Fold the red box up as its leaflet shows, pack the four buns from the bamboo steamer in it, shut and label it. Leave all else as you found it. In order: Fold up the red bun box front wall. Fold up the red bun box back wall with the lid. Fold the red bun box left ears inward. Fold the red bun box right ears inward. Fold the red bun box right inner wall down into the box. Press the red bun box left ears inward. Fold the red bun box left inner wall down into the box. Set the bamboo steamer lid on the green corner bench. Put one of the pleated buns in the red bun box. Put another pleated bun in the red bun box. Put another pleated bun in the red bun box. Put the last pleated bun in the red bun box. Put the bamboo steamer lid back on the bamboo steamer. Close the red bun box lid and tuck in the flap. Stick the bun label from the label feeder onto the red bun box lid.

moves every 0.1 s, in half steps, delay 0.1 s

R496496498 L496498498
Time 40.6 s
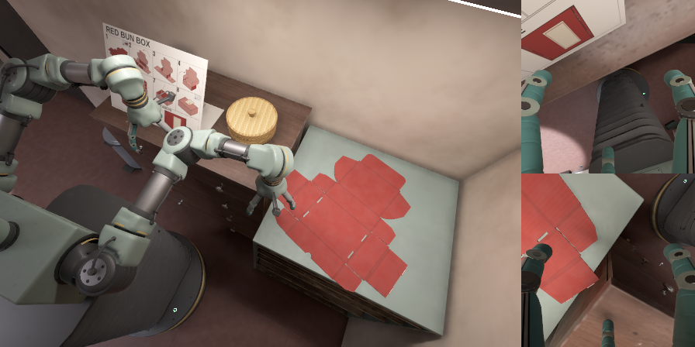C562 R512684325500600500407500538142t500418647i571541647m429541647e448644347 L420660370500600500593500462142t500582647i571459647m429459647e350613376

R496492498 L496494498
R496482500e502490500 L496482498e504488500
R498464500e502472500 L496466500e504470500
R498446500e502454500 L496446500e502452500
R498430498e502440498 L496432498e502438496
R496428498e502438498 L496428498e504438496
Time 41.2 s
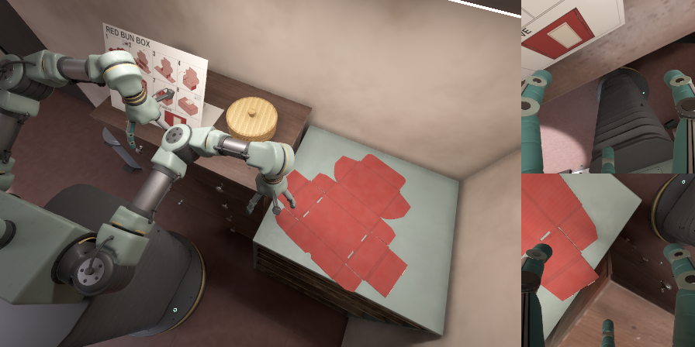C562 R512679326500600500407500538142t500418647i571541647m429541647e448637347 L420655370500600500593500462142t500582647i571459647m429459647e350607376

R496428498e502438498 L498428498e504438496
R498432500e502440500 L498432498e504440498
R498434500e502442500 L498434500e504440500
R498434500e502442500 L496436500e502440500
R496436498e502444500 L496438500e502442500
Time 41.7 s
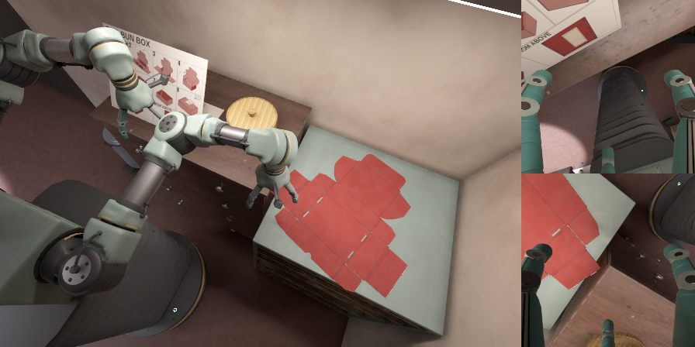C562 R512666326500600500407500538142t500418647i571541647m429541647e448625347 L420642370500600500593500462142t500582647i571459647m429459647e350595375

R496438498e502446500 L496440498e502444500
R496446498e502454502 L496448498e504450504
R496462498e502468502 L496462498e503462506
hold
hold
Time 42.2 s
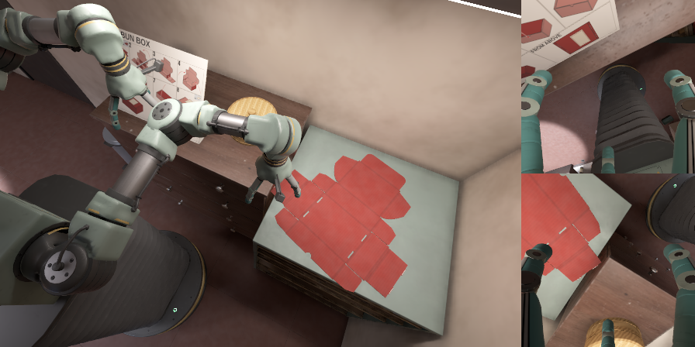C562 R512657325500600500407500538142t500418647i571541647m429541647e448616347 L419632370500600500593500462142t500582647i571459647m429459647e350585376

hold
hold
hold
Rt500504500i497498500m503498500 L449496509500472500500t500496500i496502500m504502500
Rt500512500i490494500m510494500 L403496520498446502500t500488500i489506500m511506500
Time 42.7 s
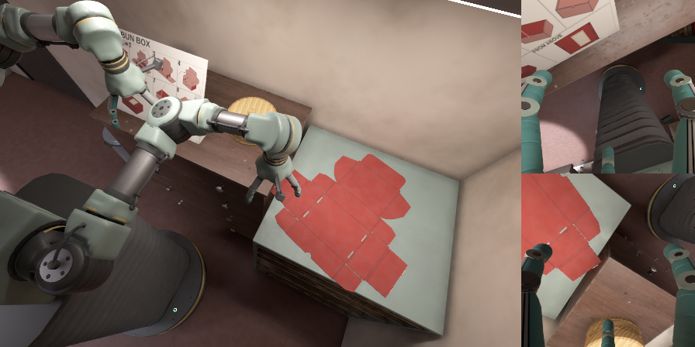C562 R512657325500600500407500538142t500420647i569540647m431540647e448616347 L417632371500600500594500467142t500580647i569460647m431460647e350585376

R496494500i490494500m510494500 L372498531498418504500t500488500
Rt500510500i491495500m509495500 L368500537495408506500t500490500i491506500m509506500
Rt500507499i491495499m509495499 L384504537495400506500t500493500i491506500m509506500
Rt500506500i491495500m509495500 L400508534495396508500t500495500i490506500m510506500
Rt500505500i491495500m509495500 L414512532497390508500t500495500i490505500m510505500
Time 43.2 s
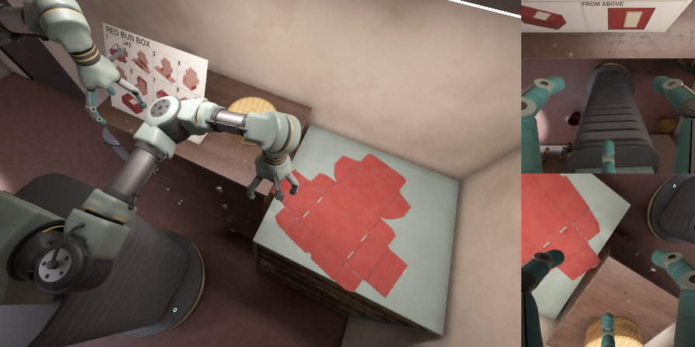C562 R512656326500600500407500538112t500435647i555532647m445532647e448616347 L397633377498600497598502521111t500566647i554469647m446469647e329587385

Rt500506500i490494500m510494500 L423516530497386508500t500494500i490505500m510505500e433538527
Rt500507500i490494500m510494500 L429520529497382508500t500493500i490506500m510506500
Rt500508500i490494500m510494500 L433522529495382508500t500492500i490506500m510506500
Rt500508500i490494500m510494500 L439522526495386506500t500492500i490506500m510506500
Rt500508500i490494500m510494500 L445522525495394506500t500491500i490506500m510506500
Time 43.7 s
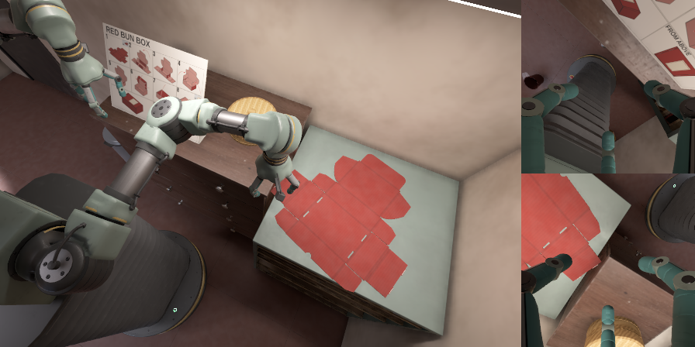C562 R512656326500600500407500538084t500445647i541524647m459524647e448616347 L383637383498600492557508582083t500555647i540477647m460477647e316595390

R498496498t500508500i495497500m505497500 L452520519497406506500t500491500i496503500m504502500
Rt500508500i495498500m505498500 L458516518497420506500t500492500i495503500m505503500
Rt500512500i497498500m503498500 L471510511498446504500t500489500
Rt500503500i495497499m505497499 L483504506500470502500t500497499i493503498m507504498
Rt500513497i481489494m519489494 L492500501t500486496i480511493m520511493
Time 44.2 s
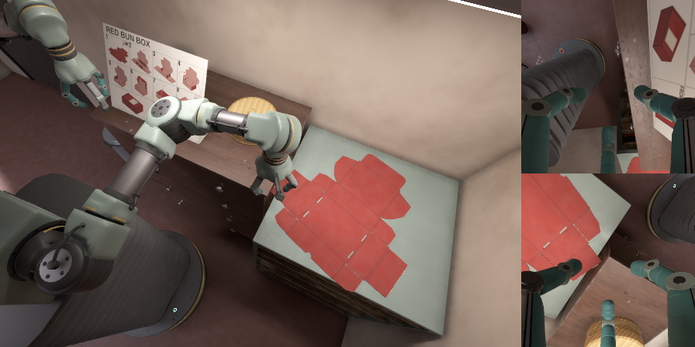C562 R512656326500600500407500538063t500458647i533519647m467519647e448616347 L376640386499599490512510599062t500542647i532481647m468481647e309600392

Rt500504500i499500500m501500500 Lt500498500i498501500m502501500
Rt500513497i488493496m512493496 Lt500487498i489507497m511506497
Rt500499501i509505502m491505502 L498498498500500500500t500502502i511494503m489494503
hold
hold
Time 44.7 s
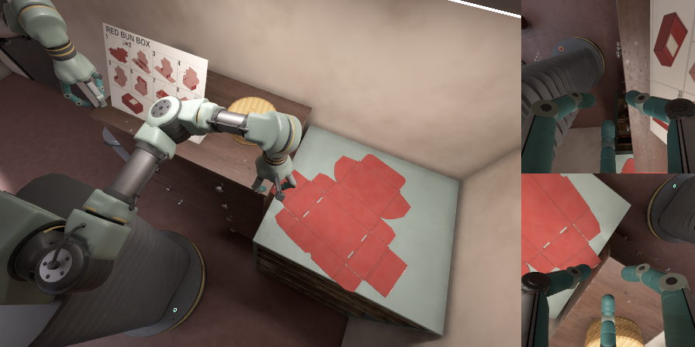C562 R512656325500600500407500538051t500465646i528516645m472516645e448616347 L376640386499599490510510599051t500536646i528484646m472484646e309600392

R496496498
R496494496i502501501m498501501 L496496496
hold
hold
hold
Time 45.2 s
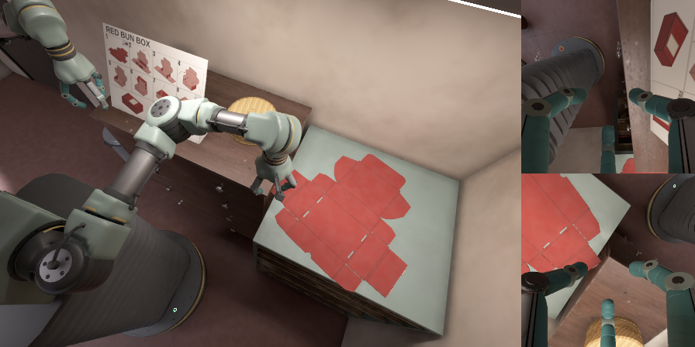C562 R512656325500600500407500538059t500463646i533519647m467519647e448615347 L376640386499599490510510599059t500538647i533481646m467481646e309600392

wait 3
R500498498498498498500
R503498494494496497500
R505500490490494495500
R509500487486492495500
R514500483481490492500e498522504
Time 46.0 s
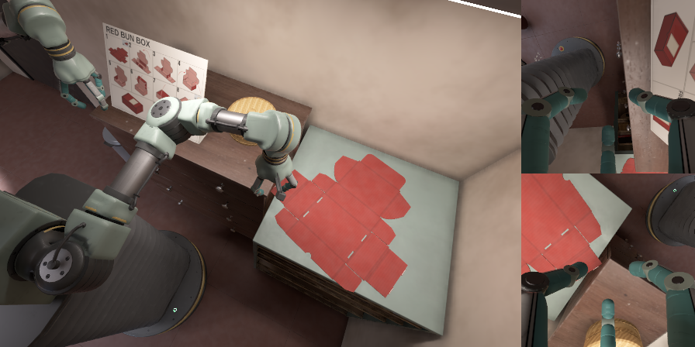C562 R513656324502600496407503536059t500463646i533519647m467519647e448617347 L376640386499599490510510599059t500538647i533481646m467481646e309600392

R520498480475488489500e498526504
R526496477471486487500
R535490473465486484500
R541480470462486482500
R545468468460488480500
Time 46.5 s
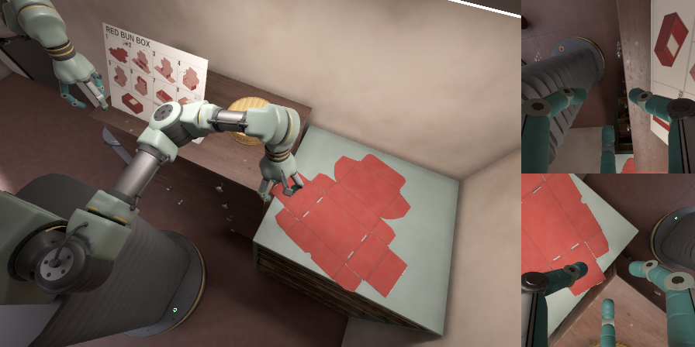C562 R518655320511597478405516526059t500463646i533519647m467519647e448622348 L376640386499599490510510599059t500538647i533481646m467481646e309600392

R543456468462492478500
R539446470466498477500
R535436471470502475500e519532490
R533428471473506473500e523532488
R529422473473508473500e525530486
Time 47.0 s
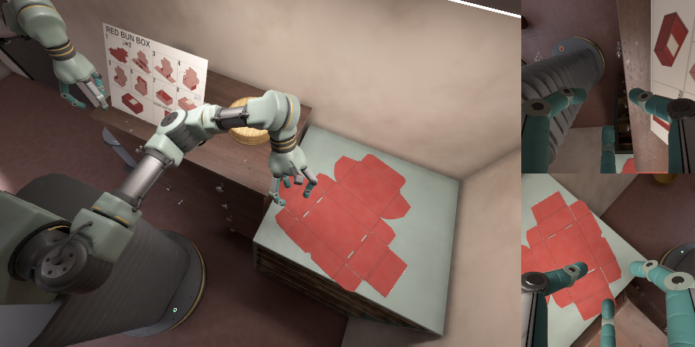C562 R527646314525587457408535518059t500463646i533519647m467519647e451628347 L376640386499599490510510599059t500538647i533481646m467481646e309600392

R525416472473510471500e530524485
R522412476471512471500e530524483
R518408480469512469500e532526481
R514406485467512467500e534530479
R509404489463512464500e532532479
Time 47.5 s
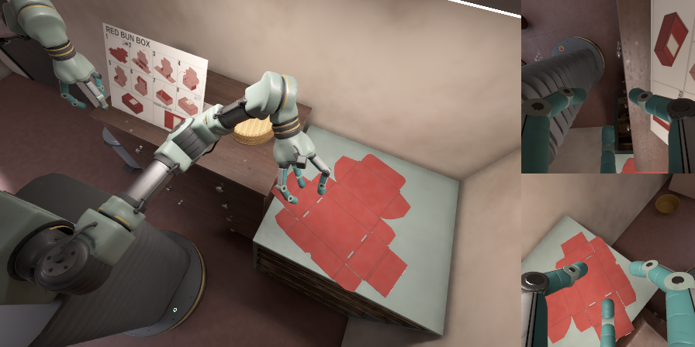C562 R532629309536571440418555516059t500463646i533519647m467519647e457632344 L376640386499599490510510599059t500538647i533481646m467481646e309600392

R502402496461512464500e532532477
R498404502460512462500e532532477
R493404509458512462500e535532473
R488410519456512459500e535536471
R483414526454514457500e535534469
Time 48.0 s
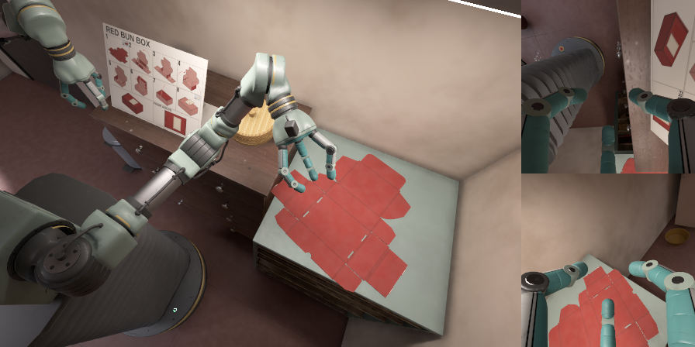C562 R532610309545542421435576504059t500463646i533519647m467519647e463638339 L376640386499599490510510599059t500538647i533481646m467481646e309600392

R476420536450512457500e537534470
R473428546448512457500e535534467
R468436555446510454500e534536465
R466450563444510454500e534536463
R461462570442510454500e532536461
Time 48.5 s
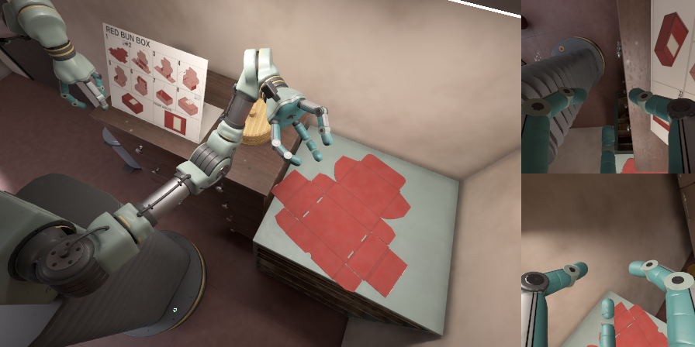C562 R528596318545500411459589480059t500463646i533519647m467519647e470646333 L376640386499599490510510599059t500538647i533481646m467481646e309600392

R460478574439510452500e532538461
R455488572433514449500e535542453
R443494551421528442500e552550427
R422494514414550433500e569556396
R403496482415572427500e579554369
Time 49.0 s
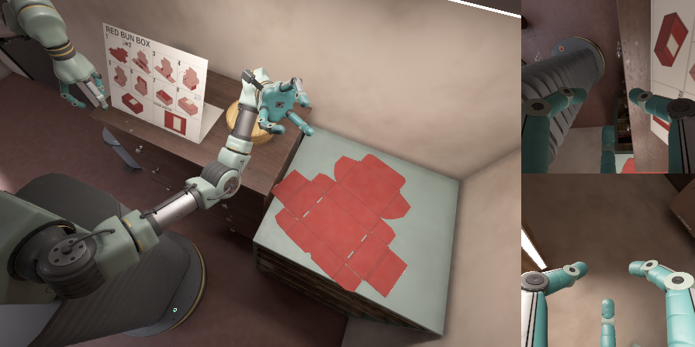C562 R518591330524447418484581443059t500463646i533519647m467519647e478655321 L376640386499599490510510599059t500538647i533481646m467481646e308600392

R385502466421586422500e579546353
R372518469432592419500e574530347
R367540485436594413500e566516344
R367570499443592406500e558500343
R376600510448588400500e550486344
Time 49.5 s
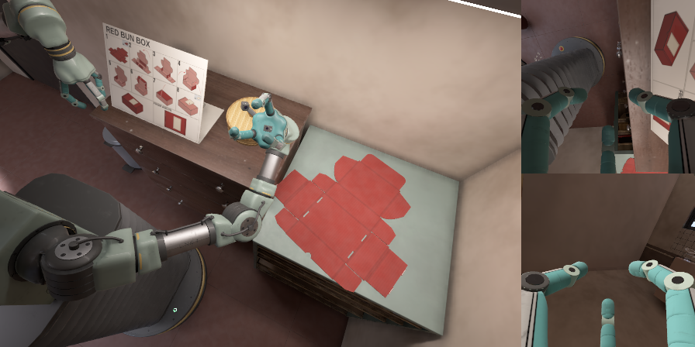C562 R491597328444425465478554419059t500463646i533519647m467519647e493661291 L376640386499599490510510599059t500538647i533481646m467481646e308600392

R390628513452584393500
R408646511459576387500
R427654511462564380500
R438648518454544377500
R447622529445526390500
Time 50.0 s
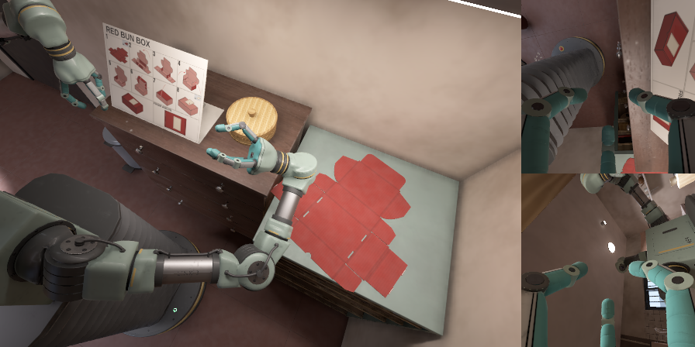C562 R475623332404475512477547415059t500463646i533519647m467519647e500653264 L376640386499599490510510599059t500538647i533481646m467481646e308600392

R454588540437516411500e517430492
R463562545435514431500e515434516
R474544544435518443500e512434519
R484536539439522448500e510438523
R493532533443526450500e508438523
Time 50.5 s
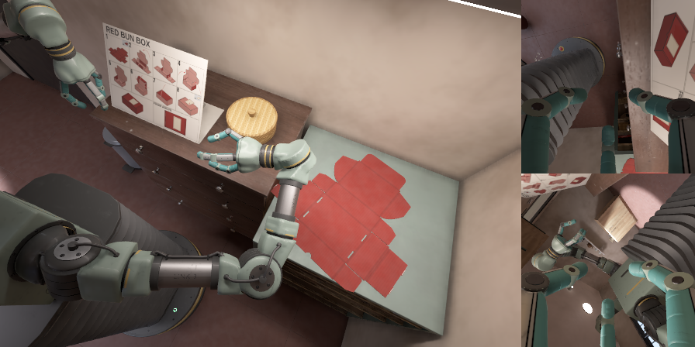C562 R469639340407530520484517403059t500463646i533519647m467519647e503641264 L376640386499599490510510599059t500538647i533481646m467481646e308600392

R501530528447532450500e506442519
R509526527450536453500e505442515
R520522524456540453500e503446508
R528520521460544456500e501446506 Le506502501
R534514518466546456500e500448502
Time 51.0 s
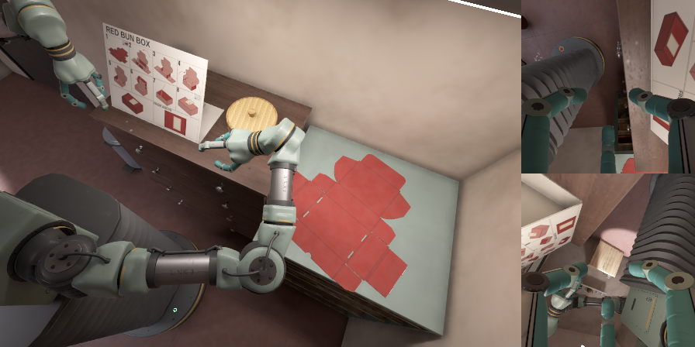C562 R472646346426563524464493407059t500463646i533519647m467519647e503630265 L376640386499599490510510599059t500538647i533481646m467481646e309600392

R541510514470548459500e498448498
R545504511474550461500e498448498
R549502509480550464500e497450492
R552498507483552466500e497456492
R554494505487550467500e495456487
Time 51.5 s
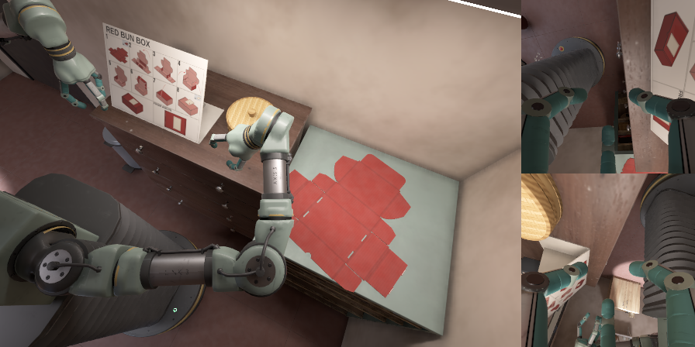C562 R482648349454583530434491425059t500463646i533519647m467519647e503620263 L376640386499599490510510599059t500538647i533481646m467481646e309600392

R554488501491550469500e495460485
R556486500493550471500e495462487
R555482497497548474500e495466487
R555480497498548476500e495470487
R553478495502546478500e495474485
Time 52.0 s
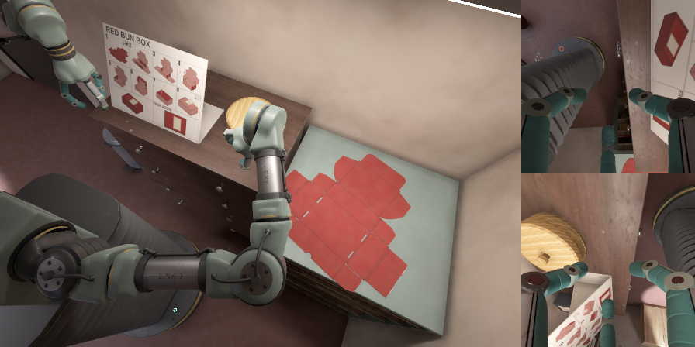C562 R493647349481591537413502450059t500463646i533519647m467519647e502613260 L376640386499599490510510599059t500538647i533481646m467481646e309600392

R551476495504544478500e494472483
R547476493506540480500e494474483
R545476492506538482500e494476483
R541476490508536485500e494478483
R539476492508534485500e495482485
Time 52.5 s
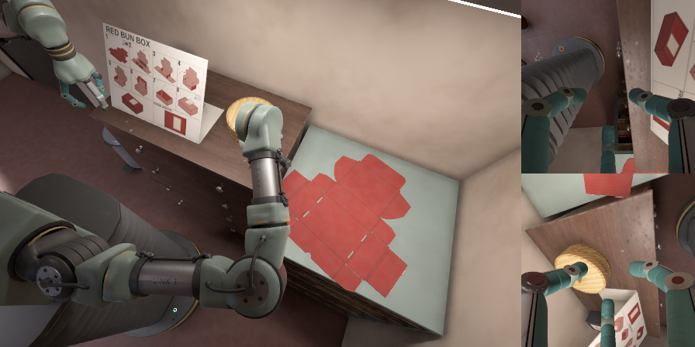C562 R504643348503591542404514475059t500463646i533519647m467519647e501609256 L376640386499599490510510599059t500538647i533481646m467481646e309600392

R535476491509532487500e495484485
R533476491509528487500e495486487
R529476491509526489500e495486487
R527478491509524491500e495486489
R523480490509520491500e497490492
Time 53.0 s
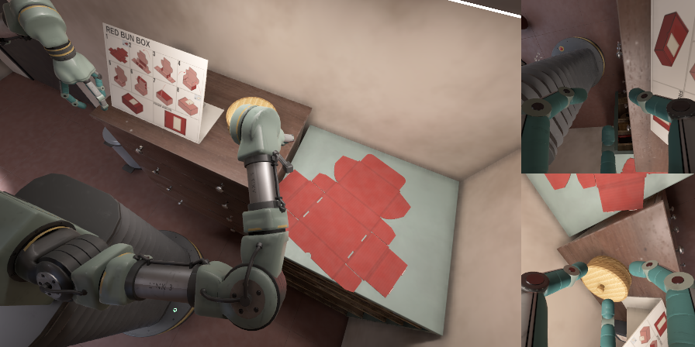C562 R511639347518587545403523495059t500463646i533519647m467519647e500606252 L376640386499599490510510599059t500538647i533481646m467481646e309600392

R519482492509518493500e497492492
R517484492507516493500e497492492
R515486493507514495500
R513486493504512496500
R509488495504510496500
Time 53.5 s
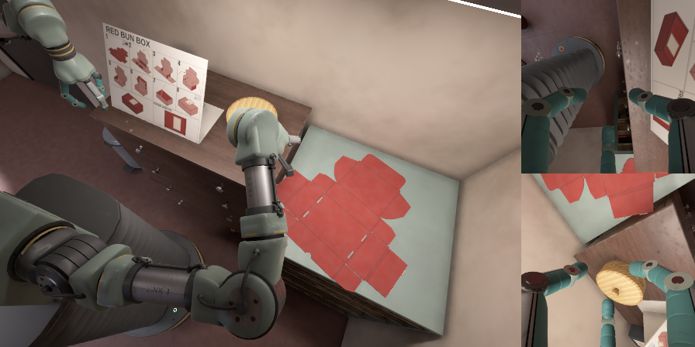C562 R515636346527584547404527507059t500463646i533519647m467519647e500605250 L376640386499599490510510599059t500538647i533481646m467481646e309600392

hold
R502492496
hold
hold
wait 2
R454504516
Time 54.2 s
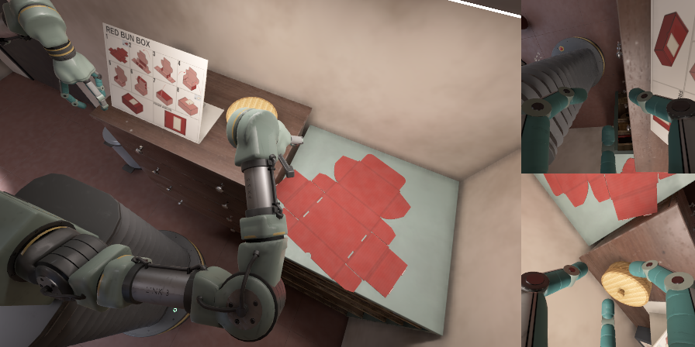C562 R517635345529583547404528510059t500463646i533519647m467519647e500606250 L376640386499599490510510599059t500538647i533481646m467481646e309600392

R412510533
R362518554
R332520568502500500500
R316524572
R312526574502500500500
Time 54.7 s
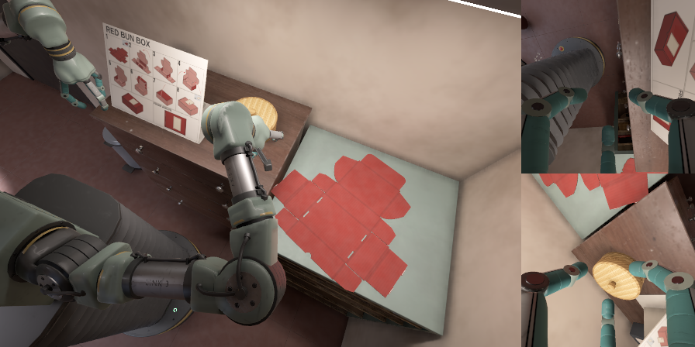C562 R498638353529583547405528510059t500463646i533519647m467519647e499599261 L376640386499599490510510599059t500538647i533481646m467481646e308600392

R326524567
R350522557e463446625
R396514538
hold
hold
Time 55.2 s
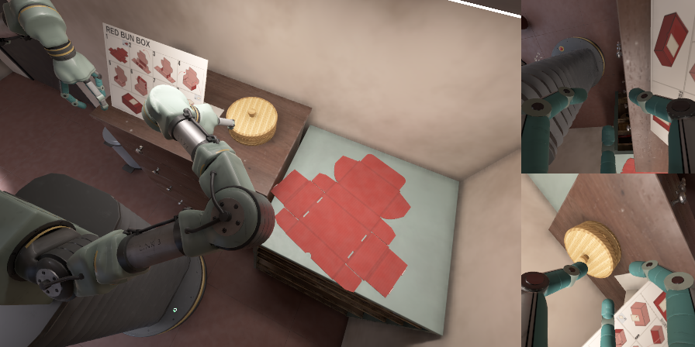C562 R469643365530583547405528510059t500463646i533519647m467519647e493589281 L376640386499599490510510599059t500538647i533481646m467481646e309600392

R492498499
hold
hold
hold
B501496497
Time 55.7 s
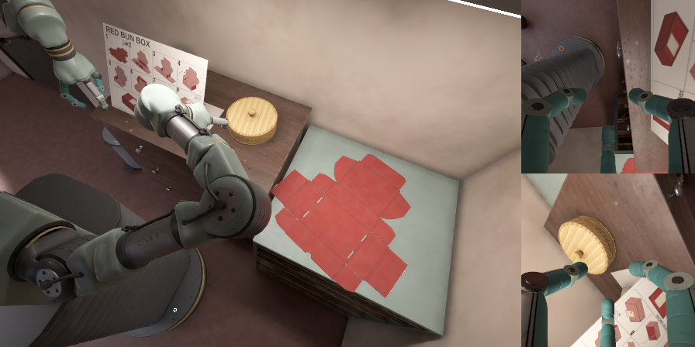C562 R468643366529583548404528510059t500463646i533519647m467519647e493589282 L376640386499599490510510599059t500538647i533481646m467481646e309600392

B502489491
B504480484
B506472478
B508464472
B509457466
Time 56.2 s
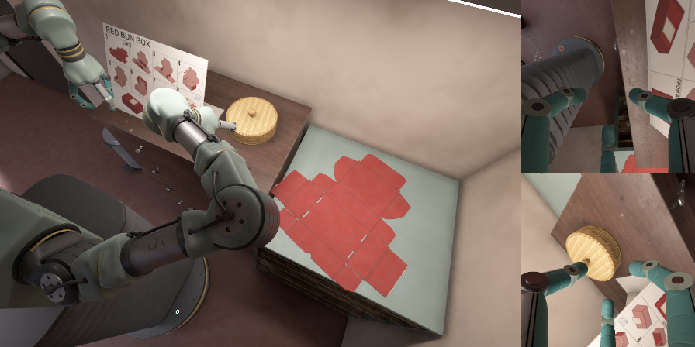C562 R479642359532583546405528515059t500463646i533519647m467519647e504589272 L389640384499599490515510598059t500538647i533481646m467481646e326600393

B510450460
B511444455
B512439451
B512435448
B513432445
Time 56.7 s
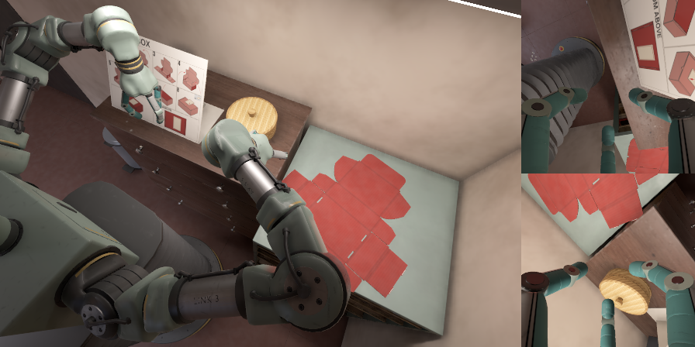C562 R517643334538583541408528529059t500463646i533519647m467519647e529589243 L431640372497599490529510595059t500538647i533481646m467481646e372600390

B513429444
B514428443
B513427442
B513428442
B513430444
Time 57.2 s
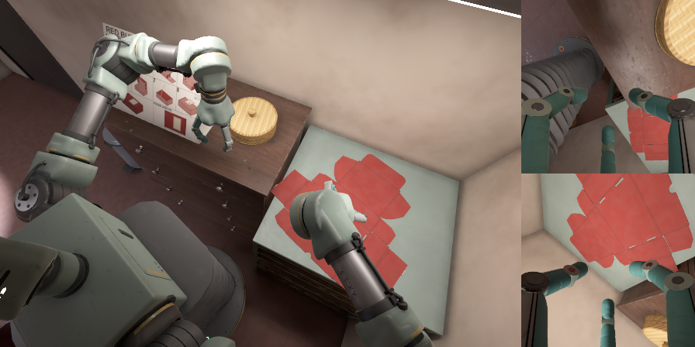C562 R561643293545583533416528546059t500463646i533519647m467519647e554589200 L485640347495599491547510588059t500538647i533481646m467481646e430600376

B513433447
B512437450
B511442453
B510447458
B509453463
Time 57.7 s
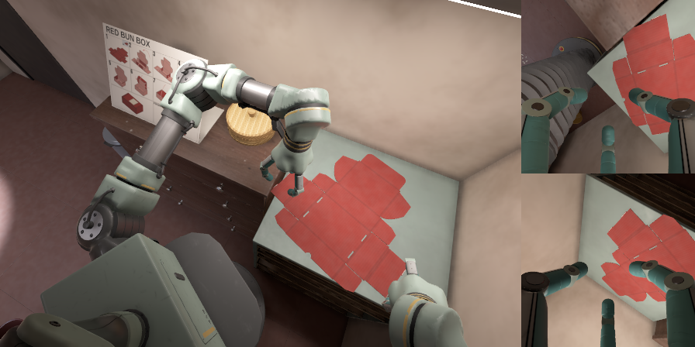C562 R593643248550583525425527560059t500463646i533519647m467519647e569589161 L527640315494599492562510578059t500538647i533481646m467481646e476600355

B508460469
B507469474
B505477480
B504485487
B502492494
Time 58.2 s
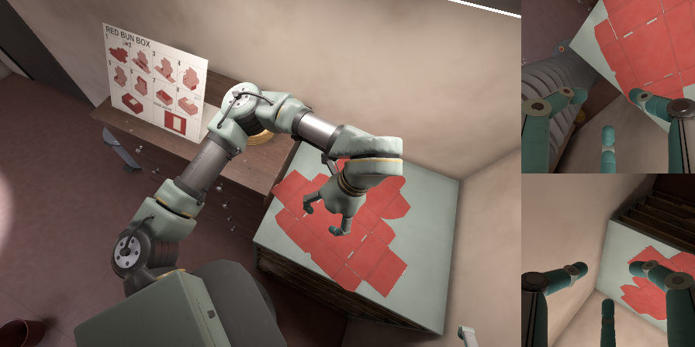C562 R606643223552583520431527567059t500463646i533519647m467519647e574589141 L546640295493599493569510572059t500538647i533481646m467481646e497600342

hold
hold
hold
hold
hold
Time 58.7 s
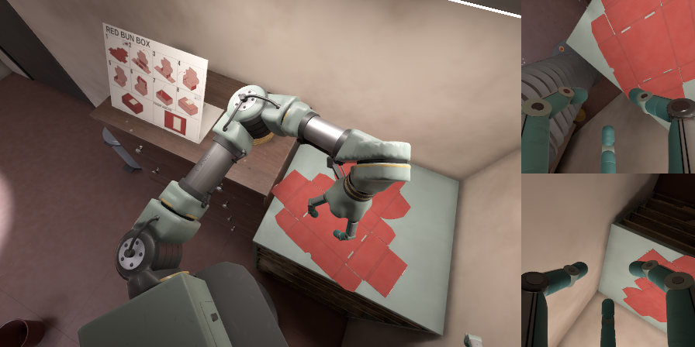C562 R606643222553583519431528567059t500463646i533519647m467519647e574589140 L547640295493599492569510571059t500538647i533481646m467481646e498600341

hold
hold
hold
hold
R506516532 L496520527
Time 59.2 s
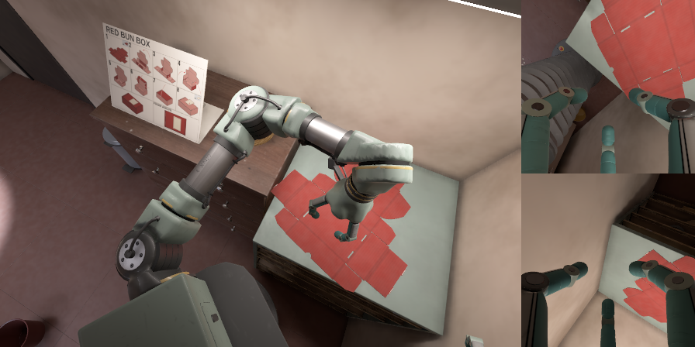C562 R607643221552583519431528567059t500463646i533519647m467519647e574589140 L548640294493599493569510571059t500538647i533481646m467481646e498600341

R517538563 L497544552
R529562600 L498572582
R536576627 L498590604
R540586643 L496602619
R542592654 L496608626500502500500
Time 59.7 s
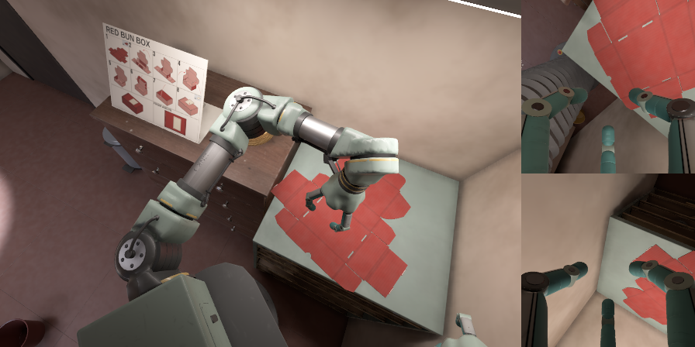C562 R611652235552583519432528567059t500463646i533519647m467519647e582592158 L548650306493599492569510571059t500538647i533481646m467481646e492608348

R542598658500502500500e537558673 L495614629
R544600662e526568678 L494616632
R546602661e515580676 L496616631
R547600658e502586670 L496614631
R544594650e491594660 L496608624
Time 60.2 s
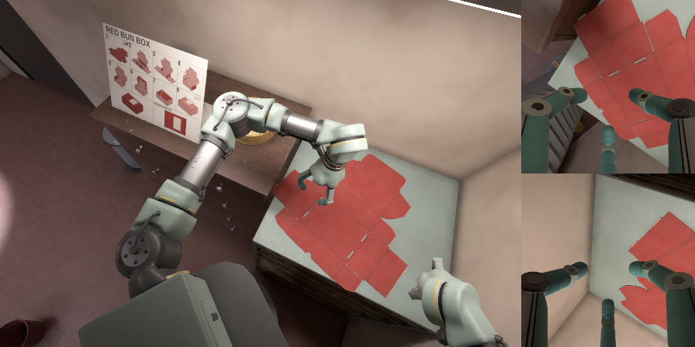C562 R620671266552584518432528568059t500463646i533519647m467519647e587604190 L548672331493599492570511571059t500538647i533481646m467481646e483620354

R542588639e479592652 L497602614
R536576622e472592637 L495590600502502499500
R531564604 L496574583
R520542568 L498548556
R511522536 L498526530
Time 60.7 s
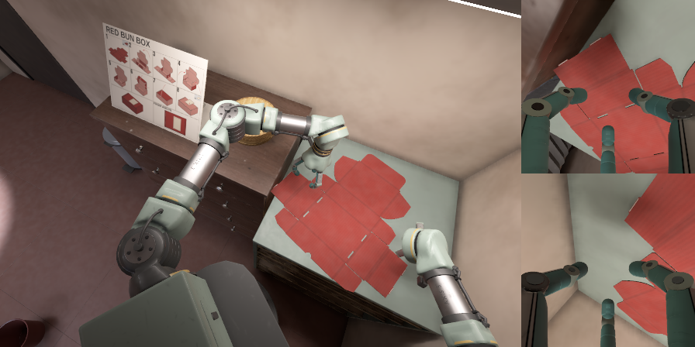C562 R628687291552584517432528568059t500463646i533519647m467519647e582619215 L547691351492599492570511570059t500538647i533481646m467481646e481628356

hold
hold
hold
hold
hold
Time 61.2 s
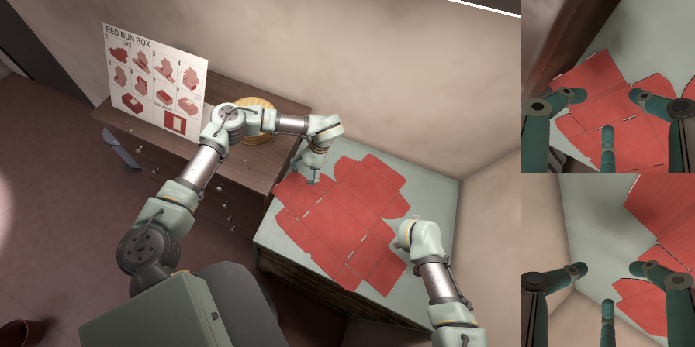C562 R629689294552583518432528568059t500463646i533519647m467519647e582621217 L547693354493599493571510570059t500538647i533481646m467481646e481629356

hold
R500498496 L500496496
L501494494
R501496494
L501494494
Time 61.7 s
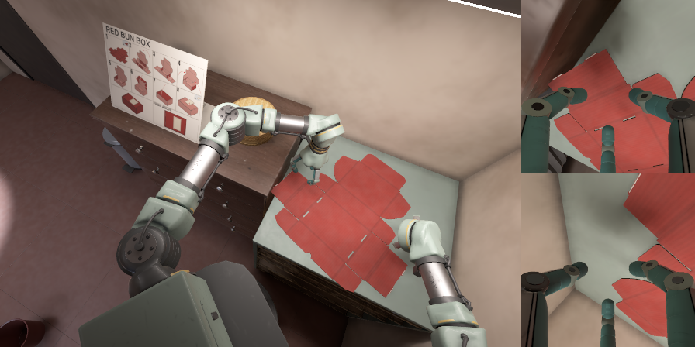C562 R629689294552583518432528568059t500463646i533519647m467519647e582621216 L547693354493599493571510570059t500538647i533481646m467481646e481629356

L500496496
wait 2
E507501
E529505
E561510
E597516
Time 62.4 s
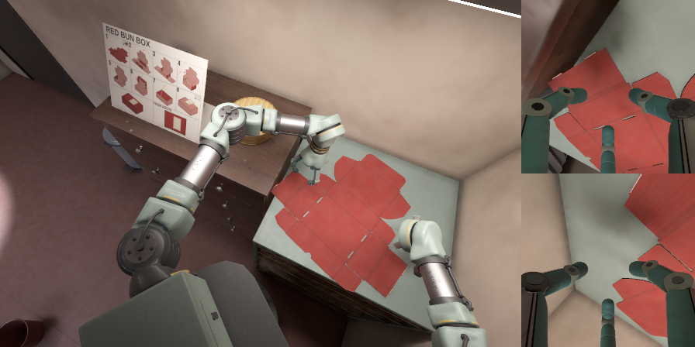C562 R629689294552583518432528568059t500463646i533519647m467519647e582621216 L547693354493599493571510570059t500538647i533481646m467481646e481629356

R498498496 E626521
E646524
E652525
E644524
E622521
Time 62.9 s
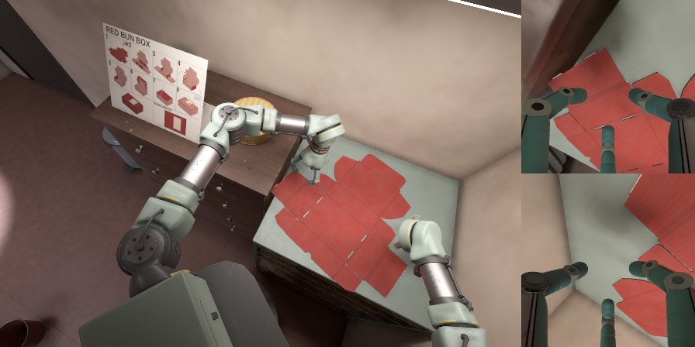C562 R629689294552583518432528568059t500463646i533519647m467519647e582621216 L547693354493599492571510570059t500538647i533481646m467481646e481629356

E588515
hold
hold
hold
hold
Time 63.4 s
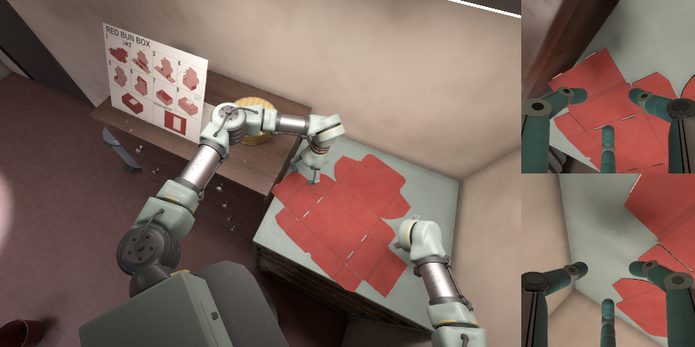C562 R629689294552583518432528568059t500463646i533519647m467519647e582621216 L547693354493599492571510570059t500538647i533481646m467481646e481629356

hold
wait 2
R503530499 L504530500
R508562502500502500500 L510562503
R510588503 L510586506
R510588503 L510588506
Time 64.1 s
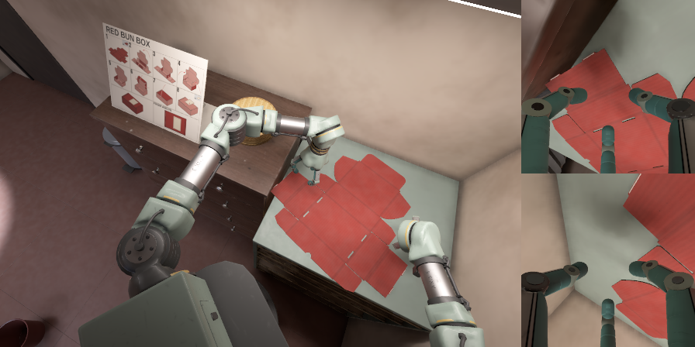C562 R630696294552583518433528568059t500463646i533519647m467519647e581626218 L549700354493599492571511570059t500538647i533481646m467481646e483633355

R504572500 L505572503
R498552495 L500552496
R489530491 L496530486
R483514490 L495514481
L496504482
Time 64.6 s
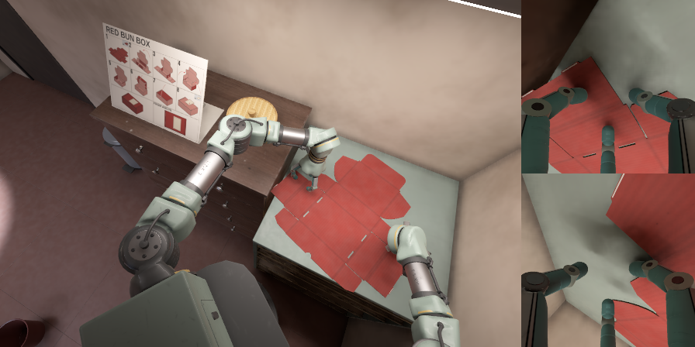C562 R630706295553583518433528568059t500463646i533519647m467519647e580633219 L549710355493599493571510570059t500538647i533481646m467481646e483638354

hold
hold
L497502494
Lt500499500
hold
R498498495i502502500 L498502492
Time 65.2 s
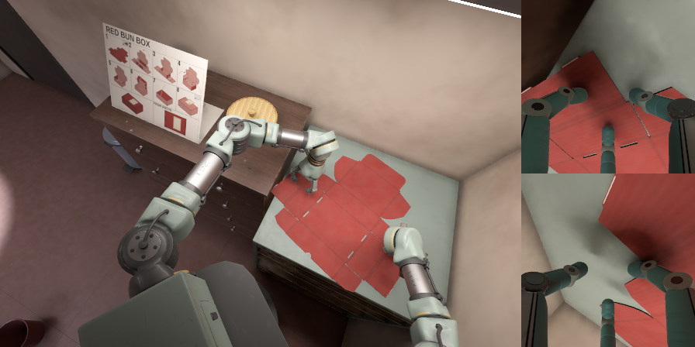C562 R629707294552583518433528568058t500463646i531518646m467519647e580633219 L549710353494600493571509570060t500538646i533481646m467481646e483639354

R495498488501498498500 L494500478499498502500
R492496482501496498500 L492500461499496502500
R492496477501494498500i503502501 L486500447499494502500
R492496473500492500500 L484498438499492502500
R498498471500490500500i504501501 L483498436499492502500
R504498468500488500500 L484500434497490501500
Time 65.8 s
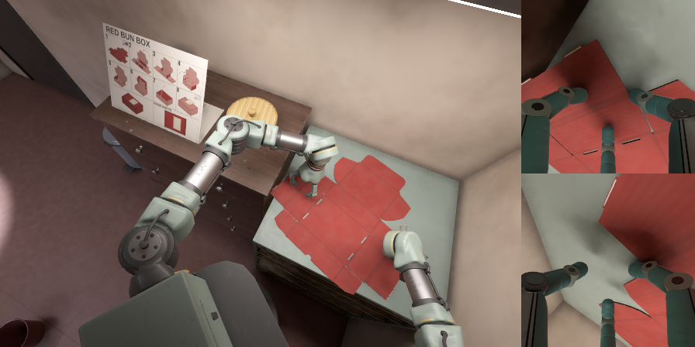C562 R628706291552583519431528566059t500463646i532519646m467519647e583632214 L548710346494600493568509572060t500538646i533481646m467481646e481639355

R509498468500488500500 L484500434497490501500
R509498468500488500500 L484500434499488502500
R509498468500488500500 L484500434499488502500
R507498467500488500500 L484500434499488502500
R506498469502488501500i504501501 L484500434499488502500
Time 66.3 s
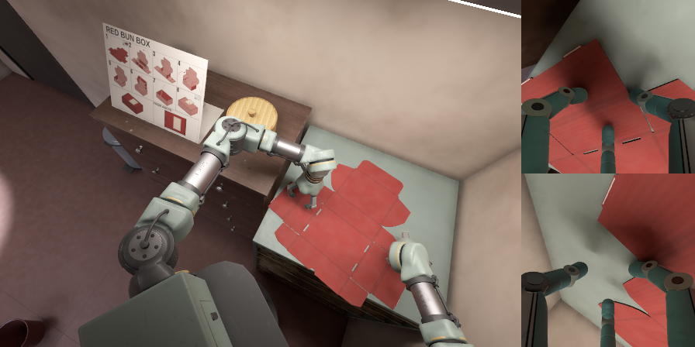C562 R629706286551583523426528561059t500463646i532519647m467519647e586631207 L545710335494600493563509577059t500538646i533481646m467481646e480641355

R504498468502488501500 L484500434499488502500
R504498468500488500500 L485500432499488502500
R504498468500488500500 L485500432497488501500
R504500468500488500500 L485500432497488501500
R504500468500488500500e508498473 L485500432497488501500
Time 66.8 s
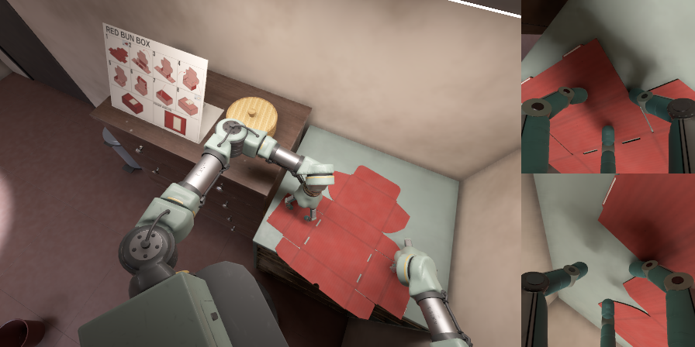C562 R630706280548583527421528554059t500463646i533519647m467519647e588631199 L543710322495600492556510582059t500538646i533481646m467481646e481643354

R503500470500488500500 L484500431499490502500
R503500470501490498500 L485500429499490502500t500499501
R501500469500488500500i504500500 L486500428499488502500
R502498467500488500500 L486500428499488502500
R501498469500488500500 L487500433499488502500
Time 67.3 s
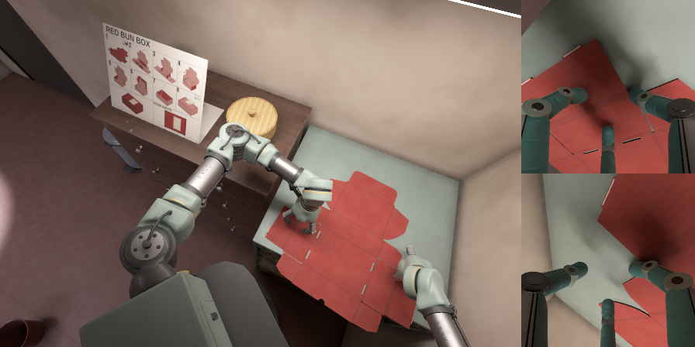C562 R631706275546583531417528548059t500463646i532518647m467519647e590630193 L541710310496600492550509586059t500537647i533481646m467481646e484646352

R503498474500490500500 L488500440499490502500
R505498482
R507492492 L492494482
R509472500 L494474499t500500499
R504450505499502502500 L496452503500496500500
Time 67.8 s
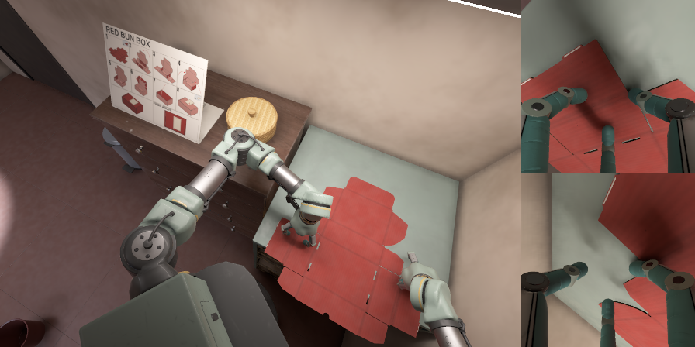C562 R632706272544583533415528544060t500463646i534519647m467519647e590629189 L539710303496600491546510588059t500537647i533481646m467481646e486648351

R475438504496514511500i499500500 L503436474506480494500
R436442499492530527500i497500500 L510432432513460489500e551486474
R391454494483550548500 L517438379524434481500e598504440
R361464491478566563500 L524446339532412476500
R341472489473574572500 L527452316536400472500e681480356
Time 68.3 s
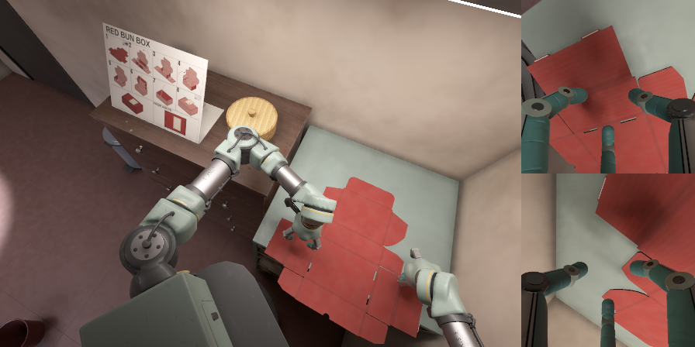C562 R623697272536591523419518556060t500463646i533519647m467519647e589620194 L541699293502600498527501596059t500537646i533481646m467481646e497645345

R337476489472574574500 L530456311534396471500e690442324
R365482491476560562500 L523464345528414474500e652428342
R412486494484540541500 L512476401519444483500
R455490495493520521500 L503488454
hold
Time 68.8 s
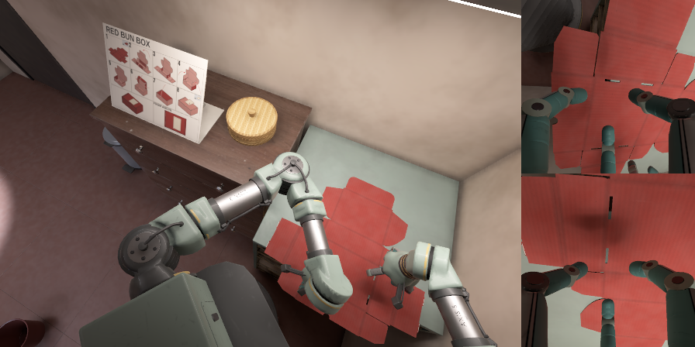C562 R598694269502600501444501583059t500463646i533519647m467519647e587618202 L546693265512597522471482594059t500537646i533481646m467481646e524635319

R492496502
L497498501
hold
hold
hold
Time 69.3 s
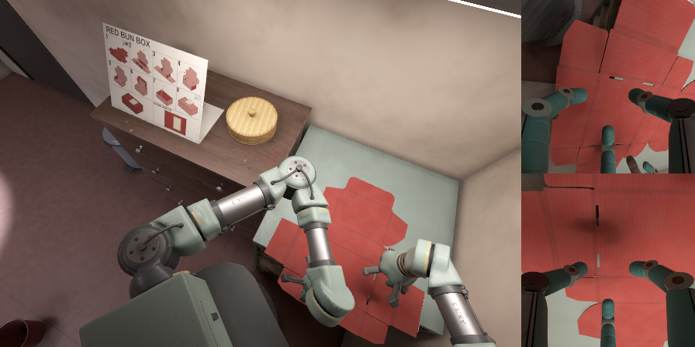C562 R597694270500600500446500584059t500463646i533519647m467519647e587618201 L546692264512597523469482593059t500537646i533481646m467481646e524635319

L497498501
hold
hold
hold
R496502500 L496502491501496498500
R483532506500502500500 L490514453506484490500
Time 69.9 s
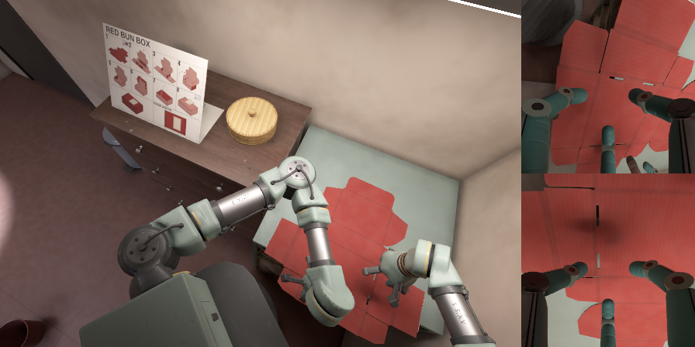C562 R597694270500600500446500584059t500463646i533519647m467519647e587618201 L546692264512597523469482593059t500537646i533481646m467481646e524635319

R471564511 L483528412513470480500
R464586514500504500500 L483544396516464475500e560516369
R469588510 L489554409518466476500e550520374
R480574507 L496564442513474482500e527530414
R486560504 L500570472510484487500e511540447
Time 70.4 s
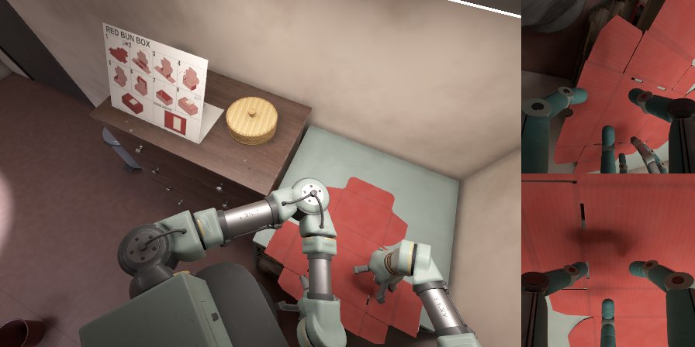C562 R593706271500600500447500585059t500463646i533519647m467519647e587626205 L544699250518592534451479584059t500537646i533481646m467481646e533638298

R494542503 L501568494
R495530502 L502560505
L507544516
Ri499502501 L513528526
Rt500500501m500502501 L517508528
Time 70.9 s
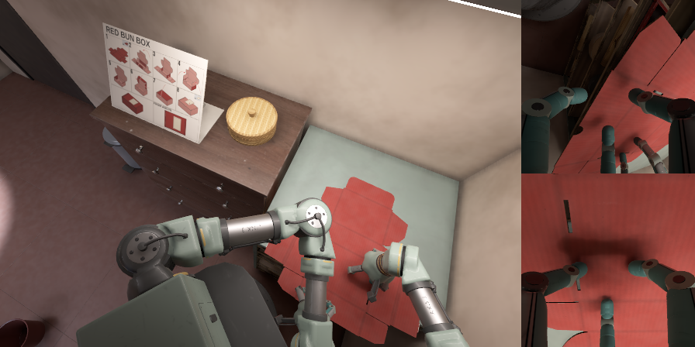C562 R592710272500600501448499585059t500462646i534517646m467517646e586629206 L545711249520590538445479581059t500537646i533481646m467481646e533645296

Ri498502501m502501501 L513488526
R497526498t500505499i492498499m508497499 L509468521
Rt500510498i487494497m513494497 L508452518
Rt500512497i485493496m515493496 L511440522
Rt500510498i489495498m511494497 L514438528i497502500
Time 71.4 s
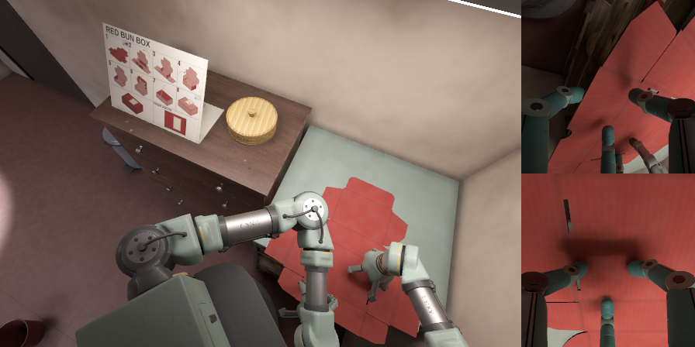C562 R592711272501600500448500585049t500465645i527515644m473515645e586629206 L547708253520591537446479581062t500537646i536479647m467481646e532641301

Rt500505500i498499500m501499500 L519438536i494502499
Rt500501501i504503502m495503502 L523444545i492502499
Rt500499502i507503503m493504503 L529450555i489502498
Rt500498502i508504503m492505503 L534460562i488502498
Rt500497502i508504503m492505503 L536472566i487502498
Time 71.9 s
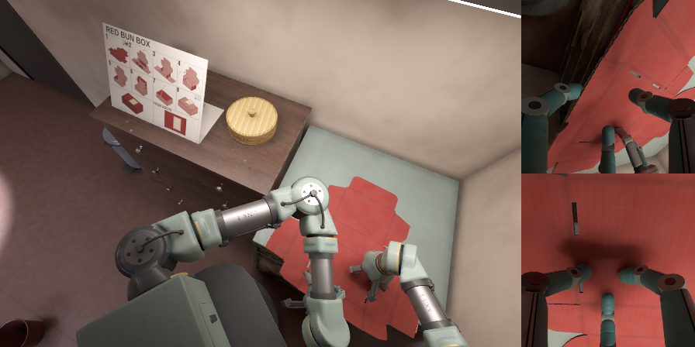C562 R592711272502600499448502585038t500468644i521513643m479512643e586629207 L551698261520591537446478581063t500537646i539480647m467481646e530633308

Rt500496502i509504503m492505503 L538482567i487502498
Rm492505503 L538494567i487502498
Rm493506503 L535504563i488503498
Rt500495503m493506503 L529512555i489502498
Ri508504503 L521516544i492502499
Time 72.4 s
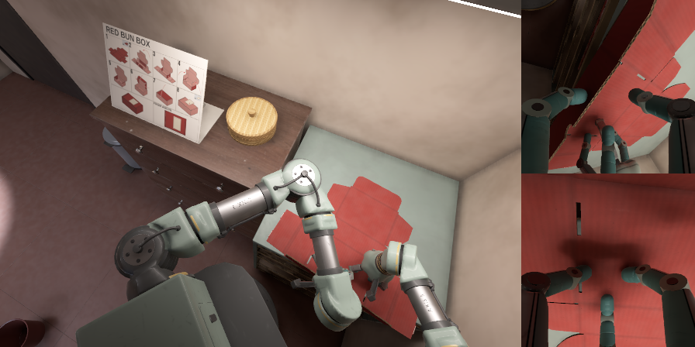C562 R592711272501600500448501585041t500469644i523514643m476513644e586629206 L558695273520591537446479581057t500537646i529481646m467481646e525632317

Rm493505503 L514514528i494502499
Li496502499
Ri507503503 Li497503500
Li498503500
Li499503500
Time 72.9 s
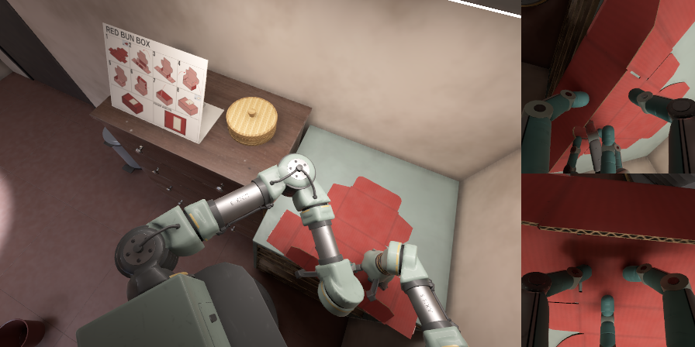C562 R592711272501600500448501585043t500469644i525515644m475514644e586629206 L560697276520591537446479581057t500537646i528481646m467481646e524633320

Li500503500
Rt500495502 Li501503500
hold
Li502503501
Li502503501
Rm495504502 Li503503501
Rt500495502
Li502502500
hold
Li501501500
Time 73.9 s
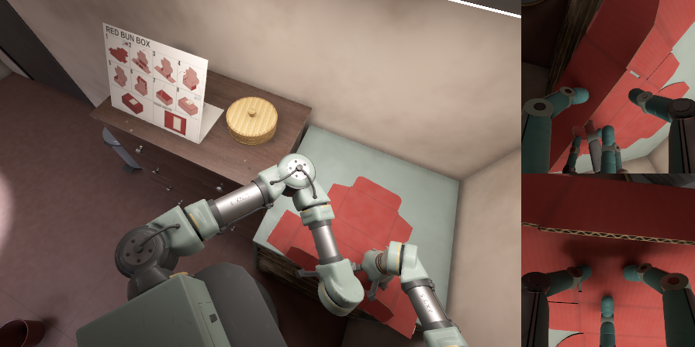C562 R592711272501600500448500585045t500468645i525515644m473514644e586629206 L560697277520591537445479581059t500537646i532482647m467481646e524633320

hold
L499500502t500505500i505498500m496498500
L490490497500506500500t500513500i513493500m489494500
L480480491500512500500t500521500i523487499m482490500
L472468484500516500500t500525500i530482497m478487500
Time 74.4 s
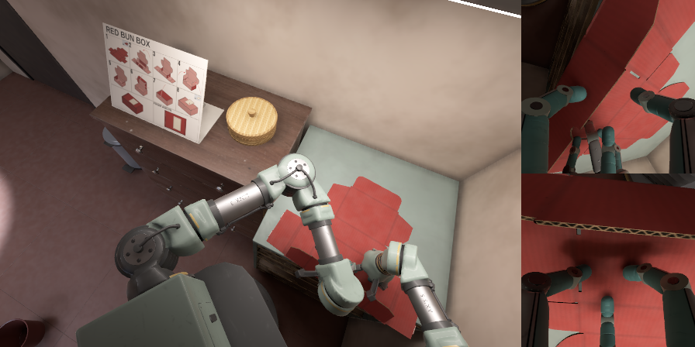C562 R592711272501600500448500585045t500468645i525515644m473514644e586629206 L559697276521591537446479582074t500545646i541478647m462478646e524632320

L469464478500516500500t500521500i530481495m480488500
L471464470t500514500i523485495
L470464467500508500500i502498501
L468456480497512505500i492504503
L462446502492524514500i488507504
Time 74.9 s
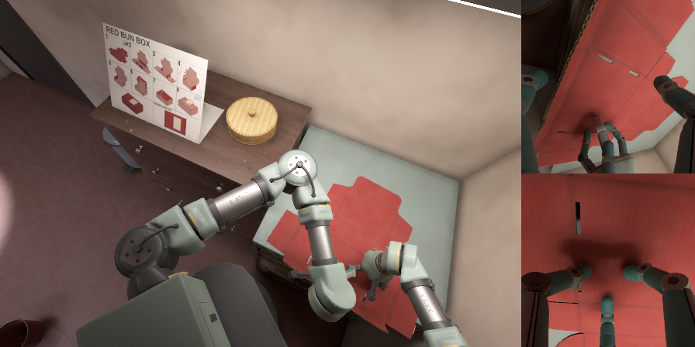C562 R592711273501600500448500585045t500468645i525515644m473514645e586629206 L554690272524591535453479586133t500570647i571459644m439465647e525627318

L452430540483546530500
L448422572477562542500
R496522495499498502500 L467430600472556542500
R497522494499496502500 L497448620472540534500
R498522492499494502500 L530468638474522527500
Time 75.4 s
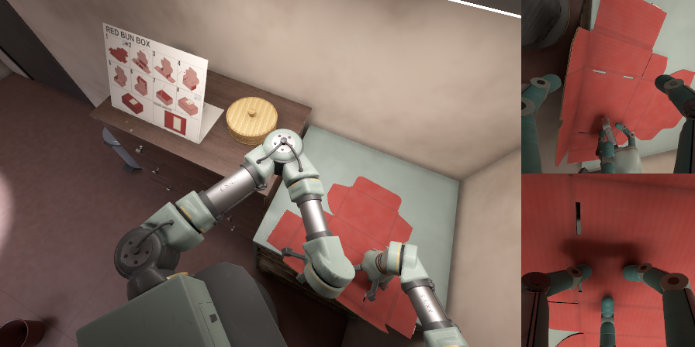C562 R592711273501600500448500585045t500468645i525515644m473514644e586629206 L546678281513597518484484597126t500571647i562465647m439465647e510621337

R499522490499492502500 L553480656476512519500
R500522488499490502500 L559488668479508513500
R501522487499488502500 L559494677480508512500
R502524485499488502500 L551500687482510511500
R502524485499486502500 L545504697483510509500
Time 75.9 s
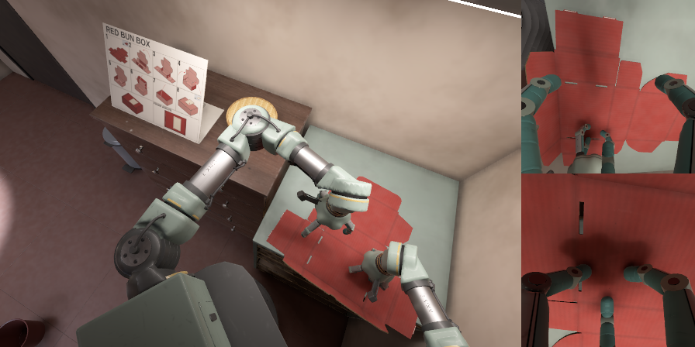C562 R592711272501600500444501583046t500468645i524517644m472515645e586629205 L554675310501600502494498600126t500571647i562465647m439465647e495620348

R500524484499488502500 L538508698484512507500
R503524483499488502500 L533510691485510506500
R503524483499490502500 L525510661489510503500
R502524485499492502500 L517506622
R502524485 L510502572497506501500
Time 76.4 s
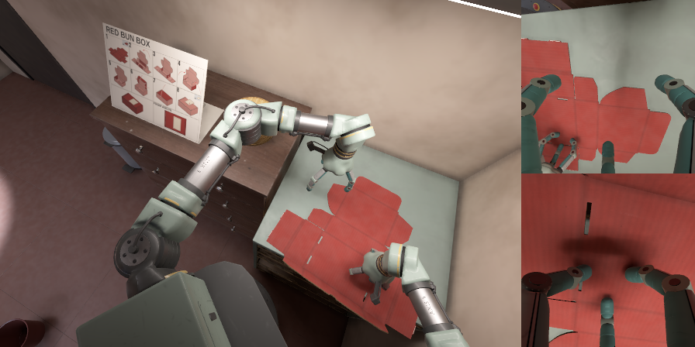C562 R592711271501600501438500579048t500469645i525519644m470516645e587629204 L561677345496600491500509600126t500571647i562465647m439465647e493619349

hold
hold
hold
L501500498
hold
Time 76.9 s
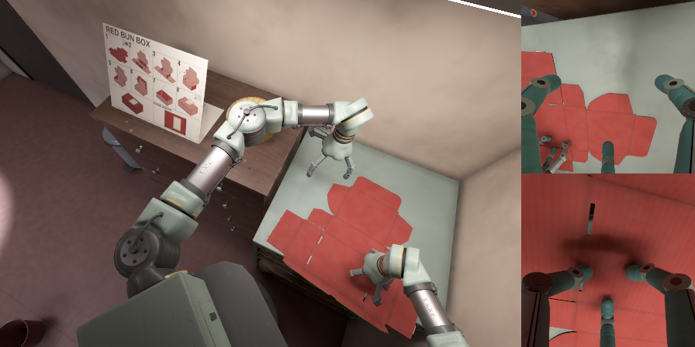C562 R592711271500600501437499578049t500470645i528517645m469517645e587629204 L562677352496599490502510600126t500571647i562465647m439465647e495619348

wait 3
L503498495
L505498496
hold
hold
L502500497
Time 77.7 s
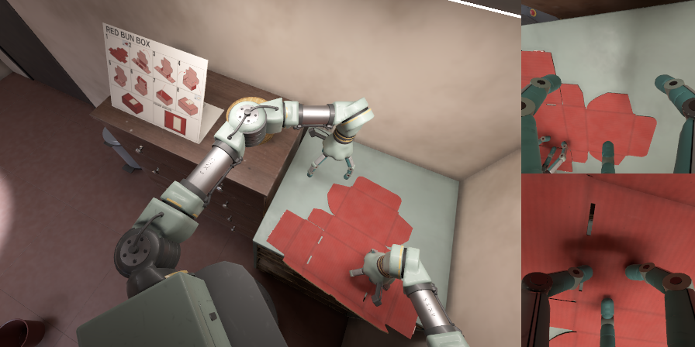C562 R592711271500600501437499578049t500470645i528517645m469517645e587629204 L562677352496599491502510600126t500571647i562465647m439465647e495619348

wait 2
R500496488t500504500i493495499m512494498
R500470488t500515495i479487492m525487491
R500440488t500526489i467479481m537479480
R495410493501496498500t500494503i506503503m494504503
R472402475505482491500
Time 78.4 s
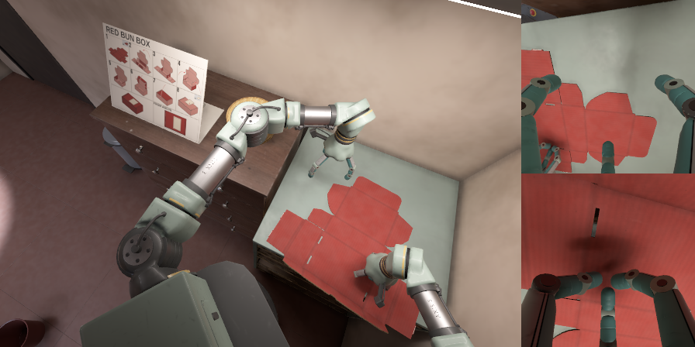C562 R593703270500600500437500577013t500482642i512506640m489506640e587624202 L563678352495599491502510600126t500571647i562465647m439465647e495619348

R460418464508472486500e507434451 L493494496
R464448466t500492502
hold
R491490491501494498500t500500499
Rt500500499
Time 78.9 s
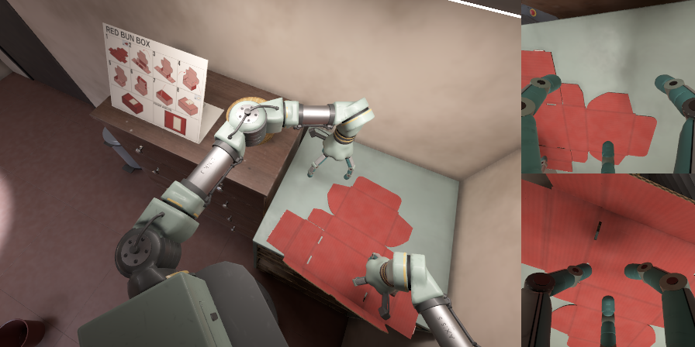C562 R588695266506600504428502569048t500468647i527516646m472516647e588615196 L562677352496599491502510600126t500571647i562465647m439465647e495619348

R498498499
hold
R497496496
R495494493501498498500 L496496495
R489488487504492497500 L496496495
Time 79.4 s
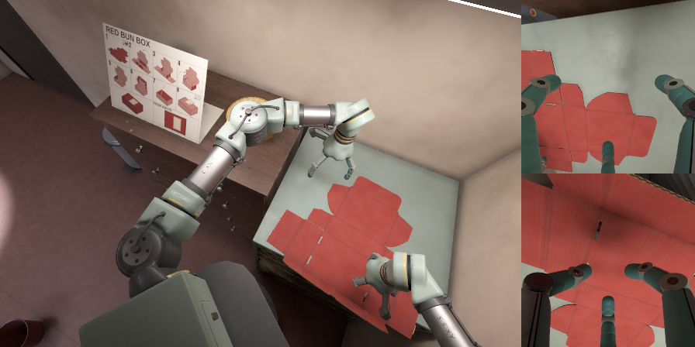C562 R588695266506600504427502569048t500468646i528516647m472516647e588615196 L562678352495599491502510600126t500571647i562465647m439465647e495619348

R467480468509474489500 L496496495
R438470442515452477500
R414464420520432468500
R396460403526420462500 L496496495
R386460393528410458500 L496496495
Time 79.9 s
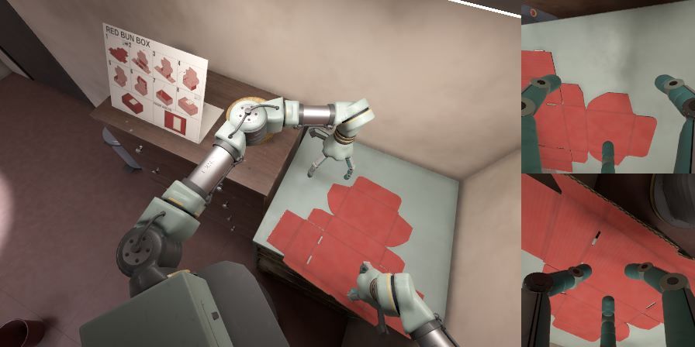C562 R578690256517597516411508545048t500468646i528516647m472516647e589610183 L562677352495599491502510600126t500571647i562465647m439465647e494619348

R394468399525418464500e496476401
R423482429517440473500
R457504467510466487500
R488528498503484495500
R503550515
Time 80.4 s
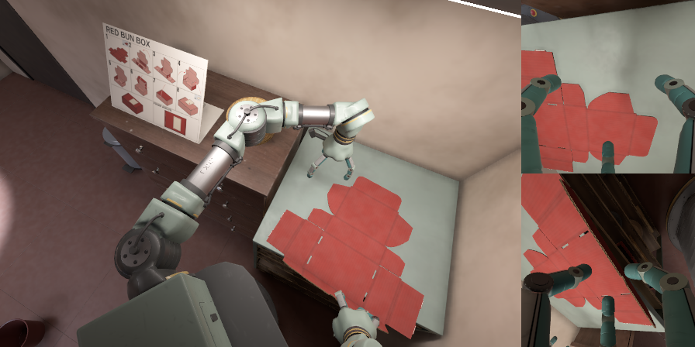C562 R565687245524590535403521511048t500468646i528516647m472516647e589608171 L562677352495599491502509600126t500571647i562465647m439465647e494619348

R512564523
R516568525500500500500e509554528
R515564522e507548529
R513552519e505538524
Re502530513
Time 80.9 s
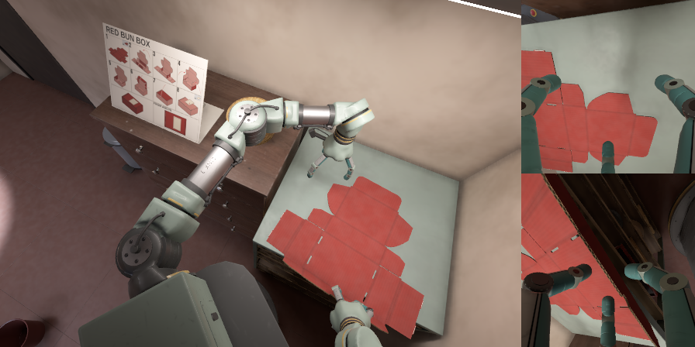C562 R568700249523591535403521510048t500468646i528516647m472516647e591617176 L562677352495599491502510600126t500571647i562465647m439465647e494619348

hold
hold
R498500499
hold
hold
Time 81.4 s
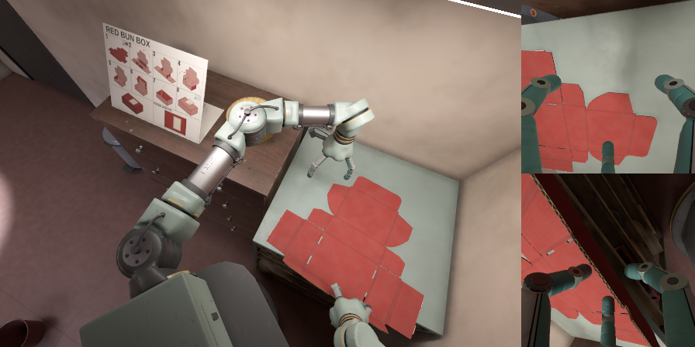C562 R568702250524591535403521510048t500468646i528516647m472516647e591619177 L562677352495599491502510600126t500571647i562465647m439465647e494619348

hold
hold
L494496499
R497498501
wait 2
L497498498
hold
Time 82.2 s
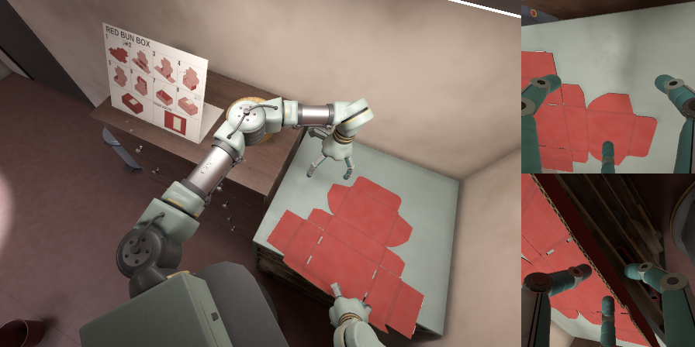C562 R568702250523591535403521510048t500468646i528516647m472516647e591619177 L562677352495599491502510600126t500571647i562465647m439465647e494619349

hold
Rt500504500i496497500m504497500
R497498496
Rm504497500
Rt500504500i496498500m504498500
Rt500504500i496498500m504498500
Ri496498500m504498500
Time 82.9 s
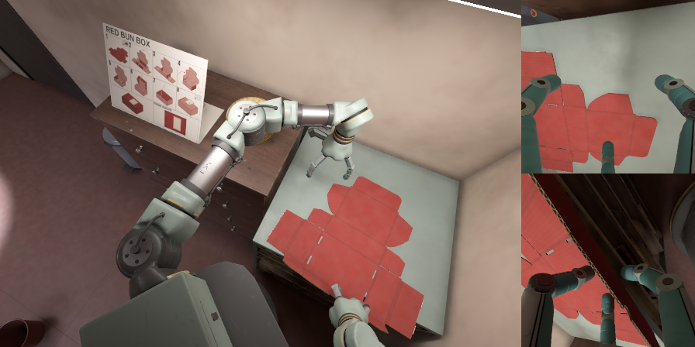C562 R568702250523591535403521510034t500475646i522512647m478512647e591619177 L562677352495599491502510600126t500571647i562465647m439465647e494619349

Rt500504500i496498500m504498500
Rt500504500i496498500m504498500
Ri496498500m504498500
Rt500504500i496498500m504498500
Rt500504501i496498500m504497500
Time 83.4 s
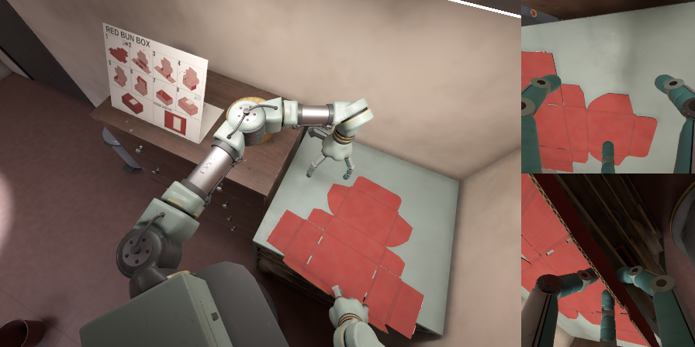C562 R568702250523591535403521510024t500480646i517510647m483510647e591619177 L562677352495599491502510600126t500571647i562465647m439465647e494619349

Ri496497500m504497500
Rt500504500i496497500m505497500
Rt500506500i496497500m505498500
Rt500506500i495498500m505498500
Rt500505500i495498500m505497500
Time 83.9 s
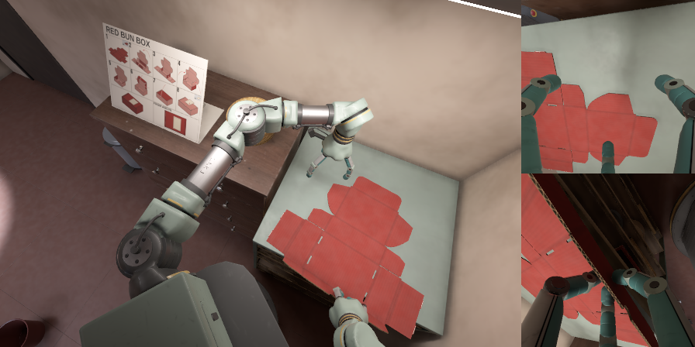C562 R568702250523591535403521510010t500487647i512506647m489506647e591619177 L562677352495599491502510600126t500571647i562465647m439465647e494619349

Rt500506500i495497500m505497500
Rt500506500i499499500m505497500
Rm501500499
Rt500503498i494497497m504498497
Rt500508495i486492493m511494493
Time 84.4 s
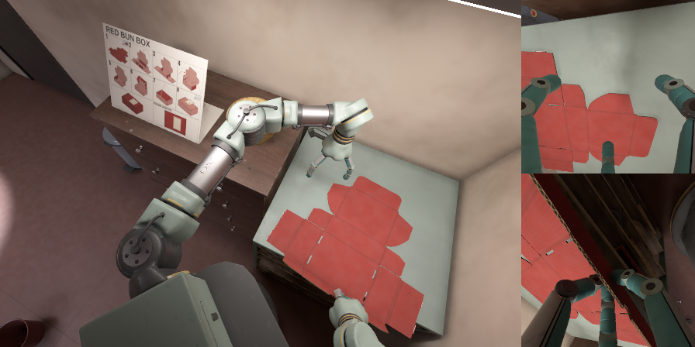C562 R568702250523591535403521510003t500492647i510506648m493504647e591619177 L562677352495599491502510600126t500571647i562465647m439465647e494619349

Rt500513491i480488487m518490488
Rt500515491i478487485m520489486
R497498498m519490487
R496498495
hold
R496500495
hold
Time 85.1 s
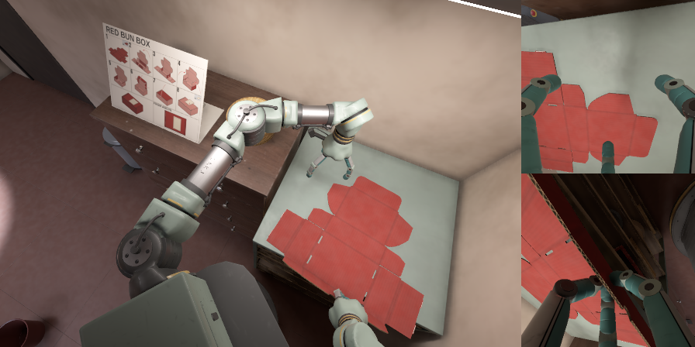C562 R568702250523591535403521510000t500493646i509505647m494503646e591619177 L562677352495599491502510600126t500571647i562465647m439465647e494619349

R497500496
hold
R497498496
R497498496
hold
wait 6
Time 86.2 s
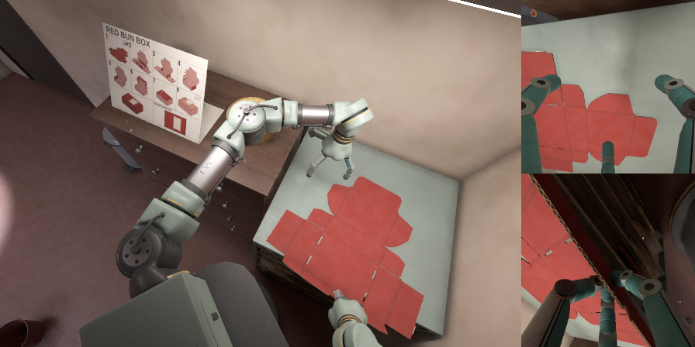C562 R568702249523591535403521510000t500493646i509505647m494503646e591620177 L562677352495599491502510600126t500571647i562465647m439465647e494619349

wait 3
R501498494500496500500
R504498489500494500500
R510498483500490500500
R511498481500490500500
R512498479500488500500e498492467
R511498481500488500500
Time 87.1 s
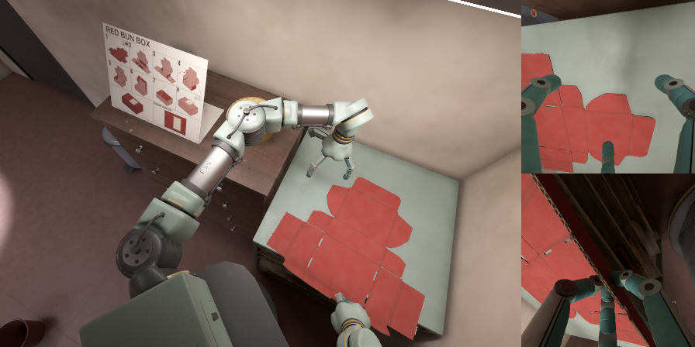C562 R569702247521591537402521505000t500493646i509505647m494503646e591619172 L562677352495599491502510600126t500571647i562465647m439465647e494619349

R511498481500488500500
R512498484501488498500
hold
hold
R500498496500498500500
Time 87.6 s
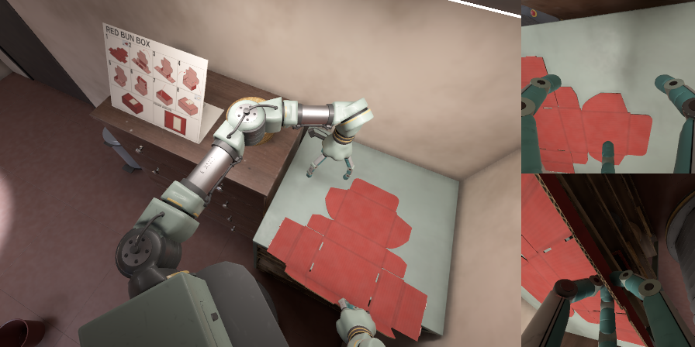C562 R571702244520590538402522499000t500493646i509505647m494502646e590618167 L562677352495599491502510600126t500571647i562465647m439465647e494619349

hold
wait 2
Rt500510494i484491490m514493491
Rt500504498i494497497m505497497
Rt500499500i501500500m499500500
Rt500498500i502501500m498501500
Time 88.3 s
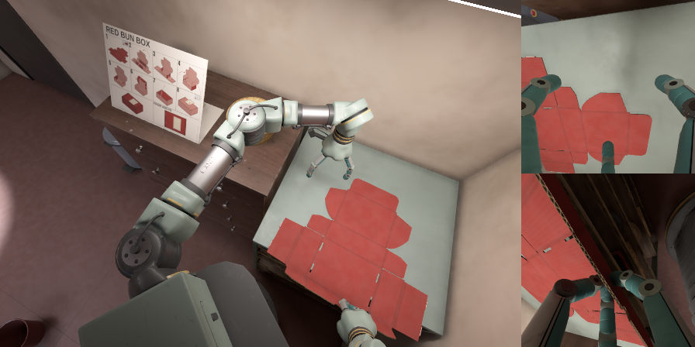C562 R571702244519590538402521499001t500492646i509506647m494503646e590618166 L562677352495599491502510600126t500571647i562465647m439465647e494619349

Rt500497500i502501500m497502500
R498498499t500496500i503502500m497502500
Rt500488500i510506499m489507500
Rt500481500i516509499m483511500
Rt500476500i520511499m478514500
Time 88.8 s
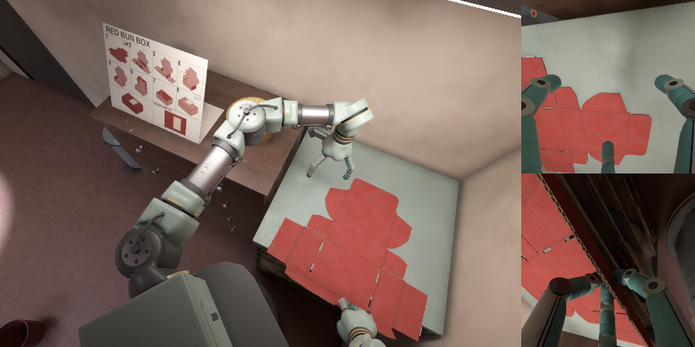C562 R571702244519590538402521499017t500484646i515509647m487507646e590618166 L562677352495599491502510600126t500571647i562465647m439465647e494619349

Ri515508500
hold
Ri503502500
hold
hold
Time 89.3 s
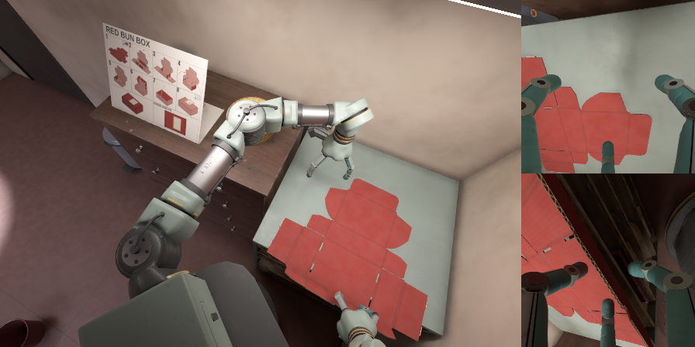C562 R571702244519590538402521498059t500463646i532519647m467519646e590618166 L562677352495599491502510600126t500571647i562465647m439465647e494619349

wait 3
R498496499
R497492496
R493476492
R490458485
R487440479e490454476
R487428474e486444472
R487432474
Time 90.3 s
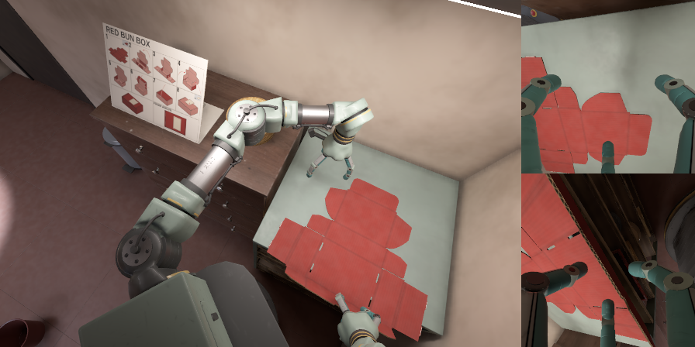C562 R570697242519590538402521499059t500463646i532519647m467519646e589613163 L562677352495599491502510600126t500571647i562465647m439465647e494619349

R493444484496500503500
R520466522479500509500e498472536
R548486566461500520500
R569498598450500524500
R573502612445500529500
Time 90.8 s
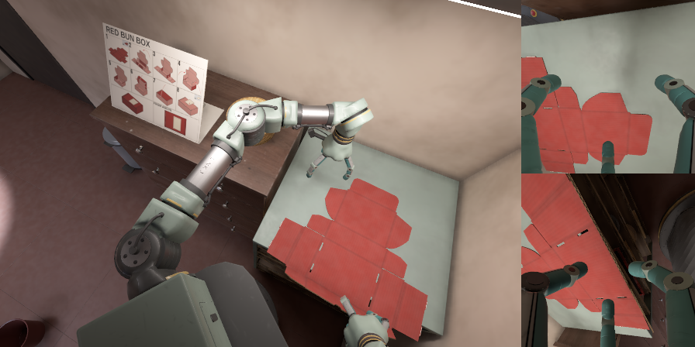C562 R573689244515595528401517497059t500463646i532519647m467519646e588605171 L561677351495599491502509600126t500571647i562465647m439465647e494619349

R566502608448500528500
R544500582462500522500
R524498548479500513500
R506496517
R502496501
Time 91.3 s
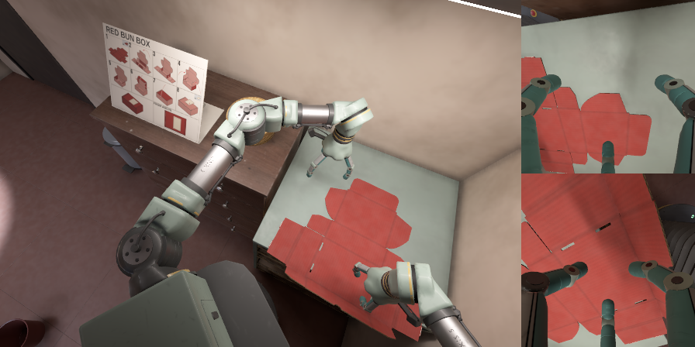C562 R583690260500600500400500494059t500463646i532519647m467519646e586604194 L562678352495599490502510600126t500571647i562465647m439465647e493619349

hold
hold
R500532500500504500500 L515514511503502499500
R499566502500506500500 L530532524503504499500
R499598502500508500500 L547550538505506498500
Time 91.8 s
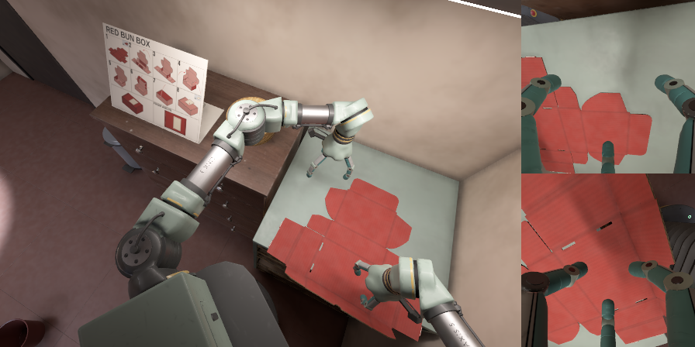C562 R583691260500600500400500495059t500463646i532519647m467519646e587606195 L562678353496599491503509600126t500571647i562465647m439465647e495619348

R499606502500508500500 L557560546506508497500
R500592500 L554564542
R498572499 L543564533505506496500
R498548499 L524560518
R497532496 L506552506
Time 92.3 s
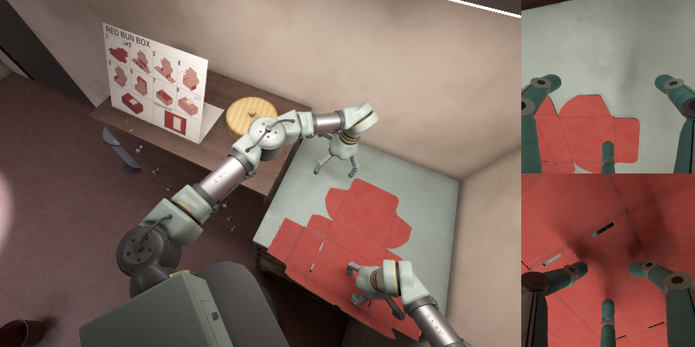C562 R584710261500600500400500499059t500463646i532519647m467519646e588618199 L573691361497600494507507600126t500571647i562465647m439465647e509627338

R496518495507500495500 L497534498
R497514494514500492500m500500501 L496520495500500500500
R496512491524500486500
R496510491532500484500 L500502496
R497510489537500479500
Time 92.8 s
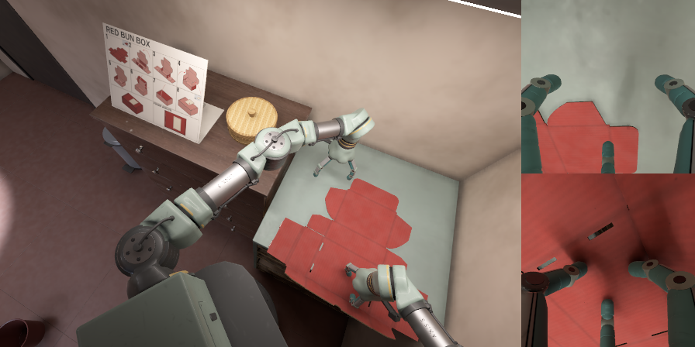C562 R583710261504600506400504499059t500462646i533518645m467518646e589618194 L573696361497600494508507600126t500571647i562465647m439465647e510630336

R496510491540500479500i500501503
R496512491540500477500i500501503m501501501e510526437
R495512493540500477500
R497512494537500479500i501501504
R497514496530500483500 L497498496
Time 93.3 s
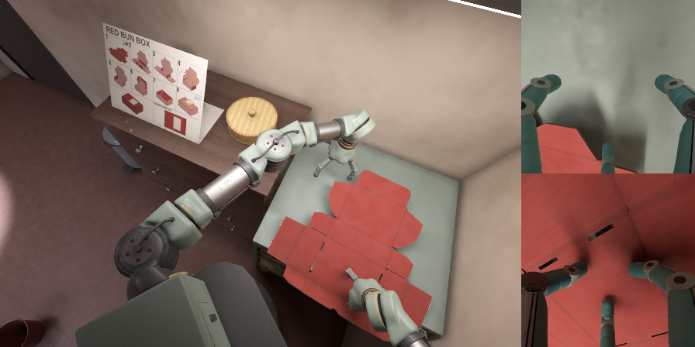C562 R583709259517594530401517502059t500463646i532518645m467518647e591621182 L573696361497600494508506600126t500571647i562465647m439465647e511630336

R498514499521500487500i501502504 L490496485496500503500
Ri502502504m502502501 L480492470493500505500
R502516505 L472488457490500506500
Rm503502500 L468486450490500506500
Ri503503503m503503500 L473486455
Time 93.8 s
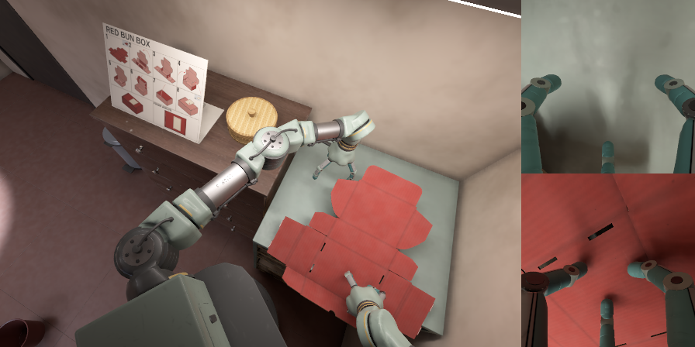C562 R582708259522589540403522504058t500463646i532518646m467518647e591624177 L570695356495599491507510599126t500571647i562465647m439465647e506629340

L477486464
R505520507492502502500 L484488475
R506524510483502506500i502504503m502504501 L489490482
R508528514471500516500 L493492487
R510532515461500520500i503505503m503504501 L494494490
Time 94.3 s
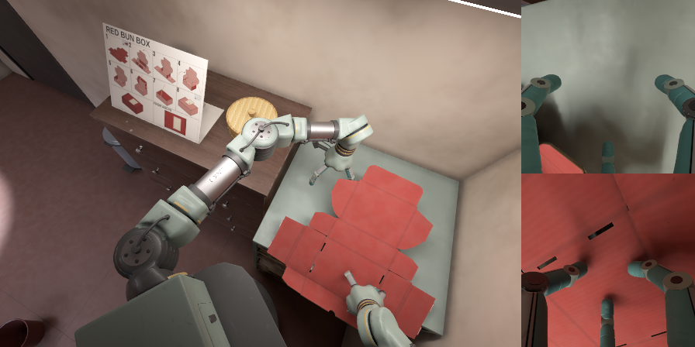C562 R582709259519591535402520503058t500463646i532518646m467518646e591621181 L567692350494599489507512599126t500571647i562465647m439465647e502628344

R510536515455500523500 L493494492
R509540512452502524500m502504501 L495494493499502502500
R506542510456502521500 L496492491m500498500
R503544506462500518500 L495488488500504500500
R499542502474500513500i501504503m501503502 L495476481498510499500m500498500
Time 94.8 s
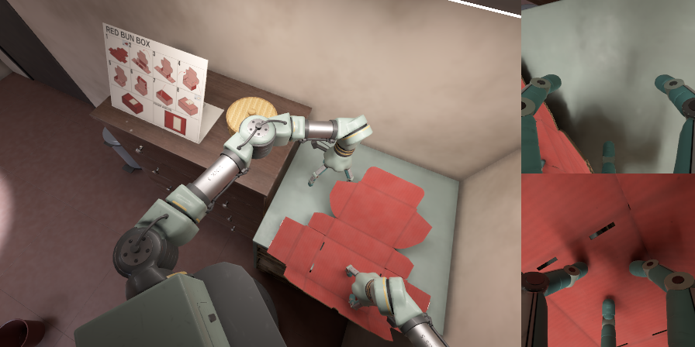C562 R584710261504600509400504500059t500463646i534519647m469519646e588617196 L566691349493599488507513599126t500571647i562465647m439466647e501627345

Rt500499501 L492462477497520498500
Ri500504503m500502502 L492446470493534496500
Rt500498501m499502502 L488436464490544497500m500498499
Ri499504503m498502502 L486436455490548497500
L482442451490548497500m500497499
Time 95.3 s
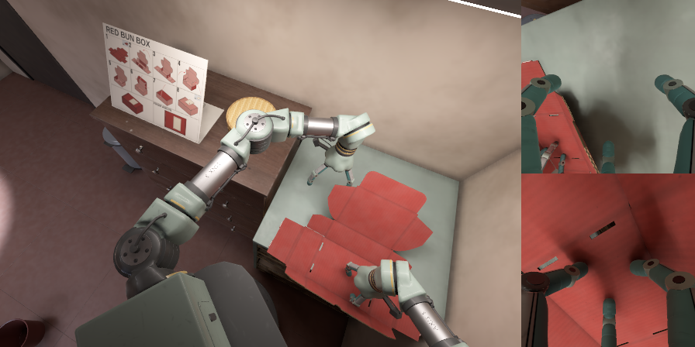C562 R584710262499600500400499499059t500463646i535519647m469519646e588618200 L564683344493599486524515596126t500571647i562465647m439465647e498621346

Ri498504503 L482452446490544497500
Rt500498501m497502503 L481460448489536499500
L488472461492526498500
Ri497504503 L492484477496514500500
Ri497505502m496502502
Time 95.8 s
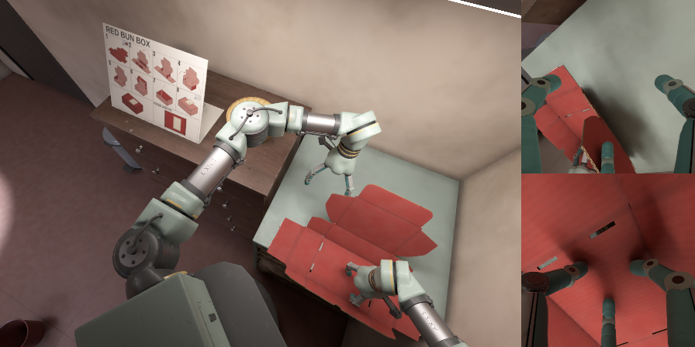C562 R584710262499600500400499499059t500463647i534518647m469519647e588618200 L561675335490598482547520586126t500571647i562465647m439464646e496617347

L500498496m500499500
Rm495503502
Ri496505502
Rm494503502
Rt500498501
Rt500497501 L503500499
Rt500497500i495505501 L505500498m499500501
Rm493503501
hold
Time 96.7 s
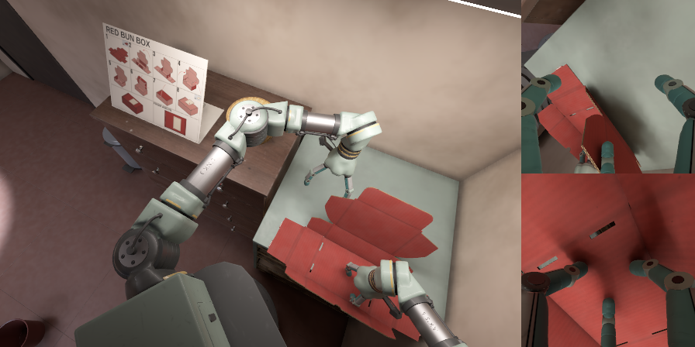C562 R584710262500600500400500499059t500463647i534518647m469519646e588618200 L561675335490598482548521585126t500571647i562465647m439464647e497617347

Rm493503502
R497536494i494505502m492503502 Lm500499499
Rt500499500i496503501m497501501
Rt500506499i491497499m506496499
Rt500512497i485492496m514491496 L495496484498508499500
Rt500518496i477487493m522487493 L487488458494522499500m498498499
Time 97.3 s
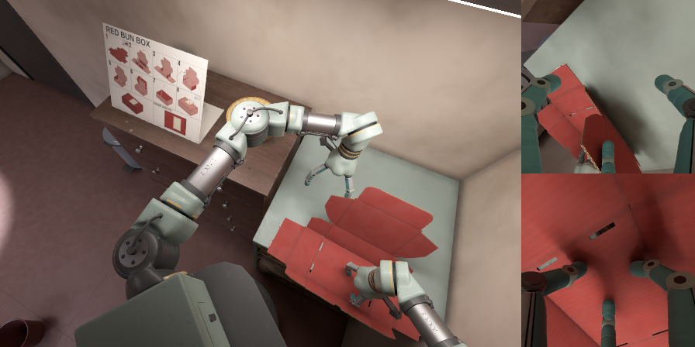C562 R584711261500600500400500499057t500462645i532519645m470518645e588618200 L561675334490598482548521585125t500571647i562465647m439465647e497617347

Rt500522494i473485490m524485490 L481482444492530498500
Rt500516497i486491496m511493496 L483482449492526498500
Rt500489505i517509506m482510506 L493492484498508499500
Rt500476510i523513509m477513509 L507506529504484500500
Rt500470511i526515509m475515509 L516514553508472502500
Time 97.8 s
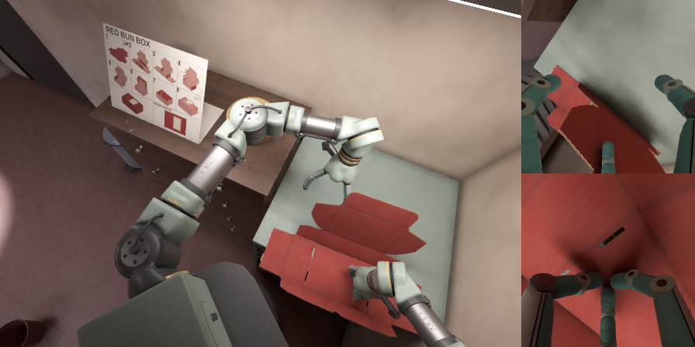C562 R584712262502600501400502499022t500480640i516509640m483509640e588618200 L559673329489597480557522579126t500571647i562465647m438465647e495616347

Rt500470508i525515507m476514507 L518514546
R503500499500500500500t500472506i524515506m478514506 L502500497500502500500
Rt500474504i523514505m479513505 L497494480
Rt500480502i521513504m481511504
R498510495t500493499m486507502
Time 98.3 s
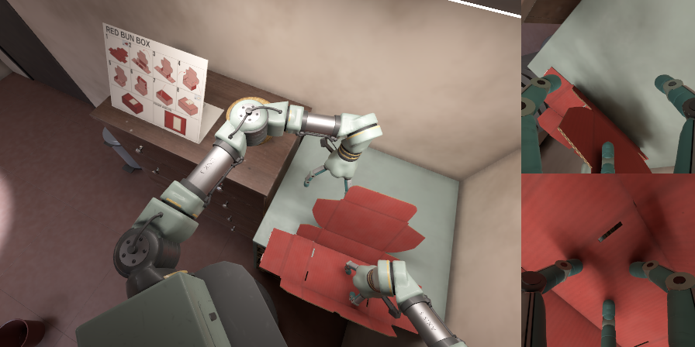C562 R584710262502600501400502499073t500449648i535521646m465522647e587617200 L560674332489598481554522582127t500571647i562465647m438464646e496616347

Rt500508500
Rt500513499i511505502m491503501 L496496495500500500500m501500500
Rt500512500i508504502m494502501
R494526490497500501500i506502502m496501501 L507510520505480503500
R493546484i504501502m498500501 L519524552511456504500
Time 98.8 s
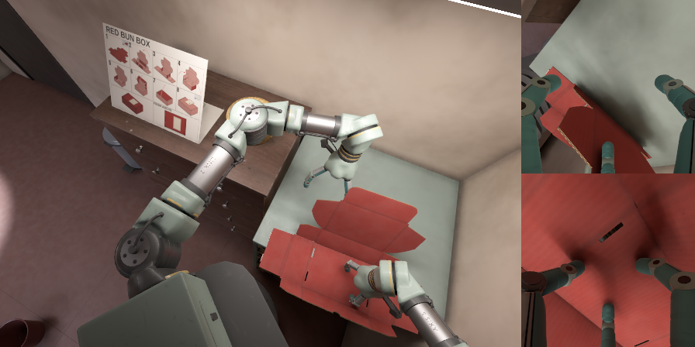C562 R584710262501600501400501499072t500461647i540523647m460523647e588617200 L560674332489598481553522582126t500571647i562465647m439464646e495616347

R494552483496500503500t500502500i502500502m500499501 L527542575515440506500
R494552483t500501500i501500502m502499501 L530552581515438506500
Ri500501503m505499502 L536564580513446505500
Ri498500503m507499502 L541574578512456502500
Ri497500503m508499501 L541576571512466500500
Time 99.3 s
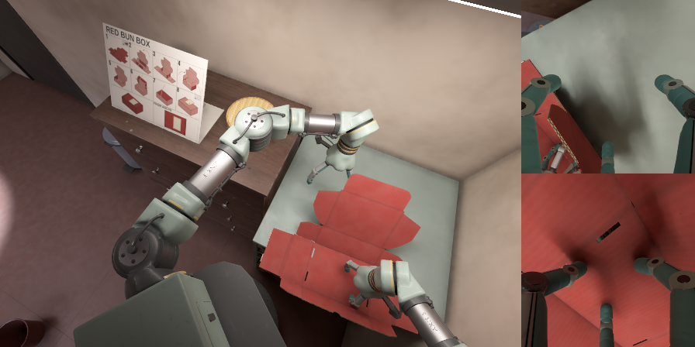C562 R584710262499600501400499500070t500462646i539521646m458521647e588618200 L565684346492599486519516597126t500571647i562465647m439464646e501622344

Ri496500503m510498501 L535568561510476499500m500500501
R497530485i494499503m512498501 L524548543508484498500
R497502485t500501500i493499502m514497500 L514528524
R509480480499506497500i492499502m516497500 Lm500501500
R525464475499516497500i492499501m517497499
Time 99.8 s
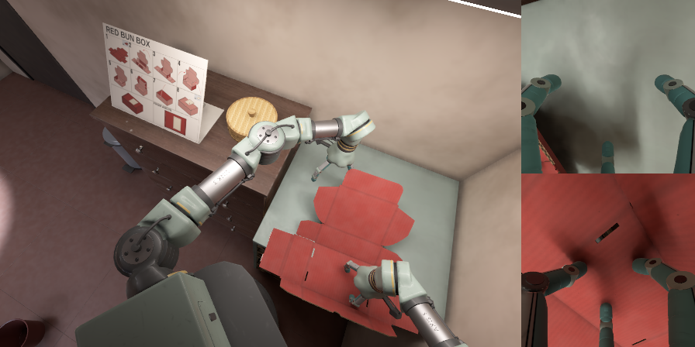C562 R584710261498600499400498500063t500462647i535521648m465520648e588617199 L570694355494599489508511599126t500571647i562465647m439464647e506628340

R568454460500544496500i494498501m512497499
R615450443500574496500i499498499m500499499
R654470430499600497500i501499498m495501500
R675494429500612500500i502500498m493501500
R667524440500604500500
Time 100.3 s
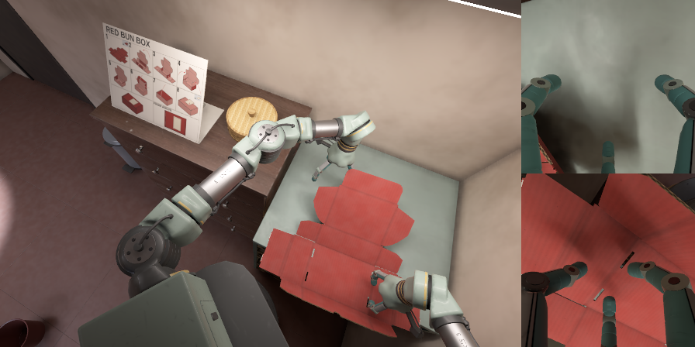C562 R608704250499600500413500550057t500462646i531519647m469518647e590616189 L570693355494599490508511599126t500571647i562465647m439465647e506628341

R642550456500588500500
R596562471499562497500i501500500
R553562484499536497500
R520552493
R505554491m497499501
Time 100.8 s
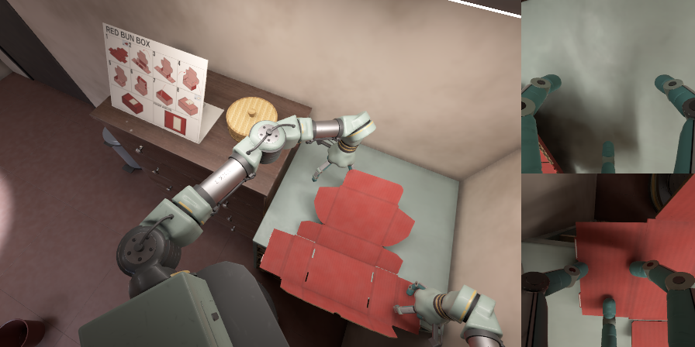C562 R623711247500600500435500576056t500464646i532519646m470519646e590624190 L570693355494599490508511599126t500571647i562465647m439465647e506628341

R500556491t500498501
R500556491t500497502m495500502
hold
Ri501500503m494500502 Lm500499499
R499556490t500496502i501499503m493500502
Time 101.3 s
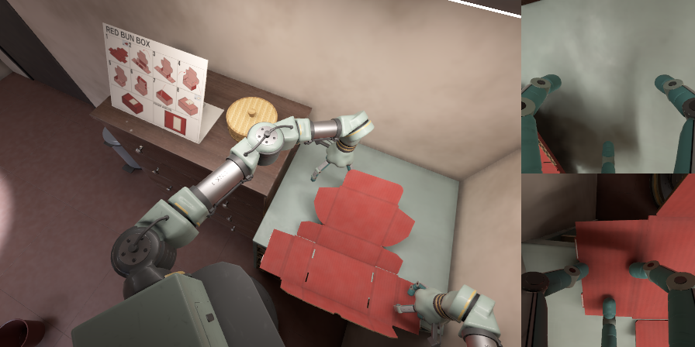C562 R624711247501600500436500577056t500464645i532519645m471519645e590626191 L569693355495599489508511599126t500571647i562465647m439465647e507628340

Rm492500503
Rt500495503i501499504
Rm491500504
Rt500495503i502499504m490500504
Rt500494502m489500503 Lm500500501
Rt500494502i502500504m488501503 L507500499
Rt500494502 L510500499
Rt500494502i503500504m487501503
Rm486502503
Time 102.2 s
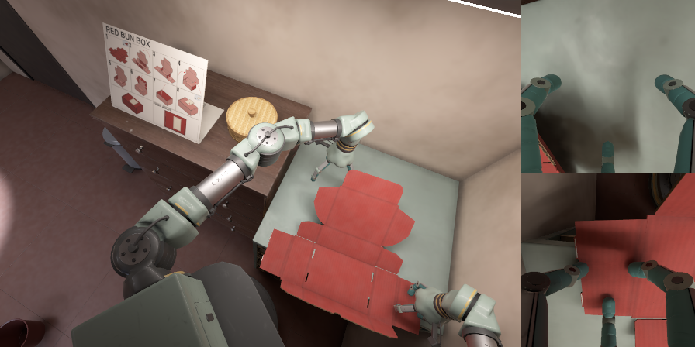C562 R623710247500600500436500577056t500464646i532518646m470518646e590626192 L570693355495599489508511599126t500571647i562465647m439464647e508628339

Rt500494502i503501504
Rt500493502m487503503
Lm500501499
Ri504502503
L499498502501498503500
R500556488i504503503m491503502 L468490507502490501500
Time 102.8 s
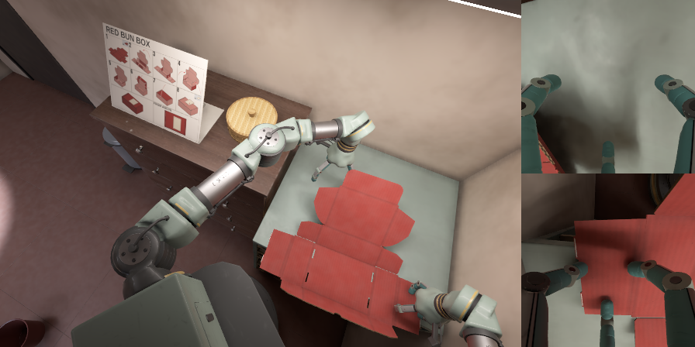C562 R623710247500600501437499577059t500463647i532518647m465519647e590626191 L570693355495599489508511599126t500571647i562465647m439465646e508629339

R500552488 L433482513502480501500m499499500
R500548488m493502502 L412470510503474499500
R499542490t500492502i505503503m495501502 L415456496503476499500
R499538490m497501503 L437444478504484497500
R500536488m498501502 L464438462m501500500
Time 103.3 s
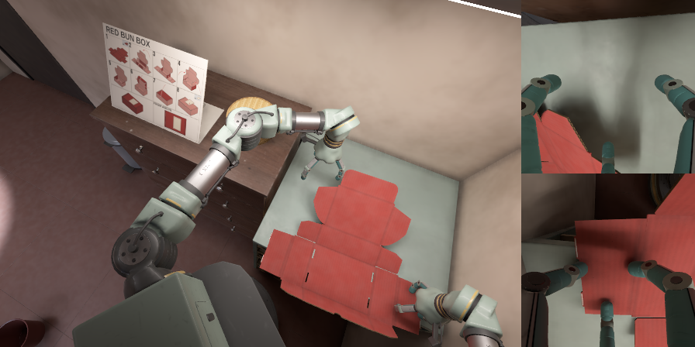C562 R624710247500600501436499577062t500462647i532518647m462520647e590625191 L556687356496600491495509599127t500571647i562465647m438464646e490624351

R500534488t500493501m499501502 L490444456503496499500
Ri504504502m499500501 L515462458504500500500
Rm500500501 L534480473504502500500
Rm501499501 L547492494503508499500
R494534490t500504499m501498501 L554496514503512499500
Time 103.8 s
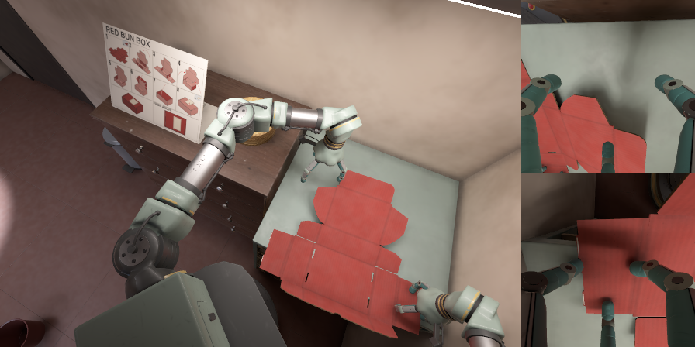C562 R624710247499600502436498577067t500456648i534520647m464521647e590625190 L559680350497600493495506600126t500571647i562465647m439464646e490620351

Rt500506499i503502502m502497501 L560498529500516500500
Rm503497501 L562498532500516500500
Rt500503499 L561500530500516500500
R494536490i502502501m504496500 L548500525500514500500
R494542490m505496500 L521506519
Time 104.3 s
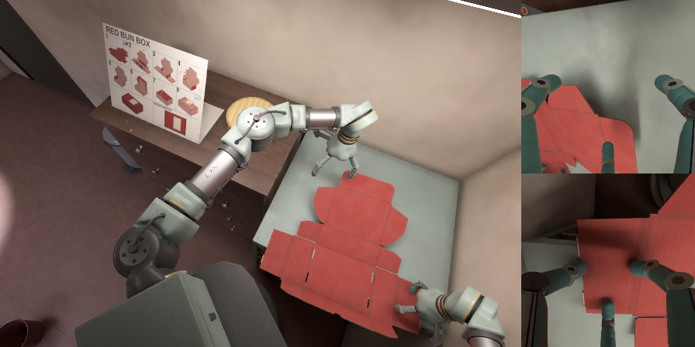C562 R624710247499600502436498577064t500461647i534520647m464521647e590625190 L569680356497600493505507600126t500571647i562465647m439464646e503620343

R494548490t500502500 L497510514
R492554489m506495500 L479516513499502502500
R492558489i500501503 L475516511
Ri499501503
Rm507495500 L495506502
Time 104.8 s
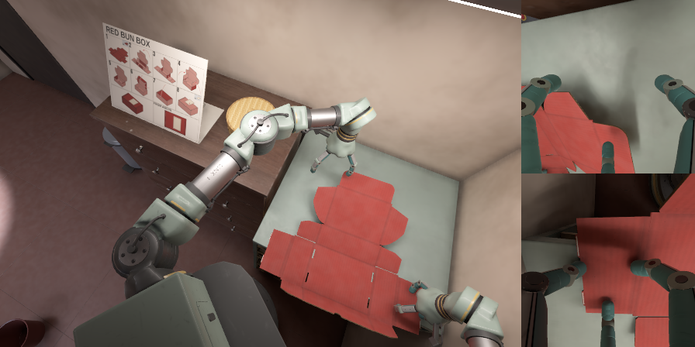C562 R624711247500600502436498577064t500461647i535519645m465520646e590626191 L566683359496600493507508599126t500571647i562465647m439464646e502621343

Rt500503499i498502503
Ri497502504m508495501
Rt500504500
Rt500504500i496502504m509494501
hold
Rt500505499i495502504m510494500
L502500497
Ri494503504m511494500
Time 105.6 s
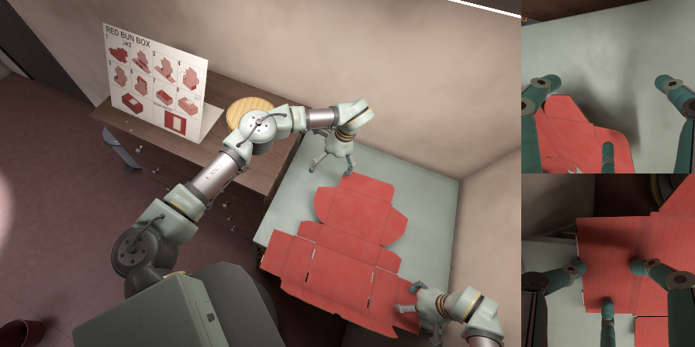C562 R624710248499600503436498577063t500461647i535519646m465520647e590626191 L566683359496600493507508599126t500571647i562465647m439464646e502622343

Rt500506499
Rm512493500
Ri493503503
hold
Rt500507499i492503503m513493499
L500500500500498500500
R492554486t500507498i491503502m514493498 L478504499501490498500
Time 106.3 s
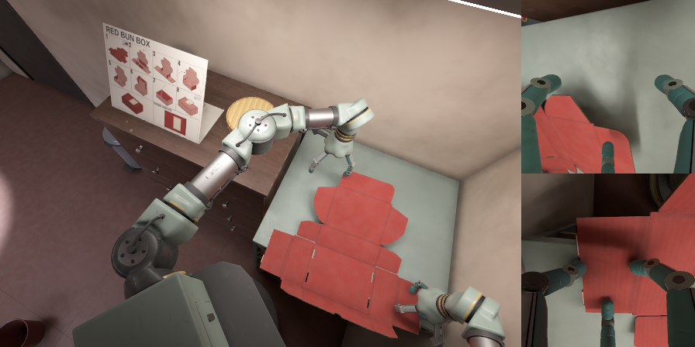C562 R624710248499600503436497577063t500461647i535519647m465520647e590626191 L566683359496600493507508599126t500571647i562465647m439464646e501622344

R492550486t500507498m514492498 L449510497504480497500
R492546486i490503502 L438522493506476497500
R492538489t500507499 L441534487506478497500
R492534489t500507499 L460552485505486498500
R491532491i491501503m502499500 L479566481505492498500
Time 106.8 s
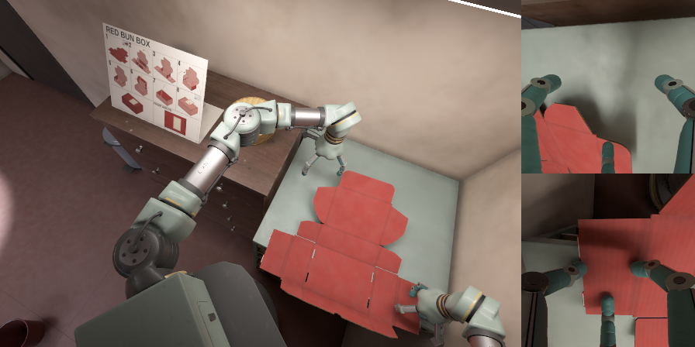C562 R624711247498600501435498576054t500462647i533521646m476514645e590626191 L557687358498600495496505600126t500571647i562465647m439464646e488624352

R493532492m499501501 L503558479508498498500
Ri492499503m496503501 L520538477512500495500
Rm495504501 L536516486509504496500
R494532494t500507498i493498502m493505501 L544504499506506497500
Ri494497502m492505501 L551500515503510499500
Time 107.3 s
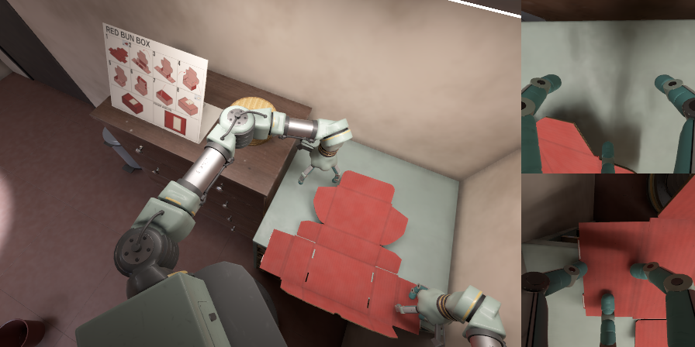C562 R624710246497600500435498576053t500462647i531522647m475514646e590626191 L558695355501600501494499600126t500571647i562465647m439464646e489628352

Rm492505501 L555500524503514499500
Rm492505501 L556500527502514501500m499500500
Ri496496501m492505501 L550500526500514500500m498500500
R497538498i497496502m493505502 L533504519
R497542498i498496502m493505502 L510510510m497500500
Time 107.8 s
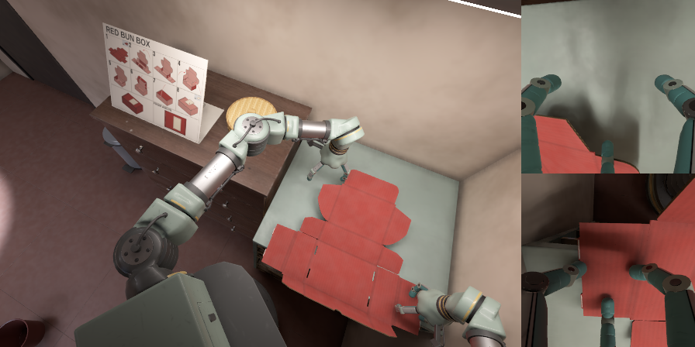C562 R624710246497600500436498577057t500461647i529522647m469517645e590625191 L568695360500600501503499600125t500571647i562465647m441465647e500629345

R497550498t500509498i499495502m494506502 L491518504m496499500
R497556498i500495502m493506502 L481524501497500501500
R497558498i500494502 L484520500
Ri500494502m493506503 Lm500500499
Ri501493502m493507503
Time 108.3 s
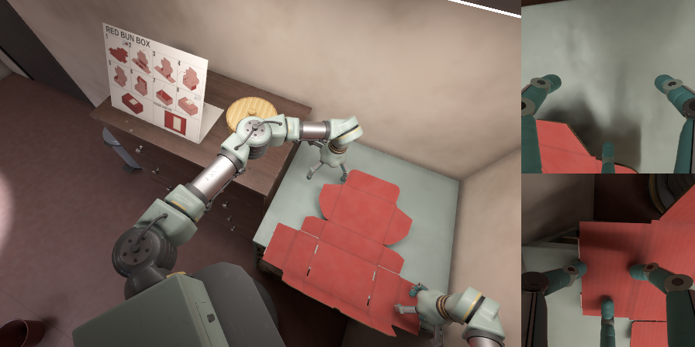C562 R624711246498600501437498577059t500461647i530521646m468517645e590626191 L566698361501600500504500600127t500571647i562465647m437464647e498631346

R496556495t500510498i501493503 Lm501500500
Ri501492503
Ri501492503m492507504
Rt500511498 L501502498
Ri502491503m492507504 L491514488496498503500
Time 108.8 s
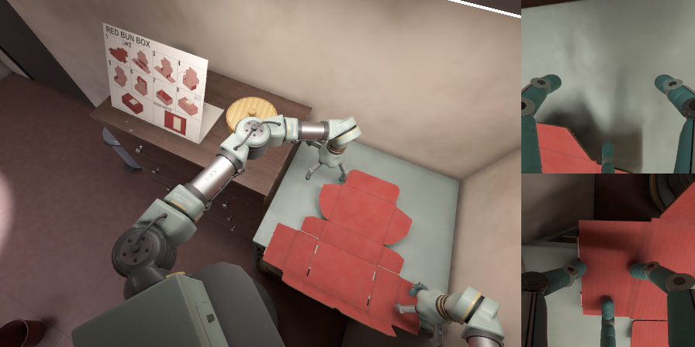C562 R624711247499600501437498578059t500461647i532521645m469518645e590626191 L566699361501600500504500600126t500571647i562465647m438464647e498631346

L479528477492494507500
Rm491508504 L471534466486492508500
Ri502491503 L469526462483492509500
Rt500512498i502490504 L475498463484494507500
Rm490509505 L482466467484498507500
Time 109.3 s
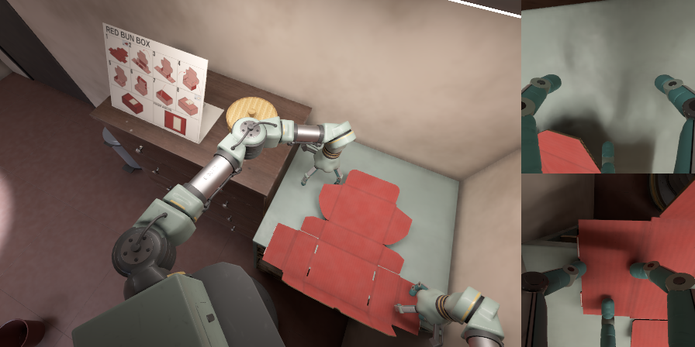C562 R624711247499600501437498578059t500461647i532520646m469518646e590626191 L560703355497600492500508600126t500571647i562465647m438465647e495634348

Rt500513497i502490504m489509504 L488438468
L489426466
Ri503490503m488510504 L487424458m501499500
Ri503489503m487510504 L484426454
Rt500514497m487511504 L486430455497510501500
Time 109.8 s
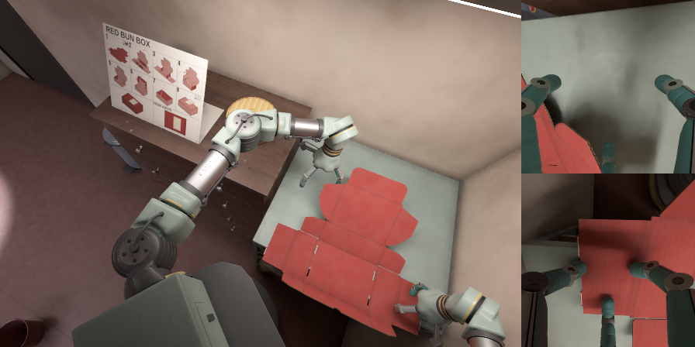C562 R624710247498600502437498578058t500461647i532520646m470517646e590626191 L557691349495599488499512599126t500571647i562465647m438465647e491626351

Rm486511504 L492436461496524500500m501499499
L501444469493552496500
Rt500514496i503488503m485511503 L509452475488580493500
Rm485512503 L512462470483594490500m500498500
Rm484512503 L513472461478592490500
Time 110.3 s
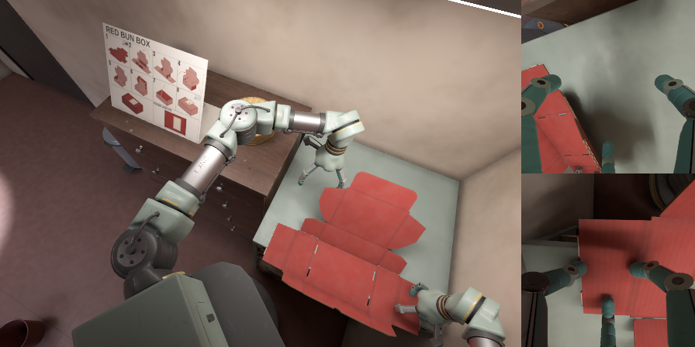C562 R624710247498600502437498578058t500461647i532520646m470518646e590626191 L556680342493598484538518591126t500571647i562465647m439465646e491620350

Rt500515496 L511484451479580493500m500498500
Ri504487503m483512503 L511494447481566494500
L515514444486548497500m499499500
Rm482513503 L519536446490534497500
Ri504486503m481513503 L525562447495524497500m499499500
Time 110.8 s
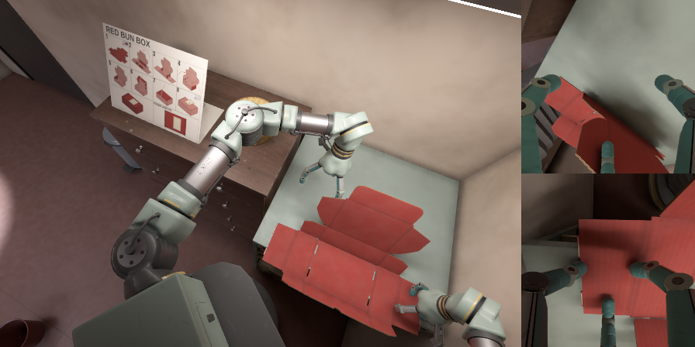C562 R624710247498600502437497578058t500461647i532520647m470518646e590626191 L558680333489597477568524569126t500571647i562465647m439464647e495619348

L530578450497518496500
Rt500516495i504486502 L538582448498518495500
Ri504485502m480514502 L545576448501520494500
Rm479514502 L556568442502522492500
L561562440502524492500
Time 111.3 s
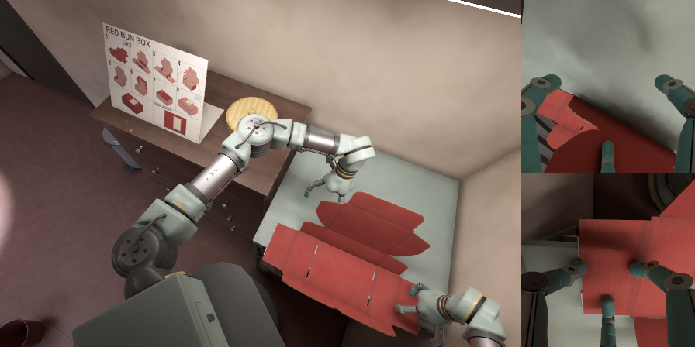C562 R624710247498600502437497578060t500461647i533520647m468519646e590626191 L564694324489597477577523560125t500571647i562465647m440465647e502628343

Ri504485502 L563556441502524492500m498498499
Rt500517495 L558548445502524492500
Rm485508502 L543534460
Ri504484501m488506502 L528520474m497498499
Rm491504502 Lm496498499
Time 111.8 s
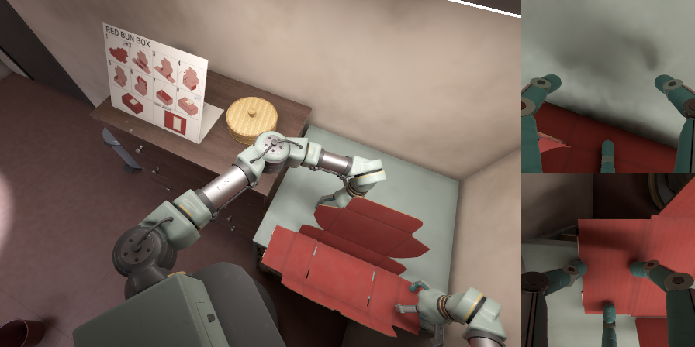C562 R624710247498600503437497578068t500461647i533520647m459526647e590626191 L574702315491597479585519549125t500571647i562465647m440465647e511633335

Rm494502503
Rm497499503 Lm496497499
Rt500518495m500497503 Lm496497499
Rm502495503 L505498496
Ri502484501m503493502 L516494479504506497500m496498499
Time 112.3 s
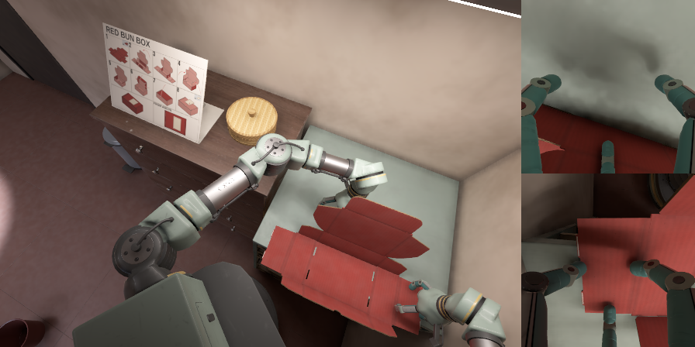C562 R624710247499600504437497578069t500461647i535519646m458527648e590626190 L574703315491597479585518549126t500571647i562465647m439464647e511634335

Rm505492502 L527488460508510493500
Rt500519495m506491501 L540482440514516492500
Ri500485502m508489501 L544480430518518489500m496498498
Rm510488500 L544482426518516489500
Rm511487500 L542486429517514491500
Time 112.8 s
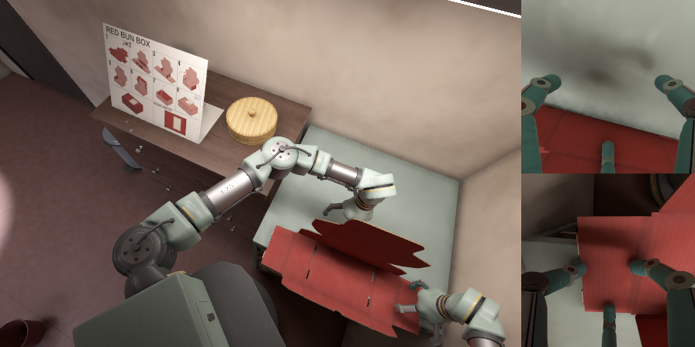C562 R625710248499600504437497577069t500461647i535518647m459526648e590626190 L580700306494599487590510542124t500571647i562465647m441466647e516631330

Rt500520494i498485501m513485499 L533492434516510493500
Rm514484498 L524496438515508494500m492496498
Ri497486501m516483498 L513502441515504494500
Rm517482497 L504508445515502494500m492496498e513508480
Rt500521494i496486501m515486497e498524512 L500510454m491496498e512510484
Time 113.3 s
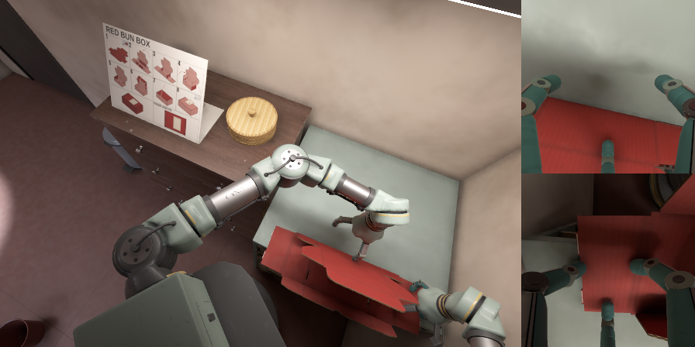C562 R625710248499600503436497577063t500461647i536518647m465518647e590626191 L584700295499600497593503537125t500571647i562465647m440465647e521630323

Rm513489497 L499510469506500497500
Ri495486501
Ri494485501m500502500 L500506488503500499500m490497498
Rm493509502
Ri494484501m491510502 Lm488496497
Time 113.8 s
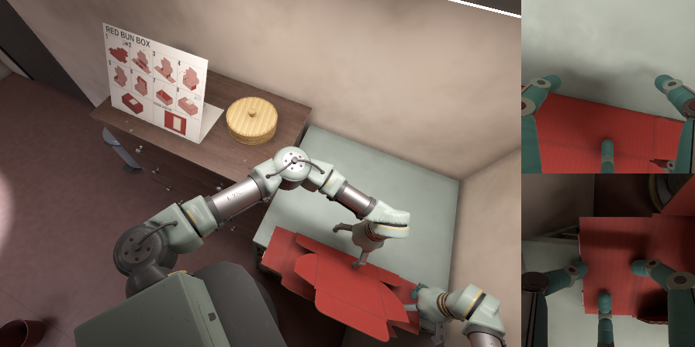C562 R625711247498600500436498577053t500463646i535520646m476510645e590626193 L584700292500600499593500537124t500571647i562465647m442465647e522631323

Ri493484501m490510502 L501504494
Ri493483501m490509502 Lm486495497
Rt500519495i492483501m490509502
Rm490509502 Lm485495496
Rm490508502 Lm485495496
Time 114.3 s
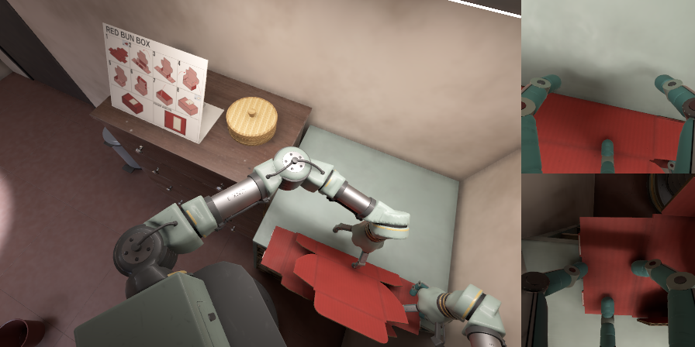C562 R625711247498600500436498577058t500463646i535521646m470517645e590626193 L584701292500600499593500537124t500571647i562465647m441465647e522631323

Rt500518495i491482500m491508502 Lm485495496
Rm491507502 Lm485494496
Ri490481500
Rm492506503 Lm485494495
Rt500518496i489481500 Lm485494495
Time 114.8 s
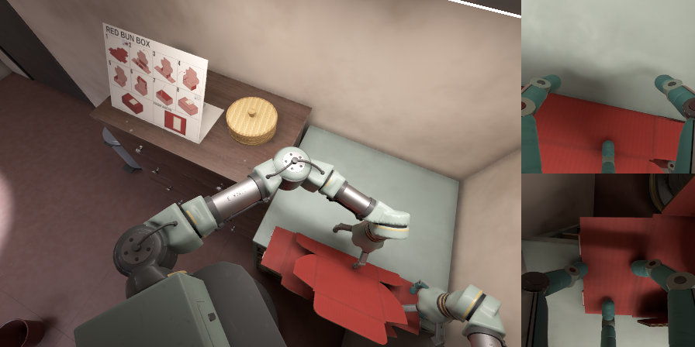C562 R625711247498600501436498577061t500463646i535521646m467520645e590626192 L584701292500600499593500537126t500571647i562465647m439465647e522631323

hold
Rt500517496i488480500
Ri488480499m494504503
Ri487480499m495504503 Lt500502500i501499500m486493495
Rt500517495m496504503 L500500509499498502500t500510500i509495500m479488493
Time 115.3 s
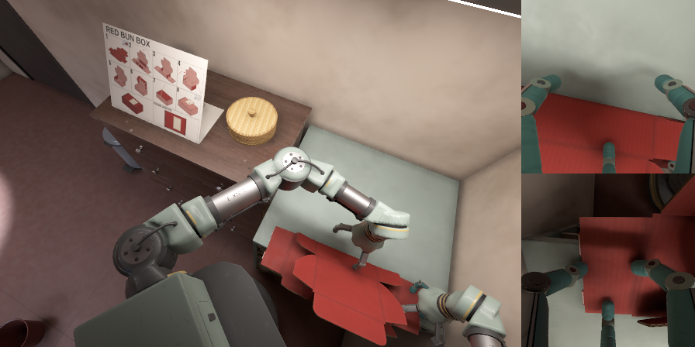C562 R625710247498600502436498577063t500463647i535520647m465520647e590626192 L584700292500600499593500537128t500571647i562465647m436465646e522631323

L495496529494498503500m478486492
Rt500517495i486480498m498503502 L489494553490498506500t500508500i507496500m479486492
Rm498502502 L480494569484498507500
Ri485480497 L464498581482494511500m497495497
Rt500516495i484480497m499501502 L447506590480486512500m504500502
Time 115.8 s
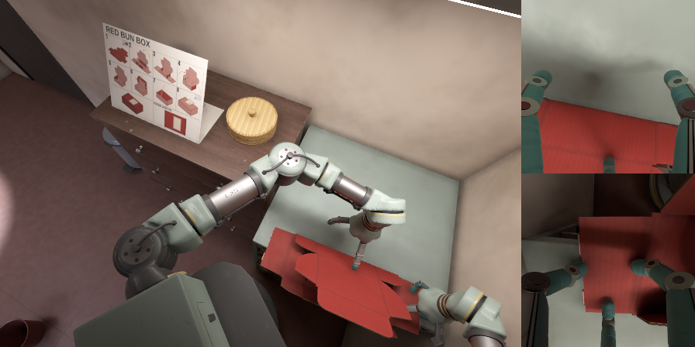C562 R625710247498600502436497577063t500463647i535520647m465521647e590626192 L581700300497600492592505538142t500582647i571459647m414451639e518631328

L428516595482476513500m508502505
Ri483480497m500501502 L417518600484468512500m508503505
Ri483480496 L409514605489462512500m511505506
Rm501501501 L406506610496460511500m509506504
Rt500516494i482480496m501500501 L395494602501460510500
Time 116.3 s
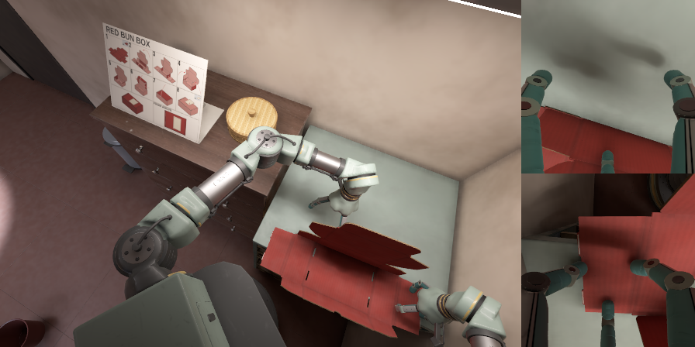C562 R625710247499600502436498577056t500464647i529512646m465522647e590626191 L565702319493598481583516554142t500582647i571459647m426457646e502633343

Rt500515495i489487498m502499502 L377484585505462507500
Rt500513496i498494500m502496503 L363466549510468503500
Ri504500502 L353448512513472501500
Rt500510498i509504503m503493504 L371424464511476497500
Ri512508504 L395404421503478495500
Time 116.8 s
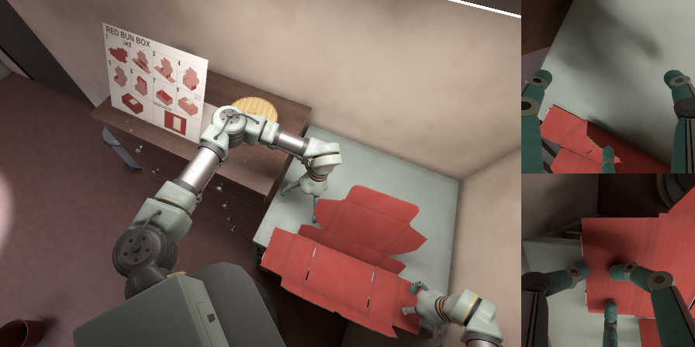C562 R625711247503600504436499577047t500466645i519500642m466524645e590625189 L540696329495599486569514571142t500582647i571459647m429459646e477629357

Rt500509499i514511505m503492504 L421404383492478493500
Rt500508499i517514505m503491504 L438418357484476496500
Rt500507499i518516505m503490503 L455440339479476497500
Rt500506499i520518505 L468462333475476500500
Rt500505499i520519505m502489503 L483478362478482499500
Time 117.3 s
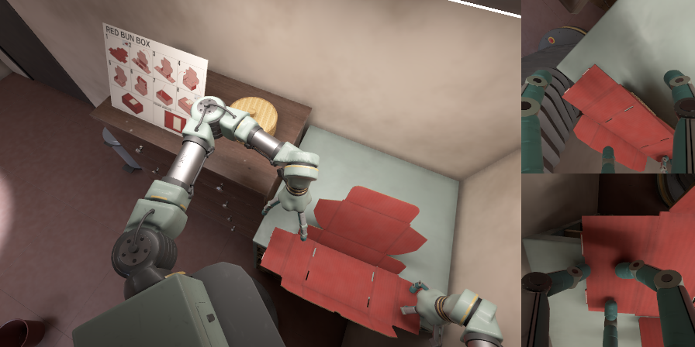C562 R626711247504600504436499577050t500467646i525506643m468523646e590625189 L528681304502597478557517580142t500582647i571459647m429459646e472627359

Rt500504499i520520504m502488502 L493488411484488500500
Rt500503499i521520504 L499494456
Ri521521504m501487502
Rt500502500i520521504m501486502
Rt500502500i519521504m501486502
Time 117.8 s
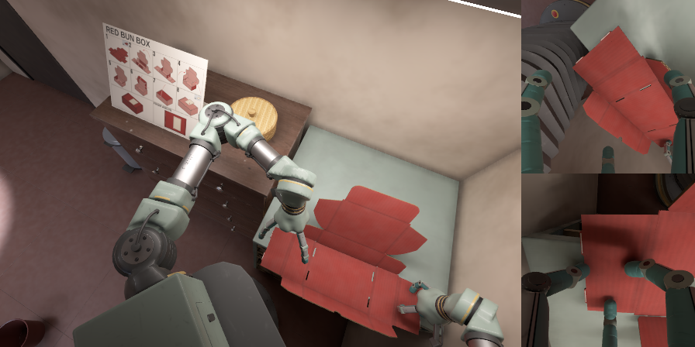C562 R625711248502600504435498576056t500465646i532515644m468522647e590625190 L526680292503596471553523582142t500582647i571459647m429459646e475630358

Rt500502500i517521504m501486502
Rt500502500i516520504m501486501
Rt500501500i515520504
hold
Ri512517504
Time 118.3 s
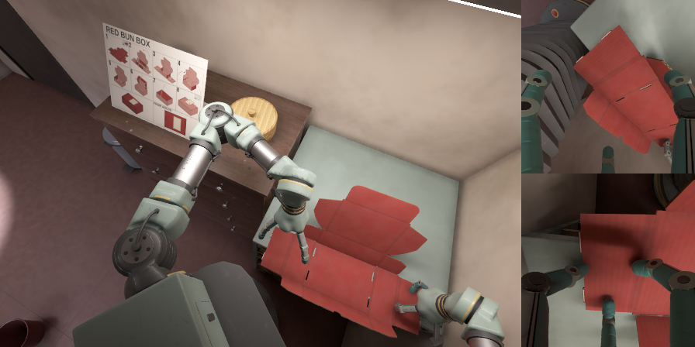C562 R625710248501600504435498576062t500464647i537522645m467519647e590626191 L526680292503596471553523582142t500582647i571459647m429459646e475630358

Rt500501499i511515504m501487500
Ri508513504 L505498496
Ri507511504
Ri506510504
Ri506509504m503489499
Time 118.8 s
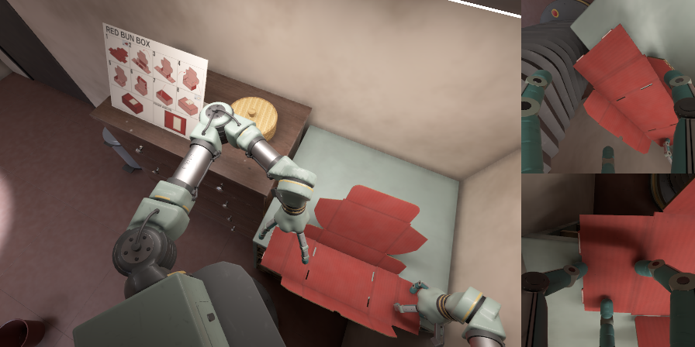C562 R625710247499600503435497576063t500463646i537525647m466515647e590626191 L526679292503596471553523582142t500582647i571459647m429459646e476630358

Ri505507504
Rt500501500i505506504 Lt500506496i505497497m495497497
Ri504505504m502493500 Lt500516490i514492491m486492491
Ri503503504m503498500 L503500499t500523484i521488485m479488485
Ri503503504m503499501 Lt500522484i520488485m480488485
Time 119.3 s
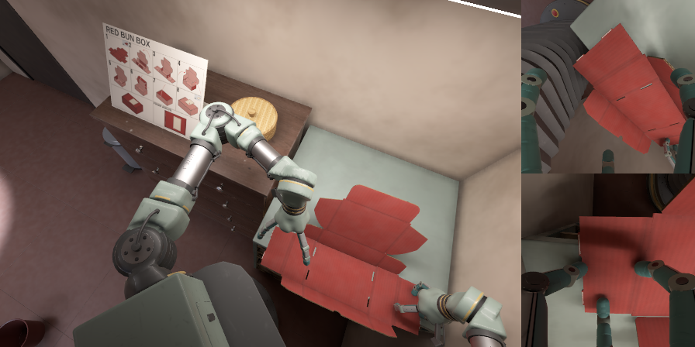C562 R625710247498600502435497576062t500462646i536524647m466511646e590626192 L526679292503596471553523582142t500596638i582453640m418453640e476630358

Ri502502504m503501501 Lt500513489i513492489
Ri501500504m503502501
Ri501499504m503503501
Ri500498504m504504501
R491556488i499497504m504505501 L507506483506506501500i501500499m499500499
R491546488i498496504m504506501 L519524442525524500500
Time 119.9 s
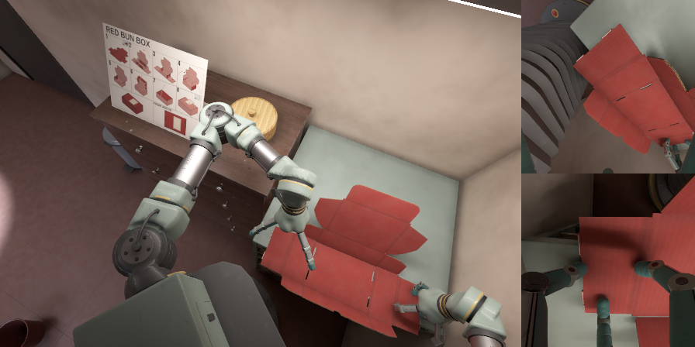C562 R625710247498600502436497577062t500462646i536524647m466512646e590626192 L526680292503596471553523581142t500609627i595445629m405445629e476630358

R491536488i498495503m504507501 L529546399544540499500
R491524488t500502500i497494503m504508501 L530566377551546499500
R493512487i498493503m502506501 L523576382547542499500
R492500489i498492503m502507502 L508580413531528497500
R493490492i498491502m501506501 L496580445
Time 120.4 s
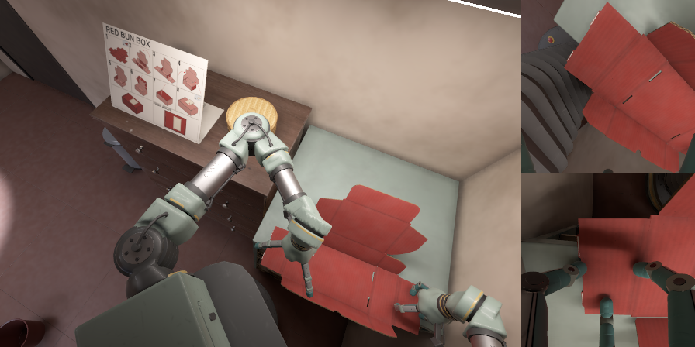C562 R624710247497600501436497577061t500462647i533525648m469517647e590624191 L531690276499600496571504570142t500609627i596445629m404445629e506628340

R494486494i498491501 L493578475
R496484495t500499500i500491500m499501500 L497568498
R495484502i500494499m498498499 L504548518
R493488505i501501497m498497499 L507526532500502500500
R491492509501498498500i501503497 L511508543500506500500
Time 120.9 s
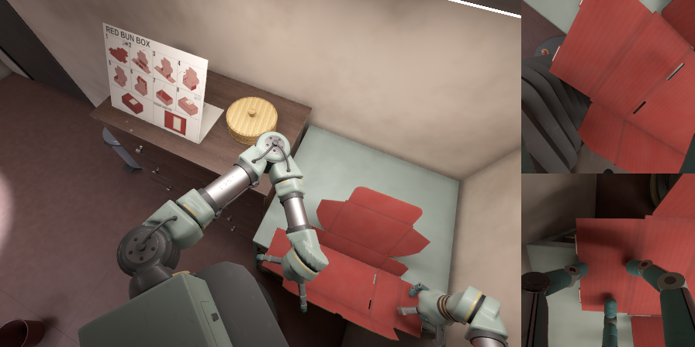C562 R624708246499600499436500577057t500463647i532514649m469521647e590622190 L531703273500600500574500567142t500609627i596445629m404445629e508635338

R491496511i501504498 L509502549500512500500
R489496515500496500500i501503499 L512498552500516500500
R491498516 L510494552500516500500
R489498515 L506482533
R490498513500498500500 L501458519m501500501
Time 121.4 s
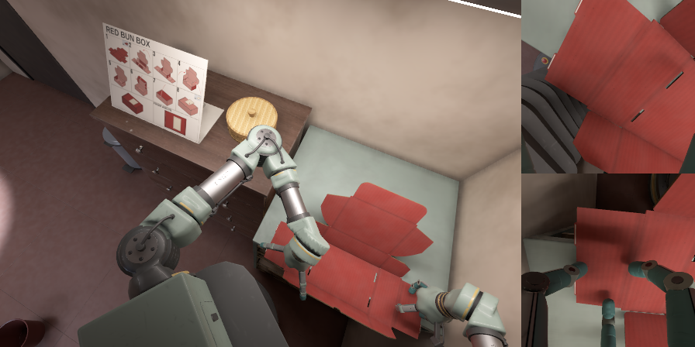C562 R623708248500600500435500576059t500462647i532519646m468519647e590622192 L534703282500600500579500561142t500609627i596445629m404445628e502633343

R491498511 L504418514
L506388526496498500500
L502386554483486502500
R496498500 L492402580468470505500
L478428600453456506500
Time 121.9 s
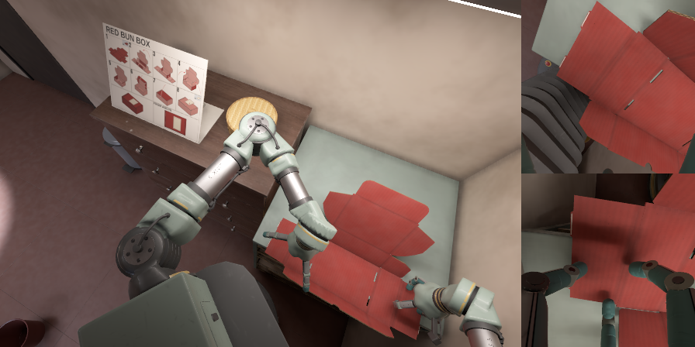C562 R622708250500600500434500575059t500462647i533519646m468519646e590622193 L535688287500600497578503562142t500609627i596445629m405445629e494623349

L471448601449452506500
L475468573460464505500
L484482541
L493492512
hold
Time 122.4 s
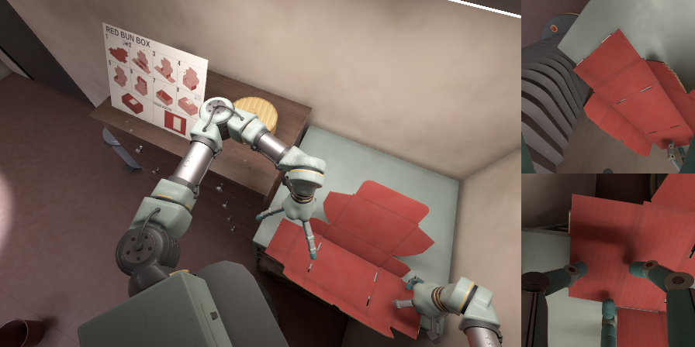C562 R622708250500600499434500575059t500462647i533519646m468519646e590622193 L531680302500596471561523576142t500609627i596445629m405445629e473626358

hold
hold
hold
hold
R497496498 L496498500
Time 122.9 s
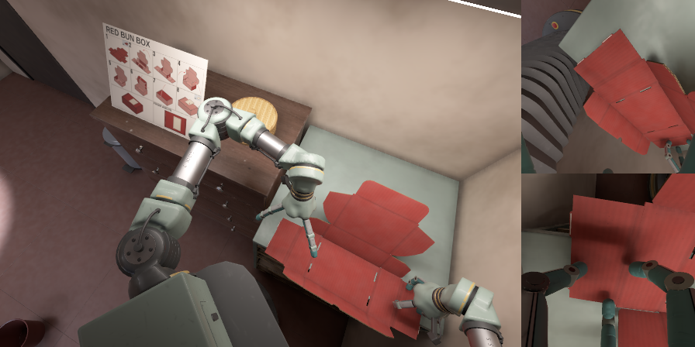C562 R622708250500600500434500575059t500462647i533519646m468519647e590622193 L531680302500596471561523576142t500609627i596445629m405445629e473627358

R497496498 L492498498
hold
hold
hold
hold
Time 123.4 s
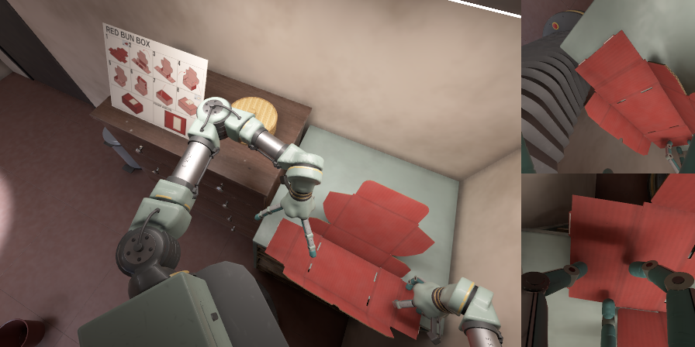C562 R622708250500600500434500575059t500462647i533519646m468519646e590622193 L530680302500596471561523576142t500609627i596445629m405445629e472627359

R499502490 L532510479493500505500
R501510482 L561522461484500507500
R503518479 L565540458483500509500
R503526479 L547550469
R502532485 L520560484
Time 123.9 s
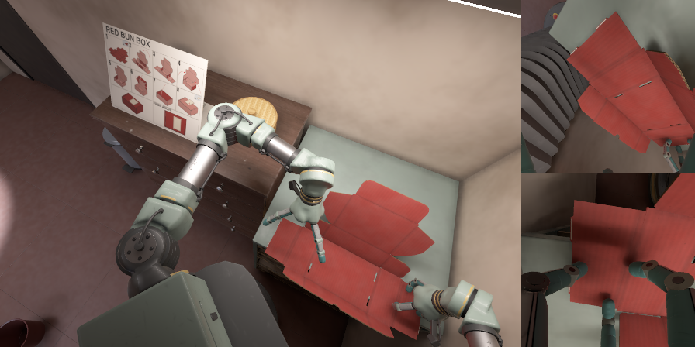C562 R622710248500600500434500575059t500463647i533519646m468520646e590623191 L539686296496593464560532574142t500609627i596445629m405445629e481631356

R497536489 L507564492
R496546491 L500562496
R496552491i500499501m499499501 L503554495501502498500
R498554492 L511538488500512496500
Rm499499501 L515524481501524489500
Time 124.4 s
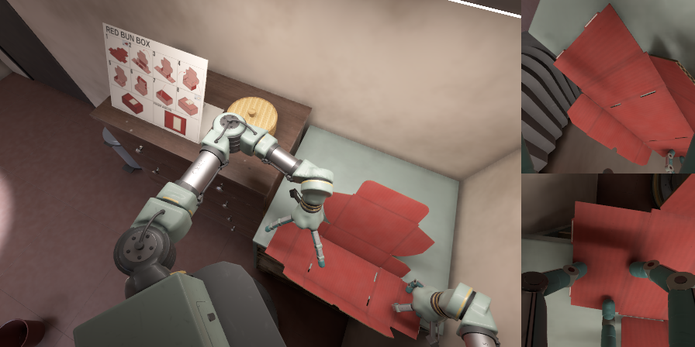C562 R622711248501600500434500575059t500462646i533519645m468519646e590625192 L538695295496593464561531573142t500609627i596445629m405445629e483638354

Ri499500503m499499502 L511516476504530481500
L500514475507532474500
Rm498498502 L489516475513530473500e494494503
L477520471518528476500e496494503
Rt500500502i499500504 L470524460523526479500
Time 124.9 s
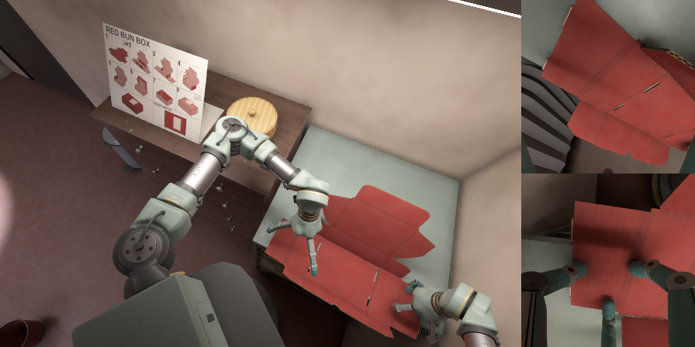C562 R622711248500600500434500575059t500462646i533519645m468519646e590625192 L538699291503595469578517561142t500609627i596445629m405445629e483638354

Rm498498503 L464526450527524481500
Rm497498503 L469528448528518483500m500500499
L476526457526512482500
Rt500501501i499501503 L489526471521506482500
L496526482517502482500
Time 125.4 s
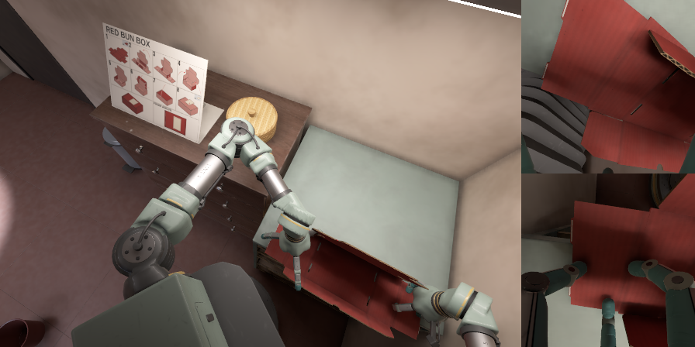C562 R622710248500600500434500575059t500462647i533518646m469519647e590625192 L532704284513598485585497553142t500609627i596445629m407446630e489639351

Rm496499502 L502520492512502486500
Ri499502503 L505514496
hold
hold
Rm495499502
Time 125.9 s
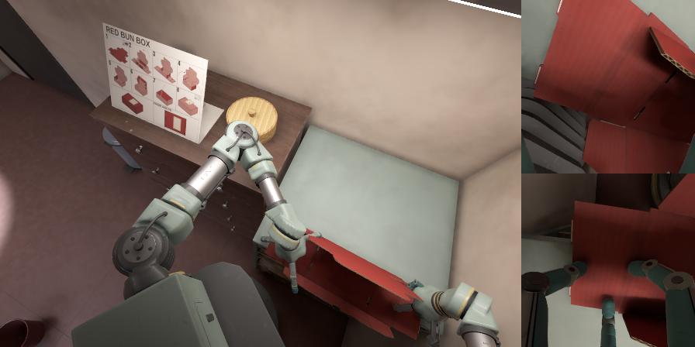C562 R622710248500600500434500575059t500462647i533518647m468519647e590625192 L532707283519598490584489553142t500609627i596445629m407446630e490640350

L504500497
R505502498500500500500i499503503
Rt500502501
Rt500502500m495499501 Lt500499500
Rt500501499i499502501
Rt500499499i497501500m496500500 L497496496500500500500
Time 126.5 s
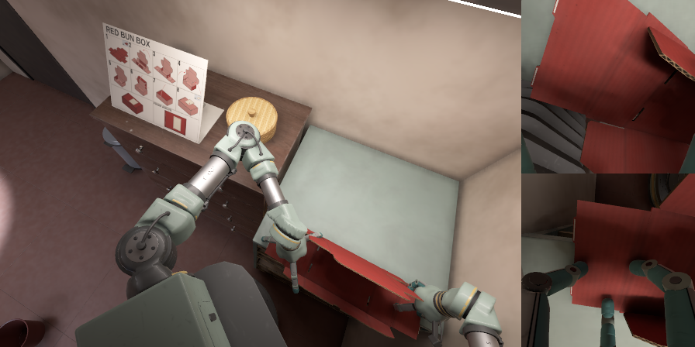C562 R623710248498600500434499575060t500464648i535520649m466518648e590624192 L533707284518598490584489553142t500609627i596445629m407446630e490640351

Ri496501500 Lm497499498
R497496498500500500500i496501499m499500500 Lm497499497
Ri496501499 Lm497499498
Rm501500499 Lm498499498
Ri500499499m502501499
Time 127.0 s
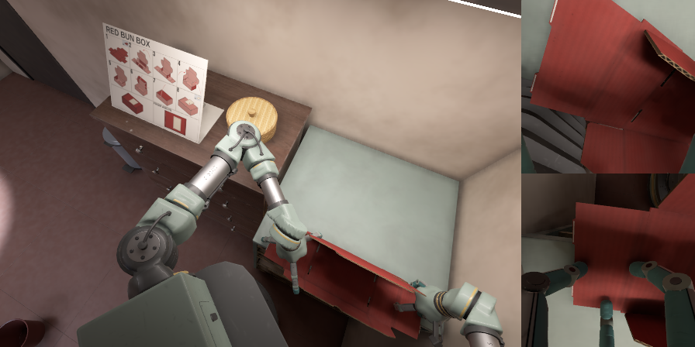C562 R623710248498600500434499575061t500463647i531521648m464518648e590624192 L533707283519598490584490553142t500608627i596445629m404445628e490640350

Ri502498499m502501499 Lt500501500
Rm502501500 Lt500499502i499500501
Rt500491500i509504500m494504500 L504498505t500496504i496502504m504502504
Rt500483500i515508500m487508500 L518498517497500496500t500488508i488507510m512507510
L530498528497500494500t500481511i478513516m523513517
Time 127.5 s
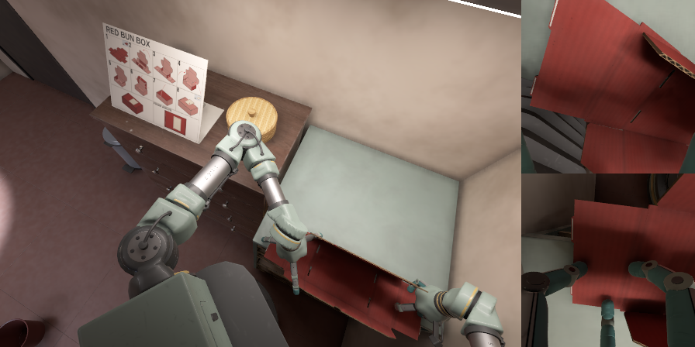C562 R623710248498600500434499575067t500458647i535520647m464520647e590624192 L533707283519598490584489553142t500608629i594446630m405445629e490640351

L538498535496500491500t500477512i470517517m531518519
L534502533494500490500t500489506i483509509m518512513
L525504521493500487500t500488507i486508504m515510506
L516508512493500484500t500494505i492509503m500501499
L509512505492502482500t501495505i494509504m497499498
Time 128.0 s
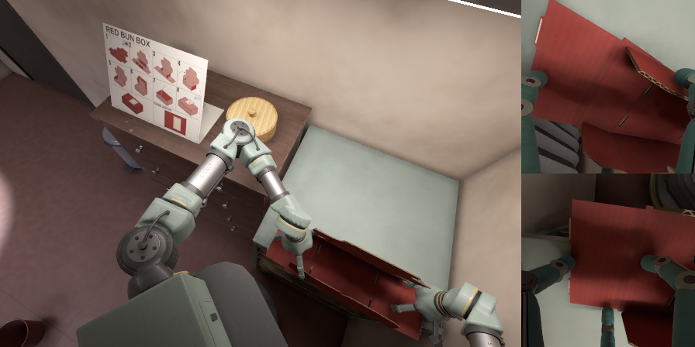C562 R623710248499600500434499575092t500446647i546527647m453526647e590624192 L539706288523596487584487553142t500588641i573454643m429458645e485640353

R497498496499500497500 L505514503t501498503i496508504
R495498493 L505516503493502484500t500496503i497506503m502503502
R499484481499476497500 L503518502493502487500i497506503m503503503
R510464466498440499500 L503518502t500497502i498506503m502503503
R516456463500428500500 Lt500499501i499506503m500502501
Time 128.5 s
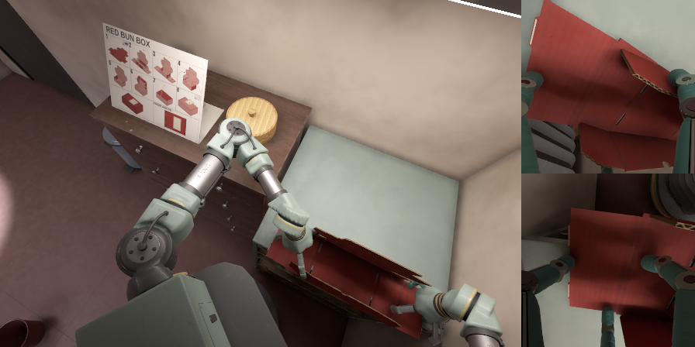C562 R623709247500600500431500572092t500446647i547527647m453527647e590622190 L539705289526595486583485554142t500585645i575452642m426456644e483641354

R513464473500442500500
Lm500501500
R500492496 Lt500499500i499506502m499501500
Li499506502
hold
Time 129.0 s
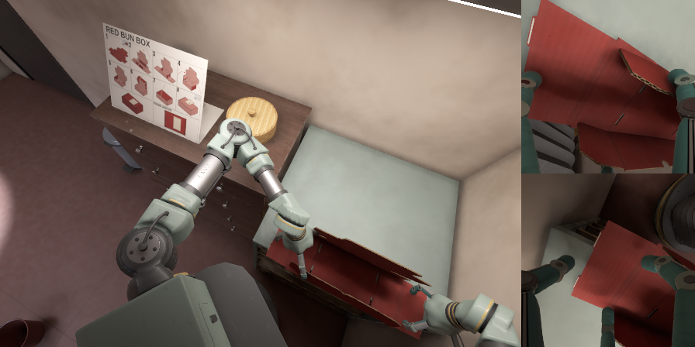C562 R625704242500600500412500548092t500446647i547527647m453527647e590619186 L540705288526595486583485554142t500586645i576451642m426455644e484641353

hold
hold
hold
R498498503
Lt500499500i500506502m500501500
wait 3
L501518503t500500501i500504501
L502518501t500500501i500501500m500501500
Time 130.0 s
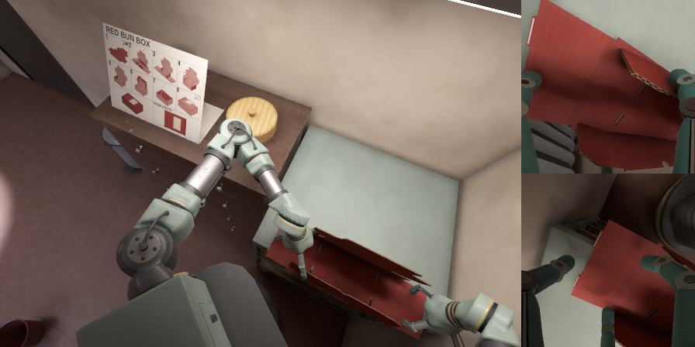C562 R625704242500600500413500548092t500446647i547527647m453527647e590619187 L540705288526596486583485554142t500586644i576451641m425455643e484641353

L504518500t500501499i501500499m499500499
L504516500t500502498i502499499m498499499
Lt500503497i503499498m497498498
Lt500506496i505500498m496498497
L500516500t500516488i515496491m487494490
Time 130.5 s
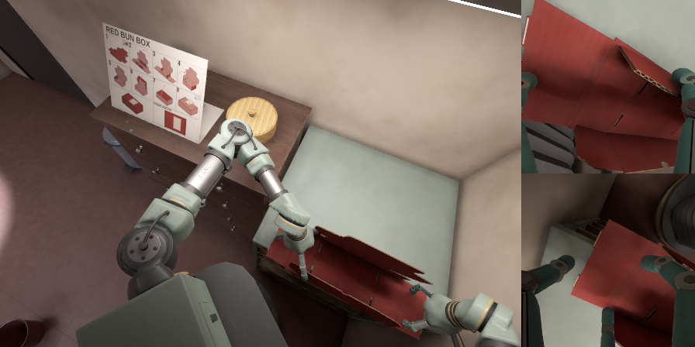C562 R625704243500600500412500548092t500446647i547527647m453527647e590619187 L541705288527595485583484553142t500590642i577448639m421452640e484641353

Lt500524480i521493486m480491484
Lt500523479i523493483m479491483
Lt500516484i518495485m485494486
Lt500507494i509500493m491497492
L497500498i507501495m499500499
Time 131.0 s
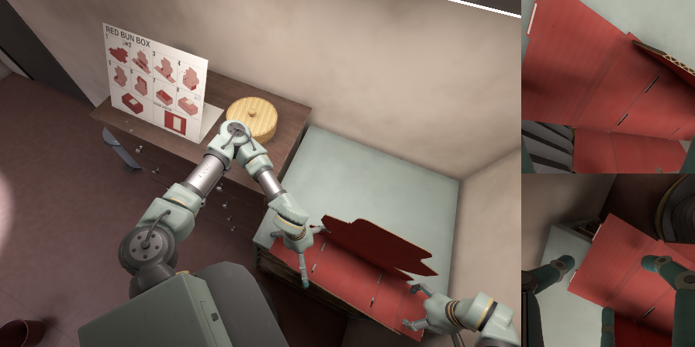C562 R625704243500600500413500548092t500446647i547527647m453527647e590619186 L541707289530594484583483553142t500609627i603441621m397442621e482643354

Li500503501m503502503
Li498503503m505502504
R498498499 Li497503503m504502503
Li497501503m502501501
Lt500506494i497501502
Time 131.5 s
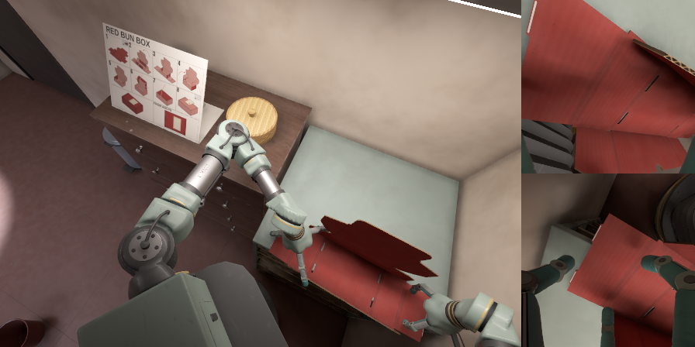C562 R625704243500600500412500548092t500446647i547527647m453527647e590619186 L541707288530594483583483553142t500609627i600445626m406446630e481643354

Li497500502m499498498
Li496500502
Li496500502m498498497
L501502498501500498500t500502497i492503505m500499499
L504502497504500505500t500500499i494502504m500500499
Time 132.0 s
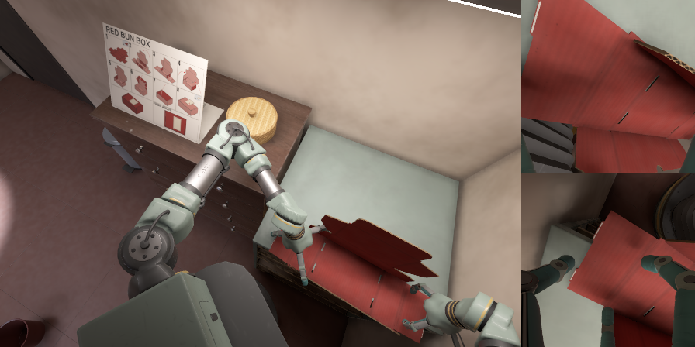C562 R625704243500600500413500548092t500446647i547527647m453527647e590619186 L541707288529594484583483553142t500609627i595446629m407446630e482643354

L509500496508502511500i494502504m499500500
L512500495509502517500t500499500i500499500m502501501
L512498495512504520500t500498502i501500500m503503503
Lt500499501i499501501m505503505
L504498497509502512500i498501502m503502503
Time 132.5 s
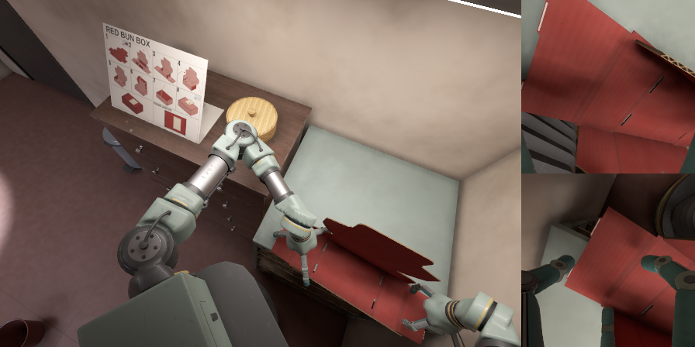C562 R625704243500600500412500548092t500446647i547527647m453527647e590619186 L542707288520597488585489551142t500607628i592447632m408447631e489640351

Lt500499501
Lt500497502i498501502m504503503
hold
Lm503502502
hold
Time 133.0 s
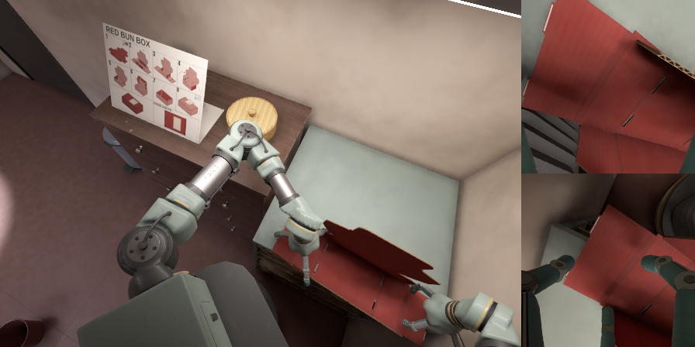C562 R625704243500600500413500548092t500446647i547527647m453527647e590619186 L542707288518598490586490550142t500606629i589449634m410448632e491639350

hold
R503492483508502491500t500505500i496498500m504498500
R504488468516506479500t500512500i490494500m510494500
R506482448524508470500i490494500m510494500
R501480441528510467500t500512500i490494500m510494500
R491484438524508474500t500504499i494497499m506497499
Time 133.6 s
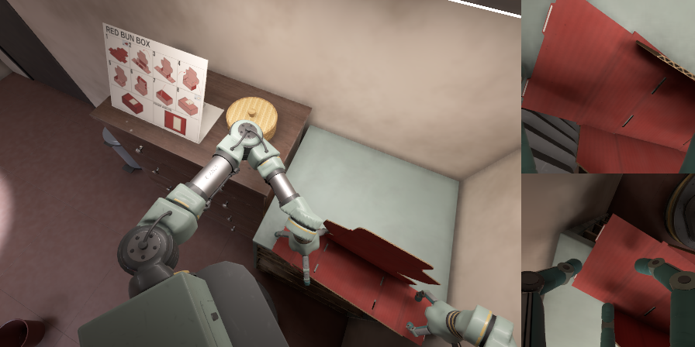C562 R627702236514598510415507552067t500459647i536521647m464520647e590617173 L542707288518598490586490550142t500606629i589449634m410448633e491639350

R481492439517506482500t500515497i481489495m519489495 Lt500497503i498501501m501502502
R470506439t500503499i497498499m503498499
R463520440t500515497i484491495m516491495
R463534452t500495501i507504502m494504502 L500500500
R470544467m494504502
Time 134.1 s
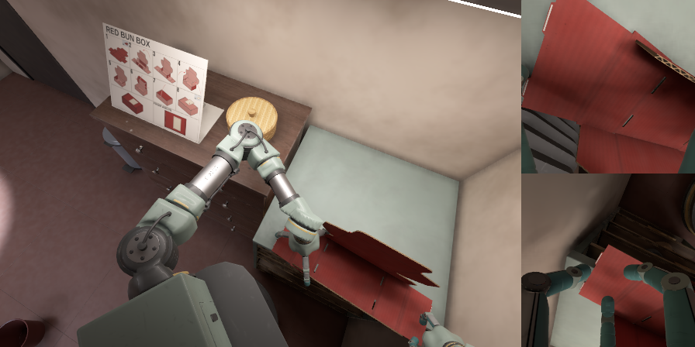C562 R622704226520597516417509554039t500471644i523513644m477513643e588617156 L542707288518598490586490550142t500605630i587450635m409448633e491639350

R480548482
R488544493t500497501 Lm503502502
R498532508
R508516523500498500500 L496500500
R507506532500496500500e510504544 L489500499500496500500
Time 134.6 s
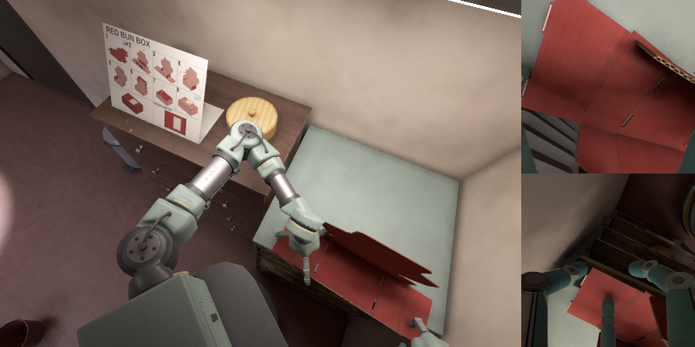C562 R620712225520597516416509554059t500463646i533519646m468519646e589622156 L542707288518598490586489550142t500604631i587450635m411448633e491639350

R503500536500494500500e508502539 L481500501500494500500t500497502i499501501m502502502
R495500534500492500500e506498538 L472500500499490502500
R488498530500490500500e505502528 L466498499499488502500
R486498524500490500500 L466500499499490502500i499500500
R486496517500490500500m499502501 L470498500502492501500
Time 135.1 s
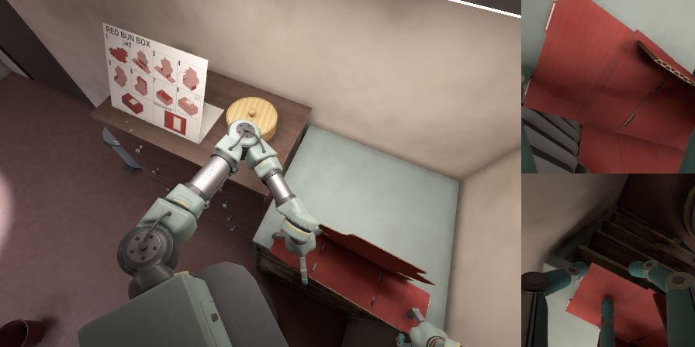C562 R620712231519597517413508549058t500463646i533519646m468518646e590621162 L538707288518598491583490555142t500603632i586451636m412450634e489639351

R487480507 Lt500497502i498501500m503502501
R489462499m499502501 Lt500498502i499500500m502501501
R494456499497502501500 L496498500500498500500
R497462510495508504500m501500500 Li501499499
R509482542488524516500 Lt500499501i502499499
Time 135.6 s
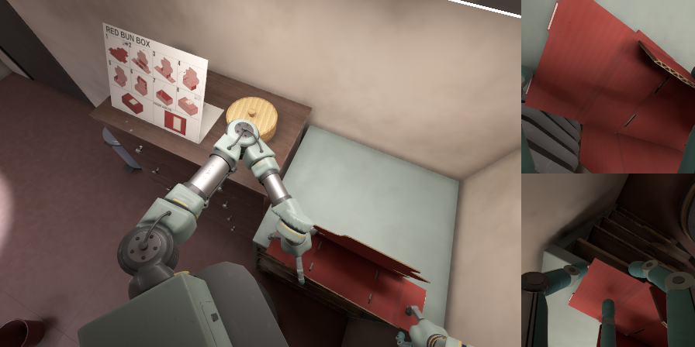C562 R619707232518597517413508549060t500463646i533519646m467520647e589618162 L536707288518598492582490557142t500602633i585451636m413450635e488639351

R518500574483540527500
R525512599477552533500
R522516604477552533500
R512510580484540525500
hold
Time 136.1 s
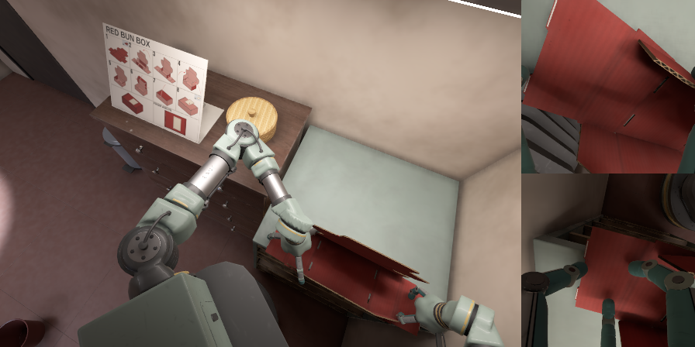C562 R623709247502600501429501570059t500463646i533518646m468519647e590622189 L536707288518598492582490557142t500602633i586450635m413450635e488639351

R497498517
Lt501500500
L497498496
R498498499
R498500499
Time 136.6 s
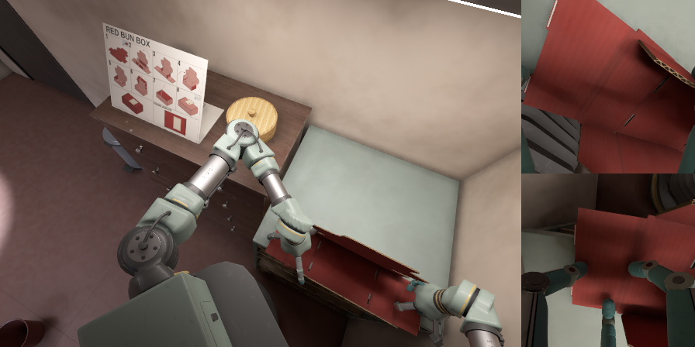C562 R623709249500600500432500574059t500463646i533519646m468519647e590623192 L536707288518598492582490557142t500603632i586450635m413450635e488639351

R498508499
R498520499 Lt500501500i501500500m499500500
R499530497500502500500 Lt500502498i503499499m498499499
R498536499 Lt500503497i504498498m497498498
R497542496m498500500
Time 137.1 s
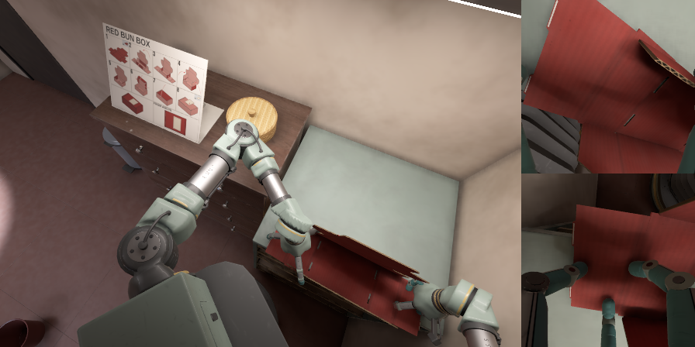C562 R623710250500600500433500574058t500463646i533518646m469519646e590625193 L536707288518598492582490557142t500605630i589449634m411449634e488639351

R497548496m498500501 Li501499499m498499499
R498548495 L508500502498502499500
R498548495499500502500t500502500i497500501m501498501 L514498503497502496500
Rt500503500i496500501m502497500 L522498506497504494500
L528496507496506491500
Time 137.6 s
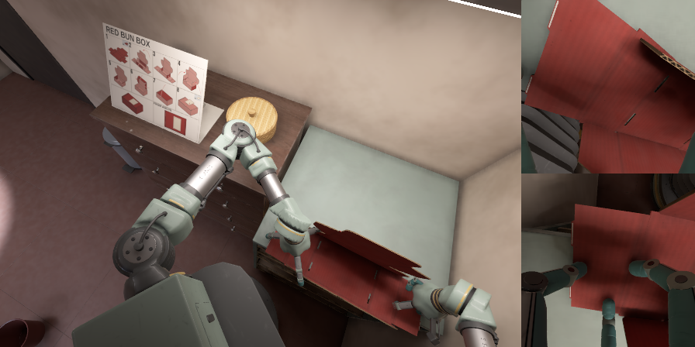C562 R623711250501600500433501574059t500462646i534518645m469519645e589626194 L536706288520598490582489556142t500606629i590448633m409447632e487640352

L530496508495506493500
L527494506497506494500
L521496503
Lm502503502
hold
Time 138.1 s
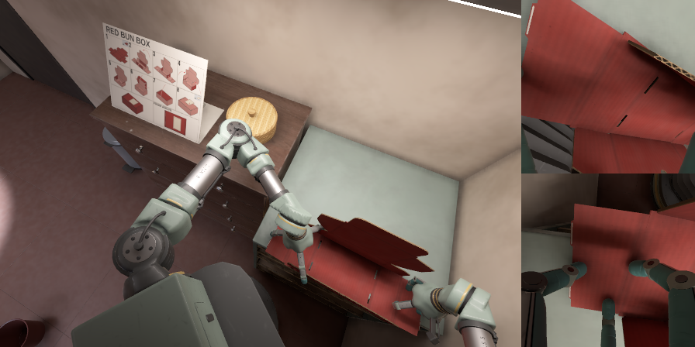C562 R623711250501600500433501575059t500462646i534517644m469518645e589626195 L539706289524596487583487554142t500606629i590448633m408446631e485641353

hold
L508500498502502501500m502503502
hold
L508500498
hold
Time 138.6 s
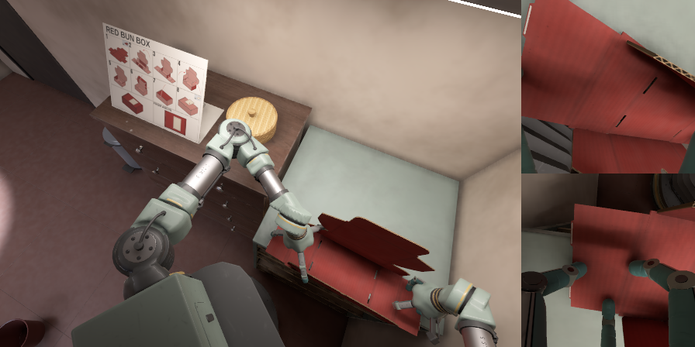C562 R623711250501600500433501575059t500462646i534517644m469518645e589626195 L540706289524596487583486555142t500606629i590448633m410448633e485641353

hold
L506500494501496503500
L505500491501490503500
L502498488498482503500m500501501
L501498487498480503500e513498493
L498498487498480503500
L498498492499484502500
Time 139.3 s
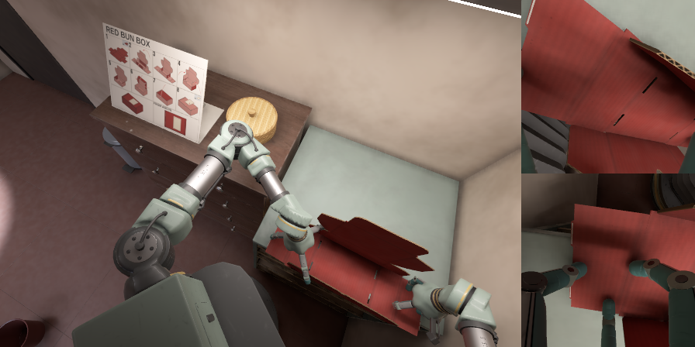C562 R623711250501600500433501575059t500462645i534518644m469519645e589626195 L540705288524596488578488561142t500606629i590448633m410448633e487641352

L498500495499490497500
L502504497497496494500
L504508497496498491500m500500499
L503508499496500491500
L503506499
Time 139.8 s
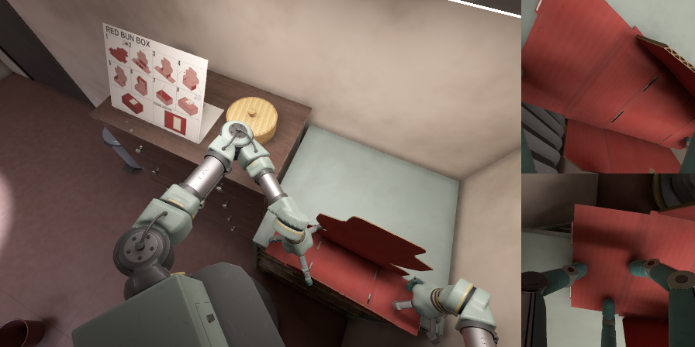C562 R623711250501600500433501575059t500462645i534518644m469519645e589626195 L539706287528595488574487566142t500607629i590448633m410448633e485643352

hold
L503504499499500497500t500499501m499499499
Lm498499499
hold
Li499501501m498499499
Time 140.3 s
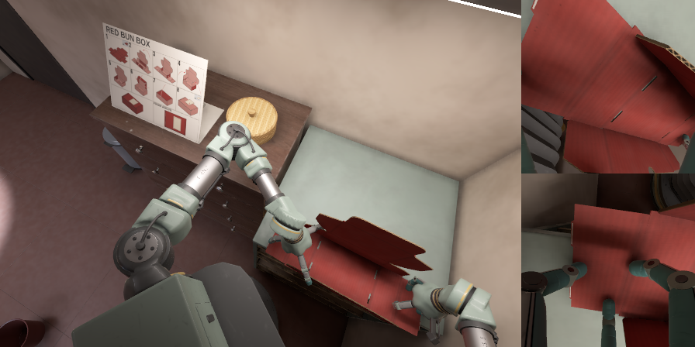C562 R623711250501600500433501575059t500462645i534518644m469519645e589626195 L539706287530595487574486566142t500606629i591447632m410448632e484643353

hold
R499544493m502498501 Li498501501
R498528495t500498501i500502502m498500502 Lm501501501
R499510493t500490501i507506502m490505502
R500492491499492502500t500484501i512509502m484508502 Li498501502
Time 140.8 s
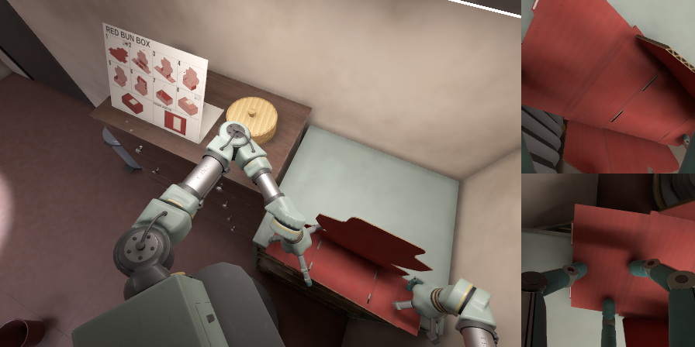C562 R623711250501600500433501574059t500462645i534518645m469519645e589626194 L539706287529595487574486566142t500606629i591447632m408447631e484643353

R504474489500480500500t500483501i514510502m482509502
R509460484500454500500t500485500i515511501m481510501 L501502498m502502502
R513452480502432501500t500495500i509506500m485508500 Li497503503m502503502
R512458484500438500500t500499500i502501500m497502500 Li497504503
R507476488t500502500i499499500m502499500 Li497504504m502503502
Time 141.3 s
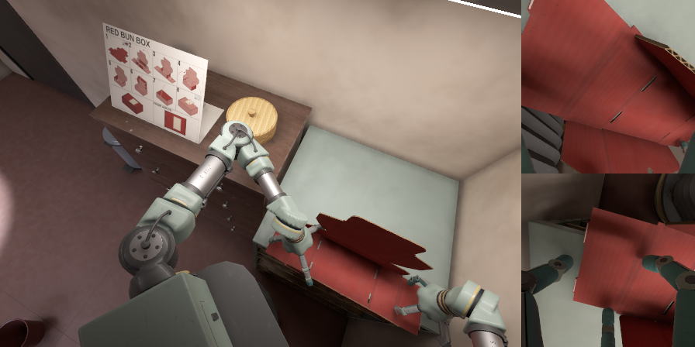C562 R625706248500600500418500557099t500443646i549529646m449529646e590621191 L540706287529595487574486566142t500606629i591446631m409447632e484643353

Ri498498500 Li497504504
Ri498499500m503498500 Li496504504
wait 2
Li496504504
Li495504504
Lm500501501
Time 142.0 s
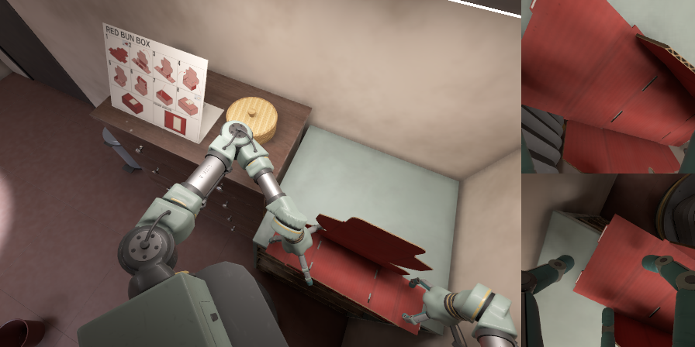C562 R626704247500600499412500547093t500445646i547527647m453527647e590621191 L540706287529595487574487566142t500606629i591447632m409448632e484643353

R497498496 Li495504505
Lt500499500
hold
Li495504505
hold
Li494504505
Lm502501502
R505496512
R516492532502500501500 L502506501500498496500i494505505
R528490552 L502506501500496496500
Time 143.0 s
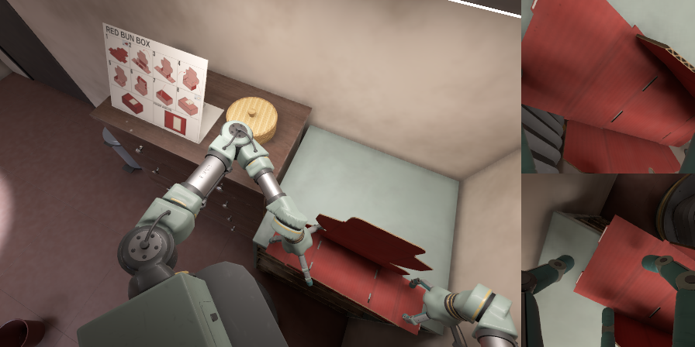C562 R627704248500600499412500547093t500445646i547527647m453527647e590621192 L540706287529595487574487566142t500606629i591447633m409447632e484643353

R532488562 L501508503t500500501
R516490562 Lm503502502
R486492554501500498500
R460494539 L502508501m503503502
R445496517
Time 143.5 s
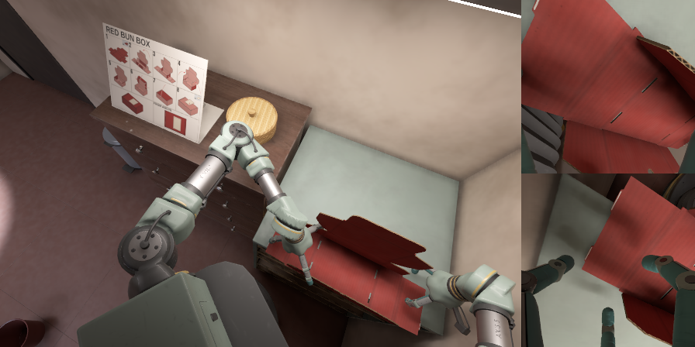C562 R628703259500600500412500547093t500445646i547527647m453527647e587624205 L540706288528595488573487567142t500606629i591447633m410447632e484643353

R439496486
R433498456 Li493505505m501502501
R424498448
R415498464 Lm500501500
R410498493
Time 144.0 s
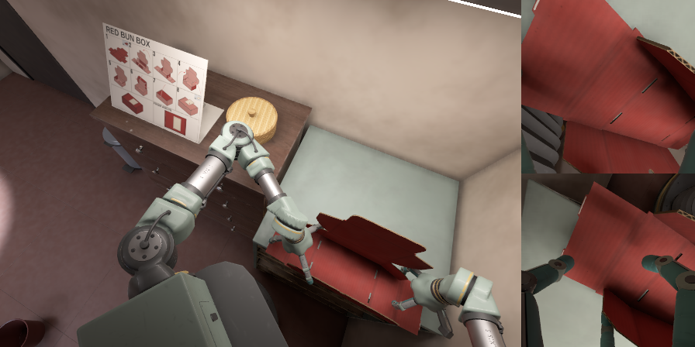C562 R616703254501600500412500547093t500445646i547527647m452526647e589618193 L540706288528595488573487567142t500606629i591447632m411449633e484643353

R410498518m502502500 L500506500498498495500m499500500
R427498523 Lt500500499
R456498512m502504500 Lm498500500
R505498487m501505500 Lm499500500
R565498454m501505500
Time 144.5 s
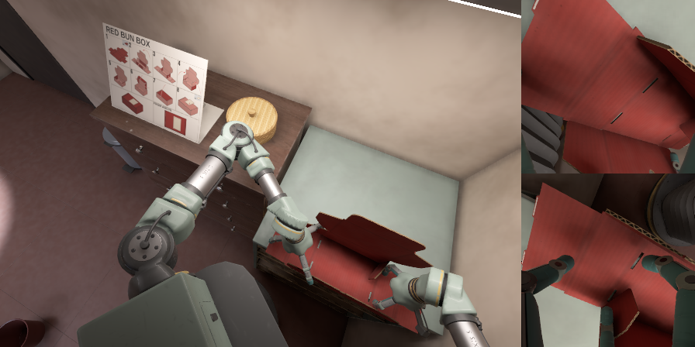C562 R605703256500600500412500547092t500445646i547527647m454526647e589616192 L540707288528595488573487568142t500607628i591448632m409447632e485643353

R605498431 Lt500499501
R622498422 Li493505506m501501501
R593498417m499499500
R539498410m499498500e505496438 Li492505507
R489498418e502482428 Lm502502501
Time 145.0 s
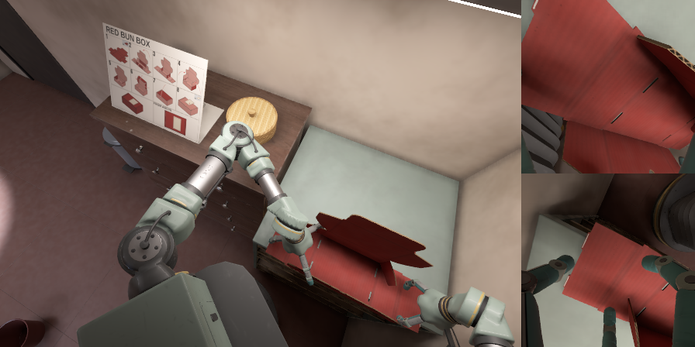C562 R622703240500600500412500547093t500445646i547527647m454528647e590618184 L540707288528595488573487568142t500606629i591447632m409447632e485643353

R458498440
R445496471
R443498500 Lt500500501
R460498530
R491498561 Li491504507m499500500
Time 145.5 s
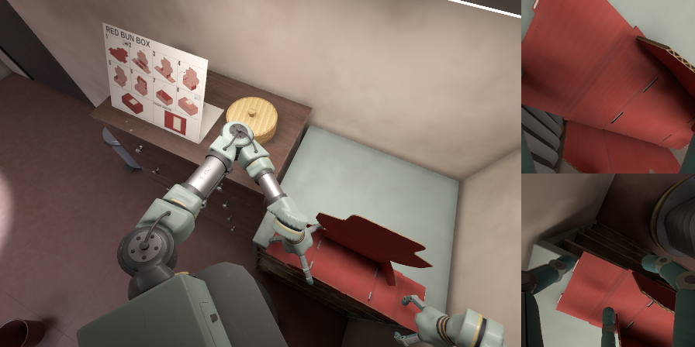C562 R614703236500600500412500547093t500445646i547527647m453527647e590615176 L540706288528595488573487568142t500607629i591448633m411449633e485643353

R507498582
R501498592 Lt500499501
R474498587 Lt500500499i497502503m501501501
R444496572 Lt500499501i498502502m505503504
R427496560 Li499502501
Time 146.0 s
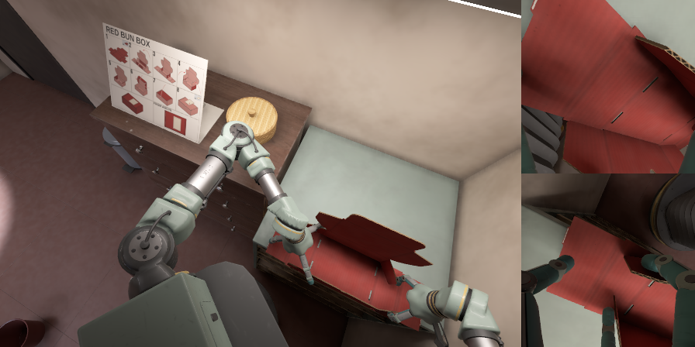C562 R612703251500600500412500547093t500445646i548526647m453527647e589616190 L540707288528595489572487568142t500607628i591447632m410449633e485643353

R423496548 Li498502501m503502502
R436496537i498503500 Lm501500500
R454496525 Lm501500500
Rm499504500 Lt500498501i497502503
R483498509i495511501 Li498502502m499500500
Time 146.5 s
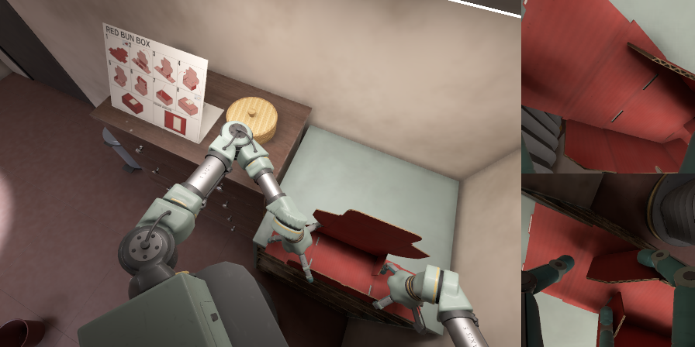C562 R603702257501600500412501547091t500445646i550517646m453524647e589615194 L539707288528595489571487569142t500608628i593446630m414450635e484643353

Ri495514501m500505500 Li497502503m499500500
Ri495516500m500505499 Li497501503
Ri494518500
R491498504i494519500 L503504495499508493500i495502504
Ri494520500m500504500 L504506493498508492500m501500500
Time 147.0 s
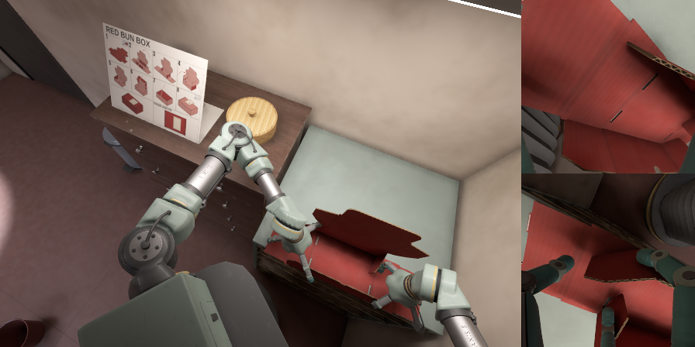C562 R603702258500600500411500546092t500445646i550518646m453527646e589615194 L539707288529595489570487570142t500607628i595446629m413450635e483644353

R493498501i494521499 L504508493499508490500
R496498500502502501500i494521499
R502496492i494522499 L504510493499508490500
R512494479i494522499m500501500 Li495502504m499499499
R526492471i495519499m500499500 Lt500499501i496502503m498499499
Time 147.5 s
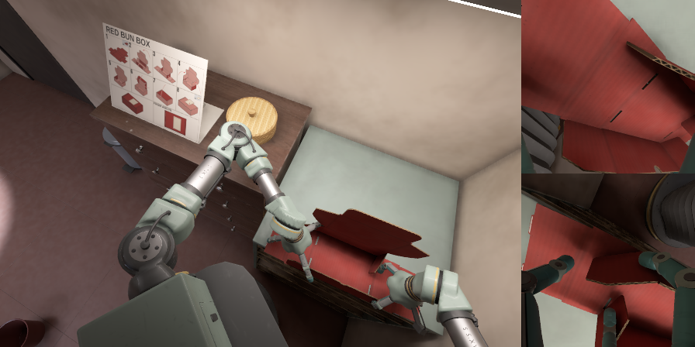C562 R603702256500600500411500545094t500445646i548525647m453530646e589615193 L540707288530595488570486570142t500608628i595445629m414450635e483644353

R540492465i494518498m500497500
R551492467i494511498 Li496502504m499500500
R558494466i494503499 Lt500498502i495503505m501501501
R550496473i495497500
Ri496494501
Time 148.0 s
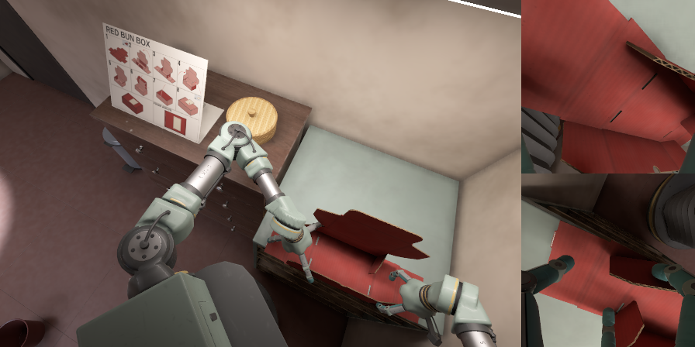C562 R612701251500600500411500546098t500445646i544543645m453528646e590616189 L540707288530595488571486569142t500608628i596444628m413450635e483644353

Ri497493501
Ri498493501
R501498498i499493501
Ri502493501
Ri504493501
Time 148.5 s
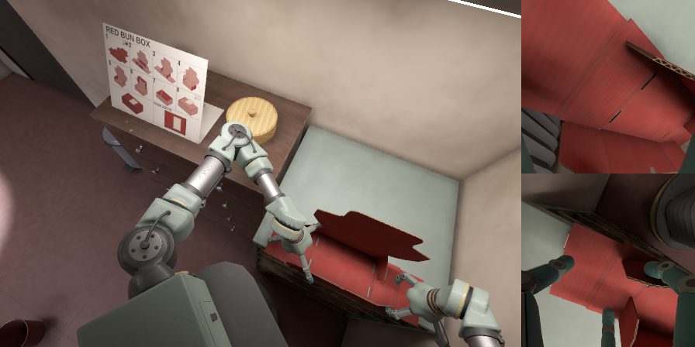C562 R614701249500600500412500547092t500445646i543532646m453528646e590616188 L540707288530595488571486568142t500607629i596444628m413450635e484644353

hold
Ri503497500
hold
hold
R499500497503498504500t500505500i496497500m505497500 L499510497496502491500
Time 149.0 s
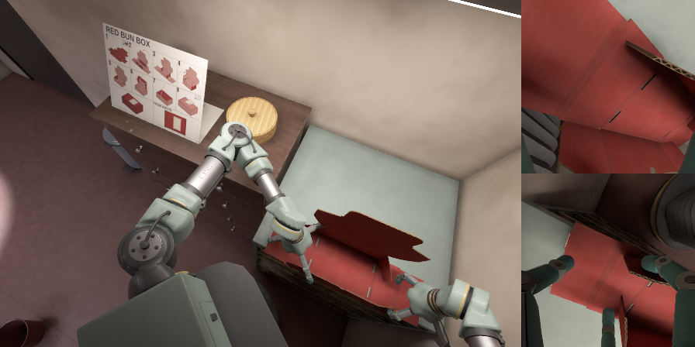C562 R614701249500600500412500547093t500445646i547527647m453528646e590616188 L540707288530595488572486568142t500607629i596444628m413449635e484644353

R499504497503498506500t500512500i490494500m511493500
R502510497506496510500t500512500i490494500 L499510497497502489500
R502514497507494513500t500512500i490494500m510494500
R502514497507494516500t500502500i497498500m503498500 L499508497497504489500
R502514497507494516500t500501500i496498500m503498500 L499508497495504488500t500499500i493504506m501501501
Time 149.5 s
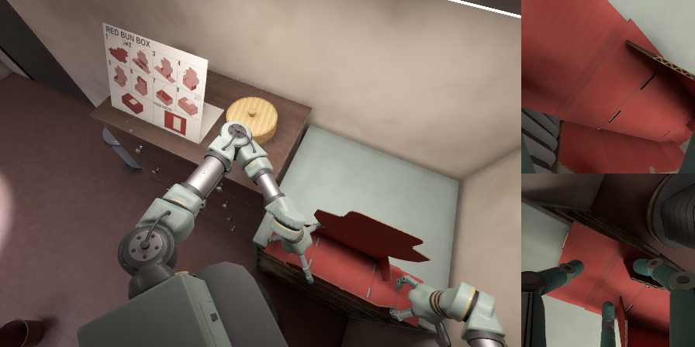C562 R614704249492600504410491544066t500459646i537521647m465520646e590619187 L540707288531594488572485568142t500607629i596444628m413449635e483644353

R501510498507496516500t500503499i495497499m505497499
R501508498507496516500
R498506503506498515500t500504500
R498502508507498513500t500503500i496498500m503498500
R496502516505500512500
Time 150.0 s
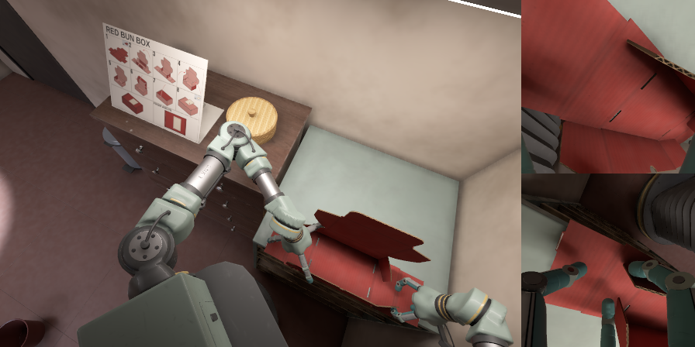C562 R614705249483598507411482541057t500463646i532518646m469518646e590623188 L540706288531594487572486568142t500607628i595444628m413450635e483644353

R494500522506500510500t500500501i500501501m498501501
R494498527506500510500t500499501
R494496531506500510500i502502501
R493496533506500510500i502502500
R491496532506500510500i501502500
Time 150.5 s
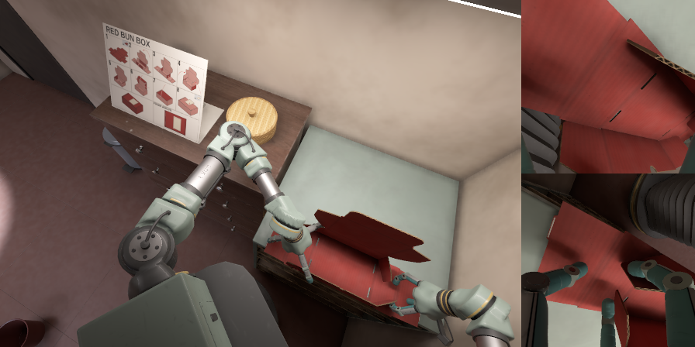C562 R614705255477597511412474541058t500463647i533518647m468518646e590626192 L540706288531594487572486568142t500607628i595444628m413450635e483644353

R488494530504500509500i500503500
R485494526
R488494518502500505500
hold
hold
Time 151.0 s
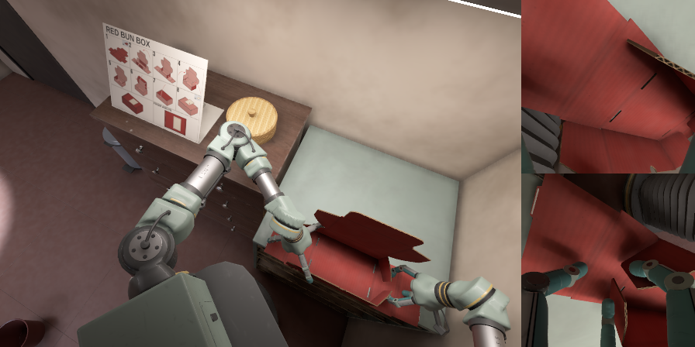C562 R612705259472595513414469540059t500463647i534519647m468518647e589628196 L540706288531594487572486568142t500607628i595444628m413450635e483644353

Ri499502500
hold
Ri498501499
hold
R496496500
R484496500500502500500
R471494502
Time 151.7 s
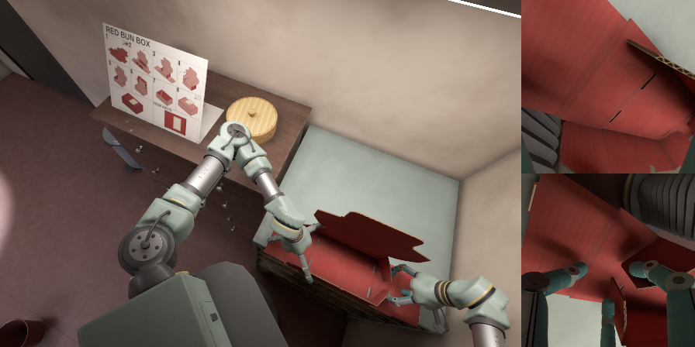C562 R612705259472595513414469540059t500463647i533519646m468518647e589628196 L540706288531594487572486568142t500607628i595444628m413450635e483644353

R460492505
R453492510
R448490515499500497500i500501501 Li494505506
R449490517498500495500m500502500
R451488518496500491500i501502501m499503500
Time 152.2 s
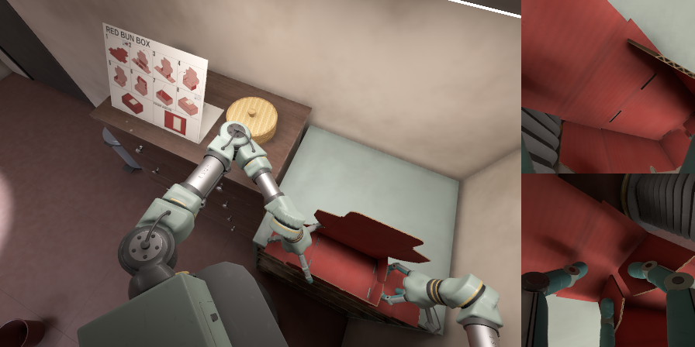C562 R605704261473595513414470541057t500463647i531518646m468516646e590625193 L540706288531594487572486568142t500607628i595444628m414449635e483644353

R458490518495500488500
R470492513494500490500m499504501
Ri501502501
R491496504i502502500m499504500
R495498502m499503500
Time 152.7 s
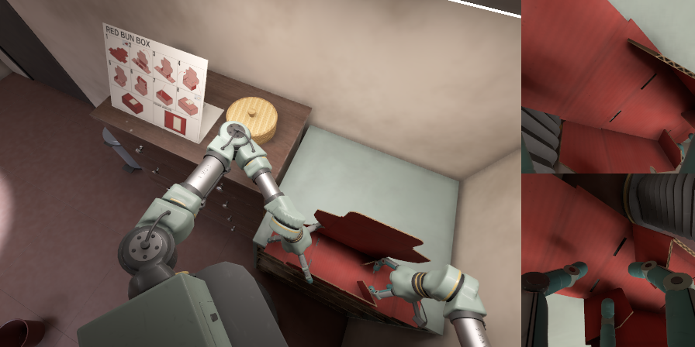C562 R599703263478597510412476541059t500463647i532519647m468519647e589622194 L540706288531594487572486568142t500607628i596444628m414449635e483644353

hold
hold
Rm499501500
Lt501499501m499501500
Rt500495500i506504500m494503500
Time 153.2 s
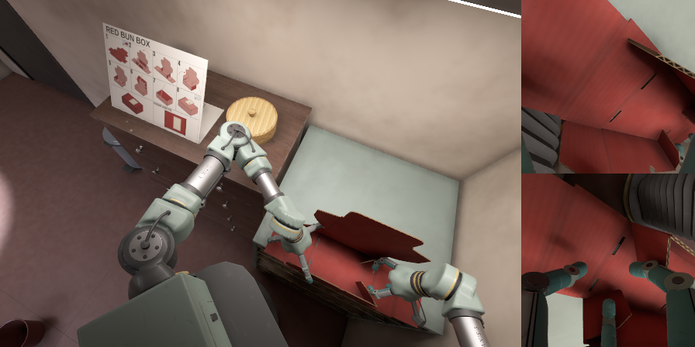C562 R599703264478597510412476541059t500463647i533519647m468520647e589622195 L540706288531594487572486568142t500607628i596444628m413449635e483644353

R498498499t500487500i514509500m485508500
R498498499499500497500t500479500i524514499m475514499
Rt500474500i533519496m467518496
R499498497498500495500t500480500i532518494m468518494 Lt501499501i493504506m501502501
R499496497498500495500i525514493m475513493
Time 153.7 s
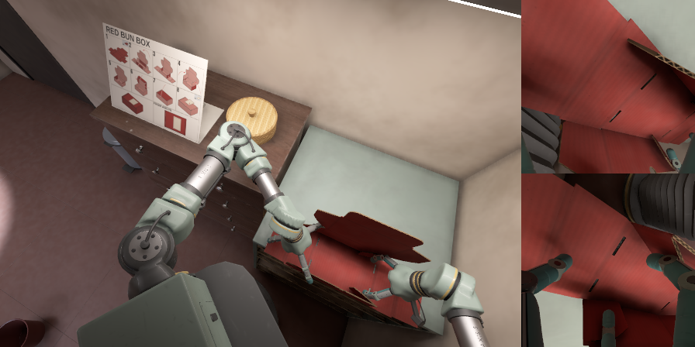C562 R599703264479597510412477542120t500435647i561536646m440536646e589622195 L540706288531594487572486568142t500607628i595444628m412448634e483644353

R498496499497500494500i517509494m482509494
R498498499497500494500i513506496 Li494503505m502505503
R497498501497500494500i512504496m488504496
R496498500497500494500i511503496m489503496
R496498500497500494500i511502497m490502497
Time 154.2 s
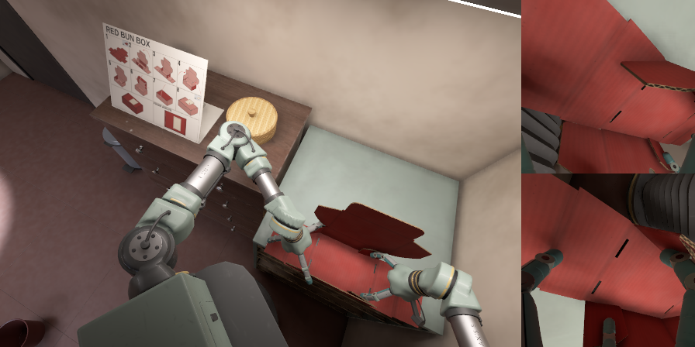C562 R599703263483598508411481542131t500431647i564540645m435540645e589621195 L540706288531594487572486567142t500608627i595444628m412447633e483644353

R497498498497500494500i510501497m491501497 Li495503504m502506503
R498498499497500494500i509500498m493500498
R499498497497500494500i509500498
R499498497497500494500i508499498m494499499
R499498497497500494500i508498498m495499499
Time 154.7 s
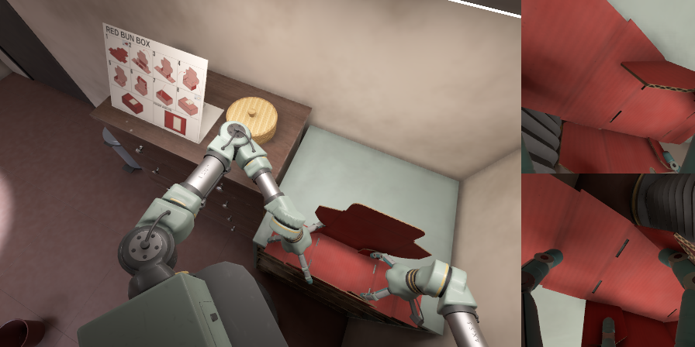C562 R599703263487599506411486543130t500431647i563538646m435538646e589620196 L540706288531594487573486567142t500608627i595444629m412449634e483644353

R499498497498500495500i507498498m496498499 Li497503503
R500498496498500495500i506498498m497498499
Ri505498498m498498499
R503498495i504498499m499498499 Lm503503503
R503498495499500497500i504497499
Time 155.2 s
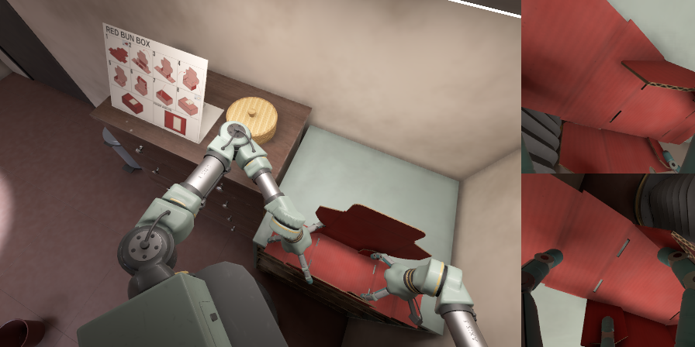C562 R599703263490599505410489543127t500431647i564536646m437536646e589619196 L540706288531594487573485567142t500608628i595444629m412449634e483644353

R502500492i503497499m499499499
R500500488m499499499
R496500486i502498500m499499500
R496498486i502499500m499499500
R495498488i502499500m500499501
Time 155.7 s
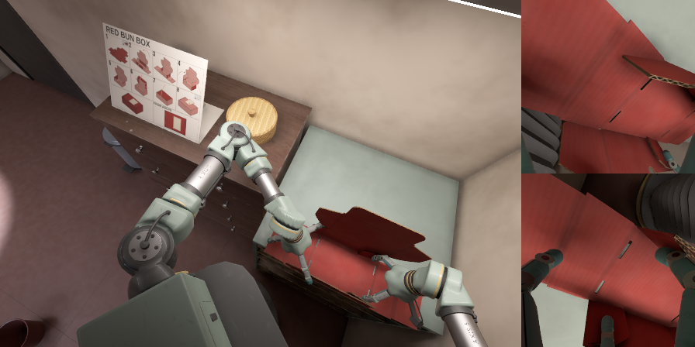C562 R600703261491599504410490543124t500431647i562534646m438535646e589618195 L540706288531594487573485567142t500607628i595444629m412448634e483644353

Ri502499499
hold
Ri503500499m501500500 Lt499499501i497502503
Lt499499501
Lt499499501
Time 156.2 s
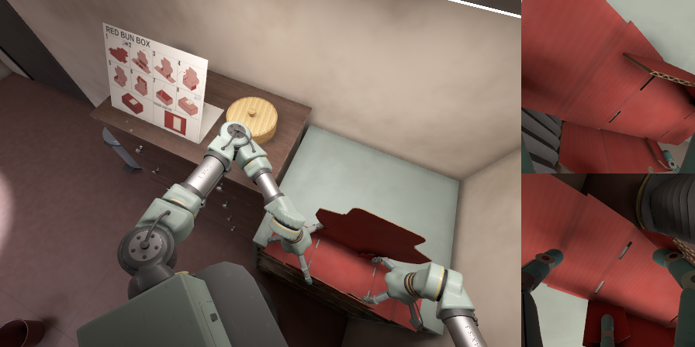C562 R599703261491599504411490544122t500431647i560534646m439534647e589618194 L540706288531594487573485567142t500607629i595444628m412448634e483644353

Rm500501500 Lt499499501
hold
R499498497t500497499i506502499m497502500
R511498492499500497500m497503500
R524498486497502496500t500498500i507502500
R543496476497502494500i506501499
R560496467497502494500i505500499m498500499
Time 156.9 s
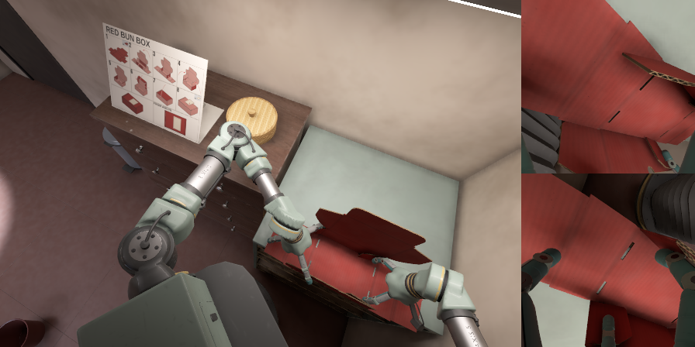C562 R602703260492600504411491544128t500428646i563537647m438537647e589618194 L540706288531594487573485567142t500607629i596444628m413448634e483644353

R584496456496502491500
R595496450
R577494456498500495500i499500500m500499500 Lt499500500i496503504m502503502
R546490466502500497500i497500501m501499501
R515486474505500498500i496500501 Lm500502500
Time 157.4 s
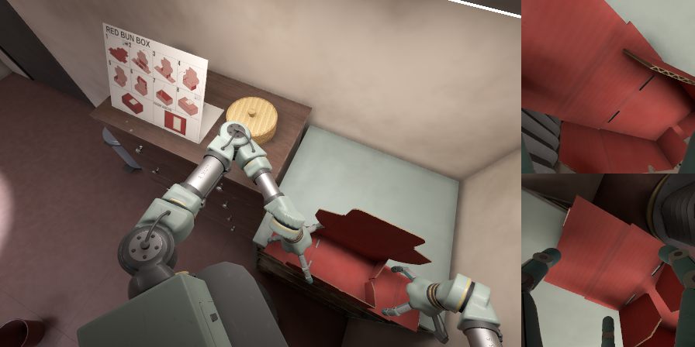C562 R617702251496600502411496545130t500429647i565536646m437536646e590618191 L540706288531594487573485567142t500607629i596444628m414450636e483644353

R497484473510500499500 Lt500501499m499500499
R485484469514500499500m501500500e505490441 Lm498500499
R480486461517500498500e504490427 Lm498499499
R480496454520500497500e502496414 Lm499500500
R479508447524498495500 Lt500499500i495504504m501501501
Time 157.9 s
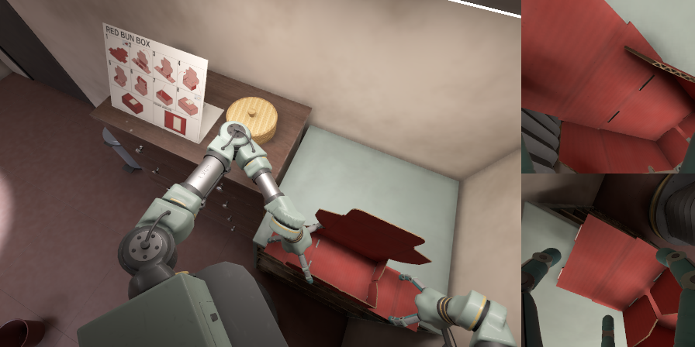C562 R616700246497600509411493545127t500429647i563536647m438536647e590616178 L540706288531594487573485567142t500607628i596444628m412449634e483644353

R479526440527498492500 Lt500499501i495504505m503502502
R479536440527498492500 Lt500498501i494504505m502501501
R483530456522500494500
R490518474
Li495504505
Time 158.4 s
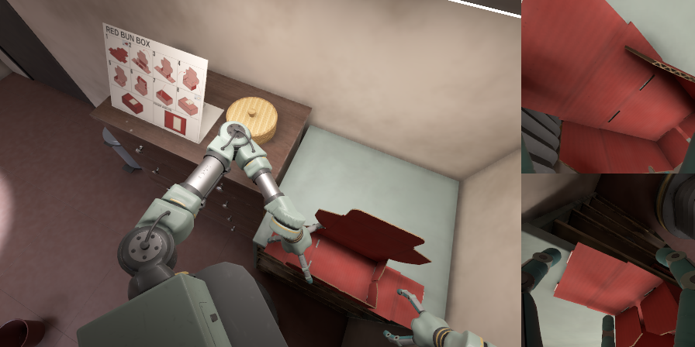C562 R613705236501597525410490543127t500429647i562536647m438536647e589620160 L540706288531594487573485567142t500606629i595444628m414450635e483644353

Lt500501500i496503504m499500500
hold
Li496503503m498500499
R497502501 Lt500499501i495504505m501501501
R497522501 Li494504505
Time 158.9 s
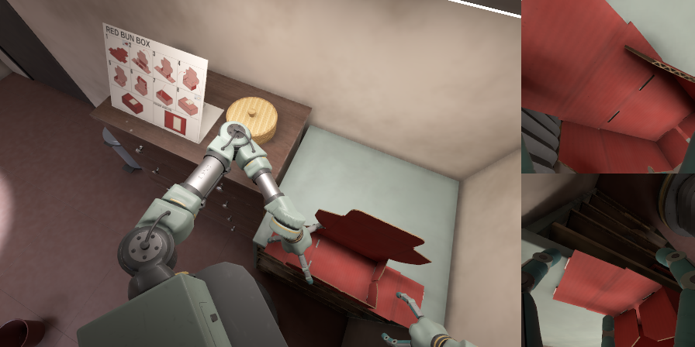C562 R613705236502596526410490543127t500429647i562536647m438536647e589621159 L540706288531594487572485567142t500607629i596444628m412449634e483644353

R497542501501500498500
R495550502
R491546504503498499500
R478528511
R464510514504498505500
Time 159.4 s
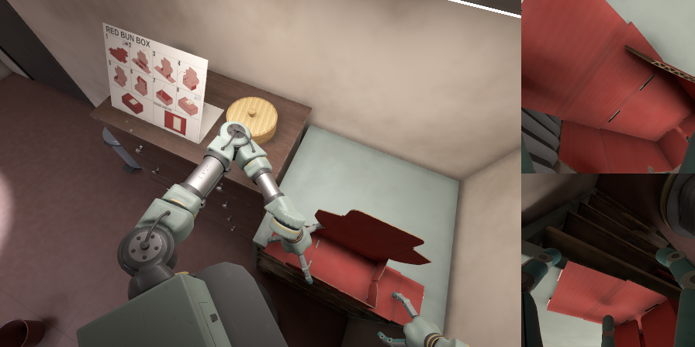C562 R612713236502596527410490542127t500429647i562536647m438536647e590626160 L540706288531594487573485567142t500607629i595444629m412449634e483644353

R460488519504498509500
R466472515504496514500
R475454516503496520500
R481438521502494524500t500507502
R489428533499494531500t500511503
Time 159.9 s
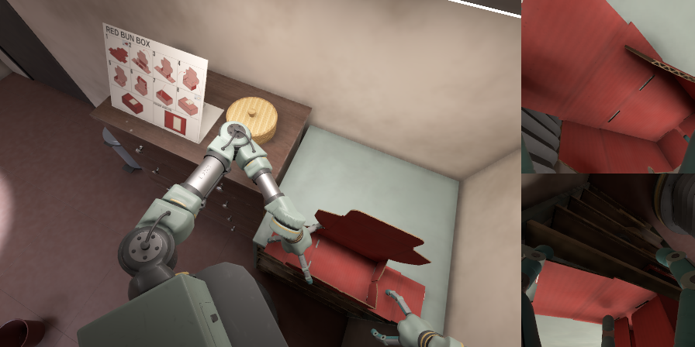C562 R607710238495596529410483541133t500419644i562536647m438536647e590625160 L540707288531594487573486567142t500607629i595445628m412449634e483644353

R493424549496492537500t500514503
R497424563492492539500t500515503
R496426573492494539500t500514503
R489428576490496534500t500512503
R485436572492498527500t500507502
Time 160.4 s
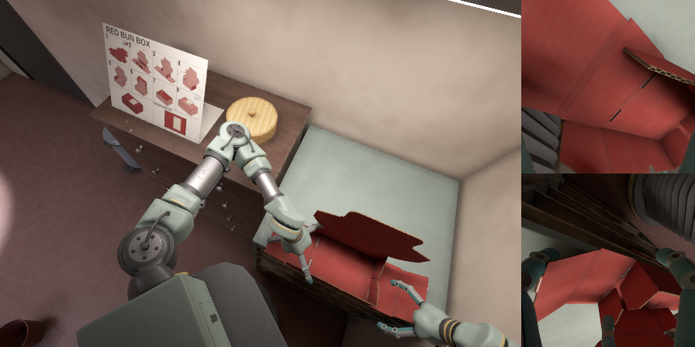C562 R607697247473593525415465539125t500432647i562536647m438536647e591621174 L540706288531594487572486568142t500607629i595445629m412449634e483644353

R484452553495498518500
R488472530497498510500t500501500
Rt500498500
Rt500496500 Lt500498501i496504504m502502502
R498496499t500496500
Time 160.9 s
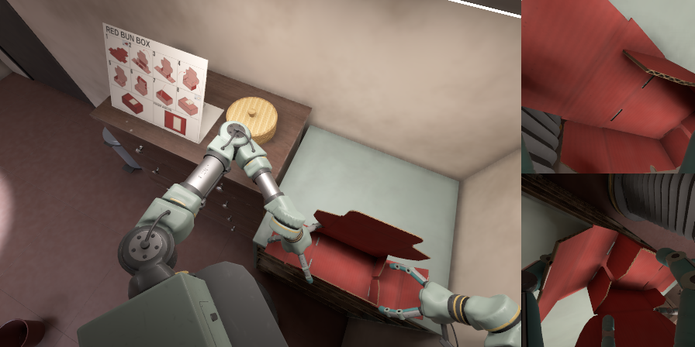C562 R605690255464591521418458539124t500434648i562536647m438536647e591620183 L540706288531594487572486568142t500606629i594445629m413449635e483644353

Rt500496499
Rt500497499
Rt500497499 Lm500501500
hold
hold
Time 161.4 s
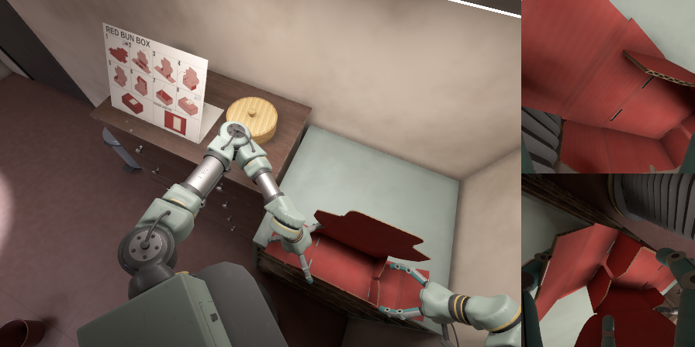C562 R605690255464591521418458539127t500429647i562536647m438536647e591619183 L540706288531594487572486568142t500606630i595445629m413449635e483644353

Li496503503
Lt499500500i497503503m499500500
hold
R494494503t500501500i495497500m505497500 Li498502502m499500499
R480478516496496503500i490494500m510494500 Li497503503m501501501
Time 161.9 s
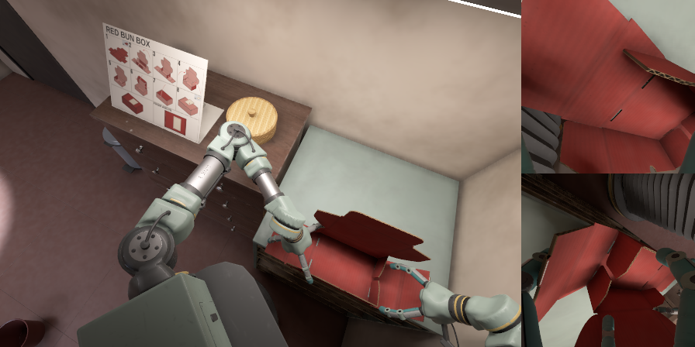C562 R605690255464591521418458539126t500428647i562536647m439535647e591619183 L540706288531594487572486568142t500606629i595445629m412449634e483644353

R463462530494494503500i490494500m510494500 Lt500499501i496503504m503502502
R450452536i490494500m510494500
R442452534i490494500m510494500 Lt500498501i495504504
R439460530t500503500i498499500m502499500 Lm501502501
R436466528t500505501i499500500m501500500 Lt500499501i496504504m500501500
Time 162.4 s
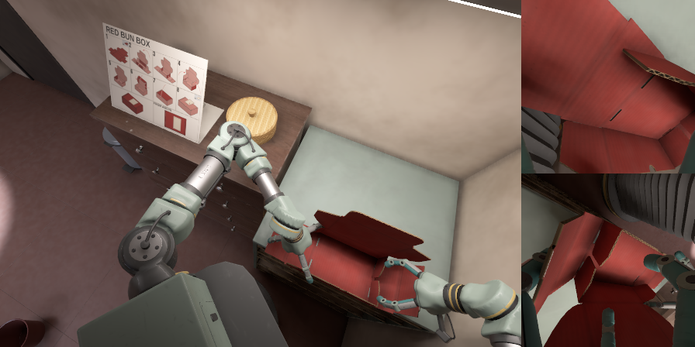C562 R597683260462591518418458539105t500427646i547527647m453527647e590615187 L540706288531594487572486568142t500605630i594445629m414449635e483644353

R433476529t500509501i497498500m503498500 Li497503503
R431484530t500511501 Lm499500500
R427492532m504497500 Lt500501499i496502503m499500500
R427500532i498499500
R431508530 L503510495498504487500
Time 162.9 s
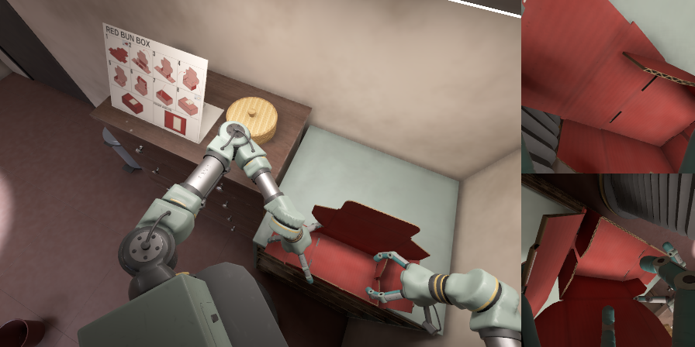C562 R584680266463591518418459539097t500432646i545526647m456525647e589611187 L540706288531594487571486569142t500607629i596445628m411448633e482644354

R451512523t500514502i496498500m504498500 Lt500498502i494503505m503502502
R488502505t500510501i495497500m504498500 Lt500498502i493504506m504502503
R518496489i496498500
R558486471t500514501i497498500m503499500 Lt500499500i494503505m501502501
R595480457t500513501i496498500m504498500 Lt500500499m500501500
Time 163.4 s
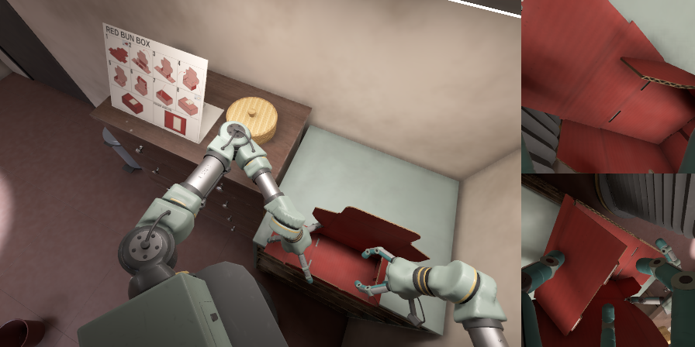C562 R584680266463591517418459539088t500437646i540523647m460523647e589612189 L539706288531594487572486568142t500605630i596445629m413449635e483644353

R620484457t500510500i496498499m505497499 Lt500501499i495503504
R629494462500500500500t500508500i504502500m495502500 Li495502504
R629502467499500497500i506503500
R624500467494500490500t500503500 L503510499
R622490458488500473500m497502500
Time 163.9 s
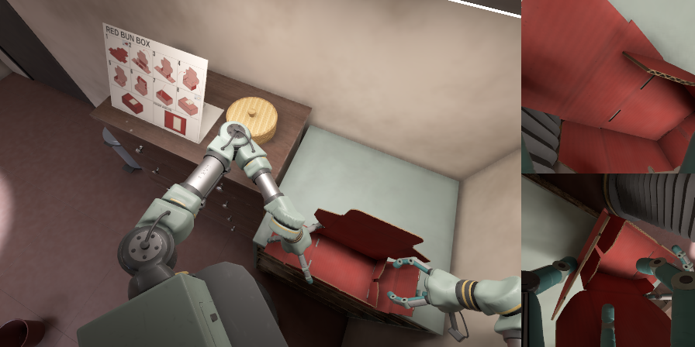C562 R607679259463591517418459539083t500450647i543524647m457524647e589614192 L540706288531594487572486568142t500606629i595445628m412449634e483644353

R609482458483500461500 Lt500499501i494503505
R576480467485500466500
R541486480489500478500
Li495503504
hold
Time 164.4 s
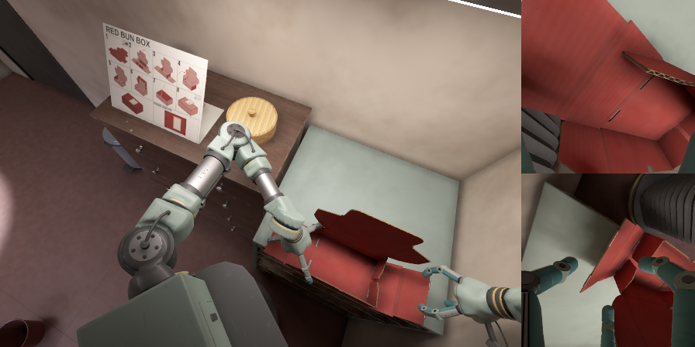C562 R622677253479597509412477541084t500450647i544525647m456525647e588610195 L540706288531594487572485568142t500606630i595444628m412449634e483644353

hold
Lt500500499i496503504
R507498492498500495500t500506500i495497500m505497500 Lm500501500
R534502471492502482500t500512500i490494500m510494500 Lt500501499
R556510453486502472500t500512500i490494500m510494500 Lt500501500
R559522453487502470500t500503500i497499500m503499500 Lm499500500
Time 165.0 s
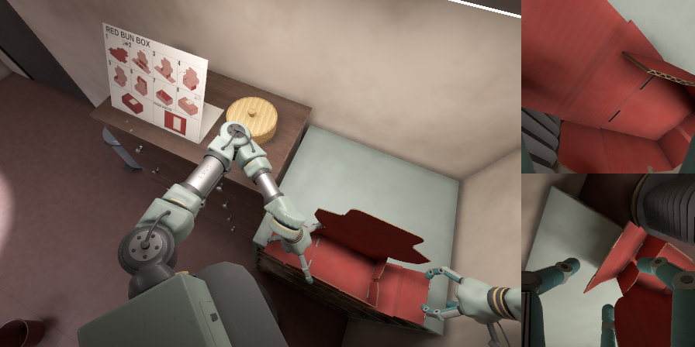C562 R625677251484598508411482542071t500458647i538522647m462522647e588609194 L540706288531594487572485568142t500606629i596444628m413449634e483644353

R541538463489502475500t500504499i495497499m505497499
R521562479t500503500i496498500m504498500 Lt500499501i494503505m500500501
R505578491t500504499i496498499m504497499 Lt500497502i493504506m503502503
R493574501t500500501i500500501m501500500 Lm504503503
R482554508500500500500t500502500i498499500m502499500
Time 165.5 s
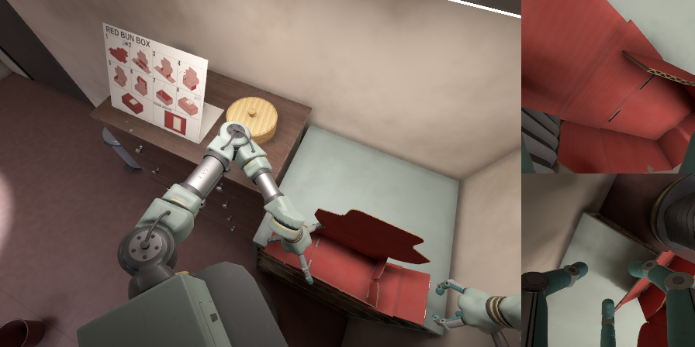C562 R632687246496600502410496544057t500464646i532518646m468518646e589614193 L540706288531594487572485568142t500605630i596444628m412449634e483644353

R462526518503500506500t500500501i500500501m500500501
R448506523506500510500t500503499i496498499m503498499e499498502 Lt500500499m500501500
R454496520506500510500t500501500i499500500m500500501 Lt500501499i494504505m499499499
R470494513t500500499m500501500
Rt500499500m499501500 Li495503504
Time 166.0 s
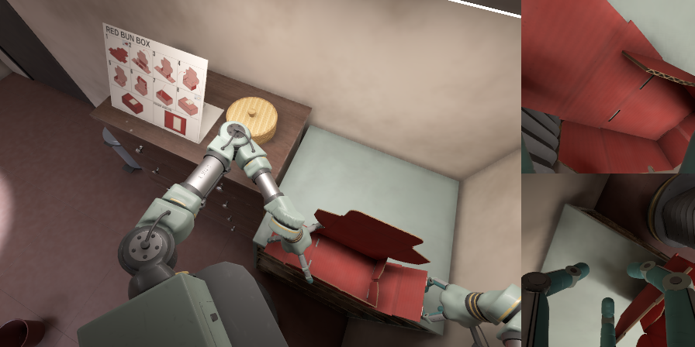C562 R625692249492600504410491544054t500465646i530517646m470517646e589614192 L540706288531594487572485568142t500605630i595445628m412449634e483644353

Ri501500500
hold
hold
R475486509503500506500t500494500i506503500m494503500 Lt500501500
R452476521507500513500t500485500i513508500m485509500
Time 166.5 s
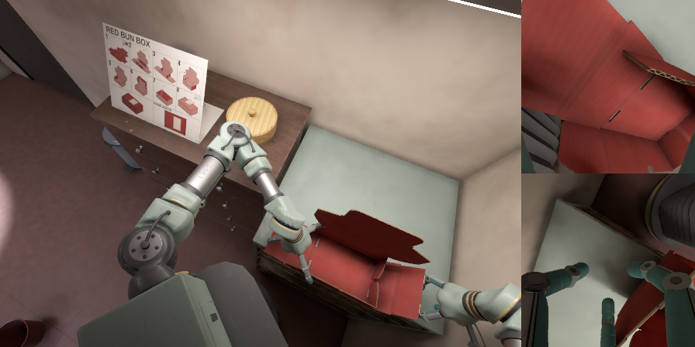C562 R624691250491600504411490544057t500463646i532518647m468518646e589614192 L540706288531594487572485568142t500606629i595445629m412448634e483644353

R433468529510500519500m483510500
R427468532511500525500m485509499 Lt500499501i494504505m502502502
R426474534513500526500m490506499 Lt500498501m503502502
R419484537514498528500 Lm502502502
R416496540514498528500i501502500m498505500
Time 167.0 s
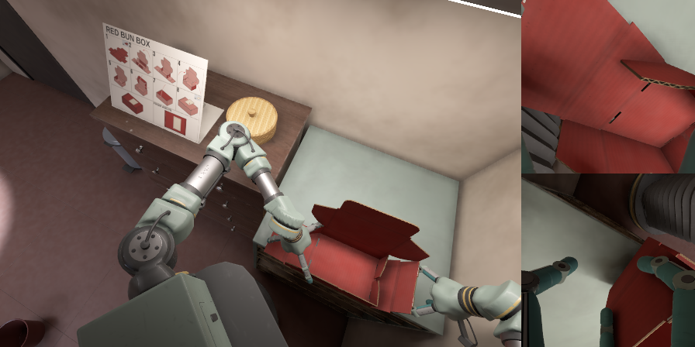C562 R612686255477597512413474543088t500450646i544524647m450526646e589613190 L539706288531594488571486569142t500607629i595446629m413449634e482644354

R413506541513498530500m501505500 Lt500499501i495502504m500501501
R415518542512498527500i500502500m503504500
R421532538509498521500m504504500 Lt500497503i494503505m502503502
R431548533505498512500m504505501 Lt500498501
R432562531500498504500i501507501m505511501 Lm503502502
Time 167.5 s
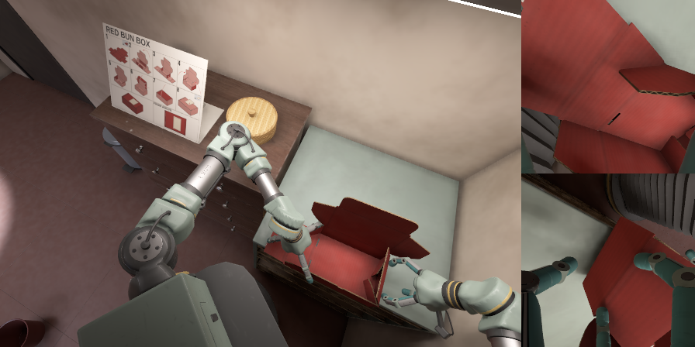C562 R600689261463591519419458541083t500450646i546514645m451515645e590618189 L539707288531594488571486569142t500606629i597445627m413449635e482644354

R441552527i500512502m505516502 Lt500498501
Ri499513502m503516502 Lm501501501
Ri500508501m501503500 Lt500501500i492504507m500501500
R498508499501500498500i499505501m500496500 Li493505506m499500500
Li494505505
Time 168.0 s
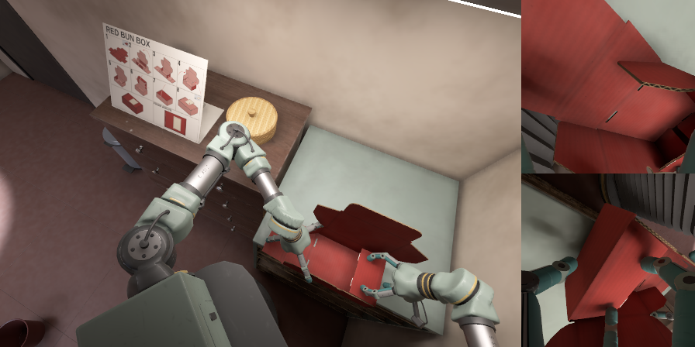C562 R593695265462591518419458540088t500449646i545529647m456530647e590622192 L539707288531594487572486568142t500606630i597443627m414450635e483644353

R499502497i499500500m500496500
Ri499498500m500495500 Li495504505
Ri499497500
Ri499497500m501495500 Li495503504
Ri499497500 Lt500500499
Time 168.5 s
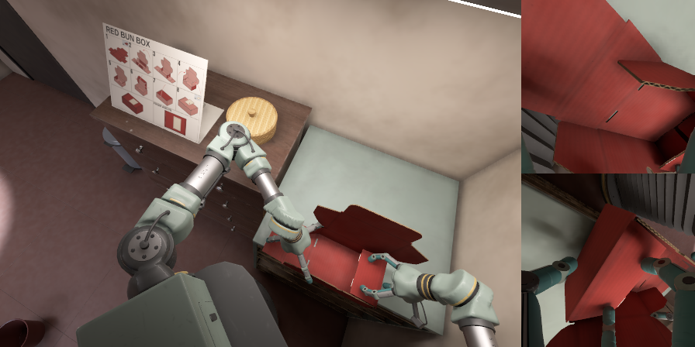C562 R593696265462591519418458540086t500449646i544527647m455526647e590622191 L539707288531594487572486568142t500606630i597444627m412449634e483644353

Ri499497499m501496500 Lm500501500
hold
Ri499498499 Lt500499500i494504505m503502502
Ri500499500m502498500 Lt499498502i493505506m505503504
Ri501500500 Lt499498502
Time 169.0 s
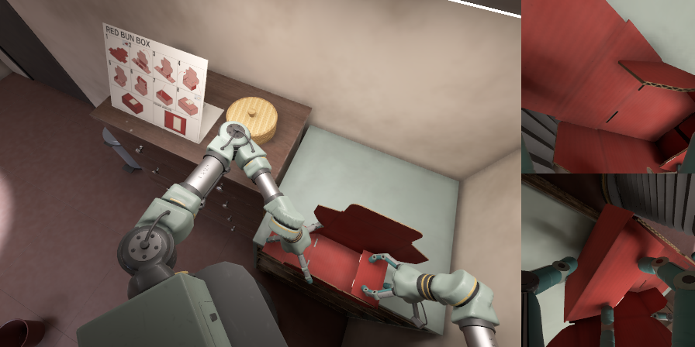C562 R593696265462591519418458540084t500449646i543525646m456524647e590622191 L539707288531594487572486568142t500605630i597444627m413449634e483644353

R498500499498500499500t500505500i495498500m505498500 Lt499499501i494504505m502501502
R497500501497500496500i495498500 Lt499500500m501500500
R495502502497500494500t500505500 Lt499501499m500500499
R492504502496500491500t500505500i496497500m505498500 Lt499501499
R491504504495502488500t500505500i496497500 Lm499500500
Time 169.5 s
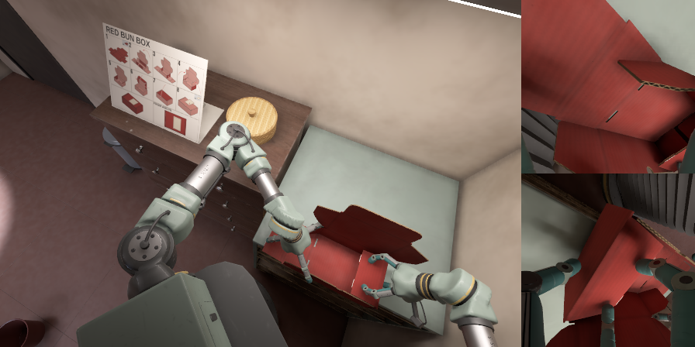C562 R592696265465592517417460540076t500455646i539523646m459523647e590622191 L539707288531594487572486568142t500605630i597444627m414450635e483644353

R491504504493500487500t500505500m504498500
R494506506494500485500t500504500i496497500m504497500
R497510505493500484500t500505500i496497500m504497500 Lm501501502
R499514506492500482500t500501500m504497500 Lt499499500m504503503
R503520506490500481500t500499500i496497500m504497500 Lt499499501m505503504
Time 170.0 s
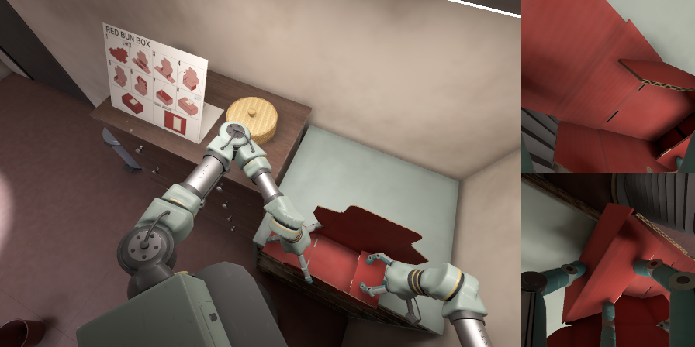C562 R592698266473595513414470542066t500461646i536522646m464522647e589619194 L539707288531594487572486568142t500605630i597444627m412449635e483644353

R505524507489500478500m504497500 Li494504505
R507526508489500478500i496497500m504497500 Lt499500500i493504506m503502502
R508526507489500478500i496497500m504497500 Lt499501499i494504505m502501501
R509526508490500481500i496497500m504497500 Lt499501499m501500500
R510526506490500481500i496497500m504497500 Lt499502499
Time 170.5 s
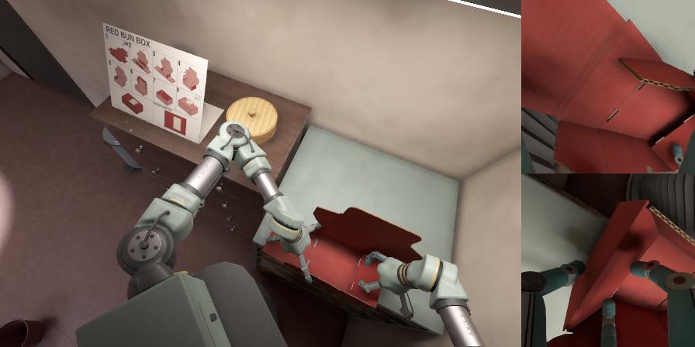C562 R593702268486599507411484543060t500459646i533520647m470519647e588618199 L539707288531594487572486568142t500604631i597444627m414450635e483644353

R510524506492500482500i496497500m504497500 Li494503505m499500500
R511520504491500483500i496497500m503496500
R511514504493500484500i496497500m503496500 Li495503504
R514508503493502487500i496497500m503496500 Lm500501500
R513504501495500488500i496497500m503497500
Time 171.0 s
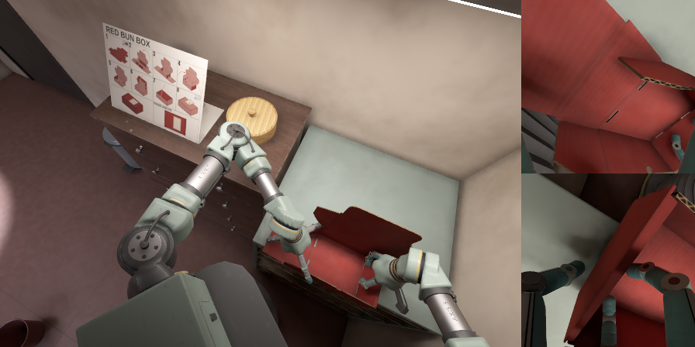C562 R595706269496600502410496544053t500459646i528517647m475516646e586617205 L539707288531594487572486568142t500605630i597444627m412449634e483644353

R513502501496502491500i496497500m503496500 Lt500501499
R510500499i496497500m503496500
R505498498i495497500m504496500
R502494497i495496500m504496500 Li495503504
R501492498i495496500m504496500
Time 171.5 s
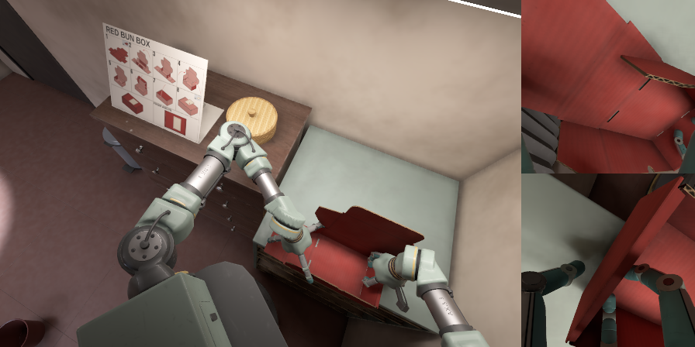C562 R597706269500600500410500545046t500459646i523514647m479514647e586617206 L540706288531594488572485568142t500606629i595445629m412450634e483644353

R499488497i495496499m504496499 Lt500498501i494504505m499499499
R498486499i494496499m505495499 Li493504505m499499500
R498486499i494496499m505496499 Li494504505
Ri495496499 Li495503504m499499499
R500492500i495496500m504496500 Li495503504m500500501
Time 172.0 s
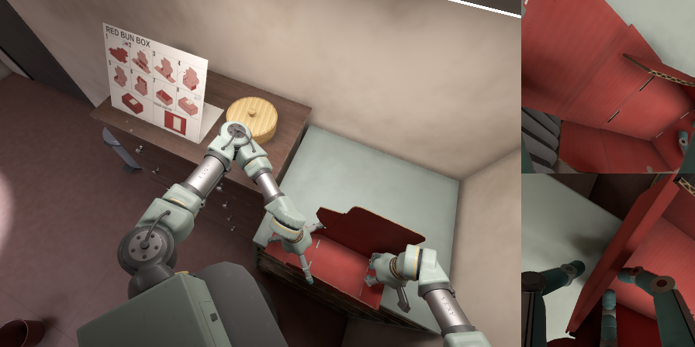C562 R597704269500600500411500545037t500459646i517511647m484511647e585615206 L540706288531594488572485568142t500605630i594446630m411449634e483644353

Ri495496500m504496500 Lm504502503
R501498498m504496500 Lm501501501
Ri494495499m505496499 Li494504505m504503503
R499504497i494495499m505496499 Lt500499501m503502502
R499506497i494495499m505496499
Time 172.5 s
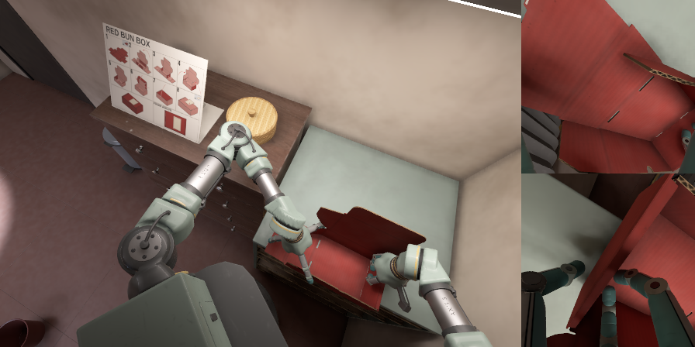C562 R597704269500600500411500545029t500459646i512508648m489508647e585615206 L540706288531594488572485568142t500604630i594446630m413450635e483644353

Ri494495499m505496499
Ri494495499 Li495503504m502501501
Ri494495498m505496499 Lt500501500m501500500
Ri495495498m505495499 Lt500501499i496502503
Rt500510498i486490491m512491492 Lm499500499
Rt500523493i473482477m525483478 Lm500501500
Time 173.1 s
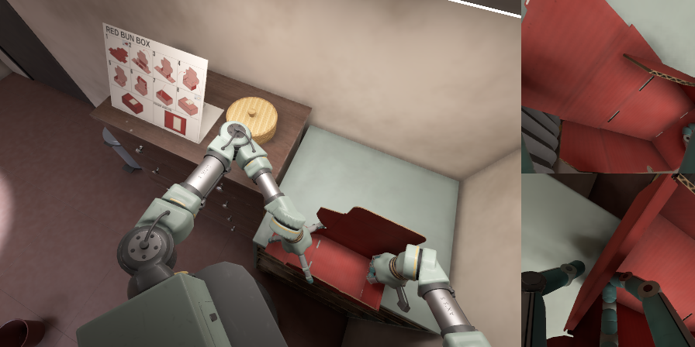C562 R597704269500600500410500545024t500459646i507507648m493506648e585616206 L540706288531594488572485568142t500605630i594446630m414450635e483644353

Rt500534487i463476462m535477463
Ri464478463m535479465 Li499501501m496498497
Lm495497497
Rt500525488i464481464m536482466 Li499502501m495497496
Rt500521490i463486466m536487468 Li498502502m495497496
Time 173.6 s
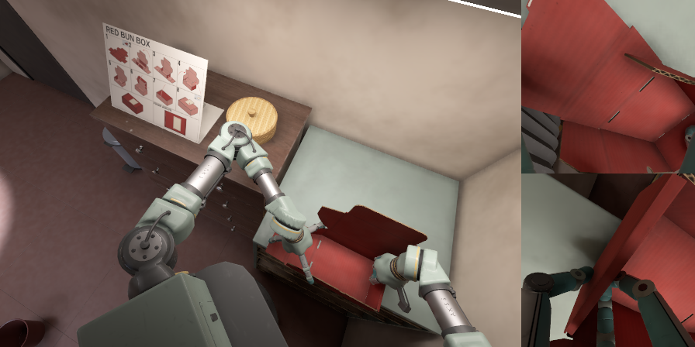C562 R598705268500600500411500545009t500475643i504495644m495495644e586616206 L540706288531594488572485568142t500605630i594445630m409447632e483644353

Li497503503
Rm536487467 Li496503503m496498497
R497498501t500522490i462486464m537487466 Lm498499498
Rt500514495i475490481m524490482 Li495504504m500500501
Rt500502499i495498497m505498497 Lt500500501m502501501
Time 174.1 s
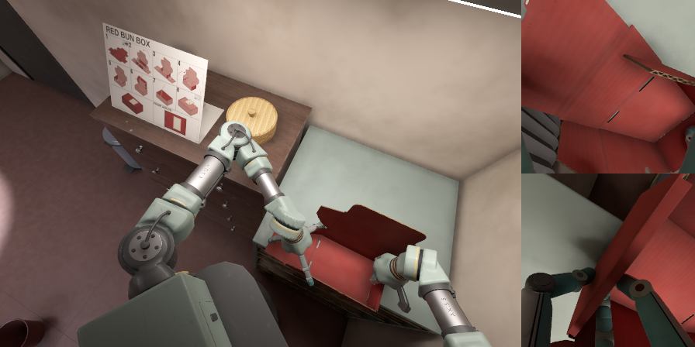C562 R598705269500600500411500545010t500475643i504495645m495495645e586616206 L540706288531594488572485568142t500605629i594446630m406446630e483644353

Rt500499500i501500500m499500500 Li494504504
Rt500498499i502501499m498501499
Rt500498499i502502499m498502499 Lm501501501
Rt500498499i502501499m498502499 Li493504504
Rt500498500
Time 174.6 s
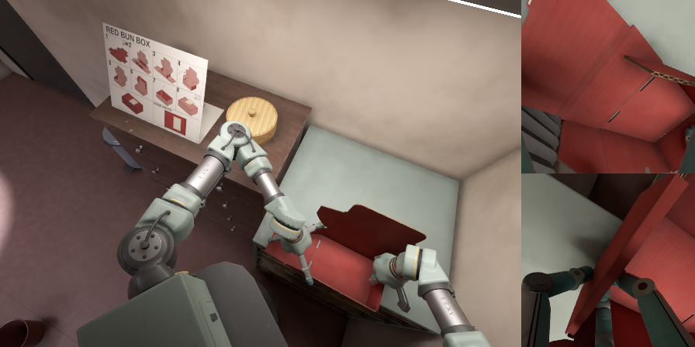C562 R597705269500600500410500545014t500471643i507497645m492496645e585616206 L540706288531594488572485568142t500606630i593447630m408447631e483643353

Li493503504
Rt500499501i504504501m496504501
Rt500499502i511511501m489511502 L498498499500500500500
Rt500500502i512513501m489512502
Rt500501502m491510501 Lt500499500
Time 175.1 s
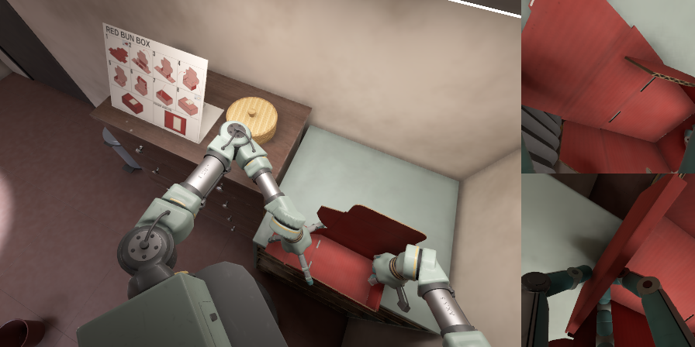C562 R597705269500600500411500545023t500469645i513503646m486503645e585616206 L539706288529595488573486567142t500606630i590448633m408447631e484643353

Rt500503502i505506501m496506501 Li497501501
Rt500505501 Li499500500
Rt500506500 Li501500500
Rt500506500 L501500498i502499499
R497496498t500506499 L505508498497500489500
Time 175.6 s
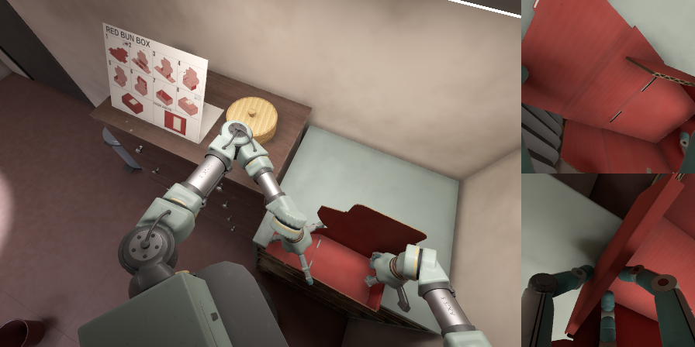C562 R598705269500600500411500545032t500473647i520511647m480511647e586616206 L539706288529595488572486568142t500605630i588449634m408447631e484643353

Rt500506499 L510516499495500484500
R495496497 L509518500495500481500i501499499
R497498496t500506499 Li501500500
R499502493t500506498 L504520500
R502508488502502501500
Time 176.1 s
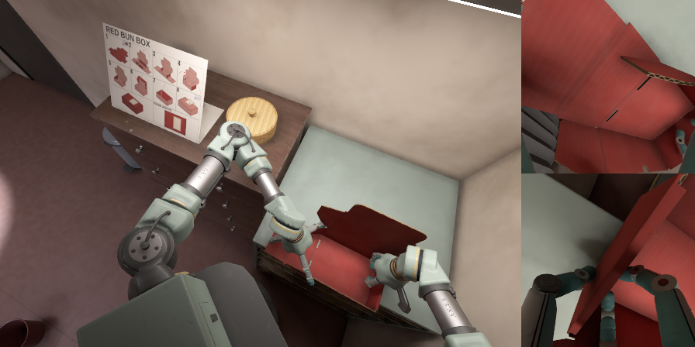C562 R598705268501600500411500545030t500476647i520511647m480511647e586616205 L541706288532594488572484568142t500604630i593446630m408446631e483644353

R503510483 Li498502502
R504510481500504500500t500504498 Lt500501499
R502508485t500503499 Li496503503
Lt500502499
Rt500497501 Li496503503m501501501
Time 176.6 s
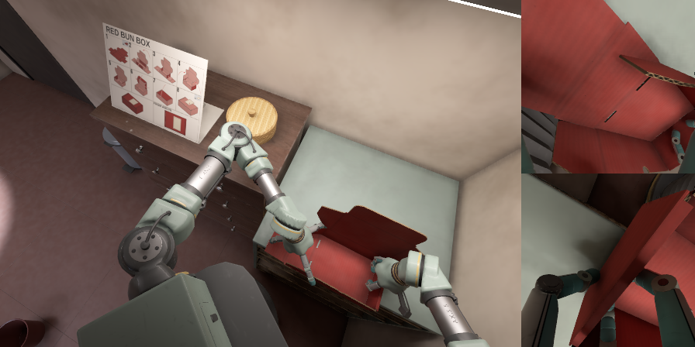C562 R599707266500600500411500546027t500481645i520511647m480511647e587617203 L541706288532594488572485568142t500604630i594446630m408447631e483644353

Rt500496501i500501500 Li496503503
R500498500t500496501
Li496504503
Rt500502501i497498500m503498500 Li496504504
Rt500504501i495497500m505498500 Li495504504
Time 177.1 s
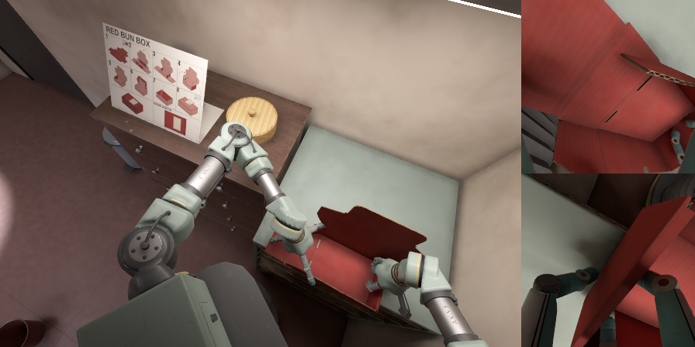C562 R599707265500600500411500546030t500477646i520512647m480511647e587617203 L541706288531594488572485568142t500606630i593446630m408447631e484644353

Rm505498500
Rt500506500i495497500m505497500
Rt500506500i495497500m505497500
Rt500506500i495497500m505497500 Li495505504
Rt500501500i495497500m503498500
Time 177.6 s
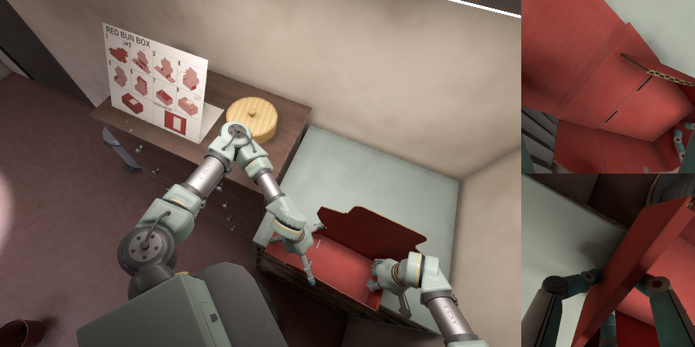C562 R599707265500600500411500546015t500484648i513508647m487508647e587617203 L541706288531594488572485568142t500606630i593446630m408447631e484644353

Ri494496499m500500499 Li494505504
Rt500500499i494496499
Ri494496499 Lt500500499i494505504
Ri494495499
Rt500508497i492494495m506496497 Lm501500500
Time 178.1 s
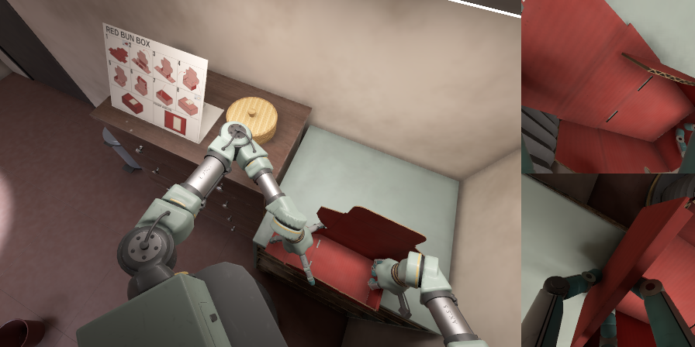C562 R599707265500600500411500546012t500483647i509506648m487508646e587617203 L540706288531594488572485568142t500606630i592447631m408447631e484644353

Rt500520490i478486483m521487487 Li495504504
Rt500530481i468480468m532481473
Rt500532478i468478465m531481471 Lt500501500m499499499
Ri468478466 Lm498499499
Ri469478467m530481471
Lm498499499
hold
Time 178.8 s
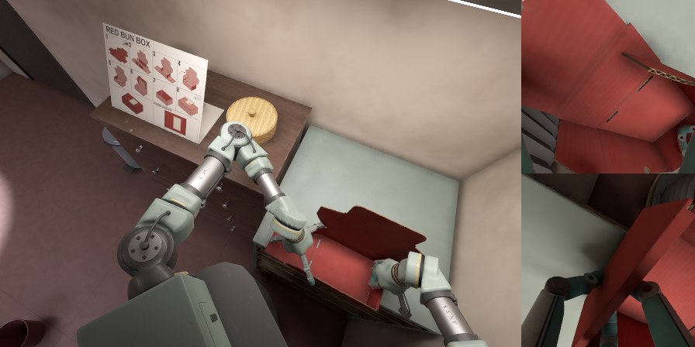C562 R599707265500600500411500546003t500487646i504505645m494506644e587617203 L541706288531594488572485568142t500606630i592447631m408447631e484644353

Lm500501500
Lt500499500
R498494499
R498492499
R498488499
R497486501 Lt500501500
R497484501
R497484501
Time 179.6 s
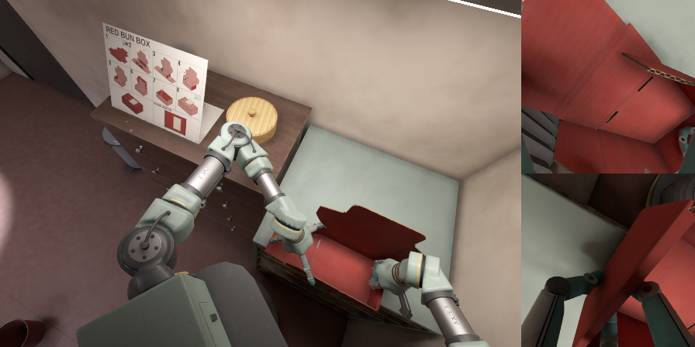C562 R599705265501600500411500546003t500487646i504505645m494506644e587616203 L541706288531594488572485568142t500605630i592447631m408447631e483644353

R500486500
Ri470477467 Li494505505
R500492500
hold
R500498500 Lm500499500
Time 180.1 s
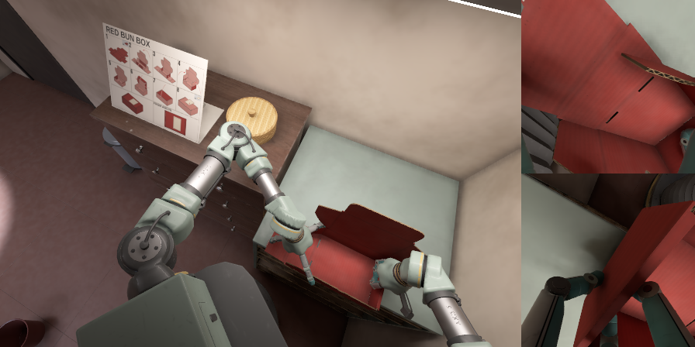C562 R599704265501600500411500546003t500487646i504506645m494506644e586615203 L541706288532594488572485568142t500606630i592447631m408447631e483644353

R500504500
R500510500
R498512499 Lm501501501
R498510499
Li493505505m501502501
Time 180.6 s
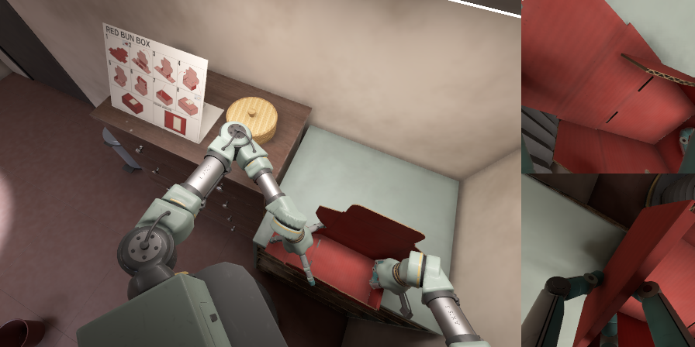C562 R599706265501600500411500546003t500487646i504505645m494506643e587616203 L541706288531594488572485568142t500606630i593447631m408446631e484644353

hold
Ri470476468
hold
Lt500499500
L502516501494502485500
L499514502495502488500i493505505
R498500499 L499512502498502492500
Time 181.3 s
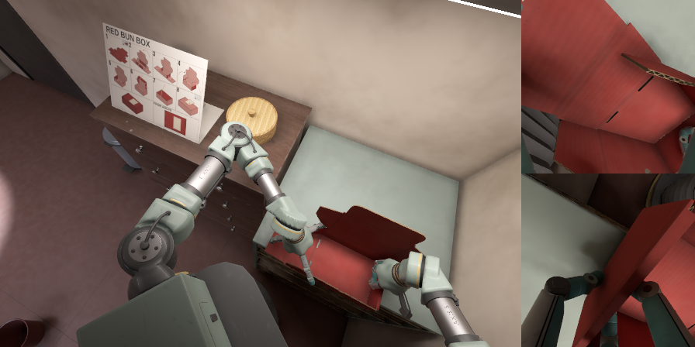C562 R599706265500600500411500546003t500487646i504505645m494506643e587616203 L541706288530594488572485568142t500605630i592447631m408447632e484644353

L499508502498502495500i493505505
R500500500 L500506500497502496500t500501500
R503500499 L505504498498500495500
R509498500500498500500t500531478i471476468 L510502494498498495500i496504504
R519498499500496500500 L519502490499496493500m500499500
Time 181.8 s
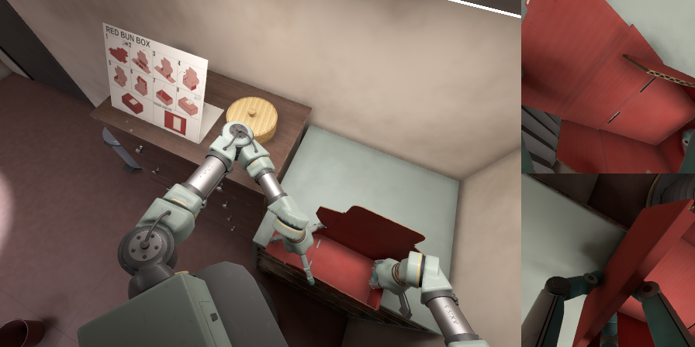C562 R599706265500600500411500546003t500487646i504505645m494506643e587617203 L541706288528595488572487568142t500606630i590449633m408448632e485643352

R529498498500494500500 L528502483499494493500
R541498496500492500500 L537502479498492495500i496502503
R549498495500490500500 L542502473498490495500t500499500
R553498495502488501500 L545502473498490495500
R553498495500488500500 L545502473498490495500i496501503
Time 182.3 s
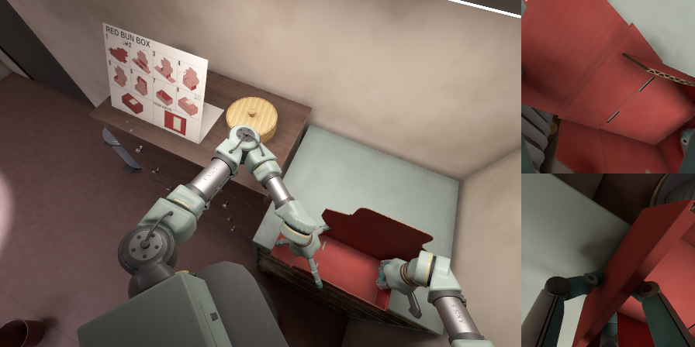C562 R608707265500600500409500541003t500487646i504505645m494506643e587619204 L548706284530595490568486572142t500605630i591449632m408446631e491644349

R548496497500490500500 L541502475498490495500
R540496497501492498500i472475469 L536502477
R527496497 L523502483498494495500i497500502
L513502489
R505496496500498500500
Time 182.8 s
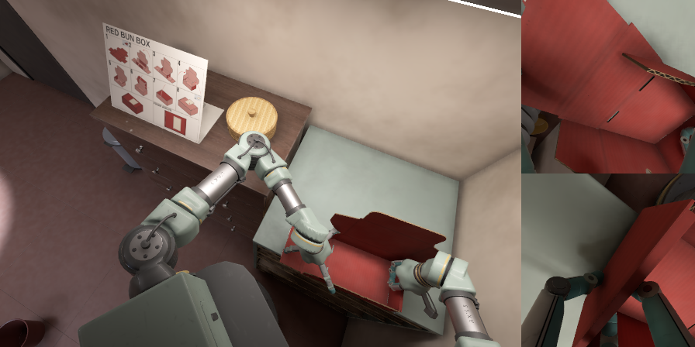C562 R614707265500600500407500537003t500487646i504505645m494506643e586621205 L554706281531595491565486575142t500605630i591448632m408446631e497645345

Li497500502
R499498497
hold
Li497499502
L497502498499500497500t500504497i501497499m496498497
L486496504501504503500t500505497i502497498
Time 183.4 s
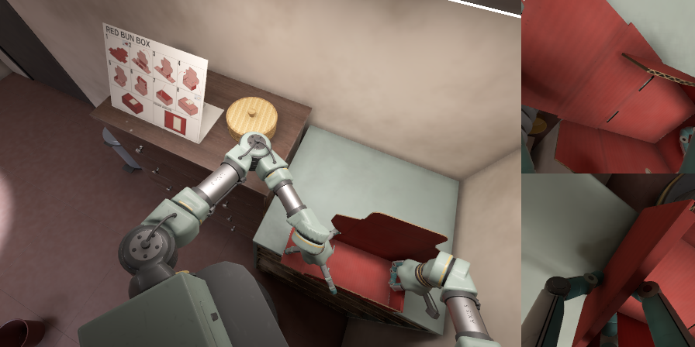C562 R614707265500600500407500536003t500487646i504505645m494506643e586621205 L554706281531595491565486575142t500605629i592447632m407446631e497645345

L474488510502506508500t500506497i502497498
L460476519505510516500t500504497i503497497
L451468523507512520500t500500499i503499498
L441462527509514525500t500498500i502500499
L436462528512516527500
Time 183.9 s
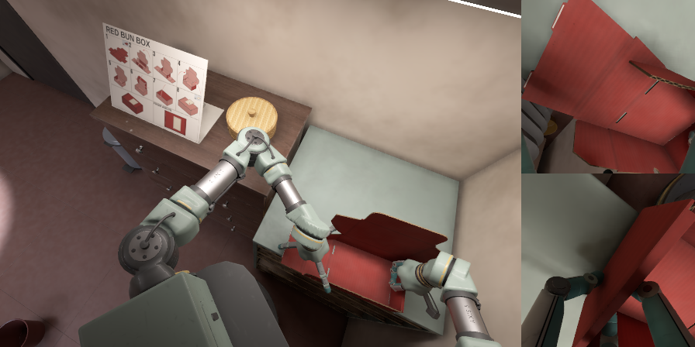C562 R614707265500600500407500536003t500487646i504505645m494506643e586621205 L547703285521597492570490571142t500608628i596444628m404444628e496640347

L436458528512516527500i500501500
L437452527511514525500e492436509
Rt499532477i473474470 L442446522511512522500
L447444516508510518500
L460456510507506513500
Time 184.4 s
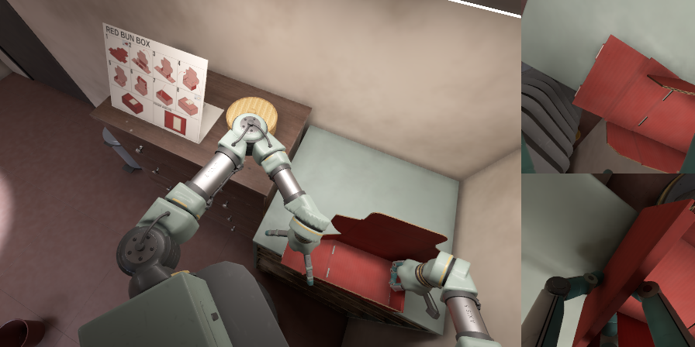C562 R614707265500600500407500536003t500487646i504505645m494506643e586621205 L535694290505600498577497563142t500608628i596445629m404444628e494628349

hold
L488486500
hold
hold
hold
hold
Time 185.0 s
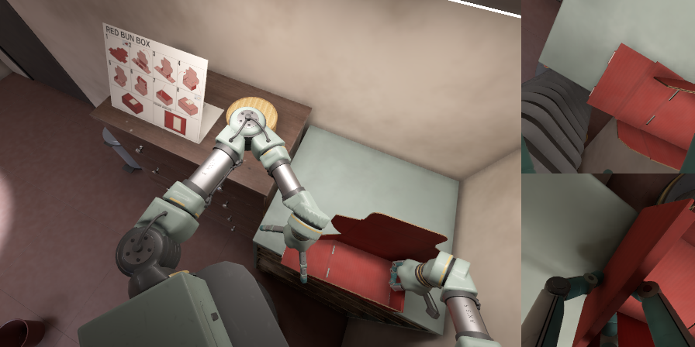C562 R614707265500600500407500536003t500487646i504505645m494506643e586621205 L532691291502600500578499562142t500608628i596445629m404444628e494625349

hold
L499498497
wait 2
Lt500501500i499500501m501501501
Lt500495506i494503506m506504506
Lt500485513i485508513m515509513
Lt500477517i479512516m521512516
Lt500479513i480512513m520511513
hold
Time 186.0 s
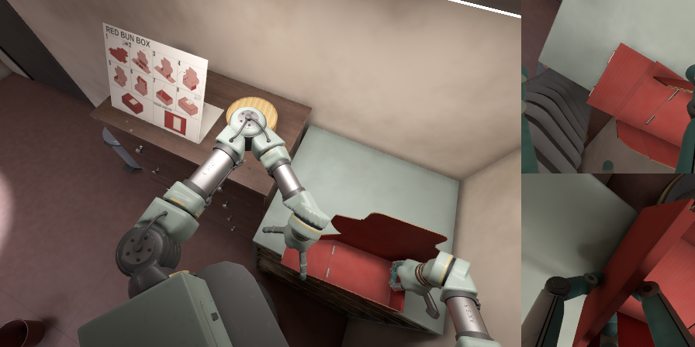C562 R614707265500600500407500536003t500487646i504505645m494506643e586621205 L533691290502600500578499562142t500591642i580453641m419453641e494625349

Rm529481471 Lt500494503
Ri475474471m528481471
Lm501501501
R497496498t500519489i485485486m516488486 L499496497
R497494498t500502499i501498499m499499499 L501498494500498500500
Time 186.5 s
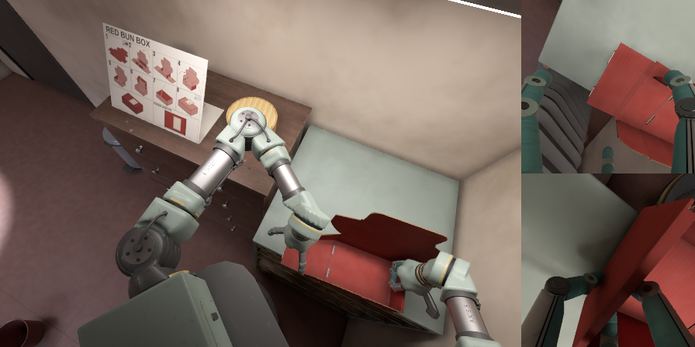C562 R614707265500600500407500536003t500487646i504505646m494506643e586621205 L533691290502600500578499562142t500582647i571459646m429459646e494625349

Rt500499500i504500500m496501500 L502498492500496500500
R496492495t500498500i506501500m494501500 L502498488500494500500
R496492495t500497499i506501500m494501500 L502500488499492502500
R494490494t500494499i511504500m491503501 L503500486499492502500
R494490494t500483499i521510500m484508502 L503500486499492502500
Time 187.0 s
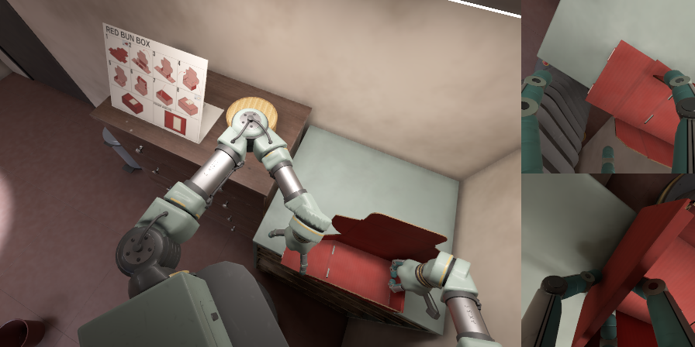C562 R614706265500600500407500536019t500480646i513509645m485509644e586620205 L533691289501600499575499566142t500582647i571459646m429459647e495626348

R494492494t500479500i523511500m482510502 L504500484502492501500
R492494493t500487501i516508501m485508502 L504500484502490501500
R492494493 L505500482502490501500
R492496493i502501501 L504500484500490500500
R490496494499500497500 L504498481500490500500
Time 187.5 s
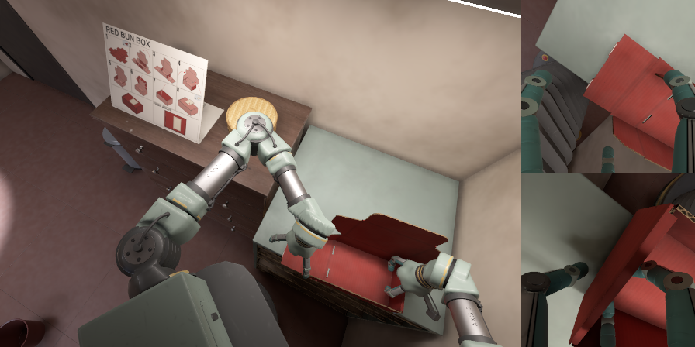C562 R613705264500600500407500536056t500464647i532518646m469518646e587619203 L534692286501600500572500570142t500582647i571459646m429459647e499627346

R488500493498500495500 L503500483500490500500
R485500494498500492500i499500500m501500500 L503500483500490500500
R483502493496500491500 L503500486500490500500
R483504493497500489500 L503500486499492502500
R483506493497500489500 L502498488499492502500
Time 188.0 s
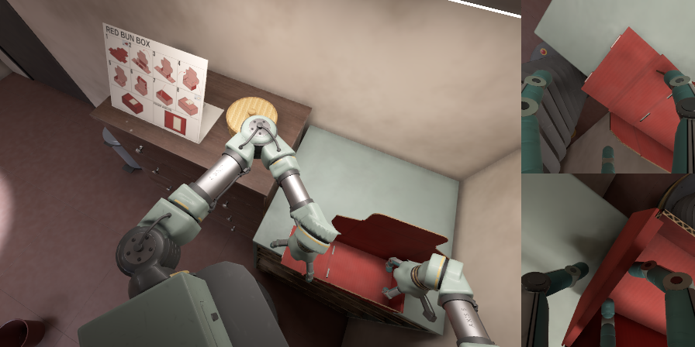C562 R611706263504600499407505536056t500464647i532518647m469518646e587617203 L535692283501600500567500574142t500582647i571459646m429459647e501628344

R483506493497500489500 L502498488
R488504493496500491500 L501498489500494500500
hold
hold
hold
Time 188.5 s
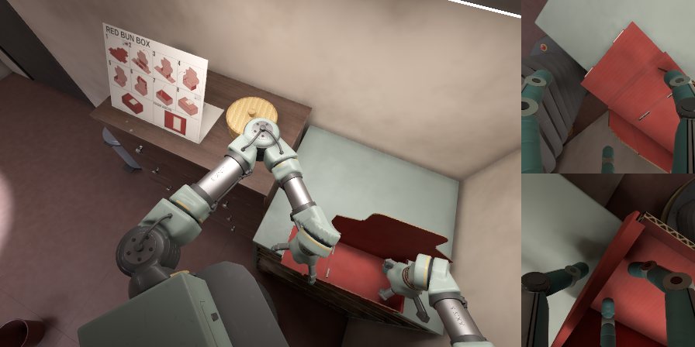C562 R609707262510599497407510536056t500464647i532518647m469518646e586616203 L536692282500600500564500576142t500582647i571459646m429459647e503628343

L498498499
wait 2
R494502499 L498508499
R491506500499500497500 L498520499
R488512500498500495500 L498532499502500501500
R490516501497500494500 L498540499
R491518500 L498544499
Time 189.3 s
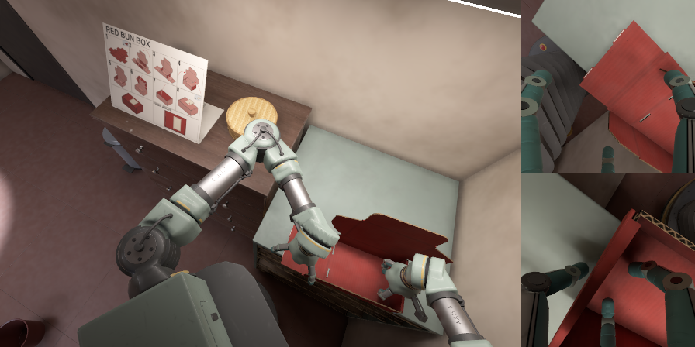C562 R609708262511599496407512536056t500464647i531518647m469518646e586616204 L536695282500600500564500576142t500582647i571459646m429459647e503631343

R494520499 L497544498
R497518498 L498536499
R497520498 L497526501
Rm500501501 L505516512501502498500
Ri499501501 L510508524500504500500
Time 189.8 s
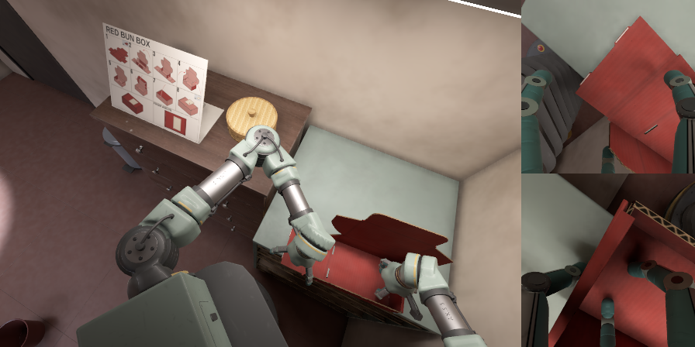C562 R608710262513599495408514536055t500464647i532517646m469517646e586618205 L536703282500600500565500576142t500582647i571459646m429459647e503635343

L516502532500510500500
Rt500501500 L521498532500516500500
Ri498502502m499503502 L526498528500526500500
Rt500502500i498503502 L528498520500532500500
L521498512500528500500
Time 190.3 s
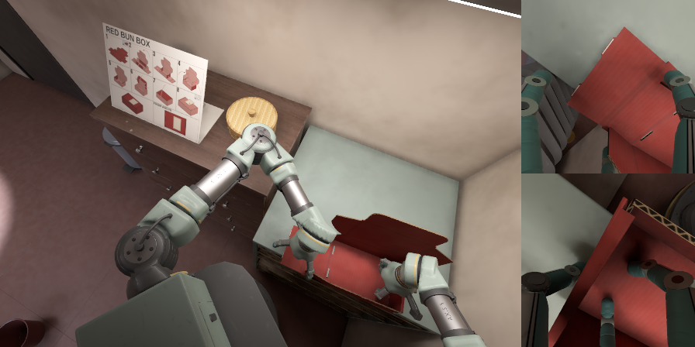C562 R608710263512599495408513536055t500463647i532516646m470516646e586618205 L539703287500600500571500570142t500582647i571459646m429459646e501634344

Rt500502499i497503502m498504502
Rt500502499i497504502
Rm498504502
Lm501501500
Rm498504502
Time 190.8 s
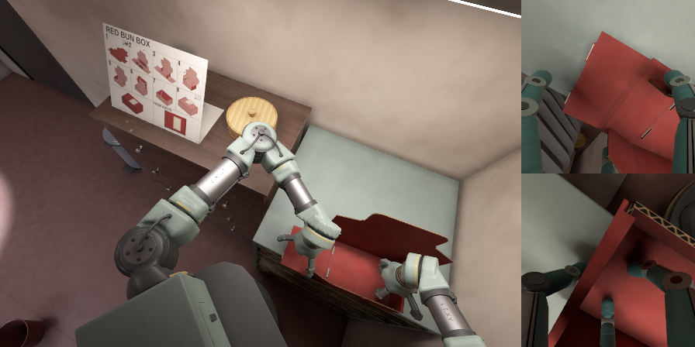C562 R608710262512599495408513536055t500464647i531517647m470517647e586618205 L541703288500600500578500562142t500582647i571459646m429459646e501633344

Ri497504502m498505502
Rt500502500 Lm501501500
Rm497505502 L502498501
Ri497505501 Lm500501501
Rm497505501 Lm500501501
Ri496505501
Rm497505501
Lm501502501
L500500500
hold
Rt500501499 L500500500500500500500t500492500i492505500m500501500
L502500501t500488500i489506500
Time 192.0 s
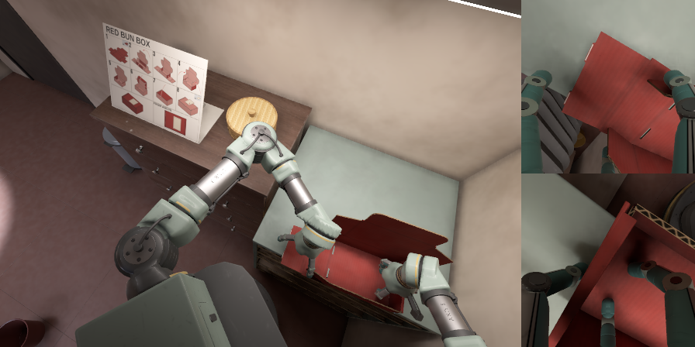C562 R608710262512599495408513536055t500465647i531518647m469518646e586618205 L541703288500600500578500562142t500582647i571459646m429459647e501633344

L503502499499500497500t500489500i490506500
Rm497505502 L504502500t500491500i490506500
Rt500501500 L504502500498500495500t500494500i490506500
L504502500t500495500i490506500
R497522498 L505502498498500495500t500495500i490506500m500501500
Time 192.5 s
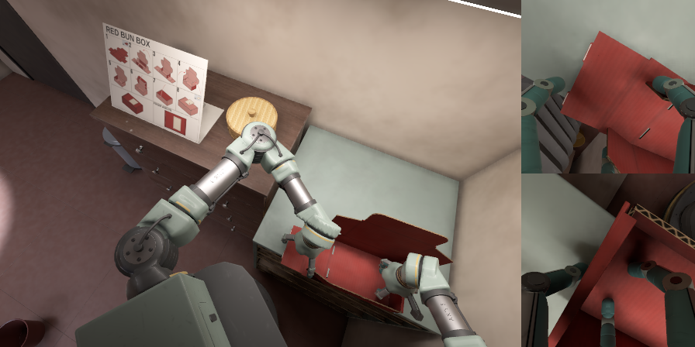C562 R608710262512599495408513536055t500464646i531518647m469518646e586618205 L542704288502600500578499562123t500566647i552470647m429458647e500633345

L505502498498500495500t500495500i490506500
L505502498498500495500t500495500i490506500
Rt500501500m497506502 L505502498498500495500t500495500i490506500
L505502498497500494500t500495500i490506500
L505502498t500495500i495503500
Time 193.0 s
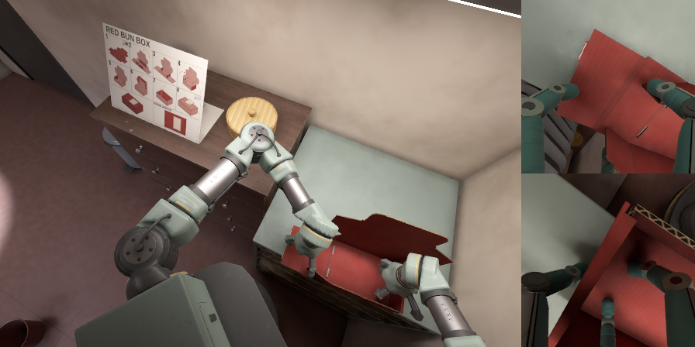C562 R608710262512599495408513536055t500465646i531518647m469518646e586618205 L543704288505600499578497562109t500560647i540477647m429458646e499635345

L505502498497500494500t500494500i496502500
L505500498497500494500t500494500i496502500
L506500497497500494500t500494500
Rm496506502 L506500497497500494500t500495500
Ri496505501 L506502497497500494500t500495500
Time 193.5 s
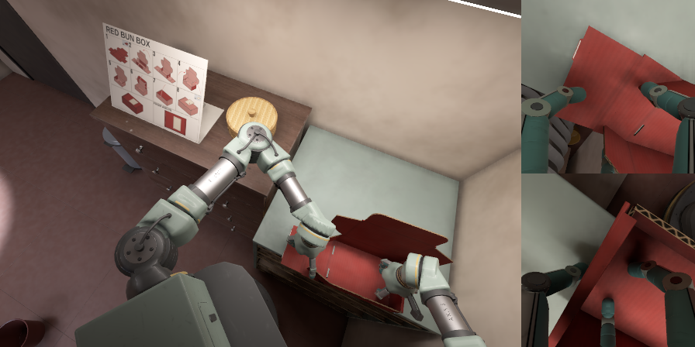C562 R608710262512599495408513536055t500465646i531518647m469518646e586618205 L544705288510599496579495562099t500552647i533481647m429458646e498636346

L506502497498500492500t500495500
L508500498498498492500
L509500496498498492500t500495500
Rt500500501 L509500496498500492500t500497500i499501500m501502501
L509500496496500491500t500488498i483510495m519512506
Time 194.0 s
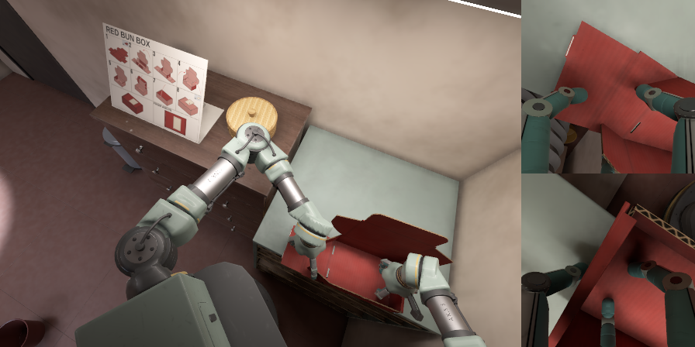C562 R608710262512599495408513536055t500465646i531518647m469518647e586618205 L545705287515599495578492562094t500546647i533481647m429458646e497637347

L508498498496500491500t500476493i469518485m539523506
L508498498496498491500t500468488i462522475m552531500
Rt500500499 L509498496496500491500t500477491i474515482m543526496
L509498496496500491500t500481492i490505495m532520485
L512498495496500491500t500515509i526485517m493497496
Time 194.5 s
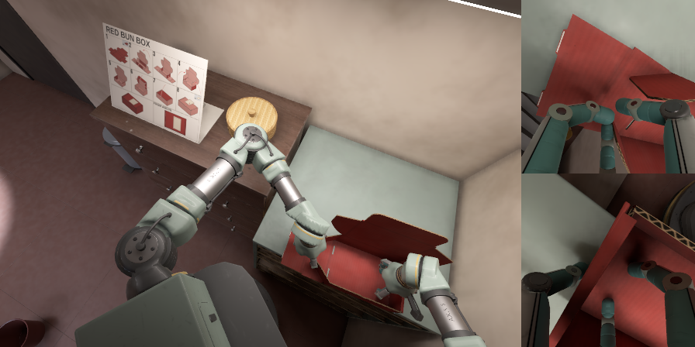C562 R608710262512599495408513536055t500464647i531518647m469518647e586618205 L547705286521598492577488562013t500514636i495503626m480487649e495639348

L512498495496500491500t500524510i534481519m482491499
R497524498 L513498493t500525509i534482516m475487503
Lt500512502i520489506m481491500
L506500497m487495499
Rm496507502 Lm492498500
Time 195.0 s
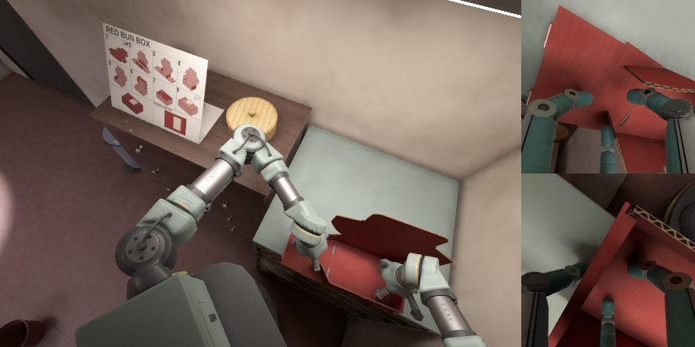C562 R608710262512599495408513536056t500464646i531518647m469518646e586618205 L549705285525596490577486562059t500536647i530483646m464478646e494640348

Lt500501499
R500500500500500500500 Lt500501500m499502501
Lm501503501
Ri496505501 L500498500m503504501
Lm504505501
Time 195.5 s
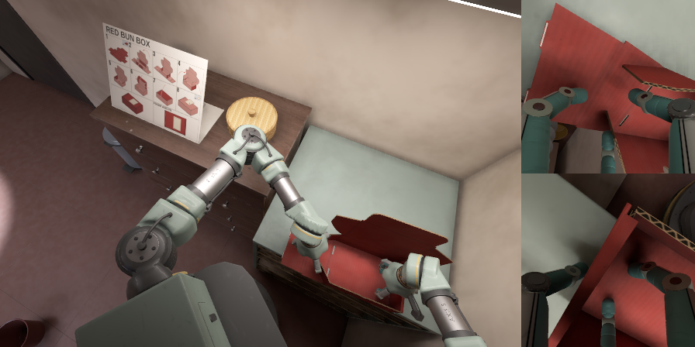C562 R609709263511599495407512536056t500464646i528521647m469520647e586617205 L550705286525596490577486562064t500537646i532482647m461477646e494641348

Rm495503501 Lm505505501
Ri499501500 Lm505504500
Rm497502500 Lm505504500
R496510495m498501500 L502498497499500497500
R494524494499500497500i502500499m499500500 L509498491498498495500m503502500
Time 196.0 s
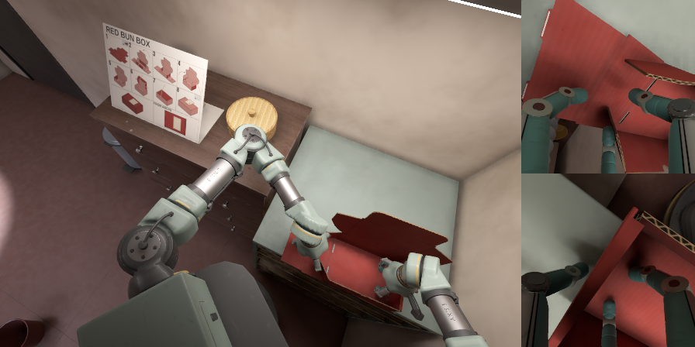C562 R608709263512599496408513536057t500464646i526523647m467521647e586617205 L550705286525596490577486562059t500537646i532482647m467482647e494640348

R492530493497500496500i503499499 L519496487497498494500
Rm500500501 L528494483
R496528491i504499501m501500501 L538492482497500496500
Rt500502500i502496501m501500501 L545492482499500497500m498500500
Rt500508498i495493499m509496498 L547492481m497500500
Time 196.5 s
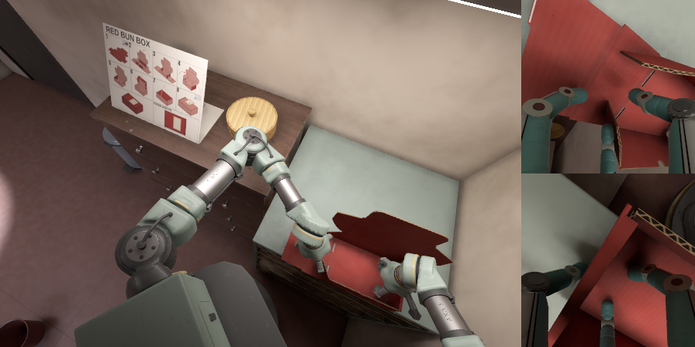C562 R608710263514599497408514536056t500464647i527519645m467518646e586618205 L554704283528595489576485563056t500537646i532482647m471482646e497641346

Rt500514496i488489496m516492496 L547492481502500501500m496500500
Rt500516495i484488495m519491495 L546492480503500506500m495500500
Rt500513496i489492497m514493497 L545490482505500512500
Rt500509498i498498501m504499501 L535490483505500512500m495500500
Rt500504500i506503504m495503504 Lm495500500
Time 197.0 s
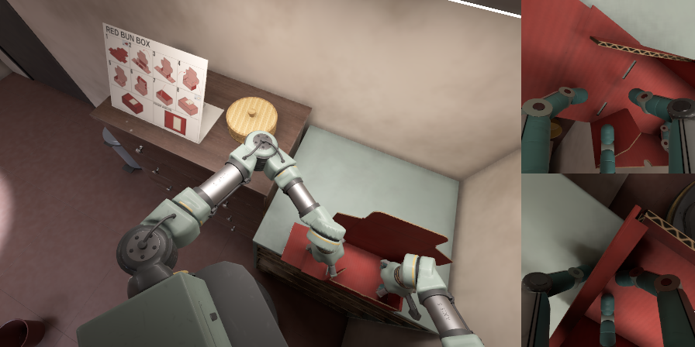C562 R609712263514599496408514536026t500471644i513508640m484509640e586619205 L562703280525596490577486563058t500537646i532482647m469482646e505639340

Rt500501500i509505505m491505505
Rt500500501i511506505m490506505
Rt500499501i512507506m489507506 Lm497499501
Ri513507506m488508506 Lm498499501
Rt500503500i510505506m491506506
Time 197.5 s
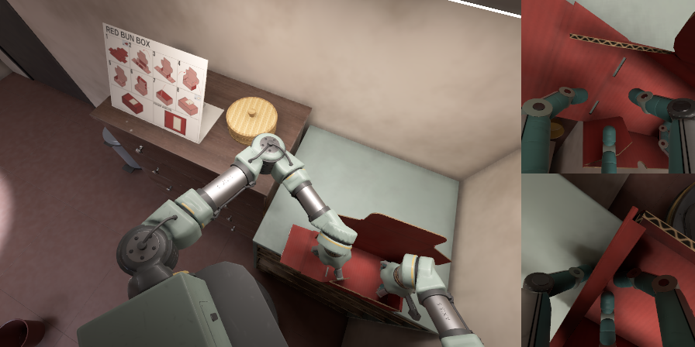C562 R608712262514599495408515536028t500469646i514508640m483509640e586618205 L564702279523597491577488562059t500537646i532482647m466482647e507639339

Lm499499500
Rt500503500i509505505m491506505 L496500500m500499500
R496506495t500496500i515508505m486509505 L478502506499498497500
R494500494t500485501i524514506m478514506 L456504512498498495500m500498500
R493494496t500479500i530517505m473517505 L437506518m501498500
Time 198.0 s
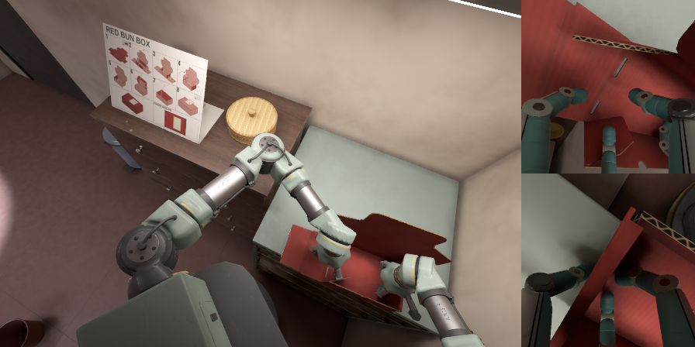C562 R608711262514599495408515536038t500465647i519511642m479511642e586618205 L562703280524597491577487563059t500537646i532482647m466482647e505639340

R492492498i529517504m473517504 L426506518
R489496499499500502500i527516502m475515502 L420506517500500500500
R489498499501500503500i522513500m480513500 L416506515502500505500m501501500
R487498502502500505500i517511499m485510499 L416504519502500508500
R486498504502500505500 L417502525504500509500
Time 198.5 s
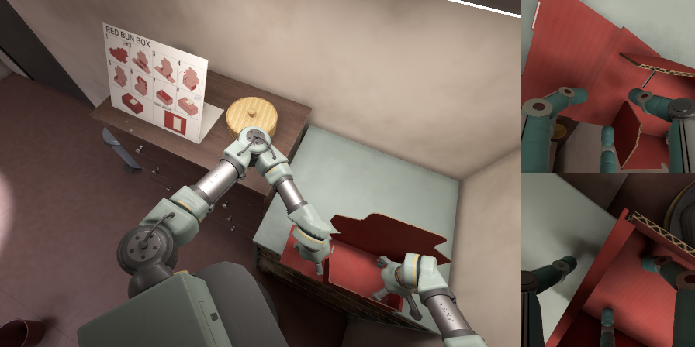C562 R607709262512599495408513536098t500448647i552529646m448530646e586617204 L548704283524597491576487563059t500537646i532482647m467481647e496640347

R485496506502500505500m496503500 L429502529504500509500
R484494505502500505500i497498501m500501501 L446500531
R484492505502500505500i491494501m507496501 L471500539502500508500
R485494506503500506500i489494502m509494501 L496500548502500508500
R489494503i492495501m509494501 L512500552
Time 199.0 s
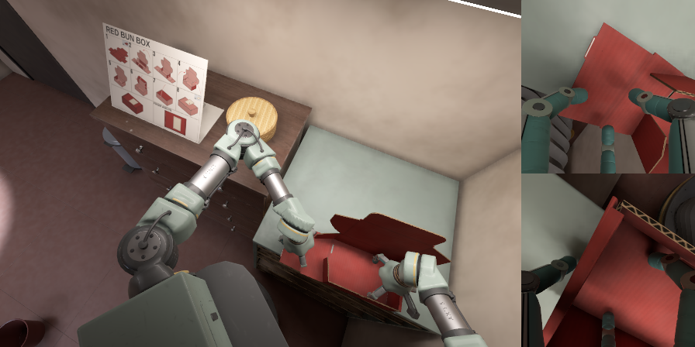C562 R604709264508600497407509536094t500448647i548528647m451529647e586617205 L538705291518598493577490563059t500537646i532482647m468481647e488639352

R492498502m505497500 L517500548502500505500
R494506499 L514498533
R496514500m501499500
R497522498
R498526499
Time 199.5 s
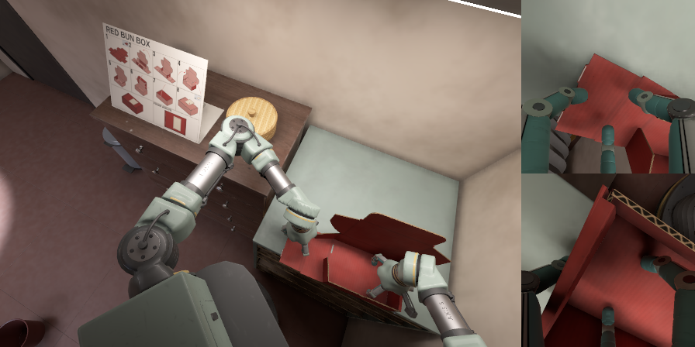C562 R603710265507600497407508536089t500448647i547526647m455526647e586618205 L540705297516598493577491563059t500537646i532482647m468481647e485638353

R497526496
Ri498501500
hold
R500524496i497502501m500501501
hold
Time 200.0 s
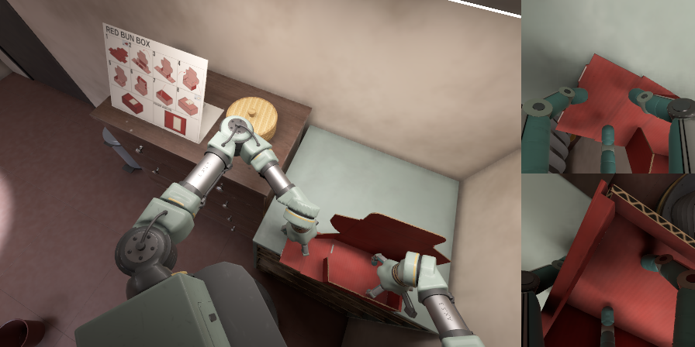C562 R603710265506600498407506536089t500448647i548525645m455525646e586619204 L540705297516598493577491563059t500537646i532482647m468481647e485638353

Ri496502502m499502501
L504498500
Ri495502502 L520500502500502496500e505496498
L537502504498504492500
Ri494502503 L548502500497504489500
Rm499502502 L549502491495502488500
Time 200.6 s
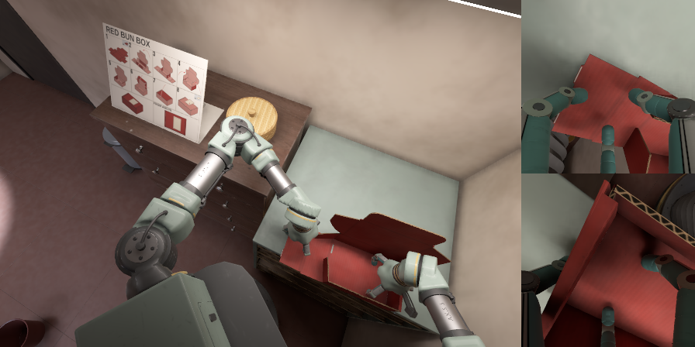C562 R604710265506600498407506536089t500448647i547526646m455526646e586619205 L543705297519598493578490562059t500537646i532482647m468481647e486638353

Ri494502503 L542502482495502488500
Ri493502502m498501502 L532500476495500488500
L519498470496500491500
L508496465498500492500
L504496461498500495500
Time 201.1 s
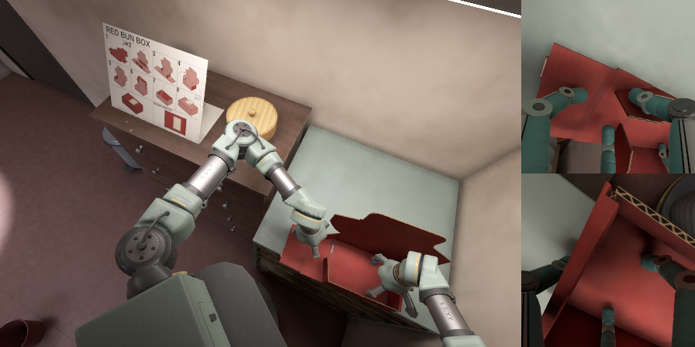C562 R604710265505600498407506536089t500448647i547526647m455526647e586619205 L550706294525596490577486562059t500537646i532482647m468481647e489640351

Ri493503501m498502501 L505494462498500495500
Ri492503501 L512494463
L517494466
L525494473
L530494475
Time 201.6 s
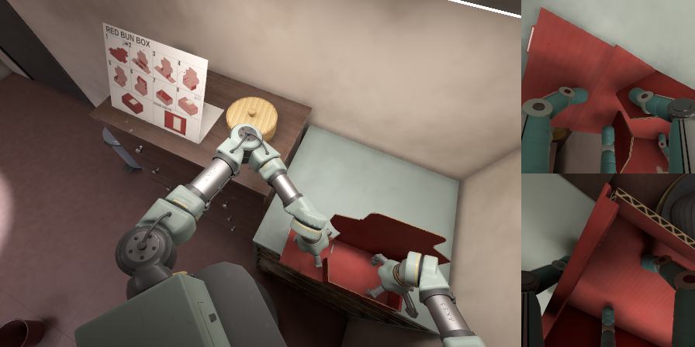C562 R604710265505600498407506536089t500448647i546526647m455526647e586619205 L552705287528595489577485562059t500538646i532482647m468481647e494641348

Ri492502501 L534492480
L539490480
Ri491502501 L540490481t500501501
L540490481501500503500
L539492483502500508500
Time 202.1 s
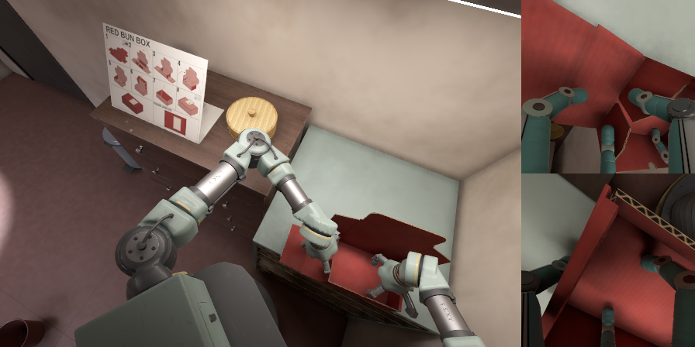C562 R604710265505600498407506536089t500448647i546526647m455526647e586619205 L558704283528595489577485562058t500537647i532482647m468481647e500641344

L536492486505500512500t500501500
Lt500501500m499501499
L513496493503500506500m498501499
Rm498502500
Ri491502500 Lt500501500
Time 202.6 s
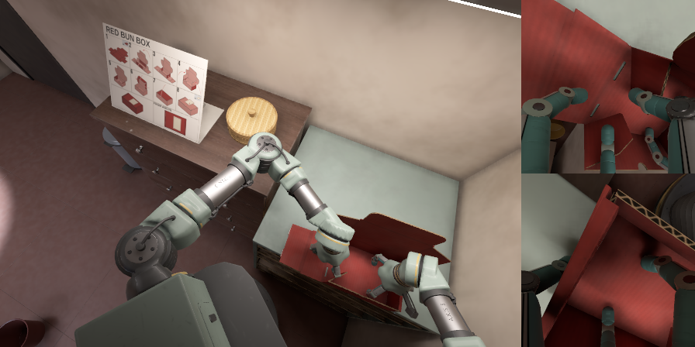C562 R604710264505600498407506536089t500448647i546526647m454526647e586619205 L563703281523597491578487562058t500537647i532482647m469482646e506639340

Rm499501500
Lm498499501
Ri490502501m499501501 Lt500506500i504497500m493496501
L500498500501500503500t500516499i512493500m484491500
Lt500527498i518489500m475486499
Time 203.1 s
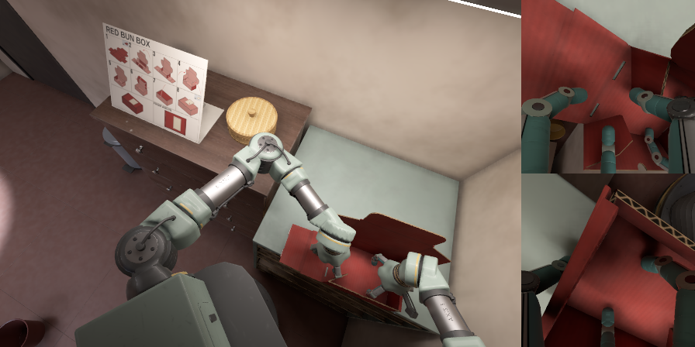C562 R604710264505600498407506536090t500448647i546527646m454526646e586619205 L563703281522597491578488562068t500542647i536479647m464479647e506639340

Rm500501502 Lt500535497i521488500m469482497
L500500500503500504500t500530496m472484496
L500500500502500505500t500521496m479488495
L498498499502500505500
L498498499502500505500t500505499m493495497
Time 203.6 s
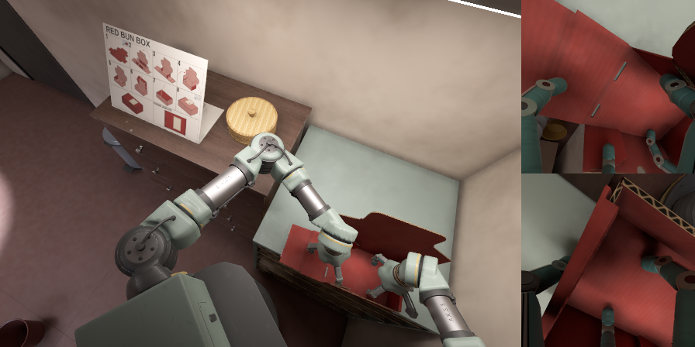C562 R604710264505600498407506536090t500448647i546527646m454526646e586619204 L563703281520598492578489562128t500576644i556468647m435464645e507638339

R497524498497502496500i489501502 L500498500502500505500t500502500m495495498
Rm500501502 L500500500502500505500t500499500m497496498
L498500499503500506500t500486503i492505501m510504503
Rm501501501 L497500501502500508500t500471503i476514500m529515503
Lt500460500i460523493m546525498
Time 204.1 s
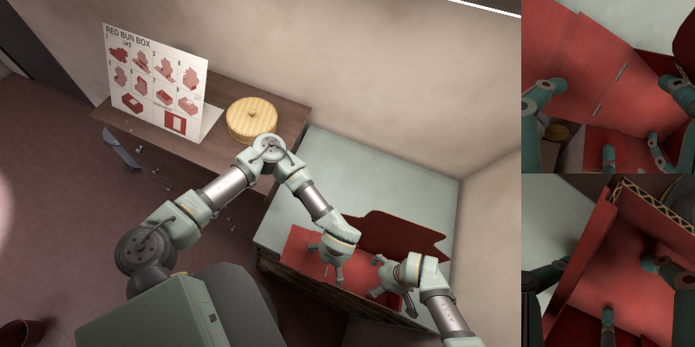C562 R604710264505600498407505536089t500448647i546526647m454526647e586619204 L563703281516599494578491561094t500557647i543475648m450472648e508637338

L497500501503500506500t500463496i460523490m545526492
L497500501502500505500t500485498i483510496m523513494
L497500501502500505500t500506502i508495504m497498501
L497500501502500505500t500520504i524486508m478488506
Ri489501501 L498500499502500505500t500520502i525485505m475486505
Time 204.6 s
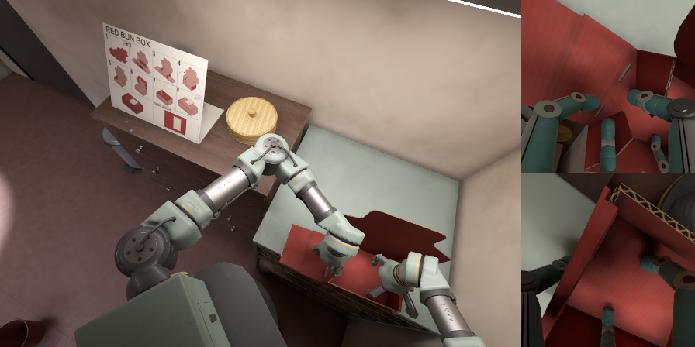C562 R604710264505600498407505536089t500448647i546526647m454527647e586619205 L562703281513599495579493562052t500541647i527485646m474485645e509636337

Ri489501500m501500501 L500500500502500505500t500516501i520489502m479488503
L500498500503498504500t500511500i514492500m485491501
Rm502500501 L499498502503498504500t500508500i510494500m489493500
Lt500506499i508496499m491495499
Ri492501501m501501501 Lt500505499i506497499m493496499
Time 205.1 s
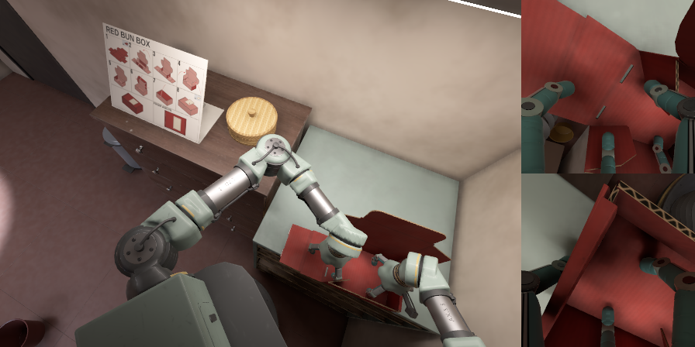C562 R603710265505600498407505537087t500448647i543527646m455526647e586619204 L562703281510599497578494562099t500559648i549471648m452472648e511635336

Ri493500501 Lt500504499i504498499m494497499
Ri494500501 Li503498500m495497499
Lt500503500
Ri495500501 Li502499500
Lm497498499
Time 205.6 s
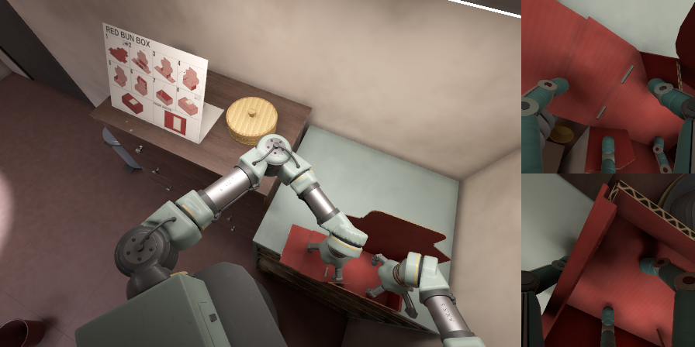C562 R603710265505600498407505537087t500448647i543527646m455526647e586619204 L562703281509600497578495562108t500563647i554469647m447470647e511635336

Ri496500501 Li501499499
hold
Ri497499502 L492498502499500502500t500502500i501499500m497498500
L472498509502500505500t500505500i504498500m495497500
Ri498499502 L443496521502500508500t500507500i506497500m492495500
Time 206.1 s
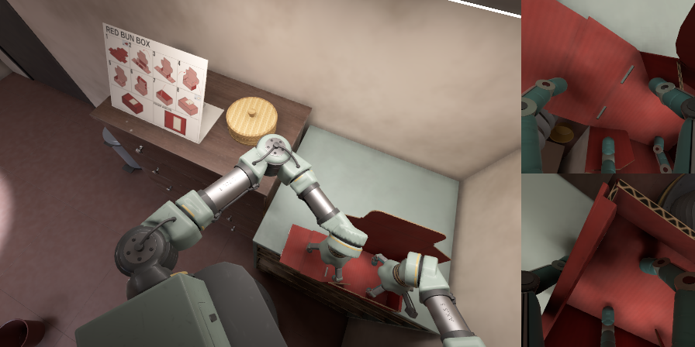C562 R603710265505600498407505537087t500448647i543527646m455526647e586619204 L561703281509600497578495562113t500565647i556467647m445469647e510635336

L410496534504500509500t500507499i506497499m493495499
Ri499499501 L398496539504500509500t500506499i504498500m494496499
Rm500502500 L404494536505500507500t500503499m496497499
L429492520505500503500t500501500i501499500m499499500
Ri499499502 L456488501505500498500
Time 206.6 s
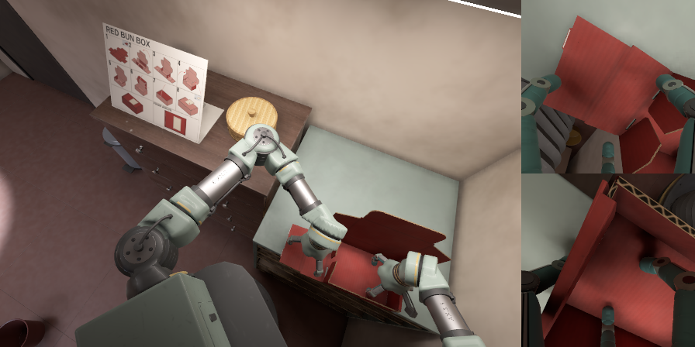C562 R603710265505600498407506537087t500448647i544526646m456526646e586619205 L544702288504600499578497562128t500572646i562464647m437464647e501633344

Ri500499502m499502501 L473486483507500495500
L481484469509502491500
L480490459511502488500
Ri500500502m498503501 L476498452515502485500
Ri501500502 L471514445520500484500
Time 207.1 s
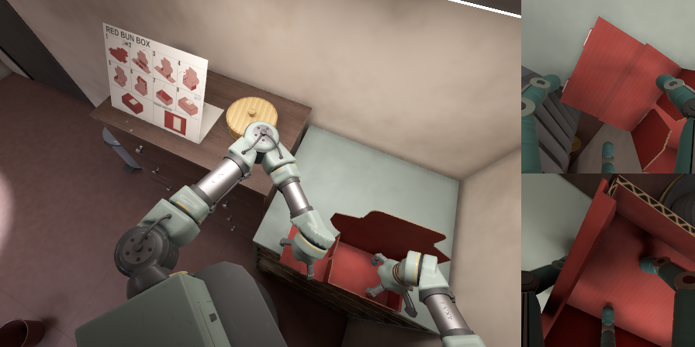C562 R603710265505600498407506537087t500448647i544526646m456526646e586619205 L539700282511599507578487561128t500572647i562464647m438464647e504631342

L465532439525500484500
L469536446524500486500
Ri502500502 L478528462
Rm497503502
Ri503499502 L495504493504500497500
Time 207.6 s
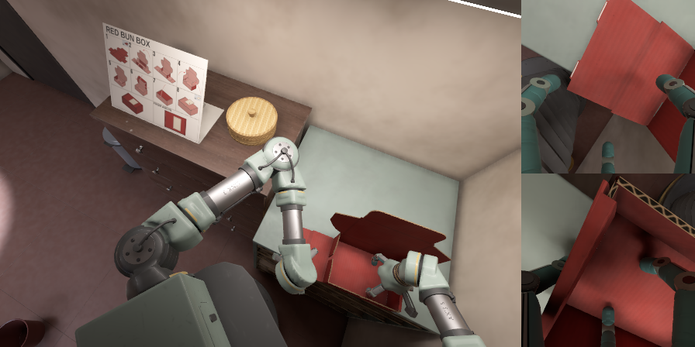C562 R604710265505600498407505537087t500448647i544527646m455526646e586619205 L535705274518597518577474559128t500572647i562464647m438464647e515633331

hold
hold
Ri503499501m496503501
Ri504499501 L500510500
L500532500502500501500e503516495
Rm495503500 L500548500
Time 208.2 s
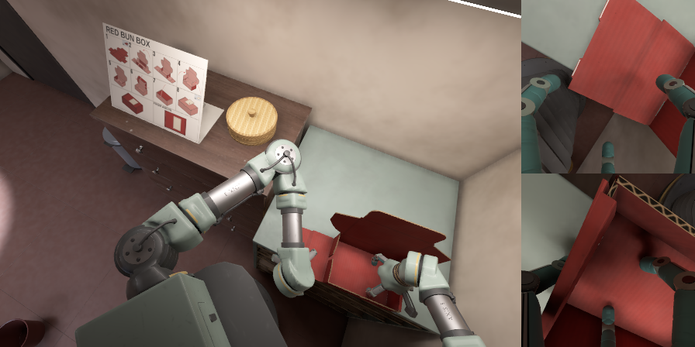C562 R603710265505600498407505537087t500448647i544526647m456526647e586619205 L535706274519596519577474558128t500572647i562464647m438464647e516634330

L503552499503502499500
Rm494504500 L512540495502502497500
Ri505499502 L527522488500502496500
L537502484498502492500
Rm494504501 L538484482494502490500
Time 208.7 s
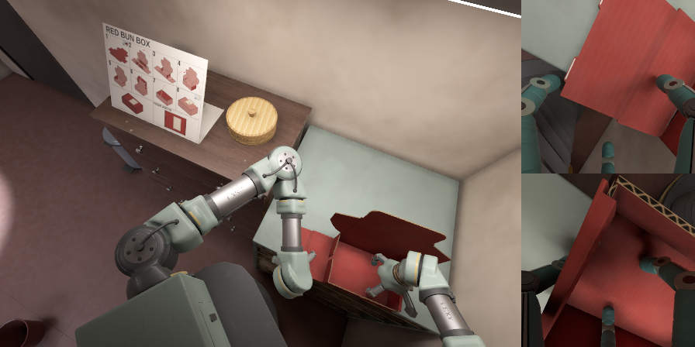C562 R603710265505600498407505537087t500448647i544526646m456526646e586619205 L537714274520596520577472557128t500572647i562464647m438464647e517638328

L530466487491504488500
Ri506500501m493504501 L526446494485506482500
L527432506479506481500i490505503
Ri507500501 L530424519473506478500i486508505
L540424534469506478500i484510506
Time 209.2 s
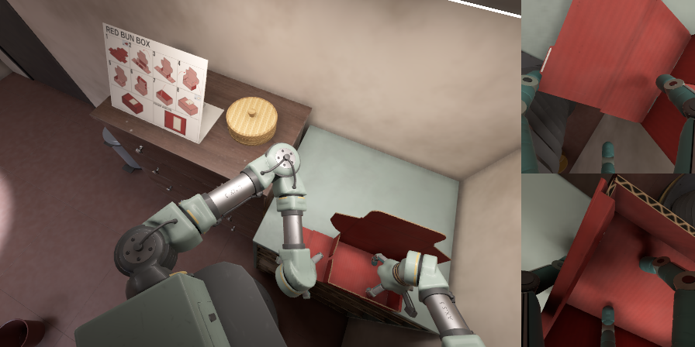C562 R603710265505600498407506537087t500448647i544526646m456526646e586619205 L542707272529595512576470558136t500572647i571458643m438464647e512635334

Rm492505501 L546424544468504480500i484511506
Ri508500501 L553428548468504484500i485512505
L561432543470504488500i488512504
L553446532475502491500
Rm491506500 L536464518i498504501
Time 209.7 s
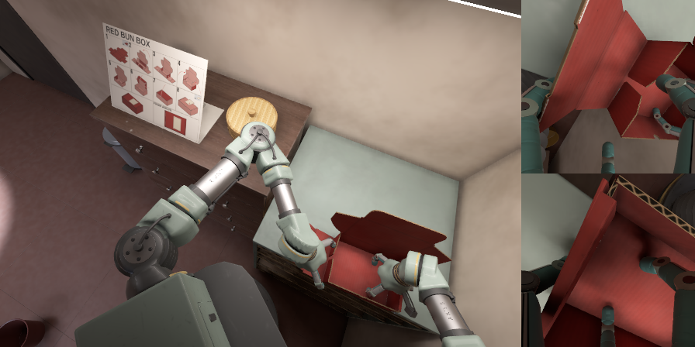C562 R604710265505600498407506537087t500448647i544526646m456525647e586619205 L551693279538592492574474562122t500572647i555469648m438464647e497633347

Ri509500501 Li501501500
Li503499499
Li504498499
Li505497499
Li505497499
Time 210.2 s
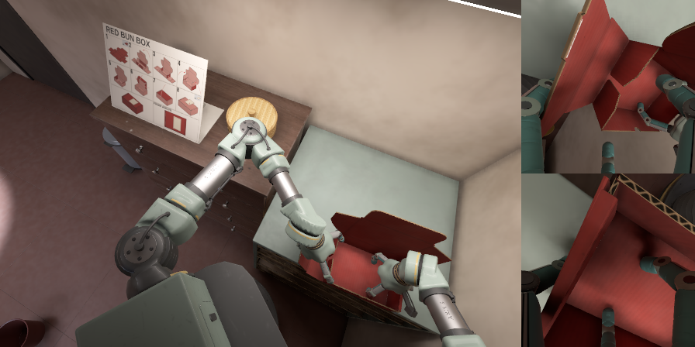C562 R604710265505600498407506537091t500448647i545526646m452528646e586619205 L554690281540591487574476563123t500572647i557469648m438464647e495634348

Rm496502501 Li504497499
Ri509500501m498501501 Li503497499
Rt500501500i503499502m499500501
Rt500507499i492495500m509495500
Rt500513498i484491498m517490499
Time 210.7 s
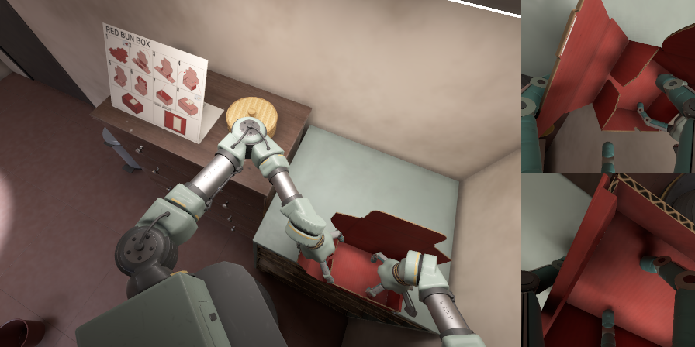C562 R603710265505600498407505537092t500448647i545525646m450529646e586619205 L554690281540591487574476563128t500572647i563464647m438464647e495634348

Rt500517498i478488497m524486498
Rt500513498i482490498m519489499
Rt500511499i492495500m512492500
Rt500506499i503502501m504496501 L499498497
Rt500503500i508504502m498500502 L502496497t500495500m503502500
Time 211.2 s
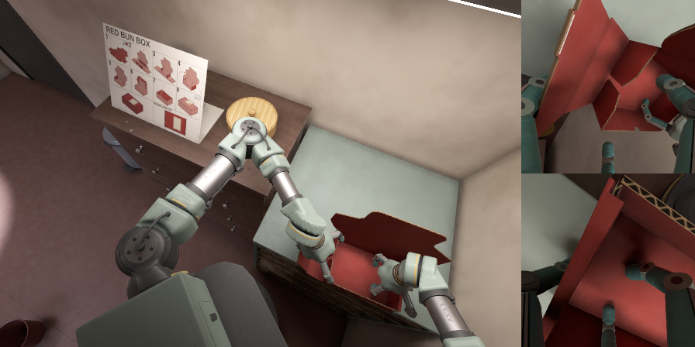C562 R604711265507600500407506537067t500452646i527517644m462523645e587619204 L554690281540591487574476563129t500572647i563464646m438464647e495634348

Rt500502500i510505502m496502502 L522482494496500503500t500487500m510506500
Rt500501500i511506502m495502502 L542468491494500503500
Rm494503502 L556456486m510506500e530472483
Rt500501500i510506503 L558454482t500496500m510506500
Ri510505503m493504502 L558458478m509505500
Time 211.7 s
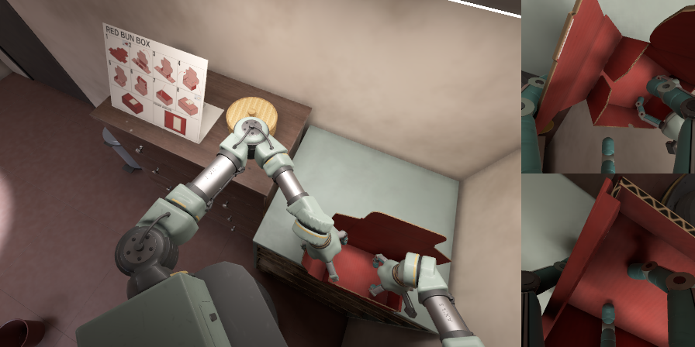C562 R604710265507600499407507537070t500451646i531518644m462522645e587619204 L559686280539591485574478563112t500559647i563463646m449470647e499630346

L559464476t500497500m504502500
L562474475t500495500m503502500
Rt500501500 L565482474t500494500
Ri509504502 L566490473t500497500m500501500
L563496473i486508503m511506499
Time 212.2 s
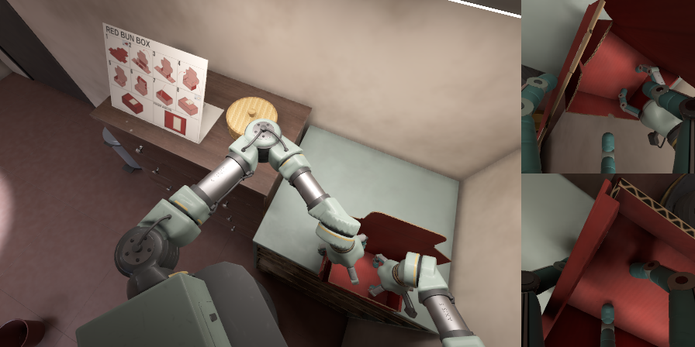C562 R604710265507600499407507537072t500450646i533519644m461522645e586619204 L571680275539591485574479563104t500553647i564462646m456474647e507627339

Rt500501500i508504502 L551502478t500489499i472517503m524514495
L534506485t500494500i480512503m516509497
Rm493505502 L510504494t500496500i488507500m507504499
L486498504t500497500i490506498m492495502
L447488521t500504500m483490503
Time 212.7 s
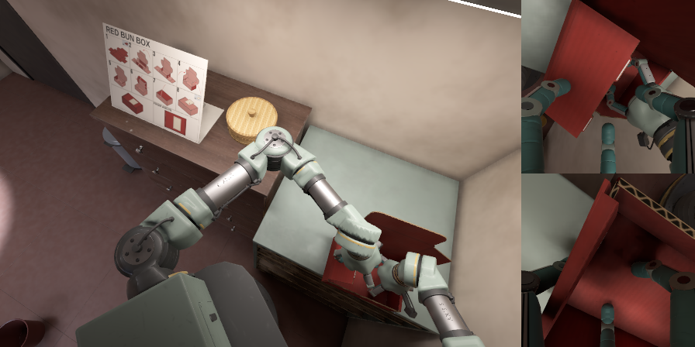C562 R604710265506600499407507537074t500450646i534521644m461522645e586619204 L578681272538591485574479563076t500547647i551470648m472484644e511627335

L410480537i491506498
L389482550i492504498
L381492557i494503499
L383500558501500503500
L383502558502500508500i498501500
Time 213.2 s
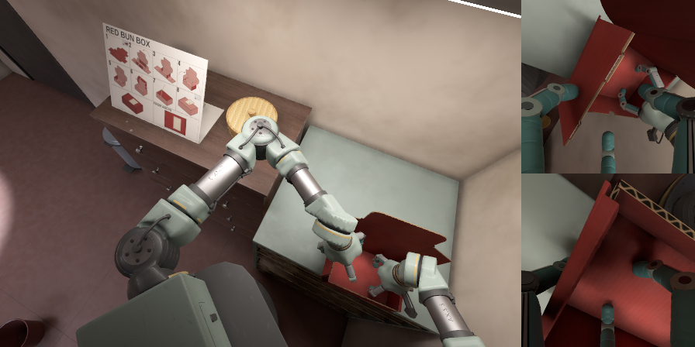C562 R604710265506600499407506537074t500450646i535521644m461522645e586619204 L562678280539591485574478563083t500550646i541476645m457475647e497626347

L383494554509500525500i502499501
L389484548515500538500i503498501
L418484532513500537500i503498501
L451488518510500526500
hold
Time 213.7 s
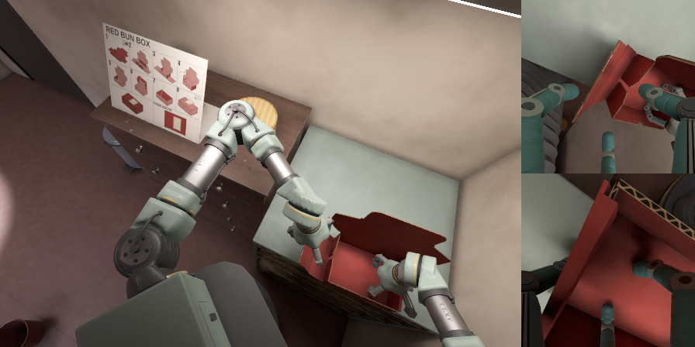C562 R604710265506600499407506537075t500450646i536521644m461522645e586619204 L542677289524596491577487563084t500550646i543475647m456475647e488620352

Li501500500
L498498499
hold
L495498502501500503500t500496500i496502500m504502500
L463502516506500515500t500488500i490506500m510506500e488484505
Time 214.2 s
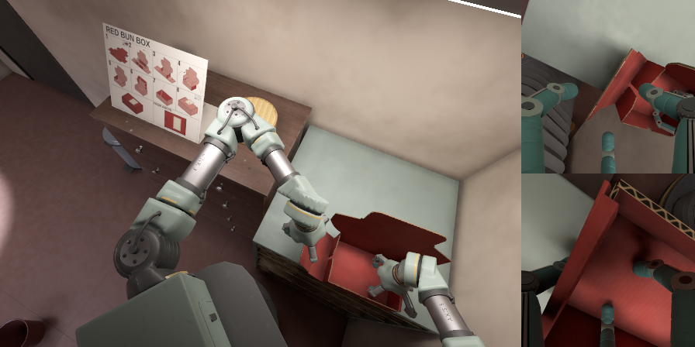C562 R604710265506600499407506537075t500450646i536521644m461522645e586619204 L540677290520598492577489562084t500550646i543475647m457475647e488619352

L432508531510500526500t500488500i490506500m510506500e480478507
L426520534511500529500t500493500i494503500m507504500e480484507
L440534526510500526500t500491498i488507497m512507497
L467560514506500517500t500497500i497501500m503502500
L486580504t500491498i489506497m511506497
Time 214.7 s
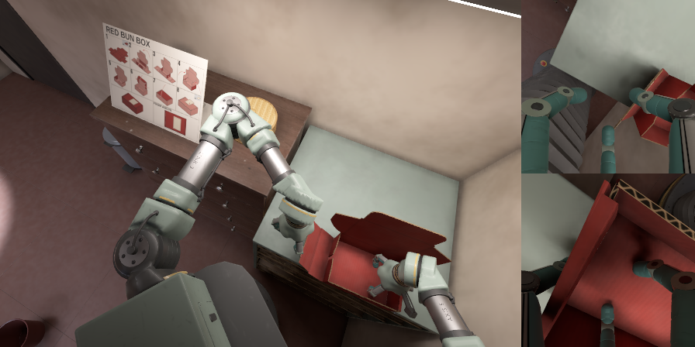C562 R604710265506600499407506537075t500450646i536521644m461522645e586619204 L529681295506600498578497562052t500535646i529483645m471483645e485618353

L501578498t500481494i478513491m523513491
L513562493500500500500t500501501i502499501m498499501
L536530486497500494500
L554506477495500488500
L551494478495500488500t500505501
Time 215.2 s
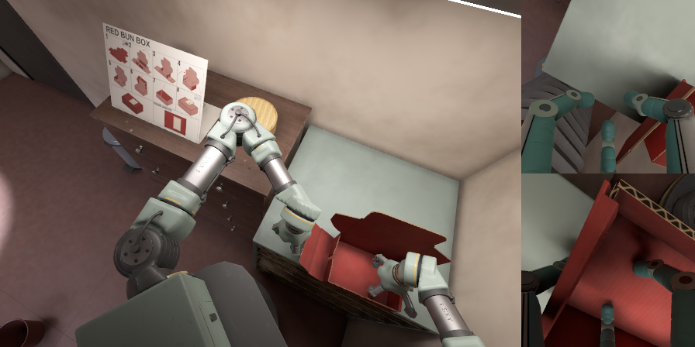C562 R604710265506600499407506537075t500450646i536521644m461522645e586619204 L532692294506600497578497562051t500534647i529483646m472484646e489625352

L534492485
hold
Lm499499500
Lm499499500
hold
L504496497501500498500t500504500i504498500m496498500
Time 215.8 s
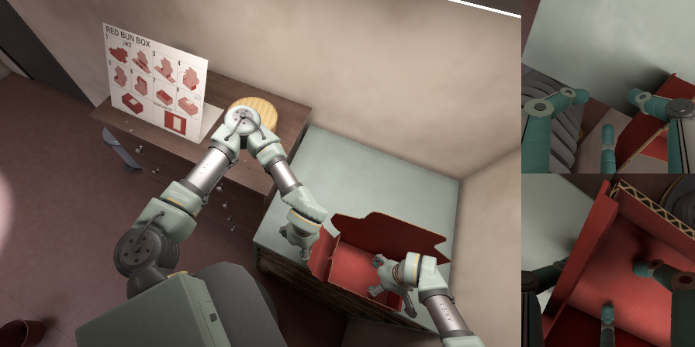C562 R604710265506600499407506537075t500450646i536521644m461522645e586619204 L536691292509599496578495562056t500536647i531482647m469482647e491625351

L524488490498500492500t500513500i511494500m489494500
L546476480494502485500t500514500i512493500m487493500
L566470473493502480500t500511500i510494500
L572468469490500476500m495497500
L575476469490500474500m497499500
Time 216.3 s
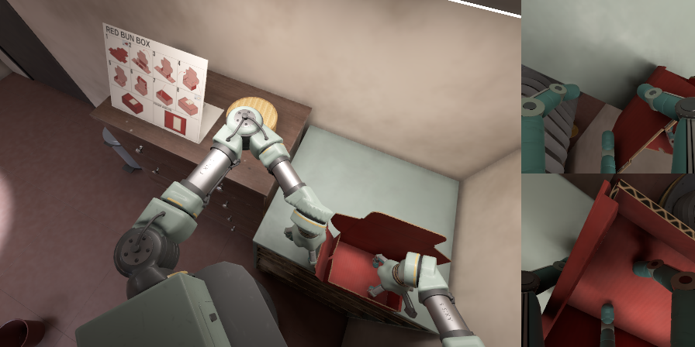C562 R604710265506600499407506537075t500450646i536521644m461522645e586619204 L545688289518598493578490562084t500550647i543475647m457475647e493625349

L575482469488500473500
L578492468487500470500
L578502468488500468500
L578516468489500471500
L573530468490500476500
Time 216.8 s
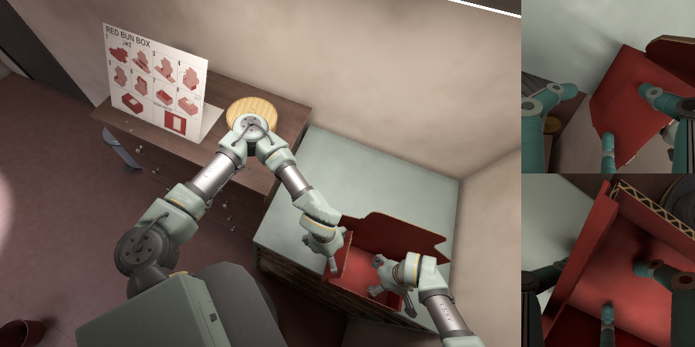C562 R604710265506600499407506537075t500450646i536521644m461522645e586619204 L559687282536592486575481563085t500550647i544475647m457474647e497631347

L563546473496500486500m499501500e530546475
L551558478499500497500e534538471
L534550485
hold
hold
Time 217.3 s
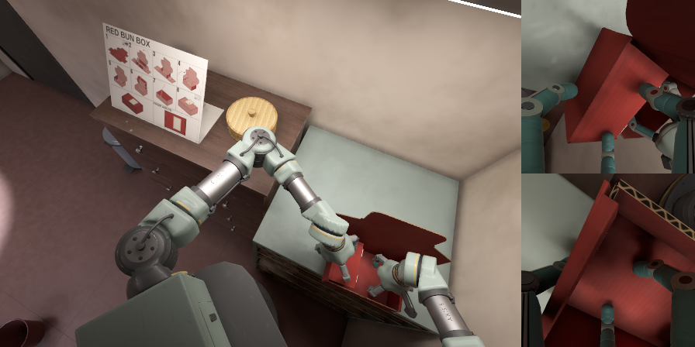C562 R604710265506600499407506537075t500450646i536522644m461522645e586619204 L569695278540590483575479563085t500550647i544475647m456475647e502638343

Lm499500500
hold
hold
L500502500503500504500t500495500i496502500m505502500
L502502501503500506500
L503504502504500509500t500495500i496503500
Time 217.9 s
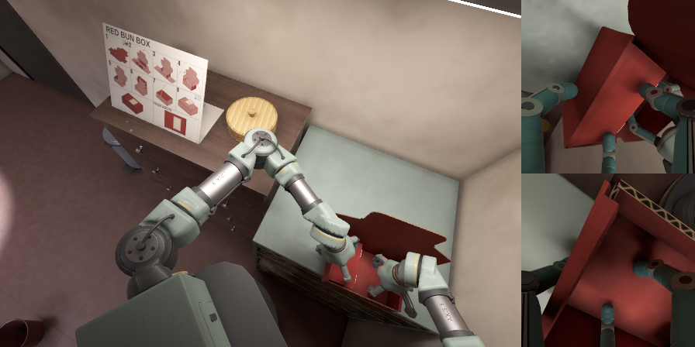C562 R604710265506600499407506537075t500450646i536522644m461522645e586619204 L569696278539591484575479563083t500549647i542475647m455476646e503638342

L503504502506500510500t500495500i496503500m505501500
L503504502505500512500t500495500i496503500m505502500
L503506504506498515500t500495500i496502500
L504508505507500516500t500495500i495502500m505502500
L504512505508500518500t500495500i495502500m505502500
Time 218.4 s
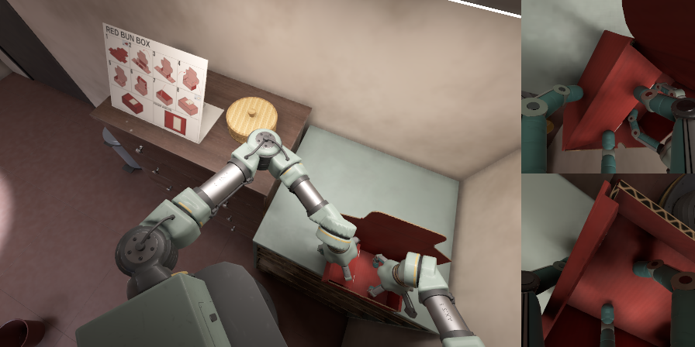C562 R604710265506600499407506537075t500450646i536522644m461522645e586619204 L570697279533594487576482563071t500543647i537479647m460478647e506635340

L503518506509500521500t500495500i495502500
L502522508508500523500t500494500i496503500m505502500
L501524510508500523500t500494500i501500500m505502500
L501526510508502523500t500494500m504503500
L500528512509502521500t500494500i502499500m504503500
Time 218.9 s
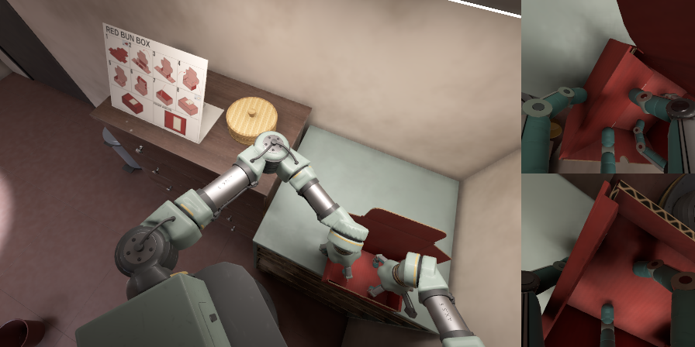C562 R604710265506600499407506537075t500450646i536522644m461522645e586619204 L570700281521598492577489562059t500536647i533481647m466480647e511633336

L500526512507502520500t500494500m504503500
L498526512507500520500t500494500m505502500
L497522514505500519500t500494500m505502500
L495518513505500516500t500494500m505502500
L494512515503500515500t500494500m504503500
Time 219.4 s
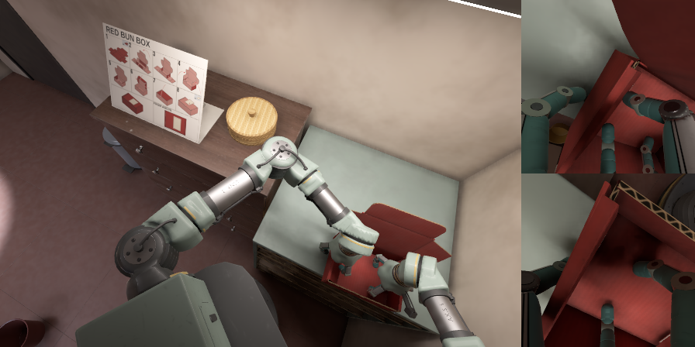C562 R604710265506600499407506537075t500450646i536522644m461522645e586619204 L570704283508600498579495562050t500527647i534480647m472484647e515633331

L492508514504500514500t500495500m504503500
L492506514503500511500t500494500m504503500
L491502511502502508500t500495500m505503500
Lt500494500m505503500
Rt500504500i503500502m497503501 L491500509t500493499m505503500
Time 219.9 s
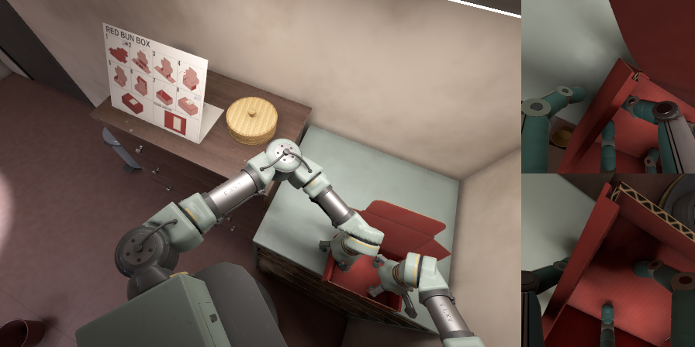C562 R604710265506600499407506537075t500450646i535522644m460522645e586619204 L569705284503600501579498561042t500522648i534480647m478488647e516632330

L492498507t500492499m505503500
L492496507t500491499m506503500
Rm497502502 L492492507t500491498m506503499
L493492505t500490498m507503499
L493492505t500489497m507503499
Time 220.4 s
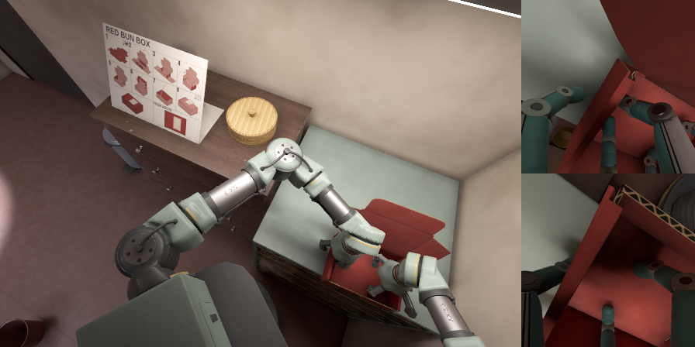C562 R604710265506600499407506537075t500452646i535523644m460523645e586619204 L569705285502600501579498561037t500520649i534480647m483491647e516631330

L494492503t500489497m507502499
Lt500488497m507502499
L492498502m507502499
Lt500489498m507502499
L491504504t500489497m508503499
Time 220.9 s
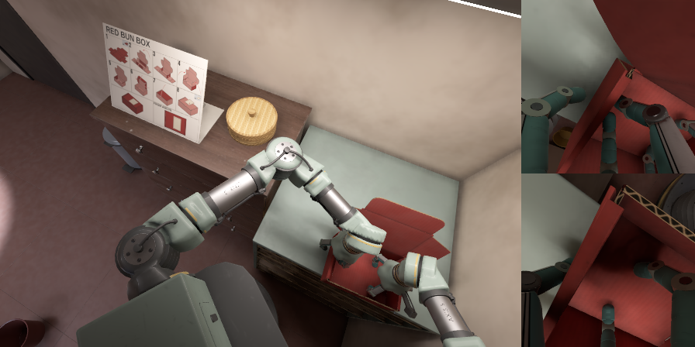C562 R604710265506600499407506537075t500452646i535523644m460523645e586619204 L569703285502600501579498561030t500515650i534480647m487494648e516630330

L491506504t500489497m508503499
L491508504t500491496i499501500m507502498
Lt500479489i483510495m519509488
Lt500468480i469518486m532516474
Lt500461472i461522477m538519462
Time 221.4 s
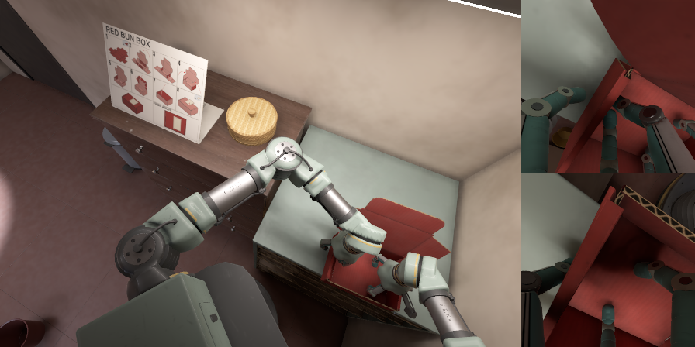C562 R603710265506600499407506537075t500453646i535524645m460524645e586619204 L569704285503600501579497561016t500510648i527485645m493499646e516631330

Lt500465475i469518481m535517466
hold
hold
hold
Lt500467476
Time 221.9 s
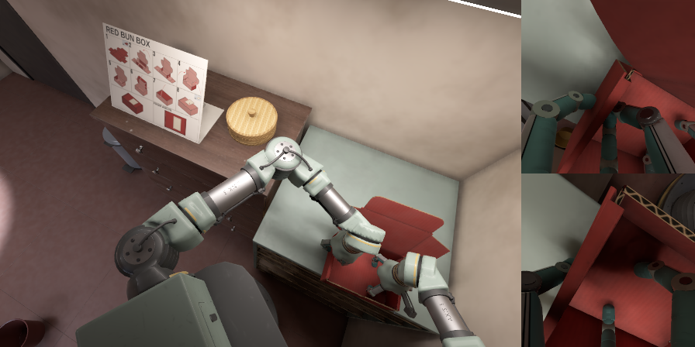C562 R603710265506600499407506537075t500453646i535524645m460524645e586619204 L569704286502600501579498561008t500506647i521488644m495499645e516631330

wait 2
L494508499
L494512499m534518467
L494514499
L494516499498500503500
hold
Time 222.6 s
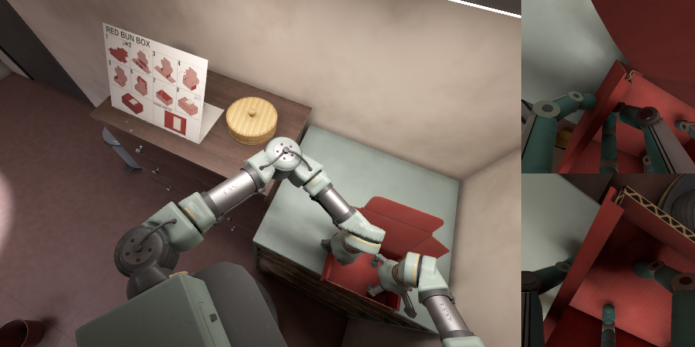C562 R603710265506600499407506537075t500453646i535524645m460524645e586619204 L569704286502600501579498561007t500506647i521488643m495499645e516631330

hold
hold
L494518499
L494522499
L494524499
L494526499
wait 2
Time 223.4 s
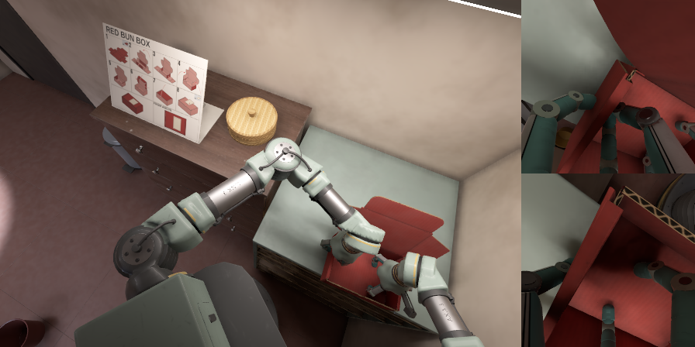C562 R603710265506600499407506537075t500452646i535524645m460523645e586619204 L569704286502600501579498562007t500506647i521488643m495499645e516631330

hold
R501510494 L494520499
R504498493 L494516499
R507484492 L494512499
R507470492 L494508499
R506456494499500497500t500495500i508503501m497501500 L494506499
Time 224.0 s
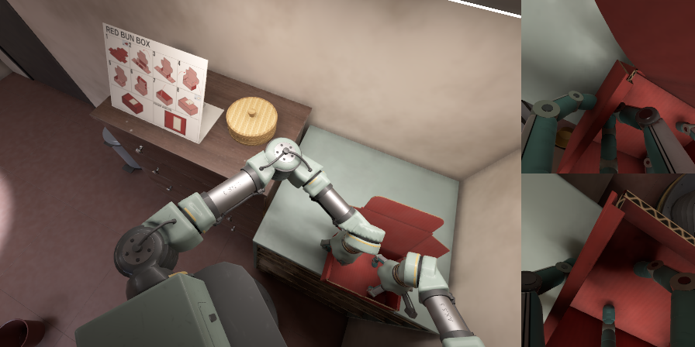C562 R604710264506600498407506537076t500454646i537522646m458525646e586618204 L569704286501600501579498562007t500505647i520488643m495498645e516631330

R500444496502500497500t500494500i508504500m497501500
R494442494505502496500
R493456496i503502500
R495474497 Li475515484
hold
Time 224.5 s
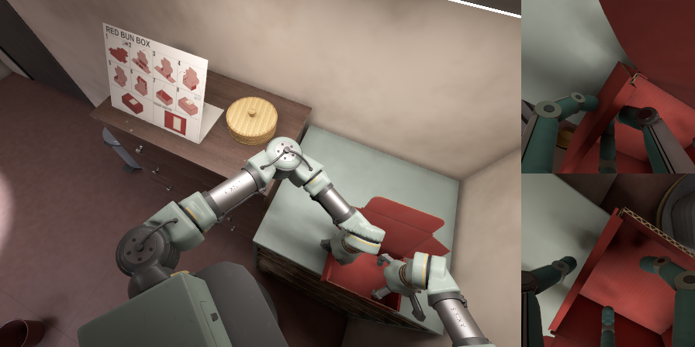C562 R604701263508600499408508538088t500448646i545526646m455526647e586612201 L568705286501600501579499561002t500504646i516490641m497496645e516631330

Li479513485
hold
L498498499500500500500
hold
hold
hold
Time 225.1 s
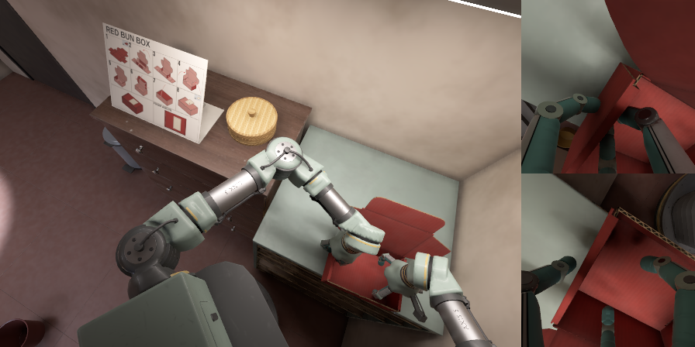C562 R604700264508600499408508538088t500448646i545526647m455526647e586611201 L568705286501600501579499562002t500504646i515490641m496496645e516631330

hold
R497488498503500499500 L496500500497502501500
R497476498504500500500 L496504500
R495460497508500498500 L496504500496502503500
R491450492511500497500
R489442487514498496500
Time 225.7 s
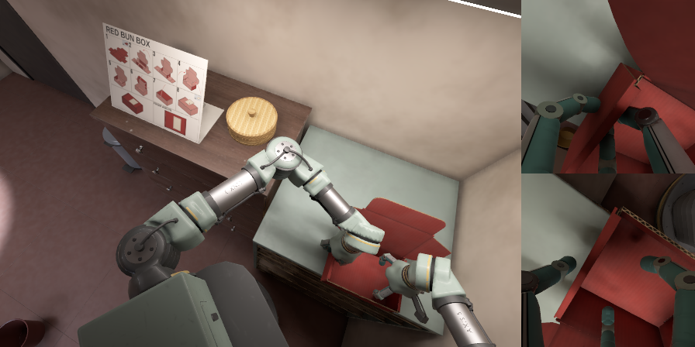C562 R604696263509600503408507538088t500448646i545526647m455526647e587609198 L568705286501600501579499561002t500504646i515490641m496496645e516631331

R485440478516492500500 Li479513486
R480436461518474508500
R476436445522456517500
R473438434524442523500
R473444434524440523500
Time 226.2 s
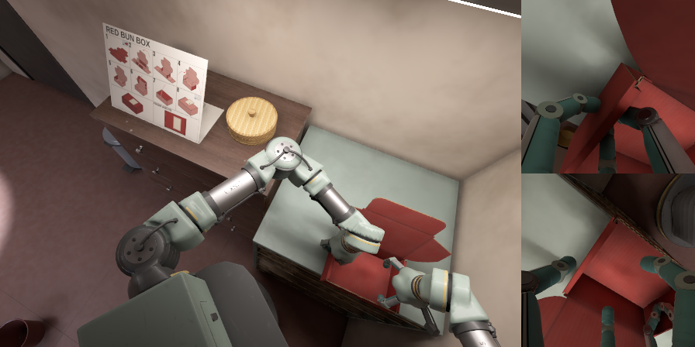C562 R600685257502599516402498522088t500448646i545526647m455526647e588604181 L568705286500600500579500561002t500504646i515490641m496496645e516631331

R479460452516456516500
R488476473510474510500
hold
hold
hold
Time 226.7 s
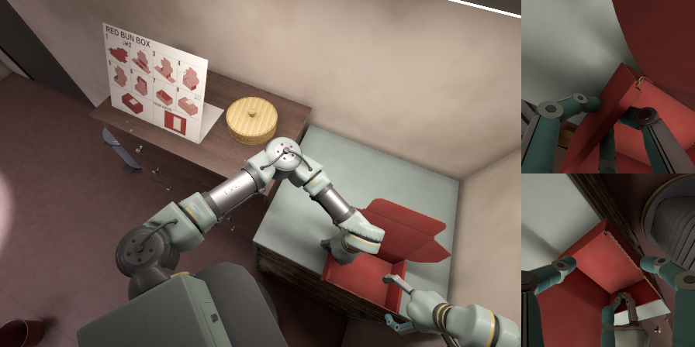C562 R598680251491597523401490502088t500448646i545526647m455526647e588605170 L568705286500600500579500561002t500504647i516491641m496496645e516631331

R497498501
hold
Rt500513504i496498503m504498503
Rt500535505i486494507m513492507
Rt500557499i474489509m524486509
Rt500569484i470487506m527484506
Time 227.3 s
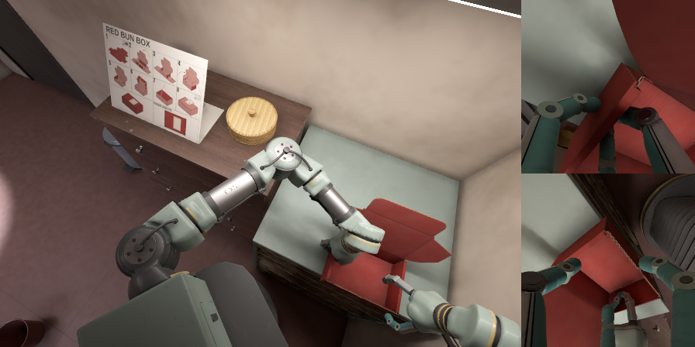C562 R598680251490597523401490502067t500468652i540524651m460523651e588605170 L568705286500600500579500561002t500504646i515491641m496496645e516631331

Rt500552481i478490502m520488502
hold
Rt500510493i497499500m502499500 Lt500470477m532519468
Rt500500499i498499497m501499498
Rt500489507i496495486m505497486 Lt500471477m531518468
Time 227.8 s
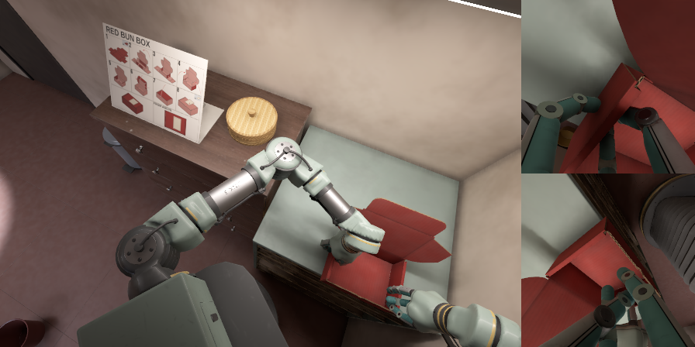C562 R598680251490597523401490502031t500530634i516514656m482510656e588605170 L568705286500600500579500561002t500504646i516491641m496496645e516631331

Rt500478512i498494467m505498466 Lt500472477
Rt500478510i502497458m501500457 Lm531517468
Rt500479509i507502466m495504466 Lt500473477m530516468
Rt500484507i504504480m497504480 Lt500474477
Rt500492503i503503496m497503496 Lt500475477m529516469
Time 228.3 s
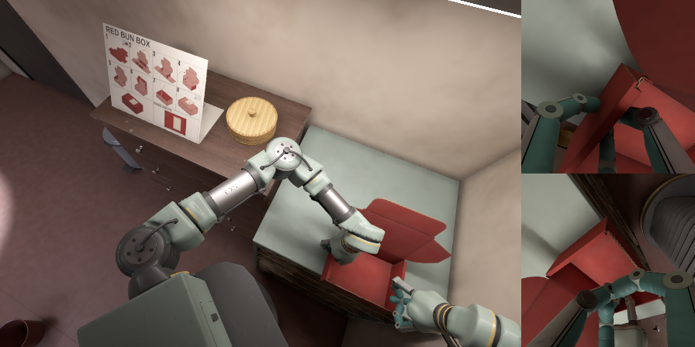C562 R598680251490597523401490502008t500505646i514507612m486508612e588605171 L568705286500600500579500561002t500504645i515490641m496496644e516631331

Rt500497500i502501498m498501498 Lt500476478m529515470
Lm529514470
Lm530515471
R493498501502498501500 Lt500474480m530516471
R468502505508494518500 Lt500473480m531517471
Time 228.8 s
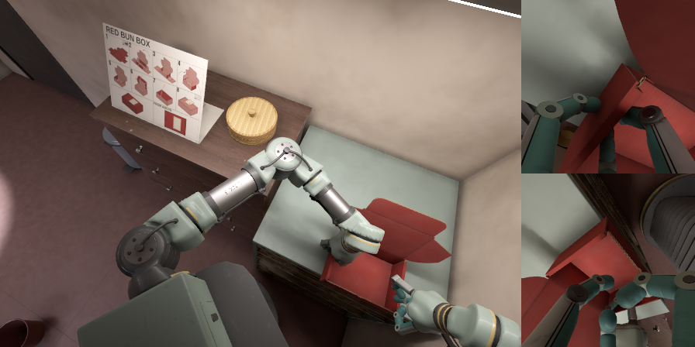C562 R598680251490597523401490502009t500500647i516509609m484509608e588605170 L568705286500600500579500561003t500504644i515491640m496496642e516631331

R434508511518490542500 Lm531518471
R401514518528484568500 Lt500472480
R378518521537480585500 Lt500471480m532518471
R374518524540478589500 Lt500471479m532519471
R383516521537482581500
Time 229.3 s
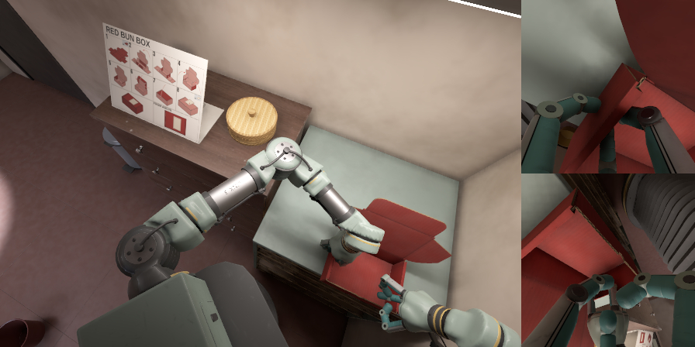C562 R583682254458584533410458490009t500500647i516509609m484509608e590620167 L568705286500600500579500561002t500504645i515491640m496496643e516631331

R415510517527486559500 Lt500470478m532520470
Lm532520469
hold
Lm533521468
Lm533521469
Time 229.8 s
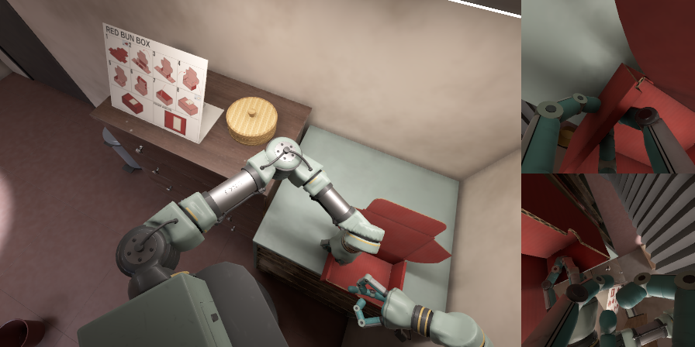C562 R569683256432561540428435476009t500500647i516509609m484509608e591631167 L568705286500600500579500561002t500504646i515491641m496496644e516631331

hold
R492500502 Lt500471479i481512488m531520471
R460512530500504500500 Lt500474483i485509492m528518477
R423526560500508500500 Lt500477485i488507494m525516480
R409536573 Lt500478486i491506495m523515482
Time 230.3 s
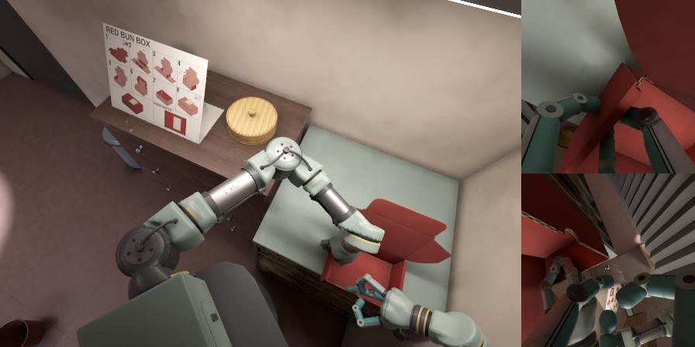C562 R567684258432561540428435477009t500500647i516509609m484509608e591633168 L568705286500600500579500561003t500504647i516491641m496496645e515631331

R420538565 Lt500479487i492505496m521514483
R449538542 Lt500480488i493504497m520514485
R474536522 Lt500481489m519513486
R487534507 Lt500482489i494504498
R496532500
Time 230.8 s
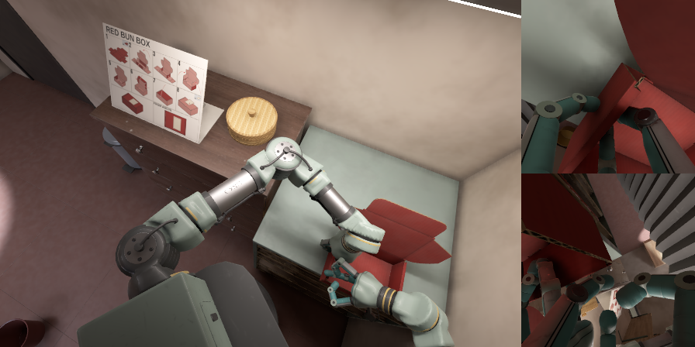C562 R555692268433561542427435479009t500500647i516509609m484509608e591638175 L568705286500600500579500561004t500504647i517490642m496496645e516631331

R497530498 Li495503498m518513487
R495532497
R493532496 Lt500483489
R491530495t500493504 Lt500481490i494504498m519513487
Rt500488507e499510506 L496502500
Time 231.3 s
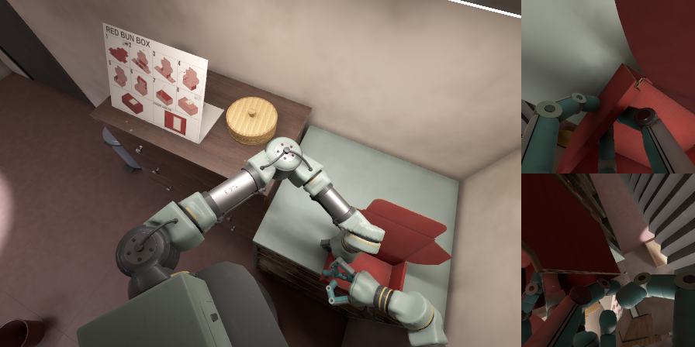C562 R556695269433561543427435478016t500511640i516509609m484509608e590640176 L568705286500600500579500561004t500504647i517490642m496496646e516631331

Rt500485508
Rt500483510 Lt500482489
Rt500481511
Rt500479512
Rt500477513
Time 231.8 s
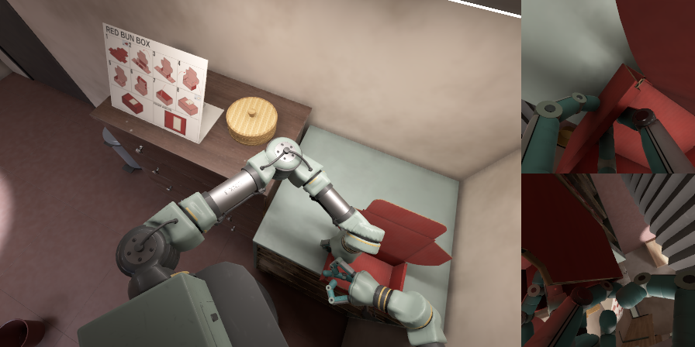C562 R556695269433561543427435478017t500512639i516509609m484509608e590639176 L568705286500600500579500561004t500504648i517490642m496495646e516631331

Rt500475513
Rt500473514
Rt500471514
R492516493t500470514
R491508495t500468514
R493506496t500467514 L496502503
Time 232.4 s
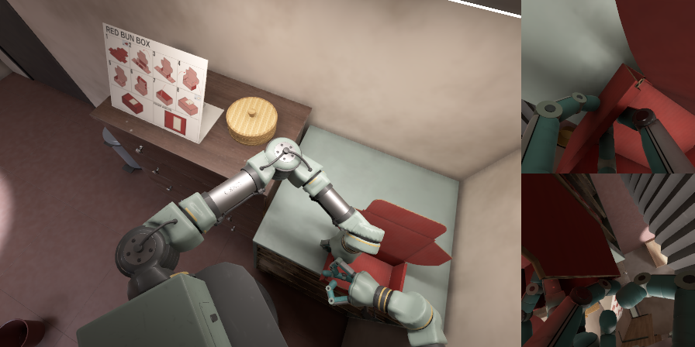C562 R556694268433561543427435478014t500508642i516509609m484509608e591639176 L568705285500600500579499561004t500504648i517490642m496495646e516631331

R493506501t500466513 L494502506
R489508515499504502500 L493502517497502501500
R484512532500506500500t500468511 L489502533497506501500
R479514557500510500500t500469510 L483502555497510501500
R472516578498512499500 L478502572499512502500
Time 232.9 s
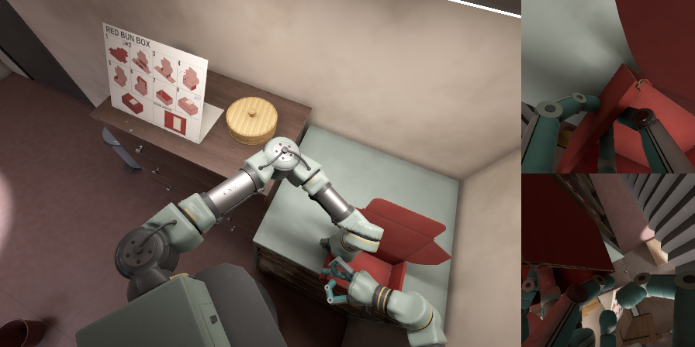C562 R554693271434561544427435480009t500500647i516509609m484509608e591638178 L567705288501600500580499559004t500504648i517490642m496495646e514631333

R468516594498516499500 L473502588499516502500
R463518603498518499500 L471502596499518502500
R462518605500518500500 L470502598499518502500
R460520604499518502500 L470502598499518502500
R464520597499518502500 L473502593499518502500
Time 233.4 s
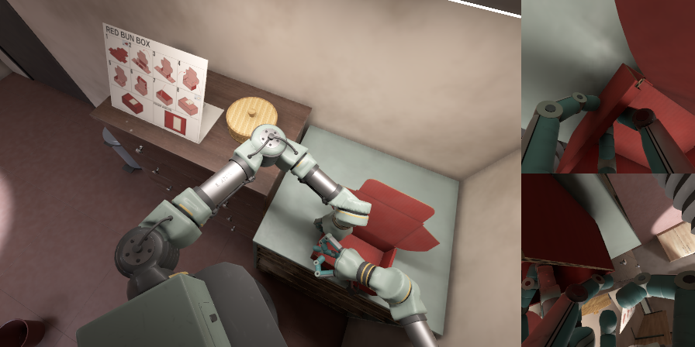C562 R548693291439561552425435488009t500499647i516509609m484509608e589639192 L563705307500600500587499550004t500504648i517490642m496495646e505629341

R467520587497516501500 L476502583499516502500
R473520569497512501500t500473508 L481502567499512502500
R481520551498510499500 L485502551499508502500
R487526532t500474508 L489502533499506502500
R493530517
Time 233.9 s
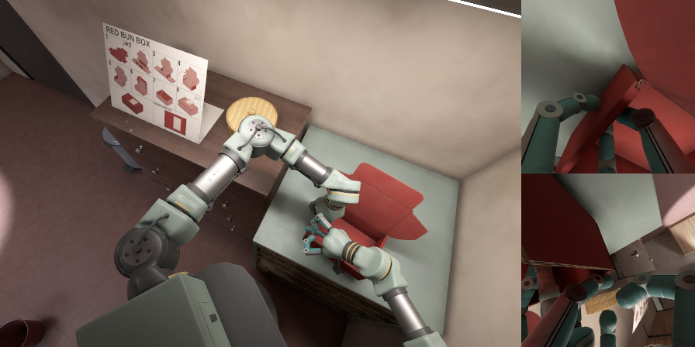C562 R544693302443561556424435493010t500499647i516509609m484509608e587638203 L560705317501600500590500544004t500504648i517490642m496495646e498629346

R496530507
R498530503497500501500t500474509
R496528503
hold
hold
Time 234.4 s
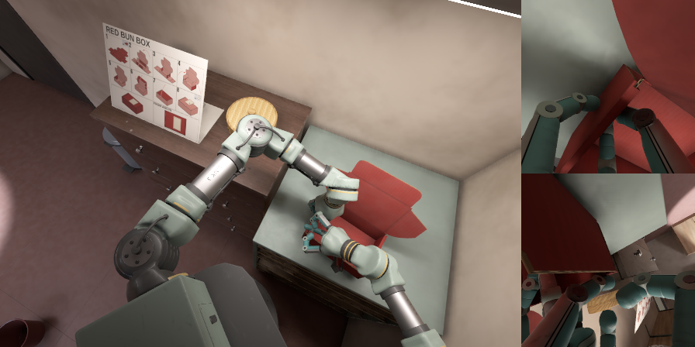C562 R544693303444561556424435494010t500501646i516509609m484509608e586638204 L560705317501600500590499544004t500504648i517490642m496495646e498629347

L498500503500500500500
Rt500471510
hold
Rt500470510 L498500503
L499500502500500500500
hold
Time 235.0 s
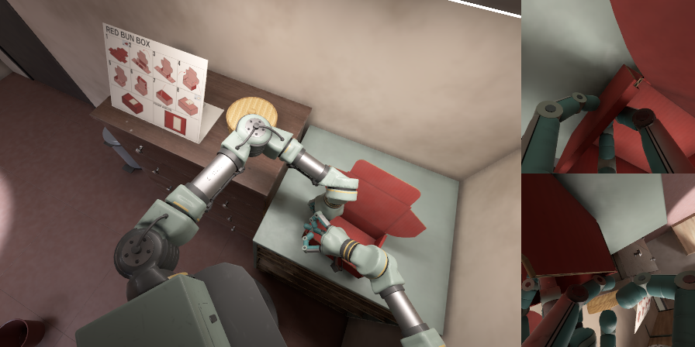C562 R544693303444561556424435494010t500501646i516509609m484509608e586638204 L560705317502600500590498544004t500504648i517490643m496495646e497629347

hold
Lt500483489m518513486
Lt500484489m518512486
Lt500488490i494503497m514510488
R497522501 Lt500503496i499501501m500502496
R497520501 Lt500520499i504498503m485492500
R497518501 Lt500521500i505497504m479488502
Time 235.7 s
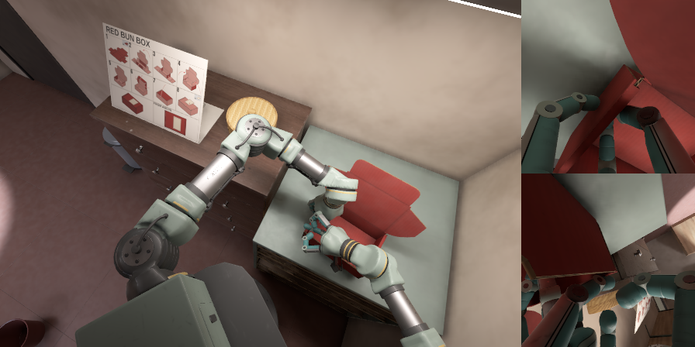C562 R544693303444561556424435494009t500501646i516509609m484509608e586638204 L560705317502600500589498545016t500514645i519489645m491493644e497629347

Lt500520501i505496503m482489503
Rt500471509 Lt500510501i503498502
R498520499 Lm496499500
hold
Rt500473509 Lt500501501m500501500
Lt500499500
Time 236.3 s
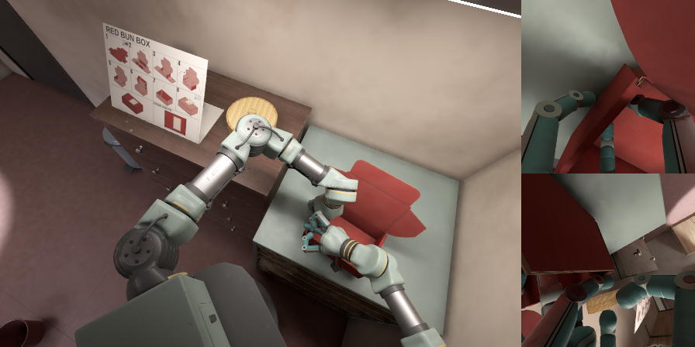C562 R543693303444561556424435494009t500499647i516509609m484509608e586638204 L560705317502600501590498544040t500528647i523487647m476485647e497629347

Rt500474509 L498498503t500499500m501501500
L495496504498502503500
Rt500475508 L490490501t500499500m501501500
L485482494
Rt500476508 L484470488
L483462486
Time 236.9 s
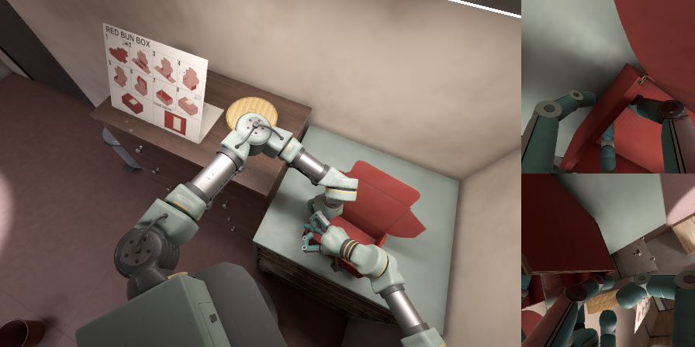C562 R544693303444561556424435494009t500500646i516509609m484509608e586638204 L558703317501600500590499544037t500526647i523487647m477486647e497627347

Rt500476509 L485452487
L485444485
Rt500478508 L484438484
L483438486
R497512498t500479508m499497499 L473450494
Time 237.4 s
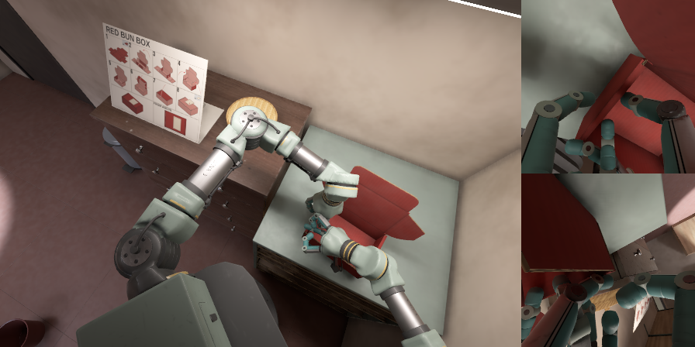C562 R543693303444560557424436493010t500499647i516509609m484511609e587638203 L556694315501600499590500543037t500526647i523487647m477487647e494622349

R493494492 L460462510
R491474483t500481507m499497499 L444466519
R491456475 L428466531
R504438452493502501500t500486504m499496500 L417466534499506497500m500496500
R527424428491502491500t500494502 L414462534499508497500
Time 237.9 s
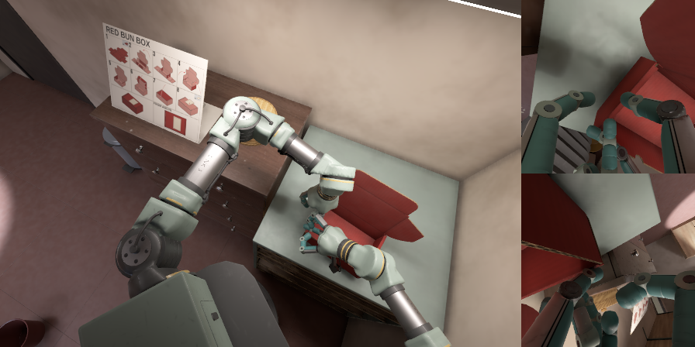C562 R540688301445563555422438493022t500480654i516509609m485511608e587631202 L547688319498600500589501545037t500526647i523487647m477489647e487617352

R558416397488502477500t500515495 L417444534497522496500m500495500
R575416370482500462500t500520493m499499500 L426418534500542496500m500499500
R598420351479500452500t500518493m500502500 L429392536499568497500
R610422341478500444500t500510496 L430372534501588498500m500502500
R609428346478500444500 L434366532500596500500
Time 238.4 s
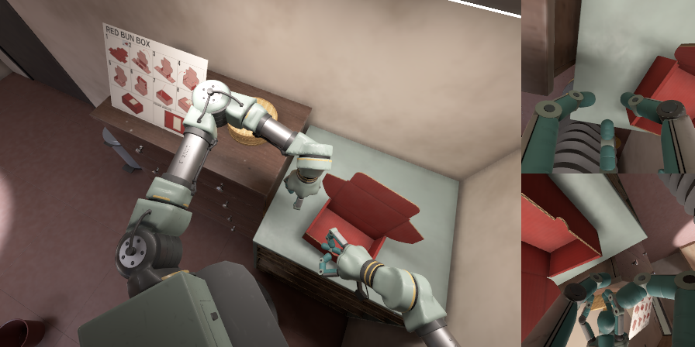C562 R556673278462579548410457500010t500498648i516509609m483509608e588606183 L533673326500600500598500518037t500526647i523487647m477486647e469608357

R600436359481500448500t500502499 L440372526500594500500m500501500
R578450390483500461500 L453398519500576500500
R548468431489500475500 L471436511500550500500
hold
hold
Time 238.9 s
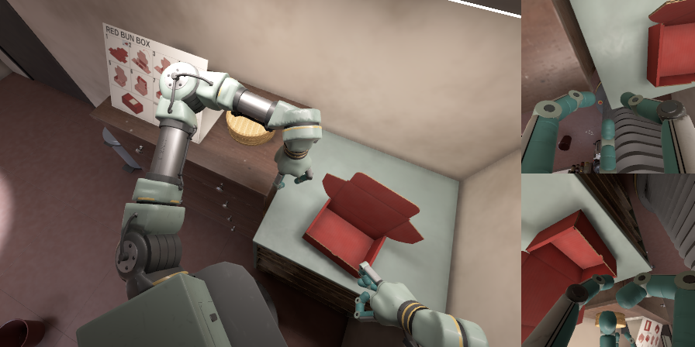C562 R570665259483590541402480503009t500500647i516509609m483509608e584592167 L524656330501600500596499472037t500526647i523487647m477487647e459599357

hold
hold
hold
R497498496
hold
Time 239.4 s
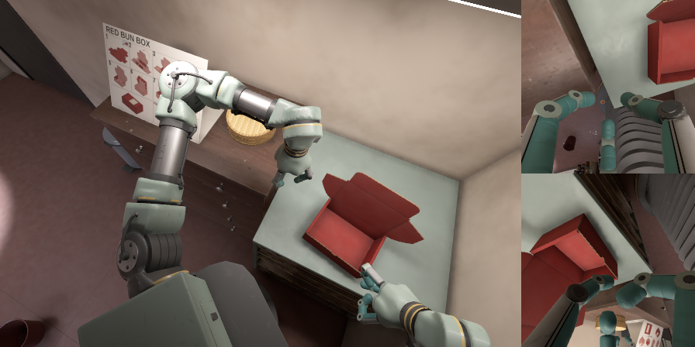C562 R571665258483590540402481503009t500500647i516509609m483509608e583592167 L524655330500600500596499471037t500526647i523487647m477487647e459599357

L497496498
R500498496
hold
R497498496
hold
hold
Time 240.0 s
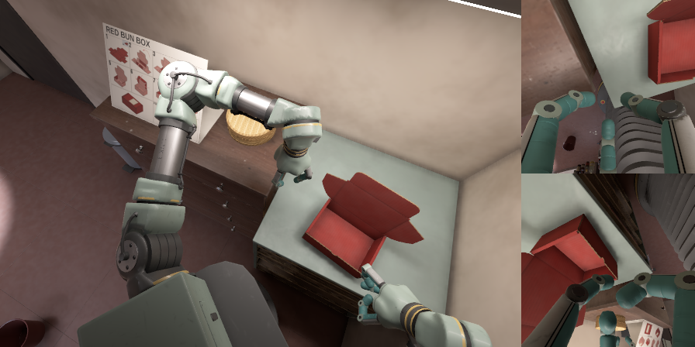C562 R571665258483590540402481503009t500500647i516509609m483509608e583592167 L524655330500600500596499471037t500526647i523487647m477487647e458598357

hold
Rt500496502i501501504m500501505
Rt500476507i508505521m492505521
Rt500452508i529517537m471517537
Rt500434501i544525534m457525534
Rt500442494i546527518m454526518
Rt500461491
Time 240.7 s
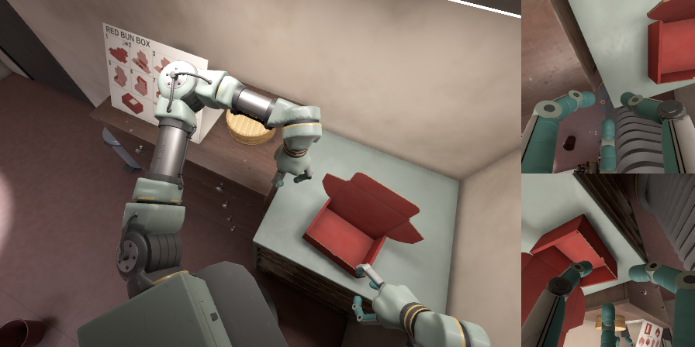C562 R571665258483590540402481503095t500445654i548528647m452528647e583592167 L524655330500600500596499471037t500526647i523487647m477487647e458598357

Rt500482494i515509498m485509498
hold
hold
E509500
E533500
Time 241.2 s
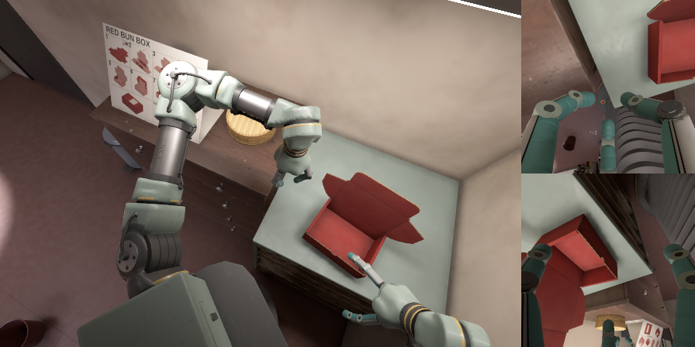C562 R571665258483590540402481503142t500418646i571541647m430541646e583592167 L524655330500600500596499471037t500526647i523487647m477487647e458598357

E566499
E594499
E605499
E594499
E563499
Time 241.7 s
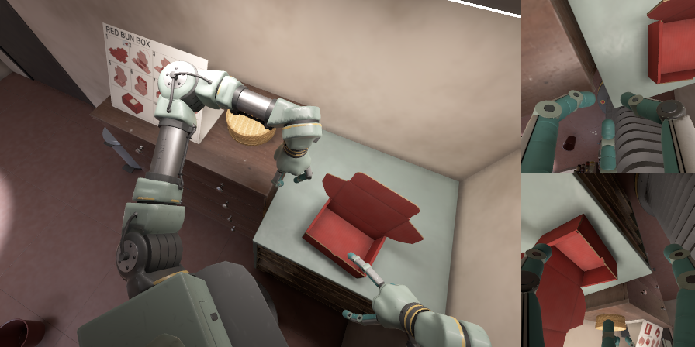C562 R571665258483590540402481503142t500418646i571541647m430541646e583592167 L524655330500600500596499471037t500526647i523487647m477487647e458598357

hold
hold
hold
hold
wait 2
R521498492498498497500t500505500i496498500m504497500 L484496535500506500500t500504500i503498500m497498500
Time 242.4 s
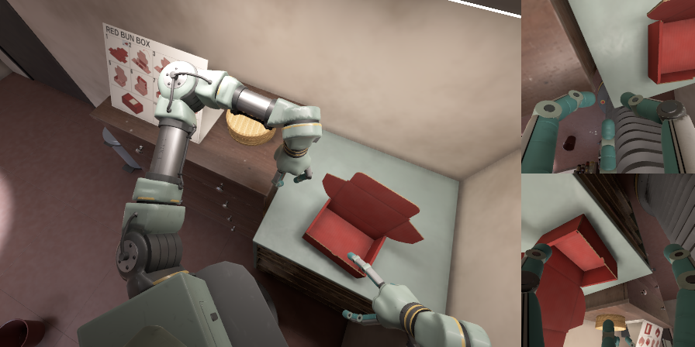C562 R571665258483590540402481503142t500418646i571541647m430541646e583592167 L524655330500600500596499471037t500526647i523487647m477487647e458598357

R546498487496496493500t500513500i490494500m511493500 L469494577500510500500t500508500i506496500m494496500
R575496481492494491500i490494500 L451492622500516500500
R589496478489494490500t500510500i491494500m510494500 L438492650500522500500
R601496475488494488500t500506500i491495500m510494500 L431492671501526502500m498499500
R609496473488494488500t500505500i490495500m510494500 L425492684501528502500
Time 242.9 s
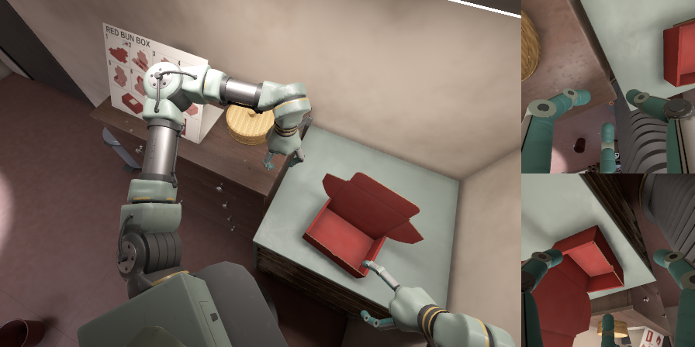C562 R583665255487593535401486500117t500433647i558533647m443533647e584592166 L516654351500600499592499462052t500534647i529483647m471483647e446601358

R614496472489494486500t500505500i490495500m510494500 L424492691503528501500
R615496471489492486500t500506500i491494500m510494500 L424492691503528501500
R612498473489492486500t500508500i491494500m510494500 L425492684503528501500
R605498473490494487500t500508500i490494500m510494500 L428492673503526501500
R592498476491494489500t500509500i490494500m510494500 L435492654503524501500
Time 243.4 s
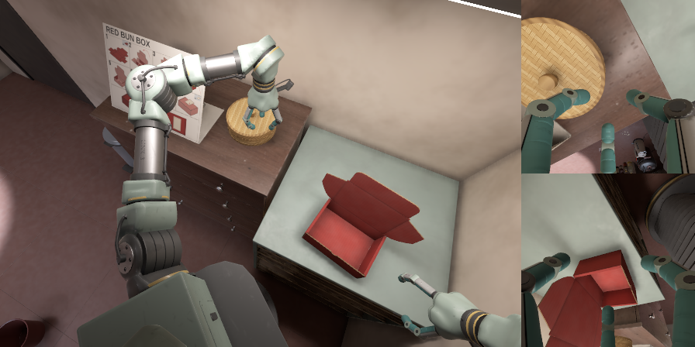C562 R605665250493596528400494496088t500443647i544525647m458524647e584594169 L503654387500600499584500446052t500534647i529483647m471483647e438603359

R578498479491496489500t500509500i490494500m510494500 L447492631503520501500
R554496485t500509500i489494500m510495500 L464494589503514501500
Rt500510500i495497500m505498500
Rt500512500i495497500m504498500 L491494517
Rt500512500i497498500
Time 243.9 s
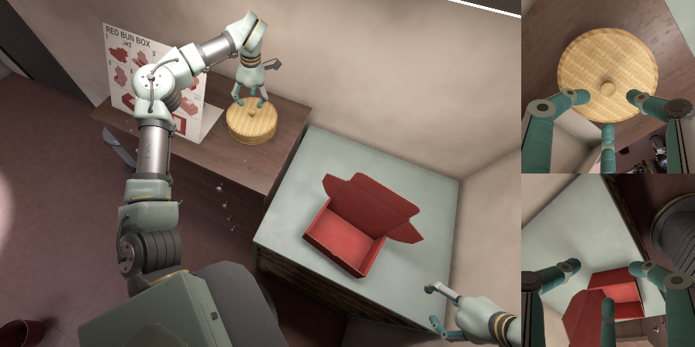C562 R616665248497597524400498494059t500459647i532518647m470518647e585594171 L496653404500600500579500439052t500534647i529483647m471483647e442602359

Rt500503499i492496498m507496498
Rt500513496i480489492m519489493
Rt500505499i495497499m505497499
Rt500514497i489493496m511493496
Rt500497502i511506504m489506504
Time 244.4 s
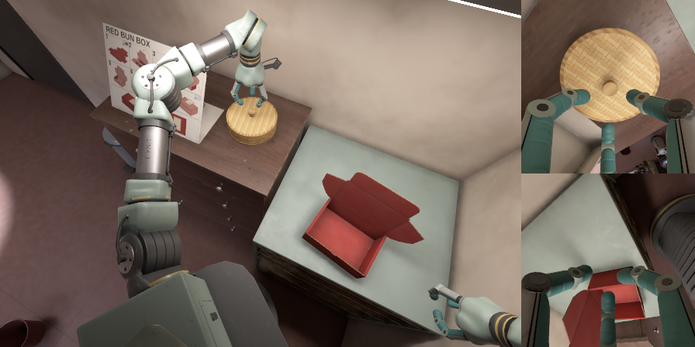C562 R616665248497597524400499495030t500473644i518510643m482510643e585594172 L495653405500600500579500439052t500534647i529483647m471483647e442602359

R501498497t500495502 L501496495
hold
hold
hold
hold
L500526496t500495500i495503500m504502500
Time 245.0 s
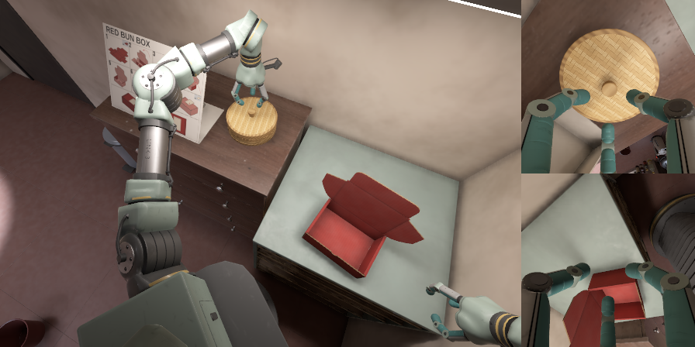C562 R616665248497597524400499495051t500466647i529516647m471517647e585594172 L496653404500600500579500439052t500534647i529483647m471483647e442602359

L500554496t500494500m504503500
L500572496i495504500m504503500
L498572497t500494500i494504499m504503500
L498560497t500494500i494503500m504502500
L499544494t500494500i495503500m505502500
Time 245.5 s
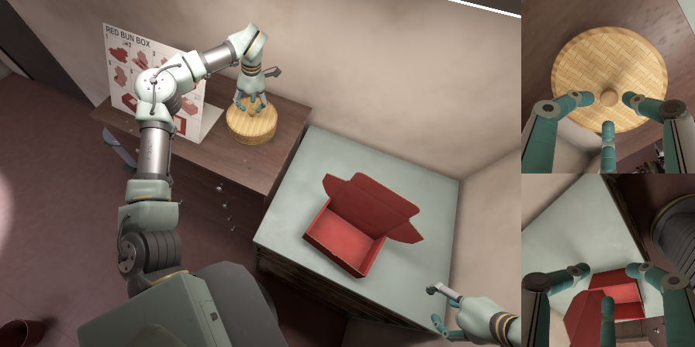C562 R616665248497597524400499495051t500466647i529517647m471517647e585594172 L496663404499600500579501439038t500527647i523487647m476486647e441608360

R498498497 L499526494t500494500i495503500m505502500
Lt500494500i495503500m504503500
L498502497t500494500i495503500m504503500
Lt500500499i499501500m504503500
Lt500501499m502501500
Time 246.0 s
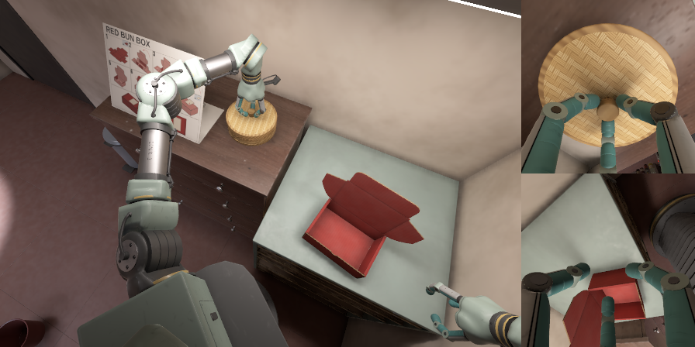C562 R616665248497597524400499495051t500466647i529517647m471517647e585594172 L496668404500600500579500439025t500520647i518490648m482490647e440610360

Lt500493497i492505496m506503497
Lt500487496i486508493m511506494
Lt500487496m511506494
hold
Lt500490496i487509493m511507494
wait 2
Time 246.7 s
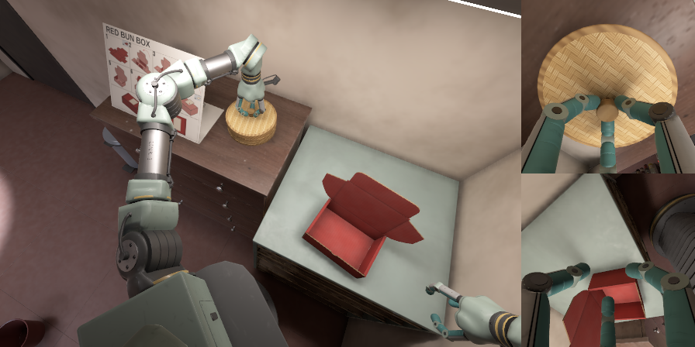C562 R616665248497597524400499495051t500466647i529517647m471517647e585594172 L496668404500600500579500439022t500518647i516490647m483490646e440610360

L498476497
L500458496
L508444493
L525442483
L568448462t500490495i486510493m512507494
L616456436t500488495i485510492m513508493
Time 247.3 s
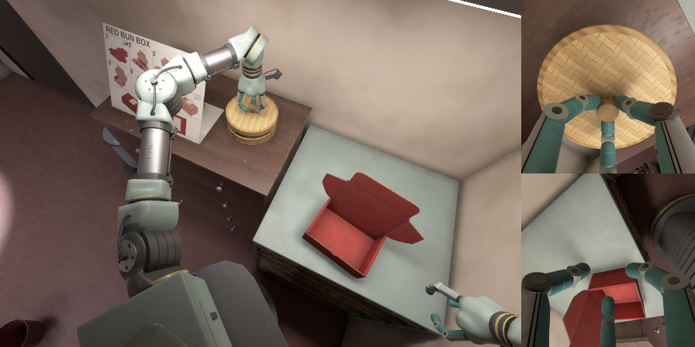C562 R616665248497597524400499495051t500466647i529517647m471517647e585594172 L499661403500600500579500439022t500518647i516490647m483490646e443606360

L651470421t500487494i483511490m515509492
L666484411i482512490
L668496410
L668506410t500486494
L662512412
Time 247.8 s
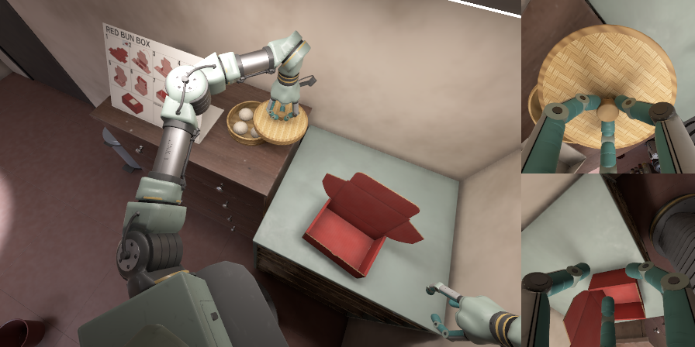C562 R616665248497597524400499495051t500466647i529517647m471517647e585594172 L529658388499600500579501439022t500518647i516490647m483490646e465602357

L655520416
L640526422
L626534430
L608554439
L592574448
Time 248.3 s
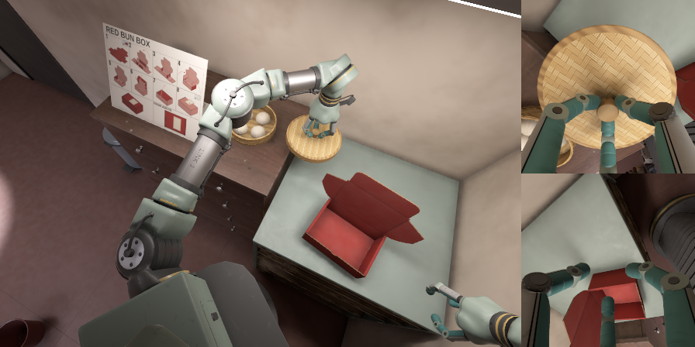C562 R616665248497597524400499495051t500466647i529517647m471517647e585594172 L556663374499600500579501439022t500518647i516490647m483490646e490605348

L565594461
L541604476
L520612486
L508616493
L498616497
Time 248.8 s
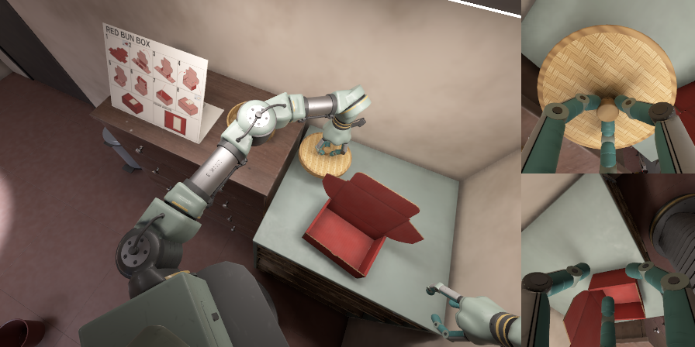C562 R616665248497597524400499495051t500466647i529517647m471517647e585594172 L565683369499600500579501439022t500518647i516490647m483490646e499617345

L496608498
L495586496
L496564498
L495542496
L496528498
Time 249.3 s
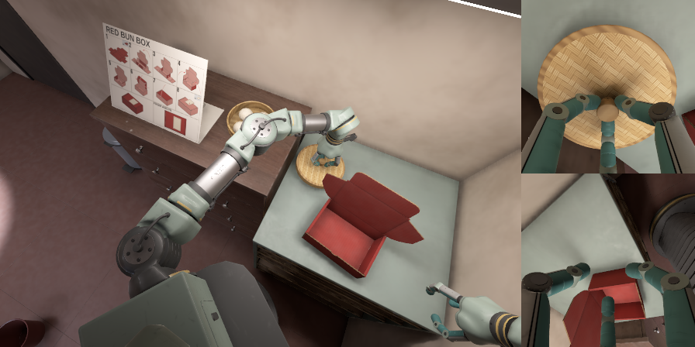C562 R616665248497597524400499495051t500466647i529517647m471517647e585594171 L565700369499600500579500439022t500518647i516490647m483490646e500627345

hold
L496506498
hold
Li483512490m516510491
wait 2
Lt500493497i491506496m508505496
Lt500499500i499500500m501500500
Lt500502500i501499500m499499500
Lt500503500i502499500m498499500
Lt500504500i503499500m497498500
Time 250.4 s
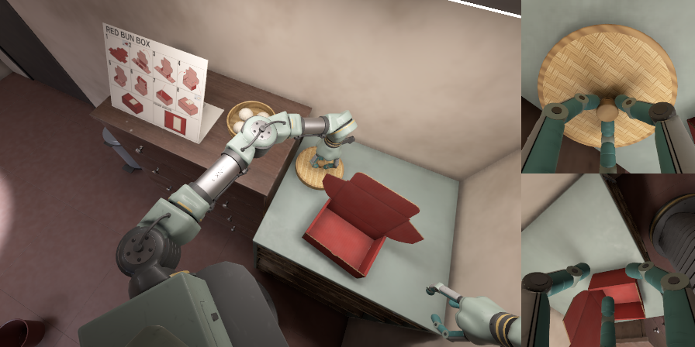C562 R616665248497597524400499495051t500466647i529517647m471517647e585594172 L565702369500600500579500439026t500520647i518489648m481489647e500629345

Lt500509500i507497500m493496500
Lt500515500i514493499m486492500
Lt500517499i515492499m485492500
Lm490494500
hold
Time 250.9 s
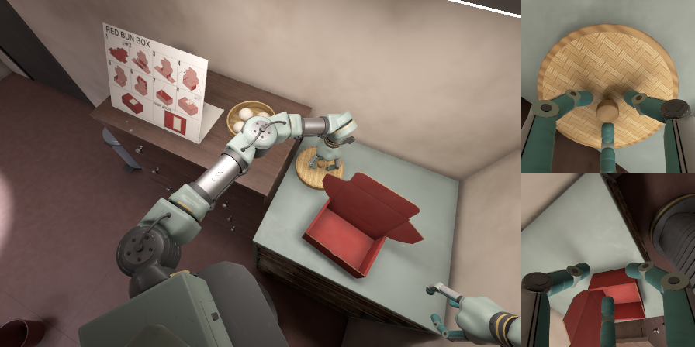C562 R616665248497597524400499495051t500466647i529517647m471517647e585594172 L565702369500600500579500439057t500537647i531482647m468481647e500629345

hold
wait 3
L496494498
L496490498
L496474498
L498450497
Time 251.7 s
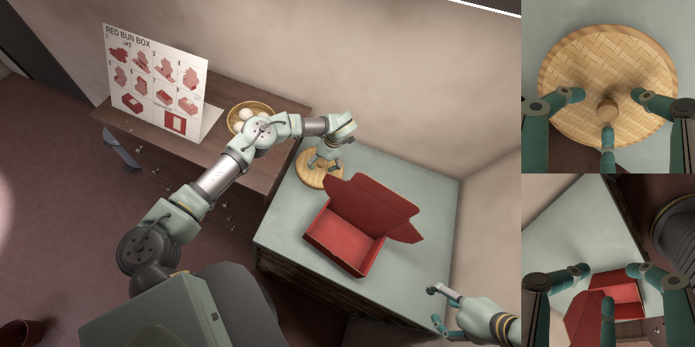C562 R616665248497597524400499495051t500466647i529517647m471517647e585594172 L565702369500600500579500439065t500540646i535480647m465480647e500628345

L493420500500498500500
L483394503500494500500
L462370515500484500500
L436352529500472500500
L409356539500462500500
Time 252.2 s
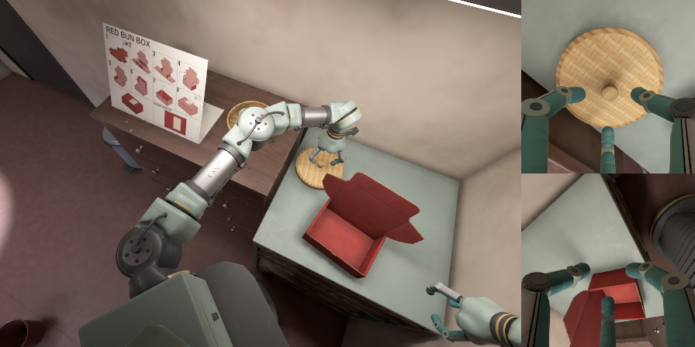C562 R616665248497597524400499495051t500466647i529517647m471517647e585594172 L563686371500600500581500442065t500540646i535480647m465480647e494616348

L387378548500458500500
L363410555500454500500
L338436563500452500500
L313454568498450501500
L296464571498450501500
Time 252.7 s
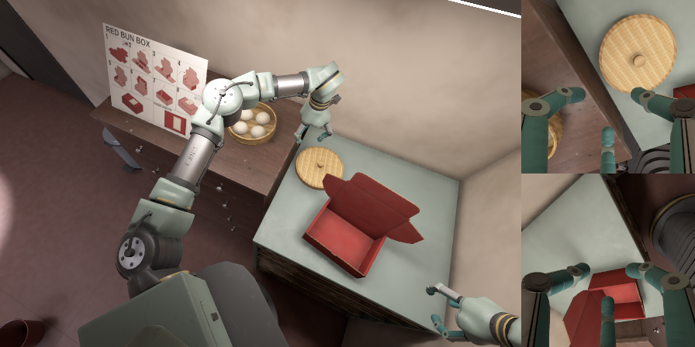C562 R616665248497597524400499495051t500466647i529517647m471517647e585594172 L536665382500600501595500470065t500540646i535480647m465479647e469606357

L300470567498454501500
L318476558500458500500
L356490543501468502500
L405510528501478502500
L447520513
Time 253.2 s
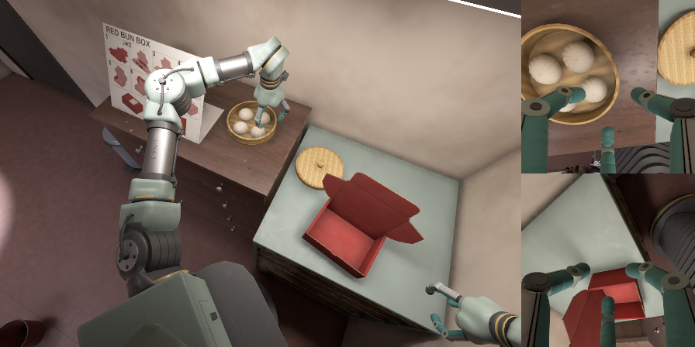C562 R616665248497597524400499495051t500466647i529517647m471517647e585594172 L506661393501600500600499494065t500540646i535480647m465479647e441607360

L477518504
hold
hold
hold
hold
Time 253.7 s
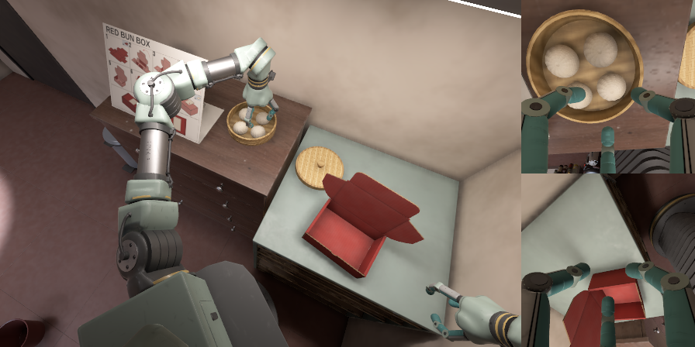C562 R616665248497597524400499495051t500466647i529517647m471517647e585594172 L501664395500600500600500498065t500540646i535480647m465479647e439609360

hold
L500526496500498500500
L500554496500494500500
L500576496
L498578497500494500500
L498568497
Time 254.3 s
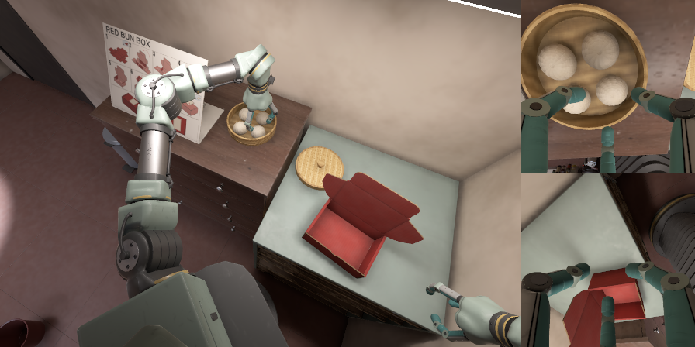C562 R616665248497597524400499495051t500466647i529517647m471517647e585594172 L501672395499600500600501500065t500540646i535480647m465479647e439613361

L498554497
L500534496
hold
hold
Lm498501500
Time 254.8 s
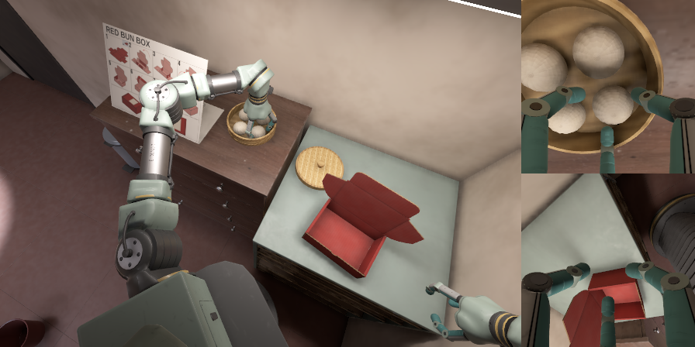C562 R616665248497597524400499495051t500466647i529517647m471517647e585594172 L501680394499600499600501501064t500540646i535480647m467479646e439616361

hold
Lm497502500
hold
Lt500496500i496502500m501504500
L498506497m503503500
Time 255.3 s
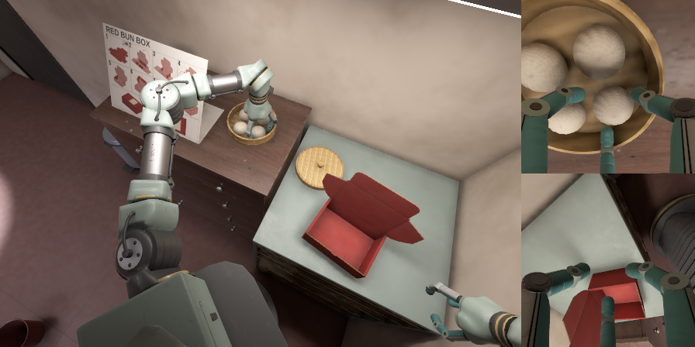C562 R616665248497597524400499495051t500466647i529517647m471517647e585594172 L501680395499600499600501501065t500540646i535480647m465479646e440616361

L500510496t500496500i496503500
L500512493t500496500i497502500m503503501
L502510492t500499500m500501500
L501506490t500499500i498501499m500501500
L501504490t500499500i498501500
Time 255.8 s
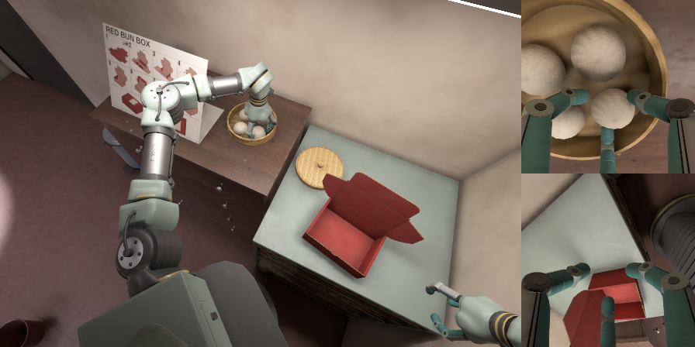C562 R616665248497597524400499495051t500466647i529517647m471517647e585594172 L502683394499600500600501501053t500535646i530483647m471482646e439617361

hold
hold
L500500496t500499500m499501501
Lt500499500i499501500
hold
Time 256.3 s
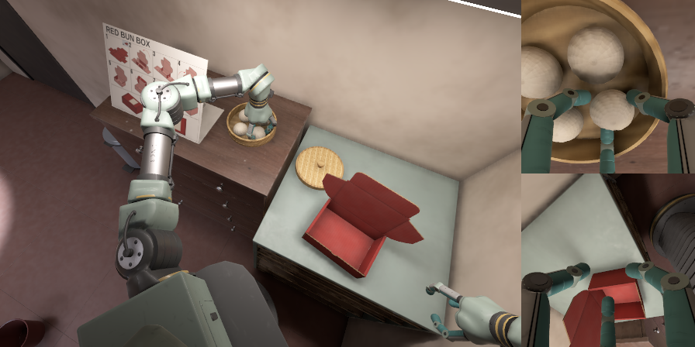C562 R616665248497597524400499495051t500466647i529517647m471517647e585594172 L502683394500600500600500501051t500534646i528484646m472482646e439617361

Lt500499500i499501500m500501500
Lt500499500i499500500
Lt500498500i499500500m500502500
Li499500500
hold
Li499501500m500501500
Lt500499500i499501500
Lm500501500
Li499501500
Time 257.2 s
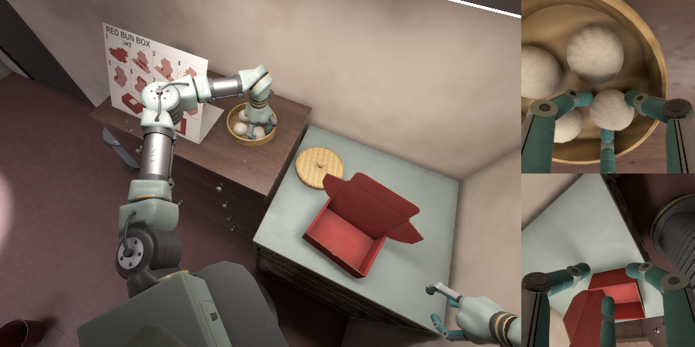C562 R616665248497597524400499495051t500466647i529517647m471517647e585594172 L502683393500600500600500501046t500531646i526486646m473484646e439617361

Lt500499500m501502500
L499496498
L497484499t500498500i499500500
L497468502
L495446503
L495430503i499501500m501501500
L496414500
L496408500
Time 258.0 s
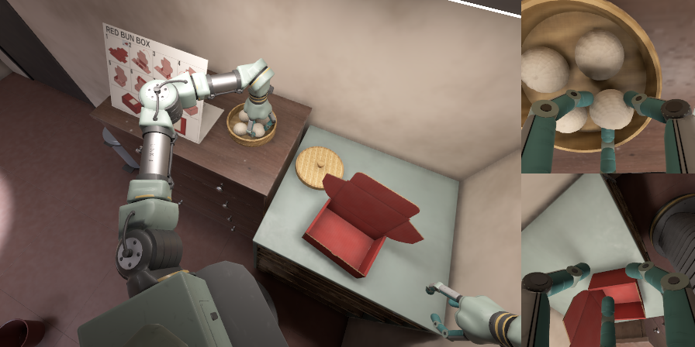C562 R616665248497597524400499495051t500466647i529517647m471517647e585594172 L501676394500600500600500501044t500530646i525486646m473484646e439614361

L497426499
hold
hold
hold
hold
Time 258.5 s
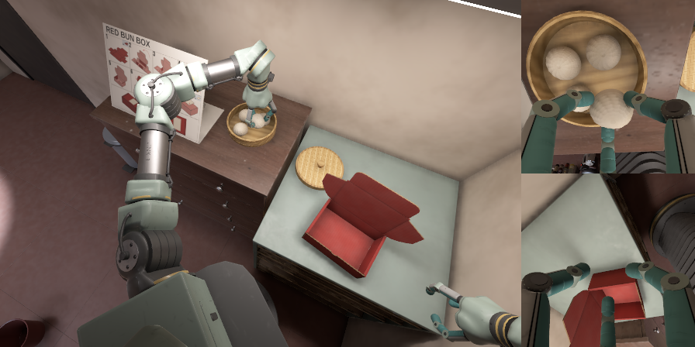C562 R616665248497597524400499495051t500466647i529517647m471517647e585594172 L501666395500600500600500501044t500530646i525486646m473484646e439610360

hold
L514494457500522500500
L527494417500548500500
L544492370500576500500
L553490341499594498500
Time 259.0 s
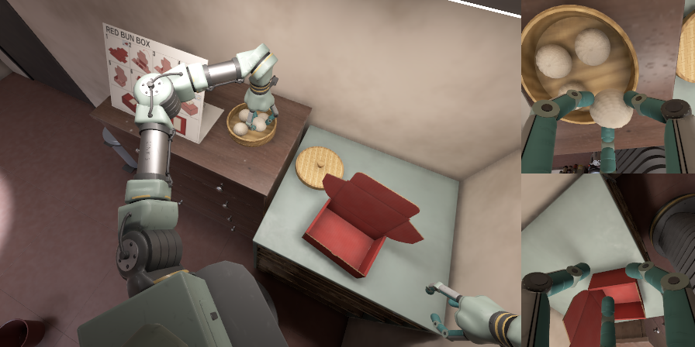C562 R616665248497597524400499495051t500466647i529517647m471517647e585594172 L504666386499600500599501483044t500530646i525486646m474484646e438610360

L560490323499606498500
L564492314499612498500
L567494314500610500500
L569498318500608500500e588468492
Re499496510 L570508324500606500500
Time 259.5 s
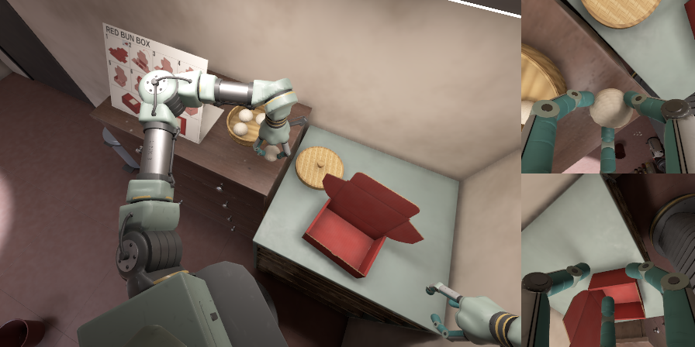C562 R616665248497597524400499495051t500466647i529517647m471517647e585594172 L517665353500600501565501424044t500530646i525486646m474484646e446606360

L570520327503608501500
L570536331506608499500
L576546337508608498500
L587548351509600495500
L604544365509592495500
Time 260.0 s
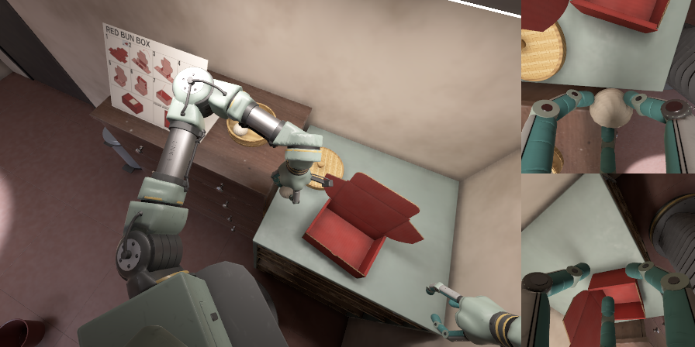C562 R616665248497597524400499494051t500466647i529517647m471517647e584593172 L531671322502600505500505400044t500530646i525486646m474484646e470602356

L629538380508580493500
L654530391508574493500
L674526405508566490500
L680522415508560490500
L669526435507550489500
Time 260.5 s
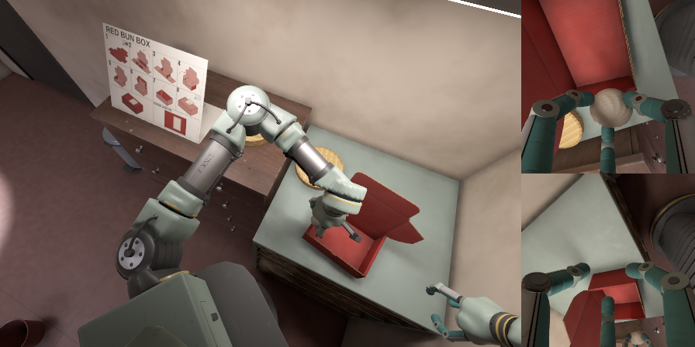C562 R616665248497597524400499495051t500466647i529517647m471517647e584593172 L560678302509599508453511412044t500530646i525486646m474484646e501604340

L648532455506538487500
L617552482505524485500
L590574503504514484500
L566596517504506484500
L548606523503502485500
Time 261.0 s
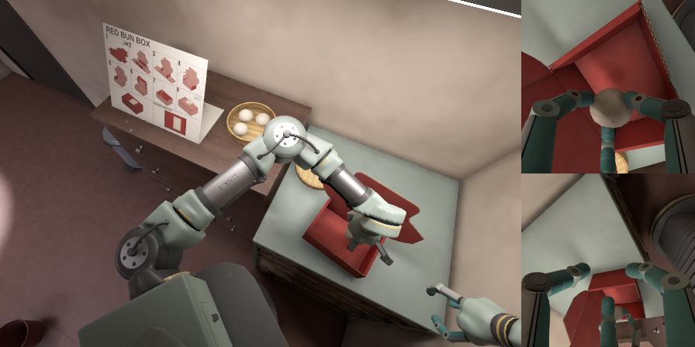C562 R616665248497597524400499495051t500466647i529517647m471517647e584593172 L584688297518598509439518423044t500530646i525486646m474484646e515612329

L533600520502500487500
L520586514504500491500
L512568509
L506552506504500495500
L502534503
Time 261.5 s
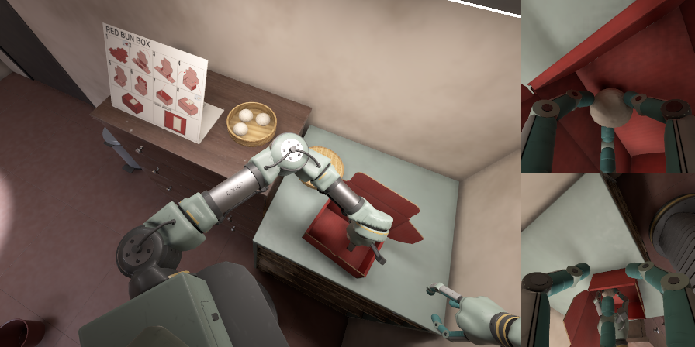C562 R616665248497597524400499495051t500466647i529517647m471517647e584593172 L589705300524597511440523423044t500530646i525486646m474484646e518624328

hold
hold
hold
hold
hold
hold
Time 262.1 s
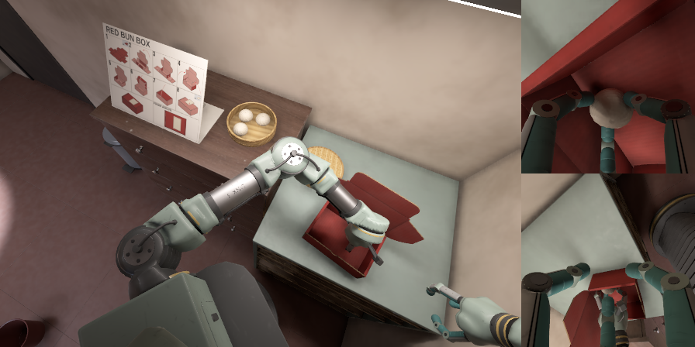C562 R616665248497597524400499495051t500466647i529517647m471517647e584593172 L589708300525596512440524423044t500530646i525486646m474484646e518626328

L497498502
L495498503
L493498504
L495498503
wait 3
Lt500501500i502499500m499500500
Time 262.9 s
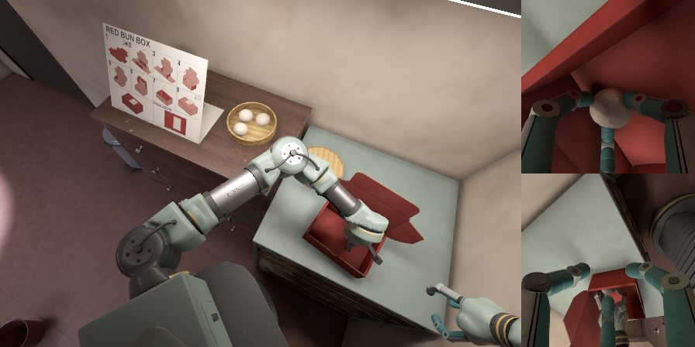C562 R616665248497597524400499495051t500466647i529517647m471517647e584593172 L589708300525596512440524423043t500530646i525486646m474484646e518626328

Lt500505500i506496500m495498500
Lt500509500i509495500m492496500
Lt500509500i508495500
hold
Lt500502500
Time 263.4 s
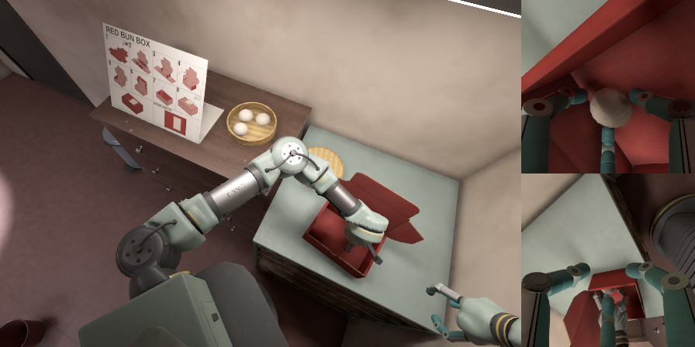C562 R616665248497597524400499495051t500466647i529517647m471517647e584593172 L589708300525596512440524423062t500539646i533481647m466481646e518626328

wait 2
L496494500t500501500
L496486500
L492464498498500501500
L486436496497502502500
L475402489495502508500
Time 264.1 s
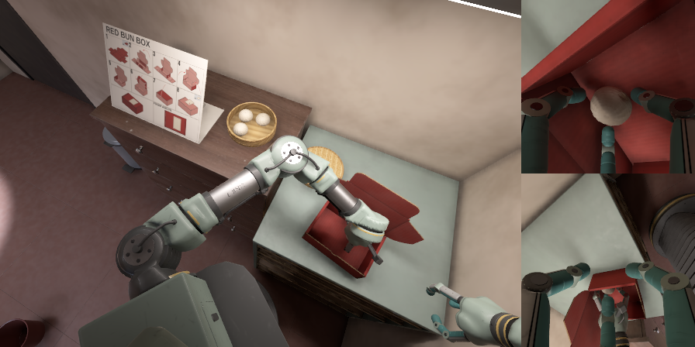C562 R616665248497597524400499495051t500466647i529517647m471517647e584593172 L588704300524596511440524423064t500540646i534480647m466480646e517623329

L459376482495500512500
L441370479496498514500
L423382483496494516500
L397410498495488515500
L371436518493478516500
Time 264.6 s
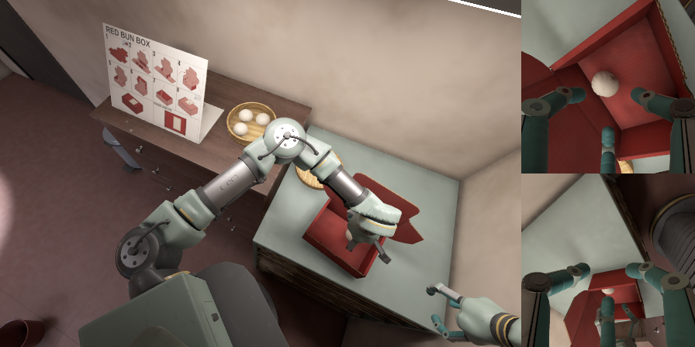C562 R616665248497597525400499495051t500466647i529517647m471517647e584593172 L578683297516598509440517422064t500540646i534480647m466480646e512607332

L345458545494466513500
L326468563493456511500
L320474581492450510500
L323472590492444510500
L343468604491438508500
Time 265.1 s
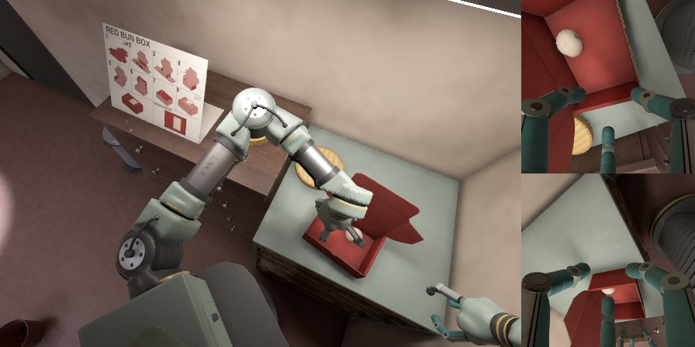C562 R616665248497597524400498495051t500466647i529517647m471517647e584593172 L550677307508599507458510410064t500540646i534480647m466480646e489602348

L365460614489430509500
L392454631489420509500
L409448644490412506500
L419452654491408505500
L422458660493406504500
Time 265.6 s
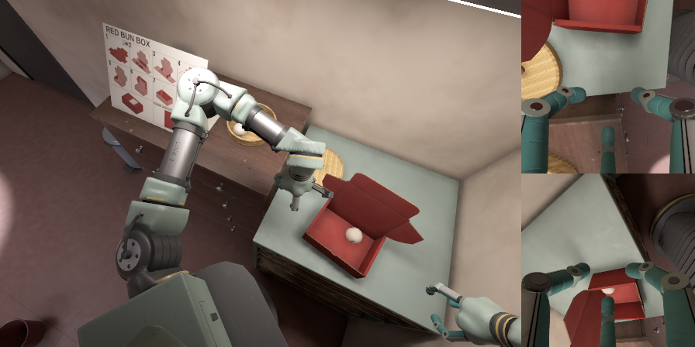C562 R616665248497597524400499495051t500466647i529517647m471517647e584593172 L527669330502600502506502400064t500540646i534480647m466480646e459602358

L420470668497402502500
L415478678498396501500
L408486691500390500500
L404490696501386502500
L411492687501390502500
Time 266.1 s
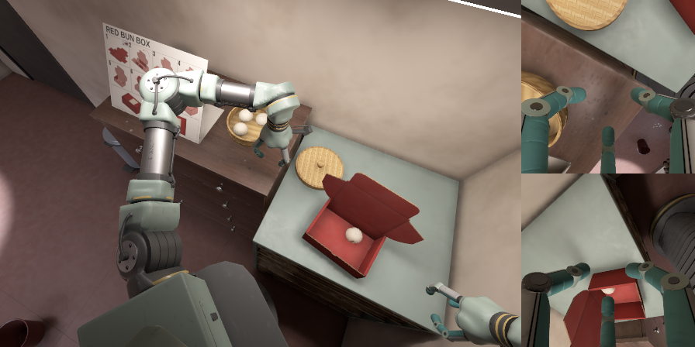C562 R616665248497597524400499495051t500466647i529517647m471517647e584593172 L512664363501600499566499425064t500540646i534480647m466480646e439607360

L419496666501400502500
L440504623503426501500
L461516576504452502500
L480518537504474502500
L492512514
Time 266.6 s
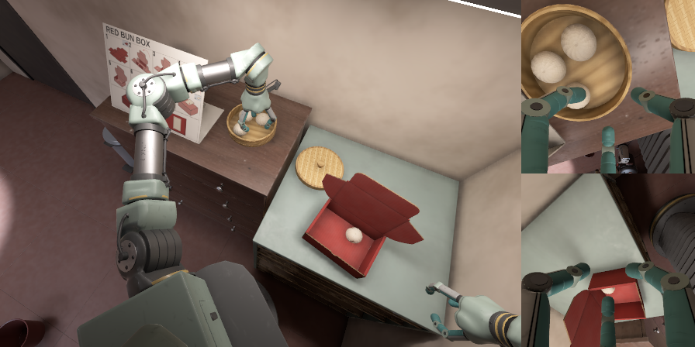C562 R616665248497597524400499495051t500466647i529517647m471517647e584593172 L499665390500600499595499470064t500540646i534480647m466480646e435611360

hold
hold
hold
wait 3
L500496493
hold
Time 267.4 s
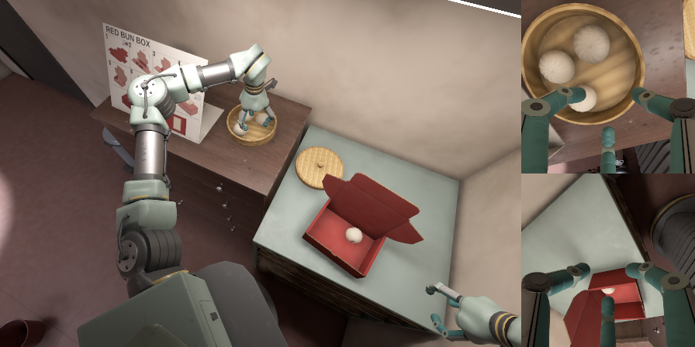C562 R616665248497597524400499495051t500466647i529517647m471517647e584593172 L499667391500600500596500474064t500540646i534480647m466480646e435611360

hold
L500496496
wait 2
L515502538500518500500
L531508577500534500500
L539520602500544500500
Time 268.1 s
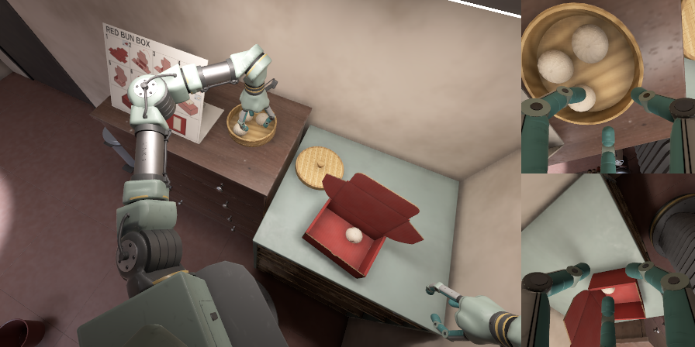C562 R616665248497597524400499495051t500466647i529517647m471517647e584593172 L500667393500600500596500470064t500540646i534480647m466480646e439610360

L539530598502542499500
L525548566502530499500
L513562534
L502564511
L498556501
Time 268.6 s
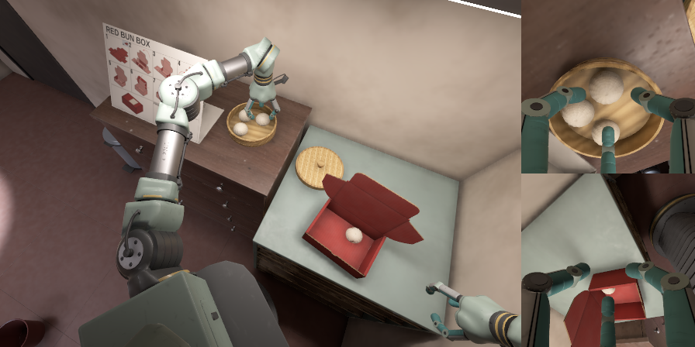C562 R616665248497597524400499495051t500466647i529517647m471517647e584593172 L506675408500600499587500450064t500540646i534480647m466480646e452614361

L496536498
hold
L500508496
L499506498
hold
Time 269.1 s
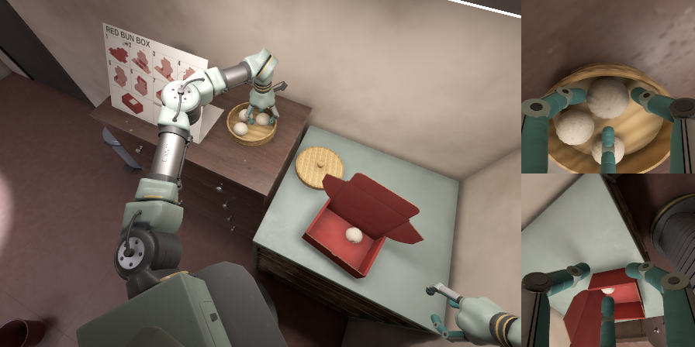C562 R616665248497597524400499495051t500466647i529517647m471517647e584593172 L505681408500600501587500450063t500540646i533480646m466480646e452616361

Li503500500
hold
Lt500495500i497503500m504502500
L498498497
L500502496
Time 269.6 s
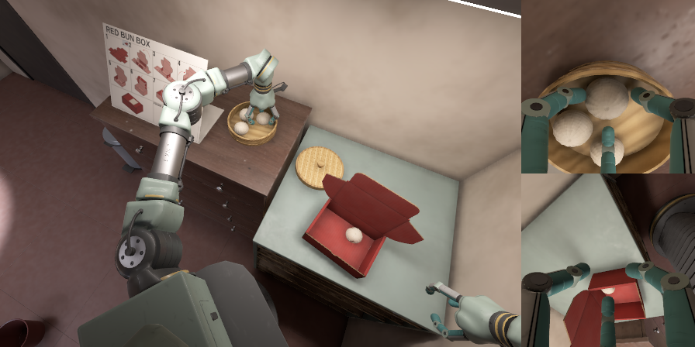C562 R616665248497597524400499495051t500466647i529517647m471517647e584593172 L505682408500600500587500450060t500538646i533481646m467481646e452616361

L501506497t500496500i496502500m504502500
L501508497t500499500i499501500m501501500
L501508497t500499500i498501500m502501500
L501506497t500499500i498501500
hold
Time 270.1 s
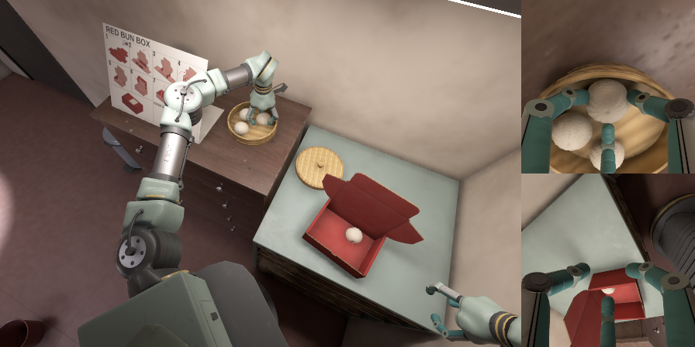C562 R616665248497597524400499495051t500466647i529517647m471517647e584593172 L506683408500600500587500450052t500534646i529483646m471483646e453617362

Lm501501500
Lt500499500m501501500
Lt500499500
Li499501500
Lt500499500m501500500
Li498501500
Lt500499500
hold
Lt500499500i499501500m501501500
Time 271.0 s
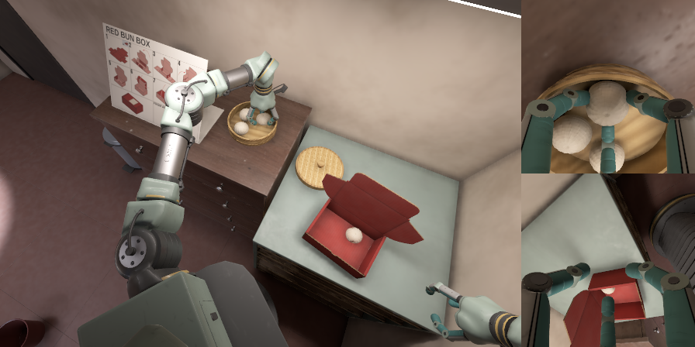C562 R616665248497597524400499495051t500466647i529517647m471517647e584593172 L506684409500600500587500450048t500532646i527484646m473484646e453617362

hold
Lt500498500
L497496495i499501500
L496482493
L493466492i498502500m501500500
L493446492t500499500
L491428493
L493414492
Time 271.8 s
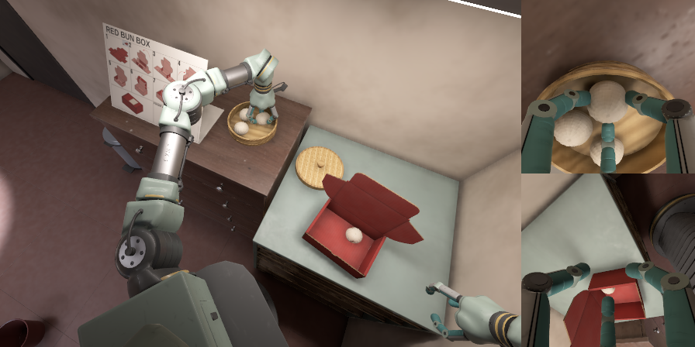C562 R616665248497597524400499495051t500466647i529517647m471517647e584593172 L505679408500600500587500450045t500531646i526484646m474485646e451615361

L494410494
L497430495
L497456495
hold
hold
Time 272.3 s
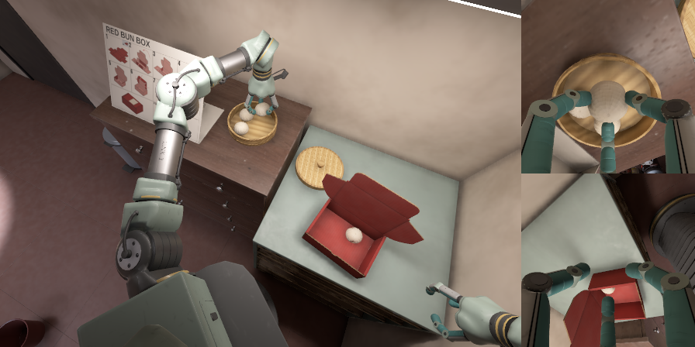C562 R616665248497597524400499495051t500466647i529517647m471517647e584593172 L505667408500600500587500450045t500531647i526485646m475485646e451609360

hold
L500496496
L499502494
L490528487
L483554480
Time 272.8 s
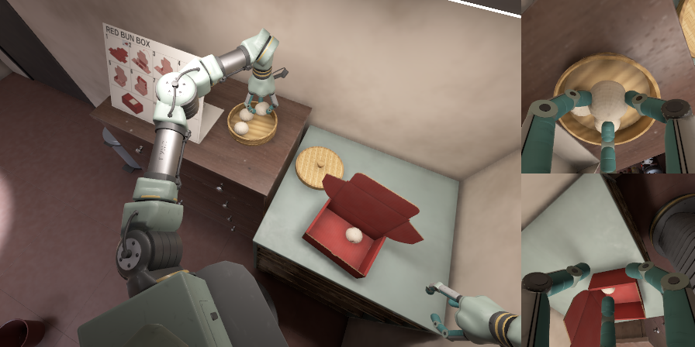C562 R616665248497597524400499495051t500466647i529517647m471517647e584593172 L505667408500600500587500450045t500531647i526485646m475485646e451609360

L482570481
L486568485
L492558491
L497544495
L500526496
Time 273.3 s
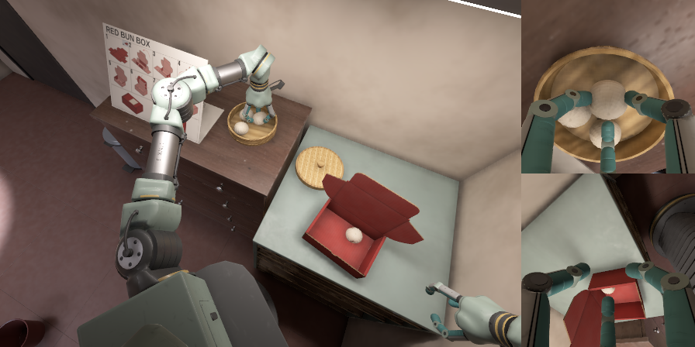C562 R616665248497597524400499495051t500466647i529517647m471517647e584593172 L502679405500600500587500450044t500531647i526485646m475485646e446615362

L498512497
hold
hold
hold
hold
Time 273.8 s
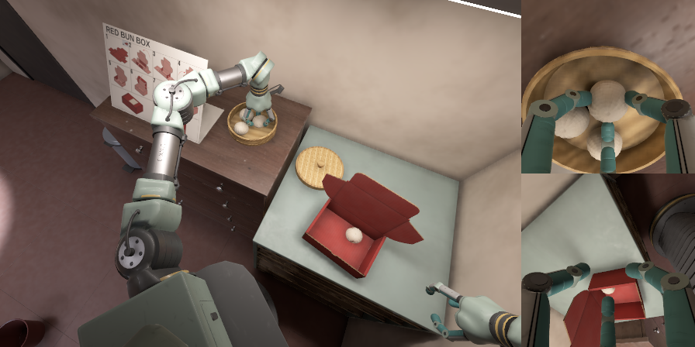C562 R616665248497597524400499495051t500466647i529517647m471517647e584593172 L502682405500600500587500450044t500531647i526485646m475485646e446616362

Lm499500500
Lt500502500i502499500m497499500
Lt500506500i506497500m493496500
Lt500508500i508496500m492495500
Lt500507500i507496500
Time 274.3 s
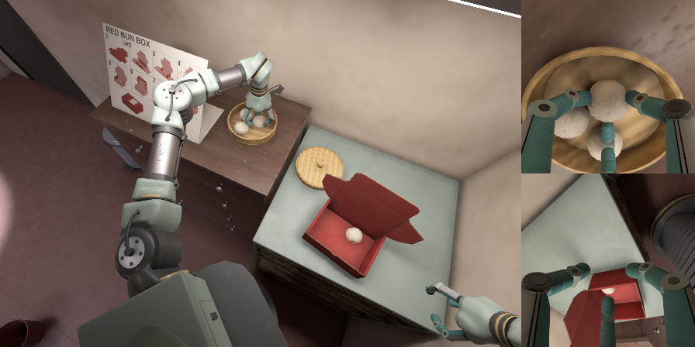C562 R616665248497597524400499495051t500466647i529517647m471517647e584593172 L502682405500600500587500450052t500535647i529483646m471483646e446616362

hold
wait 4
L500498496
L501502497
L504508500
L507512500
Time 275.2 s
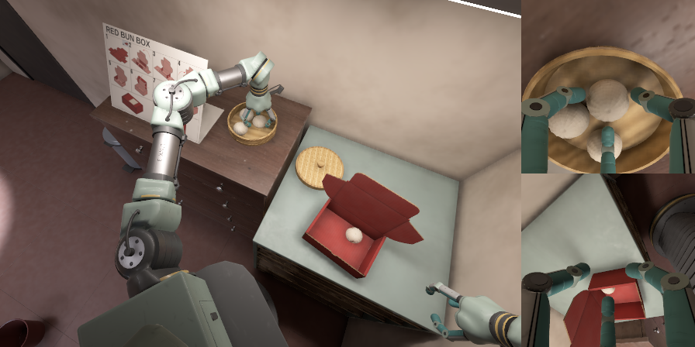C562 R616665248497597524400499495051t500466647i529517647m471517647e584593172 L502682405500600500587500450064t500540647i535480646m466480646e447617362

L508514502
L507510500
Lm499500501
hold
hold
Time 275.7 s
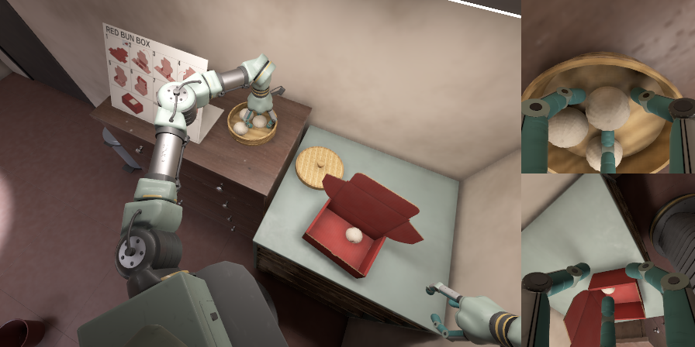C562 R616665248497597524400499495051t500466647i529517647m471517647e584593172 L504684406500600500587500450063t500540647i534480646m466480646e449617362

Lt500499500i501501501m500501501
Lt500495500i497503500m504503500
L499500498
Lt500495500i496503500
L500498500t500496500i496503500m504503500
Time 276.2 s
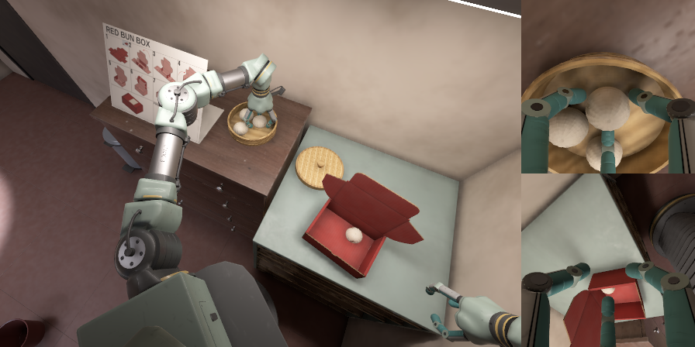C562 R616665248497597524400499495051t500466647i529517647m471517647e584593172 L504684406500600500587500450057t500535647i532481646m467481647e449617362

Lm504502500
Lt500499500i500501500m501501500
Lt500498500i498501500m502501500
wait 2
Lt500498500i498501500m503501500
hold
Li498502500
Lt500498500
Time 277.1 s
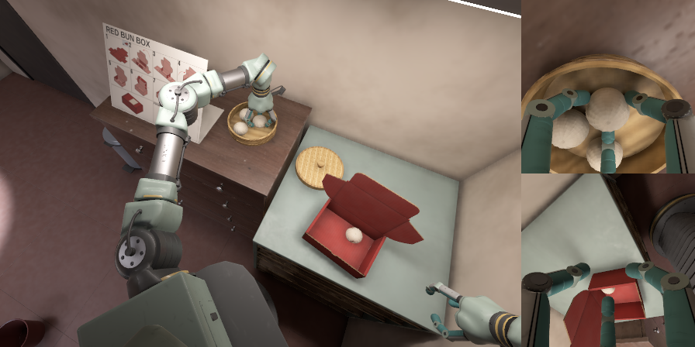C562 R616665248497597524400499495051t500466647i529517647m471517647e584593172 L504684406500600500587500450049t500531647i528484646m471483647e449617362

Lt500498499m502501499
hold
Lm502501500
Lt500499500
hold
L497496495
L495484496
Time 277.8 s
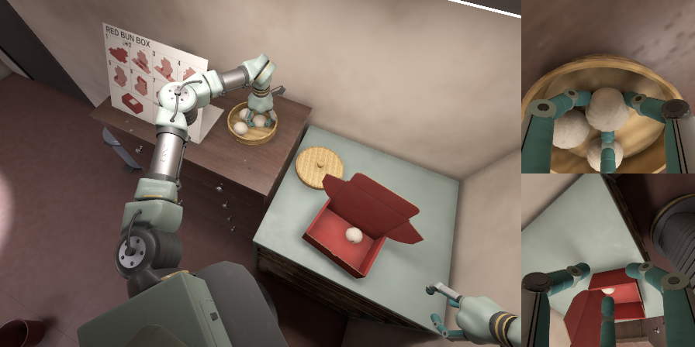C562 R616665248497597524400499495051t500466647i529517647m471517647e584593172 L504684407500600500587500450046t500530646i528484646m472484646e449617362

L492468495
L492446495
L491430493
L493414492
L494410494
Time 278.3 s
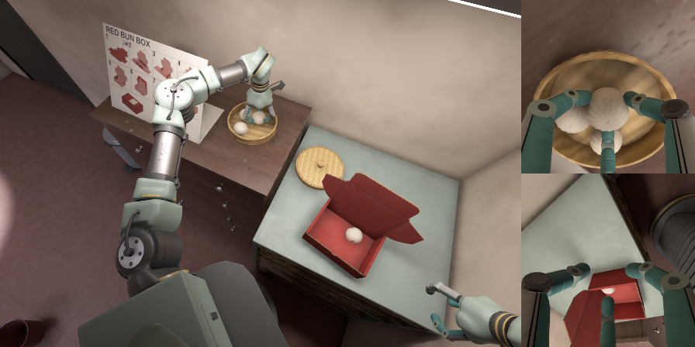C562 R616665248497597524400499495051t500466647i529517647m471517647e584593172 L503674406500600500587500450046t500530646i528484646m472484647e447614361

L497428495
L498454497
hold
hold
hold
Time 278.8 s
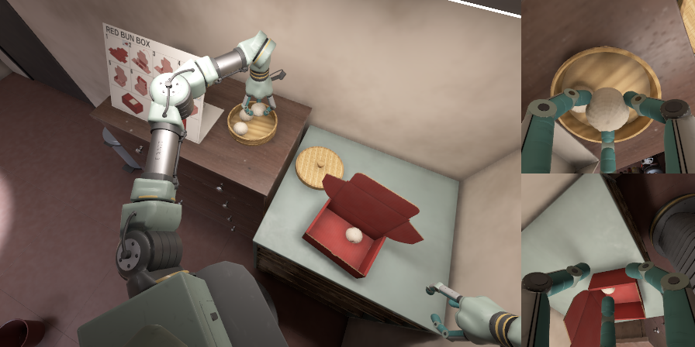C562 R616665248497597524400499495051t500466647i529517647m471517647e584593172 L502667406500600500587500450046t500530646i527484646m472484647e448610361

hold
L508494458500514500500e492490498
L518492417500528500500
L529490372500544500500
L533490344500554500500
L538490324500562500500
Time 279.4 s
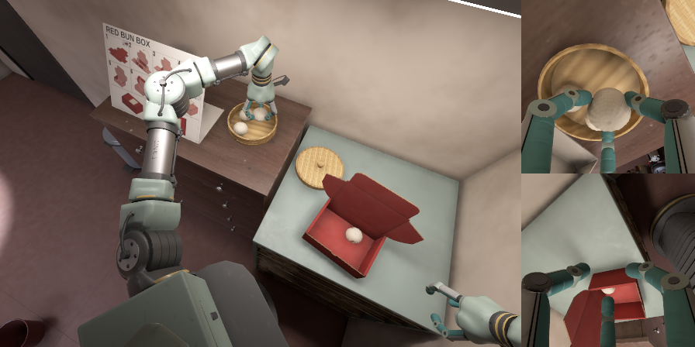C562 R616665248497597524400499495051t500466647i529517647m471517647e584593172 L505666395500600500579500438046t500529646i527484646m472484647e442608360

L544490314500568500500
L548490309500570500500
L552490309499572498500
L555494314499572498500
L559500321499572498500
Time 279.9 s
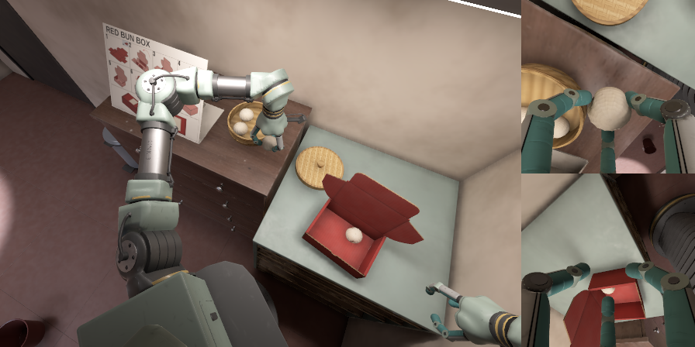C562 R616665248497597524400499495051t500466647i529517647m471517647e584593172 L514665361500600501545501411046t500529646i527484646m472484647e444606360

L561512325502574499500
L564524330503576498500e620482483
L571538333505580497500e632482476
L578546340507580496500e647490467
L592550357508578498500
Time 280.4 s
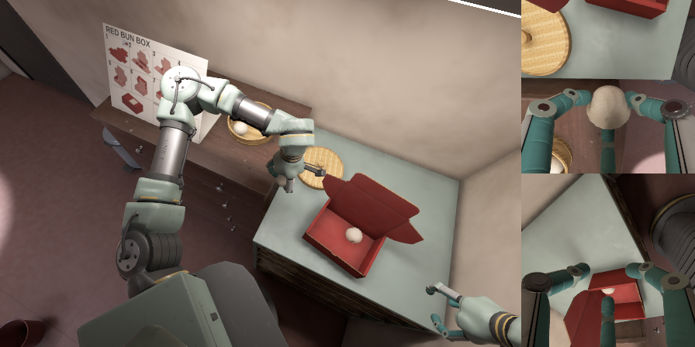C562 R616665248497597524400499495051t500466647i529517647m471517647e584593172 L527669329502600503497503400046t500529646i527484646m473484647e465602357

L611546374511572498500
L641542396514570501500
L664538415517564502500
L665538442521556504500
L653544468521544504500
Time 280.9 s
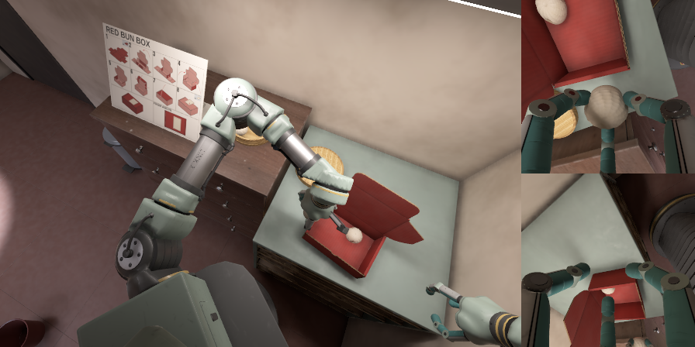C562 R616665248497597524400499495051t500466647i529517647m471517647e584593172 L551678308504599511452511413046t500529646i527484646m473484647e498602342

L618564495521528504500
L586586516520514502500
L556602528516504500500
L536606530513500499500
L520596526510498497500
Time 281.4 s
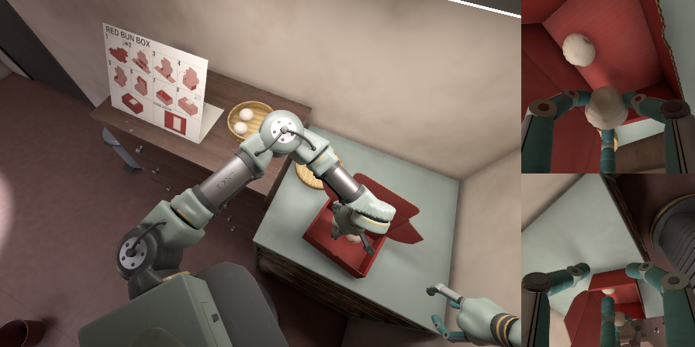C562 R616665248497597524400499495051t500466647i529517647m471517647e584593172 L572692307503597522439520423046t500529646i527484646m473484647e515611330

L510582517
L503566512504500495500
L498550508502500496500
L497534506
hold
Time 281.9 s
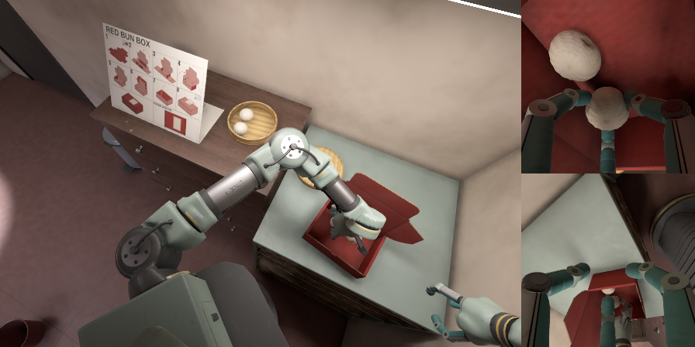C562 R616665248497597524400499495051t500466647i529517647m471517647e584593172 L574707311505596526440524424046t500529646i527484646m473484647e517619329

L497506502502500499500
hold
hold
hold
hold
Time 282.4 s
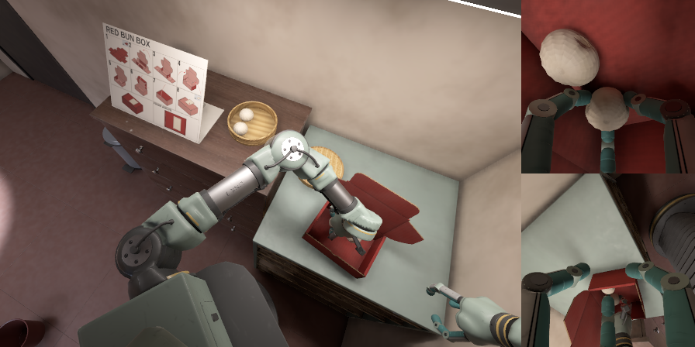C562 R616665248497597524400499495051t500466647i529517647m471517647e584593172 L574708311505596527440525424046t500529646i527484646m473484647e517620329

hold
L495498503
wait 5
Lt500502500i501499500m499500500
Lt500507500i504497500m496498500
Lt500510500i507496500m493496500
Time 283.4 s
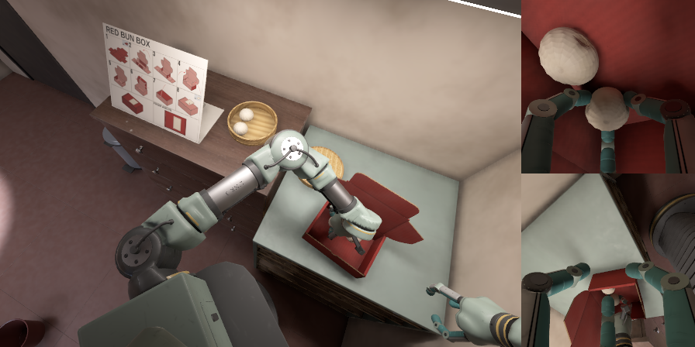C562 R616665248497597524400499495051t500466647i529517647m471517647e584593172 L574708311505596527440525424047t500530646i528484646m472484647e517620329

Lt500510501
Lt500509501
Lt500508501
Lt500508501
L496500500t500508501
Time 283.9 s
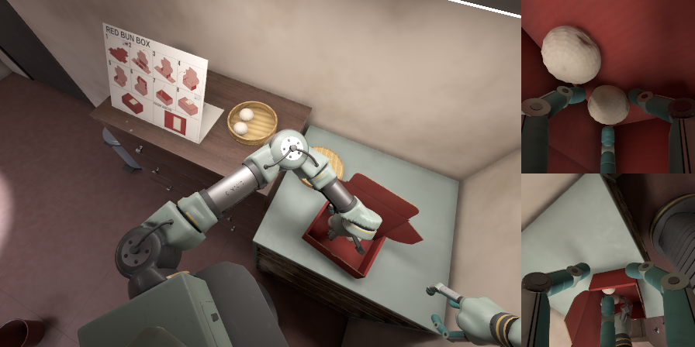C562 R616665248497597524400499495051t500466647i529517647m471517647e584593172 L574708312505596527440525424062t500538646i534480646m466480647e517620329

L496496500
L496488498t500507501
L496466493498500501500
L494438490497500502500
L484400481492502502500t500497500
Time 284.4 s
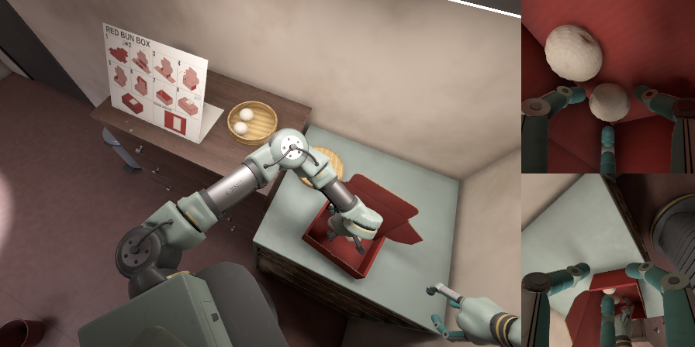C562 R616665248497597524400499495051t500466647i529517647m471517647e584593172 L574705311505596526440524424067t500545647i534480646m466480647e516617329

L471374475489502502500t500495500
L452368470486502499500
L432378471483500498500
L394404486480494498500
L359428509478488499500
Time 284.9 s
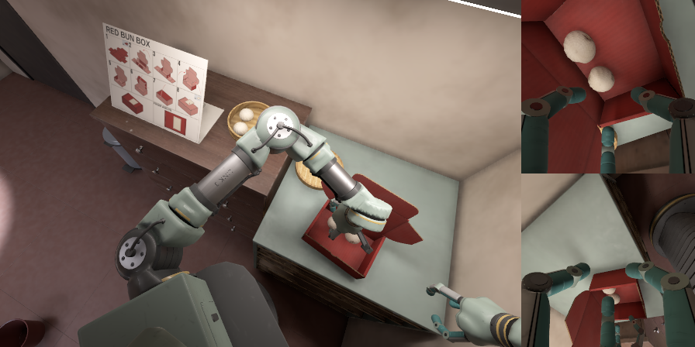C562 R616665248497597525400499495051t500466647i529517647m471517647e584593172 L563681306506599516440516422064t500540647i534480646m466480647e507603335

L332446538478482499500
L323456562479478501500
L340456587482474501500
L364454608486472504500
L392450628487470505500
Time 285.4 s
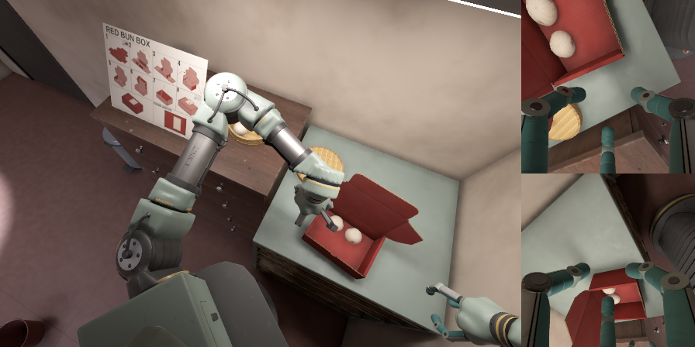C562 R616665248497597524400499495051t500466647i529517647m471517647e584593172 L535673317505600506451507413064t500540647i534480646m466480647e476600353

L410448646490468506500
L420452656492466507500
L421460661494468506500
L412472666496468505500
L401482670499468503500
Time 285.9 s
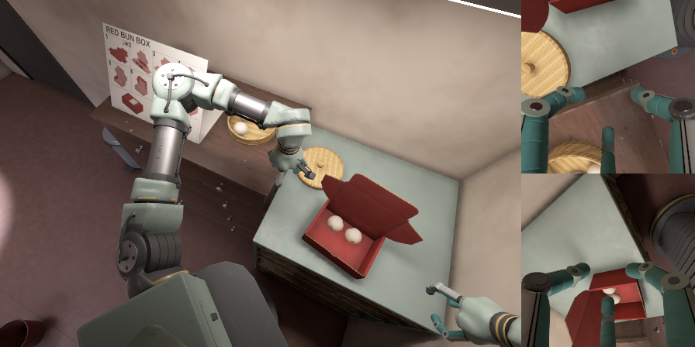C562 R616665248497597524400499495051t500466647i529517647m471517647e584593172 L519665346501600500470500405064t500540647i534480646m466480647e449601359

L389488677501466502500
L381492684503466501500e403542501
L378492683503466501500e421544500
L381494677501468502500
L393494654501472502500
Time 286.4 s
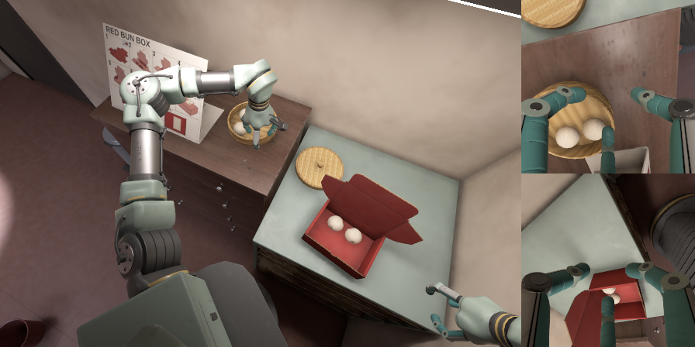C562 R616665248497597524400499495051t500466647i529517647m471517647e584593172 L498664380501600500491500400064t500540647i534480646m465480647e430609359

L412498626501478502500
L438512583503486501500
L460530547
L479532519503496501500
hold
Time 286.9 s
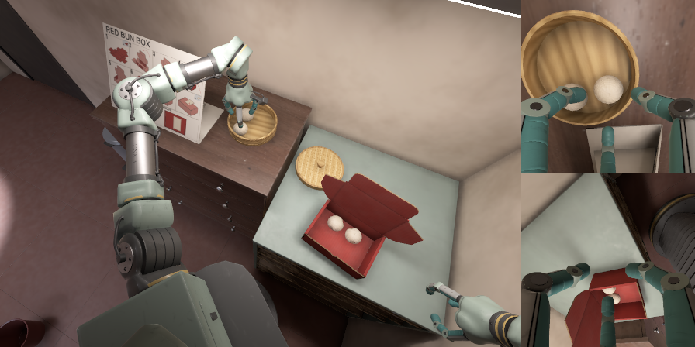C562 R616665248497597524400499495051t500466647i529517647m471517647e584593172 L486667397501600499501499400064t500540647i534480646m465480647e426613359

hold
hold
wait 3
L500496496
L500496493
hold
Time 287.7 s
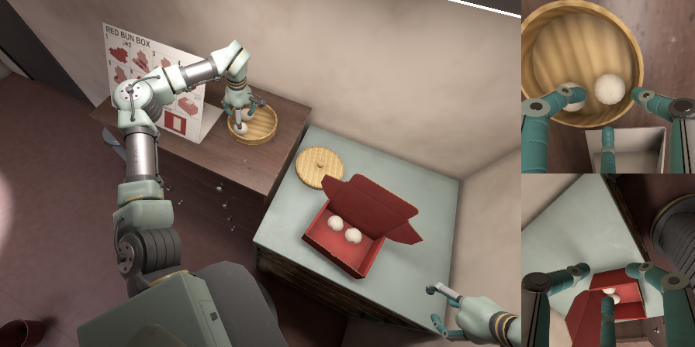C562 R616665248497597524400499495051t500466647i529517647m471517647e584593172 L486669398501600500502500400064t500540647i534480646m465480647e426613359

hold
hold
hold
L496518498500504500500t500498500i499501500m501501500
L496540500500506500500t500490498i488507497m512507497
L496556500t500496500i497501500m503502500
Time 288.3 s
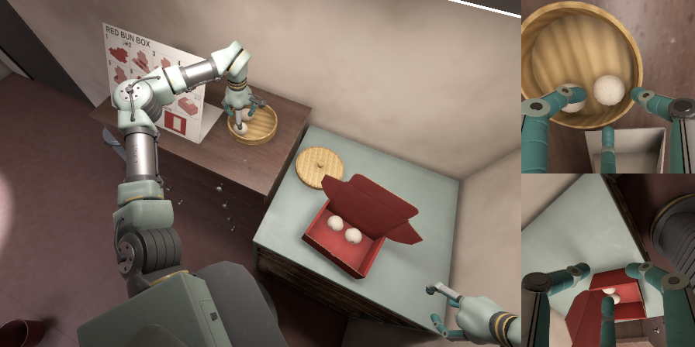C562 R616665248497597524400499495051t500466647i529517647m471517647e584593172 L486671397500600500500500400059t500538647i532482646m468481646e426614359

L498556501t500489498i488507497m512507497
L504546502t500502500i503498501m497498501
L509536504t500502500
L517526506t500505501
L524518509
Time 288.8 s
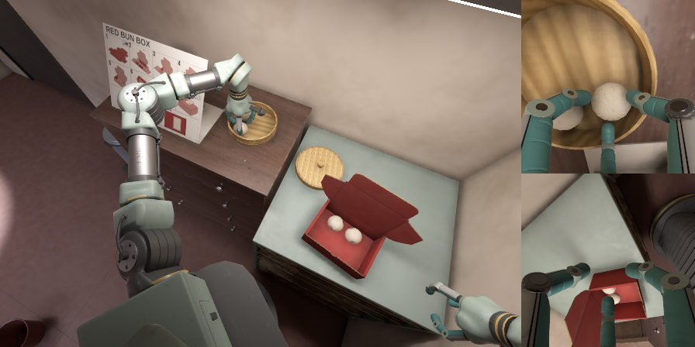C562 R616665248497597524400499495051t500466647i529517647m471517647e584593172 L487680398500600500499500400053t500535646i530483646m470483646e427617360

L525516511
L523514512
L513510506
L505508501
hold
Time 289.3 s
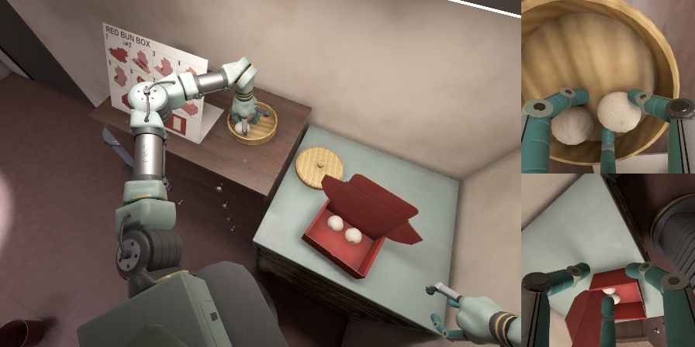C562 R616665248497597524400499495051t500466647i529517647m471517647e584593172 L490683400500600500499500400056t500536647i531482646m469482646e432617361

hold
hold
L498498497
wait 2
L494496494m500501501
L489496493
L483496491t500499500
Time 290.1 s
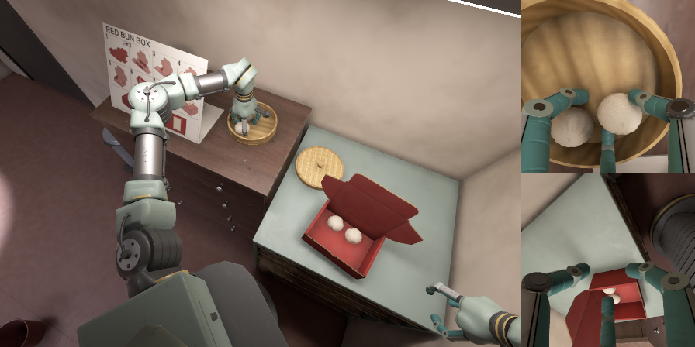C562 R616665248497597524400499495051t500466647i529517647m471517647e584593172 L490684400500600500499500400056t500536647i531482646m469482647e431617360

L482496490m501501500
L486496492
hold
hold
L497498495
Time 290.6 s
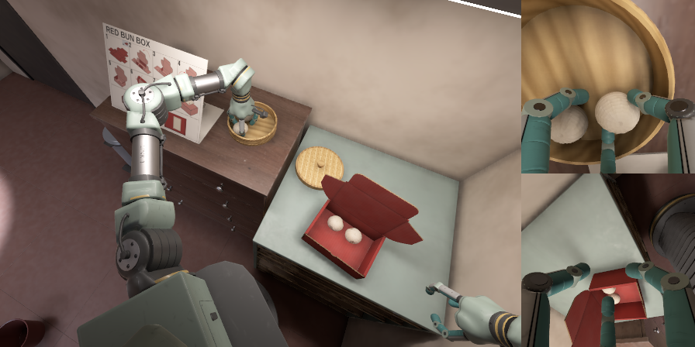C562 R616665248497597524400499495051t500466647i529517647m471517647e584593172 L488683399501600500499500400055t500535647i531482646m470482647e429618360

hold
hold
L506496499t500498500i498501500m501501499
L513494499m503502499
L523492503
L527492503
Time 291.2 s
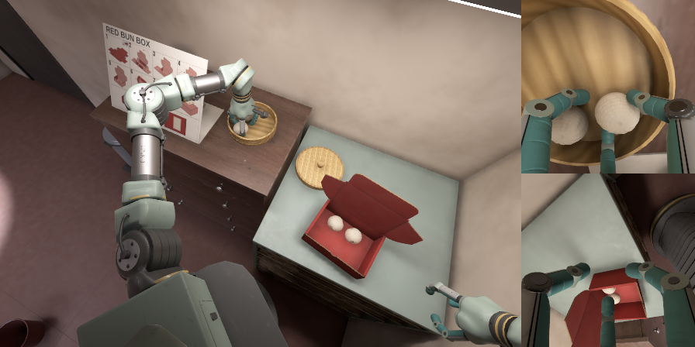C562 R616665248497597524400499495051t500466647i529517647m471517647e584593172 L489683399500600500499500400052t500534647i529483646m471483646e430617360

L531492505t500498500m503502500
L532496502i499501500
L530498503
L527498503
L517498502
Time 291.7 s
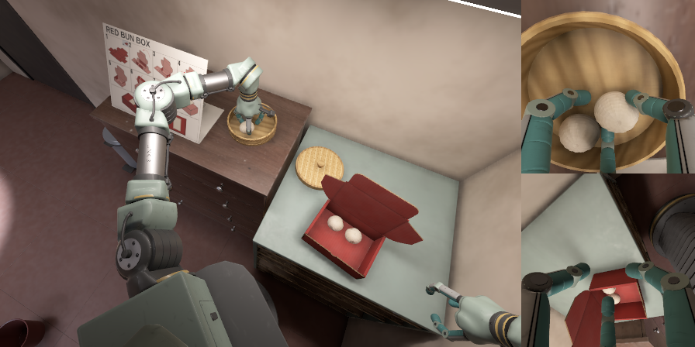C562 R616665248497597524400499495051t500466647i529517647m471517647e584593172 L495683401500600500499500400049t500533647i528484646m473484647e436616361

hold
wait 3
Lt500501500i502499501m499500500
Lt500505500i505497501m495498500
Lt500507500i507496500m492496500
Lt500507500m492496500
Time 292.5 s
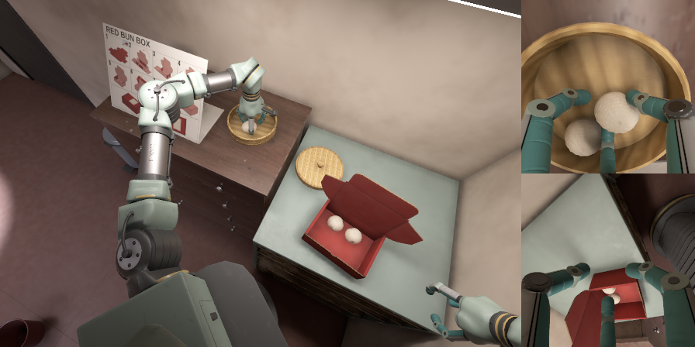C562 R616665248497597524400499495051t500466647i529517647m471517647e584593172 L496683401501600500499500400054t500536647i531483647m471483647e438616361

Lt500504500m495497500
Lm498499500
hold
hold
hold
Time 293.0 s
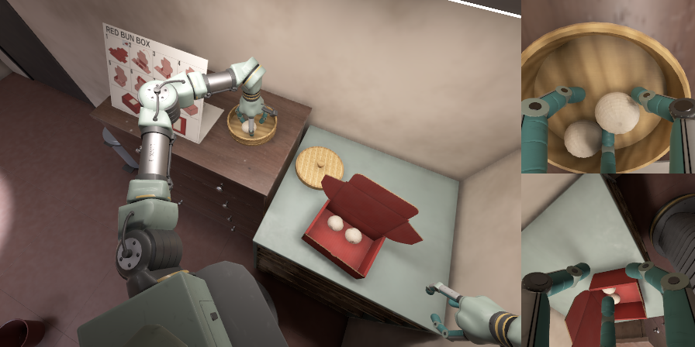C562 R616665248497597524400499495051t500466647i529517647m471517647e584593172 L496683401500600500499500400065t500541647i535480646m465480647e438616361

hold
L494496494
L490498492
L486498488
L483498487
L486498488
hold
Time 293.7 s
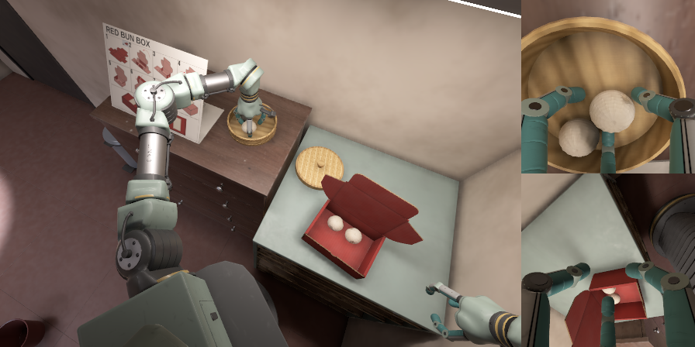C562 R616665248497597524400499495051t500466647i529517647m471517647e584593172 L494684400501600500499500400065t500541647i535480646m465480647e435617361

hold
hold
hold
L497496499t500495500i496502500m504503500
hold
Lt500495500m505502500
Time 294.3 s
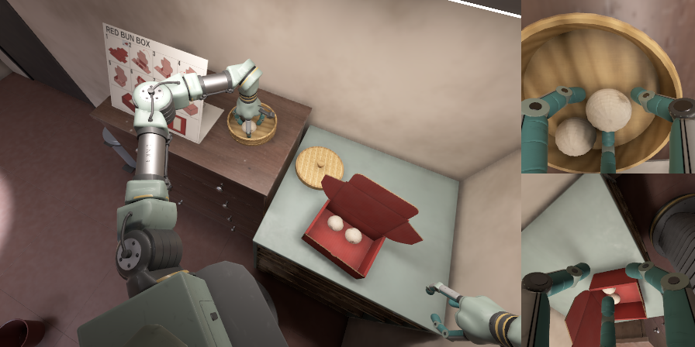C562 R616665248497597524400499495051t500466647i529517647m471517647e584593172 L494684400500600500499500400059t500537647i533481646m467482647e434617361

L496496498t500496500i496502500m504502500
Lt500498500i498501500
Lt500498500
Lt500498500i498501500m502501500
hold
Lt500498499m502501499
hold
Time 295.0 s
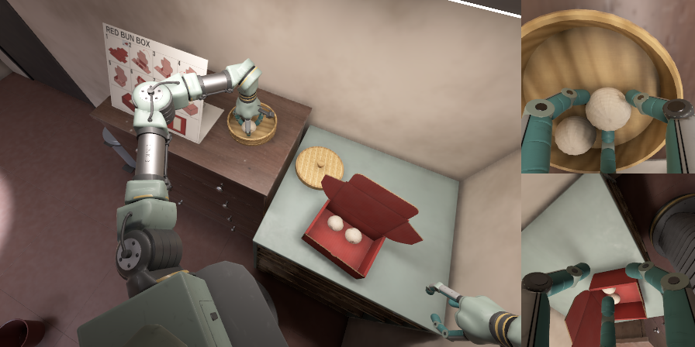C562 R616665248497597524400499495051t500466647i529517647m471517647e584593172 L493684400500600500499500400050t500533647i529483646m471483647e434617361

hold
L500482500t500499500
L503466501i499501500m501501500
L504444502
L504430502t500499500e520464498
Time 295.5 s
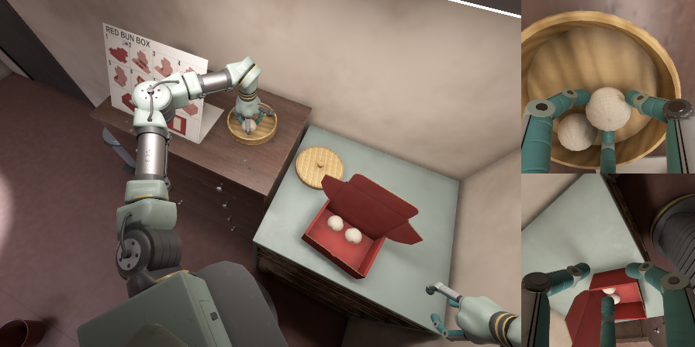C562 R616665248497597524400499495051t500466647i529517647m471517647e584593172 L494680400501600500499500400049t500532646i529484646m472484646e434615361

L503414501
L502408499501502502500
L501426497
hold
L499480498500500500500
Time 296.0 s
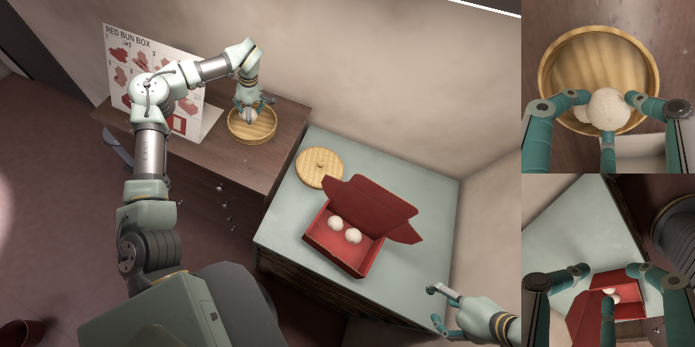C562 R616665248497597524400499495051t500466647i529517647m471517647e584593172 L494666401500600500498500400048t500532646i529484646m473484646e436609360

hold
hold
hold
L515494459
L529494420
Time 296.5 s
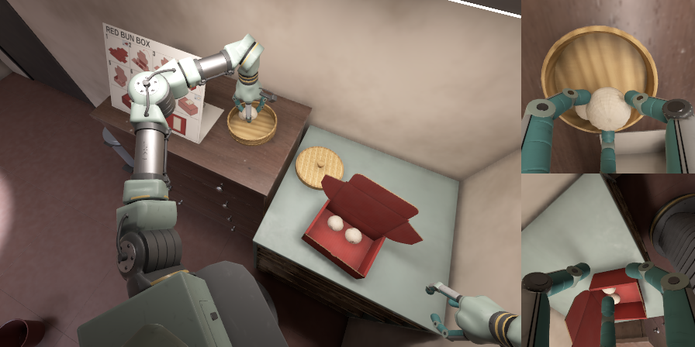C562 R616665248497597524400499495051t500466647i529517647m471517647e584593172 L494666400500600500498500400048t500532646i529484646m473484646e436608360

L548492377
L559490352
L566490333
L572490323500502500500
L573492317
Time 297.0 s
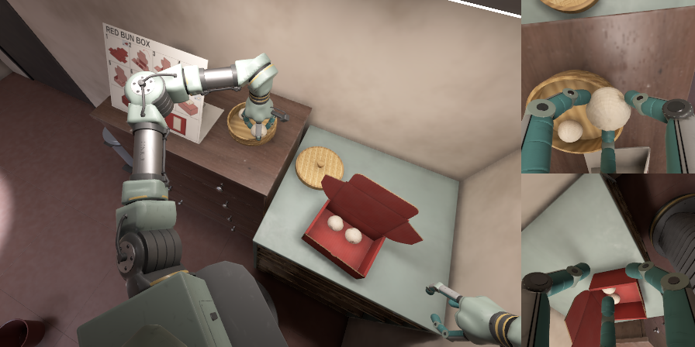C562 R616665248497597524400499495051t500466647i529517647m471517647e584593172 L506665375500600501498501400048t500532646i529484646m473484646e436608360

L575494316
L575498321
L574504326e603474493
L572518330502502496500
L571530333506502494500
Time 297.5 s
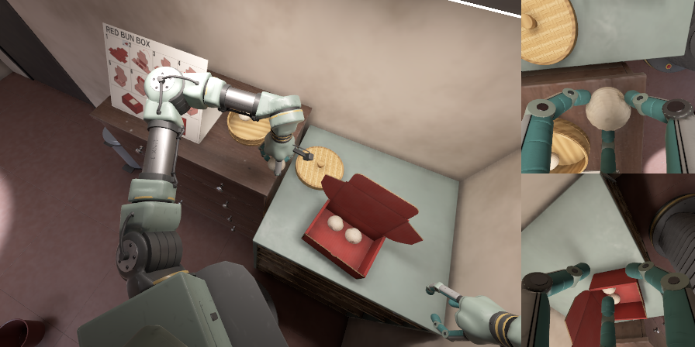C562 R616665248497597524400499495051t500466647i529517647m471517647e584593172 L520666342500600501497501400048t500532646i529484646m473484646e452603359

L574542338508502493500
L583548345508502493500
L598548359
L618542370500500496500
L641532380495500496500
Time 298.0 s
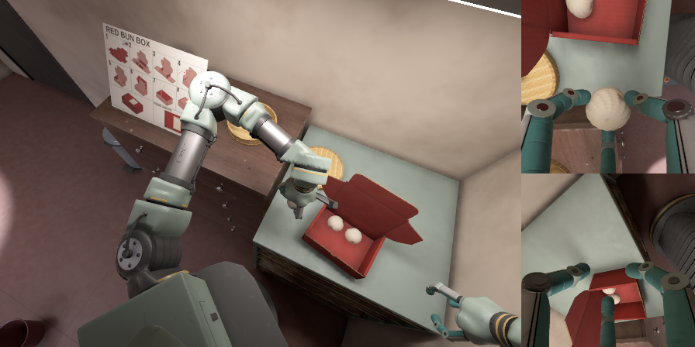C562 R616665248497597524400499495051t500466647i529517647m471517647e584593172 L537674314503600506496506400048t500532646i529484646m473484646e480604352

L657526384494500497500
L667522390491502496500
L665522398489502497500
L645526415487502498500
L621536433486500496500
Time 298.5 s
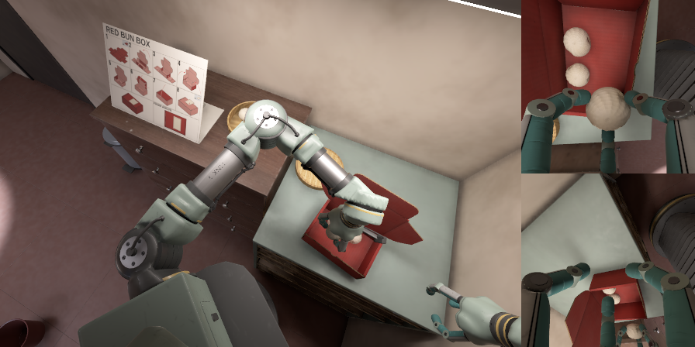C562 R616665248497597524400499495051t500466647i529517647m471517647e584593172 L568679293504600501495501400048t500532646i529484646m473484646e509609335

L590562459485500497500
L565588476485500497500
L541606487486500496500
L526608494489500497500
L513596495
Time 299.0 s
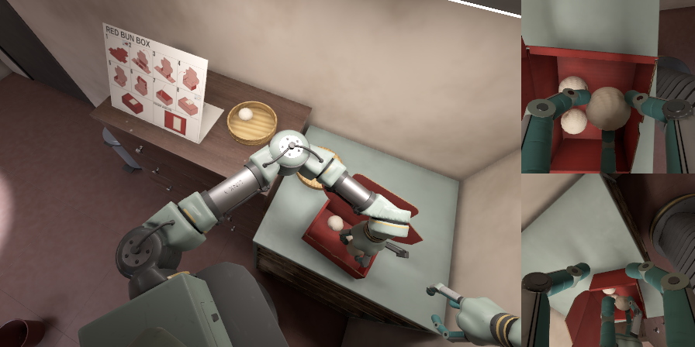C562 R616665248497597524400499495051t500466647i529517647m471517647e584593172 L581695287505600491495492400048t500532646i529484646m473484646e519623327

L506582494
L500564493
L499550494
L498532497
hold
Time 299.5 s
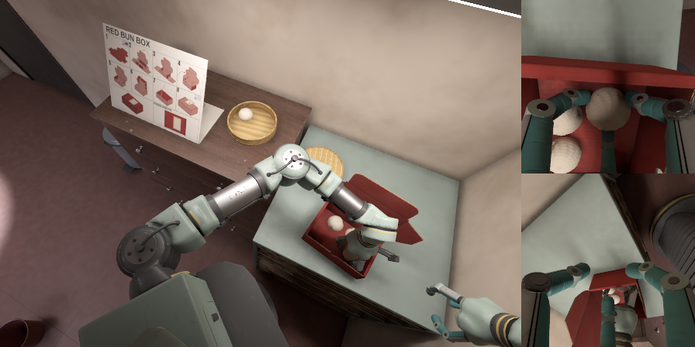C562 R616665248497597524400499495051t500466647i529517647m471517647e584593172 L583709285505599490495490401048t500532646i529484646m473484646e520632325

L496506500
hold
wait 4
L497496502
L495498503
hold
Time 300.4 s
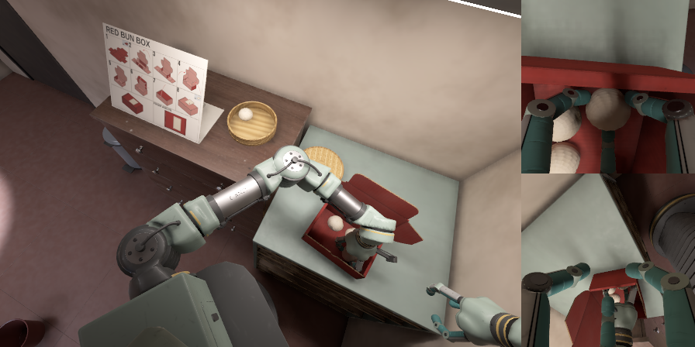C562 R616665248497597524400499495051t500466647i529517647m471517647e584593172 L582709286505599490495490401048t500532646i529484646m473484646e520632325

hold
hold
hold
Lt500501500i500499500m499500500
Lt500503500i502498500m497498500
Lt500507500i505497500m494497500
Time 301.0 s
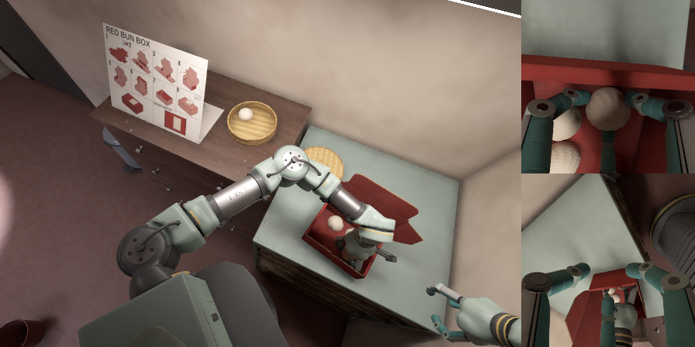C562 R616665248497597524400499495051t500466647i529517647m471517647e584593172 L582709286505599490495490401050t500533646i529483646m472484646e520632326

Lt500507500i506497500m493496500
Lt500506500m494496501
Lt500504500m495496501
L496494500t500503500m496497501
L497490502m496497501
L495476503
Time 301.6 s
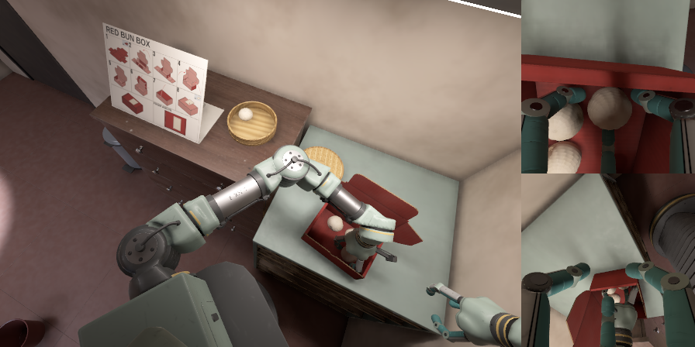C562 R616665248497597524400499495051t500466647i529517647m471517647e584593172 L582709286505599490495490401064t500541646i535480646m466480646e520632326

L494450506500502500500m499499500
L489418509t500499500m501501499
L483386510504502500500
L472368512509502499500m501501500
L455368515512500500500t500499500
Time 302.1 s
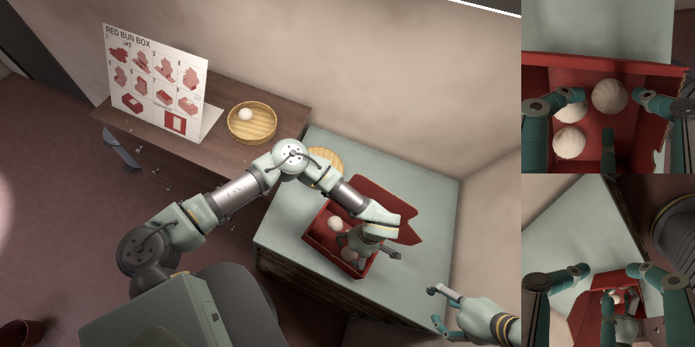C562 R616665248497597524400499495051t500466647i529517647m471517647e584593172 L581697287505599491495491401065t500541646i535480646m465480646e518622328

L434386525514498501500
L404416542514496501500
L375442564514492501500
L350462584513490502500
L333470598511486503500
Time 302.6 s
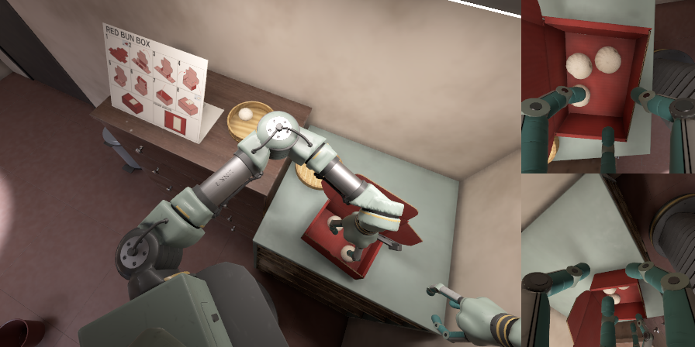C562 R616665248497597525400498495051t500466647i529517647m471517647e584593172 L566679294506600500497500400064t500540646i535480646m465480647e505607338

L328474606508484502500
L334472612505482501500
L350466616501480502500
L371458625498478504500
L395450636494474506500
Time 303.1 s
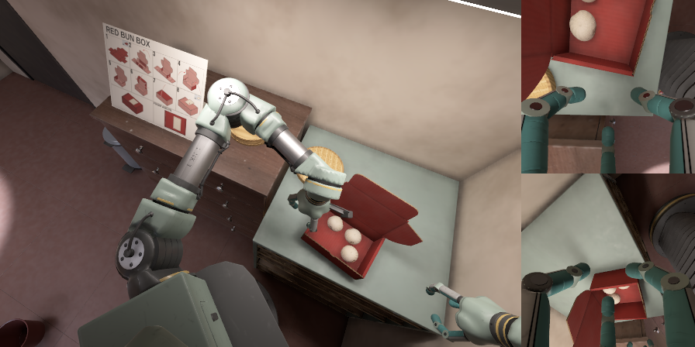C562 R616665248497597524400499495051t500466647i529517647m471517647e584593172 L536674315505600505507504400064t500540646i535480646m465480647e474604355

L411448648492472507500
L421452658492470507500
L424462663492472507500
L422474671496472505500
L418482680499474503500
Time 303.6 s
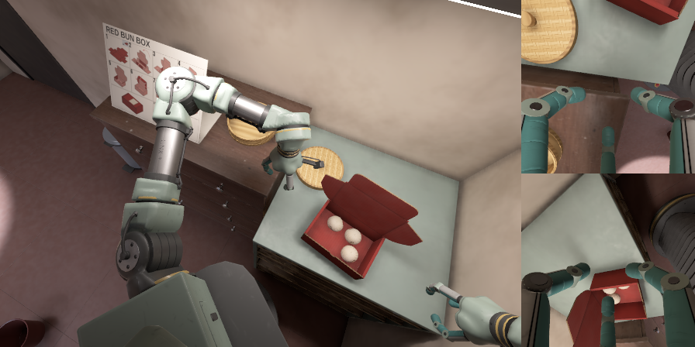C562 R616665248497597524400499495051t500466647i529517647m471517647e584593172 L520665344501600500525500403064t500540646i535480646m465480647e448605359

L414490692501474502500
L410492702501474502500
L411494708501474502500
L414494704503476501500
L419494694503478501500
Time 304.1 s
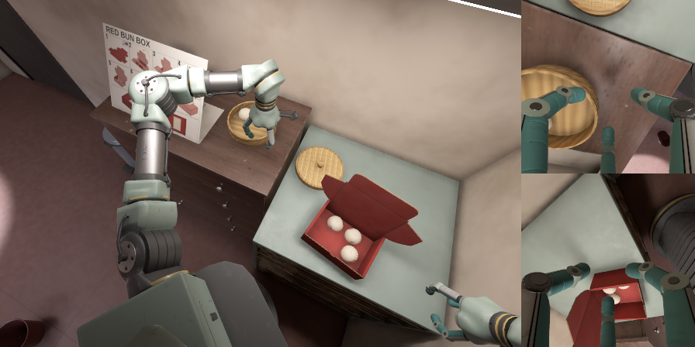C562 R616665248497597524400499495051t500466647i529517647m471517647e584593172 L504664381500600498541499409064t500540646i535480646m465480647e436608360

L428494673503482501500
L441494644503484501500
L455502608
L472522570504492500500
L484532540
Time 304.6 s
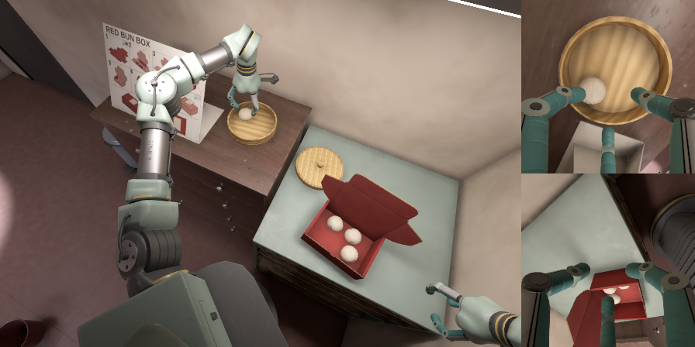C562 R616665248497597524400499495051t500466647i529517647m471517647e584593172 L491664411500600498551498414064t500540646i535480646m465480647e443609360

L491528517
L496514505503500501500
hold
hold
hold
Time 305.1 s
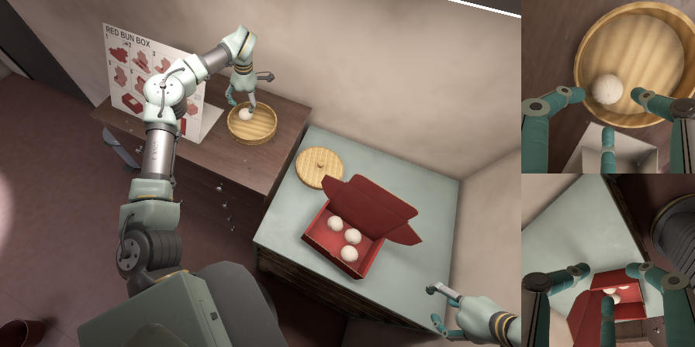C562 R616665248497597524400499495051t500466647i529517647m471517647e584593172 L490669415500600500552500415064t500540646i535480646m465480647e443611361

hold
hold
L500496493
L502496492
hold
hold
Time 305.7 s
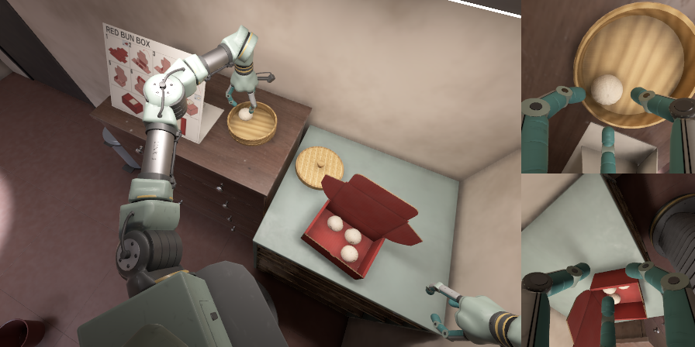C562 R616665248497597524400499495051t500466647i529517647m471517647e584593172 L490669414500600500552500415064t500540646i535480646m465480647e443611361

hold
L500500496i499500500m501500500
L501516495t500497499i496502499m504502499
L500536493t500493499i491505498m509505498
L502550492t500497500i497502500m504502500
L500554493t500502501i502499501m498499501
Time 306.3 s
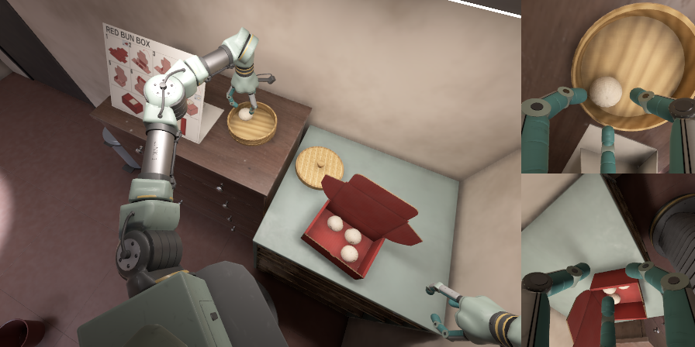C562 R616665248497597524400499495051t500466647i529517647m471517647e584593172 L491672414500600500552500415054t500536646i530483645m470483646e443613361

L500548493t500504501
L500540493
L500524493i502499500m498499500
hold
hold
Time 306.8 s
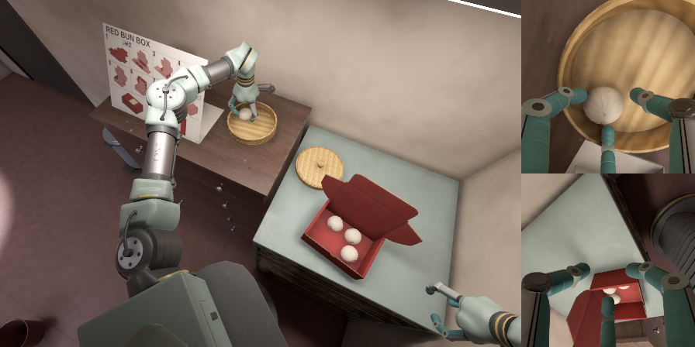C562 R616665248497597524400499495051t500466647i529517647m471517647e584593172 L491680413500600500552500415061t500539647i533481646m467481647e442616362

L498502497
hold
hold
L498504497t500496500i498501500m503502500
L498506497t500498500i499501500m502501500
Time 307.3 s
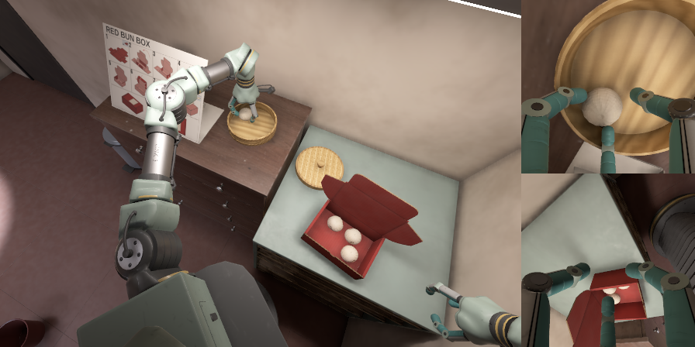C562 R616665248497597524400499495051t500466647i529517647m471517647e584593172 L491680413501600501552500415061t500538647i533481646m467481647e442616362

L498508497i498501500
L498506497t500499500i498500500m502501500
L500504496i499500500m502501499
L502504492i499500500
L506502483i501499501m501500500
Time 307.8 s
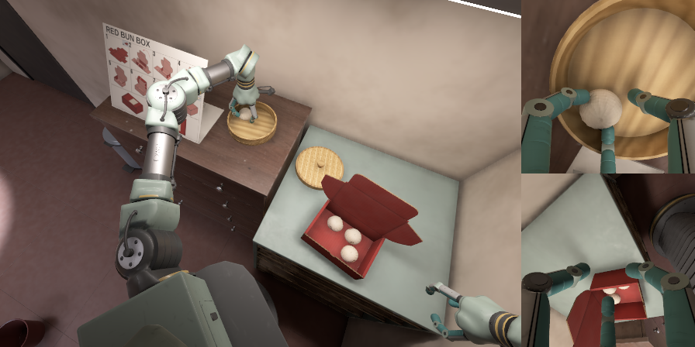C562 R616665248497597524400499495051t500466647i529517647m471517647e584593172 L491682413500600500552500415054t500536647i530483646m470482646e442617362

L511502475
L514500469m500500501
L517498467
L517498467m500501500
L517498469
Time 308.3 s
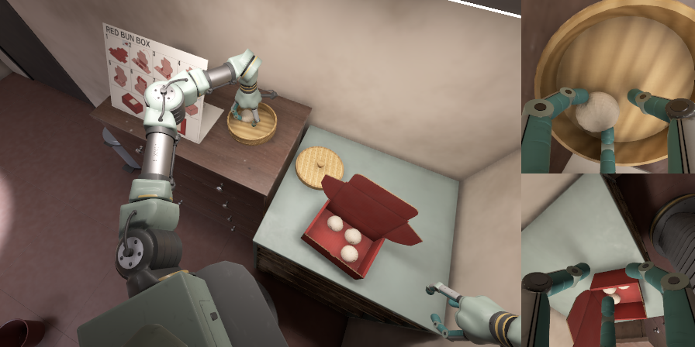C562 R616665248497597524400499495051t500466647i529517647m471517647e584593172 L494683409500600500552500415056t500536647i531482647m469482647e441617362

L512498477
Lm500501500
Li499501500
hold
hold
Lt500504500i504498499m496498500
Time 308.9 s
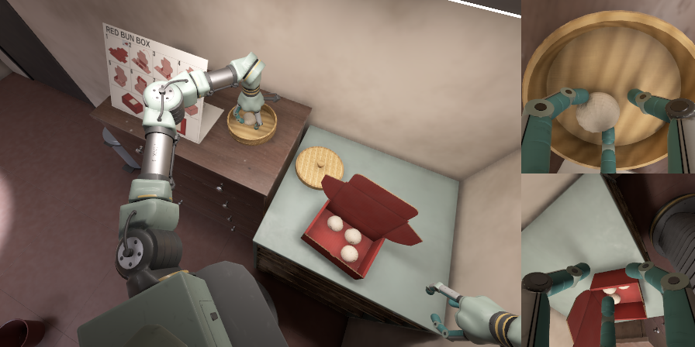C562 R616665248497597524400499495051t500466647i529517647m471517647e584593172 L496683406500600500552500415055t500536647i531482647m469482647e440617362

Li505497499m495497500
Lt500504500i505497499m495497500
Li502499500m498499500
hold
Lm501500500
L496498500
L492498507
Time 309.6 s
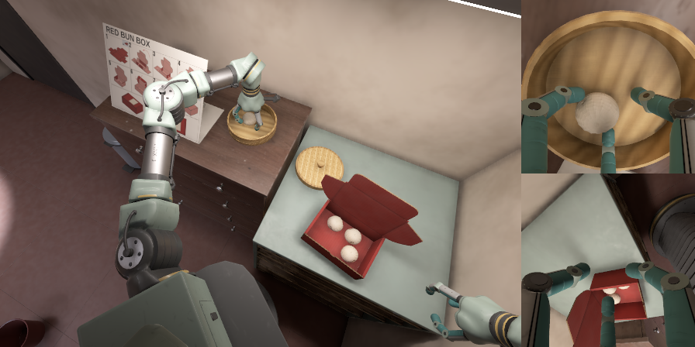C562 R616665248497597524400499495051t500466647i529517647m471517647e584593172 L496683406500600500552500415065t500540647i535480646m465480647e440617362

L488500514
L487500517
L488500514
hold
L495498503
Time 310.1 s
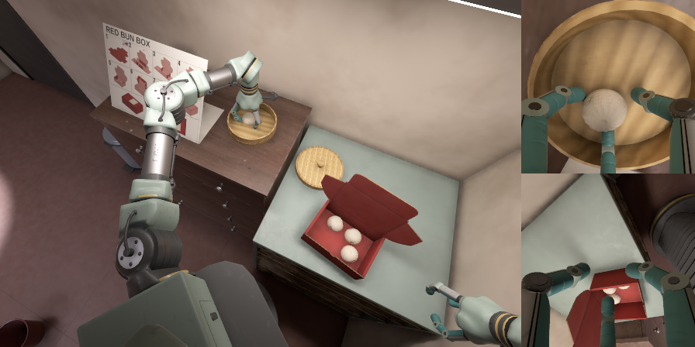C562 R616665248497597524400499495051t500466647i529517647m471517647e584593172 L494684409500600500552500415065t500540647i535480646m465480647e441617362

hold
hold
hold
Lt500495500i496502500m504503500
L499496498
Lt500495500i496502500m504503500
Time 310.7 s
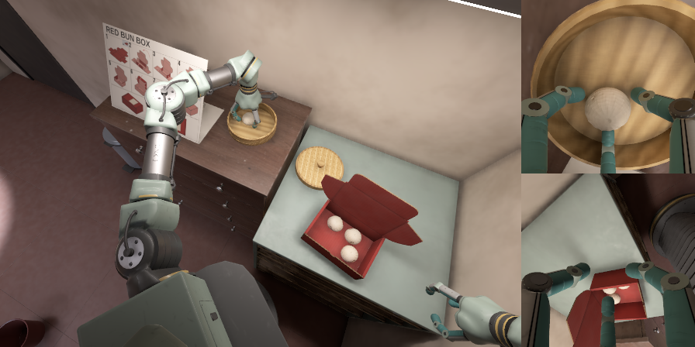C562 R616665248497597524400499495051t500466647i529517647m471517647e584593172 L493684409500600500552500415061t500538647i534480646m466481647e441617362

Lt500497500i496502500m504502500
Li498501500
Lt500498500
Li499501500
Lt500498500m502501500
Li498501500
hold
Lt500498500
Lm502501500
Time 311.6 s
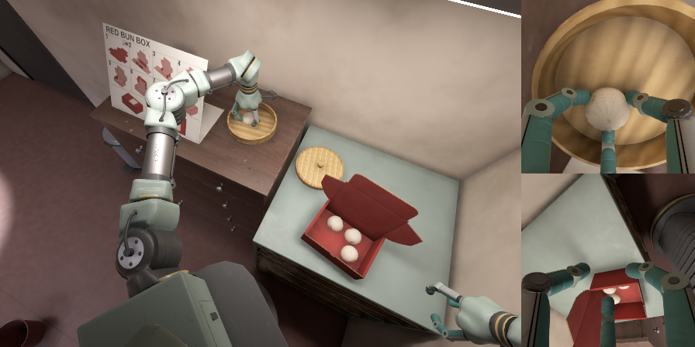C562 R616665248497597524400499495051t500466647i529517647m471517647e584593172 L493684410500600500552500415049t500531647i529483646m472484647e441617362

Li499501500
hold
hold
Li499501500
hold
Lt500499500
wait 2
L500482496
L500466493i499501500
L502446492
L503430489m502501500
L503414489t500499500
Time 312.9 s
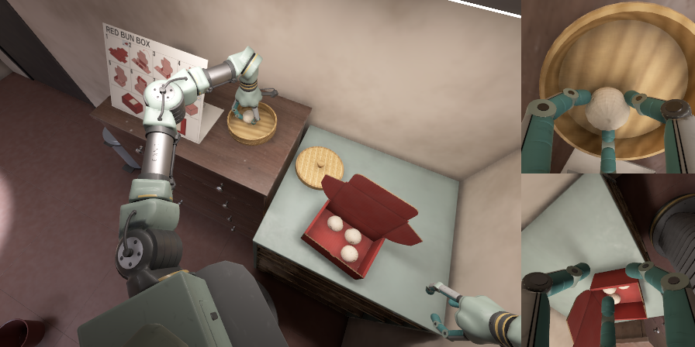C562 R616665248497597524400499495051t500466647i529517647m471517647e584593172 L494678409500600500552500415048t500531647i528484647m472484647e441615361

L502408492i499500500
L500426493
Lt500498499
Li498501499
hold
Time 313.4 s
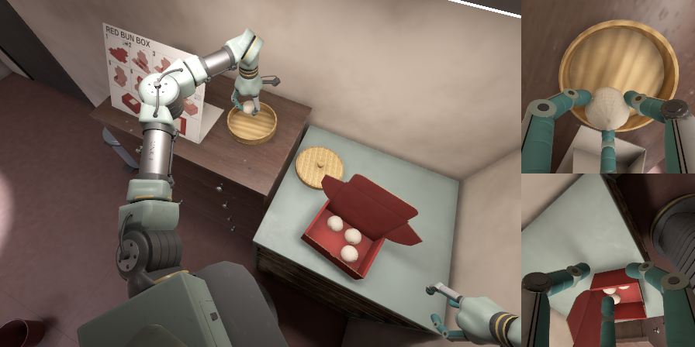C562 R616665248497597524400499495051t500466647i529517647m471517647e584593172 L494666408500600500552500415046t500529646i528484646m473485647e441610360

Lt500499500i498501500m501501499
hold
L501496490
L513494460500498500500
L526494422500496500500e486494499
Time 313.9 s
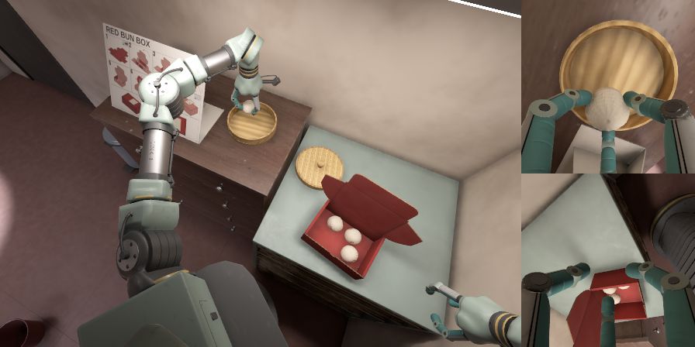C562 R616665248497597524400499495051t500466647i529517647m471517647e584593172 L495666408500600500552500415045t500529646i527484647m474485646e441610360

L542492382500494500500
L551490354500492500500
L558490334500492500500
L562490322500490500500
L565492315500490500500
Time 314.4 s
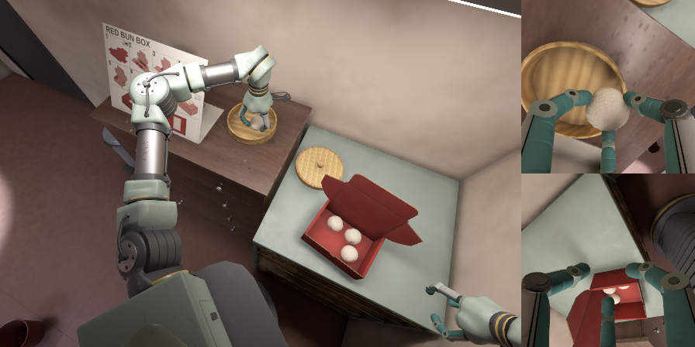C562 R616665248497597524400499495051t500466647i529517647m471517647e584593172 L504665382500600501556501417045t500529646i527484647m474485646e437609360

L569492313497490499500
L570494315497490499500
L570496319497490499500e584478497
L570504324501490497500
L568514328502488496500
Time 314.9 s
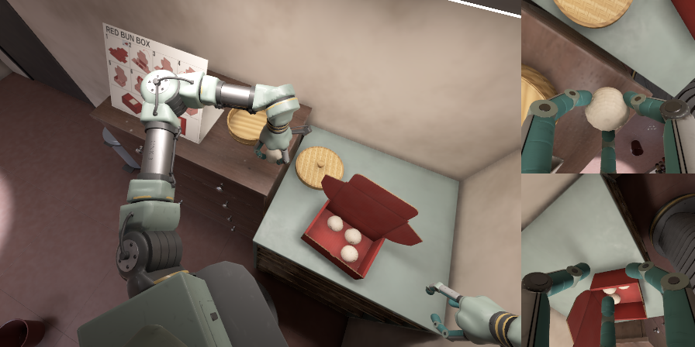C562 R616665248497597524400499495051t500466647i529517647m471517647e584593172 L518665348500600501561501421044t500529646i527484647m474485646e448606360

L567528330504488495500
L570540336505488492500
L579548347505488492500m501500500
L595550358504488495500
L623548374502486499500
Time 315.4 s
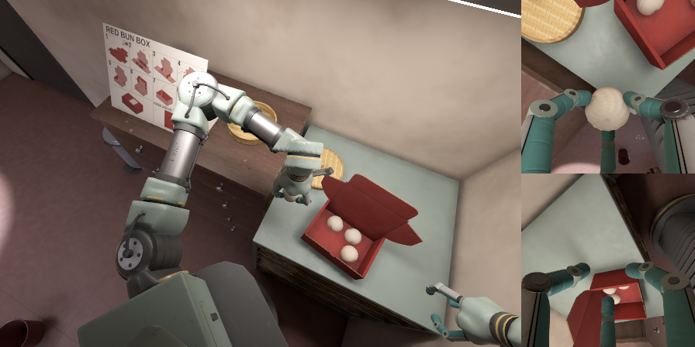C562 R616665248497597524400499495051t500466647i529517647m471517647e584593172 L532672319503600505567501426045t500529646i527484647m474485646e473606356

L647544388499486505500
L651544406497488511500
L637552429497492515500
L600574457498496517500
L563598481497498515500
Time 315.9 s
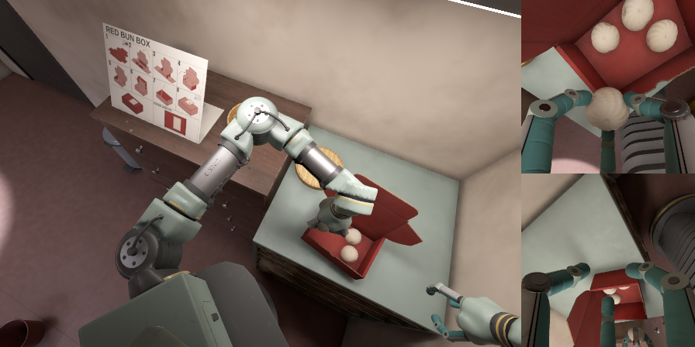C562 R616665248497597524400499495051t500466647i529517647m471517647e584593172 L558682301495600504572506431044t500529646i527484647m474485646e504612340

L532610495498498513500
L513612502498500508500
L502598503
L495582503498500501500
L492564502
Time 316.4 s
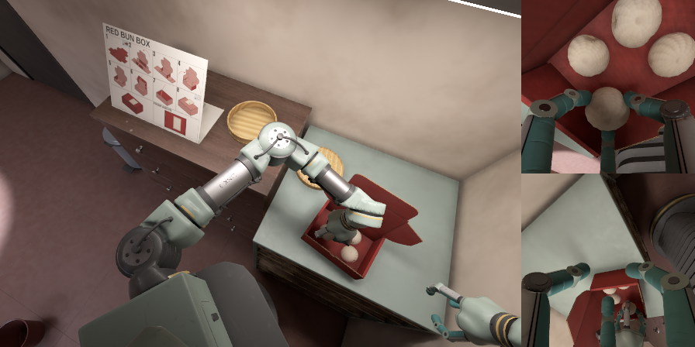C562 R616665248497597524400499495051t500466647i529517647m471517647e584593172 L563702301489599503572510431044t500529646i527484647m474485646e511624335

L489550502
L491532501500500500500
hold
hold
hold
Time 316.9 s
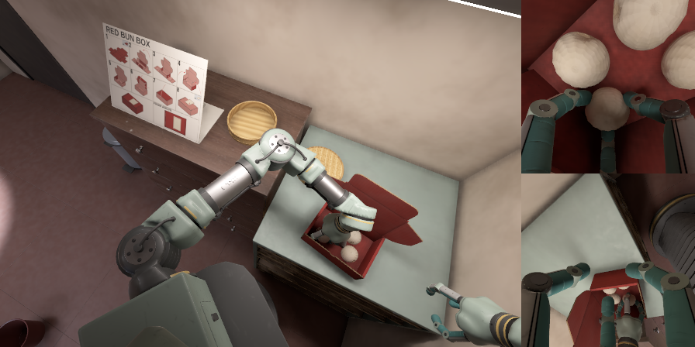C562 R616665248497597524400499495051t500466647i529517647m471517647e584593172 L562709301489599502572510431044t500529646i527484647m474485646e511629336

hold
hold
hold
L497496502
L495498503
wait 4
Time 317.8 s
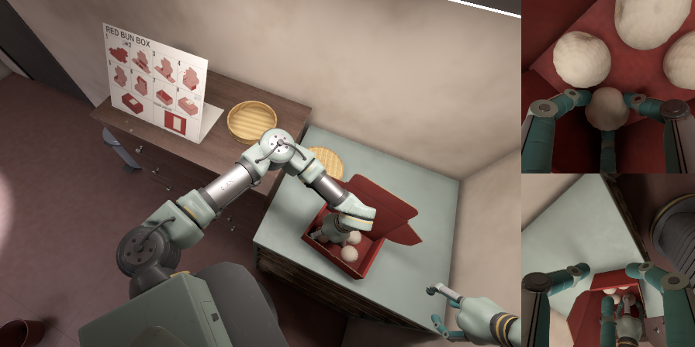C562 R616665248497597524400499495051t500466647i529517647m471517647e584593172 L561709301489599502572510431044t500529646i527484647m474485646e511629336

hold
Lt500503500i502499500m498499500
Lt500508500i505497500m494497500
Lt500509500i507496500m493496500
Lt500507500
hold
Lm498499500
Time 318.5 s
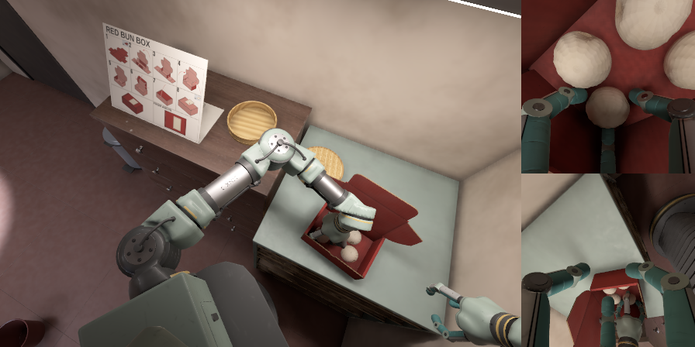C562 R616665248497597524400499495051t500466647i529517647m471517647e584593172 L561709301488599502572510431061t500539647i534480647m467481647e511629336

Lm498499500
L497494499m498499500
L498490501
L500476500
L504452500
L504420500501500497500
L501384497503500494500m501500500
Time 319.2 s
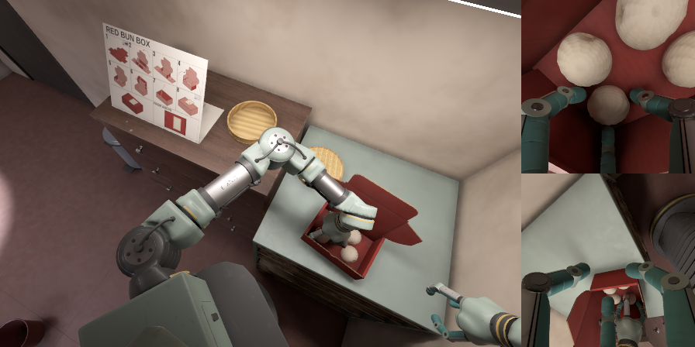C562 R616665248497597524400499495051t500466647i529517647m471517647e584593172 L562705302489599503572510431063t500539647i534480647m466480647e511625336

L487364498501500490500
L469362502502500487500
L437378516499500487500
L393404540495500487500
L358430567494500490500
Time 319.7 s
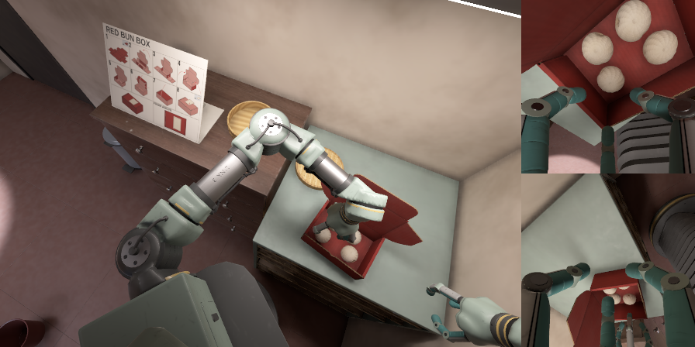C562 R616665248497597525400498495051t500466647i529517647m471517647e584593172 L556681303496600503572505431062t500539647i534480647m466480647e501610342

L340452592493498492500
L346466614495496496500
L365476642497492499500
L396480663498488501500
L435486673500486500500
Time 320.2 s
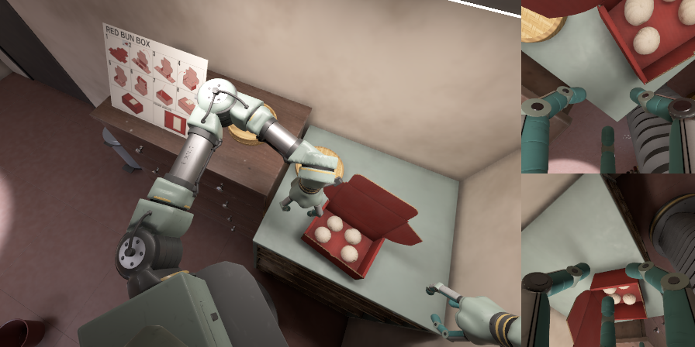C562 R616665248497597524400499494051t500466647i529517647m471517647e584593172 L531674322501600500574500433062t500539647i534480647m466480647e467608358

L477490669500488500500
L527496656501492502500
L571500644
L604506636
L621514626
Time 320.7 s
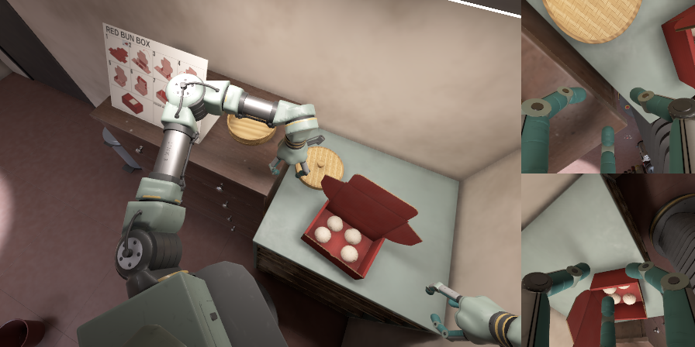C562 R616665248497597524400499495051t500466647i529517647m471517647e584593172 L531673353500600499578499437062t500539647i534480647m466480647e463609359

L626526607
L630544579
L636570541
L631582509
L597566492
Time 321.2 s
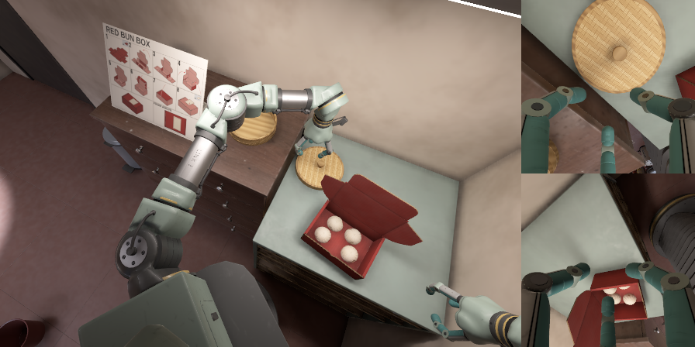C562 R616665248497597524400499495051t500466647i529517647m471517647e584593172 L555680371499600499578500438062t500539647i534480647m466480647e490616350

L556540485
hold
hold
hold
hold
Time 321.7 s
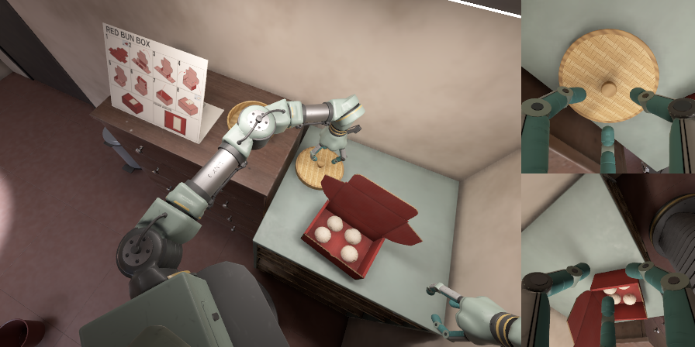C562 R616665248497597524400499495051t500466647i529517647m471517647e584593172 L565687370499600500578500438062t500539647i534480647m466480647e498620346

hold
hold
L500498496
hold
hold
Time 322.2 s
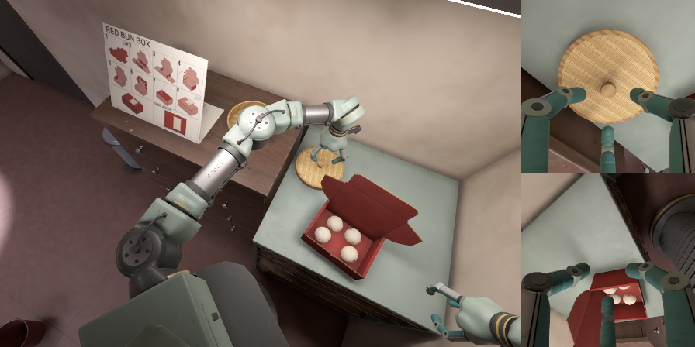C562 R616665248497597524400499495051t500466647i529517647m471517647e584593172 L565687370500600500578500437062t500539647i534480647m466480647e498620346

hold
L497518499t500498500i498501500m501501500
L497540502500498500500t500495500i495503500m504503500
L497556502
L497558502t500495500i495503500m504503500
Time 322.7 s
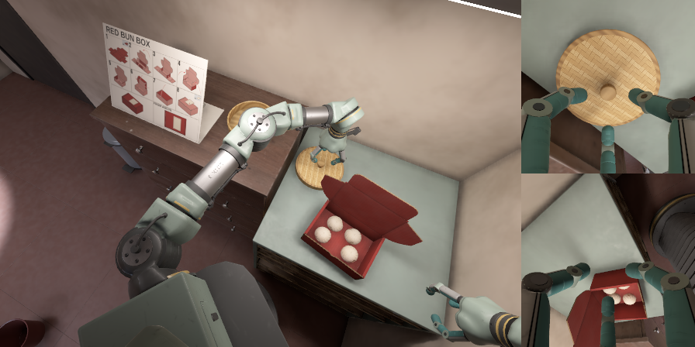C562 R616665248497597524400499495051t500466647i529517647m471517647e584593172 L565692370499600500578500438055t500535647i531482647m469482647e499623346

L496552498t500495500i495503500m504502500
L496546498t500495500i495503500m504502500
L495538496t500495500i495503500m504502500
L496528498t500495500i495503500m504502500
L496518498t500495500i495503500m504502500
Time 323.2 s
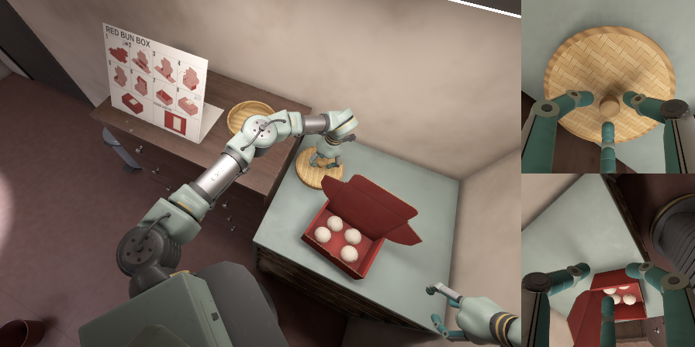C562 R616665248497597524400499495051t500466647i529517647m471517647e584593172 L565701370499600500579500438041t500528647i524486647m474485646e500628345

Lt500495500i495503500m504502500
Lt500495500i495503500m504502500
Lt500495500i495503500m504502500
Lt500495500i495503500m504503500
Lt500495500i495503500m504503500
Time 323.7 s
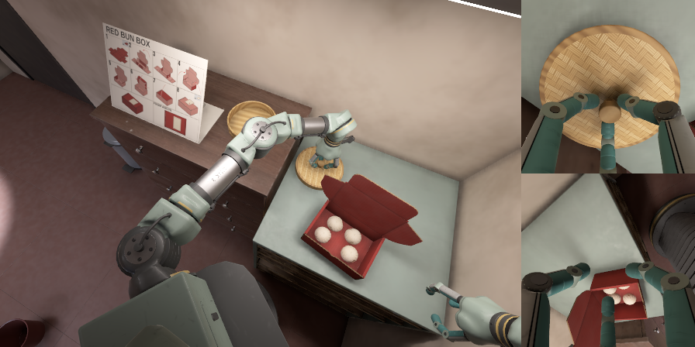C562 R616665248497597524400499495051t500466647i529517647m471517647e584593172 L565703370500600500579500438027t500521647i517490647m480488647e500629345

Lt500499500i495503500m501501500
Lt500497499i496503498m503502499
Lt500492496i490506494m510506495
Lt500490495i488507493m513507494
Lm512507494
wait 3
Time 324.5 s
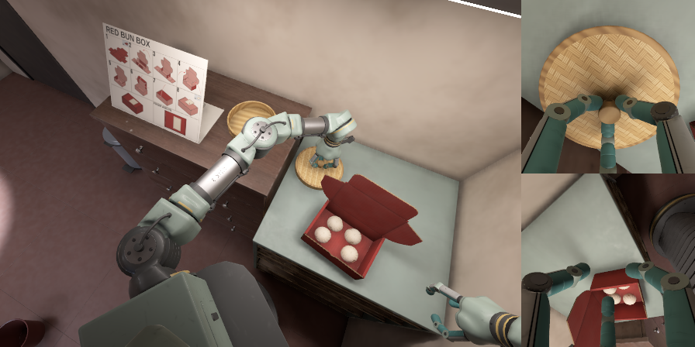C562 R616665248497597524400499495051t500466647i529517647m471517647e584593172 L565703370499600500579500438023t500519646i514492647m481489646e500629345

hold
L495494496
L494494497
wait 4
L496474498
L496452498
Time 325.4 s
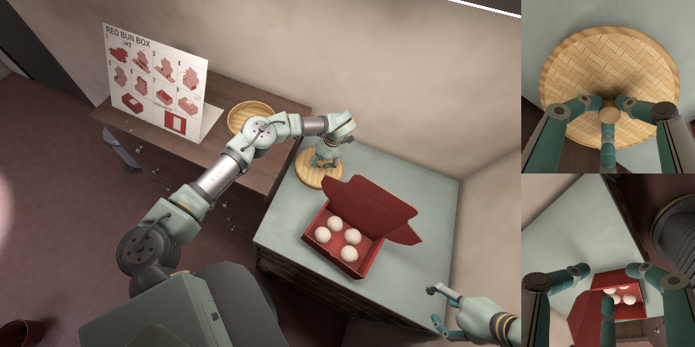C562 R616665248497597524400499495051t500466647i529517647m471517647e584593172 L565702370500600500579500438023t500519646i514492647m481489646e499629345

L496424498
L496404498
L497384495t500490496i488507493m513509494
L495366496t500489495i486508492m514510493
L483352503t500487495i484509491m516511492
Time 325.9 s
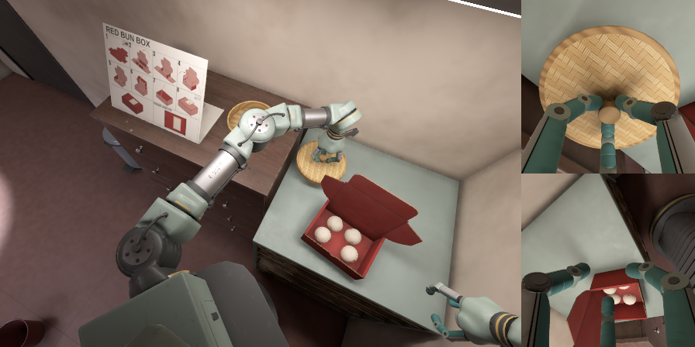C562 R616665248497597524400499495051t500466647i529517647m471517647e584593172 L565688370500600500579500438022t500519646i514492646m481489646e498619346

L464348514t500487494
L434368530i485508491
L405398544
L375430560
L354454572
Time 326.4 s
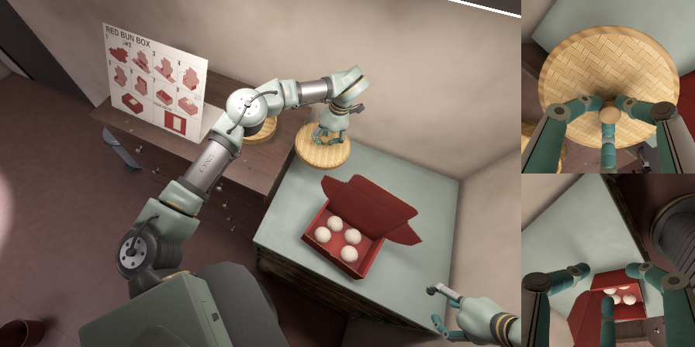C562 R616665248497597524400499495051t500466647i529517647m471517647e584593172 L553662376500600500579500438022t500519646i514492646m481489646e487605350

L343470576
L341480577
L344490574
L350496572
L353504570
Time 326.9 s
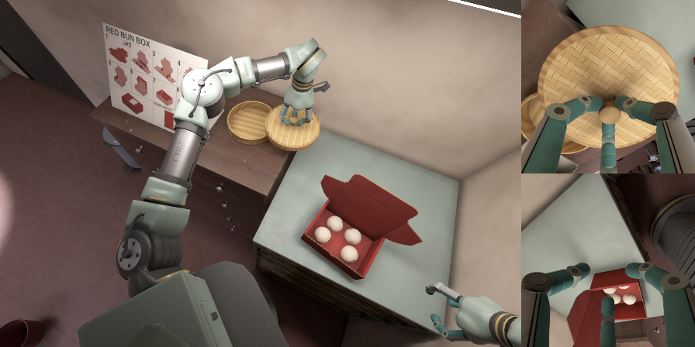C562 R616665248497597524400499495051t500466647i529517647m471517647e584593172 L527659390500600500579500438022t500519646i514492646m481489646e461603358

L357508568
L368512564
L382516556
L412518540i486509492m516510491
L441520526
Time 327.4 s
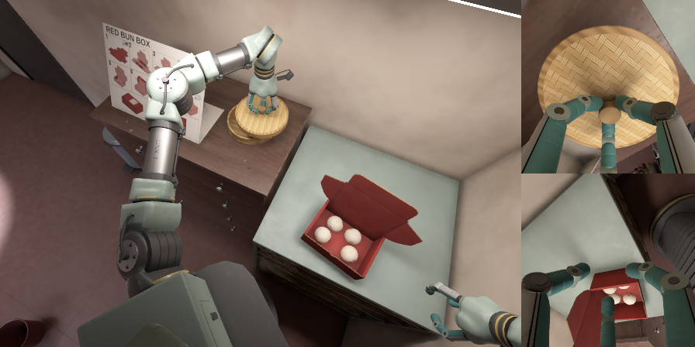C562 R616665248497597524400499495051t500466647i529517647m471517647e584593172 L502661403500600500579500438022t500519646i514492646m481489646e444606360

L468522512
L484524505
L495524499
L498520497
L498516497
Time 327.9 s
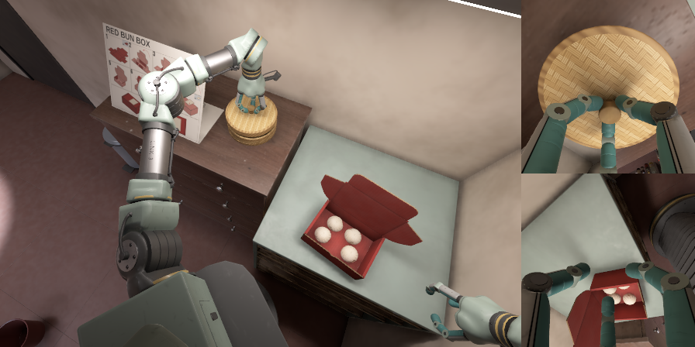C562 R616665248497597524400499495051t500466647i529517647m471517647e584593172 L496666406500600500579500438022t500519646i514492646m481489646e442609360

L498510497
hold
L498502497
hold
hold
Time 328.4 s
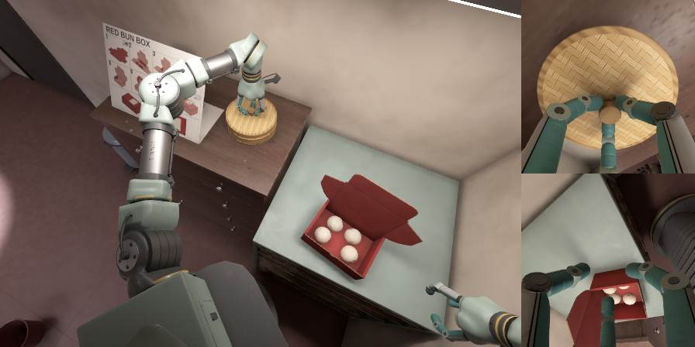C562 R616665248497597524400499495051t500466647i529517647m471517647e584593172 L496668406500600500579500438022t500519646i514492646m481489646e441610360

L498496497
L498492497
L499490494
L500490493
L501490490
L502492487
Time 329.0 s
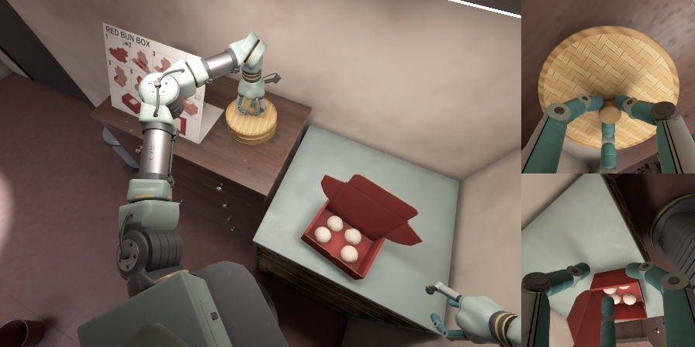C562 R616665248497597524400499495051t500466647i529517647m471517647e584593172 L496667405499600500579500438022t500519646i514492646m481489646e441610360

L501496490
L500502493
L500506496
L500506496
L500504496
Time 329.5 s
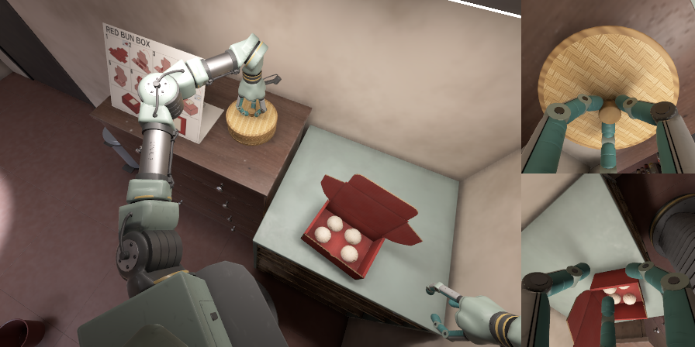C562 R616665248497597524400499495051t500466647i529517647m471517647e584593172 L497668404500600500579500438022t500519646i514492646m481489646e441610360

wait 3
L498498497t500493497i493504496m508506496
Lt500501500i499500500m501500500
Lt500502500i501499500m499499500
Lt500503500i502499500m498499500
Lt500503500i503498500m497498500
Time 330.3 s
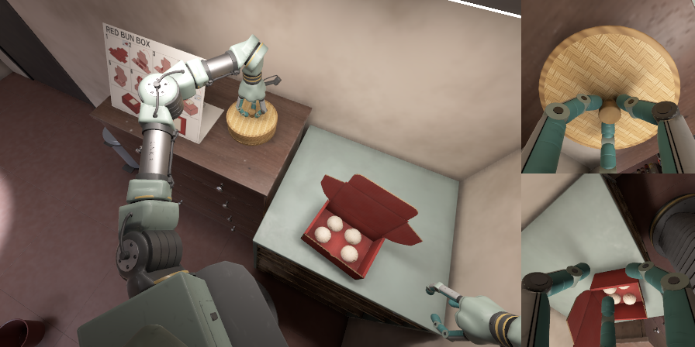C562 R616665248497597524400499495051t500466647i529517647m471517647e584593172 L497669404500600500579500438026t500522646i516491647m480488646e441610360

Lt500508500i510494500m493496500
Lt500511500i513492500m490494500
Lm493496500
hold
Lt500502500
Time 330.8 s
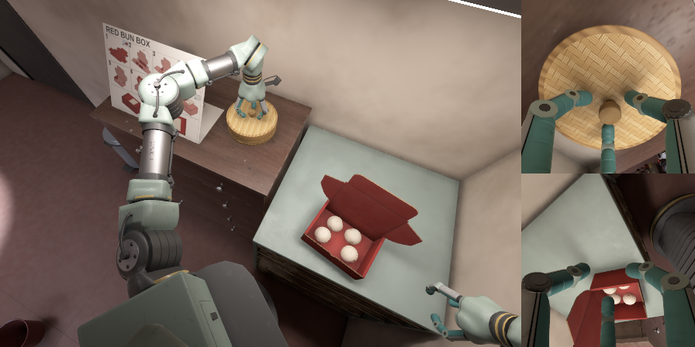C562 R616665248497597524400499495051t500466647i529517647m471517647e584593172 L497669404500600500579500438051t500533646i528483647m471483646e441610361

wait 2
L498494497
L498488497
L498470497
L498444497
L501430490501500497500
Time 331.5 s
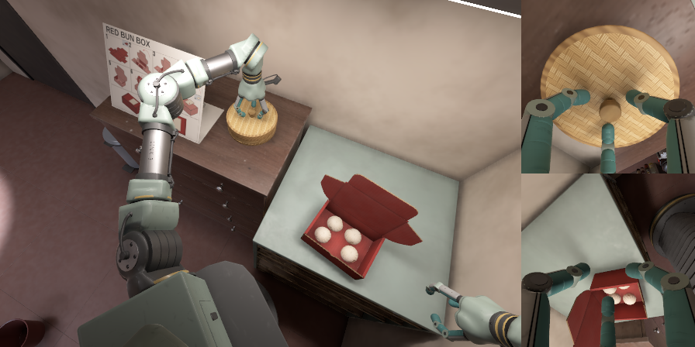C562 R616665248497597524400499495051t500466647i529517647m471517647e584593172 L497666404500600500579500438052t500534647i529483647m470483646e441609360

L505430476
L512442446503502494500
L524454402507506491500
L538464359508508486500
R498496497 L553468322510510482500
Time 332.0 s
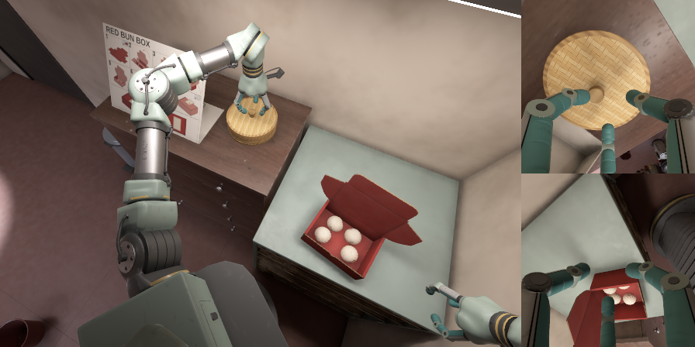C562 R616665248497597524400499495051t500466647i529517647m471517647e584593172 L500656394504600502577499436052t500534647i529483647m470483646e435606359

R498484508504490495500 L569474306513510478500
R499462531508476486500 L584480304514512476500
R498440559514460476500 L601488320515512475500
R497426585520448467500 L615496344515512475500e575476502
R490434601523446463500 L631504365517512474500e602470500
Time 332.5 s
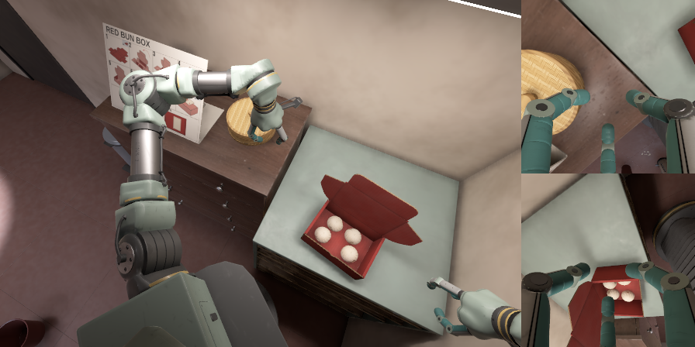C562 R616658255502596529403509479051t500466647i529517647m471517647e584591175 L516652360519598512572495431052t500534647i529483647m470483646e436606359

R485458609523452463500 L644512374520512474500
R477488611522462466500 L651518378523514472500
R470512615521470469500 L652522380525514471500
R467524613520476472500 L645522387525514471500
R466526604518480475500 L629520401521512473500
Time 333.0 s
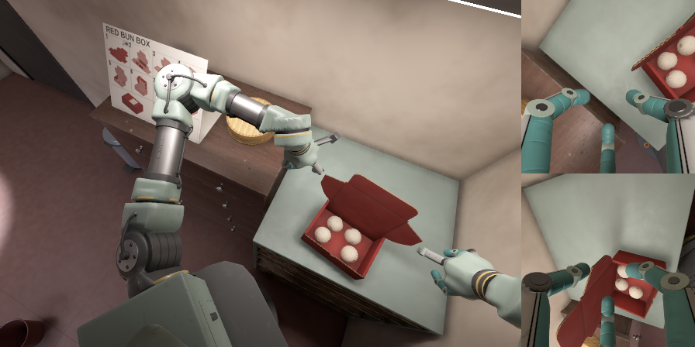C562 R613655277513589544416533458051t500466647i529517647m471517647e584592184 L545656339536590524565494424052t500534647i529483647m470483646e461601357

R472520582514486480500 L598516422516510479500
R478512550 L559510451
R488504523 L527504475505502492500
hold
hold
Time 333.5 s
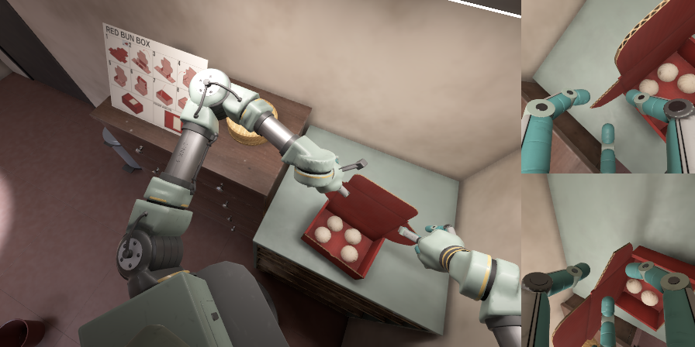C562 R609658288518585550422543455051t500466647i529517647m471517647e583593191 L558658329545585529562494421052t500534647i529483647m470483646e475600354

hold
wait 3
L500498500
hold
hold
hold
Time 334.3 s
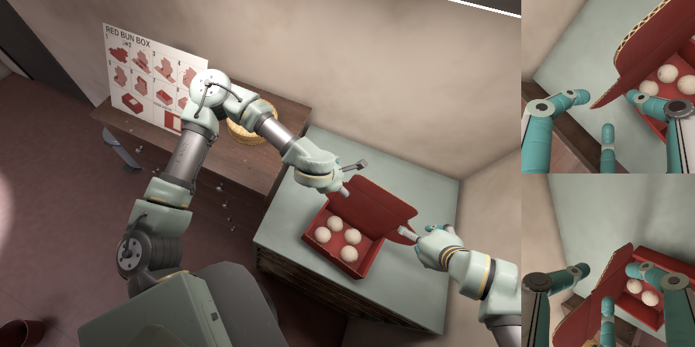C562 R609658288518585550422543455051t500466647i529517647m471517647e583594191 L558658329545585529562494422052t500534647i529483647m470483646e475601354

hold
R497522499 L501522497
R498548501499502503500 L502548499498498501500
R498572504 L503572498496496500500
R500578507500506507500 L506578499493492500500
R495566508503516512500 L509566495488482495500
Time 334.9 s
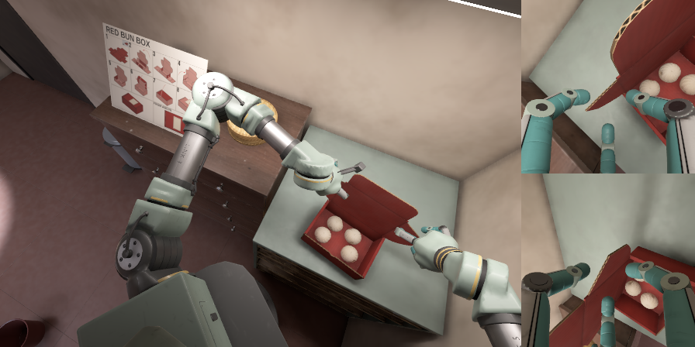C562 R609665288517585550421542455051t500466647i529517647m471517647e585598192 L558665329544585528563493422052t500534647i529483647m470483646e477606354

R488548507505530520500 L508546490483470491500
R481526504509546527500 L509524483475452485500
R477510500511560535500e498502513 L506508478470440481500
R476498495512572540500 L502498476463430477500
R477490493514578543500 L498490473461424474500
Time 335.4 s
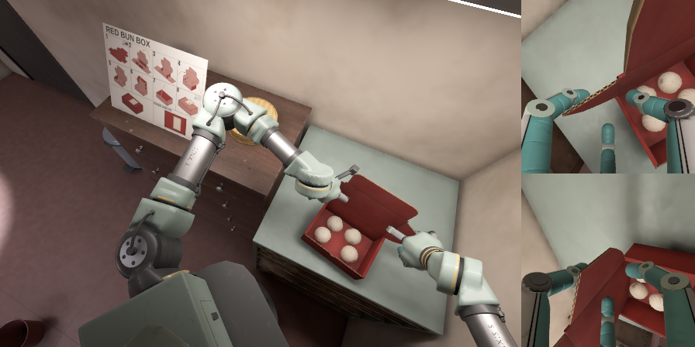C562 R607673290516586549407530478051t500466647i529517647m471517647e585601194 L560673328544586528579479442052t500534647i529483647m470483646e480613355

R473486490515580545500 L496486474460420475500
R473484490516580546500 L495484473459418473500
R472484488516580546500 L497484472459418473500e521516492
R472484491516580546500 L499482470459418473500t500502501e523516491
R469484495516580546500t500501500 L503484470460420475500t500503501i496499500e525520492
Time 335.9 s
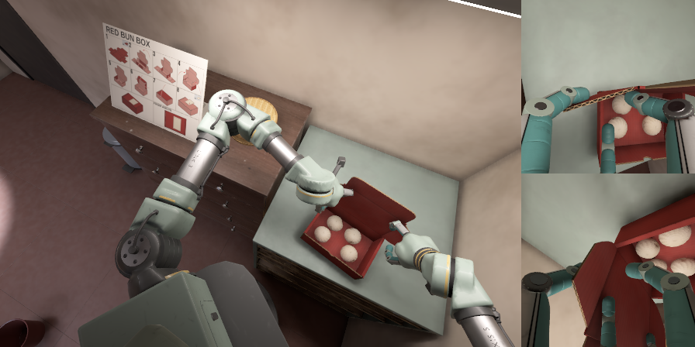C562 R603671289516586549404501529051t500465647i529517647m472518647e585598193 L560671323544586527590456496052t500531646i533484647m470483646e483617354

R469482499515578545500m497499500 L508484470460422475500t500504501i495498499
R468484505514574543500 L513484471462426476500t500505501i494498499
R467486508512570540500t500502499m496499500 L516486472466432478500t500506501i493497499
R464490514511560535500m495499500 L522488471471440482500i493497499
R464492517510550529500t500503499 L526492469476450484500t500506501i493497499
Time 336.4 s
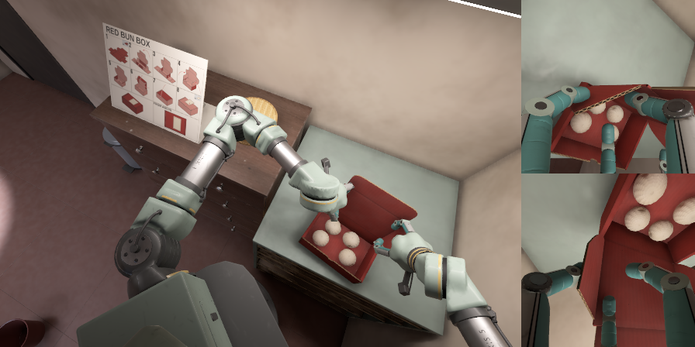C562 R597668290516586549436471571051t500465647i529517647m473516646e584596193 L562669317544586527569449552052t500533646i531484647m470483646e488620352

R464492521508538521500m495500500 L531492470481464488500i493497499
R465494523505526516500m496502500 L532494472488474491500
R474496520t500503499 L525496479492486495500t500503501
Lt500501500i496501499m501501500
R493498504m499502501 Lt500494498i493506497m507504498
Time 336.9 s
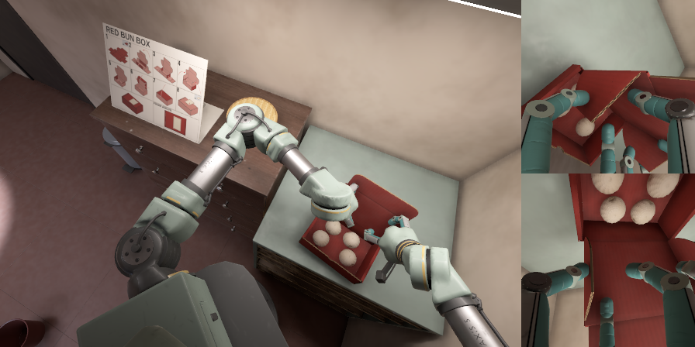C562 R592668293516586549453463580053t500466646i529517647m469516646e583595197 L567668313543586528555450567054t500537647i528481647m470483646e495622348

Rt500503500 Lt500488497i488509496m512507496
Rm500502501 Lt500487496i486510495m514508495
Rm501501500 Lt500503501i504498501m495497502
Rm502500500 L499496498
Li511493504
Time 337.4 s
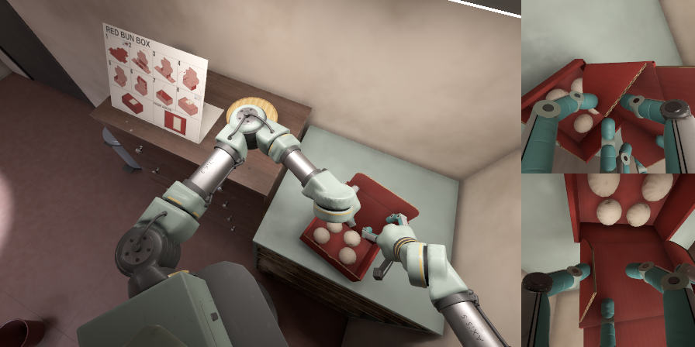C562 R591668294516586549453463580053t500466647i529517647m468518647e583595197 L568668313544586528555450567037t500528645i523487645m479488644e495622348

Rm502499500 Li507495502
Li504497501
hold
Li499499500
Li498500500
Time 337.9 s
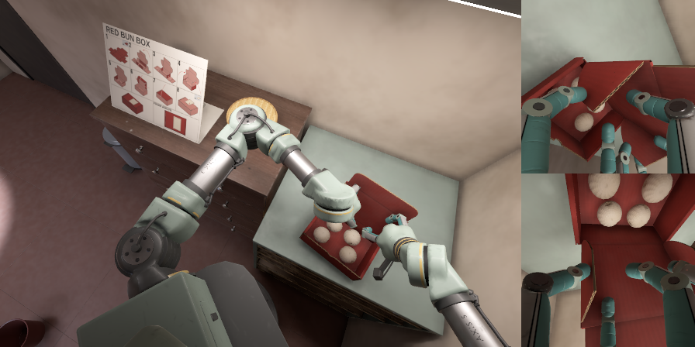C562 R591668294516586549453463580051t500467647i529517647m470517647e583595197 L568668313544586528555450567055t500534646i535481648m471483647e495622348

Rt500501499 Lt500499500i499499499m502501500
R508496490498494497500 L488498507501506502500t500496499i492504498m506504498
R525494479494486494500 L474496522504516507500t500485495i478512492m520511492
R539494468491476489500 L460494538509528511500t500474489i465520483m532518482
R548490463488468484500 L452492545513536513500t500472486i464521477m533519477
R542472466487458478500 L455484543515542514500t500510505i509495505m486492506
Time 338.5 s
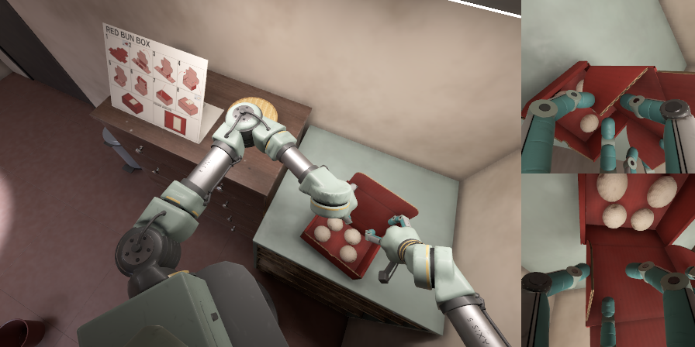C562 R595667291515587548446467577051t500467646i529517647m470517647e584596195 L564668316543587526562451561009t500515640i512493639m493496637e489621352

R533448474486448473500 L463472536517544513500t500520509i518489510m476485512
R527436470490448478500t500499501 L473448525520548514500t500525510i521486511m471481513
R523444461494454490500 L481426516523552515500t500510503i510493504m487492505
R528478425495462519500 L484404493528564523500t500501500i501499500m498499501
R532522386495468554500 L483390468530576531500t500496498i496502498m503502499
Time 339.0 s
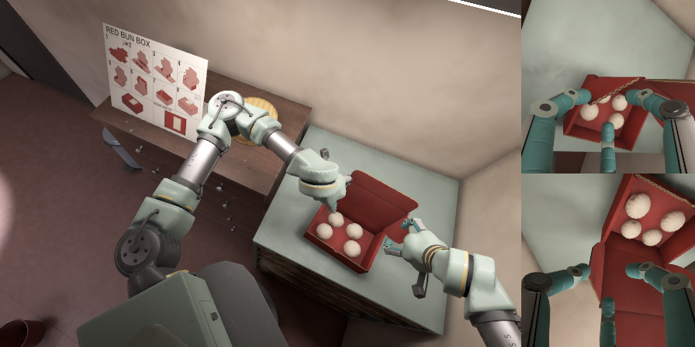C562 R602659284510589545421479557051t500466647i529517647m470517647e584594188 L558659323542588523583452529051t500533648i530483648m471483648e481613354

R532576381494474580500 L493382448529578541500
R526620403493480590500 L511384440523568547500
R515640442497486581500 L547394449516550546500
R504640475498492564500 L584410462508530544500
R492622495500496544500 L613432480499518538500
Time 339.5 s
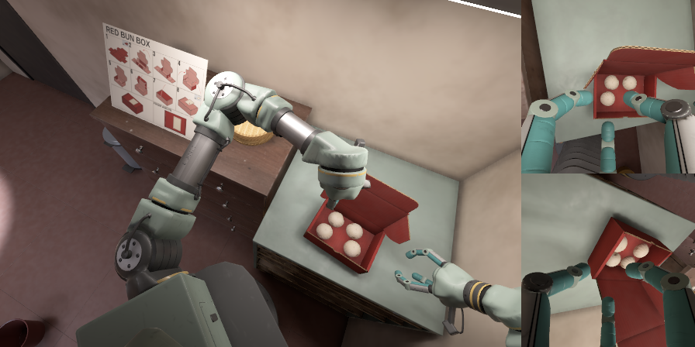C562 R606676267463584540432446550052t500466647i529517647m470517647e590617186 L560640314528593522596474488045t500530646i526485647m473484647e491592343

R482596508501498525500 L628456501493508527500
R476568514503500512500 L621476517490504518500
R478540510503500505500 L587490521491502508500
R483518507
L516498507497500499500
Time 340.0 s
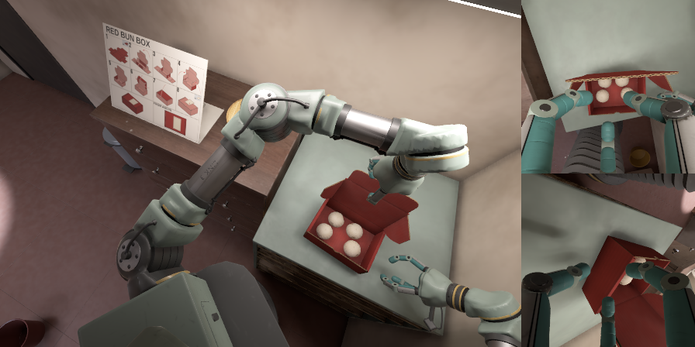C562 R603692269450576541441436549052t500466647i529517647m470517647e590629190 L581634314513598516598490483045t500530646i526485647m473484647e507588327

L500498504
hold
hold
hold
hold
R496498500
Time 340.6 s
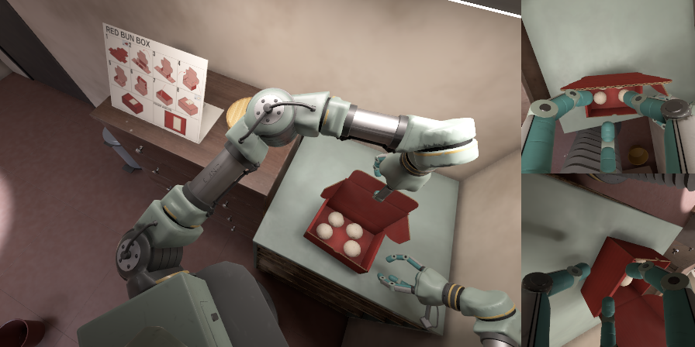C562 R603693269450576541441435549052t500466647i529517647m470517647e590629190 L583634315513598516598490483045t500530646i526485647m473484647e508588326

hold
hold
R502500520501494502500 L500498504502498499500
R509504539502488503500 L501500509502496499500
R509506555503486505500 L505502516503494498500
R499506554504488502500 L506506522503492498500
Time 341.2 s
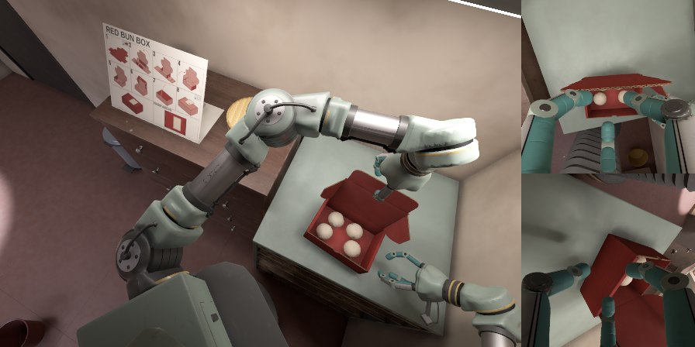C562 R604693273447575539440434545052t500466647i529517647m470517647e588632200 L583634316513598517598489484045t500530646i526485647m473484647e508588326

R482504545 L506506526503490498500
R471504533 L504506523503490498500
R468502521 L503502517503492498500
R475500512 L502500511
hold
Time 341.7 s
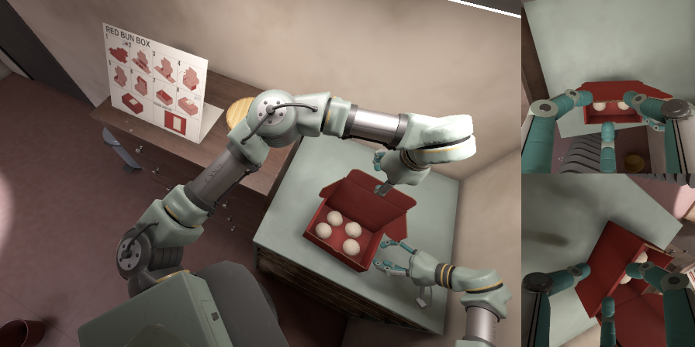C562 R601695281445575538439433543051t500466647i529517647m471517647e586634207 L585635321513597520599488490045t500530646i526485647m473484647e509589326

R491498501500500500500
hold
L497498499
hold
Rm500500499
hold
R492496495 L496498498
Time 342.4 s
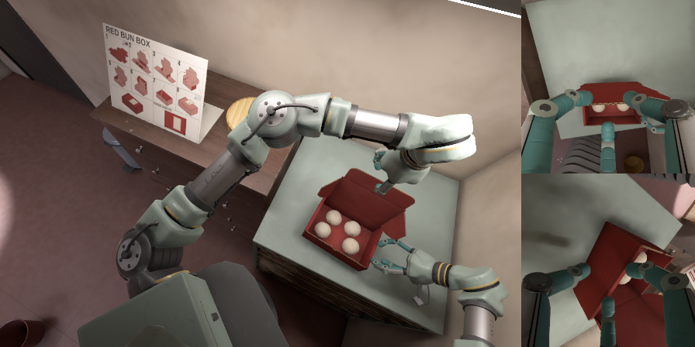C562 R600695281445574538439433543051t500466647i529517647m471517646e585634208 L585635321514597520599488490045t500530646i526485647m473484647e509589326

hold
R492494495 L495498496
Rm500501501
hold
hold
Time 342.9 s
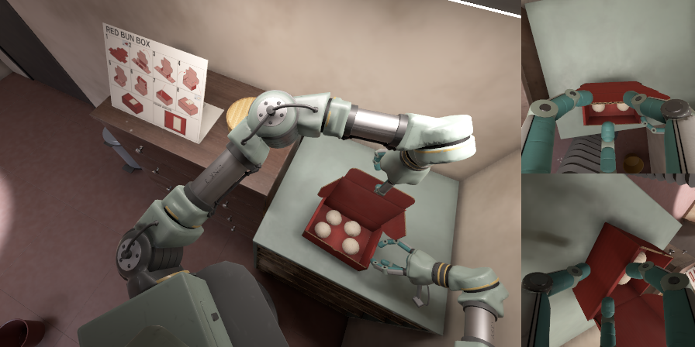C562 R600695281445574538439433543051t500466647i529517647m471517647e586634207 L585635321514597520599488490045t500530646i526485647m473484647e509589326

hold
L489508504500496500500t500496500i496503500m504503500
L483520507500494500500
L480532509t500496500i496503500m505503500
L482536506499496498500t500496500i495502500m505503500
L488536503t500496500i495502500m505503500
L493534500t500496500i495502500m505503500
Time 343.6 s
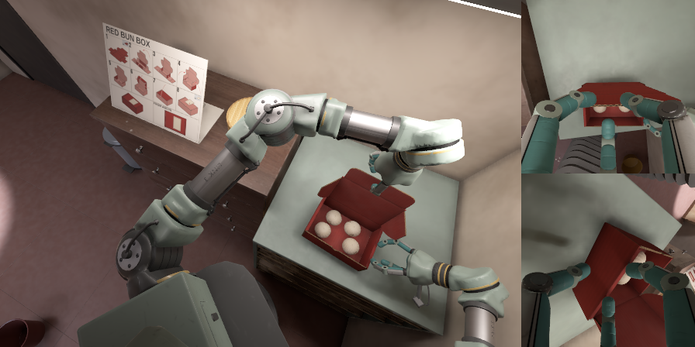C562 R600695281445575538439433543051t500466647i529517647m471517647e586634207 L582641322513597520599488493031t500524646i520488647m480488647e507592330

L497530499t500496500i495503500m505503500
R494498497m500499500 L497524499t500496500i495503500m505503500
L497514499t500496500i495503500m505503500
Lt500496500i495503500m505503500
Lt500496501i495503500m505503500
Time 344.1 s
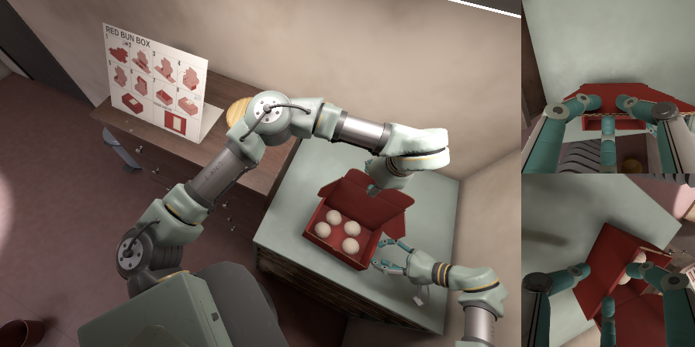C562 R600695281445575538439433543051t500466647i529517647m471516647e586634206 L582645322514597520599488493018t500519646i514492647m486492647e507595332

Rm500501500 Lt500496500i495503499m505503499
Lt500495500i495503500m505503500
Lt500494500i495503500m505503500
Li495503500m501500500
Lt500494500i494503499m500500499
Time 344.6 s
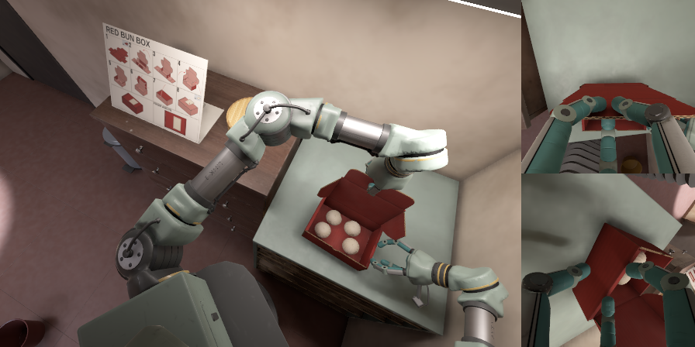C562 R600695281445575538439433543051t500466647i529517647m471517647e586634206 L582645322514597520599488493006t500512648i509496648m491495648e507595332

Lt500493499
Lt500493499
Rm499501499 Lt500493496i490505494m511506495
Lt500488492i483510488m519511489
Lt500483488i477513482m525514483
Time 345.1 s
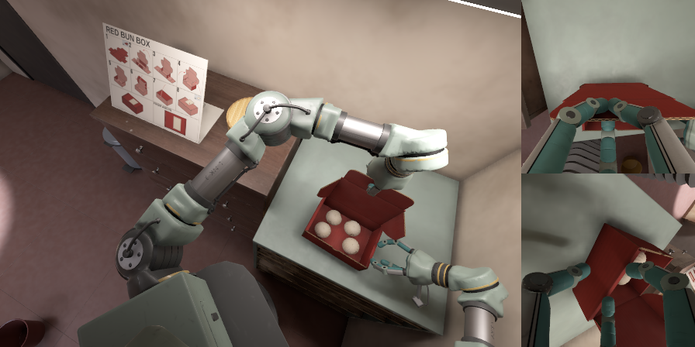C562 R600695281445575538439433543051t500466647i529517647m471517646e586634206 L582645322513597520599488493002t500508647i506497647m490494647e507595332

hold
hold
Lt500484490
R497496502500498500500m500500501
R500496512500496500500
R498496520500494500500
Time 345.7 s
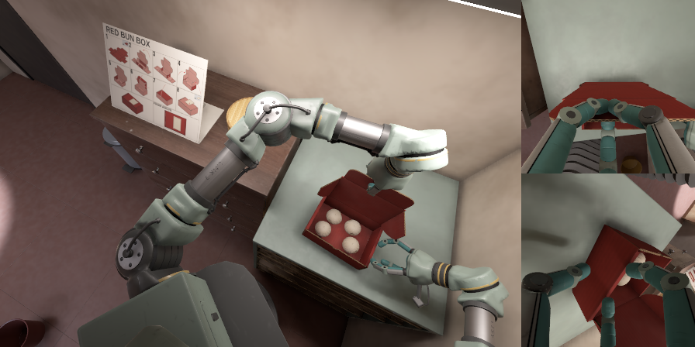C562 R600695281445574538439433542052t500466647i529517647m470517647e585634208 L582645322513597520599488493000t500507646i505498646m491495647e507595332

R495498524
R490498518m500501500
R486500511
R486502504 L498498497
R488508500m499503500
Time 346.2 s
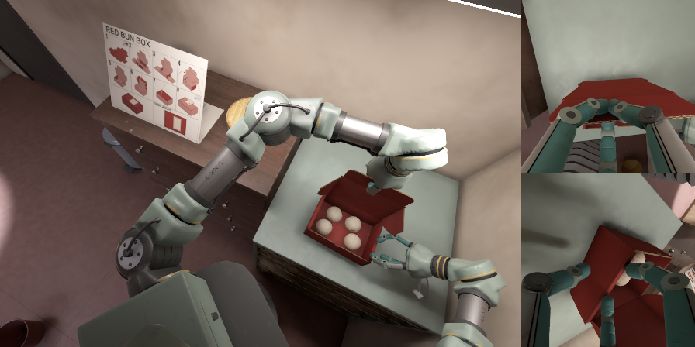C562 R600695285444574537438433541050t500466647i529517647m472515646e582636216 L582645322513597520599488493000t500507646i505497646m491495647e507595332

R489512497
R489516497m498503501
R487516498
Rm497502502
Rm496501502
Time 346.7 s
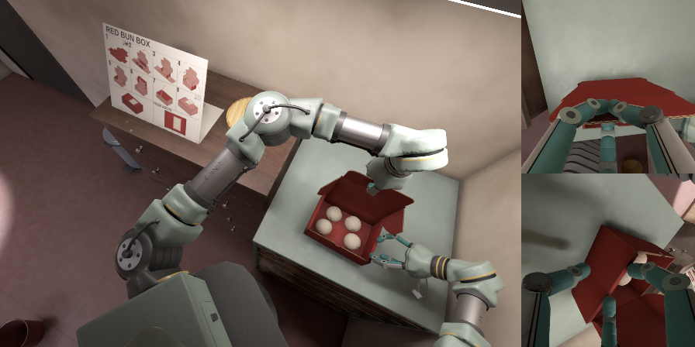C562 R601696285444574538439432541052t500466647i530519647m473518646e581637217 L582645322513597520599488493000t500507646i505497646m491495647e507595332

Ri499497500
Rm495500502
Ri499496500
Rm494500503
R485514497i499495500 L499498498507498496500
R486516499i499495499m493499503 L498498497519494489500
R486518499i499494499 L495498496533492481500
L495498496541490476500
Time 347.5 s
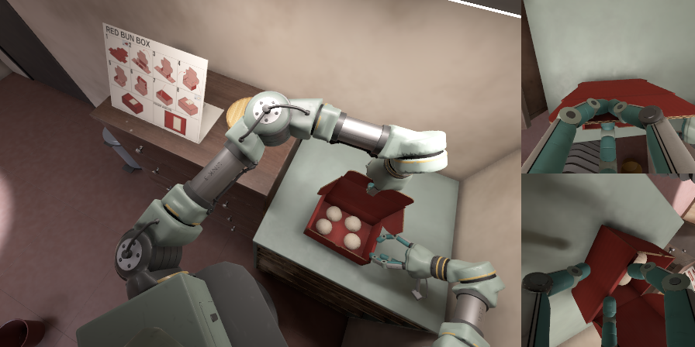C562 R601696285444573539439432541052t500466647i530519647m473518646e581638217 L582645322516595527599485494000t500507646i505497646m491495647e506594332

Rm492499503 L495498496544492472500m523514484
Ri498493499m491499503 L498498497544496472500
Rm491498503 L499500498540498474500
Ri498492499m490498503 L499500498538500478500
R486518496i498491499 L499502498534502480500
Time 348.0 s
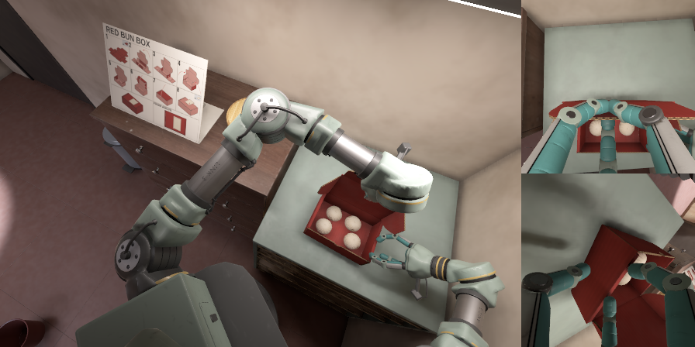C562 R601696285444573539439432540052t500466647i530520647m473518646e581638218 L582645322528582550596471493000t500507646i505498646m491494647e506591331

Rm490498503 L496502498531502482500
Ri498490498m489498503 L496504498529502483500
Rm489497503 L495506496526502485500
Ri498489498 L497504495521500488500
Rm488497503
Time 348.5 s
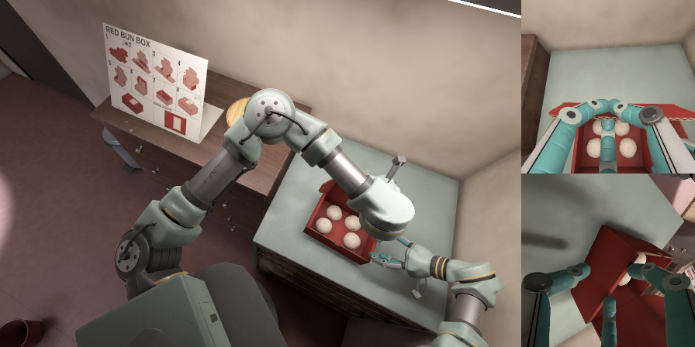C562 R601696285444573539439432540052t500466647i529519647m472518646e581638218 L581646322537568563592463486000t500507646i505498646m490494647e507590328

Ri498488498
hold
Rm487497504
Ri499487498
L499498503
Ri499487497m486497503 L498502501505502497500
L496508500509504495500e502496492
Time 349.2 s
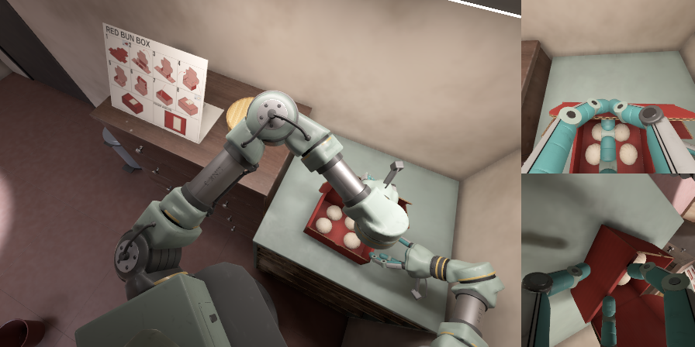C562 R601695285444573540439432540051t500466647i530519647m472517646e581638217 L581646321538565566591462485000t500507646i505498646m490494647e508589327

Ri498487497m485497503 L495514499514504492500e507494484
Ri498486497 L494520497517506490500e510490478
Rm484497503 L494526494520504491500e517494474
L496530493520504491500e522496471
Ri499486497 L496534493520502491500e528500465
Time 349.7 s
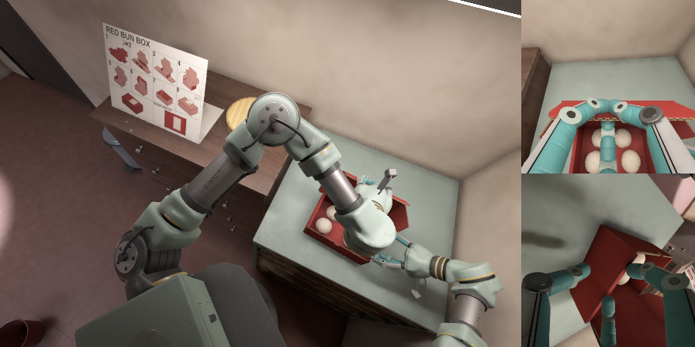C562 R600695285444573540439432540051t500466647i529518647m472516646e581638217 L580649320543555572588458479000t500507646i505498646m492495646e509587324

Rm484498503 L499536494517502490500e530502464
L499538494517500490500
L500538496517500490500
Rm484499503 L501538497517500490500
Ri500486496m483499503 L499538498517500493500e534518464
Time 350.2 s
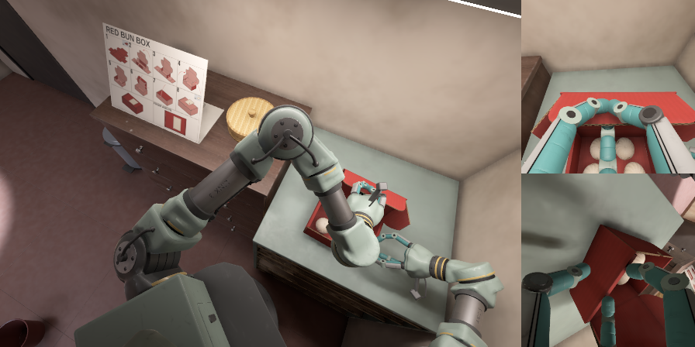C562 R600695285444573540439432540051t500466647i529518647m472516646e581638217 L579654320547543577585455474000t500507646i506498646m492495647e514587317

L502540499517500493500e535514454
L503542501517500490500e539508440
Ri500486497 L506542503519502489500e541510432
L508540505517502490500e540512430
Rm482500504 L508534505514502492500e534514443
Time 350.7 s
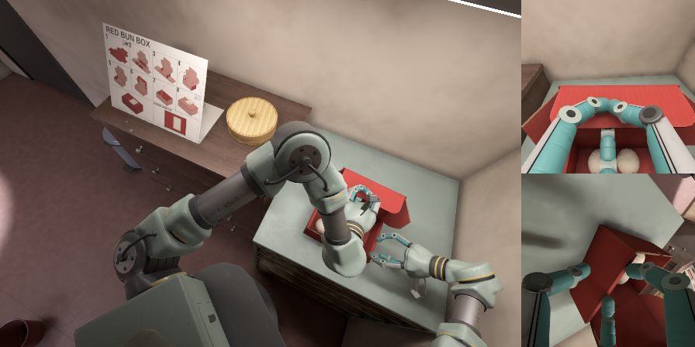C562 R600695285445573540439432540051t500466647i529517646m471516646e581638217 L580659321549529582582452468001t500507646i506499646m490494649e521588306

Lm525515482
L504518500m525515481
hold
Ri501486498
hold
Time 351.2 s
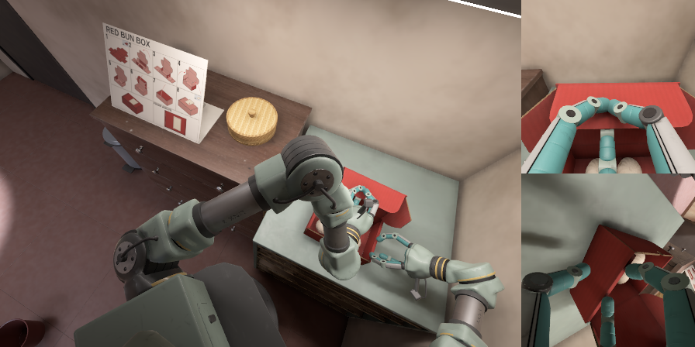C562 R600695285445573540439432540051t500466647i528517646m471516646e581638217 L580661321550524583580451466001t500507645i507499646m490492649e524589301

Ri502486498m483501503
hold
Rm483501503
Ri503486498
R489522497
Ri504486498
Rm483502503
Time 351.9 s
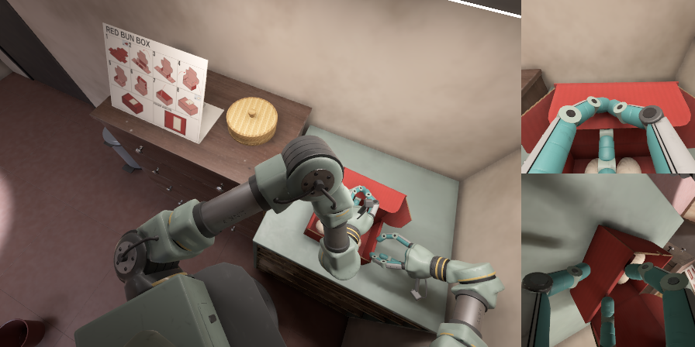C562 R600695285444573540439432540053t500466647i528516646m467517647e581638217 L580661321551524583580451465001t500506645i507499646m490491649e524589301

hold
Ri505487499m492499501
Ri505488500m503498500
Ri506489501m506496499
Ri505490500m509495498
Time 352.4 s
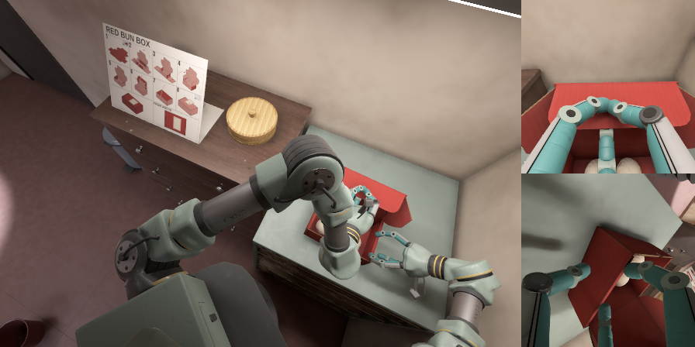C562 R599696286443573538439432541059t500466647i529514645m457519649e580638218 L581661321551524583580450465002t500506645i507499646m490491649e524589301

R497516495498498497500i505490501m511494498
R496514493i505491501m512494498
R496510493i505492501m512495497
R495504491m512496497
R495496491i506493501m511496497
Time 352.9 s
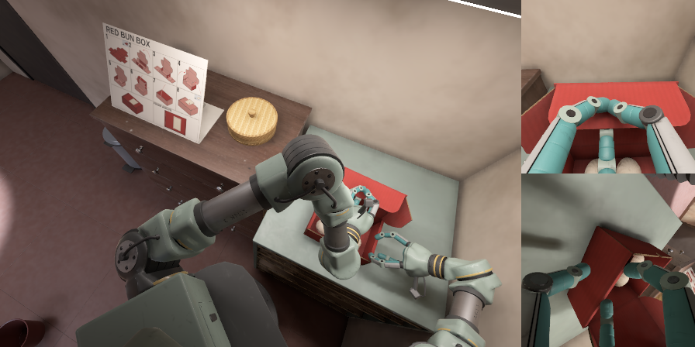C562 R599696285443574537439432540051t500466647i528513645m468517647e580638218 L581661321551524583580450465002t500506645i507499646m490491649e524589301

R496490489i507494502
R496486489i508496502
R496484489
Ri504499501m498501501
Ri501501500m496503502
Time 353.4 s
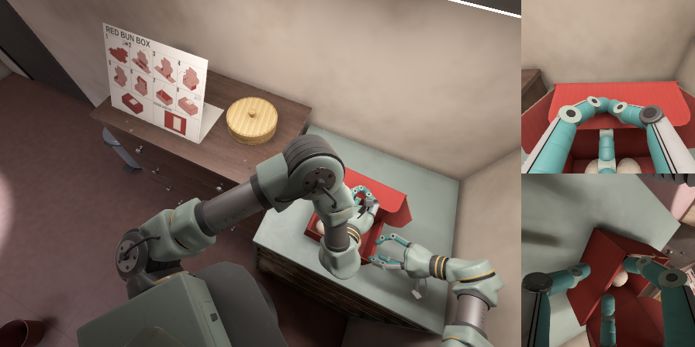C562 R599694284444574537438433541049t500466647i535510648m475514645e583635214 L581661321551524583580451465002t500506645i507499646m490491649e524589301

Rm495503502
Ri496506499
Ri495506499
hold
hold
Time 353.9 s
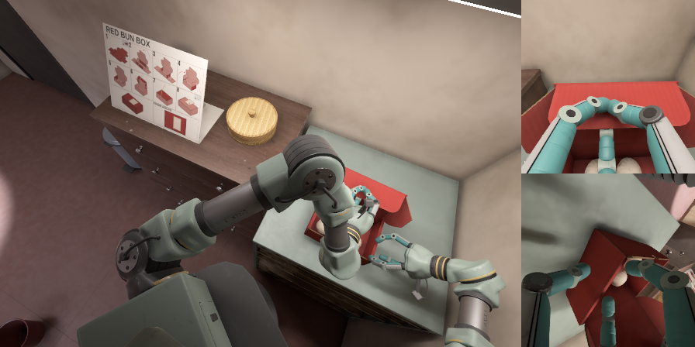C562 R599694284444574537438433541052t500466647i530516647m471517647e583635213 L581661321551524583580451465002t500506645i507499646m490491649e524589301

hold
R497498499
hold
hold
hold
hold
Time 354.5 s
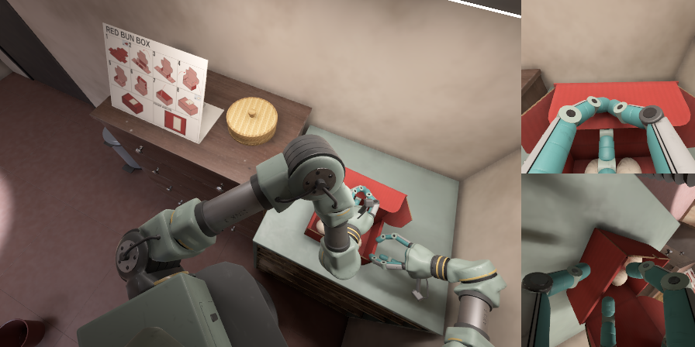C562 R599694284444574537438433541052t500466647i530516647m471517647e583635214 L581661321551524583580451465002t500506645i507499646m490492649e524589301

hold
R496498493 L499510494 B500500502
R499498487500502500500 L502510487498502504500 B501500505
R500498477500504500500 L507510480498504504500 B502499510
R502498468500506500500 L508510474498506504500 B503499513
R503498461500508500500 L513510470499506505500 B503498516
R506496453500510500500 L513510463497508506500 B504499519
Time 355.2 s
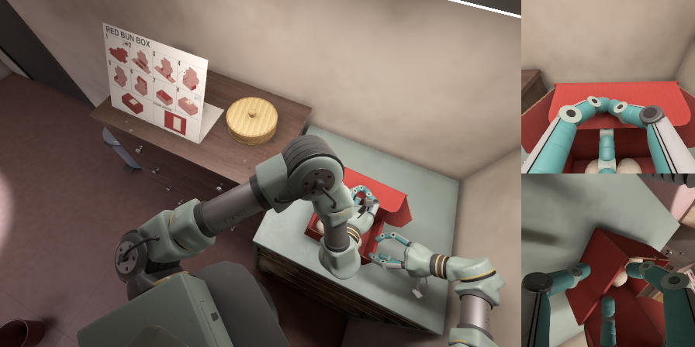C562 R599694285444574536437433540052t500466647i530516647m471517647e587634211 L581661321551523583580450465002t500507645i507500646m490492649e523589301

R506496449500512500500 L517508456496508505500 B505498522
R507496444500512500500 L519508454496510505500 B505499523
R507498443500512500500 L520510452497510504500 B505498524
R508498438500512500500e521490425 L520510450497510504500 B505498524
R509496438500512500500e518490425 L520508449497510504500 B505498524
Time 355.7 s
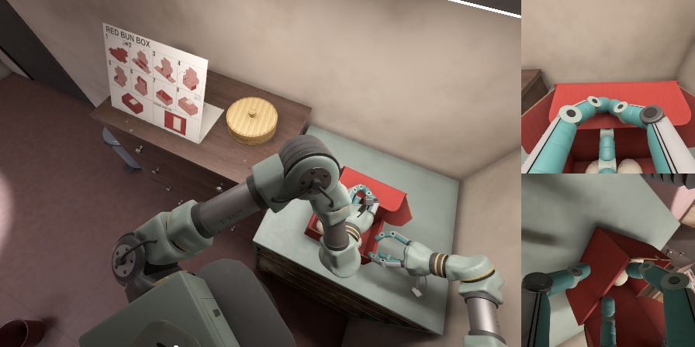C562 R599694286444574536437433540052t500466647i530516647m471517647e596632206 L580661322550524583580451466002t500507645i507500646m490492649e521590301

R510498439500512500500e517490429 L521508449497510503500 B505498523
R509498444500512500500 L521508452497510503500 B505499522
R507498449500510500500 L519508458497510503500 B504498519
R506498455500510500500 L515508462498508505500 B503499517
R505496462 L511508468498508505500e513506484 B503499514
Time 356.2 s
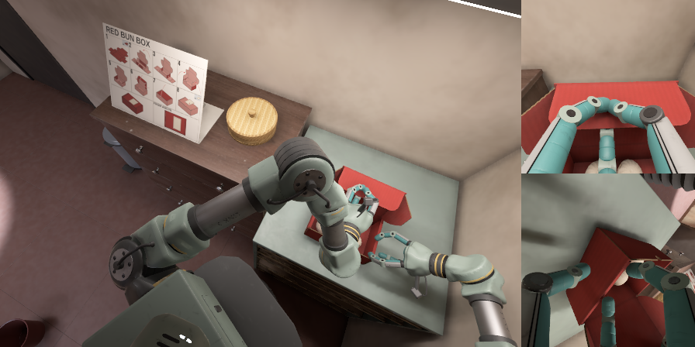C562 R599694286444574536438433540052t500466647i530517647m471517647e602630203 L580661322550524583580451466002t500507645i507500646m490492649e519591301

R504496469500506500500 L509508471 B502499511
R502496480 L504508482497504503500 B501499506
R500500487
hold
hold
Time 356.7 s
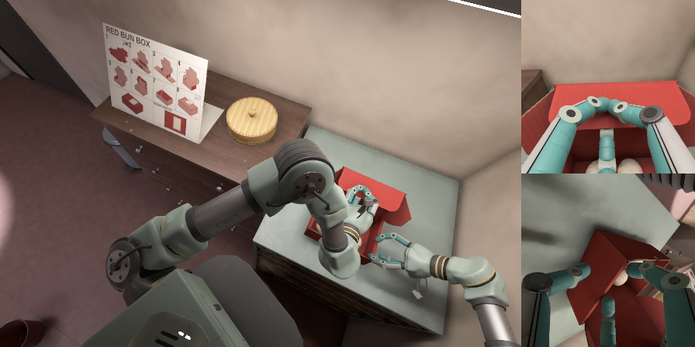C562 R599694284444574537438433540052t500466647i530517647m471517647e604629201 L580661321550524583580451466002t500507645i507500646m490492649e520590300

hold
hold
R543492496491490486500 L498498501500500500500
R583484495482480470500
R599478513471480453500
R582478531468486443500
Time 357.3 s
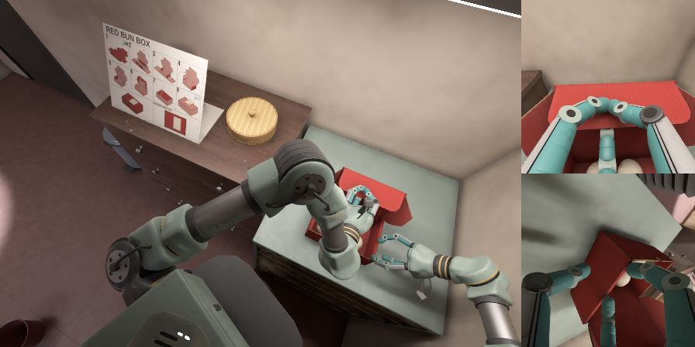C562 R606693283448580530431440540052t500466647i530519647m471517647e603625208 L581660321551522583579451465001t500507645i507500646m490494648e520590299

R539482540473494452500
R500488536483498468500
R472496529492500482500
R454500526
R451502525
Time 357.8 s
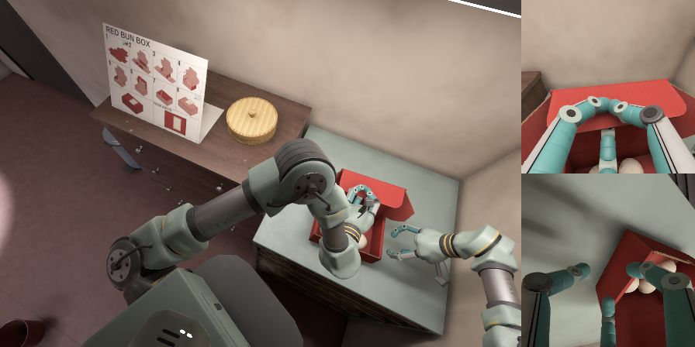C562 R612692289468593516417464543052t500466647i530517647m471517647e599618219 L581660321551522583579450465001t500507646i507500646m491494648e520590299

R453502522499500498500
R463502517i499502500
hold
hold
hold
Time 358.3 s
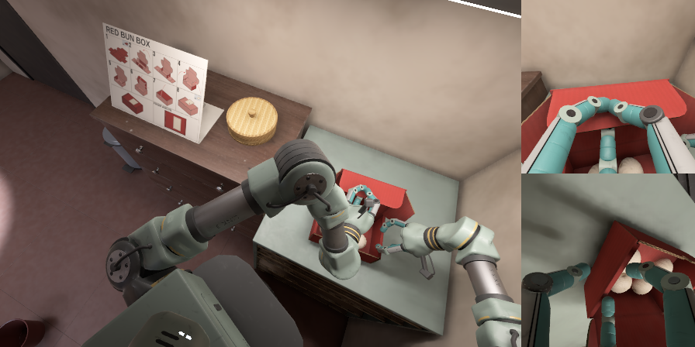C562 R606692293469594516417465544051t500466647i529517646m471517647e598618220 L581660321551522583579450465001t500507645i507500646m491494648e520590299

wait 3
R497496503
hold
hold
R496498501
hold
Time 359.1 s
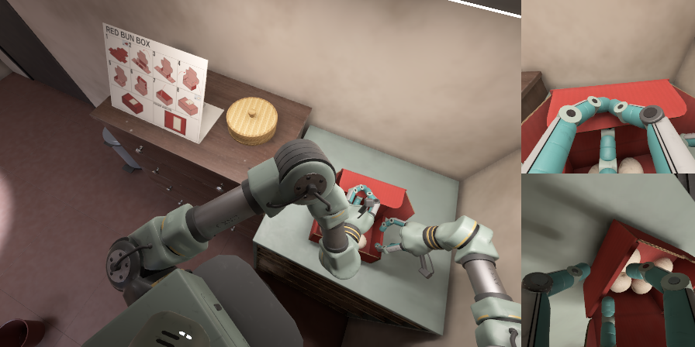C562 R606692293469594516417465543051t500466647i529517646m471517647e598618220 L581660321551522583579450465001t500507645i507500646m491494648e520590299

hold
R540484480510488486500
R580466467519476475500
R597436488526476464500
R584418524526484464500
R542426555i500499500
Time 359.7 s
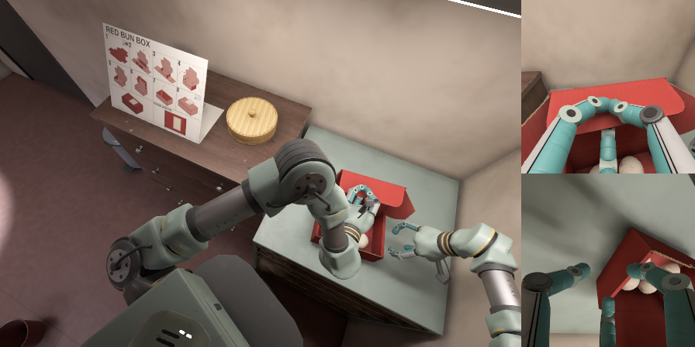C562 R618686291481595524409474531052t500466647i529517647m471517647e600614215 L581660321551522583579450465001t500507646i507500646m490495648e520590299

R504452562509498489500
R477476546500498500500
R465490527495498510500
R461494509491498516500
R462496500487500519500
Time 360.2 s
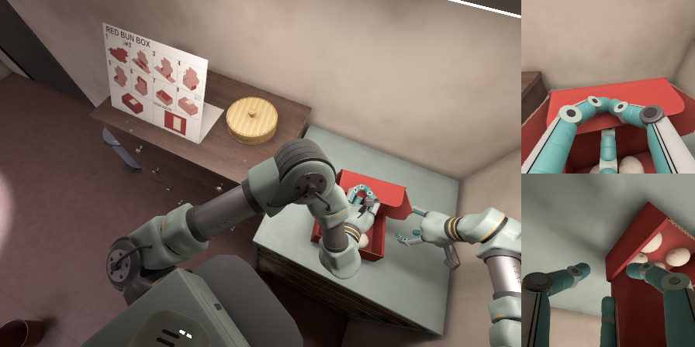C562 R617680299482595525408474529051t500466647i529517647m471516647e597612222 L581660322551522583579450465001t500507646i507500646m490495648e520590299

R464498500486498520500
R467502503484498520500
R475502502m500502499
hold
R489500499497500503500
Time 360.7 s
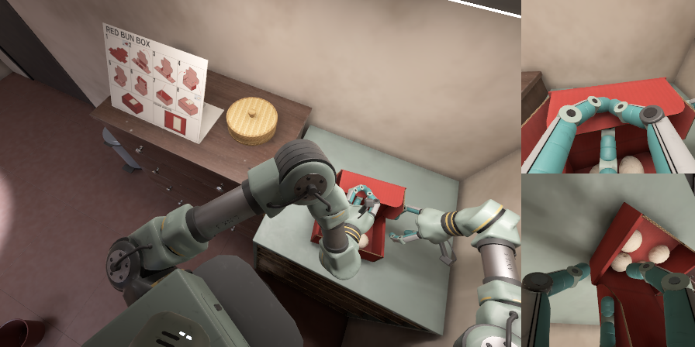C562 R612680300470594517411466531051t500466647i529517647m471516646e594614229 L581660322551522583579450465001t500507646i507500646m490495648e520590299

hold
hold
Rm500502501
hold
R496508501498498501500
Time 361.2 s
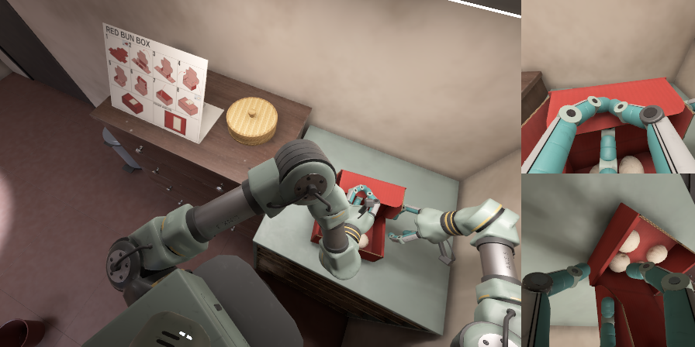C562 R612680299470594517411466531052t500466647i529517647m470517646e594615229 L581660321551522583579450465001t500507646i507500646m490495648e520590299

R497518503
R499528504496496501500
R500534506496494499500
R500538506494494500500
R499540504494494500500m501501500
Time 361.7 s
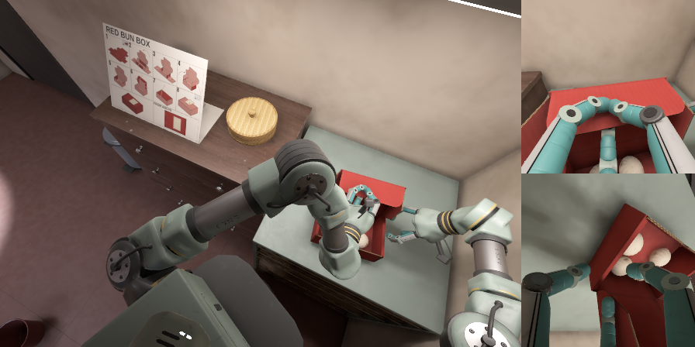C562 R612685300469594514411466530052t500466647i529517647m470517647e592619234 L581660321551522583579450465001t500507646i507500646m490495648e520590299

R499538504494494502500
R499532503
R496522501496496501500
R494510500
Rm500502500
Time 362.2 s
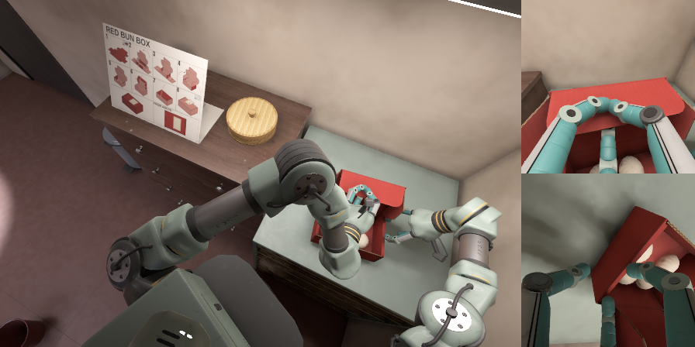C562 R613691301467594510410466528051t500466647i529517647m471517647e587627241 L581660322551522583579450465001t500507646i507500646m490495648e520590299

hold
hold
hold
R490498497m499502501
R489500498499502498500
R489502498
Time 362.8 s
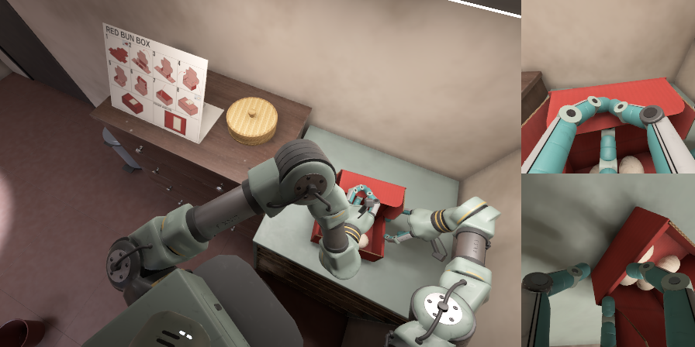C562 R613692301467594510410466529051t500466647i529517647m471517647e586627242 L581660321551522583579450465001t500507646i507500646m490495648e520590299

R489504498m499502500
R490510495
R490516497499500498500
R490522497
R490520497499500496500
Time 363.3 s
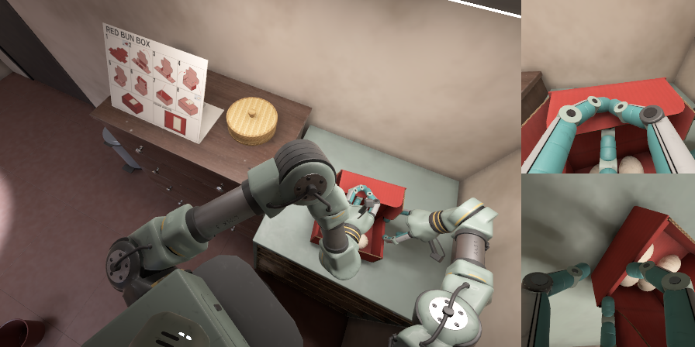C562 R613693301468594510411467530052t500466647i530517646m471517647e587627241 L581660321551522583579450465001t500507646i507500646m490495648e520590299

R491516499
hold
R491514499m498501501
Ri499499501
hold
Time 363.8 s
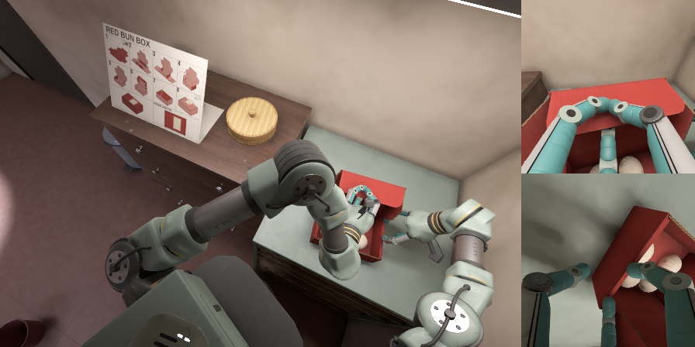C562 R613694301469594511410467530052t500466647i530518646m471518646e588627240 L581660321551522583579450465001t500507646i507500646m490495648e520590299

hold
Ri499499501 L497500499493494511500t500488494i482507489m519511488
L497494497487488519500t500496498i494503497m507504497
L498486494484480529500t500501500i501500500m499500500
Rm498500501 L499480492479476532500t500502500i502499500m498499500
Ri499498501 L501474491477476531500t500504500i503499499m498498499
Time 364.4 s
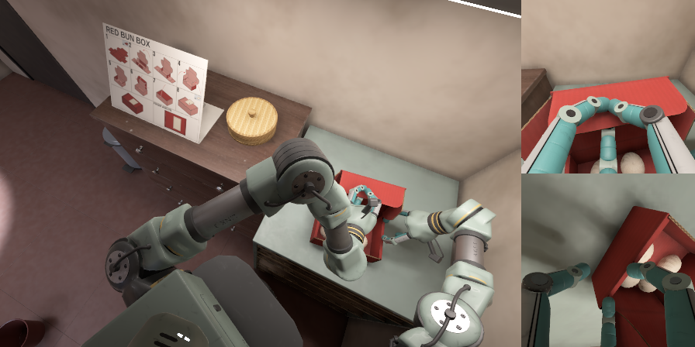C562 R613694301469594511410467530052t500466647i530518646m471518646e588627240 L580659321543530585585456472004t500509646i508499647m488494649e519588299

L502472493474480528500t500504500i503499499m497498499
L501472497471484520500t500514501i510493500m491494498
L501474504467488513500t500525500i517488500m485491498
L501476510463492508500t500530499i518487500m485491499
L503476514461494505500t500521499i513490500
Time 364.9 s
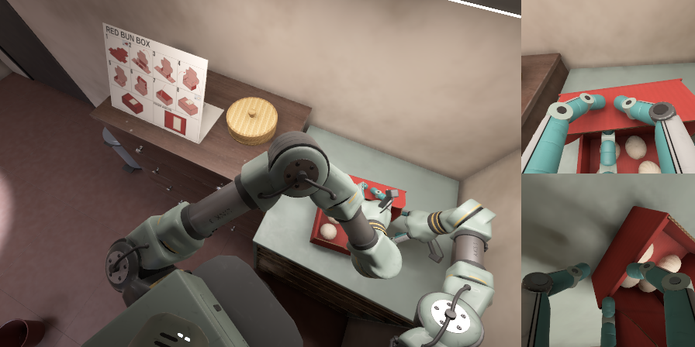C562 R613694301469594510410467530052t500466647i530517646m471517646e588627240 L581655320527551582594467490033t500527646i520491646m478488647e515585304

Rm498500501 L503474516459494503500t500504500
L501472515459494503500t500495501
L495468510461492503500t500493501
Ri498498502 L486462503463492504500
L471456495465492503500
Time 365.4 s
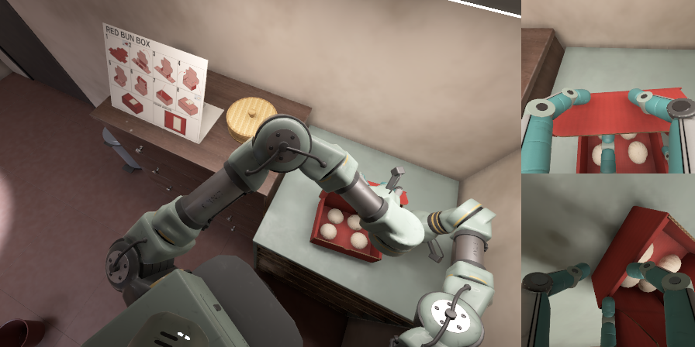C562 R613694301468594510410467530052t500466647i530517646m471517646e588627240 L581651321522571567595468502053t500535646i529483646m471483647e509584313

L455452492466492505500
Rm498500501 L437460502464496506500
Ri499498501 L423472516461500505500
L396492542458504502500
Rm499501501 L371506563454508496500
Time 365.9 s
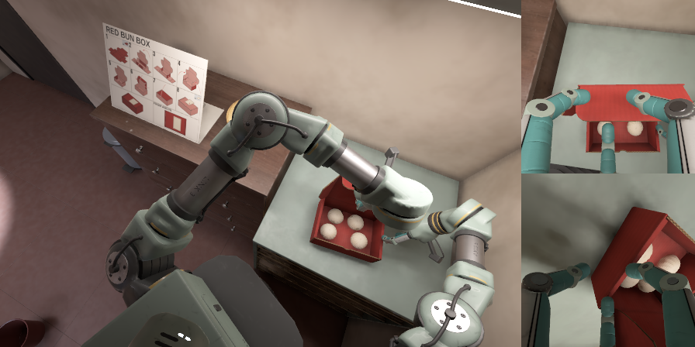C562 R613694301468594510411467530051t500466647i528517647m470516647e588627240 L572644321518585549596473512052t500534646i529483646m470483647e497580324

Ri500498500 L354520581451510493500
L354530587450512490500
Ri500498500 L387538583452512489500
Rm498502501 L430544572454510488500
L479556564456506489500
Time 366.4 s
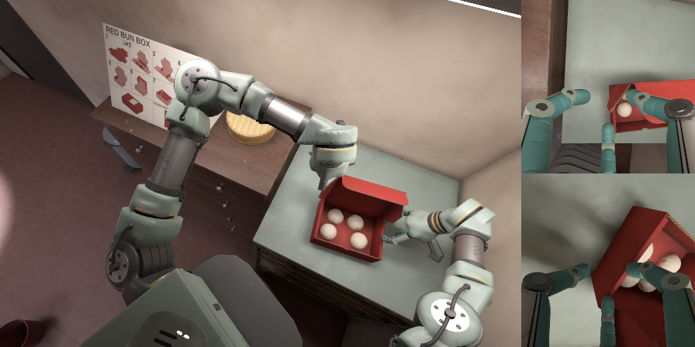C562 R613693301469594510410467530051t500466647i530516647m471516647e588627240 L547649335525595520595472514052t500534646i529483646m470483647e465592349

L516566558459504491500
Rm497503501 L536574549466502493500
Rm497503501 L544572536475502494500
Rm497503501 L541566516484500497500
Rm497503501 L536554494
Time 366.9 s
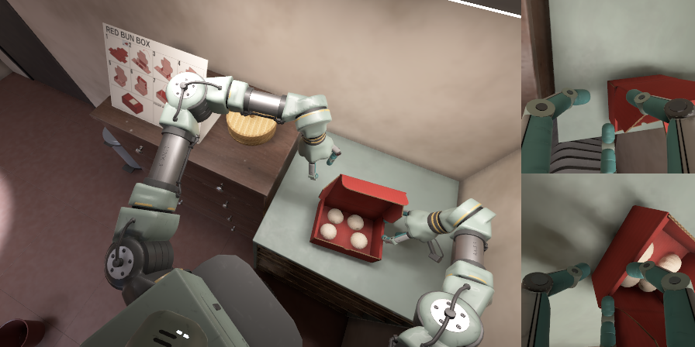C562 R613694301469594510410467530051t500466647i530517647m472516647e588627240 L550662344530595496594471518052t500534646i529483646m470483647e463607354

L530544481497500499500
Rm496504501 L523536475
Ri498499501 L514524480
hold
hold
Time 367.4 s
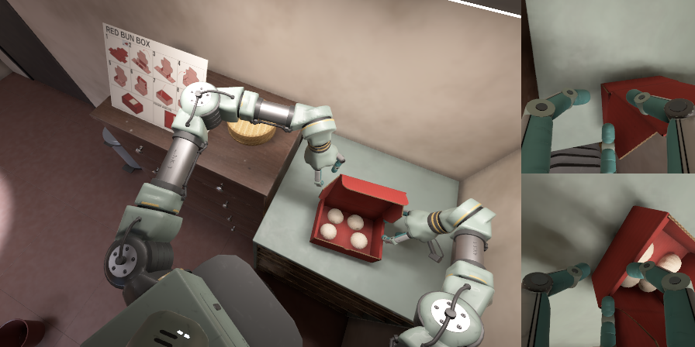C562 R613694301469594510410467530052t500466647i530517647m471517647e588627240 L556670341530595494594471519052t500534646i529483646m470483647e468611354

hold
Ri498498500m496504501
hold
hold
Rm498500501
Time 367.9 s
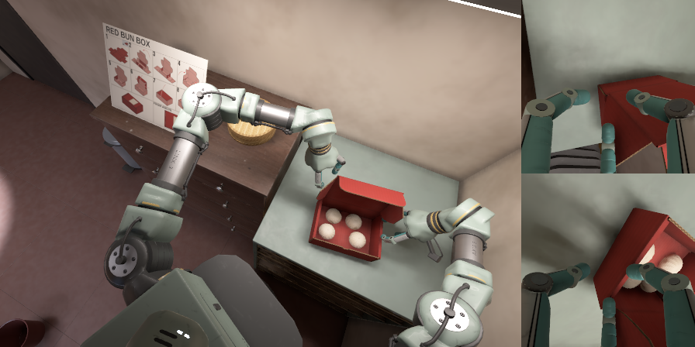C562 R612694302469594510410467530053t500466647i527518646m469521647e588627240 L556670341531595494594471519052t500534646i529483646m470483647e468611354

Ri501497501m499498501 L501498497
Rm499497501 L502498499
Ri502496501
Rm500496500
Ri503496501m500495500
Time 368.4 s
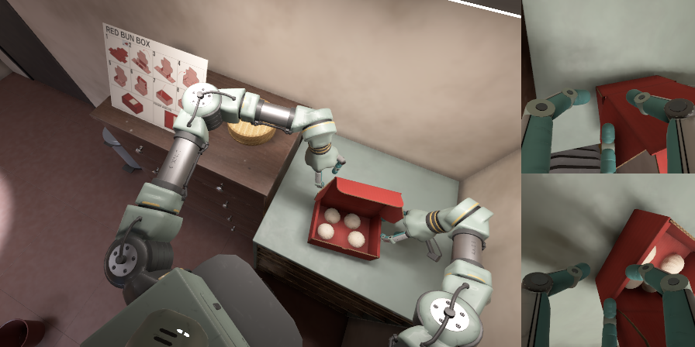C562 R612694302468594510410467529053t500466647i527518646m469520647e588627240 L556670341531595494594471519052t500534646i529483646m470483647e468611354

Rm500495500
Ri503497501m500495500
Ri504497501m501497500
R498508494499498498500m502500500 L497498492502498499500
R496504495502498499500i505497501m502501500 L492496482508498497500
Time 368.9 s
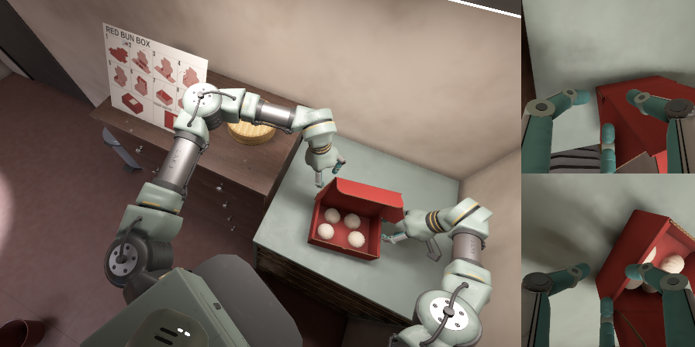C562 R612694302468594510410467530051t500466647i527517646m470515647e588627240 L556670341531595494594471519052t500534646i529483646m470483647e468611354

R496500495503496503500 L486496471515496495500
R496496495504494505500i505497501m500501500 L481494462521496493500
R496492493502494506500i506497501 L480494458525494492500
R494488494503496508500i502500501e453546554 L481496458523494494500
R489486493503496508500i498502500e457540546 L485496461521494495500
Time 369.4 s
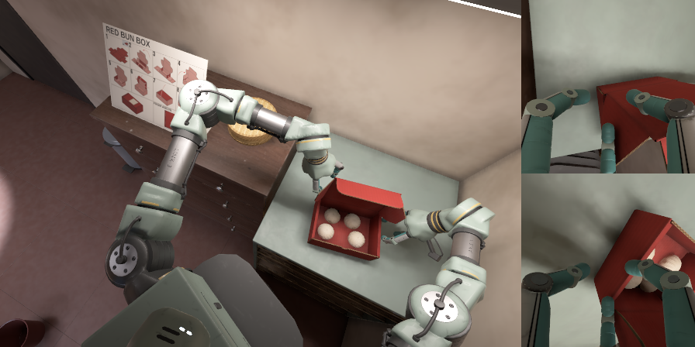C562 R612694302465593510411463526053t500466647i533514647m470516647e585630244 L553670336534594507592465518052t500534646i529483646m471483647e466608354

R486490490505498509500i497503500e480526522 L492498465519496494500
R482494485503498509500e509502489 L498498469515498495500
R483496480504500511500e529484467 L507500470515500495500
R482498477504500511500e536482456 L513500470514500497500
R480498473504500511500i499500499m501502499e538486456 L516500473512500498500
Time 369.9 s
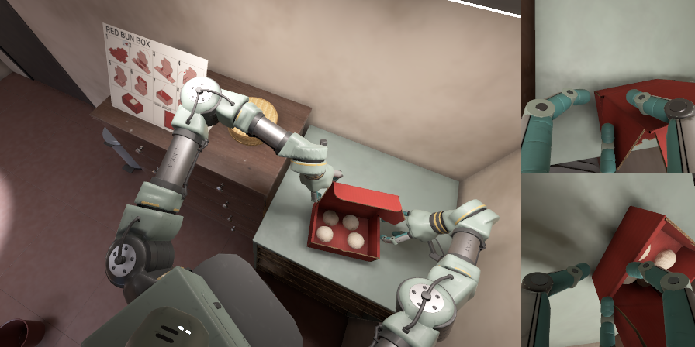C562 R611693301459590511413457525052t500466647i530517647m470516647e585631244 L553670330537591517591460515052t500534646i529483646m471483647e470605352

R478496474503500509500 L517500475509500497500
R480496477503500508500 L514500480509500497500
R483494480502500506500m500503500 L511500483m499502500
hold
Rm500504501 L503500495502500499500
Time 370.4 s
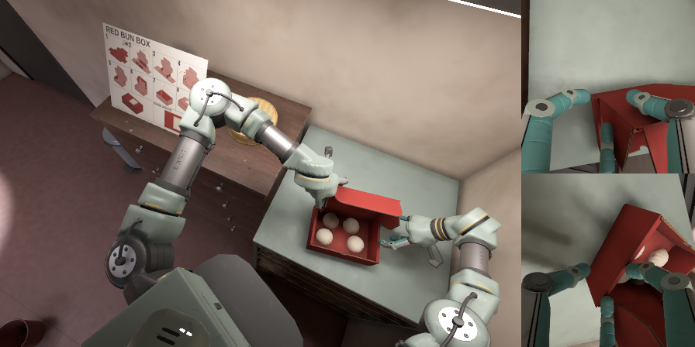C562 R608693297454588513415453524050t500466647i529517646m471515646e591628235 L556670327538590522590458513051t500534646i529483646m472482646e474604350

Rm500505501 Lm497502500
R492498496
Rm499505501 L499498498m496502500
Lm496502501
hold
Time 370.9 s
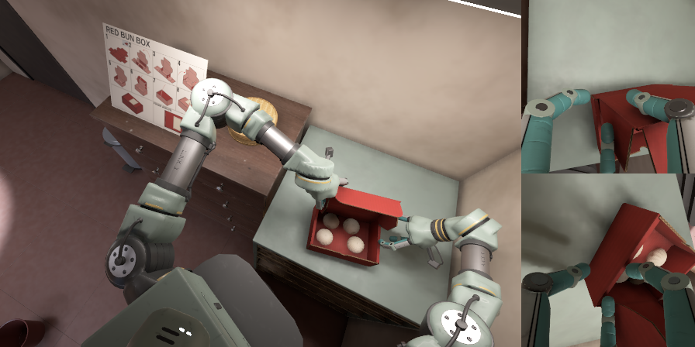C562 R608693297454588513416452524051t500466647i529517646m472517646e591628235 L556671327538590522590458512052t500534646i529483646m472483646e475604350

hold
hold
R494500496501498502500m498504501 L498498494496500501500m496502501
R494504496501498504500 L497496492492498503500
R492510496 L497496491488498502500
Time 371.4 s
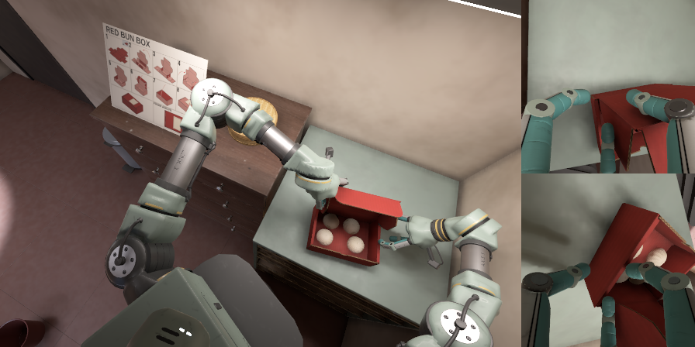C562 R608693297453587513416452524051t500466647i529517646m471517647e590629236 L556670327538590521590459513052t500534646i529483646m471483647e475604350

R492516496 L497494491486498503500
R492518496m498503500 L496494489486498503500
R492522494m497502500 L495494485m498503500
L495498479500498500500
Ri500498501m497500501 L493502473511500496500
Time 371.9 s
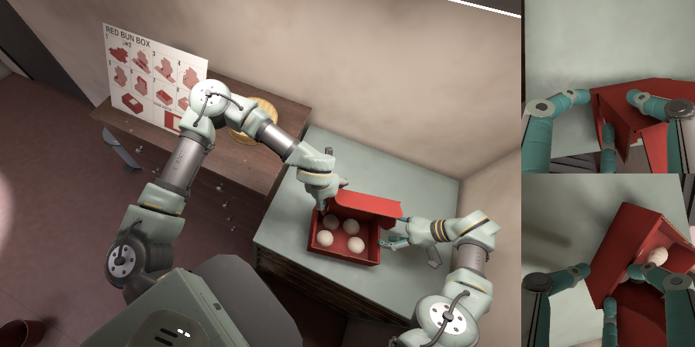C562 R608695297452587514417450523053t500466647i529519645m471520646e589632238 L555670324536592515591462517052t500534646i529483646m470483647e474605351

Rm498499501 L492506465525500494500
Ri502497502m498498501 L490510459535500490500m498502499
Ri502496502 L491512455533500491500
Rm498496501 L491514455527500493500
L492514458520500495500t500499500m500502500
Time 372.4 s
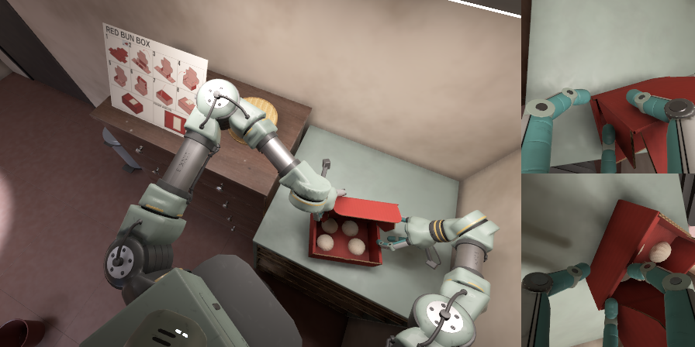C562 R607695298451586514417450522053t500466647i530517647m472522646e589632239 L553671318540586531589455510054t500535647i529483646m469483646e481601346

Rm497495502 L493516460i498501500m501501500
L492518463508502499500t500494498i492504498m508504498
Ri499499500m497494503 L493516467506502498500t500489497i486508496m514508496e532498481
Ri499501500m495490503 L494512477t500488497i486508495m515510495
Rm495489503 Lt500494499i494503498m508507498
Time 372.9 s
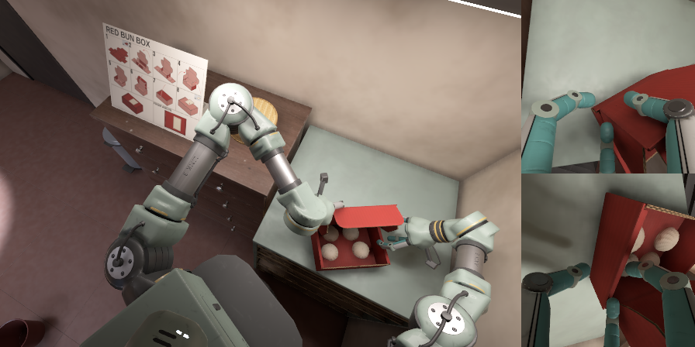C562 R608695298451586515417449522053t500466647i530516647m473523646e589632238 L552674312542584535588453507033t500527644i518489643m479486644e487600343

Ri499501499m494488502 L497504492503500501500t500500501i502499501m500502501
Rm494487501 Lt500509503i512493504m490494504
Rm494486501 Lt500512503i513493504m487492504
Rm494485501 Lt500511502m486493503
R496516493m494484500 Lt500508501i505497501m489495502
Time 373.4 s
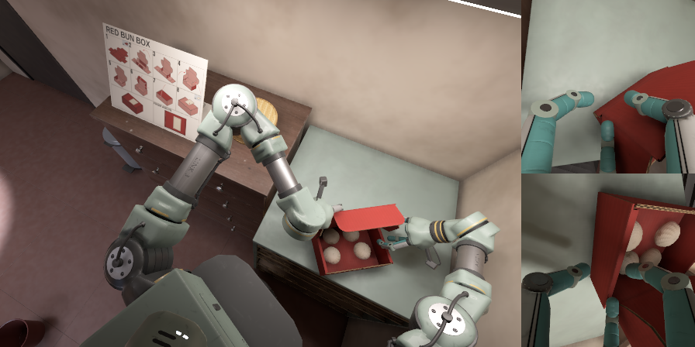C562 R608695298451586515417449522052t500466647i529516646m472523647e589632238 L552675311542583536588453507050t500535647i528484646m472483647e488600342

R496514493m495486500 L500498500m492497501
R498508494498498494500m495485500 L494496502t500499500
R503498495501494491500m494485500 L485494505t500496499m497500500
R508486497508490485500m494484500 L477492506
R515476499514488480500m494484500 L470490506m503502500
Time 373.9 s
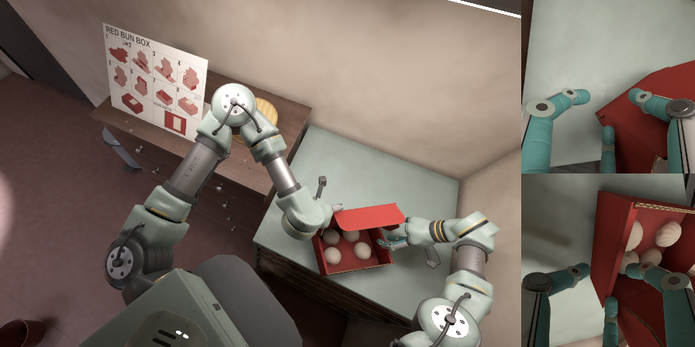C562 R608695298453587515415451519051t500466647i529516646m469513647e590631236 L550674312542583536588453507057t500535647i529483647m465480647e487599342

R523468501525482473500m497491499 L468488500496494501500m505502499
R531460504537476466500m502506500 L466484494492486501500t500499500m505502499
R534456506542468461500m503508500 L465478489482472502500
R531452511541462459500m503509500 L466474486472460505500
R525444523536456456500m502506500 L470474485466448505500
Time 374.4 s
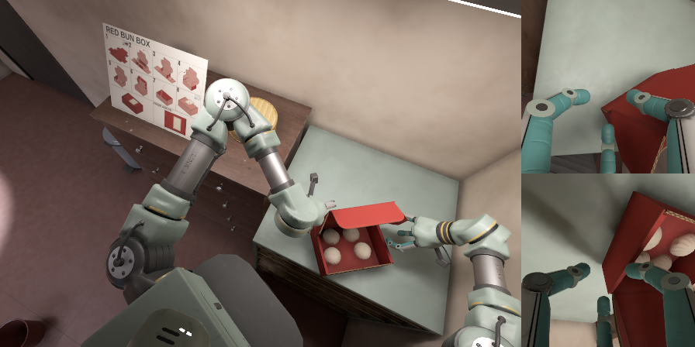C562 R615689300468591527405468495051t500466647i529516646m469513647e597622224 L544672311537586534587455520053t500534646i529483647m470482646e483598344

R515436537531452456500 L471474484462444507500
R506430549528448457500m501502500 L476478485466448505500
R498426556523446463500 L480482486472460505500
R483426561516442471500 L490488489482474504500
R468430562508440480500 L499492490
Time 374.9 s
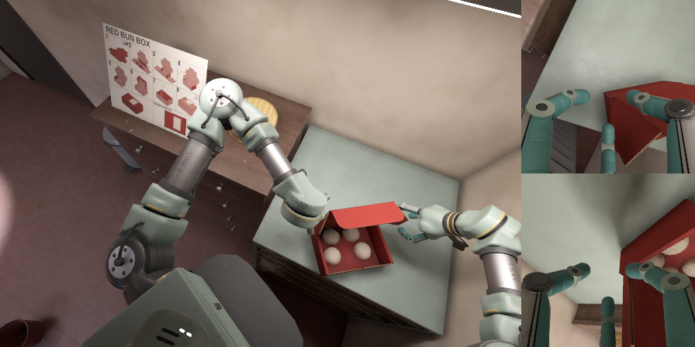C562 R617677309481592536408497460051t500466647i529516646m471517647e596615225 L540668308525594525577466553053t500534646i529483647m470483646e481600346

R454438558504442486500 L504496494
R450448551501448489500 L507498496
R459462535501464491500 L505498496
R472478518
R487490505501492497500
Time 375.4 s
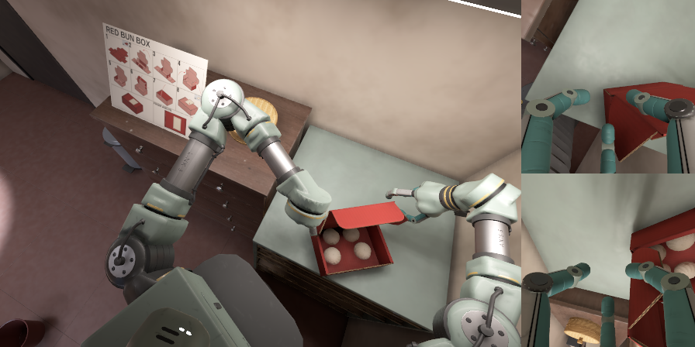C562 R610668318478593530425504434051t500466647i529516646m471517647e587612238 L541668308523594524576467556053t500534646i529483647m470483646e482601346

hold
hold
hold
R495500491494500502500 L506498498501500502500
R493500485490502501500 L513498495501502504500
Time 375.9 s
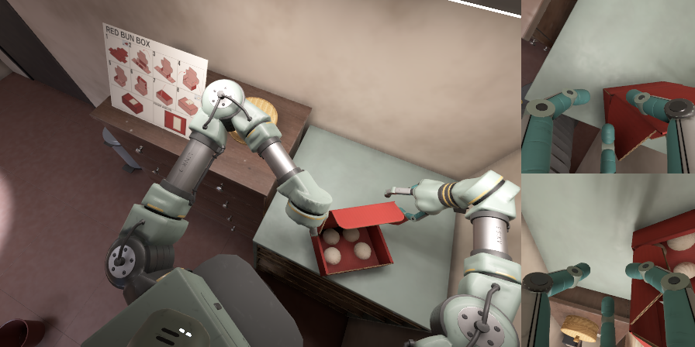C562 R610667318478593529425503433051t500466647i529516646m471517647e587612239 L542668307523594524576467556053t500534646i529483647m470483646e483601345

R488500479486502503500 L520498491502502506500
R485500475488502502500 L526498489
R480500471491500503500 L528498484503502501500
R477500470495500504500 L530498481
R473498471 L528498482501500496500m501501500
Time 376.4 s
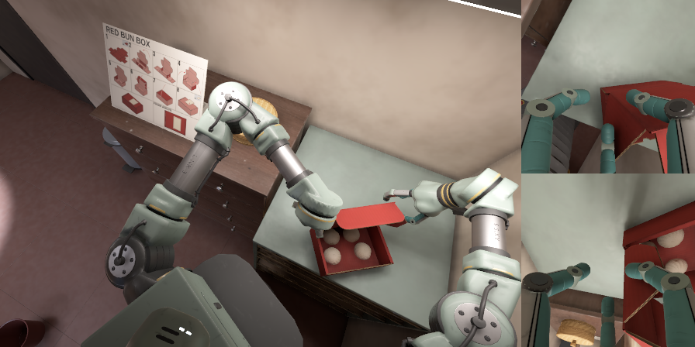C562 R608668315476594523425498434051t500466647i529516646m471517647e587611238 L546668306521594525578468555052t500534646i529483647m471482646e488600342

R473498475499500504500i501501501 L527500487
R473498482497498503500 L522500490498500494500
R477500487497498503500i500502501 L520500495
R482500491i500502500 L511500496499502496500m499501500
L506498498
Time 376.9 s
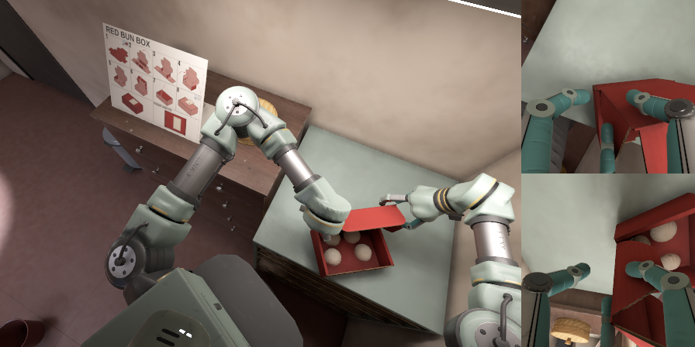C562 R604668312474594522426495433052t500466647i530516647m471517647e590609234 L551669304524594524577466554051t500534646i529483647m472482646e490601341

R492498494 Lm498502501
Ri499503500
Lm497502501
hold
Lm497503500
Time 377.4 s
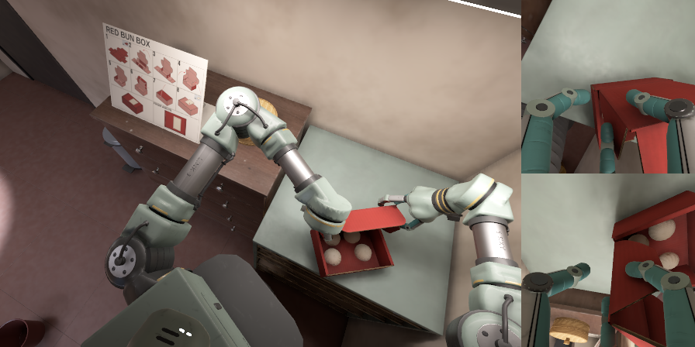C562 R603668311474594522426495433052t500466647i530516647m471517647e590609233 L551669304524594524577466554052t500534646i529483647m472482647e490601341

Ri498504500
R497498497500504500500 L499498504500502500500
R498498494498512501500 L499498517502510499500
R500498494499522503500 L501498534504520501500m497502500
R501498491499530503500 L501498546508528499500
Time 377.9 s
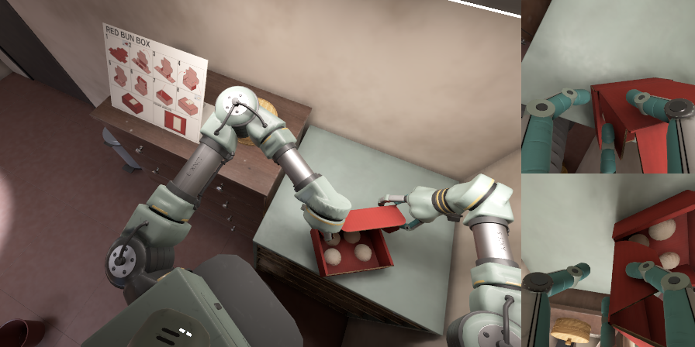C562 R603668311475594522423494436052t500466647i530517647m471517647e590609233 L551669306525594523579466551052t500534646i529483647m470483647e489601342

R504498492501534502500i498504500 L502498554508534499500m498503500
R501498491501536502500 L504498556508536499500m499503500
R501498491501534504500 L504498556506534500500
R497498491501534504500 L505498553506534498500
R496500489501532504500 L505498551504532499500
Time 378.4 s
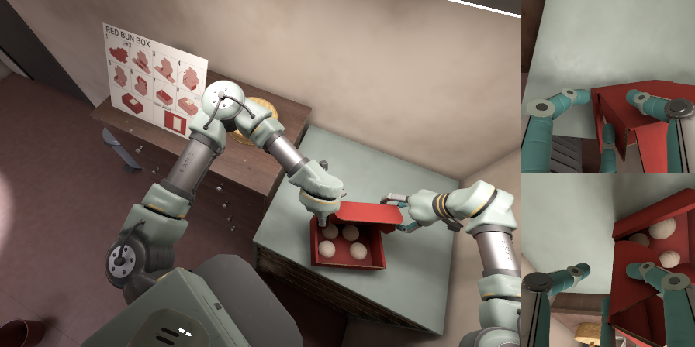C562 R605668310479594528410493457052t500466647i529518647m471517647e593608227 L552668317531593521589464528052t500534646i529483647m470483647e480602347

R494500487503532501500 L506498549502532499500m500502500
R491500486503532501500i499502500 L506500549500532500500
R491498486503532501500 L508500548500532500500
R489498487501534502500i500502500 L510500547501532497500
R487498486501534504500 L510498547501534497500
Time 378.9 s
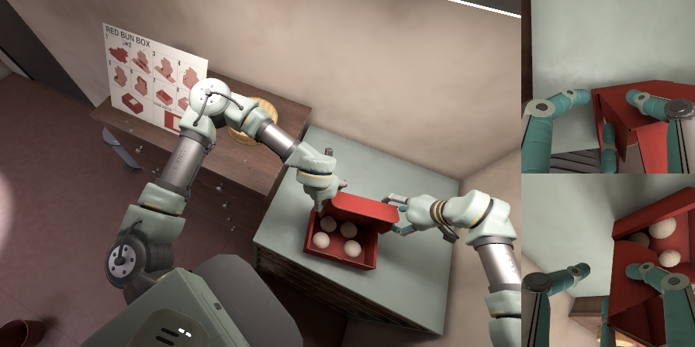C562 R604669308484593533404492474051t500466647i528517646m471517647e596606220 L554669325534593515593464511052t500534646i529483647m470483647e473605351

R485498486501534504500i501502500e505488477 L511498545501534497500
R483498487503532503500 L510498543502532499500
R485498488503526501500 L509498533502524499500
L505498521500516500500m500501499
R494498496
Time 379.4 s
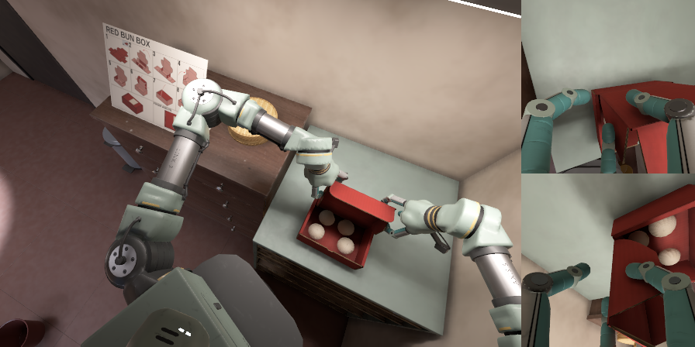C562 R602669306489593536401491493051t500466647i529517646m471517647e597604215 L556669333537592509593463492052t500534646i529483647m470483647e469607353

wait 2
Lm500502500
Ri500503501
R495498497 L499498496m500502501
R494498496498498501500 L501498491500498500500
R492500490 L500502487
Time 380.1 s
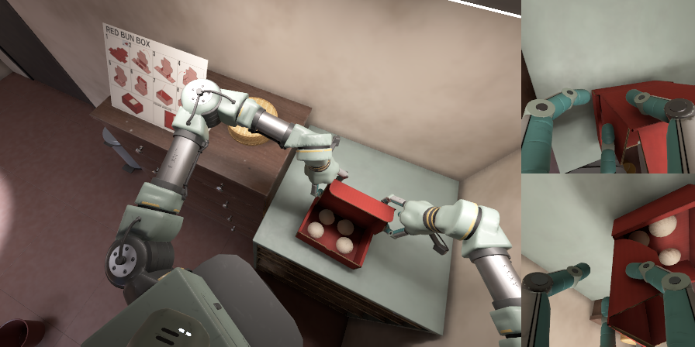C562 R602669306489593536401491494051t500466647i529517646m471517647e597603215 L556669334537592508593463491052t500534646i529483647m471483646e468607353

R490502484500498500500 L498504482
R487506479504500499500 L492508477504498499500
R485510474507500496500 L488512472507498496500
R484514472509500495500 L486514471509498495500
R481516470511500494500i501503501 L483516470511498494500
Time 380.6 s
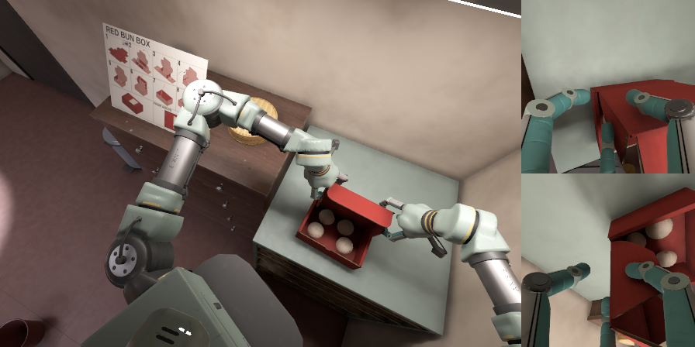C562 R600670303490592537401492493051t500466647i529517647m471517647e599603211 L555670330538592510592463492051t500534646i529483647m473483647e469608353

R481516470511500494500 L484516472511500494500m497502500
R482516472509500495500 L485516474508500493500m496501500e506500498
R486512477507500496500i500503500 L488512477506500494500e506500498
Le504500499
Rm501501500 L495502491
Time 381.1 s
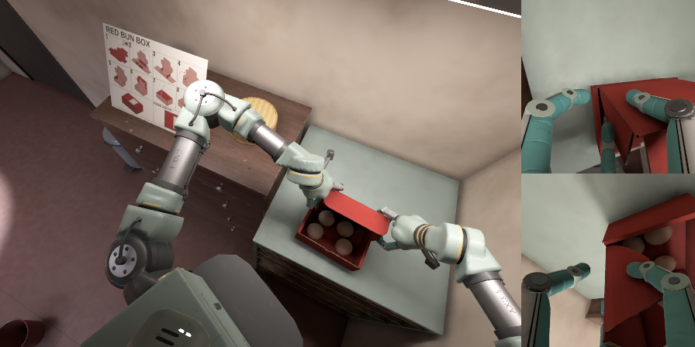C562 R597673299493590543400496492053t500466647i530518647m470516647e601604204 L553673326541590515591460490052t500534646i529483647m471483646e469607353

R495500497502500499500i499502500 Lm497501501
hold
Ri499501500
hold
R496500495 L497500497502500499500
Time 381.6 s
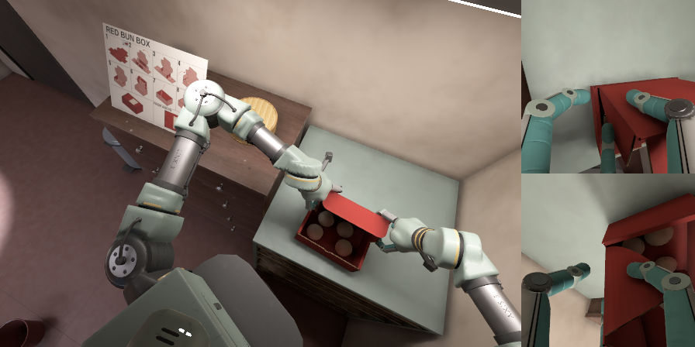C562 R597674298494590544400497492053t500466647i530518647m470517647e601604204 L553674325542589516591459489052t500534646i529483647m470483647e469607353

R495504491502502499500 L496504493504502499500
R490508484504504499500 L494508487506502498500
R488512479507504496500 L492510484506504498500
R486516477507504496500i499501500m502501500 L491514480507502496500m498501500
R487516479509502495500 L490516482509502495500
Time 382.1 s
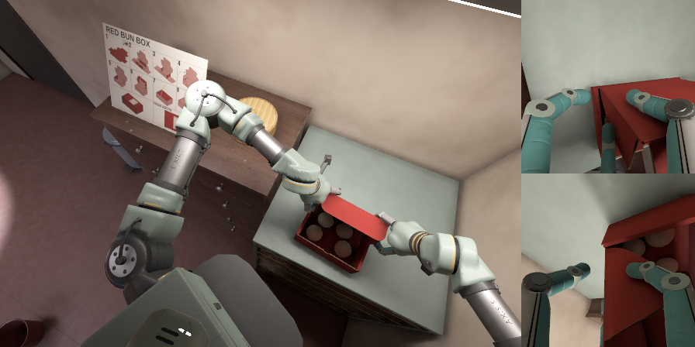C562 R596675296496589546400498494052t500466647i530517647m470517647e601605200 L552675324543589518590459487052t500534646i529483647m470483647e470608353

R489518480509502495500i499501499m502501499 L490518482509502495500
R489520480511500494500 L490518482511500494500
R488520483513500494500e506510479 L490518482510500492500m499501500
R489518485513500494500i499501500 L490516484510500492500
R489514487509500495500m502501500 L491512486508500493500m499501500
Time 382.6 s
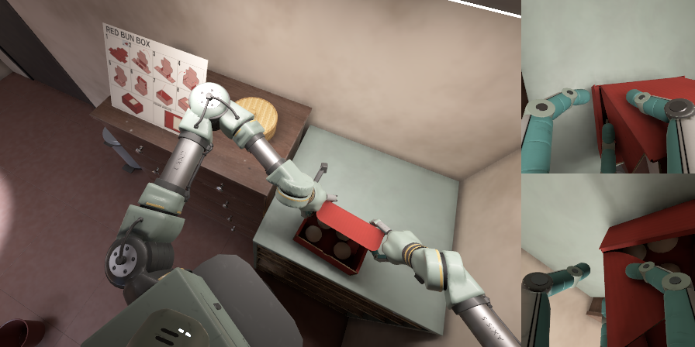C562 R594679293499585552400502495051t500466647i529517646m470517646e602606195 L550679321547585523588456484053t500534646i529483647m470483647e472609352

L495508491
Ri500502501 Lt500499501m499501500
L499500496502500499500
Lm500501500
Ri501502501 L499498498
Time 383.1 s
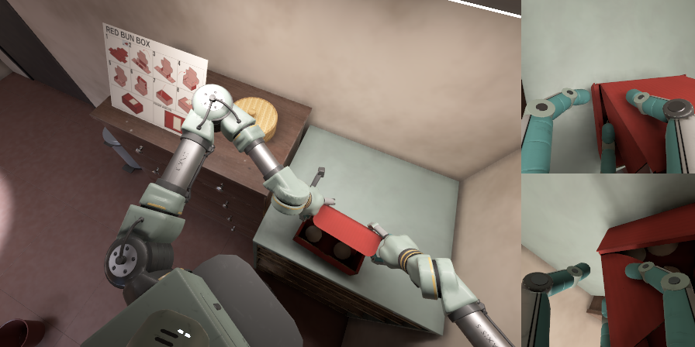C562 R594680292500584554400504495051t500466647i529517646m470517646e603607194 L550680320548584525588455483052t500534647i529483647m470483647e473610352

Rm502500501
R497500499 L497500499t500500499
R497504497502502499500 L497504499
R496508495 L497510499500502500500m500501500
R496512493 L497514497500504500500
R497514492500504500500 L497516497
R497516492m503500499 L497516499
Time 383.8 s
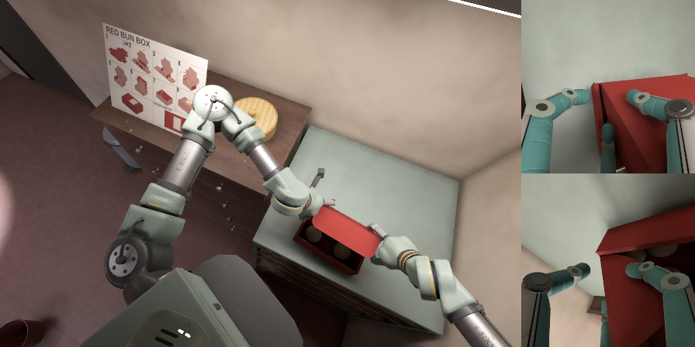C562 R593681292501584554400504495052t500466647i529517647m470517647e603608194 L550682320548584525587455482052t500534647i529483647m471483647e473611352

R498518494 L497518499t500499500
R497518497 L500518500
R497520499i500502500 L500518500
R498518501 L500518500
R498516501 L500514500
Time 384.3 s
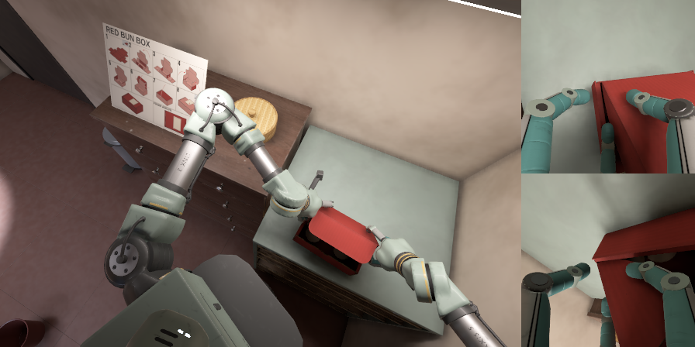C562 R594685291501584554400504497052t500466647i530517647m471517647e603610194 L550685320549584524587455481052t500534647i529483647m471483647e474614353

hold
hold
Rm502501499
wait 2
R498506501 L500500500t500507500i506496500m492497500
R499512503 L500502500t500518499i514492500m483492500
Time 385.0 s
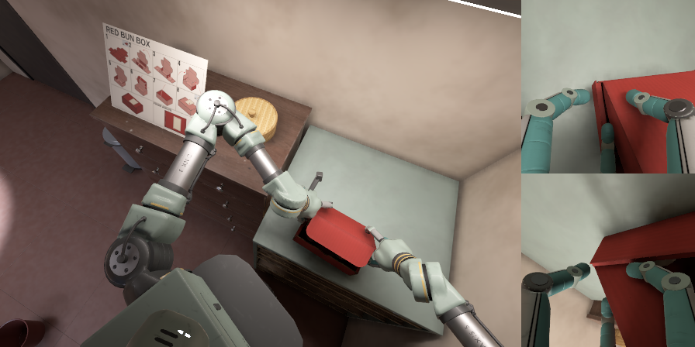C562 R594687291501584554400503497052t500466647i530517647m470517646e604611194 L550687320549584524587455481052t500534647i530483647m471483647e474615353

R499518503m503501500 L500504500t500528499i520488500m472486499
R499518503i499501500 L500502500t500521500i518490500m471485498
R498514501 L494496502t500511500m470485497
L491490503497500503500m471484496
L485480507495500504500m473485496
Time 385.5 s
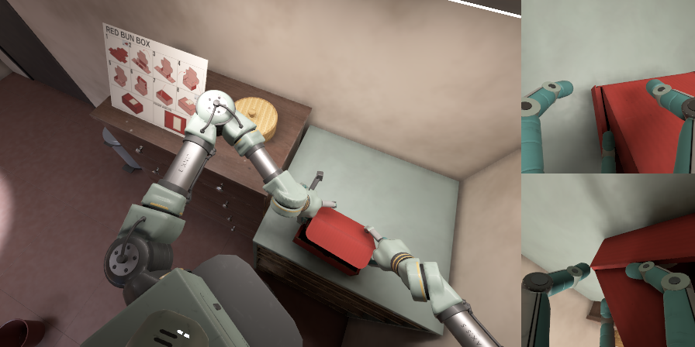C562 R594689291501584554400504497052t500466647i528517646m469517646e604613195 L550686320549584524587455481099t500561646i551471647m453475646e473614353

Rm506501500 L484468510494498506500m478486496
Ri503501501m506500500 L481450506491496510500
L478430499487496513500m494494498
Ri504501502m507499500 L476418491481494519500m512505503
Ri504501502m507499499 L474414486479494524500m517509505
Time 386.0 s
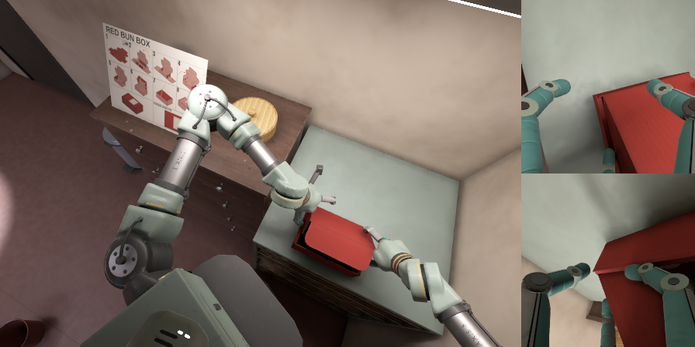C562 R594689291501584555400503497052t500466647i527517646m469518647e604613195 L547679321544588520590459485118t500560646i552470647m429460642e469608353

Ri505501502 L479422475476494529500m516509504
Rm507498499 L487430467473496532500m510505502e518450479
L498442452472496537500e545454470
Ri506502502m508498499 L512450441473496539500
Rm508498498 L528464433476498540500
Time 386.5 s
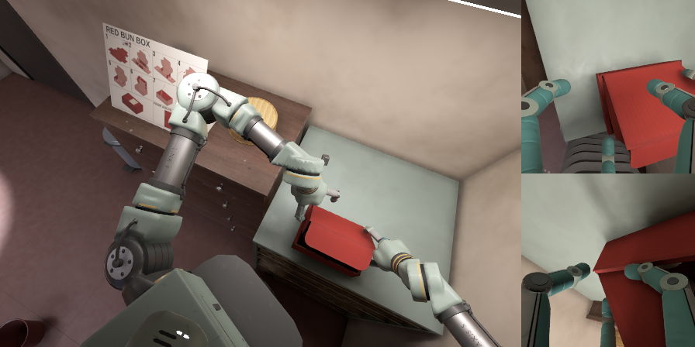C562 R594689291501584555400503497051t500466647i527516646m470518647e604613195 L543666315525597506597476493105t500561646i552470647m447469646e472598349

Ri507502502 L541478435477498537500
L557498436478500535500
L567514441481500532500
Ri507503502m508498498 L571526446484502527500
Ri508503502 L566530452489502523500
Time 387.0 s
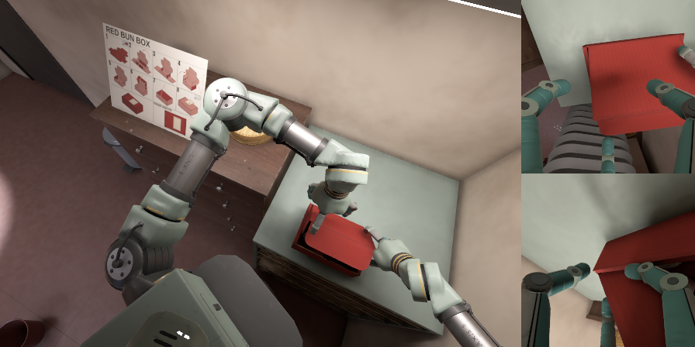C562 R594689292500584555400503496051t500466647i528516646m470517647e604613195 L552664303501600492600499496105t500561646i552470647m447469646e491598339

L548522467
Rm508498498 L525514481496500508500
Ri509503502m508498497
L499500498
hold
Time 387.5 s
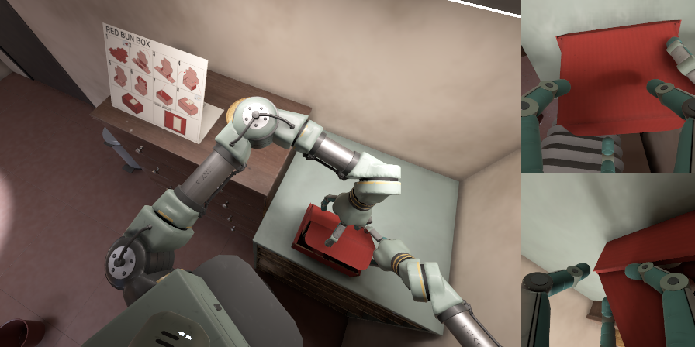C562 R594689292501584555400503497051t500466647i528517646m471517647e604613195 L559667298492599488600507495105t500561646i552470647m447469646e500601334

Ri510503502
hold
hold
L496498501
hold
Ri511503502
Rm507499499 L496498501
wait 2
Rm506499499 L494502496495494504500
Ri511503502 L492508490487488506500
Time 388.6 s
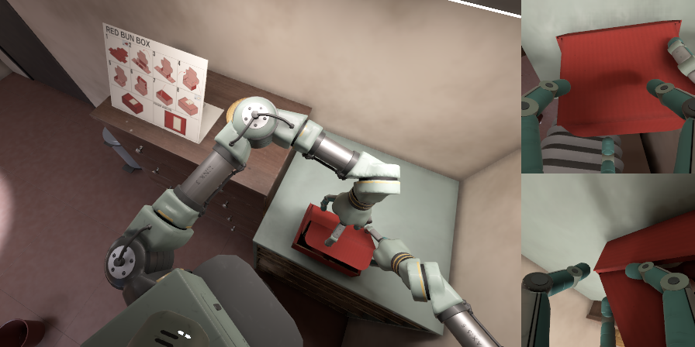C562 R594689292501584555400503497051t500466647i529517646m471516646e604613195 L559667298492599487600507495105t500561646i552470647m447469646e500601334

L489514485482482510500
Ri512504502m506500499 L489518485480480511500
L489520487
L493522492495490504500
L496524495506494498500
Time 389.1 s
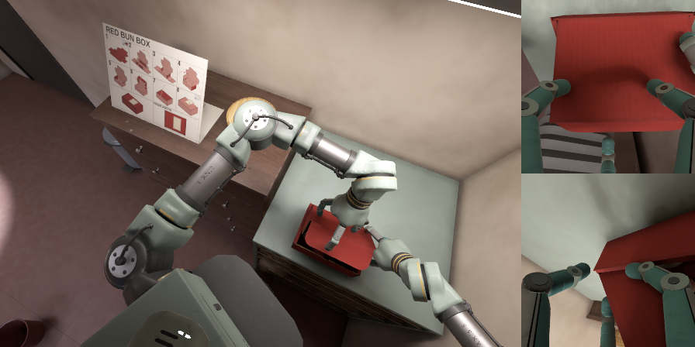C562 R594689292501584555400503497051t500466647i529517646m471517646e604613195 L558670295489597477599513504105t500561646i552470647m447469646e500606336

L497526497513498494500
L497530497516500492500i499499500
Rm505500499 L495530497516500490500t500497501i491504501m508505501
Ri513504502 L496530501514500491500t500496501i490504501
L499530503512500492500t500495500i490505500m509506500
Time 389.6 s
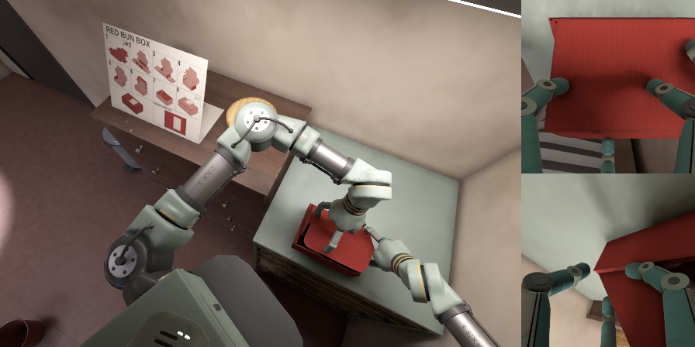C562 R594689291501584555400503496050t500466647i528516646m473517646e604613195 L558675295492599485599509507103t500560647i552470647m449470647e500606336

Rm501499500 L499526504513500494500t500496500i491504500m507504500
Ri513505502m497500501 L501524504511500494500t500503500i504497500m496497500
R499506498499500498500m495500501 L501518502i506496500m494496499
Li508495500m494496499
Ri514506503 L499506503501500497500i505496500
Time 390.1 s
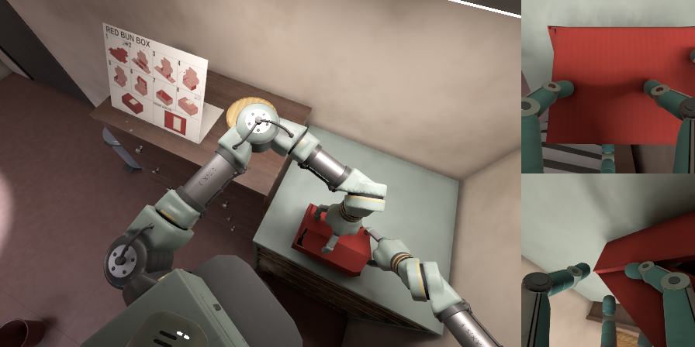C562 R594689291501584554400504497050t500466647i528517646m473517646e604613195 L558679296496600492600505507104t500559647i552471647m447469646e501607335

R497506499 L496502501
hold
Lm501501501
Lt500500499i499500500
Ri515505503 L498500501502500499500m502502501
L498502501i498501500m503502501
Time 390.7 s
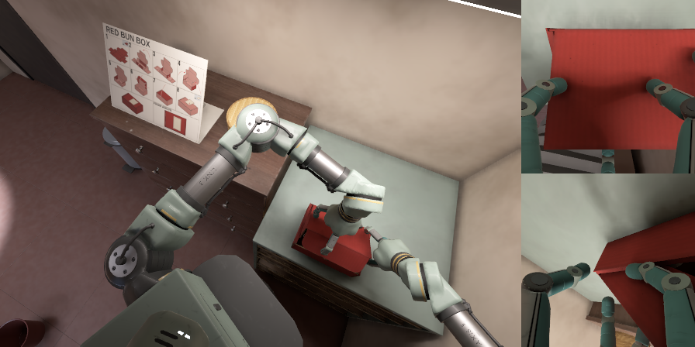C562 R594689291501584554400504497051t500466647i529517646m471517647e604613195 L558680296496600492600504507110t500561647i555468647m444468646e500607336

L499504503m504502501
L499506504504500499500i497501500m504502501
Ri515505503 L500510506m505502500
L501514508503500497500i497502500m505503500
L503514509
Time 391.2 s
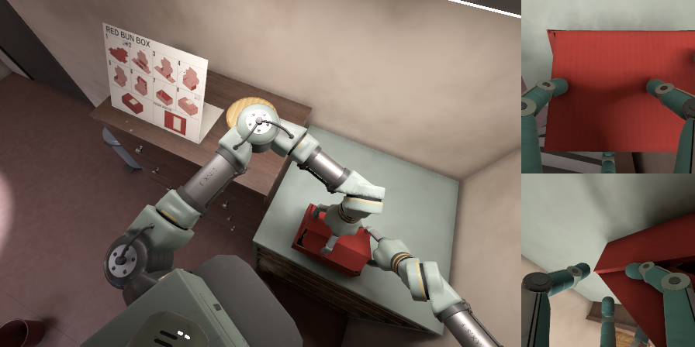C562 R594689291501584554400504497051t500466647i529517646m471517647e604613195 L558681297496600494600504507108t500560646i554469646m446469646e501607335

Ri516505503 L503516509501500497500i497502500m505502500
L503512508501500497500t500500501
Li497501501m506502501
Li496501501
Ri516506503 Lm506503501
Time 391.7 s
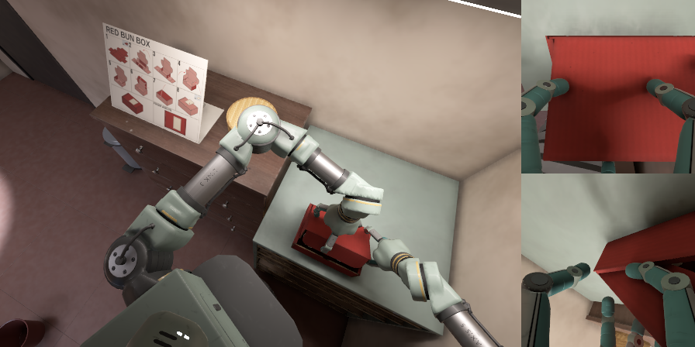C562 R594689291501584554400504497051t500466647i529517646m471517647e604613195 L559682298497600495600503507107t500561647i553470646m446469646e501608335

Lm507503501
hold
hold
Li496502501m507503500
hold
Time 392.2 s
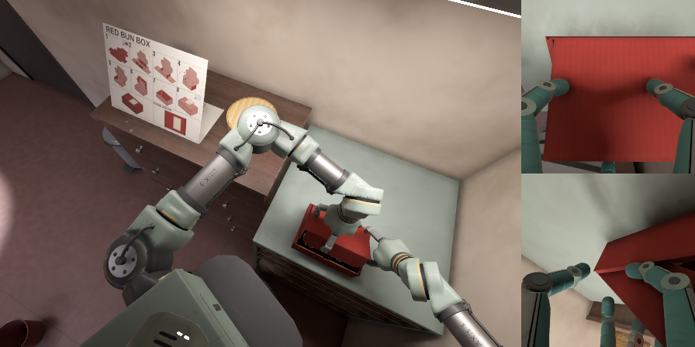C562 R594689292501584554400504497051t500466647i529517646m471517647e604613195 L559682298497600496600503507106t500561647i553469646m447469647e501608335

Ri517506503 L498506501501500497500
L497510499505500496500
L497514497511500494500
L494518496514500491500t500499499
L494518494516500490500i495501501
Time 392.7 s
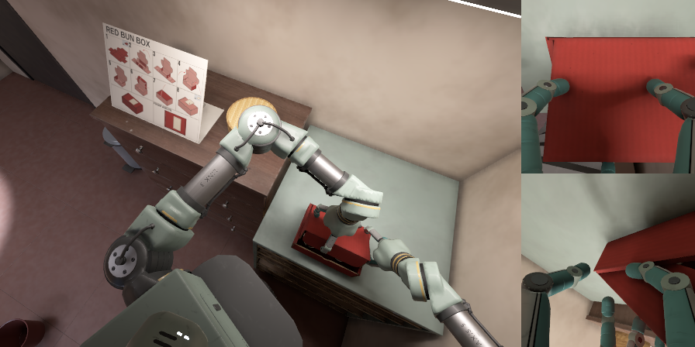C562 R594689292502584554400504497051t500466647i529517646m471517647e604613195 L559683298499600499600501507106t500561647i553470646m448470646e502608334

L493520492516500490500i495501502
L493520492518500490500
L492520490520500489500
L492520490518500490500t500501501
L492518490515500489500
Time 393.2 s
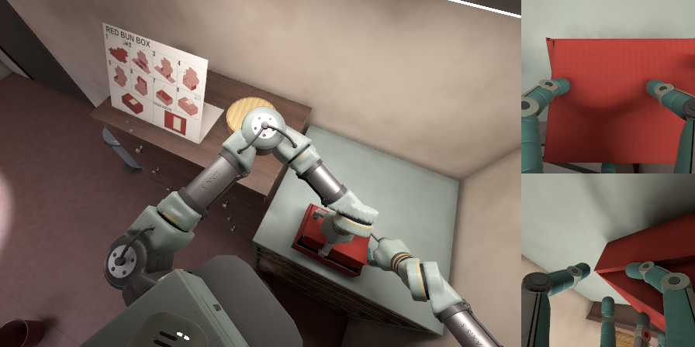C562 R594689292501584554400504497051t500466647i529517646m471517647e604613195 L558686296505599512600495507105t500560646i553471647m448470646e504606332

L493512492510500492500i494500500m506502501
L496508495506500494500
Ri517506503
L497502499i493499500
Lt500499500i493499500m505501500
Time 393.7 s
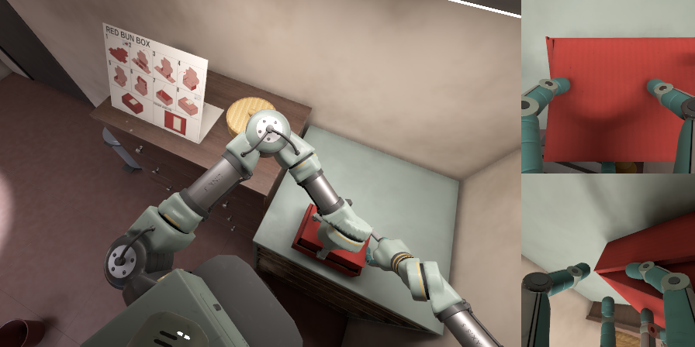C562 R594689292501584554400504497051t500466647i529517647m471517647e604613195 L558688295509598519599490506105t500561647i554471647m448470647e506605330

Li493498500
Lt500502500i495497500m502500500
L497500499496500501500t500510500i502493501m494496501
L497500499494500502500t500512499i503492500m493495500
Ri518506503 L497500497491498503500t500509499i504491500m493495500
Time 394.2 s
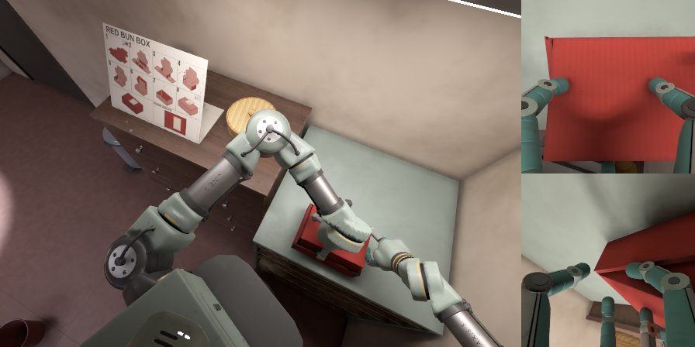C562 R594689292501584554400504497051t500466647i529517647m471517647e604613195 L558688295508598518599490506117t500569647i556467647m443467647e506606330

L497500497489498504500t500502500i503493500m496497500
L494498496487498505500i503495500m497499500
L494500496485500507500
L494502496484500508500t500499500i500498500
L494508496482500508500t500499500i499499500
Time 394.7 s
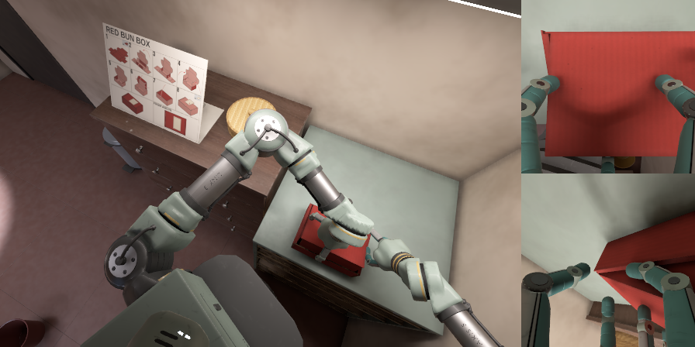C562 R594688292501584554400504497051t500466647i529517647m471517647e604612195 L557688294505599511600494507127t500572647i562462647m439465647e504607332

L494512494482500508500
L494516494482500508500t500495501i496502501m503502501
L494518494484500508500t500487502i487508503m512507502
L494522494485500505500t500480502i477514503m522513502
L496520495489500504500t500478501i474516502m524514500
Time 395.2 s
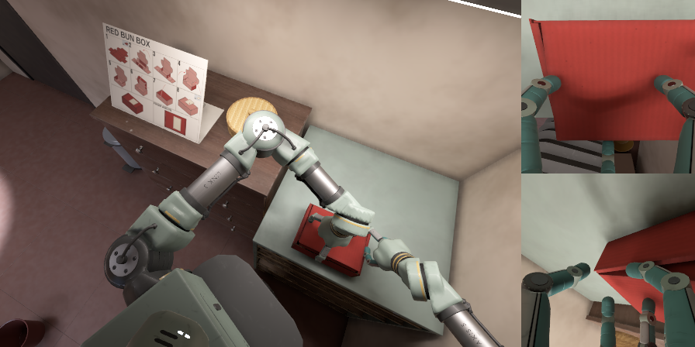C562 R594688292501584554400504497051t500466647i529517647m471517647e604612195 L557691293500600501600500507108t500562648i555467649m449470649e503612334

L497518497492500503500t500489500i482511500m514508499
L499512498494500502500t500516498i514493497m482490497
L499510496i522488496m477487498
Li525486495
Li522487495
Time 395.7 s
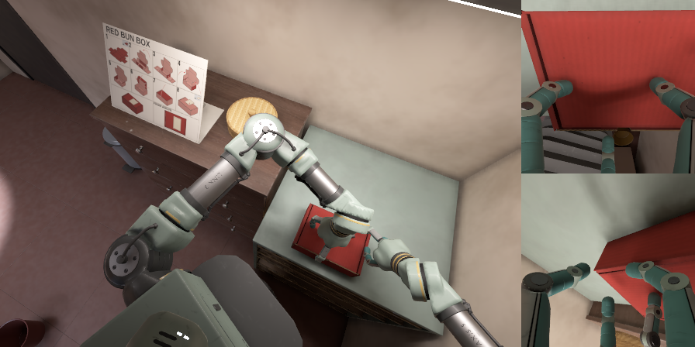C562 R594688291501584554400504497051t500466647i529517647m471517647e604613195 L557692292498600498600502507119t500569647i558467647m442467647e504614334

Ri518507503 Lt500502500i515491495
Ri518507502 Li501500500
Li493504502
Li491505503
L499502503i493504502
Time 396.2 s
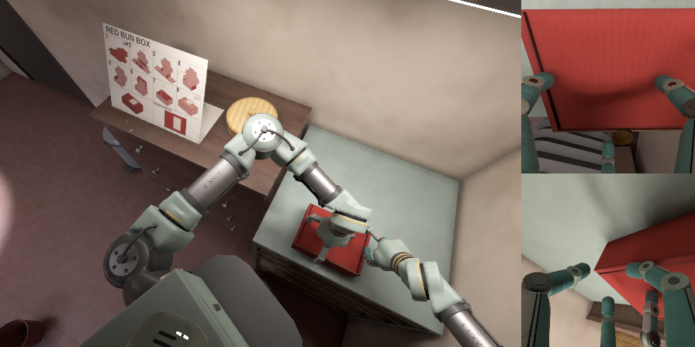C562 R594688292502584554400504497051t500466647i529517647m471517647e604613195 L556693292500600497600501507128t500571646i565462645m440465646e503614335

R499500498 L499494503i495503502
R499488498 L499484503i495503502
R503474495 L498470501t500499500i495503502
R504460492 L497454499
R504444480495504504500i511505501e494464483 L489438504501498497500i499500500
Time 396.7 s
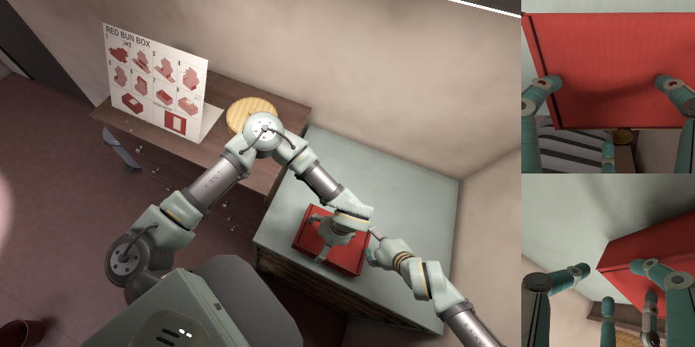C562 R595686291501584554400504497060t500466647i541521649m471517647e604611194 L557690293498600497600502507123t500570647i560466647m440465646e503612335

R502428463489508510500i500501500e492452475 L479426512502496493500i501499500
R502416442480514517500i488495499e488442466 L457412529504492486500
R501410423472518524500i485494498 L440400546506490479500
R499410416469520527500i488495498 L429398554506488475500
R496418419470518529500 L428404554506488475500
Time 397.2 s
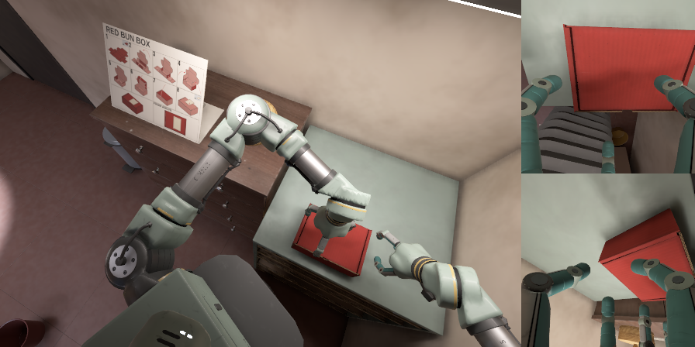C562 R596672280497590543400493506054t500466647i532518647m471517647e601601187 L550674298508600499599493511124t500570647i561465647m440465646e491602341

R494438439478514522500i497499499 L444428540504490480500
L466456524
R497484484494504506500
R500494494
hold
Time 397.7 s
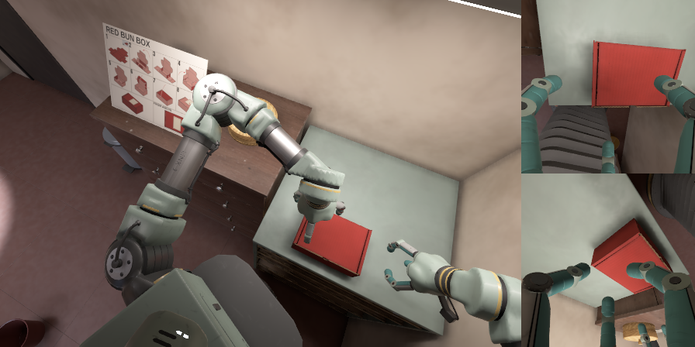C562 R595665273490593535402484513052t500466647i530517646m471517647e600597182 L543665304516599502597484515124t500570647i561465647m440465646e479597346

hold
E501500
E513498
E539495
E574491
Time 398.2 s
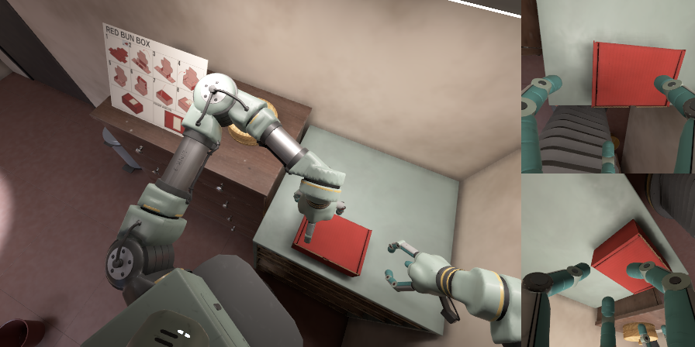C562 R595665272490593535402484513052t500466647i530517646m471517647e600597182 L543665304516599502597484515124t500570647i561465647m440465646e479597346

E608486
E633483
E645481
E640482
E620485
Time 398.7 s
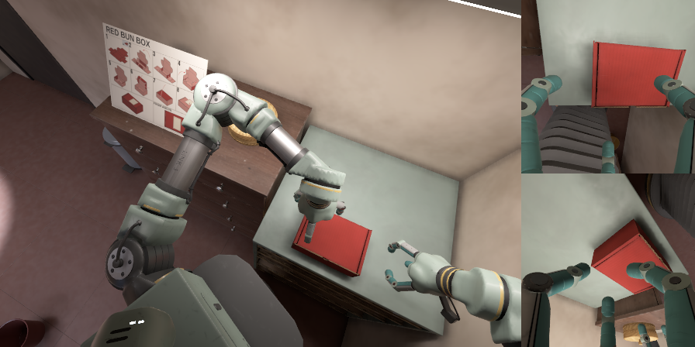C562 R595665272490593535402484513052t500466647i530517646m471517647e600597182 L544665304516599502597484515124t500570647i561465647m440465646e479597346

E587489
hold
hold
hold
hold
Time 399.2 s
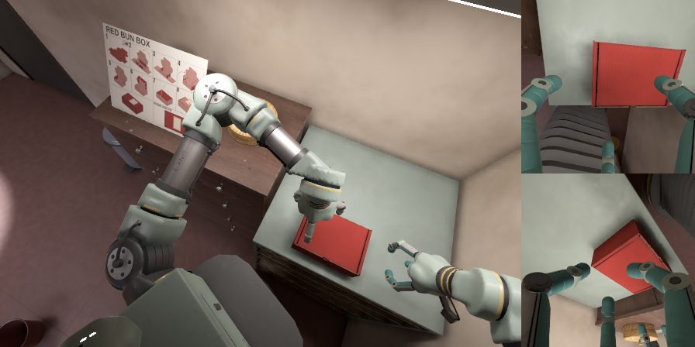C562 R595665272490593535402484513052t500466647i530517646m471517647e600597182 L544665304516599502597484515124t500570647i561465647m440465646e479597346

hold
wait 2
R490494493 L470488517509522484500t500492500i495503499m507504500
R484492485 L440476537517544470500t500488500i491506499m511506500
R477490478 L405464561527570453500t500489500i491506500m511506500
R470486473 L384458573533584442500t500493500i490506500m511506500
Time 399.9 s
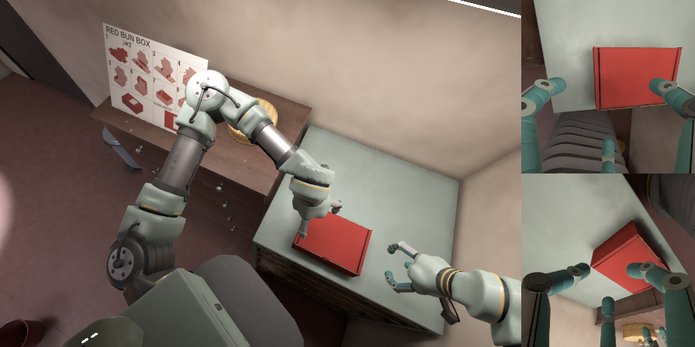C562 R594665271489593535402484513052t500466647i530517646m471517647e600596181 L538663308528596504596473498104t500560647i553469646m449470646e468596350

R467484471 L374456579535592439500t500496500i489506500m511506500
R468484469 L376456580535592439500t500496500i490506500m511506500e212578515
R470486470498500499500 L385460574533584445500t500494500i489506500m510506500e222588485
R474488471 L397464568531576451500t500492500i489506500m510506500
R476490472 L406466562528570456500t500492500i489506500m510506500
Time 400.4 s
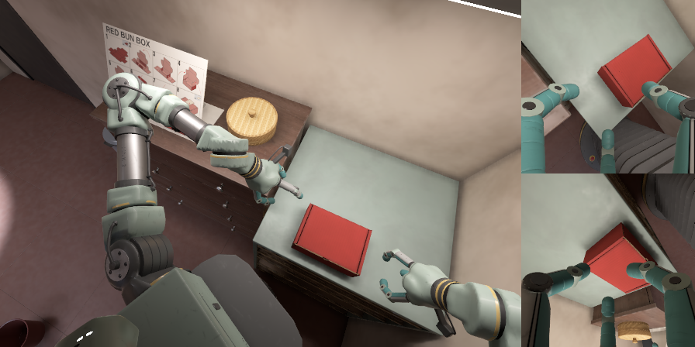C562 R588662265490593534402485513052t500466647i530517646m471517647e599595176 L515654324564576495558448438073t500550647i537479647m465479647e416609353

R479490474 L417468558527564457500t500490500i490506500m510506500
R481492478 L421470556525562459500t500488500i490506500m510506500
R484490481 L425472554523560459500t500488500i490506500m510506500
R484492481 L426472552523560459500t500488500i489506500m510506500
R484492481 L428472554523560459500t500488500i489506500m510506500
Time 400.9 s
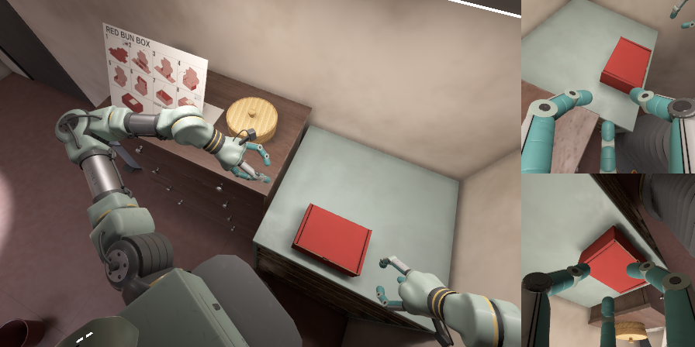C562 R585661262490593534402485513052t500466647i530517646m471517647e598595172 L502649333576561479519448416043t500535647i524486647m477487647e388626341

R484492481 L433472547523556459500t500488500i495503500m505503500
Re496492492 L452478534517540470500t500488500i495503500m504502500
L472484517512524481500t500496499i494503498m506503498
Lt500487494i480512490m519511490
Lt500496499i495503498m504503498
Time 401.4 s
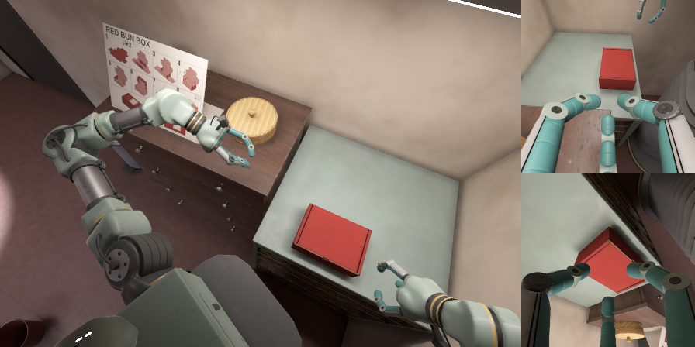C562 R583660260490593534402485513052t500466647i530517646m471517647e597594170 L493645340579550465488457411008t500518644i508495643m492495643e382630336

Lt500486495i487508492m513508492
Lt500503504i509494505m491494505
hold
Lt500507504
R499498494 L499496494m495497502
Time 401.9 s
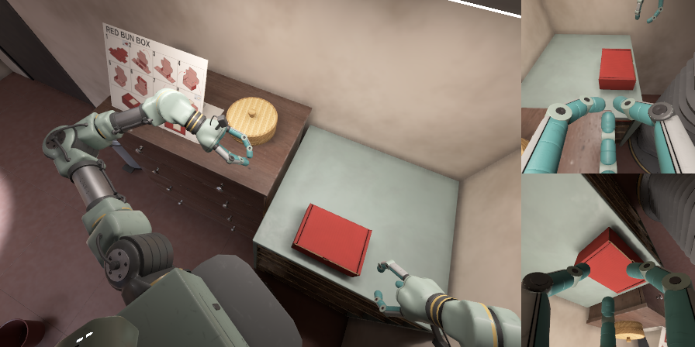C562 R583660260490593534402485513052t500466647i530517646m471517647e597594170 L493645339579550465488457411018t500518647i514492646m486492646e382630336

L500496493
hold
R501498496
hold
hold
hold
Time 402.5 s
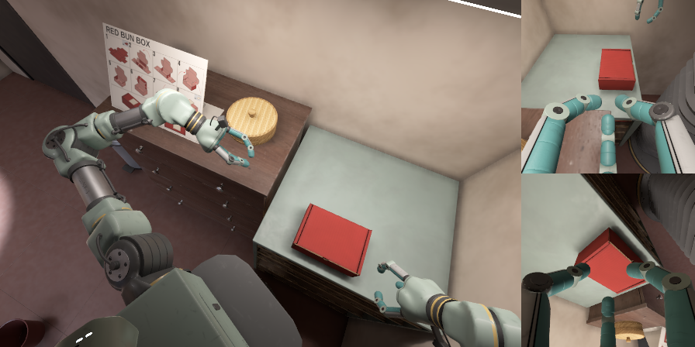C562 R583660259490594534402485513052t500466647i530517646m471517647e597594170 L493645339579550465488457411021t500519647i516491647m484491647e382630336

B499503500
B497508500
B494515500
B491521500
B488527499
B486532499
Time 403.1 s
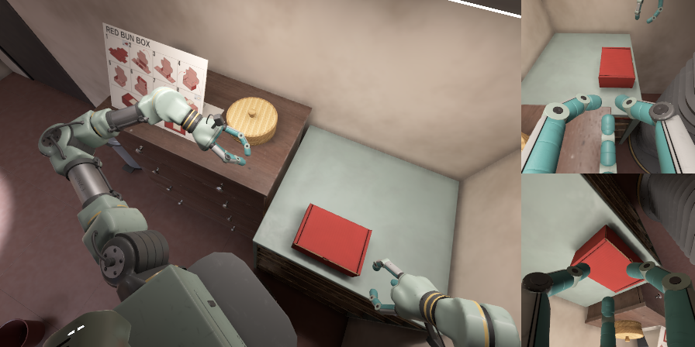C562 R578660262490593534402485513052t500466647i530517646m471517647e590594173 L488645341579550465488457411021t500519647i516491647m484491647e374630340

B485537499
B483542499
B481548498
B478552498
B476556498
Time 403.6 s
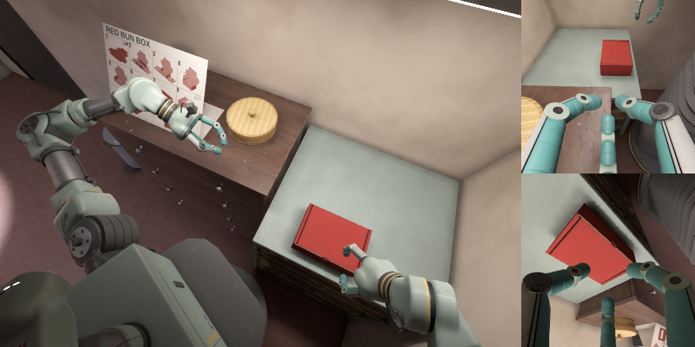C562 R558660271490593534402485514052t500466647i530517646m471517647e569594183 L469645351579550465487457411021t500519647i516491647m484491647e354630351

B475560499
B474564498
B473567498
B471569498
B470571498
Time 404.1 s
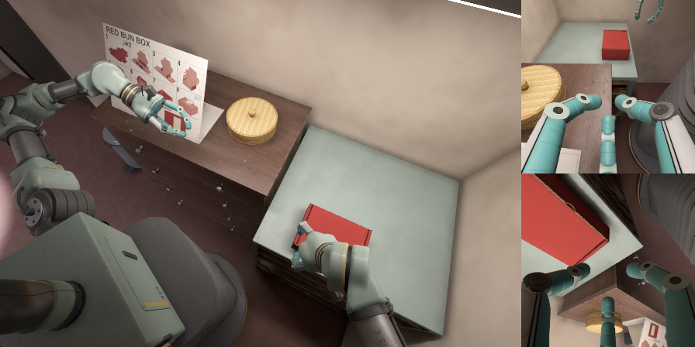C562 R528660286491593534402485514052t500466647i530517646m471517647e538594198 L439645366579550464487457411021t500519647i516491647m484491647e324630367

B470572498
B470574498
B469574498
B469575498
B469574498
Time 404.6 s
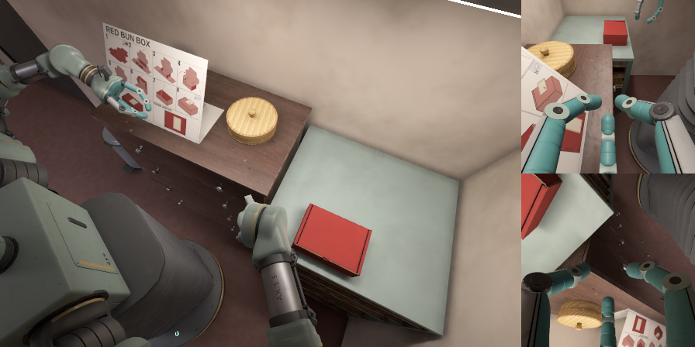C562 R493660303491593534402485515052t500466647i530517646m471517647e502594215 L405645384579550464486457411021t500519647i516491647m484491647e290630385

B469573498
B470572498
B471570498
B472568498
B473565498
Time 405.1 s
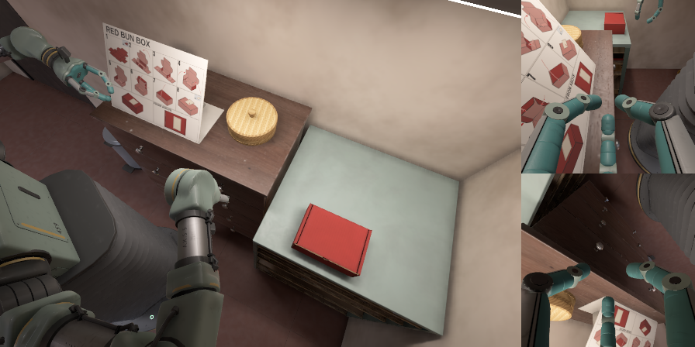C562 R458660320491594534402485516052t500466647i530517646m471517647e467594232 L371645402578550463485457411021t500519647i516491647m484491647e256630404

B475562498
B476558498
B477554498
B479550499
B481545499
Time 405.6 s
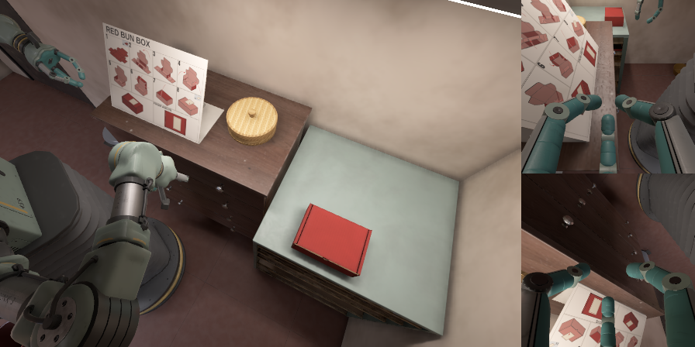C562 R431660334491594534402485516052t500466647i530517646m471517647e440594245 L343645417578550462485457411021t500519647i516491647m484491647e230630419

B484540499
B486534499
B488529499
B490523499
B493518499
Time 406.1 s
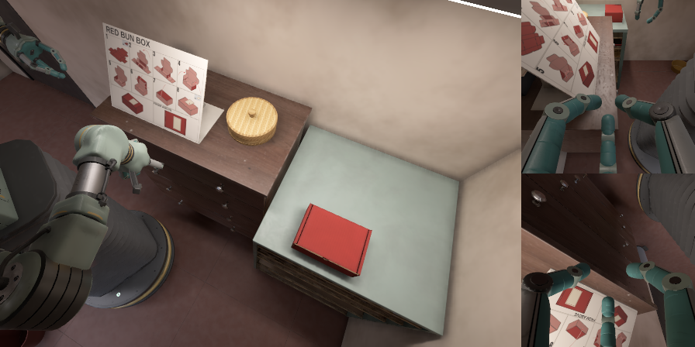C562 R414660343491594534403485517052t500466647i530517646m471517647e424594254 L327645426578550462485457411021t500519647i516491647m484491647e215630428

B495512500
hold
B502508497
B510518491
B519533485
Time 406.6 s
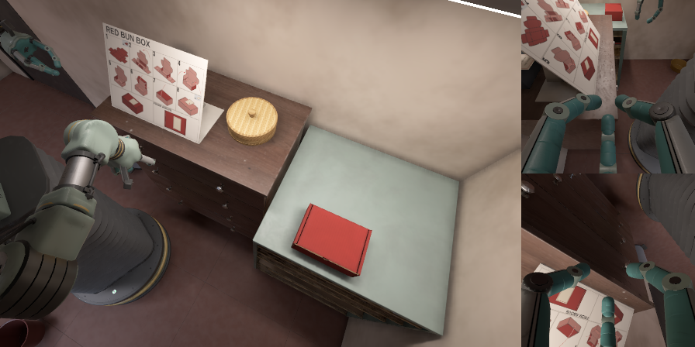C562 R410660345492593535403485517052t500466647i530517646m471517647e420594257 L323645428578550462484457411021t500519647i516491647m484491647e212630433

B525543481
B526547479
B523543481
B517532486
B509516493
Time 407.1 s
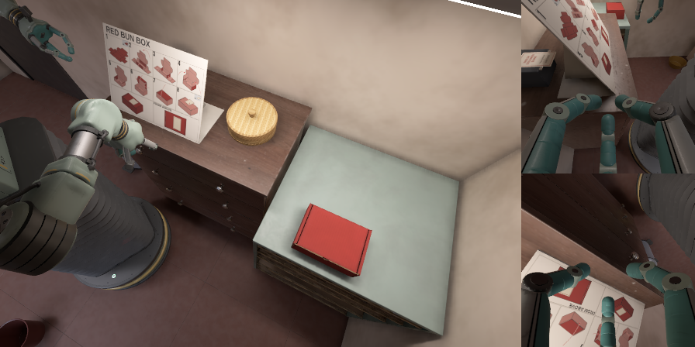C562 R408660364494594534404485523052t500466647i530517646m471517647e412594273 L327646453575550456479456413021t500519647i516491647m484491647e216630461

hold
hold
hold
hold
hold
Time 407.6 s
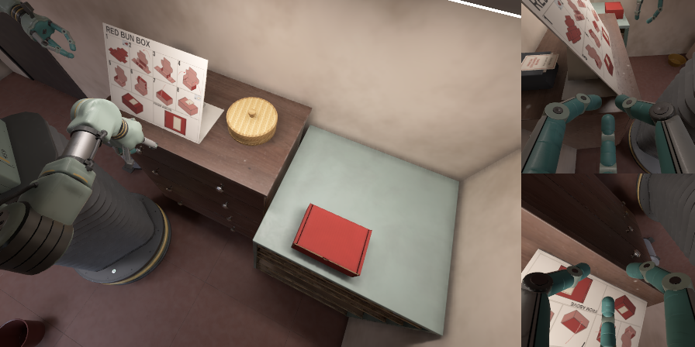C562 R408660361494593536404485524052t500466647i530517646m471517647e412594273 L328644450575550457478458412021t500519647i516491647m484491647e216630462

hold
hold
hold
hold
hold
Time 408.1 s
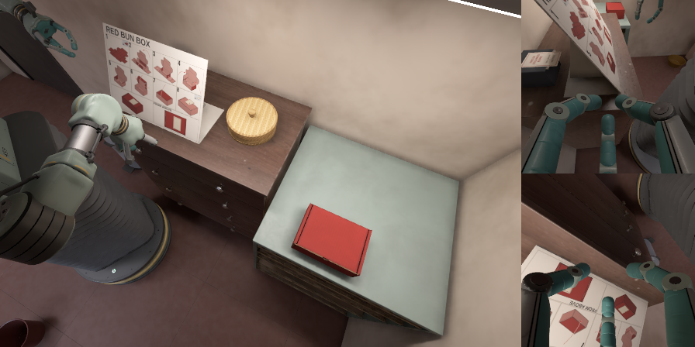C562 R408660364494594535404485524052t500466647i530517646m471517647e412594273 L328645453575550456478457413021t500519647i516491647m484491647e216630462

hold
hold
hold
E499500
E486499
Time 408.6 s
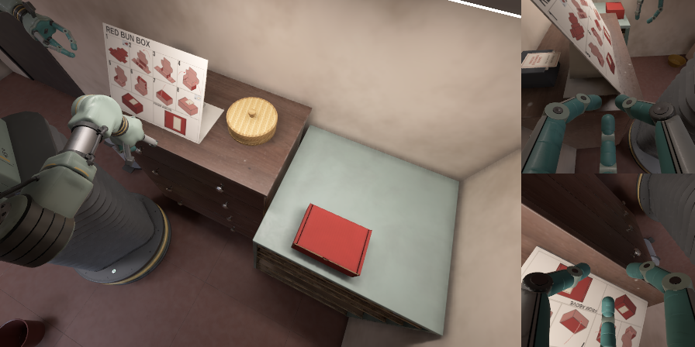C562 R408660364494594535404485524052t500466647i530517646m471517647e412594273 L328645453575550456478457413021t500519647i516491647m484491647e216630462

E461498
E427497
E393496
E365495
E347494
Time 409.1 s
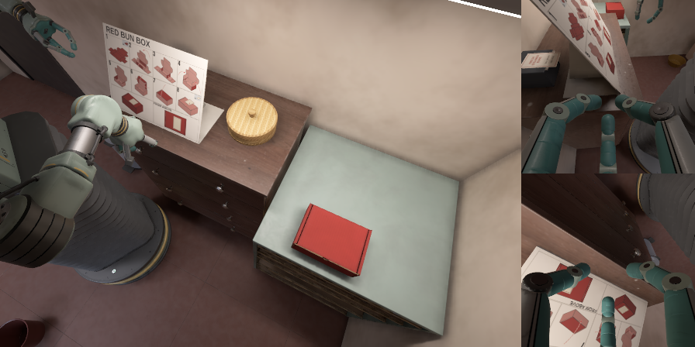C562 R408660363494593535404485524052t500466647i530517646m471517647e412594273 L328645453575550456478457413021t500519647i516491647m484491647e216630462

E342494
E349494
E369495
E399496
E437498
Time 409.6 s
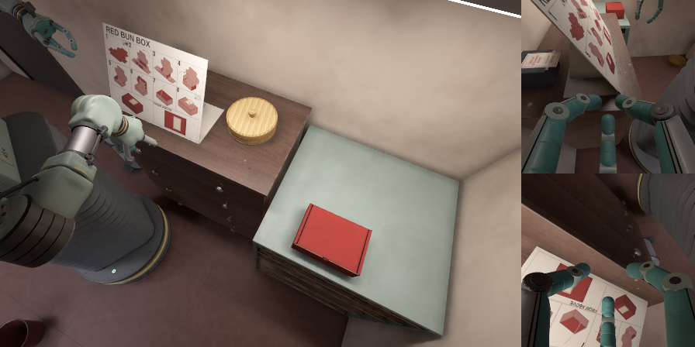C562 R408660363494593535404485524052t500466647i530517646m471517647e412594273 L328645453575550456478457413021t500519647i516491647m484491647e216630462

hold
hold
hold
hold
hold
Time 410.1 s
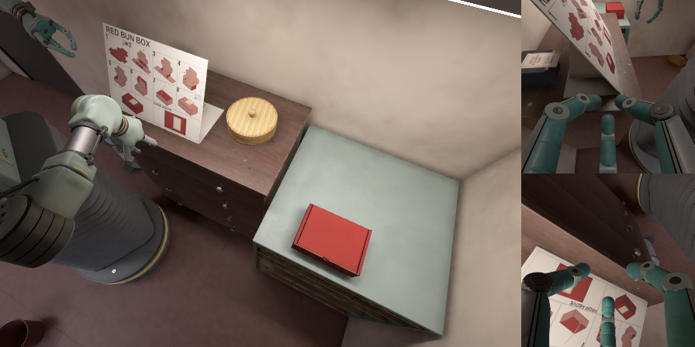C562 R408660363494593535404485524052t500466647i530517646m471517647e412594273 L328645453575550456478457413021t500519647i516491647m484491647e216630462

hold
L532516523498496494500
L565538553493492488500
L605562583489488480500
L626578596487486477500
L641586590487482474500
L648590573487480472500
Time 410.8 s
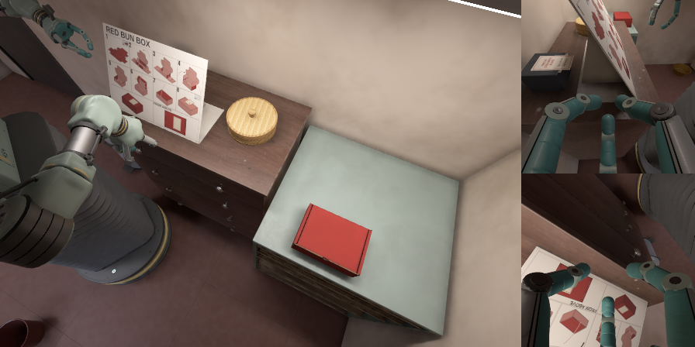C562 R408660364494593535404485524052t500466647i530517646m471517647e412594273 L343653464581540457477454414021t500519647i516491647m484491647e230626470

L652588545489478473500
L650580521490480475500
L635558499492482481500
L616536482496486485500
L592516475498488491500e576552508
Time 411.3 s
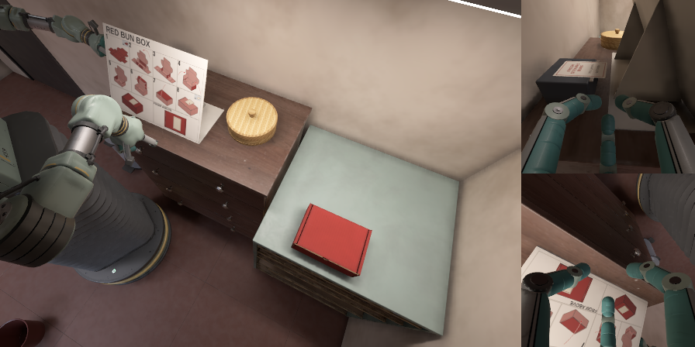C562 R408660364494594535404485524052t500466647i530517646m471517647e412594273 L371668472590524465480451415021t500519647i516491647m484491647e253634477

L573506472e559542504
L546500481
L524498488
hold
hold
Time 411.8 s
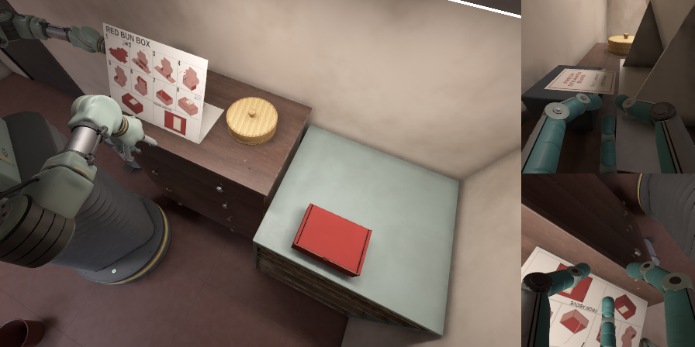C562 R408660363494593535404485524052t500466647i530517646m471517647e412593273 L382670469592521468482451415021t500519647i516491647m484491647e260639478

hold
L514496492500498500500
L530496486
L543494483e541520500
L546494484
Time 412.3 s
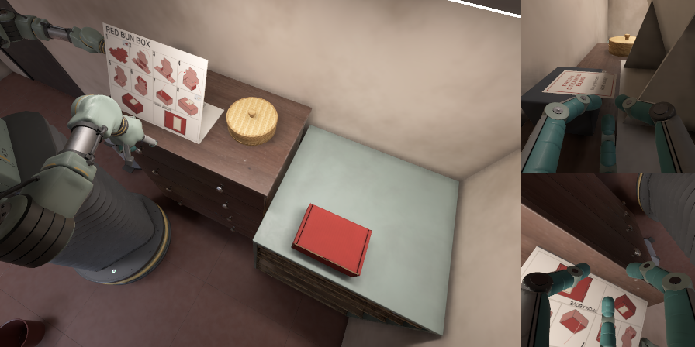C562 R408660363494593535404485524052t500466647i530517646m471517647e412593273 L386670467593521469483451415021t500519647i516491647m484491647e263639478

L542496485
L533496487
L527496489
L521496491
hold
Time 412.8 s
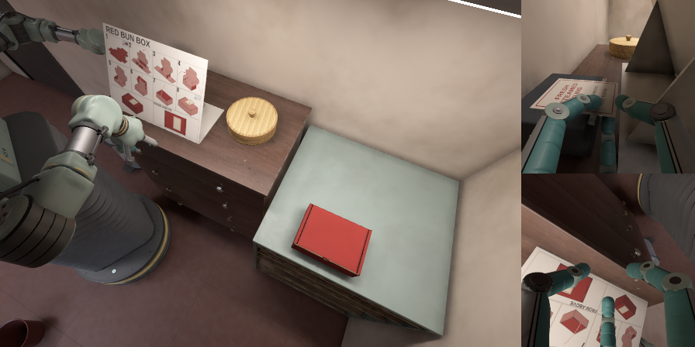C562 R408660363494593535404485524052t500466647i530517646m471517647e412593273 L392669465593521469483451415021t500519647i516491647m484491647e269641478

hold
hold
hold
L499496498t500495500i496502500m504502500
Lt500494500i495503500m505503500
Lt500494500
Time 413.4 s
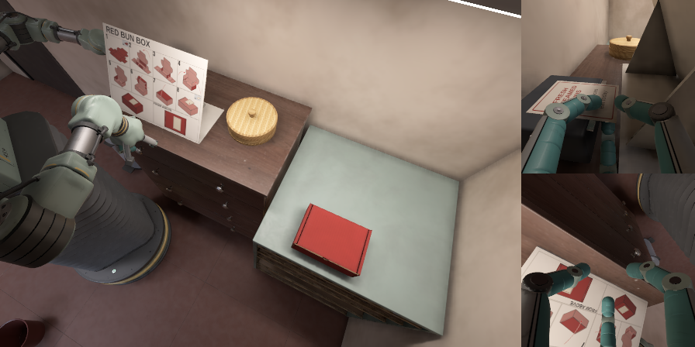C562 R408660363494593535404485524052t500466647i530517646m471517647e412593273 L393669465593521469483451415015t500515647i513492647m486492647e270641478

L499498498t500494500i495503500m505503500
Lt500494500i495503500m505503500
Lt500494500i495503500m505503500
Lt500494499i495503499m505503499
Lt500498499i497501499m503501499
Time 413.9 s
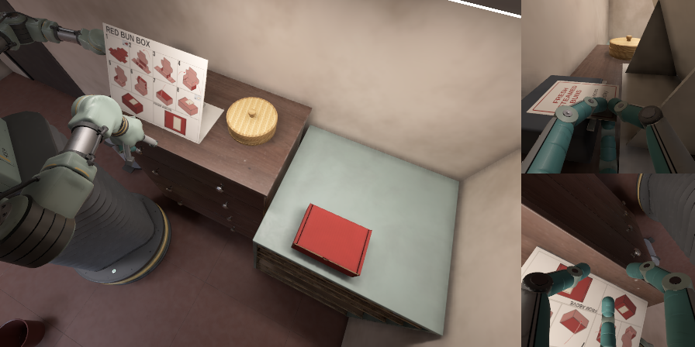C562 R408660363494593535404485524052t500466647i530517646m471517647e412593273 L393670465593521469483451415002t500508648i508496648m491495648e270641478

Lt500494496i493504495m508505495
Lt500491494i488507492m513508491
Lt500490494m513508491
Lt500492496i490505494m510506493
Lm510506494
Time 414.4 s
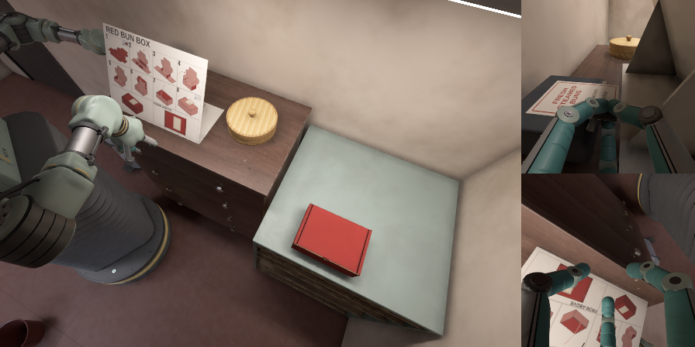C562 R408660363494593535404485524052t500466647i530517646m471517647e412594273 L394670465593521469483451415000t500507646i507497646m493496646e270641478

hold
hold
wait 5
L497492497
L495486497
L493476495
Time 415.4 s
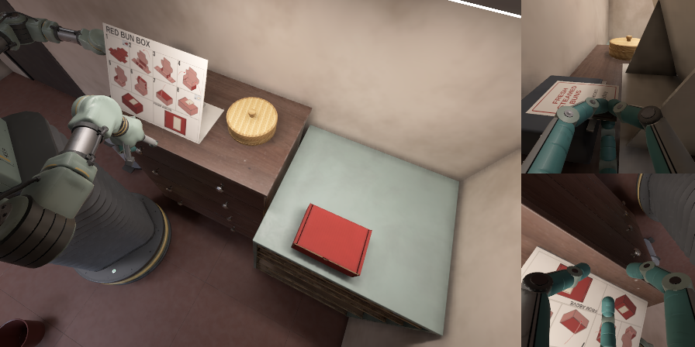C562 R408660363494593535404485524052t500466647i530517646m471517647e412593273 L394669465593521469483451415000t500507646i506497646m493495647e270641478

L492468493
L491462495
L489454496
L489446499
L488440502
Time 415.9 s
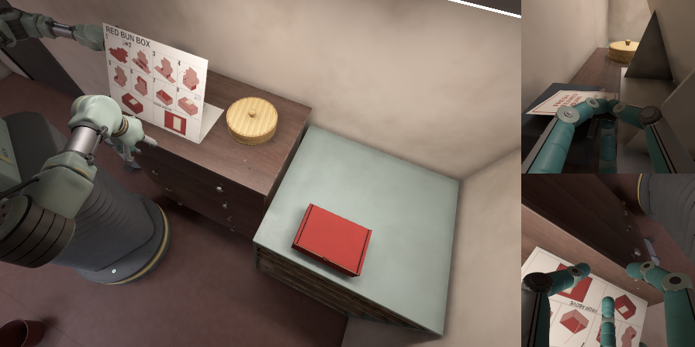C562 R408660363494593535404485524052t500466647i530517646m471517647e412593273 L392663464593521469483451414000t500507646i506497646m493495647e268636479

L488436504
L485438507
L488452504
L491470502
hold
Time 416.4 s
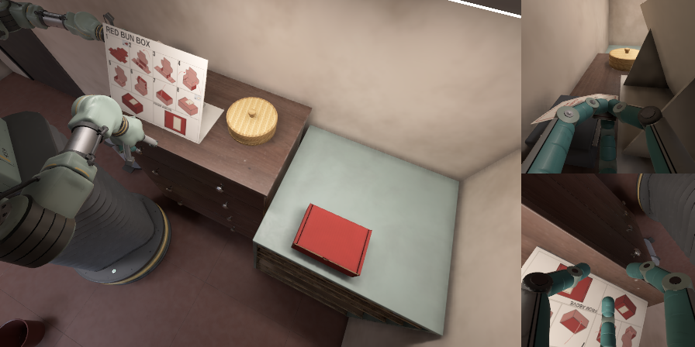C562 R408660363494593535404485524052t500466647i530517646m471517647e412593273 L390653466593521469483451415000t500507646i506497646m493495647e266629479

hold
hold
hold
hold
L481484508501498502500
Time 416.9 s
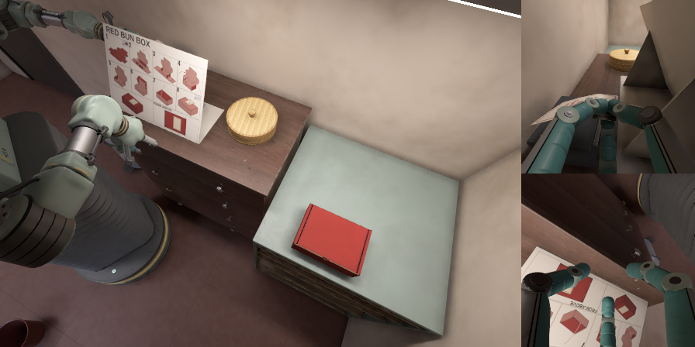C562 R408660363494593535404485524052t500466647i530517646m471517647e412594273 L390653466593521469483451415000t500507646i506497646m493495647e265629479

L461472516503498503500
L438462529502500506500
L419462534502502509500
L400468539503506510500
L383474540504508512500
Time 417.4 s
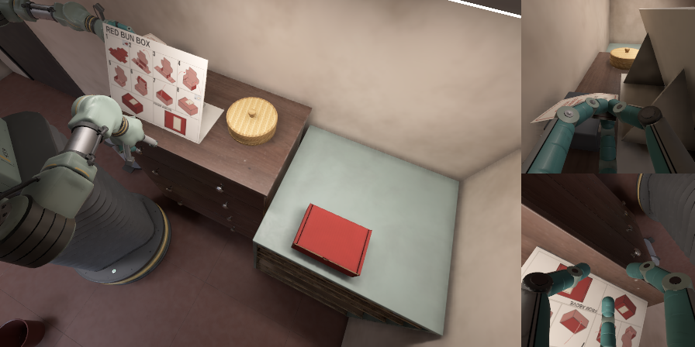C562 R408660363494593535404485524052t500466647i530517646m471517647e412593273 L377647472592526469484452414000t500507646i506497646m493495647e256624478

L372478536504512512500
L367480529504512512500
L362478513503514510500t500492496
L361478496503514507500t500491495i489506493m512507493
L366478474502514506500t500490495i487507492m513508492
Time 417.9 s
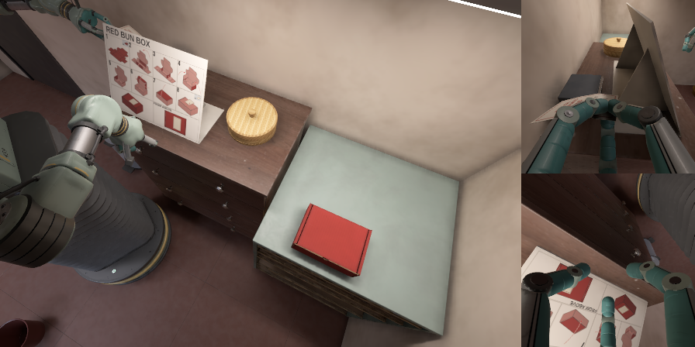C562 R408660364494593535404485524052t500466647i530517646m471517647e412594273 L355644476587532463481453414000t500507646i506497646m493495647e237624473

L376478454502512506500t500489494i487507491m514509491
L391478431502510506500
L403480414502510506500
L418480404502508506500i487507492
L431482407504508505500t500491495i489506493m511507492e439528456
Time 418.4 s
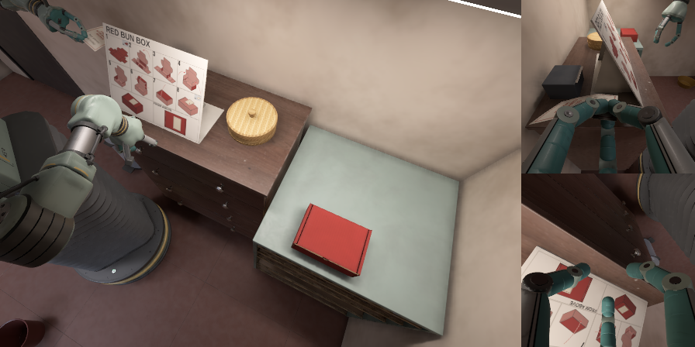C562 R408660363494593535404485524052t500466647i530517646m471517647e412594273 L332640462583536458477453415000t500506646i506497646m493495646e219628464

L452486431t500493496i491505495m509506494
L472492458
hold
hold
hold
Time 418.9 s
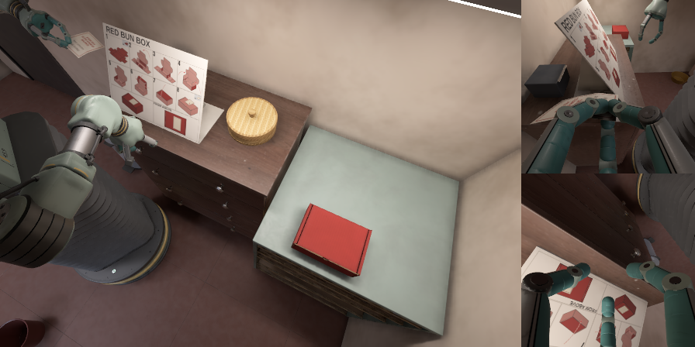C562 R408660363494593535404485524052t500466647i530517646m471517647e412594273 L327639456582537457476454414000t500507646i506497646m493495646e213631460

hold
B499499500
B494494500
L499496496 B485484500
B475471500
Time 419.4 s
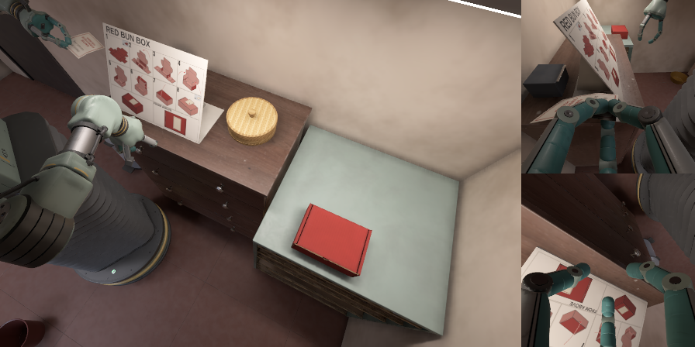C562 R408660362494594534404485524052t500466647i530517646m471517647e411594270 L327640454582537457476453415000t500507646i506497646m493495646e213631456

B466461499
B460455499
B458453499
B461455500
B467462500
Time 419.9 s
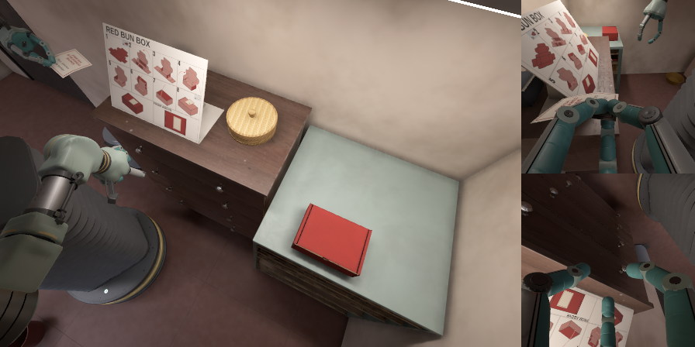C562 R404660330494593536404485524052t500466647i530517646m471517647e408594241 L324639422582537457476455414000t500507646i506497646m493495646e210631428

L502504512498500501500 B475472500
B486484499
B496493500
B502495501
B505490503
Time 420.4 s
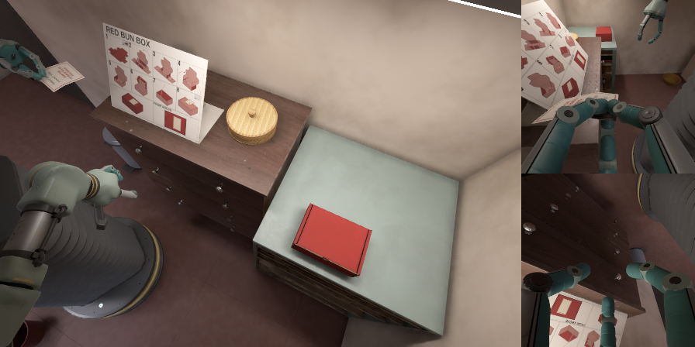C562 R403660321494593535404485524052t500466647i530517646m471517647e408594231 L323639414582537457476454415000t500507646i506497646m493495646e209631418

B507483504
B509475506
B511469507
B513463508
B515458509
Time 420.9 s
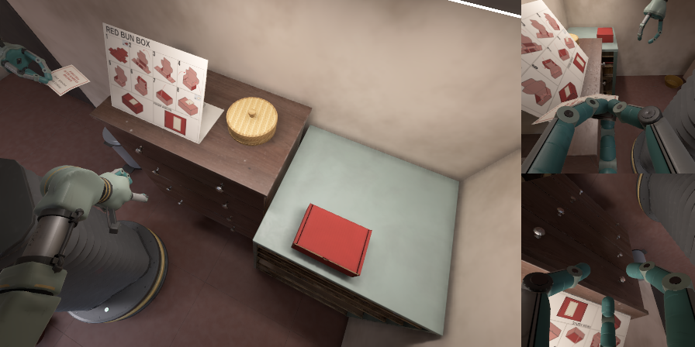C562 R414660315493593535404485522052t500466647i530517646m471517647e420594225 L332639406583538458478454414000t500507646i506497646m493495646e218631409

B517453511
B520448512
B522444513
B523439514
B524436515
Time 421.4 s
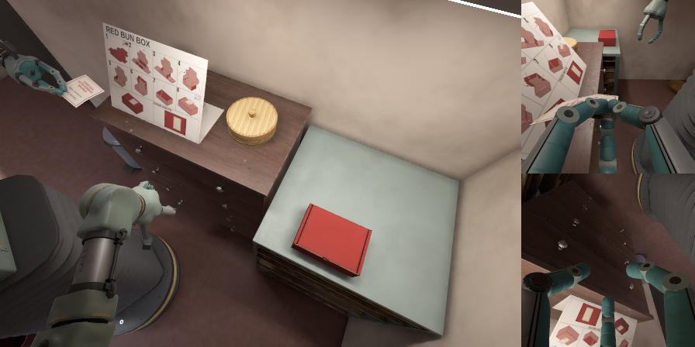C562 R436660306492594534403485518052t500466647i530517646m471517647e446594215 L350640393585537462481454413000t500507646i506497646m493495646e236631390

B525432516
B526430516
B527428517
B528427517
B528425517
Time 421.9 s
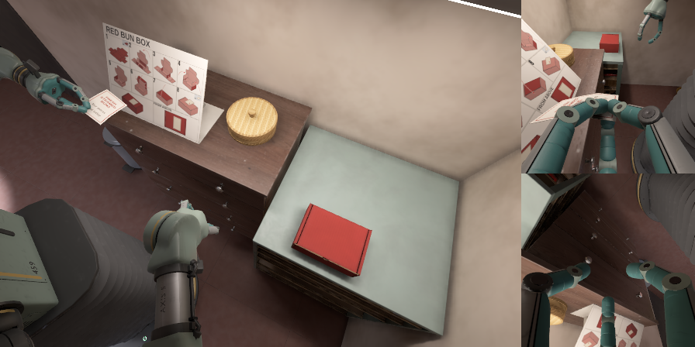C562 R466660293490593534402485512052t500466647i530517646m471517647e481594204 L375639375587537467486454412000t500507646i506497646m493495646e262631366

B528424517
B529425517
B529426517
B528427517
B527428517
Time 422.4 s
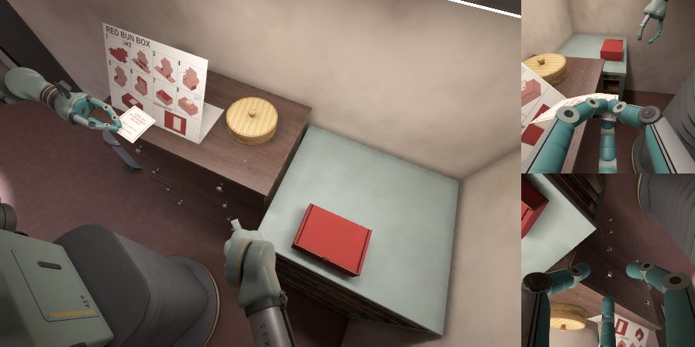C562 R503660281488593533401485506052t500466647i530517646m471517647e519594193 L407639357588538472492454412000t500507646i506497646m493495646e291631342

B526430516
B525433515
B524437515
B523440514
B521444513
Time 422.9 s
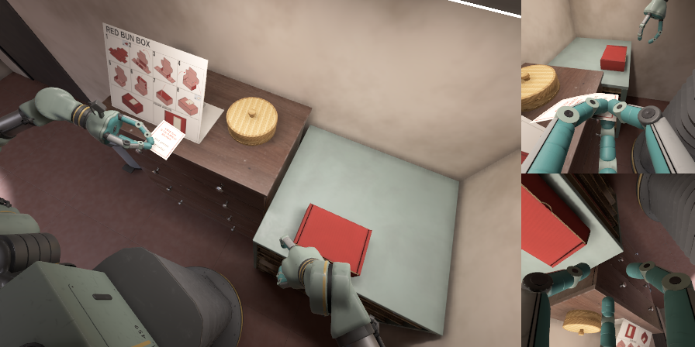C562 R529660273486593533401485501052t500466647i530517646m471517647e553594186 L430639344590538477496454411000t500507646i506497646m493495646e317631323

B519449512
B517454511
B515459509
B513465508
B511471507
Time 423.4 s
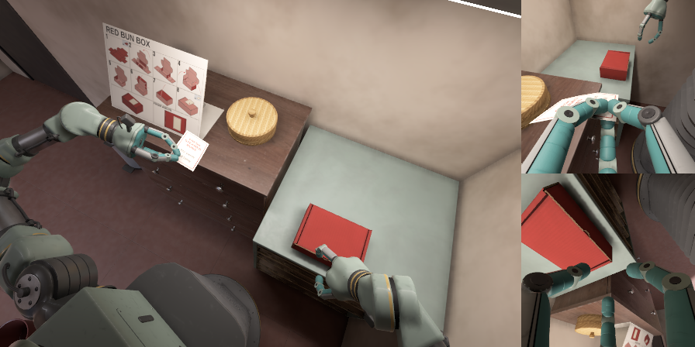C562 R550660268485593532401485498052t500466647i530517646m471517647e577594182 L448639336590538480499454411000t500507646i506497646m493495646e336631310

B508477505
B506483504
B504490502
hold
hold
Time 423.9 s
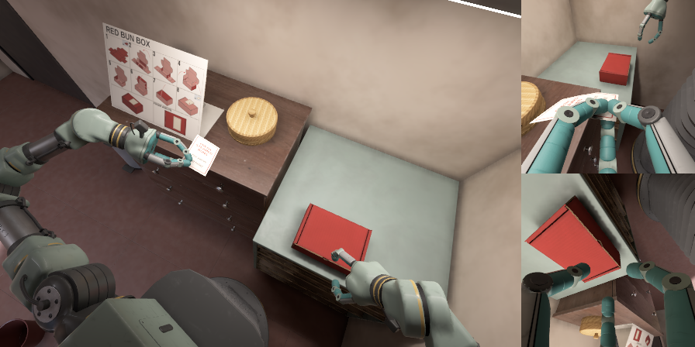C562 R557660267484593532401485497052t500466647i530517646m471517647e585594181 L454639333591538481501454411000t500507646i506497646m493495646e342631306

hold
hold
hold
hold
E496500
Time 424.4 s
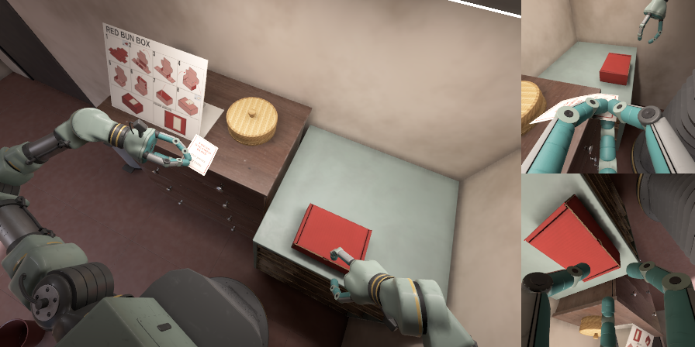C562 R556660267485593532401485497052t500466647i530517646m471517647e585594181 L453639334591537481500454411000t500507646i506497646m493495646e342631306

E478505
E448512
E416520
E396525
E398524
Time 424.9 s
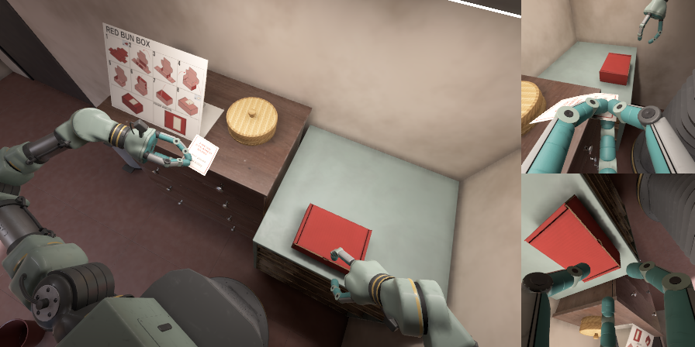C562 R556660267485594532401485497052t500466647i530517646m471517647e585594181 L453639334591537481500454411000t500507646i506497646m493495646e342631306

E423518
hold
Lt500493496i491504494
hold
Lt500494496
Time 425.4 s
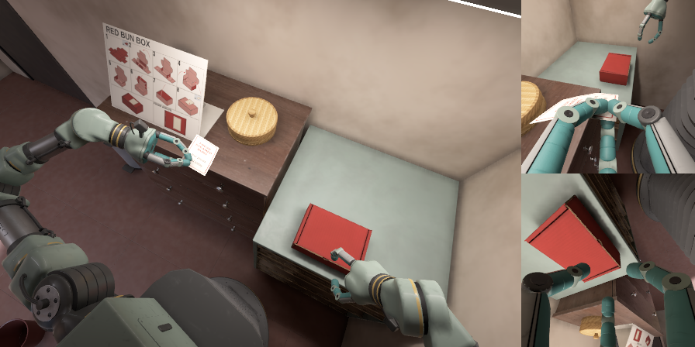C562 R556660267485593532401485497052t500466647i530517646m471517647e585594181 L453639334591537481500454411000t500507646i506497646m493495646e342631306

Li492504495
hold
Rt500501500m501500500 Li492503495
R518498503500494497500t500510500i492496500m508495500 L522502487
R544498511500484493500t500512500i490494500m510494500 L556508472500502497500i491504495
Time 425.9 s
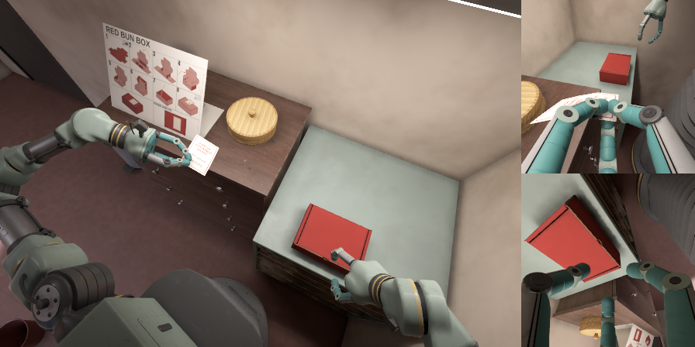C562 R556660267485594532401485496049t500468647i529517646m472516647e585594181 L454639333591537481500454411000t500507646i506497645m493495646e342631306

R576500522498472489500t500506500i490494500m506496500 L599518454500504497500
R604502531499462484500t500504500i496497500m505497500 L630524443498504496500t500493497
R614502538498456483500t500502499m502499499 L653528432499504494500
R615502543499452482500t500508497i494496497m509495496 L665532426499504494500t500492496i490505494m510506494
R596502549497450480500t500502499i499499499m502499499 L666532422499506494500t500491496i489506494m511507493e634452608
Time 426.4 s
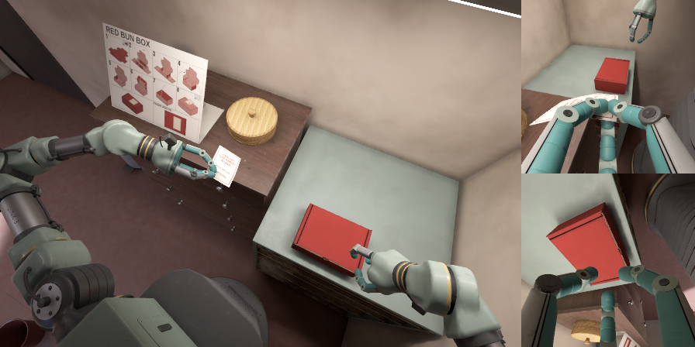C562 R574661273486595527404493474027t500479646i520511646m481511646e585595187 L477644324591536479497453412000t500507646i506497646m493495646e355625320

R570502553497450480500t500499501i499500501m499500501 L659532424499506494500t500490495i487507493m513508492e651442603
R546504555494452481500 L647530427498506493500t500489494i487507492e668416589
R529506554494452481500t500498501i501501501 L629528434498506493500e674388568
R518508553492452481500 L610526443e672378547
R510508553490450483500 L596524452501504496500e662400531
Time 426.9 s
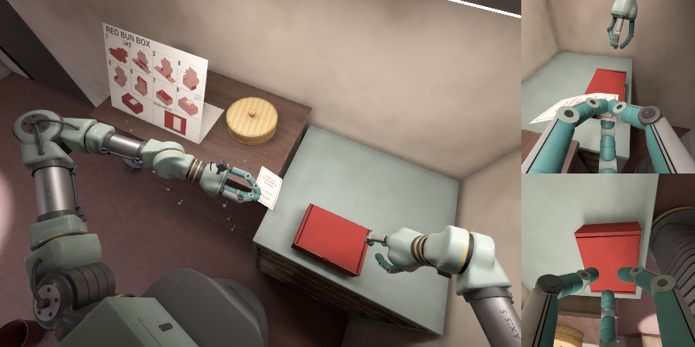C562 R584662283490597520417503445028t500478647i519511647m481511647e583595201 L505651311591532474492452413000t500506646i506497646m493495646e385610336

R506512559487444480500 L604532451501504496500t500491495i489506493m511507493e674438525
R503516570484434478500 L628546443500504493500t500493497i491505495m509506495e692490527
R495522576482432477500 L650560433499506492500e713528522
R492528574481436478500 L665572426499506492500t500492496i490505494m510506494e715560513
R486530559485452484500 L662576427499506492500t500491495i489506493m512507493e704576498
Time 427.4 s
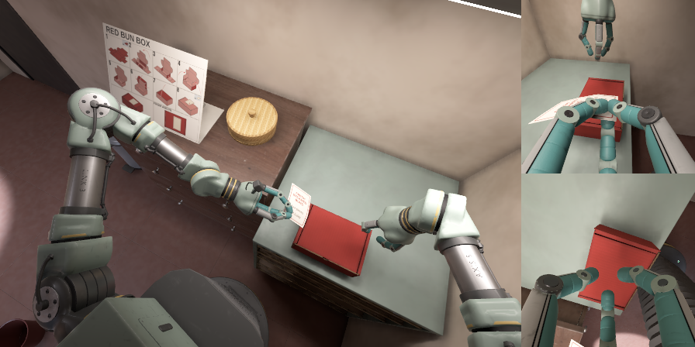C562 R585666296497600507445505416028t500478647i519511646m481511647e576595222 L529660301591528471487452413000t500507647i506497646m493495647e420605340

R482528544 L651576428499506492500t500490494i487507492m513508491e680586487
R478526529498486493500 L627570437t500489494m514509491e648584479
R474528521 L603564450e619578474
R472530517501498498500 L579558462e587570478
R470532517 L560556473498500499500e568564479
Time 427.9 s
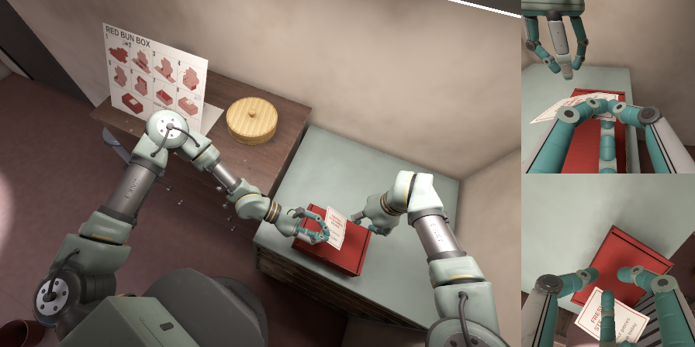C562 R581672303502600503457504410028t500478647i519511646m481511647e572598232 L554675289591525468483452414000t500506646i506497646m493495646e449619337

R472528517 L547550480t500493496i491505494m509506494
R475526514 L538544486
R481520508 L526534489
hold
L505506494
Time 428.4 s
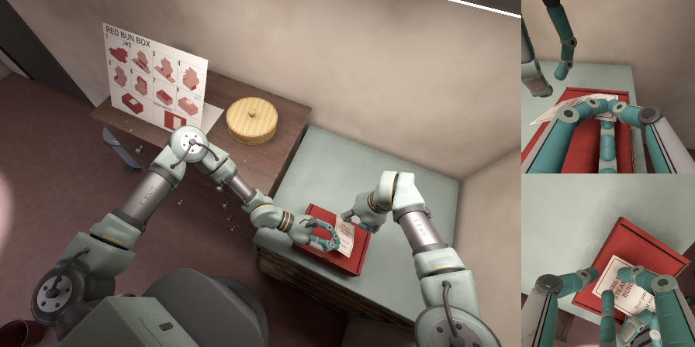C562 R578677306502600503457504410028t500478647i519511646m481511647e571601235 L561682287591525467483451414000t500506646i506497646m493495646e456627334

R496498499
hold
hold
hold
hold
hold
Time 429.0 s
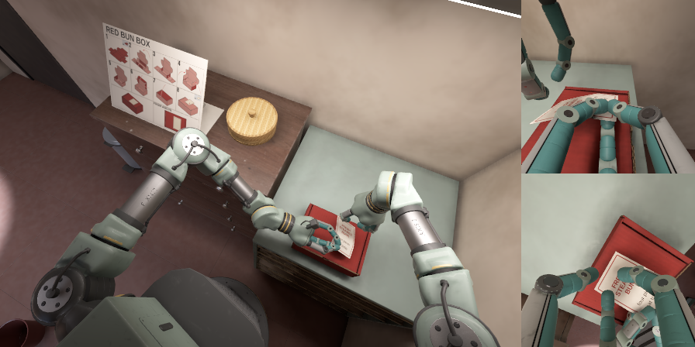C562 R578677306501600503457504410028t500478647i519511646m481511647e571601235 L561682287591525468483451414000t500506646i506497646m493495646e457627334

L496496499
hold
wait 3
R493514500 L498504499
R488530499 L498512499
R483546500 L498516499
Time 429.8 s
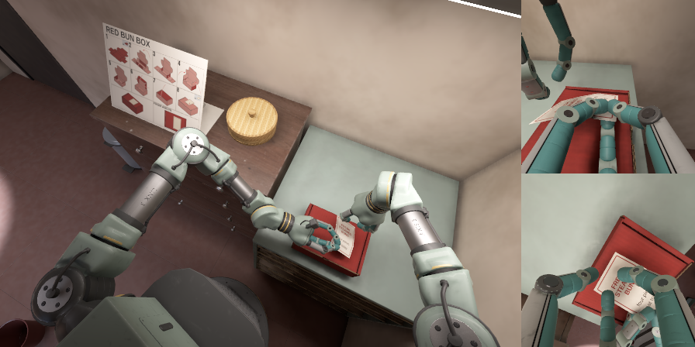C562 R577679306501600503457504410028t500478647i519511646m481511647e571602235 L561683287591525468483451414000t500506646i506497646m493495646e456628334

R483550500 L497516498
R486544499 L497510498
R490536497
R494526498
R495522496
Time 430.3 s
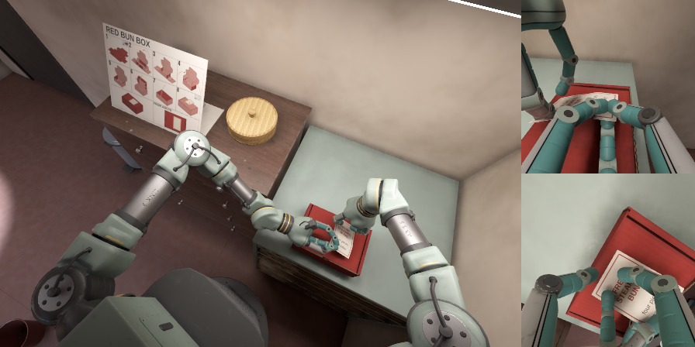C562 R575687306502600503457504410028t500478647i519511646m481511647e571606236 L561685288591525468483451414000t500506646i506497646m493495646e456630334

R498520496
R497516498
R498514499
R497510498
R497506498
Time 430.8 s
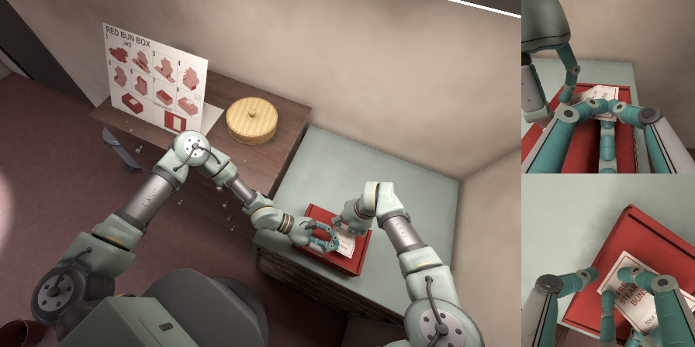C562 R575691306501600503457504410028t500478647i519511646m481511647e572609237 L561685288591525468483451414000t500506646i506497646m493495646e456630334

hold
Li491505495
hold
Rm500501500
hold
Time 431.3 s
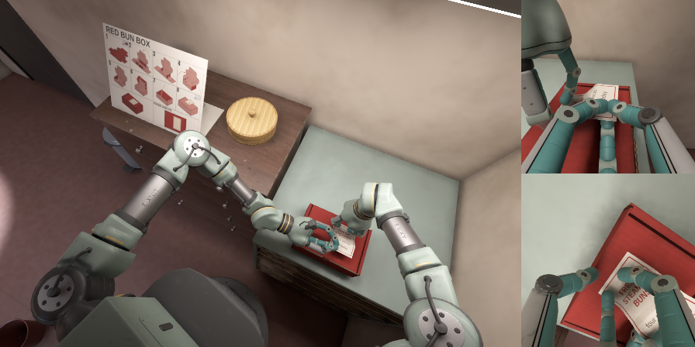C562 R575691306501600503457504410028t500478647i519511646m481511647e572609237 L561685288591525468483451414000t500506646i506497646m493495646e456630334

hold
R497496500 L496498499
R496496502 L496498502
R493496502 L494498505
L492496507
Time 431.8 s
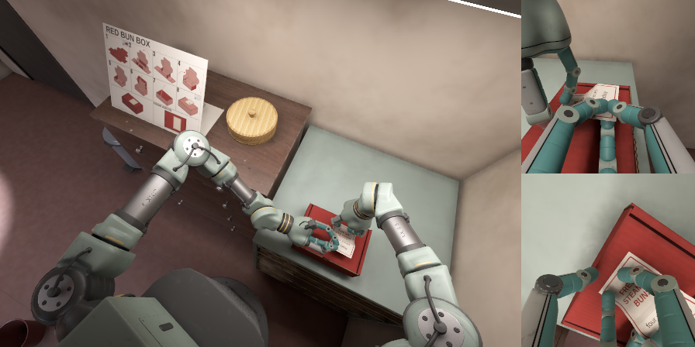C562 R575691306501600503457504410028t500478647i519511646m481511647e572609237 L561685288591525468483451414000t500506646i506497646m493495646e456630334

R494498501 L491496508
L492496507
hold
hold
R498498499
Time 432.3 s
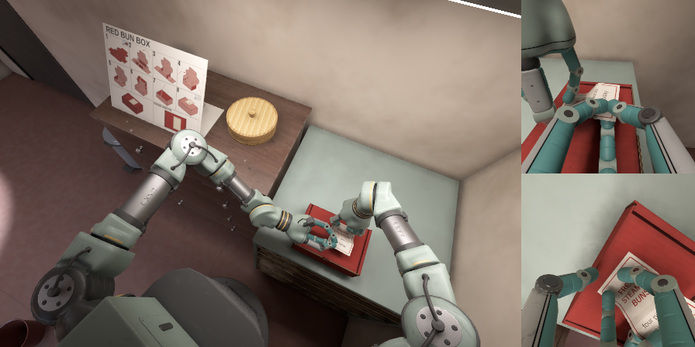C562 R575691307501600503457504410028t500478647i519511646m481511647e571609238 L560685290591525468483451414000t500506646i506497646m493495646e454631335

hold
L497498498
hold
hold
hold
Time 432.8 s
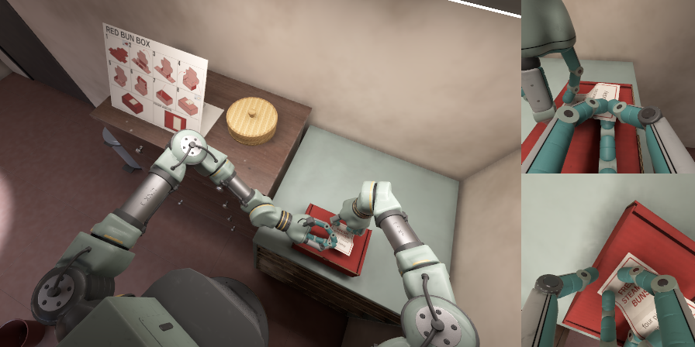C562 R575691307501600503457504410028t500478647i519511646m481511647e571609238 L560685290591525468483451414000t500506646i506497646m493495646e454631335

R499496494 L500496500
R502496491 L502494501
R503494490 L505494504
R504496488 L505494504
R502498491
R500504493
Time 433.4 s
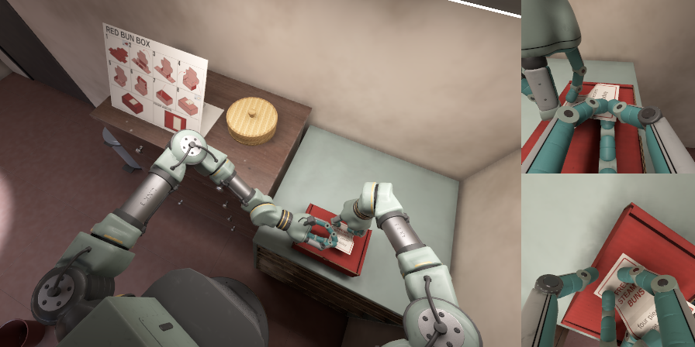C562 R575691306502600503457504410028t500478647i519511646m481511647e572609236 L560685290591525468483451414000t500506646i506497646m493495646e454631335

R499506494
R499508494
R498506496m500499500 L498496496
hold
hold
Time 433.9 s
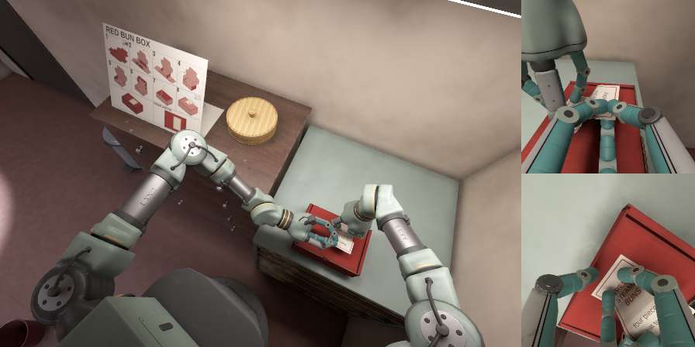C562 R575692305501600503457504410028t500478647i519511646m481511646e572609236 L561685291591525468483451414000t500506646i506496646m492495646e454631335

hold
hold
L496496495502500501500t500495497i493504495m508505495
Ri501501501 L496496492502500504500t500503499i501500498m500501498
L496494489504500508500t500513500i511494500m491496499
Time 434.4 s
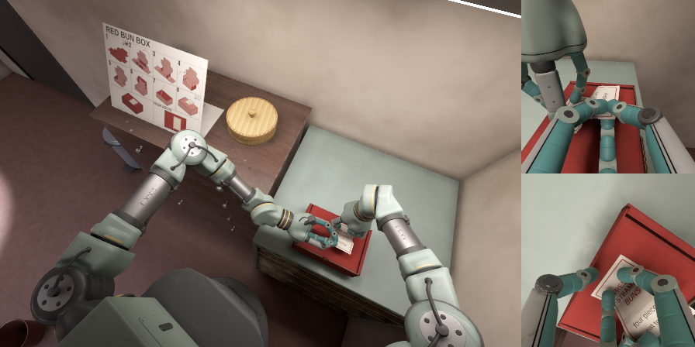C562 R575692305501600503457504410028t500478647i519511646m481511646e572609236 L560685290591525468483451414000t500507646i506496646m492495646e454630335

L494494488504500508500t500516501i514493501m489494500
Rm500500501 L491494488504502511500t500514501i512493502m488493501
L486498489504502511500t500507500m491494500
R498502499m500500501 L477496490505500514500t500502500m494496500
R498502499498502499500 L468496493505500514500m497497500
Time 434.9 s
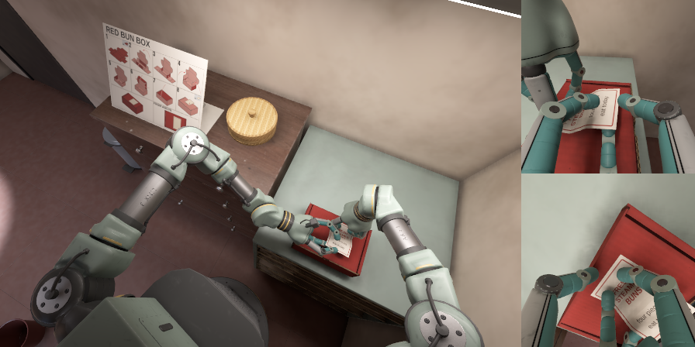C562 R575692305501600503457504410028t500478647i519511646m481511647e572609236 L560685288589531468485453413030t500523646i519489647m479488647e457623334

L454494498505500514500
L443490502505500514500m500501500
L432478511505498514500m501503499
Ri502500501m500499500 L423466520505498516500m502504499
L410442530507494518500m503505498
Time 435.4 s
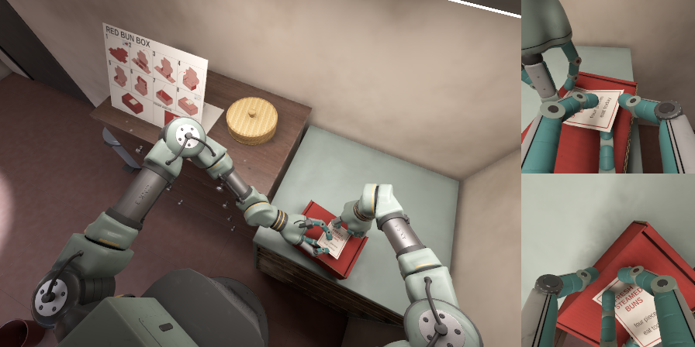C562 R575692305501600503456503410028t500478647i519511647m481512647e572609237 L551684289586540469489454412034t500523647i519489647m476484648e453612334

Ri501500500 L401422539506492519500m504505498
L387400551506490519500m503503499
Ri502500500 L377388558506488519500m502502500
L374384561504488518500m502502500
L382392557504488515500m501501500
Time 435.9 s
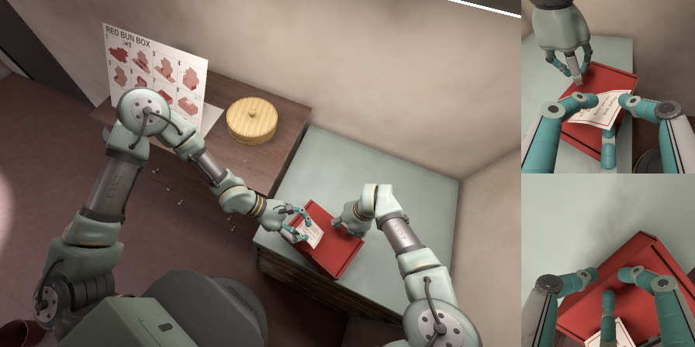C562 R575692305502600503456503410028t500478647i519511646m481511647e572609237 L531668298583551476500457410029t500523647i519489647m480490646e433586332

Rm499499500 L416422539m501500500
L452454521
Ri501500501 Lm500499501
Ri501500501
hold
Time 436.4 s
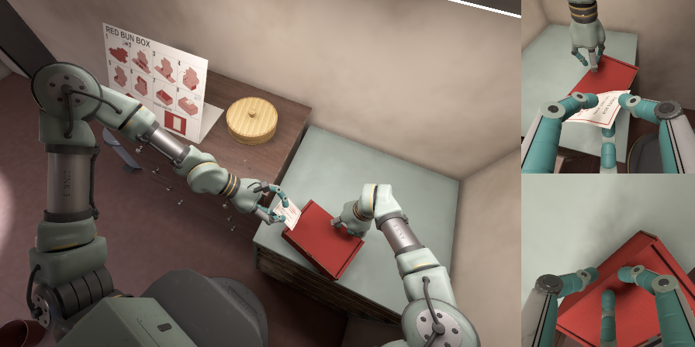C562 R575692305502600503456503410028t500478647i519511646m481511646e572609237 L517657305581556480506458409029t500523647i519489647m481490646e418578329

Lm500499500
hold
Lm499499500
hold
Rm499498501 L501500498
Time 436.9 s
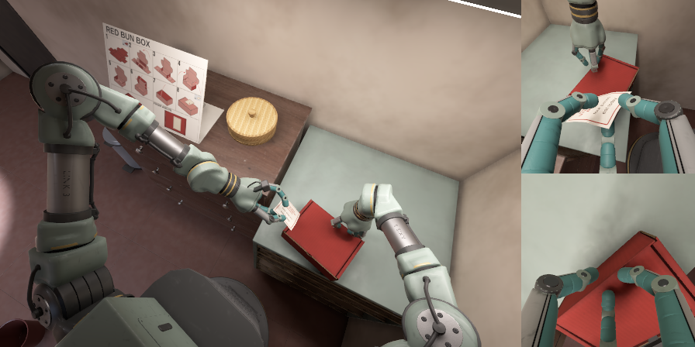C562 R575692305502600502456503410028t500478647i519511646m481511646e572609237 L518657305581556480506458409030t500523647i519489647m481489647e418578329

Ri502499502 L501500498502500501500
hold
hold
Ri502499501
Rm499500500
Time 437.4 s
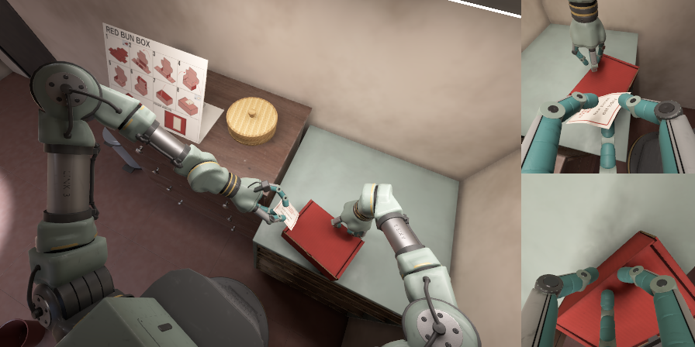C562 R575692305502600502456503410028t500478647i519511647m481510647e572609237 L518657305580556480506459409030t500523647i519489647m480488647e419577329

hold
hold
R508504503502498501500
R517504508502496501500i503499500m499501500 Lm500501500
R528504513502494501500
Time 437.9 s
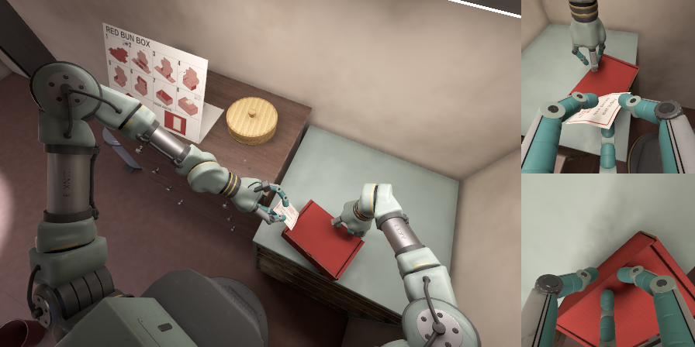C562 R576692305502600502456503410028t500478647i518511647m480510647e572610237 L518657305580556480507459409030t500523647i519489647m480488647e419577329

R534504518500494500500
R538504519501494498500m500499500
R538504519501494498500i500501500m501499500
R534504515501494498500i498501500m502498500
R526502512
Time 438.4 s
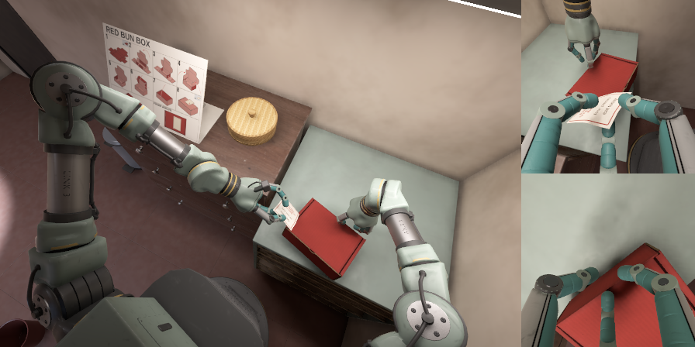C562 R582692309501600503460503409030t500478647i521511647m479511646e570613241 L518657305580556480507459409030t500523647i519489647m480489647e419577329

R518500506 Lm501500500
R509492502m501500500
R504476498500504500500 Lm501499500
R504458495500512500500
R506438489500522500500
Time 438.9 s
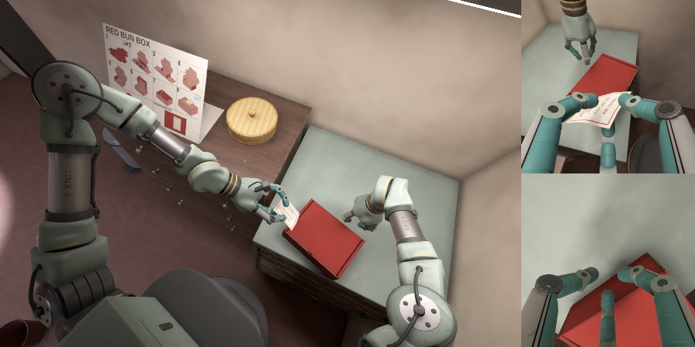C562 R585692311501600503460503408028t500478647i519511647m481511647e569613242 L518657305580556480507459409029t500523647i519489647m481489647e419577329

R510426480500532500500
R515418474500538500500 Lm499500500
R517420468500540500500
R513438472500532500500
hold
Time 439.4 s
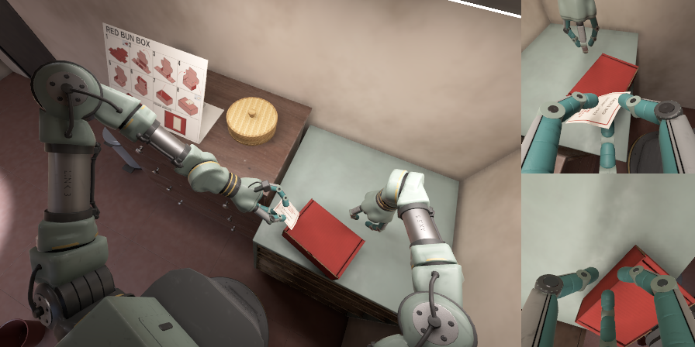C562 R588678307502600503442503419028t500478647i519511647m481511647e570604237 L518657305580556480507459409030t500523647i519489647m480488647e419577329

hold
hold
hold
hold
Lm500501499
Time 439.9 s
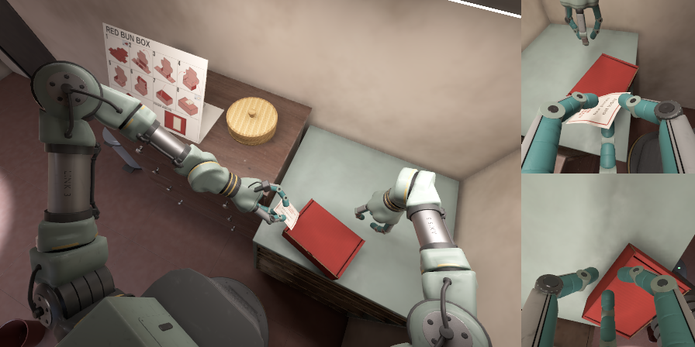C562 R588675306502600502437503422028t500478647i519511647m481511647e570603236 L518657305580556480507459409030t500523647i519489647m480488647e419577329

L505498496498500499500
R495498496 L534506495496498492500
R494498495 L570516493493496482500
R490500493500502500500 L604528488491494476500
R489500492500504500500 L624534485489494472500m499500501
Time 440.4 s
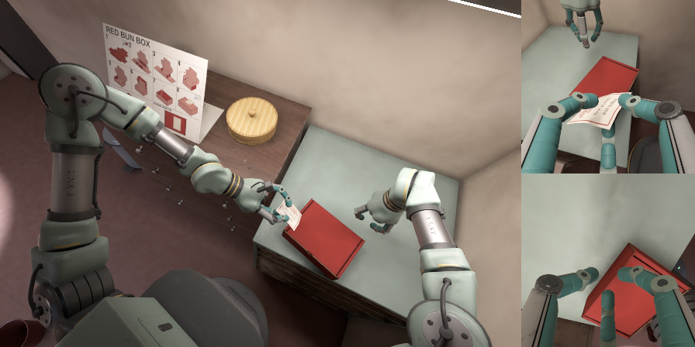C562 R588675306502600502437503422028t500478647i519511647m481511647e570603236 L523658305583552480506457410030t500523647i519489647m480489646e425583331

R488500489 L618536479487494470500
R486498489501504498500 L600536473486496475500m500499501
R484498488501504498500 L578538469487498478500
R481496488 L562538467489498482500
R484498488500504500500 L551538468489498484500
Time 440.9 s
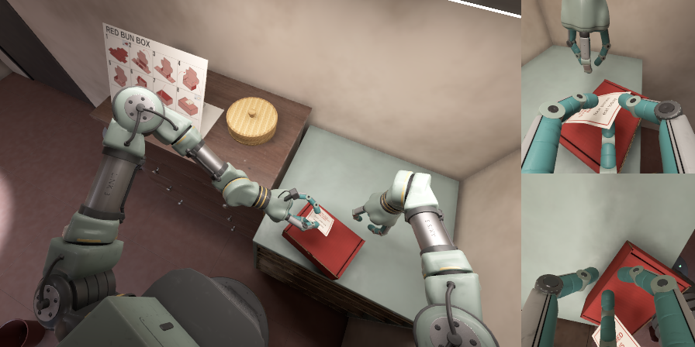C562 R585676304503600503435504424028t500478647i519511647m481511647e572601234 L545666300591535479500448414030t500523647i519489647m480488647e441601336

R486498489500504500500 L546538469490500487500
R487500490 L539534474490500490500
R489500492500504500500 L532530477492500491500
L520518483493500492500
hold
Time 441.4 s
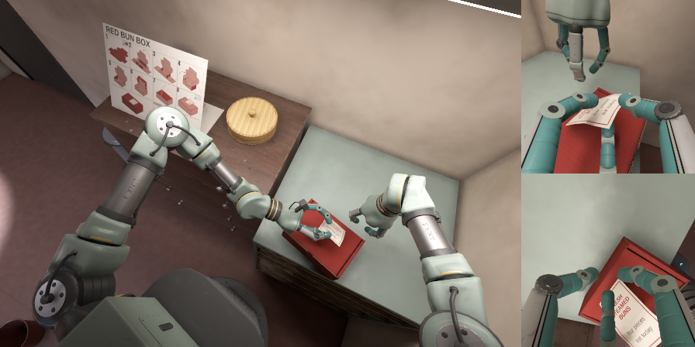C562 R584676303503600502433504425028t500478647i519511647m481511647e572601233 L553672296593528477497443418030t500523647i519489647m480488647e448615337

Lm501501500
L500498497
hold
L498498499m500500499
hold
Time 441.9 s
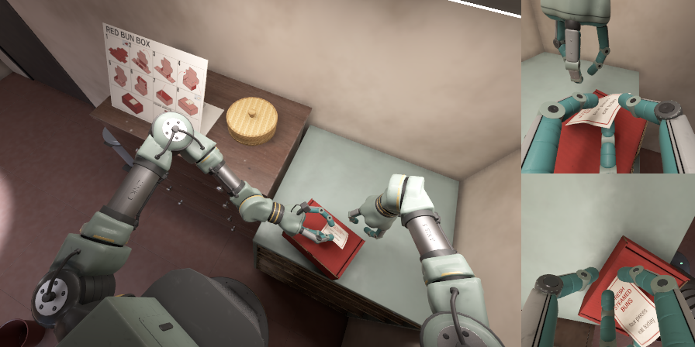C562 R583676303503600502433504426028t500478647i519511647m481511647e572601232 L554673295594526477496442418029t500523647i519489647m481489647e448617337

hold
hold
hold
hold
R494500498 L497502498m499500501
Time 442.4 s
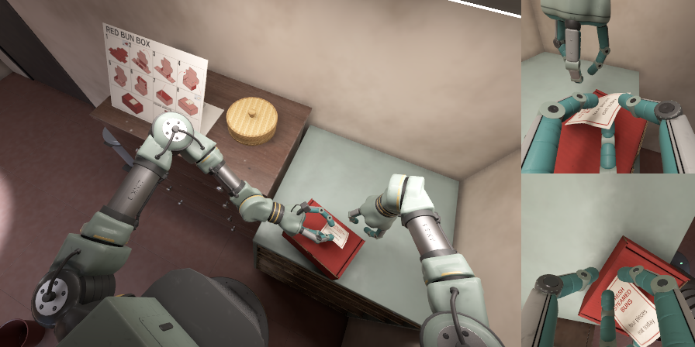C562 R583676303503600502433504426028t500478647i519511647m481511647e572601233 L554673295594526477496442418030t500523647i519489647m481489646e448617337

R490502500 L497508498
R487506500 L496514495e506512499
R484506501 L496518495
R483508502 L493520490
R482508501502500501500 L490520487m501500500
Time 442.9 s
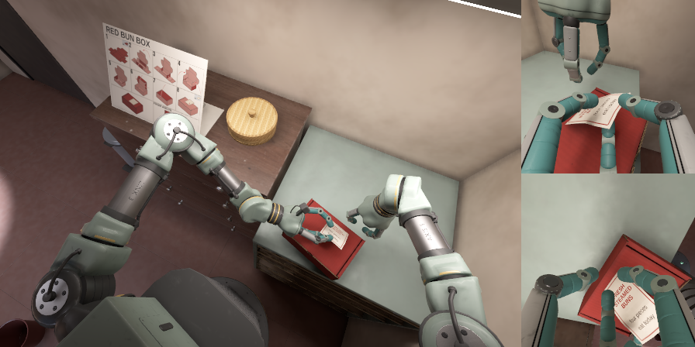C562 R582677303503600502433504426028t500478647i519511647m481511647e572601233 L553675295594526477496442418030t500523647i519489647m480489647e449618337

R482510501 L486522485
R482512501 L486522485
R482512501 L488524486
R479512502 L488524486
R479514502 L488522489
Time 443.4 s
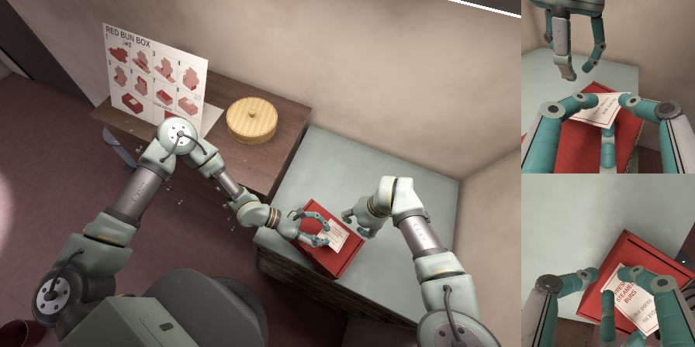C562 R579680304502600503433504426028t500478647i519511647m481511647e572602234 L551680293594526477496442418030t500523647i519489647m480489647e450622337

R477516500 L492516491
R476518499e493508512 L495510494m500500499
R472522497
R469526494
R468528493
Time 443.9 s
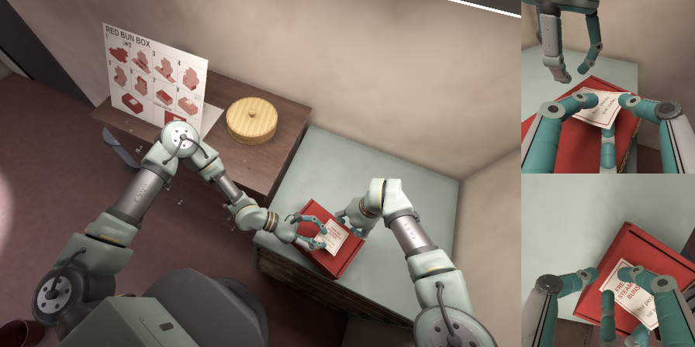C562 R574684304502600503433504426028t500478647i519511647m481511647e572603235 L550683292594526477496442418030t500523647i519489647m481489646e450624337

R469528492
R472526491 Lm500500501
R479518492
hold
hold
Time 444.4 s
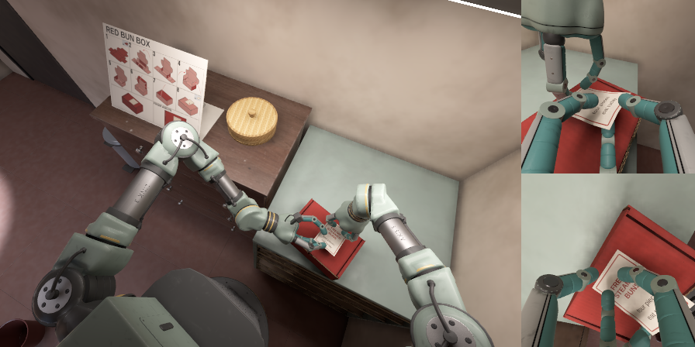C562 R570689303502600503433504426028t500478647i519511647m481511647e572605235 L550683292594526477496442418030t500523647i519489647m480489647e450624337

hold
hold
R500504497
R501510496
R504516495
R504516495
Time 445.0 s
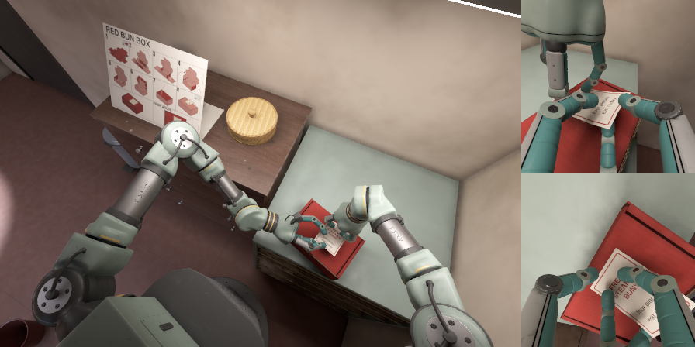C562 R569690303502600503433504426028t500478647i519511647m481511647e572606235 L550683292594526477496442418030t500523647i519489647m480489647e450624337

R501516496
R500514497
Lm500500499
R498510499
hold
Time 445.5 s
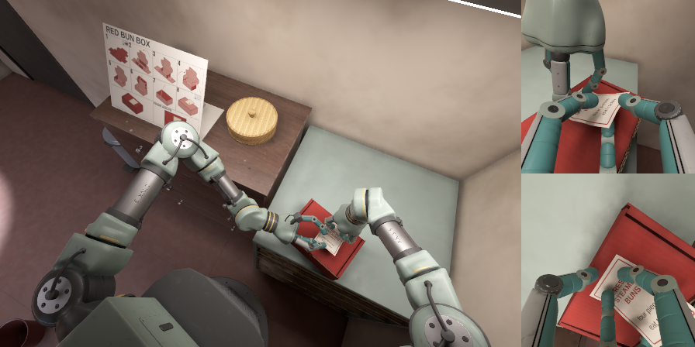C562 R570692303502600503433504426028t500478647i519511647m481510646e572607235 L550683291594526477496443418030t500523647i519489647m480488647e450624337

Rm499501500
hold
Lm500501500
R497508498
Rm500501501
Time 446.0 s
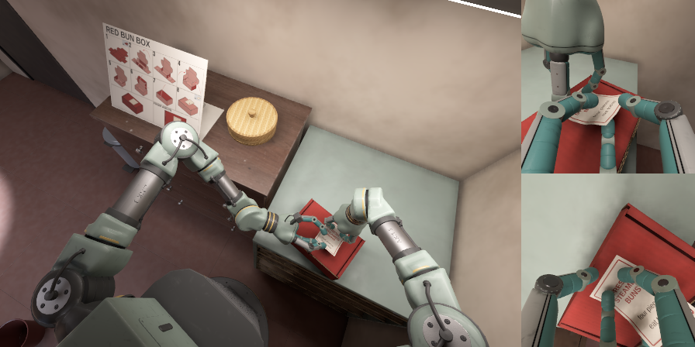C562 R570692303502600503433504426028t500478647i519511646m481511646e572607235 L550683291594526476495442418030t500523647i519489647m480489646e450625337

hold
hold
hold
Ri500500501 L495496496
L494496495
Rm499501501 L490496493
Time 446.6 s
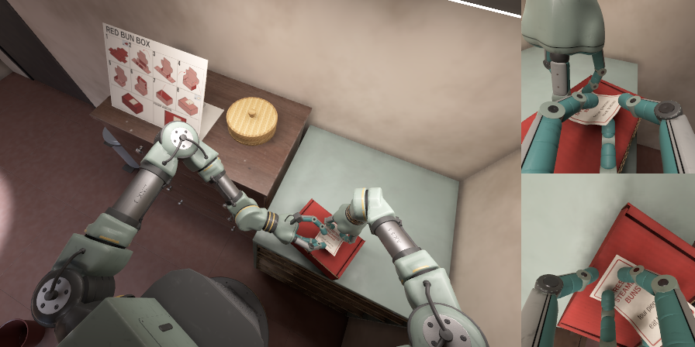C562 R570692303502600503433504426028t500478647i519511646m481511646e572607235 L550683291594526477496442418030t500523647i519489647m480489646e450624337

L490496493
L490498493
Rm499502502
L495498496
hold
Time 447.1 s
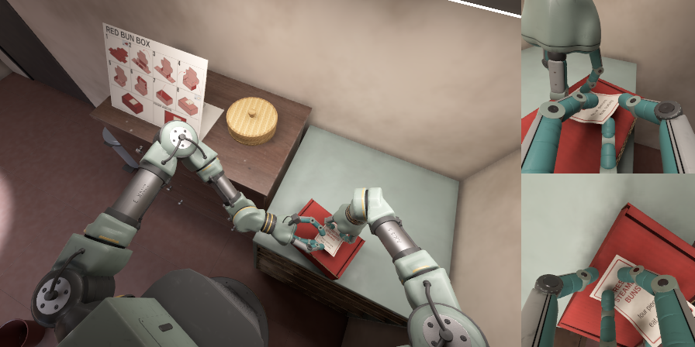C562 R570692303502600503433504426028t500478647i519511646m481511646e572607235 L549683290594526477496443418030t500523647i519489647m480489646e449624337

Ri500500501
Rm498502501
hold
Rm497502501
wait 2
L494496495
L486496492e493504502
L478494489e482510507
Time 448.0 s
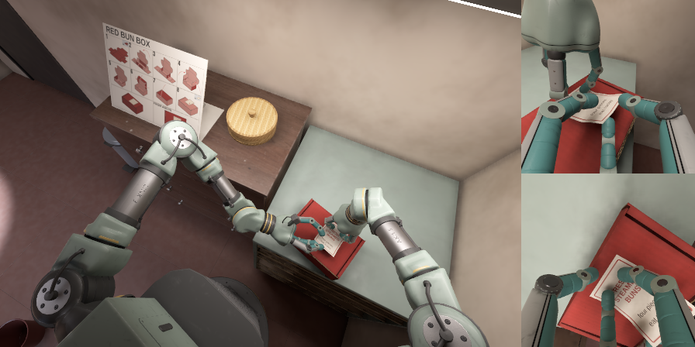C562 R570692303502600503433504426028t500478647i519511647m481511647e572607235 L548683290594526477496442418030t500523647i519489647m480489646e449624337

L474494488e480514507
L474494488e478508509
Rm497503501 L476494489e482504507
hold
hold
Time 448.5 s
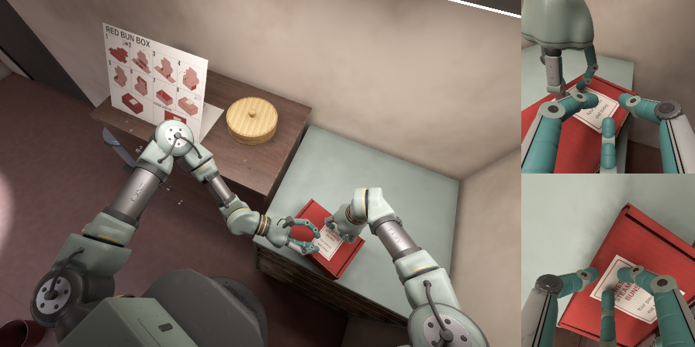C562 R570692303502600503433504426028t500478647i519511647m481511647e572607235 L544682288594526477495443418030t500523647i519489647m480489646e446625339

Ri501500501 L497498498
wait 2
L492490501500500503500t500504500i504498500m496497500
R497506498i502500501 L483482502501500506500t500513500i512493500m489493500
R497496498499498502500 L475470506502500507500t500520500i518490500m482489500
R494486495 L470466507503500510500t500518500i516491500
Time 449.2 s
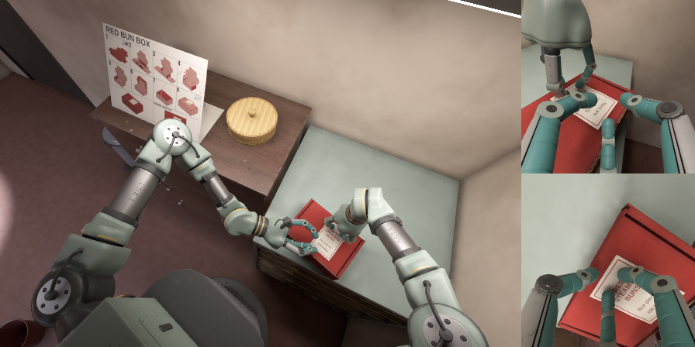C562 R570692303502600503433504426028t500478647i519511647m481511646e572607235 L542681288593527477496443418044t500531647i525485647m474485646e444622339

R488480489496500502500 L466460512503500510500e468450503
R480476480m499500501 L462458511503500510500t500504500e454452508
R471480466i499500500m502498500 L456456515504500508500m498499500
R462490457500500500500i499500499m502498499 L451454518505500506500
R466504462 L444450525506502505500
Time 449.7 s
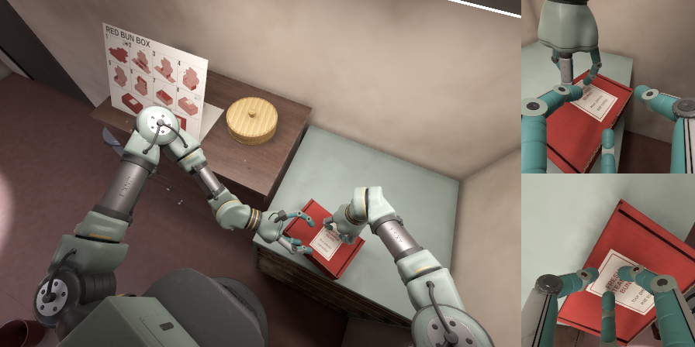C562 R567689300501600501433502426030t500478647i520511647m479512648e573604233 L535674291592533477500444417073t500545647i538478647m462478646e436612340

R476516472m501499499 L436448532509502504500
R488520486 L430446540509504504500
R495518494 L424446545512504504500
R497512498 L422446547512504504500
L424448545512504504500
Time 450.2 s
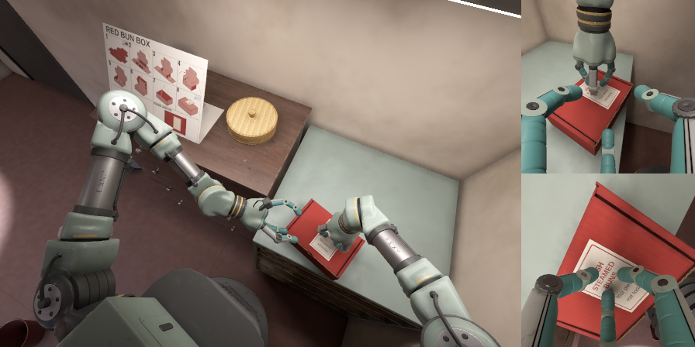C562 R564692296501600501433502426028t500478646i519511646m481511647e574604231 L522664299590538478500450413073t500545647i538478647m461478646e418601339

R498504496 L431452538509504504500
L443458532508504503500
L462472521
hold
L492492504502500501500
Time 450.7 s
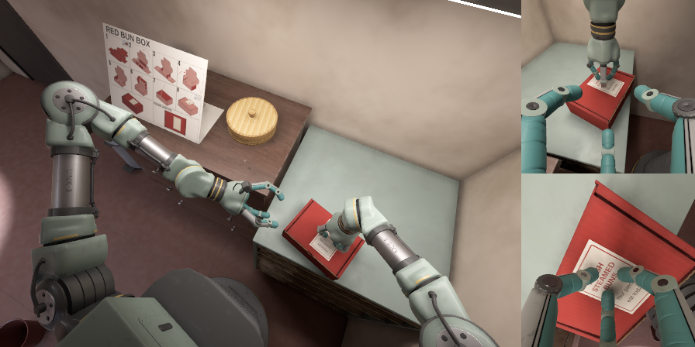C562 R564692296502600502433502426028t500478646i519511646m481511646e574605231 L511657305589540478499454411073t500545647i538478647m461478646e402596337

hold
hold
hold
R498490496
R495480494
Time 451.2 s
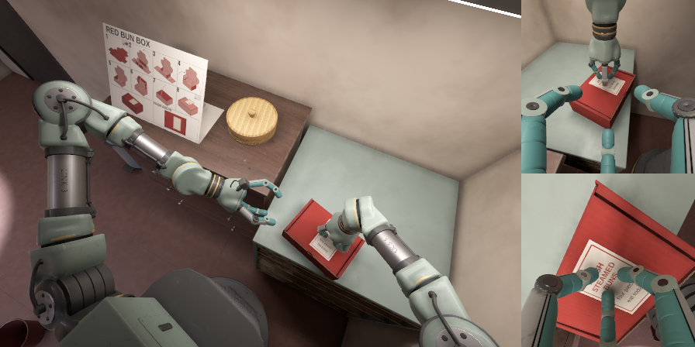C562 R564692296502600501433502426028t500478646i519511646m481511646e574605231 L511657306589541478499454411073t500545647i538478647m461478646e402596336

R485476484
R474478471
R464486458
R459492452
R466506459
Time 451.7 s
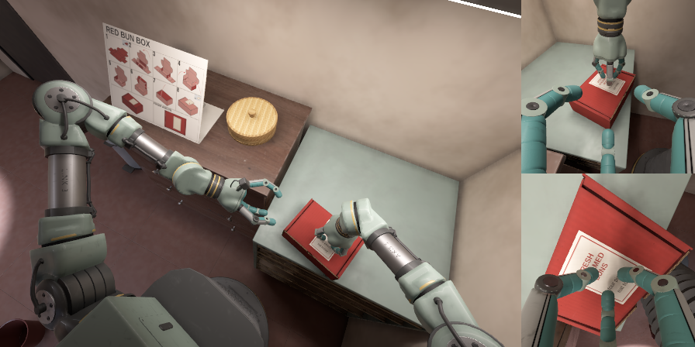C562 R559689291501600501433502426028t500478647i519511646m481511646e575601228 L511657306589541478499454411073t500545647i538478647m461478646e402595336

R474516471
R488520483
R494520491
R498514496
hold
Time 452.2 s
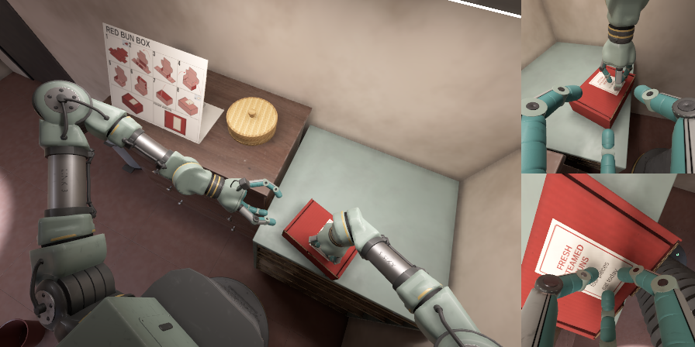C562 R556693288501600501433502426028t500478646i519511646m481511646e576602227 L511657306589541478499454411073t500545647i538478647m461478646e402596336

hold
hold
hold
R498504496503500500500
R498504496507500498500
R498504496508500496500
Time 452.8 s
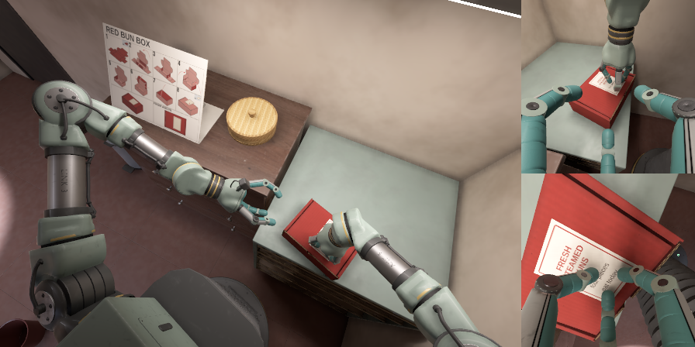C562 R556693288502600502433503426028t500478646i519511646m481511646e576602226 L511657306589541478499454411073t500545647i538478647m461478646e402596336

R498504496508500496500
hold
R500504497504498498500i500501501m500501501
hold
hold
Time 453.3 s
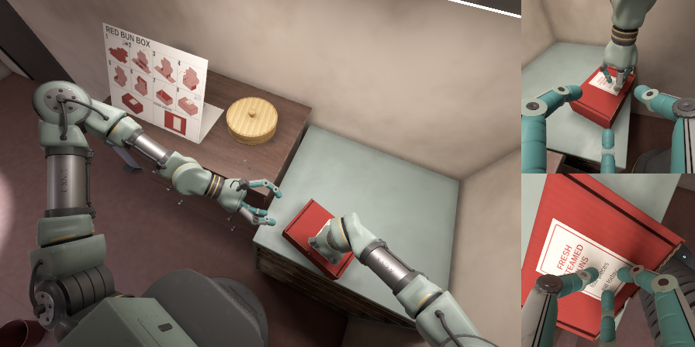C562 R556693288504600506433507426028t500478647i519511646m481511646e577602225 L511657306589541478499454411073t500545647i538478647m461478646e402596336

hold
R500490497t500496500i504503501m495504501
R501476498498500499500t500487500i513509501m486509500
R501464498498502499500t500479500i523514500m476515499
R498458496500502500500t500480500i521512500m479512499
R491462486508506506500i512506500m488506500e508482473
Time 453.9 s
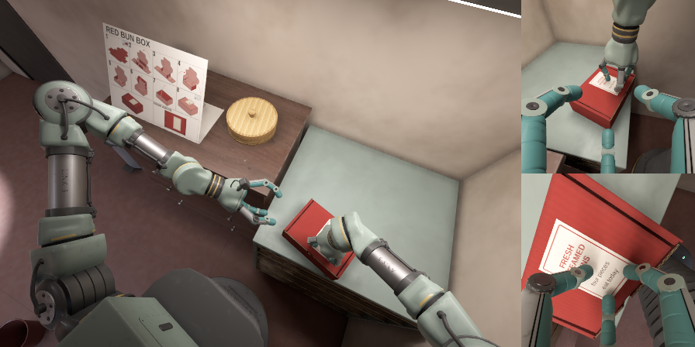C562 R556690288504600506433507426061t500462647i533520647m466520647e576599225 L511657306589541478499454411073t500545647i538478647m461478646e402596336

R488468473516512512500t500494500i504502500m497501500e522490447
R483476462524516518500
R482482457529518522500 L501498496
R481490456532516521500
R481496458531514518500
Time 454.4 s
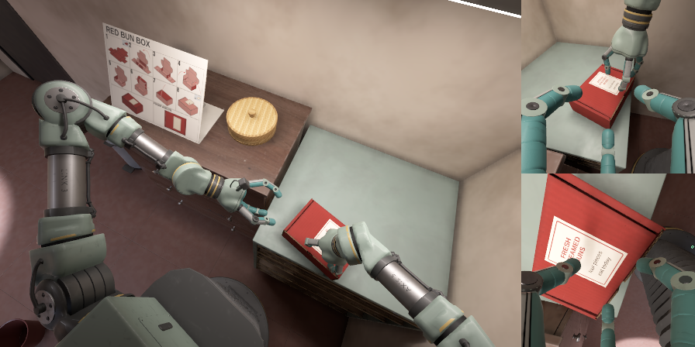C562 R554685283497598517427509432078t500453647i541524647m459524646e582599211 L511657306589541478499454411073t500545647i538478647m461478646e402596336

R483502460528512516500
R484508465525510514500
R489510474520508510500
R492516484
R498522496
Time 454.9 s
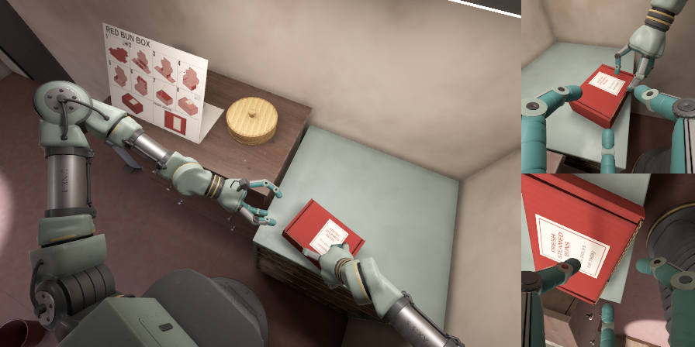C562 R551686277490593534421513440078t500453647i541524647m459524646e587606198 L511657306589541478499454411073t500545647i538478647m461478646e402596336

R499530504
R502534511
R503532512
R501522508
hold
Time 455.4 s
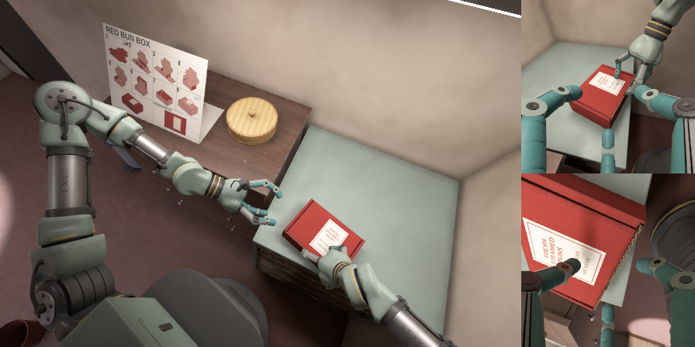C562 R551692279489593536421513441078t500453647i541524647m459524646e588610200 L511657306589541478499454411073t500545647i538478647m461478646e402596336

R500504500
hold
hold
R498498499
hold
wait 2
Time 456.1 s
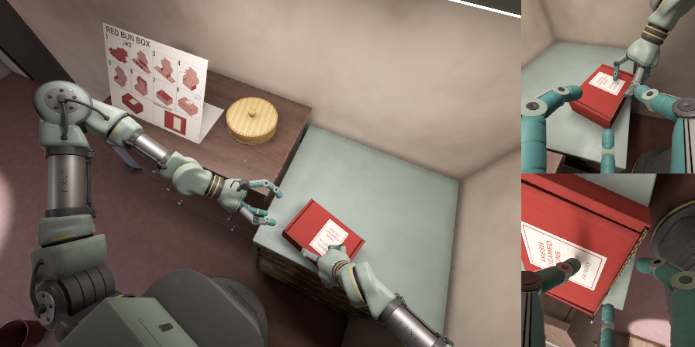C562 R551693279489593536421513441078t500453647i541524647m459524646e588610201 L511657306589541478499454411073t500545647i538478647m461478646e402596336

R497496500
hold
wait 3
R505498504502502501500
R511500508
R516500515
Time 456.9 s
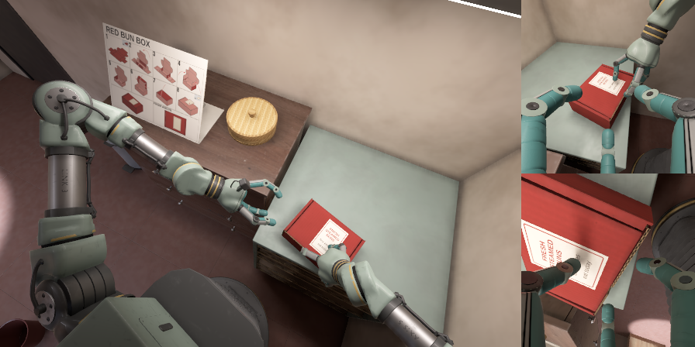C562 R552693280489593536420513441078t500453647i541524647m459524646e588611201 L511657306589541478499454411073t500545647i538478647m461478646e402596336

R518500519
R520498523e498498513
R521498526e497498518
R522498527i499499500e496500519
R522498527e497502518
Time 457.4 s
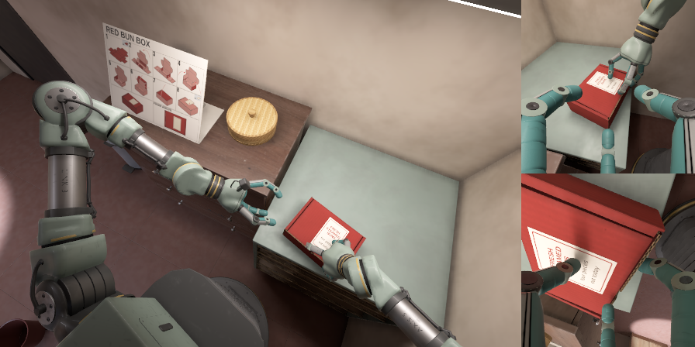C562 R556693284489592536420513441078t500453647i541525647m459524646e588611203 L511657306589541478499454411073t500545647i538478647m461478646e402596336

R521498526i499498499
R519496522
R512496514
R505498506i499498500
hold
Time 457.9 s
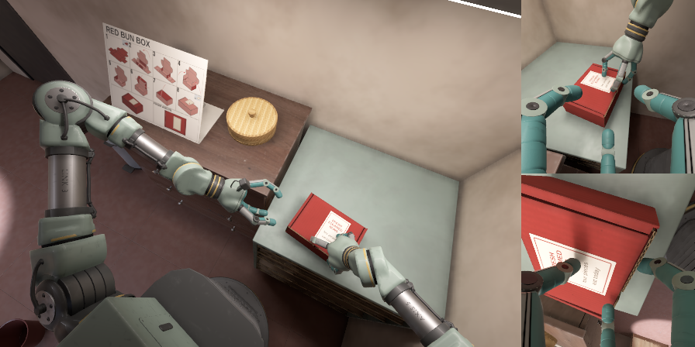C562 R559693288489592536420513441078t500453647i541523646m459524646e587611205 L511657306589541478499454411073t500545647i538478647m461478646e402596336

hold
hold
R493488492t500491500i507504500m493504500
R489476484i509505500m492505500
R490452477t500492500i509505500m493504500
R498430473i504503500
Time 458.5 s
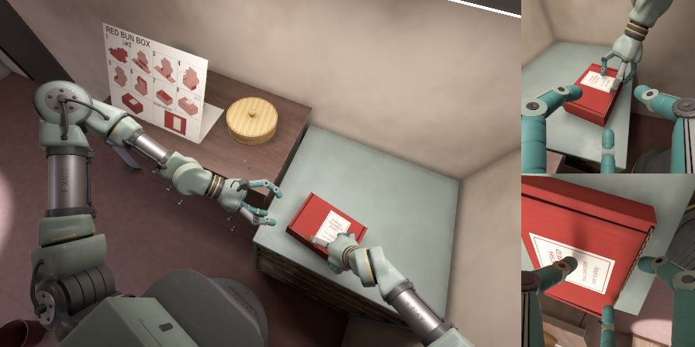C562 R558692288489592536420513441091t500446647i547526647m454527647e587610204 L511657306589541478499454411073t500545647i538478647m461478646e402596336

R514406468500502500500i501501500
R534388461497504500500
R566372445490512500500
R593364432483518500500e487430428
R608366423477522500500e482430434
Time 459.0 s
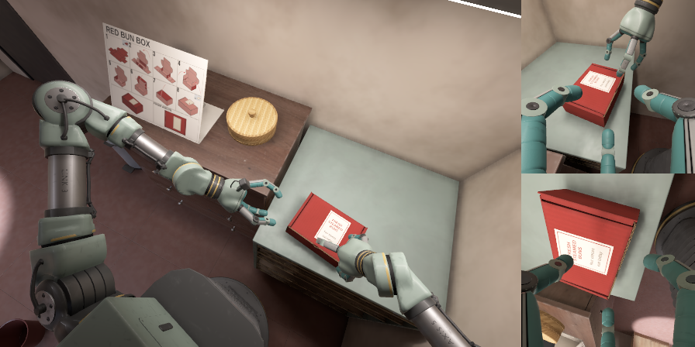C562 R564673281490593535418512444096t500444647i549528647m452528647e586600192 L511657306589541478499454411073t500545647i538478647m461478646e402596336

R604380428477522500500e480438450
R574414445482516501500
R541450468
R515478486
R504492495498502499500
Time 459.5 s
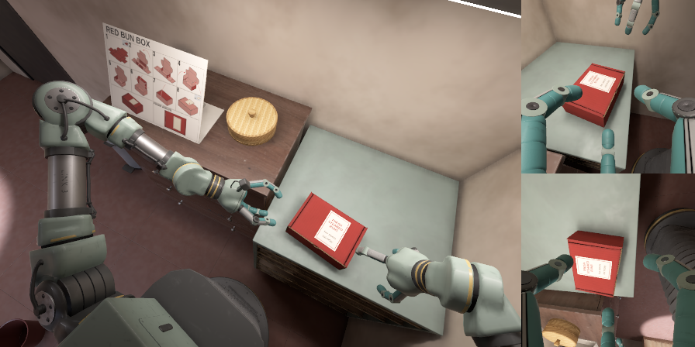C562 R580655270493597525412506452096t500444647i549528647m452528647e584591185 L511657305589541478499454411073t500545647i538478647m461478646e402596337

hold
hold
hold
hold
hold
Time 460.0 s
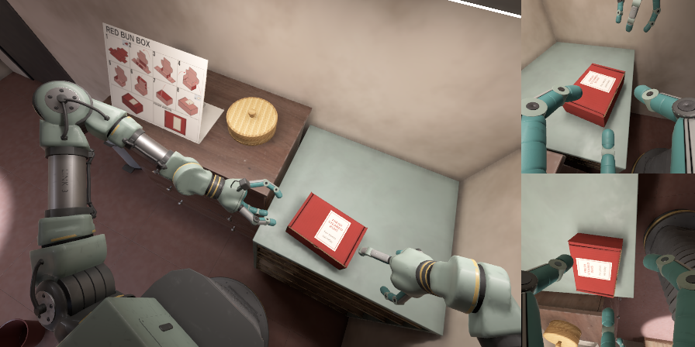C562 R580655269494597525412506453096t500444647i549528647m452528647e584591184 L511657306589541478499454411073t500545647i538478647m461478646e402596336

hold
hold
hold
hold
hold
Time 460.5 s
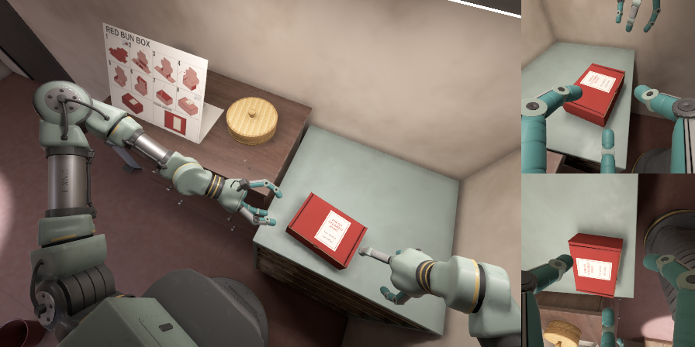C562 R580655269494597525412506453096t500444647i549528647m452528647e584591184 L511657306589541478499454411073t500545647i538478647m461478646e402596336

hold
hold
hold
hold
hold
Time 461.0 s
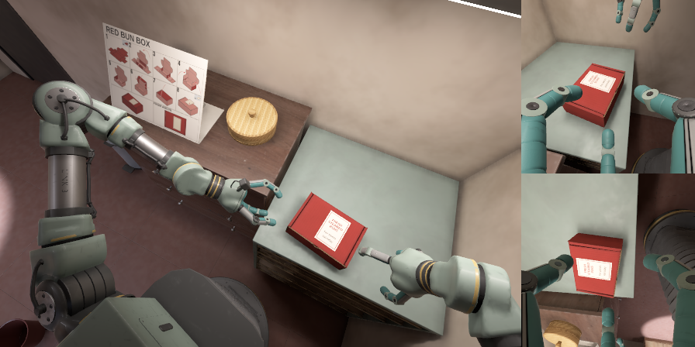C562 R580655269494597525412506453096t500444647i549528647m452528647e584591184 L511657306589541478499454411073t500545647i538478647m461478646e402596336

done
